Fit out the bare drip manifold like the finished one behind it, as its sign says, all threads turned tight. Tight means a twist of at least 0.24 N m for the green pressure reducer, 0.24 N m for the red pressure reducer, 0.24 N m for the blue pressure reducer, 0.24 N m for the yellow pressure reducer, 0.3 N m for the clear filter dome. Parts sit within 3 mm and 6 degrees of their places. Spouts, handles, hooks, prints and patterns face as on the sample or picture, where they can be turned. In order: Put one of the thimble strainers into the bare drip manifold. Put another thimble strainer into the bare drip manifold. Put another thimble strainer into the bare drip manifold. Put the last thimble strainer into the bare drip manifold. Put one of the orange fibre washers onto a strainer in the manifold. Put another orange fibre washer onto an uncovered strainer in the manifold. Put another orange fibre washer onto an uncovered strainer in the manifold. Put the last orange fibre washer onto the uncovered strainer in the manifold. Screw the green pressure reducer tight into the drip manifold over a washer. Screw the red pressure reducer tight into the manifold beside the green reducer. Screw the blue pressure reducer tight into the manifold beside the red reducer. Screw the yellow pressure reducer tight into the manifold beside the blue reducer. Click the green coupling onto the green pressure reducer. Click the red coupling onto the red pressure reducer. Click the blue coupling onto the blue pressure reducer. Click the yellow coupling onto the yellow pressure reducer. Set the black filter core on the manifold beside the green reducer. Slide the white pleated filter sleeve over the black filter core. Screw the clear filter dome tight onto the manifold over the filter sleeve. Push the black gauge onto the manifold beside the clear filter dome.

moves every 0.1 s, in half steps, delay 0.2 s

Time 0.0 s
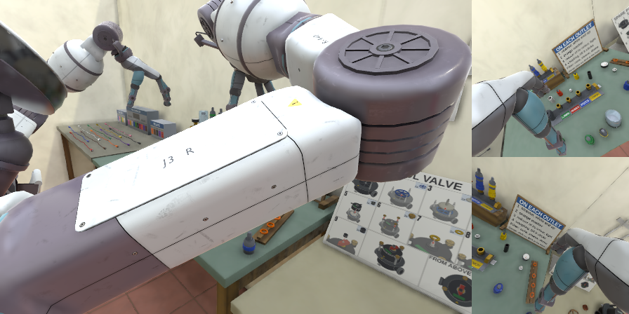C517 R507522432500600500579500562119t521486652i530630654m506630655e531504314 L415523499500600499422500438119t521514652i530370654m506370654e304538485

hold
B502503500
B508510500
B515518500
B520522500
B519522500
B514516500
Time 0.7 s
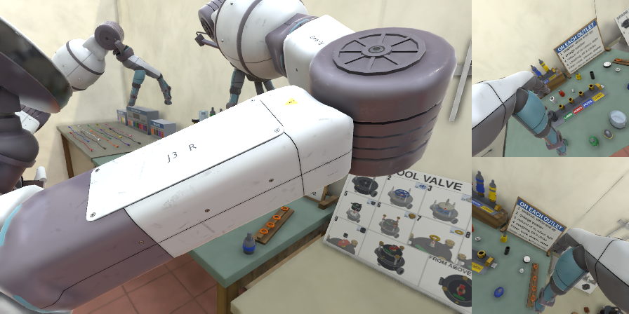C517 R508522440500600501579500562119t521486652i530630654m506630655e532504322 L415523507500600500422500438119t521514652i530370654m506370654e304538493

B506507499
hold
hold
hold
hold
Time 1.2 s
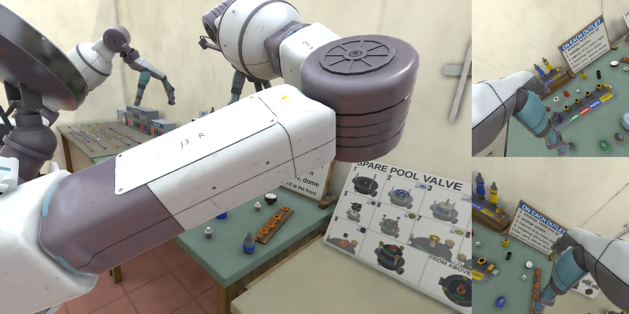C517 R508522445500600500579500562119t521486652i530630654m506630655e532504328 L416523513500600499422500438119t521514652i530370654m506370654e305538499

hold
hold
hold
hold
hold
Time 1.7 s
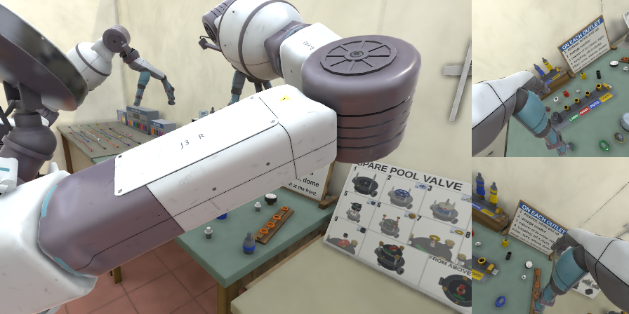C517 R508522445500600500579500562119t521486652i530630654m506630655e532504327 L416523513500600499422500438119t521514652i530370654m506370654e304538499

hold
R500498500
R500494500e505512509 L500502500
R499488498e507518517
R500486500e505510513 Le493490495
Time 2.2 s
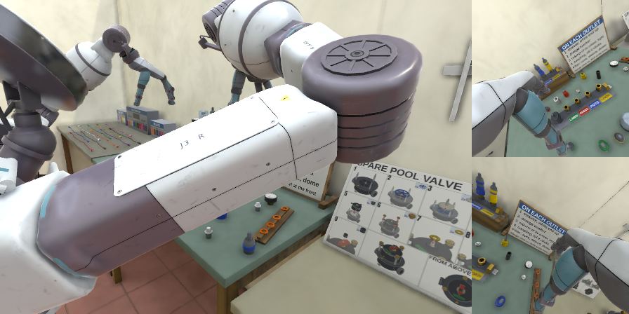C517 R508522445500600500579500562119t521486652i530630654m506630655e532504327 L416523513500600499422500438119t521514652i530370654m506370654e304538499

R500484500e503502510 Le491488496
R498480501e501498511 Le490486494
R498476501e501496511 Le487484493
R500472500e501494511 Le486482492
R500468500e499488510 Le483480491
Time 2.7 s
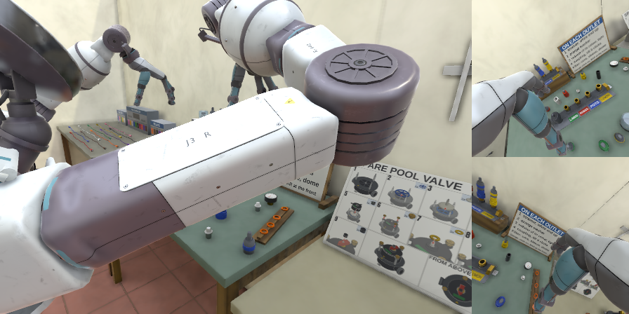C517 R508517445500600501579500562119t521486652i530630654m506630655e533506331 L416523513500600500422500438119t521514652i530370654m506370654e302535498

R500468500e499486510 L500502500e483478491
R500464500e499482510 Le483476491
R500460500e498478508 Le482474489
R500462500e498478508 Le481472490
R500460500e498476508 Le480470488
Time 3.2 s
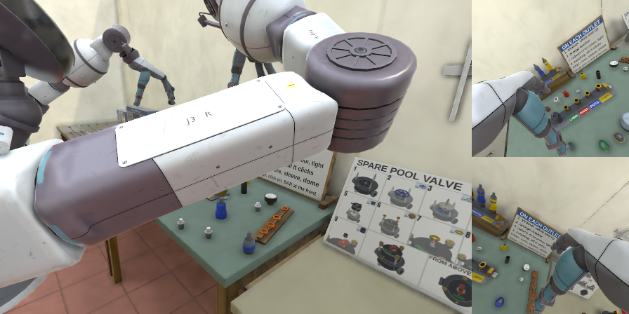C517 R508506445500600501579500562119t521486652i530630654m506630655e533501334 L416524513500600500422499438119t521514652i530370654m506370654e297528495

R500456500e497470506 Le480468488
R500456500e495470507 L500502500e482468487
R498454501501500497500e495470507 Le482468489
R498454501e495470507 Le482468489
R499452498e494468506 Le482466489
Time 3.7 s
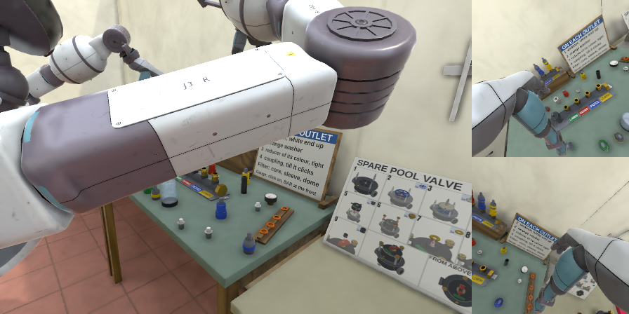C517 R508495445500600501579500562119t521486652i530630654m506630655e532495335 L416524513500600500422499438119t521514652i530370654m506370654e293521492

R499454498e494470506 Le484466488
R500454500e492470507 Le485466490
R500456500e492470507 Le485466490
R500456500e493470504 Le486466492
R500460500e493470504 Le488466491
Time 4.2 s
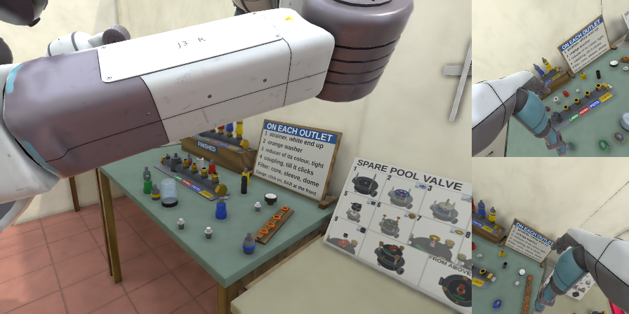C517 R508482445501600501579499562119t521486652i530630654m506630655e530487337 L416524513500600499422499438119t521514652i530370654m506370654e289512490

R500462500e492470502 Le488464491
R500464500e491470500 Le488462491
R500466500e490472499 Le488460491
R500470500e489472497 Le488458491
R500472500e491474496 L500500500e489460492
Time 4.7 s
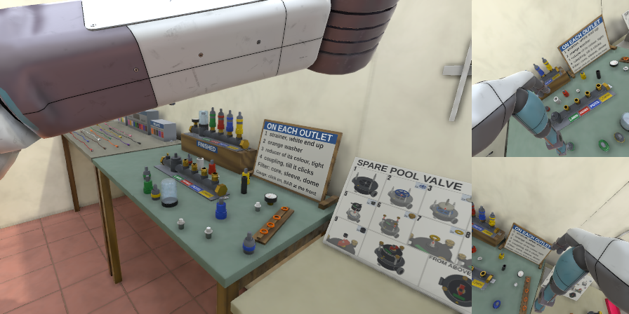C517 R508472445501600501579499562119t521486652i530630654m506630655e528479338 L416524513500600499422499438119t521514652i530370654m506370654e286502487

R501478502e490480499 L500498500e492468493
R501484502e492490502 Le494476494
R501484502e493494504 Le495482496
R501486502500500500500e493496504 L500496500e496484497
R500490500e495502507 Le496488497
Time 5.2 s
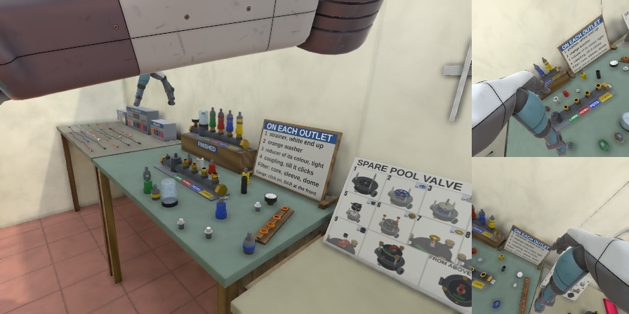C517 R508465445500600501579499562119t521486652i530630654m506630655e525473338 L416524513500600499422499438119t521514652i530370654m506370654e283492485

R500494500e496506509
R503500501e498508508
R503500501500500500500
R500498500
hold
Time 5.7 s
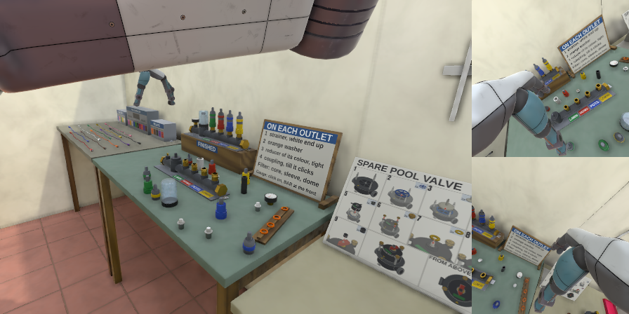C517 R508465446500600500579500562119t521486652i530630654m506630655e524474340 L416524513500600499422499438119t521514652i530370654m506370654e283490485

R497496499500500500500
hold
Li499500500m500508500
Li496500500m500539493
Li493500499m501567467
Li493500499m502562446
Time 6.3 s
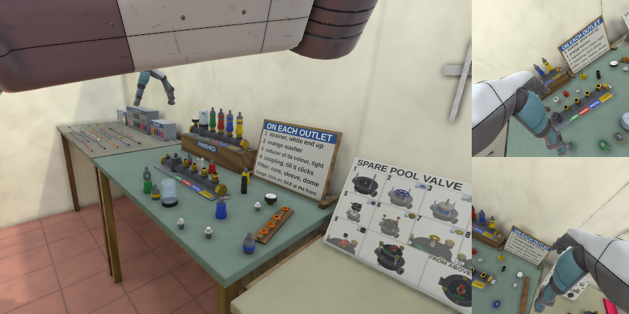C517 R508465446500600500579500562119t521486652i530630654m506630655e524474340 L416523513500600500422500438119t521514652i529370654m506375654e283490485

Lm501535452
Lm501510475
Lm501503491
Lm501501493
hold
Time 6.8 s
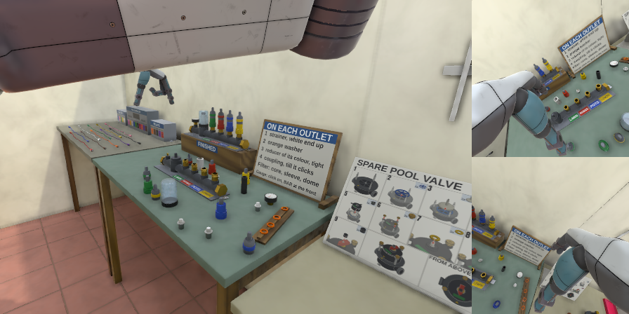C517 R508465446500600500579500562119t521486652i530630654m506630655e524474340 L416523513500600500422500438085t522514652i522371653m508445599e283490485

Lm500500497
hold
hold
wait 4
R503504489e504494486 L507496501500502500500t500499500i500508502
R508508477e509490467 L513494502500504500500t500495501i500512502
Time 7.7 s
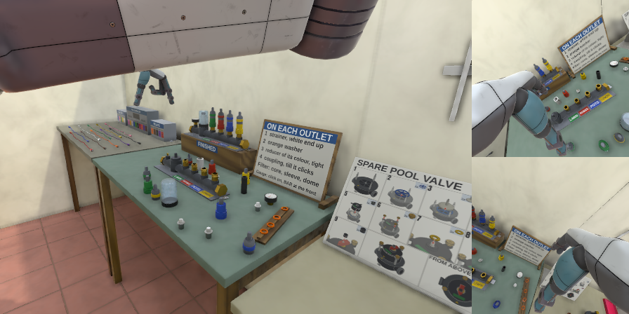C517 R508465446500600500579500562119t521486652i530630654m506630655e524474340 L416523513500600500422500438085t522514652i522371653m508446593e283490485

R514512460e516484438 L523500503500506500500t500492501i500514501
R519518444e518474414 L532512505502510499500t500490501i500512500
R525524426e517464387 L543528508502512499500t500490500i500510500
R527528414e513464371 L551540508500512500500t500490500i500510499
R530530406e511490377 L556548510500512500500t500489500i500511494
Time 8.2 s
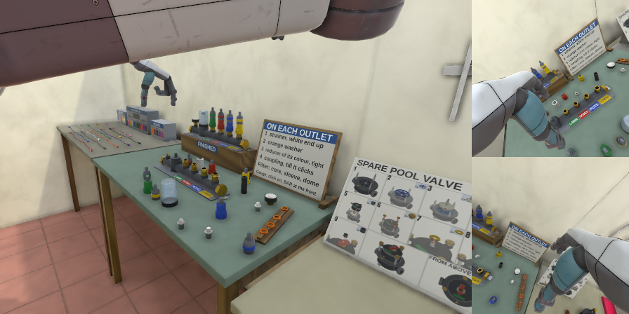C517 R511468436501600500579499562119t521486652i530630654m506630655e527470328 L421525515500600500418500443067t522504653i522388654m508446593e286489487

R530534403e511522388 L559556511500514500500t499489500i501511488
R531536405499500503500e508534395 L562562513500514500500t500490497i502510484
R532530406 L563562515501514497500t501490491i503509487
R531534407 L560568512501514497500t502489484i502509493
R529532404 L560566512502514499500t502490483i501509497
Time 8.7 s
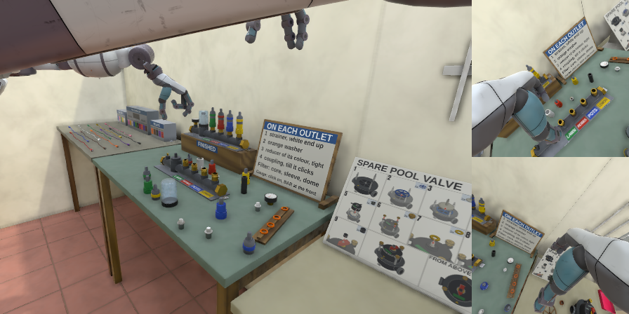C517 R519477410500600501579499562119t521486652i530630654m506630655e530470296 L437539517499600499411499454041t522488652i524406640m508446593e299488493

R529532404 L559568511500514500500t501491488i501506499
R531534405e476526392 L557568512500514500500t501491495i501505500
R531534405 L555570513502514499500t500491499
R531532405 L555570513501514497500t500493500i500502500
R529534404 L554574511501514497500t500497500
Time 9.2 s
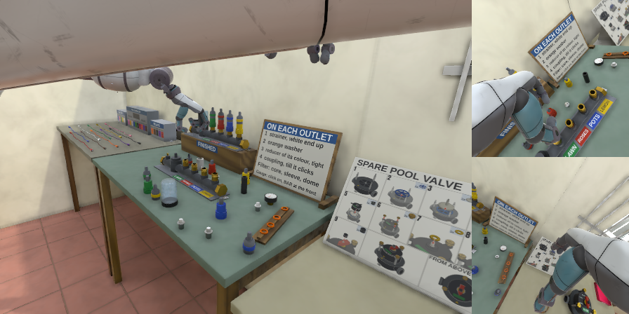C517 R529487382500600501579499562119t521486652i530630654m506630655e525481261 L455560521499600500406499467018t524470633i526417635m508446593e318491500

R530532406 L552572512501514497500t500499500
R530532406 L552572510500514500500t500498500
R530534406 L549574509500514500500t500499499i500503499m500500499
R531534405 L543574508502512499500i500501500m500499500e558526505
R530534406 L539572508502512499500t500499499i500502499m500499500e552524503
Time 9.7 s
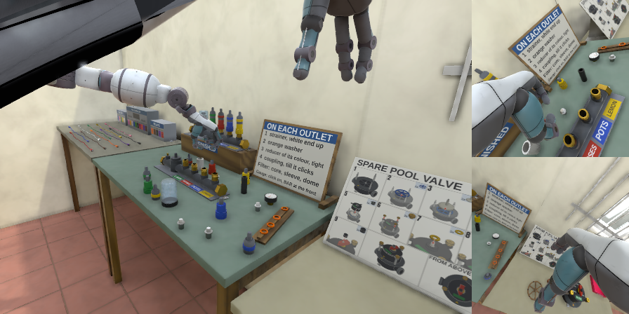C517 R536495359500600501579499562119t521486652i530630654m506630655e515487238 L468578524499600499402499479014t524466634i526418635m508446593e331497503

R526528412 L533564507501514497500t500499500i500499500m500500501e547528501
R523528423 L524560505500512500500
R519520439 L517544506502510499500i500499501
R514516455 L511538503502508499500
R509510472 L505528502
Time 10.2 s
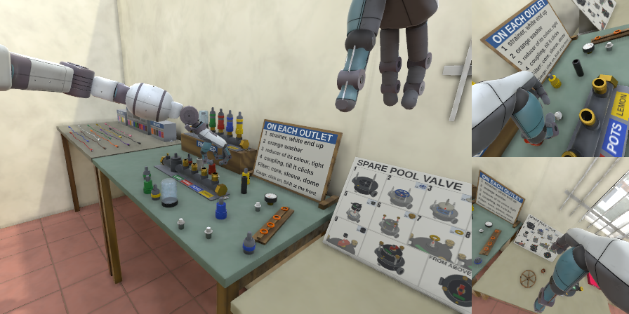C517 R544504334500600500579500562119t521486652i530630654m506630655e494489213 L477596526500600500400500492012t524465633i526419635m508446593e346506503

R506506485 L503516501499502498500
R503502494
hold
hold
hold
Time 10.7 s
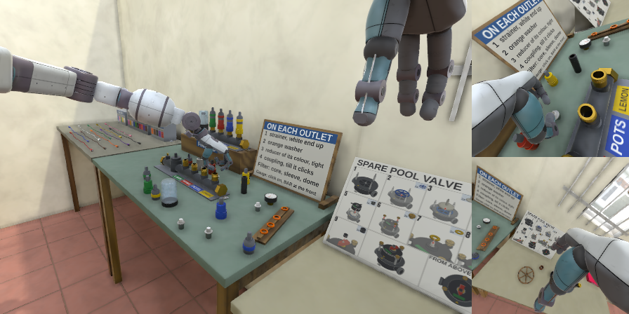C517 R546505330500600500579500562119t521486652i530630654m506630655e490489209 L478600526500600500400500494012t524465633i526419635m508446593e348509503

R500500500 L500512500
L498524501
L498528501
L498524501
L500518500
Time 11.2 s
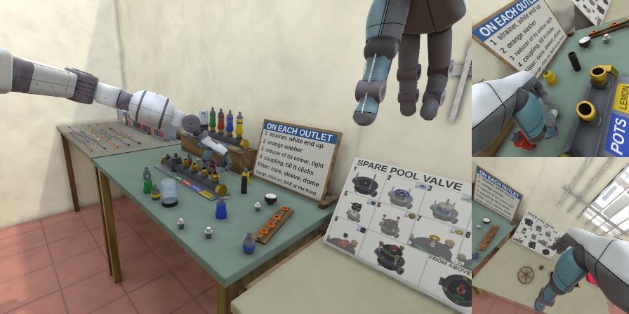C517 R546505330500600500579500562119t521486652i530630654m506630655e491489209 L478604526500600500400500494012t524465633i526419635m508446593e348511503

hold
L502500499
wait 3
Lt500497500i500504500
Lt500495500i500505500
Li501505500
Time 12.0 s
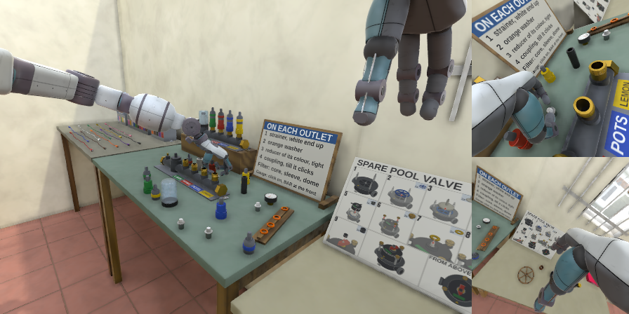C517 R546505330500600500579500562119t521486652i530630654m506630655e491489209 L478607526500600500400500494012t524465633i526419635m508446593e349512502

Li501505500
Li501505500
Lt500498500i500505500
Lt500497500i500505500
Lt500497500i501505500
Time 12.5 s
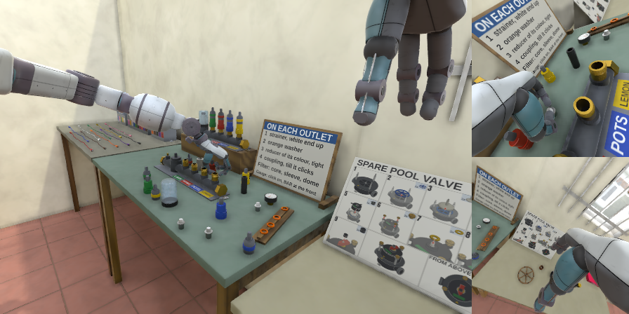C517 R546505330500600500579500562119t521486652i530630654m506630655e491489209 L478607526500600500400500494002t524459633i527428636m508446593e349512502

Lt500501500i500501499
Lt500498499i500502498m500500499
Lt500497498i500503498m500500496
Lt501496499
Lm500500496
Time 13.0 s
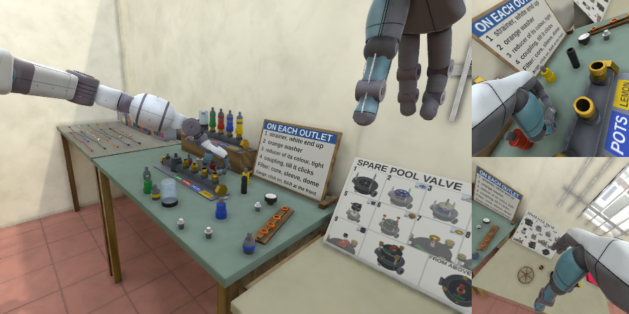C517 R546505330500600500579500562119t521486652i530630654m506630655e491489209 L478607526500600500400500494000t524459633i527430635m508446592e349512502

Lt501496498i501504498m500500496
Lt500496499m500500496
Lt500497499i501503499m500500496
Lm500500496
L498496501e501490502
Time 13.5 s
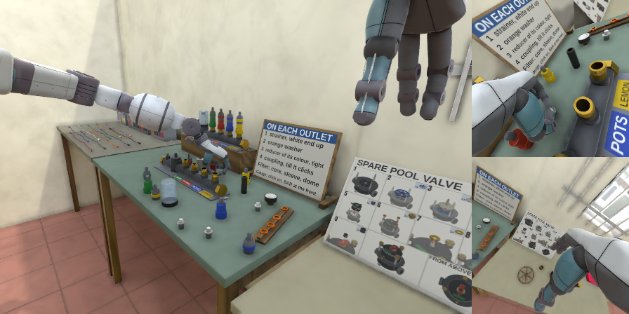C517 R546505330500600500579500562119t521486652i530630654m506630655e491489209 L478606526500600500400500494000t524458633i527430636m509445585e349512502

L498484501500496500500
L492466502500492500500
L480450505500488500500
L460436511500486500500
L441430513500484500500t500496498i500504498m500499499
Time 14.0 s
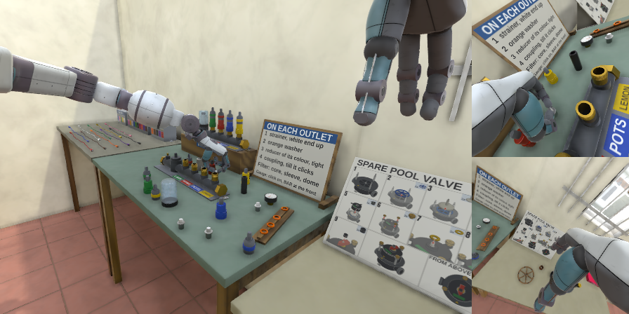C517 R546505330500600500579500562119t521486652i530630654m506630655e491489209 L476600527500600500401500489000t524458633i528430636m509445583e345507503

L421434519500482500500i500505498m500499498e417462496
L410442523498480501500t501495498m500499497e407466490
L405454523498480501500t501494498i501506497e407476485
L409470521498482501500t501493497e414486482
L422484521500484500500m500500499e428488483
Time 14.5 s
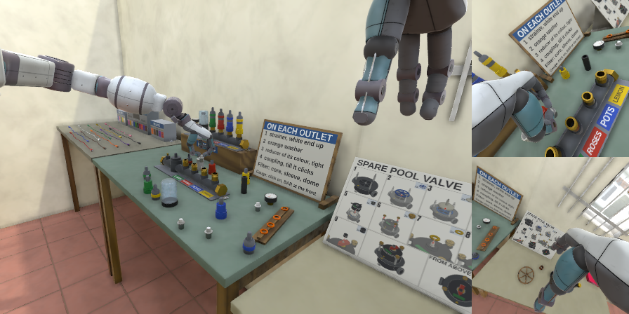C517 R546505330500600500579500562119t521486652i530630654m506630655e490489209 L457584531501600500404501473001t524458633i527430636m509444580e327499502

L441498517501486502500t501494498e448494485
L461512508499490503500t501496498i501504498
L483508507498494501500
L494512501t501497498i501503498m500500501
Lm500501502
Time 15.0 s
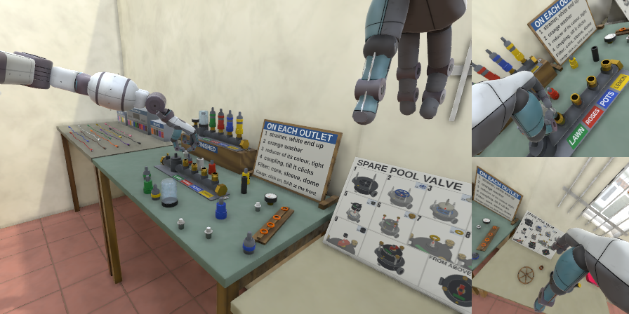C517 R546505329500600500579500562119t521486652i530630654m506630655e490489209 L440583535500600500408500461000t524458633i527430636m509444579e310497498

Lm500501503
Lt500497499
L500500500
L500502500
L503504501
L503508501
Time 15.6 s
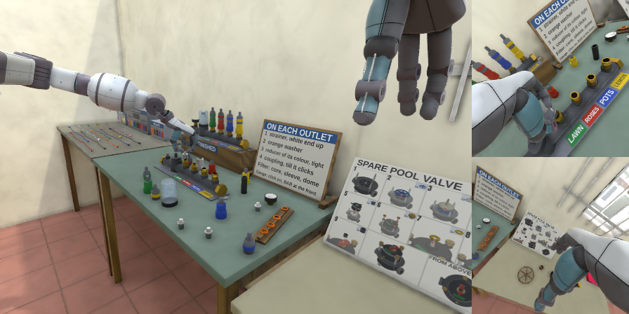C517 R546505330500600500579500562119t521486652i530630654m506630655e490489209 L440583535500600499408500461000t524458633i528430636m509445582e310498498

L501514502
L500514500
hold
hold
hold
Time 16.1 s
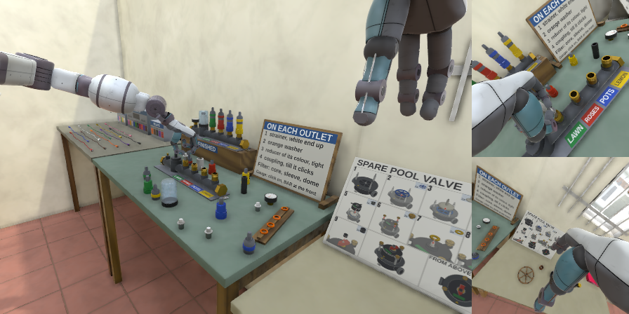C517 R546505330500600500579500562119t521486652i530630654m506630655e490489209 L441586535500600499408500461000t524458633i528430636m509445582e311498498

L500512500
L500522500
L498522501
L498512501
L500506500
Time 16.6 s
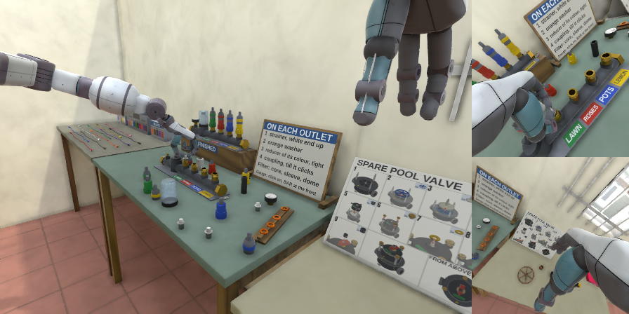C517 R546505330500600500579500562119t521486652i530630654m506630655e490489209 L441589535500600499408500461000t524458633i528430636m509445582e311499498

hold
L500500500
hold
Li500502499
Lt500499500i500501500
Lt500501500i500499500
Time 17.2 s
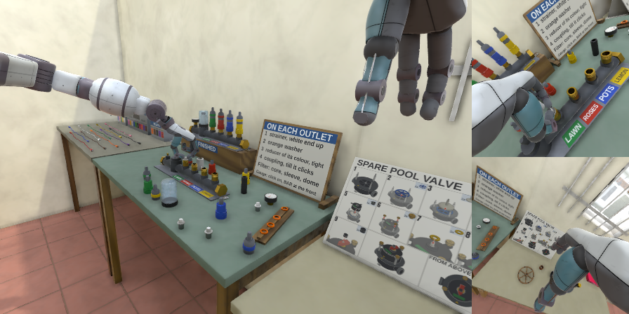C517 R546505330500600500579500562119t521486652i530630654m506630655e490489209 L441590535500600499408500461000t524458633i528430636m509445582e312500498

hold
Lt500502500i500499500
Lt500502500i500498500
Lt500504500i499494500m500500504
Lt500506500i499491500m500500507
Lt500506500i499491500m500500507
Lt500503500m500500506
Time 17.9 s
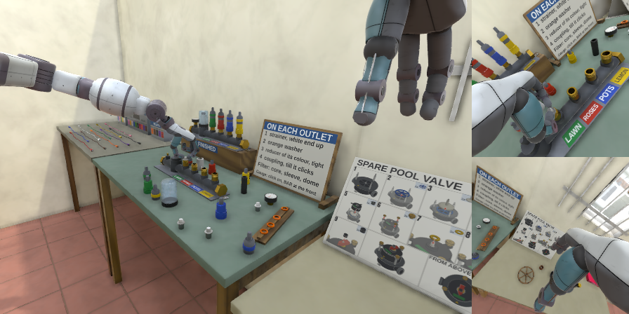C517 R546505330500600500579500562119t521486652i530630654m506630655e490489209 L440590535500600499408500461004t524461633i527427636m509445583e312500498

Lt500501500m500500504
Lt500499500m500500503
hold
L501492493
L503482485502498499500
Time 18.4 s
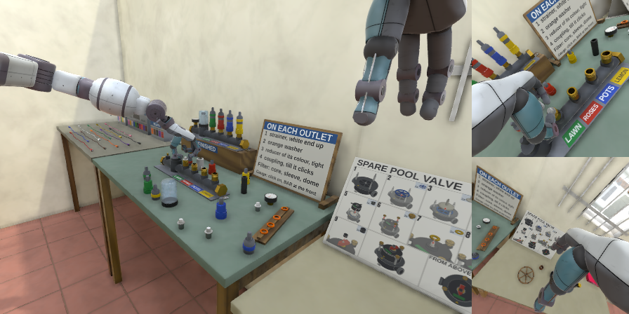C517 R546505330500600500579500562119t521486652i530630654m506630655e490489209 L440590535500600499408500461013t524466633i526418636m509446592e312500498

L506478465
L508478445
L511482425498498501500
L514484410e497494499
L515490400500498500500e503494501
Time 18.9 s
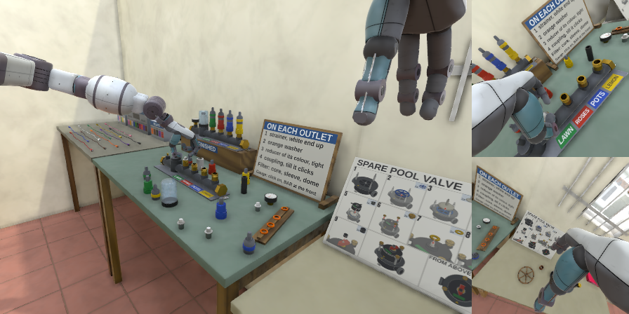C517 R546505330500600500579500562119t521486652i530630654m506630655e490489209 L442585524500600500409500459013t524465633i526418636m509446593e309499497

L516492397500498500500
L516498393
L517500394498498501500
L518502396
L515504395e533508509
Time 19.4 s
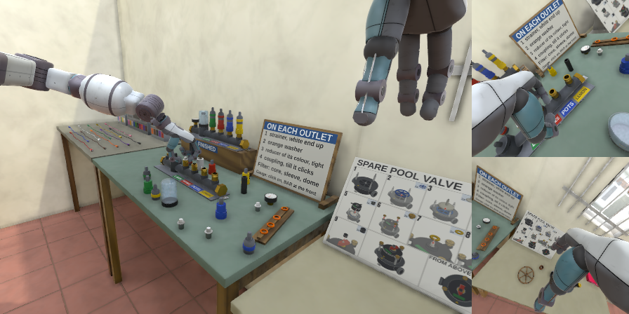C517 R546505330500600500579500562119t521486652i530630654m506630655e490489209 L447583496500600500410500457013t524465633i526418636m509446593e312500498

L515506395500498500500e541508512
L516506397e550512511
L516510397500498500500e559516511
L516512397
L515518395498498501500
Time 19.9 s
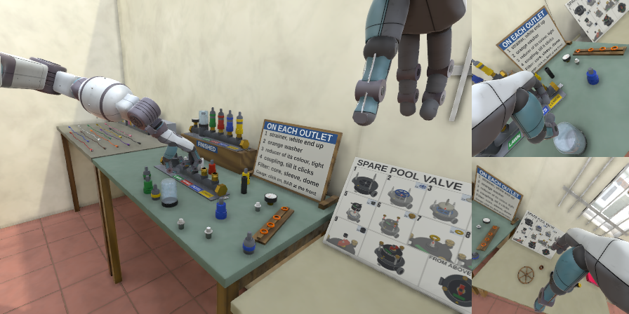C517 R546505330500600500579500562119t521486652i530630654m506630655e491489209 L451585468501600501410501456013t524465633i526418636m509446593e323503501

L516518397
L516522397e586536502
L515528400500498500500e591538499
L514534410e588544494
L512538422500498500500e577546491
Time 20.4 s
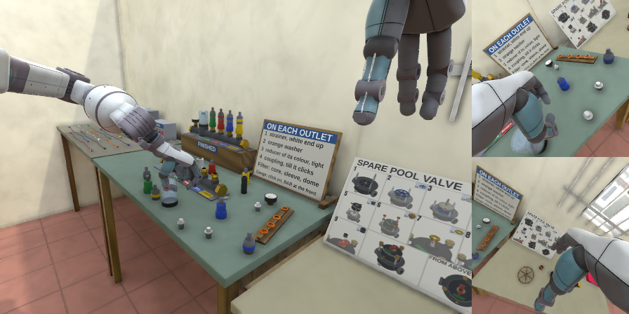C517 R546505330500600500579500562119t521486652i530630654m506630655e491489209 L455590440501600500411501454013t524465633i526418636m509446593e345512502

L508538445
L506536465
L502530483498498501500
L499520494
L500508500500500500500
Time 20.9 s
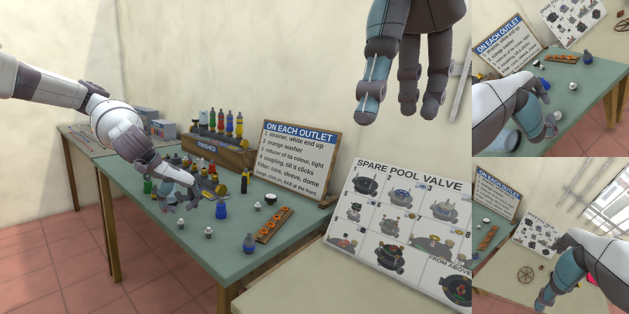C517 R546505330500600500579500562119t521486652i530630654m506630655e491489209 L457599427500600500412500453013t524465633i526418636m509446593e358521500

L500502500
hold
hold
L500512500
L502522499
L501526497
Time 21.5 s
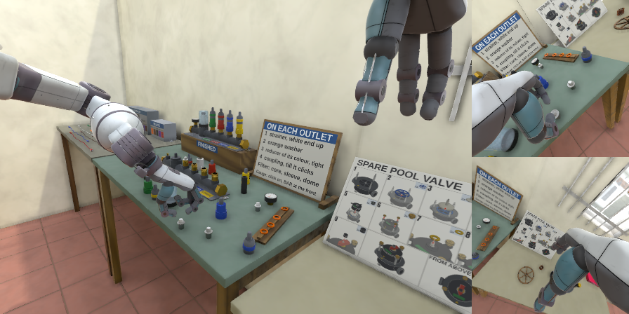C517 R546505330500600500579500562119t521486652i530630654m506630655e491489209 L457601426500600500412500452013t524465633i526418636m509446593e358523500

L500520500
L500514500e502500499
L500508500
hold
hold
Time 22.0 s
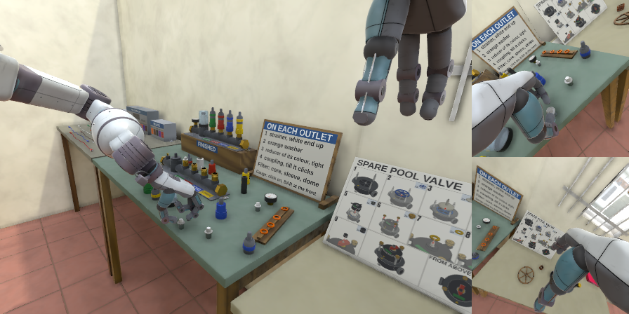C517 R546505330500600500579500562119t521486652i530630654m506630655e490489209 L457606426500600500412500453013t524465633i526418636m509446593e359525499

hold
Lt500499500i500502500
Lt500495500i500506500
hold
Li500506500
Li501506500
Lt500499500i501506500
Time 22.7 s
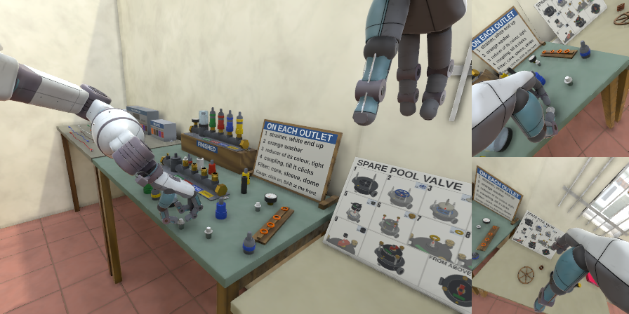C517 R546505330500600500579500562119t521486652i530630654m506630655e490489209 L457607426500600500412500452006t524461633i526424636m509446593e359526499

Lt500498500i501506500
Lt500496500i501506500
Lt500499500i500503500
Lt500498499i500502498
Lt501496498i501503497m500500497
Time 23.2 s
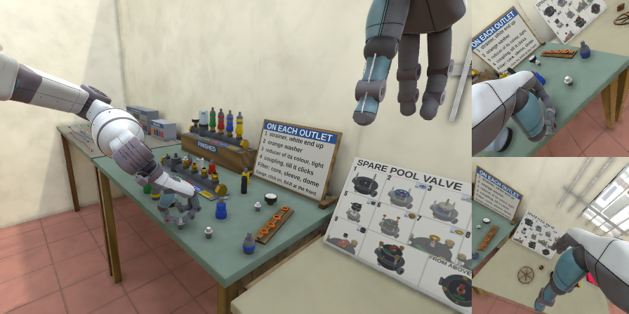C517 R546505330500600500579500562119t521486652i530630654m506630655e490489209 L457607426500600500412500452001t524459634i527431636m509446593e359526499

Li501503497m500501496
Lt501494498i501506498
Lm500500496
Lt500494498i501507497m500500496
L498500501
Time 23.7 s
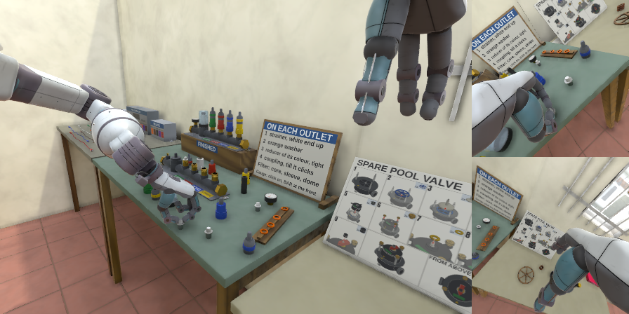C517 R546505330500600500579500562119t521486652i530630654m506630655e490489209 L457607426500600500412500452000t524459633i528431636m509446589e359526499

L500490504m500500496
L500476512t501495498i501505497m500500496
L499464528t500496499i500504498
L497458548m500499499
L495454574e442446514
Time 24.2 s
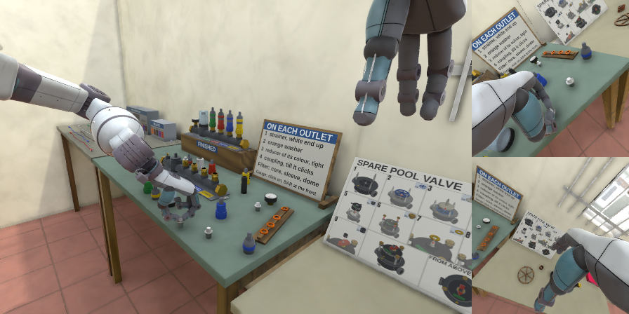C517 R546505330500600500579500562119t521486652i530630654m506630655e490489209 L457604427500600500412500452000t524459634i527431636m509446583e358524499

L496454592e430440514
L496458603e423446509
L496464608t501496498i501505497e423454502
L494468609t501495498e428460499
L494470609i501506497m500500498e434466496
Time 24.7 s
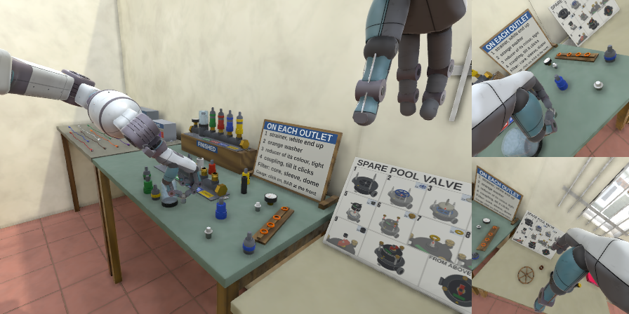C517 R546505330500600500579500562119t521486652i530630654m506630655e490489209 L456592451500600500412500452001t524459634i527431637m509445582e337509502

L494476609t500494497i501506496m500499498e444474495
L498474611t501493497i502507496m500499498e450474493
L495480610i502508496m500499498e459480493
L496480612e467480493
L495486610
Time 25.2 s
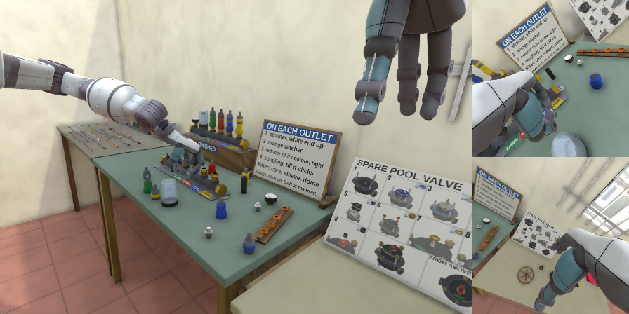C517 R546505329500600500579500562119t521486652i530630654m506630655e490489209 L455585477500600499412500453001t524459634i527431636m509444580e325502501

L495488610
L495492606
L495498597
L497504577
L498508558e505496502
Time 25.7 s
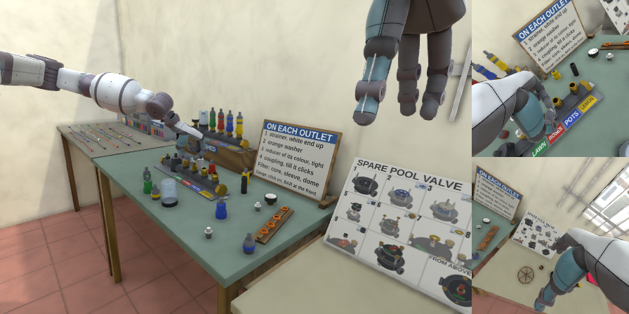C517 R546505330500600500579500562119t521486652i530630654m506630655e490489209 L453581510500600499412500453001t524459634i528431637m509444579e318499500

L499510535
L500510516i501507496
L500508504t500494497i500506496
Lt500496498i500504497
Lm500501502
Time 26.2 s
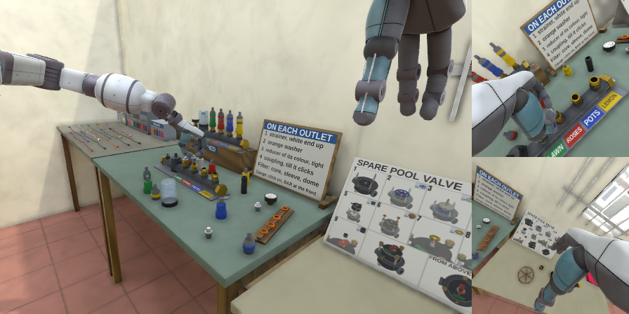C517 R546505330500600500579500562119t521486652i530630654m506630655e490489209 L453583521500600499412500453001t524459634i528431637m509444579e319498500

Lm500501503
hold
L501502502
L502506503
L504512503
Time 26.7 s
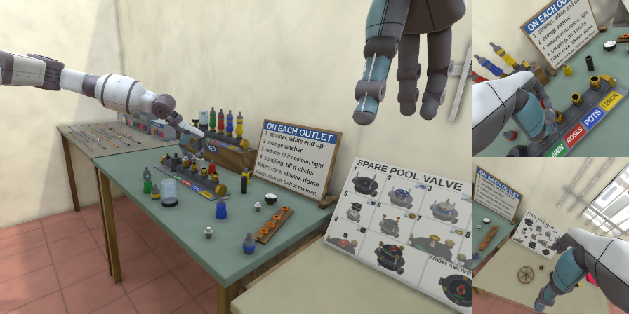C517 R546505330500600500579500562119t521486652i530630654m506630655e490489209 L453584521500600500412500452001t524459633i527431636m509445581e319499500

L502516499
L500510500
hold
hold
hold
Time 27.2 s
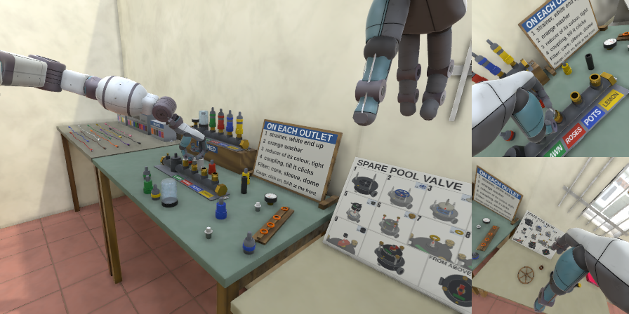C517 R546505330500600500579500562119t521486652i530630654m506630655e490489209 L453586521500600499412500452001t524459633i527431636m509445582e320500500

L500512500
L500522500
L500522500
L500514500
hold
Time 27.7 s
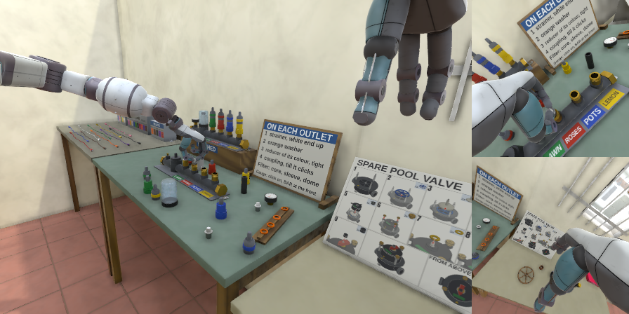C517 R546505330500600500579500562119t521486652i530630654m506630655e490489209 L453589521500600500412500452001t524459633i527431636m509445582e321501500

hold
Lt501497499i501504498m500500501
Lt500499500i500501500
Lt500501500i500499500m500500499
Lm500500499
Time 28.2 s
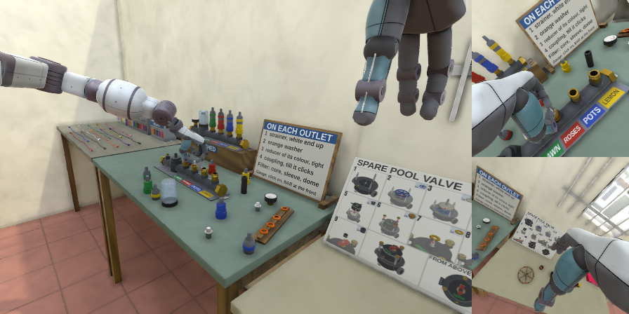C517 R546505329500600500579500562119t521486652i530630654m506630655e490489209 L453590521500600500412500452001t524459633i527431636m509445582e321501500

Lt500502500i500498500
hold
Lt500504500i499497500
Lt500506500i499491500m500501504
Lt500507500i499490499m500500507
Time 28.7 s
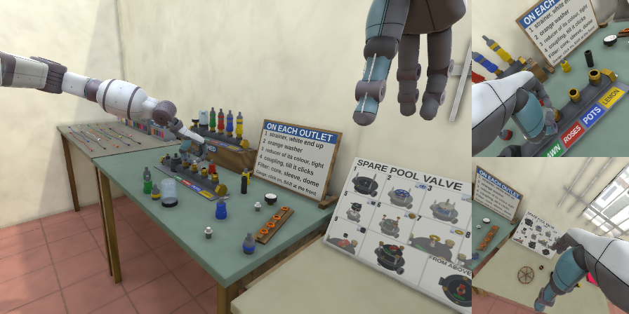C517 R546505330500600500579500562119t521486652i530630654m506630655e490489209 L453590521500600500412500452004t524461633i527429636m509445581e321501500

Lt500504500m500501509
Lt500501500m500500507
Lt500498500
L502498499m500500502
L504492495500502500500
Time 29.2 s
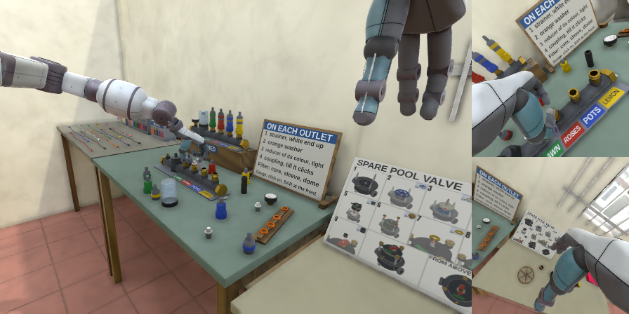C517 R546505330500600500579500562119t521486652i530630654m506630655e490489209 L453590521500600500412500452014t524467633i526419635m509446591e321501500

L512482489500504500500m500500501
L527480474500506500500
L541482459500510500500e532490507
L557486443500512500500
L570488433500512500500
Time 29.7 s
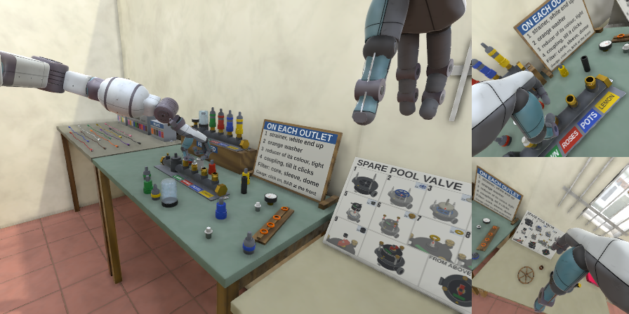C517 R545505330500600500579500562119t521486652i530630654m506630655e490489209 L457587517500600500410500456013t524465633i526419635m509446593e322501501

L576498428501512502500
L577502425500514500500e577504507
L579504424500514500500e581502505
L577504425500512500500e583506502
L577510425500512500500e583512497
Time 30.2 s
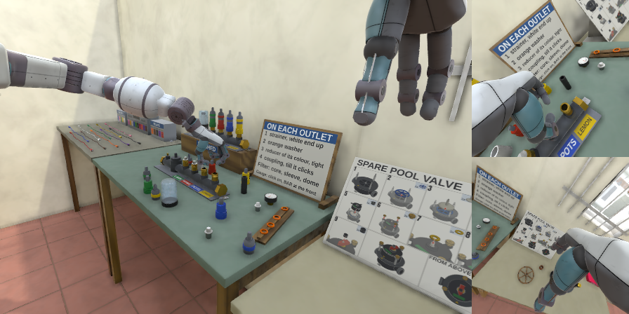C517 R546505330500600500579500562119t521486652i530630654m506630655e491489209 L479585497500600500405500468013t524465633i526419635m509446593e344501503

L577512425499514498500e584512494
L576516423499514498500e585514492
L577518425500512500500e587516488
L578518427500512500500e587516483
L575524429501514497500e584518478
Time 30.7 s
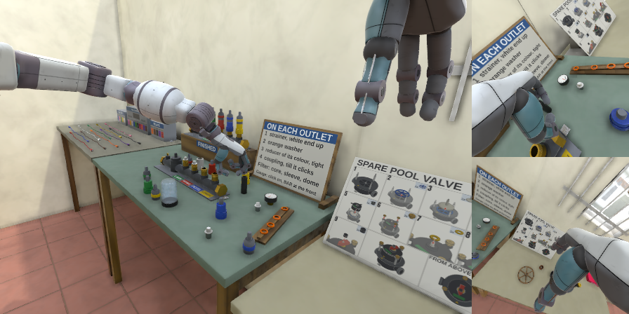C517 R546505330500600500579500562119t521486652i530630654m506630655e491489209 L498589478499600500402499479013t524465633i526419635m509446593e362503502

L568532432501514497500e577522478
L561532441499512498500e570522477
L544536455500510500500
L532528471502510499500
L516524484
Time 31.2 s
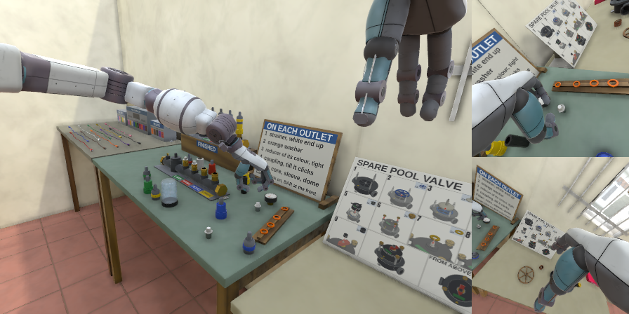C517 R546505329500600500579500562119t521486652i530630654m506630655e491489209 L516597460499600500400499490013t524465633i526419635m509446593e385508497

L504518495499502498500
L499508498
hold
hold
hold
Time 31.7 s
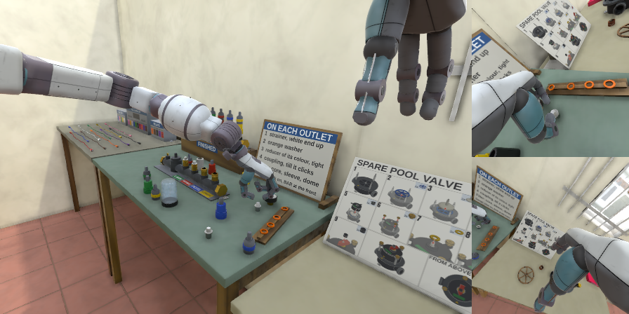C517 R546505330500600500579500562119t521486652i530630654m506630655e491489209 L519601457500600500400500494013t524465633i526419635m509446593e390512494

L502512499
L502522499
L500526500
L501520502
L501514502
L500506500
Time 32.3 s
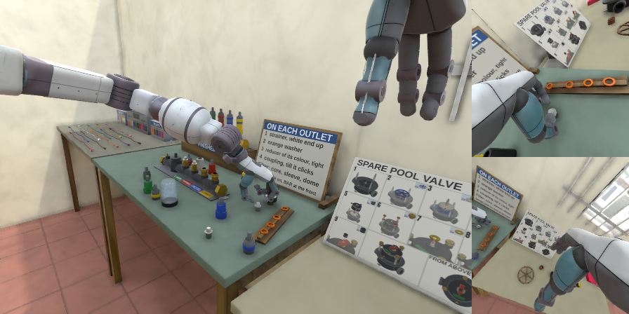C517 R546505330500600500579500562119t521486652i530630654m506630655e491489209 L520605457500600500400500494013t524465633i526419635m509446593e391514494

hold
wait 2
Lt500497500i500503500
Lt500496500i500505500
Lt500496500
Lt500497500i500505500
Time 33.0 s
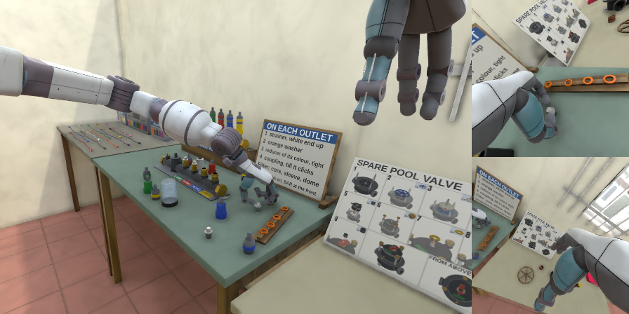C517 R546505330500600500579500562119t521486652i530630654m506630655e491489209 L520607457500600500400500494011t524464633i526420635m509446593e391515493

Li500505500
Lt500498500i500505500
Lt500497500i501505500
Lt500496500i501505500
Lt500496500i501505500
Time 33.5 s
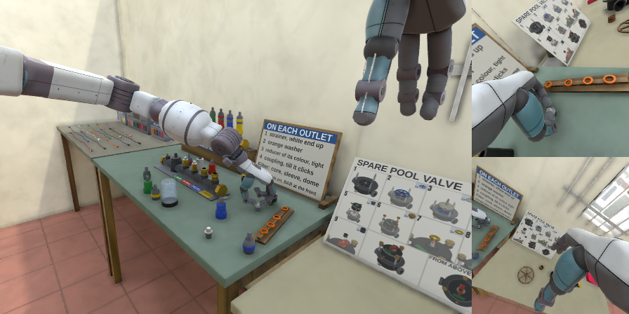C517 R546505330500600500579500562119t521486652i530630654m506630655e491489209 L520607457500600500400500494003t524460634i527428635m509446593e391515493

Lt500500499i500501499
Lt500497498i500503498m500500498
Lt501496497i501504497m500501496
Lt501494498i501505498
Lt501494498m500500496
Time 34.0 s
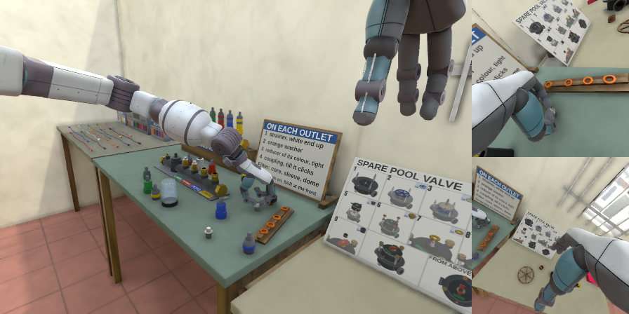C517 R546505330500600500579500562119t521486652i530630654m506630655e491489209 L520607457500600500400500494001t524459634i527430636m509446592e391515493

Li501506497m500500496
Lt501493497i501507496m500500496
L500502500m500500496
hold
Lm500500496
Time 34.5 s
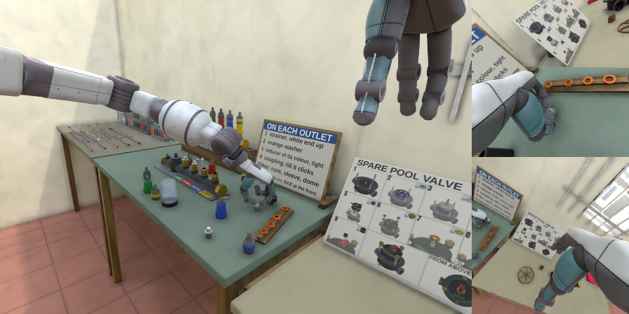C517 R546505330500600500579500562119t521486652i530630654m506630655e491489209 L520606457500600500400500494000t524458633i527430636m509446585e391515493

L500502500t500494498i501506497m500500496
Lt501496499i501505498m500499497
Li501504498
Lt501495498i501505498m500499500
Lm500499500
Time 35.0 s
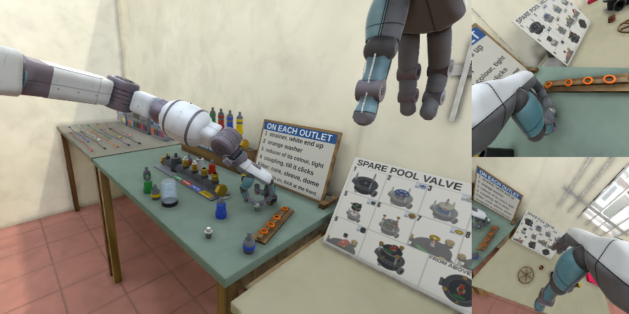C517 R546505330500600500579500562119t521486652i530630654m506630655e491489209 L520607457500600500400500494000t524458634i527430636m509446580e391515493

Lt500494497i501506497
L497492502t500493497i501507497m500499499
L494480506500496500500i501507496e494484506
L485462515500494500500t501493497
L473452526500492500500t501494497i501506496
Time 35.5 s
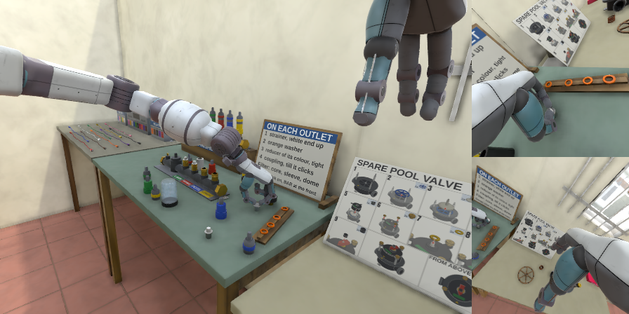C517 R546505330500600500579500562119t521486652i530630654m506630655e491489209 L519606458500600500400500494001t524458633i527430636m509444579e390515494

L454448542500490500500t501496498i501505497
L441448554500488500500t501497499i501504498m500501501e431466525
L434450562498488501500m500501502e422464525
L430454567499488503500t500495498i501505497e419468523
L426462569499488503500m500499500e414474518
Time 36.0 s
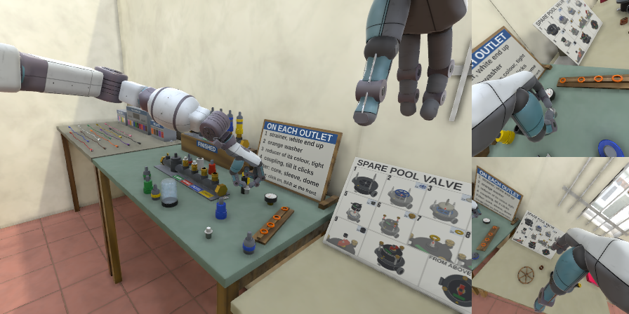C517 R546505330500600500579500562119t521486652i530630654m506630655e490489209 L508592468501600500401501485001t524458634i527430636m509445579e379508499

L426462569500490500500t500494498i501506497e414474514
L426468569500490500500m500499498e415478511
L424476570499488503500t501495498e414482507
L423478571499488503500t501494498e414484502
L425478574500488500500t501495498e417484498
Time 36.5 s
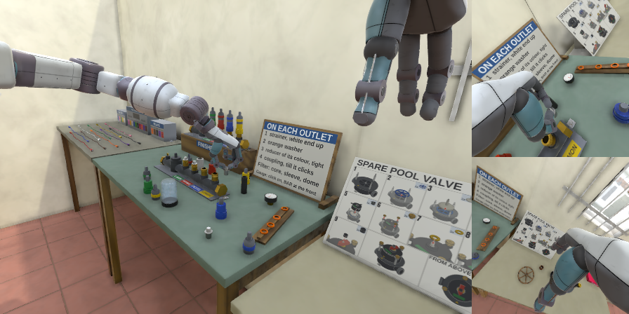C517 R546505329500600500579500562119t521486652i530630654m506630655e490489209 L488583486500600500403500474001t524458634i527430636m509444579e355501503

L427496566500488500500t501496498i501505497e427494497
L436502558500488500500t501495498e438496496
L452512545501490502500
L469518531501492502500
L484520516
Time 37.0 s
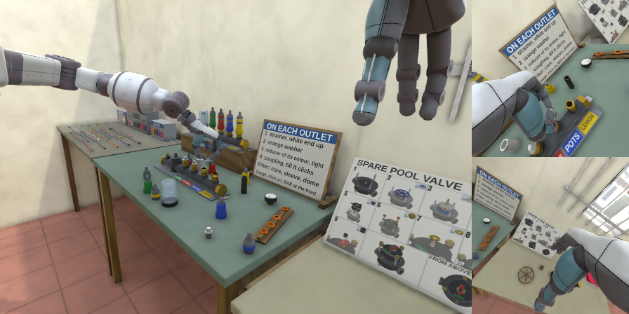C517 R545505330500600500579500562119t521486652i530630654m506630655e490489209 L469580504501600500407500464001t524458634i527430636m509444579e334498503

L495516507500498500500
L499508503
hold
hold
hold
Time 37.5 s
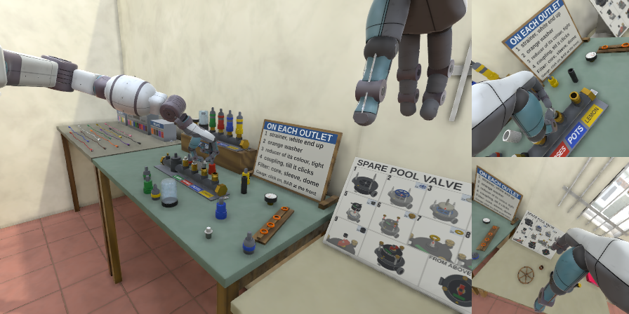C517 R546505330500600500579500562119t521486652i530630654m506630655e491489209 L466584507500600500408500461001t524458634i527430636m509444579e330499502

hold
L500502500
L500506500
L500512500
L500514500
L500510500
hold
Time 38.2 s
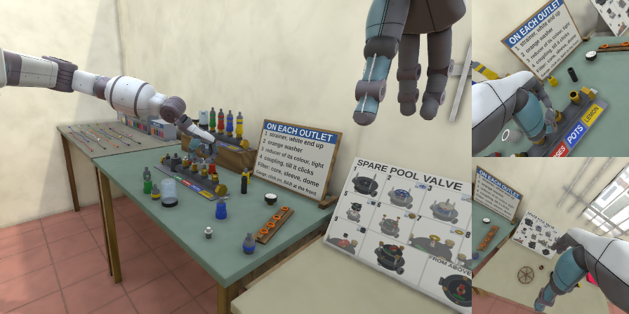C517 R546505330500600500579500562119t521486652i530630654m506630655e491489209 L466585507500600500408500461001t524458634i527430636m509444579e330500502

hold
hold
hold
hold
hold
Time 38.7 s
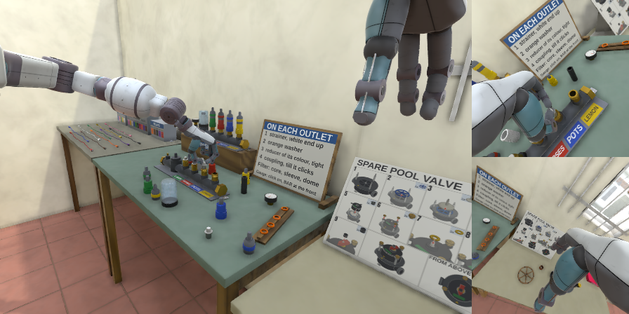C517 R546505330500600500579500562119t521486652i530630654m506630655e491489209 L466586507500600500408500461001t524458634i527430636m509444579e331500502

L500498500
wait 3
L500512500
L500522500
L500522500
L503512501t500497499
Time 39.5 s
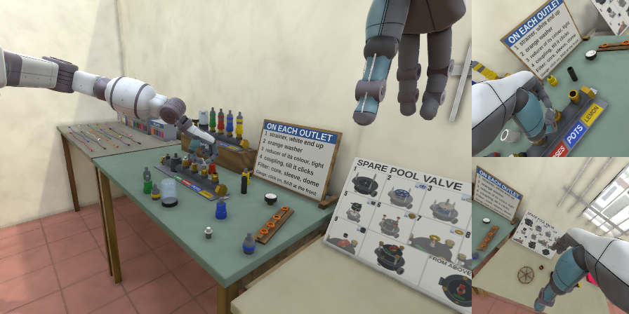C517 R546505329500600500579500562119t521486652i530630654m506630655e491489209 L466588507500600500408500461001t524458634i527430636m509444579e331501502

L500506500m500501502
L500502500m500501503
Li501504498
Lm500500502
hold
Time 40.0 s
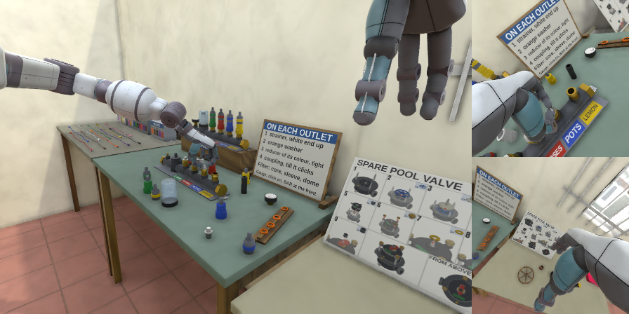C517 R546505330500600500579500562119t521486652i530630654m506630655e491489209 L466590507500600500408500461001t524458634i527430636m509445580e331502502

hold
Lt500498499i500502499
Lt500499500i499500500
Lt500501500i500499500m500500499
hold
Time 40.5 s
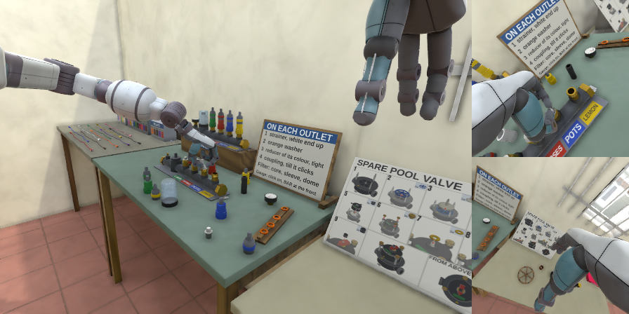C517 R546505330500600500579500562119t521486652i530630654m506630655e491489209 L466590507500600500408500461001t524458634i528430636m509445582e331502502

Lt500502500i500498500
Lt500502500
Lt500505500i499495500m500500501
Lt500508500i499490499m500501506
Lt500506500m500501508
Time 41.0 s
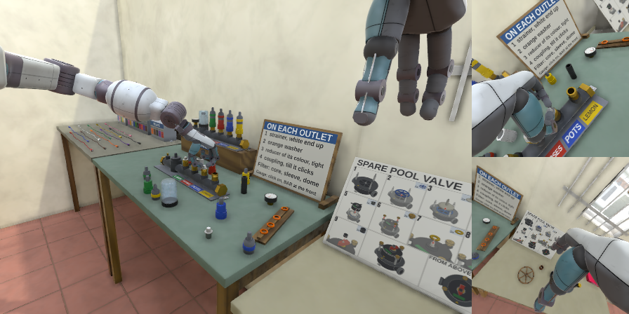C517 R546505330500600500579500562119t521486652i530630654m506630655e491489209 L466590507500600500408500461004t524460634i527428636m509445581e331502502

Lt500502500i499494500m500501508
Lm500500506
hold
L500496496t500499500
L501488490
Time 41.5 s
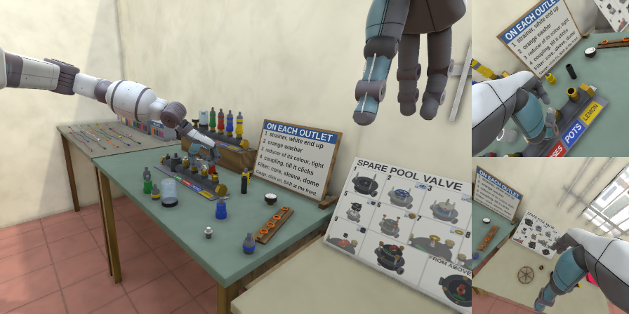C517 R546505330500600500579500562119t521486652i530630654m506630655e491489209 L466590507500600500408500461013t524466634i526418635m509446591e331502502

L504480475500498500500
L508480452
L511488430500498500500e515496503
L514494410500498500500e524500502
L514498398500498500500e533508502
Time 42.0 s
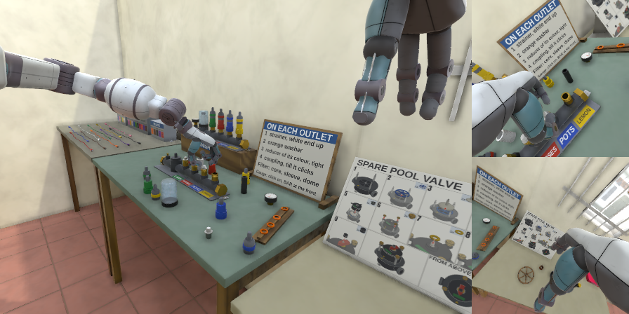C517 R546505330500600500579500562119t521486652i530630654m506630655e491489209 L467586500501600500408500460013t524465634i526418635m509446592e332502502

L517500394500498500500e540512503
L516510393498498501500e549518502
L517508394498496501500e556520501
L516512393e561524498
L516516393501498502500e569526496
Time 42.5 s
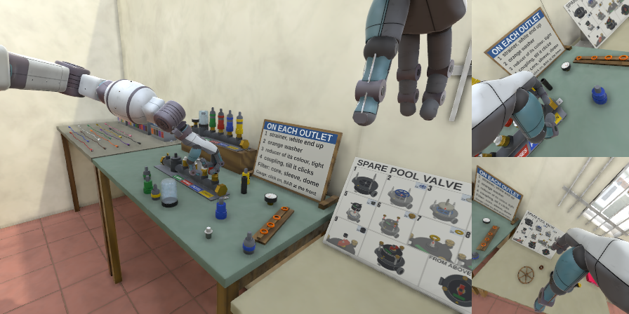C517 R546505330500600500579500562119t521486652i530630654m506630655e491489209 L472587469501600500410500457012t524465634i526418635m509446592e344505503

L516516393500498500500e574526493
L516518393500498500500e577530491
L517520394500498500500e582536486
L518522396500498500500e586538482
L512526399e585540475
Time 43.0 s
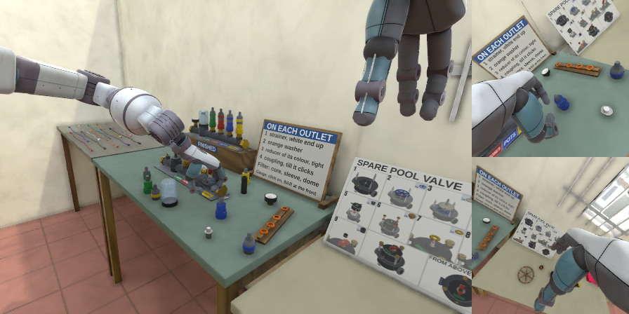C517 R546505330500600500579500562119t521486652i530630654m506630655e491489209 L476591440501600500411501455012t524465634i526418635m509446592e364513501

L513526408500498500500e580540471
L512526422500498500500e568536471
L509526442500498500500
L505522463
L501518481
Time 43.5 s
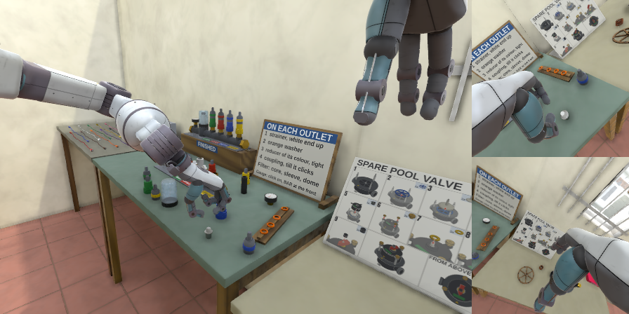C517 R546505329500600500579500562119t521486652i530630654m506630655e491489209 L479598419500600500412500453012t524465634i526418635m509446592e381522495

L501512493
hold
hold
hold
L500510500
L500522500
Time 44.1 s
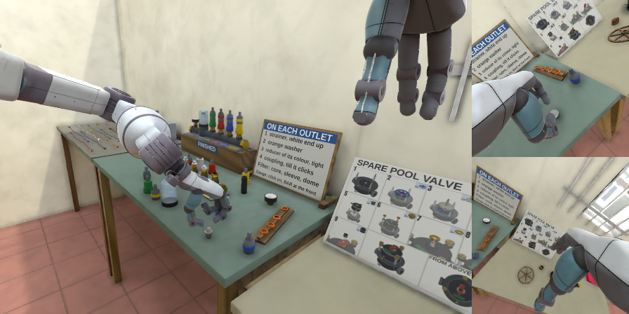C517 R546505330500600500579500562119t521486652i530630654m506630655e490489209 L480601415501600500412500453012t524465634i526418635m509446592e385526493

L500526500
L500522500e503506498
L500514500e503502498
L500508500
hold
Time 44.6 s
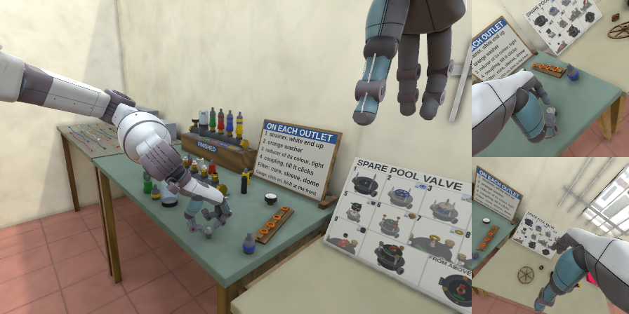C517 R546505330500600500579500562119t521486652i530630654m506630655e490489209 L480606415500600500412500453012t524465634i526418635m509446592e385528492

hold
hold
Lt500499500i500502500
Lt500496500i501505500
hold
Li501505500
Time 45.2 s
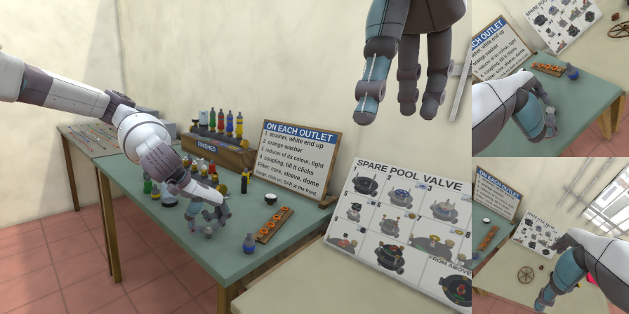C517 R546505330500600500579500562119t521486652i530630654m506630655e490489209 L480607415501600500412500453012t524465634i526419635m509446592e385529492

Lt500498499i500505500
Li500505500
Lt500497500i500505500
Lt500497500i501505500
Lt500496500i501505500
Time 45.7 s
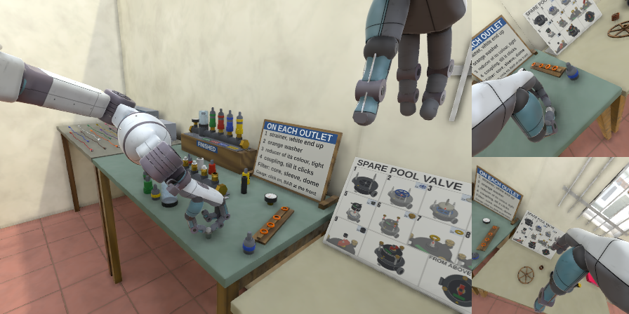C517 R546505330500600500579500562119t521486652i530630654m506630655e490489209 L480607415501600500412500453003t524460633i527428636m509446592e385529492

Lt500500499i500501499
Lt500498498i500502498m500500499
Lt500497498i500503498m500500497
Lt501496499m500501496
Lt501496499i501504498m500500496
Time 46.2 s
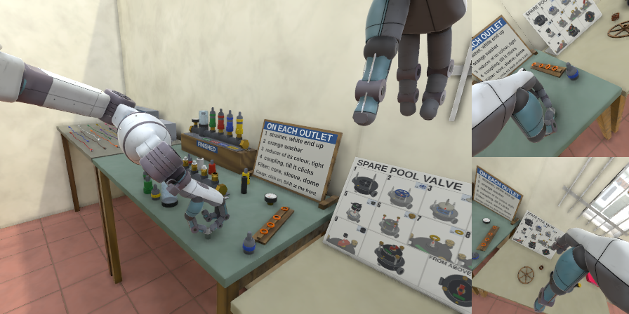C517 R546505330500600500579500562119t521486652i530630654m506630655e490489209 L480607415501600500412500453001t524459633i527430635m509446592e385529492

Lt501495499i501505498m500500496
Lt501496499i501504498m500500496
Lt500497499m500500496
L500498500
L501490502m500499498
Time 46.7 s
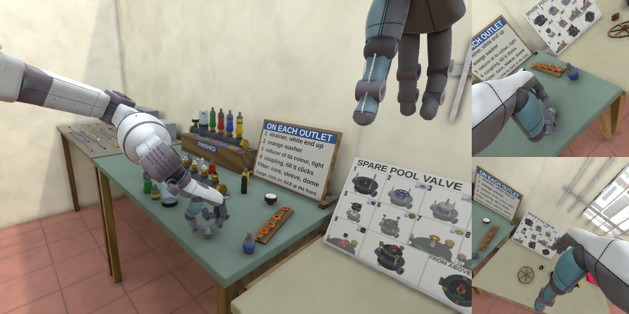C517 R546505330500600500579500562119t521486652i530630654m506630655e490489209 L480607415501600500412500453000t524458633i527430636m509446585e385529492

L500478509
L500464525
L498454542e472460520
L498450565e456448527
L498452586e439448530
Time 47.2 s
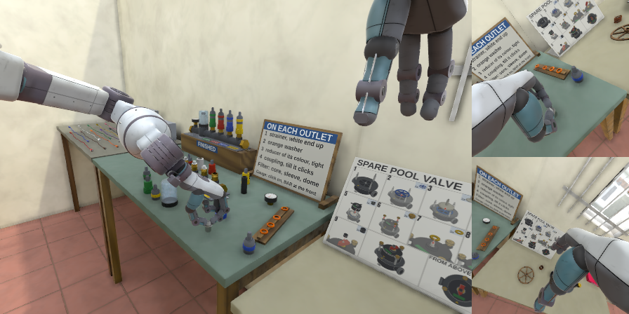C517 R546505329500600500579500562119t521486652i530630654m506630655e490489209 L480601419501600500412501453001t524458633i527430636m509445583e383526493

L497456598e430452526
L498460602e429454521
L499464604e432458517
L500468606t501496499m500500499e434464514
L498472607t501495498i501505497m500500498e439470509
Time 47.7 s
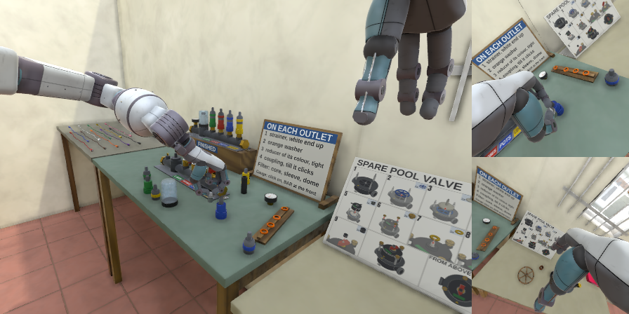C517 R546505330500600500579500562119t521486652i530630654m506630655e490489209 L479589443500600500412500453001t524458633i527430636m509445583e367513500

L498474607500498500500m500499497e445472508
L498480607t501494498i501506497e450476505
L498484607i501507497m500499498e455480502
L499486604e462482501
L498496591t501494497m500500499
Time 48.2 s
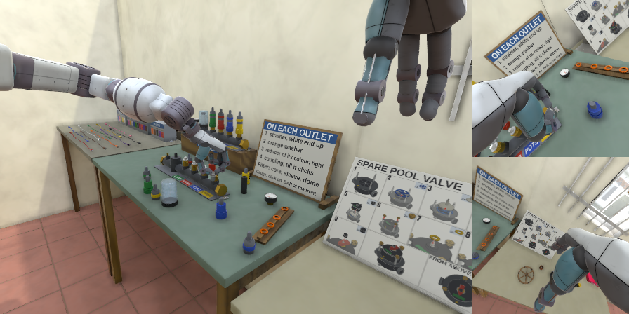C517 R546505330500600500579500562119t521486652i530630654m506630655e490489209 L478582472500600500412500452001t524458633i528430636m509444580e351505503

L499504572
L500508553
L500512532
L501510513t501494498i501506497
L499508503t501496499i501504498
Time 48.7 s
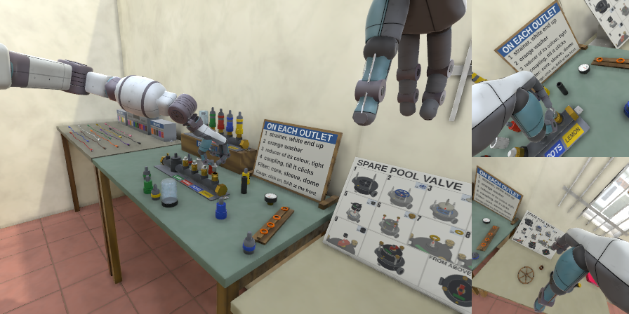C517 R546505330500600500579500562119t521486652i530630654m506630655e490489209 L478582493500600499412500452001t524458633i527430636m509444579e344502503

Lt500497499i500503498m500501501
L500500500m500501502
Lm500501503
Lt501497499
L501502502
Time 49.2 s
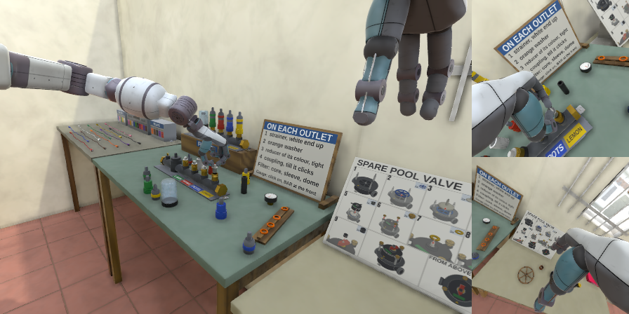C517 R546505330500600500579500562119t521486652i530630654m506630655e490489209 L478583493500600500412500452000t524458633i527430636m509445581e344503503

L501506502
L501512502
L500514500
L500510500
Lm500500501
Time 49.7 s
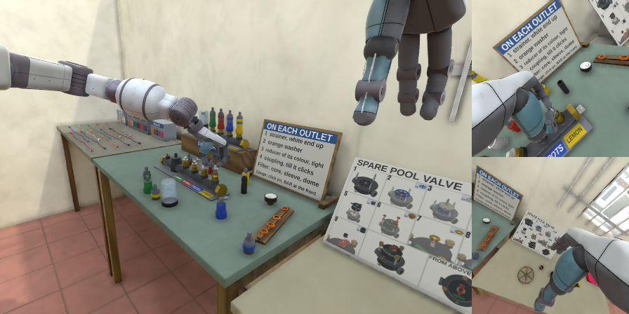C517 R546505330500600500579500562119t521486652i530630654m506630655e490489209 L478585493500600500412500452000t525458634i527430636m509445582e344504503

Lt500496499i501504498m500499500
Lt500496498i501505497m500499499
Lt500495498i501506497m500499497
L500498500t501494498
L500492500i501507497
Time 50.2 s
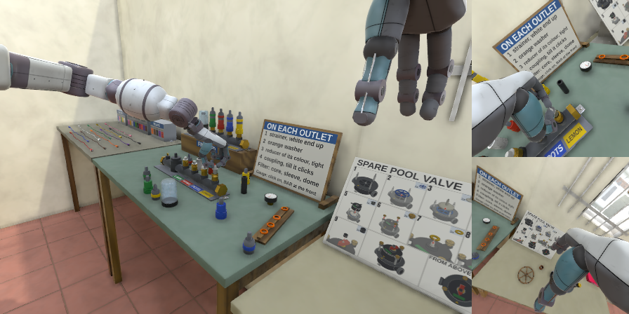C517 R546505329500600500579500562119t521486652i530630654m506630655e490489209 L478585493500600500412500452001t524458633i527430635m509444581e344504503

L503492501i501506497m500500499
L505496502t500496498i500504498
L504506503t500497498i500503498m500501501
L501512502m500501502e505498502
L500510500m500501503
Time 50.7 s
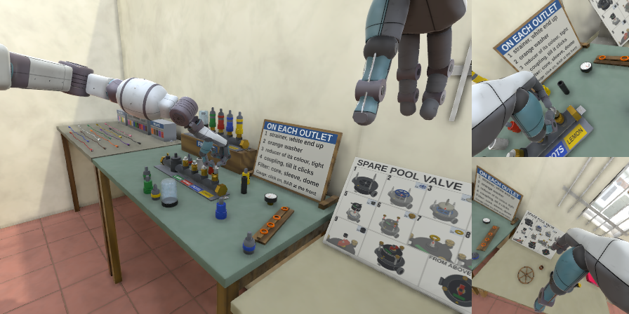C517 R546505330500600500579500562119t521486652i530630654m506630655e490489209 L479584494500600500412500452001t525459634i527431636m509444579e345504503

Lt501496499
Lt501495499i501504499m500499500
Li501504498m500499498
L500504500t501493498i501505497
L500498500i501506497m500500498
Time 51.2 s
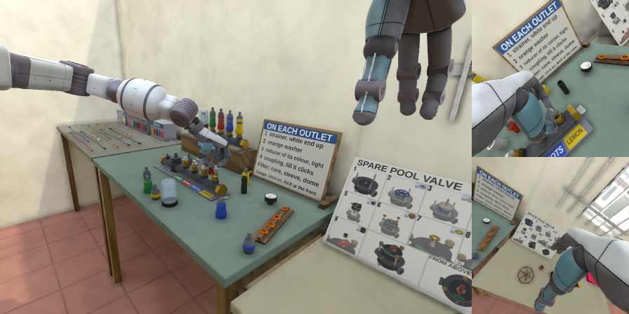C517 R546505329500600500579500562119t521486652i530630654m506630655e491490209 L479585494500600500412500452001t524459633i527431635m509445581e345503503

L500492500
L496492500t501494498i501505498
L491498500t500496498i500504498
L491506500t500497499i500503499m500500501
L496512500m500500502
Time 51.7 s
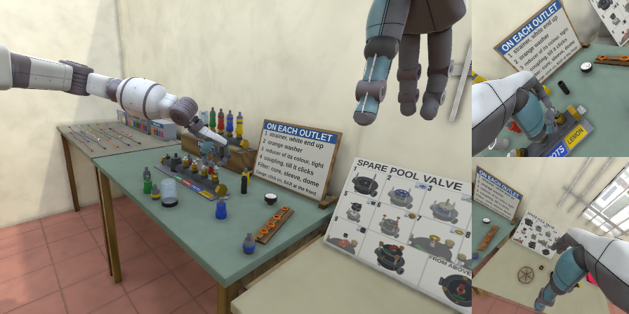C517 R546505330500600500579500562119t521486652i530630654m506630655e491490209 L478584494500600500412500452000t525458633i527430636m509444579e345503503

L500510500m500501503
L502508499i501504498
Lt501497499m500500501
Lt501496498i501505497m500499499
Lt501495498i501506497m500499498
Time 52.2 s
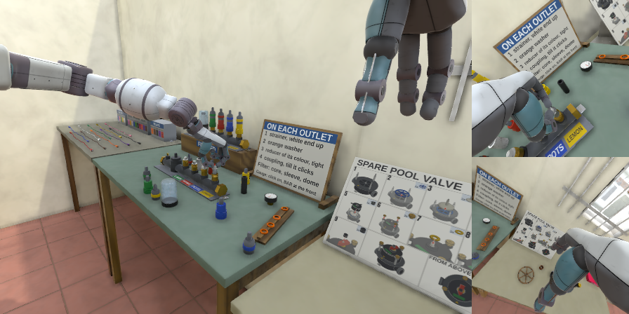C517 R546505329500600500579500562119t521486652i530630654m506630655e491489209 L478585494501600500412500452000t524458633i527430636m509445582e344503503

L497498499t501494498m500500498
L499492498i501507497m500500498
L503494496
L505498493t500496499i501504498
L503506494t500497499i500502499
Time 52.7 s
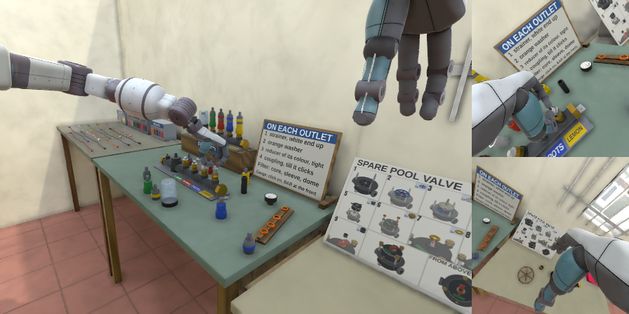C517 R546505330500600500579500562119t521486652i530630654m506630655e491490209 L478584494500600500412500452000t525458633i527431635m509444579e344503503

L501512497m500500502
L500512500
Li501503499
L498508501t501496498
Li501504498m500500499
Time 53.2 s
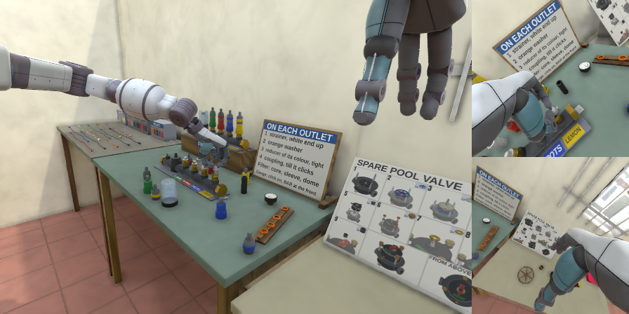C517 R546505329500600500579500562119t521486652i530630654m506630655e491489209 L478585492501600500412500452000t524458633i527431635m509444581e345504503

L498506501t501494498i501505498
L498500501t501494498m500500498
L499494503
L500494509t501494497
L501496513t500496498i500503498
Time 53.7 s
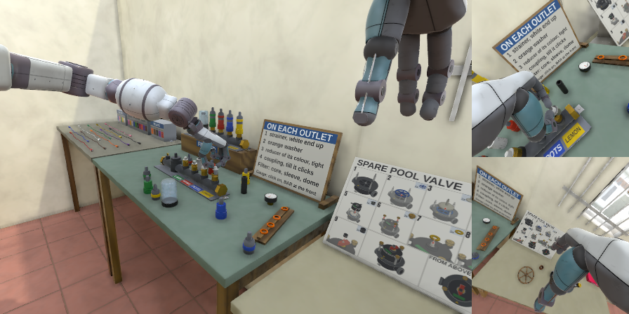C517 R546505330500600500579500562119t521486652i530630654m506630655e491490209 L478585492500600500412500452000t524458633i528431635m509444579e344504503

L501506511t500498499i499502499m500500501
L500512504i500502499m500500502
L500510500
Lt500497499i500503500m500501502
hold
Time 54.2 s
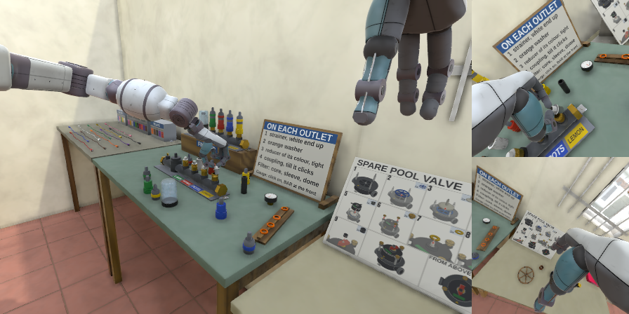C517 R546505330500600500579500562119t521486652i530630654m506630655e491490209 L478586495500600500412500452000t524457633i527432635m509444580e344504503

Lt500497499i500502499
Lt500499501i500500501m500500511
Lt500496501i500501501
hold
L500506500t499495500i500501500e504494500
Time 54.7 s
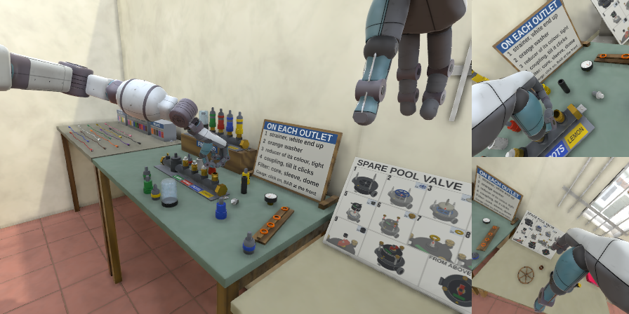C517 R546505330500600500579500562119t521486652i530630654m506630655e491490209 L478586495500600500412500452000t525453633i528434636m509446590e344504503

L500516500t500499499i501502499
L500514500t500498498i500503498m500500497
Lm500501496
Lt500498499
Lm500500496
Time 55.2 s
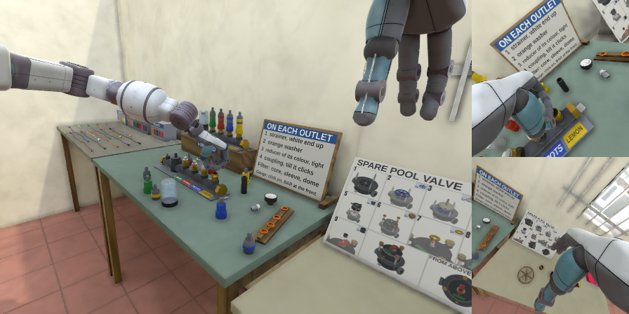C517 R546505330500600500579500562119t521486652i530630654m506630655e491489209 L478588494500600500412500452000t524451633i528435635m509445590e345504503

hold
hold
hold
hold
Lm500500499
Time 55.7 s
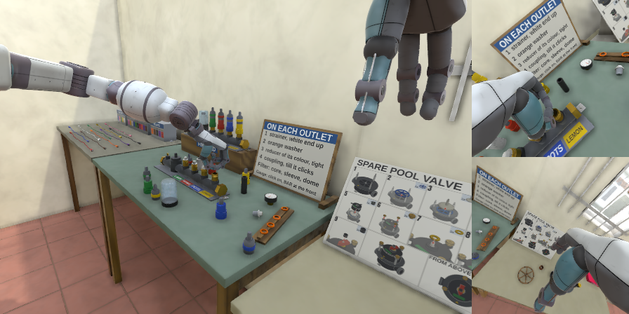C517 R546505330500600500579500562119t521486652i530630654m506630655e491489209 L478588494500600500412500452000t524451633i528435635m509445586e345504503

Lt500499499i500502499
hold
hold
hold
hold
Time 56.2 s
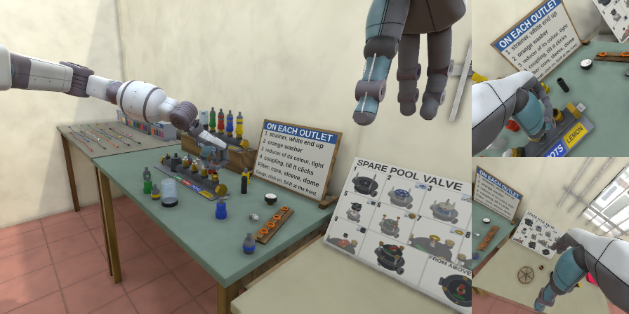C517 R546505330500600500579500562119t521486652i530630654m506630655e491489209 L478588494500600500412500452000t524452633i528435635m509445585e345504503

hold
Li500501499
hold
hold
hold
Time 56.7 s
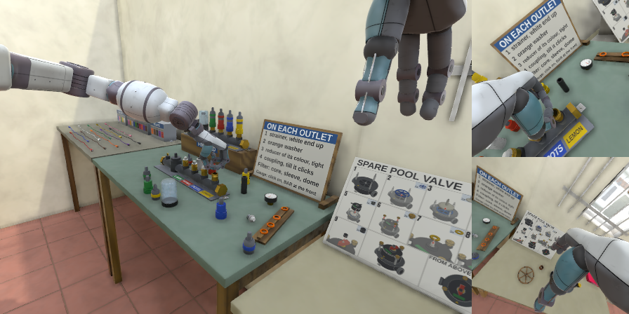C517 R546505330500600500579500562119t521486652i530630654m506630655e491489209 L478588494500600500412500452000t524452633i528435635m509445585e345504503

L500498500
L500488500503500501500t500501500i500499500m500500501
L501476497504500503500t500507501i499492501m500500503
L508462489507500505500t500512500i498485500m500502505
L516454475510500506500t500512500i498485500m499500507
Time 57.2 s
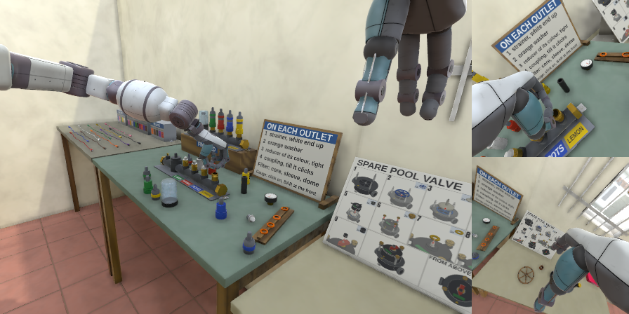C517 R546505330500600500579500562119t521486652i530630654m506630655e491489209 L478587495500600501412500452000t524452633i528434635m509445586e345504503

L528460452513500507500t500508500e553480500
L542470431514500508500e577484498
L553482415515500510500e599490493
L559488405514500508500e611494486
L561496400516500507500e621496478
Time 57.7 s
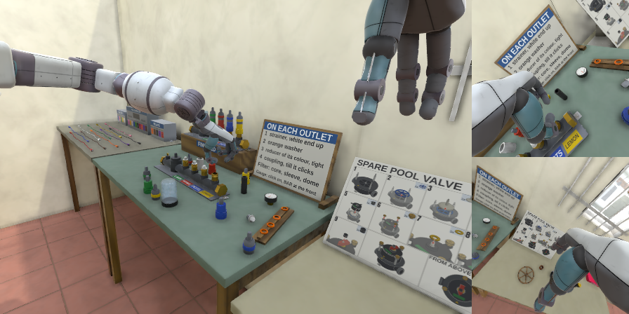C517 R545505330500600500579500562119t521486652i530630654m506630655e491489209 L485577483494599511412500452013t524465633i526418635m508446593e355500503

L559502401514500508500e626500471
L560504402514500508500e628502463
L560508402514500508500e628502454
L559514401516502507500e626506443
L558522403516502507500e621510437
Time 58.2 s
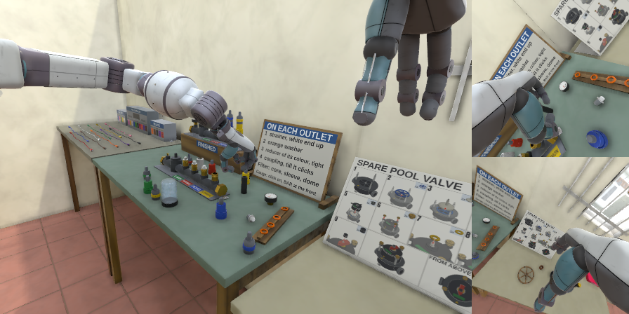C517 R546505330500600500579500562119t521486652i530630654m506630655e491490210 L503577455486596525412500452013t524465633i526418635m508445593e394499494

L552536413514500508500e612518433
L544550427514500508500e596528435
L531562448516500507500e573534443
L517572470515500506500e553536452
L508568486512500505500e535532464
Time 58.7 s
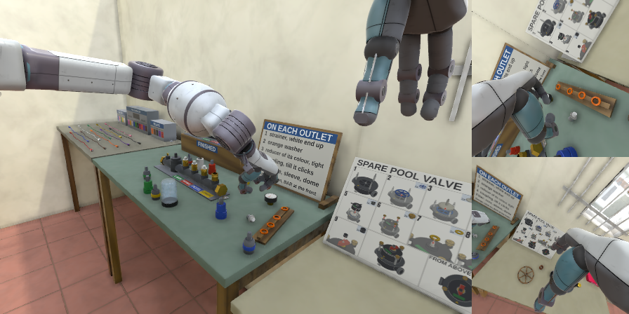C517 R546505329500600500579500562119t521486652i530630654m506630655e491489209 L515585435480591537412500452013t524465633i526418635m508445593e418503480

L502554495509502504500
L501534497505502502500
L500520500503500501500
L500508500
hold
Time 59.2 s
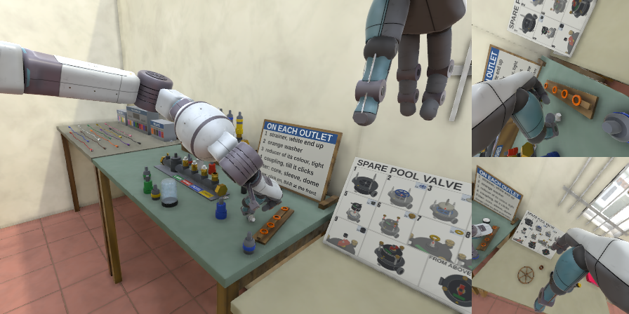C517 R546505330500600500579500562119t521486652i530630654m506630655e491489209 L516599433476586545412500453013t524465633i526418635m508445593e428511471

hold
hold
L497506504
L496516509
L493530516
L488538520e490514506
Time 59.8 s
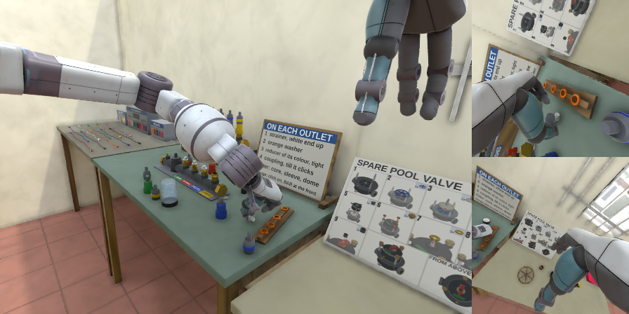C517 R546505329500600500579500562119t521486652i530630654m506630655e490489209 L516601433476586545412500452013t524465633i526418635m508445593e428512471

L488538520
L494528517
L496518509
L498508505
hold
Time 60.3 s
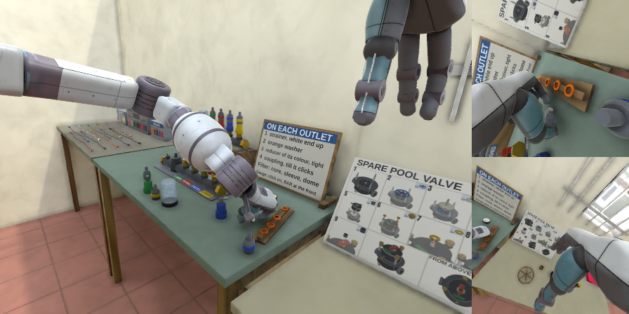C517 R546505330500600500579500562119t521486652i530630654m506630655e490489209 L514610438476586545412500452013t524465633i526418635m508445593e425516472

L500502500
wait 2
Lt500498500i500502500
Lt500495500i500505500
hold
Li501505500
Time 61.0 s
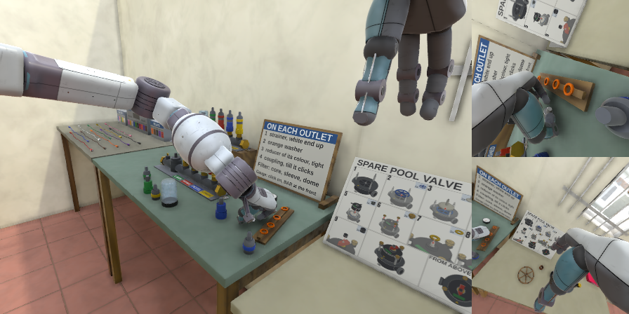C517 R546505330500600500579500562119t521486652i530630654m506630655e490489209 L514610438476586545412500452012t524465633i526419635m508445593e424517473

Li501505500
Li501505500
Lt500498500i500505500
Lt500497500i500505500
Lt500496500i500505500
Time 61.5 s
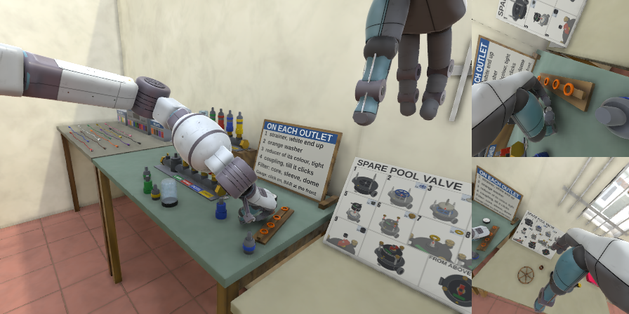C517 R546505330500600500579500562119t521486652i530630654m506630655e490489209 L514610438476586545412500452004t524460633i527426636m508445593e424517473

Lt500501500i500501500
Lt501498499i501502498m500500499
Lt501496497i501505496m501501496
L500500500t501494497i501506497
L500496500496500497500m500500496
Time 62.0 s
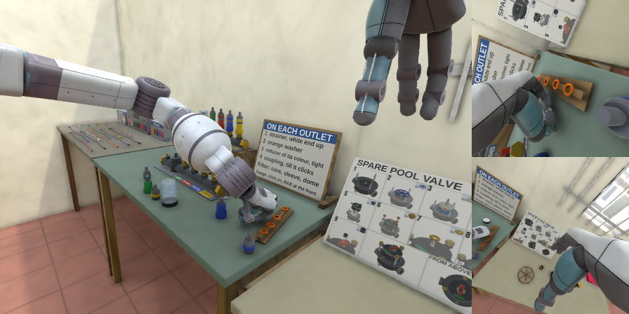C517 R546505330500600500579500562119t521486652i530630654m506630655e490489209 L514610438476586545412500452001t524459633i527430635m508446592e424517473

L498488501491500496500t500493498m500500496
L497480504483498491500i501506497m500500496
L497472506477496488500m500500496e459490534
L497466506473496485500m500500496e449490540
L498458508470496483500e440492545
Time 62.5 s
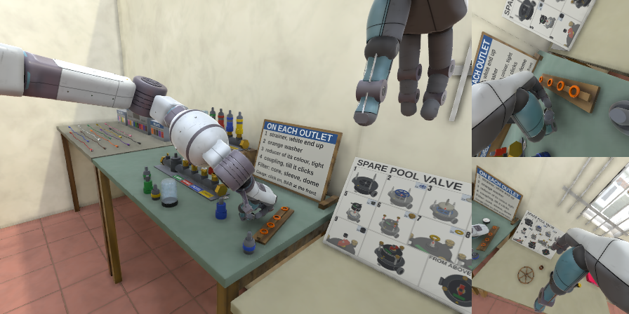C517 R546505329500600500579500562119t521486652i530630654m506630655e490489209 L513607438481592535413500451000t524458633i527430636m509446585e418516478

L497454511467496482500m500500496e433494544
L498452513467494482500e432496543
L501456518469494481500e432500538
L498472522469496481500t501494497m500499498e430510535
L502480529469496481500e428512531
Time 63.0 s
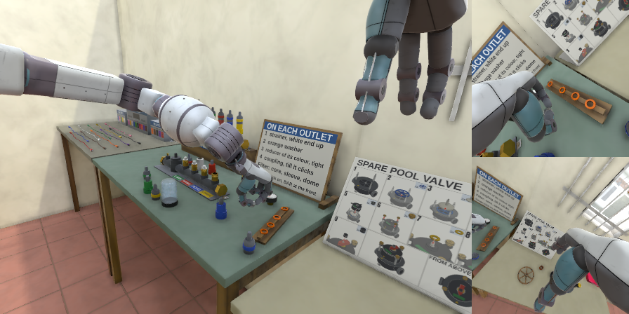C517 R546505330500600500579500562119t521486652i530630654m506630655e490489209 L514595440496600506415500447000t524458633i527430636m509446580e402514489

L503490535469496481500
L504504539469494481500
L503518542469494478500
L503528537469496478500
L500536530469496478500e441542505
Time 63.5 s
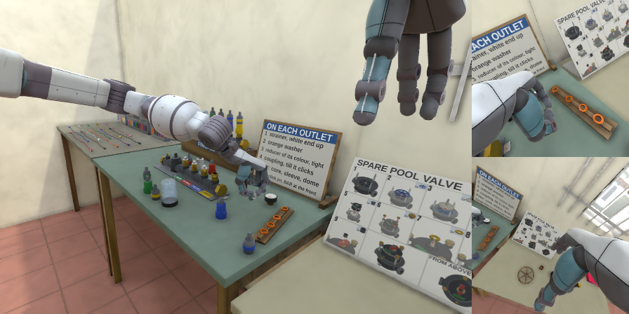C517 R546505330500600500579500562119t521486652i530630654m506630655e490489209 L515593446512597481417500444001t524458633i527430636m509445579e387518494

L500544521469494478500e447546500
L498548513471494477500
L496544509471496477500
L496536505471496477500
L496528505475496480500
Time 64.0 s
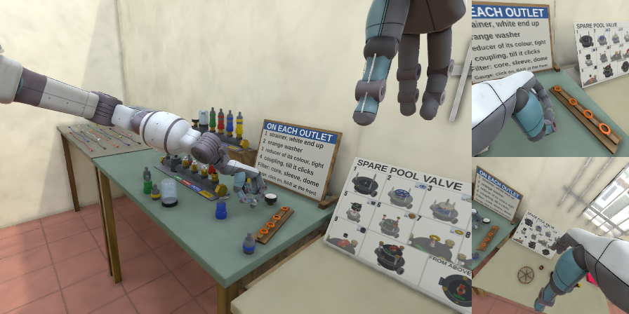C517 R546505330500600500579500562119t521486652i530630654m506630655e490489209 L516604451534583455420500440001t524458633i527430636m509445579e369533495

L497522502480496484500
L498514501487496489500
L499510498
L501508497497500499500
hold
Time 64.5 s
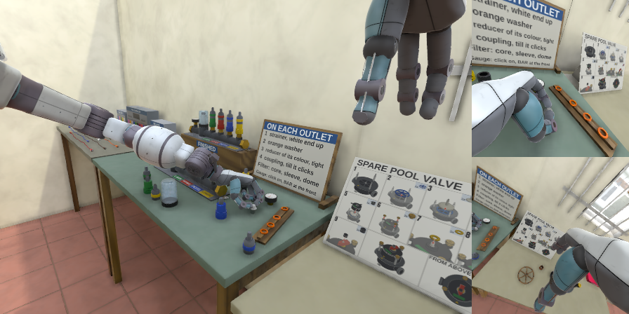C517 R545505330500600500579500562119t521486652i530630654m506630655e490489209 L516607452545570444422500438001t524458633i527430636m509445579e363542492

L502508499500500500500
hold
hold
Lt501495498i501505498
Lt500498499i500502499
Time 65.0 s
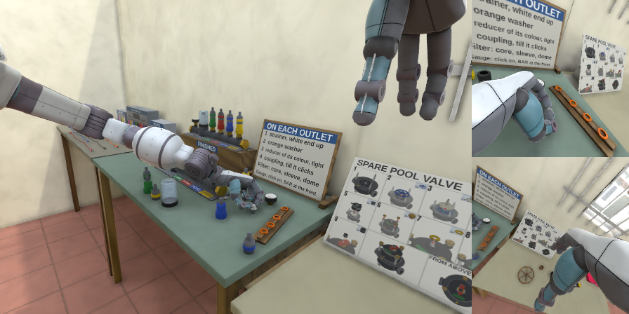C517 R545505330500600500579500562119t521486652i530630654m506630655e491489209 L516607452545569443422500438001t525459633i527430635m509445579e363542492

Lt500501500i500499500
hold
Lt500501500i500498500
Lt500502500
Lt499504500i499496500
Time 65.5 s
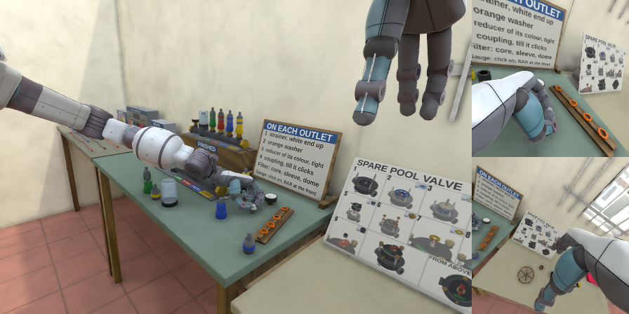C517 R546505330500600500579500562119t521486652i530630654m506630655e491489209 L516607452545569443422500438002t525459632i527429635m509445579e363542492

Lt499508501i499491500m500501504
Lt499509501i499490500m500501508
Lt499508501i499493500m500501510
Li500498500m500500508
L500498500504500503500t499502501m500500506
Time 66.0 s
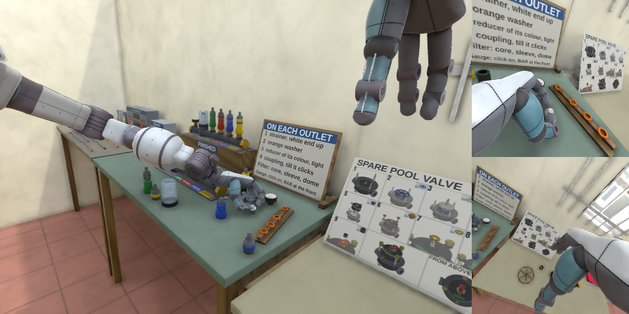C517 R546505330500600500579500562119t521486652i530630654m506630655e490489209 L516608452545569444422500438015t525468633i526419635m509446584e363542492

L501494497508500507500t499500500i500501500
L503490496516500512500t500498500e521474509
L503488496520500516500t500496500m500499501
L504484495525500520500t501495500
L504482495529500523500t500496500
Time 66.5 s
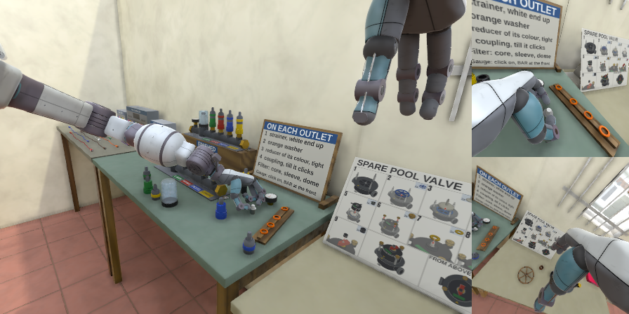C517 R546505330500600500579500562119t521486652i530630654m506630655e491489209 L516607452540576450422500438016t524469633i526419635m509446592e365540493

L504478495529500523500
L503480496530500525500e554456502
L503484496530500525500e556454498
L503488496530502525500e559460495
L500494500530500525500e559468490
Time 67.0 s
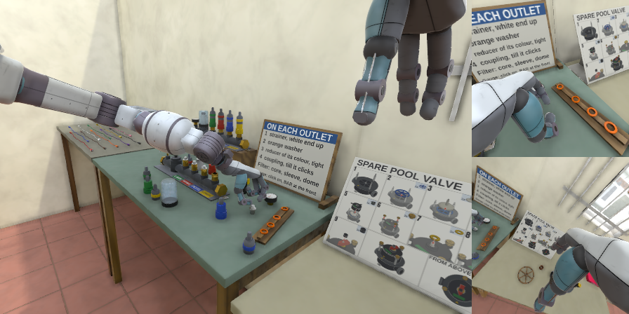C517 R546505330500600500579500562119t521486652i530630654m506630655e491489209 L516603452523593472422501438012t524465633i526419635m509445593e376530494

L500496500529500523500
L502496499525500520500
L502500499519500517500
L502500499513500511500
L500498500507500505500
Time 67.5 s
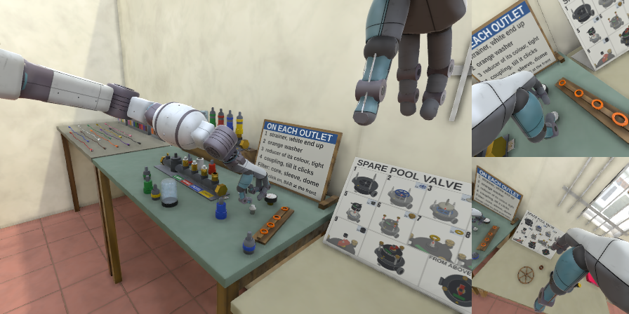C517 R546505330500600500579500562119t521486652i530630654m506630655e491489209 L515601452504600496422500438012t524465633i526419635m509445593e391522492

hold
L500500500
hold
hold
L499510498e503498501
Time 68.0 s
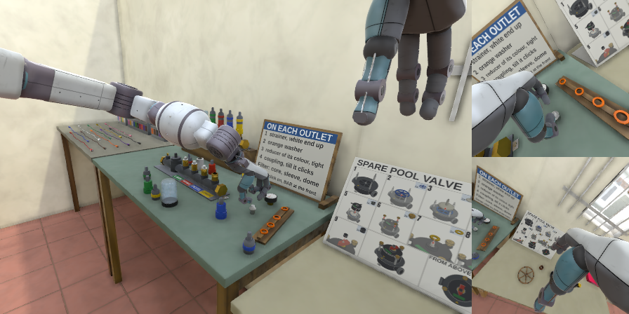C517 R546505330500600500579500562119t521486652i530630654m506630655e490489209 L515601453500600500422500438012t524465633i526419635m509445593e395521490

L495522496
L495526496
L499520498
L500514500
L499508498
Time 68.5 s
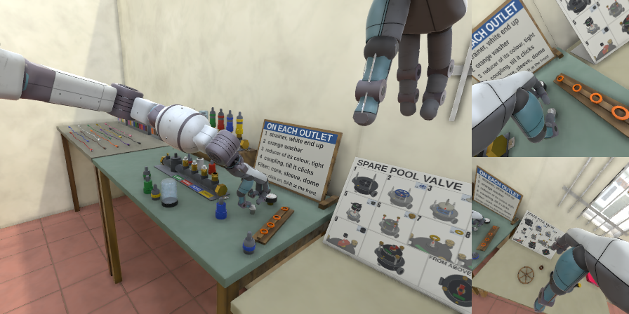C517 R546505330500600500579500562119t521486652i530630654m506630655e491489209 L515605452500600500422500438012t524465633i526419635m509445593e395522490

hold
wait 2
Lt500498500i500503500
Lt500497500i500505500
hold
Lt500497500i500505500
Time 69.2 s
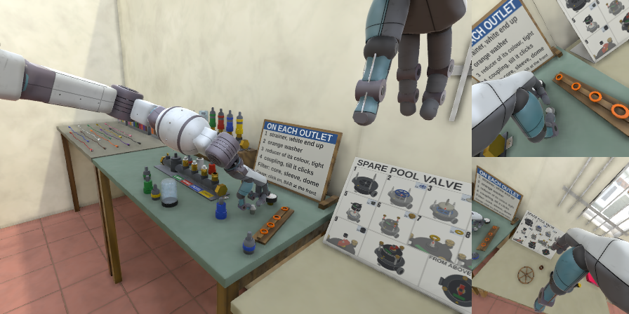C517 R546505330500600500579500562119t521486652i530630654m506630655e491489209 L514607452500600500422500438010t524463634i526421635m509445593e395524490

Li500505500
Lt500498500i500505500
Lt500497500i500505500
Lt500496500i501505500
Lt500496500i501505500
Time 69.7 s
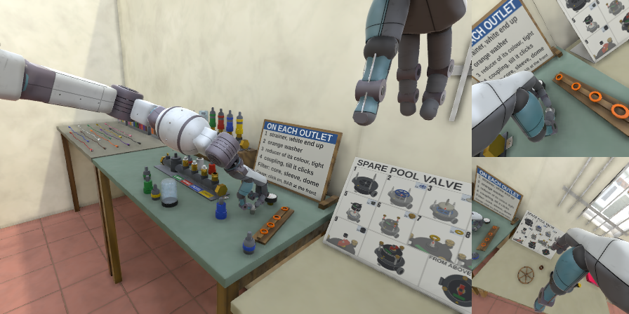C517 R546505330500600500579500562119t521486652i530630654m506630655e491489209 L514607452500600500422500438003t524460634i527429635m509445593e395524490

Lt500499499i500501499
L500502500t500497498i500503498m500500499
Lt501495497i501505497m500501496
Lt501494497i501506497
Lt501493497i501507497m500500496
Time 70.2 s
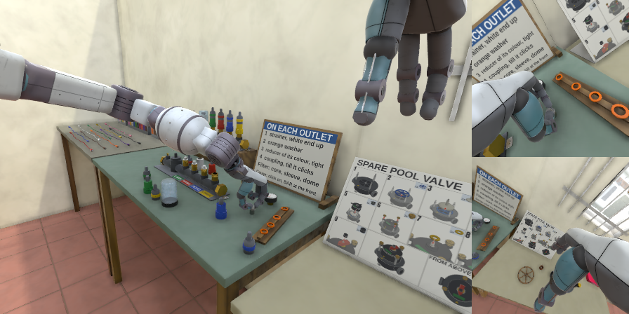C517 R546505330500600500579500562119t521486652i530630654m506630655e491489209 L515607452500600500422500438001t524459633i527430636m509445591e395524490

Lm500500496
Lm500500496
Lm500500496
L499496503
L496486505m500500496
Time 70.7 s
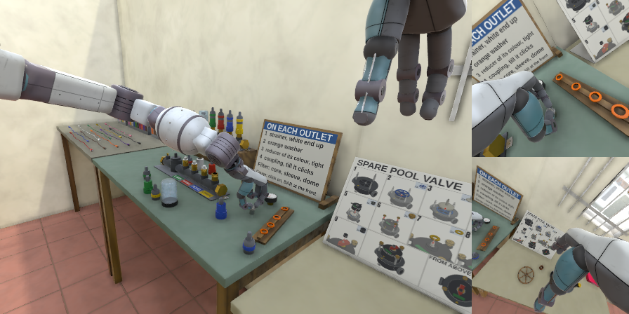C517 R546505330500600500579500562119t521486652i530630654m506630655e491489209 L515607452500600500422500438000t524459633i527430636m509446585e395524490

L487470514
L476458527m500500496e470468519
L463450544e451460527
L448446559m500499498e433460533
L438450569e418464534
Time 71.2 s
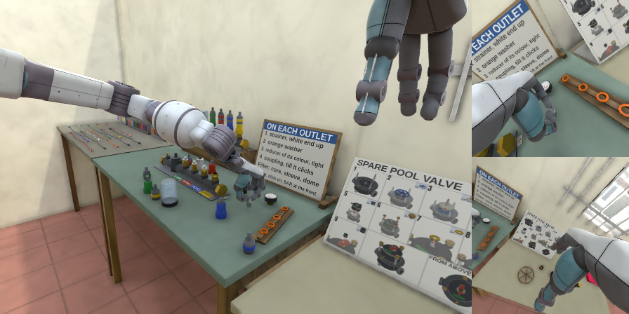C517 R546505329500600500579500562119t521486652i530630654m506630655e490489209 L510598458501600501422501438000t524459633i527430636m509446580e388518494

L435450576e412464531
L433452577e409464526
L431458578e407468522
L433466577e410472516
L436476575e416478510
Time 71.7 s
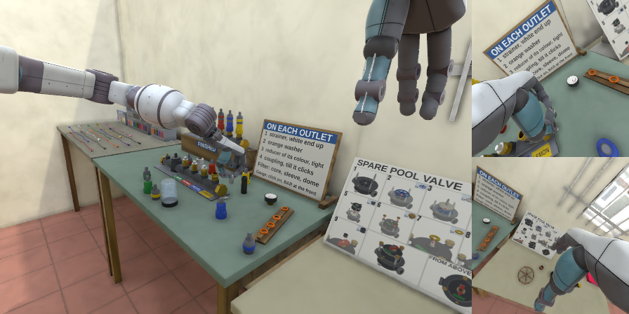C517 R546505330500600500579500562119t521486652i530630654m506630655e490489209 L494586475501600500422501438001t524459633i527430636m509445579e369510501

L447484564e429482505
L457500549
L472508532
L488512516
L498508505
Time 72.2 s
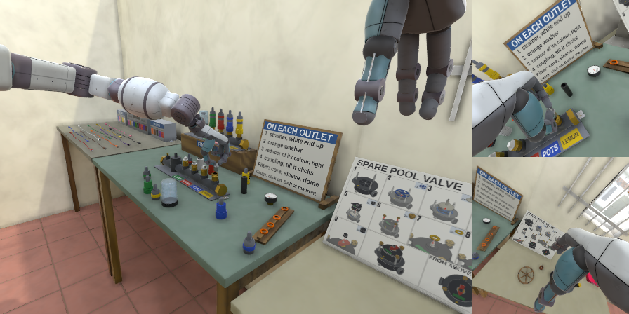C517 R545505330500600500579500562119t521486652i530630654m506630655e490489209 L479582492500600500422500438001t524459633i527430636m509445579e348505503

L500504500
hold
Li502508496m500499500
hold
hold
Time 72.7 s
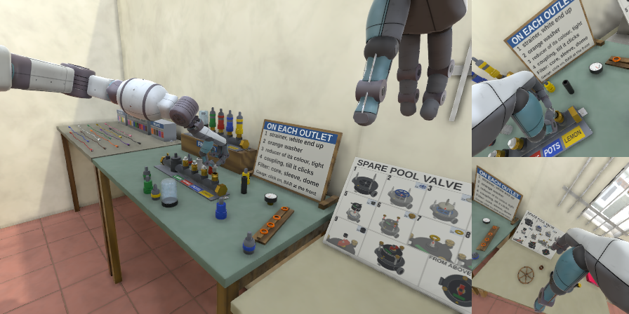C517 R546505330500600500579500562119t521486652i530630654m506630655e490489209 L478584493500600500422500438001t524459633i527430636m509445579e346505503

L503504501
L504508500
L502514499
L500512500
L500508500
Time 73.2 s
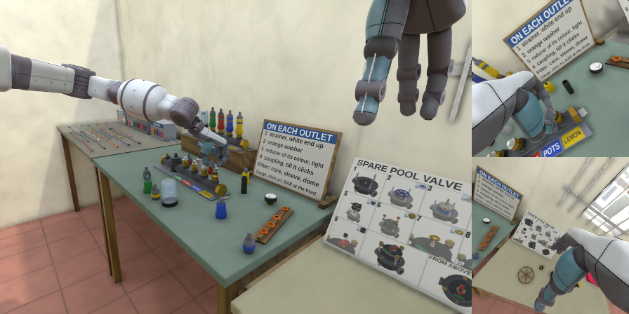C517 R546505330500600500579500562119t521486652i530630654m506630655e490489209 L479585493500600500422500438001t524459633i528431636m509444579e347506503

hold
hold
hold
L500510500
L500520500
L500522500
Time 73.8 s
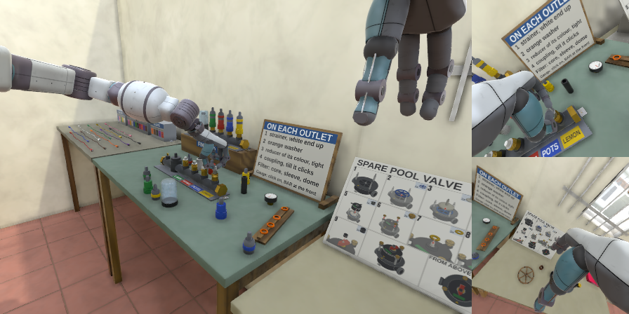C517 R546505330500600500579500562119t521486652i530630654m506630655e490489209 L479586493500600500422500438001t524459634i528431636m509444579e347507503

L500512500
L500506500
hold
hold
hold
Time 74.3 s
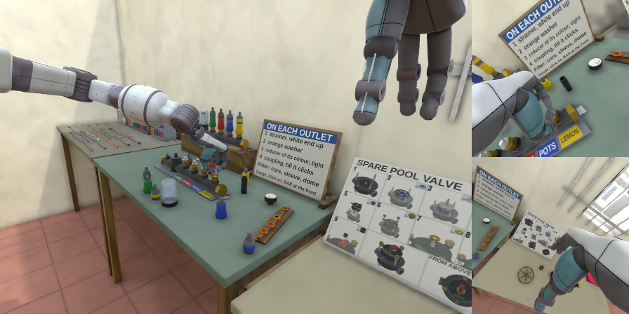C517 R546505330500600500579500562119t521486652i530630654m506630655e490489209 L479590493500600500422500438001t524459633i528431636m509444579e348509503

Lt500497499i500504498
Lt501500500i500501500
Lt500501500i500499500
hold
Lt500502500i500498500
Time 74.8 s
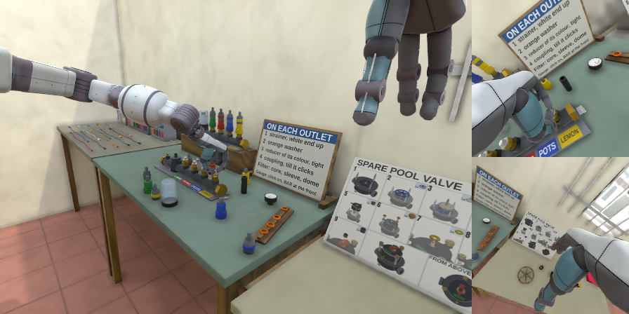C517 R546505330500600500579500562119t521486652i530630654m506630655e490489209 L479590493500600500422500438001t524459634i528431636m509444579e348509503

Lt500502500i500498500
Lt500505500i499493500m500501503
Lt500507500i498490499m500500507
Lt500510502i498488499m500500507
Lt500506500m500500507
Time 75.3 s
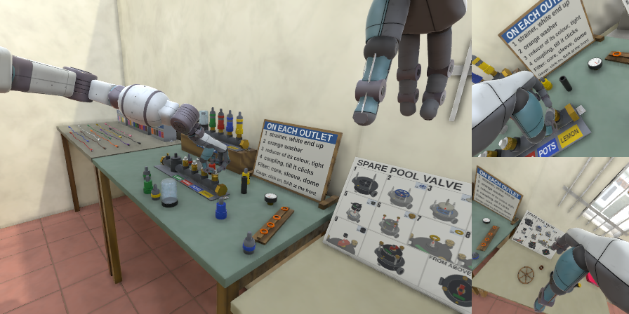C517 R546505330500600500579500562119t521486652i530630654m506630655e490489209 L479590493500600500422500438005t524462634i528427636m509444579e348509503

Lm500501506
Lt500499499m500501506
L502494499500502500500
L507486496500506500500
L519482489500514500500m500500501e515484503
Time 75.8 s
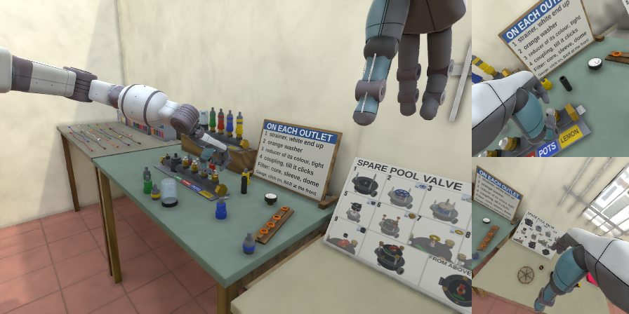C517 R546505330500600500579500562119t521486652i530630654m506630655e490489209 L479590493500600500422500438019t524470634i526415635m509445590e348509503

L537484477500520500500
L557490466500526500500
L574494456500530500500
L584504449500532500500e577500491
L588510444500532500500e585500489
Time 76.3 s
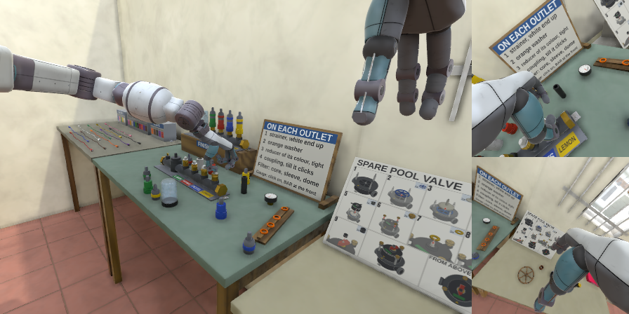C517 R545505330500600500579500562119t521486652i530630654m506630655e491490209 L486587488500600500413500450018t524469634i526415635m509446593e354507503

L589512446500532500500e585504484
L586520445499532498500e586510482
L588516448499532498500e586508477
L585524448500532500500e587512472
L587524447501532497500e587514467
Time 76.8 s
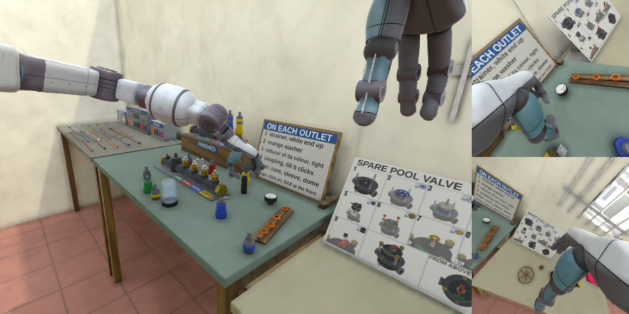C517 R546505330500600500579500562119t521486652i530630654m506630655e491489209 L510589474500600500402500478018t524469634i526415635m509446593e376507499

L587528447501532497500e587518463
L580534451499532498500e582524459
L571532456499532498500e574526456
L558530465499528498500e561528461
L543530474499524498500
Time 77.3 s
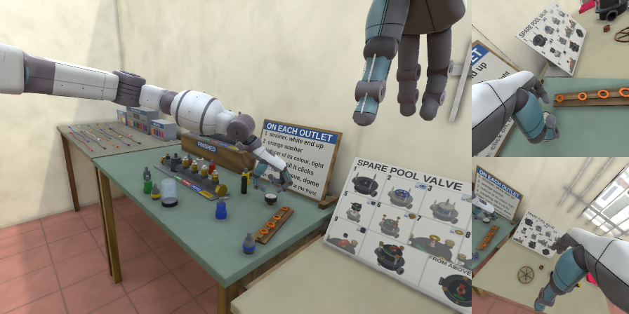C517 R546505330500600500579500562119t521486652i530630654m506630655e491489209 L533596460499600500400499509018t524469634i526415635m509446593e401511490

L525526484501518497500
L513514495501510497500
L503510498
hold
hold
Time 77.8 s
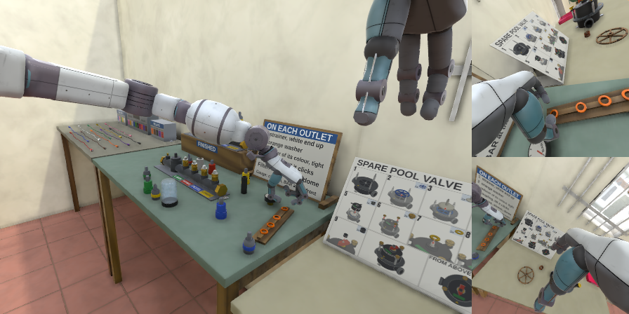C517 R546505330500600500579500562119t521486652i530630654m506630655e491489209 L544603454500600500404500529018t524469634i526415635m509446593e412519482

hold
L498512501
L498522501
L498526501
L501520502
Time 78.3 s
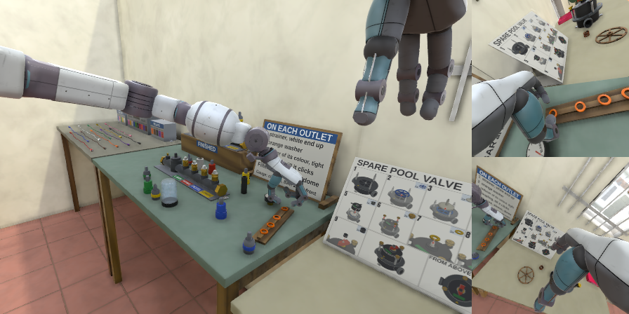C517 R546505329500600500579500562119t521486652i530630654m506630655e491489209 L543605454501600500404501529018t524469634i526415635m509446593e412519482

L500514500
L499508498
hold
hold
hold
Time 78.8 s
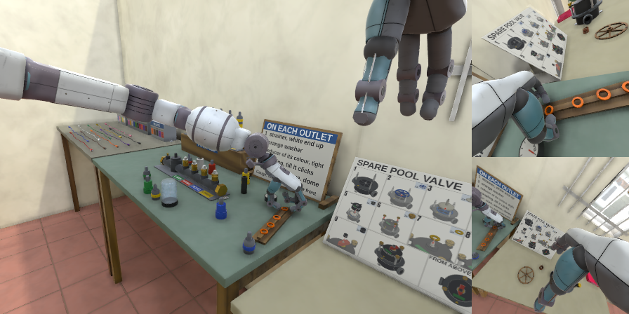C517 R546505330500600500579500562119t521486652i530630654m506630655e491489209 L543609454500600500404501529018t524469634i526415635m509446593e412522481

Lt500496500i500504500
Lt500495500i500505500
Li500505500
Li501505500
Li501505500
Lt500498500i501505500
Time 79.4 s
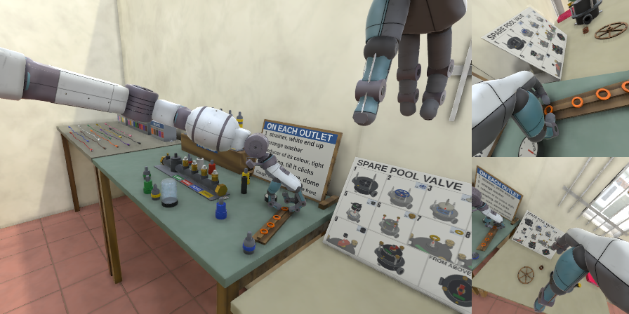C517 R546505330500600500579500562119t521486652i530630654m506630655e491489209 L543610454501600500404501529011t524464634i526420635m509446593e412522481

Lt500497500i500505500
Lt500500499i500501499
Lt500498498i500502498m500500497
Lt501498498m500501496
Lt501496499i501504499
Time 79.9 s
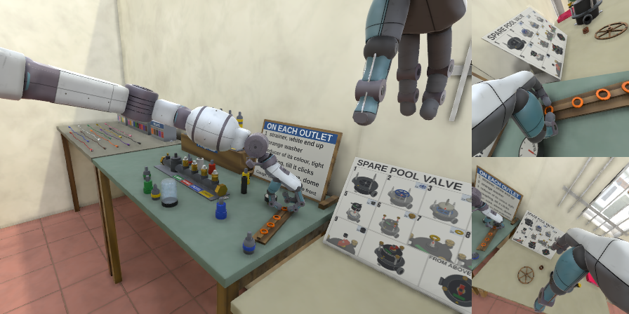C517 R546505330500600500579500562119t521486652i530630654m506630655e491489209 L543609454501600500404501529008t524464634i526425636m509446593e412522481

Lm500500496
Lm500500496
hold
Lm500499497
L498494501
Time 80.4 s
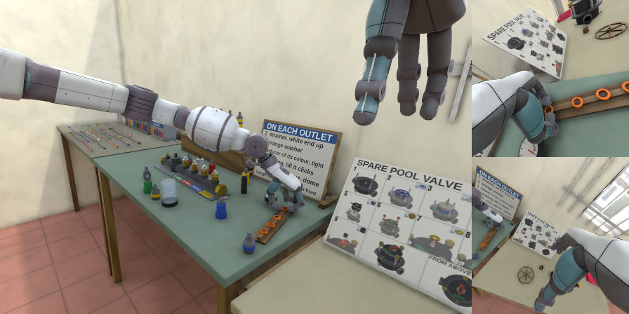C517 R546505330500600500579500562119t521486652i530630654m506630655e491489209 L543609454501600500404501529007t524463633i527425635m509446586e412522481

L494484506501498502500
L483472514500494500500t500495499i500504499e483472519
L467464527500490500500t500495498i500504499m500500499
L448458543500488500500t500494498i500505499m500500497
L432460554500486500500t501493497i501505498
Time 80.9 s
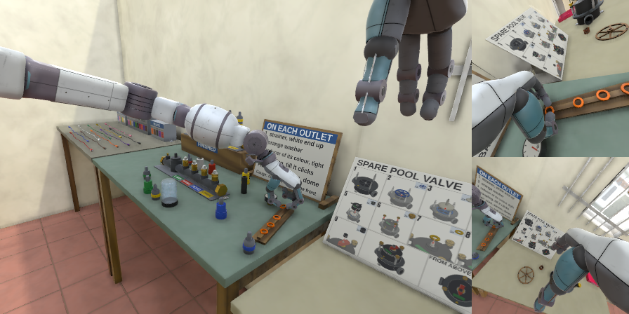C517 R546505330500600500579500562119t521486652i530630654m506630655e491489209 L542606455500600500404500527007t524463634i527426635m509445584e410519483

L421462563498484501500m500500497e416466547
L417464565498484501500e413466544
L416468567498486501500e410472539
L416474567501486502500e408478533
L416472567501484502500e410478527
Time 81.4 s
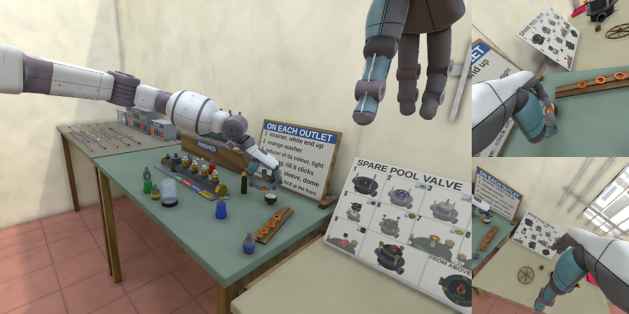C517 R546505330500600500579500562119t521486652i530630654m506630655e490489209 L523596470501600500401501513006t524463634i527427635m509445580e390510495

L415476566498484501500e410480523
L415478568498484501500m500499499e410482519
L416480570498484501500e409482514
L415482568501486502500e409484510
L414484567501486502500e412486506
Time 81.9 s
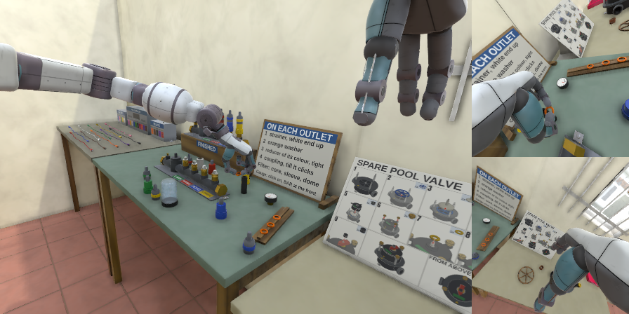C517 R546505330500600500579500562119t521486652i530630654m506630655e490489209 L498588490501600500400501497007t524463634i527427635m509444579e359504503

L415484568498484501500e414486502
L415486568498484501500e415488499
L414486571501484502500e417490496
L413490569501484502500e420490492
L414490571500486500500e422490488
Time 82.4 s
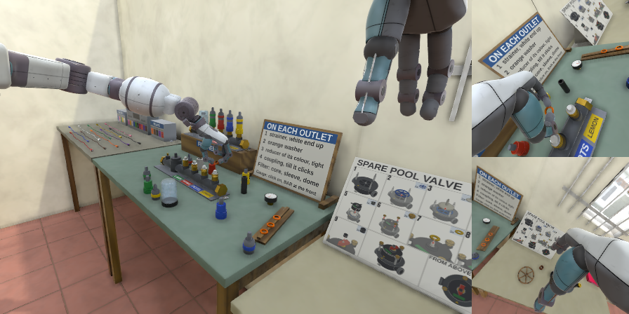C517 R546505330500600500579500562119t521486652i530630654m506630655e491490209 L474584508501600500402501483007t524463634i527427635m509444579e335501503

L413496569500486500500e426494486
L416500567498484501500e430496486
L421506563498484501500e439496486
L432510554501486502500
L448514543501488502500
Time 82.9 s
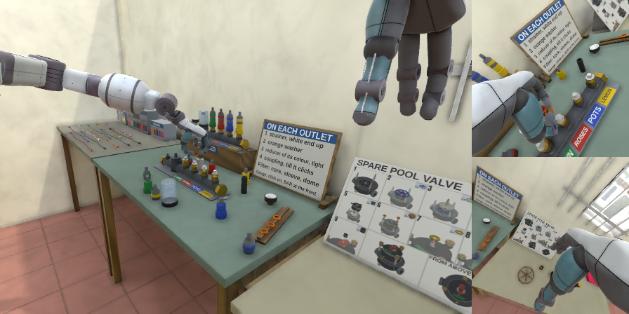C517 R546505330500600500579500562119t521486652i530630654m506630655e490490209 L451583527501600500405500469007t524463634i527427635m509444579e316499499

L465520527501492502500
L483516514500494500500
L494512506
hold
hold
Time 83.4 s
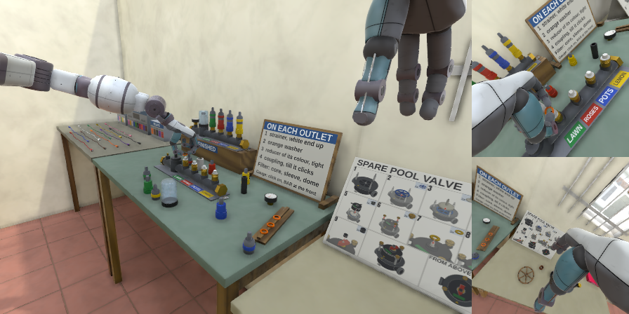C517 R546505330500600500579500562119t521486652i530630654m506630655e490489209 L440586535500600500408500460007t524463634i527427635m509444579e310500498

hold
L502502499
L502506499
L502510499
L502512499
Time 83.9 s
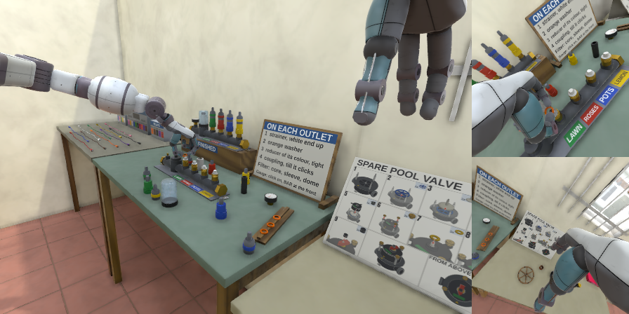C517 R546505330500600500579500562119t521486652i530630654m506630655e490489209 L440587535500600500408500461007t524463634i527427635m509444579e310500498

L500514500
L500514500
L500512500
L500508500
hold
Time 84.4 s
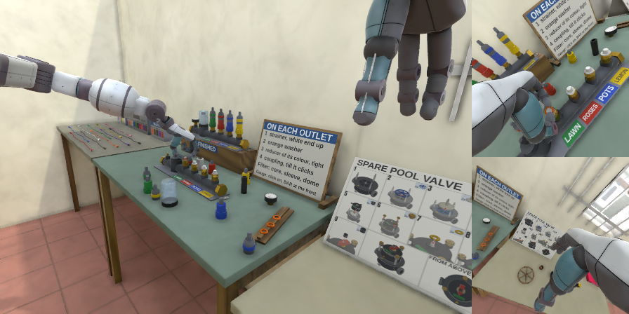C517 R546505330500600500579500562119t521486652i530630654m506630655e491489209 L441591535500600500408500461007t524463634i527427635m509444579e311501498

hold
hold
Lt501497499i500502500
Lt500500501i500501500
Lt500501500i500499500
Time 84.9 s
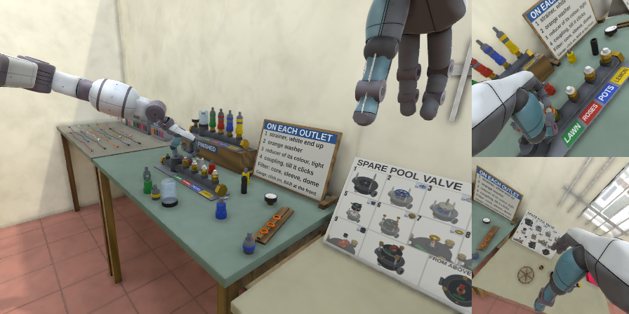C517 R546505329500600500579500562119t521486652i530630654m506630655e490489209 L441591535500600500408500461007t524463634i527426635m509444579e311501498

hold
Lt500502500i500499500
Lt500502500i500499500
Lt500506500i499494499m500500501
Lt501508500i499489499m500501506
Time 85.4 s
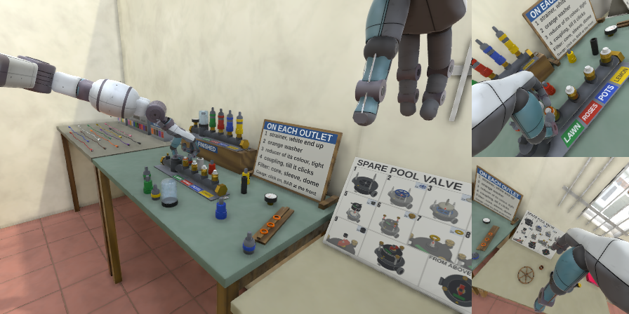C517 R546505330500600500579500562119t521486652i530630654m506630655e490489209 L441591535500600500408500461010t523464634i527425636m509444579e311501498

Lt501504500i499492500m500500507
Lt500500499m500500507
L502494499500502500500m500500507
L503484496500504500500t500498500m500501506
L513474486500506500500m500501505
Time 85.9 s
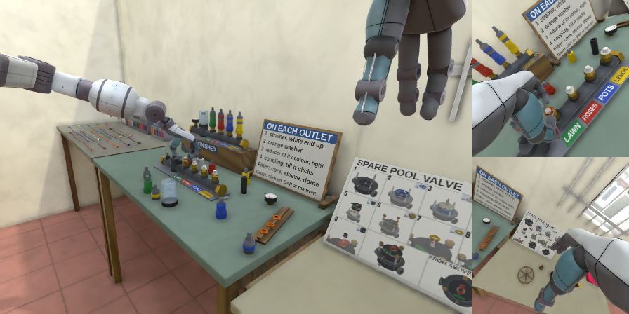C517 R546505330500600500579500562119t521486652i530630654m506630655e490489209 L440591535500600500408500461019t524470633i526415635m509444587e311501498

L527468471500510500500
L544468455500512500500e525490509
L558474440500514500500e538492511
L570484429500516500500e551500513
L574490424500516500500e558502513
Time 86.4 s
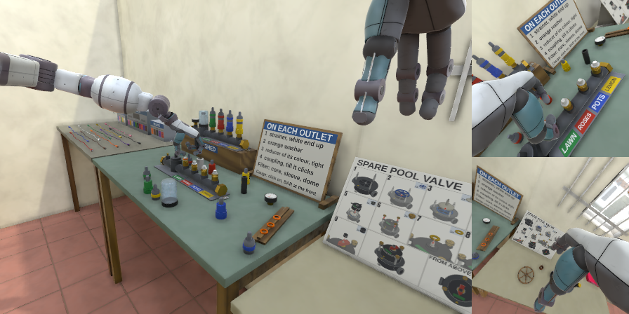C517 R545505330500600500579500562119t521486652i530630654m506630655e491489209 L449583526500600500405500470017t524468634i526415635m509446592e316499499

L573498422500516500500e562502513
L574496424500518500500e564502512
L572502423500518500500e568506510
L572508423500516500500e571508508
L574506424500516500500e574508505
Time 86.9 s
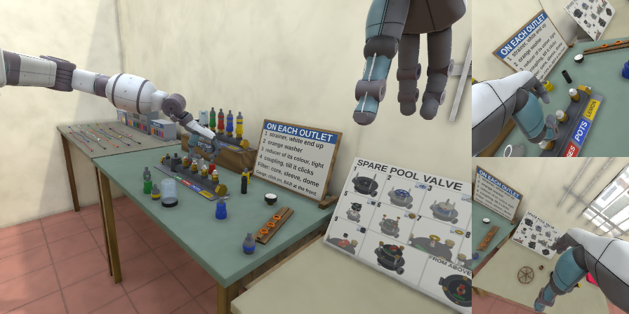C517 R546505330500600500579500562119t521486652i530630654m506630655e491489209 L467582507500600500401500484017t524468634i526415635m509446592e329499502

L574508424500516500500e577508503
L573512422499516498500e578510500
L572514423499516498500e579512497
L573512425500516500500e581512494
L573514425500516500500e584512490
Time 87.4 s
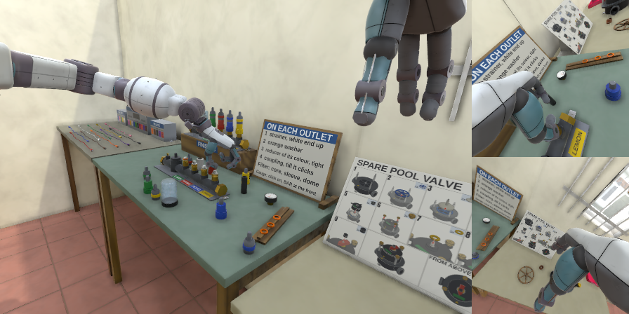C517 R546505330500600500579500562119t521486652i530630654m506630655e491489209 L487585486500600500400500499017t524468634i526415635m509446593e350502503

L572518423499516498500e584514487
L573520425499516498500e584516483
L573522425500516500500e587518479
L573520425500516500500e585518475
L570526424499516498500e585520471
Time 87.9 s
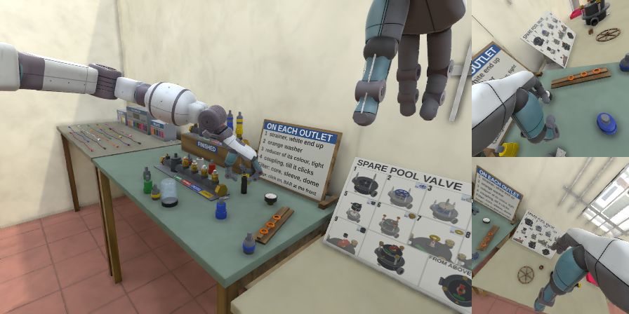C517 R546505330500600500579500562119t521486652i530630654m506630655e491489209 L509590464500600500401500516017t524468634i526415635m509446593e378506499

L572526428501516497500
L567528431502516499500
L560534435500516500500
L550532447499514498500e561524466
L539530462501512497500e546518472
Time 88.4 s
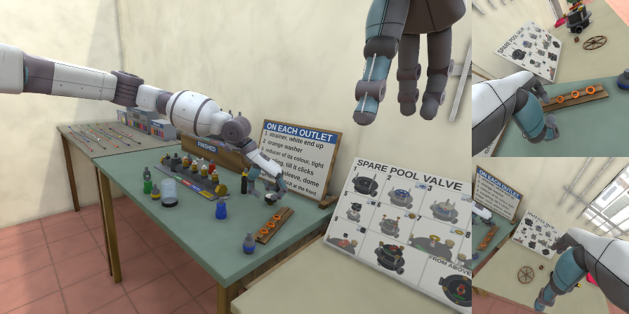C517 R546505329500600500579500562119t521486652i530630654m506630655e491489209 L528598444499600500405499531017t524468634i526415635m509446593e400513490

L523528476501508497500
L511522487499504498500
L504512495
hold
L500502500500500500500
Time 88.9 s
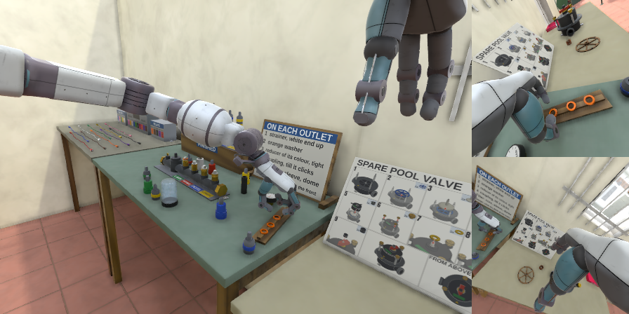C517 R546505330500600500579500562119t521486652i530630654m506630655e491489209 L534604438500600500407500537017t524468634i526415635m509446593e407517485

hold
hold
L500510500
L501520502
L500526500
L501520502
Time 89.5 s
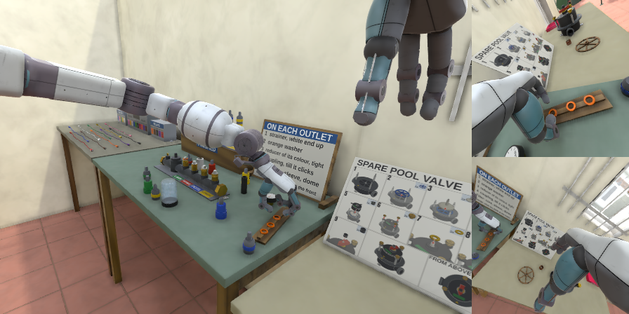C517 R546505330500600500579500562119t521486652i530630654m506630655e490489209 L534605438500600500407500537017t524468634i526415635m509446593e408517484

L500512500
L500506500
hold
hold
hold
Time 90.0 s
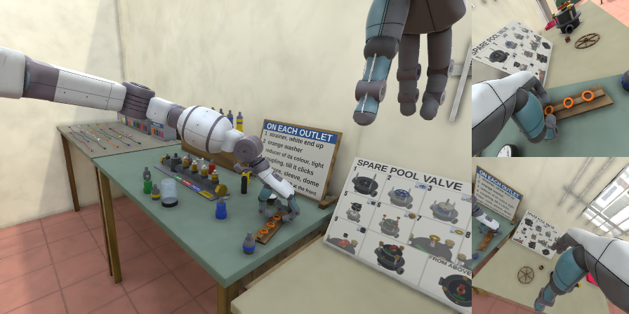C517 R546505330500600500579500562119t521486652i530630654m506630655e490489209 L534610438500600500407500537017t524468634i526415635m509446593e408520484

Lt500497500i500504500
Lt500495500i500505500
Li500505500
Li501505500
Li501505500
Lt500498500i501505500
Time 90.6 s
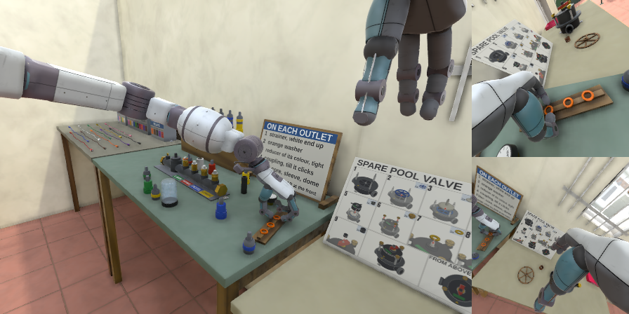C517 R546505330500600500579500562119t521486652i530630654m506630655e490489209 L534610438500600500407500537010t524464634i526421635m509446593e408520484

Lt500500499i500502500
Li500501499
Lt500498498i500502498m500501496
hold
Lt501496499i501504499m500500496
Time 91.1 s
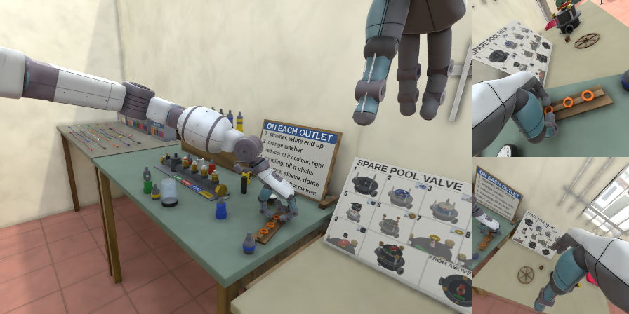C517 R546505330500600500579500562119t521486652i530630654m506630655e490489209 L534609438500600500407500537008t524464633i527424635m509446592e408520484

Lm500500496
Li500503499m500500496
Lt500498500m500500496
Li500502499m500499497
L499496503m500499499
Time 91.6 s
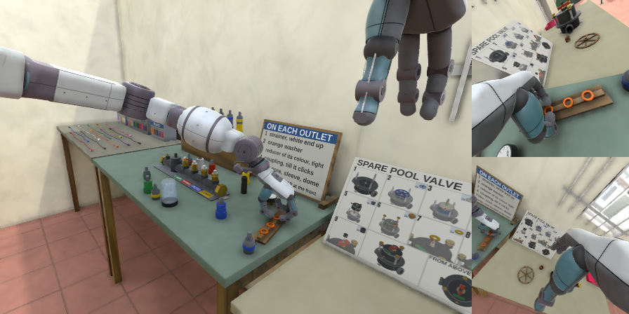C517 R546505330500600500579500562119t521486652i530630654m506630655e490489209 L534609438500600500407500537007t524463633i527425635m509446585e408520484

L494486506500496500500
L482474517500492500500t500497499i500503500e480476518
L467466532500488500500e464468529
L454460549500486500500e447468536
L440462561500482500500e428472540
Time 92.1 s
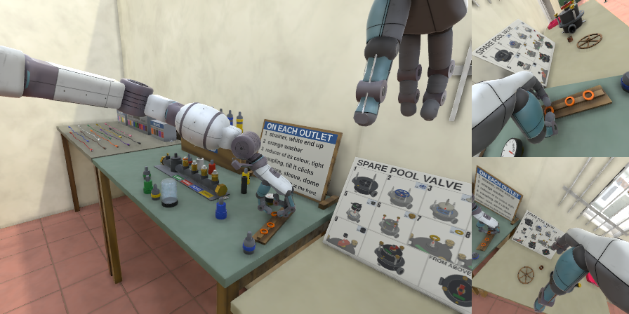C517 R546505330500600500579500562119t521486652i530630654m506630655e490489209 L532606441500600500406500533007t524463633i527426635m509445584e406518485

L432458570500482500500t501496499e418470541
L426462573498482501500i501503498m500500499e414472539
L427466575499480503500t501495498i501504498m500500498e413476533
L428464577501480502500m500500497e413476528
L427468575500482500500t501494497m500499497e412476524
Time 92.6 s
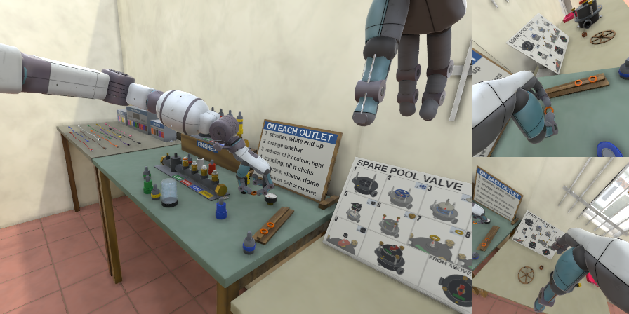C517 R546505330500600500579500562119t521486652i530630654m506630655e490489209 L514595459501600500401501517007t524463634i527426635m509445583e386510496

L426474576498482501500t501495498m500499497e411480520
L427470578499482503500e413480517
L424474577501480502500i500503499e413482512
L424478577501480502500t500496498i500502499m500501501e413484508
L427476578500482500500t500497498m500501502e415484504
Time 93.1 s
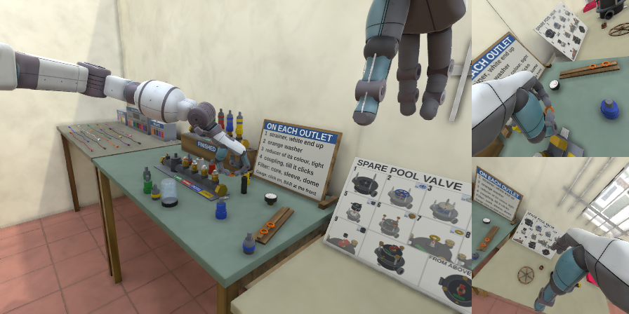C517 R546505330500600500579500562119t521486652i530630654m506630655e490489209 L494587479500600500400500499007t524463634i527426635m509444579e362504502

L427480578498482501500m500501504e416486501
L425484579498480501500i500502500e421486498
L425486579501480502500t501497499m500500503
L422492578501482502500
L426498576500482500500
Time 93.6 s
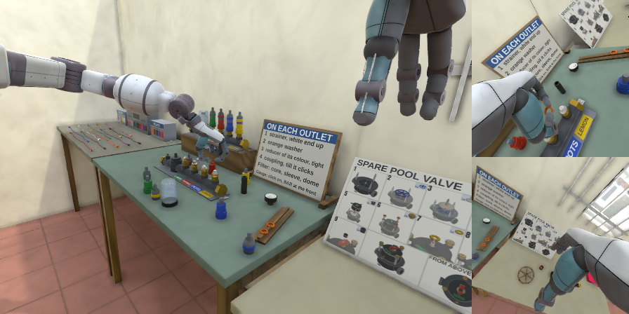C517 R546505330500600500579500562119t521486652i530630654m506630655e490489209 L471581503500600500402500479007t524463633i527426636m509445583e334500503

L431506573500480500500
L442518560501482502500e456496490
L458524544501486502500
L476526527500490500500
L488526511500494500500
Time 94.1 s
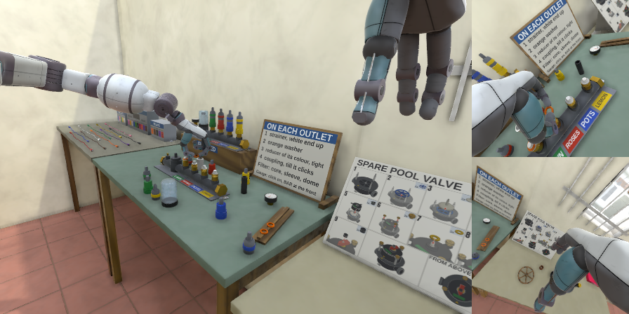C517 R545505330500600500579500562119t521486652i530630654m506630655e490489209 L454583520500600500407500463007t524463634i527426636m509445584e319499500

L497514504
hold
L500500500
hold
hold
L501502497
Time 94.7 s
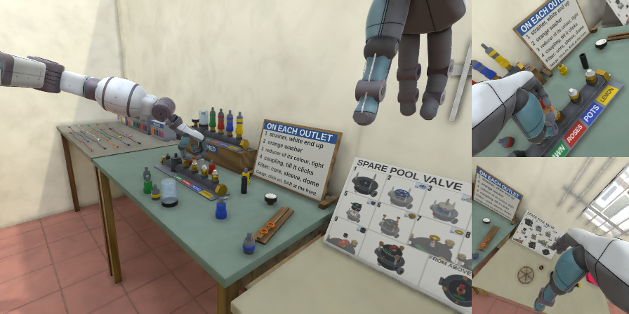C517 R546505330500600500579500562119t521486652i530630654m506630655e490489209 L453587521500600500408500461007t524463634i527426636m509445584e319501500

L500506496
L501510497
L502512499
L500514500
L500514500
L500510500
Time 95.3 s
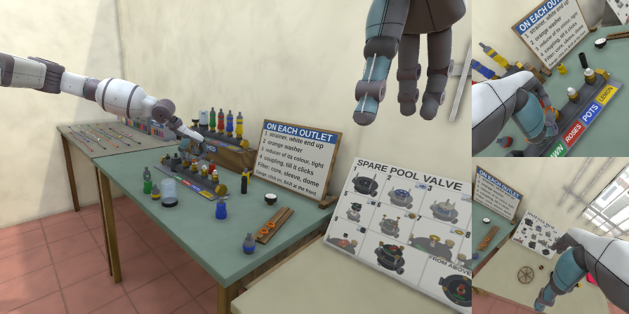C517 R546505330500600500579500562119t521486652i530630654m506630655e490489209 L453589521500600500408500461007t524463634i527426636m509445584e319501500

L500506500
hold
L499502498
hold
hold
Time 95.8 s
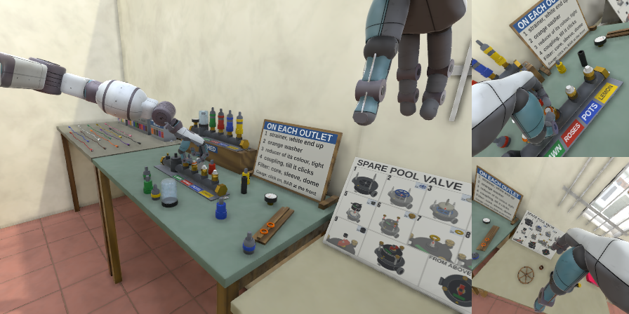C517 R546505330500600500579500562119t521486652i530630654m506630655e490489209 L453591521500600500408500461007t524463634i527426636m509445584e320502500

Lt500498499
Lt500499500i500501500
Lt500501500i500499500
hold
Lt500502500i500499500
Li500499500
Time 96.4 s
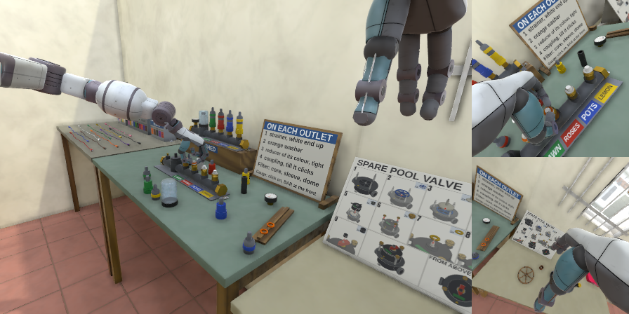C517 R546505330500600500579500562119t521486652i530630654m506630655e490489209 L453591521500600500408500461007t524463633i527425636m509445584e320502500

Lt500504500i499496500
Lt500506500i499491499m500500503
Lm500501505
Lt500502500m500501506
L502498499t500499500m500500505
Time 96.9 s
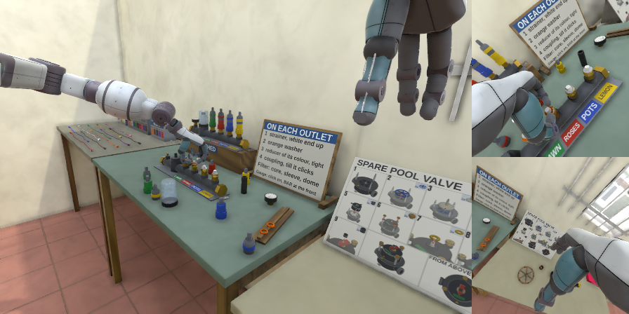C517 R546505330500600500579500562119t521486652i530630654m506630655e490489209 L453591521500600500408500461014t524467633i526421636m509445585e319502500

L504490495500502500500m500500504
L509480488500504500500
L521474472500510500500
L536474454500514500500e527490508
L553480436501516502500e543490511
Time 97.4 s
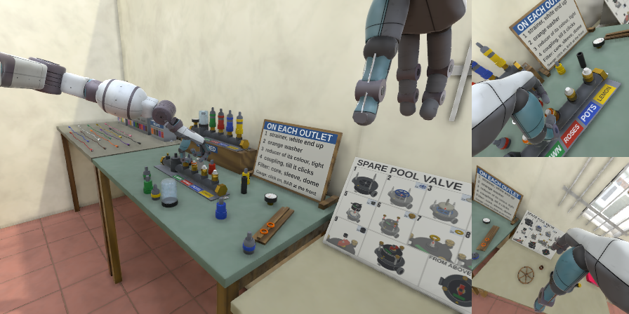C517 R546505330500600500579500562119t521486652i530630654m506630655e490489209 L454588519500600500407500463017t524468633i525416635m509446592e320501500

L565486420501518502500e554496511
L570492415500520500500
L569500414498520501500
L568504412498518501500
L569504411499518498500e575506504
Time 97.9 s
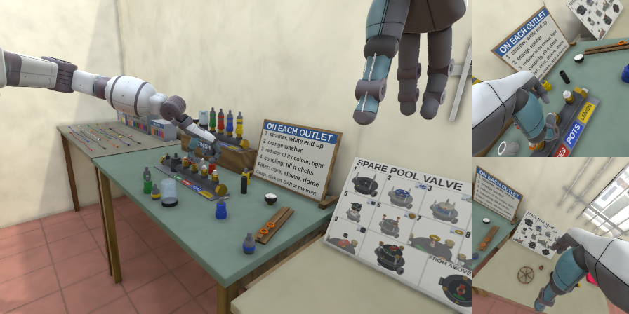C517 R546505329500600500579500562119t521486652i530630654m506630655e491489209 L470584499500600501402500479017t524468633i525416635m509446593e336501503

L569508411499520498500e579504502
L569508414500520500500e581508498
L569512414500518500500e584512494
L569512414499518498500e585512492
L569518414499520498500e587514488
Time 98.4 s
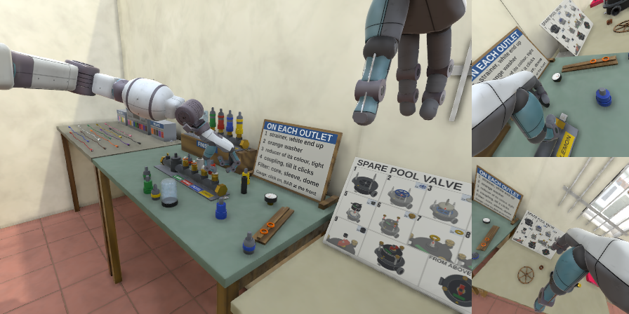C517 R546505330500600500579500562119t521486652i530630654m506630655e491489209 L489586476500600500400500497017t524468633i525416635m509446593e358503503

L567518415500520500500e587516483
L569518414500518500500e589516478
L569522414499518498500e588518474
L567526415499520498500e586520470
L566526417502520499500e586520466
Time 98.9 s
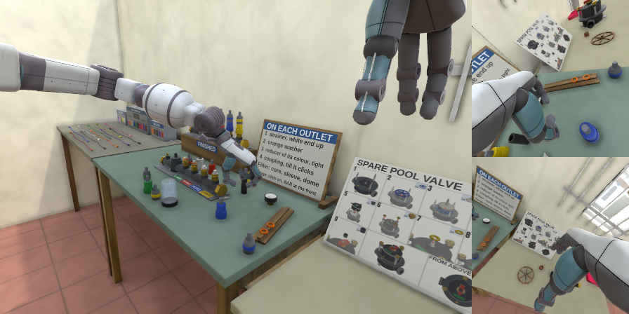C517 R546505330500600500579500562119t521486652i530630654m506630655e491489209 L506590455499600500401499513017t524468633i525416635m509446593e377507499

L562532422502518499500e582522463
L556534428499518498500e574524463
L542534444499516498500e556524469
L530530463499512498500e539520476
L517524481499508498500
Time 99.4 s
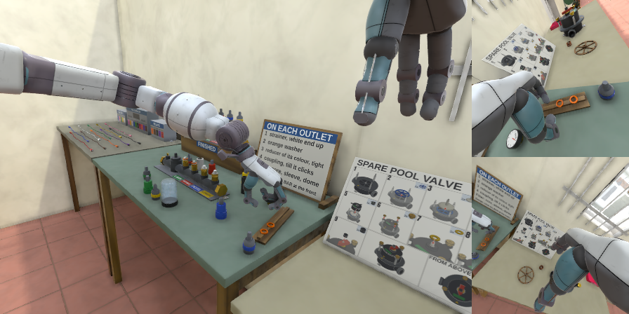C517 R546505330500600500579500562119t521486652i530630654m506630655e491489209 L523598432499600500405499531017t524468633i525416635m509446593e400512490

L507518492
L502508499
hold
hold
L500512500
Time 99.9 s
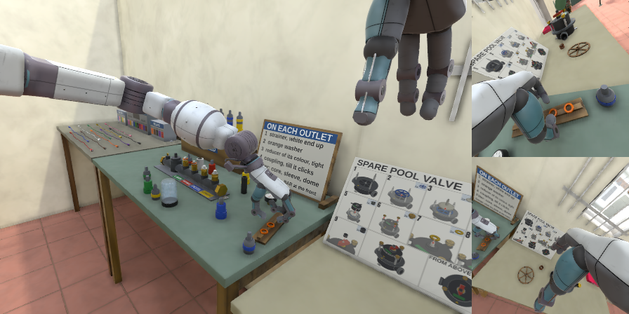C517 R546505330500600500579500562119t521486652i530630654m506630655e491489209 L527604427500600500407500537017t524468633i525416635m509446593e406516486

L500522500
L500526500
L503520501
L500514500
L500506500
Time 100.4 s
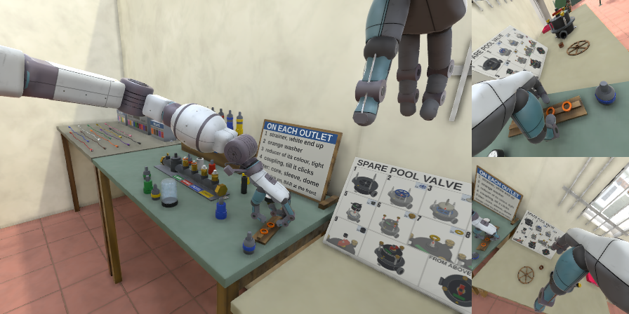C517 R546505330500600500579500562119t521486652i530630654m506630655e490489209 L527608427500600500407500537017t524468633i525416635m509446593e406519485

L500502500
hold
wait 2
Lt500497500i500503500
Lt500495500i501505500
hold
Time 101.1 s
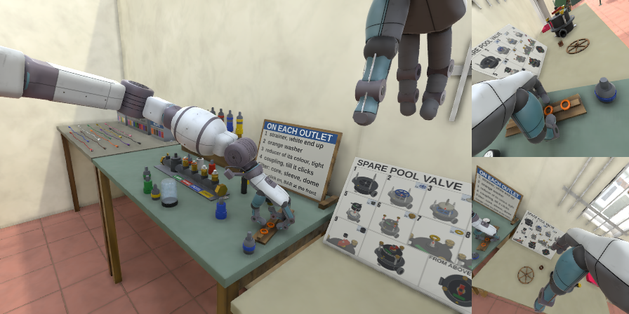C517 R546505330500600500579500562119t521486652i530630654m506630655e490489209 L528610427500600500407500537017t524468633i525416635m509446593e406519485

Li501505500
Li500505500
Lt500499500i500505500
Lt500501500i499500500
Lt500500499i500501499
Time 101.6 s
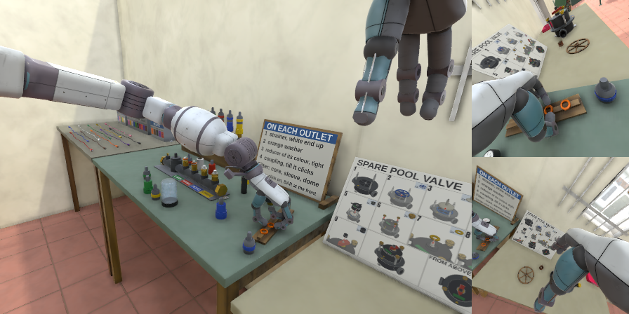C517 R546505330500600500579500562119t521486652i530630654m506630655e490489209 L528610427500600500407500537009t524463633i526422635m509446593e406519485

Lt500498498i500502498m500500497
Lt501497498i501504498m500501496
Lt501495499i501505499
Lt500497500i500503500m500500496
Lm500500496
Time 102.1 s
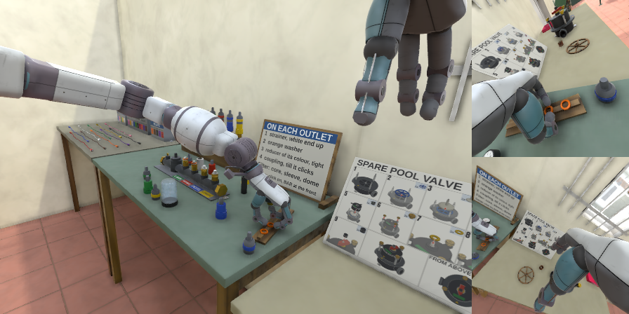C517 R546505330500600500579500562119t521486652i530630654m506630655e490489209 L528610427500600500407500537007t524463632i527424634m509447590e406519485

Lm500500496
Lt500496499i501504499m500499497
L499496503
L495486507500496500500
L486476517500492500500
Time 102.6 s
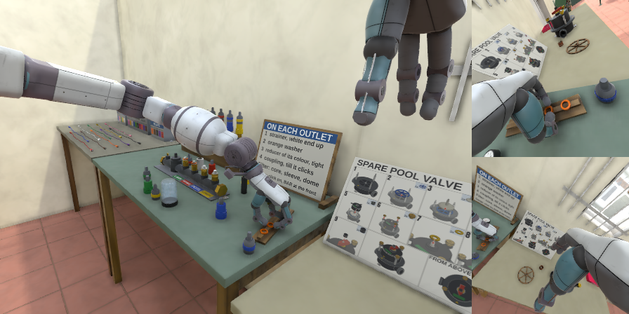C517 R546505330500600500579500562119t521486652i530630654m506630655e490489209 L527609427500600500407500537007t524463633i527425635m509446584e406519485

L475466533500488500500e467476523
L461462549500484500500e451472532
L451460564500480500500e435474536
L443462573500478500500e425478538
L439462580500478500500e419476536
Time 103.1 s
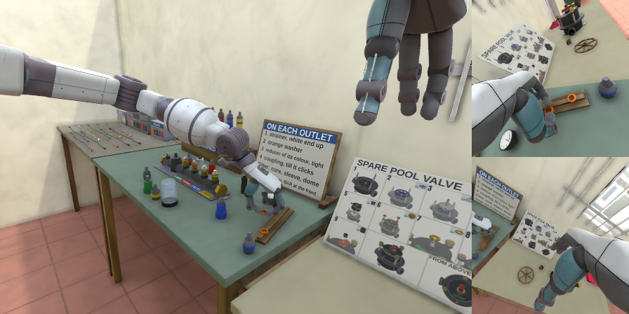C517 R546505329500600500579500562119t521486652i530630654m506630655e490489209 L519601437500600500403500525007t524463633i527425636m509445584e395514492

L437468581499480503500e417478532
L437468581499480503500e417478528
L438470583501480502500e417480524
L437474584500480500500e417482519
L437476584500478500500e417482516
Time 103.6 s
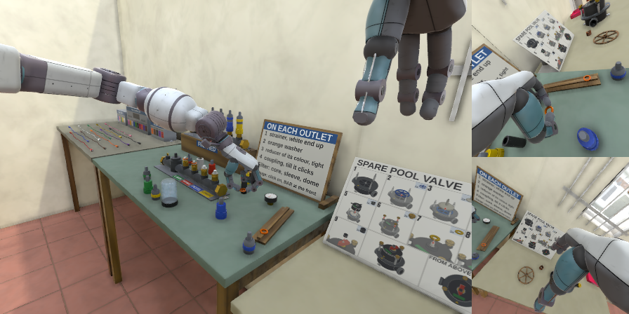C517 R546505330500600500579500562119t521486652i530630654m506630655e490489209 L504592457500600500400500507007t524463633i527425636m509445584e377509499

L437476584501478502500e420482513
L436478582501480502500e420486508
L437480584500480500500e422484504
L435486584498478501500e426486503
L435488584501478502500e427490500
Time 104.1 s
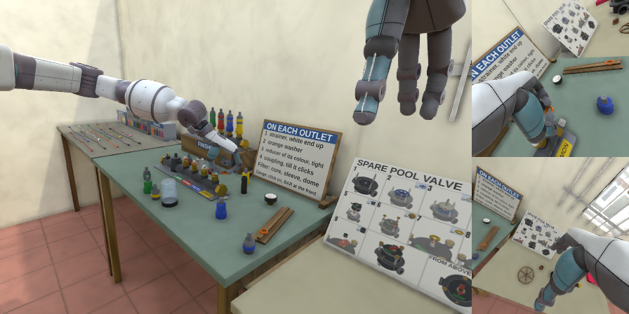C517 R546505330500600500579500562119t521486652i530630654m506630655e490489209 L487585480501600500401501487007t524463633i527425636m509445584e354504503

L438492583501480502500e435490498
L442498576500480500500e442492496
L451508564500480500500
L465514547501484502500
L478518531501488502500
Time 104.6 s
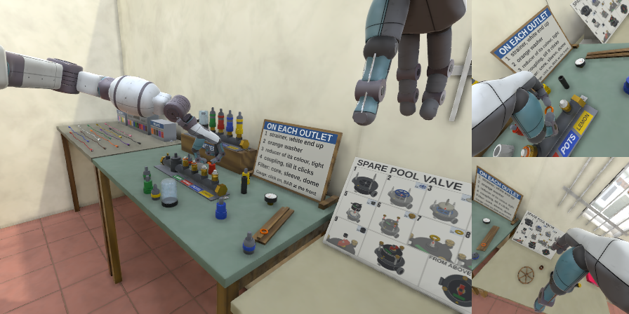C517 R546505330500600500579500562119t521486652i530630654m506630655e490489209 L469584503501600500406501466007t524463633i527425636m509445584e332502503

L490518515
L496510505
L500504500
hold
hold
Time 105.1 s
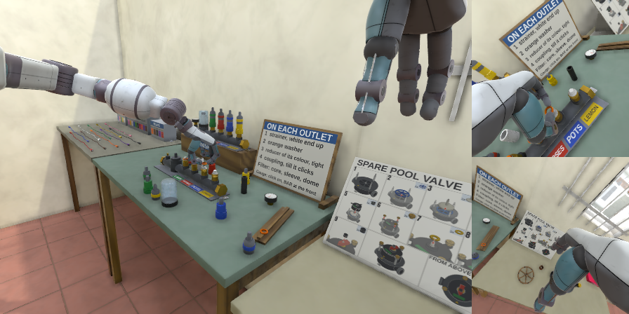C517 R546505330500600500579500562119t521486652i530630654m506630655e490489209 L466587507500600500408500461007t524463633i527425636m509445584e330503502

hold
L499502498
L499506498
L499510498
L499512498
L500514500
L500514500
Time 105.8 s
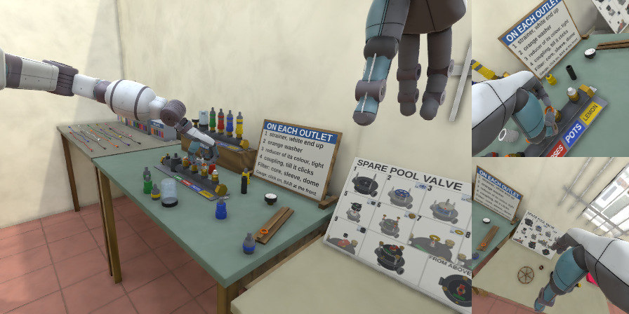C517 R546505330500600500579500562119t521486652i530630654m506630655e491489209 L466589507500600500408500461007t524463633i527425636m509445584e330503502

L500510500
L500506500
hold
hold
hold
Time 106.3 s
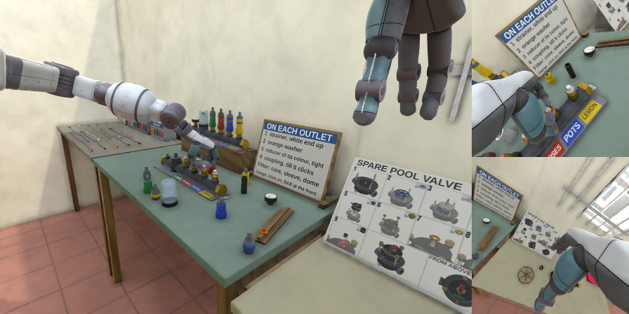C517 R546505330500600500579500562119t521486652i530630654m506630655e491489209 L465591507500600500408500461007t524463633i527425636m509445584e331505502

Lt501498500i500502499
Lt500501500i500501500
Li500499500
hold
Lt500501500i500498500
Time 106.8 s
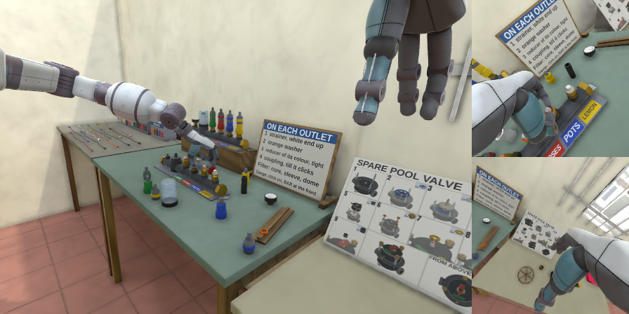C517 R546505330500600500579500562119t521486652i530630654m506630655e491489209 L465591507500600500408500461008t524464634i527425636m509445584e331505502

Lt500502500i500498500
Lt500505500i499495500
Lt500506500i499492499m500500504
Lt500503500m500500507
Lm500500507
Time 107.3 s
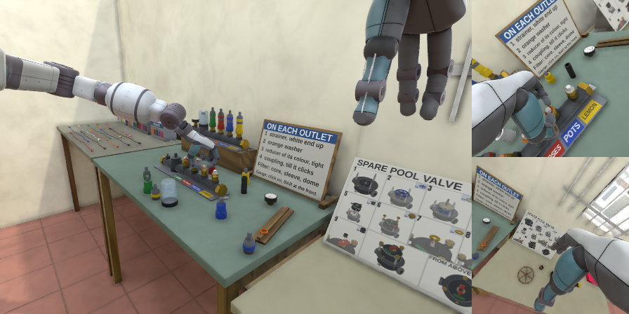C517 R546505330500600500579500562119t521486652i530630654m506630655e491489209 L465591507500600500408500461013t524467633i526421636m509445584e331505502

L502494499t500499500m500500505
L504484495500502500500
L511472482500508500500
L522466465500514500500e515482503
L535468444500518500500m500500501e528484505
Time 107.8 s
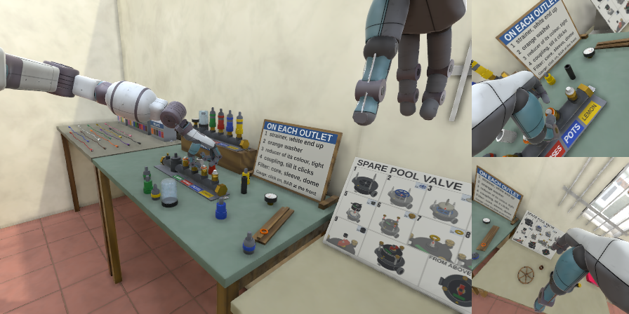C517 R546505330500600500579500562119t521486652i530630654m506630655e491489209 L466589506500600500407500462017t524468633i526415635m509446592e331504502

L548478425500520500500e547494506
L554492412498520501500e558502505
L560498407500520500500e564504503
L560504407500520500500e572508501
L556514404500522500500e575512499
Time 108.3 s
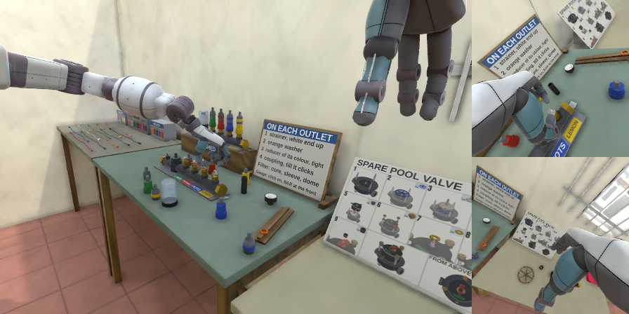C517 R546505330500600500579500562119t521486652i530630654m506630655e491489209 L478583488500600500402500479017t524468633i526415635m509446593e340502503

L557512406499522498500e575512495
L558514408499520498500e576514492
L558518408500520500500e581516489
L556522407500522500500e583518485
L558522408500522500500e583516481
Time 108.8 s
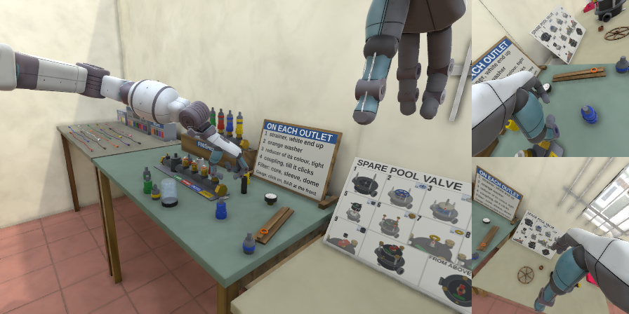C517 R546505330500600500579500562119t521486652i530630654m506630655e491489209 L494587462500600500400500498017t524468633i526415635m509446593e361505502

L557524409499520498500e584518478
L557528409499520498500e584520474
L555532410500522500500e584524469
L555530414500522500500e580520467
L549536420499520498500e574522465
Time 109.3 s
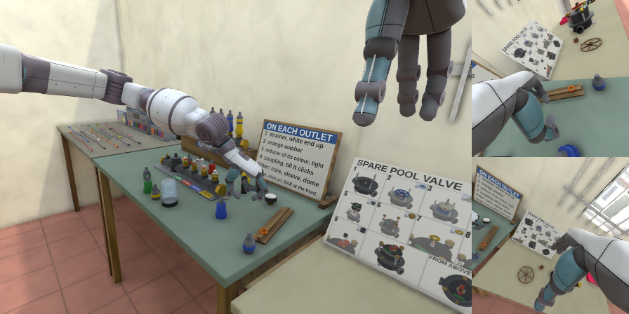C517 R546505330500600500579500562119t521486652i530630654m506630655e491489209 L511594435500600501402500521017t524468633i526415635m509446593e389511495

L541534434499518498500
L532528450499516498500
L518524467500512500500
L509520483
L505510493499502498500
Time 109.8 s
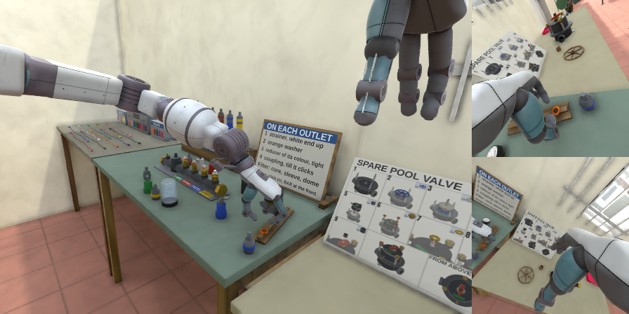C517 R546505329500600500579500562119t521486652i530630654m506630655e491489209 L520602419500600500406500535017t524468633i526415635m509446593e403515488

hold
hold
hold
L500502500
hold
hold
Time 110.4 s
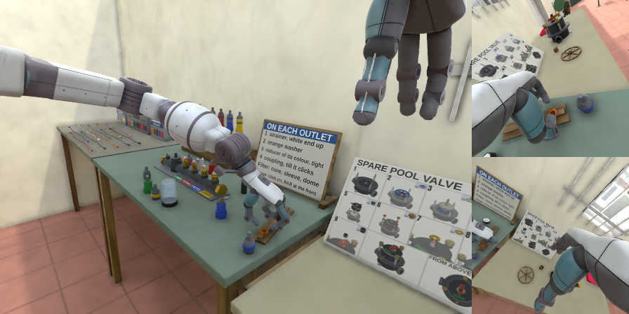C517 R546505330500600500579500562119t521486652i530630654m506630655e491489209 L521604418500600500407500537017t524468633i526415635m509446593e405517486

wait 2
L498512501
L500522500
L500526500
L500520500
L500514500
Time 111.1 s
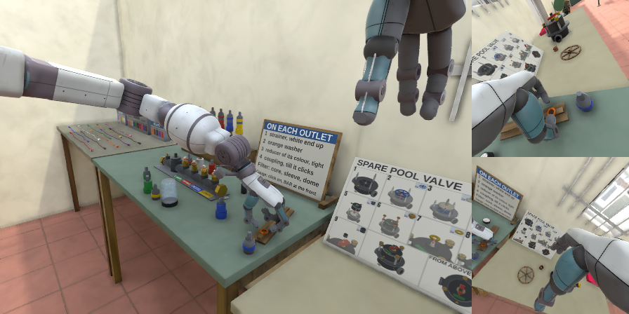C517 R546505330500600500579500562119t521486652i530630654m506630655e491489209 L521607418500600500407500537017t524468633i526415635m509446593e405518486

L500506500
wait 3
Lt500498500i500501500
Lt500495500i500505500
hold
Li500505500
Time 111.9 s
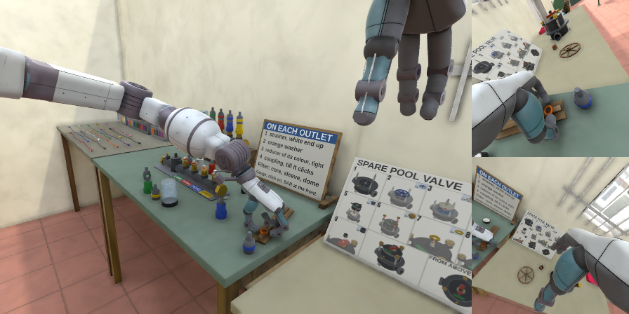C517 R546505330500600500579500562119t521486652i530630654m506630655e491489209 L521610418500600500407500537017t524468633i526415635m509446593e405520486

Li501505501
Lt500499500
Lt500498500i501505500
Lt500501499i500501499
Lt500499498i500502498m500500498
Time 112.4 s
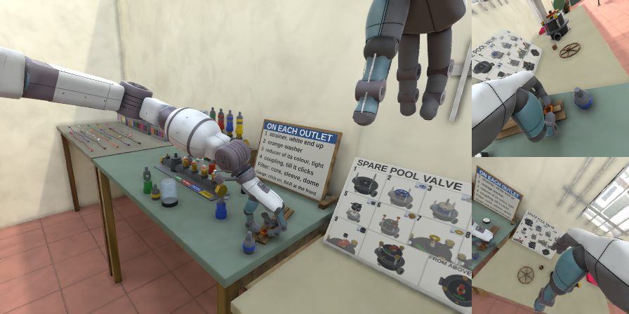C517 R546505330500600500579500562119t521486652i530630654m506630655e491489209 L521610418500600500407500537008t524463634i527423636m509446593e405520486

Lt500497498i500503498m500501496
hold
Lt501496499i501504499m500500496
Lt501497500m500500496
Lm500500496
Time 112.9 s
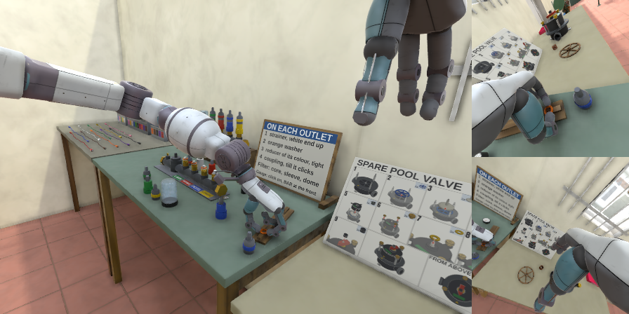C517 R546505330500600500579500562119t521486652i530630654m506630655e491489209 L521610418500600500407500537007t524463632i527425635m509446590e405520486

Lm500500496
L500500500
L497492504500498500500t500496499m500499498
L494482510500494500500e491486508
L487472526500488500500e479480516
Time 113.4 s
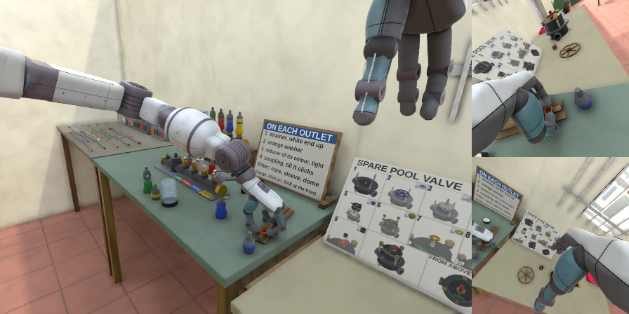C517 R546505330500600500579500562119t521486652i530630654m506630655e491489209 L521610418500600500407500537007t524463633i527425635m509446584e405520486

L478464542500484500500t501495498i500504499m500499499
L464464559498480501500
L459460574500476500500t501494497m500499497
L454462581500476500500e429476533
L451466585500478500500e428474531
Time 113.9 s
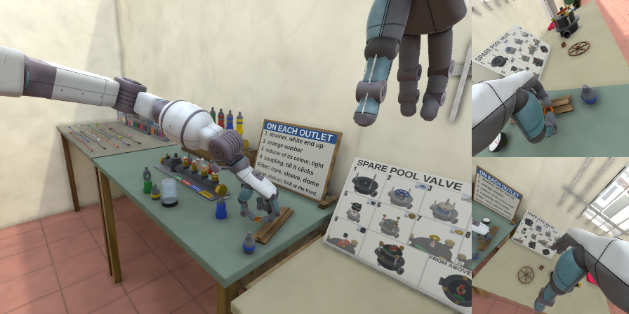C517 R546505329500600500579500562119t521486652i530630654m506630655e490489209 L516602426500600500403500525007t524463634i527426635m509445582e397516491

L450468587501478502500e424476529
L450474587501476502500e426482523
L451472589500476500500e427482520
L450476587500476500500e427482518
L449480588501476502500
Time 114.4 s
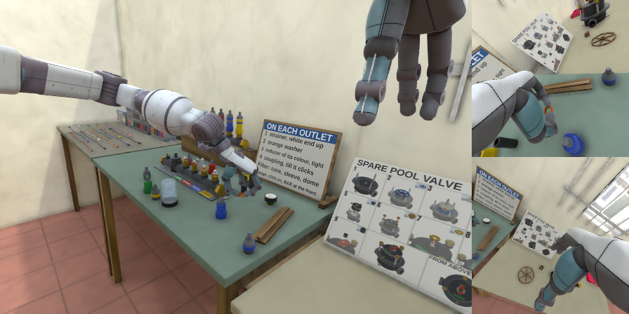C517 R546505330500600500579500562119t521486652i530630654m506630655e490489209 L502592452501600500400501501007t524462633i527426635m509444580e372510500

L450476590501478502500
L449482588498478501500
L451484589500476500500e435484507
L455490583501476502500e443486504
L459494574501478502500e453490501
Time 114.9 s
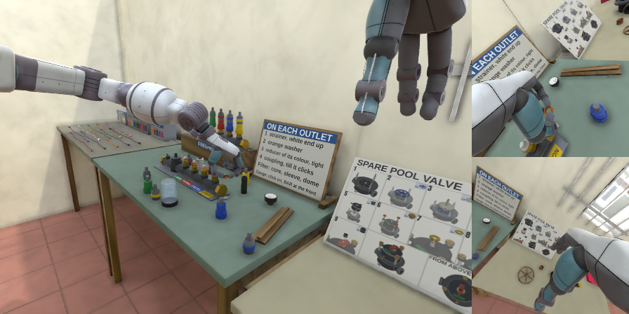C517 R546505330500600500579500562119t521486652i530630654m506630655e490489209 L488586476501600499402500479007t524462633i527426635m509444580e352506503

L466504558501480502500e463498500
L476508543500484500500e475500500
L486512524500490500500
L495510512
L500504504503498501500
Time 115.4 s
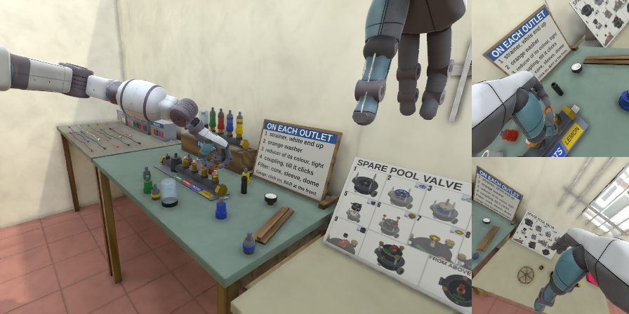C517 R546505330500600500579500562119t521486652i530630654m506630655e491489209 L478587492500600499408500462007t524462633i527426635m509444580e343505503

hold
hold
hold
hold
L500504496
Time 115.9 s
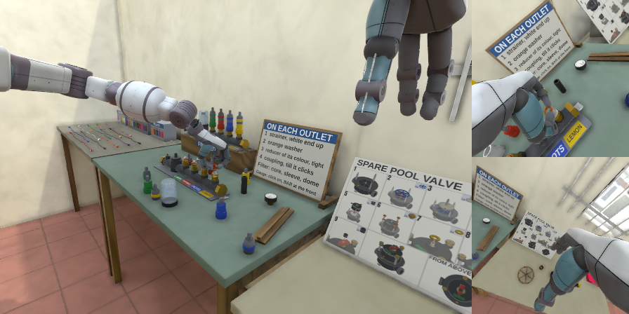C517 R546505330500600500579500562119t521486652i530630654m506630655e491489209 L478587493500600500408500460007t524462633i527426635m509444580e343506503

L499506494
L499510494
L499512498
L500514500
L500514500
L500510500
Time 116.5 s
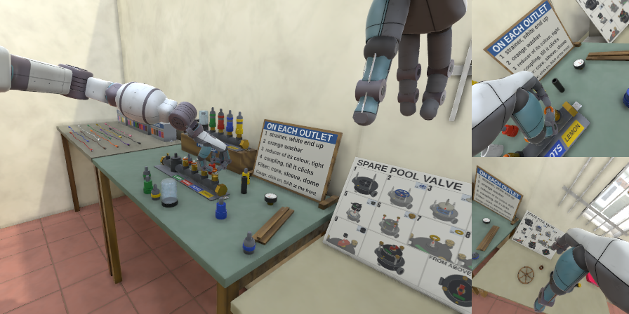C517 R546505330500600500579500562119t521486652i530630654m506630655e491489209 L478590492500600501408500460007t524462633i527426635m509444580e344507503

L500506500
L500504500
hold
hold
Lt501496498i500503499m500500499
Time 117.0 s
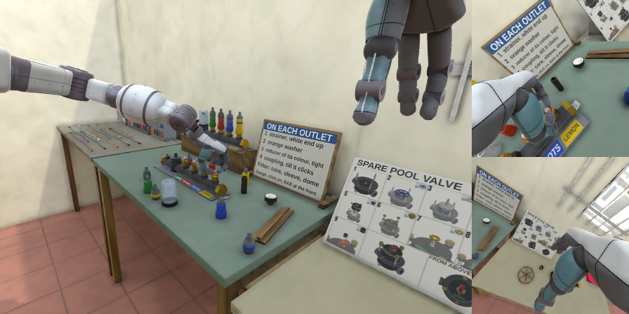C517 R546505329500600500579500562119t521486652i530630654m506630655e491489209 L478591492500600501408500460007t524462633i527426635m509444580e344508503

Lt500499500i500501500
Lt500501500i500499500m500500501
Lm500500501
Lt500501500i500499500
Lt500502500i500499500
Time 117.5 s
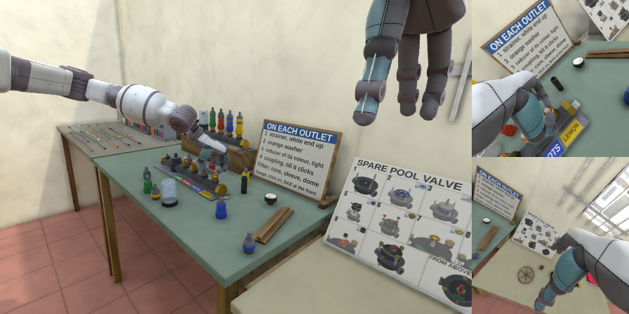C517 R546505330500600500579500562119t521486652i530630654m506630655e491489209 L478591492500600500408500460008t524463633i527425635m509444579e344508503

Lt500504500i499496500
Lt500506500i498490500m500501504
Lt500509502i498487500m500501507
Lt500507501m500500507
Lt500503500i499496500m500500507
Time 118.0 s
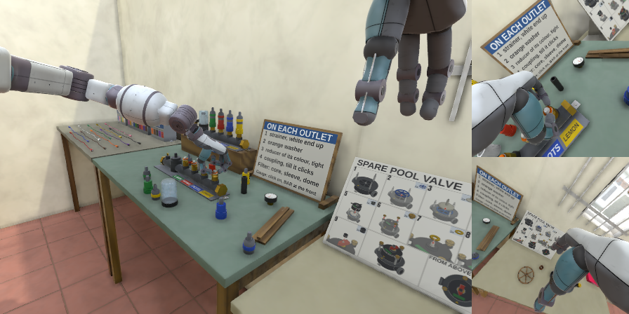C517 R546505330500600500579500562119t521486652i530630654m506630655e491489209 L478592492500600501408500460014t524467633i526420635m509444581e344508503

Li500499500m500500506
hold
L500494500
L500486500
L500472500
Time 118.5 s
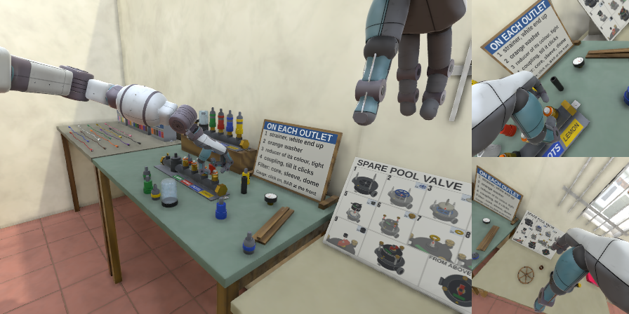C517 R546505330500600500579500562119t521486652i530630654m506630655e491489209 L478592492500600501408500460024t524473633i525411635m509445592e344508503

L499462498m499500501
L499458498
L500462500e497478502
L501472502
L500484500
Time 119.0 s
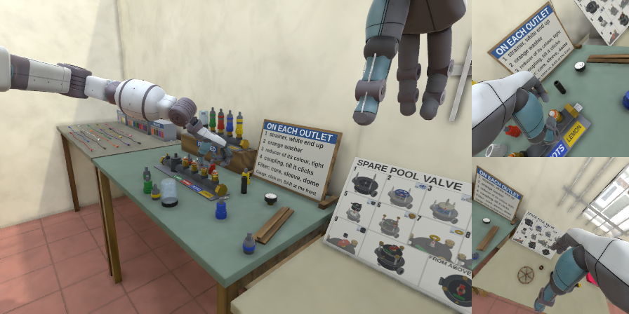C517 R546505330500600500579500562119t521486652i530630654m506630655e491489209 L478584492500600501408500460024t524472633i525411635m508445593e343505503

L500494500
hold
hold
hold
Lt501500502i500499503m500500501
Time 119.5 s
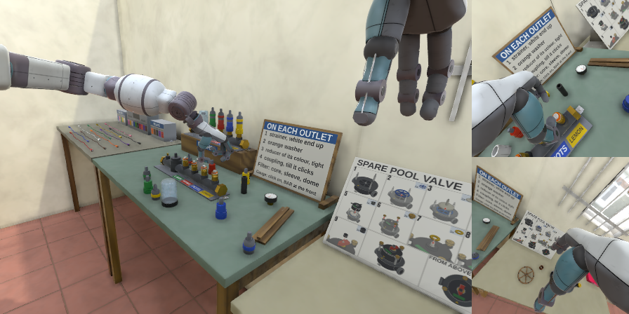C517 R546505330500600500579500562119t521486652i530630654m506630655e491489209 L478580492500600501408500460024t524472633i525411635m508445593e342503503

Lt501506510i500490512m500499514
Lt501521518i501475518m499483541
Lt499533517i506466515m499456556
Lt500534509i508472506m501431545
Lt497521501i507486500m502447520
Li504495499m502465503
Lt498503499m501486499
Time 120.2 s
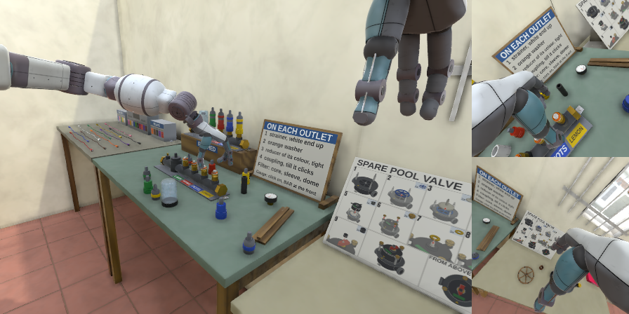C517 R546505330500600500579500562119t521486652i530630654m506630655e491489209 L478580492500600500408500460094t524504653i530375655m507405651e343503503

hold
hold
hold
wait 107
L495490498500498500500t499494501i500501500m500501500
L486482499500496500500t499490501i500505500m500505500
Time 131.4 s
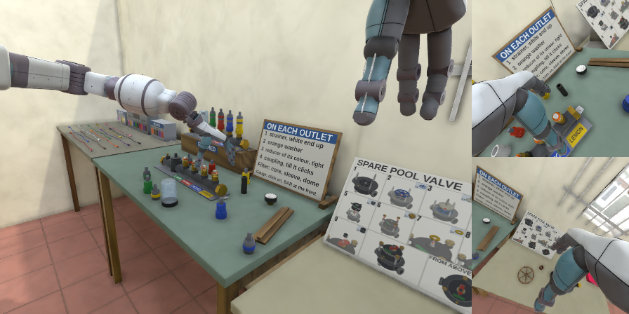C517 R546505330500600500579500562119t521486652i530630654m506630655e491489209 L478580492500600500408500460119t522514652i533372654m509370654e342503503

L465478499500492500500t499488501i500507500m500508500
L442482498500488500500t500489500i501507499m500510500
L420488497500486500500t500489500m500511500
L404496496498484501500t500489500i500506499m500511500
L395502497498484501500t500489500i500507500m500511500e405490482
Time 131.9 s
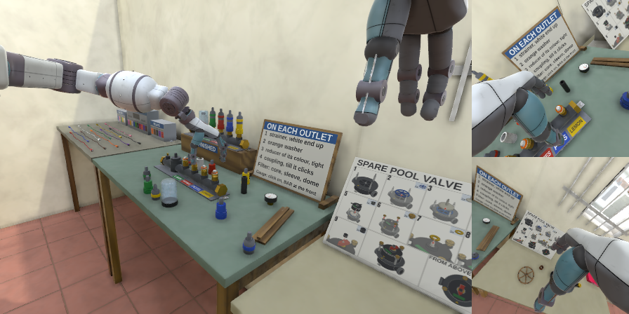C517 R546505330500600500579500562119t521486652i530630654m506630655e491489209 L469575492500600501411501454098t521499653i534383655m509379654e335501503

L392506496500482500500t500489500i500510500m500511500e400486478
L392512496500482500500t500489500i500511500m500511500
L394518495499484503500t500489500i500511500m500511500
L395520497499484503500t500491500i500511500m500511500
L397526496498484501500t500494500i500511500m500511500
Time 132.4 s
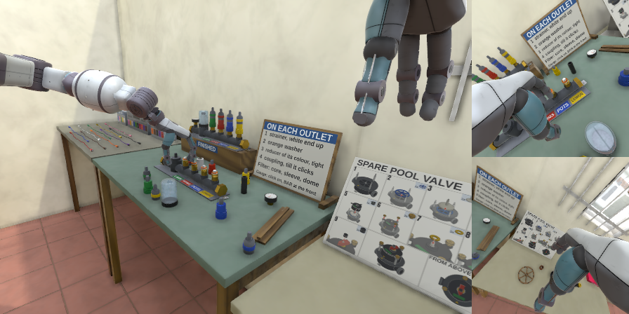C517 R546505330500600500579500562119t521486652i530630654m506630655e490489209 L440577491501600500420501440066t521483653i534396655m509397654e309500497

L404528496500484500500t500499500i500505500m500505500
L416530497501484502500t500499500i500505500m500504500
L436530497499486503500i500502500m500501500
L458528498498488501500t501490499i499506499m500506499
L479522500498492501500t500499500i500502500m500501500
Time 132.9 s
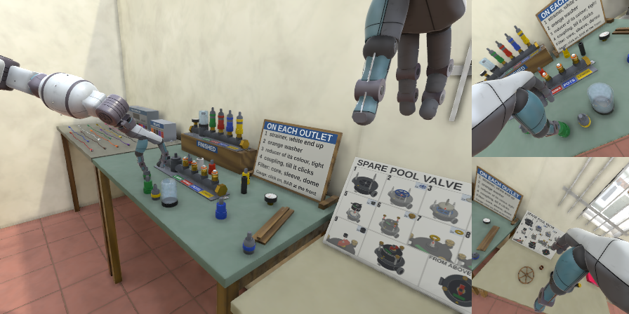C517 R545505329500600500579500562119t521486652i530630654m506630655e490489209 L415584490500600501430501429047t521476653i534408655m509408654e286498487

L491514500t500495499i500504499m500503499
L497508499t500504500i501499500m500498500
hold
L500500500t500503501m500498501
hold
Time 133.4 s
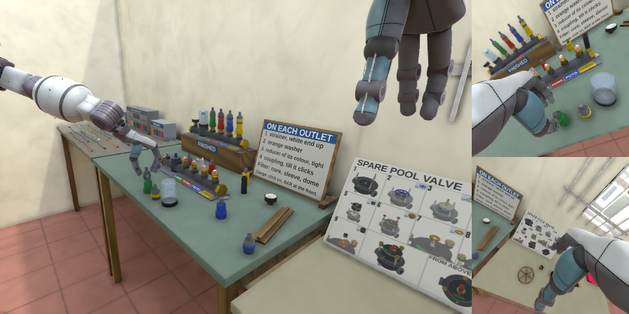C517 R546505330500600500579500562119t521486652i530630654m506630655e491489209 L410588489500600500433500426040t522472653i534411654m509411654e283498485

hold
hold
L502518499
L503536501
L501552502
L501558502
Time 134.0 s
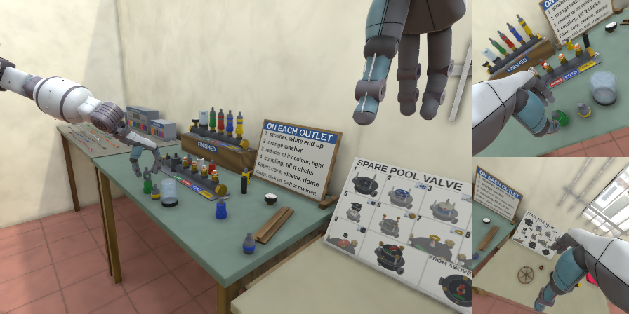C517 R546505329500600500579500562119t521486652i530630654m506630655e491489209 L410591489500600500433500426044t522474653i534410654m509410655e283498485

L500546500
L499528498
hold
L499504498
L500500500
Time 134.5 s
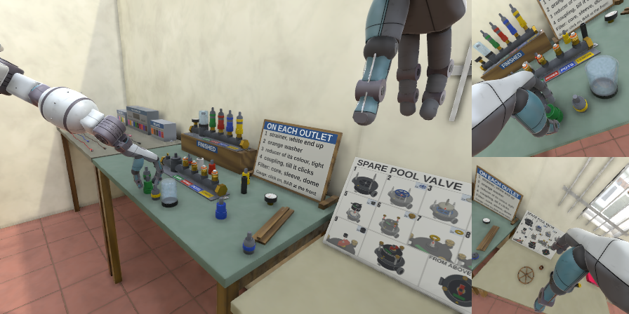C517 R546505330500600500579500562119t521486652i530630654m506630655e491489209 L410602490500600500433500426044t522474653i534410654m509410655e287501487

hold
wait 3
L500498500
hold
hold
hold
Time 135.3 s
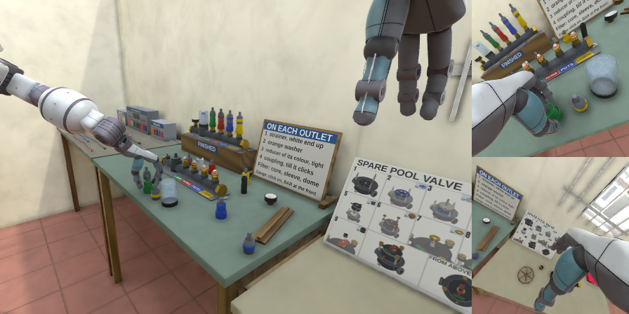C517 R546505330500600500579500562119t521486652i530630654m506630655e490489209 L410602490500600500433500426044t522474653i534410654m509410655e287501487

Lt500495500i500502501m500504500
Lt500494500i500504501m500505500
Lt500494500i500505500m500505500
Lt500495500i500507500m500505500
Lt500496500i500507500m500505500
Lt500496500i500506500m500505500
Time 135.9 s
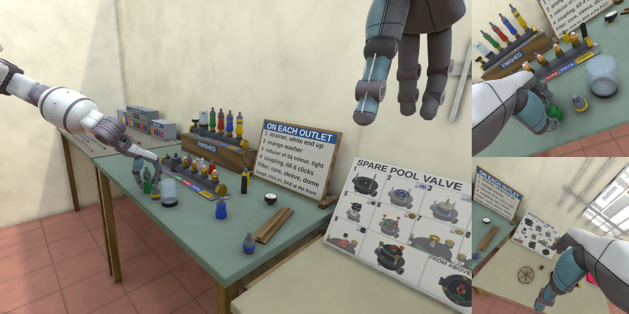C517 R546505330500600500579500562119t521486652i530630654m506630655e490489209 L410602490500600500433500426032t522468653i534415655m509415655e287501487

Lt500496500i500507500m500505500
Lt500501500i499502500m500505500
Lt500493498i499504498m500503498
Lt501485496i499507497m500505497
Lt502478494i499509497m500506497
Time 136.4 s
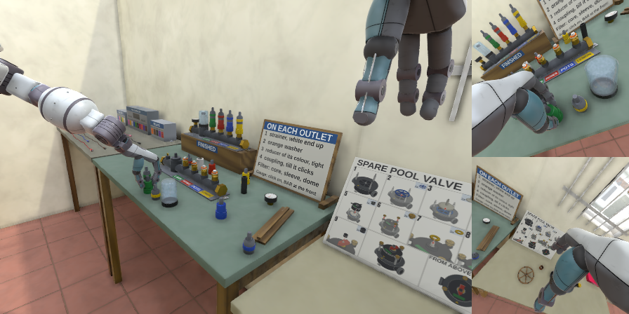C517 R546505330500600500579500562119t521486652i530630654m506630655e490489209 L410602490500600500433500426026t522467654i534421655m509421655e287501487

Lt502480495m500508497
L500496500500496500500t502481495i498510498
L501490502500492500500i498510497
L504482503500486500500
L504474507500478500500
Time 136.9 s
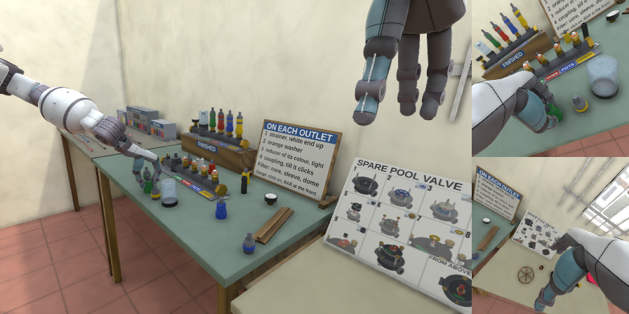C517 R546505330500600500579500562119t521486652i530630654m506630655e491489209 L410601490500600500435500424023t522464653i534421655m509420654e287502487

L510468513500472500500
L516462521501468502500e530500517
L522458531501466502500e539496521
L528456542501464502500
L532458549500464500500
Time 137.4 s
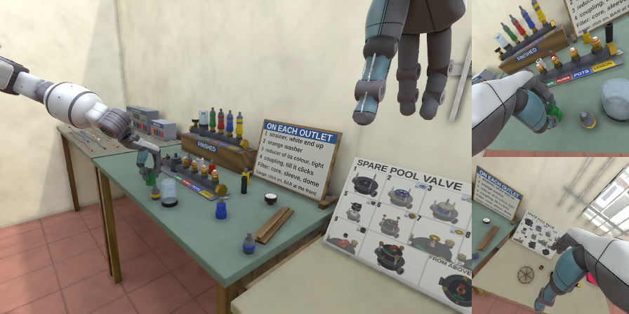C517 R546505329500600500579500562119t521486652i530630654m506630655e491489209 L413593493500600500454500411023t522464653i534421655m509420654e291502489

L535458551500464500500
L537460555501464502500
L538464556501466502500
L539468558501466502500e566496523
L539470558501464502500e570496523
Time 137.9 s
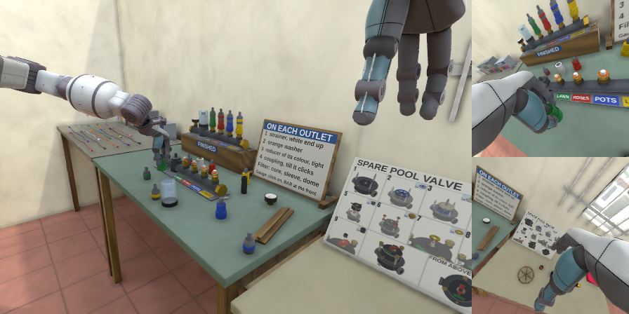C517 R546505330500600500579500562119t521486652i530630654m506630655e491489209 L422582507500600500487500401023t522464653i534421655m509420654e304502495

L542470559503464501500e571498520
L540476560503464501500e572500517
L539478558502464499500
L536490553500466500500
L531492547501466502500
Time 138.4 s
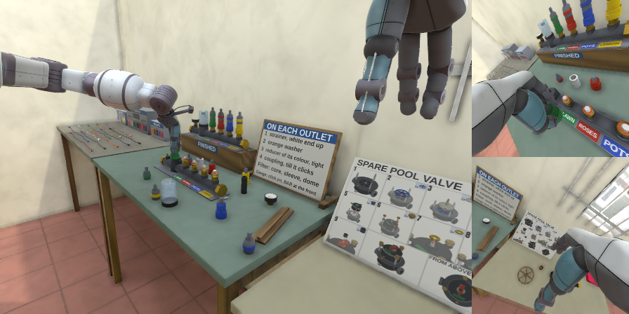C517 R546505330500600500579500562119t521486652i530630654m506630655e491489209 L432574523500600500520500402023t522464653i534421655m509420654e322501501

L526496538501464502500
L520504528501468502500
L513510520502474499500
L507510512502482499500
L503508505503490501500e519498501
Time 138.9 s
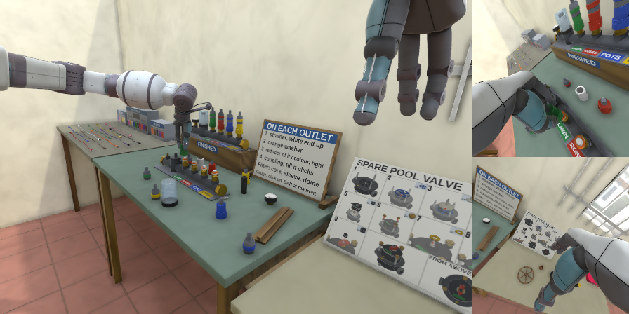C517 R546505330500600500579500562119t521486652i530630654m506630655e491489209 L439574533500600499550500413023t522464653i534421655m509420654e339503503

L501504502501496502500
L500500500500498500500
hold
hold
hold
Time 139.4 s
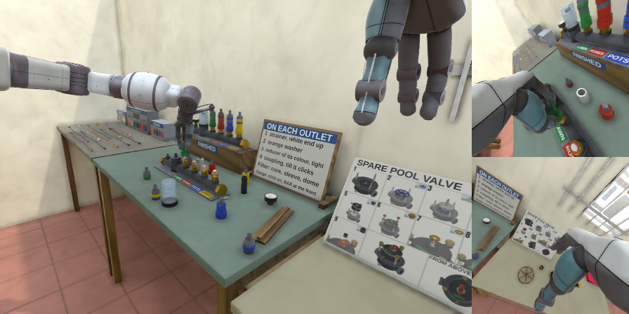C517 R546505330500600500579500562119t521486652i530630654m506630655e491489209 L440575534500600500556500417023t522464653i534421655m509420654e343504503

L503502501
L504506500
L503510498
L502514499
L500520500
L500526500
L500520500
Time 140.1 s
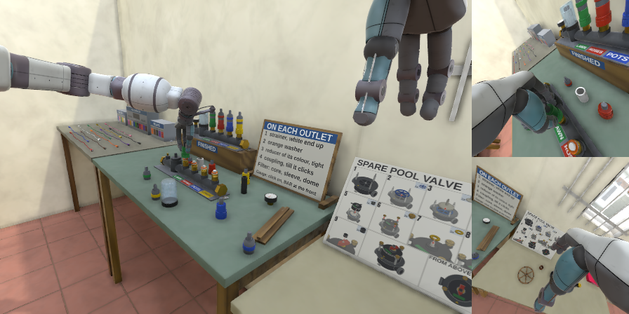C517 R546505330500600500579500562119t521486652i530630654m506630655e490489209 L441578534500600500556500417023t522464653i534421655m509420654e344505503

L500510500
hold
hold
hold
L500500500500516500500t503482495m499508497
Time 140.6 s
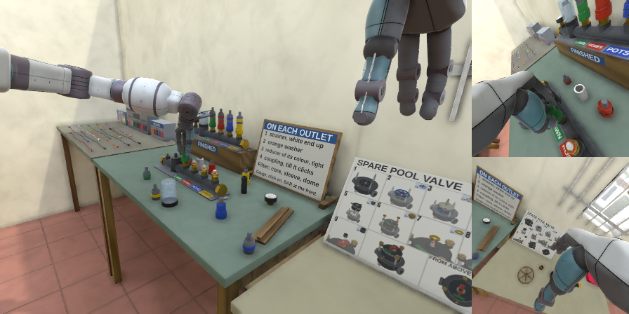C517 R546505330500600500579500562119t521486652i530630654m506630655e491489209 L440582534500600500556500417023t521464653i534421655m509420654e344506503

L498500501500536500500t503484496i499508498m499507498
L499500503500564500500t503485496e436482497
L497500504499590498500t502486496i499507498m500506498
L497500502499604498500t502486496m500505498
L498500501501606497500t502487496e396482482
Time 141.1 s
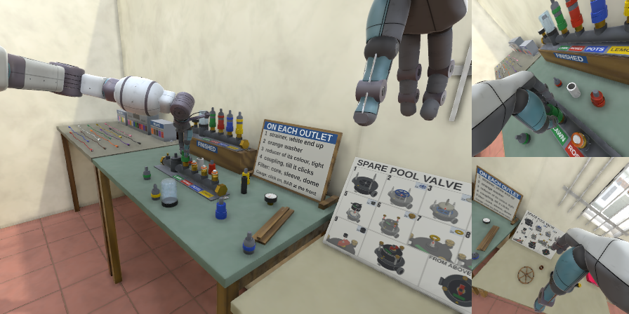C517 R546505329500600500579500562119t521486652i530630654m506630655e490489209 L440582534499600500514500401023t522465653i534422655m508421654e331504502

L499500503501598497500t501487497
L499498503499592498500i499506499m500504499
L499498503498582497500
L498500501498568497500e467478491
L498500501498560497500t500487497i499506498m500503499e485466497
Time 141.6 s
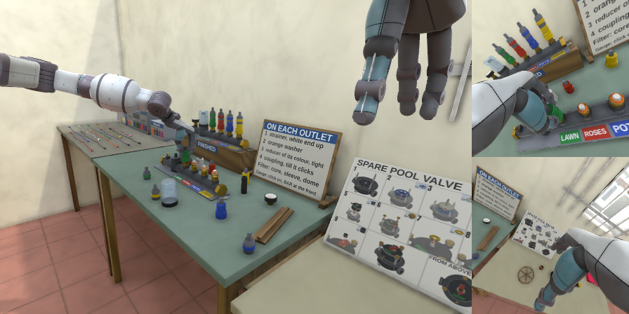C517 R546505329500600500579500562119t521486652i530630654m506630655e490489209 L440582534499600500432499426023t523465653i534422655m508421654e311501498

L501500502499558498500t499488497
L501500502499556498500e500488500
L499500503499554498500
L499500503499554498500
L501500502498556501500
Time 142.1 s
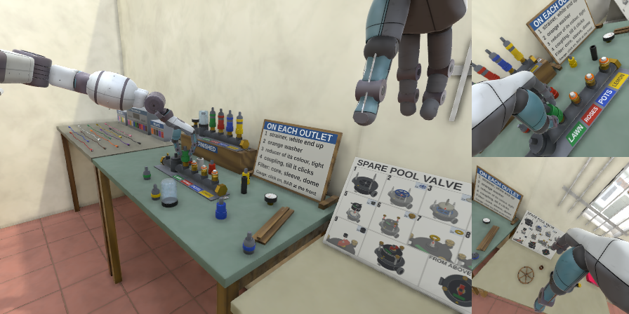C517 R546505329500600500579500562119t521486652i530630654m506630655e491490209 L440582534500600501406500467023t523465653i534421655m508421654e310496498

L502500503498558501500
L501500502498558501500
L501500502499560498500
L501500502500568500500e556512514
L501500502498580501500
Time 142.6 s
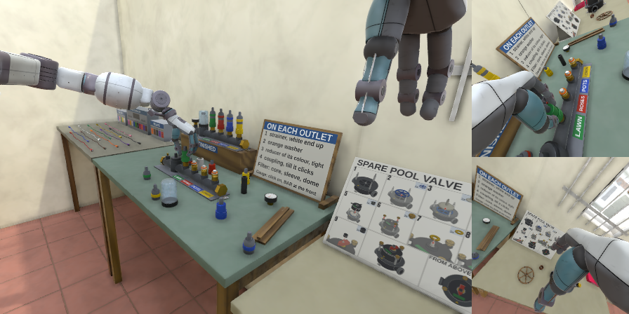C517 R546505329500600500579500562119t521486652i530630654m506630655e490489209 L440582534500600501402500519023t523464653i534421655m508421654e315498499

L503500501499592503500t498489497
L503500501499600503500e612514515
L503500501499604503500
L503500501499606503500e626506505
L503500501499606503500
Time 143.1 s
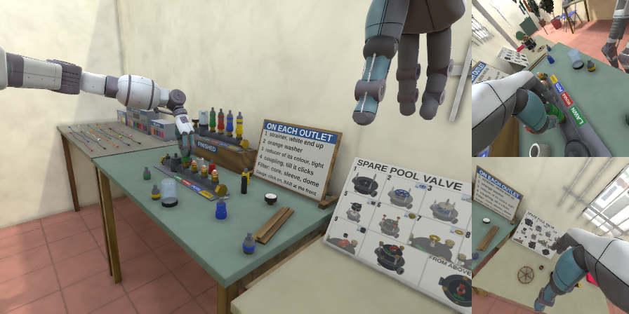C517 R546505330500600500579500562119t521486652i530630654m506630655e491489209 L440582535501600500455500589023t523464653i534421655m508420655e341503503

L503500501502606503500e609496494
L502500499502606503500
L502500499502606503500e576486492
L502500499502600503500
L502500499502584503500
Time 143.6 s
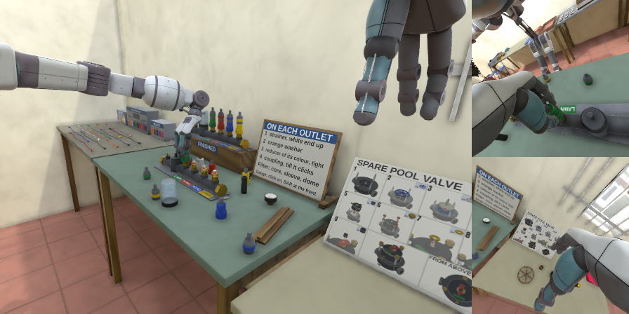C517 R546505330500600500579500562119t521486652i530630654m506630655e491489209 L440582535502600499541500591023t522464653i534421655m508420654e362503502

L500500500502562503500e519484496
L500500500502532503500
hold
hold
L500500500502500499500
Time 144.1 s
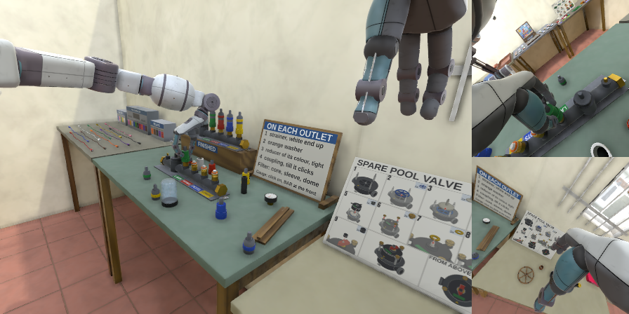C517 R546505329500600500579500562119t521486652i530630654m506630655e490489209 L440582535500600499583501556023t522464653i534421655m508420654e370499501

hold
hold
Lt500493498i499504499m500503499
L500500500500498500500t500499500i500501500m500501500
L500500500500494500500t500501500i500499500m500499500
L500500500500488500500
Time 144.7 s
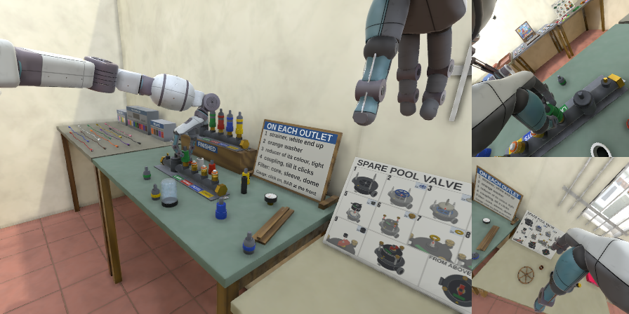C517 R546505330500600500579500562119t521486652i530630654m506630655e490489209 L440582535500600500583500556023t521464653i534421655m508420654e370499501

L500502500500472500500t500501500i500499500m500499500
L500502500500450500500i500499500m500499500
L500500500500424500500t500504500i500495500m500496500e477512504
L498500501499404498500t501505500i499493500m500495500
L498500501499396498500t500503500i499494500e430510507
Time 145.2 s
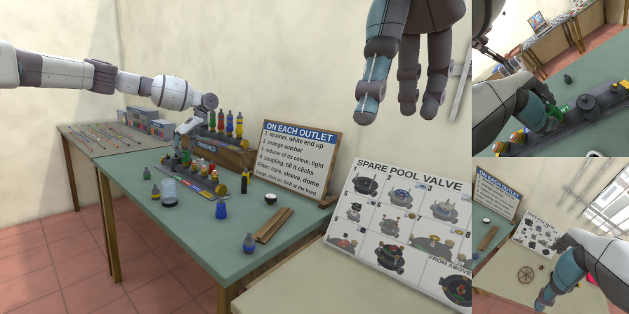C517 R546505329500600500579500562119t521486652i530630654m506630655e490489209 L440582535500600500563500578028t521467653i534419655m508418655e368502502

L497498502499392498500i499498500
L498496501499392498500e396500506
L497500499498392497500i500501500m501500500
L498498501500392496500e375490497
L498498501500394496500
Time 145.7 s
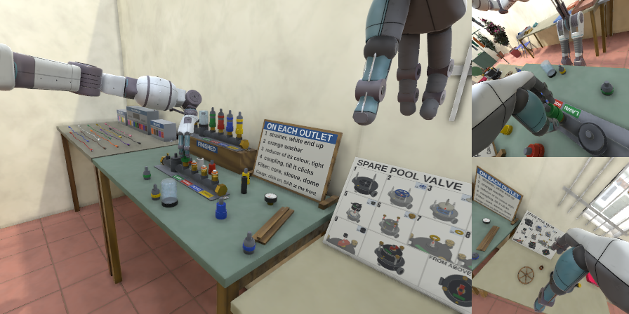C517 R546505330500600500579500562119t521486652i530630654m506630655e490489209 L440582535498600501481499598037t521471653i533413655m508414655e351503503

L497496499500402496500
L496500497500410496500e403482483
L499498498500420496500
L502498499500432496500
L499502498501440497500
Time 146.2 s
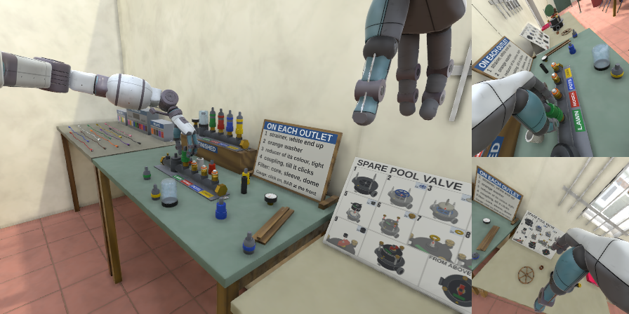C517 R545505330500600500579500562119t521486652i530630654m506630655e490489209 L440582535498600500409498542036t521471653i533414655m509414655e323500501

L500500500503442498500
L499500498502444499500
L501498497501448497500e481484495
L499498498502448499500
L501500497502446499500
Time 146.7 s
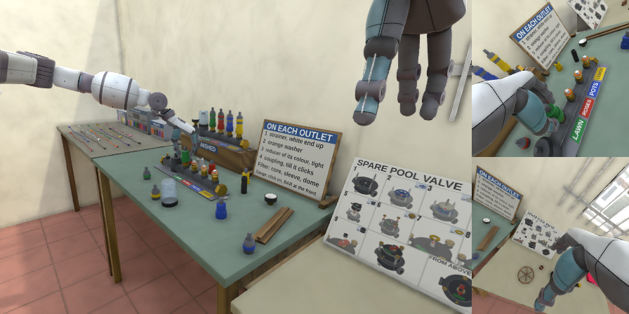C517 R546505330500600500579500562119t521486652i530630654m506630655e490489209 L440582535499600499402499480036t521470653i533414655m509414655e311495498

L502502499502444499500
L500500500501442502500
L500500500501440502500
L502500499503434501500
L502500499503422501500
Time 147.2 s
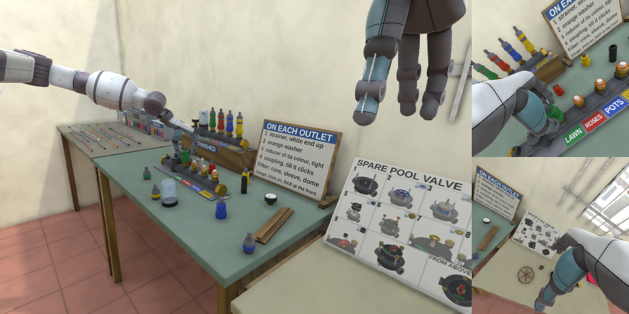C517 R546505330500600500579500562119t521486652i530630654m506630655e490489209 L440582535500600499425499433036t521470653i533414655m509414655e311496498

L503500501501410502500e567506517
L502500499501402502500
L502500499501396502500e602506519
L502502499500394504500
L502502499500392504500e614514512
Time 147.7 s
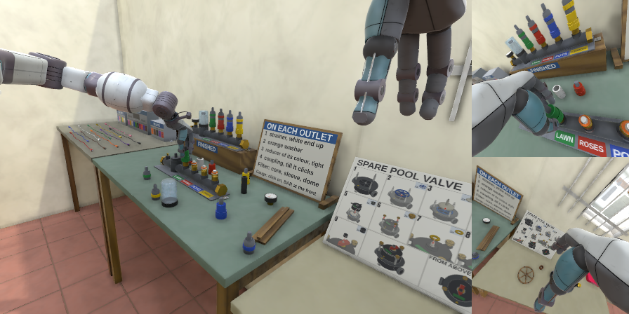C517 R546505329500600500579500562119t521486652i530630654m506630655e490489209 L440582535501600499486500401036t521470653i533414655m509414655e323498501

L501502497498392505500
L502500499498394505500e603522500
L502498499497394504500e596516495
L501502497497396504500e588490494
L501502497497408504500e577468494
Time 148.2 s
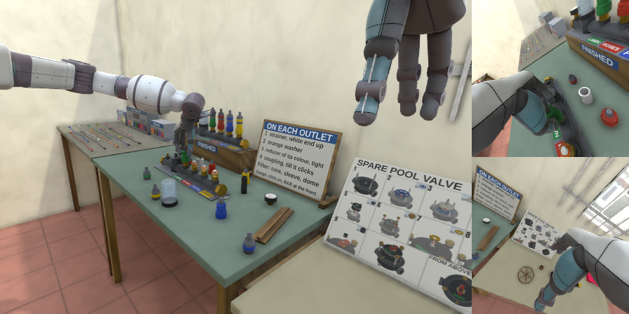C517 R546505330500600500579500562119t521486652i530630654m506630655e491490209 L440582535502600500576499435036t521470653i533414655m509414655e350502503

L501498497497426504500e559462495
L500496500499458503500
hold
L499500498498498501500
hold
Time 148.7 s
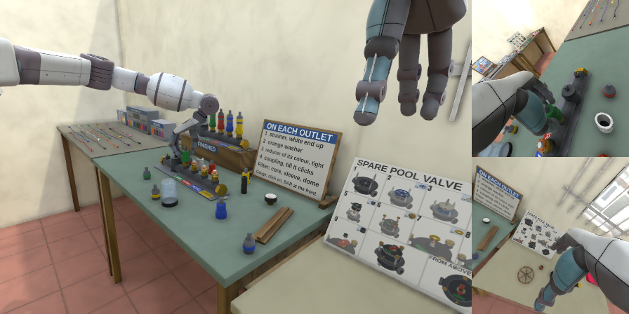C517 R546505330500600500579500562119t521486652i530630654m506630655e491489209 L440582535500600501600500503036t521470653i533414655m509414655e366497502

Lt500498500i500503500m500502500
L502500499500502500500t500494500i500506500m500506500e504488500
L500500500500506500500i500506500e504480500
L500498500500512500500t500495500i500506500m500506500e503480501
L500500500500518500500t500501500i500506500m500502500
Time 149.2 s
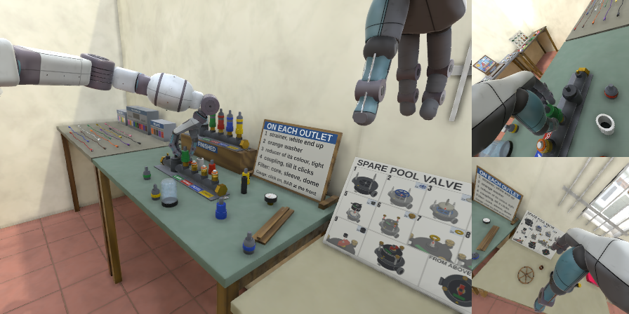C517 R546505330500600500579500562119t521486652i530630654m506630655e491489209 L440582535500600500600500503032t521468653i533416655m509416655e367496502

L500500500500538500500i500503500m500500499e488480502
L500500500500558500500t500494499i500502499m500503499
L500500500500580500500t500488497i499503498m499504498
L500500500500596500500t501485496i499505498m499506498e437474506
L497500499500604500500t501487497
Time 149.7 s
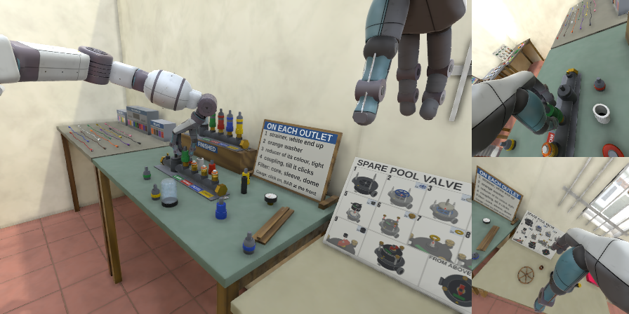C517 R546505330500600500579500562119t521486652i530630654m506630655e491489209 L440582535500600500597500474026t522467654i534422655m509419654e364491503

L498500501501606497500m500506498
L498498501501606497500t500488497
L498498501501604497500
L498498501499604498500e384500489
L498498501499604498500
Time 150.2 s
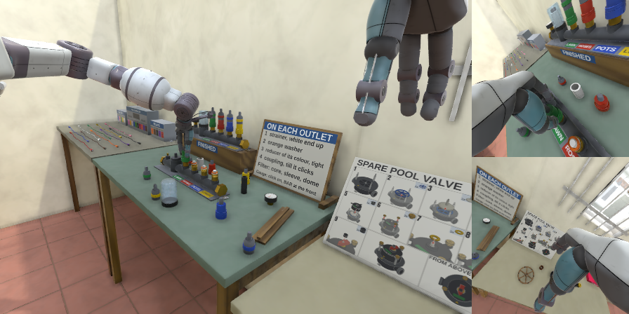C517 R546505329500600500579500562119t521486652i530630654m506630655e490489209 L440582535499600500535500406024t522465653i533422655m509420654e343487503

L498498501498598497500e401504482
L497498502498592497500
L497498504500580496500e441500485
L499498503498566497500
L499498503496558497500
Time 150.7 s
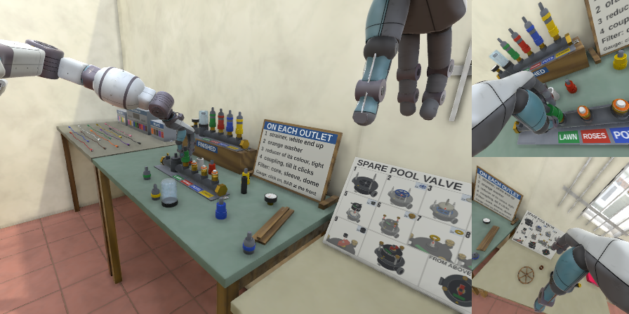C517 R546505330500600500579500562119t521486652i530630654m506630655e490489209 L440582534498600500445499416024t522465653i534421655m509420655e318488500

L499498503496554497500
L499498503499550498500
L499498503499548498500
L500498504497548499500
L500498504497546499500t498488497
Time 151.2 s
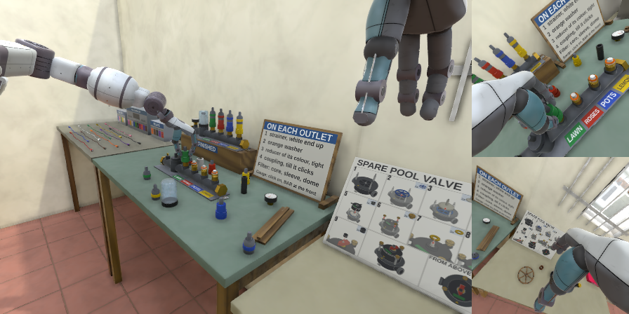C517 R546505330500600500579500562119t521486652i530630654m506630655e490489209 L440582534499600501407500463024t522465653i534421655m509420655e312488498

L500498504497548499500
L500498504498552501500
L500498504498556501500
L502498503497556499500
L502498503497566499500
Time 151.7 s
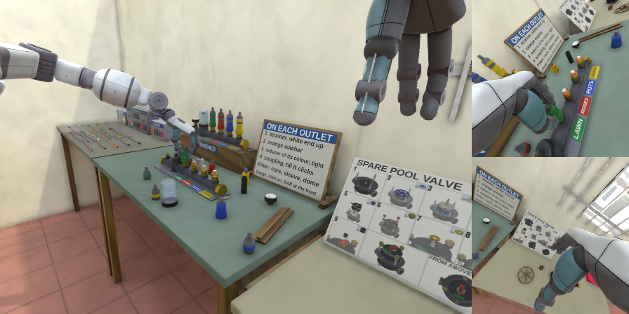C517 R546505329500600500579500562119t521486652i530630654m506630655e490489209 L440582534500600501400499509024t522465653i534421655m509419655e317492500

L502498503498578501500
L502500503498588501500e591514515
L502500503499596503500
L504500503499602503500e622510510
L504500503499606503500
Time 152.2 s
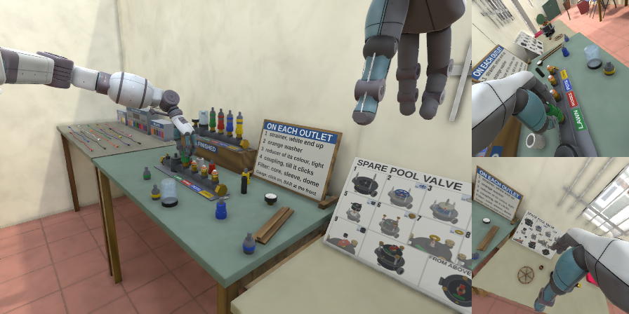C517 R545505330500600500579500562119t521486652i530630654m506630655e491489209 L440582535501600501431500572024t521464653i534421655m509419655e336497503

L503500501500606504500e623504498
L503500501500606504500
L503500501502606503500e595492490
L503500498502606503500
L502500499502598503500e557482491
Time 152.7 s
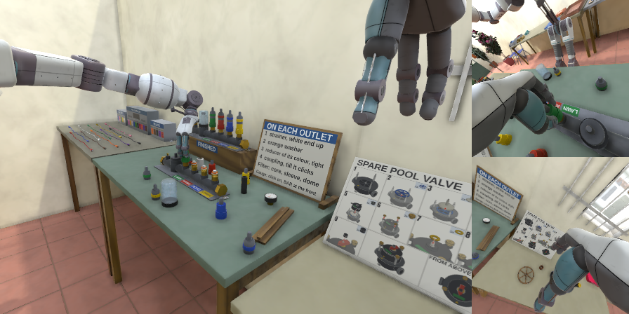C517 R546505330500600500579500562119t521486652i530630654m506630655e491489209 L440582535502600500513500599024t521464653i534421655m509419655e359499503

L502500499502584503500
L502498499502560503500
L502498499502530503500
hold
hold
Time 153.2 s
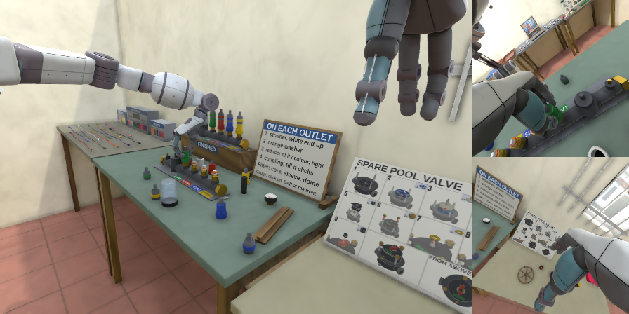C517 R546505330500600500579500562119t521486652i530630654m506630655e490489209 L440582535500600499582500557024t521465653i534421655m509419655e372495501

L499500498500500500500
hold
Lt500493499i499504499m500504499
L500498500500498500500t500499500i500501500m500501500
L500500500500496500500t500501500i500499500m500499500
L501500497500494500500i500499500
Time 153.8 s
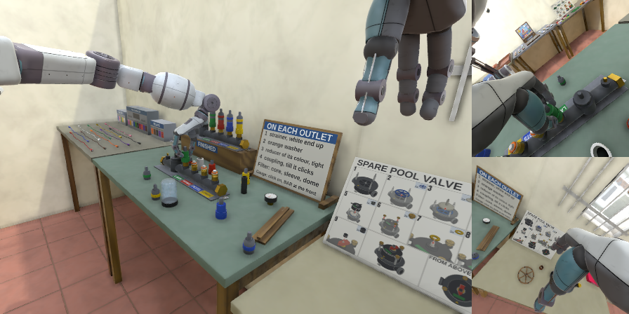C517 R546505330500600500579500562119t521486652i530630654m506630655e490489209 L440582535500600500583500556024t520465653i533422655m509419655e372495501

L502500499500484500500i500499500m500498500
L500500500500466500500t500501500i500498500m500498500e494502501
L500500500500442500500t500504500i500495500m500495500
L500500500500416500500t500505500i500495500e471514505
L498500501499400498500t500503500i500496500
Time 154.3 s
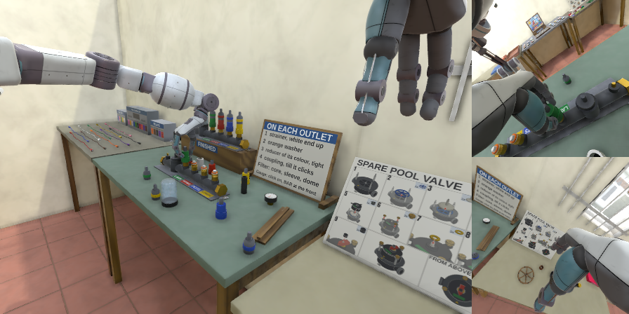C517 R546505330500600500579500562119t521486652i530630654m506630655e490489209 L440582535500600500571500571029t520467653i534419655m509417655e371496501

L497498502499394498500t501500500e425508510
L497500502499392498500m500501500
L498496501499392498500e391498506
L498498501500394496500
L500498500500394496500e376486496
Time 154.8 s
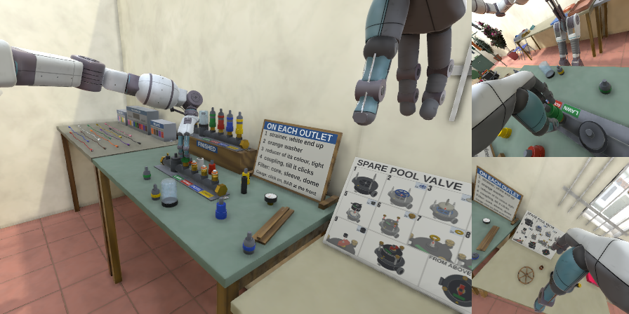C517 R546505330500600500579500562119t521486652i530630654m506630655e490489209 L440582535499600501484499599036t521470653i534414655m509414655e356498503

L497498499500396496500
L499496498500404496500
L499498498500412496500e409484485
L500498500500424496500
L500500500501436497500
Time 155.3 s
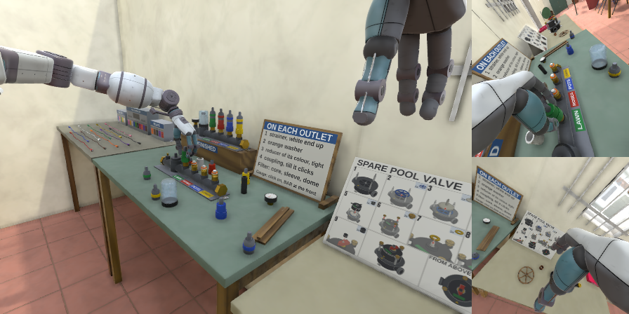C517 R545505330500600500579500562119t521486652i530630654m506630655e490489209 L440582535499600500408499538035t521470653i534414655m509414655e323494501

L502500499502444499500
L499500498502446499500e473478492
L499498498503448496500
L499498498502450499500
L501500497502452499500e486506496
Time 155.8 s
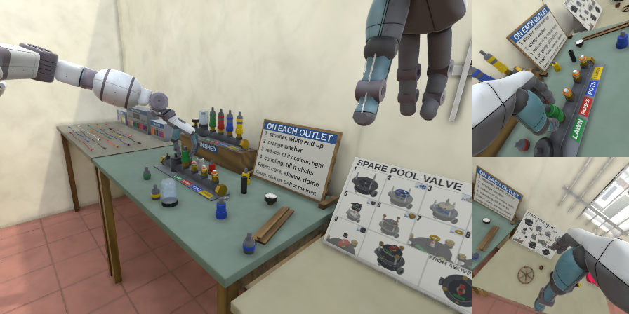C517 R546505330500600500579500562119t521486652i530630654m506630655e491490209 L440582535499600499401499489035t521470653i534414655m509414655e315490499

L502500499502452499500
L500502500500448500500
L501498502500444500500
L500500500501442502500
L502500499503438501500
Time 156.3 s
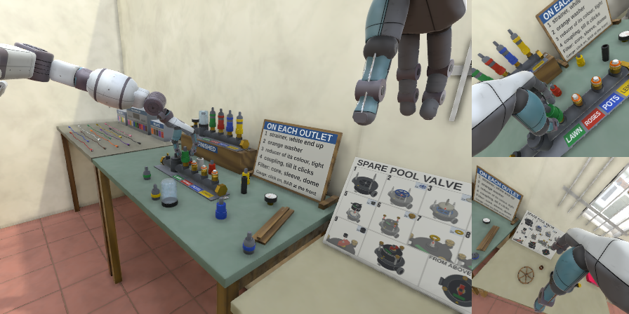C517 R546505330500600500579500562119t521486652i530630654m506630655e491490209 L440582535500600499420499440035t521470653i534414655m509414655e312491498

L502500499503426501500
L502500499500414500500
L502502499501404502500e579500518
L502502499499396503500
L503500501500394504500e612500515
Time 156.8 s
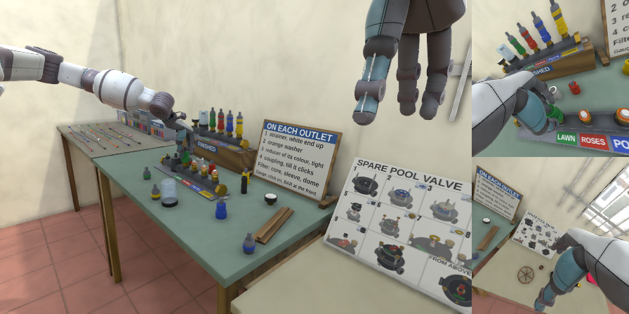C517 R545505330500600500579500562119t521486652i530630654m506630655e491490209 L440582535501600499480500402035t521470653i534414655m509414655e323492501

L502504499500394504500
L502500499500392504500e613508506
L499502498498392505500
L502500499497392504500e597520496
L501502497497394504500
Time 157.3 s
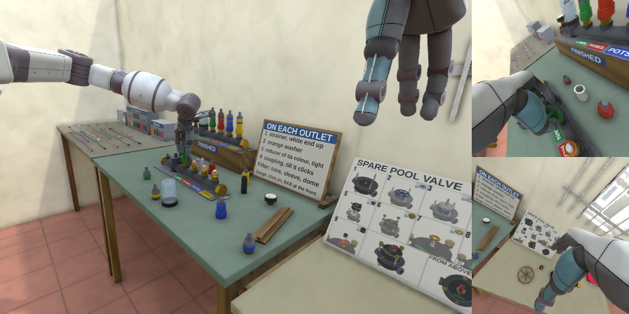C517 R546505330500600500579500562119t521486652i530630654m506630655e491489209 L440582535502600501572499430035t521470653i534414655m509414655e350495504

L501500497497404504500e571508492
L500502496497420504500e562482493
L501498497497448502500e543474494
L501498497497478502500
hold
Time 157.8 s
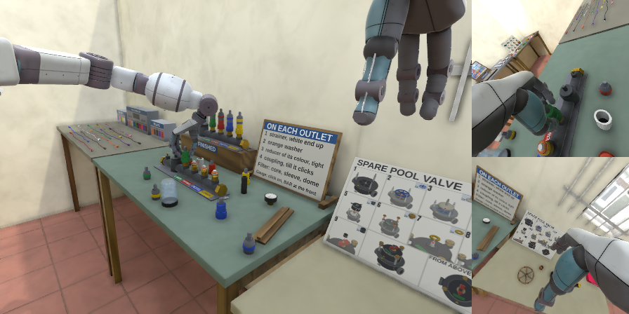C517 R546505330500600500579500562119t521486652i530630654m506630655e491489209 L440582535500600501600500499035t521470653i534414655m509414655e365496502

hold
L500502500500502500500t500499500i500501500m500501500
L500500500500506500500t500495500i500505500m500505500e503486501
L500500500500512500500t500494500i500506500m500506500e503478501
L500498500500518500500t500495500i500506500m500506500
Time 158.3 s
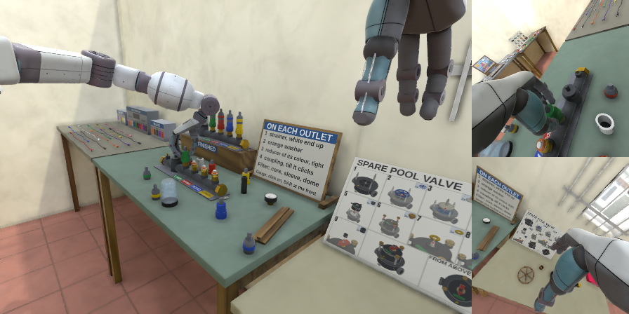C517 R546505330500600500579500562119t521486652i530630654m506630655e490489209 L440582535500600500600500502034t521469653i534415655m509415655e368494502

L499498498500536500500t500501500i500506500m500506500e487480501
L500500500500558500500t500501500i500506500m500501500
L500500500500582500500t500498500i500502500m500502499e459470505
L499502498500598500500t500492498i499502499m500503498e433482508
L499500498499604498500t501488497i499503498m500505498
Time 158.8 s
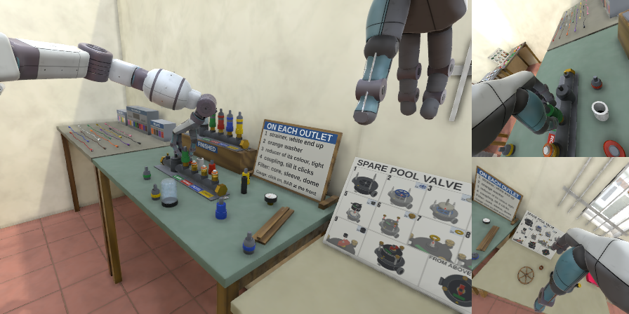C517 R546505330500600500579500562119t521486652i530630654m506630655e490489209 L440582535500600500594500467026t522468654i534423655m509420655e365489502

L500500500501604497500t500485496i499505498m500506497
L498498501501604497500t500487497m500507497e399488499
L498498501501606497500
L498498501501606497500e387498490
L497498499499604498500
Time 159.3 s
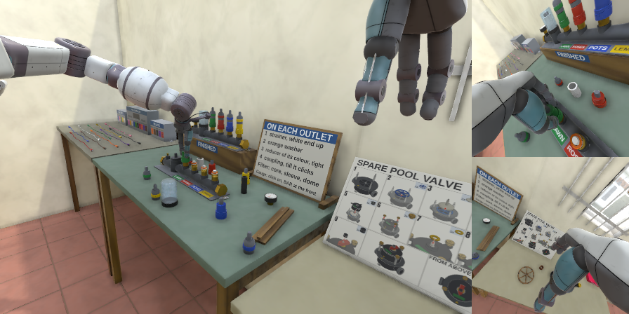C517 R546505330500600500579500562119t521486652i530630654m506630655e490489209 L440583535499600500526500403024t522466653i534423654m509420655e344485503

L498498501498598497500e403506483
L498498501498592497500
L497498502500580496500
L497498502498564497500
L499498503496556497500e478494494
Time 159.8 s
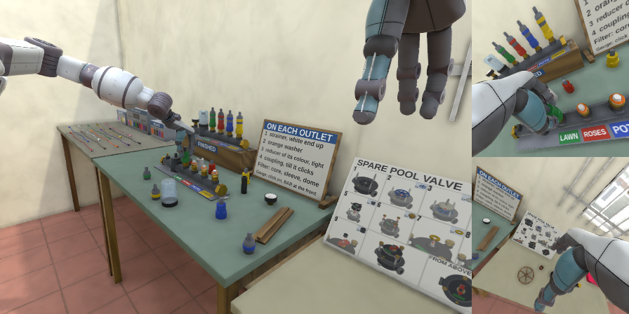C517 R546505330500600500579500562119t521486652i530630654m506630655e490489209 L440583534498600501439500421024t523465653i534422655m509420655e319485500

L499498503499554498500
L499498503499550498500
L499498503497546499500
L500498504497546499500e503514501
L500498504500546500500e501528502
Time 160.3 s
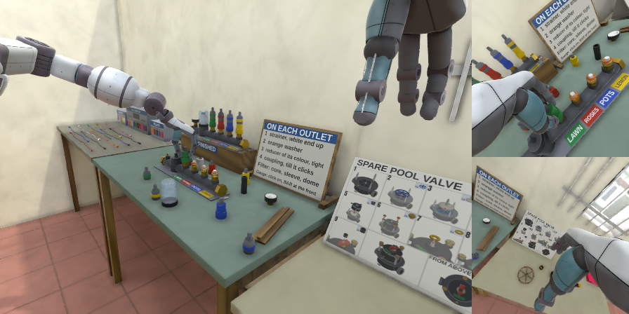C517 R546505330500600500579500562119t521486652i530630654m506630655e490489209 L440583534500600501406500466024t522465653i534422655m509419655e314485499

L500498504500548500500e504538503
L500498504497552499500t498488497e512546505
L500498504497556499500
L499498503497560499500
L502498503498568501500
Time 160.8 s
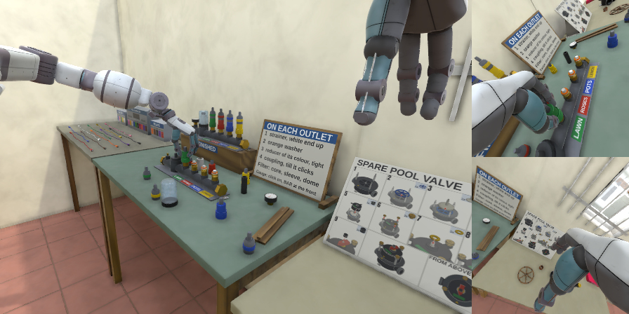C517 R546505329500600500579500562119t521486652i530630654m506630655e490489209 L440583534500600501400500508024t523465653i534422655m509420655e314493499

L502498503498580501500
L502498503499588503500
L502500503499596503500e609516515
L502500503499604503500
L504500503499606503500e626506505
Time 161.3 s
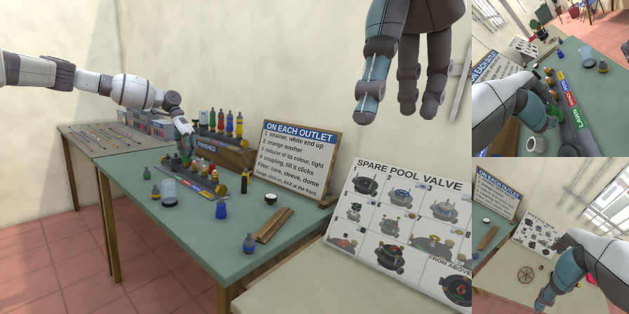C517 R546505330500600500579500562119t521486652i530630654m506630655e491489209 L440583534501600501431500572024t522465653i534422655m509419655e329499502

L503500501500606504500
L503500501502606503500e613488494
L503500501502606503500
L503498501502606503500e579482490
L502500499502598503500
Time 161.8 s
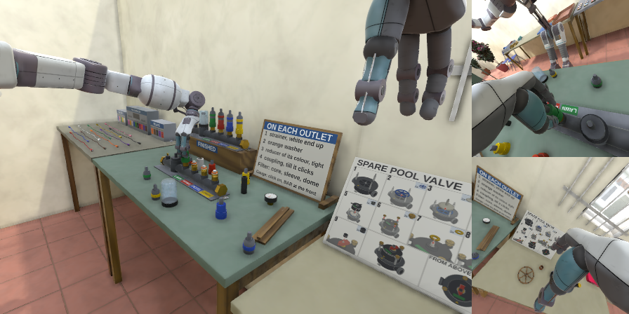C517 R546505330500600500579500562119t521486652i530630654m506630655e491489209 L440583535502600500522500597024t522465653i534422655m509419655e358500503

L502498499502584503500
L502498499502560503500e519484496
L502498499502530503500
Lt499490498
Lt499492498i499504499m500507498
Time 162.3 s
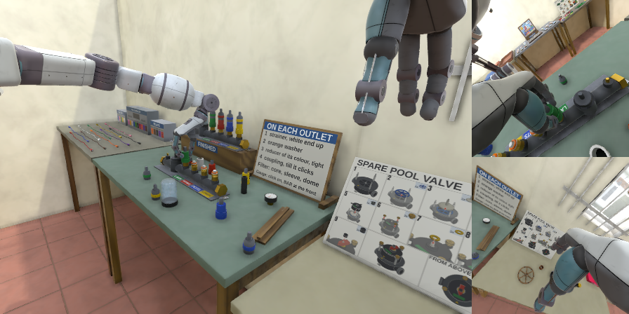C517 R546505330500600500579500562119t521486652i530630654m506630655e491489209 L440583535500600499583500556024t521465653i534422655m509419655e371496501

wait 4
L502498499
hold
hold
Lt500494499i500503500m500504499
L501498497500498500500t500499500i500501500m500501500
L501498497500494500500t500501500i500499500m500499500
L502498499502488499500
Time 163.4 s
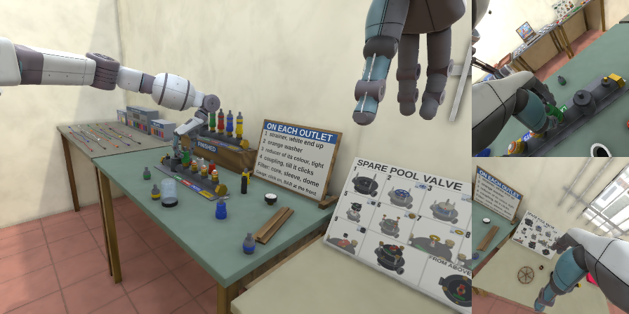C517 R546505330500600500579500562119t521486652i530630654m506630655e491489209 L440583535499600500583501556024t521465653i534422655m509419655e371496501

L502500499500472500500t500501500i500499500m500498500
L499500498499450498500t500501500i499499500
L499500498499424498500t500504500i499496500m500496500e475512505
L500500500500404500500t500504499i499493499m500496499
L499500503500396500500t500503500e436510508
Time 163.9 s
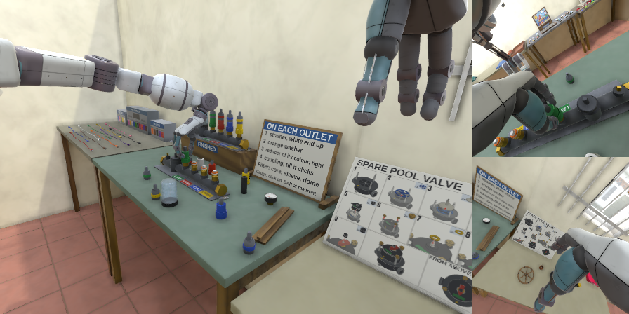C517 R546505330500600500579500562119t521486652i530630654m506630655e490489209 L440582534500600500563500578028t521467654i534420655m509417656e370498502

L497502502499394498500t500501500i500497500
L497498502498392497500e392500508
L497498499498392497500t500499500i500501500
L497498499500392496500e375490497
L497500499500394496500
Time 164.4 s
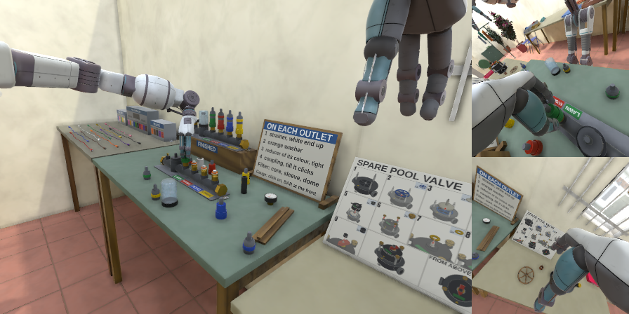C517 R546505330500600500579500562119t521486652i530630654m506630655e490489209 L440582535499600500471499596037t521471653i533413655m509414655e352500504

L498496501500402496500
L497502499501410497500e407482485
L499500498501420497500
L501498497500432496500
L499500498501442497500
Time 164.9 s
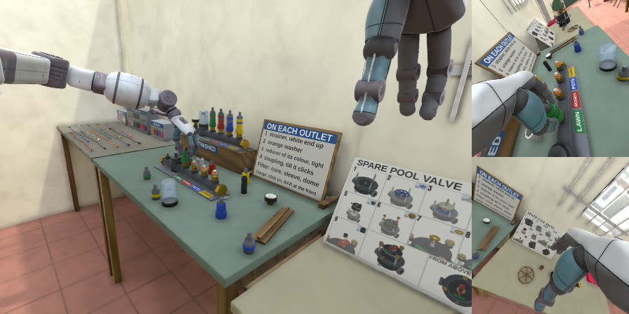C517 R546505330500600500579500562119t521486652i530630654m506630655e490489209 L440582535498600500406498535036t521470653i533414654m509414655e324496501

L498502501502444499500e467480491
L500502500503446498500
L501500497503450498500
L500500496502450499500
L500500500500450500500
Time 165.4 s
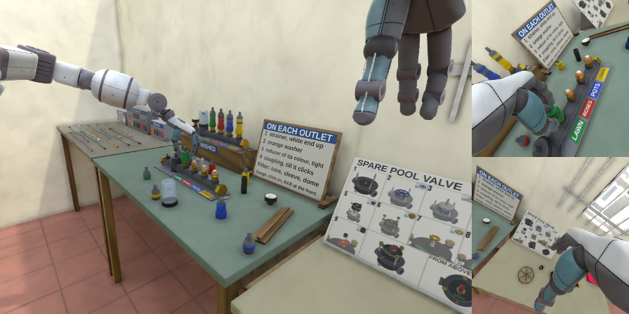C517 R546505330500600500579500562119t521486652i530630654m506630655e491489209 L440583535499600500403499477036t521470653i533414654m509414655e312491499

L500500500500448500500
L500502500502444499500
L500500500502442499500
L500500500500440500500
L500500500501428502500e541500512
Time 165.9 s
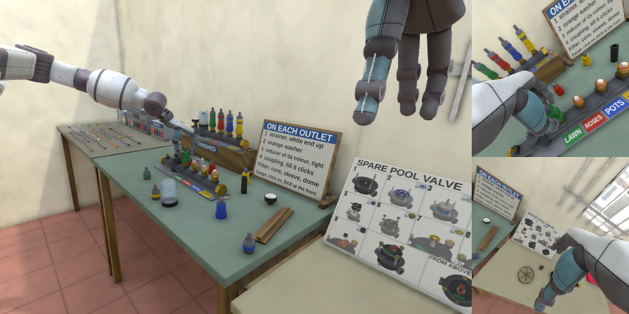C517 R546505330500600500579500562119t521486652i530630654m506630655e491489209 L440582535500600499426500433036t521470653i533414654m509414655e312492498

L502502499501414502500
L503502498501404502500e581498519
L502502499502398503500
L502500499500394504500e614502516
L501502497500392504500
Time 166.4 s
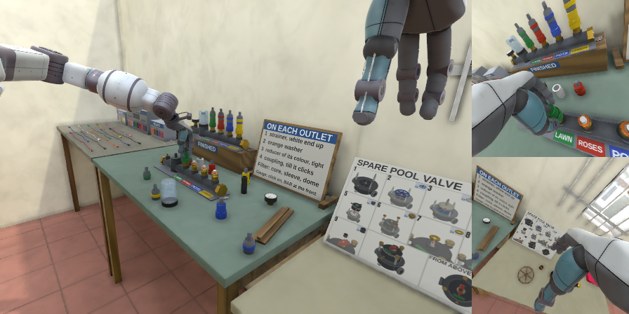C517 R546505330500600500579500562119t521486652i530630654m506630655e491489209 L440582535502600499488500401036t521470653i533414654m509414655e323492501

L502500499500392504500e613510506
L502502499497394504500
L502500499497394504500e597520496
L498504497497392504500
L501502497497402504500e574510493
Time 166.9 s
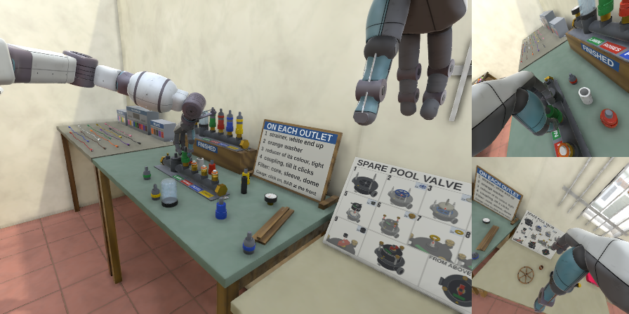C517 R546505330500600500579500562119t521486652i530630654m506630655e491489209 L440582535502600500577499436036t521470653i533414654m509413655e350495504

L501504497496418505500e567482492
L502496499497446504500e544474493
L501496497498476501500
hold
hold
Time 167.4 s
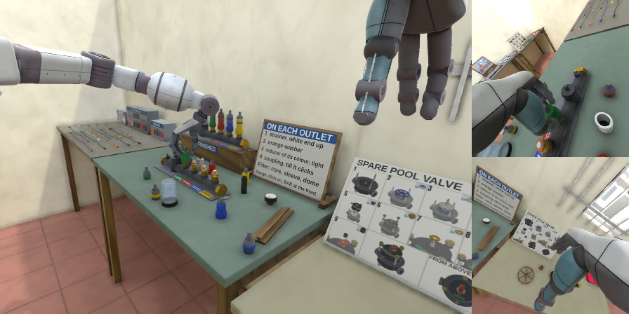C517 R546505330500600500579500562119t521486652i530630654m506630655e491489209 L440582535500600501600500503036t521470653i533414654m509413655e367495502

hold
hold
hold
L498502501
L498502501
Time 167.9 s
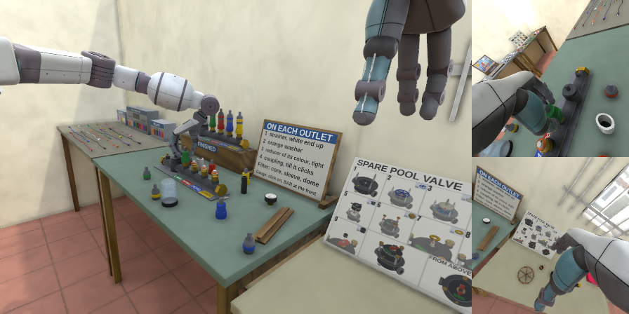C517 R546505330500600500579500562119t521486652i530630654m506630655e490489209 L440582534500600500600500503036t521470653i533414654m509413655e367495502

hold
hold
L500500500500502500500t500498500i500501500m500502500e504490500
L500500500500504500500t500495500i500504500m500505500e504484500
L502498499500510500500t500495500m500505500e504482500
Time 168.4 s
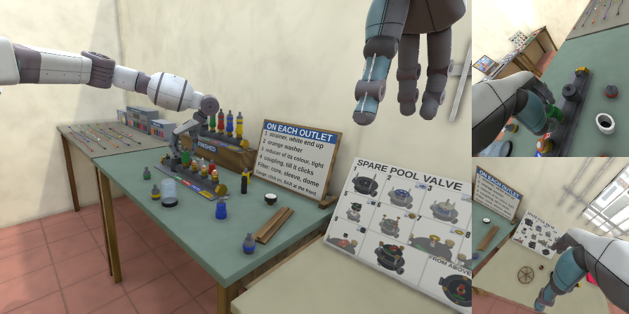C517 R546505330500600500579500562119t521486652i530630654m506630655e490489209 L440583535500600500600500503035t521470653i533414654m509414655e367495502

L500500500500520500500t500495500i500504500m500505500e498482501
L500500500500538500500t500501500i500504500m500505500
L500500500500556500500i500504500m500501500
L498500501500574500500i500505500e459476505
L500500500502586499500t500484496i499504498m499506497
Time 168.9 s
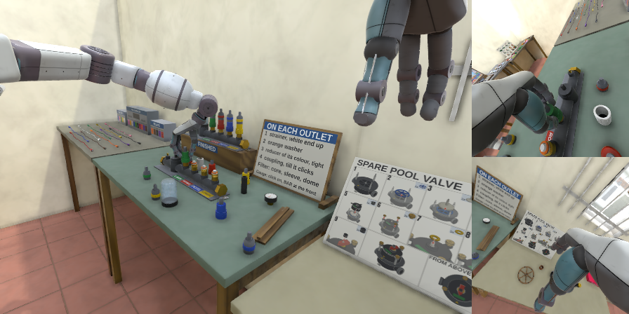C517 R546505330500600500579500562119t521486652i530630654m506630655e491489209 L440583535500600500597500475027t522467654i533420655m509420655e365490502

L499500498502590499500t502470491i498511496m499513495
L499500498502590499500t504460485i498516494m499519492
L500500500501588497500
L498500501499588498500m499520491e408494499
L498500501499590498500
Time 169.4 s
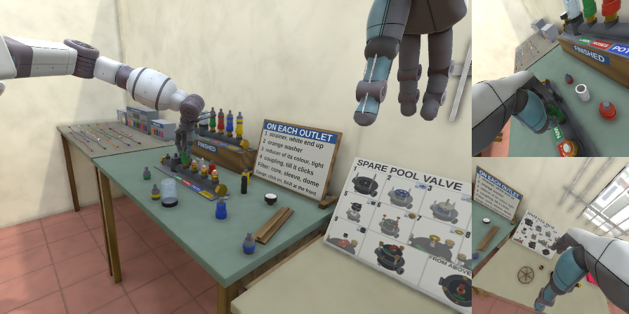C517 R546505329500600500579500562119t521486652i530630654m506630655e490489209 L440583535499600500554501416023t523464653i534422654m509420655e352486503

L498500501499590498500t503463485e401498491
L498500501498590497500
L498500501498588497500
L497498504498582497500
L499498503498574497500
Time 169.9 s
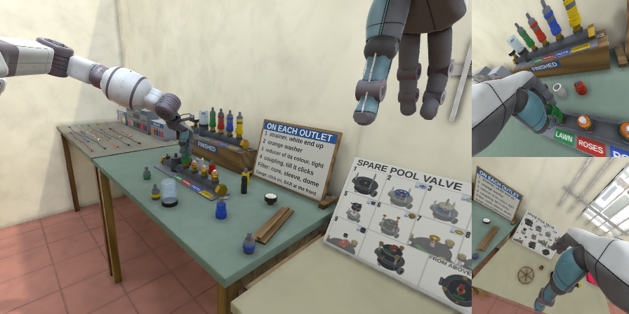C517 R546505330500600500579500562119t521486652i530630654m506630655e490489209 L440583534498600501473500404023t523464653i534422654m509419655e328485502

L499498503498560497500
L500498504496546497500
L500498504497524499500
hold
L502498503497500499500t502464486
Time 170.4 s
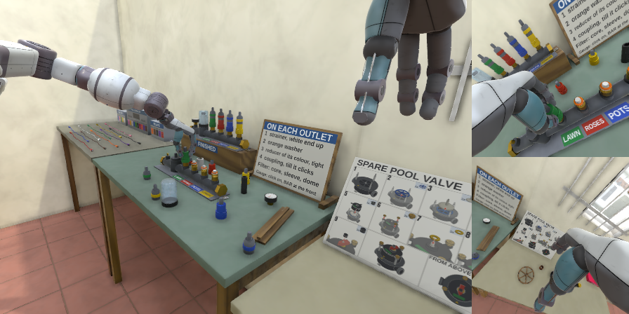C517 R546505330500600500579500562119t521486652i530630654m506630655e490489209 L440583534500600501425500434023t523464653i534422654m509420655e314488499

hold
hold
L499498503498514501500
L499498503498530501500
L501500502497540499500
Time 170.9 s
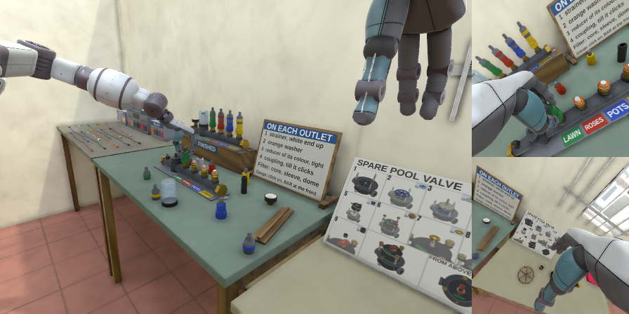C517 R546505330500600500579500562119t521486652i530630654m506630655e490489209 L440583534500600501423500436023t523464653i534422654m509419655e314488499

L499500503497546499500
L500500504498548501500
L502500503498548501500
L502500503498550501500e509528504
L502500503498552501500e509542504
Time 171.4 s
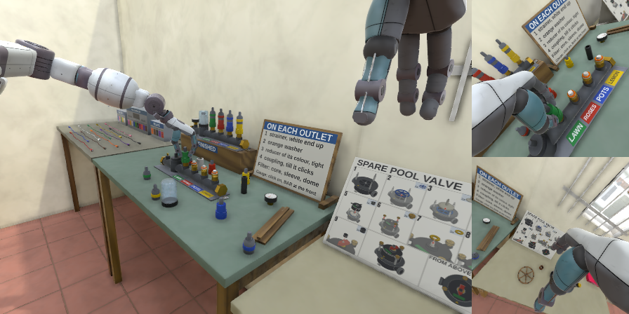C517 R546505329500600500579500562119t521486652i530630654m506630655e490489209 L440583534500600501404500472023t523464653i534422654m509419655e313488498

L502498503498552501500e516544505
L502498503498550501500
L502498503498544501500
L504498503498528501500t501464486
hold
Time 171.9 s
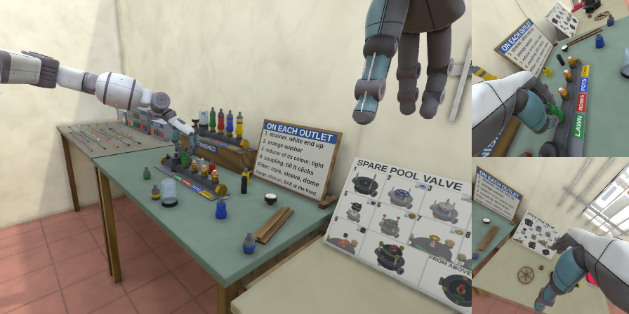C517 R546505330500600500579500562119t521486652i530630654m506630655e490489209 L440583534501600501402500520023t523464653i534422654m509419655e315496499

hold
L501498502498516501500
L501498502498532501500
L504498503498544501500
L504498503499550503500
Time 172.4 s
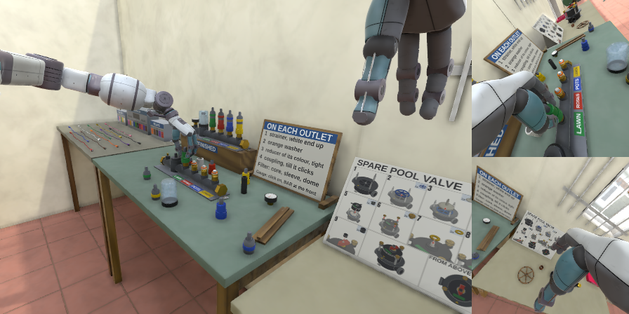C517 R545505329500600500579500562119t521486652i530630654m506630655e490489209 L440583534501600501407501536023t523464653i534422654m509419655e319498500

L504498503499554503500e563506511
L504498503499556503500
L503500501499564503500
L503500501499568503500e585506508
L503498501500560504500
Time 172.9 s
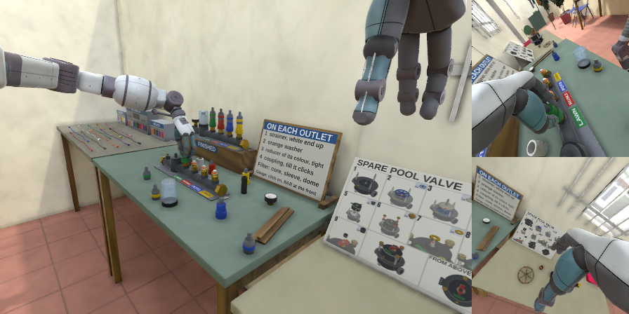C517 R546505330500600500579500562119t521486652i530630654m506630655e490489209 L440583535501600500435501576023t523464653i534422654m509419655e332501502

L503498501502546503500
L503498501501526502500
Lt499464486
hold
hold
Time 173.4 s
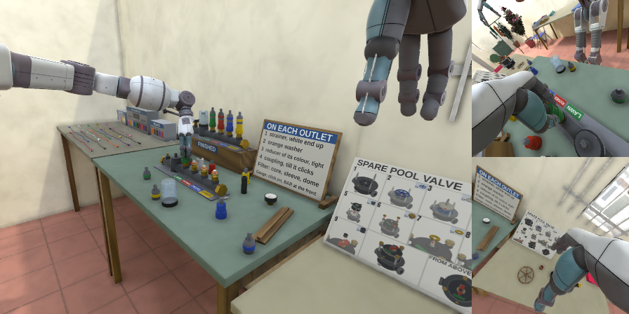C517 R546505330500600500579500562119t521486652i530630654m506630655e491489209 L440583535502600500471501596022t525464653i534422654m509420655e347503503

L502498499499516503500
L502498499501534502500t497465486i497517494
L500500500501546502500e549494498
L500500500501552502500
L500500500502556503500
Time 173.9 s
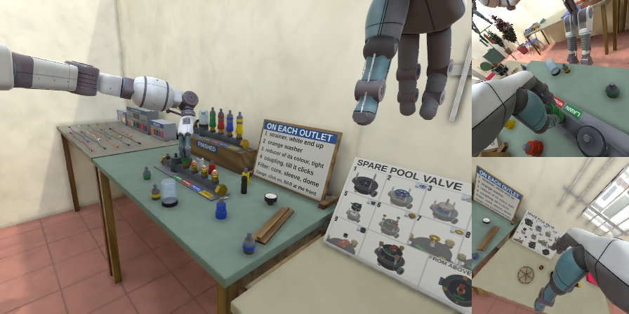C517 R546505330500600500579500562119t521486652i530630654m506630655e491489209 L440583535501600499490501600022t525464653i534421654m508420655e353503503

L500500500502560503500
L500500500501566502500t493465486e552490494
L498500501501570502500
L497498502504564503500
L497498502504550503500t486466486i497520493
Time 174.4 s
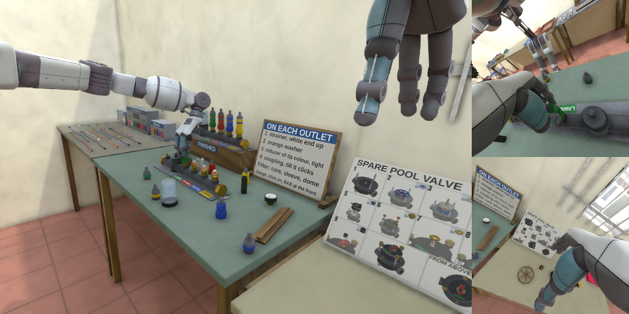C517 R546505329500600500579500562119t521486652i530630654m506630655e491489209 L441583534502600499539501592021t531462653i534420654m507422655e364502502

L495498503502528503500
L493498504502512503500t481467486
hold
Lt479467485
Lt487473490i499516495m501512494
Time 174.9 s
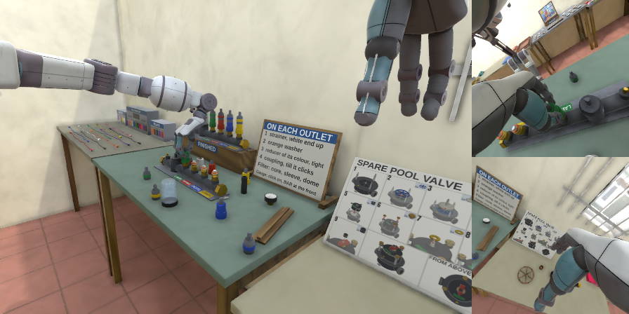C517 R546505329500600500579500562119t521486652i530630654m506630655e491489209 L441583534501600499563500578019t534462653i532419654m507424654e369501502

Lt493491498i500505499m501504498
Lt500501500i500499500m500499500
hold
Lt499501500i500499500m500499500
L495500503501500502500m500498500
Lt499503500i500497500m501495500
L495498503t495508500i500493500m501489500
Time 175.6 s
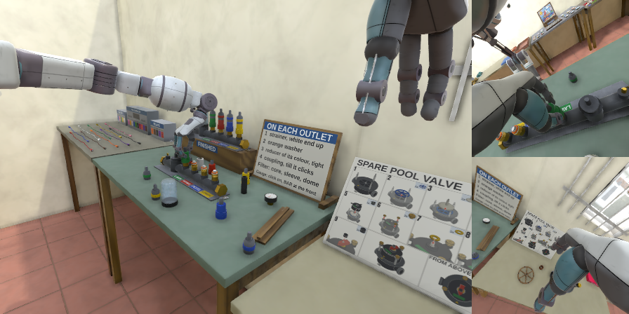C517 R546505329500600500579500562119t521486652i530630654m506630655e491489209 L441583534500600499564500577023t535464653i533417655m506424654e369501502

L495498503500498500500t490512500i500490500m502483500
L498496501500490500500t490509500i501494500m502490500
L500494500500476500500t492504500i501498500e492494502
L502486499500454500500i501502500m501501501
L503480501500434500500
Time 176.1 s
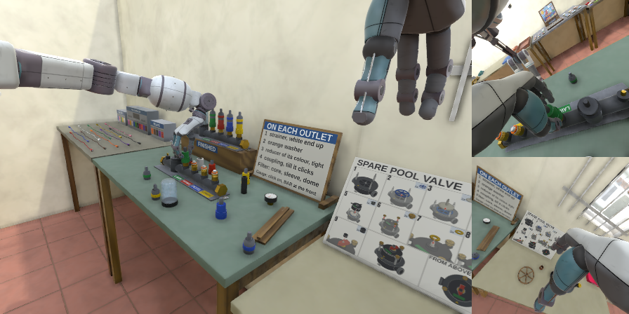C517 R545505330500600500579500562119t521486652i530630654m506630655e491489210 L440583535500600499561501579045t526474653i533408655m507409654e368501502

L505480504500420500500t499500500i500501500m501501500e450500505
L510482506499410498500t499500500e439496506
L518486508499406498500e432498506
L525492511499404498500e429502503
L533498514499404498500e430500502
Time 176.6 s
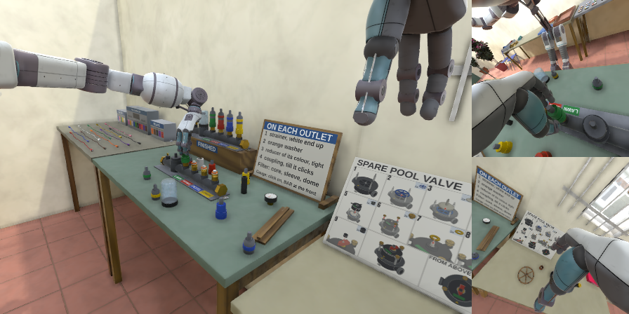C517 R546505330500600500579500562119t521486652i530630654m506630655e490489209 L442578535499600500504500600044t522475653i534410655m509410654e359500503

L539500517500406496500e431496500
L544508517500406496500e437498498
L548508521500406496500e446492498
L547512519501412497500e460488497
L545514519501418497500e471486498
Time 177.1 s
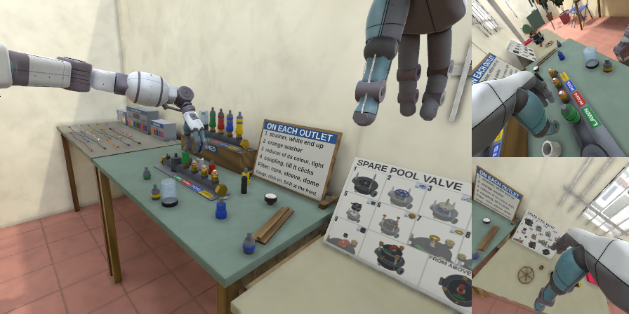C517 R546505330500600500579500562119t521486652i530630654m506630655e490489209 L451578539498600500425499566044t522475653i534410655m509410654e343499504

L542510513502428495500e481478499
L531512510503438496500
L525512509503444496500
L524508510503446496500
L520508507502448499500
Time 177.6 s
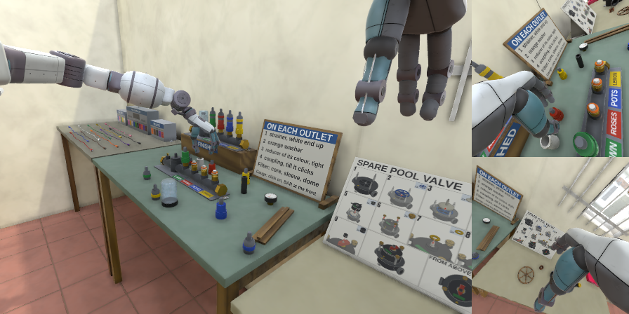C517 R546505330500600500579500562119t521486652i530630654m506630655e491489209 L462582544499600499400499501044t522475653i534410655m509410654e338495503

L517508506502452499500
L516510505502452499500e516490500
L515510503502450499500e510518501
L516512505502446499500e517526502
L515516506502448499500
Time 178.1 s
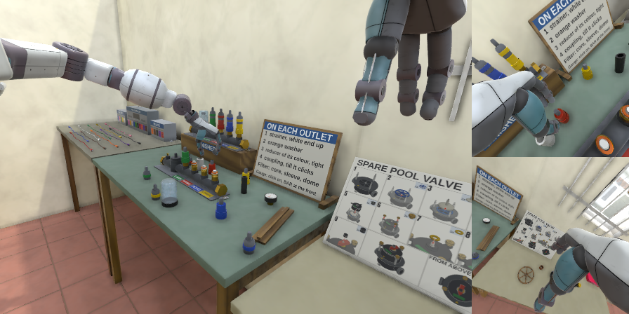C517 R546505329500600500579500562119t521486652i530630654m506630655e490489209 L467584546500600499413500451044t522475653i534410655m509410654e342490504

L513510507502466499500
L508510502501482502500
L503508501
hold
hold
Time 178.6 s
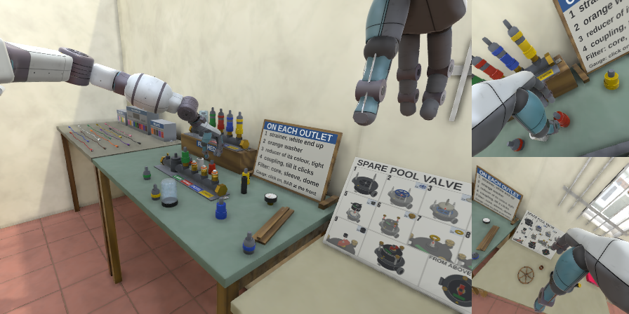C517 R546505330500600500579500562119t521486652i530630654m506630655e491489209 L470587547500600499433500425044t522475653i534410655m509410654e346493504

hold
hold
L502518499
L502538499
L500556500
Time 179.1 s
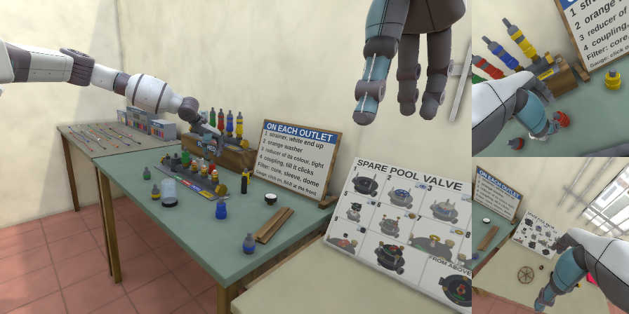C517 R546505330500600500579500562119t521486652i530630654m506630655e491489209 L470588547500600500433500425044t522475653i534410655m509410654e346493504

L500558500e513520499
L500546500e511514499
L500526500e506510499
L500510500e502504499
hold
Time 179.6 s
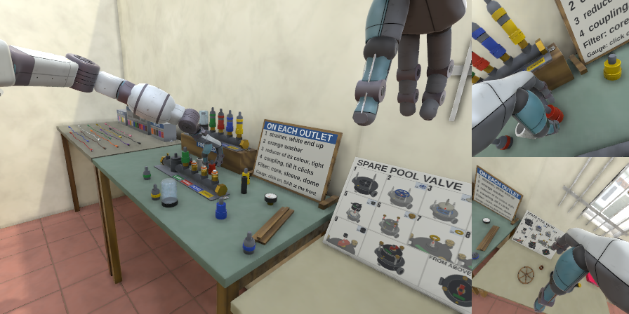C517 R546505330500600500579500562119t521486652i530630654m506630655e491489209 L470601547500600500433500425044t522475653i534410655m509410654e350499504

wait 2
Lt500499500i500502500m500501500
Lt500496500i500506500m500505500
hold
Lt499496500i500506500m500505500
Lt499497500i500506500m500505500
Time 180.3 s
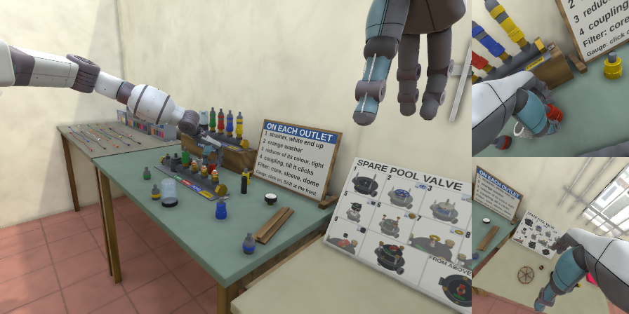C517 R546505330500600500579500562119t521486652i530630654m506630655e491489209 L470602547500600500433500425039t522473653i534413655m509413654e350499504

Lt500497500i500506500m500505500
Lt500496500i500506500m500505500
Lt500496500i500506500m500505500
Lt500499500i500506500m500505500
Lt500497499i500502499m500501499
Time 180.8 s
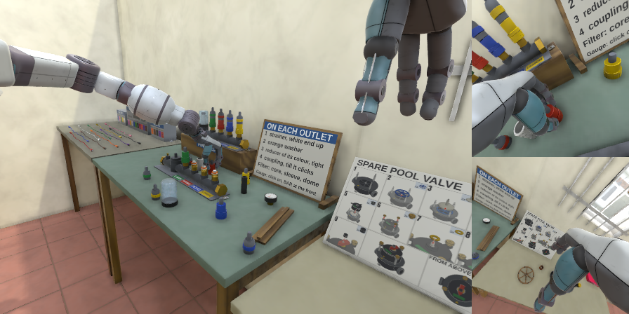C517 R546505330500600500579500562119t521486652i530630654m506630655e491489209 L470602547500600500433500425027t521468653i534422655m509420654e350499504

Lt501489498i499504498m499503498
Lt502481495i499506497m499505497
Lt502481495i498508497m499507497
L500496500500496500500t502481495i498510497m500509497
L500494500500488500500t502483496
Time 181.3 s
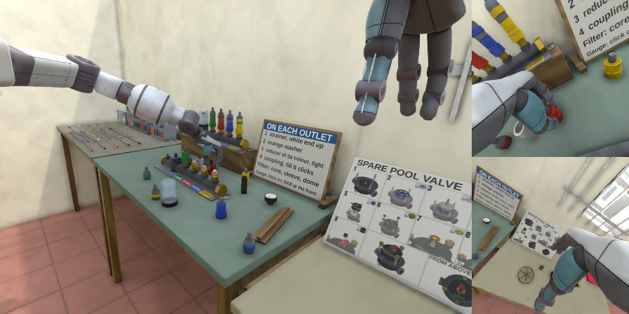C517 R546505330500600500579500562119t521486652i530630654m506630655e491489209 L470602547500600500433500425024t521467653i534423655m509421654e350499504

L500490500500480500500
L499488498500472500500
L499484498500466500500
L498482497500464500500e518492499
L499476494501462502500
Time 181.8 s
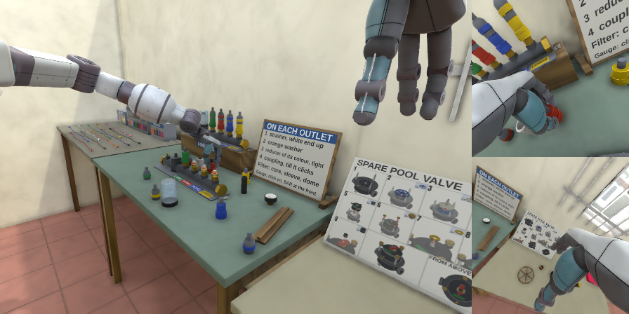C517 R546505330500600500579500562119t521486652i530630654m506630655e491489209 L470600547500600500445500417023t521466653i533424655m509422654e351499504

L496472493501462502500
L494474490501462502500
L491470489501462502500
L491466484500462500500e521484500
L488466482498460501500
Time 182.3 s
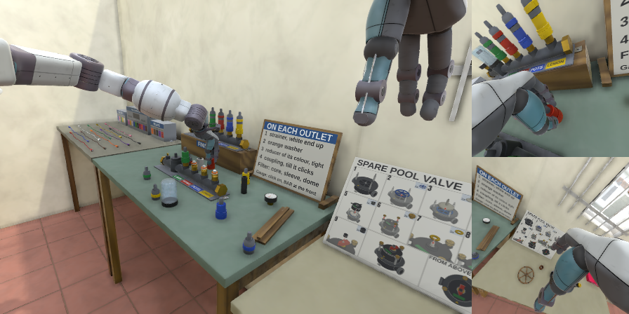C517 R546505330500600500579500562119t521486652i530630654m506630655e490489209 L469593545500600500477500403023t521466653i533424655m509422654e355497503

L486466478499462503500
L486464476499462503500
L484466472499462503500
L483468473499462503500e520486498
L482470471499462503500e520486498
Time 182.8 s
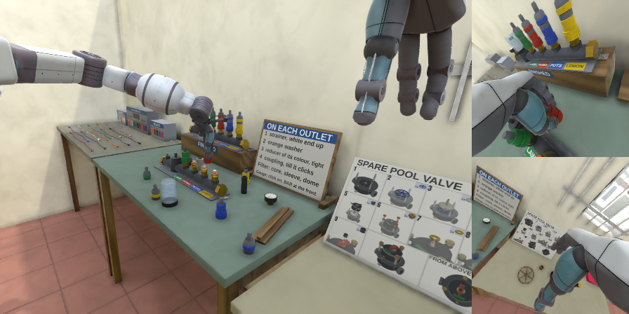C517 R546505330500600500579500562119t521486652i530630654m506630655e491489209 L465584540501600500513500401023t521466653i533424655m509422654e359494503

L481472470499460503500e517490497
L480474468498460501500e517494497
L481476470498462501500e517494497
L481482470499462503500
L483486470499462503500
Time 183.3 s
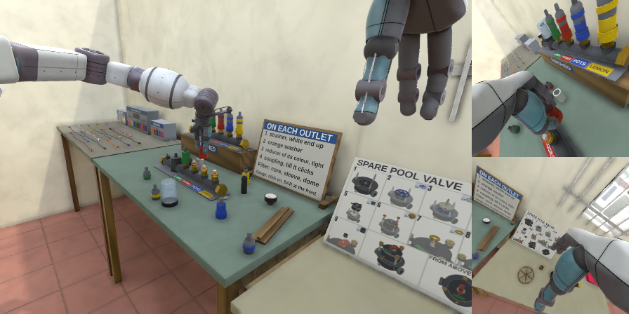C517 R546505330500600500579500562119t521486652i530630654m506630655e490489209 L460575532501600500551500414023t521466653i533424655m509422654e363491503

L484490472498462501500
L485494477498462501500
L486498478498462501500e521496497
L488502482497462502500e528478496
L491504484498462501500e531466494
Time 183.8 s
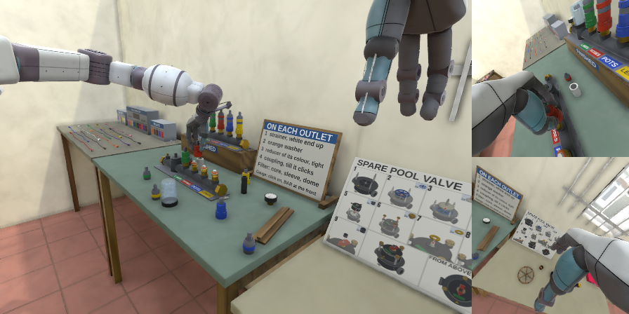C517 R546505330500600500579500562119t521486652i530630654m506630655e491489209 L455572524501600501578500437023t521466653i533424655m509422654e367492502

L493508488498460501500e535464492
L495510491498460501500e532472491
L497510495498462501500e532480491
L499508498498468501500e527482492
L500506500498476501500t501482495e520492495
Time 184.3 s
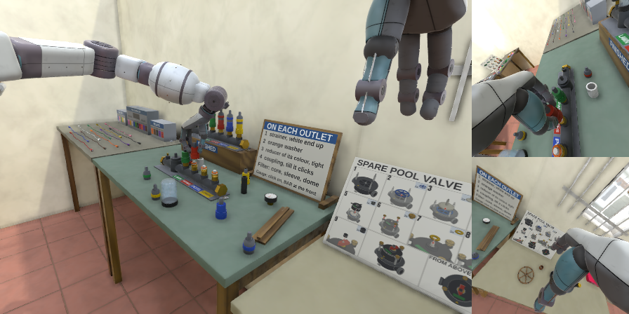C517 R546505329500600500579500562119t521486652i530630654m506630655e491489209 L453574521500600501594500466023t521466653i533424655m509422654e373485501

L500506500498484501500
L500504500500492500500
hold
hold
hold
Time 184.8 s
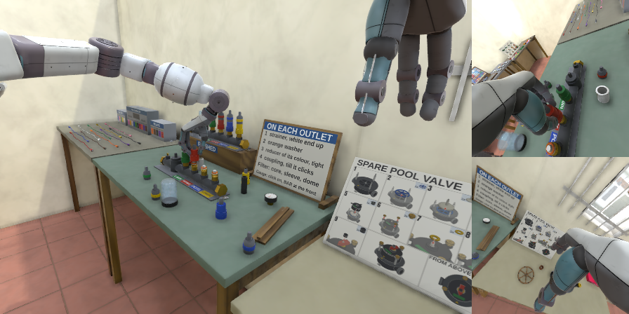C517 R546505330500600500579500562119t521486652i530630654m506630655e491490209 L453575521500600500599500486023t521466653i533424655m509422654e377484500

hold
L498502501
L497506502
L497510502
L498514501
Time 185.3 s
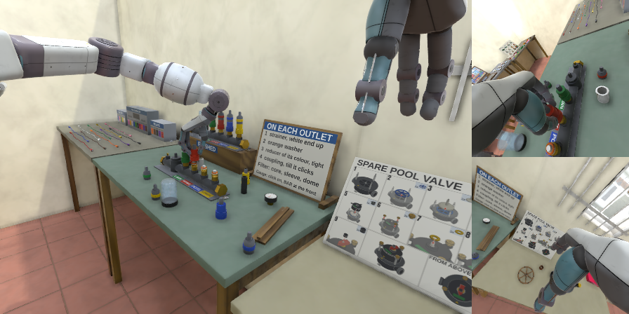C517 R546505330500600500579500562119t521486652i530630654m506630655e491490209 L453576521500600500599500486023t521466653i533424655m509422654e377484500

L500520500
L502526499
L500520500
L500508500
hold
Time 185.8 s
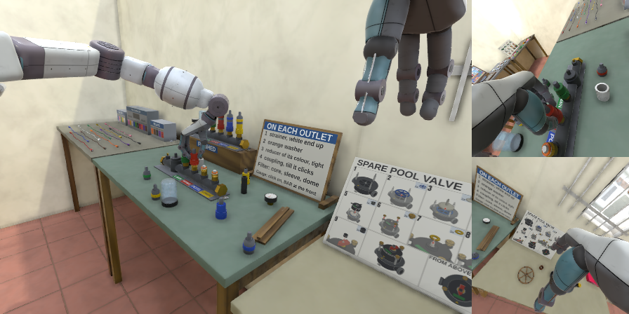C517 R546505330500600500579500562119t521486652i530630654m506630655e491490209 L453581521500600500599500486023t521466653i533424655m509422654e377486500

hold
L500502500
hold
L500500500500502500500
L500500500500514500500t502484497i499508498m500507498
L501500497500534500500t502486497m500506498e489486501
L501502497500564500500i499507498
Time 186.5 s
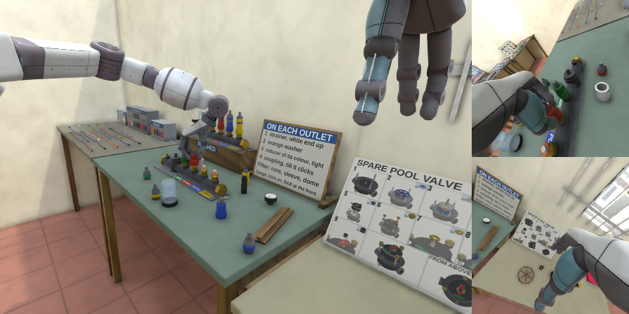C517 R546505330500600500579500562119t521486652i530630654m506630655e491490209 L453582521500600500599500484023t521466653i533424655m509422654e377487500

L501502497500590500500t501487497e456470507
L499502498499602498500t500488497m499506498
L499502498499606498500e423472511
L499502498501606497500m500505498e406492512
L499502498501606497500e389512511
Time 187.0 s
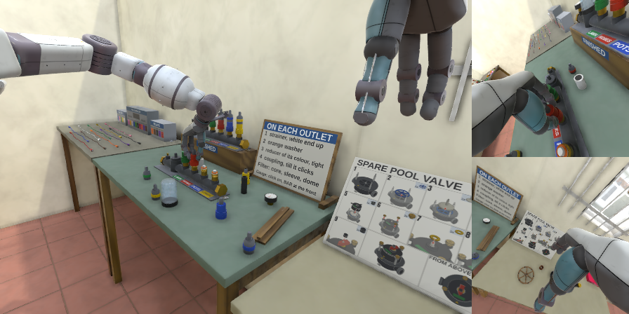C517 R546505329500600500579500562119t521486652i530630654m506630655e490489209 L453582521499600500571500429023t522466653i534423655m509422654e369481501

L499502498501606497500
L498502497499606498500t500489497i499507498e375528501
L497500499499604498500
L497500499499600498500
L497500499500588496500
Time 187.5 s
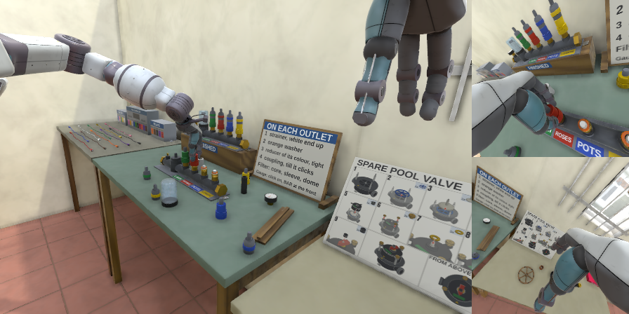C517 R546505330500600500579500562119t521486652i530630654m506630655e490489209 L453582521498600500471500404023t522466653i534423655m509421654e336484503

L497500499498576497500e447498491
L497500499496570497500
L498500501497560499500
L498500501499550498500
L498500501499546498500
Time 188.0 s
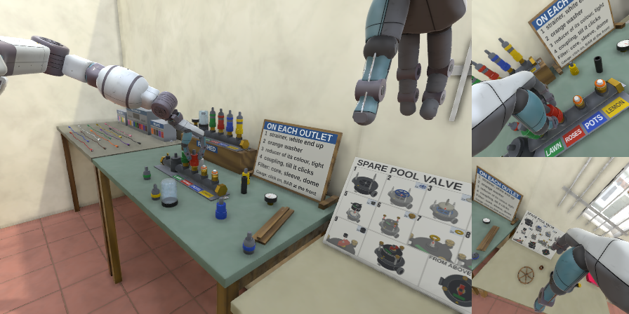C517 R546505330500600500579500562119t521486652i530630654m506630655e490489209 L453582520499600500413500451023t521466653i534423655m509421654e323484501

L498500501499546498500
L499500503498546501500e501520502
L499500503498546501500
L499500503497548499500
L499500503497550499500
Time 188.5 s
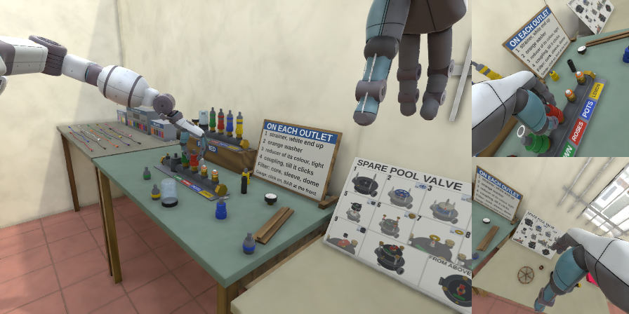C517 R546505329500600500579500562119t521486652i530630654m506630655e490489209 L453582520500600501400500492023t522466653i534423655m509421654e323487501

L499500503500552500500
L501500502500560500500
L501500502498568501500
L499500503498574501500e565520510
L501500502498588501500
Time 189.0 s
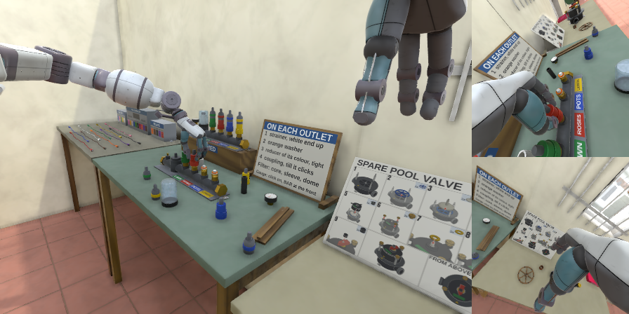C517 R546505329500600500579500562119t521486652i530630654m506630655e490489209 L453582520500600501407500536023t522466653i534423655m509421654e328493502

L501500502501600502500e610516507
L501500502501604502500
L501502502499604503500e622506496
L503502501500606504500
L503500501502606503500e611496486
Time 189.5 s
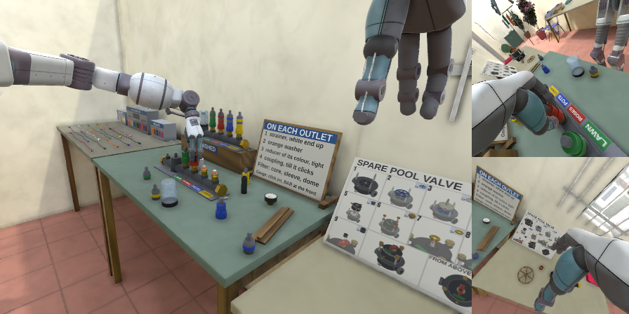C517 R546505330500600500579500562119t521486652i530630654m506630655e491489209 L452582520502600501465500594023t522466653i534423655m509421654e349498504

L503500501502606503500
L503502501502602503500e576486485
L503502501502588503500
L502500499502568503500
L502500499501536502500
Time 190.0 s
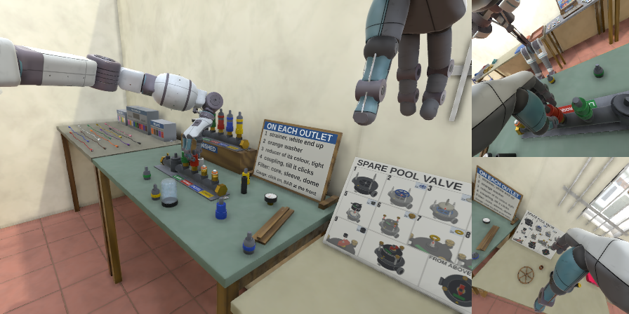C517 R546505330500600500579500562119t521486652i530630654m506630655e491489209 L452582521501600499557500582023t522466653i534423655m509421654e374497501

L502500499501512502500
hold
hold
Lt500492499i499505499m500504499
L502500499500498500500t500498500i500502500m500501500
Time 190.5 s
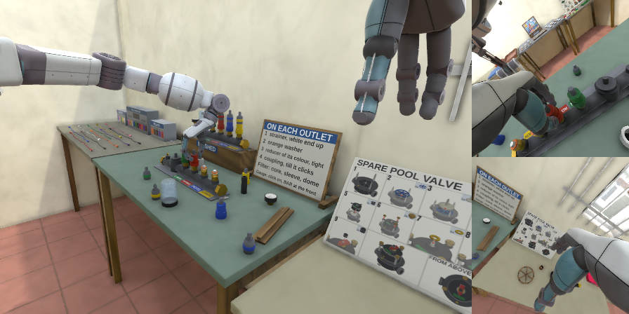C517 R545505330500600500579500562119t521486652i530630654m506630655e491489209 L452582521500600499580500560023t522466653i534423655m509421654e378496500

L502500499500494500500t500501500i500499500m500499500
L500502500500488500500
L500502500500470500500t500501500i500499500m500499500e492500502
L500500500500450500500i500499500m500499500
L501500502500424500500t500503500i500496500m500497500
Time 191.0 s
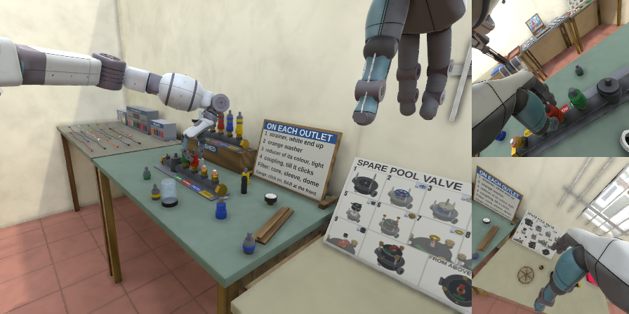C517 R546505330500600500579500562119t521486652i530630654m506630655e491490209 L453582520500600500573500569027t522468653i535422655m509420654e378496500

L500502500499400498500t500504500i499495500m500496500e438512512
L498500501499390498500t500502500i499495500
L497498502499388498500m500497500e396500515
L496500500499390498500t500499500i500497500
L498498501500390496500i500498499e376492508
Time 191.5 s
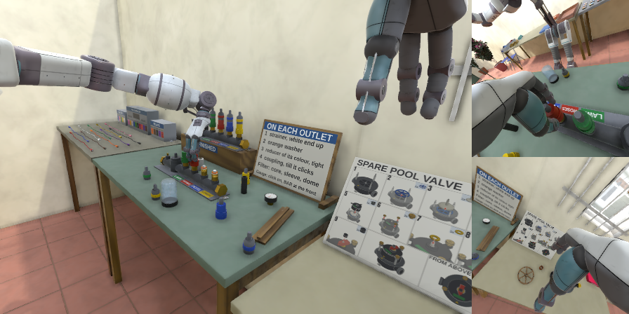C517 R546505330500600500579500562119t521486652i530630654m506630655e490489209 L453582520499600501503499600035t522471653i534416655m509416654e366498502

L500496500500392496500
L497498499500398496500e387484494
L499498498500412496500
L499498498500426496500
L499500498501432497500e445476492
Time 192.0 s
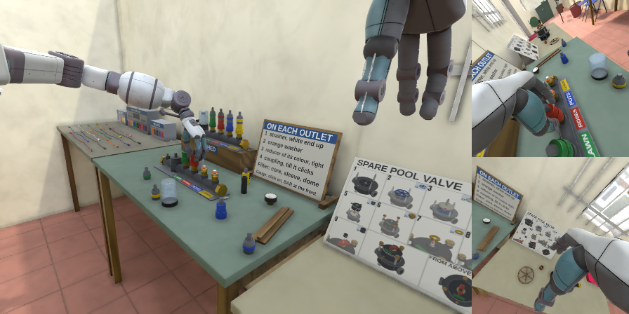C517 R546505330500600500579500562119t521486652i530630654m506630655e490489209 L453582521498600500418498558036t522470653i534414654m509414654e337495503

L500500500501438497500
L500500500501446497500
L499500498501450497500e481472495
L499498498502452499500
L499498498502454499500e489496497
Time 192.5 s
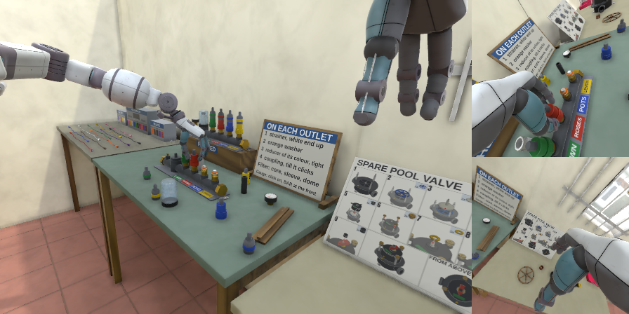C517 R546505330500600500579500562119t521486652i530630654m506630655e491489209 L453582521499600499400499503036t522470653i534414654m509414654e324490501

L501504497502452499500e483520498
L500502500502448499500
L501498502500446500500
L503496501500446500500
L502500499501438502500
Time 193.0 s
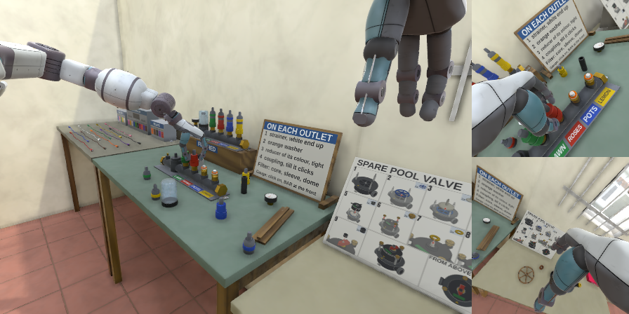C517 R546505330500600500579500562119t521486652i530630654m506630655e491490209 L453582521500600499412500453036t522470653i534414654m509414654e321489501

L499500498503426501500e541504507
L500500500503416501500
L502500499501406502500
L502504499499394503500e603504511
L502502499499390503500
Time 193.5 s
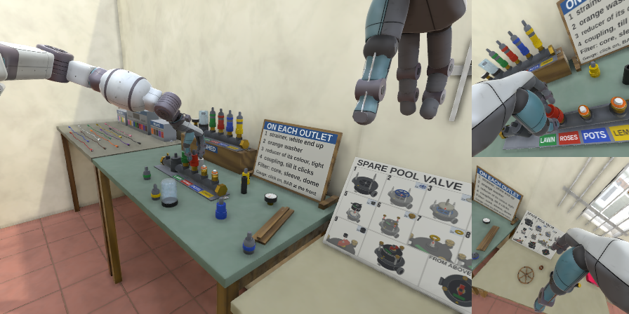C517 R546505329500600500579500562119t521486652i530630654m506630655e491489209 L452582521501600500456500410036t522470653i534414654m509414654e328491502

L502502499500388504500e618506503
L501504497500388504500
L501500497500390504500e608520492
L499502498498390505500
L501500497498392505500e589514487
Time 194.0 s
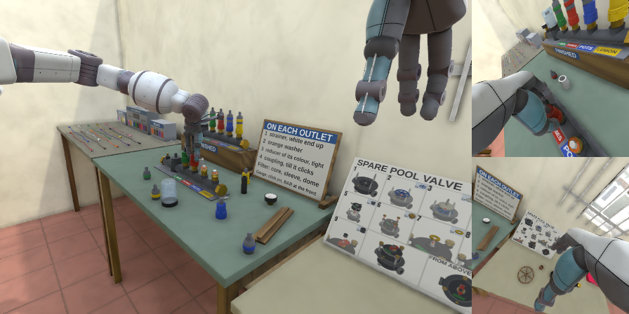C517 R546505330500600500579500562119t521486652i530630654m506630655e491489209 L453582521502600500562499422036t522470653i534414654m509414654e359495503

L501502497496406505500e576486488
L501498497497426504500e559466487
L501496497499456503500
Le516488496
hold
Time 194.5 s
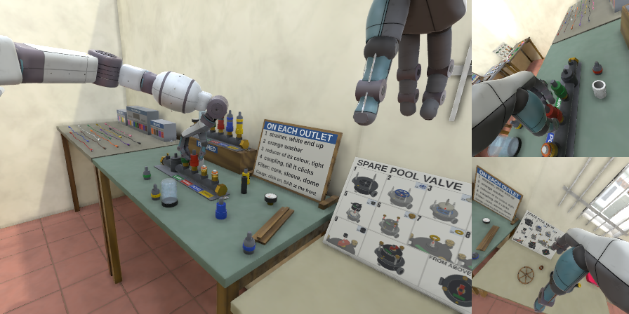C517 R546505330500600500579500562119t521486652i530630654m506630655e491489209 L453582521500600501599500484036t522470653i534414654m509414654e374494501

hold
hold
hold
L500500500498502501500t500497500i500502500m500503500
L500500500500504500500t500495500i500504500m500505500e502486499
L500500500500510500500e502476499
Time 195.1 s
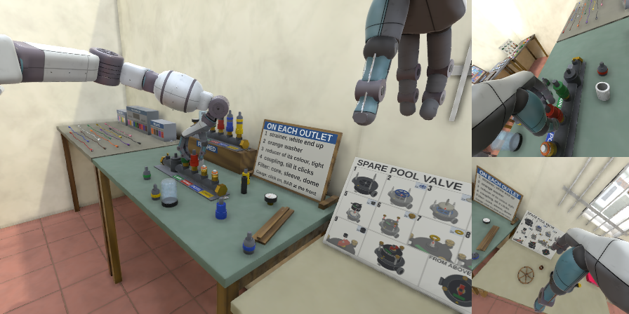C517 R546505330500600500579500562119t521486652i530630654m506630655e490489209 L453582520500600500599500486036t522470653i534414654m509414654e376492500

L500500500500520500500t499496500i500504500m500505500e500476500
L500500500500538500500t499501500i500504500m500505500
L500498500500558500500i500504500m499500500e475480505
L497500499500582500500i500504501
L498500501499600498500t500499500i500499500m500502499
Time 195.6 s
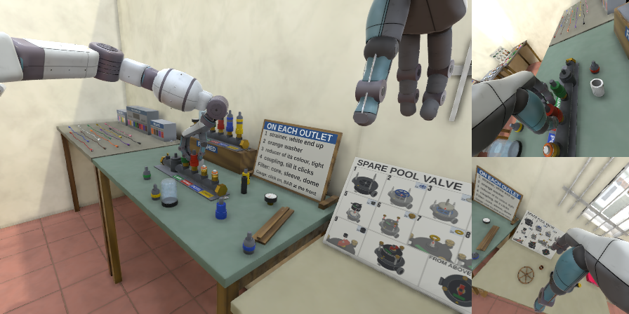C517 R546505330500600500579500562119t521486652i530630654m506630655e491489209 L453582521500600500593500464027t522467653i534420654m509420655e374486501

L500500500499608498500t500494499i499501499m500504499
L499500498501608497500t501489498i499503499m500506499e405484510
L499500498501608497500t500487497i499505499m500507498
L499500498501610497500e385492503
L500500500501610497500i500505498m500508497
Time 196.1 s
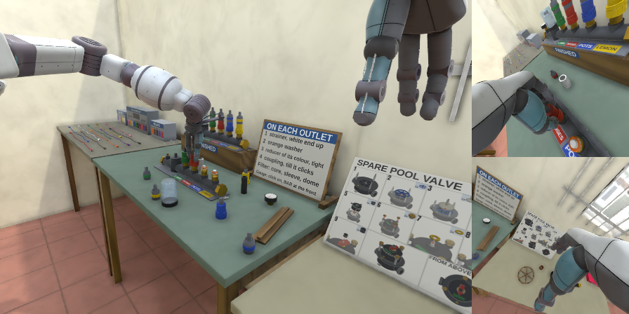C517 R546505330500600500579500562119t521486652i530630654m506630655e490489209 L453582521499600500526500403025t522466653i533421655m509421655e352482503

L500500500498606497500e393502493
L498500501498594497500
L498498501498582497500e431500491
L498500501496574497500
L500500500496562497500
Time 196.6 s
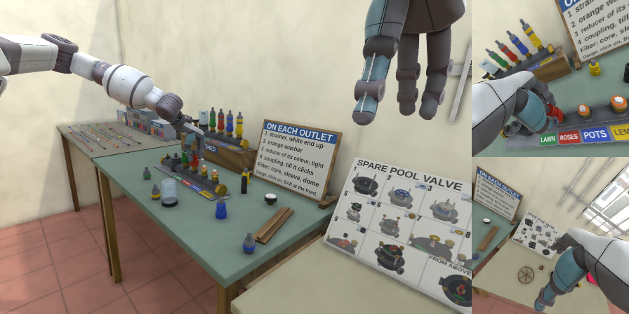C517 R545505330500600500579500562119t521486652i530630654m506630655e490489209 L453582521499600501442500419024t522465653i534421654m509421655e331482502

L500498500499548498500e486488496
L500500500497542499500
L500500500497542499500
L500498500497544499500e496508500
L500498500500544500500e494526501
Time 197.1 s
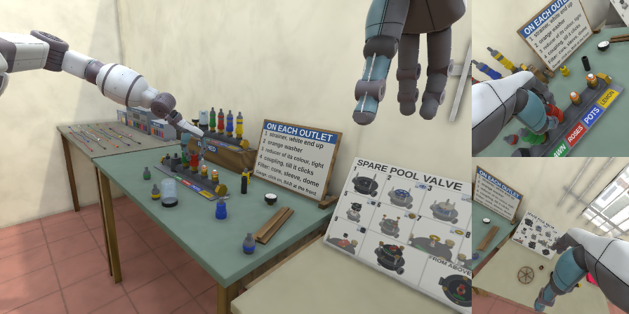C517 R546505330500600500579500562119t521486652i530630654m506630655e491489209 L453582520500600501408500462024t522465653i534421654m509420655e325480501

L500498500500544500500e492540502
L500498500500544500500e497546502
L500498500498544501500e502552503
L501500502498548501500
L500500500500558500500
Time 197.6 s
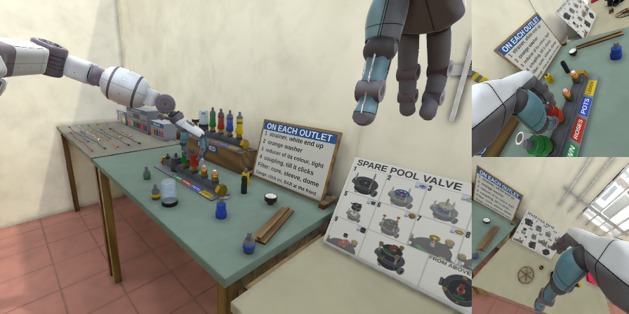C517 R546505330500600500579500562119t521486652i530630654m506630655e490489209 L453582520500600501400500506024t522466653i534421654m509420655e324489501

L500498500500566500500
L500500500500570500500
L500500500501584502500
L500500500501598502500e602516507
L501500502499606503500i499504499m499509496
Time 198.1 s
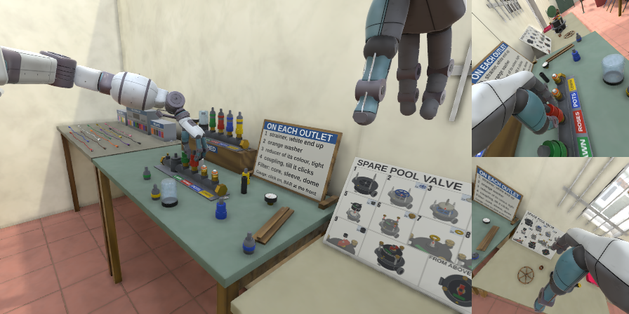C517 R546505330500600500579500562119t521486652i530630654m506630655e491490209 L453582520501600500416501554024t522466653i534422654m509421655e331496503

L503500501500608504500e624506497
L502500499502610503500
L502500499505610504500e618486489
L500500500505610504500e604476485
L500500500505608504500
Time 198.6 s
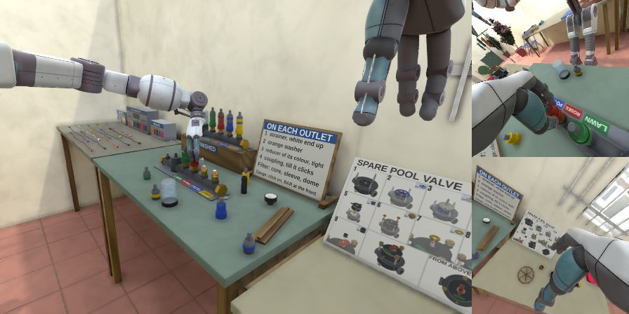C517 R546505330500600500579500562119t521486652i530630654m506630655e491489209 L453582520503600499506501600024t522466653i534422654m508421655e365499502

L501500502503594505500e563484485
L501500502503574505500
L500500500504544503500
Lt497488497
L500500500504504503500
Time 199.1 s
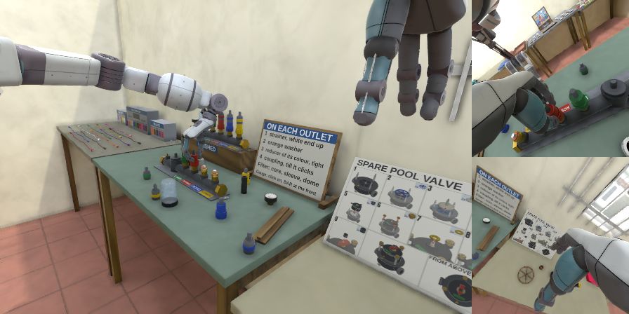C517 R546505330500600500579500562119t521486652i530630654m506630655e491489209 L453582520501600498578500563024t523466653i534421654m508421654e378496500

hold
Lt498491498i499503500m500506498
L500500500503498501500t499496499i500501500m500502499
Lt500501500i500499500m500499500
L500500500503494501500
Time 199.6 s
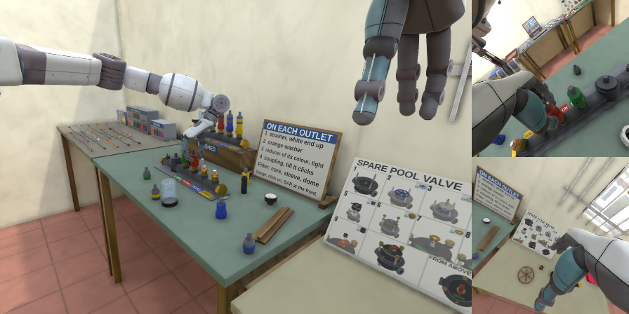C517 R546505330500600500579500562119t521486652i530630654m506630655e491489209 L453582520500600499580500560024t523466653i534421654m508422654e379496500

L501500502503490501500t500501500i500499500m500499500
L499500503501474502500i500499500m500498500
L498500501501452502500t500503500i500497500m500497500e484502504
L498500501503424501500t500504500i500496500m500496500
L499498503502402499500t500504500e439508514
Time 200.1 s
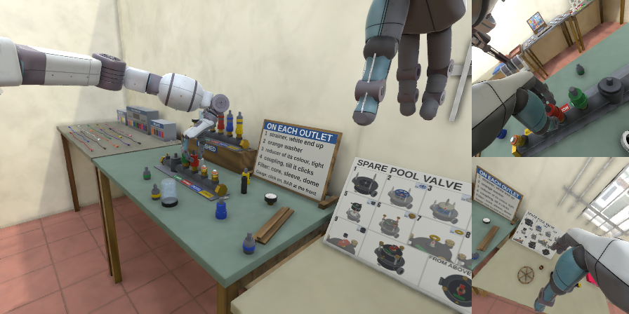C517 R546505329500600500579500562119t521486652i530630654m506630655e490489209 L453582520500600499570501571028t523468653i534419654m508420654e377497500

L496498505500390500500t499501500m500496500
L495500503499388498500t499499500i500499500e398502514
L497502502499388498500i500499500
L498496501499388498500t499499500e378490507
L497500499499392498500i500499500m501500500
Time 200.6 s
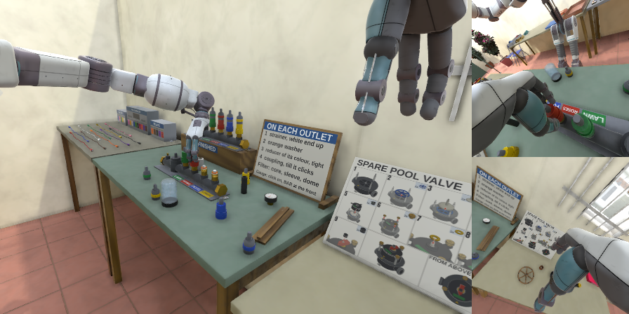C517 R546505330500600500579500562119t521486652i530630654m506630655e490489209 L453583520499600501485499599035t522471653i534416654m508414654e355498503

L498498501500396496500e385482495
L498498501500408496500
L497498499500424496500
L497502499501432497500
L500500500502436499500e459470493
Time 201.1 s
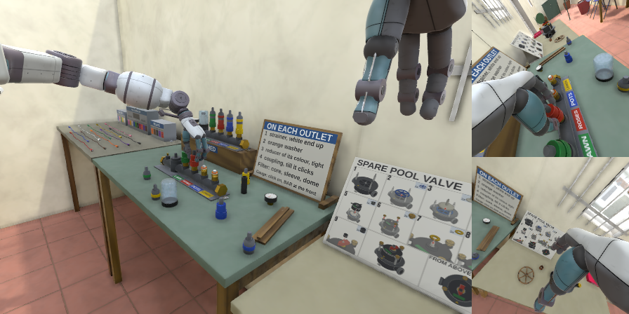C517 R545505329500600500579500562119t521486652i530630654m506630655e490489209 L453582521499600500412499547036t522470653i534415654m509414654e330494502

L499500498502444499500
L499498498502450499500
L499500498501452497500
L499500498501454497500e489494497
L499500498502452499500e487512498
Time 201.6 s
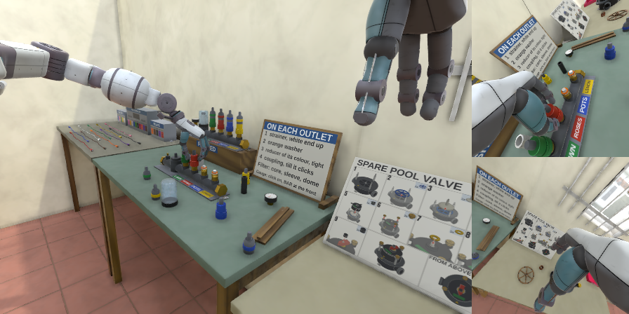C517 R546505330500600500579500562119t521486652i530630654m506630655e490489209 L452582521499600500400499499036t522470653i534415654m509414654e323488501

L500500500501448502500
L500502500501446502500
L503498501502446499500
L502500499502438499500
L500500500502428499500e533506507
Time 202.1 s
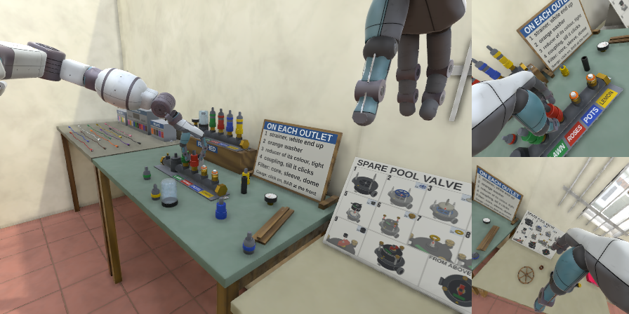C517 R546505330500600500579500562119t521486652i530630654m506630655e491489209 L453582520500600499414499449036t522470653i534414654m509414654e322490501

L500500500501420502500
L502502499501408502500e582502511
L502504499501396502500
L503500501500390504500e617504508
L502502499500388504500
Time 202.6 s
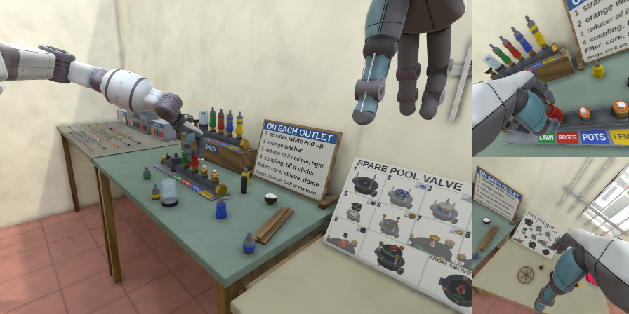C517 R545505330500600500579500562119t521486652i530630654m506630655e491489209 L452582521502600499472500404036t522470653i534414654m509414654e337492503

L502500499500388504500e618514498
L499502498498388505500
L501500497498388505500e599524488
L501502497498392505500e588514485
L501500497497406504500e575488486
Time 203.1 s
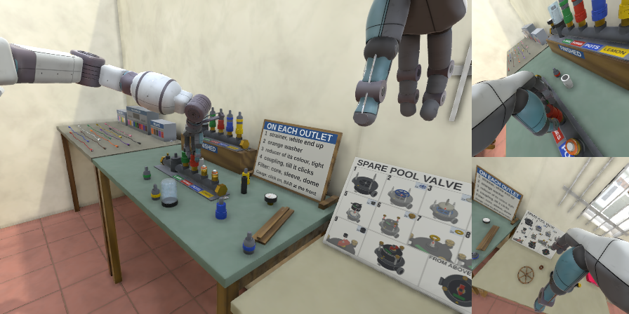C517 R546505330500600500579500562119t521486652i530630654m506630655e491489209 L453582521502600500569499427035t522470653i534414654m509414654e364496503

L501502497497424504500e562470488
L501498497499454503500
hold
L498498501498496501500e506494499
hold
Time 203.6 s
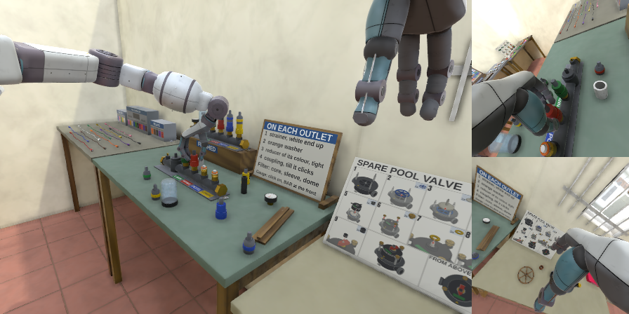C517 R546505330500600500579500562119t521486652i530630654m506630655e491489209 L453583521500600501599500485035t522470653i534414654m509414654e376493500

L500500500
hold
hold
L500500500500502500500t500496500i500502500m500503500
L500500500500506500500t500495500i500504500m500505500e503484498
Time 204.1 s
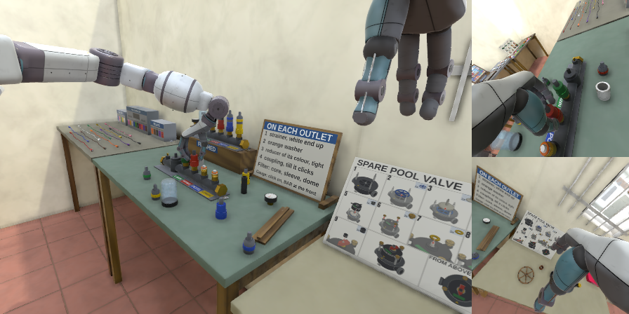C517 R546505330500600500579500562119t521486652i530630654m506630655e491489209 L453582521500600500599500487035t522470653i534414654m509414654e376492500

L500500500500512500500t500495500m500505500e503476498
L500498500500518500500t499500500i500504500m500505500
L499502498500536500500i500504500m500502500e488478502
L500500500500558500500i500504500m500499500
L500498500500582500500i500501500m500499500
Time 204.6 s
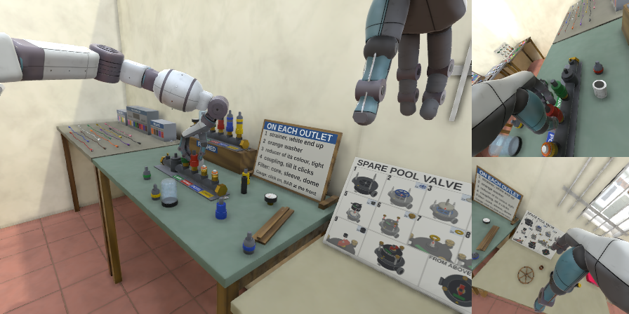C517 R546505330500600500579500562119t521486652i530630654m506630655e490489209 L453582521500600500598500478027t522467654i534419654m509419655e376489500

L498500501500600500500t500495499i499501499m500503499
L500500500502608499500t501490498i499503499m499505499
L499500498501610497500t501487497i499505499m499507498e403484511
L499498498499610498500
L497498499499610498500i499505499e385492503
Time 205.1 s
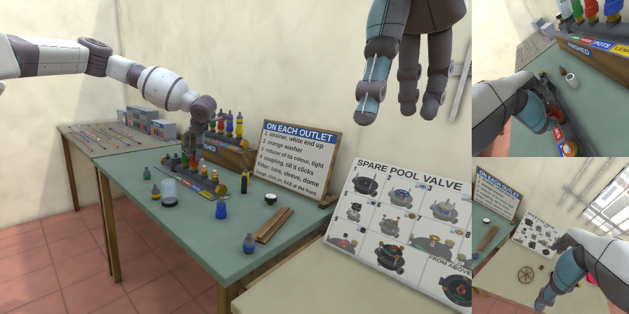C517 R546505330500600500579500562119t521486652i530630654m506630655e490489209 L453583521499600500554501416025t522466653i534421654m509420654e363484502

L498498501500610496500t499489498
L498498501500606496500e386502493
L497498499498594497500
L498498501498582497500e431498491
L498500501498574497500
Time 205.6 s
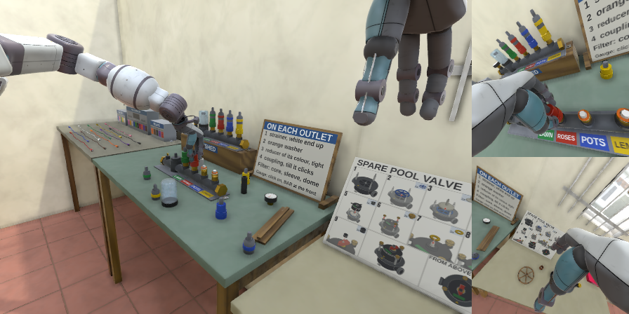C517 R546505330500600500579500562119t521486652i530630654m506630655e490489209 L453583520499600501456500410024t522465653i533421654m508420655e335482503

L498500501499560498500
L499500503497548499500
L499500503497544499500e496482497
L499500503497544499500t498490497m500507497
L501500502497542499500e503504501
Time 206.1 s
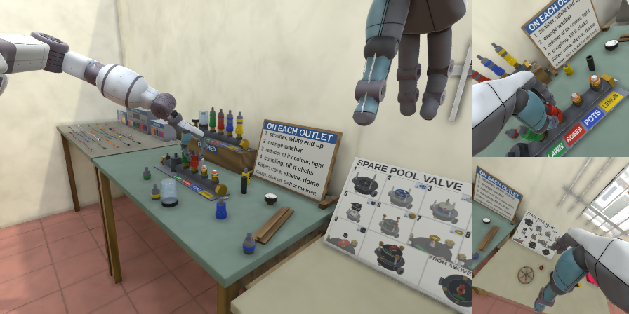C517 R546505330500600500579500562119t521486652i530630654m506630655e490489209 L453583520499600501409500458024t522465653i533421655m508420655e325480501

L501500502498542501500e497528502
L499498503500542500500e492542502
L499498503499542498500e492548502
L499498503497542499500e499550503
L500498504498546501500
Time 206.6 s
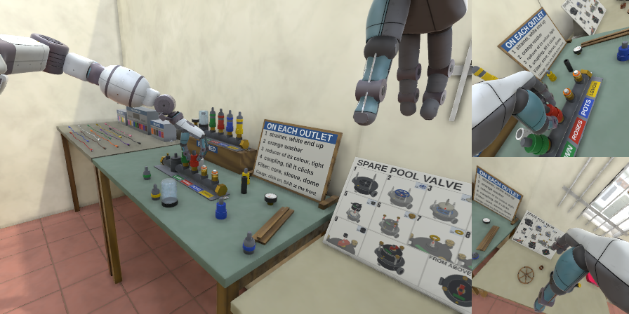C517 R546505330500600500579500562119t521486652i530630654m506630655e490489209 L453583520500600501400500493024t521465653i533422654m508420655e324484501

L502498503500556500500
L501498502500564500500
L501498502498568501500
L502500503498582501500
L502500503499596503500e598520507
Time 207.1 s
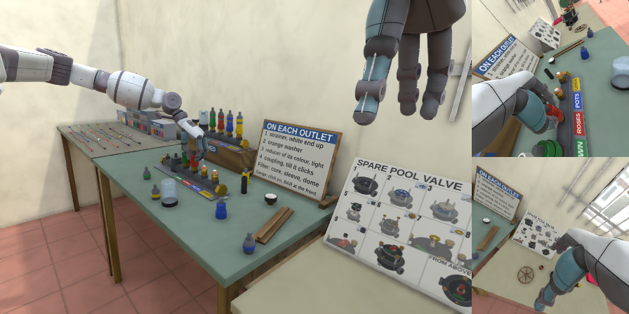C517 R546505329500600500579500562119t521486652i530630654m506630655e490489209 L452583520501600501409500541024t521465653i533421654m509420655e328494502

L503500501499604503500
L503500501499608503500e625508499
L503500501500610504500
L504500500502610503500e619490488
L503500498502610503500e606482484
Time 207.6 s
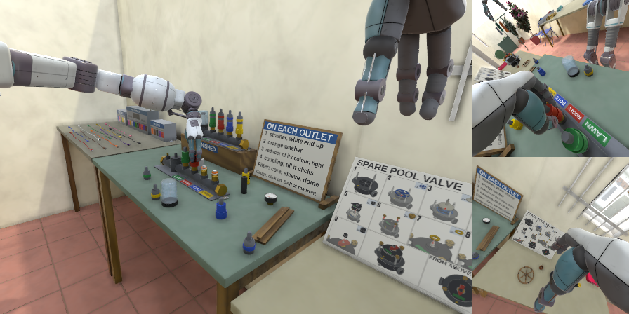C517 R546505330500600500579500562119t521486652i530630654m506630655e491489209 L452583521502600499484501599024t521465653i533421654m509420655e359500503

L502500499503608505500
L502498499503594505500e563484485
L502500499502576503500
L502500499501546502500
L502498499503518501500
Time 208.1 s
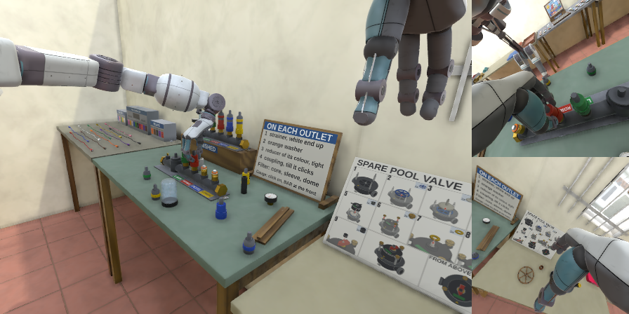C517 R546505330500600500579500562119t521486652i530630654m506630655e491489209 L452583521501600499571500571024t521465653i533422654m508420654e378496500

hold
hold
Lt497491498i500503499
L502500499501500502500t497492498i500502499m500506498
Lt498495499i500501500m500503499
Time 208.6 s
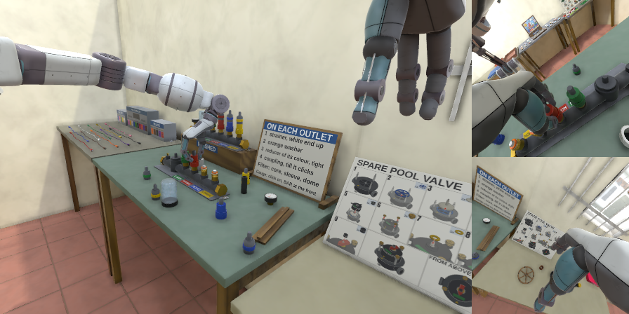C517 R546505330500600500579500562119t521486652i530630654m506630655e491489209 L452583521500600500580500560024t521465653i533422654m508420654e378496500

L501500497500498500500t500499500m500501500
L501500497500496500500t501500500i499500500m500499500
L502500499500494500500t500501500i500499500
L502500499500484500500m500498500
L501500497500464500500t500501500i500499500e490502503
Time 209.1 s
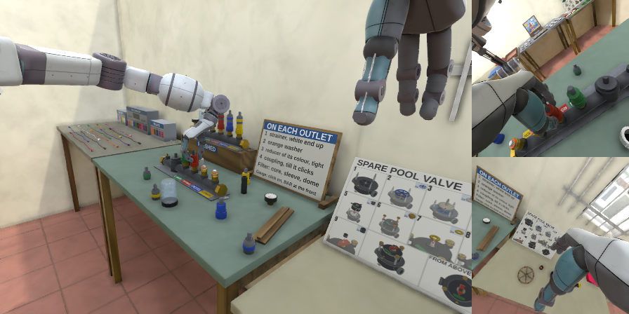C517 R546505330500600500579500562119t521486652i530630654m506630655e491489209 L453583521500600500579500561025t521467653i534421655m509420655e379496500

L499500498500440500500t500504500i499496500m500496500
L498500501500416500500i499495500e453510510
L499500503500398500500
L497498504499388498500t500500499e408506515
L497498502499388498500t500499500i501499500m500499500
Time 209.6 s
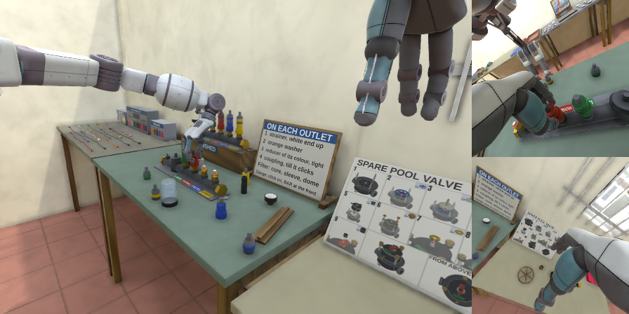C517 R546505329500600500579500562119t521486652i530630654m506630655e490489209 L453583520499600501538500593034t521470653i533416655m509415655e370498502

L497498499498388497500e380494510
L496502497498390497500
L498498501500394496500e378486499
L500496500500400496500
L499498498500414496500
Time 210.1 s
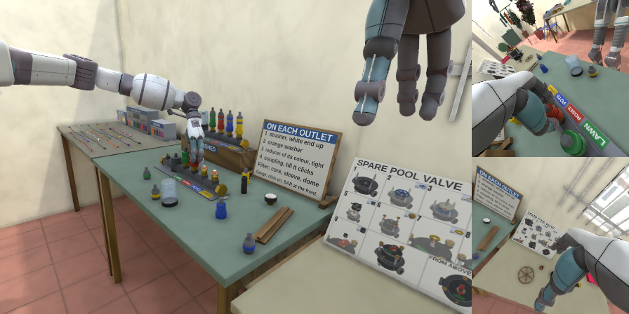C517 R546505330500600500579500562119t521486652i530630654m506630655e490489209 L453583521498600501448499585035t521470653i534415655m509414655e346497504

L499496498500428496500e435478490
L500500500501434497500
L500500500501440497500
L499502498501446497500e476472495
L499500498501450497500
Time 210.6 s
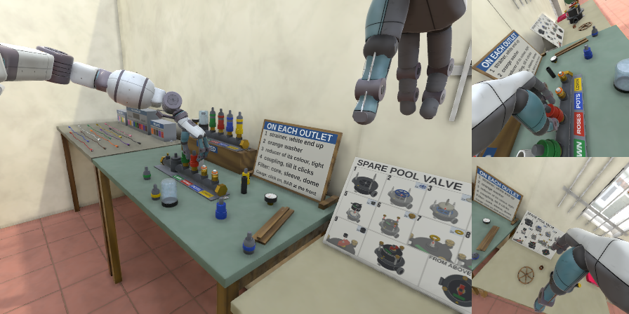C517 R546505330500600500579500562119t521486652i530630654m506630655e490489209 L453582521499600500403499525035t521470653i534414655m509414655e327491502

L499498498500454500500
L499502498500454500500e487508498
L500500500502450499500
L498502501502446499500
L500496500502446499500
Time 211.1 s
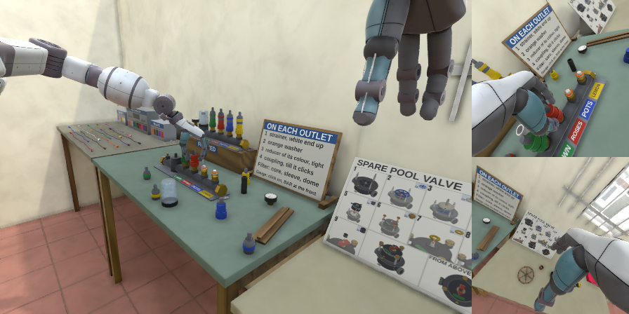C517 R546505329500600500579500562119t521486652i530630654m506630655e491489209 L453583520500600499404499473035t521470653i534414655m509414655e322488501

L502500499500444500500
L502502499500434500500
L503500501501424502500
L500500500501414502500e563504511
L500502500501402502500
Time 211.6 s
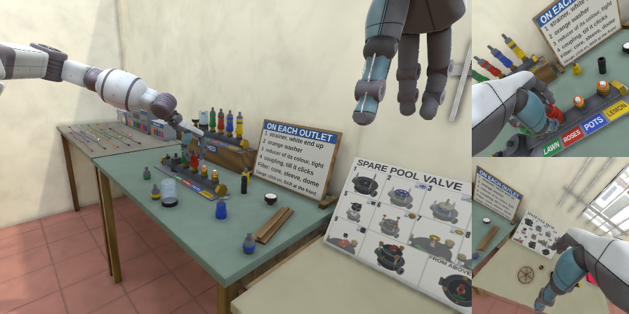C517 R546505329500600500579500562119t521486652i530630654m506630655e490489209 L453583520501600499428500431035t521470653i534414655m509414655e324490501

L502502499501392502500e609504510
L502502499500388504500
L502500499500388504500e619510500
L501502497500390504500
L501500497498390505500e605522492
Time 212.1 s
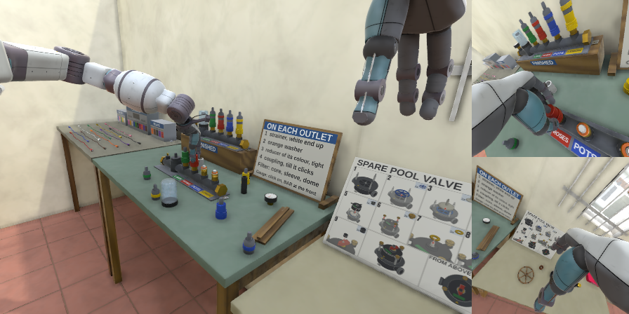C517 R546505329500600500579500562119t521486652i530630654m506630655e491489209 L453583521502600499511499401035t521470653i534414655m509414655e345492504

L499504498498388505500
L501502497498394505500e582508486
L501500497497412504500e570474486
L501498497497436504500e553464489
L499498498497466502500
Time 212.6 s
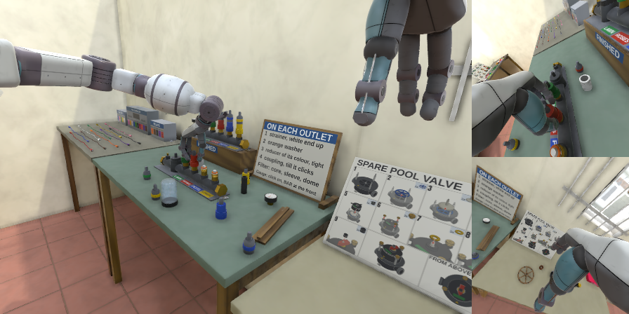C517 R546505330500600500579500562119t521486652i530630654m506630655e491489209 L453583521501600501594499465035t521470653i534414655m509414655e373495501

hold
hold
hold
L500502500500502500500t500497500i500503500m500503500e506490499
L502502499500506500500t500495500i500505500m500505500e506482499
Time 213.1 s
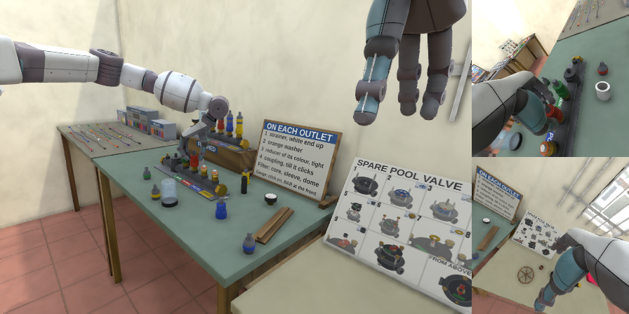C517 R546505330500600500579500562119t521486652i530630654m506630655e491489209 L453582521500600500599500487035t521470653i534414655m509414655e376493500

L501498497500510500500t500495500i500505500m500505500e503480498
L499500498500518500500t500495500i500505500m500505500e500480500
L500498500500538500500t500501500i500505500m500505500
L497502499500558500500i500503500m500501500
L500500500500580500500t500485496i499506498m500506497
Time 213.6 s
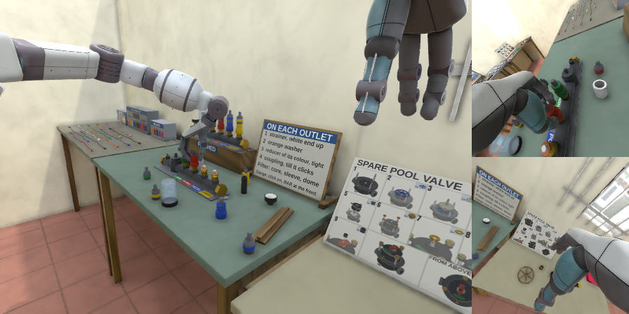C517 R546505330500600500579500562119t521486652i530630654m506630655e491490209 L453583521500600500597500475026t522466654i534420655m509419655e376488500

L500500500500596500500t502470490i498512495m500512494
L500500500502602499500t503460485i497517494m499517492
L497498499501602497500m499518492e409480510
L497498499501604497500
L498498501499604498500e396486503
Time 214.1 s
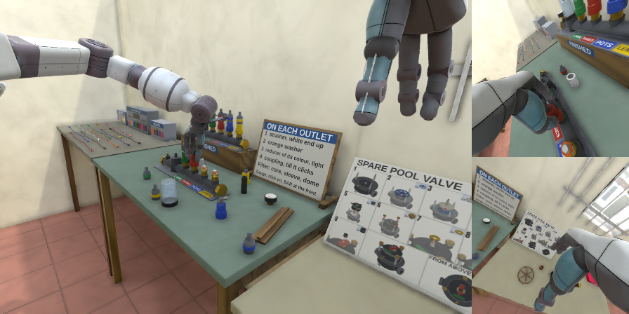C517 R546505329500600500579500562119t521486652i530630654m506630655e491490209 L453583521499600500557501418023t522464653i534422654m509420655e364484502

L498498501499602498500m500519491e384504501
L498498501498602497500
L498498501498598497500e399510492
L498498501498592497500
L499498503498580497500
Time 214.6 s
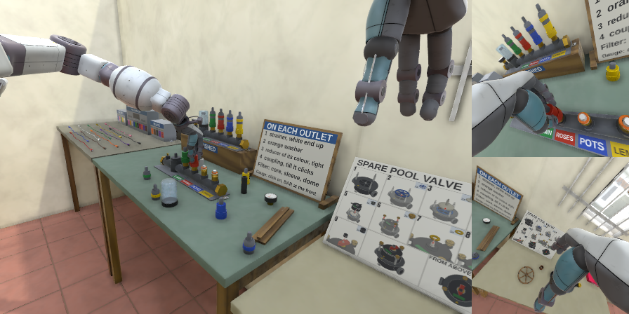C517 R546505330500600500579500562119t521486652i530630654m506630655e491489209 L453583520499600501465500406023t522464653i534422654m509419655e337483503

L499498503497566499500e467492493
L499498503497556499500e488472495
L501498502497552499500
L501498502497550499500
L501496502497546499500e496508500
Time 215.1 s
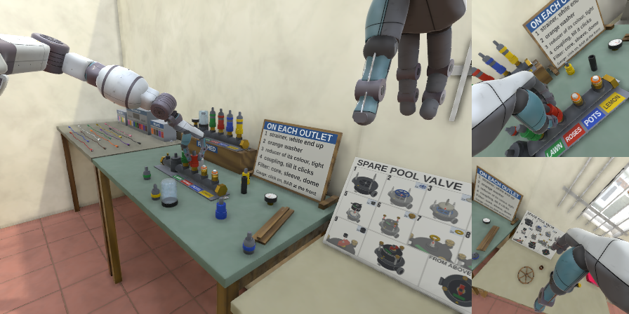C517 R546505330500600500579500562119t521486652i530630654m506630655e490489209 L453583520499600501413500452022t521464653i534422654m509419655e325481501

L501496502498544501500e497528502
L501496502498542501500e492544502
L502496503498544501500e497548502
L501496502498550501500e504552503
L502496503500554500500
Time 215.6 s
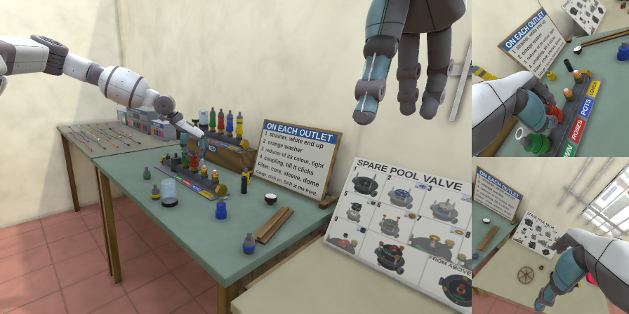C517 R546505330500600500579500562119t521486652i530630654m506630655e490489209 L452583520500600501400500493022t521464653i534423654m510419655e324485501

L503496501500558500500t506463485m498521490
L503496501498566501500
L504496503498576501500
L504496503499584503500e583516509
L503496501499594503500
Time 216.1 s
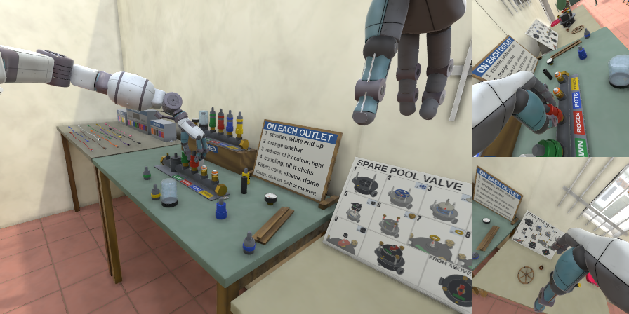C517 R546505330500600500579500562119t521486652i530630654m506630655e490489209 L452583520501600501410500544022t521463653i534422654m509419655e329496502

L504496500501600502500e615508505
L503496498501604502500
L503496498502600503500e615502493
L503496498502590503500e600490490
L503496498502576503500
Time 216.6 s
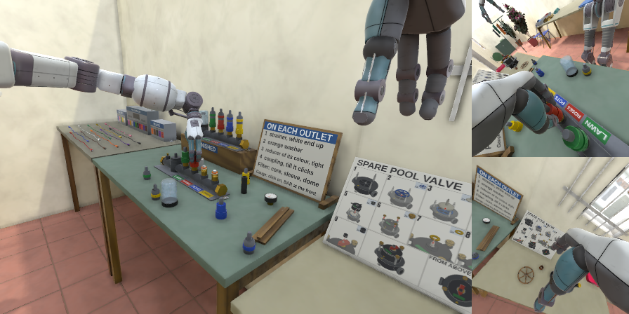C517 R546505330500600500579500562119t521486652i530630654m506630655e491489209 L452583521502600499486501599022t523463653i534422655m508420655e359500503

L501496497502560503500t502464486e559488490
L501496497502542503500
L499496498502522503500
hold
Lt499464485m500518491
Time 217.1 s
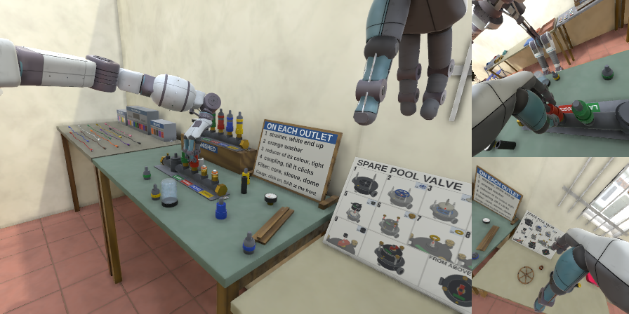C517 R546505330500600500579500562119t521486652i530630654m506630655e490489209 L453583521501600499539501592022t525464653i534421655m508420655e372498501

hold
L499496498502504499500
L499496498502516499500
L499496498501532502500
L499496498501548502500e528488493
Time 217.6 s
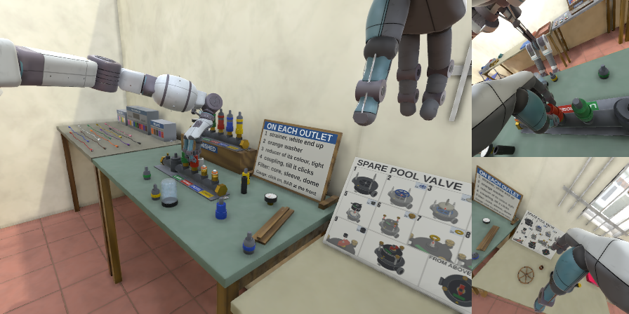C517 R546505330500600500579500562119t521486652i530630654m506630655e490489209 L453583521500600499543500590022t525464653i533421655m508420655e373498501

L499496498503556501500t498464486
L499496498503550501500
L497496499503536501500
L498496501503520501500t495464486
hold
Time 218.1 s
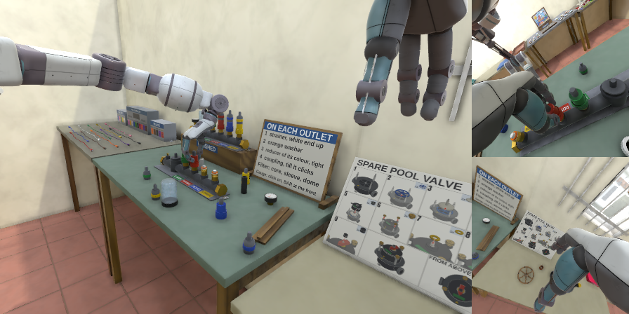C517 R546505330500600500579500562119t521486652i530630654m506630655e490489209 L453583520500600499574500567022t527464653i533421655m508421654e378497500

Lt492464485i498519493m500517492
hold
Lt496476492i499512496m500511495
Lt498494499i500503499m500503499
Lt500501500i499500500m500499500
L498498501502500499500i499500500
L498498501500498500500t500501500i500499500m500498500
L498498501500494500500i500499500
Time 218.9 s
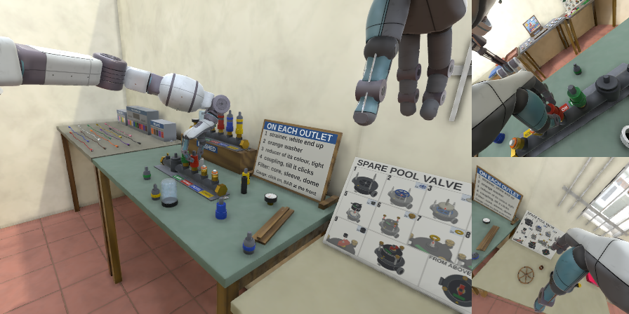C517 R546505330500600500579500562119t521486652i530630654m506630655e490489209 L453583520500600500579500561025t528465654i533419655m507421654e379496499

L500500500500486500500t500503500i500496500m500496500e498496501
L500500500500468500500t497505500i500495500m501495500
L500498500500446500500t495505500m501495500
L498500501500418500500t495502500e457512510
L498502501500398500500t496500500i501500500
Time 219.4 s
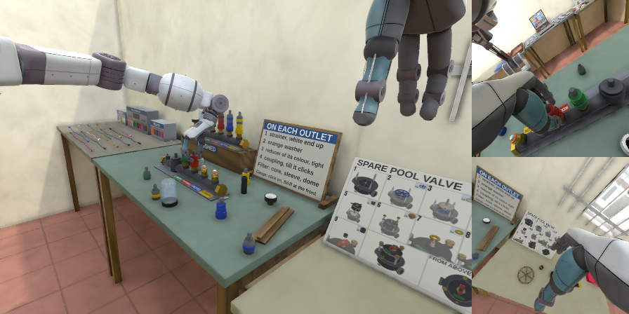C517 R546505330500600500579500562119t521486652i530630654m506630655e490489209 L453583520500600500571500571032t527469654i533416655m508417654e378496500

L498500501499392498500e410506516
L498498501498390497500t499499500
L500496500498390497500e382496511
L499496498498396497500m501500500
L499498498498410497500e396488499
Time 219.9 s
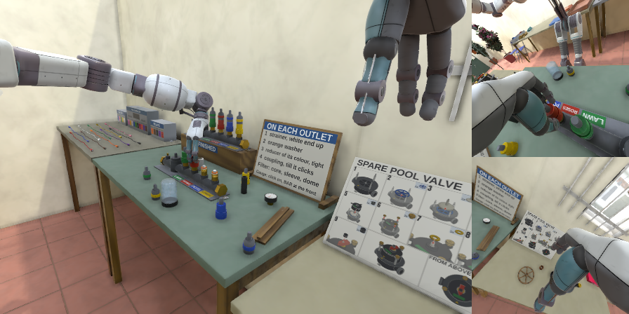C517 R546505330500600500579500562119t521486652i530630654m506630655e490489209 L453583521499600501489499599036t522471654i534414655m508414654e359499503

L499498498498432497500
L500498500500464496500
hold
L502502499499498498500
hold
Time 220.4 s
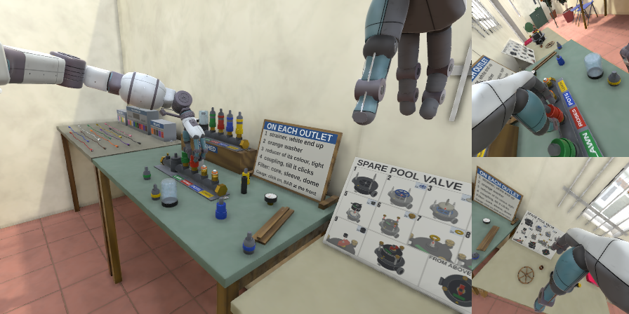C517 R545505329500600500579500562119t521486652i530630654m506630655e490489209 L452583520500600500427500568036t522470654i534414655m509414654e337496503

L500500500
hold
hold
hold
L498500501
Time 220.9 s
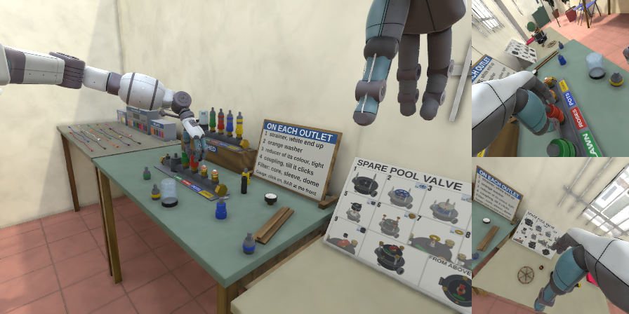C517 R546505330500600500579500562119t521486652i530630654m506630655e490489209 L453583520500600500427500568036t522470654i534414655m509414654e337496503

hold
hold
hold
L502498499500502500500t500496500i500504500m500503500
L502500499500504500500t500494500i500507500m500505500
L500500500500510500500t499494500m500505500
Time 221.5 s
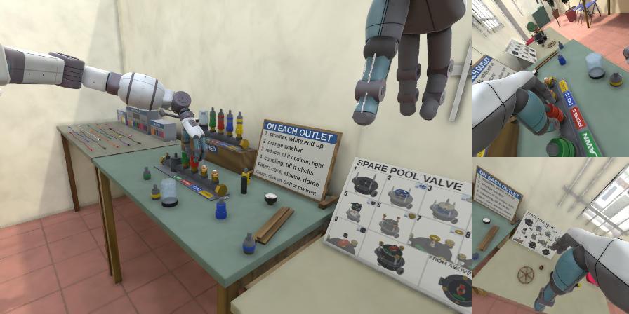C517 R546505330500600500579500562119t521486652i530630654m506630655e490489209 L452583521500600500427500568036t522470654i534414655m509414654e337496503

L500500500500520500500t499499500i500507500m500505500
L500500500500538500500i500507500m500505500e540502503
L501500502500554500500t500492498i499505499m499503499
L501500502501558502500t502477493i498510496m499508496
L500502500501556502500t502463486i497516493m499513493
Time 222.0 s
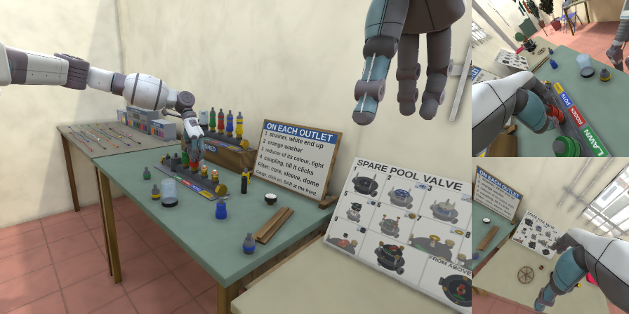C517 R546505329500600500579500562119t521486652i530630654m506630655e490489209 L453582520501600500449501586024t523467654i534422656m509421655e345498504

L500500500501562502500t501461484i497520492m500515493e571500497
L499500498501568502500t498463485i497521492m500514494
L498498497501562502500t495464486i497522492
L496498497501548502500t491465486m500512495e547496494
L495498498501528502500m500510495
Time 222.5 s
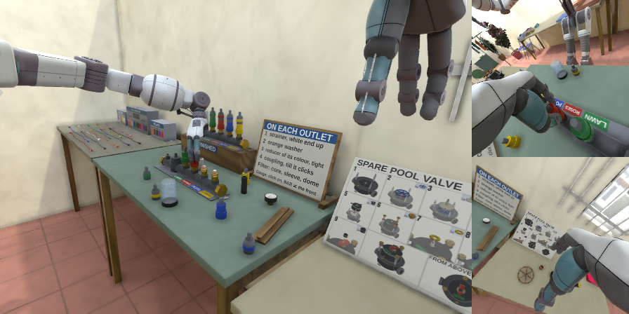C517 R546505330500600500579500562119t521486652i530630654m506630655e490489209 L453583521501600500497501600019t532462653i534420655m508425653e359499503

Lt487464485
hold
Lt485465485
Lt495474491i498517495m500507497
Lt495491498i499506499m500502499
Lt500501500i500499500m500499500
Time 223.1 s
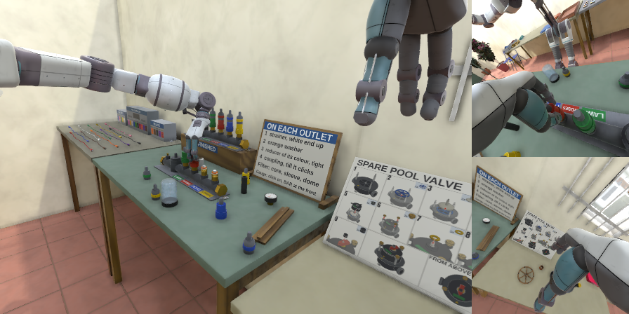C517 R546505330500600500579500562119t521486652i530630654m506630655e490489209 L453583521501600500512500599019t533462653i534420655m507426653e365499502

L493500499501502502500
Lt499501500i500499500m500498500
hold
L494498501t499502500i500497500m501495500
L496498500500498500500t495507500i500494500m501490501
L496496500500496500500t491511500i500492499m502484501
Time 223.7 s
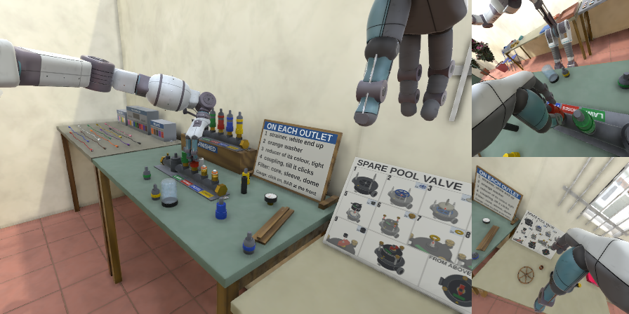C517 R546505330500600500579500562119t521486652i530630654m506630655e490489209 L453583521500600500513500599023t534464653i534418655m507425653e366498502

L497488499500490500500t491508500m502484501
L500474500500482500500t493504500m501493500
L503454496500464500500m500500501
L505442488500446500500t498500500m500503500e438470507
L511444471500432500500e422468504
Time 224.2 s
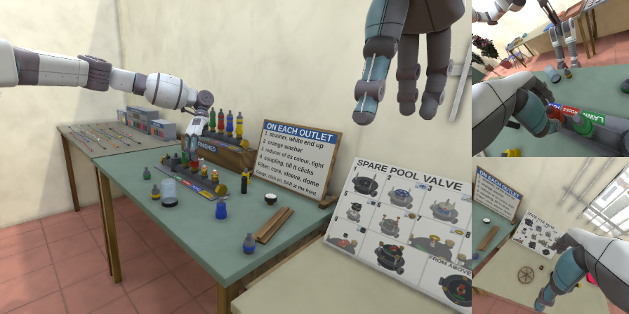C517 R546505330500600500579500562119t521486652i530630654m506630655e491489209 L452580521500600500506500600045t524474653i534410654m509407654e363498503

L518456451500424500500t499500500e414476502
L531474428499422498500e418482500
L539494410498422497500e433486499
L542504408498428497500e445484496
L540508411498434497500e466480496
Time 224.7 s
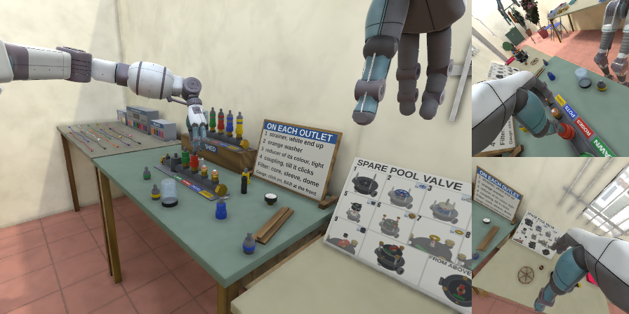C517 R545505330500600500579500562119t521486652i530630654m506630655e490489209 L458568508499600501441498581044t522474653i534410654m509410654e341490504

L534514421498442497500e483478498
L529512433500450496500e495476498
L525514442501458497500e508464498
L524510445501460497500e523454496
L523510446499462498500e524470498
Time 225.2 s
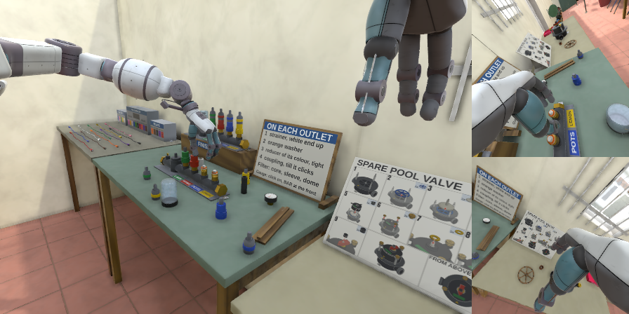C517 R546505329500600500579500562119t521486652i530630654m506630655e491490209 L467571489499600500409499541044t522474653i534410654m509410654e337484503

L521516447499462498500e517504502
L522516449499462498500e518528504
L523512451499462498500e521540504
L524516445500458500500e531560506
L528522436502450499500e552572503
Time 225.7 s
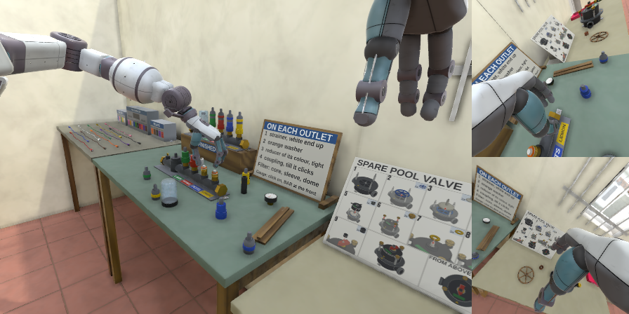C517 R546505329500600500579500562119t521486652i530630654m506630655e491489209 L473574475499600500400499506044t522474653i534410654m509410654e343481503

L535524428502444499500
L538526421501446497500
L538534417502450499500
L531534428502464499500e600534483
L523532446500480500500
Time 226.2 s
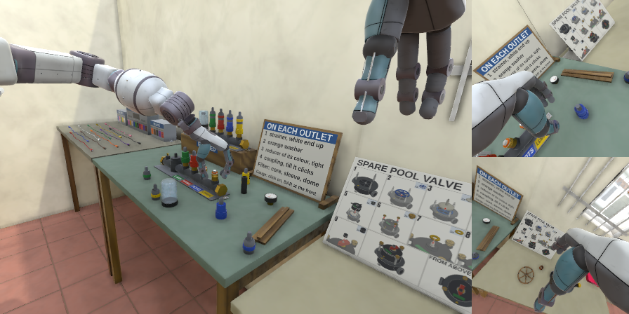C517 R546505330500600500579500562119t521486652i530630654m506630655e491489209 L481579457500600500408500461044t522474653i534410654m509410654e359496503

L513524470
L505520484501498502500
L502510495
hold
hold
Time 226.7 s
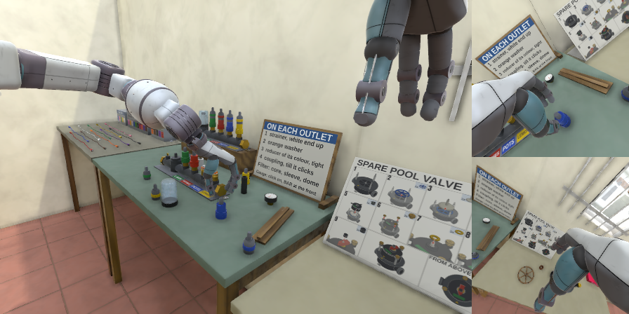C517 R546505330500600500579500562119t521486652i530630654m506630655e491489209 L487587445500600500417500445044t522474653i534410654m509410654e376503500

hold
L500518500
L500538500
L500554500e507526496
L503556501e509526495
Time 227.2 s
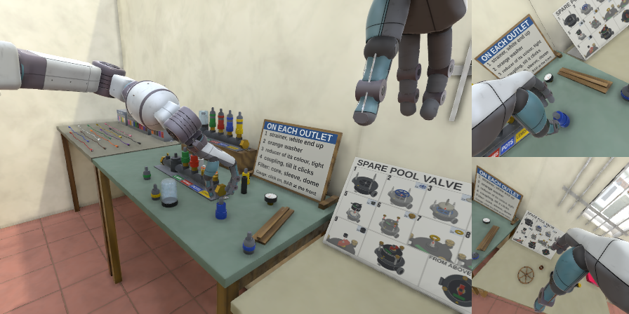C517 R546505329500600500579500562119t521486652i530630654m506630655e491489209 L487590445500600500417500445044t522474653i534410654m509410654e377506499

L500546500e504524495
L500528500e501516497
L500512500
hold
hold
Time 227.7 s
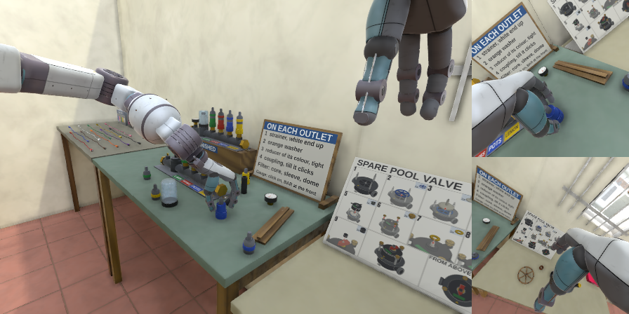C517 R546505330500600500579500562119t521486652i530630654m506630655e491489209 L487601445500600500416500445044t522474653i534410654m509410654e378510498

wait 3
Lt500497500i500503500m500503500
Lt500496500i500504500m500504500
Lt500496500i500504500m500504500
Lt500496500i500504500m500504500
Lt499496500i500504500m500504500
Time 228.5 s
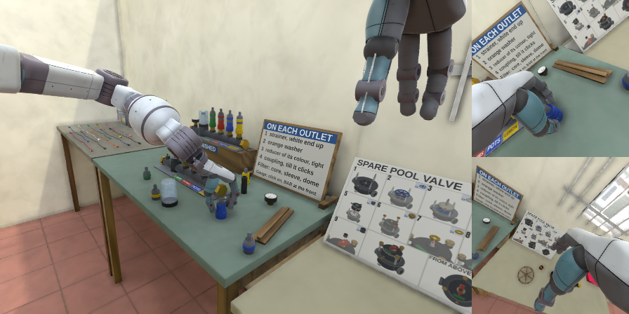C517 R546505330500600500579500562119t521486652i530630654m506630655e491489209 L487601445500600500416500445038t522472653i534413654m509413654e378511498

Li500504500m500504500
Lt500496500i500504500m500504500
Lt500496500i500504500m500504500
Lt500496500i500504500m500504500
Lt500501500i500505500m500499500
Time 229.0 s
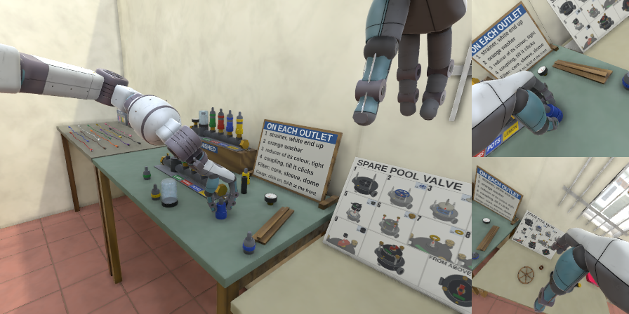C517 R546505330500600500579500562119t521486652i530630654m506630655e491489209 L487601445500600500416500445029t521467653i534418654m509418654e378511498

Lt500497499i500501499m500501499
Lt501489497i499503498m500504498
Lt501485496i499504498m500506498
Lt501489498
L500496500500498500500t501488497i499506499
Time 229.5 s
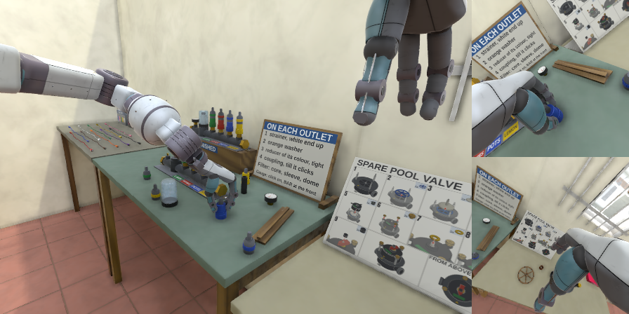C517 R546505330500600500579500562119t521486652i530630654m506630655e491489209 L487601445500600500416500445025t521466653i534421654m509419654e378511498

L499486503500492500500m499506498
L498476508500486500500
L494466517500478500500
L489456529500470500500e496480505
L483450544500466500500e490474506
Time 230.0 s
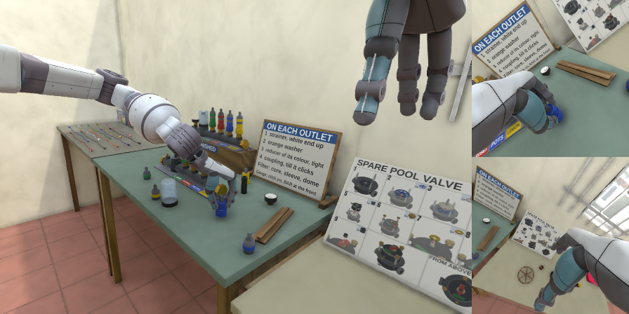C517 R546505330500600500579500562119t521486652i530630654m506630655e491489209 L487598446500600500421500439023t522464653i534420654m509420654e378510499

L479448557500464500500t501486497i499507498m500507498e479474507
L476450568501464502500t501484496i499508498m500508497e473476508
L473454575501464502500m500509497e470480508
L473456579501464502500t501483495i499509497e468478509
L474460581501464502500e470478508
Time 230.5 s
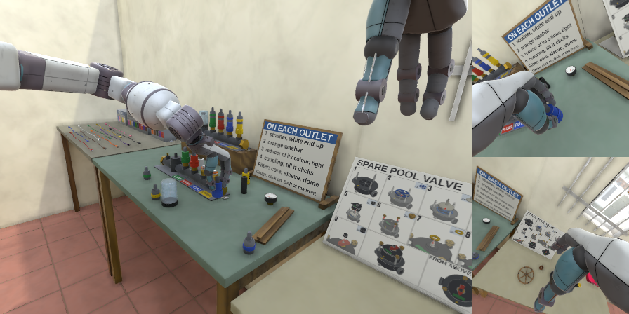C517 R546505330500600500579500562119t521486652i530630654m506630655e490489209 L482586458501600500442500419023t522464653i534420654m509420654e373504500

L472464582501462502500e472482507
L471468583501462502500e473484506
L471470583500464500500e472486504
L472474585500464500500e474488503
L472480585501464502500e479492503
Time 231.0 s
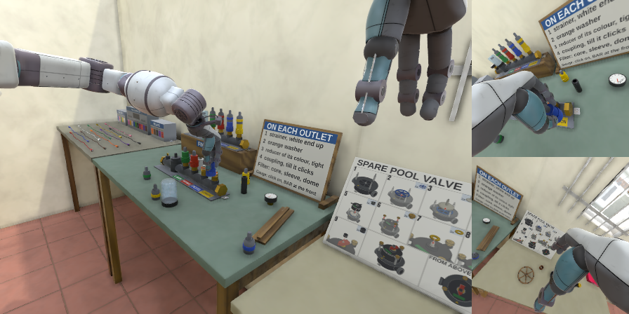C517 R546505330500600500579500562119t521486652i530630654m506630655e490489209 L474575480500600500473500404023t522464653i534421654m509420654e364499502

L472490577501464502500e488498502
L476498568503464501500e494502501
L484506553503466501500e504504500
L490514535501472502500
L494520517501480502500
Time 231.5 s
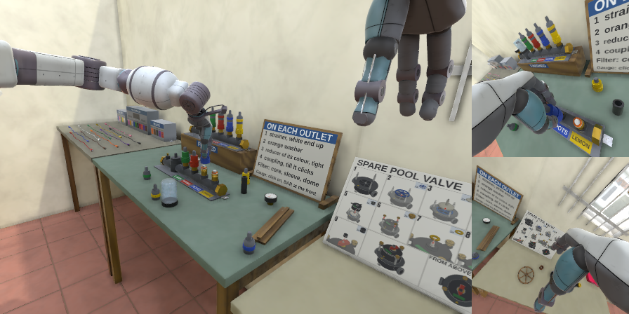C517 R546505330500600500579500562119t521486652i530630654m506630655e491490209 L467571501500600500507500400023t522464653i534421654m509420654e359498503

L498514508502490499500
L499508503502496499500
hold
hold
hold
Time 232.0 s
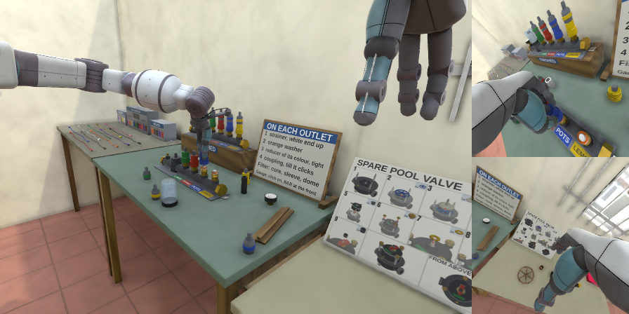C517 R546505330500600500579500562119t521486652i530630654m506630655e491489209 L465575507500600500523500403023t522464653i534421654m509420654e361500503

hold
L502502499
L502506499
L499510498
L499514498
L500520500
L500526500
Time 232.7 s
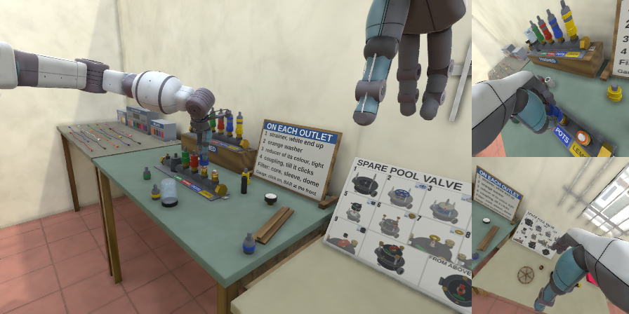C517 R546505330500600500579500562119t521486652i530630654m506630655e491489209 L465576506500600500523500403023t522464653i534421654m509420654e361501503

L500522500
L502510499
L502502499
hold
hold
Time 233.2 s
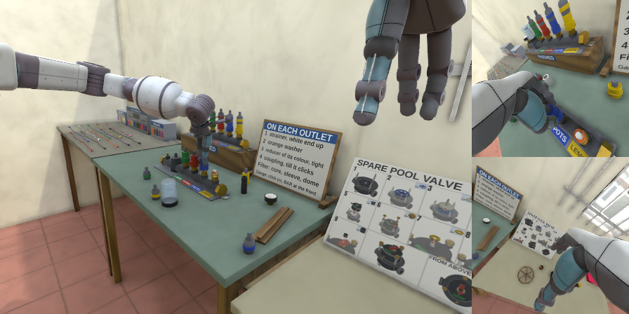C517 R546505330500600500579500562119t521486652i530630654m506630655e491489209 L465581506500600500523500403023t522464653i534421654m509420654e362503503

L498498501500514500500t500485496i498508498
L498498501500534500500t500486497i499507499m500508498e468486504
L497500502500564500500t500487497i499506499m500507498
L497500502500588500500t500487497e409482505
L497500502499598498500t500487497m500506498
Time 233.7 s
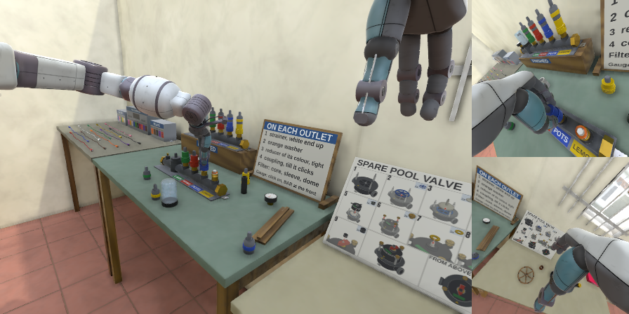C517 R546505330500600500579500562119t521486652i530630654m506630655e491489209 L466581506500600501505501400023t521465653i534421654m509421654e359502503

L498500501499600498500t500488497e402484497
L498500501499594498500i499505499
L498500501499588498500
L498500501498578497500e454484496
L498500501496566497500t499488497m500505498e471474498
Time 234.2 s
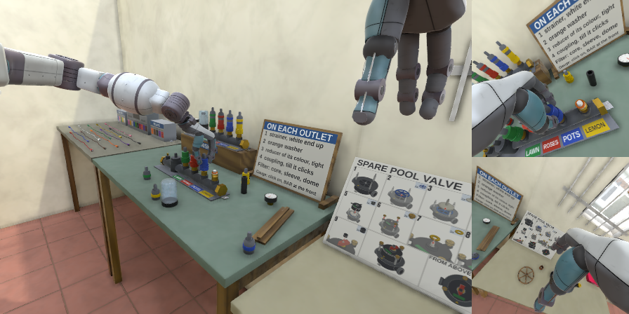C517 R546505330500600500579500562119t521486652i530630654m506630655e490489209 L465581506499600501426500432023t522465653i534421655m509421654e337498503

L498500501497560499500
L499500503499558498500
L499500503499554498500
L499500503498552501500
L501500502498552501500e517502502
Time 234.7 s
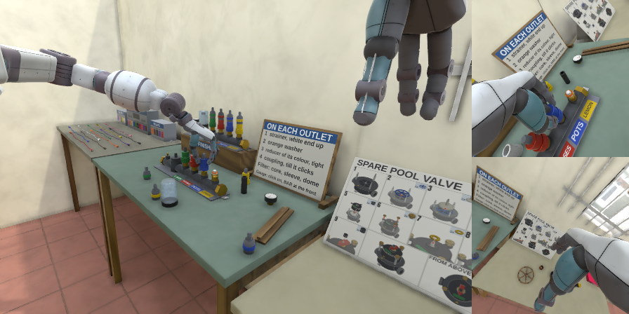C517 R546505330500600500579500562119t521486652i530630654m506630655e490489209 L465581506500600501400500491023t522465653i534421655m509420654e330494502

L501500502500554500500e523502503
L501500502500558500500
L501500502498562501500
L501500502498566501500e545524502
L501500502498576501500
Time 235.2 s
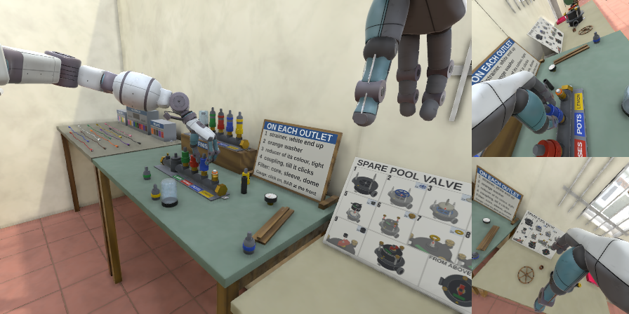C517 R546505329500600500579500562119t521486652i530630654m506630655e491490209 L465581506500600501407500536023t522465653i534421655m509420654e334496503

L501500502498586501500e583520502
L503500501499594503500
L502500499501600502500e612510495
L502502499501602502500
L502500499502602503500e613500485
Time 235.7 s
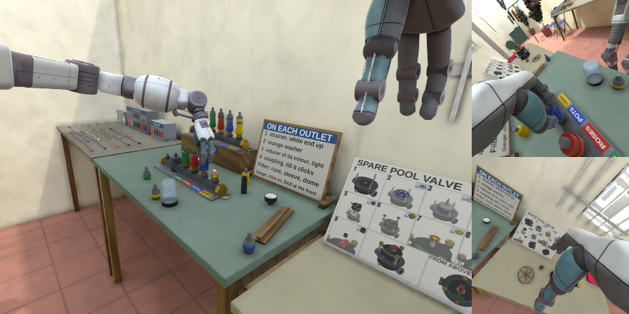C517 R546505330500600500579500562119t521486652i530630654m506630655e491489209 L465581507501600500459500591023t522464653i534421655m509420654e351502503

L502500499502600503500
L502502499502600503500e596492479
L501500497502588503500
L501500497502572503500
L501500497502544503500
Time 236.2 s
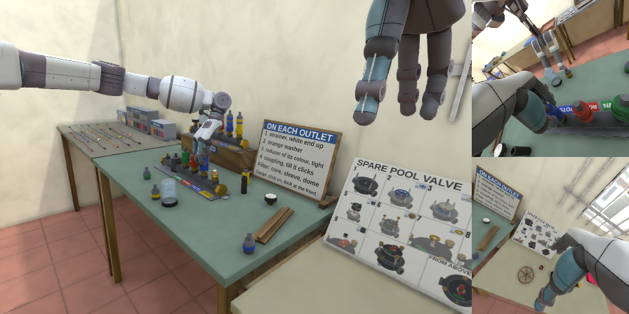C517 R546505330500600500579500562119t521486652i530630654m506630655e491489209 L465581507502600499548500588023t522464653i534421655m509420654e377502500

hold
L499500498
hold
Lt499491498i499504499
Lt500497499i500501499m500502499
L499500498500498500500t501500500i500499500m500499500
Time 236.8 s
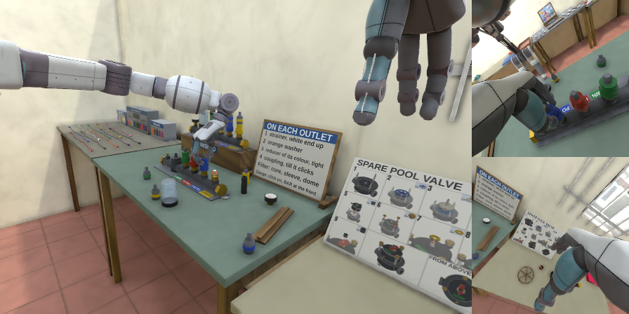C517 R546505330500600500579500562119t521486652i530630654m506630655e490489209 L465581507500600500569500572024t522465653i534421655m509420654e384501498

L500500500500494500500t500501500
L500500500500490500500i500499500m500499500e498494501
L500500500500474500500i500499500m500499500e489498504
L500500500500452500500t500502500i500497500m500497500
L498502501500428500500t500505500i500493500m500495500e451510514
L498500501500408500500i500495500m500496500
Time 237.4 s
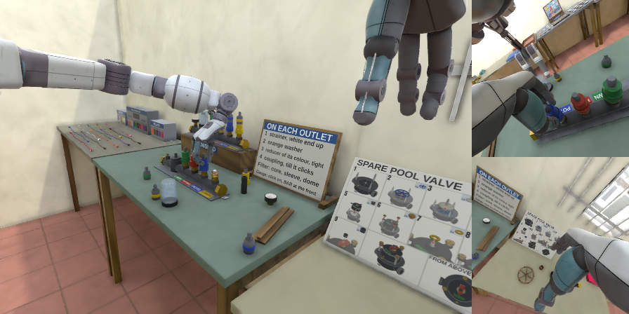C517 R546505329500600500579500562119t521486652i530630654m506630655e490489209 L465581507500600500561500579027t522467653i534419655m509419654e383501498

L497500502499396498500t500502500e404504521
L497500502498394497500t500499500
L498496501498394497500e383494515
L499496498498394497500
L499498498498400497500e392482503
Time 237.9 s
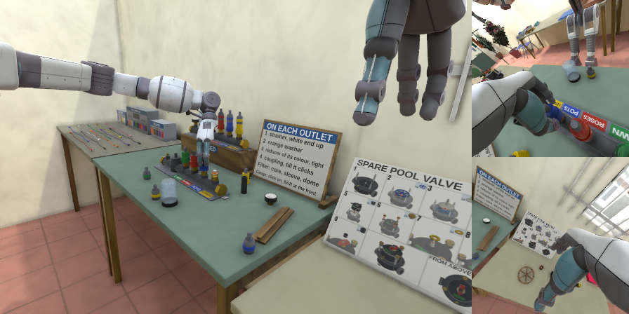C517 R546505330500600500579500562119t521486652i530630654m506630655e490489209 L465582507499600501473499596036t521471653i534414655m509414654e357502503

L497498499500408496500
L500498500500420496500
L499500498500432496500e443478497
L500500500501440497500
L500498500501444497500
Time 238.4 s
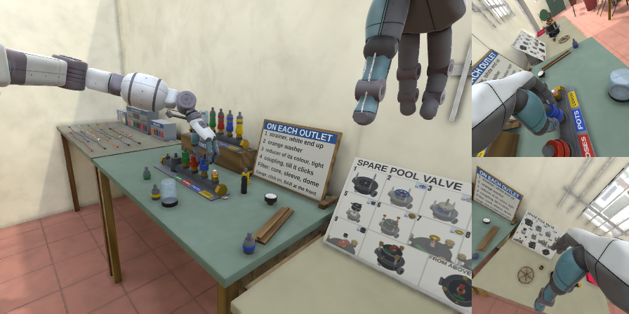C517 R546505329500600500579500562119t521486652i530630654m506630655e490489209 L465582507499600500413499549035t521470653i534414655m509414654e339498503

L499498498501446497500e480472497
L499500498499448498500
L499500498500450500500e490494499
L499502498500450500500
L502500499502446499500
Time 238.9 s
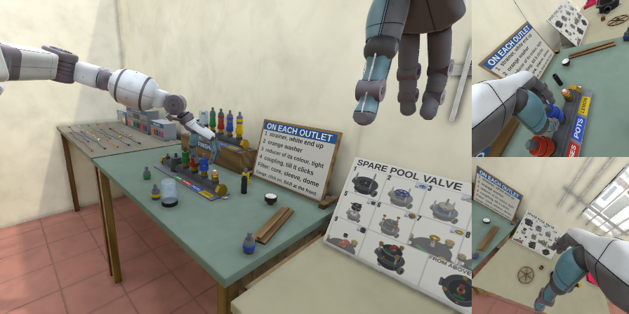C517 R546505330500600500579500562119t521486652i530630654m506630655e490489209 L465581507500600500400500498035t521470653i534414655m509414654e332491503

L502498499502440499500
L500500500502438499500
L501500502503434501500e530508504
L500502500501422502500
L502500499501412502500e567508506
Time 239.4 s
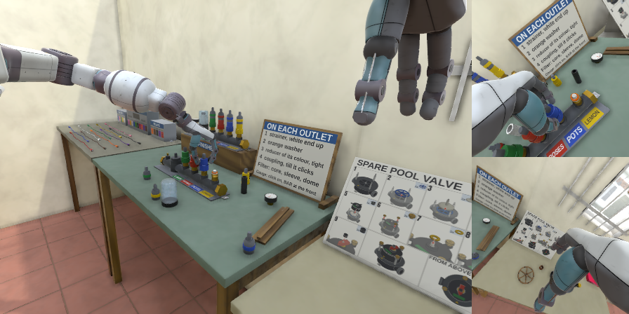C517 R546505330500600500579500562119t521486652i530630654m506630655e491489209 L465581507500600499415500448035t521470653i534414655m509414654e332494503

L502500499501404502500
L502500499501398502500e603508500
L502502499500394504500
L502500499500394504500e613516489
L499506498500394504500
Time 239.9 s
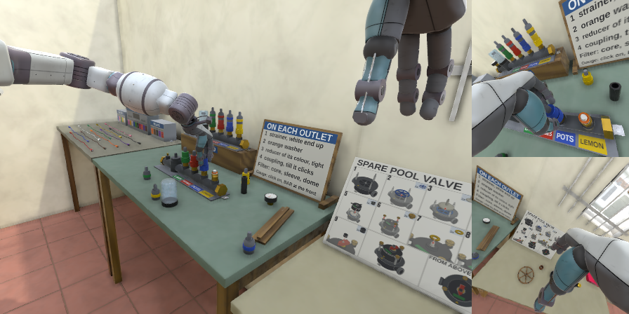C517 R546505330500600500579500562119t521486652i530630654m506630655e491489209 L465581507502600499481499402035t521470653i534414655m509414654e350496504

L502500499500396504500e599520484
L500504496498396505500e599484481
L501500497498398505500e596448479
L502496499498408505500e577438478
L499498498497426504500e560450480
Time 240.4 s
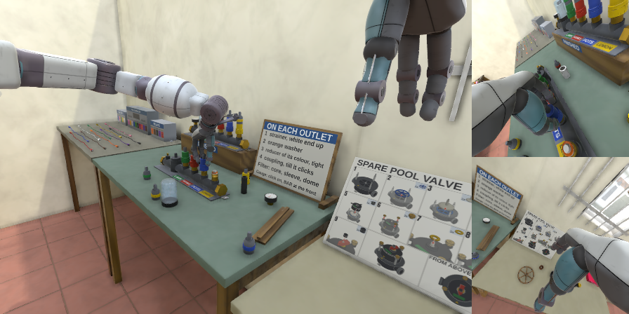C517 R546505330500600500579500562119t521486652i530630654m506630655e491490209 L465582507502600500571499430035t521470653i534414655m509414654e375499500

L499498498499458503500
L500498500498486501500
hold
L500498500498500501500
Lt500497500i500502500m500502500e503492498
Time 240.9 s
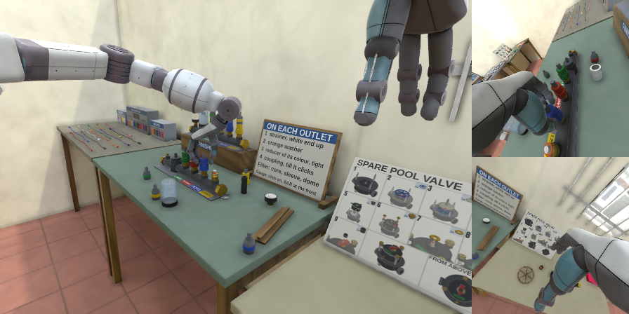C517 R546505329500600500579500562119t521486652i530630654m506630655e491489209 L465582507500600501597500476035t521470653i534414655m509414654e388490497

L502500499500502500500t500494500i500506500m500505500
L500500500500504500500e505482497
L497502499500510500500t500495500i500506500m500505500e505476497
L499498498500520500500t500500499i500506500m500505500e502474499
L497500499500538500500i500506500m499500500
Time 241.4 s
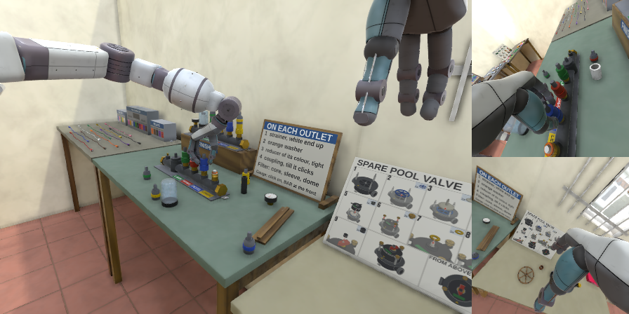C517 R546505329500600500579500562119t521486652i530630654m506630655e490489209 L465581507500600500597500474027t522466654i534419655m509418654e389486496

L498500501500558500500t499495499i499502499m500501499e478476506
L500500500500580500500t499489498i499502499m500502499
L499500498500596500500t500484497i499503498m500505498
L497500499500602500500i499505498
L498500501502604499500t500487497i499506498
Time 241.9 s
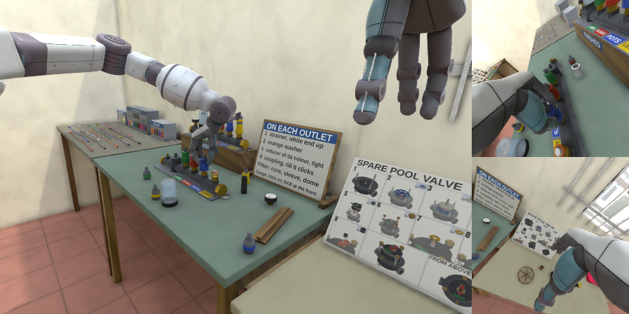C517 R546505330500600500579500562119t521486652i530630654m506630655e490489209 L465582507500600500571500429025t522466653i534421655m509420654e381480498

L498500501501604497500
L498500501499604498500
L498500501499606498500e376526516
L498500501499604498500
L497498502500598496500
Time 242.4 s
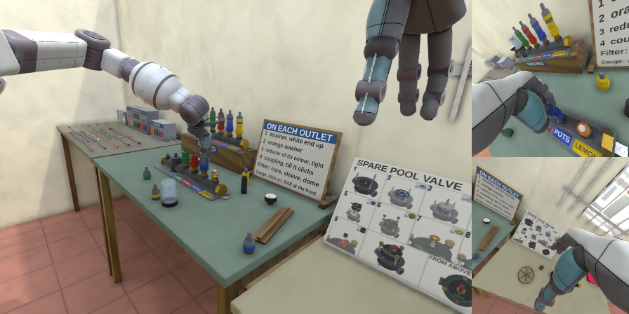C517 R546505329500600500579500562119t521486652i530630654m506630655e490489209 L465582506499600500492500400024t522465653i534421654m509420654e362478502

L497498502500594496500e416502497
L498498501498582497500
L499500503498566497500
L499500503498556497500e480486497
L498500501497554499500
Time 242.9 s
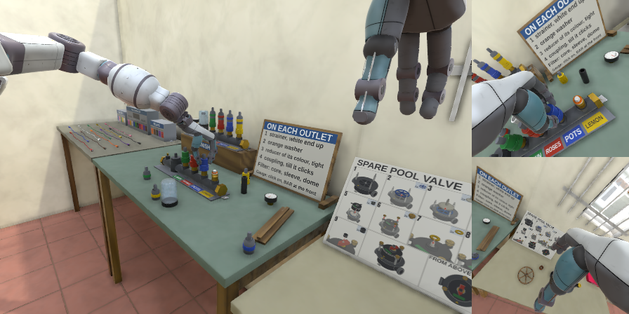C517 R546505330500600500579500562119t521486652i530630654m506630655e490489209 L465582506499600501415499448024t523464653i534421655m509420654e337481503

L501500502497550499500
L501498502499544498500
L501498502500542500500e497520502
L501498502500542500500e489548504
L501498502499544498500t499489497m500506498e489560504
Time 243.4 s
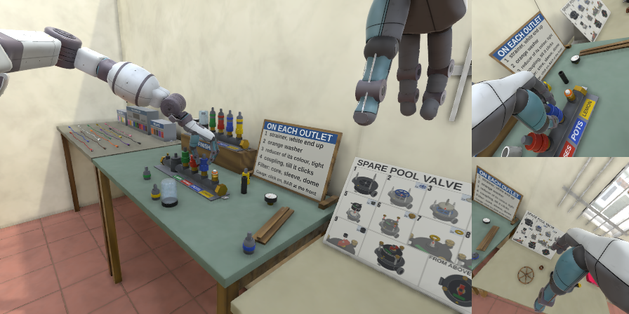C517 R546505330500600500579500562119t521486652i530630654m506630655e491489209 L465582506500600500401500488023t522464653i534421655m509420654e337477502

L501500502499550498500e497568504
L501498502498556501500
L501498502498558501500
L503500501500566500500
L501500502500578500500
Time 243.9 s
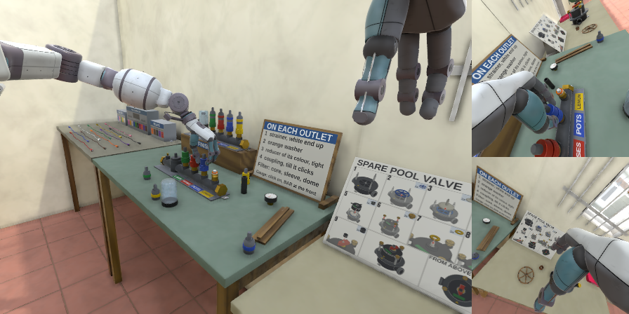C517 R545505330500600500579500562119t521486652i530630654m506630655e490489209 L465582507500600501405500532024t522464653i534421655m509420654e336491503

L501500502498588501500e581524501
L501500502499596503500
L503500501501602502500e612512492
L502500499501604502500
L502500499502604503500e617500483
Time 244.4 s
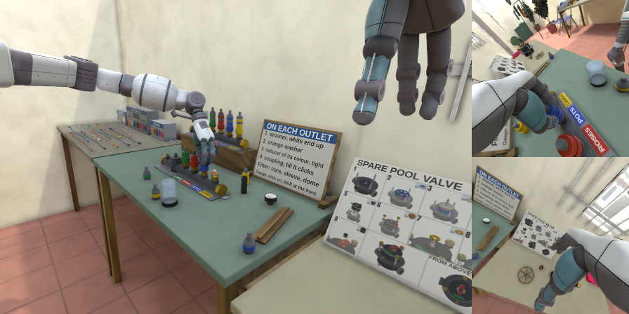C517 R546505330500600500579500562119t521486652i530630654m506630655e491489209 L465582507501600500453500588024t522464653i534421655m509420654e353499503

L502500499503604505500e612484479
L502500499503600505500e597478478
L502500499502586503500
L500498500502564503500
L500498500502534503500
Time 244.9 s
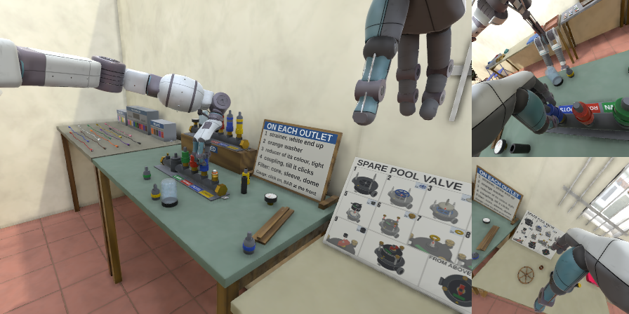C517 R546505330500600500579500562119t521486652i530630654m506630655e491489209 L465582507502600499545500589024t522465653i534421654m509420654e380498499

hold
hold
L499500498503500501500
hold
Lt498488497
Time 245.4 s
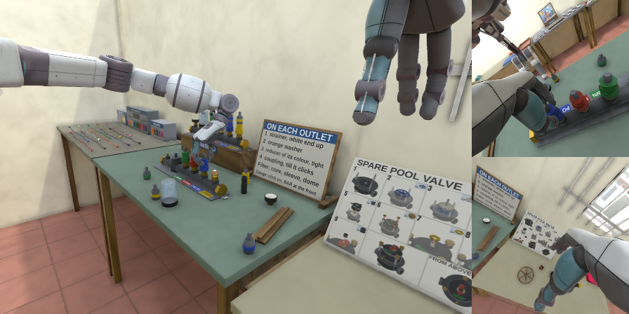C517 R546505330500600500579500562119t521486652i530630654m506630655e491489209 L465582507500600499569501572024t522465653i534421654m509420654e386498497

Lt498492498i500503499m500503499
Lt500498500i500501500m500501500
L500500500501498502500t500501500i500499500m500499500
L500500500501494502500
L500500500500486500500t500501500i500499500m500499500e494496501
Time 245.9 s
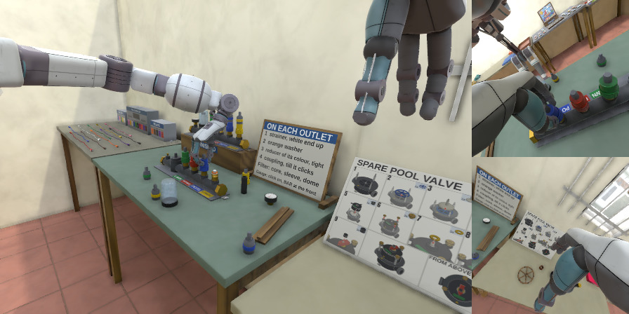C517 R546505330500600500579500562119t521486652i530630654m506630655e491489209 L465582507500600499569500572024t522466653i534421654m509420654e385498497

L500500500500466500500i500499500m500499500
L500500500500444500500t500503500i500496500m500496500
L498502501500420500500t500504500i500495500m500496500e441508517
L497498502499404498500
L497496502499396498500t500501500e398498523
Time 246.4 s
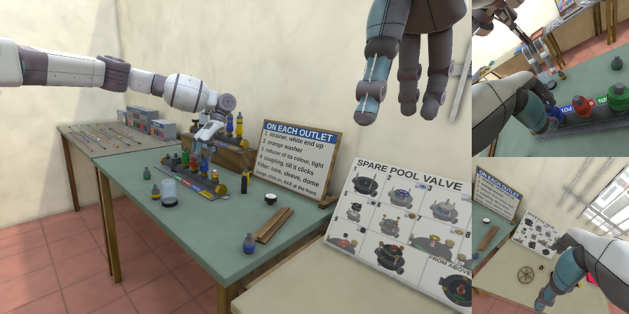C517 R546505329500600500579500562119t521486652i530630654m506630655e490489209 L465582506500600500549500587029t522468654i534419655m509418654e382499498

L498498501499394498500m500499500
L500496500498394497500e386488513
L498496501500396496500t499499500
L498496501500404496500e396478503
L497500499498412497500
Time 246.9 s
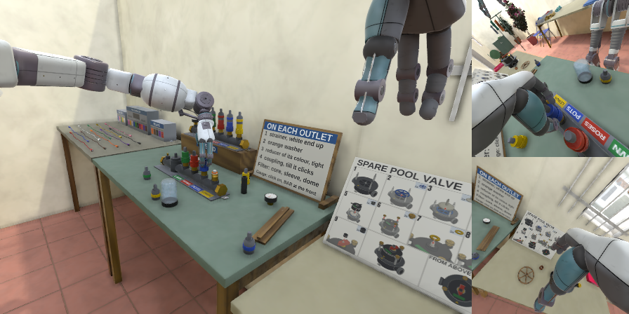C517 R546505330500600500579500562119t521486652i530630654m506630655e490489209 L465582507498600500449499586036t522471654i534415655m509414654e351496504

L500498500500424496500
L501498497500436496500e452468497
L501500497501444497500
L500498500502446499500
L499498498502450499500
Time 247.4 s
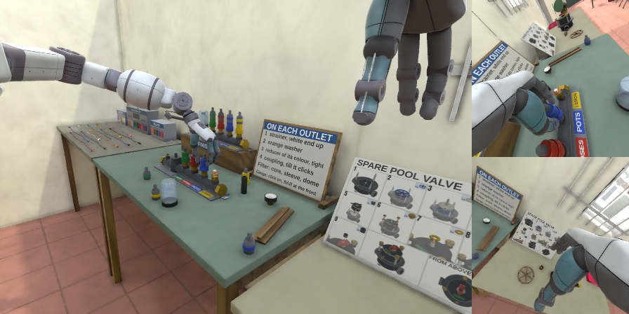C517 R546505330500600500579500562119t521486652i530630654m506630655e491489209 L465582507499600500407499535035t521470654i534415655m509414654e338491503

L499498498501454497500e485486497
L499500498500454500500e483510498
L500502500500454500500e484528500
L500500500502452499500e488532500
L500502500502444499500
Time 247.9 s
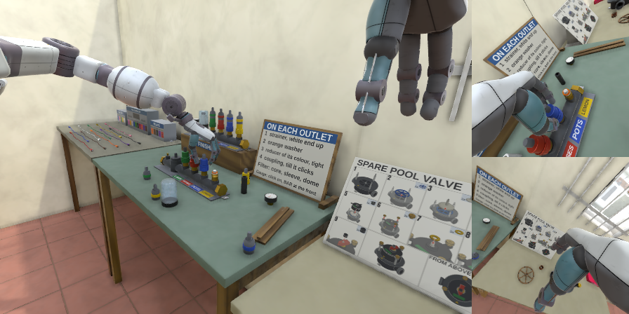C517 R546505329500600500579500562119t521486652i530630654m506630655e490489209 L465582506500600500401499489035t521470654i534415655m509414654e333486503

L503496501502440499500
L502502499500436500500
L502500499500426500500e541508504
L500500500501414502500
L502500499501406502500e583506504
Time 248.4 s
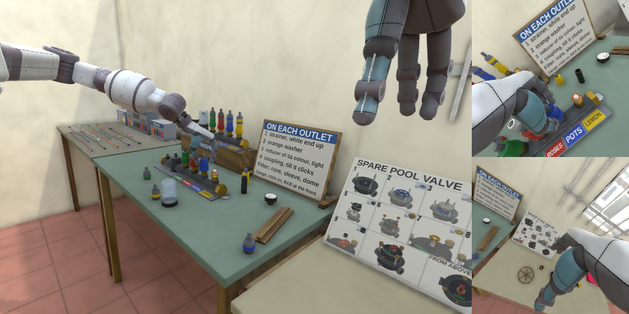C517 R546505330500600500579500562119t521486652i530630654m506630655e490489209 L465582507500600499419500441035t521470654i534415655m509414654e334492503

L502502499501400502500
L502502499502396503500e611510498
L501500497500394504500
L501500497500394504500e610518487
L499502498498394505500
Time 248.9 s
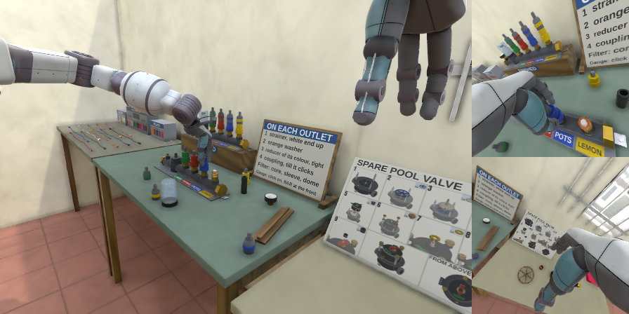C517 R546505330500600500579500562119t521486652i530630654m506630655e491489209 L465582507502600500494500400035t521470654i534415655m509414654e354495504

L501502497498394505500e597510480
L500504496498396505500e596470479
L501498497498406505500e584444478
L502496499497420504500e566444479
L500496500497448504500e541464484
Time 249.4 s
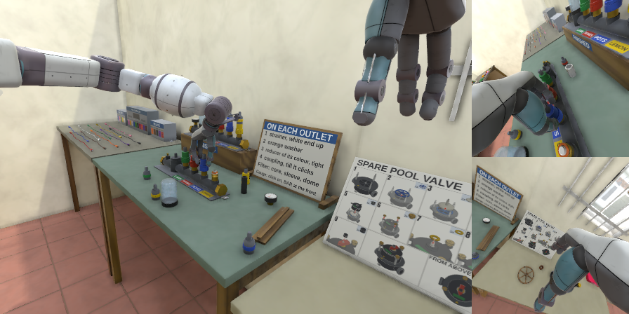C517 R546505330500600500579500562119t521486652i530630654m506630655e491490209 L465582507501600501585499447035t521470654i534415655m509414654e383493498

L500496500499478503500
hold
L499504498498500501500
hold
hold
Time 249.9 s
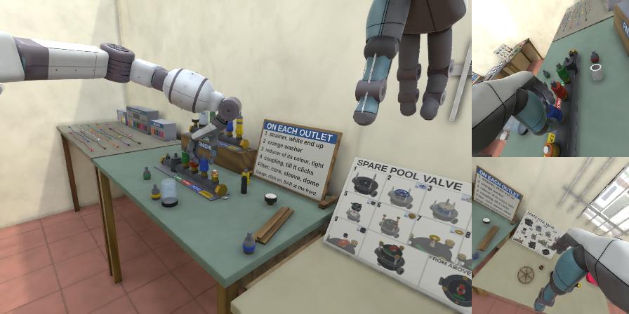C517 R546505330500600500579500562119t521486652i530630654m506630655e490489209 L465582507500600501597500476035t521470654i534415655m509414654e388489496

hold
hold
L502500499
hold
hold
hold
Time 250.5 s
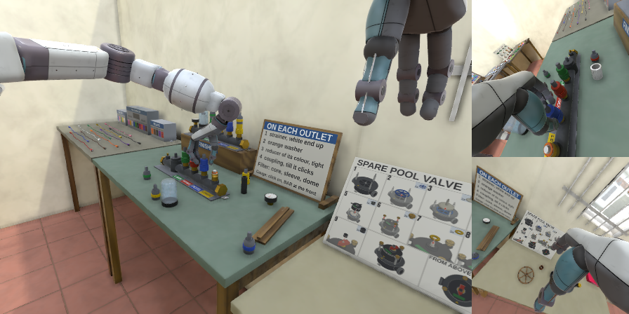C517 R546505330500600500579500562119t521486652i530630654m506630655e490489209 L465582507500600500597500476035t521470654i534415655m509414654e389489496

L499500498500502500500t500496500i500503500m500502500
L497500499500504500500t500494500i500505500m500505500
L498500501500510500500t500494500i500505500
L501500502500520500500t500498500i500505500m500505500
L500500500500538500500t500500499i500505500m500505500
L500500500500558500500t500498499i500501500m499500500e476476506
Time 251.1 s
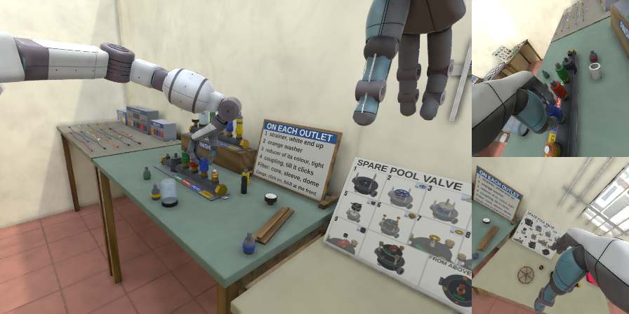C517 R546505330500600500579500562119t521486652i530630654m506630655e490489209 L465582506500600500596500472027t521466654i534419655m509418654e388489496

L500500500500580500500t500493498i499502499m500501499
L500500500501594497500t500488498i499503499m500503499e446466514
L500500500501602497500t501486497i499506498m500505498
L498498501499604498500e417472516
L498498501499602498500
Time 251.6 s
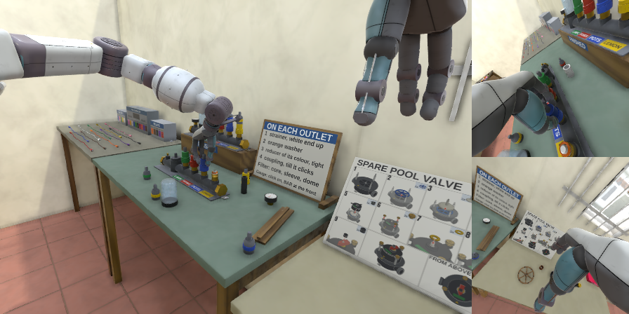C517 R546505330500600500579500562119t521486652i530630654m506630655e490489209 L466582507499600500563500423024t521465653i534420655m509420654e380483499

L500500500501602497500t500488497
L500498500501604497500e378520516
L498498501498602497500
L499498503498598497500e402506502
L501498502498592497500
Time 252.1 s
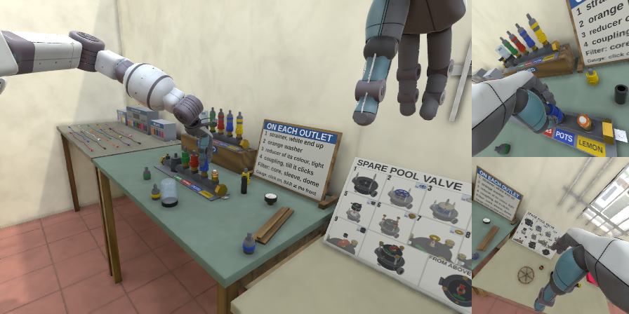C517 R546505330500600500579500562119t521486652i530630654m506630655e490489209 L465582506498600501472500404023t521464653i534421655m509420654e355480503

L501498502498580497500
L501498502498564497500e466488496
L501498502496556497500
L501498502497554499500
L501498502499548498500
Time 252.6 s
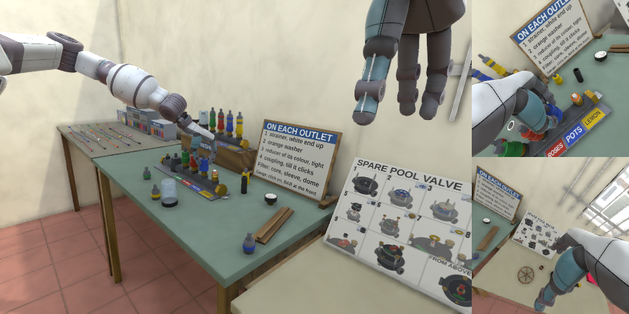C517 R546505330500600500579500562119t521486652i530630654m506630655e490489209 L465582506499600501412500453023t521464653i534421654m509420654e338480503

L503498501499542498500
L503498501500540500500e497514502
L503498501500542500500e491542505
L503498501498542501500e487560505
L503498501498548501500e493570504
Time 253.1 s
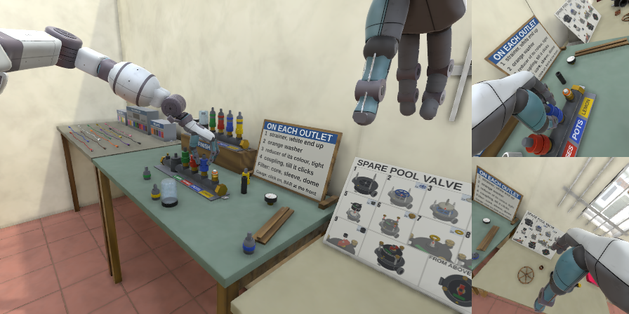C517 R546505330500600500579500562119t521486652i530630654m506630655e491489209 L465582506500600501400500499023t521464653i534421654m509420654e337480503

L503498501497554499500
L503498501497558499500
L502498499498566501500
L502498499500578500500
L502498499498588501500e581524501
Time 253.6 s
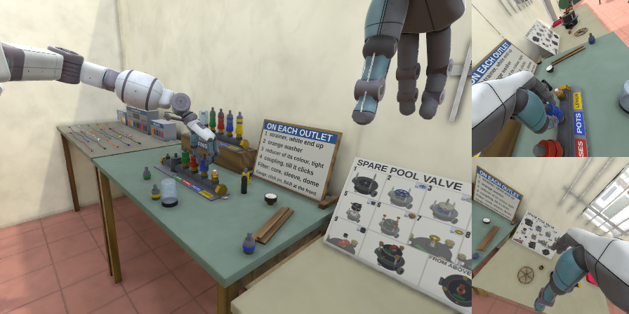C517 R545505330500600500579500562119t521486652i530630654m506630655e490489209 L465582507500600500409500541024t522465653i534421654m509420654e338493503

L502498499499596503500
L503498498499602503500e613514494
L503500498499604503500t498488497m500505498
L503500498502604503500e617502483
L503498496502604503500e614484478
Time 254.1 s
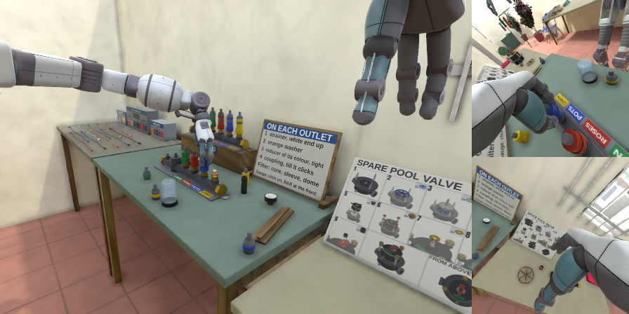C517 R546505330500600500579500562119t521486652i530630654m506630655e491489209 L465582507502600500469500595023t522464653i534421654m509420654e358499503

L501498497502602503500
L501498497503588505500e576486480
L501498497503568505500
L501498497502538503500
hold
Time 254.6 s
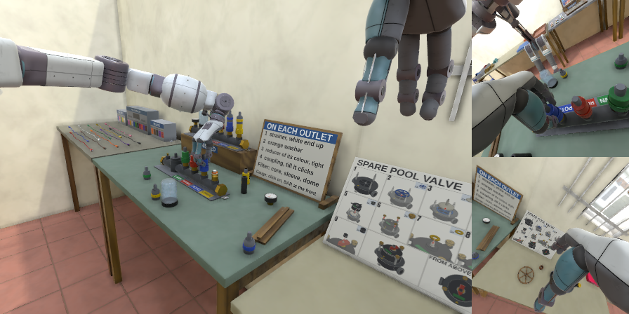C517 R546505330500600500579500562119t521486652i530630654m506630655e491489209 L465582507502600499561499579023t522464653i534421654m509420654e385497498

hold
hold
Lt499492498i499504499m500504499
L501498497501496502500t500498500i500501500m500501500
L501498497501494502500t500501500i500499500m500499500
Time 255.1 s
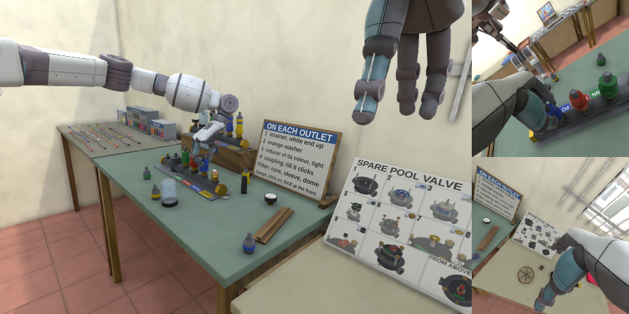C517 R546505330500600500579500562119t521486652i530630654m506630655e491489209 L465582507501600500569500572023t522464653i534421654m509420654e386497497

L499500498501488502500
L499500498499472503500t500501500i500499500m500499500e490502503
L499500498498450501500i500499500m500499500
L500500500500424500500t500503500i500496500m500496500e447506516
L497500502500404500500t500504500i500495500
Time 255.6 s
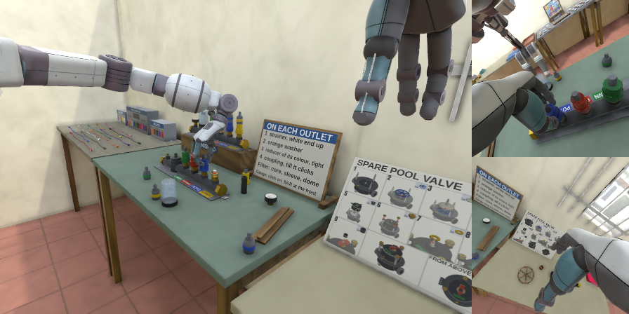C517 R546505330500600500579500562119t521486652i530630654m506630655e491489209 L466582506500600500561500579027t522467654i534419655m509419654e385497498

L497498502499396498500i500496500e400502522
L496498500499394498500
L496496500499394498500t500500499i499500500m500499500e384490514
L497500499498396497500
L500498500498402497500t500499500e397480505
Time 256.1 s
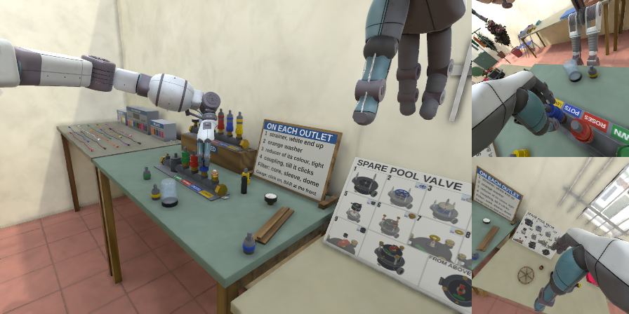C517 R546505330500600500579500562119t521486652i530630654m506630655e490489209 L466582507499600501471499596036t521471654i534414655m509415654e358497503

L497500499498408497500
L497498499498420497500
L499498498500436496500e450468496
L499500498501444497500
L500498500502446499500
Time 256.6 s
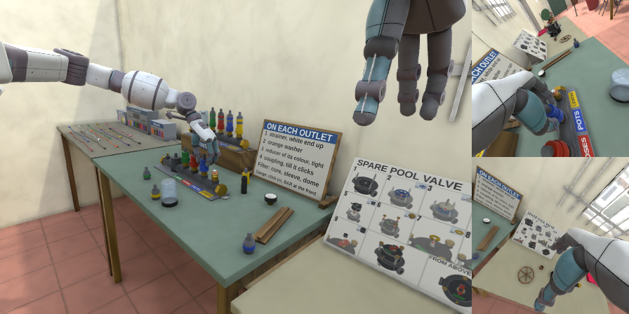C517 R546505330500600500579500562119t521486652i530630654m506630655e490489209 L466582507499600500412499548035t522470653i533414655m509414654e340493504

L497502499500448500500
L499500498500452500500e487478498
L499500498500456500500e486500499
L499500498500456500500e484522500
L500498500502452499500e484530500
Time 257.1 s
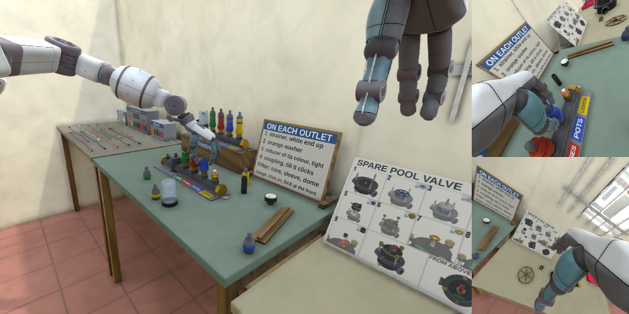C517 R546505329500600500579500562119t521486652i530630654m506630655e491489209 L465582506499600500400499496035t522470653i533414655m509414654e335484503

L500502500502446499500
L500500500502442499500
L502500499500438500500
L502500499500428500500e534512504
L501502502501414502500
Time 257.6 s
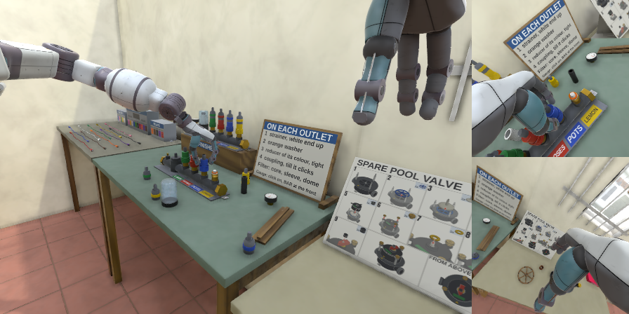C517 R546505330500600500579500562119t521486652i530630654m506630655e491489209 L465582506500600500411500455035t522470653i533414655m509414654e333490503

L502500499501404502500e583506504
L500502500501398502500
L502500499502396503500e608508497
L501502497500394504500
L502502499500394504500e608518488
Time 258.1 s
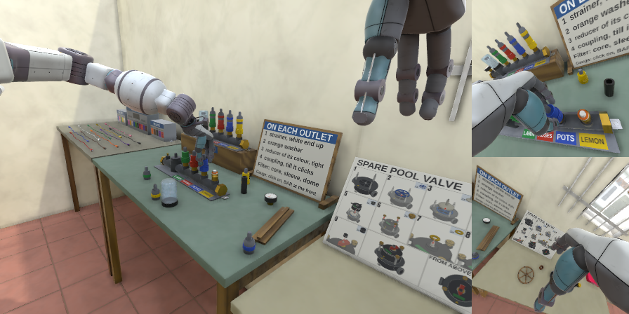C517 R546505330500600500579500562119t521486652i530630654m506630655e491489209 L465582507502600499471500404035t522470653i533414655m509414654e348493504

L499504498498394505500
L499502498498394505500e593524482
L498502497498396505500e591492479
L501502497498404505500e586458477
L503494498498416505500e568446478
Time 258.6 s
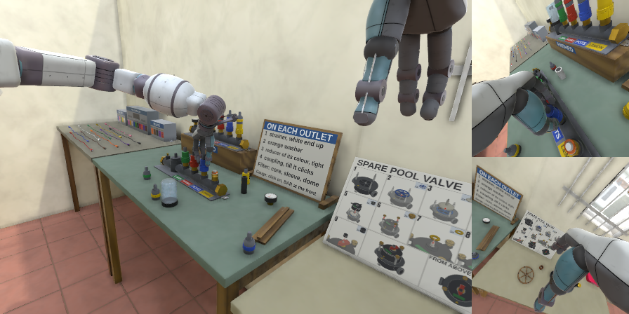C517 R546505330500600500579500562119t521486652i530630654m506630655e491489209 L465582507502600500564499423035t522470653i533414655m509414654e374498501

L501498497497442504500e549462484
L499498498499472503500
hold
L499500498498500501500
hold
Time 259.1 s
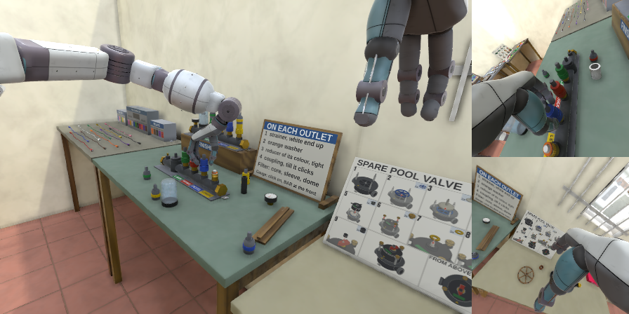C517 R546505329500600500579500562119t521486652i530630654m506630655e491489209 L466582507500600501597500476035t522470653i533414655m509414654e388490497

Lt500496500i500504500m500503500
L500502500500504500500t500495500i500505500m500505500e503486498
L500500500500508500500t500495500i500505500m500505500e505476497
L500498500500514500500t499500500i500505500m500505500e503476496
L498500501500528500500t500501500i500502500m500502500
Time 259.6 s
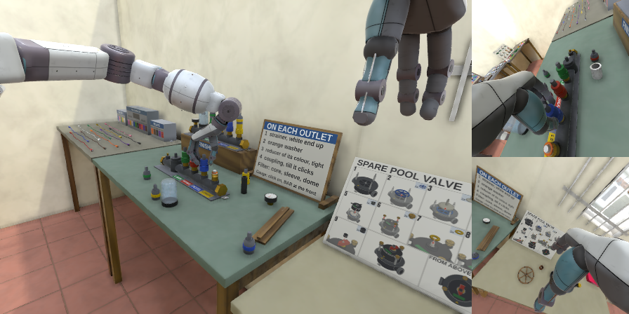C517 R546505330500600500579500562119t521486652i530630654m506630655e491489209 L465582506500600500597500475029t522467653i533417655m509417654e389489496

L500500500500546500500t500495498i500502499m500501499e486476503
L500502500500568500500t501490497i500504498m500503498
L500498500500588500500t500487497i499505498m500504498
L500498500500600500500
L498498501501604497500
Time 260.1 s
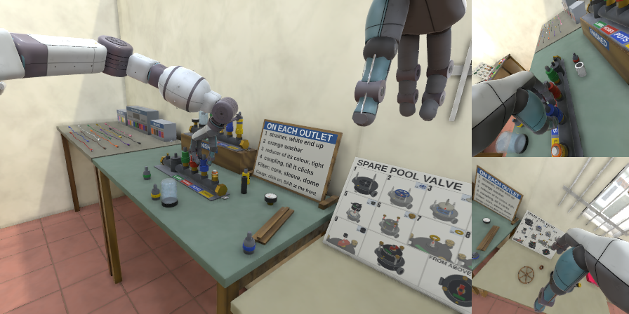C517 R546505330500600500579500562119t521486652i530630654m506630655e491489209 L465583506500600500582500443025t522465653i534420654m509420654e386482497

L498498501501604497500e411482518
L498498501499602498500
L500498500499602498500e383514517
L500498500498604497500e373534514
L498498501498600497500
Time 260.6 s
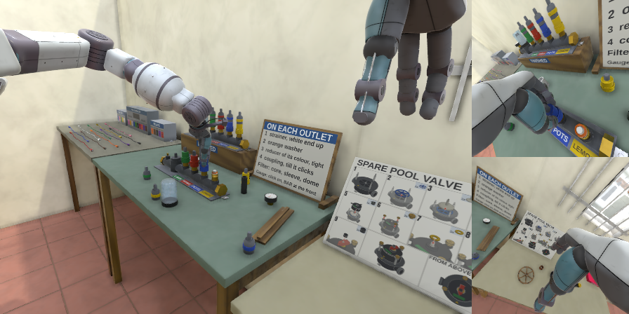C517 R546505330500600500579500562119t521486652i530630654m506630655e490489209 L465583506498600500491500400024t522464653i533420654m509420654e359479502

L499498503500594496500e409506501
L501498502500586496500
L501498502498572497500
L501498502496560497500e475484496
L501498502497554499500
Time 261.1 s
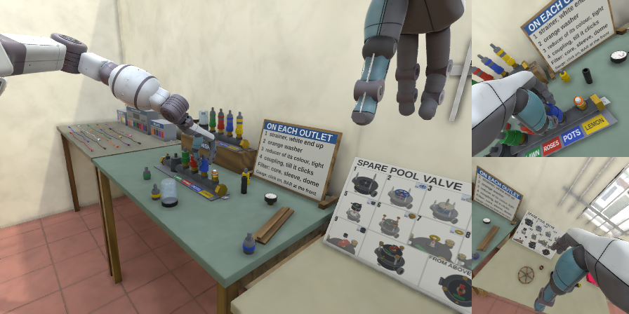C517 R545505330500600500579500562119t521486652i530630654m506630655e490490209 L465583506499600501422500438024t521464653i533420654m509419654e340481503

L503498501499552498500
L503498501499546498500
L503498501497542499500
L503498501498540501500e497530504
L503498501500540500500e487556505
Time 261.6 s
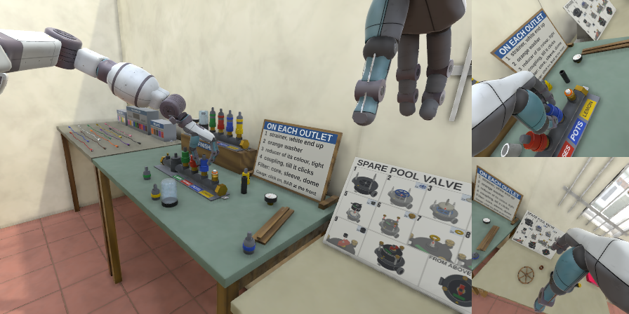C517 R546505330500600500579500562119t521486652i530630654m506630655e490489209 L465583506500600501401500488024t521464653i533420654m509420654e338477502

L503498501500544500500e489568504
L501498502498552501500e499568503
L502498499497558499500
L502498499497562499500
L503498501498572501500
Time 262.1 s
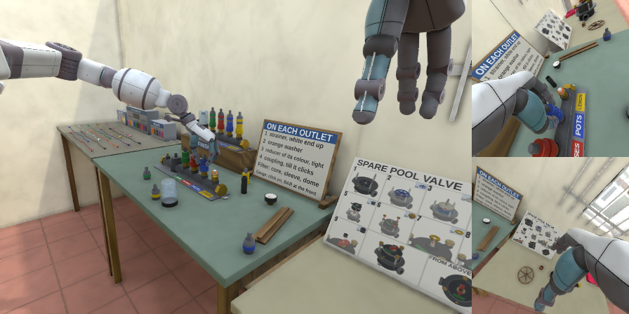C517 R545505330500600500579500562119t521486652i530630654m506630655e490489209 L465583507500600501405499531024t522465653i533420654m509420654e337493503

L502498499498582501500e573524503
L502498499498592501500
L503498498501600502500e607516495
L503498498501604502500
L503498498500604504500e617504485
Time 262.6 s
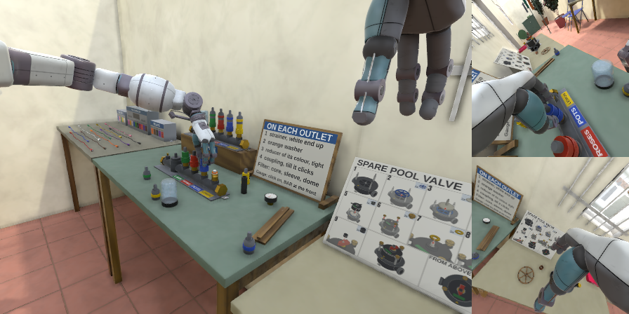C517 R546505330500600500579500562119t521486652i530630654m506630655e491489209 L465583507501600500451501587024t522464653i533420654m509420654e355500503

L501500497500604504500e616494481
L501498497503604505500e606482477
L501498497503594505500
L501498497503580505500t498490497i500505499e565488482
L501498497502554503500
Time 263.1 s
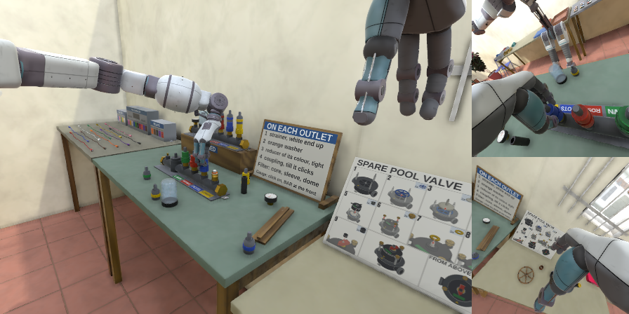C517 R546505330500600500579500562119t521486652i530630654m506630655e491489209 L465583507502600500535500594024t523464653i533420654m509420654e377499500

hold
hold
hold
Lt497490498
Lt499495499i500502500m500502500
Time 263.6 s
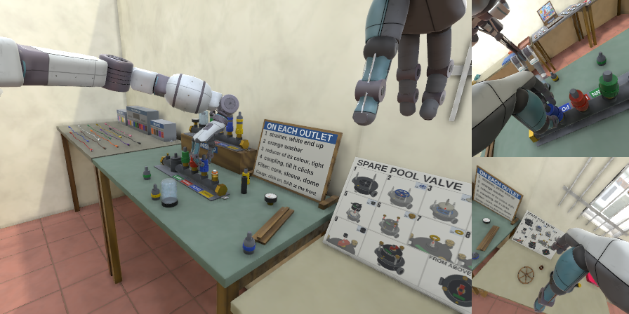C517 R546505330500600500579500562119t521486652i530630654m506630655e491489209 L466583507501600500569500572024t523464653i534420654m509420654e386497497

L499498498501498502500t501500500i500499500m500499500
L499498498501494502500t500501500
L499500498499488503500
L497500499498472501500t499501500i500499500m500499500
L497500499500452500500t500501500i500498500m500498500e469502510
L498498501500426500500t500503499i500497500m500497500
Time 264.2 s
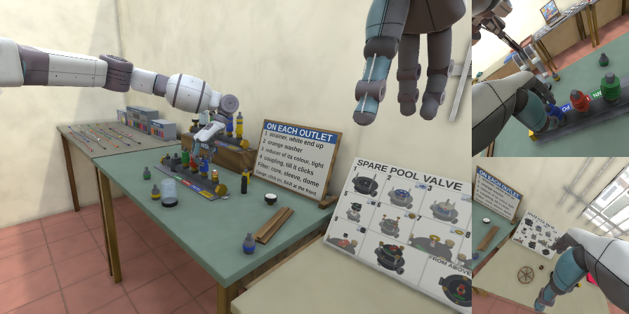C517 R546505330500600500579500562119t521486652i530630654m506630655e490489209 L466583506500600500564500577027t523466653i534418654m509419654e385498498

L498498501500404500500e422504521
L497500502499394498500m500498500
L497498502499394498500t500501500i500499500e390496520
L497498502499394498500t499500501m500499500
L499496498498396497500t499500501m500499500e386486509
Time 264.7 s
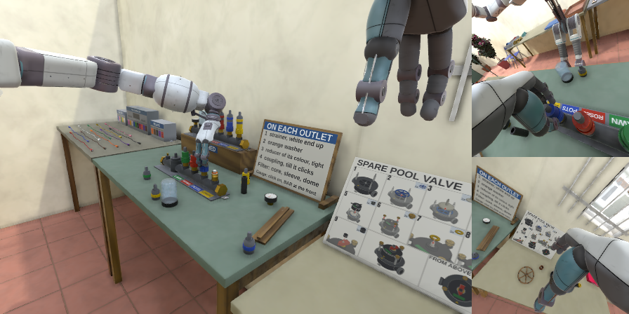C517 R546505330500600500579500562119t521486652i530630654m506630655e490489209 L466583506499600501500499600033t523469652i534416654m509416654e370499502

L499498498498402497500i499499500
L499498498498408497500t499500500e410474500
L496502497498420497500
L499496498500434496500
L500498500501442497500e469466497
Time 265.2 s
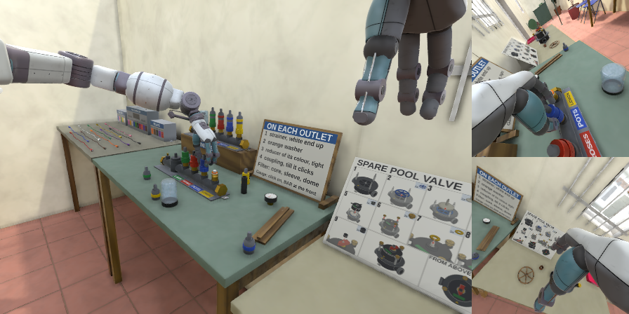C517 R546505329500600500579500562119t521486652i530630654m506630655e490489209 L465583507498600500420499560035t522470653i534414654m509414654e344494504

L500500500502446499500
L499500498502450499500
L498500497500452500500
L499500498500454500500
L500500500500456500500
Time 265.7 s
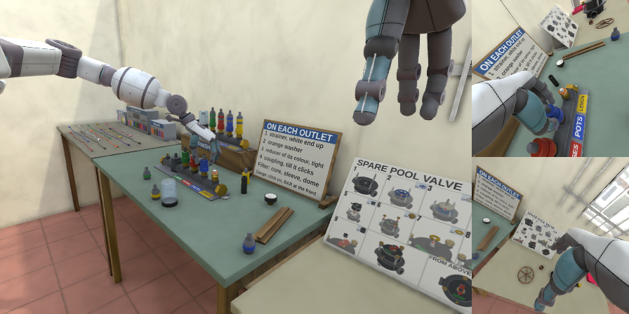C517 R546505330500600500579500562119t521486652i530630654m506630655e490489209 L465583506499600500400499504035t521470653i533414654m509414654e335484503

L500500500500454500500
L500500500502448499500
L502500499502442499500
L502500499502440499500
L502498499500430500500e530512504
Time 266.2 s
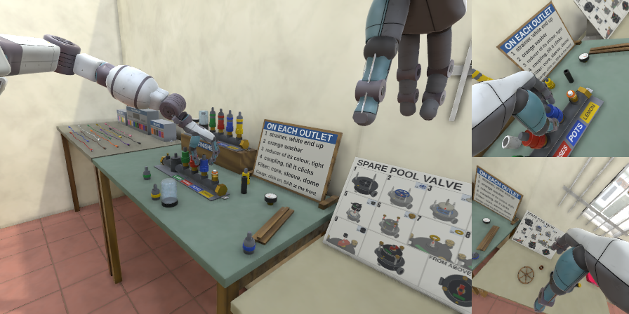C517 R546505330500600500579500562119t521486652i530630654m506630655e490489209 L465583506500600500408500460035t521470653i533414654m509414654e335485503

L500500500501416502500
L502502499501406502500e580506503
L502502499501398502500
L502500499501396502500e610506496
L500502500500394504500
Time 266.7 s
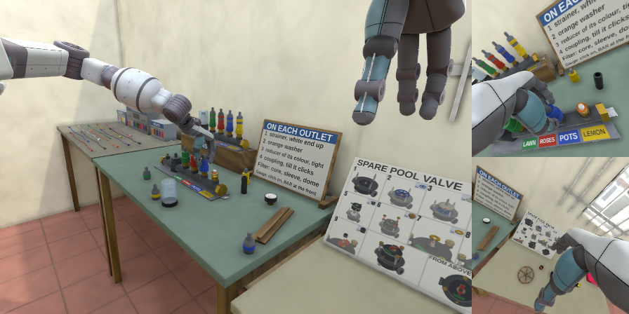C517 R545505330500600500579500562119t521486652i530630654m506630655e491489209 L465583507501600499452500412035t521470653i533414654m509414654e345487504

L500500500500394504500e610516487
L501504497500394504500
L501500497500402504500e590524481
L500502496498416505500
L500500496497438504500
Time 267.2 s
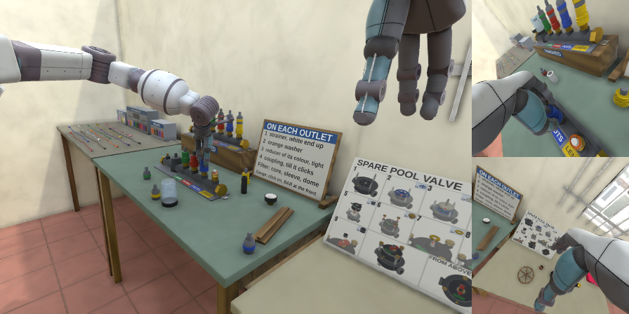C517 R546505330500600500579500562119t521486652i530630654m506630655e491489209 L466582507502600500546499411035t521470653i533414654m509414654e371491501

L498502497497470504500
hold
hold
hold
hold
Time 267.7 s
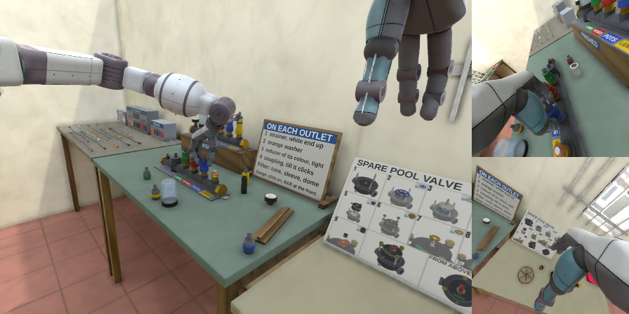C517 R546505330500600500579500562119t521486652i530630654m506630655e491489209 L465582507500600500581500441035t521470653i533414654m509414654e380496499

Lt500498500i500501500m500501500
L500502500500504500500t500495500i500504500m500504500
L500500500500510500500t500495500
L500500500500520500500t500495500i500504500m500504500
L500500500500538500500t500501500i500504500m500504500e478482506
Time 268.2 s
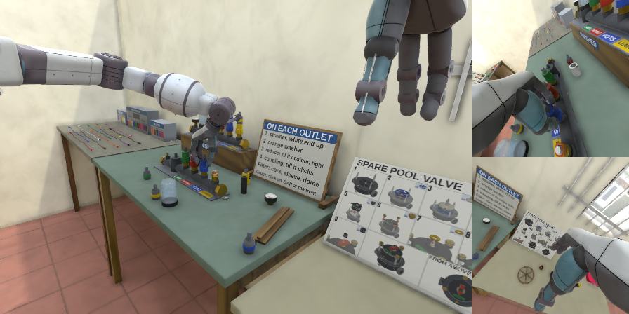C517 R546505330500600500579500562119t521486652i530630654m506630655e491489209 L465583506500600500578500438028t521466653i533417654m509417654e380495499

L498500501500558500500t500501500i500504500m500504500
L498498501500578500500t500493498i500502499m500502499e443474513
L500500500499592498500t501477494i499508498m499507497
L500500500501600497500t502464487i498514495m499512494e408478515
L500498500501602497500t502462485i498517494m499515493
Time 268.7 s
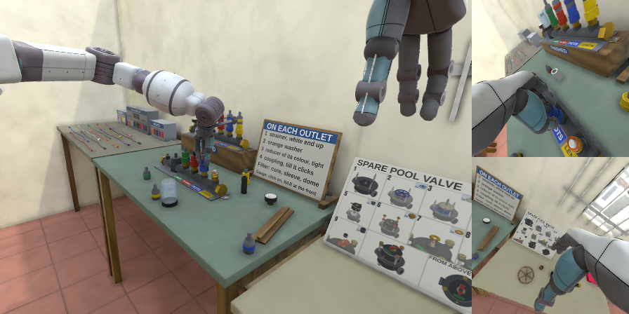C517 R546505329500600500579500562119t521486652i530630654m506630655e491489209 L465583506499600500530500405024t523465653i533420654m509421654e368490502

L499498503499602498500i498517494m499516493e396486507
L502498503498600497500i498518494
L504496503498598497500t498464486m500514494e403494499
L503496501498596497500t495464486i498519494
L504496500498584497500t491465486m501511495e442488495
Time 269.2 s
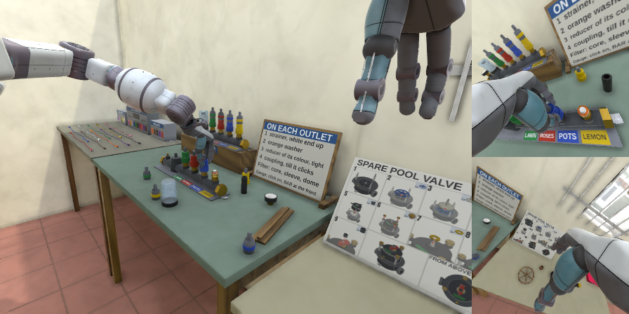C517 R545505330500600500579500562119t521486652i530630654m506630655e490489209 L465583507499600500449500414020t530462653i533419654m507424653e348487504

L505496497498570497500
L506498494499564498500t484467486i498521493e485474497
L508496493499560498500t482467486e501468497
L507496492497554499500t479467486m501507496e511474499
L506496490497550499500t477468485i499522492e509488500
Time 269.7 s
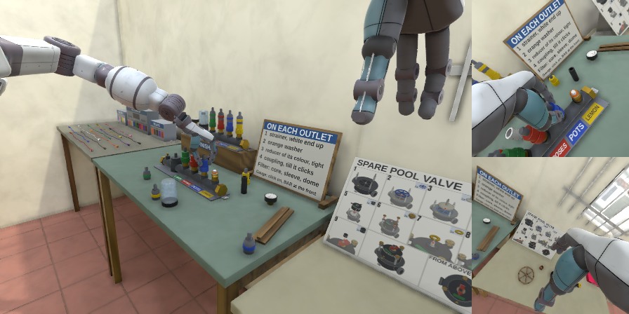C517 R545505330500600500579500562119t521486652i530630654m506630655e491489209 L464583508499600501406500465016t538459652i532418655m507428652e335484503

L506496490497550499500t475468485e501518502
L506496490497550499500t473468485e495544503
L505496488497554499500e495562503
L505494488498560501500m502502498e504570503
L504494486498562501500e513566502
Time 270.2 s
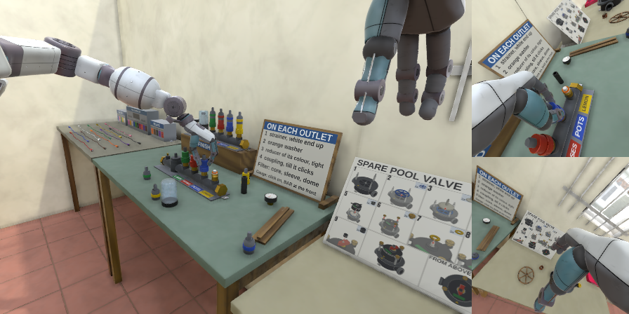C517 R546505330500600500579500562119t521486652i530630654m506630655e491489209 L465583508500600501400500506011t543456651i533418654m507431651e335485503

L504494486497558499500
L501492486496550500500i499524492m501498500
L500492484497532502500t468474488i499525492m501496501
hold
hold
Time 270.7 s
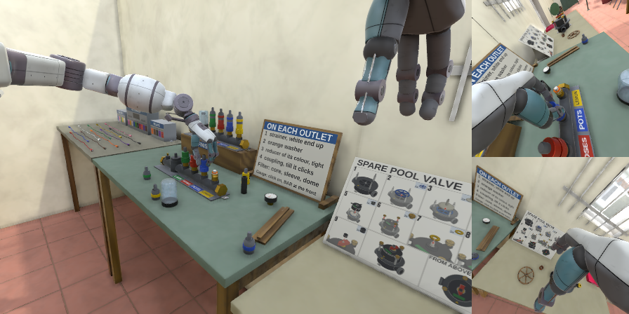C517 R546505330500600500579500562119t521486652i530630654m506630655e490489209 L466584508501600501412501547004t547452649i533418654m507437650e337498503

hold
Lt481482494i499517495m501496501
Lt494495499i500505499m500499500
Lt500501500i500499500
hold
Lt497501500m500497500
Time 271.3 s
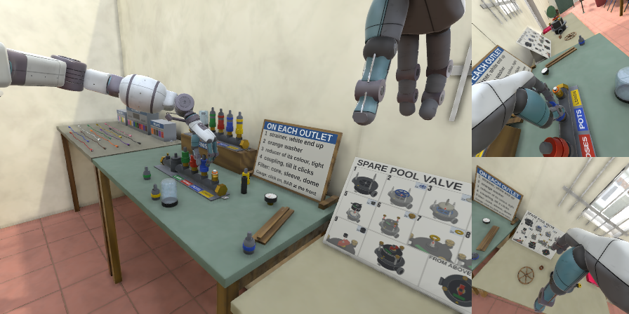C517 R546505330500600500579500562119t521486652i530630654m506630655e490489209 L466584508501600501413501549004t548452649i534417655m507437650e338498503

L497492483498502501500t497501500i500499500
Lt496504501i500497500m500494501
L497490483498500501500t489512503i500493500m501483503
L498482485498490501500t485521504i500490500m501478503
L500474484498480501500t475525503i500491500m502467504
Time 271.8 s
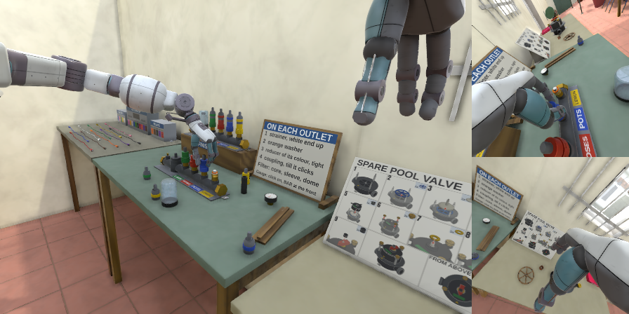C517 R546505330500600500579500562119t521486652i530630654m506630655e491489209 L466584509501600501413500550009t549455649i534413655m507436650e338499503

L504466486498462501500t481513502i500495500m503469503
L505462497498448501500t488503501i500500499m502490502e478460498
L511462503498442501500i500502500m501504501
L517466506500442500500t499497500i500503500
L521470504500444500500
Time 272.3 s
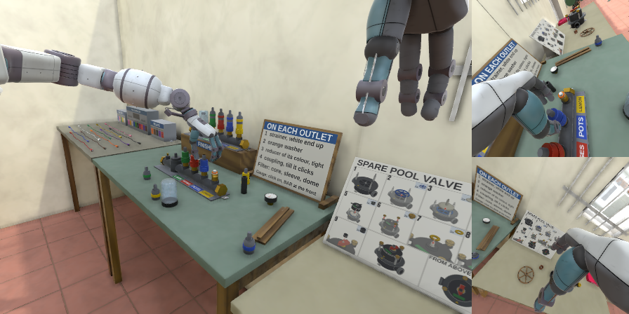C517 R546505329500600500579500562119t521486652i530630654m506630655e490489209 L467575507500600500402500520053t522477654i534405654m510402654e333490503

L526470506500444500500i500503500e514492501
L537476509500440500500i500503500e523520503
L545484511500436500500e541540504
L560496517503430501500e565556505
L575508524503418501500e602554502
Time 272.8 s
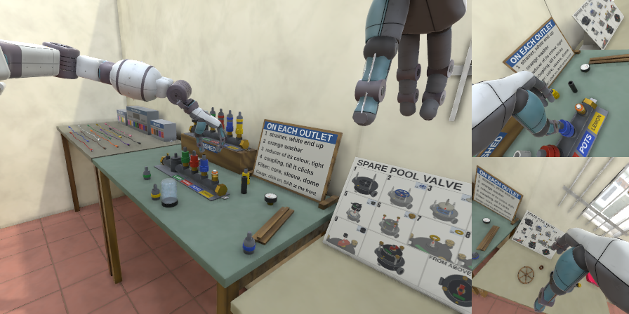C517 R546505329500600500579500562119t521486652i530630654m506630655e491489209 L473568508500600499404500471045t522474653i534408655m510409655e336489503

L584526524501410502500e633542497
L589530524503408501500e651528484
L584540519503408501500e661528472
L577548519503408501500e663532459
L566554516502416503500e652538452
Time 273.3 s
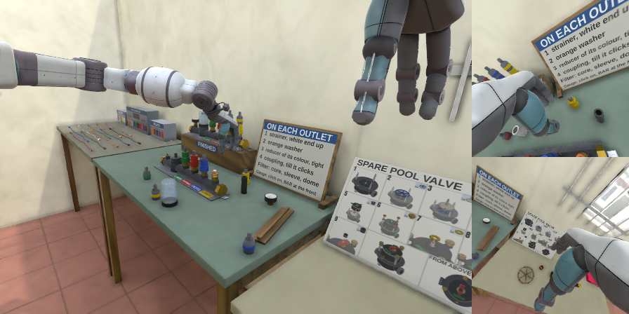C517 R546505330500600500579500562119t521486652i530630654m506630655e491489210 L492571515500600499450499413045t522474653i534410655m510409655e364500502

L555548513502430503500e629536448
L539542508502450503500e596532455
L525536504501470502500e561524466
L513528502501486502500
L504518500
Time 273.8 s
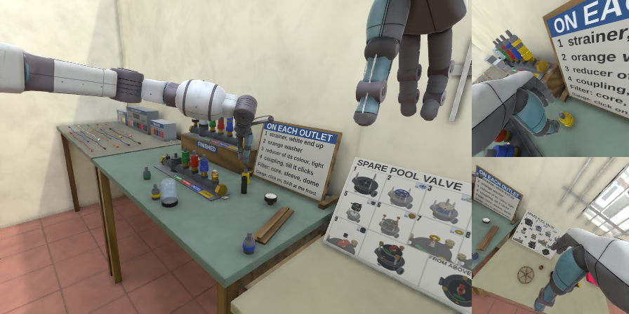C517 R546505330500600500579500562119t521486652i530630654m506630655e491489209 L509583519500600500517499401045t522474653i534410655m510409655e399508491

L500512500
L500506500
hold
hold
hold
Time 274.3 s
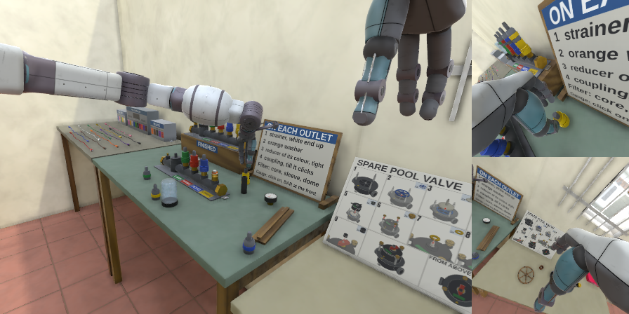C517 R546505330500600500579500562119t521486652i530630654m506630655e490489209 L511587519500600500523500403045t522474653i534410655m510409655e404511488

L500518500
L498538501
L498556501
L501558502
L500546500e506518494
L499528498e503508496
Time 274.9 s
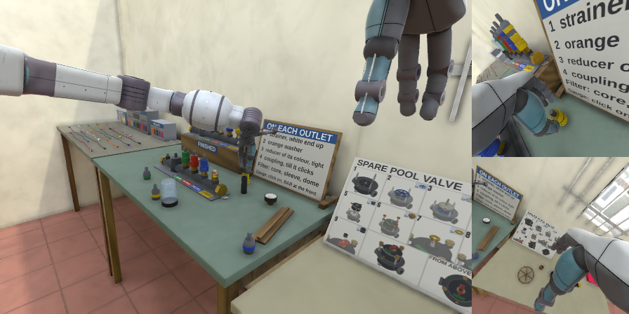C517 R546505330500600500579500562119t521486652i530630654m506630655e490489209 L510596520499600500523500403045t522474653i534410655m510409655e405517486

L500508500
L500502500
hold
hold
Lt500498500i500502500m500502500
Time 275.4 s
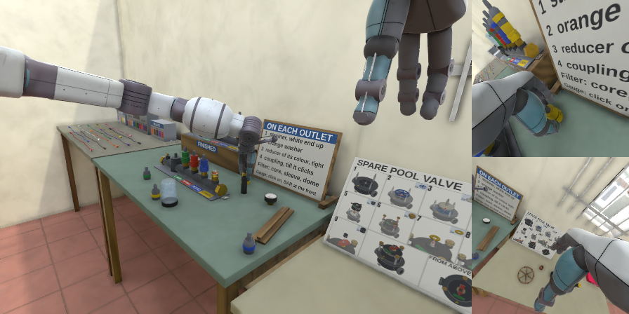C517 R546505329500600500579500562119t521486652i530630654m506630655e490489209 L511601519500600500523500403045t522474653i534410655m510409655e405518486

Lt500495500i500505500m500505500
Li500505500m500505500
Lt500495500i500505500m500505500
Lt500495500i500505500m500505500
Lt500495500i500505500m500505500
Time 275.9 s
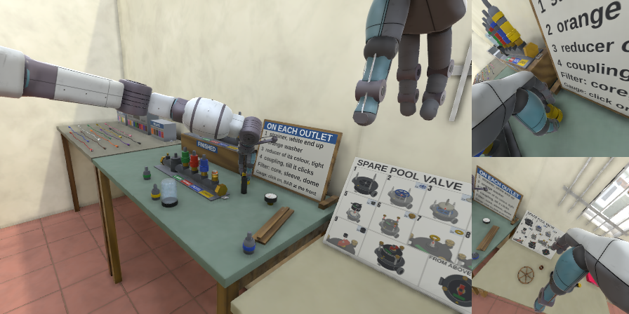C517 R546505330500600500579500562119t521486652i530630654m506630655e490489209 L511601519500600500523500403037t522471653i534414655m510413655e405518486

Lt500495500i500505500m500505500
Lt499495500i500505500m500506500
Lt499501500i500505500m499500500
Lt500495499i500502500m499502499
Lt501487496i499504498m499505497
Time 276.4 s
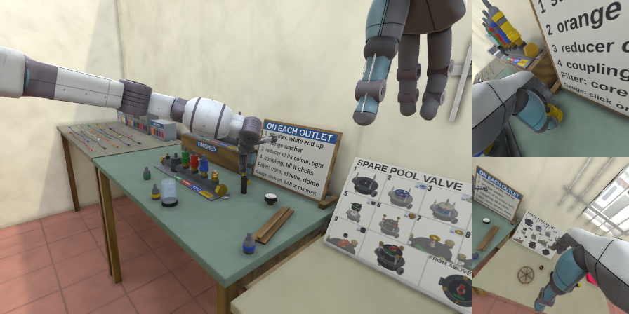C517 R546505330500600500579500562119t521486652i530630654m506630655e490489209 L511601519500600500523500403025t521466654i534421655m510419655e405518486

Lt502481495i499506498m500508497
L500498500500498500500t502486496i499505498m500507498
L499490498500494500500i499506498
L496482497500490500500i499507498
L491472491500484500500t501487497
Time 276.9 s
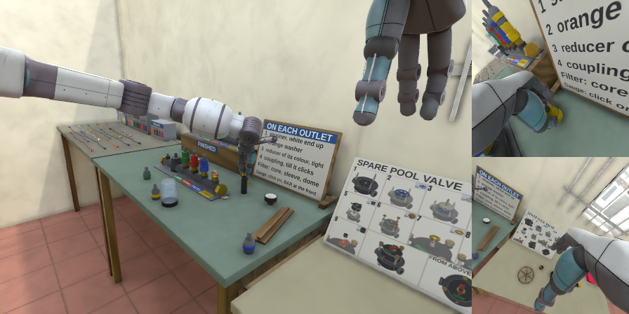C517 R546505330500600500579500562119t521486652i530630654m506630655e490489209 L510601519500600500523500403023t522464653i534421655m509419655e405518486

L480462484500476500500
L468452476500470500500t501486496m500508497
L459446468500466500500t502484496i498508498m500509497e490480510
L451444461499464503500t502482495e484478513
L448442456499466503500t502481495i498509497m499510496e484468516
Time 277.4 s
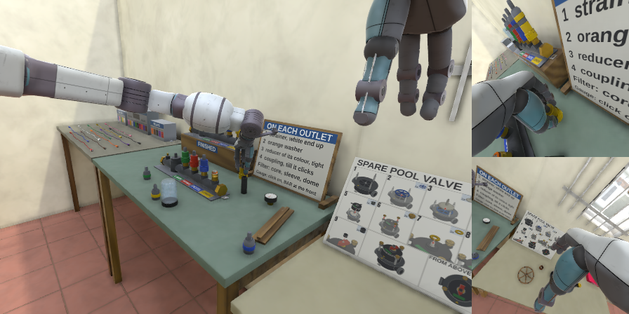C517 R546505330500600500579500562119t521486652i530630654m506630655e490489209 L506593516501600500540500408023t522464653i534422654m509420655e404516487

L443446452499466503500e482446517
L440446451498466501500e482426517
L439452452497464502500e483428514
L439464452497464504500e485440511
L447476459497466504500e491452508
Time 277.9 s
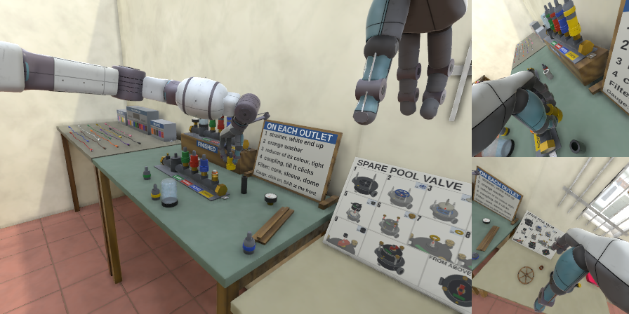C517 R546505330500600500579500562119t521486652i530630654m506630655e490489209 L492578504502600501567500426022t522464653i534422654m509420654e399504492

L455488465497466504500e493464504
L467504475497470504500e500476500
L481512483497476502500e507478496
L491516491497484502500e511482496
L496510497498492501500e510486497
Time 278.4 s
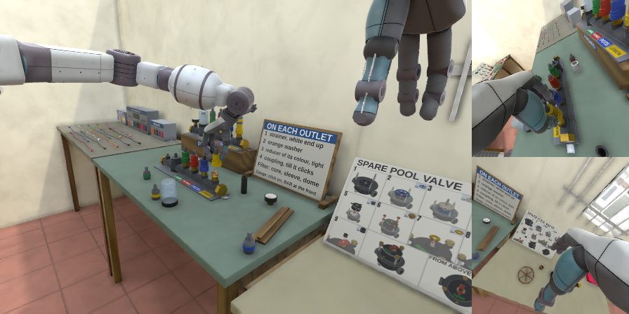C517 R546505330500600500579500562119t521486652i530630654m506630655e490489209 L479573493500600501588500452022t522464653i534422654m509420654e396491493

Le505494497
hold
hold
hold
hold
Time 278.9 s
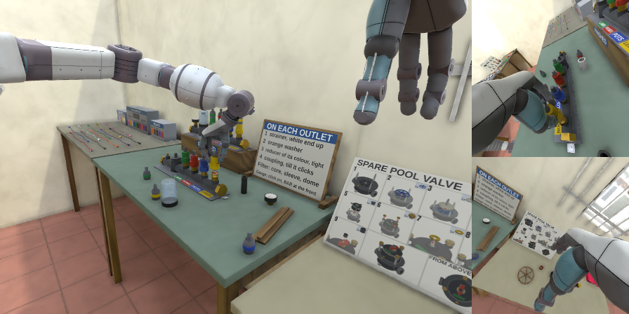C517 R546505330500600500579500562119t521486652i530630654m506630655e490489209 L478575493500600500590500457022t522464653i534422654m509420654e397489493

hold
L503502501e506496499
L503506501e508488498
L502510499e509484495
L500512500e509484495
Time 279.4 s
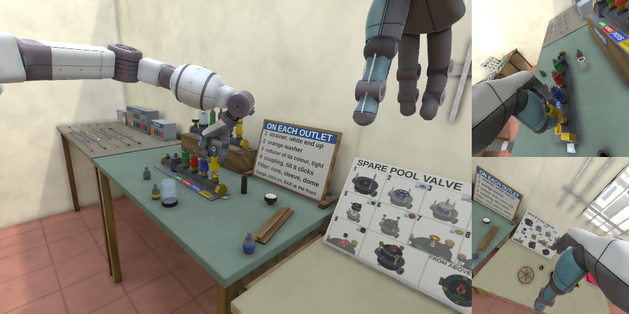C517 R546505330500600500579500562119t521486652i530630654m506630655e491490209 L478576493500600500590500457022t522464653i534422654m509420654e398488493

L500518500e512484493
L497528499e514486492
L500518500e510488494
L500510500
L500504500
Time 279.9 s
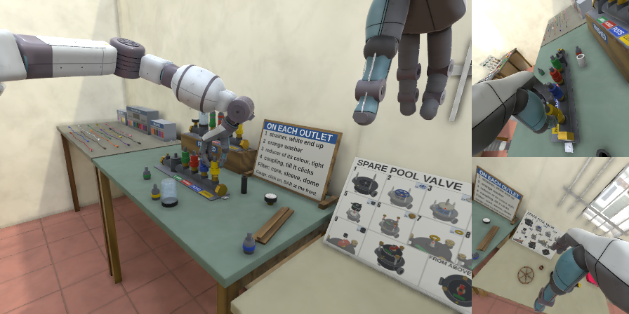C517 R546505330500600500579500562119t521486652i530630654m506630655e491489209 L478580493500600500590500457022t522464653i534422654m509420654e400485491

hold
Lt501484495i499507498m500508497
hold
L500498500500502500500t501485496m500507497
L499498498500514500500t501486497i499506499m500507498
L499498498500534500500t500487497m500506498
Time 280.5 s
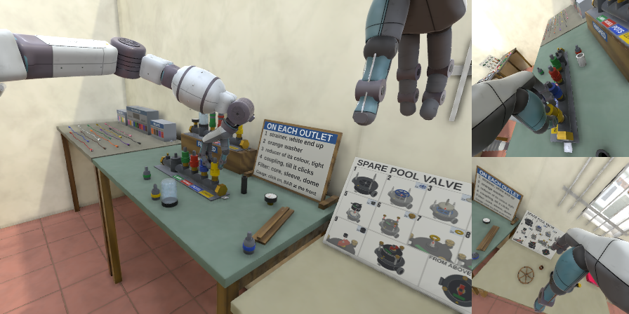C517 R546505330500600500579500562119t521486652i530630654m506630655e491489209 L478581493500600500590500456023t522464653i534422654m509420654e401484491

L497500499502566499500e474476510
L497500499502592499500
L497500499499604498500i499506498e438462521
L497500499499608498500
L497500499499608498500e412470526
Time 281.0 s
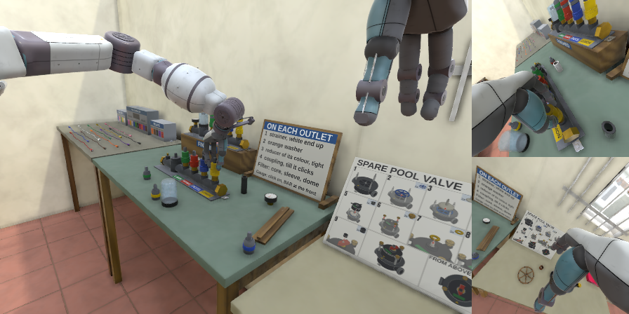C517 R546505329500600500579500562119t521486652i530630654m506630655e490489209 L478581493500600500545500411023t522464653i534422655m509420654e392478494

L497500499499608498500e392502533
L498500501499606498500
L497498502499606498500
L497498502498604497500e396498515
L498498501498598497500
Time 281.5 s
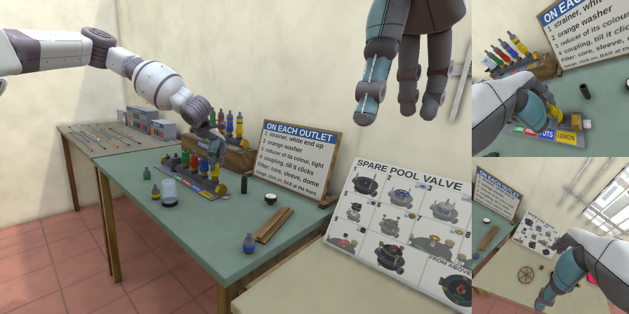C517 R546505330500600500579500562119t521486652i530630654m506630655e490490209 L478582492498600500449500414023t522464653i534422654m509420654e366477501

L499498503498584497500e442488503
L499500503498568497500
L501500502497558499500
L501500502497554499500e507458492
L501498502497548499500
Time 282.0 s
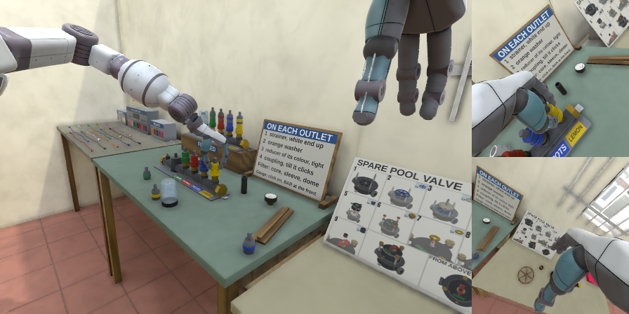C517 R546505330500600500579500562119t521486652i530630654m506630655e490489209 L478582492499600501406500466023t522464653i534422655m509420654e353474502

L501498502499540498500e505488497
L501498502499536498500e490526506
L501498502499534498500e481552511
L502498503498536501500e473570513
L501498502498538501500e475582512
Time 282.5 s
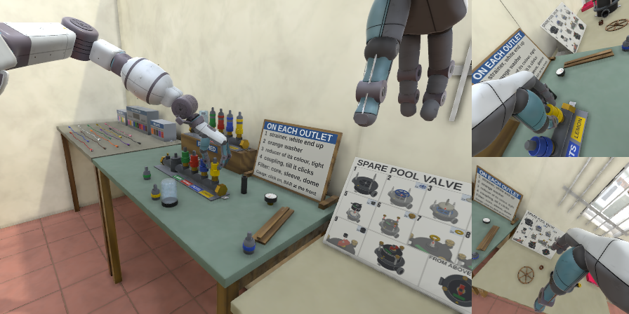C517 R546505330500600500579500562119t521486652i530630654m506630655e490489209 L478582492500600501400500509023t522465653i534422654m509420654e353472502

L503498501500546500500
L503498501499554498500
L503498501499558498500
L503498501498564501500
L503498501498578501500e560538496
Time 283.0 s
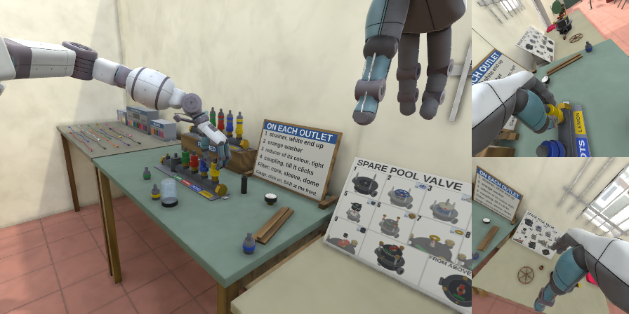C517 R546505330500600500579500562119t521486652i530630654m506630655e490489209 L478582493501600501415500552023t523465653i534422654m509421654e351490504

L503500501498590501500
L503500501501600502500e600524486
L503500501501606502500
L504500500501608502500e618506473
L503500498502608503500
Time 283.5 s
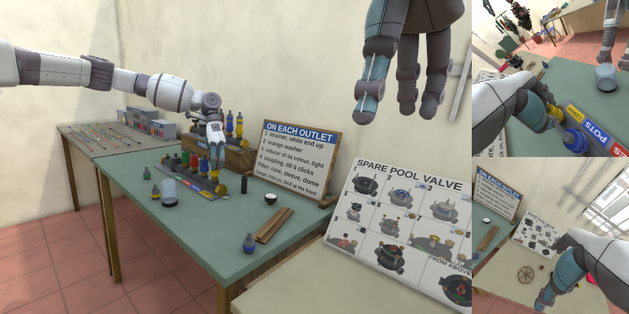C517 R546505330500600500579500562119t521486652i530630654m506630655e491489209 L478582493501600500473500596023t523464653i534422654m509420655e366498502

L503500498503608505500e610484464
L503500498502608503500e597476464
L501500497504608503500
L501500497504604503500t498488497m500505499e559480474
L501500497505588504500
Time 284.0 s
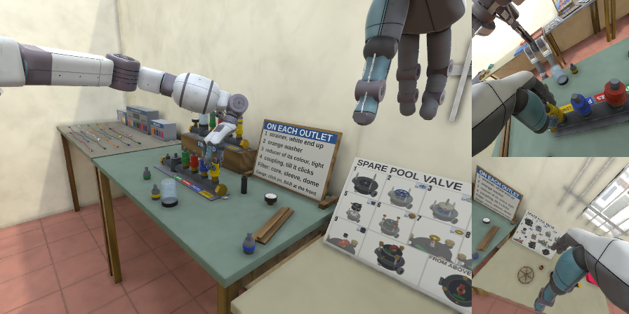C517 R546505330500600500579500562119t521486652i530630654m506630655e491489209 L478582493502600498566500575023t523464653i534422654m509420654e393496495

L501500497504568503500
L501500497504538503500
hold
hold
Li499505499
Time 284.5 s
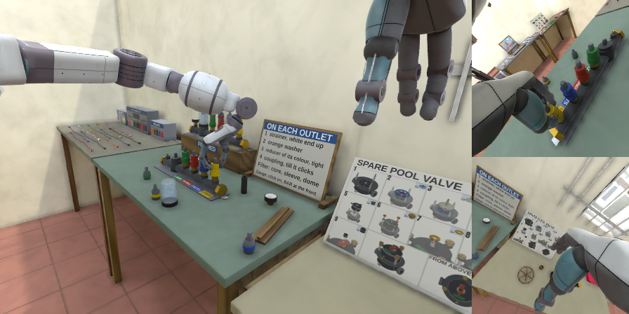C517 R546505330500600500579500562119t521486652i530630654m506630655e491489209 L478582493500600499597500523023t523465653i534422654m509421655e402493491

Lt499494498i500502499m500502499
L499500498500496500500t500501500i500500499m500501500
L499500498500494500500i500499500m500499500
L499500498501488502500e502496499
L500500500503470501500t500501500i500499500m500498500
L500500500502450499500i500498500m500498500
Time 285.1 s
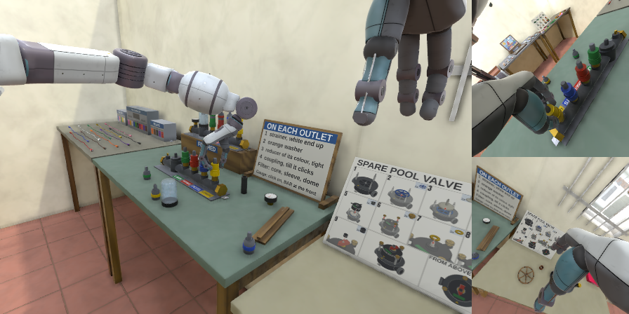C517 R546505330500600500579500562119t521486652i530630654m506630655e491489209 L478582493500600499596500526026t523467654i534420654m509420655e402493491

L500500500500426500500t500505500i499494500m500495500e475518512
L498500501498406501500t499504500i499493500
L499500503497396499500t499503500i499496500e438514525
L497500502499394498500t499500500i500499500
L498496501499394498500e407502534
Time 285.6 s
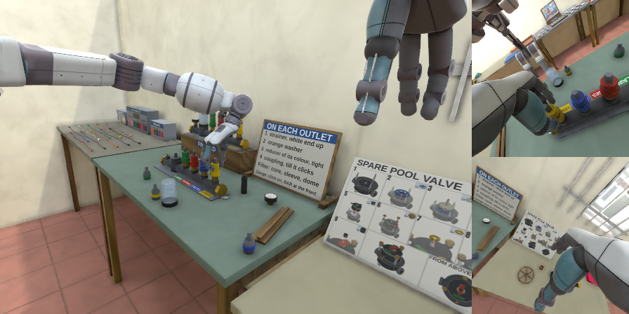C517 R546505329500600500579500562119t521486652i530630654m506630655e490489209 L478582492500600500562500578036t522471654i533414654m509415655e397496493

L497502502497394499500
L498500501499394498500e388494528
L498498501498396497500
L498496501498398497500e391478518
L496500500498402497500
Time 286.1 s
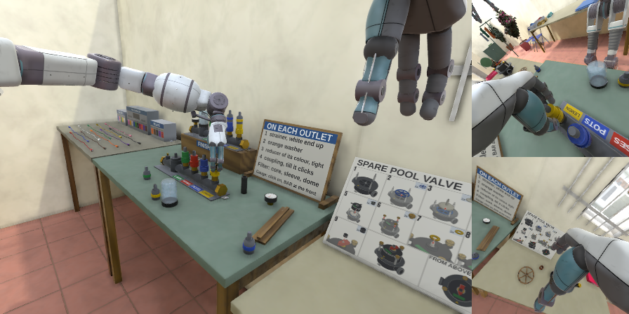C517 R546505330500600500579500562119t521486652i530630654m506630655e490489209 L478582493499600501469499595036t522470654i534414654m509414655e373497501

L499498498500416496500e428462506
L499500498500432496500
L500500500501440497500
L499502498500446500500e486442496
L499500498502452499500
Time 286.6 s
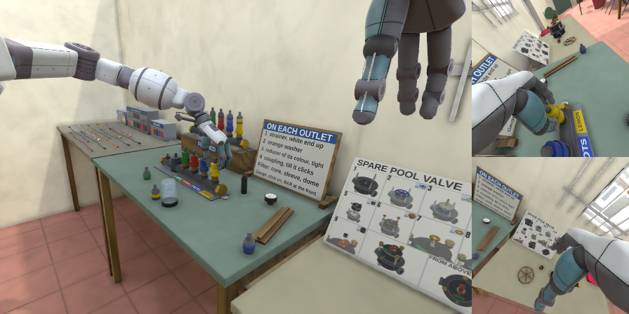C517 R546505329500600500579500562119t521486652i530630654m506630655e490489209 L478582493499600500411500545036t522470654i534414654m509414655e353488503

L499498498502458499500
L497500499502462499500e508456493
L500500500500462500500e501480497
L499502498500462500500e488510502
L499500498500456500500e476538506
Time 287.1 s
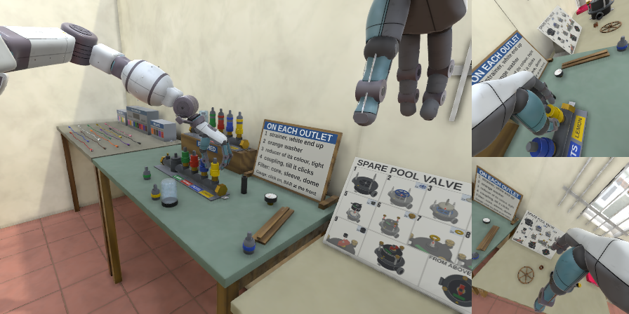C517 R546505329500600500579500562119t521486652i530630654m506630655e491489209 L478582492500600500400500501036t522470654i534414654m509414655e352473502

L500498500500448500500e473562508
L501500502502444499500e482572508
L501500502502440499500
L501500502502428499500
L503498501502418499500
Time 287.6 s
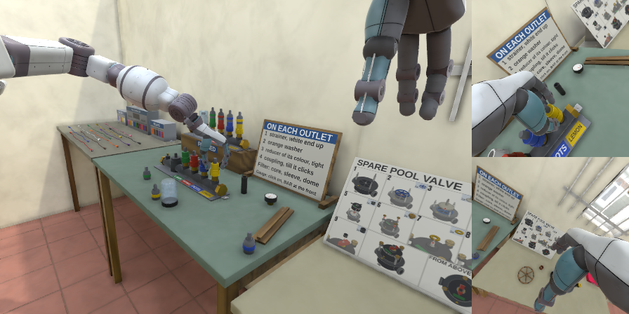C517 R545505330500600500579500562119t521486652i530630654m506630655e491490209 L478582492500600499411499454036t522470654i534414654m509414655e348487504

L502502499501408502500e573516496
L502502499501400502500
L502502499501396502500e607512486
L499506498500394504500e613506480
L501500497500394504500e612504474
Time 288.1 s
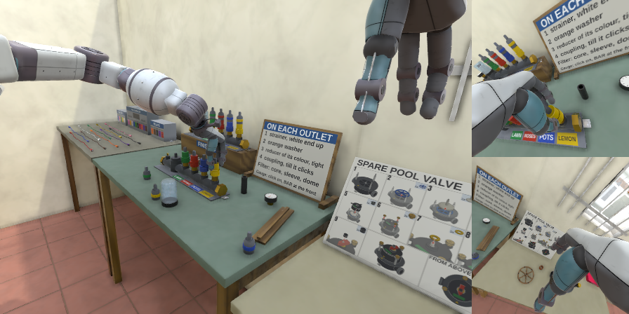C517 R546505329500600500579500562119t521486652i530630654m506630655e490489209 L478581493502600499468500405036t522470654i534414654m509414655e361491503

L501500497500396504500
L500504496500396504500e590528473
L500504496498396505500e588500469
L501500497498404505500e581464468
L502496499500420504500e568448469
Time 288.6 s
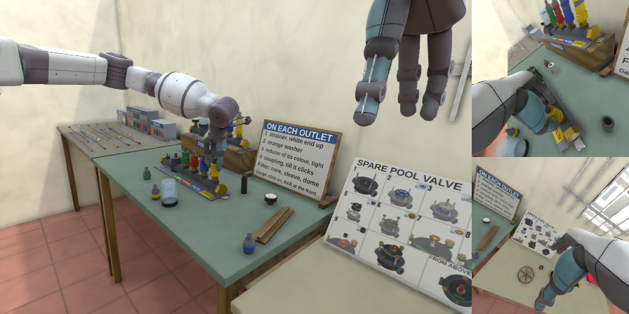C517 R546505330500600500579500562119t521486652i530630654m506630655e491489209 L478582493502600500568499427036t522470654i534414654m509414655e391495496

L499500498497448504500e541462479
L501496497498478501500
hold
L498502501
hold
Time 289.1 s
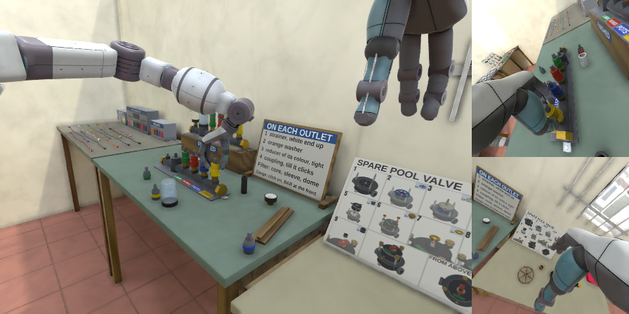C517 R546505329500600500579500562119t521486652i530630654m506630655e491489209 L478582492500600500592500460036t522470654i534414654m509414655e400487491

hold
L502500499498502501500t500496499i500502500m500504499
L500500500500506500500t500493499i500505500m500506499
L499500498500510500500t500494500m500506500
L499500498500518500500i500505500m500505500
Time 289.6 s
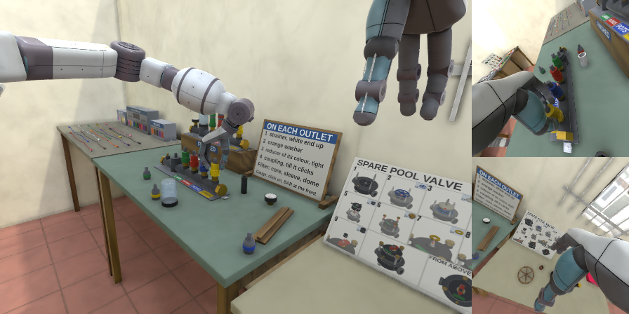C517 R546505330500600500579500562119t521486652i530630654m506630655e490489209 L478582493500600500591500458030t522467653i534416655m509417654e400487491

L500500500500538500500t499502500i500505500m500505500
L500500500500558500500i500505500m500499500e477476508
L500500500500580500500t499496499i500501500m500502499
L500500500500596500500t500490498i500501499m500503499e444462520
L497500499502602499500t501486497i499504498m500506498
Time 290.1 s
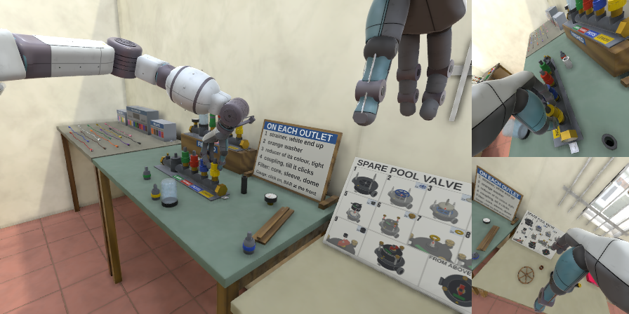C517 R546505330500600500579500562119t521486652i530630654m506630655e490489209 L478582493499600500564500423026t522467653i534421655m509420655e395483493

L499500498501602497500i499505498e418470525
L498500501499602498500m499506498
L498500501499604498500
L500498500498604497500e382518527
L498498501498602497500t499488497m500506498
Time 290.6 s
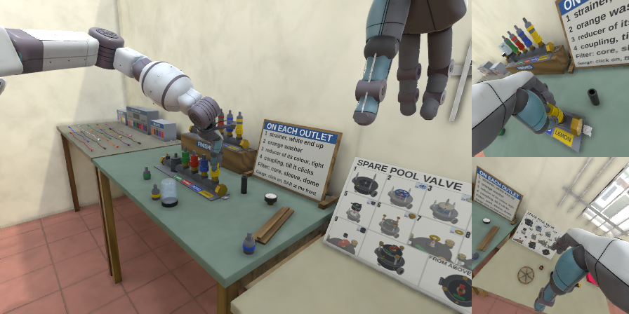C517 R546505329500600500579500562119t521486652i530630654m506630655e490489209 L478582492498600501474500404023t523465653i533421654m509421655e373477500

L498498501498596497500e406504512
L501498502498590497500
L501498502496576497500e459482500
L501498502496558497500
L501500502497548499500
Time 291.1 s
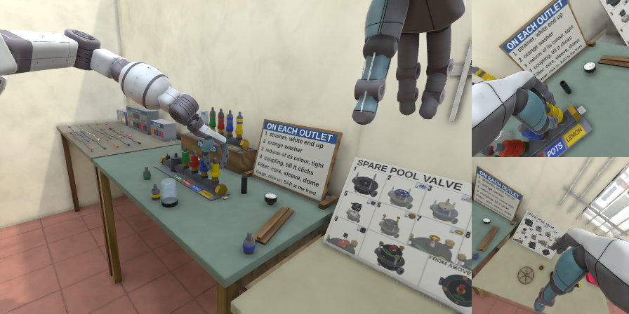C517 R546505330500600500579500562119t521486652i530630654m506630655e490489209 L478582492499600501412500452023t522464653i533421654m509421655e355478503

L500500500497546499500e506468494
L500498500499544498500
L501498502500542500500e500500500
L503498501500540500500e490532506
L501498502500538500500e480556509
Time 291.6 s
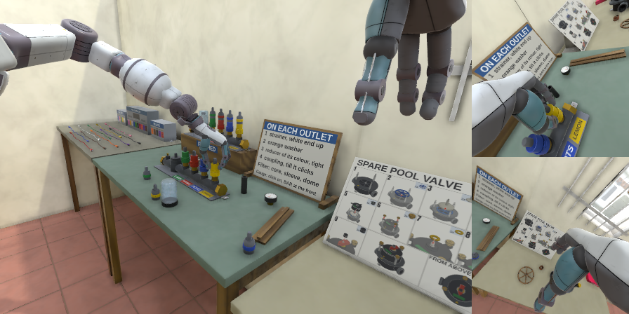C517 R546505330500600500579500562119t521486652i530630654m506630655e491489209 L478582493500600501400500499023t522465653i533421654m509421655e353471502

L501498502498538501500e478570510
L503498501498538501500e486574508
L501498502499546498500
L500498500499554498500
L502498499498560501500
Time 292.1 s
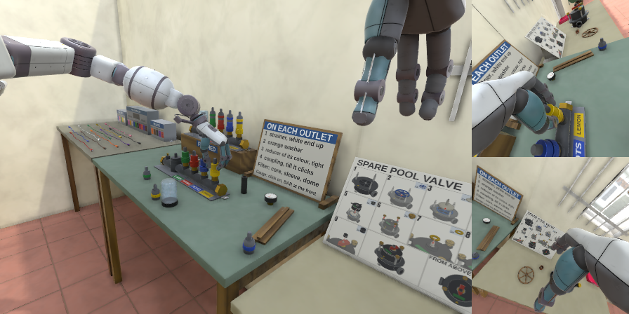C517 R545505330500600500579500562119t521486652i530630654m506630655e491489209 L478582493500600501405500531023t522465653i533421654m509421655e349485503

L503498501499566503500e545536498
L503500501501580502500t498488497
L502500499500592500500e585528492
L502500499499600503500
L502500499499602503500e614512478
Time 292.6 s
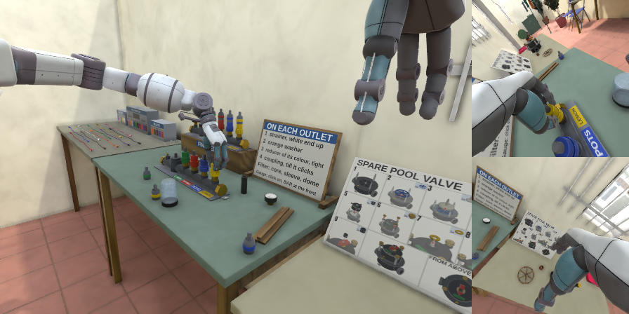C517 R545505330500600500579500562119t521486652i530630654m506630655e491489209 L478582493501600501443500582023t523465653i534421654m509421655e358497503

L502500499502604503500
L502500499502606503500e612498467
L501500497502606503500e605484467
L501500497503604505500
L501500497505604504500e576480469
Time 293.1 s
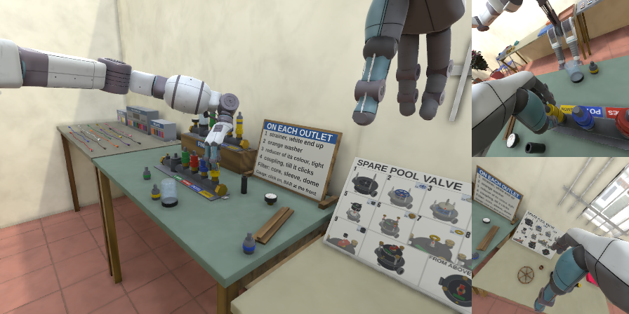C517 R546505330500600500579500562119t521486652i530630654m506630655e491489209 L478582493502600499534500594023t522465653i534421654m509421655e384500498

L501500497504602503500
L501500497504588503500e539478483
L501498497504568503500
L499498498504538503500
hold
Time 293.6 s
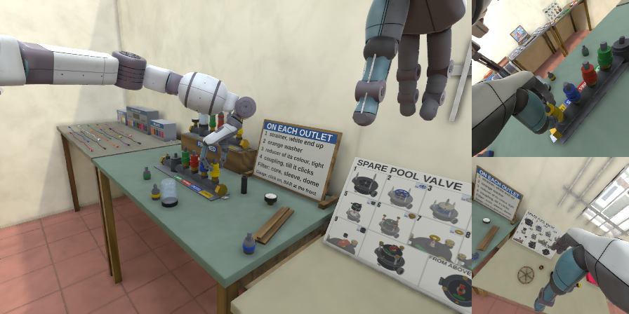C517 R546505330500600500579500562119t521486652i530630654m506630655e491489209 L478582493501600499596499529023t522465653i534421654m509421655e401494491

hold
Lt498492498i500503499m500504498
L499500498501498502500t499498500i500501500m500501500
L499500498501494502500t500501500i500499500m500499500
L500498500503488501500
L500500500503472501500t500501500i500499500m500499500
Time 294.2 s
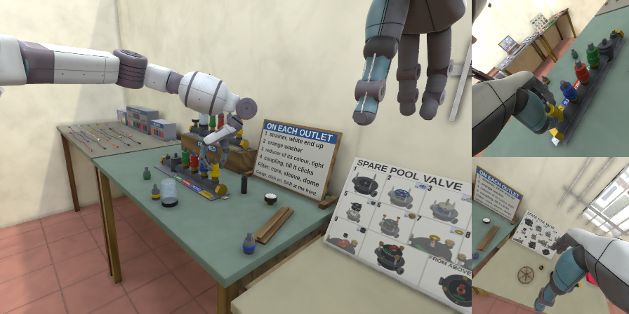C517 R546505330500600500579500562119t521486652i530630654m506630655e491489209 L478582493500600499597500524024t522465653i534421654m509421655e402494491

L500500500501450502500i500499500m500499500e490510503
L498500501500424500500t500503500i500496500m500497500
L498500501500404500500t500504500i499495500m500496500e456516520
L497502502498396501500t500503500
L499498503497396499500i500499500m500497500e423510530
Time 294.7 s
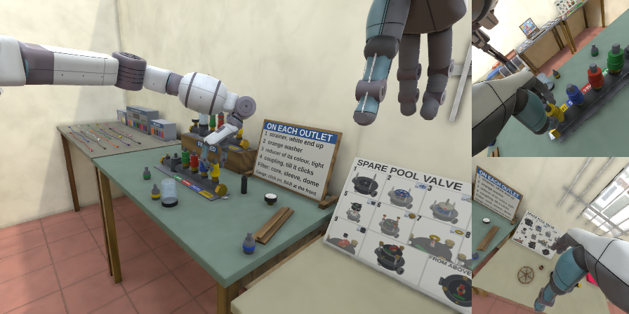C517 R546505329500600500579500562119t521486652i530630654m506630655e490489209 L478582492500600500582499558029t522467653i534418654m509418655e399496492

L497498502499396498500t499500500
L497498502499394498500e394498532
L496500500499394498500
L498498501498396497500e386488525
L497500502498398497500i500499501
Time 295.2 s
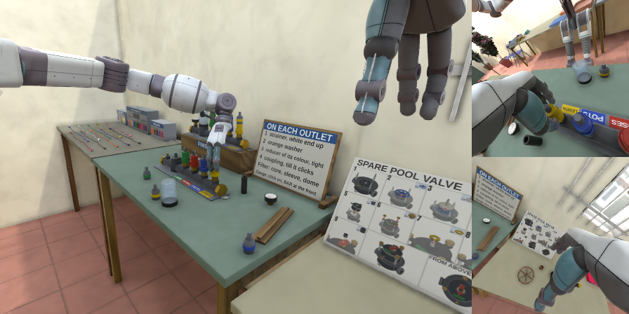C517 R546505330500600500579500562119t521486652i530630654m506630655e490489209 L478582493499600501488499599035t521470653i534415654m509414655e373498501

L498498501498402497500e404472513
L497496499500416496500
L498498497500432496500
L499502498501440497500e468458500
L500500500502444499500
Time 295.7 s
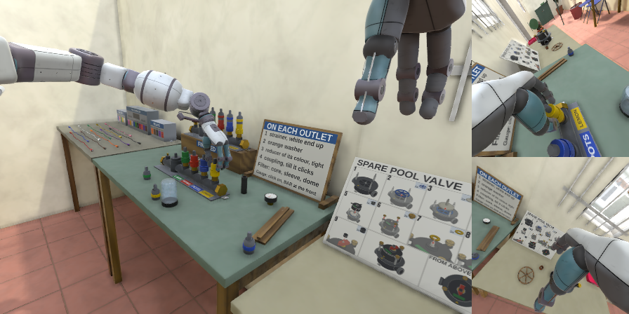C517 R546505330500600500579500562119t521486652i530630654m506630655e490489209 L478582493499600500416499555036t521470653i534414655m509414655e352490504

L499500498500452500500e495442496
L499502498499458498500
L497500499502460499500e500462496
L497498499502460499500e495488498
L499500498500458500500e488520502
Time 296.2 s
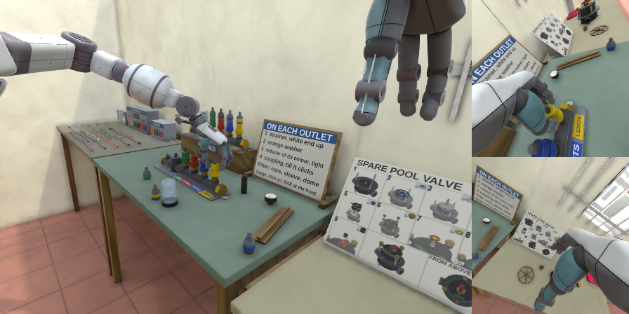C517 R546505330500600500579500562119t521486652i530630654m506630655e491490209 L478582493500600499401500514036t521470653i534414655m509414655e351479503

L500502500500452500500e482550505
L501498502500444500500e482566505
L501500502500442500500e489568504
L501500502502434499500
L500500500502424499500
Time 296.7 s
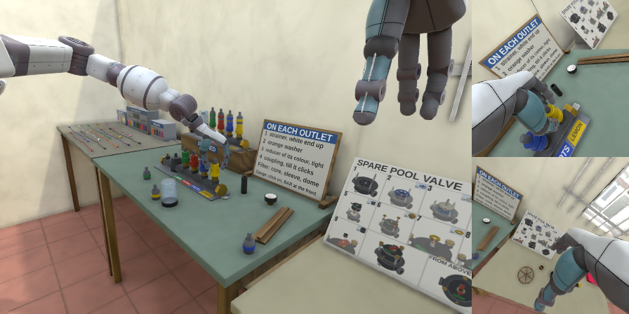C517 R546505330500600500579500562119t521486652i530630654m506630655e490489209 L478582492500600499406499466036t521470653i534414655m509414655e347489504

L501500497503414501500e561518498
L502500499501404502500
L503502498501398502500e600512490
L502504499502396503500e610510484
L501502497500394504500e615504479
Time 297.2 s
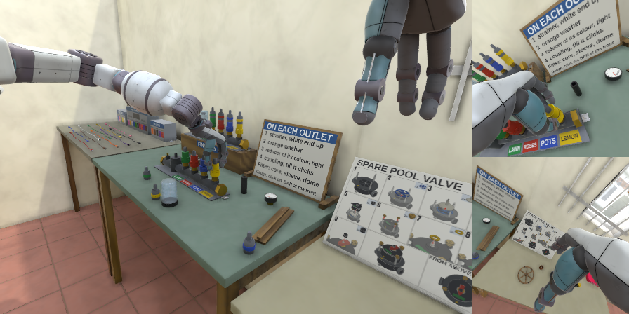C517 R546505329500600500579500562119t521486652i530630654m506630655e491489209 L478582493501600499457500410036t521470653i534414655m509414655e362495503

L501502497500394504500e610510475
L501500497500394504500e599520472
L501500497498394505500e594496468
L498504497498398505500e593458466
L501498497500412504500e578440468
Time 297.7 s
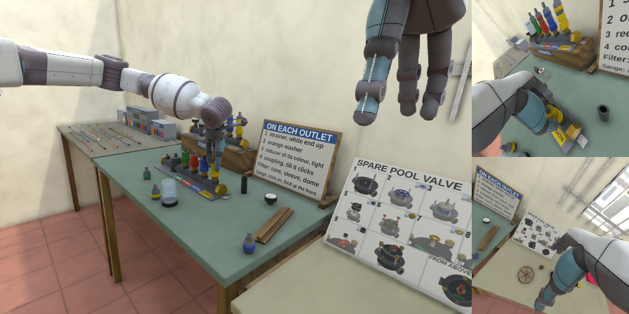C517 R546505330500600500579500562119t521486652i530630654m506630655e491489209 L478582493502600500552499414036t521470653i534414655m509414655e388497497

L501498497498430505500e556452473
L500496500497460504500
Le514488492
L497502499
hold
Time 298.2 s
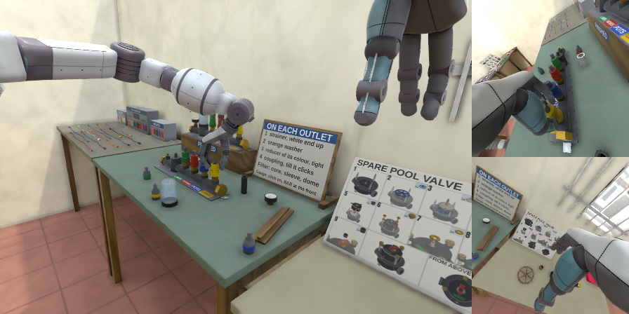C517 R546505329500600500579500562119t521486652i530630654m506630655e491489209 L478582493500600500592500460036t521470653i534414655m509414655e400488491

Lt500497500i500504500m500503500
L502500499500502500500t500494500i500507500m500506500
L502498499500506500500i500507500
L500500500500512500500t500495500i500507500m500506500
L498500501500520500500t500500499i500503499m500506499
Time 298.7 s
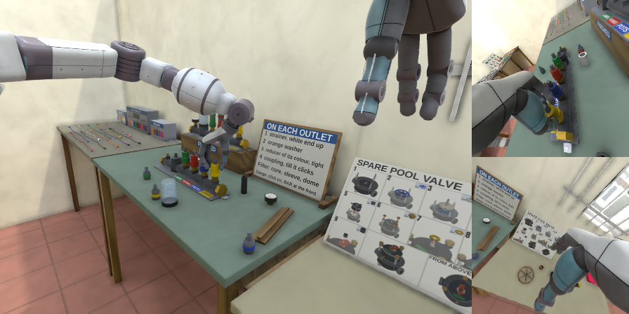C517 R546505330500600500579500562119t521486652i530630654m506630655e490489209 L478582493500600500591500459030t521468653i534417655m509416655e400487491

L498500501500538500500t500497499i499504499m500502499
L500500500500560500500t500492498i499505498m500502498
L500500500500582500500t500489498i499505499m500502499e460466515
L500500500499596498500t500488498i499506499m500503499
L500498500501602497500t501488497i499506498m500504498e429464524
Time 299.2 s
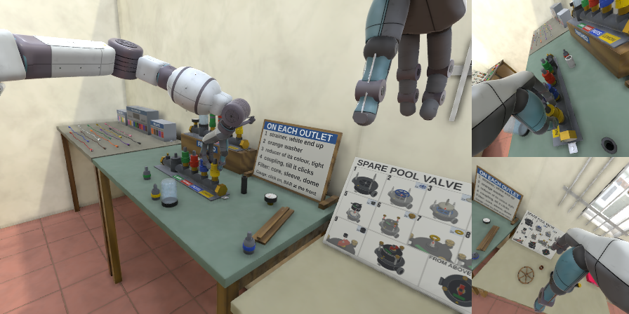C517 R546505330500600500579500562119t521486652i530630654m506630655e490489209 L478582493499600500570500428024t522466653i534421655m509421654e395483493

L498498501501604497500t501487497i499507498m500505498
L498500501499604498500e408476524
L500500500499602498500e392502528
L500498500499602498500t501488497
L498498501498602497500
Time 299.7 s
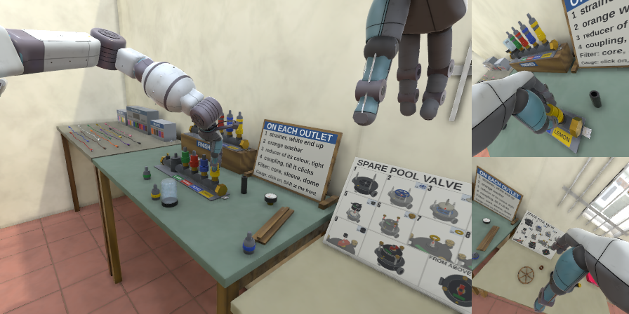C517 R546505330500600500579500562119t521486652i530630654m506630655e490489209 L478582493499600500491500400023t521465653i534422655m509421654e378476498

L498498501498598497500e407502511
L498498501498592497500
L500498500496576497500e461480499
L500498500496558497500
L501498502497548499500
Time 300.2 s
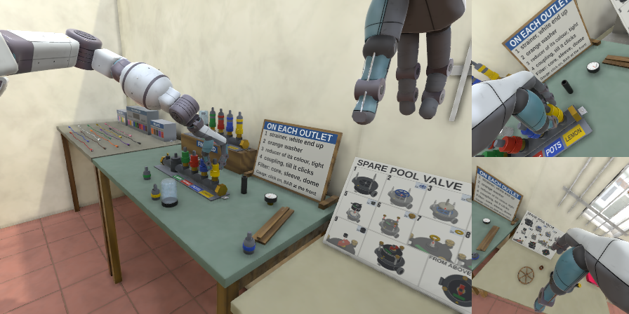C517 R546505330500600500579500562119t521486652i530630654m506630655e490489209 L478582492499600501415500448023t522465653i534421655m509421654e354477503

L500498500497544499500
L500498500499542498500
L501498502500540500500e506496499
L503498501500538500500e490532506
L503498501500538500500e476564511
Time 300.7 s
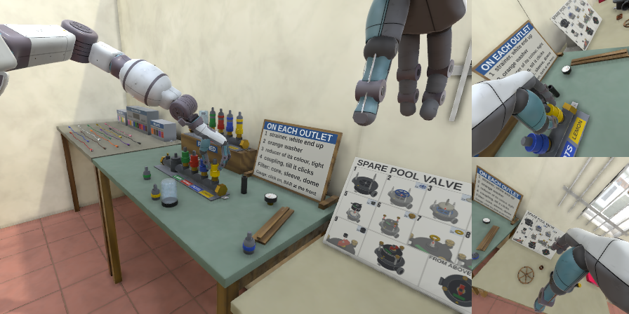C517 R546505330500600500579500562119t521486652i530630654m506630655e491489209 L478582493500600500400500493023t522465653i534421655m509421654e353471501

L500498500500538500500
L500498500498538501500e483570507
L501498502498546501500
L500498500499556498500
L502498499499560498500
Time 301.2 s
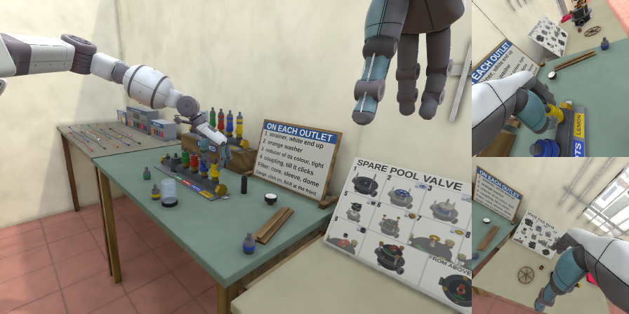C517 R546505330500600500579500562119t521486652i530630654m506630655e490489209 L478582493500600500405499532023t522465653i534422655m509421654e350488504

L502498499500568500500e545536498
L502500499501582502500
L502500499501592502500e586526491
L502498499499598503500
L502500499500604504500e614512478
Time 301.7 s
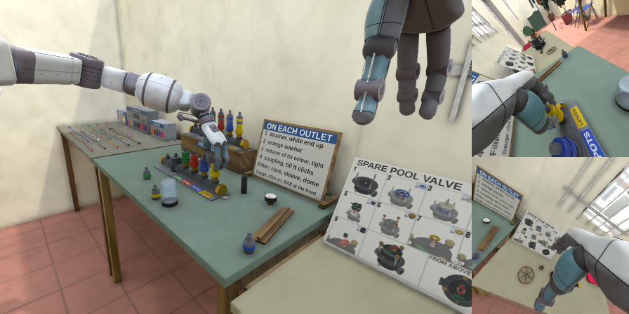C517 R545505330500600500579500562119t521486652i530630654m506630655e490489209 L478582493501600500437500578023t522465653i534422655m509421654e358497503

L502500499502606503500
L502500499502604503500e610494468
L502500499502604503500t499488497e604478465
L502500499504606503500
L502500499504606503500e572480469
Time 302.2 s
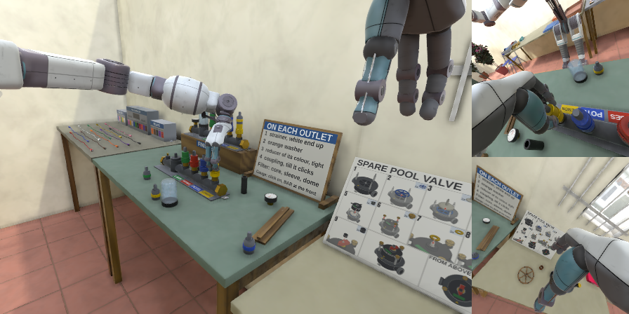C517 R546505330500600500579500562119t521486652i530630654m506630655e491490210 L478582493502600499526501596023t523465653i534422655m509421654e385500498

L499500498505600504500
L499500498506586503500e536476482
L500500500504564503500
L500498500504534503500
hold
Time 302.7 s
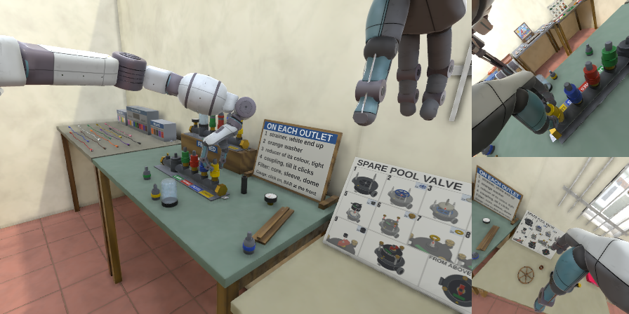C517 R546505330500600500579500562119t521486652i530630654m506630655e491489209 L478582493501600499595500532023t523465653i534421655m509421654e401494491

L500500500503502501500
Lt498488497m500504499
hold
Lt499492498i499504499m500503499
Lt500498500i500501500m500501500
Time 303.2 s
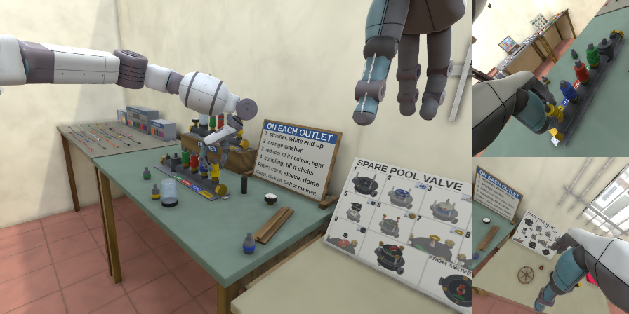C517 R546505330500600500579500562119t521486652i530630654m506630655e490489209 L478582493500600499597500523023t522465653i534422655m509421654e402494490

L499498498500496500500t501500500i500499500m500500499
L500500500500494500500t501501500m500499500
L500500500500486500500i500499500
L500500500500468500500t500501500i500499500m500499500e495504503
L500500500500446500500t500504500i500496500m500496500
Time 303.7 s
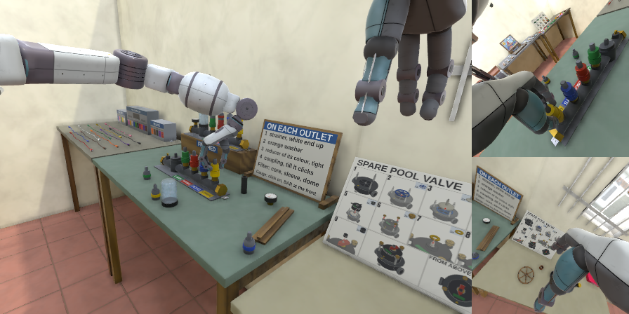C517 R546505330500600500579500562119t521486652i530630654m506630655e490489209 L478582493500600500596500527026t522467653i534420655m509420654e402494491

L500500500500420500500t500506500i499492500m500495500e471516514
L498500501500402500500t500503500i499493499
L497498504499396498500t499500500i500497499e433514528
L499498503499394498500i500501500m500499500
L498498501499394498500e406504532
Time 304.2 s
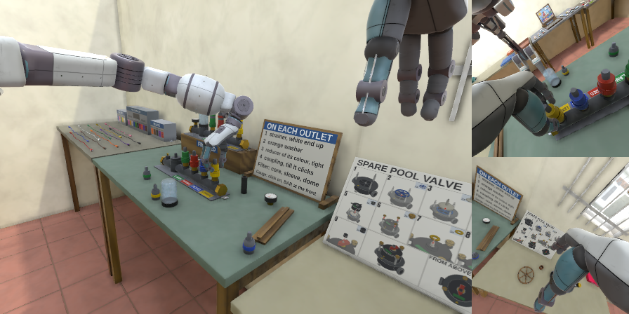C517 R546505329500600500579500562119t521486652i530630654m506630655e491489209 L478583492499600501566500575037t522472653i534413655m509415655e396497493

L497502499496394497500i500501500e394498532
L498498501498394497500
L498498501498396497500e385488523
L498498501500400496500
L498496501500406496500e406468512
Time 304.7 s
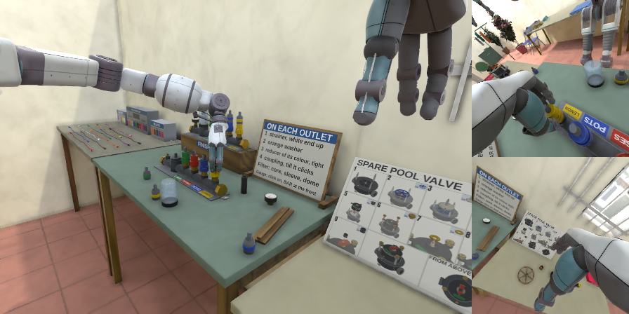C517 R546505330500600500579500562119t521486652i530630654m506630655e490489209 L478583492498600501474499597036t521470653i534414655m509414655e372497501

L497498499500420496500
L499498498500434496500
L502498499501440497500e469452499
L500500500501446497500
L500498500501454497500e497440495
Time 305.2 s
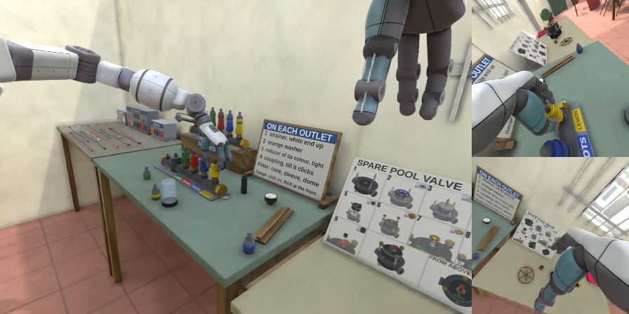C517 R546505329500600500579500562119t521486652i530630654m506630655e490489209 L478582493499600500412499548036t521470654i534414655m509414655e352490504

L497502499499458498500
L499498498500460500500e504462495
L499500498500460500500e493492499
L502500499502458499500e486522503
L500500500500452500500e476552506
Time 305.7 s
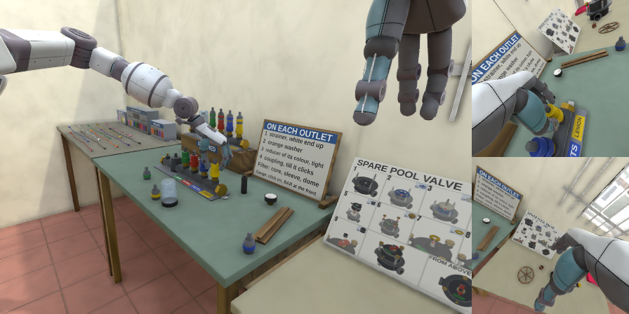C517 R546505329500600500579500562119t521486652i530630654m506630655e491489209 L478582493500600499400500506036t521470654i534414655m509414655e351476502

L500500500500444500500e481570506
L501500502502442499500e489568504
L501498502502434499500
L500498500502422499500
L502502499501412502500e564516499
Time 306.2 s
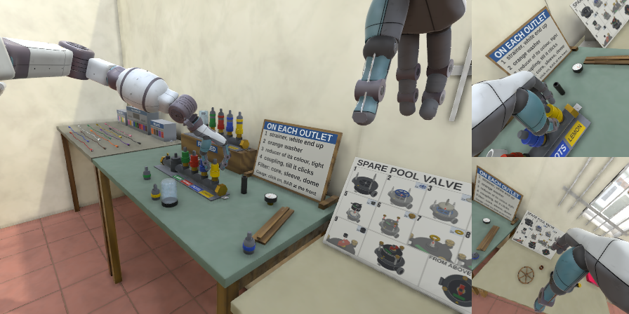C517 R546505330500600500579500562119t521486652i530630654m506630655e490489209 L478582493500600499411500455036t521470653i534414655m509414655e348491504

L502502499501404502500
L503502498501398502500e602512489
L502502499502394503500e612508483
L502500499500394504500e615502477
L498504497500394504500
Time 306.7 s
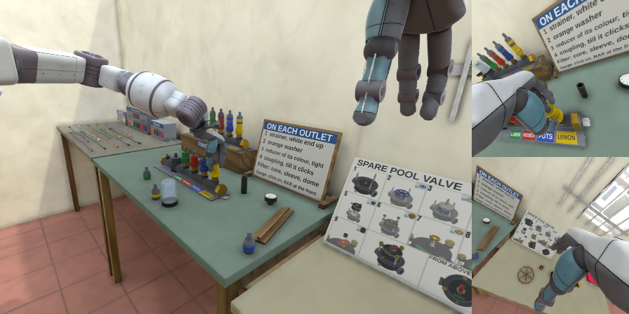C517 R546505330500600500579500562119t521486652i530630654m506630655e491489209 L478582493502600499468500405036t521470653i534414655m509414655e363495503

L501498497500396504500e595524472
L498504497498396505500e591504470
L501502497498400505500e590466468
L502498499500412504500e576446469
L501498497500432504500e557454475
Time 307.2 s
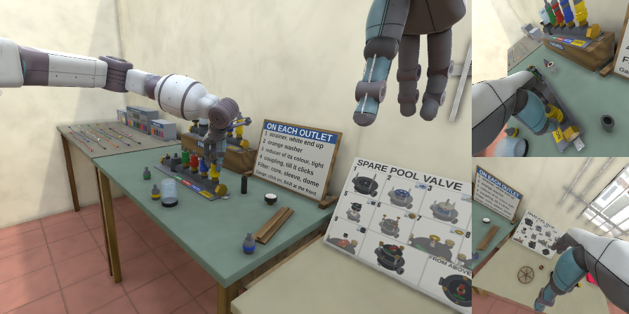C517 R546505330500600500579500562119t521486652i530630654m506630655e491489209 L478583493502600500561499421036t521470653i534414655m509414655e388498497

L501496497499464503500
L499500498497488502500
hold
hold
hold
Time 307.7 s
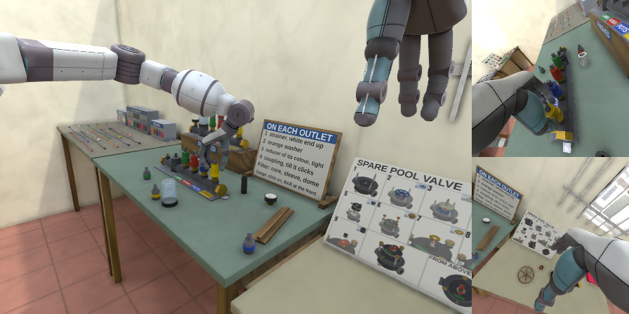C517 R546505329500600500579500562119t521486652i530630654m506630655e491490209 L478583492500600500592500460036t521470653i534414655m509414655e399490492

L502500499500502500500t500498500m500501500e507486496
L502500499500506500500t500495500i500504500m500504500e506476494
L500498500500512500500t500494500i500505500m500505500e504474495
L497500499500518500500t500495500i500505500m500505500e499474498
L497500499500536500500t500495500i500505500m500505500
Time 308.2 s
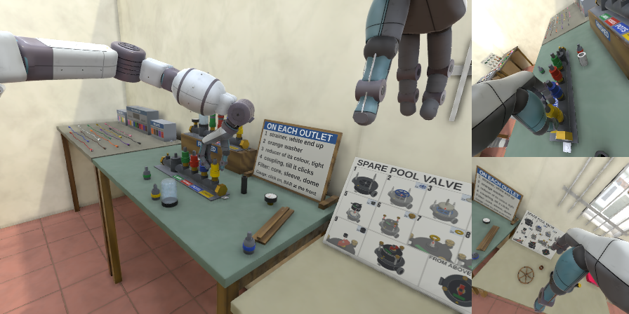C517 R546505330500600500579500562119t521486652i530630654m506630655e490489209 L478582493500600500591500458033t521468654i534415655m509415655e400487491

L500500500500558500500t500500499i500505500m500505500
L498500501500582500500t499498499i500501500m500501500
L498502501500598500500t501484496i499506498m500507497
L499500498502606499500t502469490i498511496m499512494
L499500498501608497500t504460484i497517494m499517492e414472527
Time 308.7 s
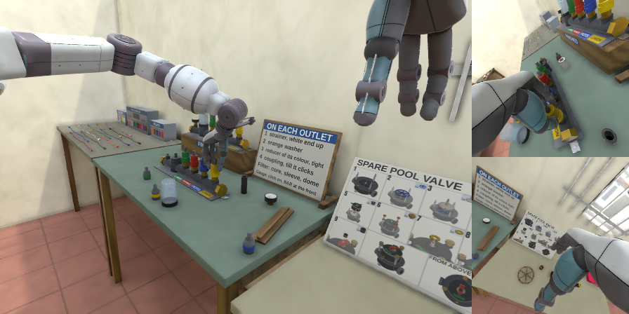C517 R546505330500600500579500562119t521486652i530630654m506630655e490489209 L478582493499600500564500423025t522467653i534421655m509421655e395481493

L498500501499608498500t503462485
L499498503499606498500t503462485m499518492
L499498503499606498500t503463485i498518494
L499498503498606497500e392500517
L499498503498596497500
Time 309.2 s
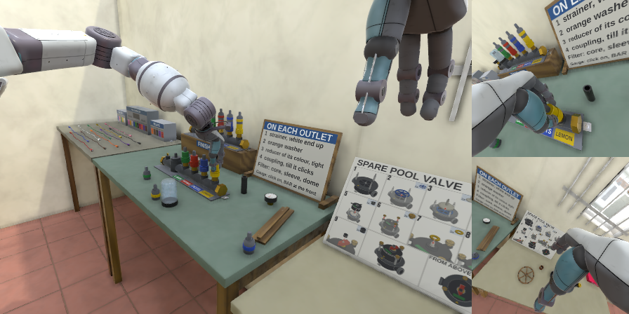C517 R546505329500600500579500562119t521486652i530630654m506630655e491490209 L478583492499600501470500404021t522463653i533421654m508421654e373476500

L499498503498588497500e436486504
L501498502497574499500
L501498502497552499500
L501498502499536498500e500478496
L503498501499530498500
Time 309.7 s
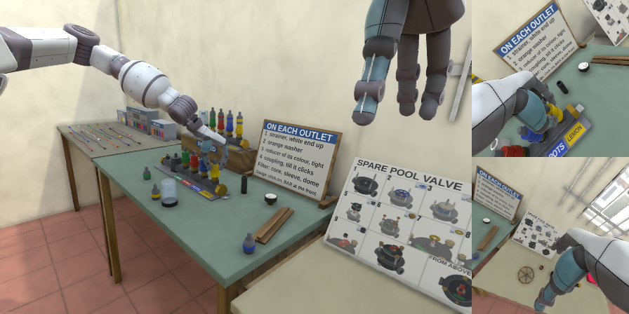C517 R546505330500600500579500562119t521486652i530630654m506630655e491489209 L478583492499600501407499464021t522463653i534422654m508421654e354472502

L503500501497530499500e524456489
L503498501498530501500
L503498501500530500500
L503498501500530500500e504502500
L503498501500530500500e477546513
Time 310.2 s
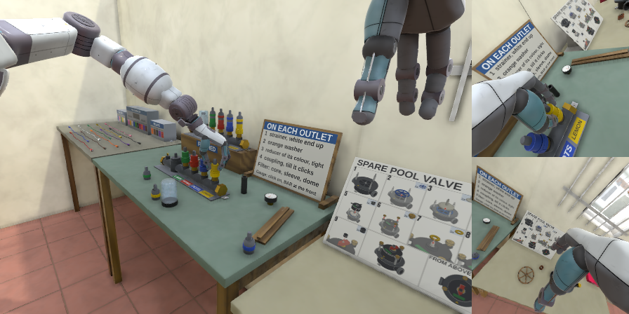C517 R545505330500600500579500562119t521486652i530630654m506630655e491490209 L478583492500600500400500491021t522463653i534422654m508421654e358464500

L503498501498532501500
L503498501498534501500e466582517
L503498501500534500500
L503498501499532498500
L503498501500534500500
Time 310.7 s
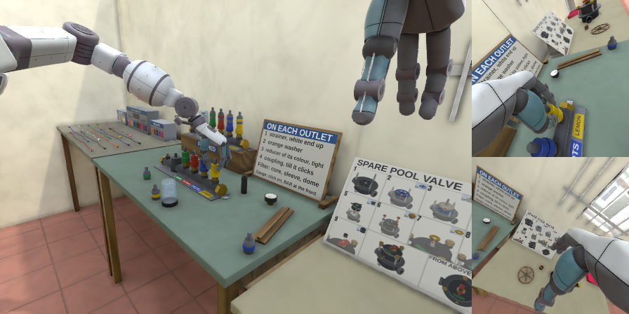C517 R545505330500600500579500562119t521486652i530630654m506630655e490489209 L478583493500600500402500520021t522463653i534422654m508422654e353475502

L503498501498548501500
L503498501498562501500
L503498501498570501500e543546499
L503498498500584500500
L503498498500598500500t500463485e593530489
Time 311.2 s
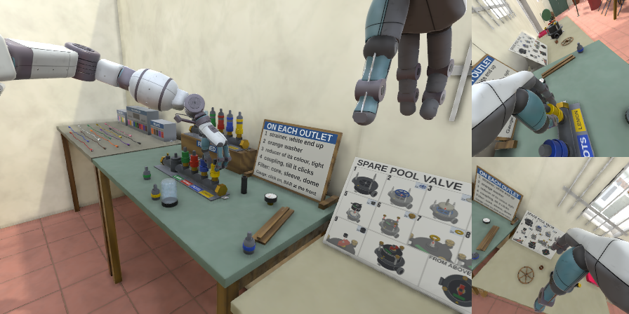C517 R546505330500600500579500562119t521486652i530630654m506630655e490489209 L478583493500600500422500563021t524463653i535422654m508422654e356492503

L502500499499606503500
L501500497500610504500e621512474
L498500497502610503500t494464485i497520493m501514493
L498500497502608503500e607496465
L495500498502598503500t486465485i497521492m501511494e593482466
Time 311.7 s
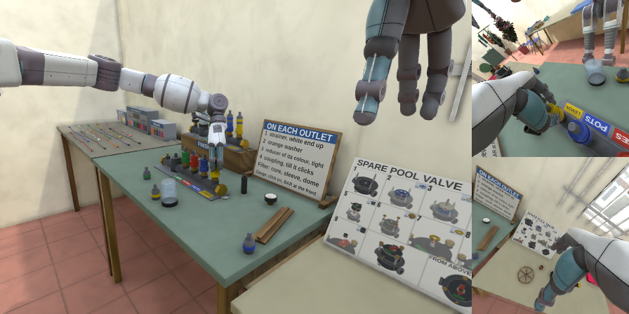C517 R546505330500600500579500562119t521486652i530630654m506630655e491489209 L479583493502600500503500600018t533461653i534420655m507425653e382498499

L493498499502586503500
L492498502502568503500t478466486i497522492m500508495e550486479
L491498505502552503500e533486486
L491498505502534503500t472468486i499524492m501505497
hold
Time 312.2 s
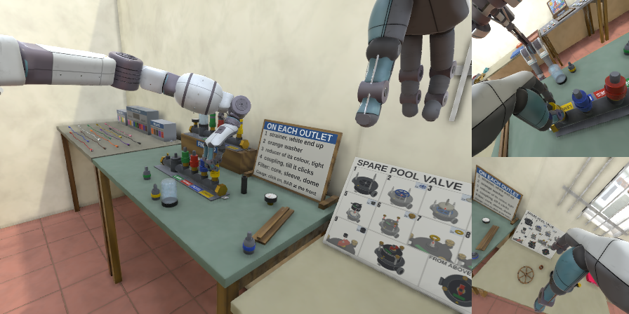C517 R546506329500600500579500562119t521486652i530630654m506630655e491489209 L479583492502600499570500572013t542458651i531418654m507431652e398494492

hold
L491498508
Lt476474490i499520494m501503498
L491498508504506503500t494491498i499508498m500501499
Lt500501500i499500500m500499500
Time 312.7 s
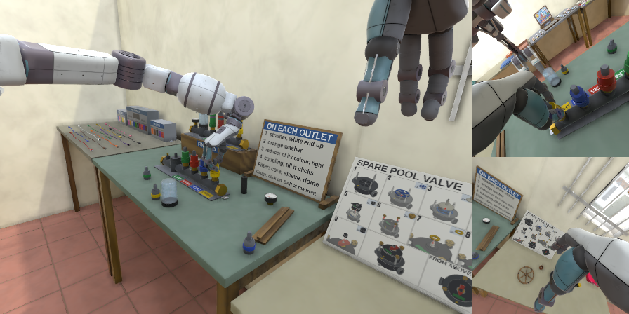C517 R546505329500600500579500562119t521486652i530630654m506630655e490489209 L479583492501600498575500566012t543457651i533418655m507432652e399494492

Li499499500
Lt499501500m500498500
L491496508t498501500i500499500m500497500
L491496508501500502500t498503500i500498499m500495500
Lt493510501i500494499m501487501
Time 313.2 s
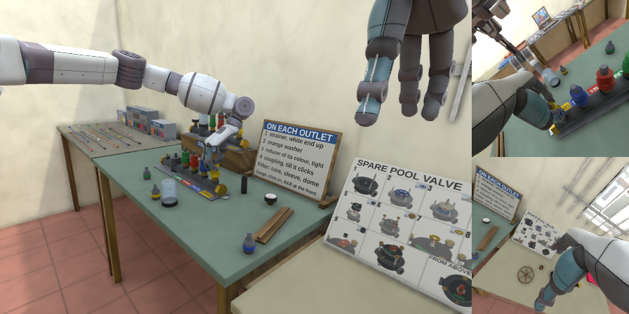C517 R546505329500600500579500562119t521486652i530630654m506630655e490489209 L479583492501600499577500564014t545459651i532416655m507432652e400494492

L490496506501498502500t485516502i501490500m502479502
L490486506501492502500t482514502i501490500m502475502
L490476506500482500500t485508501i501495500m503479501
L489460504500464500500t491502500i501500500m501495501
L484448504500446500500i500503500m500503501e445478524
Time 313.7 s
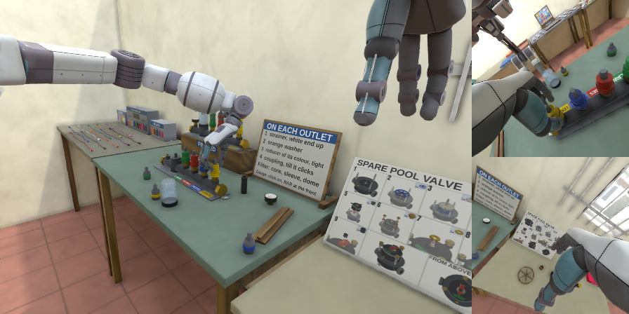C517 R546505330500600500579500562119t521486652i530630654m506630655e491489210 L478581493500600500573500568046t529474653i533405654m508409654e399494492

L467440514500430500500t498500500i500503500e413470533
L446440523498422501500i500503500e381472537
L422452532497420499500t499500500i500503500e354480538
L406470537497418499500e334488531
L401486540497418499500e325496520
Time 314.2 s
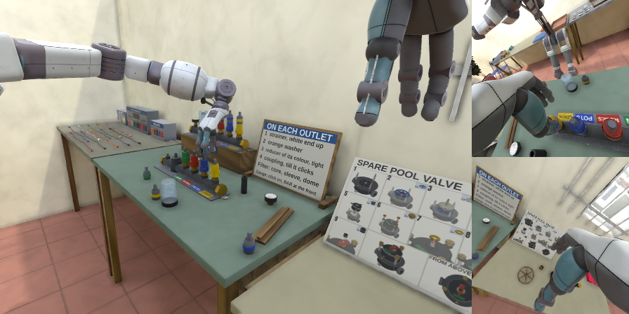C517 R546505329500600500579500562119t521486652i530630654m506630655e490489209 L467566497500600501517499598045t522475653i533409654m509409654e372487501

L401500539499418498500e325502506
L401512539499418498500e327508494
L402518539497418499500e333510481
L401526537497418499500e339520471
L402530539499420498500e345522461
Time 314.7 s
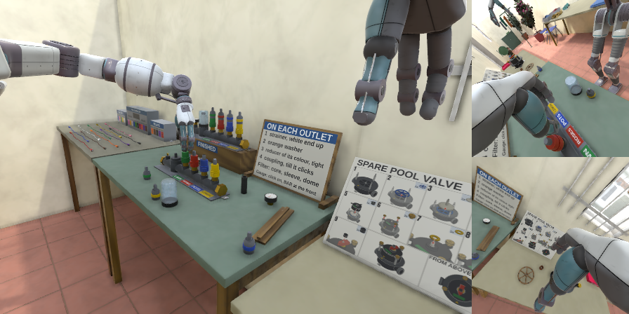C517 R546505330500600500579500562119t521486652i530630654m506630655e490489209 L441567507499600500444499583044t522475653i533410654m509409654e326487502

L402536539499420498500e354524451
L407534538501418497500e363522444
L408544536500418500500
L410548532500420500500
L419546531502432499500
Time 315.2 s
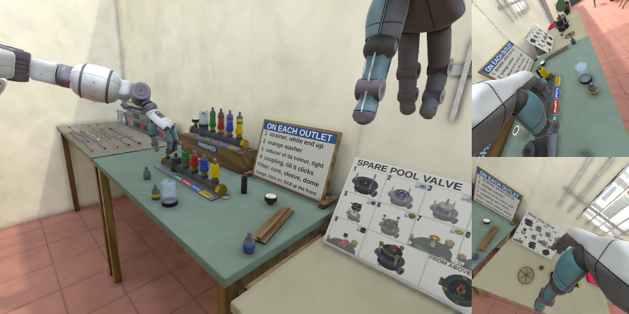C517 R546505330500600500579500562119t521486652i530630654m506630655e490489209 L418575517500600500404500529044t522475653i533410654m509409654e296491492

L429546528502444499500
L445544521500464500500
L460536515500480500500
L478528510
L490518506
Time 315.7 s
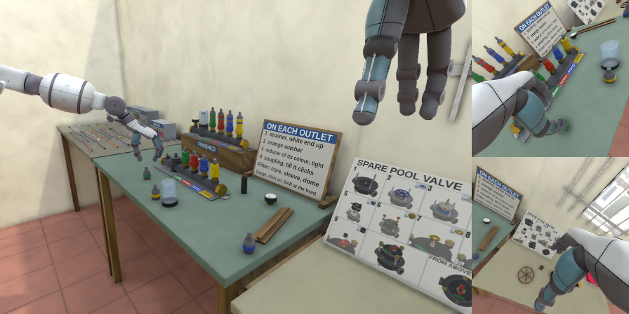C517 R545505329500600500579500562119t521486652i530630654m506630655e490489209 L399587524500600499402500479044t522475653i533410654m509409654e275497479

L496510500
hold
L500500500
hold
hold
hold
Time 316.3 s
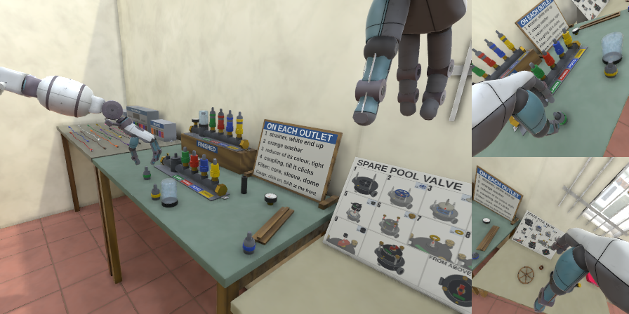C517 R546505330500600500579500562119t521486652i530630654m506630655e490489209 L397590525500600500403500477044t522475653i533410654m509409654e274497478

L502516499
L502536499
L502552499
L500556500
L500544500
L500526500
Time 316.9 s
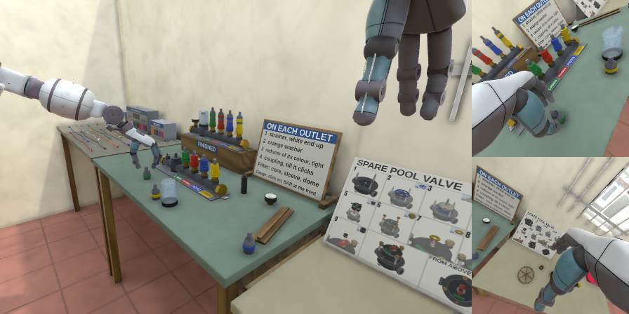C517 R546505329500600500579500562119t521486652i530630654m506630655e490489209 L397599524500600500403500477044t522475653i533410654m509409654e277497481

L497512499
hold
hold
hold
Lt500499500i500501500m500502500
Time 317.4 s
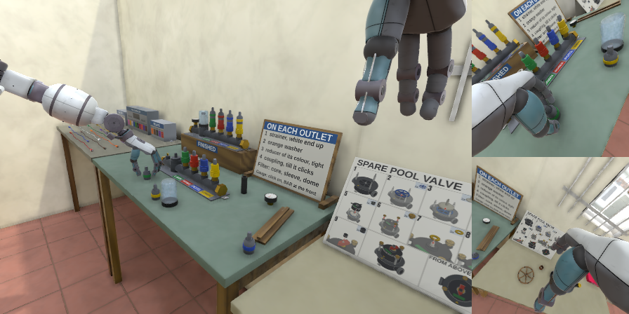C517 R546505330500600500579500562119t521486652i530630654m506630655e490489209 L397604524500600500403500477044t522475653i533410654m509409654e278497482

Lt500496500i500504500m500505500
hold
Lt500496500i500504500m500505500
Lt500496500i500504500m500505500
Li500504500m500505500
Lt499496500i500504500m500505500
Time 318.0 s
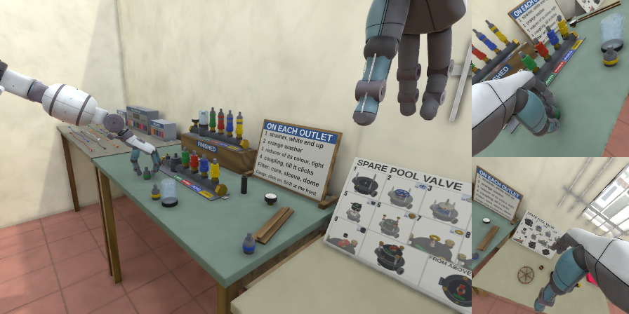C517 R546505330500600500579500562119t521486652i530630654m506630655e490489209 L397604524500600500403500477034t522470653i533415654m509416654e278497482

Lt499496500i500504500m500505500
Lt500496500i500504500m500505500
Lt500501500i500504500m500500499
Li500504500m500499499
Li500501500
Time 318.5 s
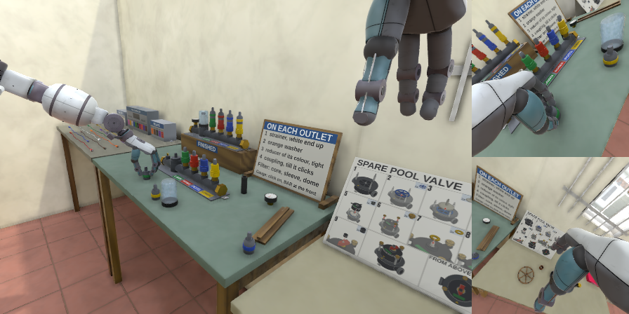C517 R546505330500600500579500562119t521486652i530630654m506630655e490489209 L397604524500600500403500477026t521467653i533421654m509421655e278497482

Lt501484497i499504499m500508498
Lt503472492i499509497m499513496
L500498500t502480495i499507498m500510497
L503490501t502480494i499509497m499510496
L503480501500498500500t502477493i498511496m499513495
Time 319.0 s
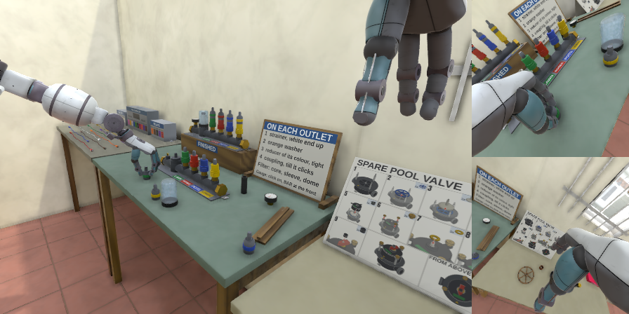C517 R546505330500600500579500562119t521486652i530630654m506630655e490489209 L397603524500600500403500477022t522464653i534422655m509422654e278497482

L510462501500496500500t502474492i498512496
L518446504500494500500t503473491i498514495m500515494
L533432507500494500500t503472491
L545424511500494500500t503471490
L558422513500494500500m499516493
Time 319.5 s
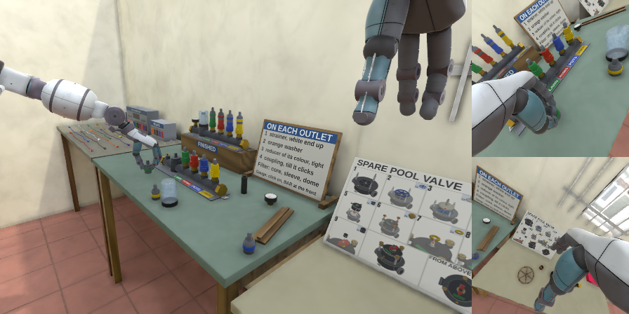C517 R546505330500600500579500562119t521486652i530630654m506630655e490489209 L400594525500600500403500474021t522464653i533423654m509422654e277497481

L566424516500494500500t503470490
L573428516500494500500t503469489i498515495
L576434517500492500500m499517492
L580440517500492500500t504468489e563478536
L583446518503494501500t504467488i497515495m498518492e568470535
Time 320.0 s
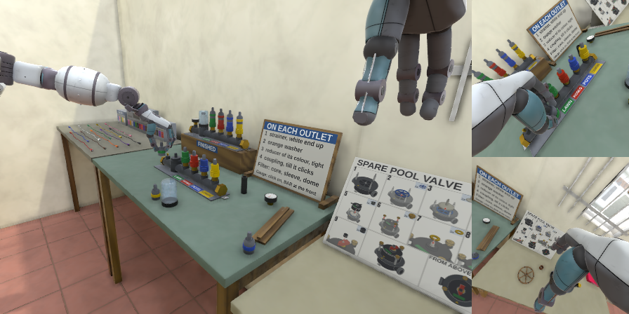C517 R546505330500600500579500562119t521486652i530630654m506630655e491489209 L419572529500600499405500467021t521464653i534423654m509422655e288494488

L576458517503494501500i497516495
L565476514500494500500t504465486i497517494m498519491
L550494511500494500500m499520491
L534510508502496499500t504464486i497518493
L516516505502496499500
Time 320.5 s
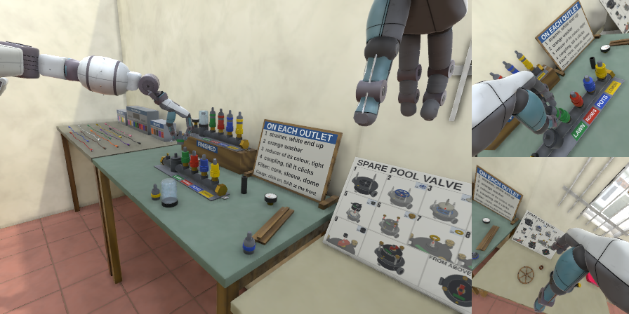C517 R546505330500600500579500562119t521486652i530630654m506630655e491489209 L438563534499600500407499462020t522463653i534423654m508422655e305488496

L505510502
hold
L500502500
hold
hold
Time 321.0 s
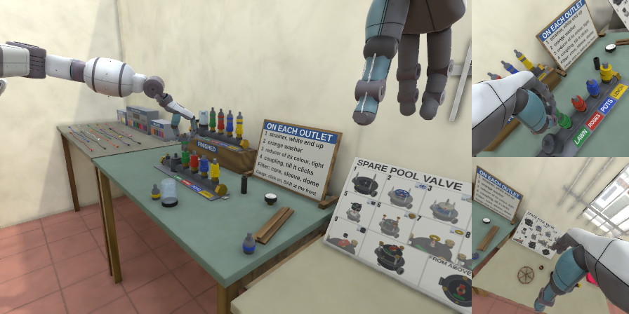C517 R546505330500600500579500562119t521486652i530630654m506630655e491489209 L440565534500600500408500460020t522463653i534423654m508422655e308489497

hold
hold
hold
L497500499
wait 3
L503502501
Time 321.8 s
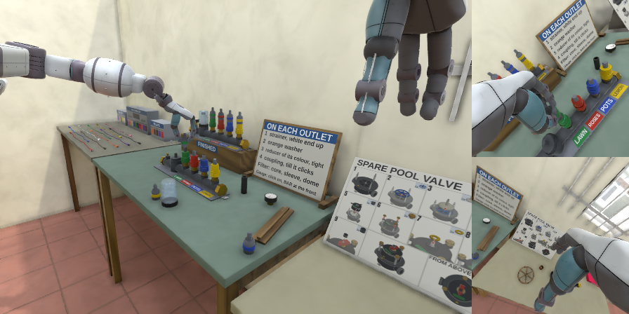C517 R546505330500600500579500562119t521486652i530630654m506630655e491489209 L440566534500600500408500460020t522463653i534423654m508422655e307489497

L503506501
L502512499
L500516500
L500522500m500520490
L500524500
L500518500
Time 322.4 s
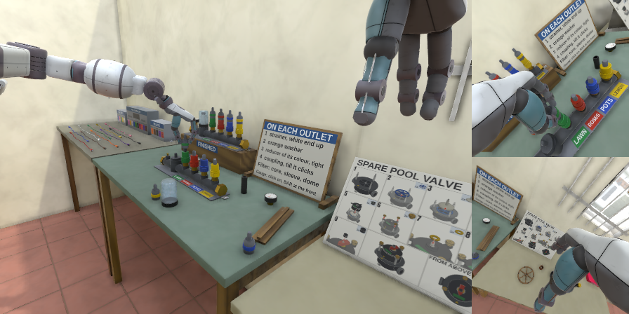C517 R546505330500600500579500562119t521486652i530630654m506630655e491489209 L440568534500600500408500460020t522463653i534423654m508422655e308489497

hold
hold
L499518498
L499530498e505498502
L500538500
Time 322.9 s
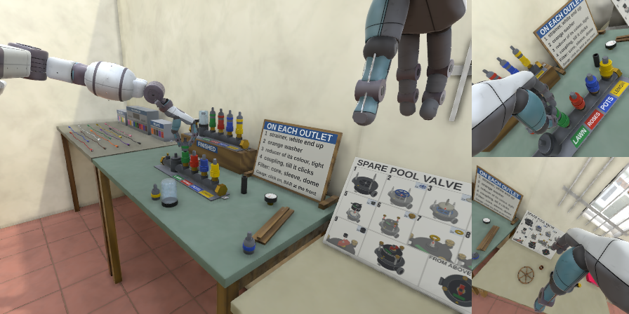C517 R546505329500600500579500562119t521486652i530630654m506630655e491489209 L440571534500600501408500460020t522464653i534423654m509422655e308490497

L500540500i497516494m499519492
L499540498
L500540500
hold
hold
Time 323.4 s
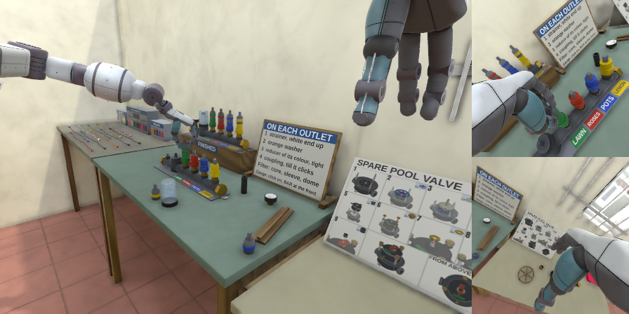C517 R545505328500600501579499562119t521486652i530630654m506630655e490489209 L440573534501600502408502460020t521464653i534424654m508423654e309489497

L498524501
L498508501
L500500500
L500492500
L500492500
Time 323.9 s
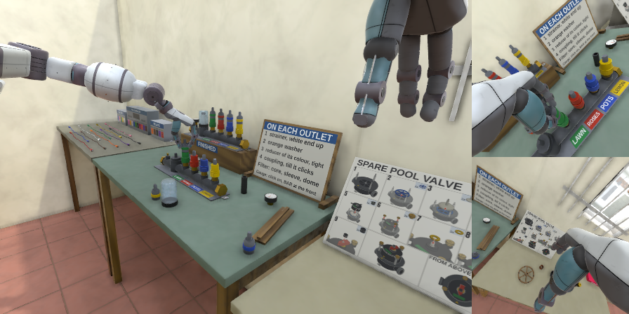C517 R546506329500600500579500562119t521486652i530630654m506630655e490489209 L440573534500600501408501460020t521464653i534424654m508422654e309490497

hold
hold
hold
Lt503472491i498512496m500515494
Lt501490498i499504499m500505498
Lt500501500i500499500m500499500
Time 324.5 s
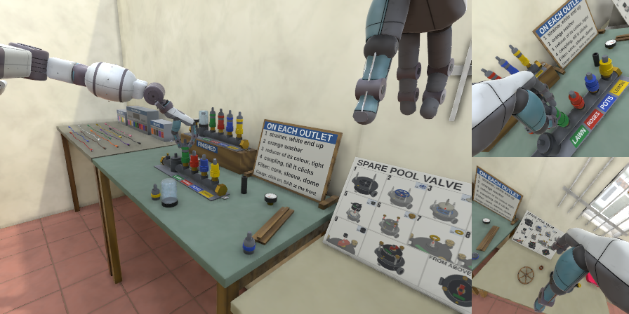C517 R546505330500600500579500562119t521486652i530630654m506630655e490489209 L440572534500600500408500460020t521464653i534424654m508422655e309490497

hold
Li500499500m500499500
L499498498500498500500t500500499m500499500
Lt500502499i500497499m500497499
L500500500t500505500i500493500m500492499
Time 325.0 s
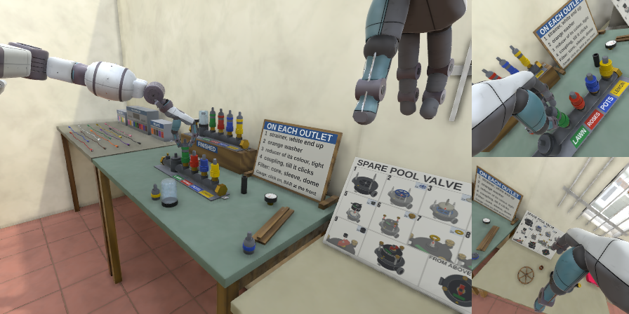C517 R546505330500600500579500562119t521486652i530630654m506630655e490489209 L440571534500600501408500460026t521467653i534421654m508420656e308489497

L499494503t500508500i500490500m500490499
L499488510i499491501
L497490527t500504500m501496500
L494496547
L494510567498498501500
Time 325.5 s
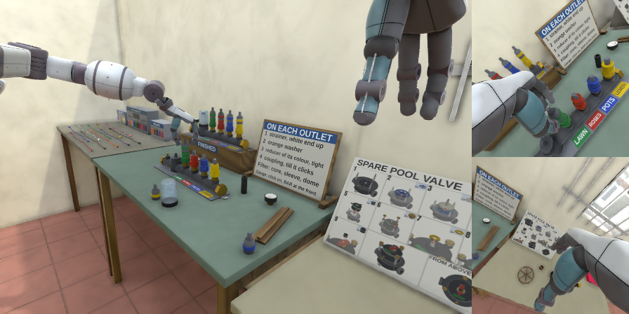C517 R546505330500600500579500562119t521486652i530630654m506630655e490489209 L440569536500600501408500460043t521474653i534411654m508410654e308489497

L494522579500496500500e525500509
L494534588500496500500e530502508
L492536592500496500500e535508510
L491542590502494499500e541514512
L491550586e540520510
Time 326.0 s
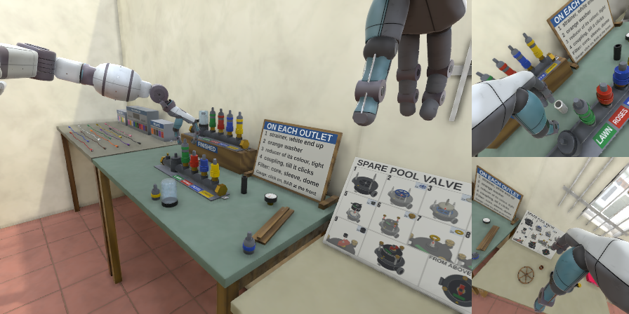C517 R546505330500600500579500562119t521486652i530630654m506630655e490489209 L438574556500600499409500457045t521475653i533410655m509410654e314490499

L494548575502496499500e545520511
L495546560500496500500e539522508
L497538543503496501500
L497532527503496501500
L499520514
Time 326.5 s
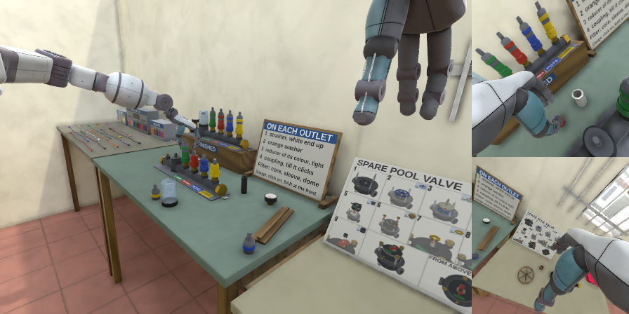C517 R546505330500600500579500562119t521486652i530630654m506630655e491490209 L436587577500600499411500454045t521475653i533410655m509410654e327496502

L498514505
hold
hold
hold
L501518497
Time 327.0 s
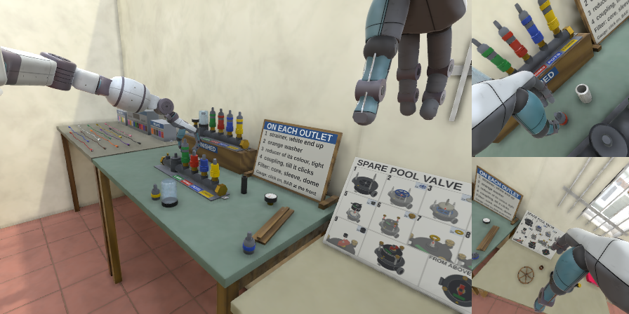C517 R546505330500600500579500562119t521486652i530630654m506630655e491489209 L436590579500600500412500453045t521475653i533410655m509410654e329498502

L499536498
L500554500
L501556502
L500546500
L500526500e509506500
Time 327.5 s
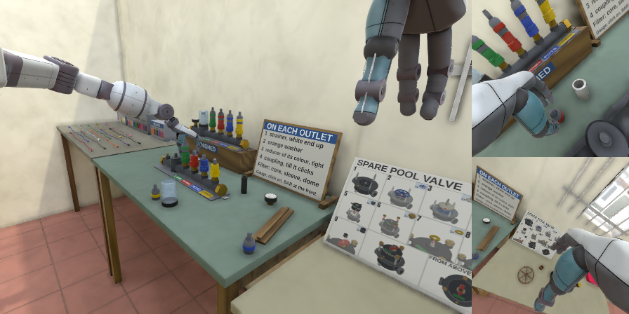C517 R546505330500600500579500562119t521486652i530630654m506630655e491489209 L436600578500600500412500453045t521475653i533410655m509410654e331502502

L500510500
hold
hold
hold
Lt500498500i500502500m500502500
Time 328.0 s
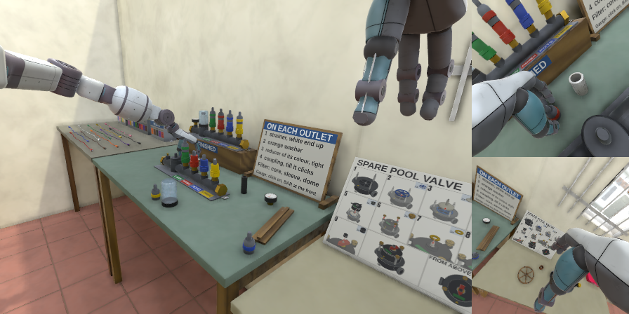C517 R546505329500600500579500562119t521486652i530630654m506630655e490489209 L436604578500600500412500453045t521475653i533410655m509410654e333503502

Lt500495500i500505500m500505500
Li500505500
Lt500496500i500505500m500505500
Lt500497500i500505500m500505500
Lt500497500i500505500m500505500
Lt500497500i500505500m500505500
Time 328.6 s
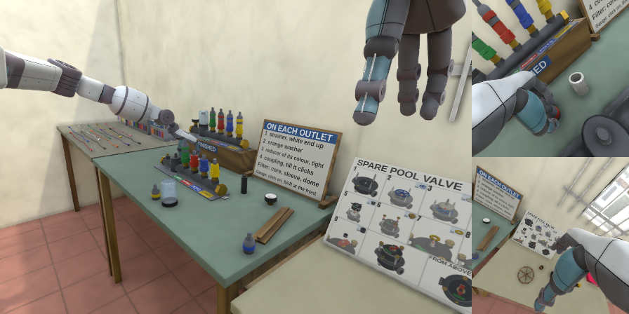C517 R546505330500600500579500562119t521486652i530630654m506630655e490489209 L436604578500600500412500453033t521470653i533417655m509416654e332503502

Lt500497500i500505500m500505500
Lt500496500i500506500m500505500
Lt500501500i500500499m500505500
Lt501494499i500504499m500503499
Lt502479495i499510497m499508496
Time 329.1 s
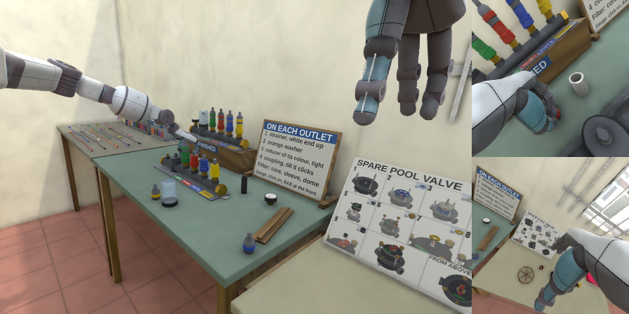C517 R546505330500600500579500562119t521486652i530630654m506630655e490489209 L436604579500600500412500453025t521468653i534422655m509422655e332503502

Lt503471492i498514496m499511495
Lm499511495
L500500500t503473491i497515495m499512494
L499490498
L499476498t503474492m499513495
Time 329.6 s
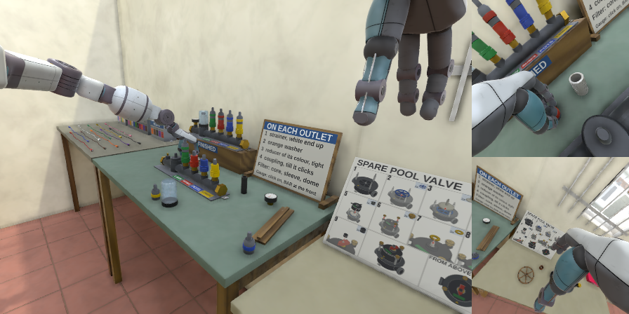C517 R546505330500600500579500562119t521486652i530630654m506630655e490489209 L436604578500600500412500453021t521465653i534423655m509424654e332503502

L503456496
L506438490
L506420478e474462499
L507408468e465454494
L513406454t502472491i498517495m500513494e468456495
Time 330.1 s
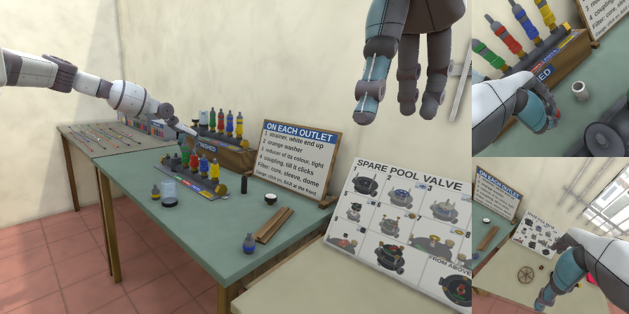C517 R546505330500600500579500562119t521486652i530630654m506630655e490489209 L437591576500600500412500453021t521465653i533423655m508424655e327497502

L514410444t503468489i498518494m500515493e467464493
L518416435t503465487i497520493m499517492e468468493
L520424429t504463486i496520492m499518491
L524432420
L526438415
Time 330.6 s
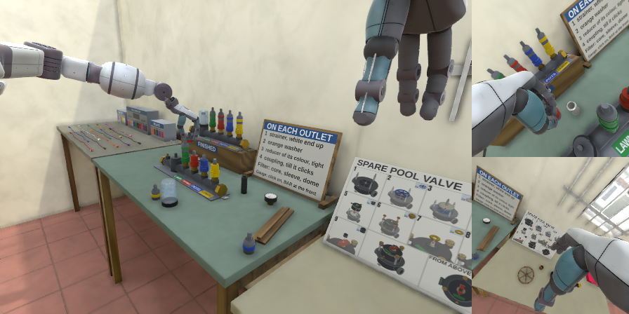C517 R546505330500600500579500562119t521486652i530630654m506630655e491489209 L441567560500600501412501453020t520465653i534424655m509424655e318487500

L527450409
L527462405e494482497
L528476402
L527492405
L523520418
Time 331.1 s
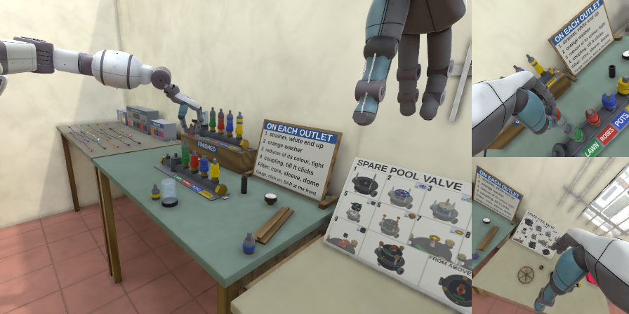C517 R546505330500600500579500562119t521486652i530630654m506630655e491489209 L448555538500600501412501453021t520465653i534424655m509424655e314484499

L519536436
L513544461e514502504
L506544478
L502532492t505466487i497519493m498517492
L498522497t504472491i497516495m499513494
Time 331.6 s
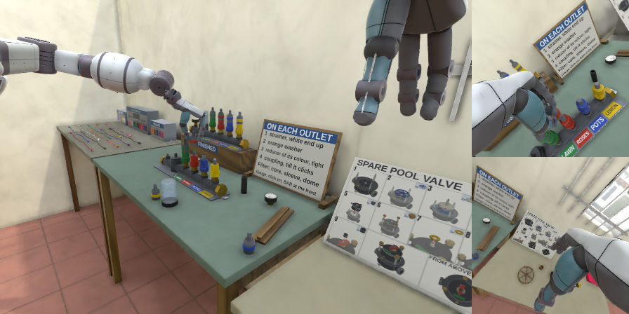C517 R546505330500600500579500562119t521486652i530630654m506630655e490489209 L453562521500600500412500453021t520465653i534424655m509424655e317484499

L500508500t504474492i498515495
hold
hold
hold
L501504502
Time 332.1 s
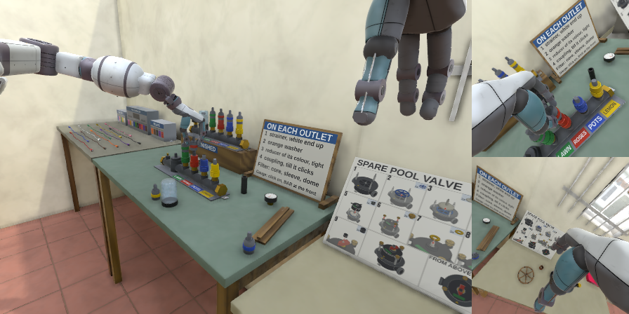C517 R546505330500600500579500562119t521486652i530630654m506630655e490489209 L453566520500600500412500453021t521465653i535424655m509424655e318485500

L501506502
L503510501
L503516501
L500524500
L500526500t504472491i496516494
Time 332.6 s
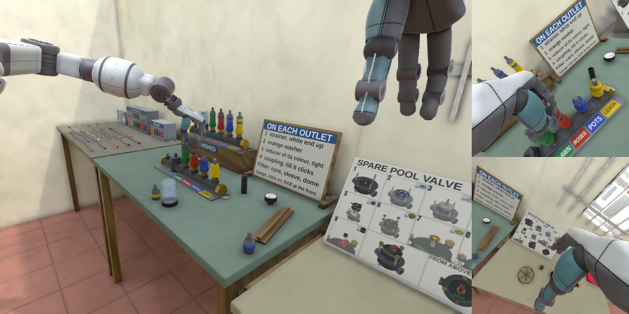C517 R546505330500600500579500562119t521486652i530630654m506630655e490489209 L453568521500600500412500453021t521465653i535424655m509424655e318486500

L499520498t504468489i496518493m499515493
Lt505465487i496520492m498517492
Lt505463486i496521492
hold
L500510500
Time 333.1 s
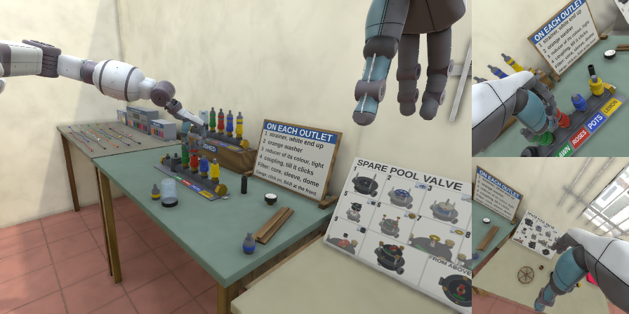C517 R546505329500600500579500562119t521486652i530630654m506630655e490489209 L453571521500600500412500453020t520465653i534424655m508424654e319487500

L500520500
L500532500
L500542500
L500546500i497520493m500517492
hold
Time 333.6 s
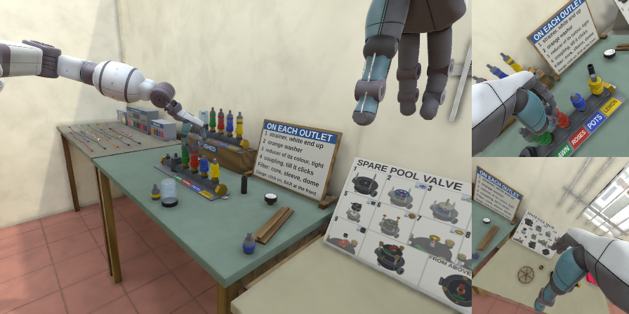C517 R545505329500600500579500562119t521486652i530630654m506630655e490489209 L453573521501600501412501453020t520466653i533425655m508425654e319488500

L500542500
L500542500
hold
L500540500e508502502
L500524500e505498502
L500510500e500498500
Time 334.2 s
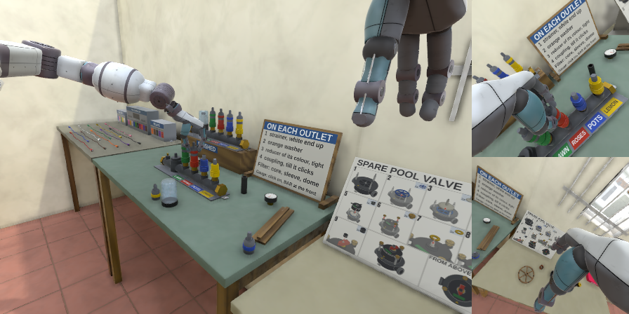C517 R545505329500600500579500562119t521486652i530630654m506630655e490489209 L453573521501600501412502452021t520466653i533425655m508425654e319488500

L500500500e497498499
L500494500e497494499
L501494497
L501494497t505465487i497517493m500516492
Lt505464487i497518493
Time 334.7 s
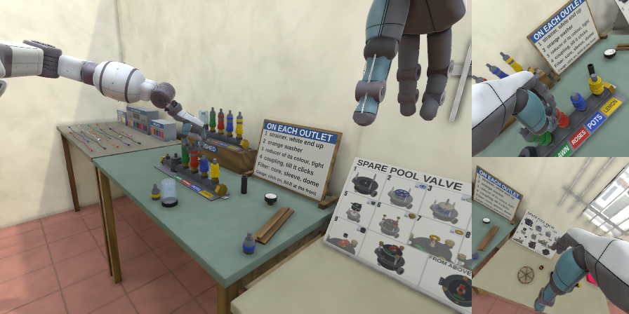C517 R546505330500600500579500562119t521486652i530630654m506630655e491490209 L453572521500600500412500453021t520466653i533425655m508425654e319487500

Lt505463485i497519492m499517491
Lt503471491i498515495m499513494
Lt501490498i499505499m500505498
Lt500501500i500499500m501500500
Lm500499500
Lt500500499i500499500m500499500
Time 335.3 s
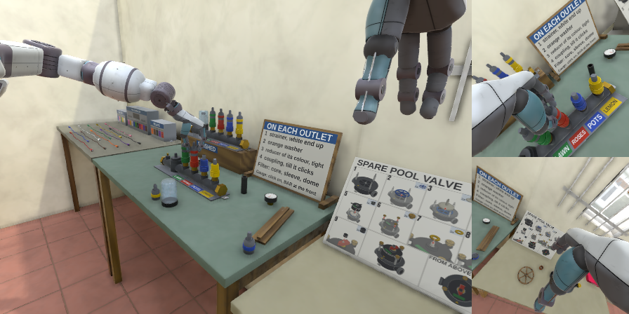C517 R546505330500600500579500562119t521486652i530630654m506630655e491490209 L453572521500600500412500453021t520466653i534424655m509424655e319487500

L500496500500498500500t501500500
L500498500t501502499i499497499m500497499
Lt501505500i499492499m500492499
L501500497t501508500i500490500m500489500
L503494494500504500500i500490500m500490500
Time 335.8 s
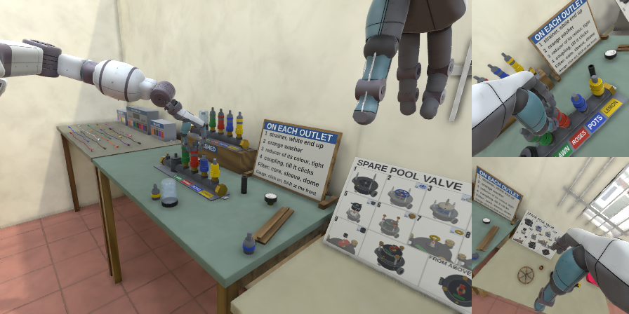C517 R546505330500600500579500562119t521486652i530630654m506630655e491490209 L453571521500600500412501452027t520469653i534422655m509422655e319486500

L506484485500508500500t500503500
L515478466500512500500t500499500
L525480442498516501500
L536486420498520501500e531490506
L542494408500520500500e541486507
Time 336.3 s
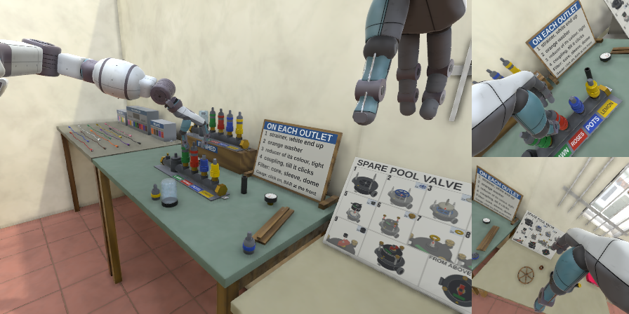C517 R546505330500600500579500562119t521486652i530630654m506630655e491490209 L455568517501600500410501457045t521476653i533410654m509410654e319486500

L546500401500522500500
L546504398500522500500
L546506398500522500500e561494507
L545510397498522501500e567492506
L546510398498520501500e569494505
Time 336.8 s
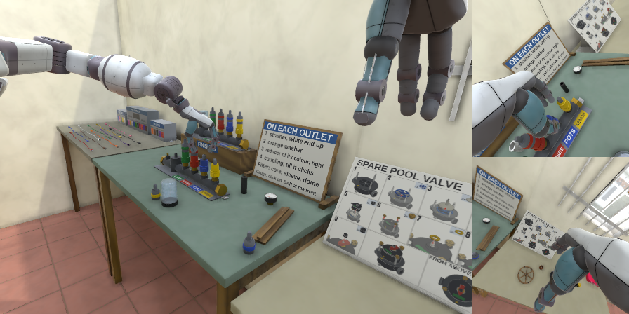C517 R546505330500600500579500562119t521486652i530630654m506630655e491490209 L466566493500600501403501475044t521474653i533409654m509410654e330484502

L546514398500520500500e571500504
L547514400499522498500e576502501
L546516398497522499500e577502498
L545518399498522501500e582504495
L546516401500522500500e585504492
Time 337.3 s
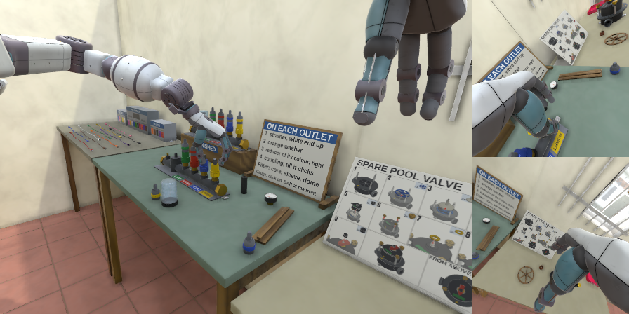C517 R546505330500600500579500562119t521486652i530630654m506630655e491489209 L479569465500600501400500495044t521474653i533409654m509410654e350482503

L545526399500522500500e588512490
L547520400499520498500e588512485
L546524401499520498500e588514481
L546524401499522498500e589514475
L543528400499522498500e590518473
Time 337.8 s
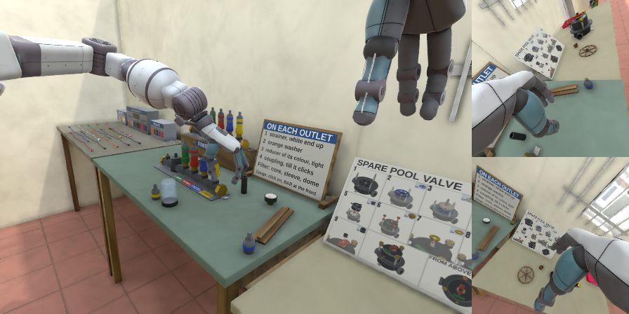C517 R546505330500600500579500562119t521486652i530630654m506630655e491489209 L493575435500600501401500517044t521474653i533409654m509410654e378485499

L542532403497522499500e590522468
L541536409498522501500e586524466
L539534418500520500500e578522463
L530536435499518498500e560522469
L520532454499514498500
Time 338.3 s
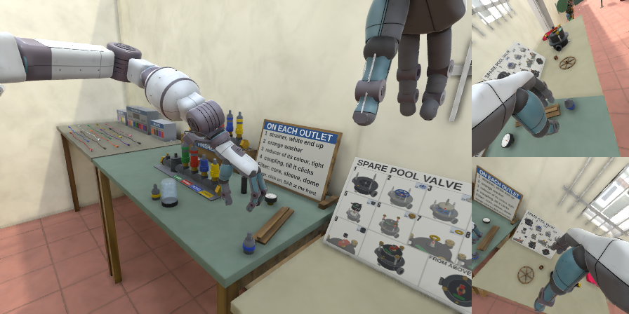C517 R546505330500600500579500562119t521486652i530630654m506630655e491490209 L503582411499600500406499535044t521474653i533409654m509410654e398488492

L511526475499508498500
L503520489499504498500
hold
L501502502
hold
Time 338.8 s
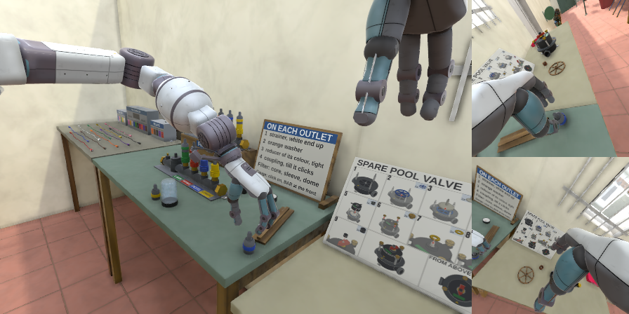C517 R546505330500600500579500562119t521486652i530630654m506630655e491489209 L508590400500600500411500545044t521474653i533409654m509410654e409493487

hold
L500516500
L502536499
L502552499
L501554502e508534493
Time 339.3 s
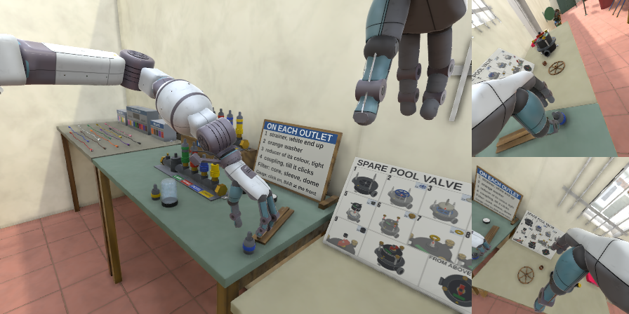C517 R546505329500600500579500562119t521486652i530630654m506630655e490489209 L509593400500600500411500545044t521474653i533409654m509410654e409495487

L500544500
L500526500
L499510498
hold
hold
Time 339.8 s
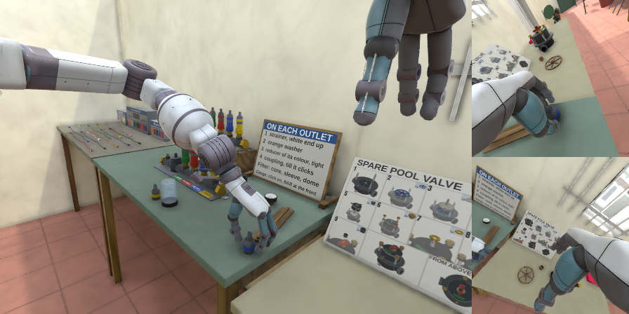C517 R546505330500600500579500562119t521486652i530630654m506630655e491489209 L509604400500600500411500545044t521474653i533409654m509410654e410503485

hold
Lt500497500i500503500m500503500
Lt500495500i500504500m500505500
Li500504500
Lt500496500i500504500m500505500
Lt500497500i500504500m500505500
Lt500497500i500504500m500505500
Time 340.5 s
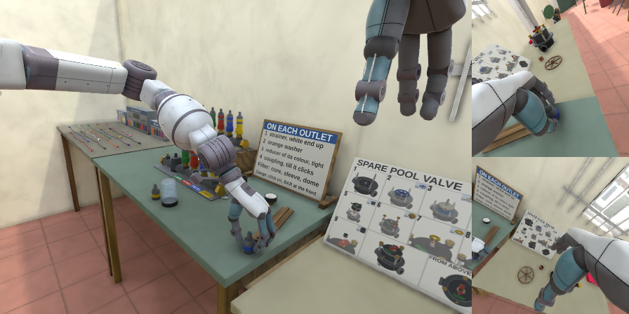C517 R546505330500600500579500562119t521486652i530630654m506630655e490489209 L509604400500600500411500545036t521470653i533413654m509414654e410503485

Lt500497500i500504500m500505500
Lt500496500i500504500m500505500
Lt500501500i500504500m501500500
Li500504500m500499500
Li500505500
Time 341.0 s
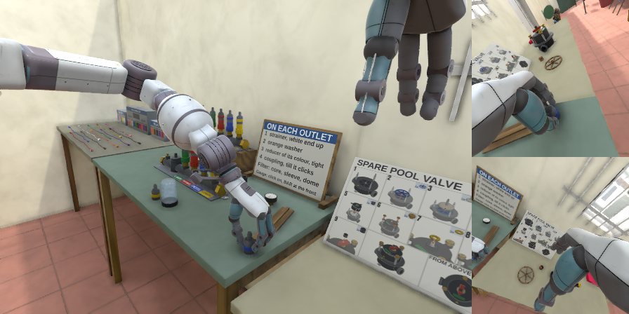C517 R546505330500600500579500562119t521486652i530630654m506630655e490489209 L509604400500600500411500545027t522467653i533419654m509420655e410503485

Lt500493499i500502500m499504499
Lt502480496i499506498m499509497
Lt502479494i499506497m500510496
L497496504t502479494i499509497m500510496
L496486509500496500500t502477493i498512496m500512495
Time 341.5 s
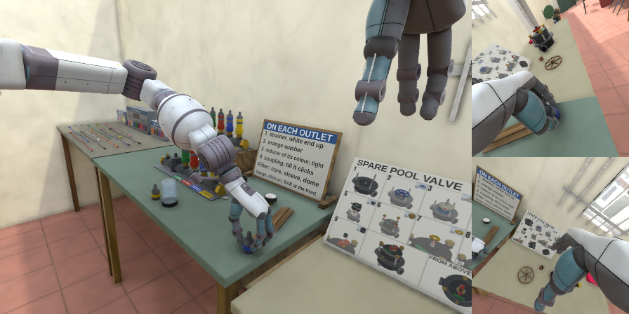C517 R546505330500600500579500562119t521486652i530630654m506630655e490489209 L509604400500600500411500545024t521466653i533422655m509421654e410503485

L492470523500492500500t502476492
L484460541500486500500t502475492i498513496m499514495
L476454559500482500500e448470529
L469450575500480500500
L465446586500480500500t502473491i498514496m499514494
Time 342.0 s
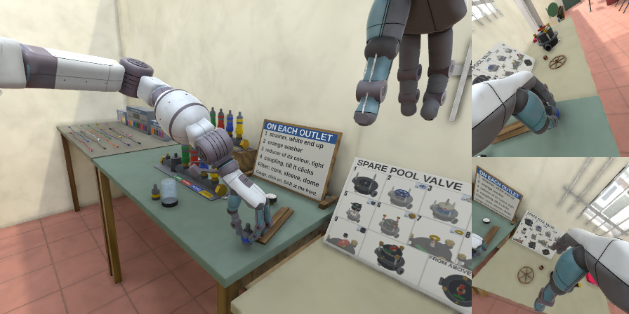C517 R546505329500600500579500562119t521486652i530630654m506630655e490489209 L506597407500600500407500538021t522464653i533423654m509422654e402499490

L462450592501480502500e418464534
L463450594501478502500t502469489i498515495m499515493e418462530
L461454595501478502500t503465487i497517493m499517492e416466526
L460456593498480501500t503464486i497518493m499518492e416470522
L461456595500480500500t502466488i497516494m500517493e417472519
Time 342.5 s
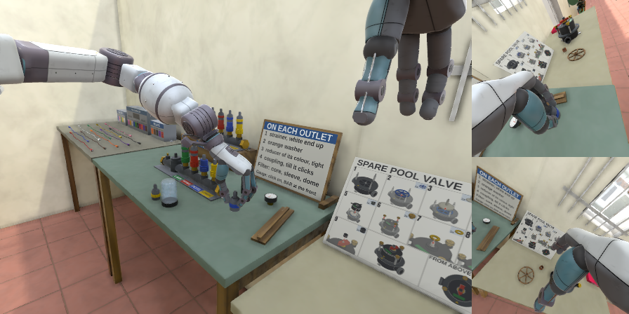C517 R546505330500600500579500562119t521486652i530630654m506630655e490489209 L496583431501600500402500519021t522464653i534423655m508422654e379490499

L462458597501478502500t502470490i498514495m500515494e419476515
L461462598501478502500t502473491i498513496m500513494e419480511
L462460599500478500500m499514494e423480506
L461462598501480502500t501473491m499513494e427482504
L459468599501480502500t501475492i498513496e426490503
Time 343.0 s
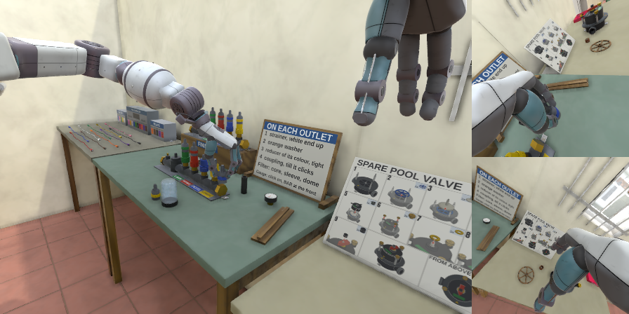C517 R546505330500600500579500562119t521486652i530630654m506630655e490489209 L486571457501600500400501499021t522464653i533423654m509422655e357484503

L462464599500478500500t502471490i498514495m499515493e427490500
L460472600500478500500m500514494e435492498
L458478601501478502500t501475492i498513496m500513495e441496496
L460482600503478501500e442500495
L463488594501480502500e451502495
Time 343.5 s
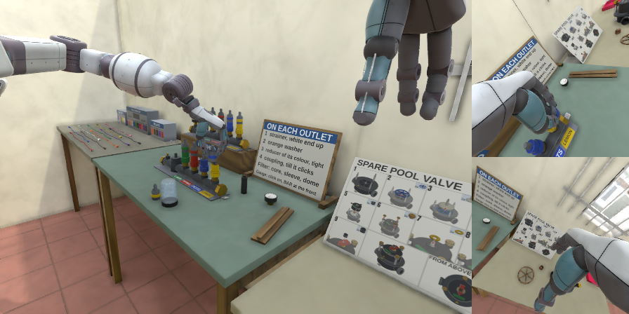C517 R546505330500600500579500562119t521486652i530630654m506630655e490489209 L476564481501600499402500481021t522464653i533423654m508422655e341482503

L467504580501482502500t502471490i498514495m499515493e466506496
L477516561500484500500t501474491i498512495m499513494e476508498
L487524537502488499500t501471490i498514495m499515493e493510499
L494520517503492501500t501475492i498512496m499513495
L498514505m500513494
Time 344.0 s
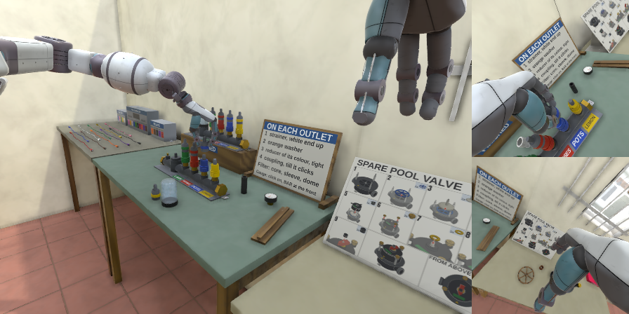C517 R546505330500600500579500562119t521486652i530630654m506630655e490489209 L466563504500600499407500464021t522464653i533423654m509422655e329483502

L500504500
hold
hold
hold
L502504499
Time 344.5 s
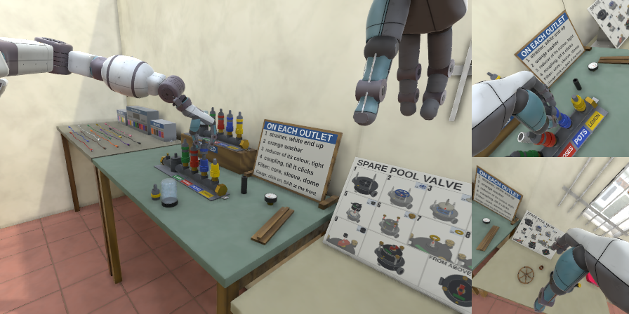C517 R546505330500600500579500562119t521486652i530630654m506630655e491489209 L465566506500600500408500461021t522464653i533423654m509422655e329484502

L504506500
L503510501
L502516499
L500524500
L500526500
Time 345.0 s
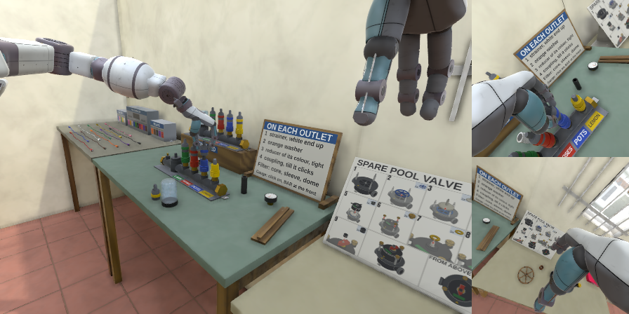C517 R546505330500600500579500562119t521486652i530630654m506630655e491489209 L466567506500600500408500461021t522464653i533423654m509422655e330484502

L500518500t502471490i498514495m499515494
Lt502467488i498516494m499517492
Lt503464486i498517494m499518492
hold
L502508499
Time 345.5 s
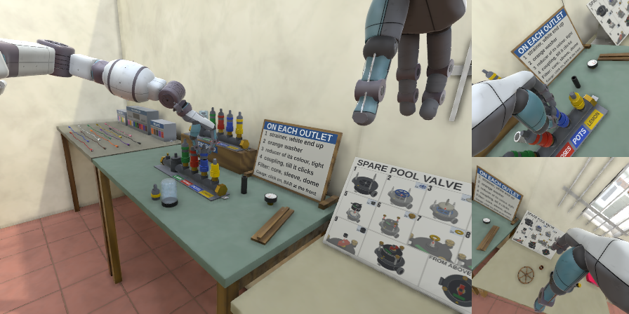C517 R546505329500600500579500562119t521486652i530630654m506630655e491489209 L465571506500600501408500461021t522464653i534424654m510422654e330486502

L502520499
L502532499
L500540500
L501542502
L500542500t505463486m498518492e510508501
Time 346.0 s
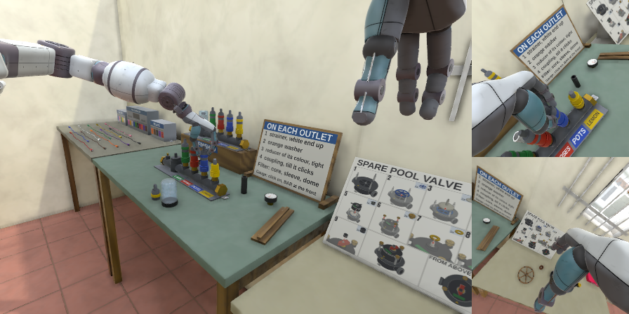C517 R545505329500600500579500562119t521486652i530630654m506630655e491489209 L466573506500600501408501460020t521464653i534425654m510422654e331487502

hold
hold
hold
L501524502
L501508502
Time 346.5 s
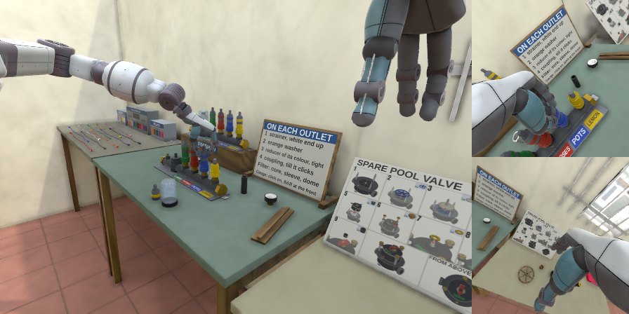C517 R545505329500600500579500562119t521486652i530630654m506630655e491489209 L466573506500600501408501460020t520464653i534425654m509422654e332486502

L501500502
L501494502
L500492500
hold
hold
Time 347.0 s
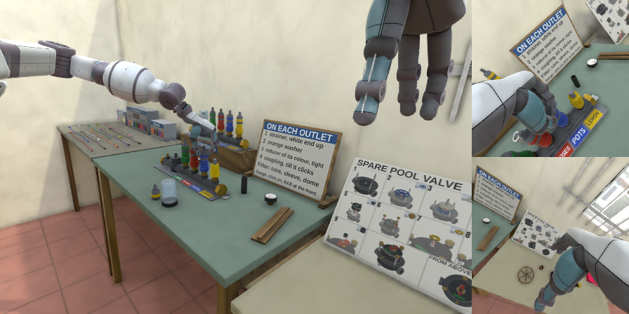C517 R546505330500600500579500562119t521486652i530630654m506630655e491490209 L465572506500600500408500461020t521464653i535425654m509422654e331487502

hold
Lt503472490i497512495m499514494
L502494499t501490498i499504499m500505499
Lt500501500i500499500m500499500
L502494499500498500500
Lt500500499m500499499
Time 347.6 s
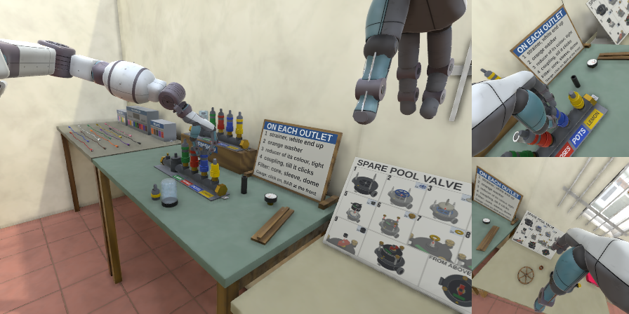C517 R546505330500600500579500562119t521486652i530630654m506630655e490489209 L466572506500600500408500461022t521465653i534424654m509421655e330487502

Li500499500m500499500
Lt500501499i500497500m500497500
L498502501t500504500i500492500m500494500
L498492501t501508500i500489500m500491500
L497480499i499490500m500492500
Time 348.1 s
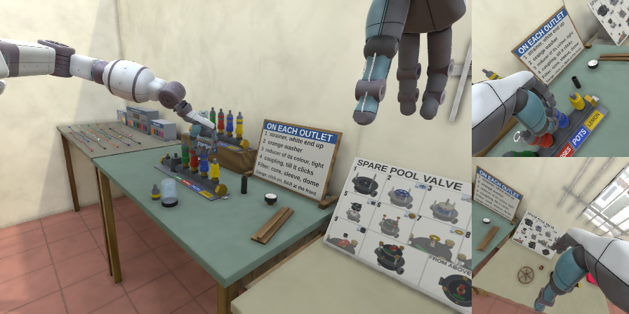C517 R546505330500600500579500562119t521486652i530630654m506630655e490489209 L466571506500600501408500460028t521468653i535421654m509419655e331486502

L493462495500496500500t500504500
L485448490500494500500e479480496
L471446477500492500500e464480493
L456456467498492501500e456490490
L439478456498492501500e440500488
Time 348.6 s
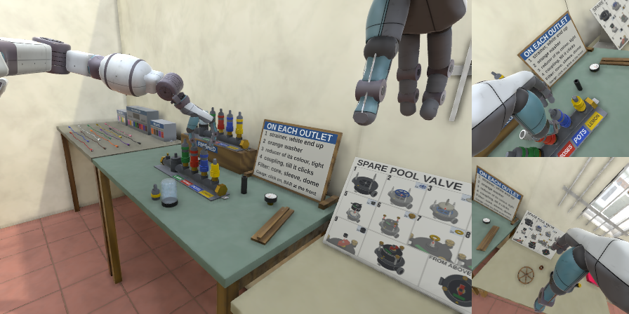C517 R546505330500600500579500562119t521486652i530630654m506630655e491489209 L464562505500600501410501457045t521475653i534410654m509410655e328484502

L426500450500492500500
L421522445500490500500
L421534445498490501500
L424550446499492503500
L430558448499492503500
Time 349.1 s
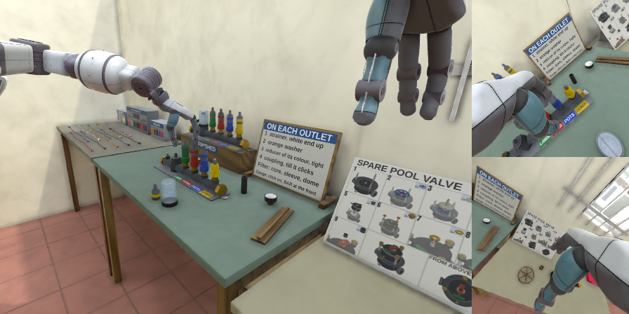C517 R546505330500600500579500562119t521486652i530630654m506630655e490489209 L443561490501600500414501448045t521475653i534410654m509410655e308487497

L433566450498492501500e455520481
L439572456498492501500
L450572464500492500500
L461570471500492500500
L476558481500492500500
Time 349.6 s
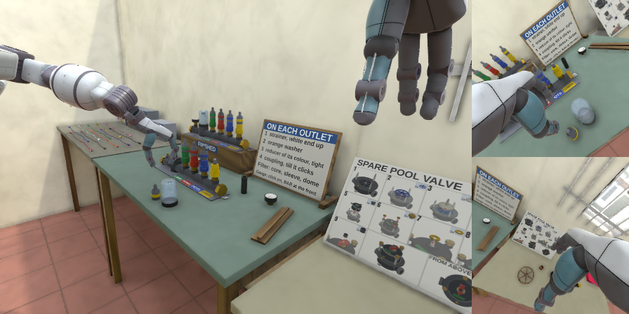C517 R546505329500600500579500562119t521486652i530630654m506630655e490489209 L427577479500600500418500443045t521475653i534410654m509410655e297492493

L487548489498494501500
L495532496
L498518501
L498508501500498500500
hold
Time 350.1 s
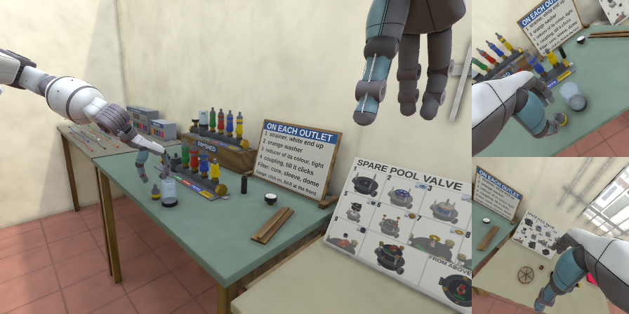C517 R546505330500600500579500562119t521486652i530630654m506630655e490489209 L422590475500600500421500439045t521475653i534410654m509410655e297497493

hold
hold
L502518499
L502536499
L500552500e524506510
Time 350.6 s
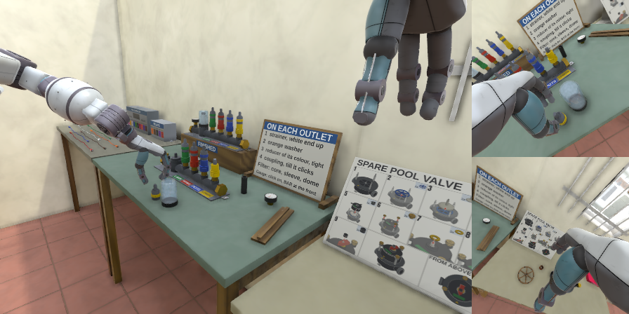C517 R546505329500600500579500562119t521486652i530630654m506630655e490489209 L422592475500600500422500438045t521475653i534410654m509410655e298497493

L501556502
L500544500
L499528498
L500510500
hold
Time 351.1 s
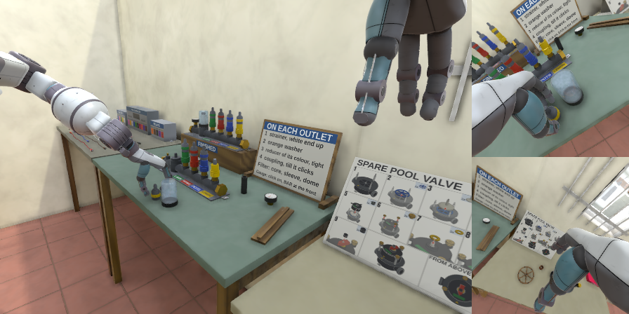C517 R546505330500600500579500562119t521486652i530630654m506630655e490489209 L422603475500600500422500438045t521475653i534410654m509410655e302499495

hold
L499502498
Lt500498500i500501500m500502500
L500500500t500495500i500504500m500505500
Lm500505500
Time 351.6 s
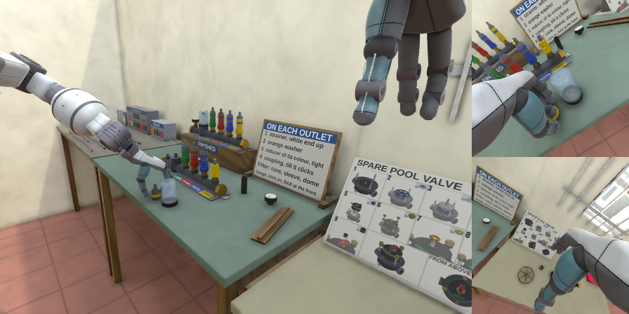C517 R546505330500600500579500562119t521486652i530630654m506630655e490489209 L422604475500600500422500438045t521475653i534410654m509410655e303499495

Li500504500m500505500
Lt500497500i500504500m500505500
Li500504500m500505500
Lt500497500i500504500m500505500
Lt500497500i500504500m500505500
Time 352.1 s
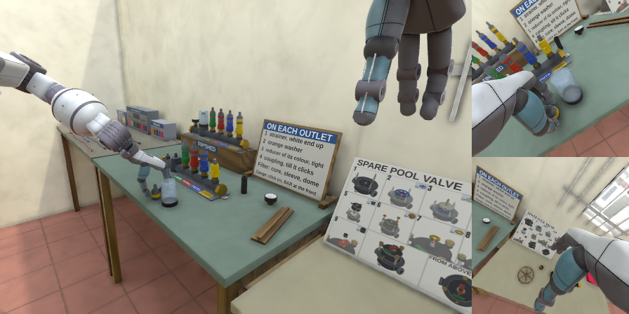C517 R546505330500600500579500562119t521486652i530630654m506630655e490489209 L422604475500600500422500438032t521469653i534417654m509418655e303499495

Lt500497500i500504500m500505500
Lt500502500i500504500m500500499
Li500504500m500499499
Lt500501500i500504500
Li500505500
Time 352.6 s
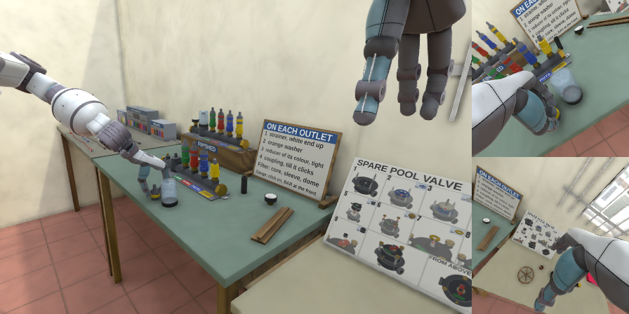C517 R546505330500600500579500562119t521486652i530630654m506630655e490489209 L422604475500600500422500438027t521469653i534422654m509421655e303499495

Lt501493499i500502499m500503499
Lt501482497i499505498m500507498
Lt502480495i499506497m500508497
L500498500t502481495i498509497m499507497
L500490500t502479494i498511496m499509496
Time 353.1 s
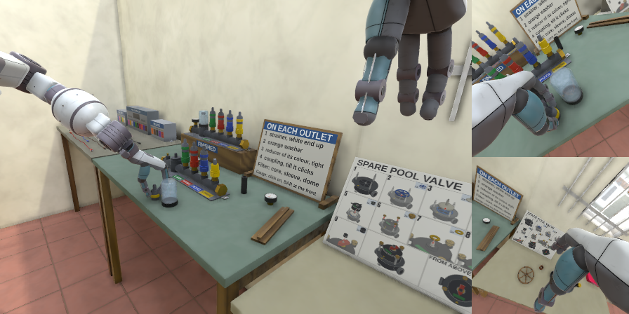C517 R546505330500600500579500562119t521486652i530630654m506630655e490489209 L422604475500600500422500438023t521467653i534424654m509422654e303499495

L503478501t502477493i498513496m499511496
L505458502
L509440504t502475493i498515496m500512496
L520424507
L533416509e512472505
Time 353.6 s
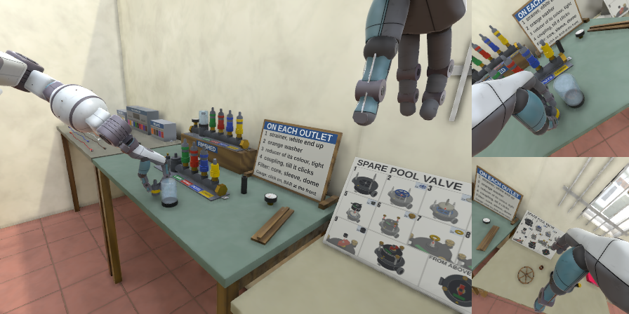C517 R546505330500600500579500562119t521486652i530630654m506630655e490489209 L423595476501600500422500438022t521466653i534424654m509423654e300498494

L550414516
L564418519t503473491i497514494m499513494
L574428523t503475492i497513495
L581438526m499512495
L587450529e583466522
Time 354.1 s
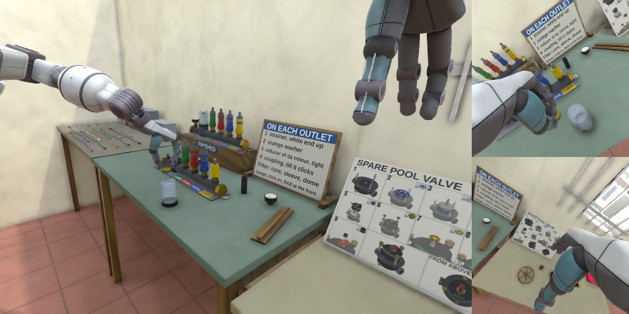C517 R546505330500600500579500562119t521486652i530630654m506630655e491489209 L437574480500600500422500438021t521466653i534425654m509423654e309490497

L592458529
L597466530
L597476530
L591488527t504473491i497514495m499513494e587482509
L581498526502500499500t504469489i497516494m499515493e576484505
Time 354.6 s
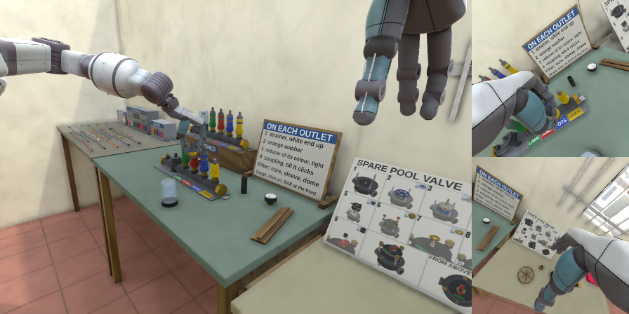C517 R546505330500600500579500562119t521486652i530630654m506630655e491489209 L462563488500600499422499438021t521466653i534425655m509423654e332483502

L562508520t505466487i497518493m499517492
L544516512t505464487i497519493
L524514507m498518492
L509514504t504471490i497516494m498515493
Lt503475492i498514495m499513494
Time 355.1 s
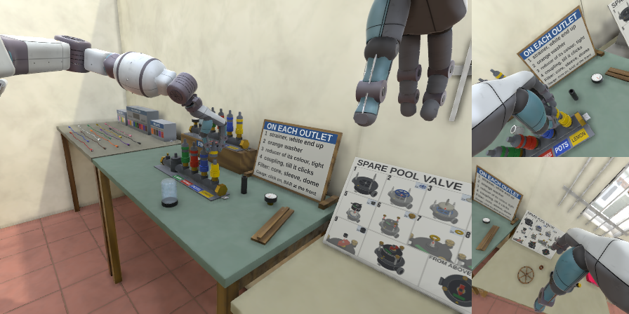C517 R546505330500600500579500562119t521486652i530630654m506630655e491489209 L478564492500600500422500438021t521465653i534425655m510423654e346482503

L498502501
hold
hold
L502504499
L503506501
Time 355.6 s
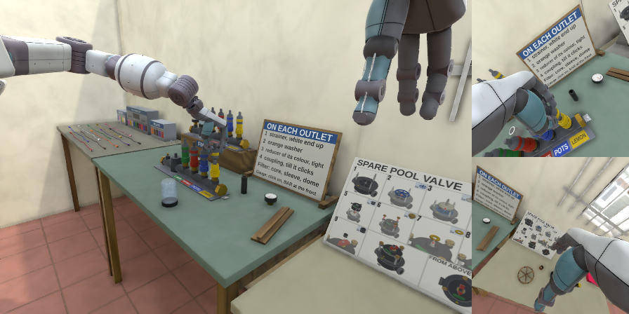C517 R546505330500600500579500562119t521486652i530630654m506630655e490489209 L478566493500600500422500438021t522465653i535425655m509423654e348483503

L503510501
L500516500
L500524500
L500526500
L500518500t503473491
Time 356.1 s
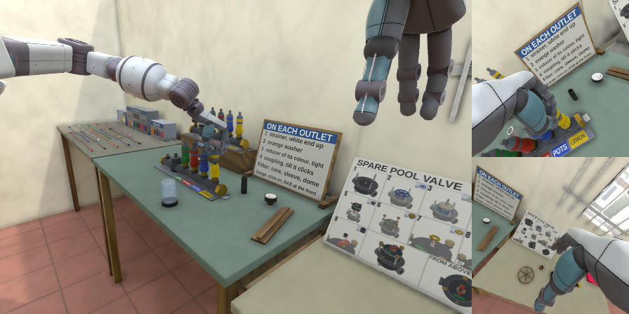C517 R546505330500600500579500562119t521486652i530630654m506630655e490489209 L478569493500600500422500438021t522465653i535425655m509423654e349485503

Lt504470490i496516494m499515493e504496500
Lt504466488i496518493m499517492
Lt504464487i496519493
L500508500
L500518500
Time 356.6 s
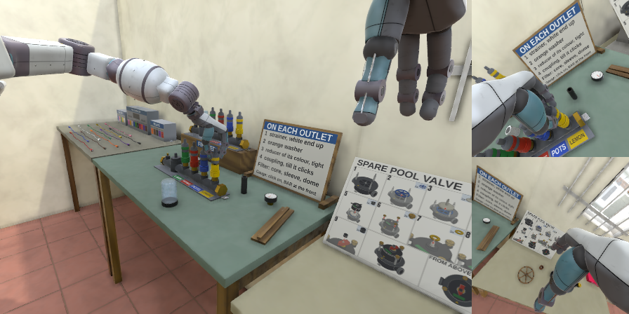C517 R546505329500600500579500562119t521486652i530630654m506630655e491489209 L478571493500600500422500438021t522465653i534425655m509423654e349484503

L500530500
L500540500
L500542500
L500542500
hold
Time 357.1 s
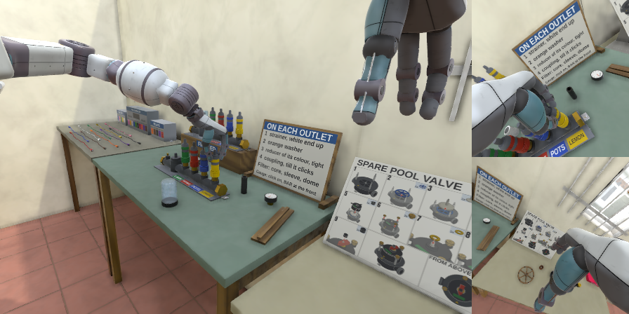C517 R545505329500600500579499562119t521486652i530630654m506630655e491489209 L478573493501600501422501438021t521466653i533425654m509423654e350486503

hold
hold
L499524503
L499508503
L501500502
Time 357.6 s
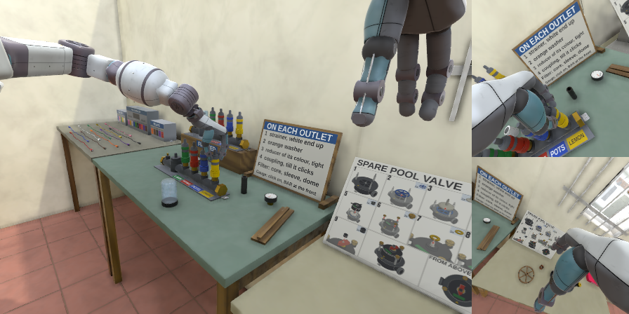C517 R545505329500600500579500562119t521486652i530630654m506630655e491489209 L478573493501600501422501438021t521466653i533425654m509423654e350486504

L500494500e497488499
L500492500
hold
hold
hold
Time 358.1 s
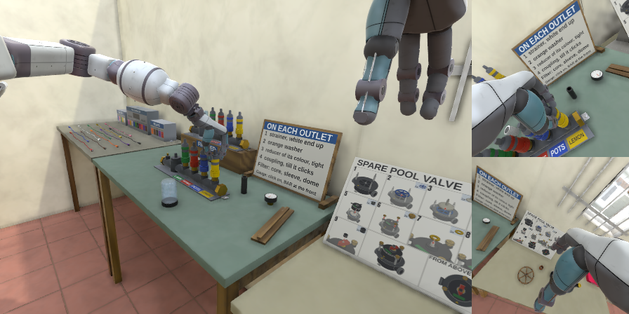C517 R546505330500600500579500562119t521486652i530630654m506630655e491489209 L478572493500600500422500438021t521466653i533425655m509423654e349485504

Lt503472491i498513495m499513494
Lt501490498i499505499m500504499
Lt500501500i500499500m500499500
hold
Li500499500m500499500
Lt500500499m500499500
L499502498500498500500t500501500i500497500m500497500
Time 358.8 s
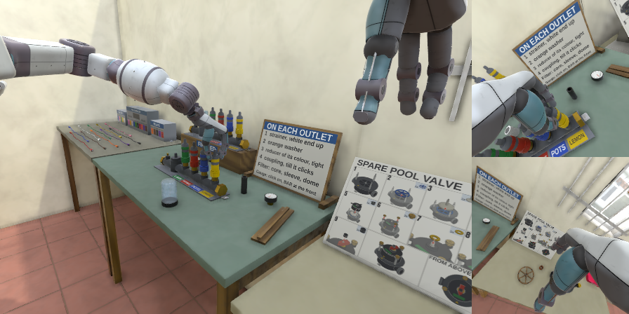C517 R546505330500600500579500562119t521486652i530630654m506630655e490489209 L479571493501600500422501438026t521469653i533424655m509422654e349485503

L500500500t500505499i500491499m500493499
L500492500t501506500i500489500m500492500
L502480499498502501500t501503500i500492500
L509462500t500499500i500497500
L519452501t500498500
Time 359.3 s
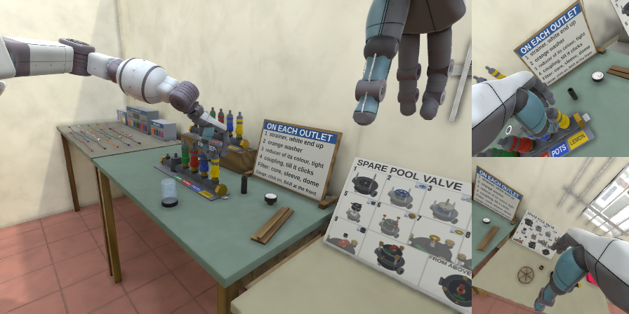C517 R546505330500600500579500562119t521486652i530630654m506630655e490489209 L479570493501600500422501437039t521474653i534414655m509414654e349484503

L537456500
L553474500e554480495
L572502501e572490494
L581528501e585508492
L579558502e584526490
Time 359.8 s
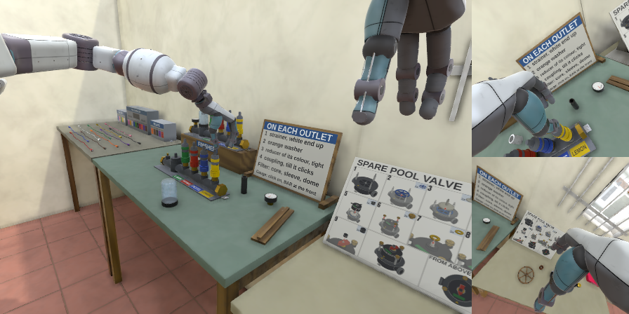C517 R545505329500600500579500562119t521486652i530630654m506630655e491489209 L488560493500600500422500438039t521472653i534413654m509413654e355480503

L570574502e577536489
L551584501502500499500e563542490
L535582501e546544492
L520564503e527536494
L506554499e514530497
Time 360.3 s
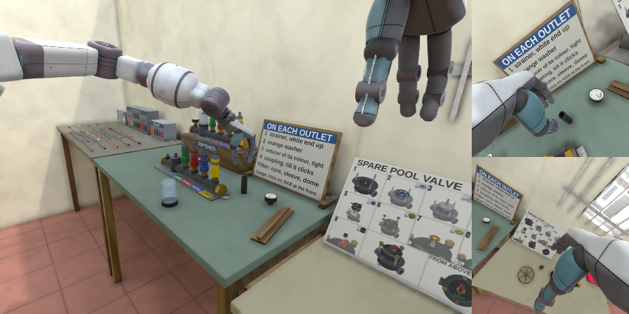C517 R546505330500600500579500562119t521486652i530630654m506630655e491489209 L506577493499600500422499438039t521472653i534413654m509413654e376486500

L502534499e508518498
L500520500
L500508500
hold
hold
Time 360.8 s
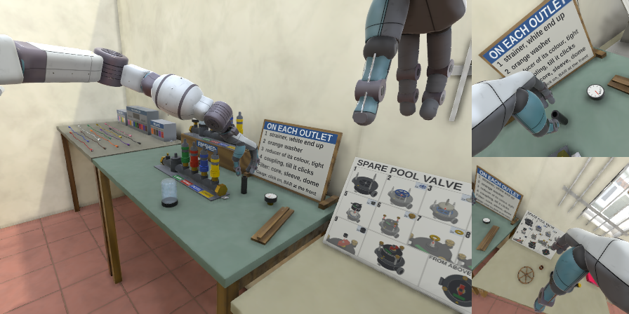C517 R546505330500600500579500562119t521486652i530630654m506630655e491489209 L508587494500600500422500438039t521472653i534413654m509413654e381492499

hold
L500512500
L500524500
L500536500
L503536501
L500530500
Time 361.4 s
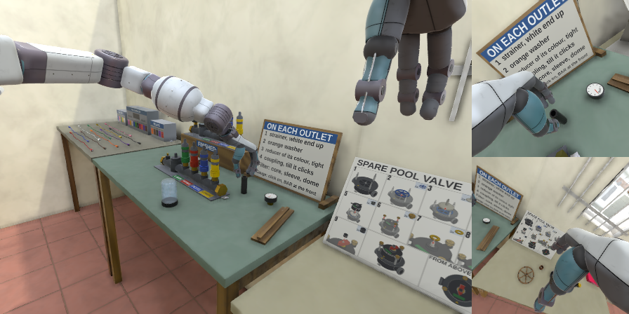C517 R546505329500600500579500562119t521486652i530630654m506630655e491489209 L508591493500600500422500438039t521472653i534413654m509413654e381495499

L500518500
hold
hold
hold
L498502501
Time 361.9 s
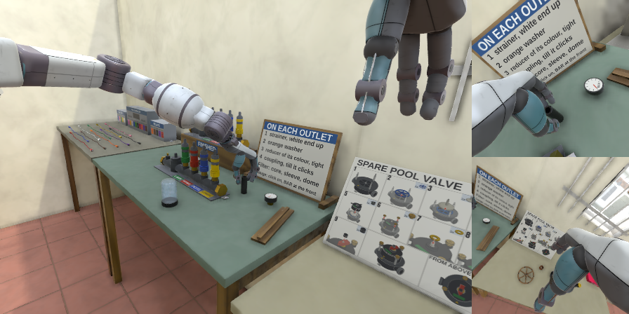C517 R546505330500600500579500562119t521486652i530630654m506630655e491489209 L508596493500600500422500438039t521472653i534413654m509413654e382498499

hold
hold
Lt500497500i500503500m500504500
Lt500496500i500504500m500505500
Lt500496500i500504500m500505500
Lt500496500i500505500m500505500
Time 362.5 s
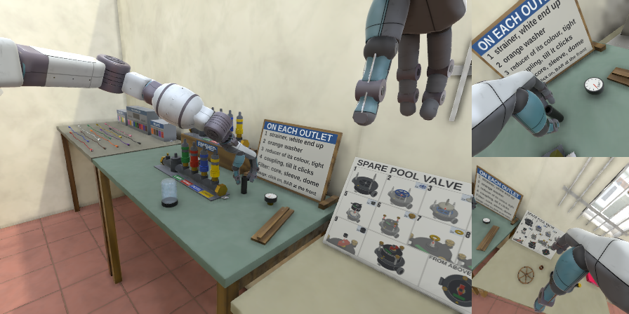C517 R546505330500600500579500562119t521486652i530630654m506630655e491489209 L508597494500600500422500438038t521472653i534413654m509413655e382498499

Lt500497500i500505500m500505500
Lt500497500i500505500m500505500
Lt500497500i500505500m500505500
Lt500497500i500505500m500505500
Lt500496500i500505500m500505500
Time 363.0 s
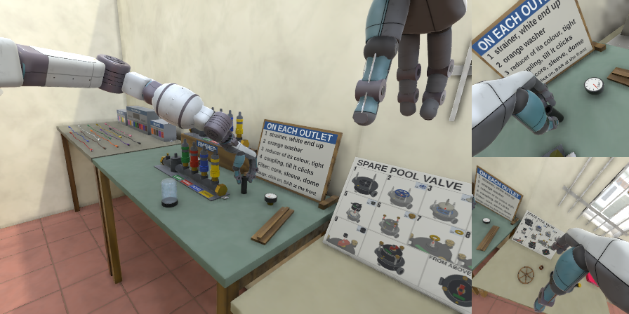C517 R546505330500600500579500562119t521486652i530630654m506630655e491489209 L508597494500600500422500438024t522466653i534421655m509422655e382498499

Lt500496500i500505500m500506500
Lt499501500i500505500m500500499
Lt500497500i500501500m500502499
Lt500491498i499502499m499504498
Lt501485496i499503498m499506498
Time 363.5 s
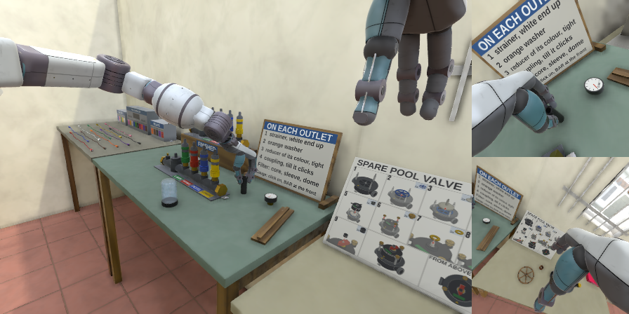C517 R546505330500600500579500562119t521486652i530630654m506630655e491489209 L508596494500600500422500438017t522464654i534427655m509427655e382498499

L500494500t501489497e500490500
L498482501t501489497i499506498m500506498e498482501
L494462506t500490498
L484446512
L469432522
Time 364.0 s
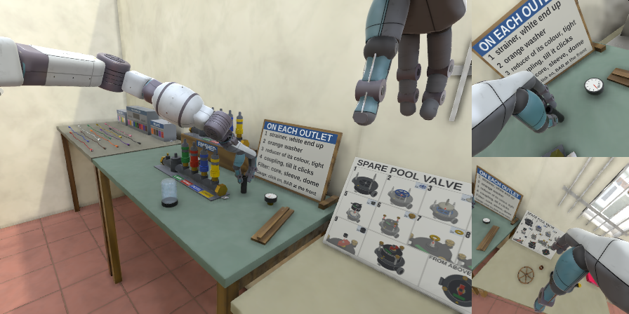C517 R546505330500600500579500562119t521486652i530630654m506630655e491489209 L508594494500600500422500438014t522462653i534427654m509427655e381495499

L454422533e441456513
L442420539t501489497e429452512
L436420545t501488496m499507497e419458511
L431428548t501486496i499506498e414466509
L430432551t501485496i499507498m499508497e416472506
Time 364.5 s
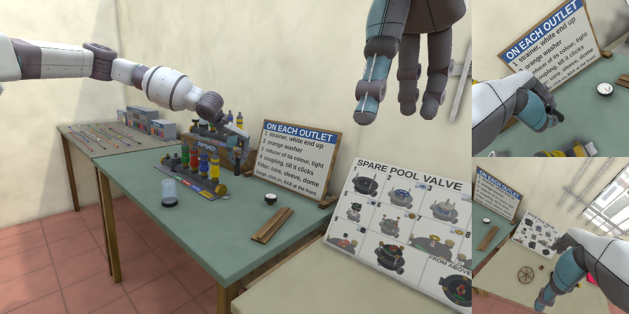C517 R546505330500600500579500562119t521486652i530630654m506630655e490489209 L496574501500600500422501438015t522462653i533427654m509428655e364485502

L425438554e412480503
L423440555e410484500
L419446557e413490496
L420448558e411494492
L417454560e416494490
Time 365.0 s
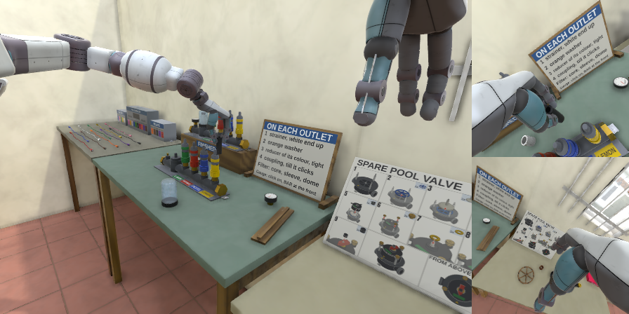C517 R546505330500600500579500562119t521486652i530630654m506630655e490489209 L476557515500600500421500438014t522462653i534427655m509428655e339480503

L414464559
L415468561
L413476562
L410488564e425510480
L410502564
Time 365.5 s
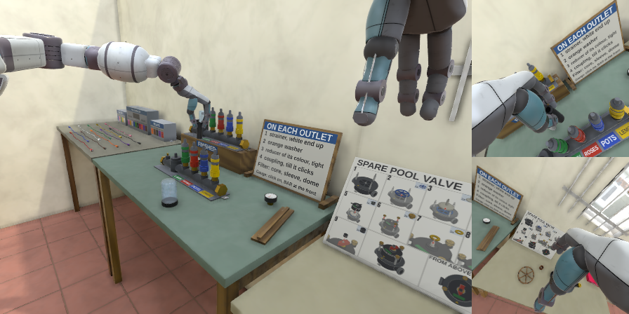C517 R546505330500600500579500562119t521486652i530630654m506630655e490489209 L456547530500600500421500438014t522462653i534427655m509428655e321480500

L414520559
L422550553
L439564546
L457580533
L474580519
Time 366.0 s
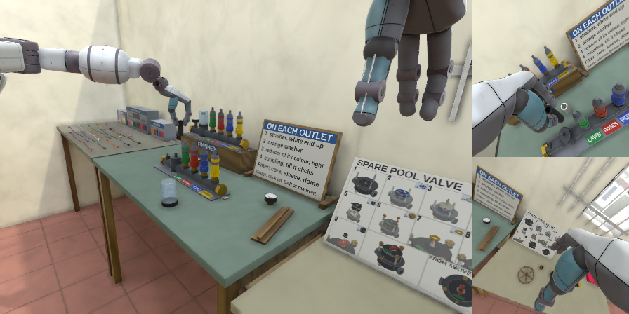C517 R546505329500600500579500562119t521486652i530630654m506630655e490489209 L432550546500600500421500438014t522462653i534427655m509428655e303486495

L487566510
L495548503
L498532501
L500516500e506496503
L500506500
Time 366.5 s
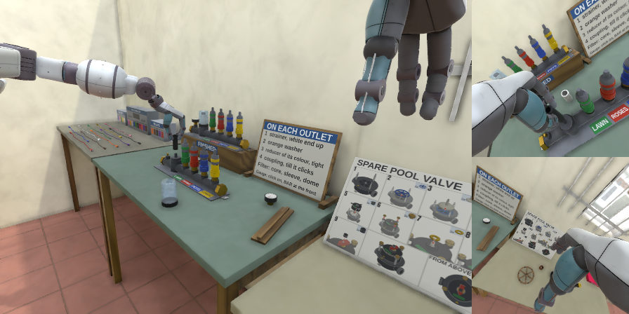C517 R546505330500600500579500562119t521486652i530630654m506630655e490489209 L425569551500600500421500438014t522462653i534427655m509428655e300490494

hold
Lt500486496i498508497
hold
hold
L500504500t500488497i499506498m500506497
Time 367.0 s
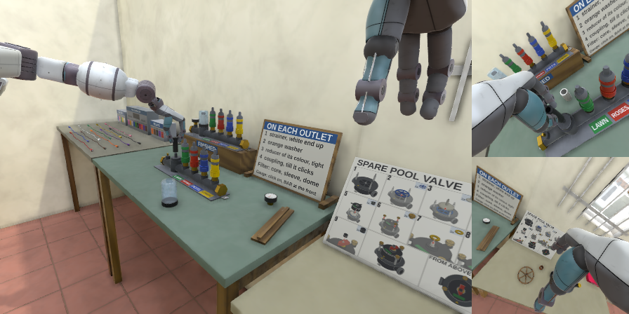C517 R546505330500600500579500562119t521486652i530630654m506630655e491489209 L425571551500600500422500438014t522462653i534427655m509428655e301490494

L500508500t500490498m500505498
L500512500
L500518500i499505499
L500530500t500489497
L500530500
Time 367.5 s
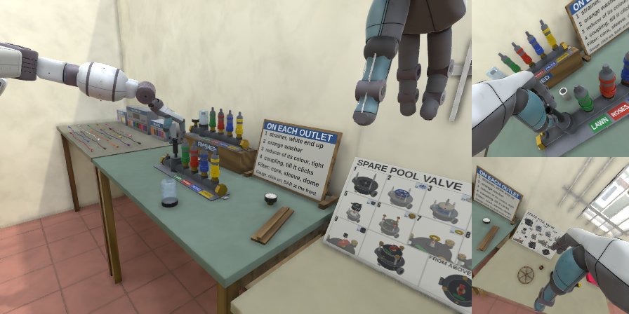C517 R546505330500600500579500562119t521486652i530630654m506630655e491489209 L425573551500600500422500438014t521463653i533428654m509428655e301490494

L500520500
L502506499
Lt500489497i499506498
Lt500487496m500506497
Lt501486496i499507497m500507497
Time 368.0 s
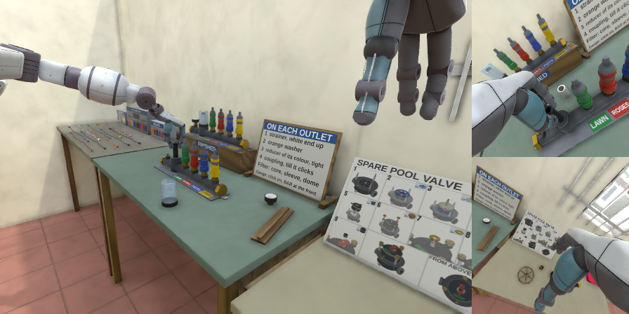C517 R546505330500600500579500562119t521486652i530630654m506630655e491489209 L425578551500600500422500438014t521462653i533427655m509428655e302491495

L500502500t501485496
Lt500493499i499504499m500504499
Lt500500501i500500501m499500500
Lt500501500i500499500m500499500
Li500499500m500499500
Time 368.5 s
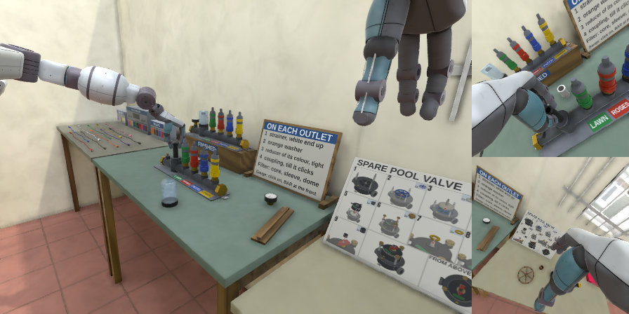C517 R546505330500600500579500562119t521486652i530630654m506630655e491489209 L425578551500600500422500438015t521463654i534427655m509428655e302491495

Lt500501499i500499500m500499500
L500502500500498500500i500498500m500499500
L500496500t500505500i500494500m500494500
L500486500500502500500t500507500i500488499m500487499
L505470502t500509500i500488500m500485499
L512456505t500510500i500488500m500487500
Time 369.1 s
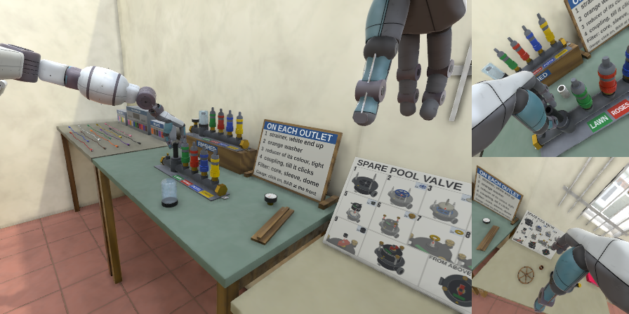C517 R546505330500600500579500562119t521486652i530630654m506630655e491489209 L425577551500600500422500438027t521468653i534420655m509421655e302491495

L524454507
L538464511t501504500e532482512
L554486515t501500500e551482517
L570508523e573488523
L577536523e585496526
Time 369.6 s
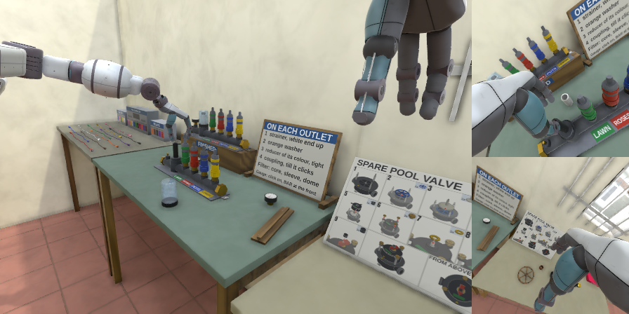C517 R545505329500600500579500562119t521486652i530630654m506630655e491489209 L431568553500600500421500438049t521477653i534409655m509408655e305489496

L574560523t500499500e589510524
L564568519e579518518
L549566514e566516511
L530564508
L516550505
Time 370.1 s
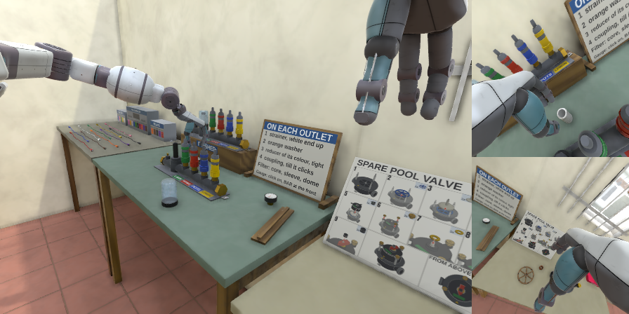C517 R546505330500600500579500562119t521486652i530630654m506630655e491489209 L451582559499600499421499438047t522476653i534408655m509408655e330490502

L505540502
L501522502
L500510500
hold
hold
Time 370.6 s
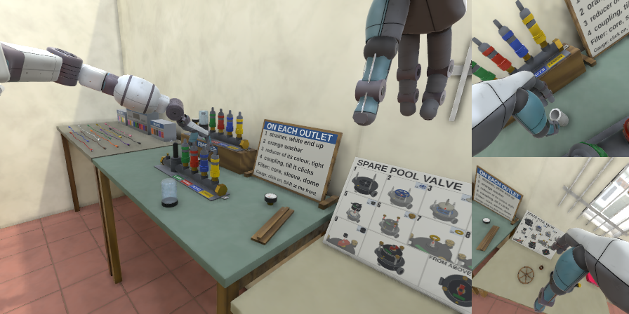C517 R546505330500600500579500562119t521486652i530630654m506630655e490489209 L454590560500600500421500438047t522476653i534408655m509408655e335493503

hold
L500512500
L500524500
L500534500
L500536500e510508501
L500528500
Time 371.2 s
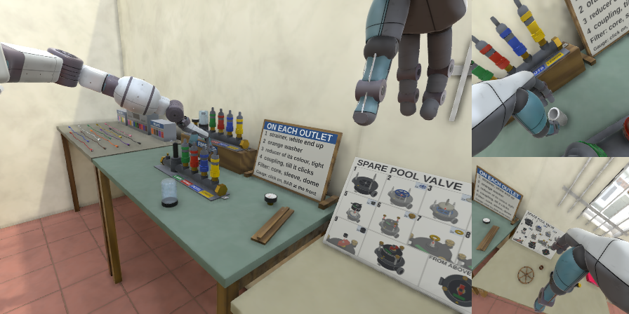C517 R546505329500600500579500562119t521486652i530630654m506630655e490489209 L453593560500600500421500438047t522476653i534408655m509408655e335494503

L500516500
hold
hold
L498502501
hold
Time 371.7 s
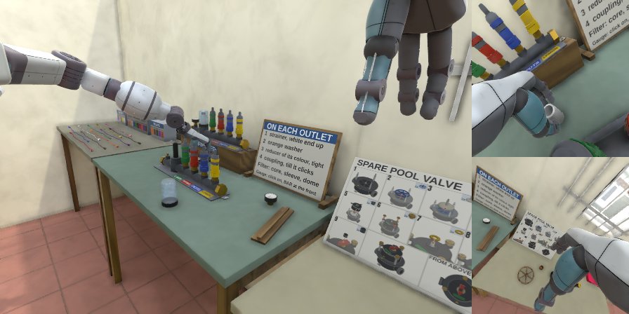C517 R546505330500600500579500562119t521486652i530630654m506630655e491490209 L454599560500600500421500438047t522476653i534408655m509408655e337496503

hold
hold
Lt500497500i500504500m500504500
Lt500495500i500506500m500505500
Lm500505500
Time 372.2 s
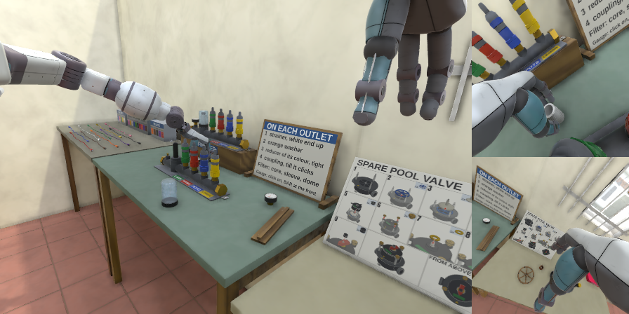C517 R546505330500600500579500562119t521486652i530630654m506630655e491490209 L453599560500600500421500438047t522476653i534409655m509408655e337496503

Lt500496500i500506500m500505500
Lt500496500i500506500m500505500
Li500506500m500505500
Lt500496500i500506500m500505500
Lt500496500i500503500m500505500
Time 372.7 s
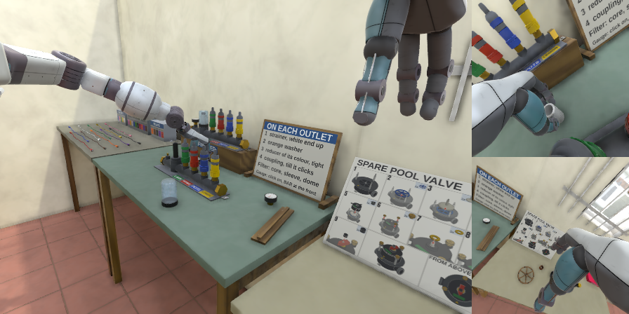C517 R546505330500600500579500562119t521486652i530630654m506630655e491490209 L453599560500600500421500438032t522470653i534418655m509416655e337496503

Lt500501500i500500499m500505500
Lt500499500i500503500m500501500
Lt500495499i499504499m500501499
Lt500490498i499505499m500502498
L500494500
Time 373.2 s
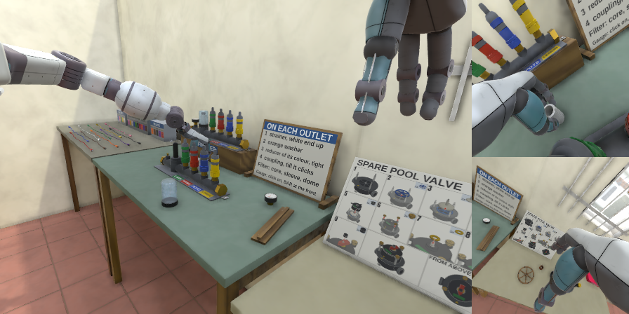C517 R546505330500600500579500562119t521486652i530630654m506630655e491490209 L453599560500600500421500438029t521470654i534421655m509421655e337496503

L500484500t501491498i500505499m500503499
L499466498
L496446497m500504499
L489426497e470470496
L481410495t502492499e460468495
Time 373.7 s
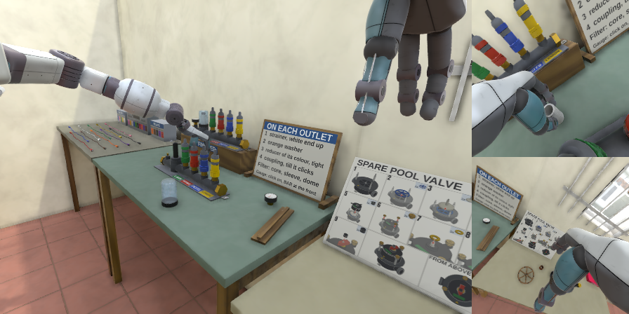C517 R546505330500600500579500562119t521486652i530630654m506630655e491490209 L453592560500600500421500438026t521468653i534421655m509420654e334494503

L470402492t502491499i498506499e447468491
L458404487t502490498i498506498e438470487
L446406485t502489498m500504499
L432418481
L427440479
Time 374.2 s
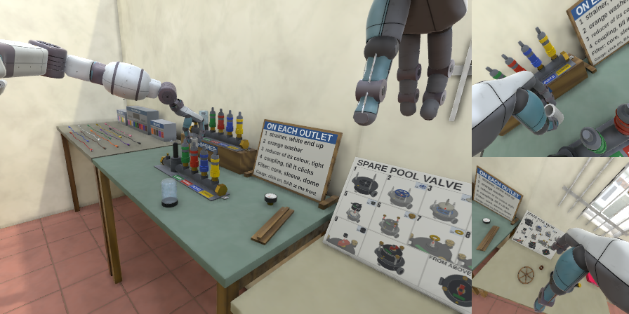C517 R546505330500600500579500562119t521486652i530630654m506630655e490489209 L446569557500600501421501438026t521468653i534422655m509421654e323487501

L427456479i499507498
L437484482
L454508487
L473520492
L487520498
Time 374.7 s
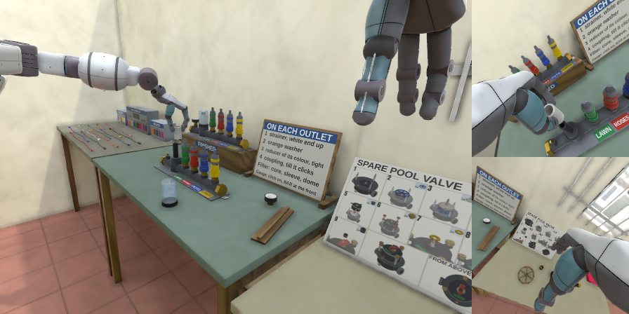C517 R545505329500600500579500562119t521486652i530630654m506630655e490489209 L427558552500600501421501438026t521468653i534422655m509421655e302487495

L499512498
hold
hold
hold
L500504500
L501508502
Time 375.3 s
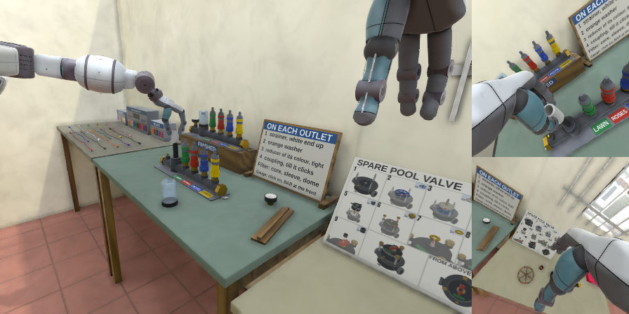C517 R546505330500600500579500562119t521486652i530630654m506630655e490489209 L425561551500600500421500438026t521468653i534422655m509421655e299489493

L503514501
L502520499
L500534500
L498548501
L500558500e506502503
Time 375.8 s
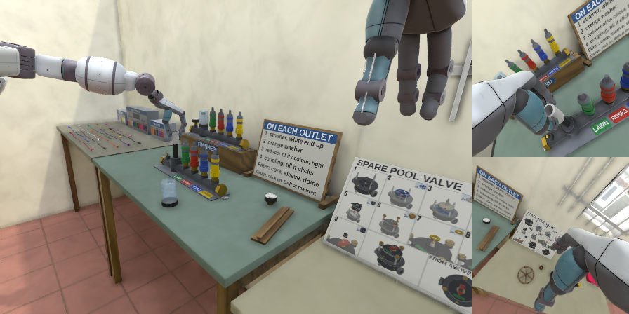C517 R546505330500600500579500562119t521486652i530630654m506630655e490489209 L425564551500600500421500438026t521468653i534422655m509421655e300489494

L500560500
L501548502
L500536500
L499522498
L499510498
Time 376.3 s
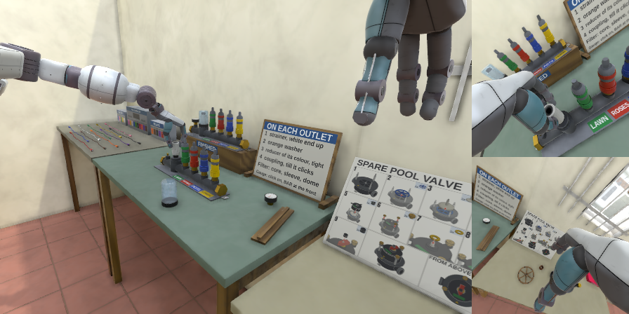C517 R546505330500600500579500562119t521486652i530630654m506630655e491489209 L425578551500600500421500438026t521468653i534422655m509421655e302491495

hold
L500502500
hold
hold
Lt501495499i500503499m500502499
Lt501500500i500501500m500501500
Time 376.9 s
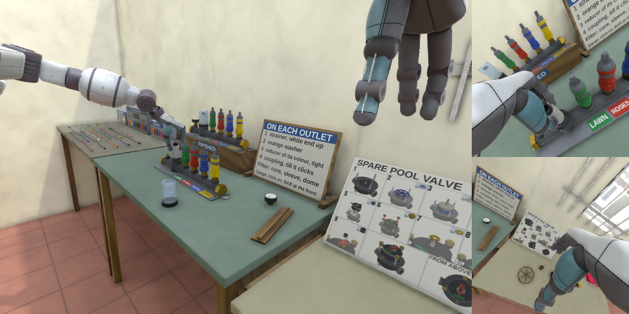C517 R546505329500600500579500562119t521486652i530630654m506630655e491489209 L425581551500600500421500438027t521469653i534421655m509421655e303491495

Lt500501500i500499500m500499500
L500502500500498500500
Lt500501500i500499500m500498500
L500500500i500498500m500498500
L500490500t500505500i500494500m500494500
L499474498t500507500i499489500m500491500
L501454493t500509500i500488500m500489500
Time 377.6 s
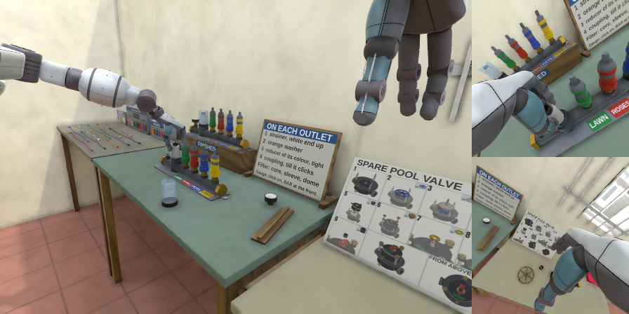C517 R546505330500600500579500562119t521486652i530630654m506630655e491489209 L425580551500600500422500438033t521471654i534418655m509417655e303491495

L502438487500498500500t500510500i500488500m500489500
L505426472500496500500t500510500i500490500m500489500
L507424450500494500500t500508500i500492500m500491500e482486492
L510434428t500504500e481488490
L514452410500496500500e484494493
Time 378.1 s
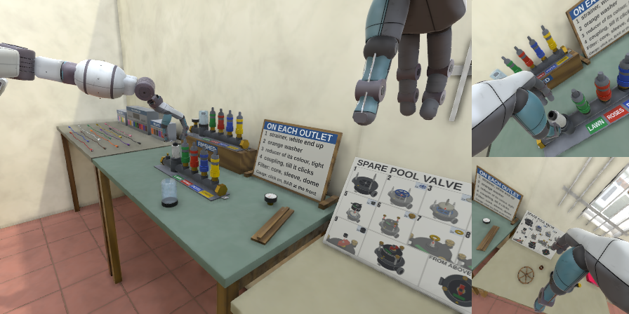C517 R546505330500600500579500562119t521486652i530630654m506630655e491489209 L426566547500600500423500436061t521484654i534402655m509402655e299490494

L515474400498496501500
L515494395498496501500
L517504394498496501500
L517516394498496501500
L517524394498496501500
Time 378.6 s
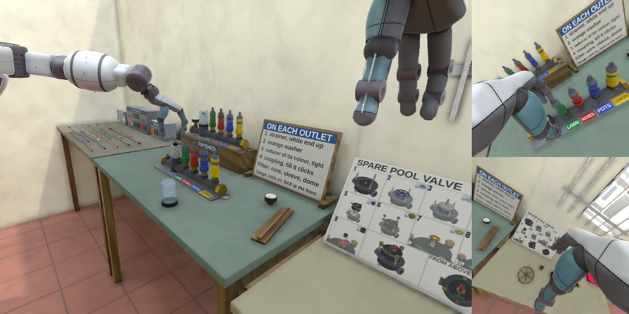C517 R546505330500600500579500562119t521486652i530630654m506630655e491489209 L430557521501600501426501433067t521486654i534399655m509398655e295489492

L516528397498496501500e527492512
L514536398498494501500e538494515
L515540400e546498518
L514548403500496500500e555502520
L516546406500496500500e563502522
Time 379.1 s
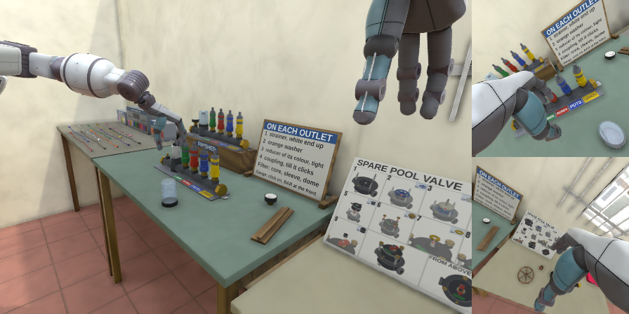C517 R546505329500600500579500562119t521486652i530630654m506630655e490489209 L434564493500600500430500429067t521486654i534399655m509398655e301488494

L513548413498496501500e569506521
L510550423498496501500e568510519
L509544442500496500500
L506538458
L503526477
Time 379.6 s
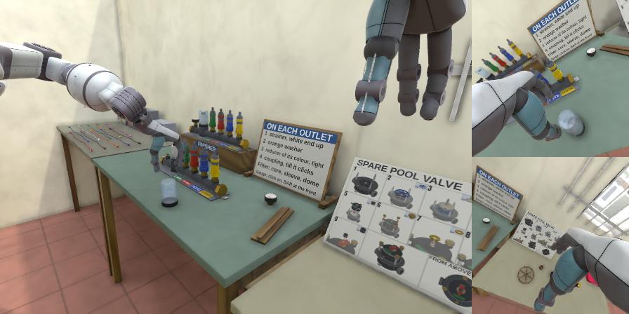C517 R546505330500600500579500562119t521486652i530630654m506630655e491489209 L437577470500600500432500426067t521486654i534399655m509398655e318490500

L500516488498498501500
L500508496
hold
hold
hold
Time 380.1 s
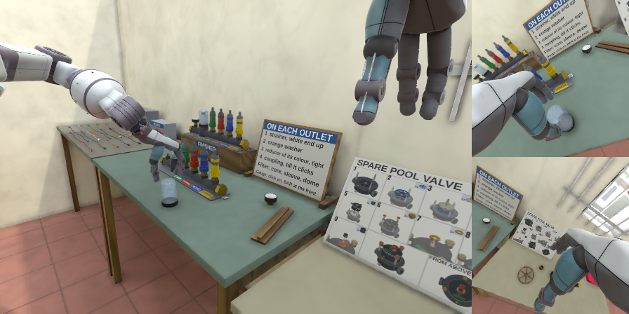C517 R546505330500600500579500562119t521486652i530630654m506630655e491490209 L438582465500600500434500425067t521486654i534399655m509398655e325492502

L501510502
L501522502
L500532500
L500534500
L500528500
L500516500
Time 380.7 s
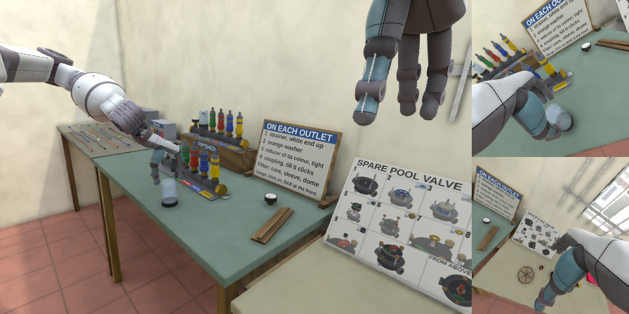C517 R546505330500600500579500562119t521486652i530630654m506630655e491490209 L438586465500600500434500425067t521486654i534399655m509398655e326494502

hold
hold
L500500500
hold
Lt500497500i500502500m500502500
Lt500494500i500505500m500505500
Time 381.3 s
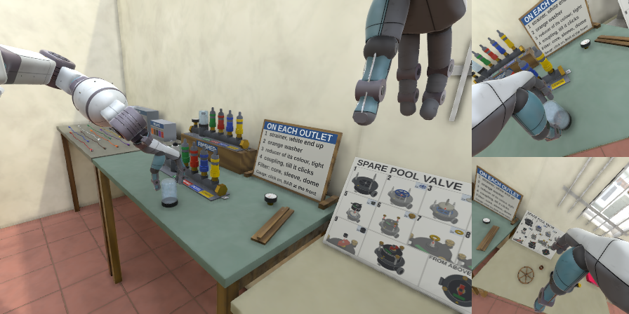C517 R546505330500600500579500562119t521486652i530630654m506630655e491490209 L438590465500600500434500425067t521486654i534399655m509398655e327496502

Lm500505500
Lt500496500i500505500m500505500
Lt500496500i500506500m500505500
Lt500496500i500506500m500506500
Lt500496500i500506500m500505500
Lt500501500i500502500m500502500
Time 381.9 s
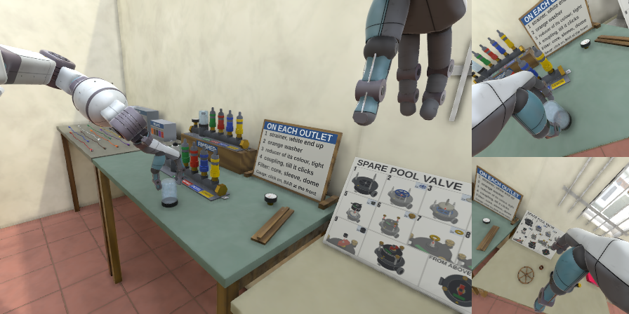C517 R546505330500600500579500562119t521486652i530630654m506630655e491490209 L438590465500600500434500425055t521480654i534405655m509405655e327496502

Lt500494499i500503499m500502499
Lt501487498i499506499m500505499
L500498500t501481497i499508498m500507498
L500488504500498500500t501483497e500488500
L499476510500494500500t501482497i499510498m499509497
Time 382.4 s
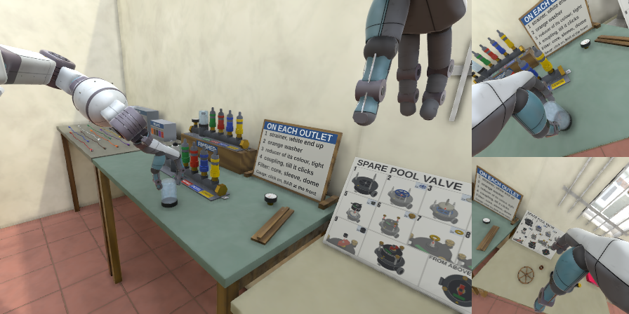C517 R546505330500600500579500562119t521486652i530630654m506630655e491490209 L438590465500600500434500425049t521478653i534409655m509408655e327496502

L496462525500488500500
L493448541500482500500t502483497
L490436560500476500500
L491430574500474500500e466472492
L489430582501474502500e466470492
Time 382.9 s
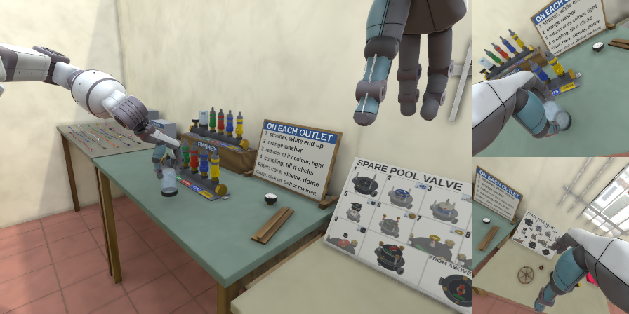C517 R546505330500600500579500562119t521486652i530630654m506630655e491490209 L437579474500600500444500417048t521477653i534410655m508409654e321492501

L487430587501474502500e467476491
L487434587501474502500e470482492
L486434590503474501500e477486492
L485436593502474499500e482486492
L486444593500474500500e488490495
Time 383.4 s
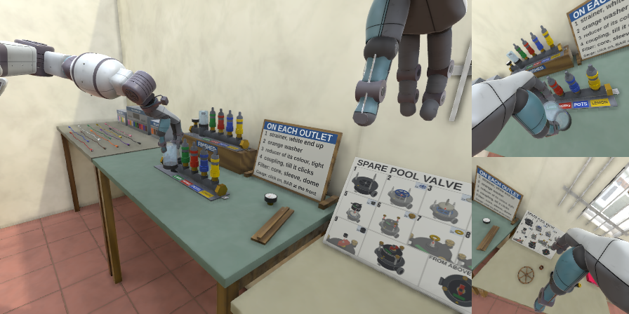C517 R546505330500600500579500562119t521486652i530630654m506630655e491489209 L434562495500600500464500407047t521477653i534410655m508409654e314487499

L487442596501476502500e494484497
L486448597501476502500
L488450601503474501500
L483462601503474501500
L485468605502474499500
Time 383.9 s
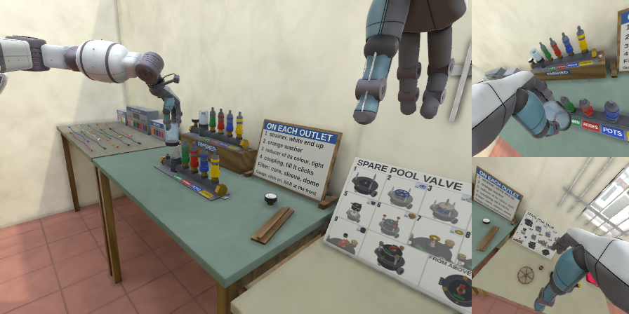C517 R546505330500600500579500562119t521486652i530630654m506630655e490489209 L430546521500600499487499401047t521477653i534410655m508409654e310483497

L486484602502474499500e516490505
L487508587503474501500e522490506
L490526568503474501500
L495538544503478501500
L497548523503484501500
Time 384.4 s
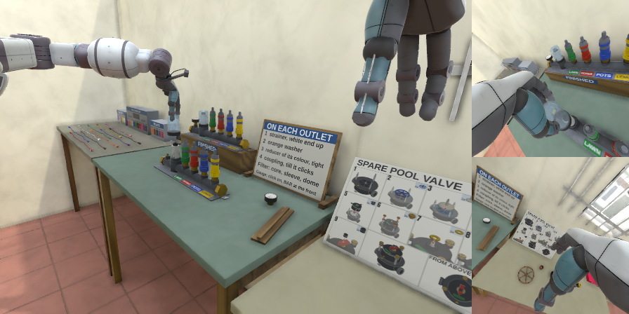C517 R546505330500600500579500562119t521486652i530630654m506630655e491490209 L425543547500600499511499401047t521477653i534410655m508409654e314481498

L500538509503490501500
L501524502
L500510500500498500500
hold
hold
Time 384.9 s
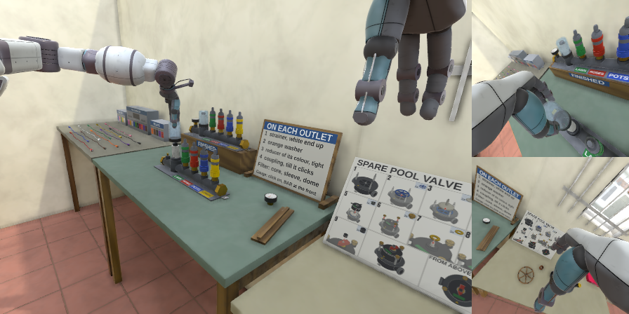C517 R546505330500600500579500562119t521486652i530630654m506630655e491489209 L425552552500600500522500403047t521477653i534410655m508409654e319483500

hold
L502504499
L503506498
L502512499
L500520500
L500538500
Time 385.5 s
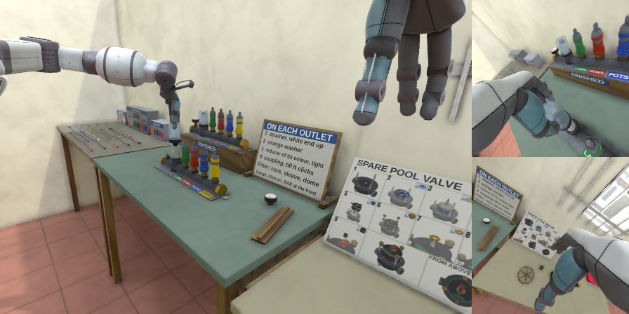C517 R546505330500600500579500562119t521486652i530630654m506630655e491489209 L425553551500600500523500403047t521477653i534410655m508409654e319483500

L500554500e508508502
L500566500e511510503
L502566499
L502556499
L500538500
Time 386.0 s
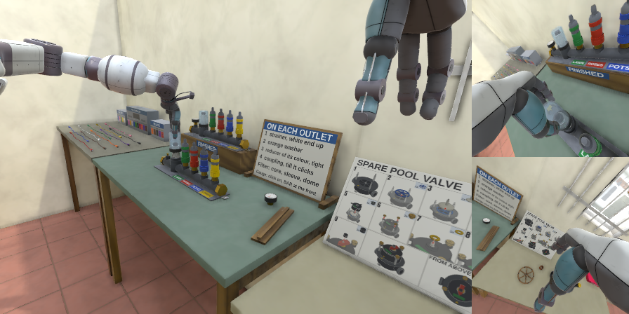C517 R546505330500600500579500562119t521486652i530630654m506630655e490489209 L425566551500600500523500403047t521477653i534410655m508409654e321485501

L498520501
L497510499
hold
hold
hold
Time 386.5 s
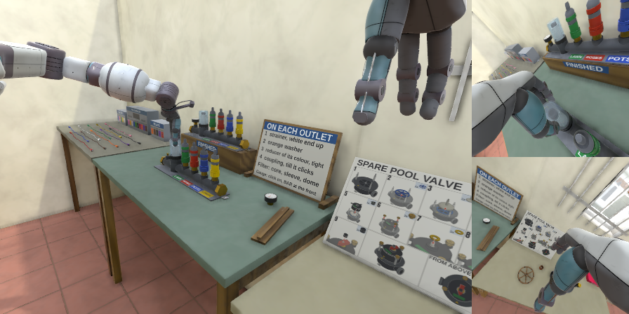C517 R545505329500600500579500562119t521486652i530630654m506630655e491489209 L425573551500600500523500403047t521477653i534410654m508409654e322488501

hold
L500504500500516500500m501508499
L500504500500534500500t501485498m501507499
L497504499500562500500i499508499e438502484
L497506499500586500500t501486498
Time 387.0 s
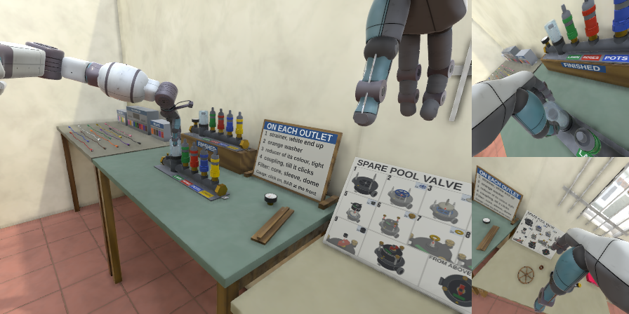C517 R546505329500600500579500562119t521486652i530630654m506630655e491489209 L425573551500600500515500401048t521477653i534410654m509409654e321489501

L497506499499590498500t502486498
L497504499499584498500m500506499
L498506501499576498500t501487498e454502482
L498506501499568498500
L497504499499562498500
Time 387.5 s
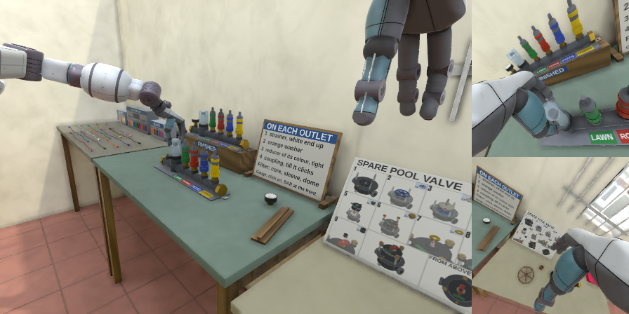C517 R545505329500600500579500562119t521486652i530630654m506630655e490489209 L425573551499600500439500420048t521478653i534410655m509409655e303490495

L498506501499558498500
L498506501499556498500
L498504501499556498500
L498506501498556501500
L499506503498558501500
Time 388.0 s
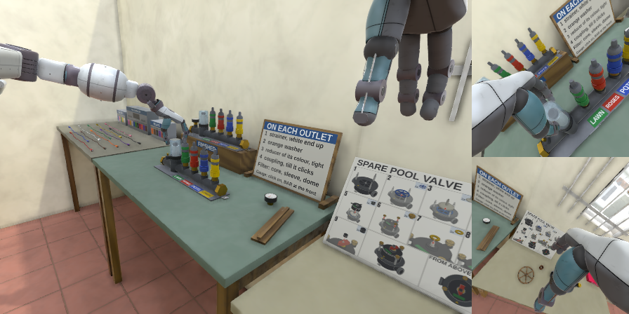C517 R546505329500600500579500562119t521486652i530630654m506630655e490489209 L425573551500600501407500463048t521478653i534410655m509409655e302491495

L499506503500564500500
L498506501500566500500
L499506503498572501500
L499506503498582501500
L499506503498590501500
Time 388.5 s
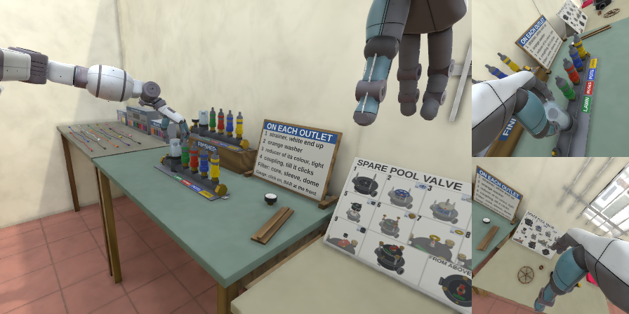C517 R546505329500600500579500562119t521486652i530630654m506630655e490489209 L425573551500600501401500515048t521478653i534410655m509409655e308493497

L501506502499596503500e612510524
L501506502499600503500
L501506502499602503500e627506514
L501506502499602503500
L501506502502602503500e619494504
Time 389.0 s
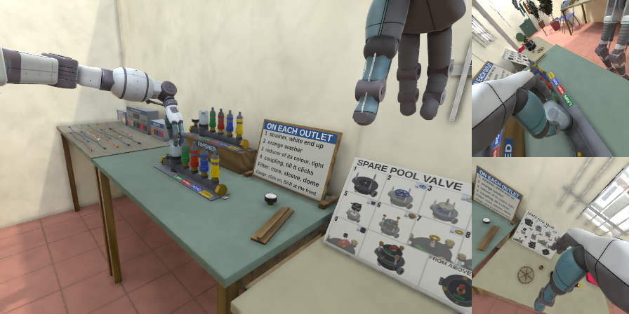C517 R546505329500600500579500562119t521486652i530630654m506630655e491489209 L425573551502600500447501585048t522477653i534410655m509409655e332497503

L501506502502602503500
L501506502502602503500e588488497
L501506502502598503500
L503506501502586503500
L503506501502568503500e521486497
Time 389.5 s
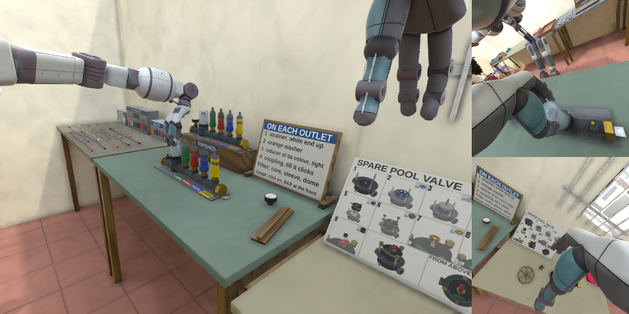C517 R546505329500600500579500562119t521486652i530630654m506630655e491489209 L425573551502600499537500593048t522478653i534410655m509409655e358496503

L503506501501538502500
hold
hold
Lt500491499i499505499m500504499
L501506502500498500500t500497500i500502500m500501500
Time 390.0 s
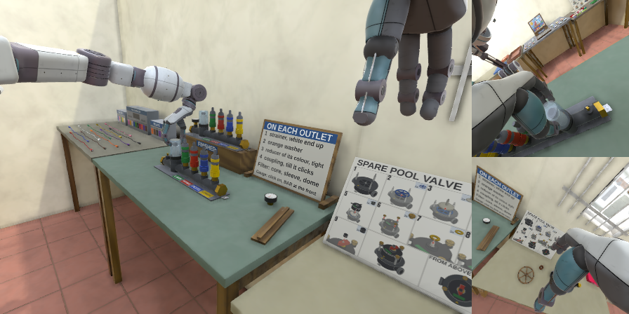C517 R546505329500600500579500562119t521486652i530630654m506630655e491489209 L425573551500600500570500571048t522478653i534410655m509409655e363493503

L501506502500496500500t500501500i500499500m500499500
L501506502500490500500
L501504502500472500500t500501500i500499500m500499500
L501504502500450500500t500501500i500499500m500499500
L501504502500424500500t500504500i500497500m500497500e478510501
L500502500499404498500i499495500m500496500
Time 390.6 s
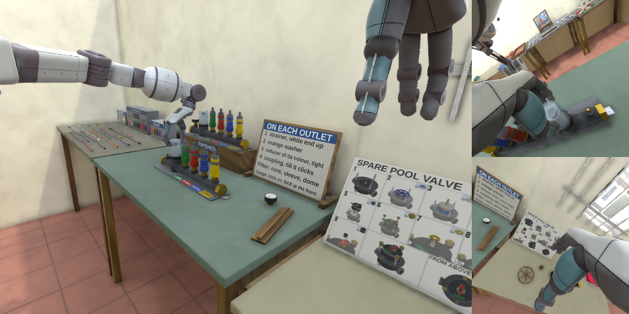C517 R546505329500600500579500562119t521486652i530630654m506630655e490489209 L425573551500600500562500578051t521479653i534408655m509407655e363494503

L500498500501396497500t500502500
L497498499499394498500m500498500e403502504
L497498499498392497500t500499500
L498496501500392496500e373492493
L497498499500394496500
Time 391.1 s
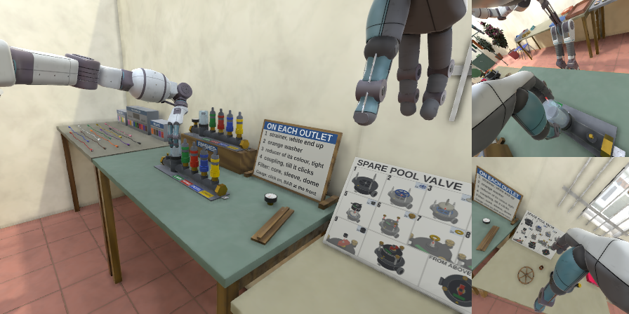C517 R546505330500600500579500562119t521486652i530630654m506630655e490489209 L425574551498600501482499598059t521483653i534403655m510403655e349497504

L499496498500396496500
L499498498500402496500e386488477
L500496500500410496500
L502496499500420496500
L501498497502432495500
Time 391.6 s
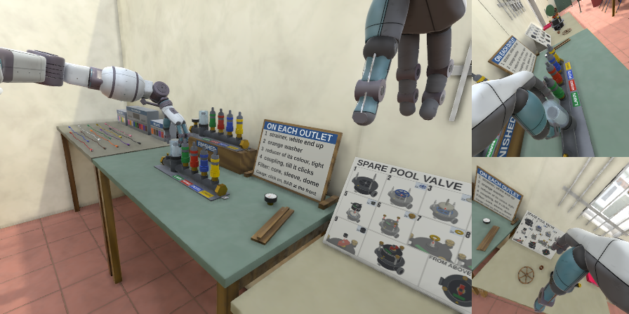C517 R545505330500600500579500562119t521486652i530630654m506630655e490489209 L425574551498600500409498541059t521482653i533403655m510402655e318494500

L499500498503440496500
L499500498502442499500
L501498497502442499500e474488490
L502498499501444497500
L502498499501446497500
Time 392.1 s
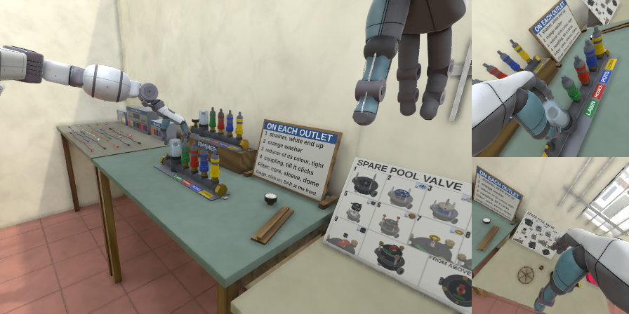C517 R546505330500600500579500562119t521486652i530630654m506630655e490489209 L425574551499600500404499473059t521482653i533403655m510402655e302491495

L499502498500444500500
L500500500501440502500
L500500500503438501500
L500500500503436501500
L500500500501426502500
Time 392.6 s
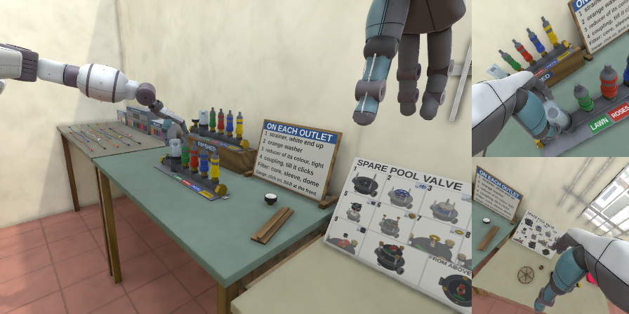C517 R546505330500600500579500562119t521486652i530630654m506630655e490489209 L425574551500600499432499427059t521482653i533403655m510402655e302491495

L503498501501416502500e557490521
L503500501501408502500
L503500501501400502500e595490527
L502502499499394503500
L502500499500394504500e616496522
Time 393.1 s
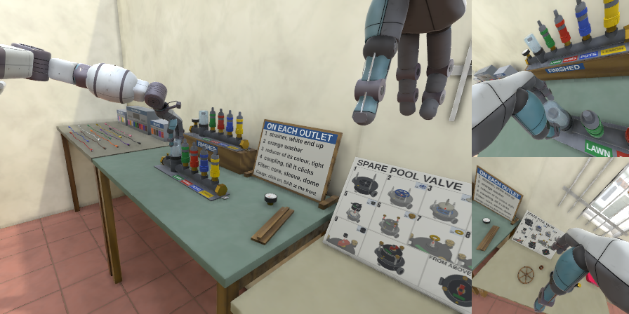C517 R546505330500600500579500562119t521486652i530630654m506630655e491489209 L425573551502600500501500400059t521482653i533403655m510402655e317490500

L502500499498394505500
L502498499498394505500e612506511
L501500497497394504500
L501500497497394504500e592516501
L499502498497402504500e582508500
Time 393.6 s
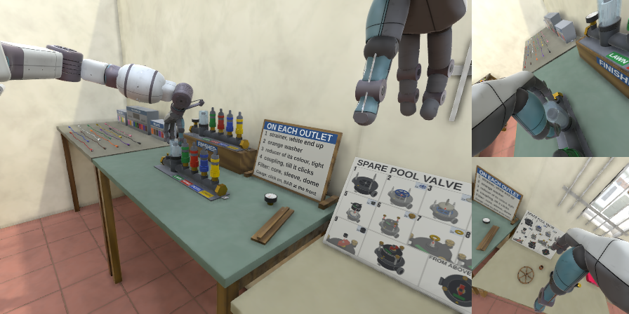C517 R546505330500600500579500562119t521486652i530630654m506630655e491489209 L425574552502600500579499438059t521482653i533403655m510402655e340490503

L501500497497418504500e570486498
L501498497497442502500e548480496
L502494499498474501500
L499498498498494501500
hold
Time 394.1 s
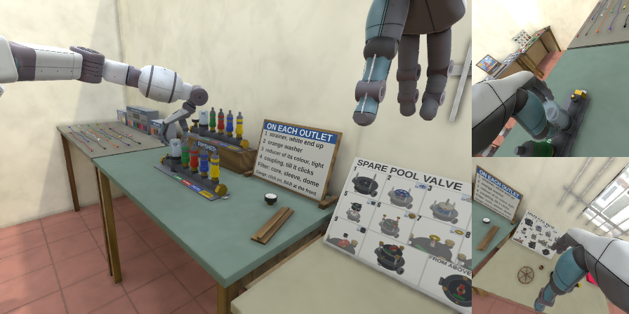C517 R546505330500600500579500562119t521486652i530630654m506630655e491489209 L425574551500600501599500514059t521482653i533403655m510402655e358490503

hold
L503500501500502500500t500496500i500504500m499504500e504490500
L500500500500506500500t500495500i500505500m499505500e503486501
L500498500500512500500t500495500i500505500m500505500e500484500
L500498500500518500500t500496500i500506500m500505500
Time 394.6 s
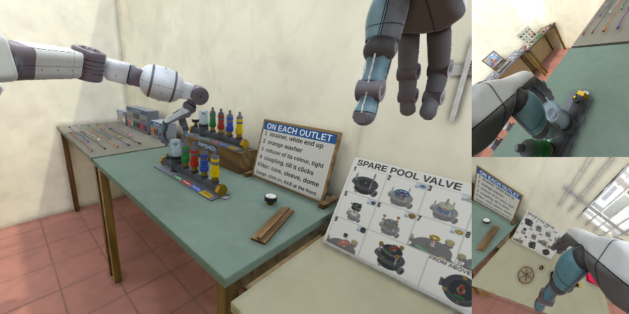C517 R546505330500600500579500562119t521486652i530630654m506630655e490489209 L425573551500600500599500516057t521481653i533403655m509403655e359489503

L500500500500536500500t499500500i500501500m500501500e484480500
L500500500500558500500t500496499i500503499m500503499
L500498500500580500500t500491499i500504499m500504499
L500500500500596500500t501488498i500506499m500506498
L499500498502602499500
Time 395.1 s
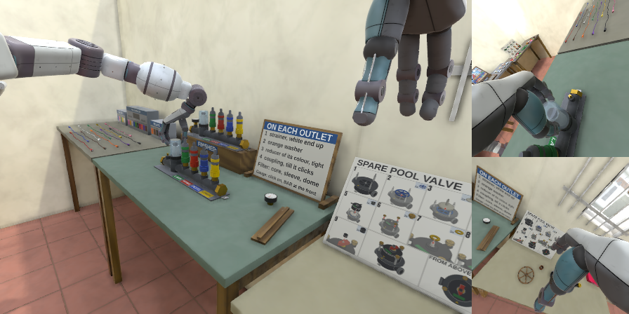C517 R546505330500600500579500562119t521486652i530630654m506630655e491489209 L425573551500600500598500480050t521478653i534408655m509407655e352484503

L497498499501604497500t501488498i499506499m500507498e399494495
L498498501501604497500
L500498500501604497500e391502485
L500498500501604497500
L498498501499602498500e392512475
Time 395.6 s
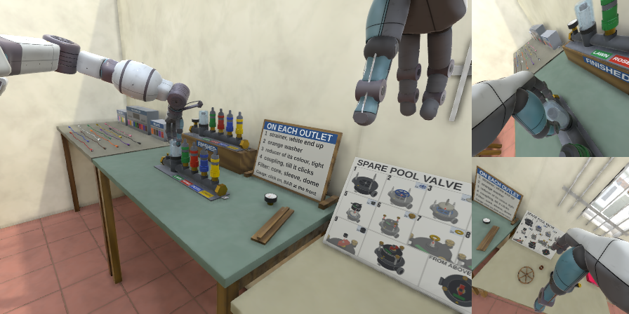C517 R546505330500600500579500562119t521486652i530630654m506630655e490489209 L425574551499600500548500412048t522477653i534409654m509408654e332483502

L498498501499596498500
L498498501500590496500
L498498501500580496500
L498498501498568497500
L498498501498560497500e477502492
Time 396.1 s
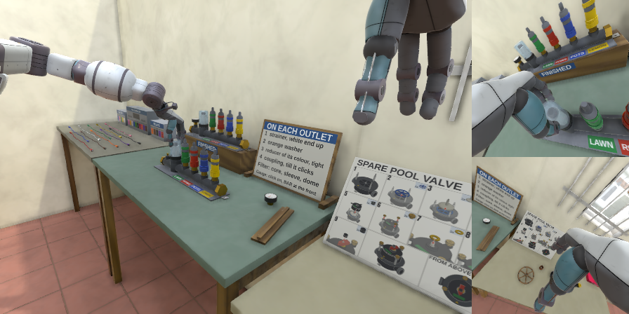C517 R546505330500600500579500562119t521486652i530630654m506630655e490489209 L425574551498600501452500412048t522477653i534408654m509408654e305487496

L498498501498558497500
L499496503497556499500
L501498502497554499500
L501498502499552498500
L499498503499552498500
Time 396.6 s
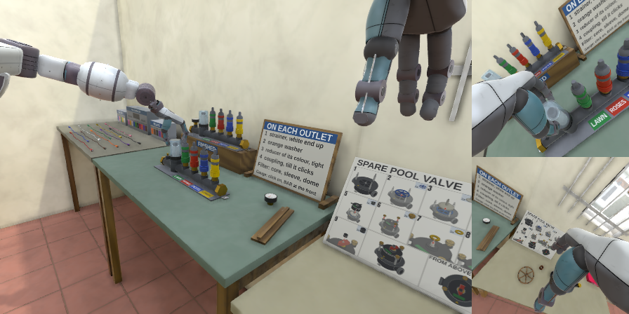C517 R546505330500600500579500562119t521486652i530630654m506630655e491490209 L425574551499600501412499452048t522477653i534408654m509408654e302488495

L499498503497554499500
L501498502497556499500
L501498502497558499500
L501498502498566501500
L501498502498576501500
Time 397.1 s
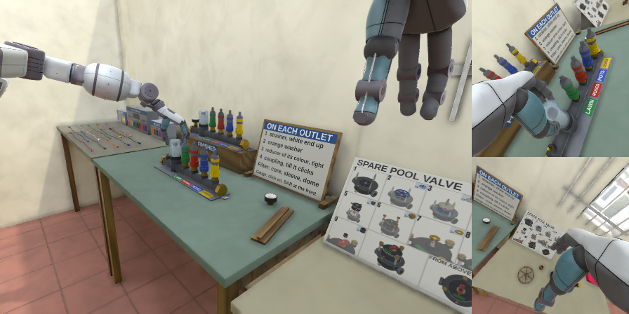C517 R546505330500600500579500562119t521486652i530630654m506630655e491490210 L425574551500600501400500501048t522477653i534408654m509408654e308490497

L501498502498586501500
L501498502498596501500t498489498i500507499e608506522
L501498502499602503500
L503498501499604503500
L502500499499604503500e628508508
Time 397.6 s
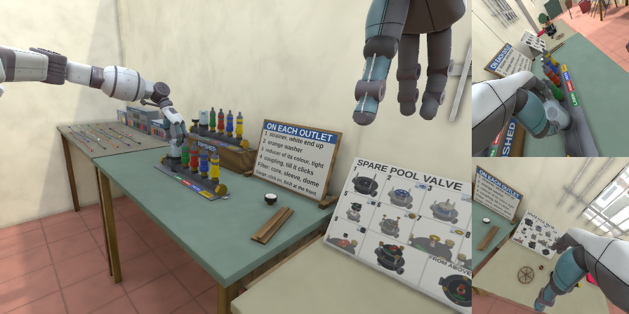C517 R546505330500600500579500562119t521486652i530630654m506630655e490489209 L425574551501600501430500572048t522477653i534408655m509408655e332493503

L503498501500604504500
L503498501501604506500e610496496
L502500499500604504500
L502498499500600504500e565484493
L502498499502586503500
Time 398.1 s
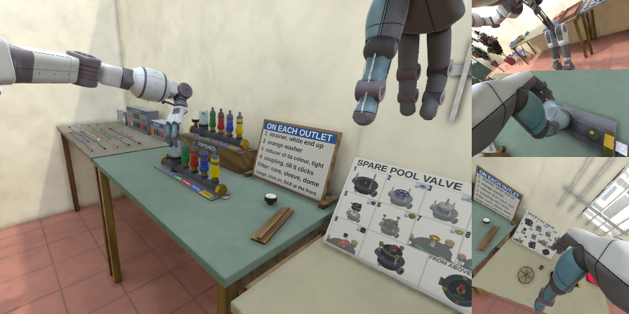C517 R546505330500600500579500562119t521486652i530630654m506630655e491489209 L425574551502600500511500599048t521477653i534408654m509408654e355494503

L502498499502564503500t500488499
L502498499502534503500
hold
L500498500
hold
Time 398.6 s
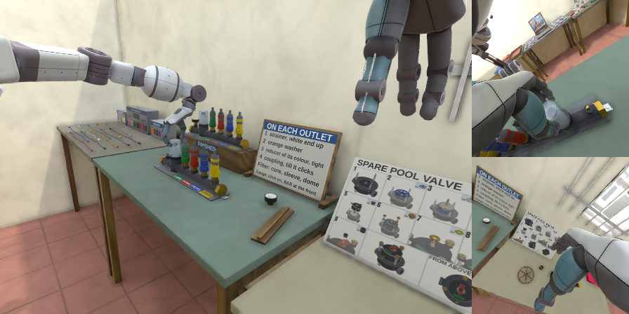C517 R546505330500600500579500562119t521486652i530630654m506630655e491489209 L425574551501600499571500571048t521477653i534409654m509408654e364491503

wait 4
L502496499t501492499i499504499m500504499
L502496499500498500500t500498500i500501500m500501500
L500498500500494500500t500501500i500499500m500499500
L500498500500488500500
L500498500500472500500t500501500i500499500m500499500e500500500
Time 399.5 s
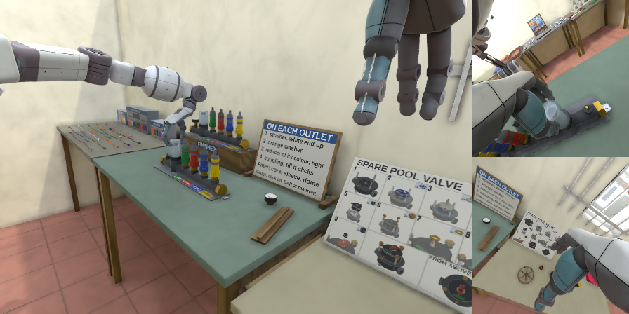C517 R546505330500600500579500562119t521486652i530630654m506630655e491489209 L425574551500600500570500572050t521478653i535408655m509407655e364492503

L500498500500450500500t500501500i500499500
L500500500500424500500t500504500i500496500m500497500
L498502501499406498500i500496500e453514506
L498502501499396498500
L498498501499394498500t500501500i499499500e406502504
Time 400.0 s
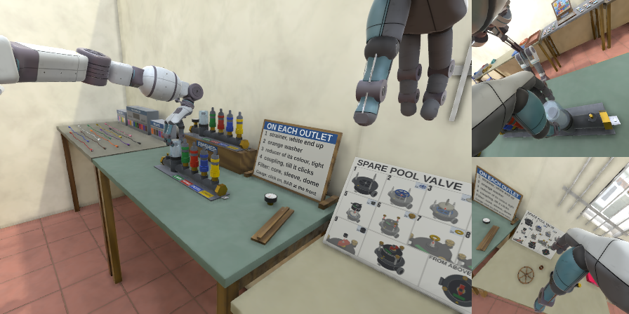C517 R546505329500600500579500562119t521486652i530630654m506630655e490489209 L425573551500600501539499592054t521480653i535406655m509405655e362493503

L497500499498394497500t500499500m500499500
L497498499498394497500e373496493
L497498499500394496500
L499498498501396497500e372486480
L499498498500404496500
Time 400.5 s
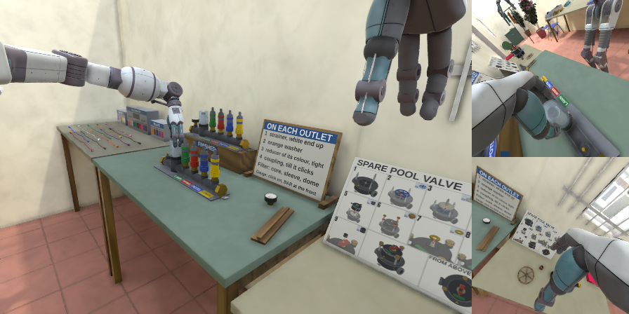C517 R546505330500600500579500562119t521486652i530630654m506630655e490489209 L425574551498600500437499578058t521482653i534403655m509403655e330493503

L499498498502414495500
L499500498503424496500e424492478
L499500498501434497500
L499500498501440497500
L499502498502444499500
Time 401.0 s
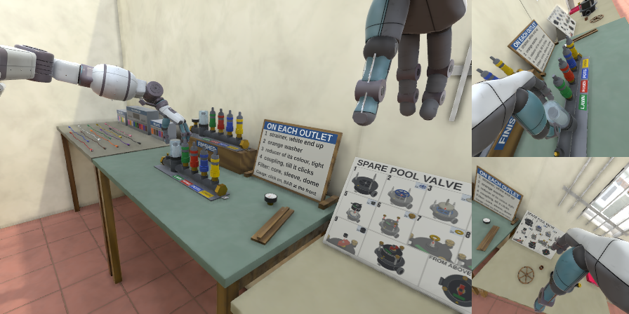C517 R546505330500600500579500562119t521486652i530630654m506630655e490489209 L425574551499600500401499513058t521481653i534403655m509402655e311491498

L501500497502446499500e474488490
L501500497502446499500
L501500497502446499500e485506494
L502500499502446499500
L500500500503444501500
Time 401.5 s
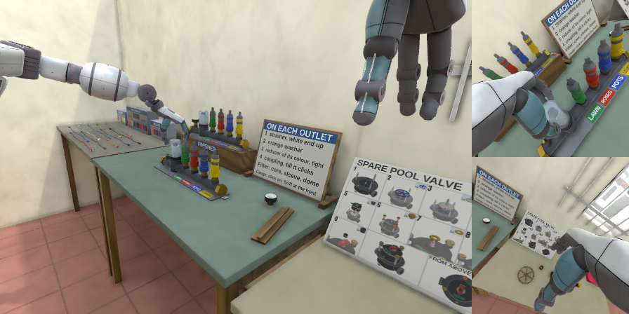C517 R546505330500600500579500562119t521486652i530630654m506630655e491489209 L425574551499600499408499460058t521481653i534403655m509402655e302489495

L502498499503440501500
L502500499503436501500
L503500501503430501500
L502502499501420502500
L502502499501410502500
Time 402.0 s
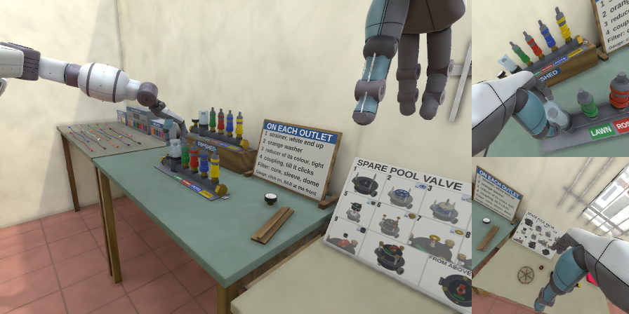C517 R546505330500600500579500562119t521486652i530630654m506630655e491490209 L425573551500600500448500414058t521481653i534403655m509402655e305490496

L502502499501402502500e593488526
L502502499499396503500
L502500499500394504500e611490523
L501504497498394505500
L502500499498394505500e613504513
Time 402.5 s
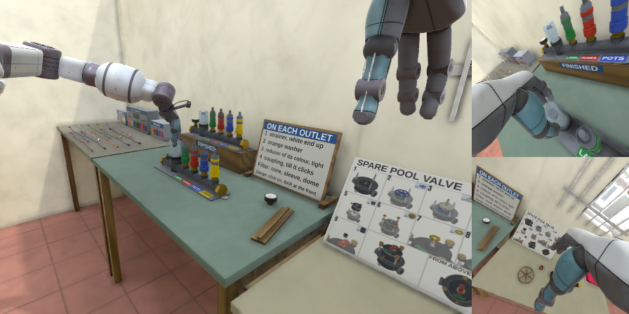C517 R546505330500600500579500562119t521486652i530630654m506630655e490489209 L425573552502600500525499403058t521481653i534403655m509402655e321488501

L502500499497394504500
L502502499497394504500e598516503
L501502497497400504500
L501500497497414504500e570504498
L501502497497434504500e555486497
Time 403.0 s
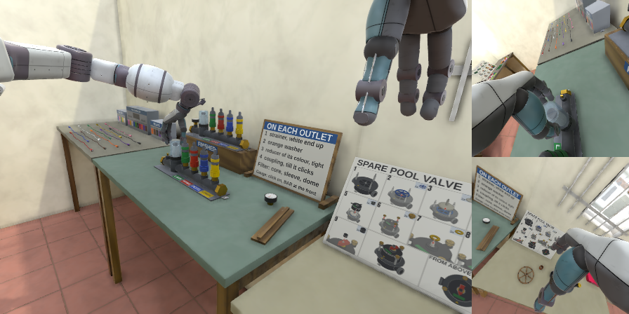C517 R546505330500600500579500562119t521486652i530630654m506630655e491489209 L425573552502600501597499477058t521481653i534403655m509402655e352491504

L502498499498464501500
hold
hold
hold
hold
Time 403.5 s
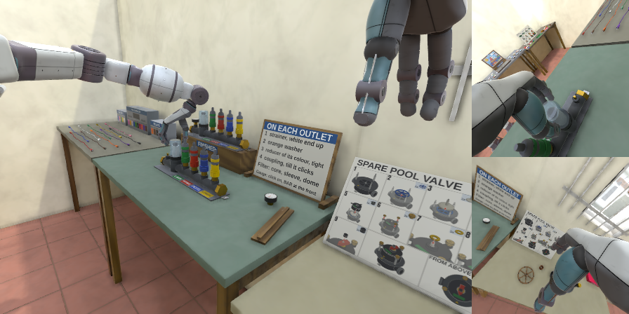C517 R546505330500600500579500562119t521486652i530630654m506630655e491490209 L425573551500600500599500517058t521481653i534403655m509402655e358490503

hold
L502502499
L500502500
hold
hold
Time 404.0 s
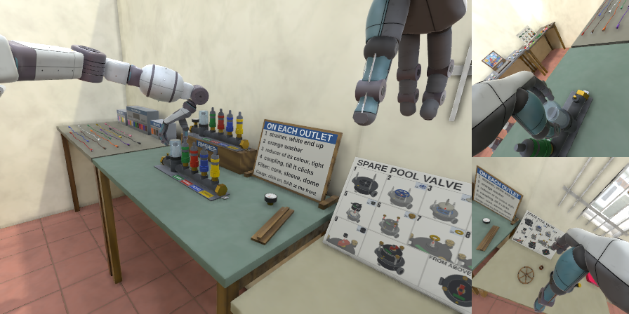C517 R546505330500600500579500562119t521486652i530630654m506630655e491490209 L425574551500600500599500516058t521481653i534403655m509402655e359490503

hold
L500500500500502500500t500497500i500502500m500503500
L502500499500504500500t500495500i500505500m500506500
L500500500500510500500t500495500i500505500
L500500500501518502500t500495500i500505500m500506500
L500500500500538500500t500496499i500502500m500502499
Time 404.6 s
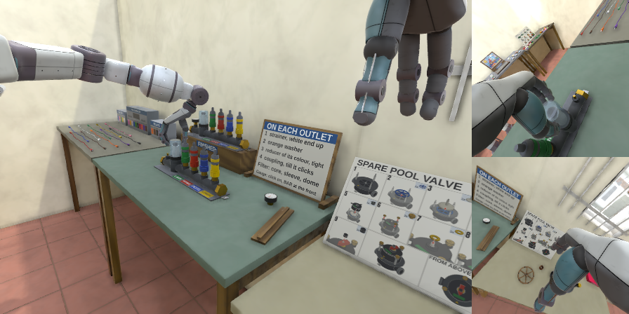C517 R546505330500600500579500562119t521486652i530630654m506630655e491490209 L425574551500600500599500514052t521478653i534406655m509406655e358490503

L500500500500558500500t501485498i499506499m500507498e469480501
L498500501500582500500t502475495i499512498m500512496
L500500500502600499500t502472494i499513498m499513496e427476500
L498500501502606499500t503471493i499515497m499516495
L498500501502608499500e398486493
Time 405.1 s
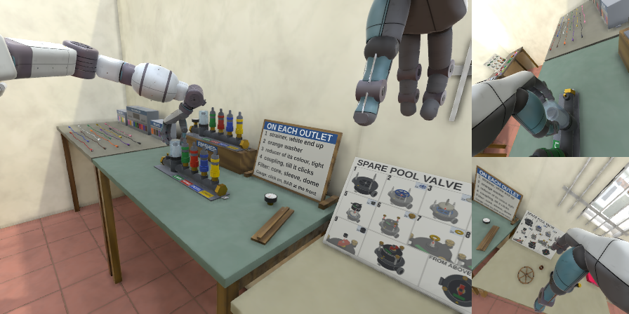C517 R546505330500600500579500562119t521486652i530630654m506630655e491490209 L425574551499600499592500461047t521476653i534408655m509408654e351487504

L498500501499608498500m500515496
L498500501499608498500e383504483
L499500503501608497500
L500500500501606497500e391514474
L500498500500596496500
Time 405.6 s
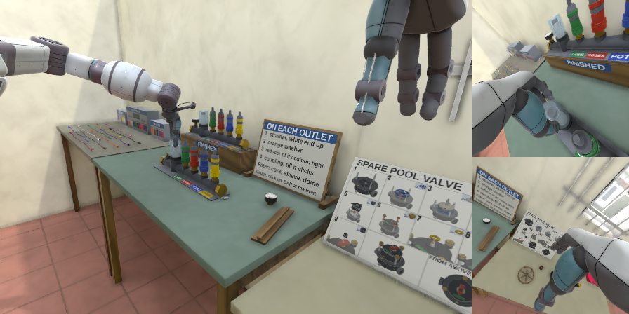C517 R546505330500600500579500562119t521486652i530630654m506630655e491490209 L425574551498600500516500401047t521476653i534409654m508409655e325484501

L501500502500586496500
L501500502498578497500
L501500502498566497500e468504488
L501500502498558497500
L501500502499556498500
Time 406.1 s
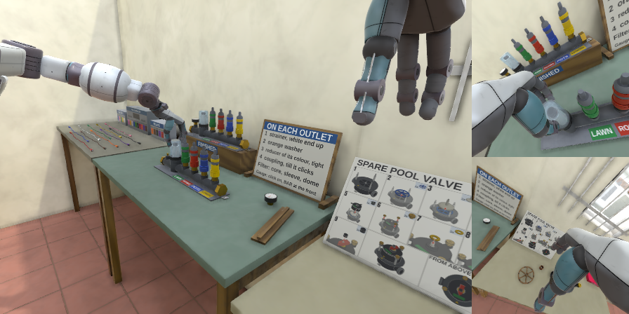C517 R545505330500600500579500562119t521486652i530630654m506630655e490489209 L425574551499600500437499422047t521476653i534409654m509409655e304488496

L501500502499554498500
L501500502499552498500
L501500502499552498500
L501500502500554500500
L503500501500556500500
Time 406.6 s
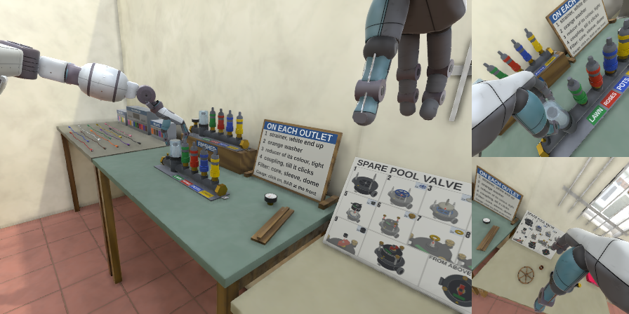C517 R546505330500600500579500562119t521486652i530630654m506630655e490489209 L425574551500600500407500463047t521476653i534409654m509409655e302489495

L503500501498558501500
L503500501498562501500
L503500501497566499500e553506516
L502500499498576501500
L502500499498588501500
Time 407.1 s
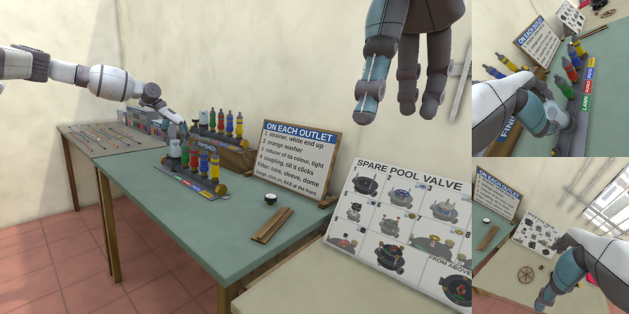C517 R546505330500600500579500562119t521486652i530630654m506630655e490489209 L425574551500600501401500517047t522476653i534409654m509409655e309491498

L503500501498598501500e614510523
L502502499499604503500
L502502499500608504500e636506513
L502502499500610504500
L502502499500610504500e624502500
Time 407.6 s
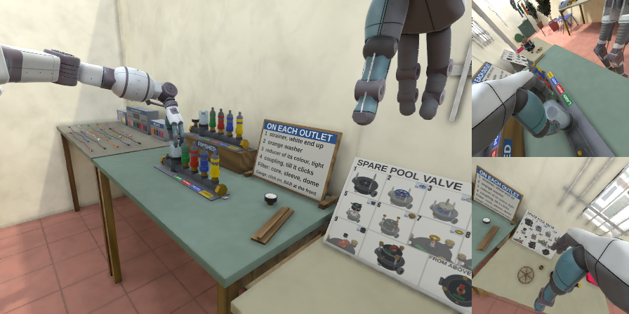C517 R546505330500600500579500562119t521486652i530630654m506630655e491489209 L425574551502600501449500586047t522476653i534409654m509409655e333494503

L502502499500610504500t500471493
L500502500500602504500e581492494
L500502500501586506500
L500502500503570505500
L500502500502554503500
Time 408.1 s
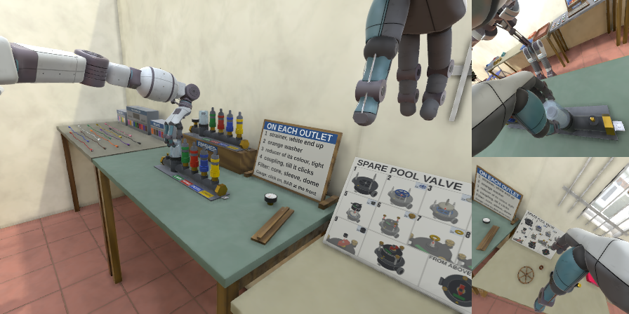C517 R546505330500600500579500562119t521486652i530630654m506630655e491489209 L425574551502600499543500590047t522476653i534409654m509409655e361494503

L500502500502534503500e511488499
L500500500502514503500
hold
hold
Lt500473493m500514496
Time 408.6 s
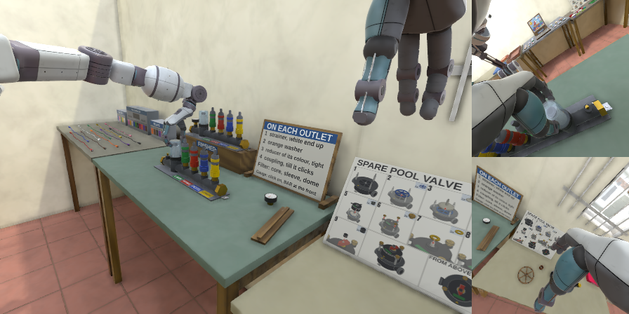C517 R546505329500600500579500562119t521486652i530630654m506630655e490489209 L425574551500600500571500571047t522476653i534409654m509409655e365491502

Lt500487498i499507499m500507498
Lt501500500i500499500m500501500
L500502500500498500500t501500500m500499500
Lt501500500i500499500
L500502500500494500500t500500499i500499500m500499500
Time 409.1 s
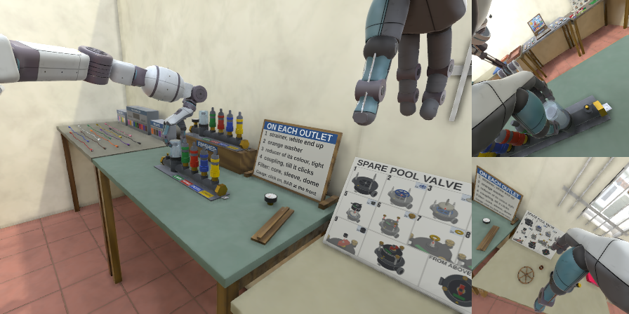C517 R546505329500600500579500562119t521486652i530630654m506630655e490489209 L425574551500600500570500571050t522478653i535407655m509407655e365491502

L500500500500488500500t500501500i500498500m500499500
L500500500500472500500t500505500i500495500m500495500
L500500500500450500500i499495500
L498502501500424500500t500503500i499498500m500497500e477512504
L498502501499406498500t500501500
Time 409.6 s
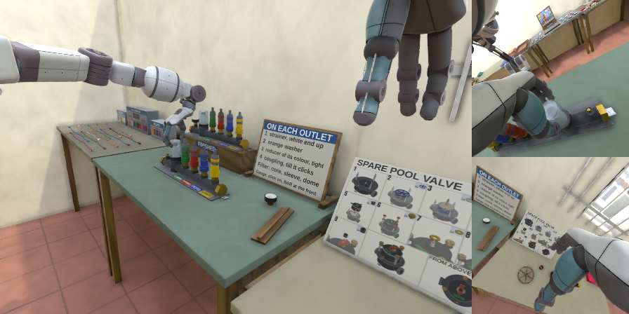C517 R546505330500600500579500562119t521486652i530630654m506630655e490489209 L425574551500600500558500582056t522481653i535404655m509404655e364492503

L498498501499396498500t500499500e428506506
L497498502499394498500
L498498501499394498500e388498501
L497500499500394496500
L499498498500394496500e364492487
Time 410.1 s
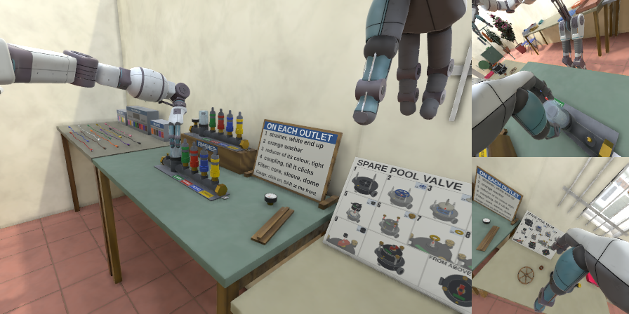C517 R546505330500600500579500562119t521486652i530630654m506630655e490489209 L425575552498600501472499596059t522482653i534403655m509402655e350495504

L499496498500396496500
L499496498500404496500e389486477
L499500498500412496500
L502498499502422495500
L499500498503434496500
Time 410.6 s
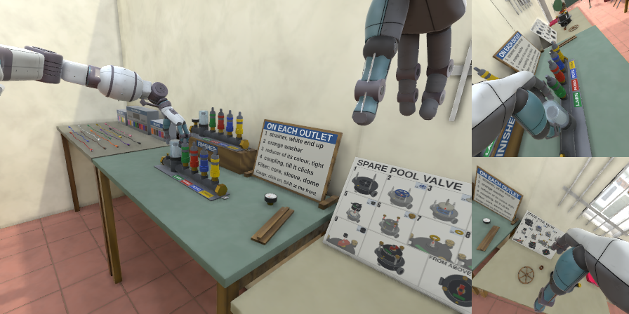C517 R545505330500600500579500562119t521486652i530630654m506630655e490489209 L425574551498600499404499526059t522482653i534403655m509402655e315491499

L499500498501440497500
L501500497501442497500e465486487
L501500497502444499500
L501498497502446499500
L502498499502448499500e485508494
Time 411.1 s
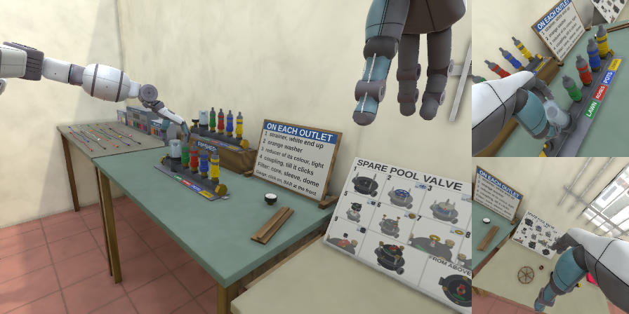C517 R546505330500600500579500562119t521486652i530630654m506630655e491489209 L425575551499600499405499469059t522481653i534403655m509402655e304489495

L500500500502448499500
L500502500502444499500
L500500500501440502500
L502500499501438502500
L502500499501432502500
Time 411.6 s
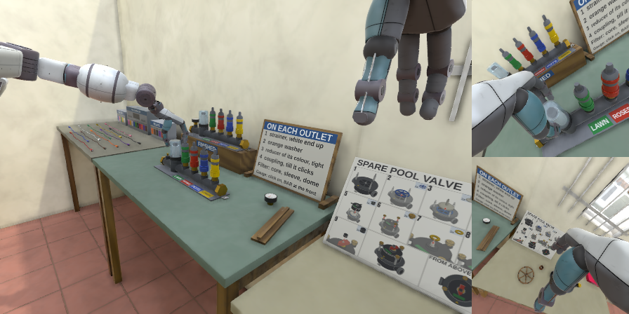C517 R546505330500600500579500562119t521486652i530630654m506630655e491489209 L425575551500600499429500430059t522481653i534403655m509402655e301490495

L502500499501422502500
L503500501501410502500
L502502499501402502500e593488526
L502502499501398502500
L502500499500394504500e614490523
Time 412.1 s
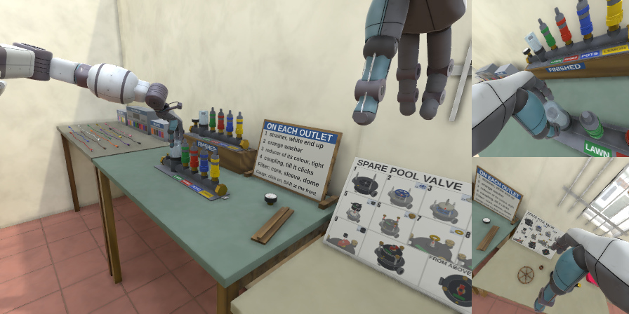C517 R545505330500600500579500562119t521486652i530630654m506630655e491489209 L425574551501600499494500400059t522481653i534403655m509402655e311490498

L501504497498394505500
L502500499497394504500e613504513
L502500499497394504500
L502500499497394504500
L501504497497398504500e585522501
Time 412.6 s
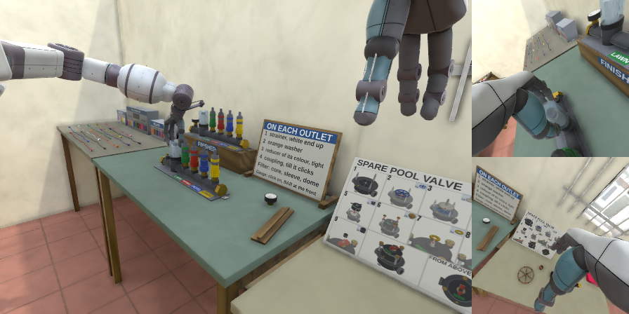C517 R546505330500600500579500562119t521486652i530630654m506630655e491489209 L425574552502600501580499440059t522482653i534403655m509402655e338489503

L501502497497412504500e572502498
L503500496497430502500e557486496
L501498497497460502500
hold
L499504498
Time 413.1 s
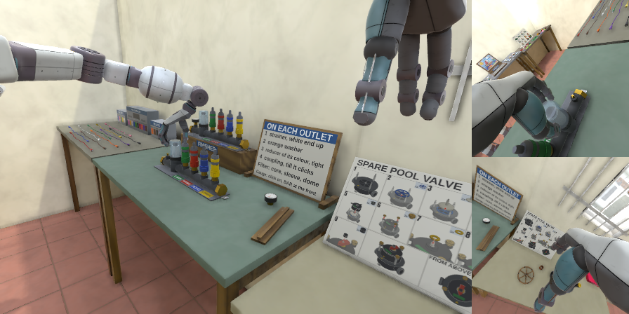C517 R546505330500600500579500562119t521486652i530630654m506630655e491489209 L425574552500600501599500515059t522481653i534403655m509402655e357491503

hold
Lt500498500i500502500m500503500
L500500500500502500500t500495500i500505500m500506500
L500500500500506500500
L500498500500512500500t500496500i500505500m500506500
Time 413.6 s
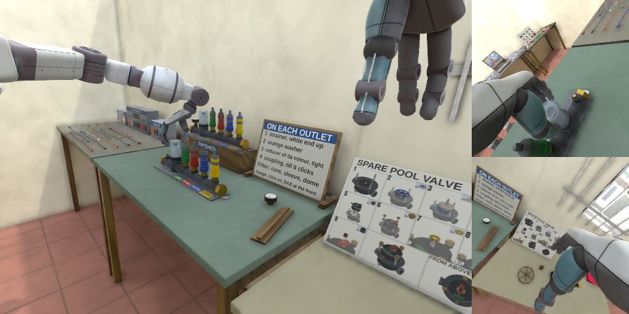C517 R546505330500600500579500562119t521486652i530630654m506630655e490489209 L425575551500600500599500517057t522481653i534404655m509404655e359491503

L500498500500520500500t500501500i500501500m500501499
L500500500502540499500t500490498i500505499m500506498e479482503
L500500500502560499500t501478496i499510498m500510497
L500498500500578500500t502472494i499513498m500514496
L500498500500588500500e436480499
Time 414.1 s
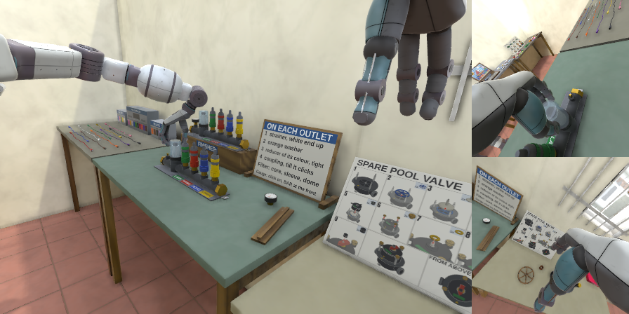C517 R546505330500600500579500562119t521486652i530630654m506630655e491490209 L425575551500600500599500486048t522477653i534408654m509408654e354488503

L500498500502594499500t502472494i499514498m500515496
L500498500501592497500e415484495
L498498501499586498500t502472493i498514497
L500498500500574500500
L500498500502558499500
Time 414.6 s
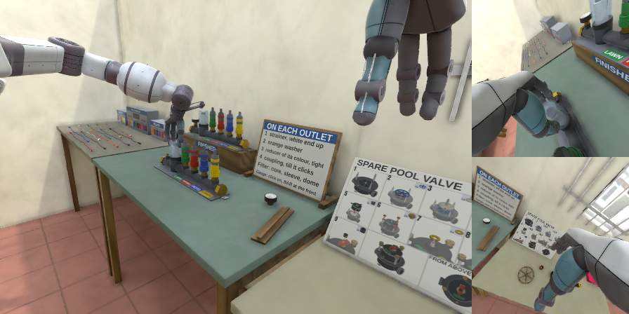C517 R546505330500600500579500562119t521486652i530630654m506630655e490489209 L425575551499600500556500417047t522476653i534409655m509409655e335484503

L500498500501542497500e452498492
L500498500501524497500
hold
hold
hold
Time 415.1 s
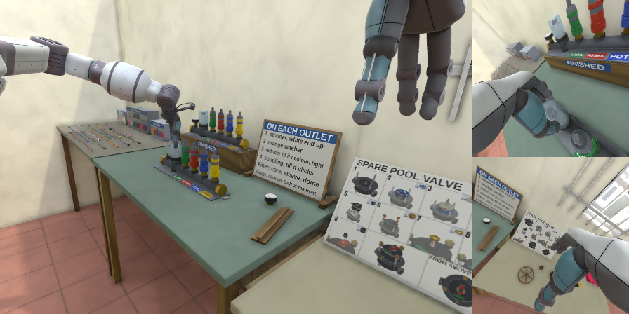C517 R546505330500600500579500562119t521486652i530630654m506630655e490489209 L425575551499600501525501403047t522476653i534409655m509409655e325484501

L500498500500502500500
L500498500500514500500
L500498500500530500500
L500498500499544498500
L498498501499552498500
L500498500499556498500e448502485
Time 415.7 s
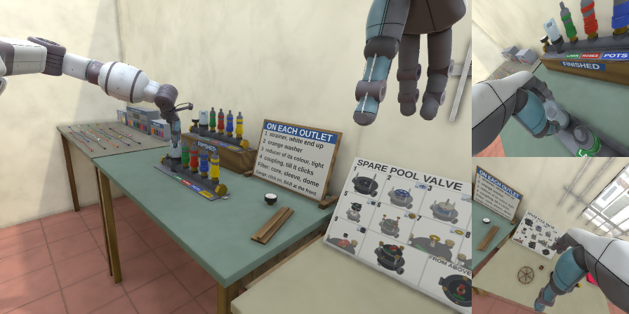C517 R546505330500600500579500562119t521486652i530630654m506630655e490489209 L425575551499600500510500400047t522476653i534409655m509409655e319485500

L500498500500556500500
L500498500502562499500
L500496500499568498500
L501496502499562498500
L499496503499546498500
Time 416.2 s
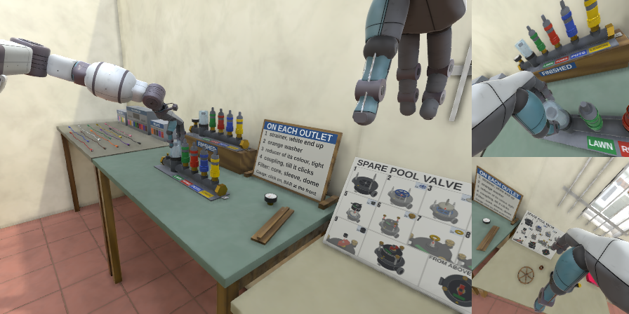C517 R546505330500600500579500562119t521486652i530630654m506630655e490489209 L425575551499600501462500407047t522476653i534409655m509409655e308487497

L501496502499524498500
L501496502499508498500
hold
hold
L500496500499514498500
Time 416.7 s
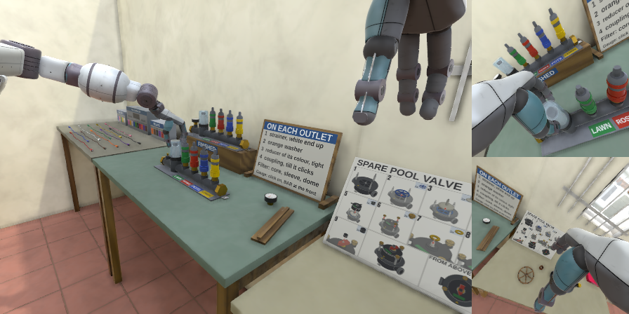C517 R546505330500600500579500562119t521486652i530630654m506630655e490489209 L425575551499600500433500426047t523477653i534409655m509409655e303488495

L500496500499532498500
L500498500500544500500
L500498500500550500500e500494500
L500496500500552500500
L501496502498552501500e509510504
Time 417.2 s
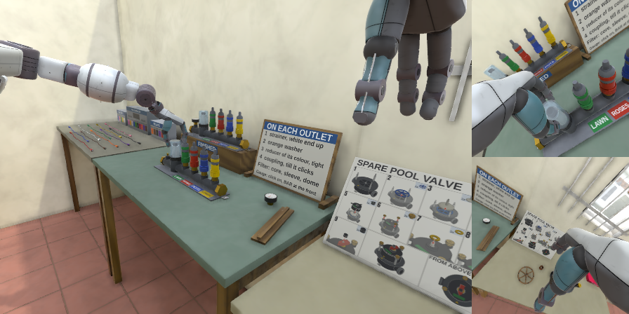C517 R546505330500600500579500562119t521486652i530630654m506630655e490489209 L425575551500600500419500441047t523476653i534409655m509409655e302489495

L501496502497554499500e516524507
L501496502497558499500t499471493e521530509
L501496502499558498500
L502496499499550498500
L503496501498538501500
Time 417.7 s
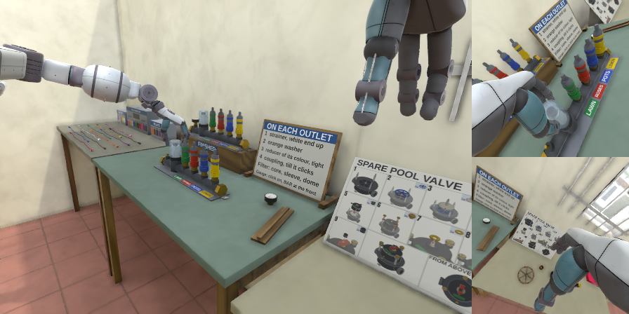C517 R546505330500600500579500562119t521486652i530630654m506630655e491489209 L425575551500600500401500488047t523476653i534409655m509409655e305492496

L503496501498520501500
hold
hold
L503496501500514500500
L503496501500532500500
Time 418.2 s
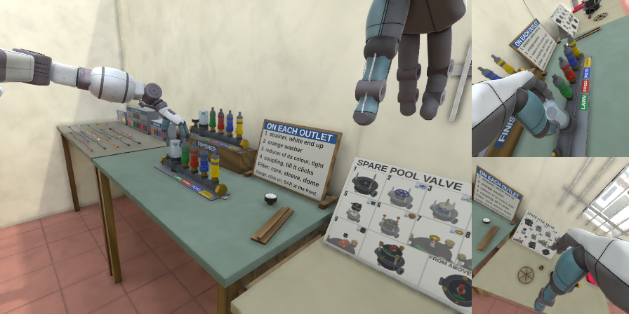C517 R546505330500600500579500562119t521486652i530630654m506630655e491490209 L425575551500600500401500516047t523476653i534409655m509409655e310494498

L503496501498546501500
L503496501498552501500
L503496501498554501500
L503496501498558501500
L503496501498564501500e578504512
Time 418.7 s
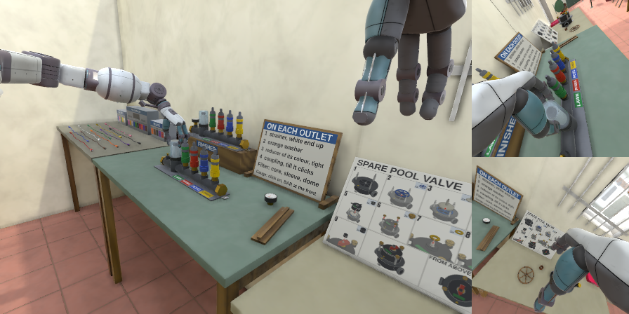C517 R546505330500600500579500562119t521486652i530630654m506630655e491490209 L425575551500600501413500550047t523476653i534409655m509409655e321497501

L503496501501568502500
L503496501499560503500
L502496499499546503500
L502496499499526503500
L502496499499510503500
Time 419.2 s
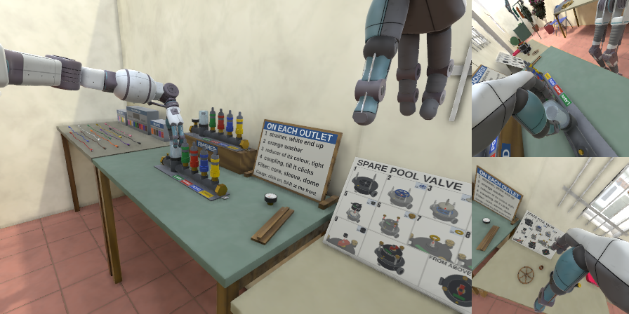C517 R546505330500600500579500562119t521486652i530630654m506630655e491489209 L425575551501600500453500588047t523476653i534409655m509409655e339499503

hold
Lt498472493
L502496499500502500500
L502496499500516500500
L503496501500530500500e538494502
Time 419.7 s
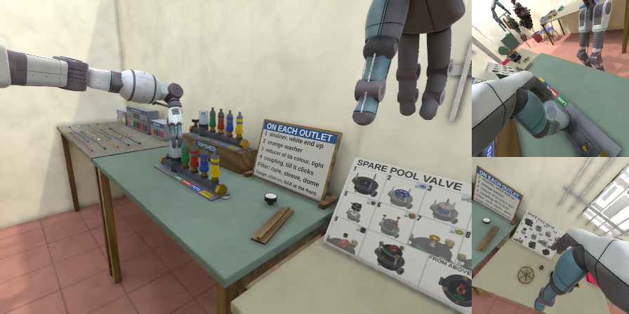C517 R546505330500600500579500562119t521486652i530630654m506630655e491489209 L425575551500600500460500592047t522476653i534409655m509409655e341499503

L503496501499544503500
L504496500501552502500
L504496500501556502500
L502496499501558502500e554492498
L502496499501564502500
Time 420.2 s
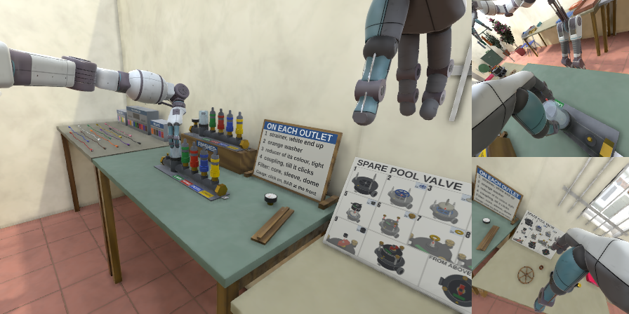C517 R546505330500600500579500562119t521486652i530630654m506630655e491489209 L425575551501600500489500599047t521476653i534409655m509408655e350499504

L503496498501568502500
L503496498502560503500e537488497
L503496498502548503500
L503496498501528502500t501472493
hold
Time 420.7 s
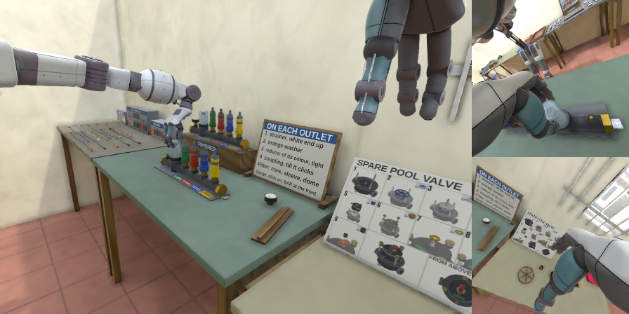C517 R546505330500600500579500562119t521486652i530630654m506630655e491489209 L425575551501600500548500588047t520476653i534409655m509408655e362497503

hold
hold
L502496499501504502500
L502496499501512502500
L502496499501518502500
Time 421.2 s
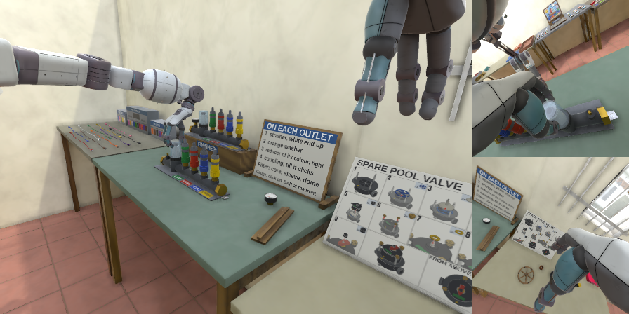C517 R546505330500600500579500562119t521486652i530630654m506630655e490489209 L425575551500600499555500583047t521476653i534409655m509408655e363497503

L503496496500522500500
L501496497500522500500t502472493
L502496499500516500500
L502496499501508502500
hold
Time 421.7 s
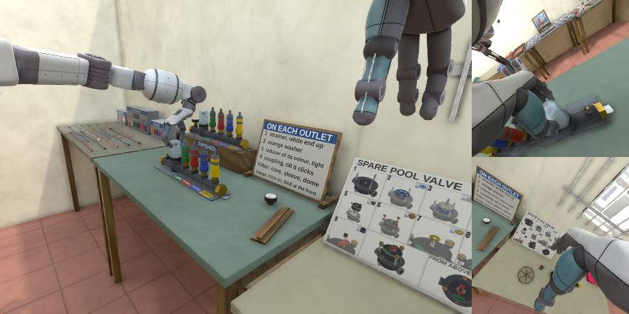C517 R546505330500600500579500562119t521486652i530630654m506630655e490489209 L425575551500600499568500574047t521476653i534409655m509408655e363496503

L502496499502502499500
hold
hold
Lt501479496i499511498m500511497
L502496499500498500500t500493499i500504499m500504499
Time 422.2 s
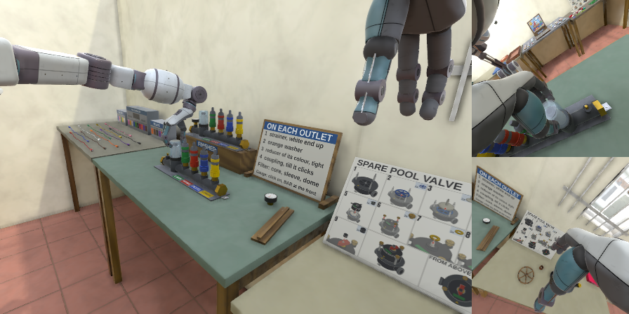C517 R546505330500600500579500562119t521486652i530630654m506630655e490489209 L425575551500600500571500571047t521476653i534409655m509408655e363496503

Lt500501500i500499500m500499500
L502496499500498500500
L502498499500494500500t500501500i499499500
L499498498500488500500m500499500
L499498498500472500500t500503500i499498500m500498500e496498500
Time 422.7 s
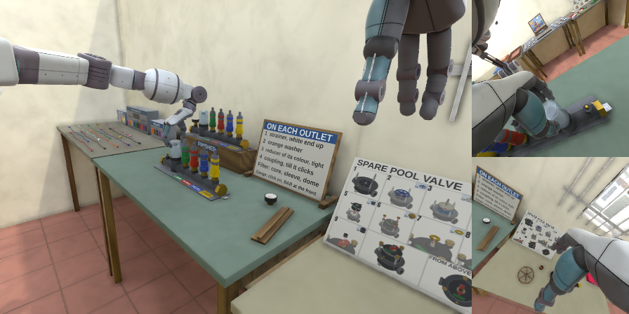C517 R546505330500600500579500562119t521486652i530630654m506630655e490489209 L425575551500600499570500572051t521478653i534407655m509406655e364496503

L500498500500450500500t500505500i500495500m500495500
L500500500500426500500i500494500m500497500
L498502501500406500500t500502500i500497500m500498499e453512506
L497500502499398498500i500501500m500500499
L497498502499396498500t500499500i500502500
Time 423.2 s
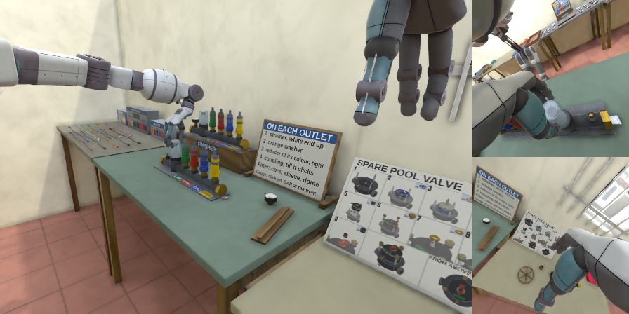C517 R546505329500600500579500562119t521486652i530630654m506630655e490489209 L426575551499600500531500595060t521482653i534401655m509402655e359498503

L497498499499396498500e390498500
L497498499500396496500
L497498499500396496500
L497498499500398496500e375488481
L497500499500404496500
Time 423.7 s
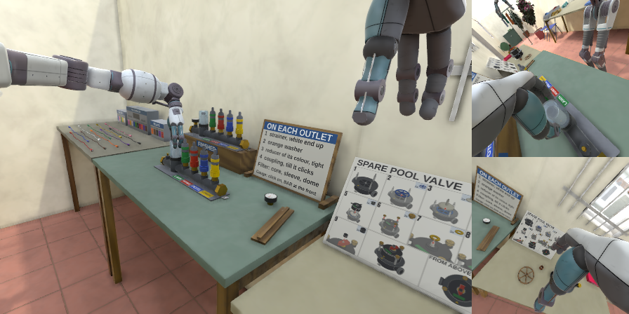C517 R546505330500600500579500562119t521486652i530630654m506630655e490490209 L425575551498600500447499585059t521482653i534403655m509402654e337498503

L499498498500410496500
L498502497501420497500
L499498498503430496500
L500500500503438496500e452486483
L499500498501440497500
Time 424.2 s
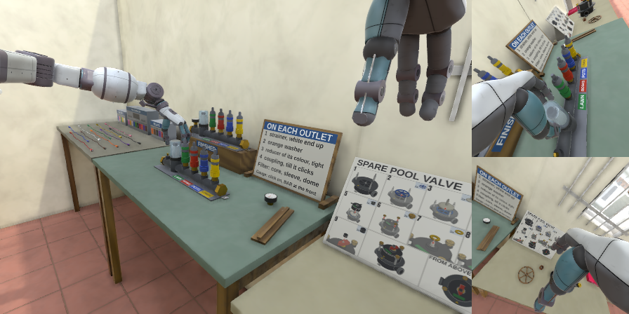C517 R546505330500600500579500562119t521486652i530630654m506630655e490489209 L425575551499600499401499514059t521482653i534403655m509402654e311495498

L501500497502442499500
L499500498502444499500
L501502497502446499500
L500500500502444499500
L500500500501440502500
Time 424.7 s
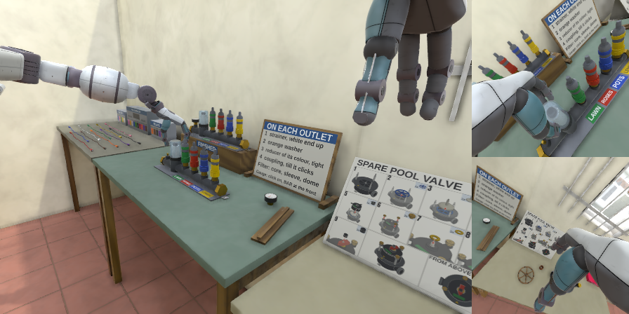C517 R546505330500600500579500562119t521486652i530630654m506630655e490489209 L425575551500600499409499459059t521482653i534403655m509402654e302493495

L500500500501438502500
L503500501503436501500
L500500500503426501500
L502502499501418502500e552494519
L502500499501410502500
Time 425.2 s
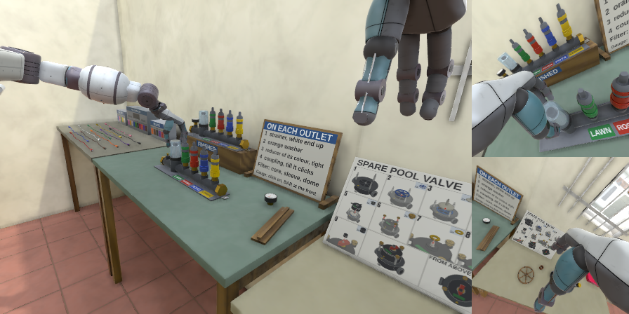C517 R546505330500600500579500562119t521486652i530630654m506630655e491489209 L425575551500600499445499417059t521482653i534403655m509402654e303493495

L503500501502402503500
L502504499500396504500e604496527
L502502499500396504500
L500500500500398504500
L500500500498398505500e607508511
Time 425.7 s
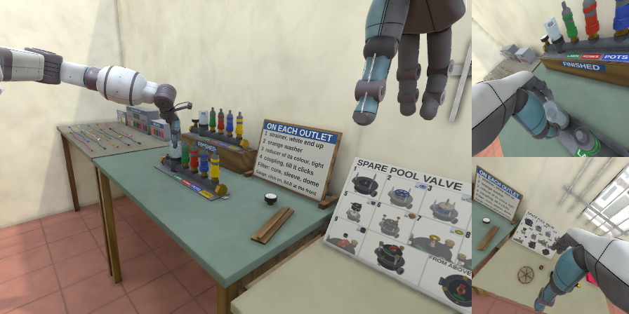C517 R546505329500600500579500562119t521486652i530630654m506630655e491489209 L425575551502600500528499404059t521482653i534403655m509402654e322493501

L500500500497396504500
L502500499497396504500e593516503
L500504496497408504500e581512501
L501500497497424504500e565490498
L502496499499452503500
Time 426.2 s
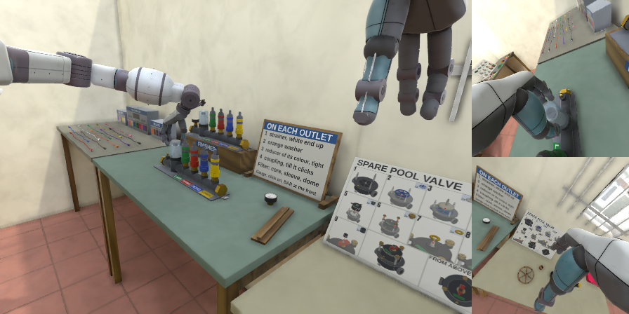C517 R546505330500600500579500562119t521486652i530630654m506630655e491489209 L425575552502600500595499469059t521482653i534403655m509402654e347496504

hold
L499502498498498501500
hold
hold
hold
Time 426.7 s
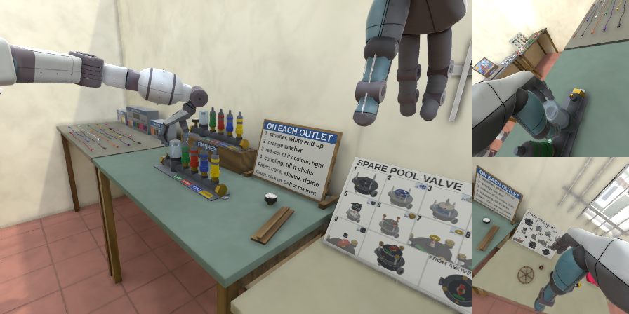C517 R546505329500600500579500562119t521486652i530630654m506630655e490489209 L425575551500600500600500506059t521482653i534403655m509402654e356495503

L500500500500502500500t500497500i500503500m500503500e503486501
L500500500500504500500t500495500i500505500m500505500e503480501
L500498500500510500500i500505500e500482500
L500498500500520500500t500496500i500505500m500505500e491486500
L500500500500538500500t499500500i500501500m501500500
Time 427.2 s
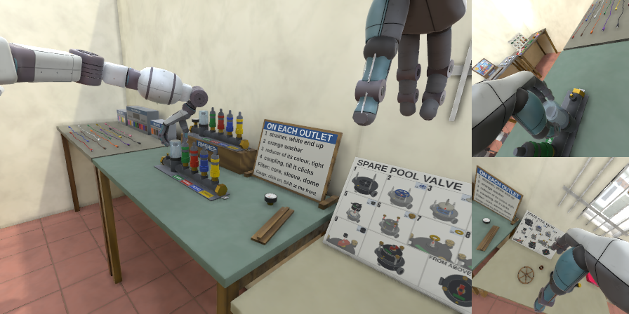C517 R546505330500600500579500562119t521486652i530630654m506630655e491489209 L425575551500600500600500504054t521479653i534405655m509405654e356493503

L500500500500558500500t500490499i499505499m500505499e464484502
L500498500500576500500t501479496i499510498m500509497
L500500500500588500500t502472493i499514497m499513496e433476499
L499500498502594499500
L499498498501594497500t503472493i499515497m500514496
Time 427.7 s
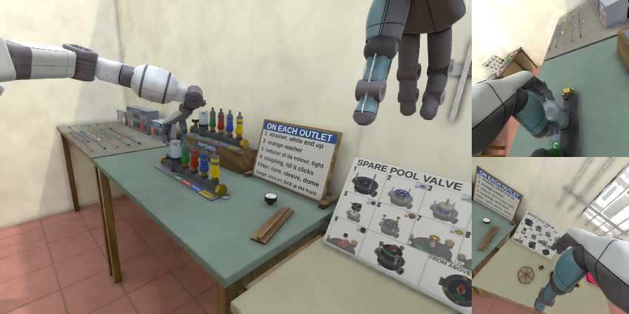C517 R546505330500600500579500562119t521486652i530630654m506630655e490489209 L425575551500600500592500462048t521477653i533408655m509408654e349489504

L498498501501586497500i498515497
L498498501501576497500
L500498500501562497500t501472493
L501498502501546497500
L501498502501526497500t497472493
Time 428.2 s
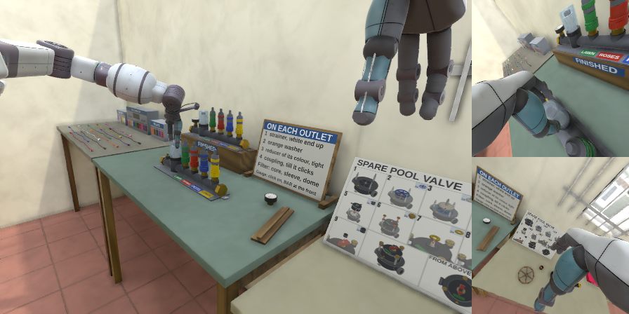C517 R545505330500600500579500562119t521486652i530630654m506630655e490489209 L425575551499600500530500405047t525476653i533408654m509409654e324488501

hold
L503498501500502500500
hold
L503498501500504500500
L503498501500516500500t496472493i499515497m500512497
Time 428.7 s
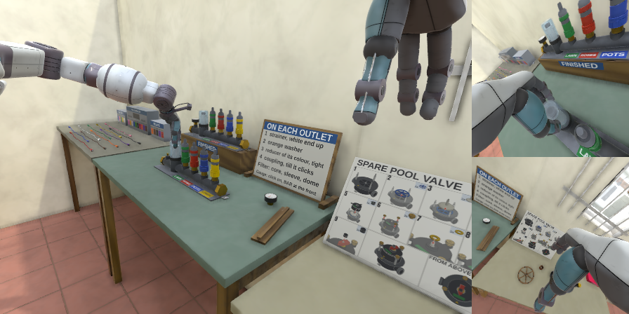C517 R546505330500600500579500562119t521486652i530630654m506630655e490489209 L425575551500600500515500401047t525476653i533409654m509409654e320488501

L503496501502530499500
L501496502501532497500
L503498501499532498500t492472493
L504498500500548500500t488471493m501510497e459498488
L506498499502566499500
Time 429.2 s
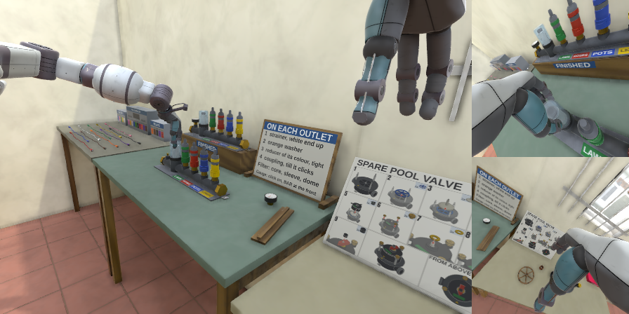C517 R545505330500600500579500562119t521486652i530630654m506630655e491489209 L424575551499600500500500400046t529476653i533408654m508411654e316489499

L508496498501566497500t481472492i501516497m502508497
L506496499501556497500t476473492i501517497
L508496498501538497500
L511496496
hold
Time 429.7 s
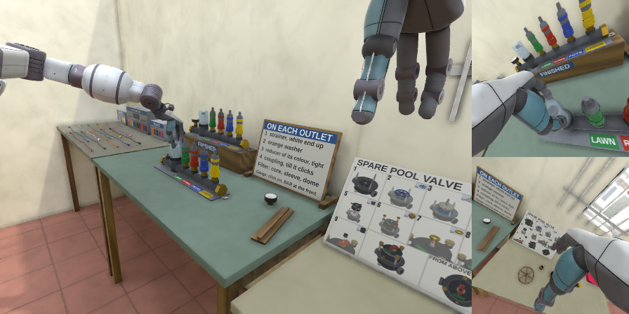C517 R545505330500600500579500562119t521486652i530630654m506630655e491490209 L424575552499600501459500409041t543473652i532407655m506415653e306490496

L511496496499514498500
L511496496
Lt482479496i502513498m502503499
Lt493494500i501504500m501501500
Lt499500500i500499500m500499500
Lt498501500
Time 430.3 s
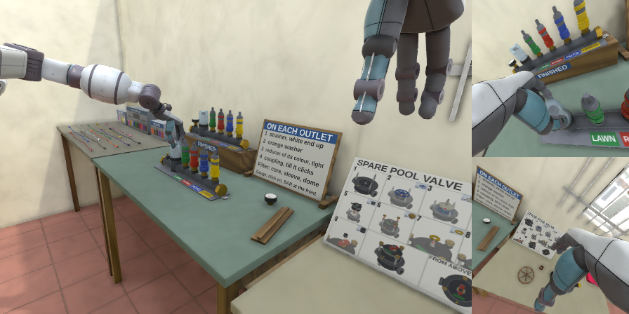C517 R545505330500600500579500562119t521486652i530630654m506630655e491490209 L423575552500600501456500410041t544473652i532407655m506416653e305490496

L512496493499510498500t497502500i499499500m501498500
Li500499500m501498500
Lt497504500i500497500m501496500
Lt493508501i501493500m502488500
L510496497t485508501m502485500
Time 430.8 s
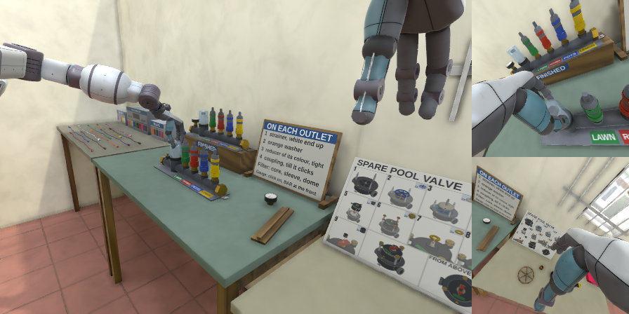C517 R545505330500600500579500562119t521486652i530630654m506630655e491490209 L424575552500600501453500412044t545475652i531405655m504415654e304490496

L508486498t483505501i501496500m503485500
L505474497500502500500t486502501i501500500m503495501
L512458489500504500500t492500500i501502500m502501501e500488500
L525448479t495500500e511480503
L548444464498504501500
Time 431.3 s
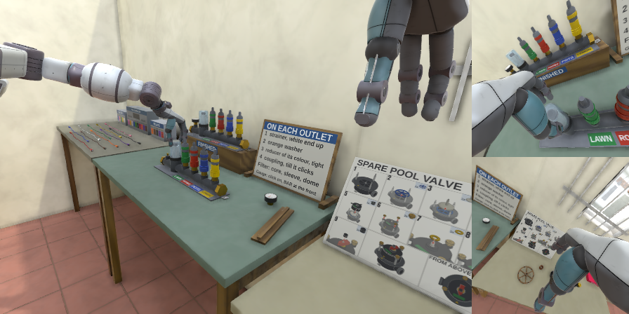C517 R546505329500600500579500562119t521486652i530630654m506630655e491490209 L426572551500600501450501413065t527483653i533399655m508397654e305490496

L568448450498504501500i500501500
L580460439500504500500
L586468436500504500500e567478517
L586478436500504500500e576474517
L587486435500504500500e579476515
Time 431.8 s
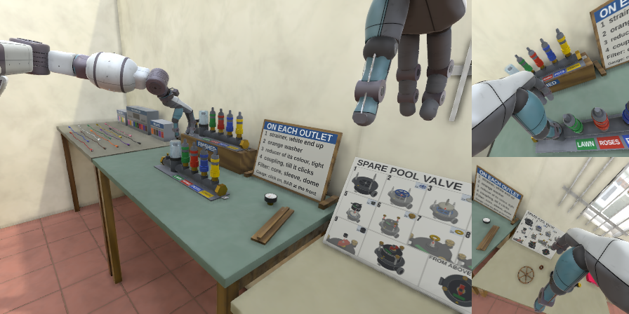C517 R546505329500600500579500562119t521486652i530630654m506630655e491489209 L442558538500600500447501415062t522483653i533401655m508401655e316484499

L586492433500504500500e583482513
L589494434500504500500e588482510
L588502432500504500500e589486508
L589504434500504500500e590492505
L586510433500506500500e592494501
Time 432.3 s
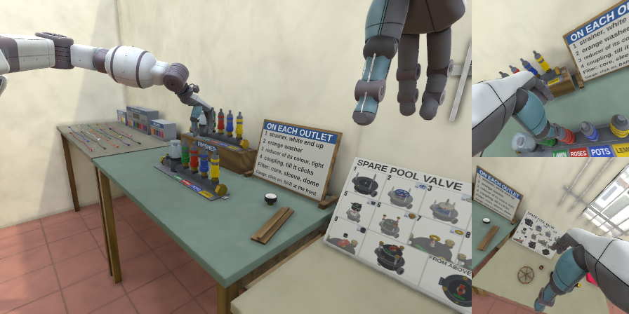C517 R546505330500600500579500562119t521486652i530630654m506630655e491489209 L463555522500600500444500417062t522483653i533401655m508401655e334479502

L586512433e592494497
L586514436499504498500e596496492
L587518435499504498500e597504489
L585530434500504500500e598512487
L586528436500504500500e593508482
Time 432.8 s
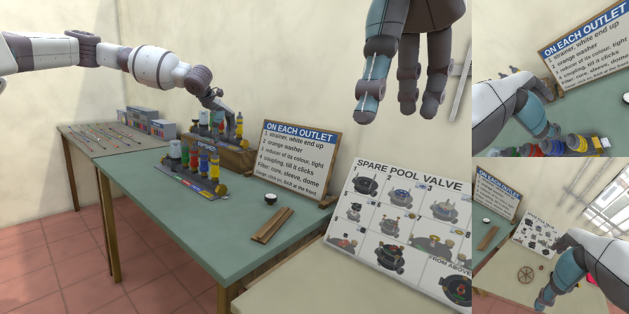C517 R546505330500600500579500562119t521486652i530630654m506630655e490489209 L488557505500600500441500419062t522483653i533401655m508401655e360477502

L584532437500504500500e593512478
L579538437502504499500e591520474
L579544440501504497500e587526472
L577552441499506498500e584530469
L573562446e583536468
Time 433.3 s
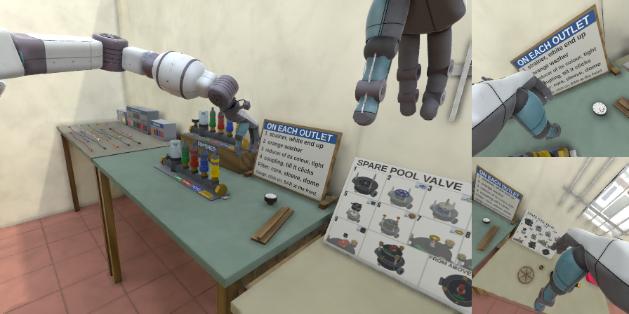C517 R546505330500600500579500562119t521486652i530630654m506630655e491489209 L510566487499600500438500421062t522483653i533401655m508401655e386480497

L567568451502504499500e575542467
L554576458502504499500e560548469
L541576468501504497500e549546473
L526570481e530540481
L511562491499504498500e516538488
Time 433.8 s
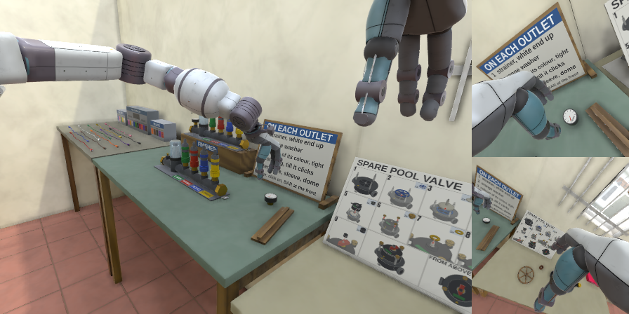C517 R546505330500600500579500562119t521486652i530630654m506630655e491489209 L530585472499600500435500424062t522483653i533401655m508401655e410493486

L505536497
L500524500
L498514501
hold
hold
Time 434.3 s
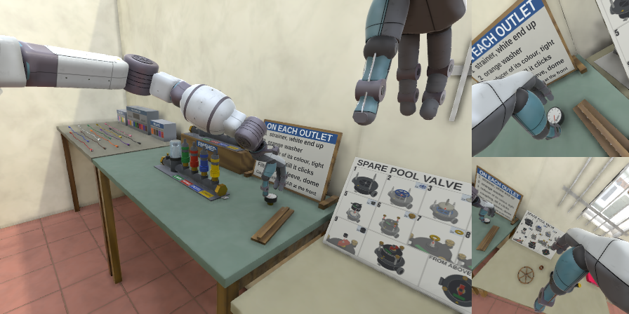C517 R546505330500600500579500562119t521486652i530630654m506630655e490489209 L533597470500600500433500426062t522483653i533401655m508401655e413499484

hold
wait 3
L498498501
hold
hold
hold
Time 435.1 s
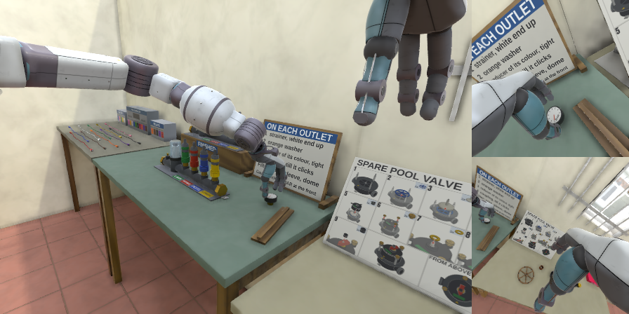C517 R546505330500600500579500562119t521486652i530630654m506630655e490489209 L533597470500600500433500426062t522483653i533401655m508401655e413499484

L500514500
L500528500
L500534500
L501528502
L500518500e505506497
L500508500
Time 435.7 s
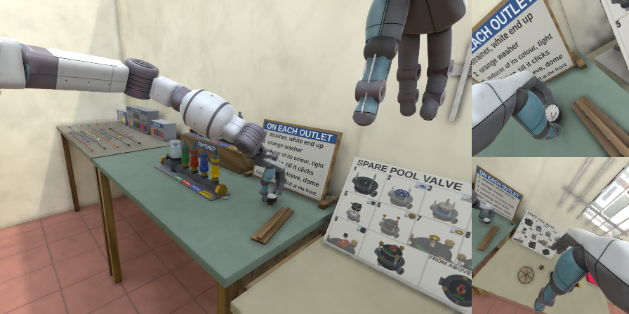C517 R546505330500600500579500562119t521486652i530630654m506630655e490489209 L533602471500600500433500426062t522483653i533401655m508401655e413502484

L500500500
hold
hold
hold
Lt500497500i500504500m501504500
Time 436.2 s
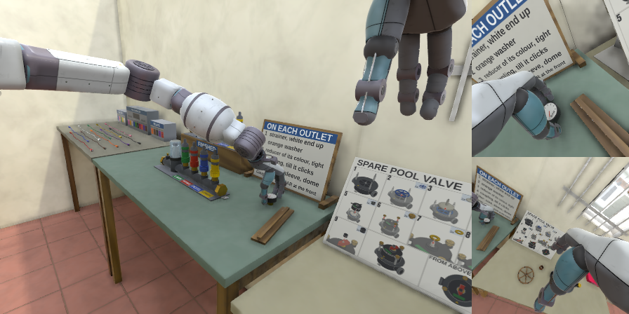C517 R546505330500600500579500562119t521486652i530630654m506630655e490489209 L533604471500600500433500426062t522483653i533401655m508401655e413503483

Lt500495500i500505500m501505500
Li500505500m500505500
Lt499496500i500506500m500505500
Lt499496500i500506500m500505500
Lt500496500i500506500m500505500
Lt500496500i500506500m500505500
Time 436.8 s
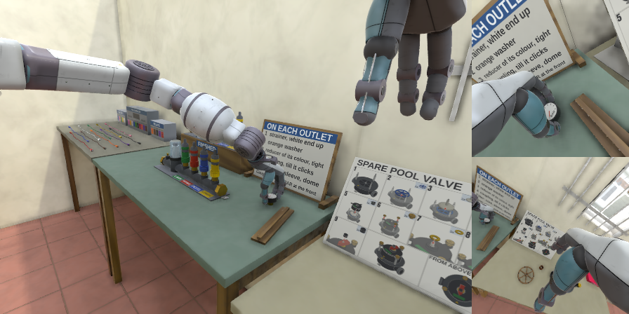C517 R546505330500600500579500562119t521486652i530630654m506630655e491489209 L533604471500600500433500426050t521478653i533408655m509407655e413503483

Lt500496500i500506500m500505500
Lt500501500i500501500m500505500
Lt501493499i500505499m500503499
Lt502478495i499511497m499509497
Lt503465490i498517495m499514494
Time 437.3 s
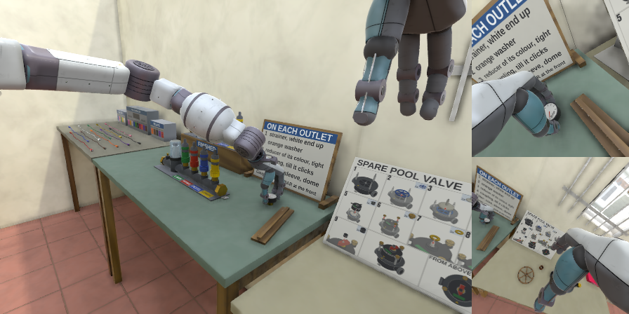C517 R546505330500600500579500562119t521486652i530630654m506630655e491489209 L533604471500600500433500426042t521476654i534414655m509414655e413503483

L500494500t502472493i498514496m499512496
L498482501500502500500t502472493i498515496m500513496
L491464508500504500500
L479450516500506500500e471464521
L466440528500508500500t503472493e455454530
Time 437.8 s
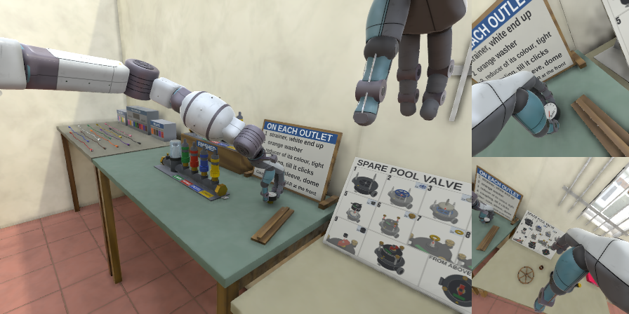C517 R546505330500600500579500562119t521486652i530630654m506630655e491489209 L532602471500600500432500426039t521473653i534415655m509414654e413502484

L451432539500510500500t503470492i498516496m499514495e435452536
L440432548500512500500t503468492i498517496e420456540
L434434553500512500500t503466490i498518495m499515494e412456540
L430442555498510501500t504463488i498520494m500517493e410462536
L429442558498510501500t504461488i498521494m500518493e407464531
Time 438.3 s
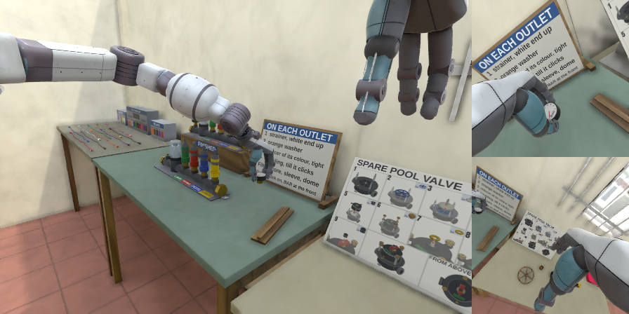C517 R546505330500600500579500562119t521486652i530630654m506630655e490489209 L518583482501600501425501433038t521473653i534415655m508414654e394489494

L428444559499510503500e407468527
L424450561499510503500e403472522
L424454561500512500500e401476519
L425450563500512500500e400478514
L421458560498510501500e405486510
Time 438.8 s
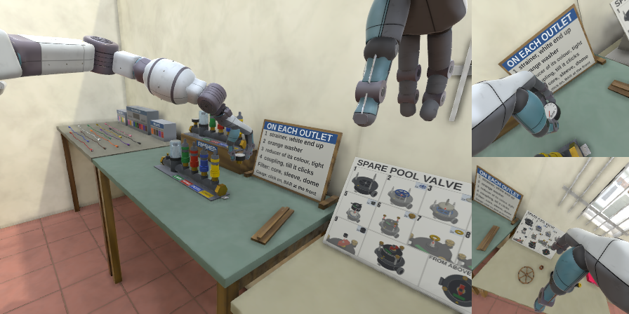C517 R546505329500600500579500562119t521486652i530630654m506630655e490489209 L501570496500600500420500440038t521473653i535415655m510414654e373482500

L423458564498510501500e403490506
L422460565500510500500e407492502
L419468564498510501500e408498499
L422466565500510500500e410500495
L420472565501510502500t505461487i496520494e415502492
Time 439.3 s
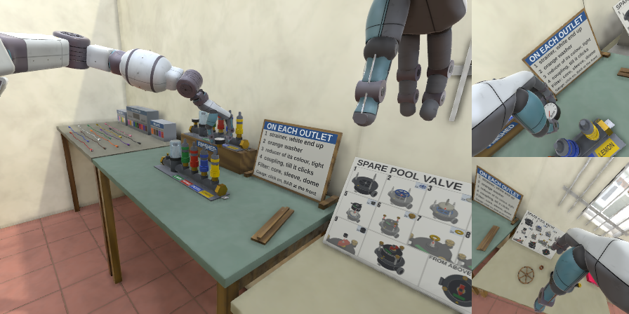C517 R546505330500600500579500562119t521486652i530630654m506630655e490489209 L479559513501600500414501449038t521473653i535415655m510414654e346479503

L420472565498510501500e423504490
L417476565498512501500e424508487
L416482567500512500500
L416486567500510500500
L416494567499510503500
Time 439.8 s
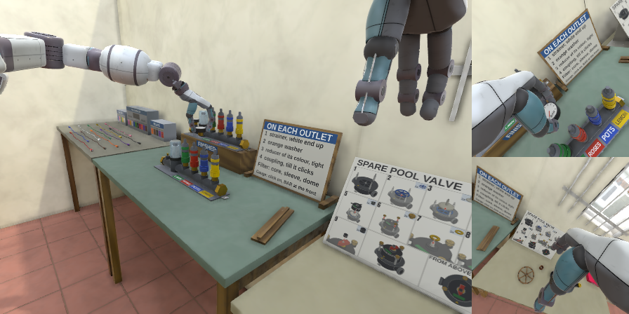C517 R546505330500600500579500562119t521486652i530630654m506630655e490489209 L455551532501600500409501459038t521473653i534415655m509414654e319480500

L418496566501510502500
L418504566500510500500e454514487
L416514567500510500500e458512487
L420522565500510500500e463516487
L423532564500510500500
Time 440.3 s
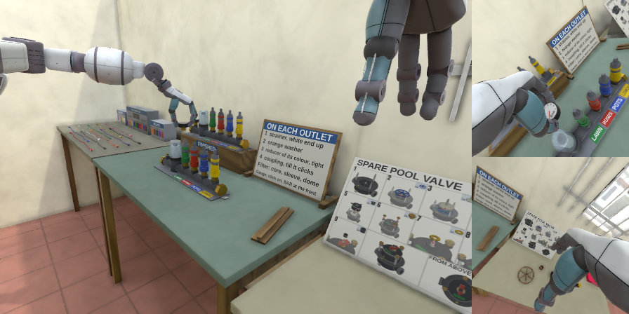C517 R546505330500600500579500562119t521486652i530630654m506630655e490489209 L434551548500600500406500467038t521473653i534415655m509414654e307484496

L427556557499512503500
L439572550501512502500
L452578541501510502500
L466584528501510502500
L479578516500510500500e515512506
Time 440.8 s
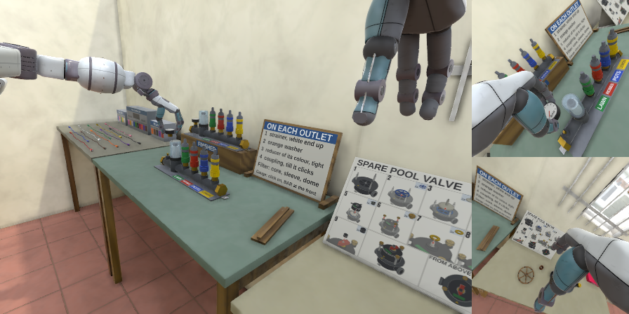C517 R546505330500600500579500562119t521486652i530630654m506630655e490489209 L414567565500600500402500478038t521473653i534415655m509414654e301491494

L489566509500508500500e518508508
L496548505
L498532501501502502500
L500514500502502499500
hold
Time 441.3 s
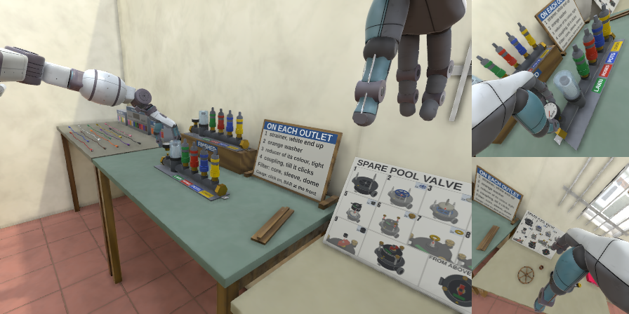C517 R546505330500600500579500562119t521486652i530630654m506630655e491490209 L411582567500600500401500484038t521473653i534415655m509414654e304493496

L499502498
Lt506461487
hold
hold
L500502500
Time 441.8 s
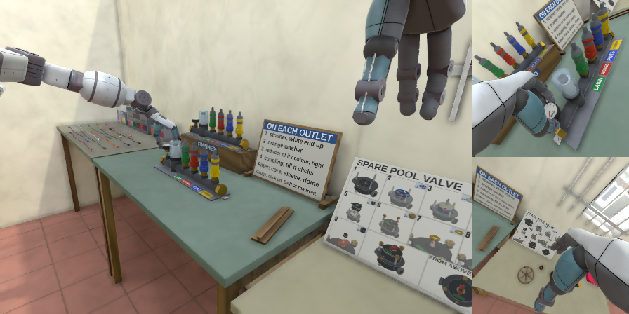C517 R546505330500600500579500562119t521486652i530630654m506630655e491490209 L411584567500600500401500485038t522473653i534415655m509414654e304494496

L499506498
L499510498500498500500
L500514500
L500518500
L500516500
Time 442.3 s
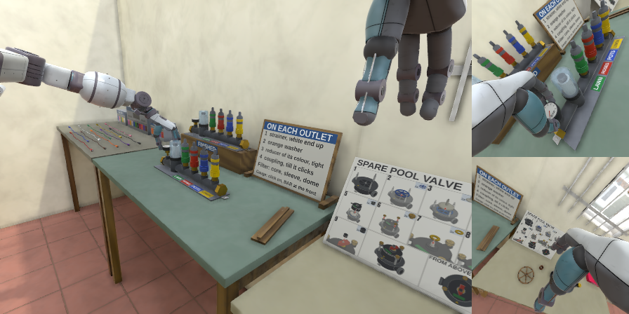C517 R546505330500600500579500562119t521486652i530630654m506630655e491490209 L411586567500600500401500484038t522473653i534415655m509414654e305495496

L500508500
L500502500
hold
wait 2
L500510500
L500522500
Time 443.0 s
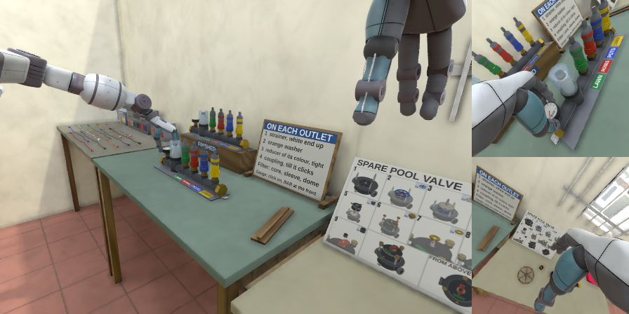C517 R546505330500600500579500562119t521486652i530630654m506630655e491490209 L411588567500600500401500484038t522473653i534415655m509414654e305495496

L500526500
L499530498
L500532500t503462488
L498530501
hold
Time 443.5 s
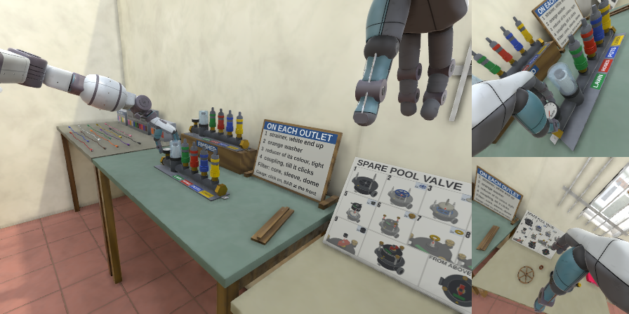C517 R545505329500600500579500562119t521486652i530630654m506630655e491489209 L411589567501600501401501484038t522473653i534415655m509415654e306496496

hold
L498518501
L498508501
L498500501
L500494500
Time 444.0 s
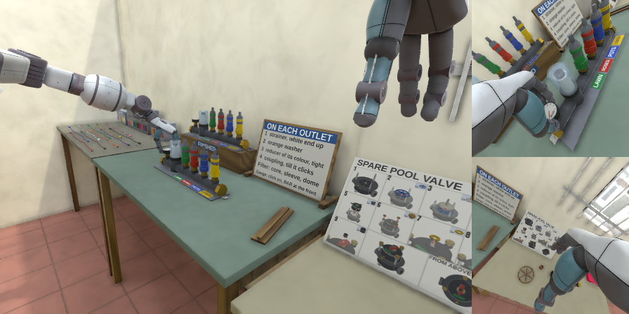C517 R546505329500600500579500562119t521486652i530630654m506630655e491490209 L411589567500600501401500483038t521473653i534415655m509415654e306496496

L499494498
hold
hold
hold
Lt502470492i498516496m499514495
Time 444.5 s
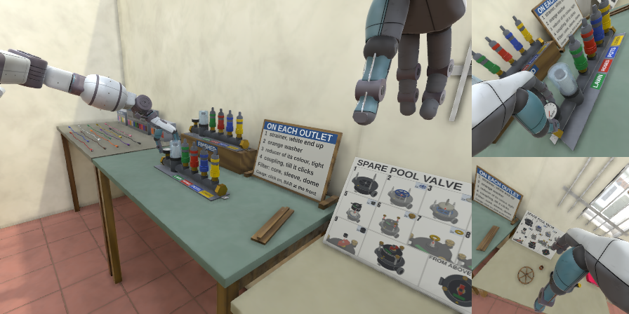C517 R546505330500600500579500562119t521486652i530630654m506630655e491490209 L411589567500600500401500484038t521473653i534415655m509414654e305496496

L500494500500500500500t501490499i499505499m500505499
Lt500501500i500499500m501500500
Lm500499500
hold
L499496498500498500500t500500499i500500499m500500499
Lt500502499i500498499m500498499
Lt500505499i500493499m500493499
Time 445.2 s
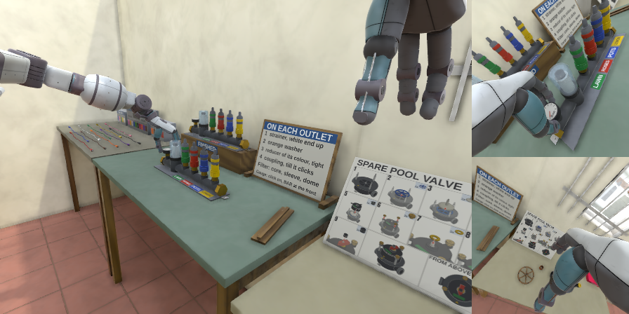C517 R546505330500600500579500562119t521486652i530630654m506630655e491490209 L411588567500600500401500483043t522475653i534412655m509412655e305496496

L496490497t500508501i499489500m500489500
L494480494500498500500t500509501i500489500m500489500
L487464489500494500500t500509500i500490500m500490500e474484490
L478450480500492500500t500507500i500492500m500492500
L467432470500490500500m500495500
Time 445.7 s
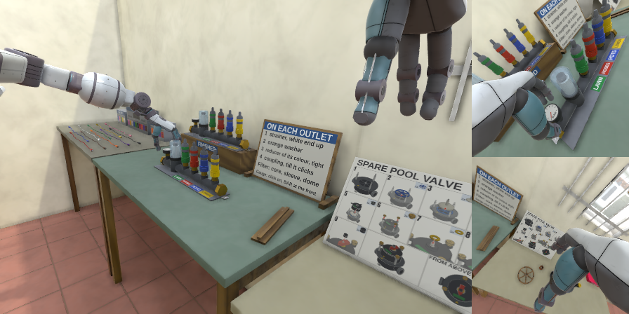C517 R546505330500600500579500562119t521486652i530630654m506630655e491490209 L410585566500600500402500481063t521484653i534401654m509400654e303495495

L455424461498488501500
L451416457500486500500
L450420455500486500500
L451430457498488501500
L454440459498488501500
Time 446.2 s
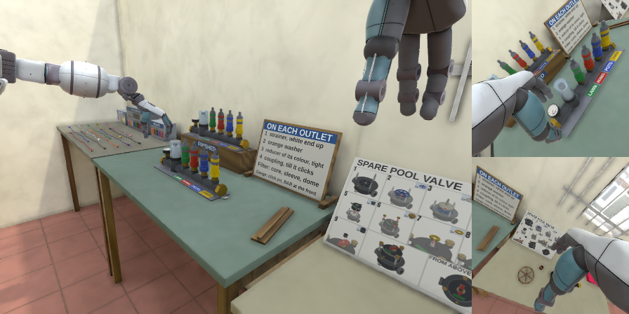C517 R546505330500600500579500562119t521486652i530630654m506630655e490489209 L399565557500600501404501470075t521490653i533394654m509394654e286493487

L463456466498488501500
L472472474498492501500
L482490485498496501500
L492502493
hold
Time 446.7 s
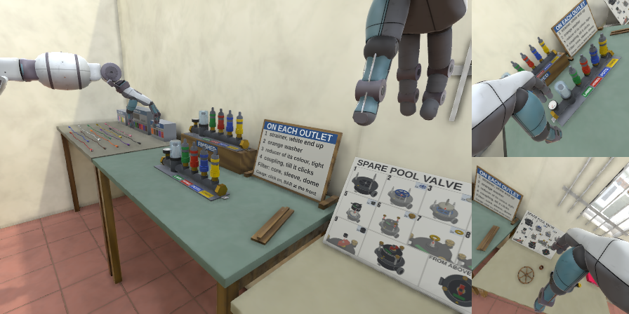C517 R546505329500600500579500562119t521486652i530630654m506630655e490489209 L389553547500600501408500461076t521490653i533394654m509394654e271497476

L500502500
hold
hold
hold
L500500500500498500500
hold
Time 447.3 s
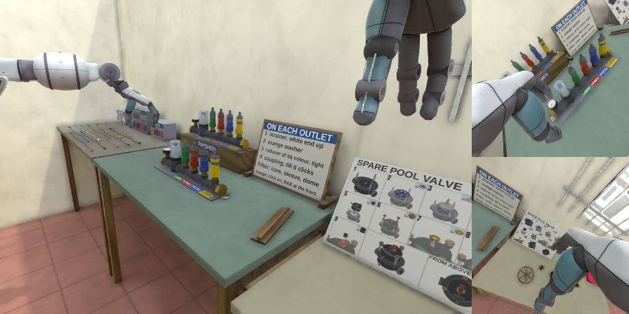C517 R546505330500600500579500562119t521486652i530630654m506630655e491489209 L388553547500600500408500461076t521490653i533394654m509394654e270497476

hold
hold
hold
hold
hold
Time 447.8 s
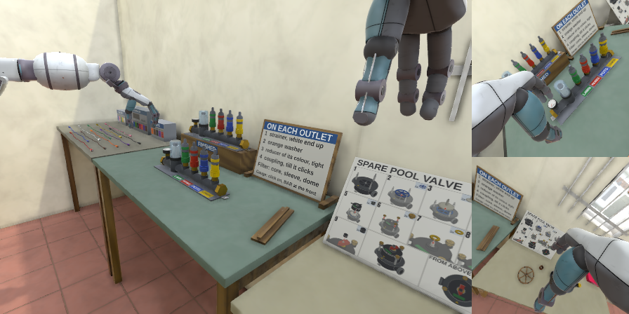C517 R546505330500600500579500562119t521486652i530630654m506630655e491489209 L389553547500600500408500460076t521490653i533394654m509394654e270497476

hold
hold
hold
hold
hold
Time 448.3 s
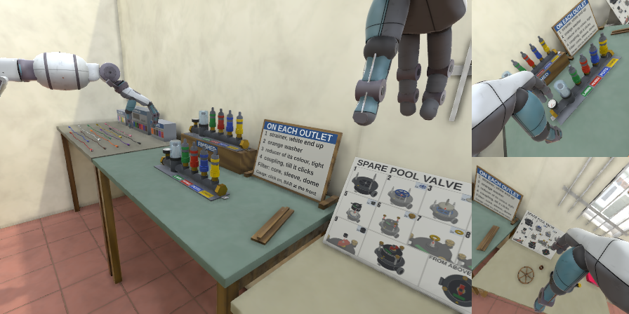C517 R546505330500600500579500562119t521486652i530630654m506630655e491489209 L389553547500600500408500460076t521490653i533394654m509394654e270497476

done
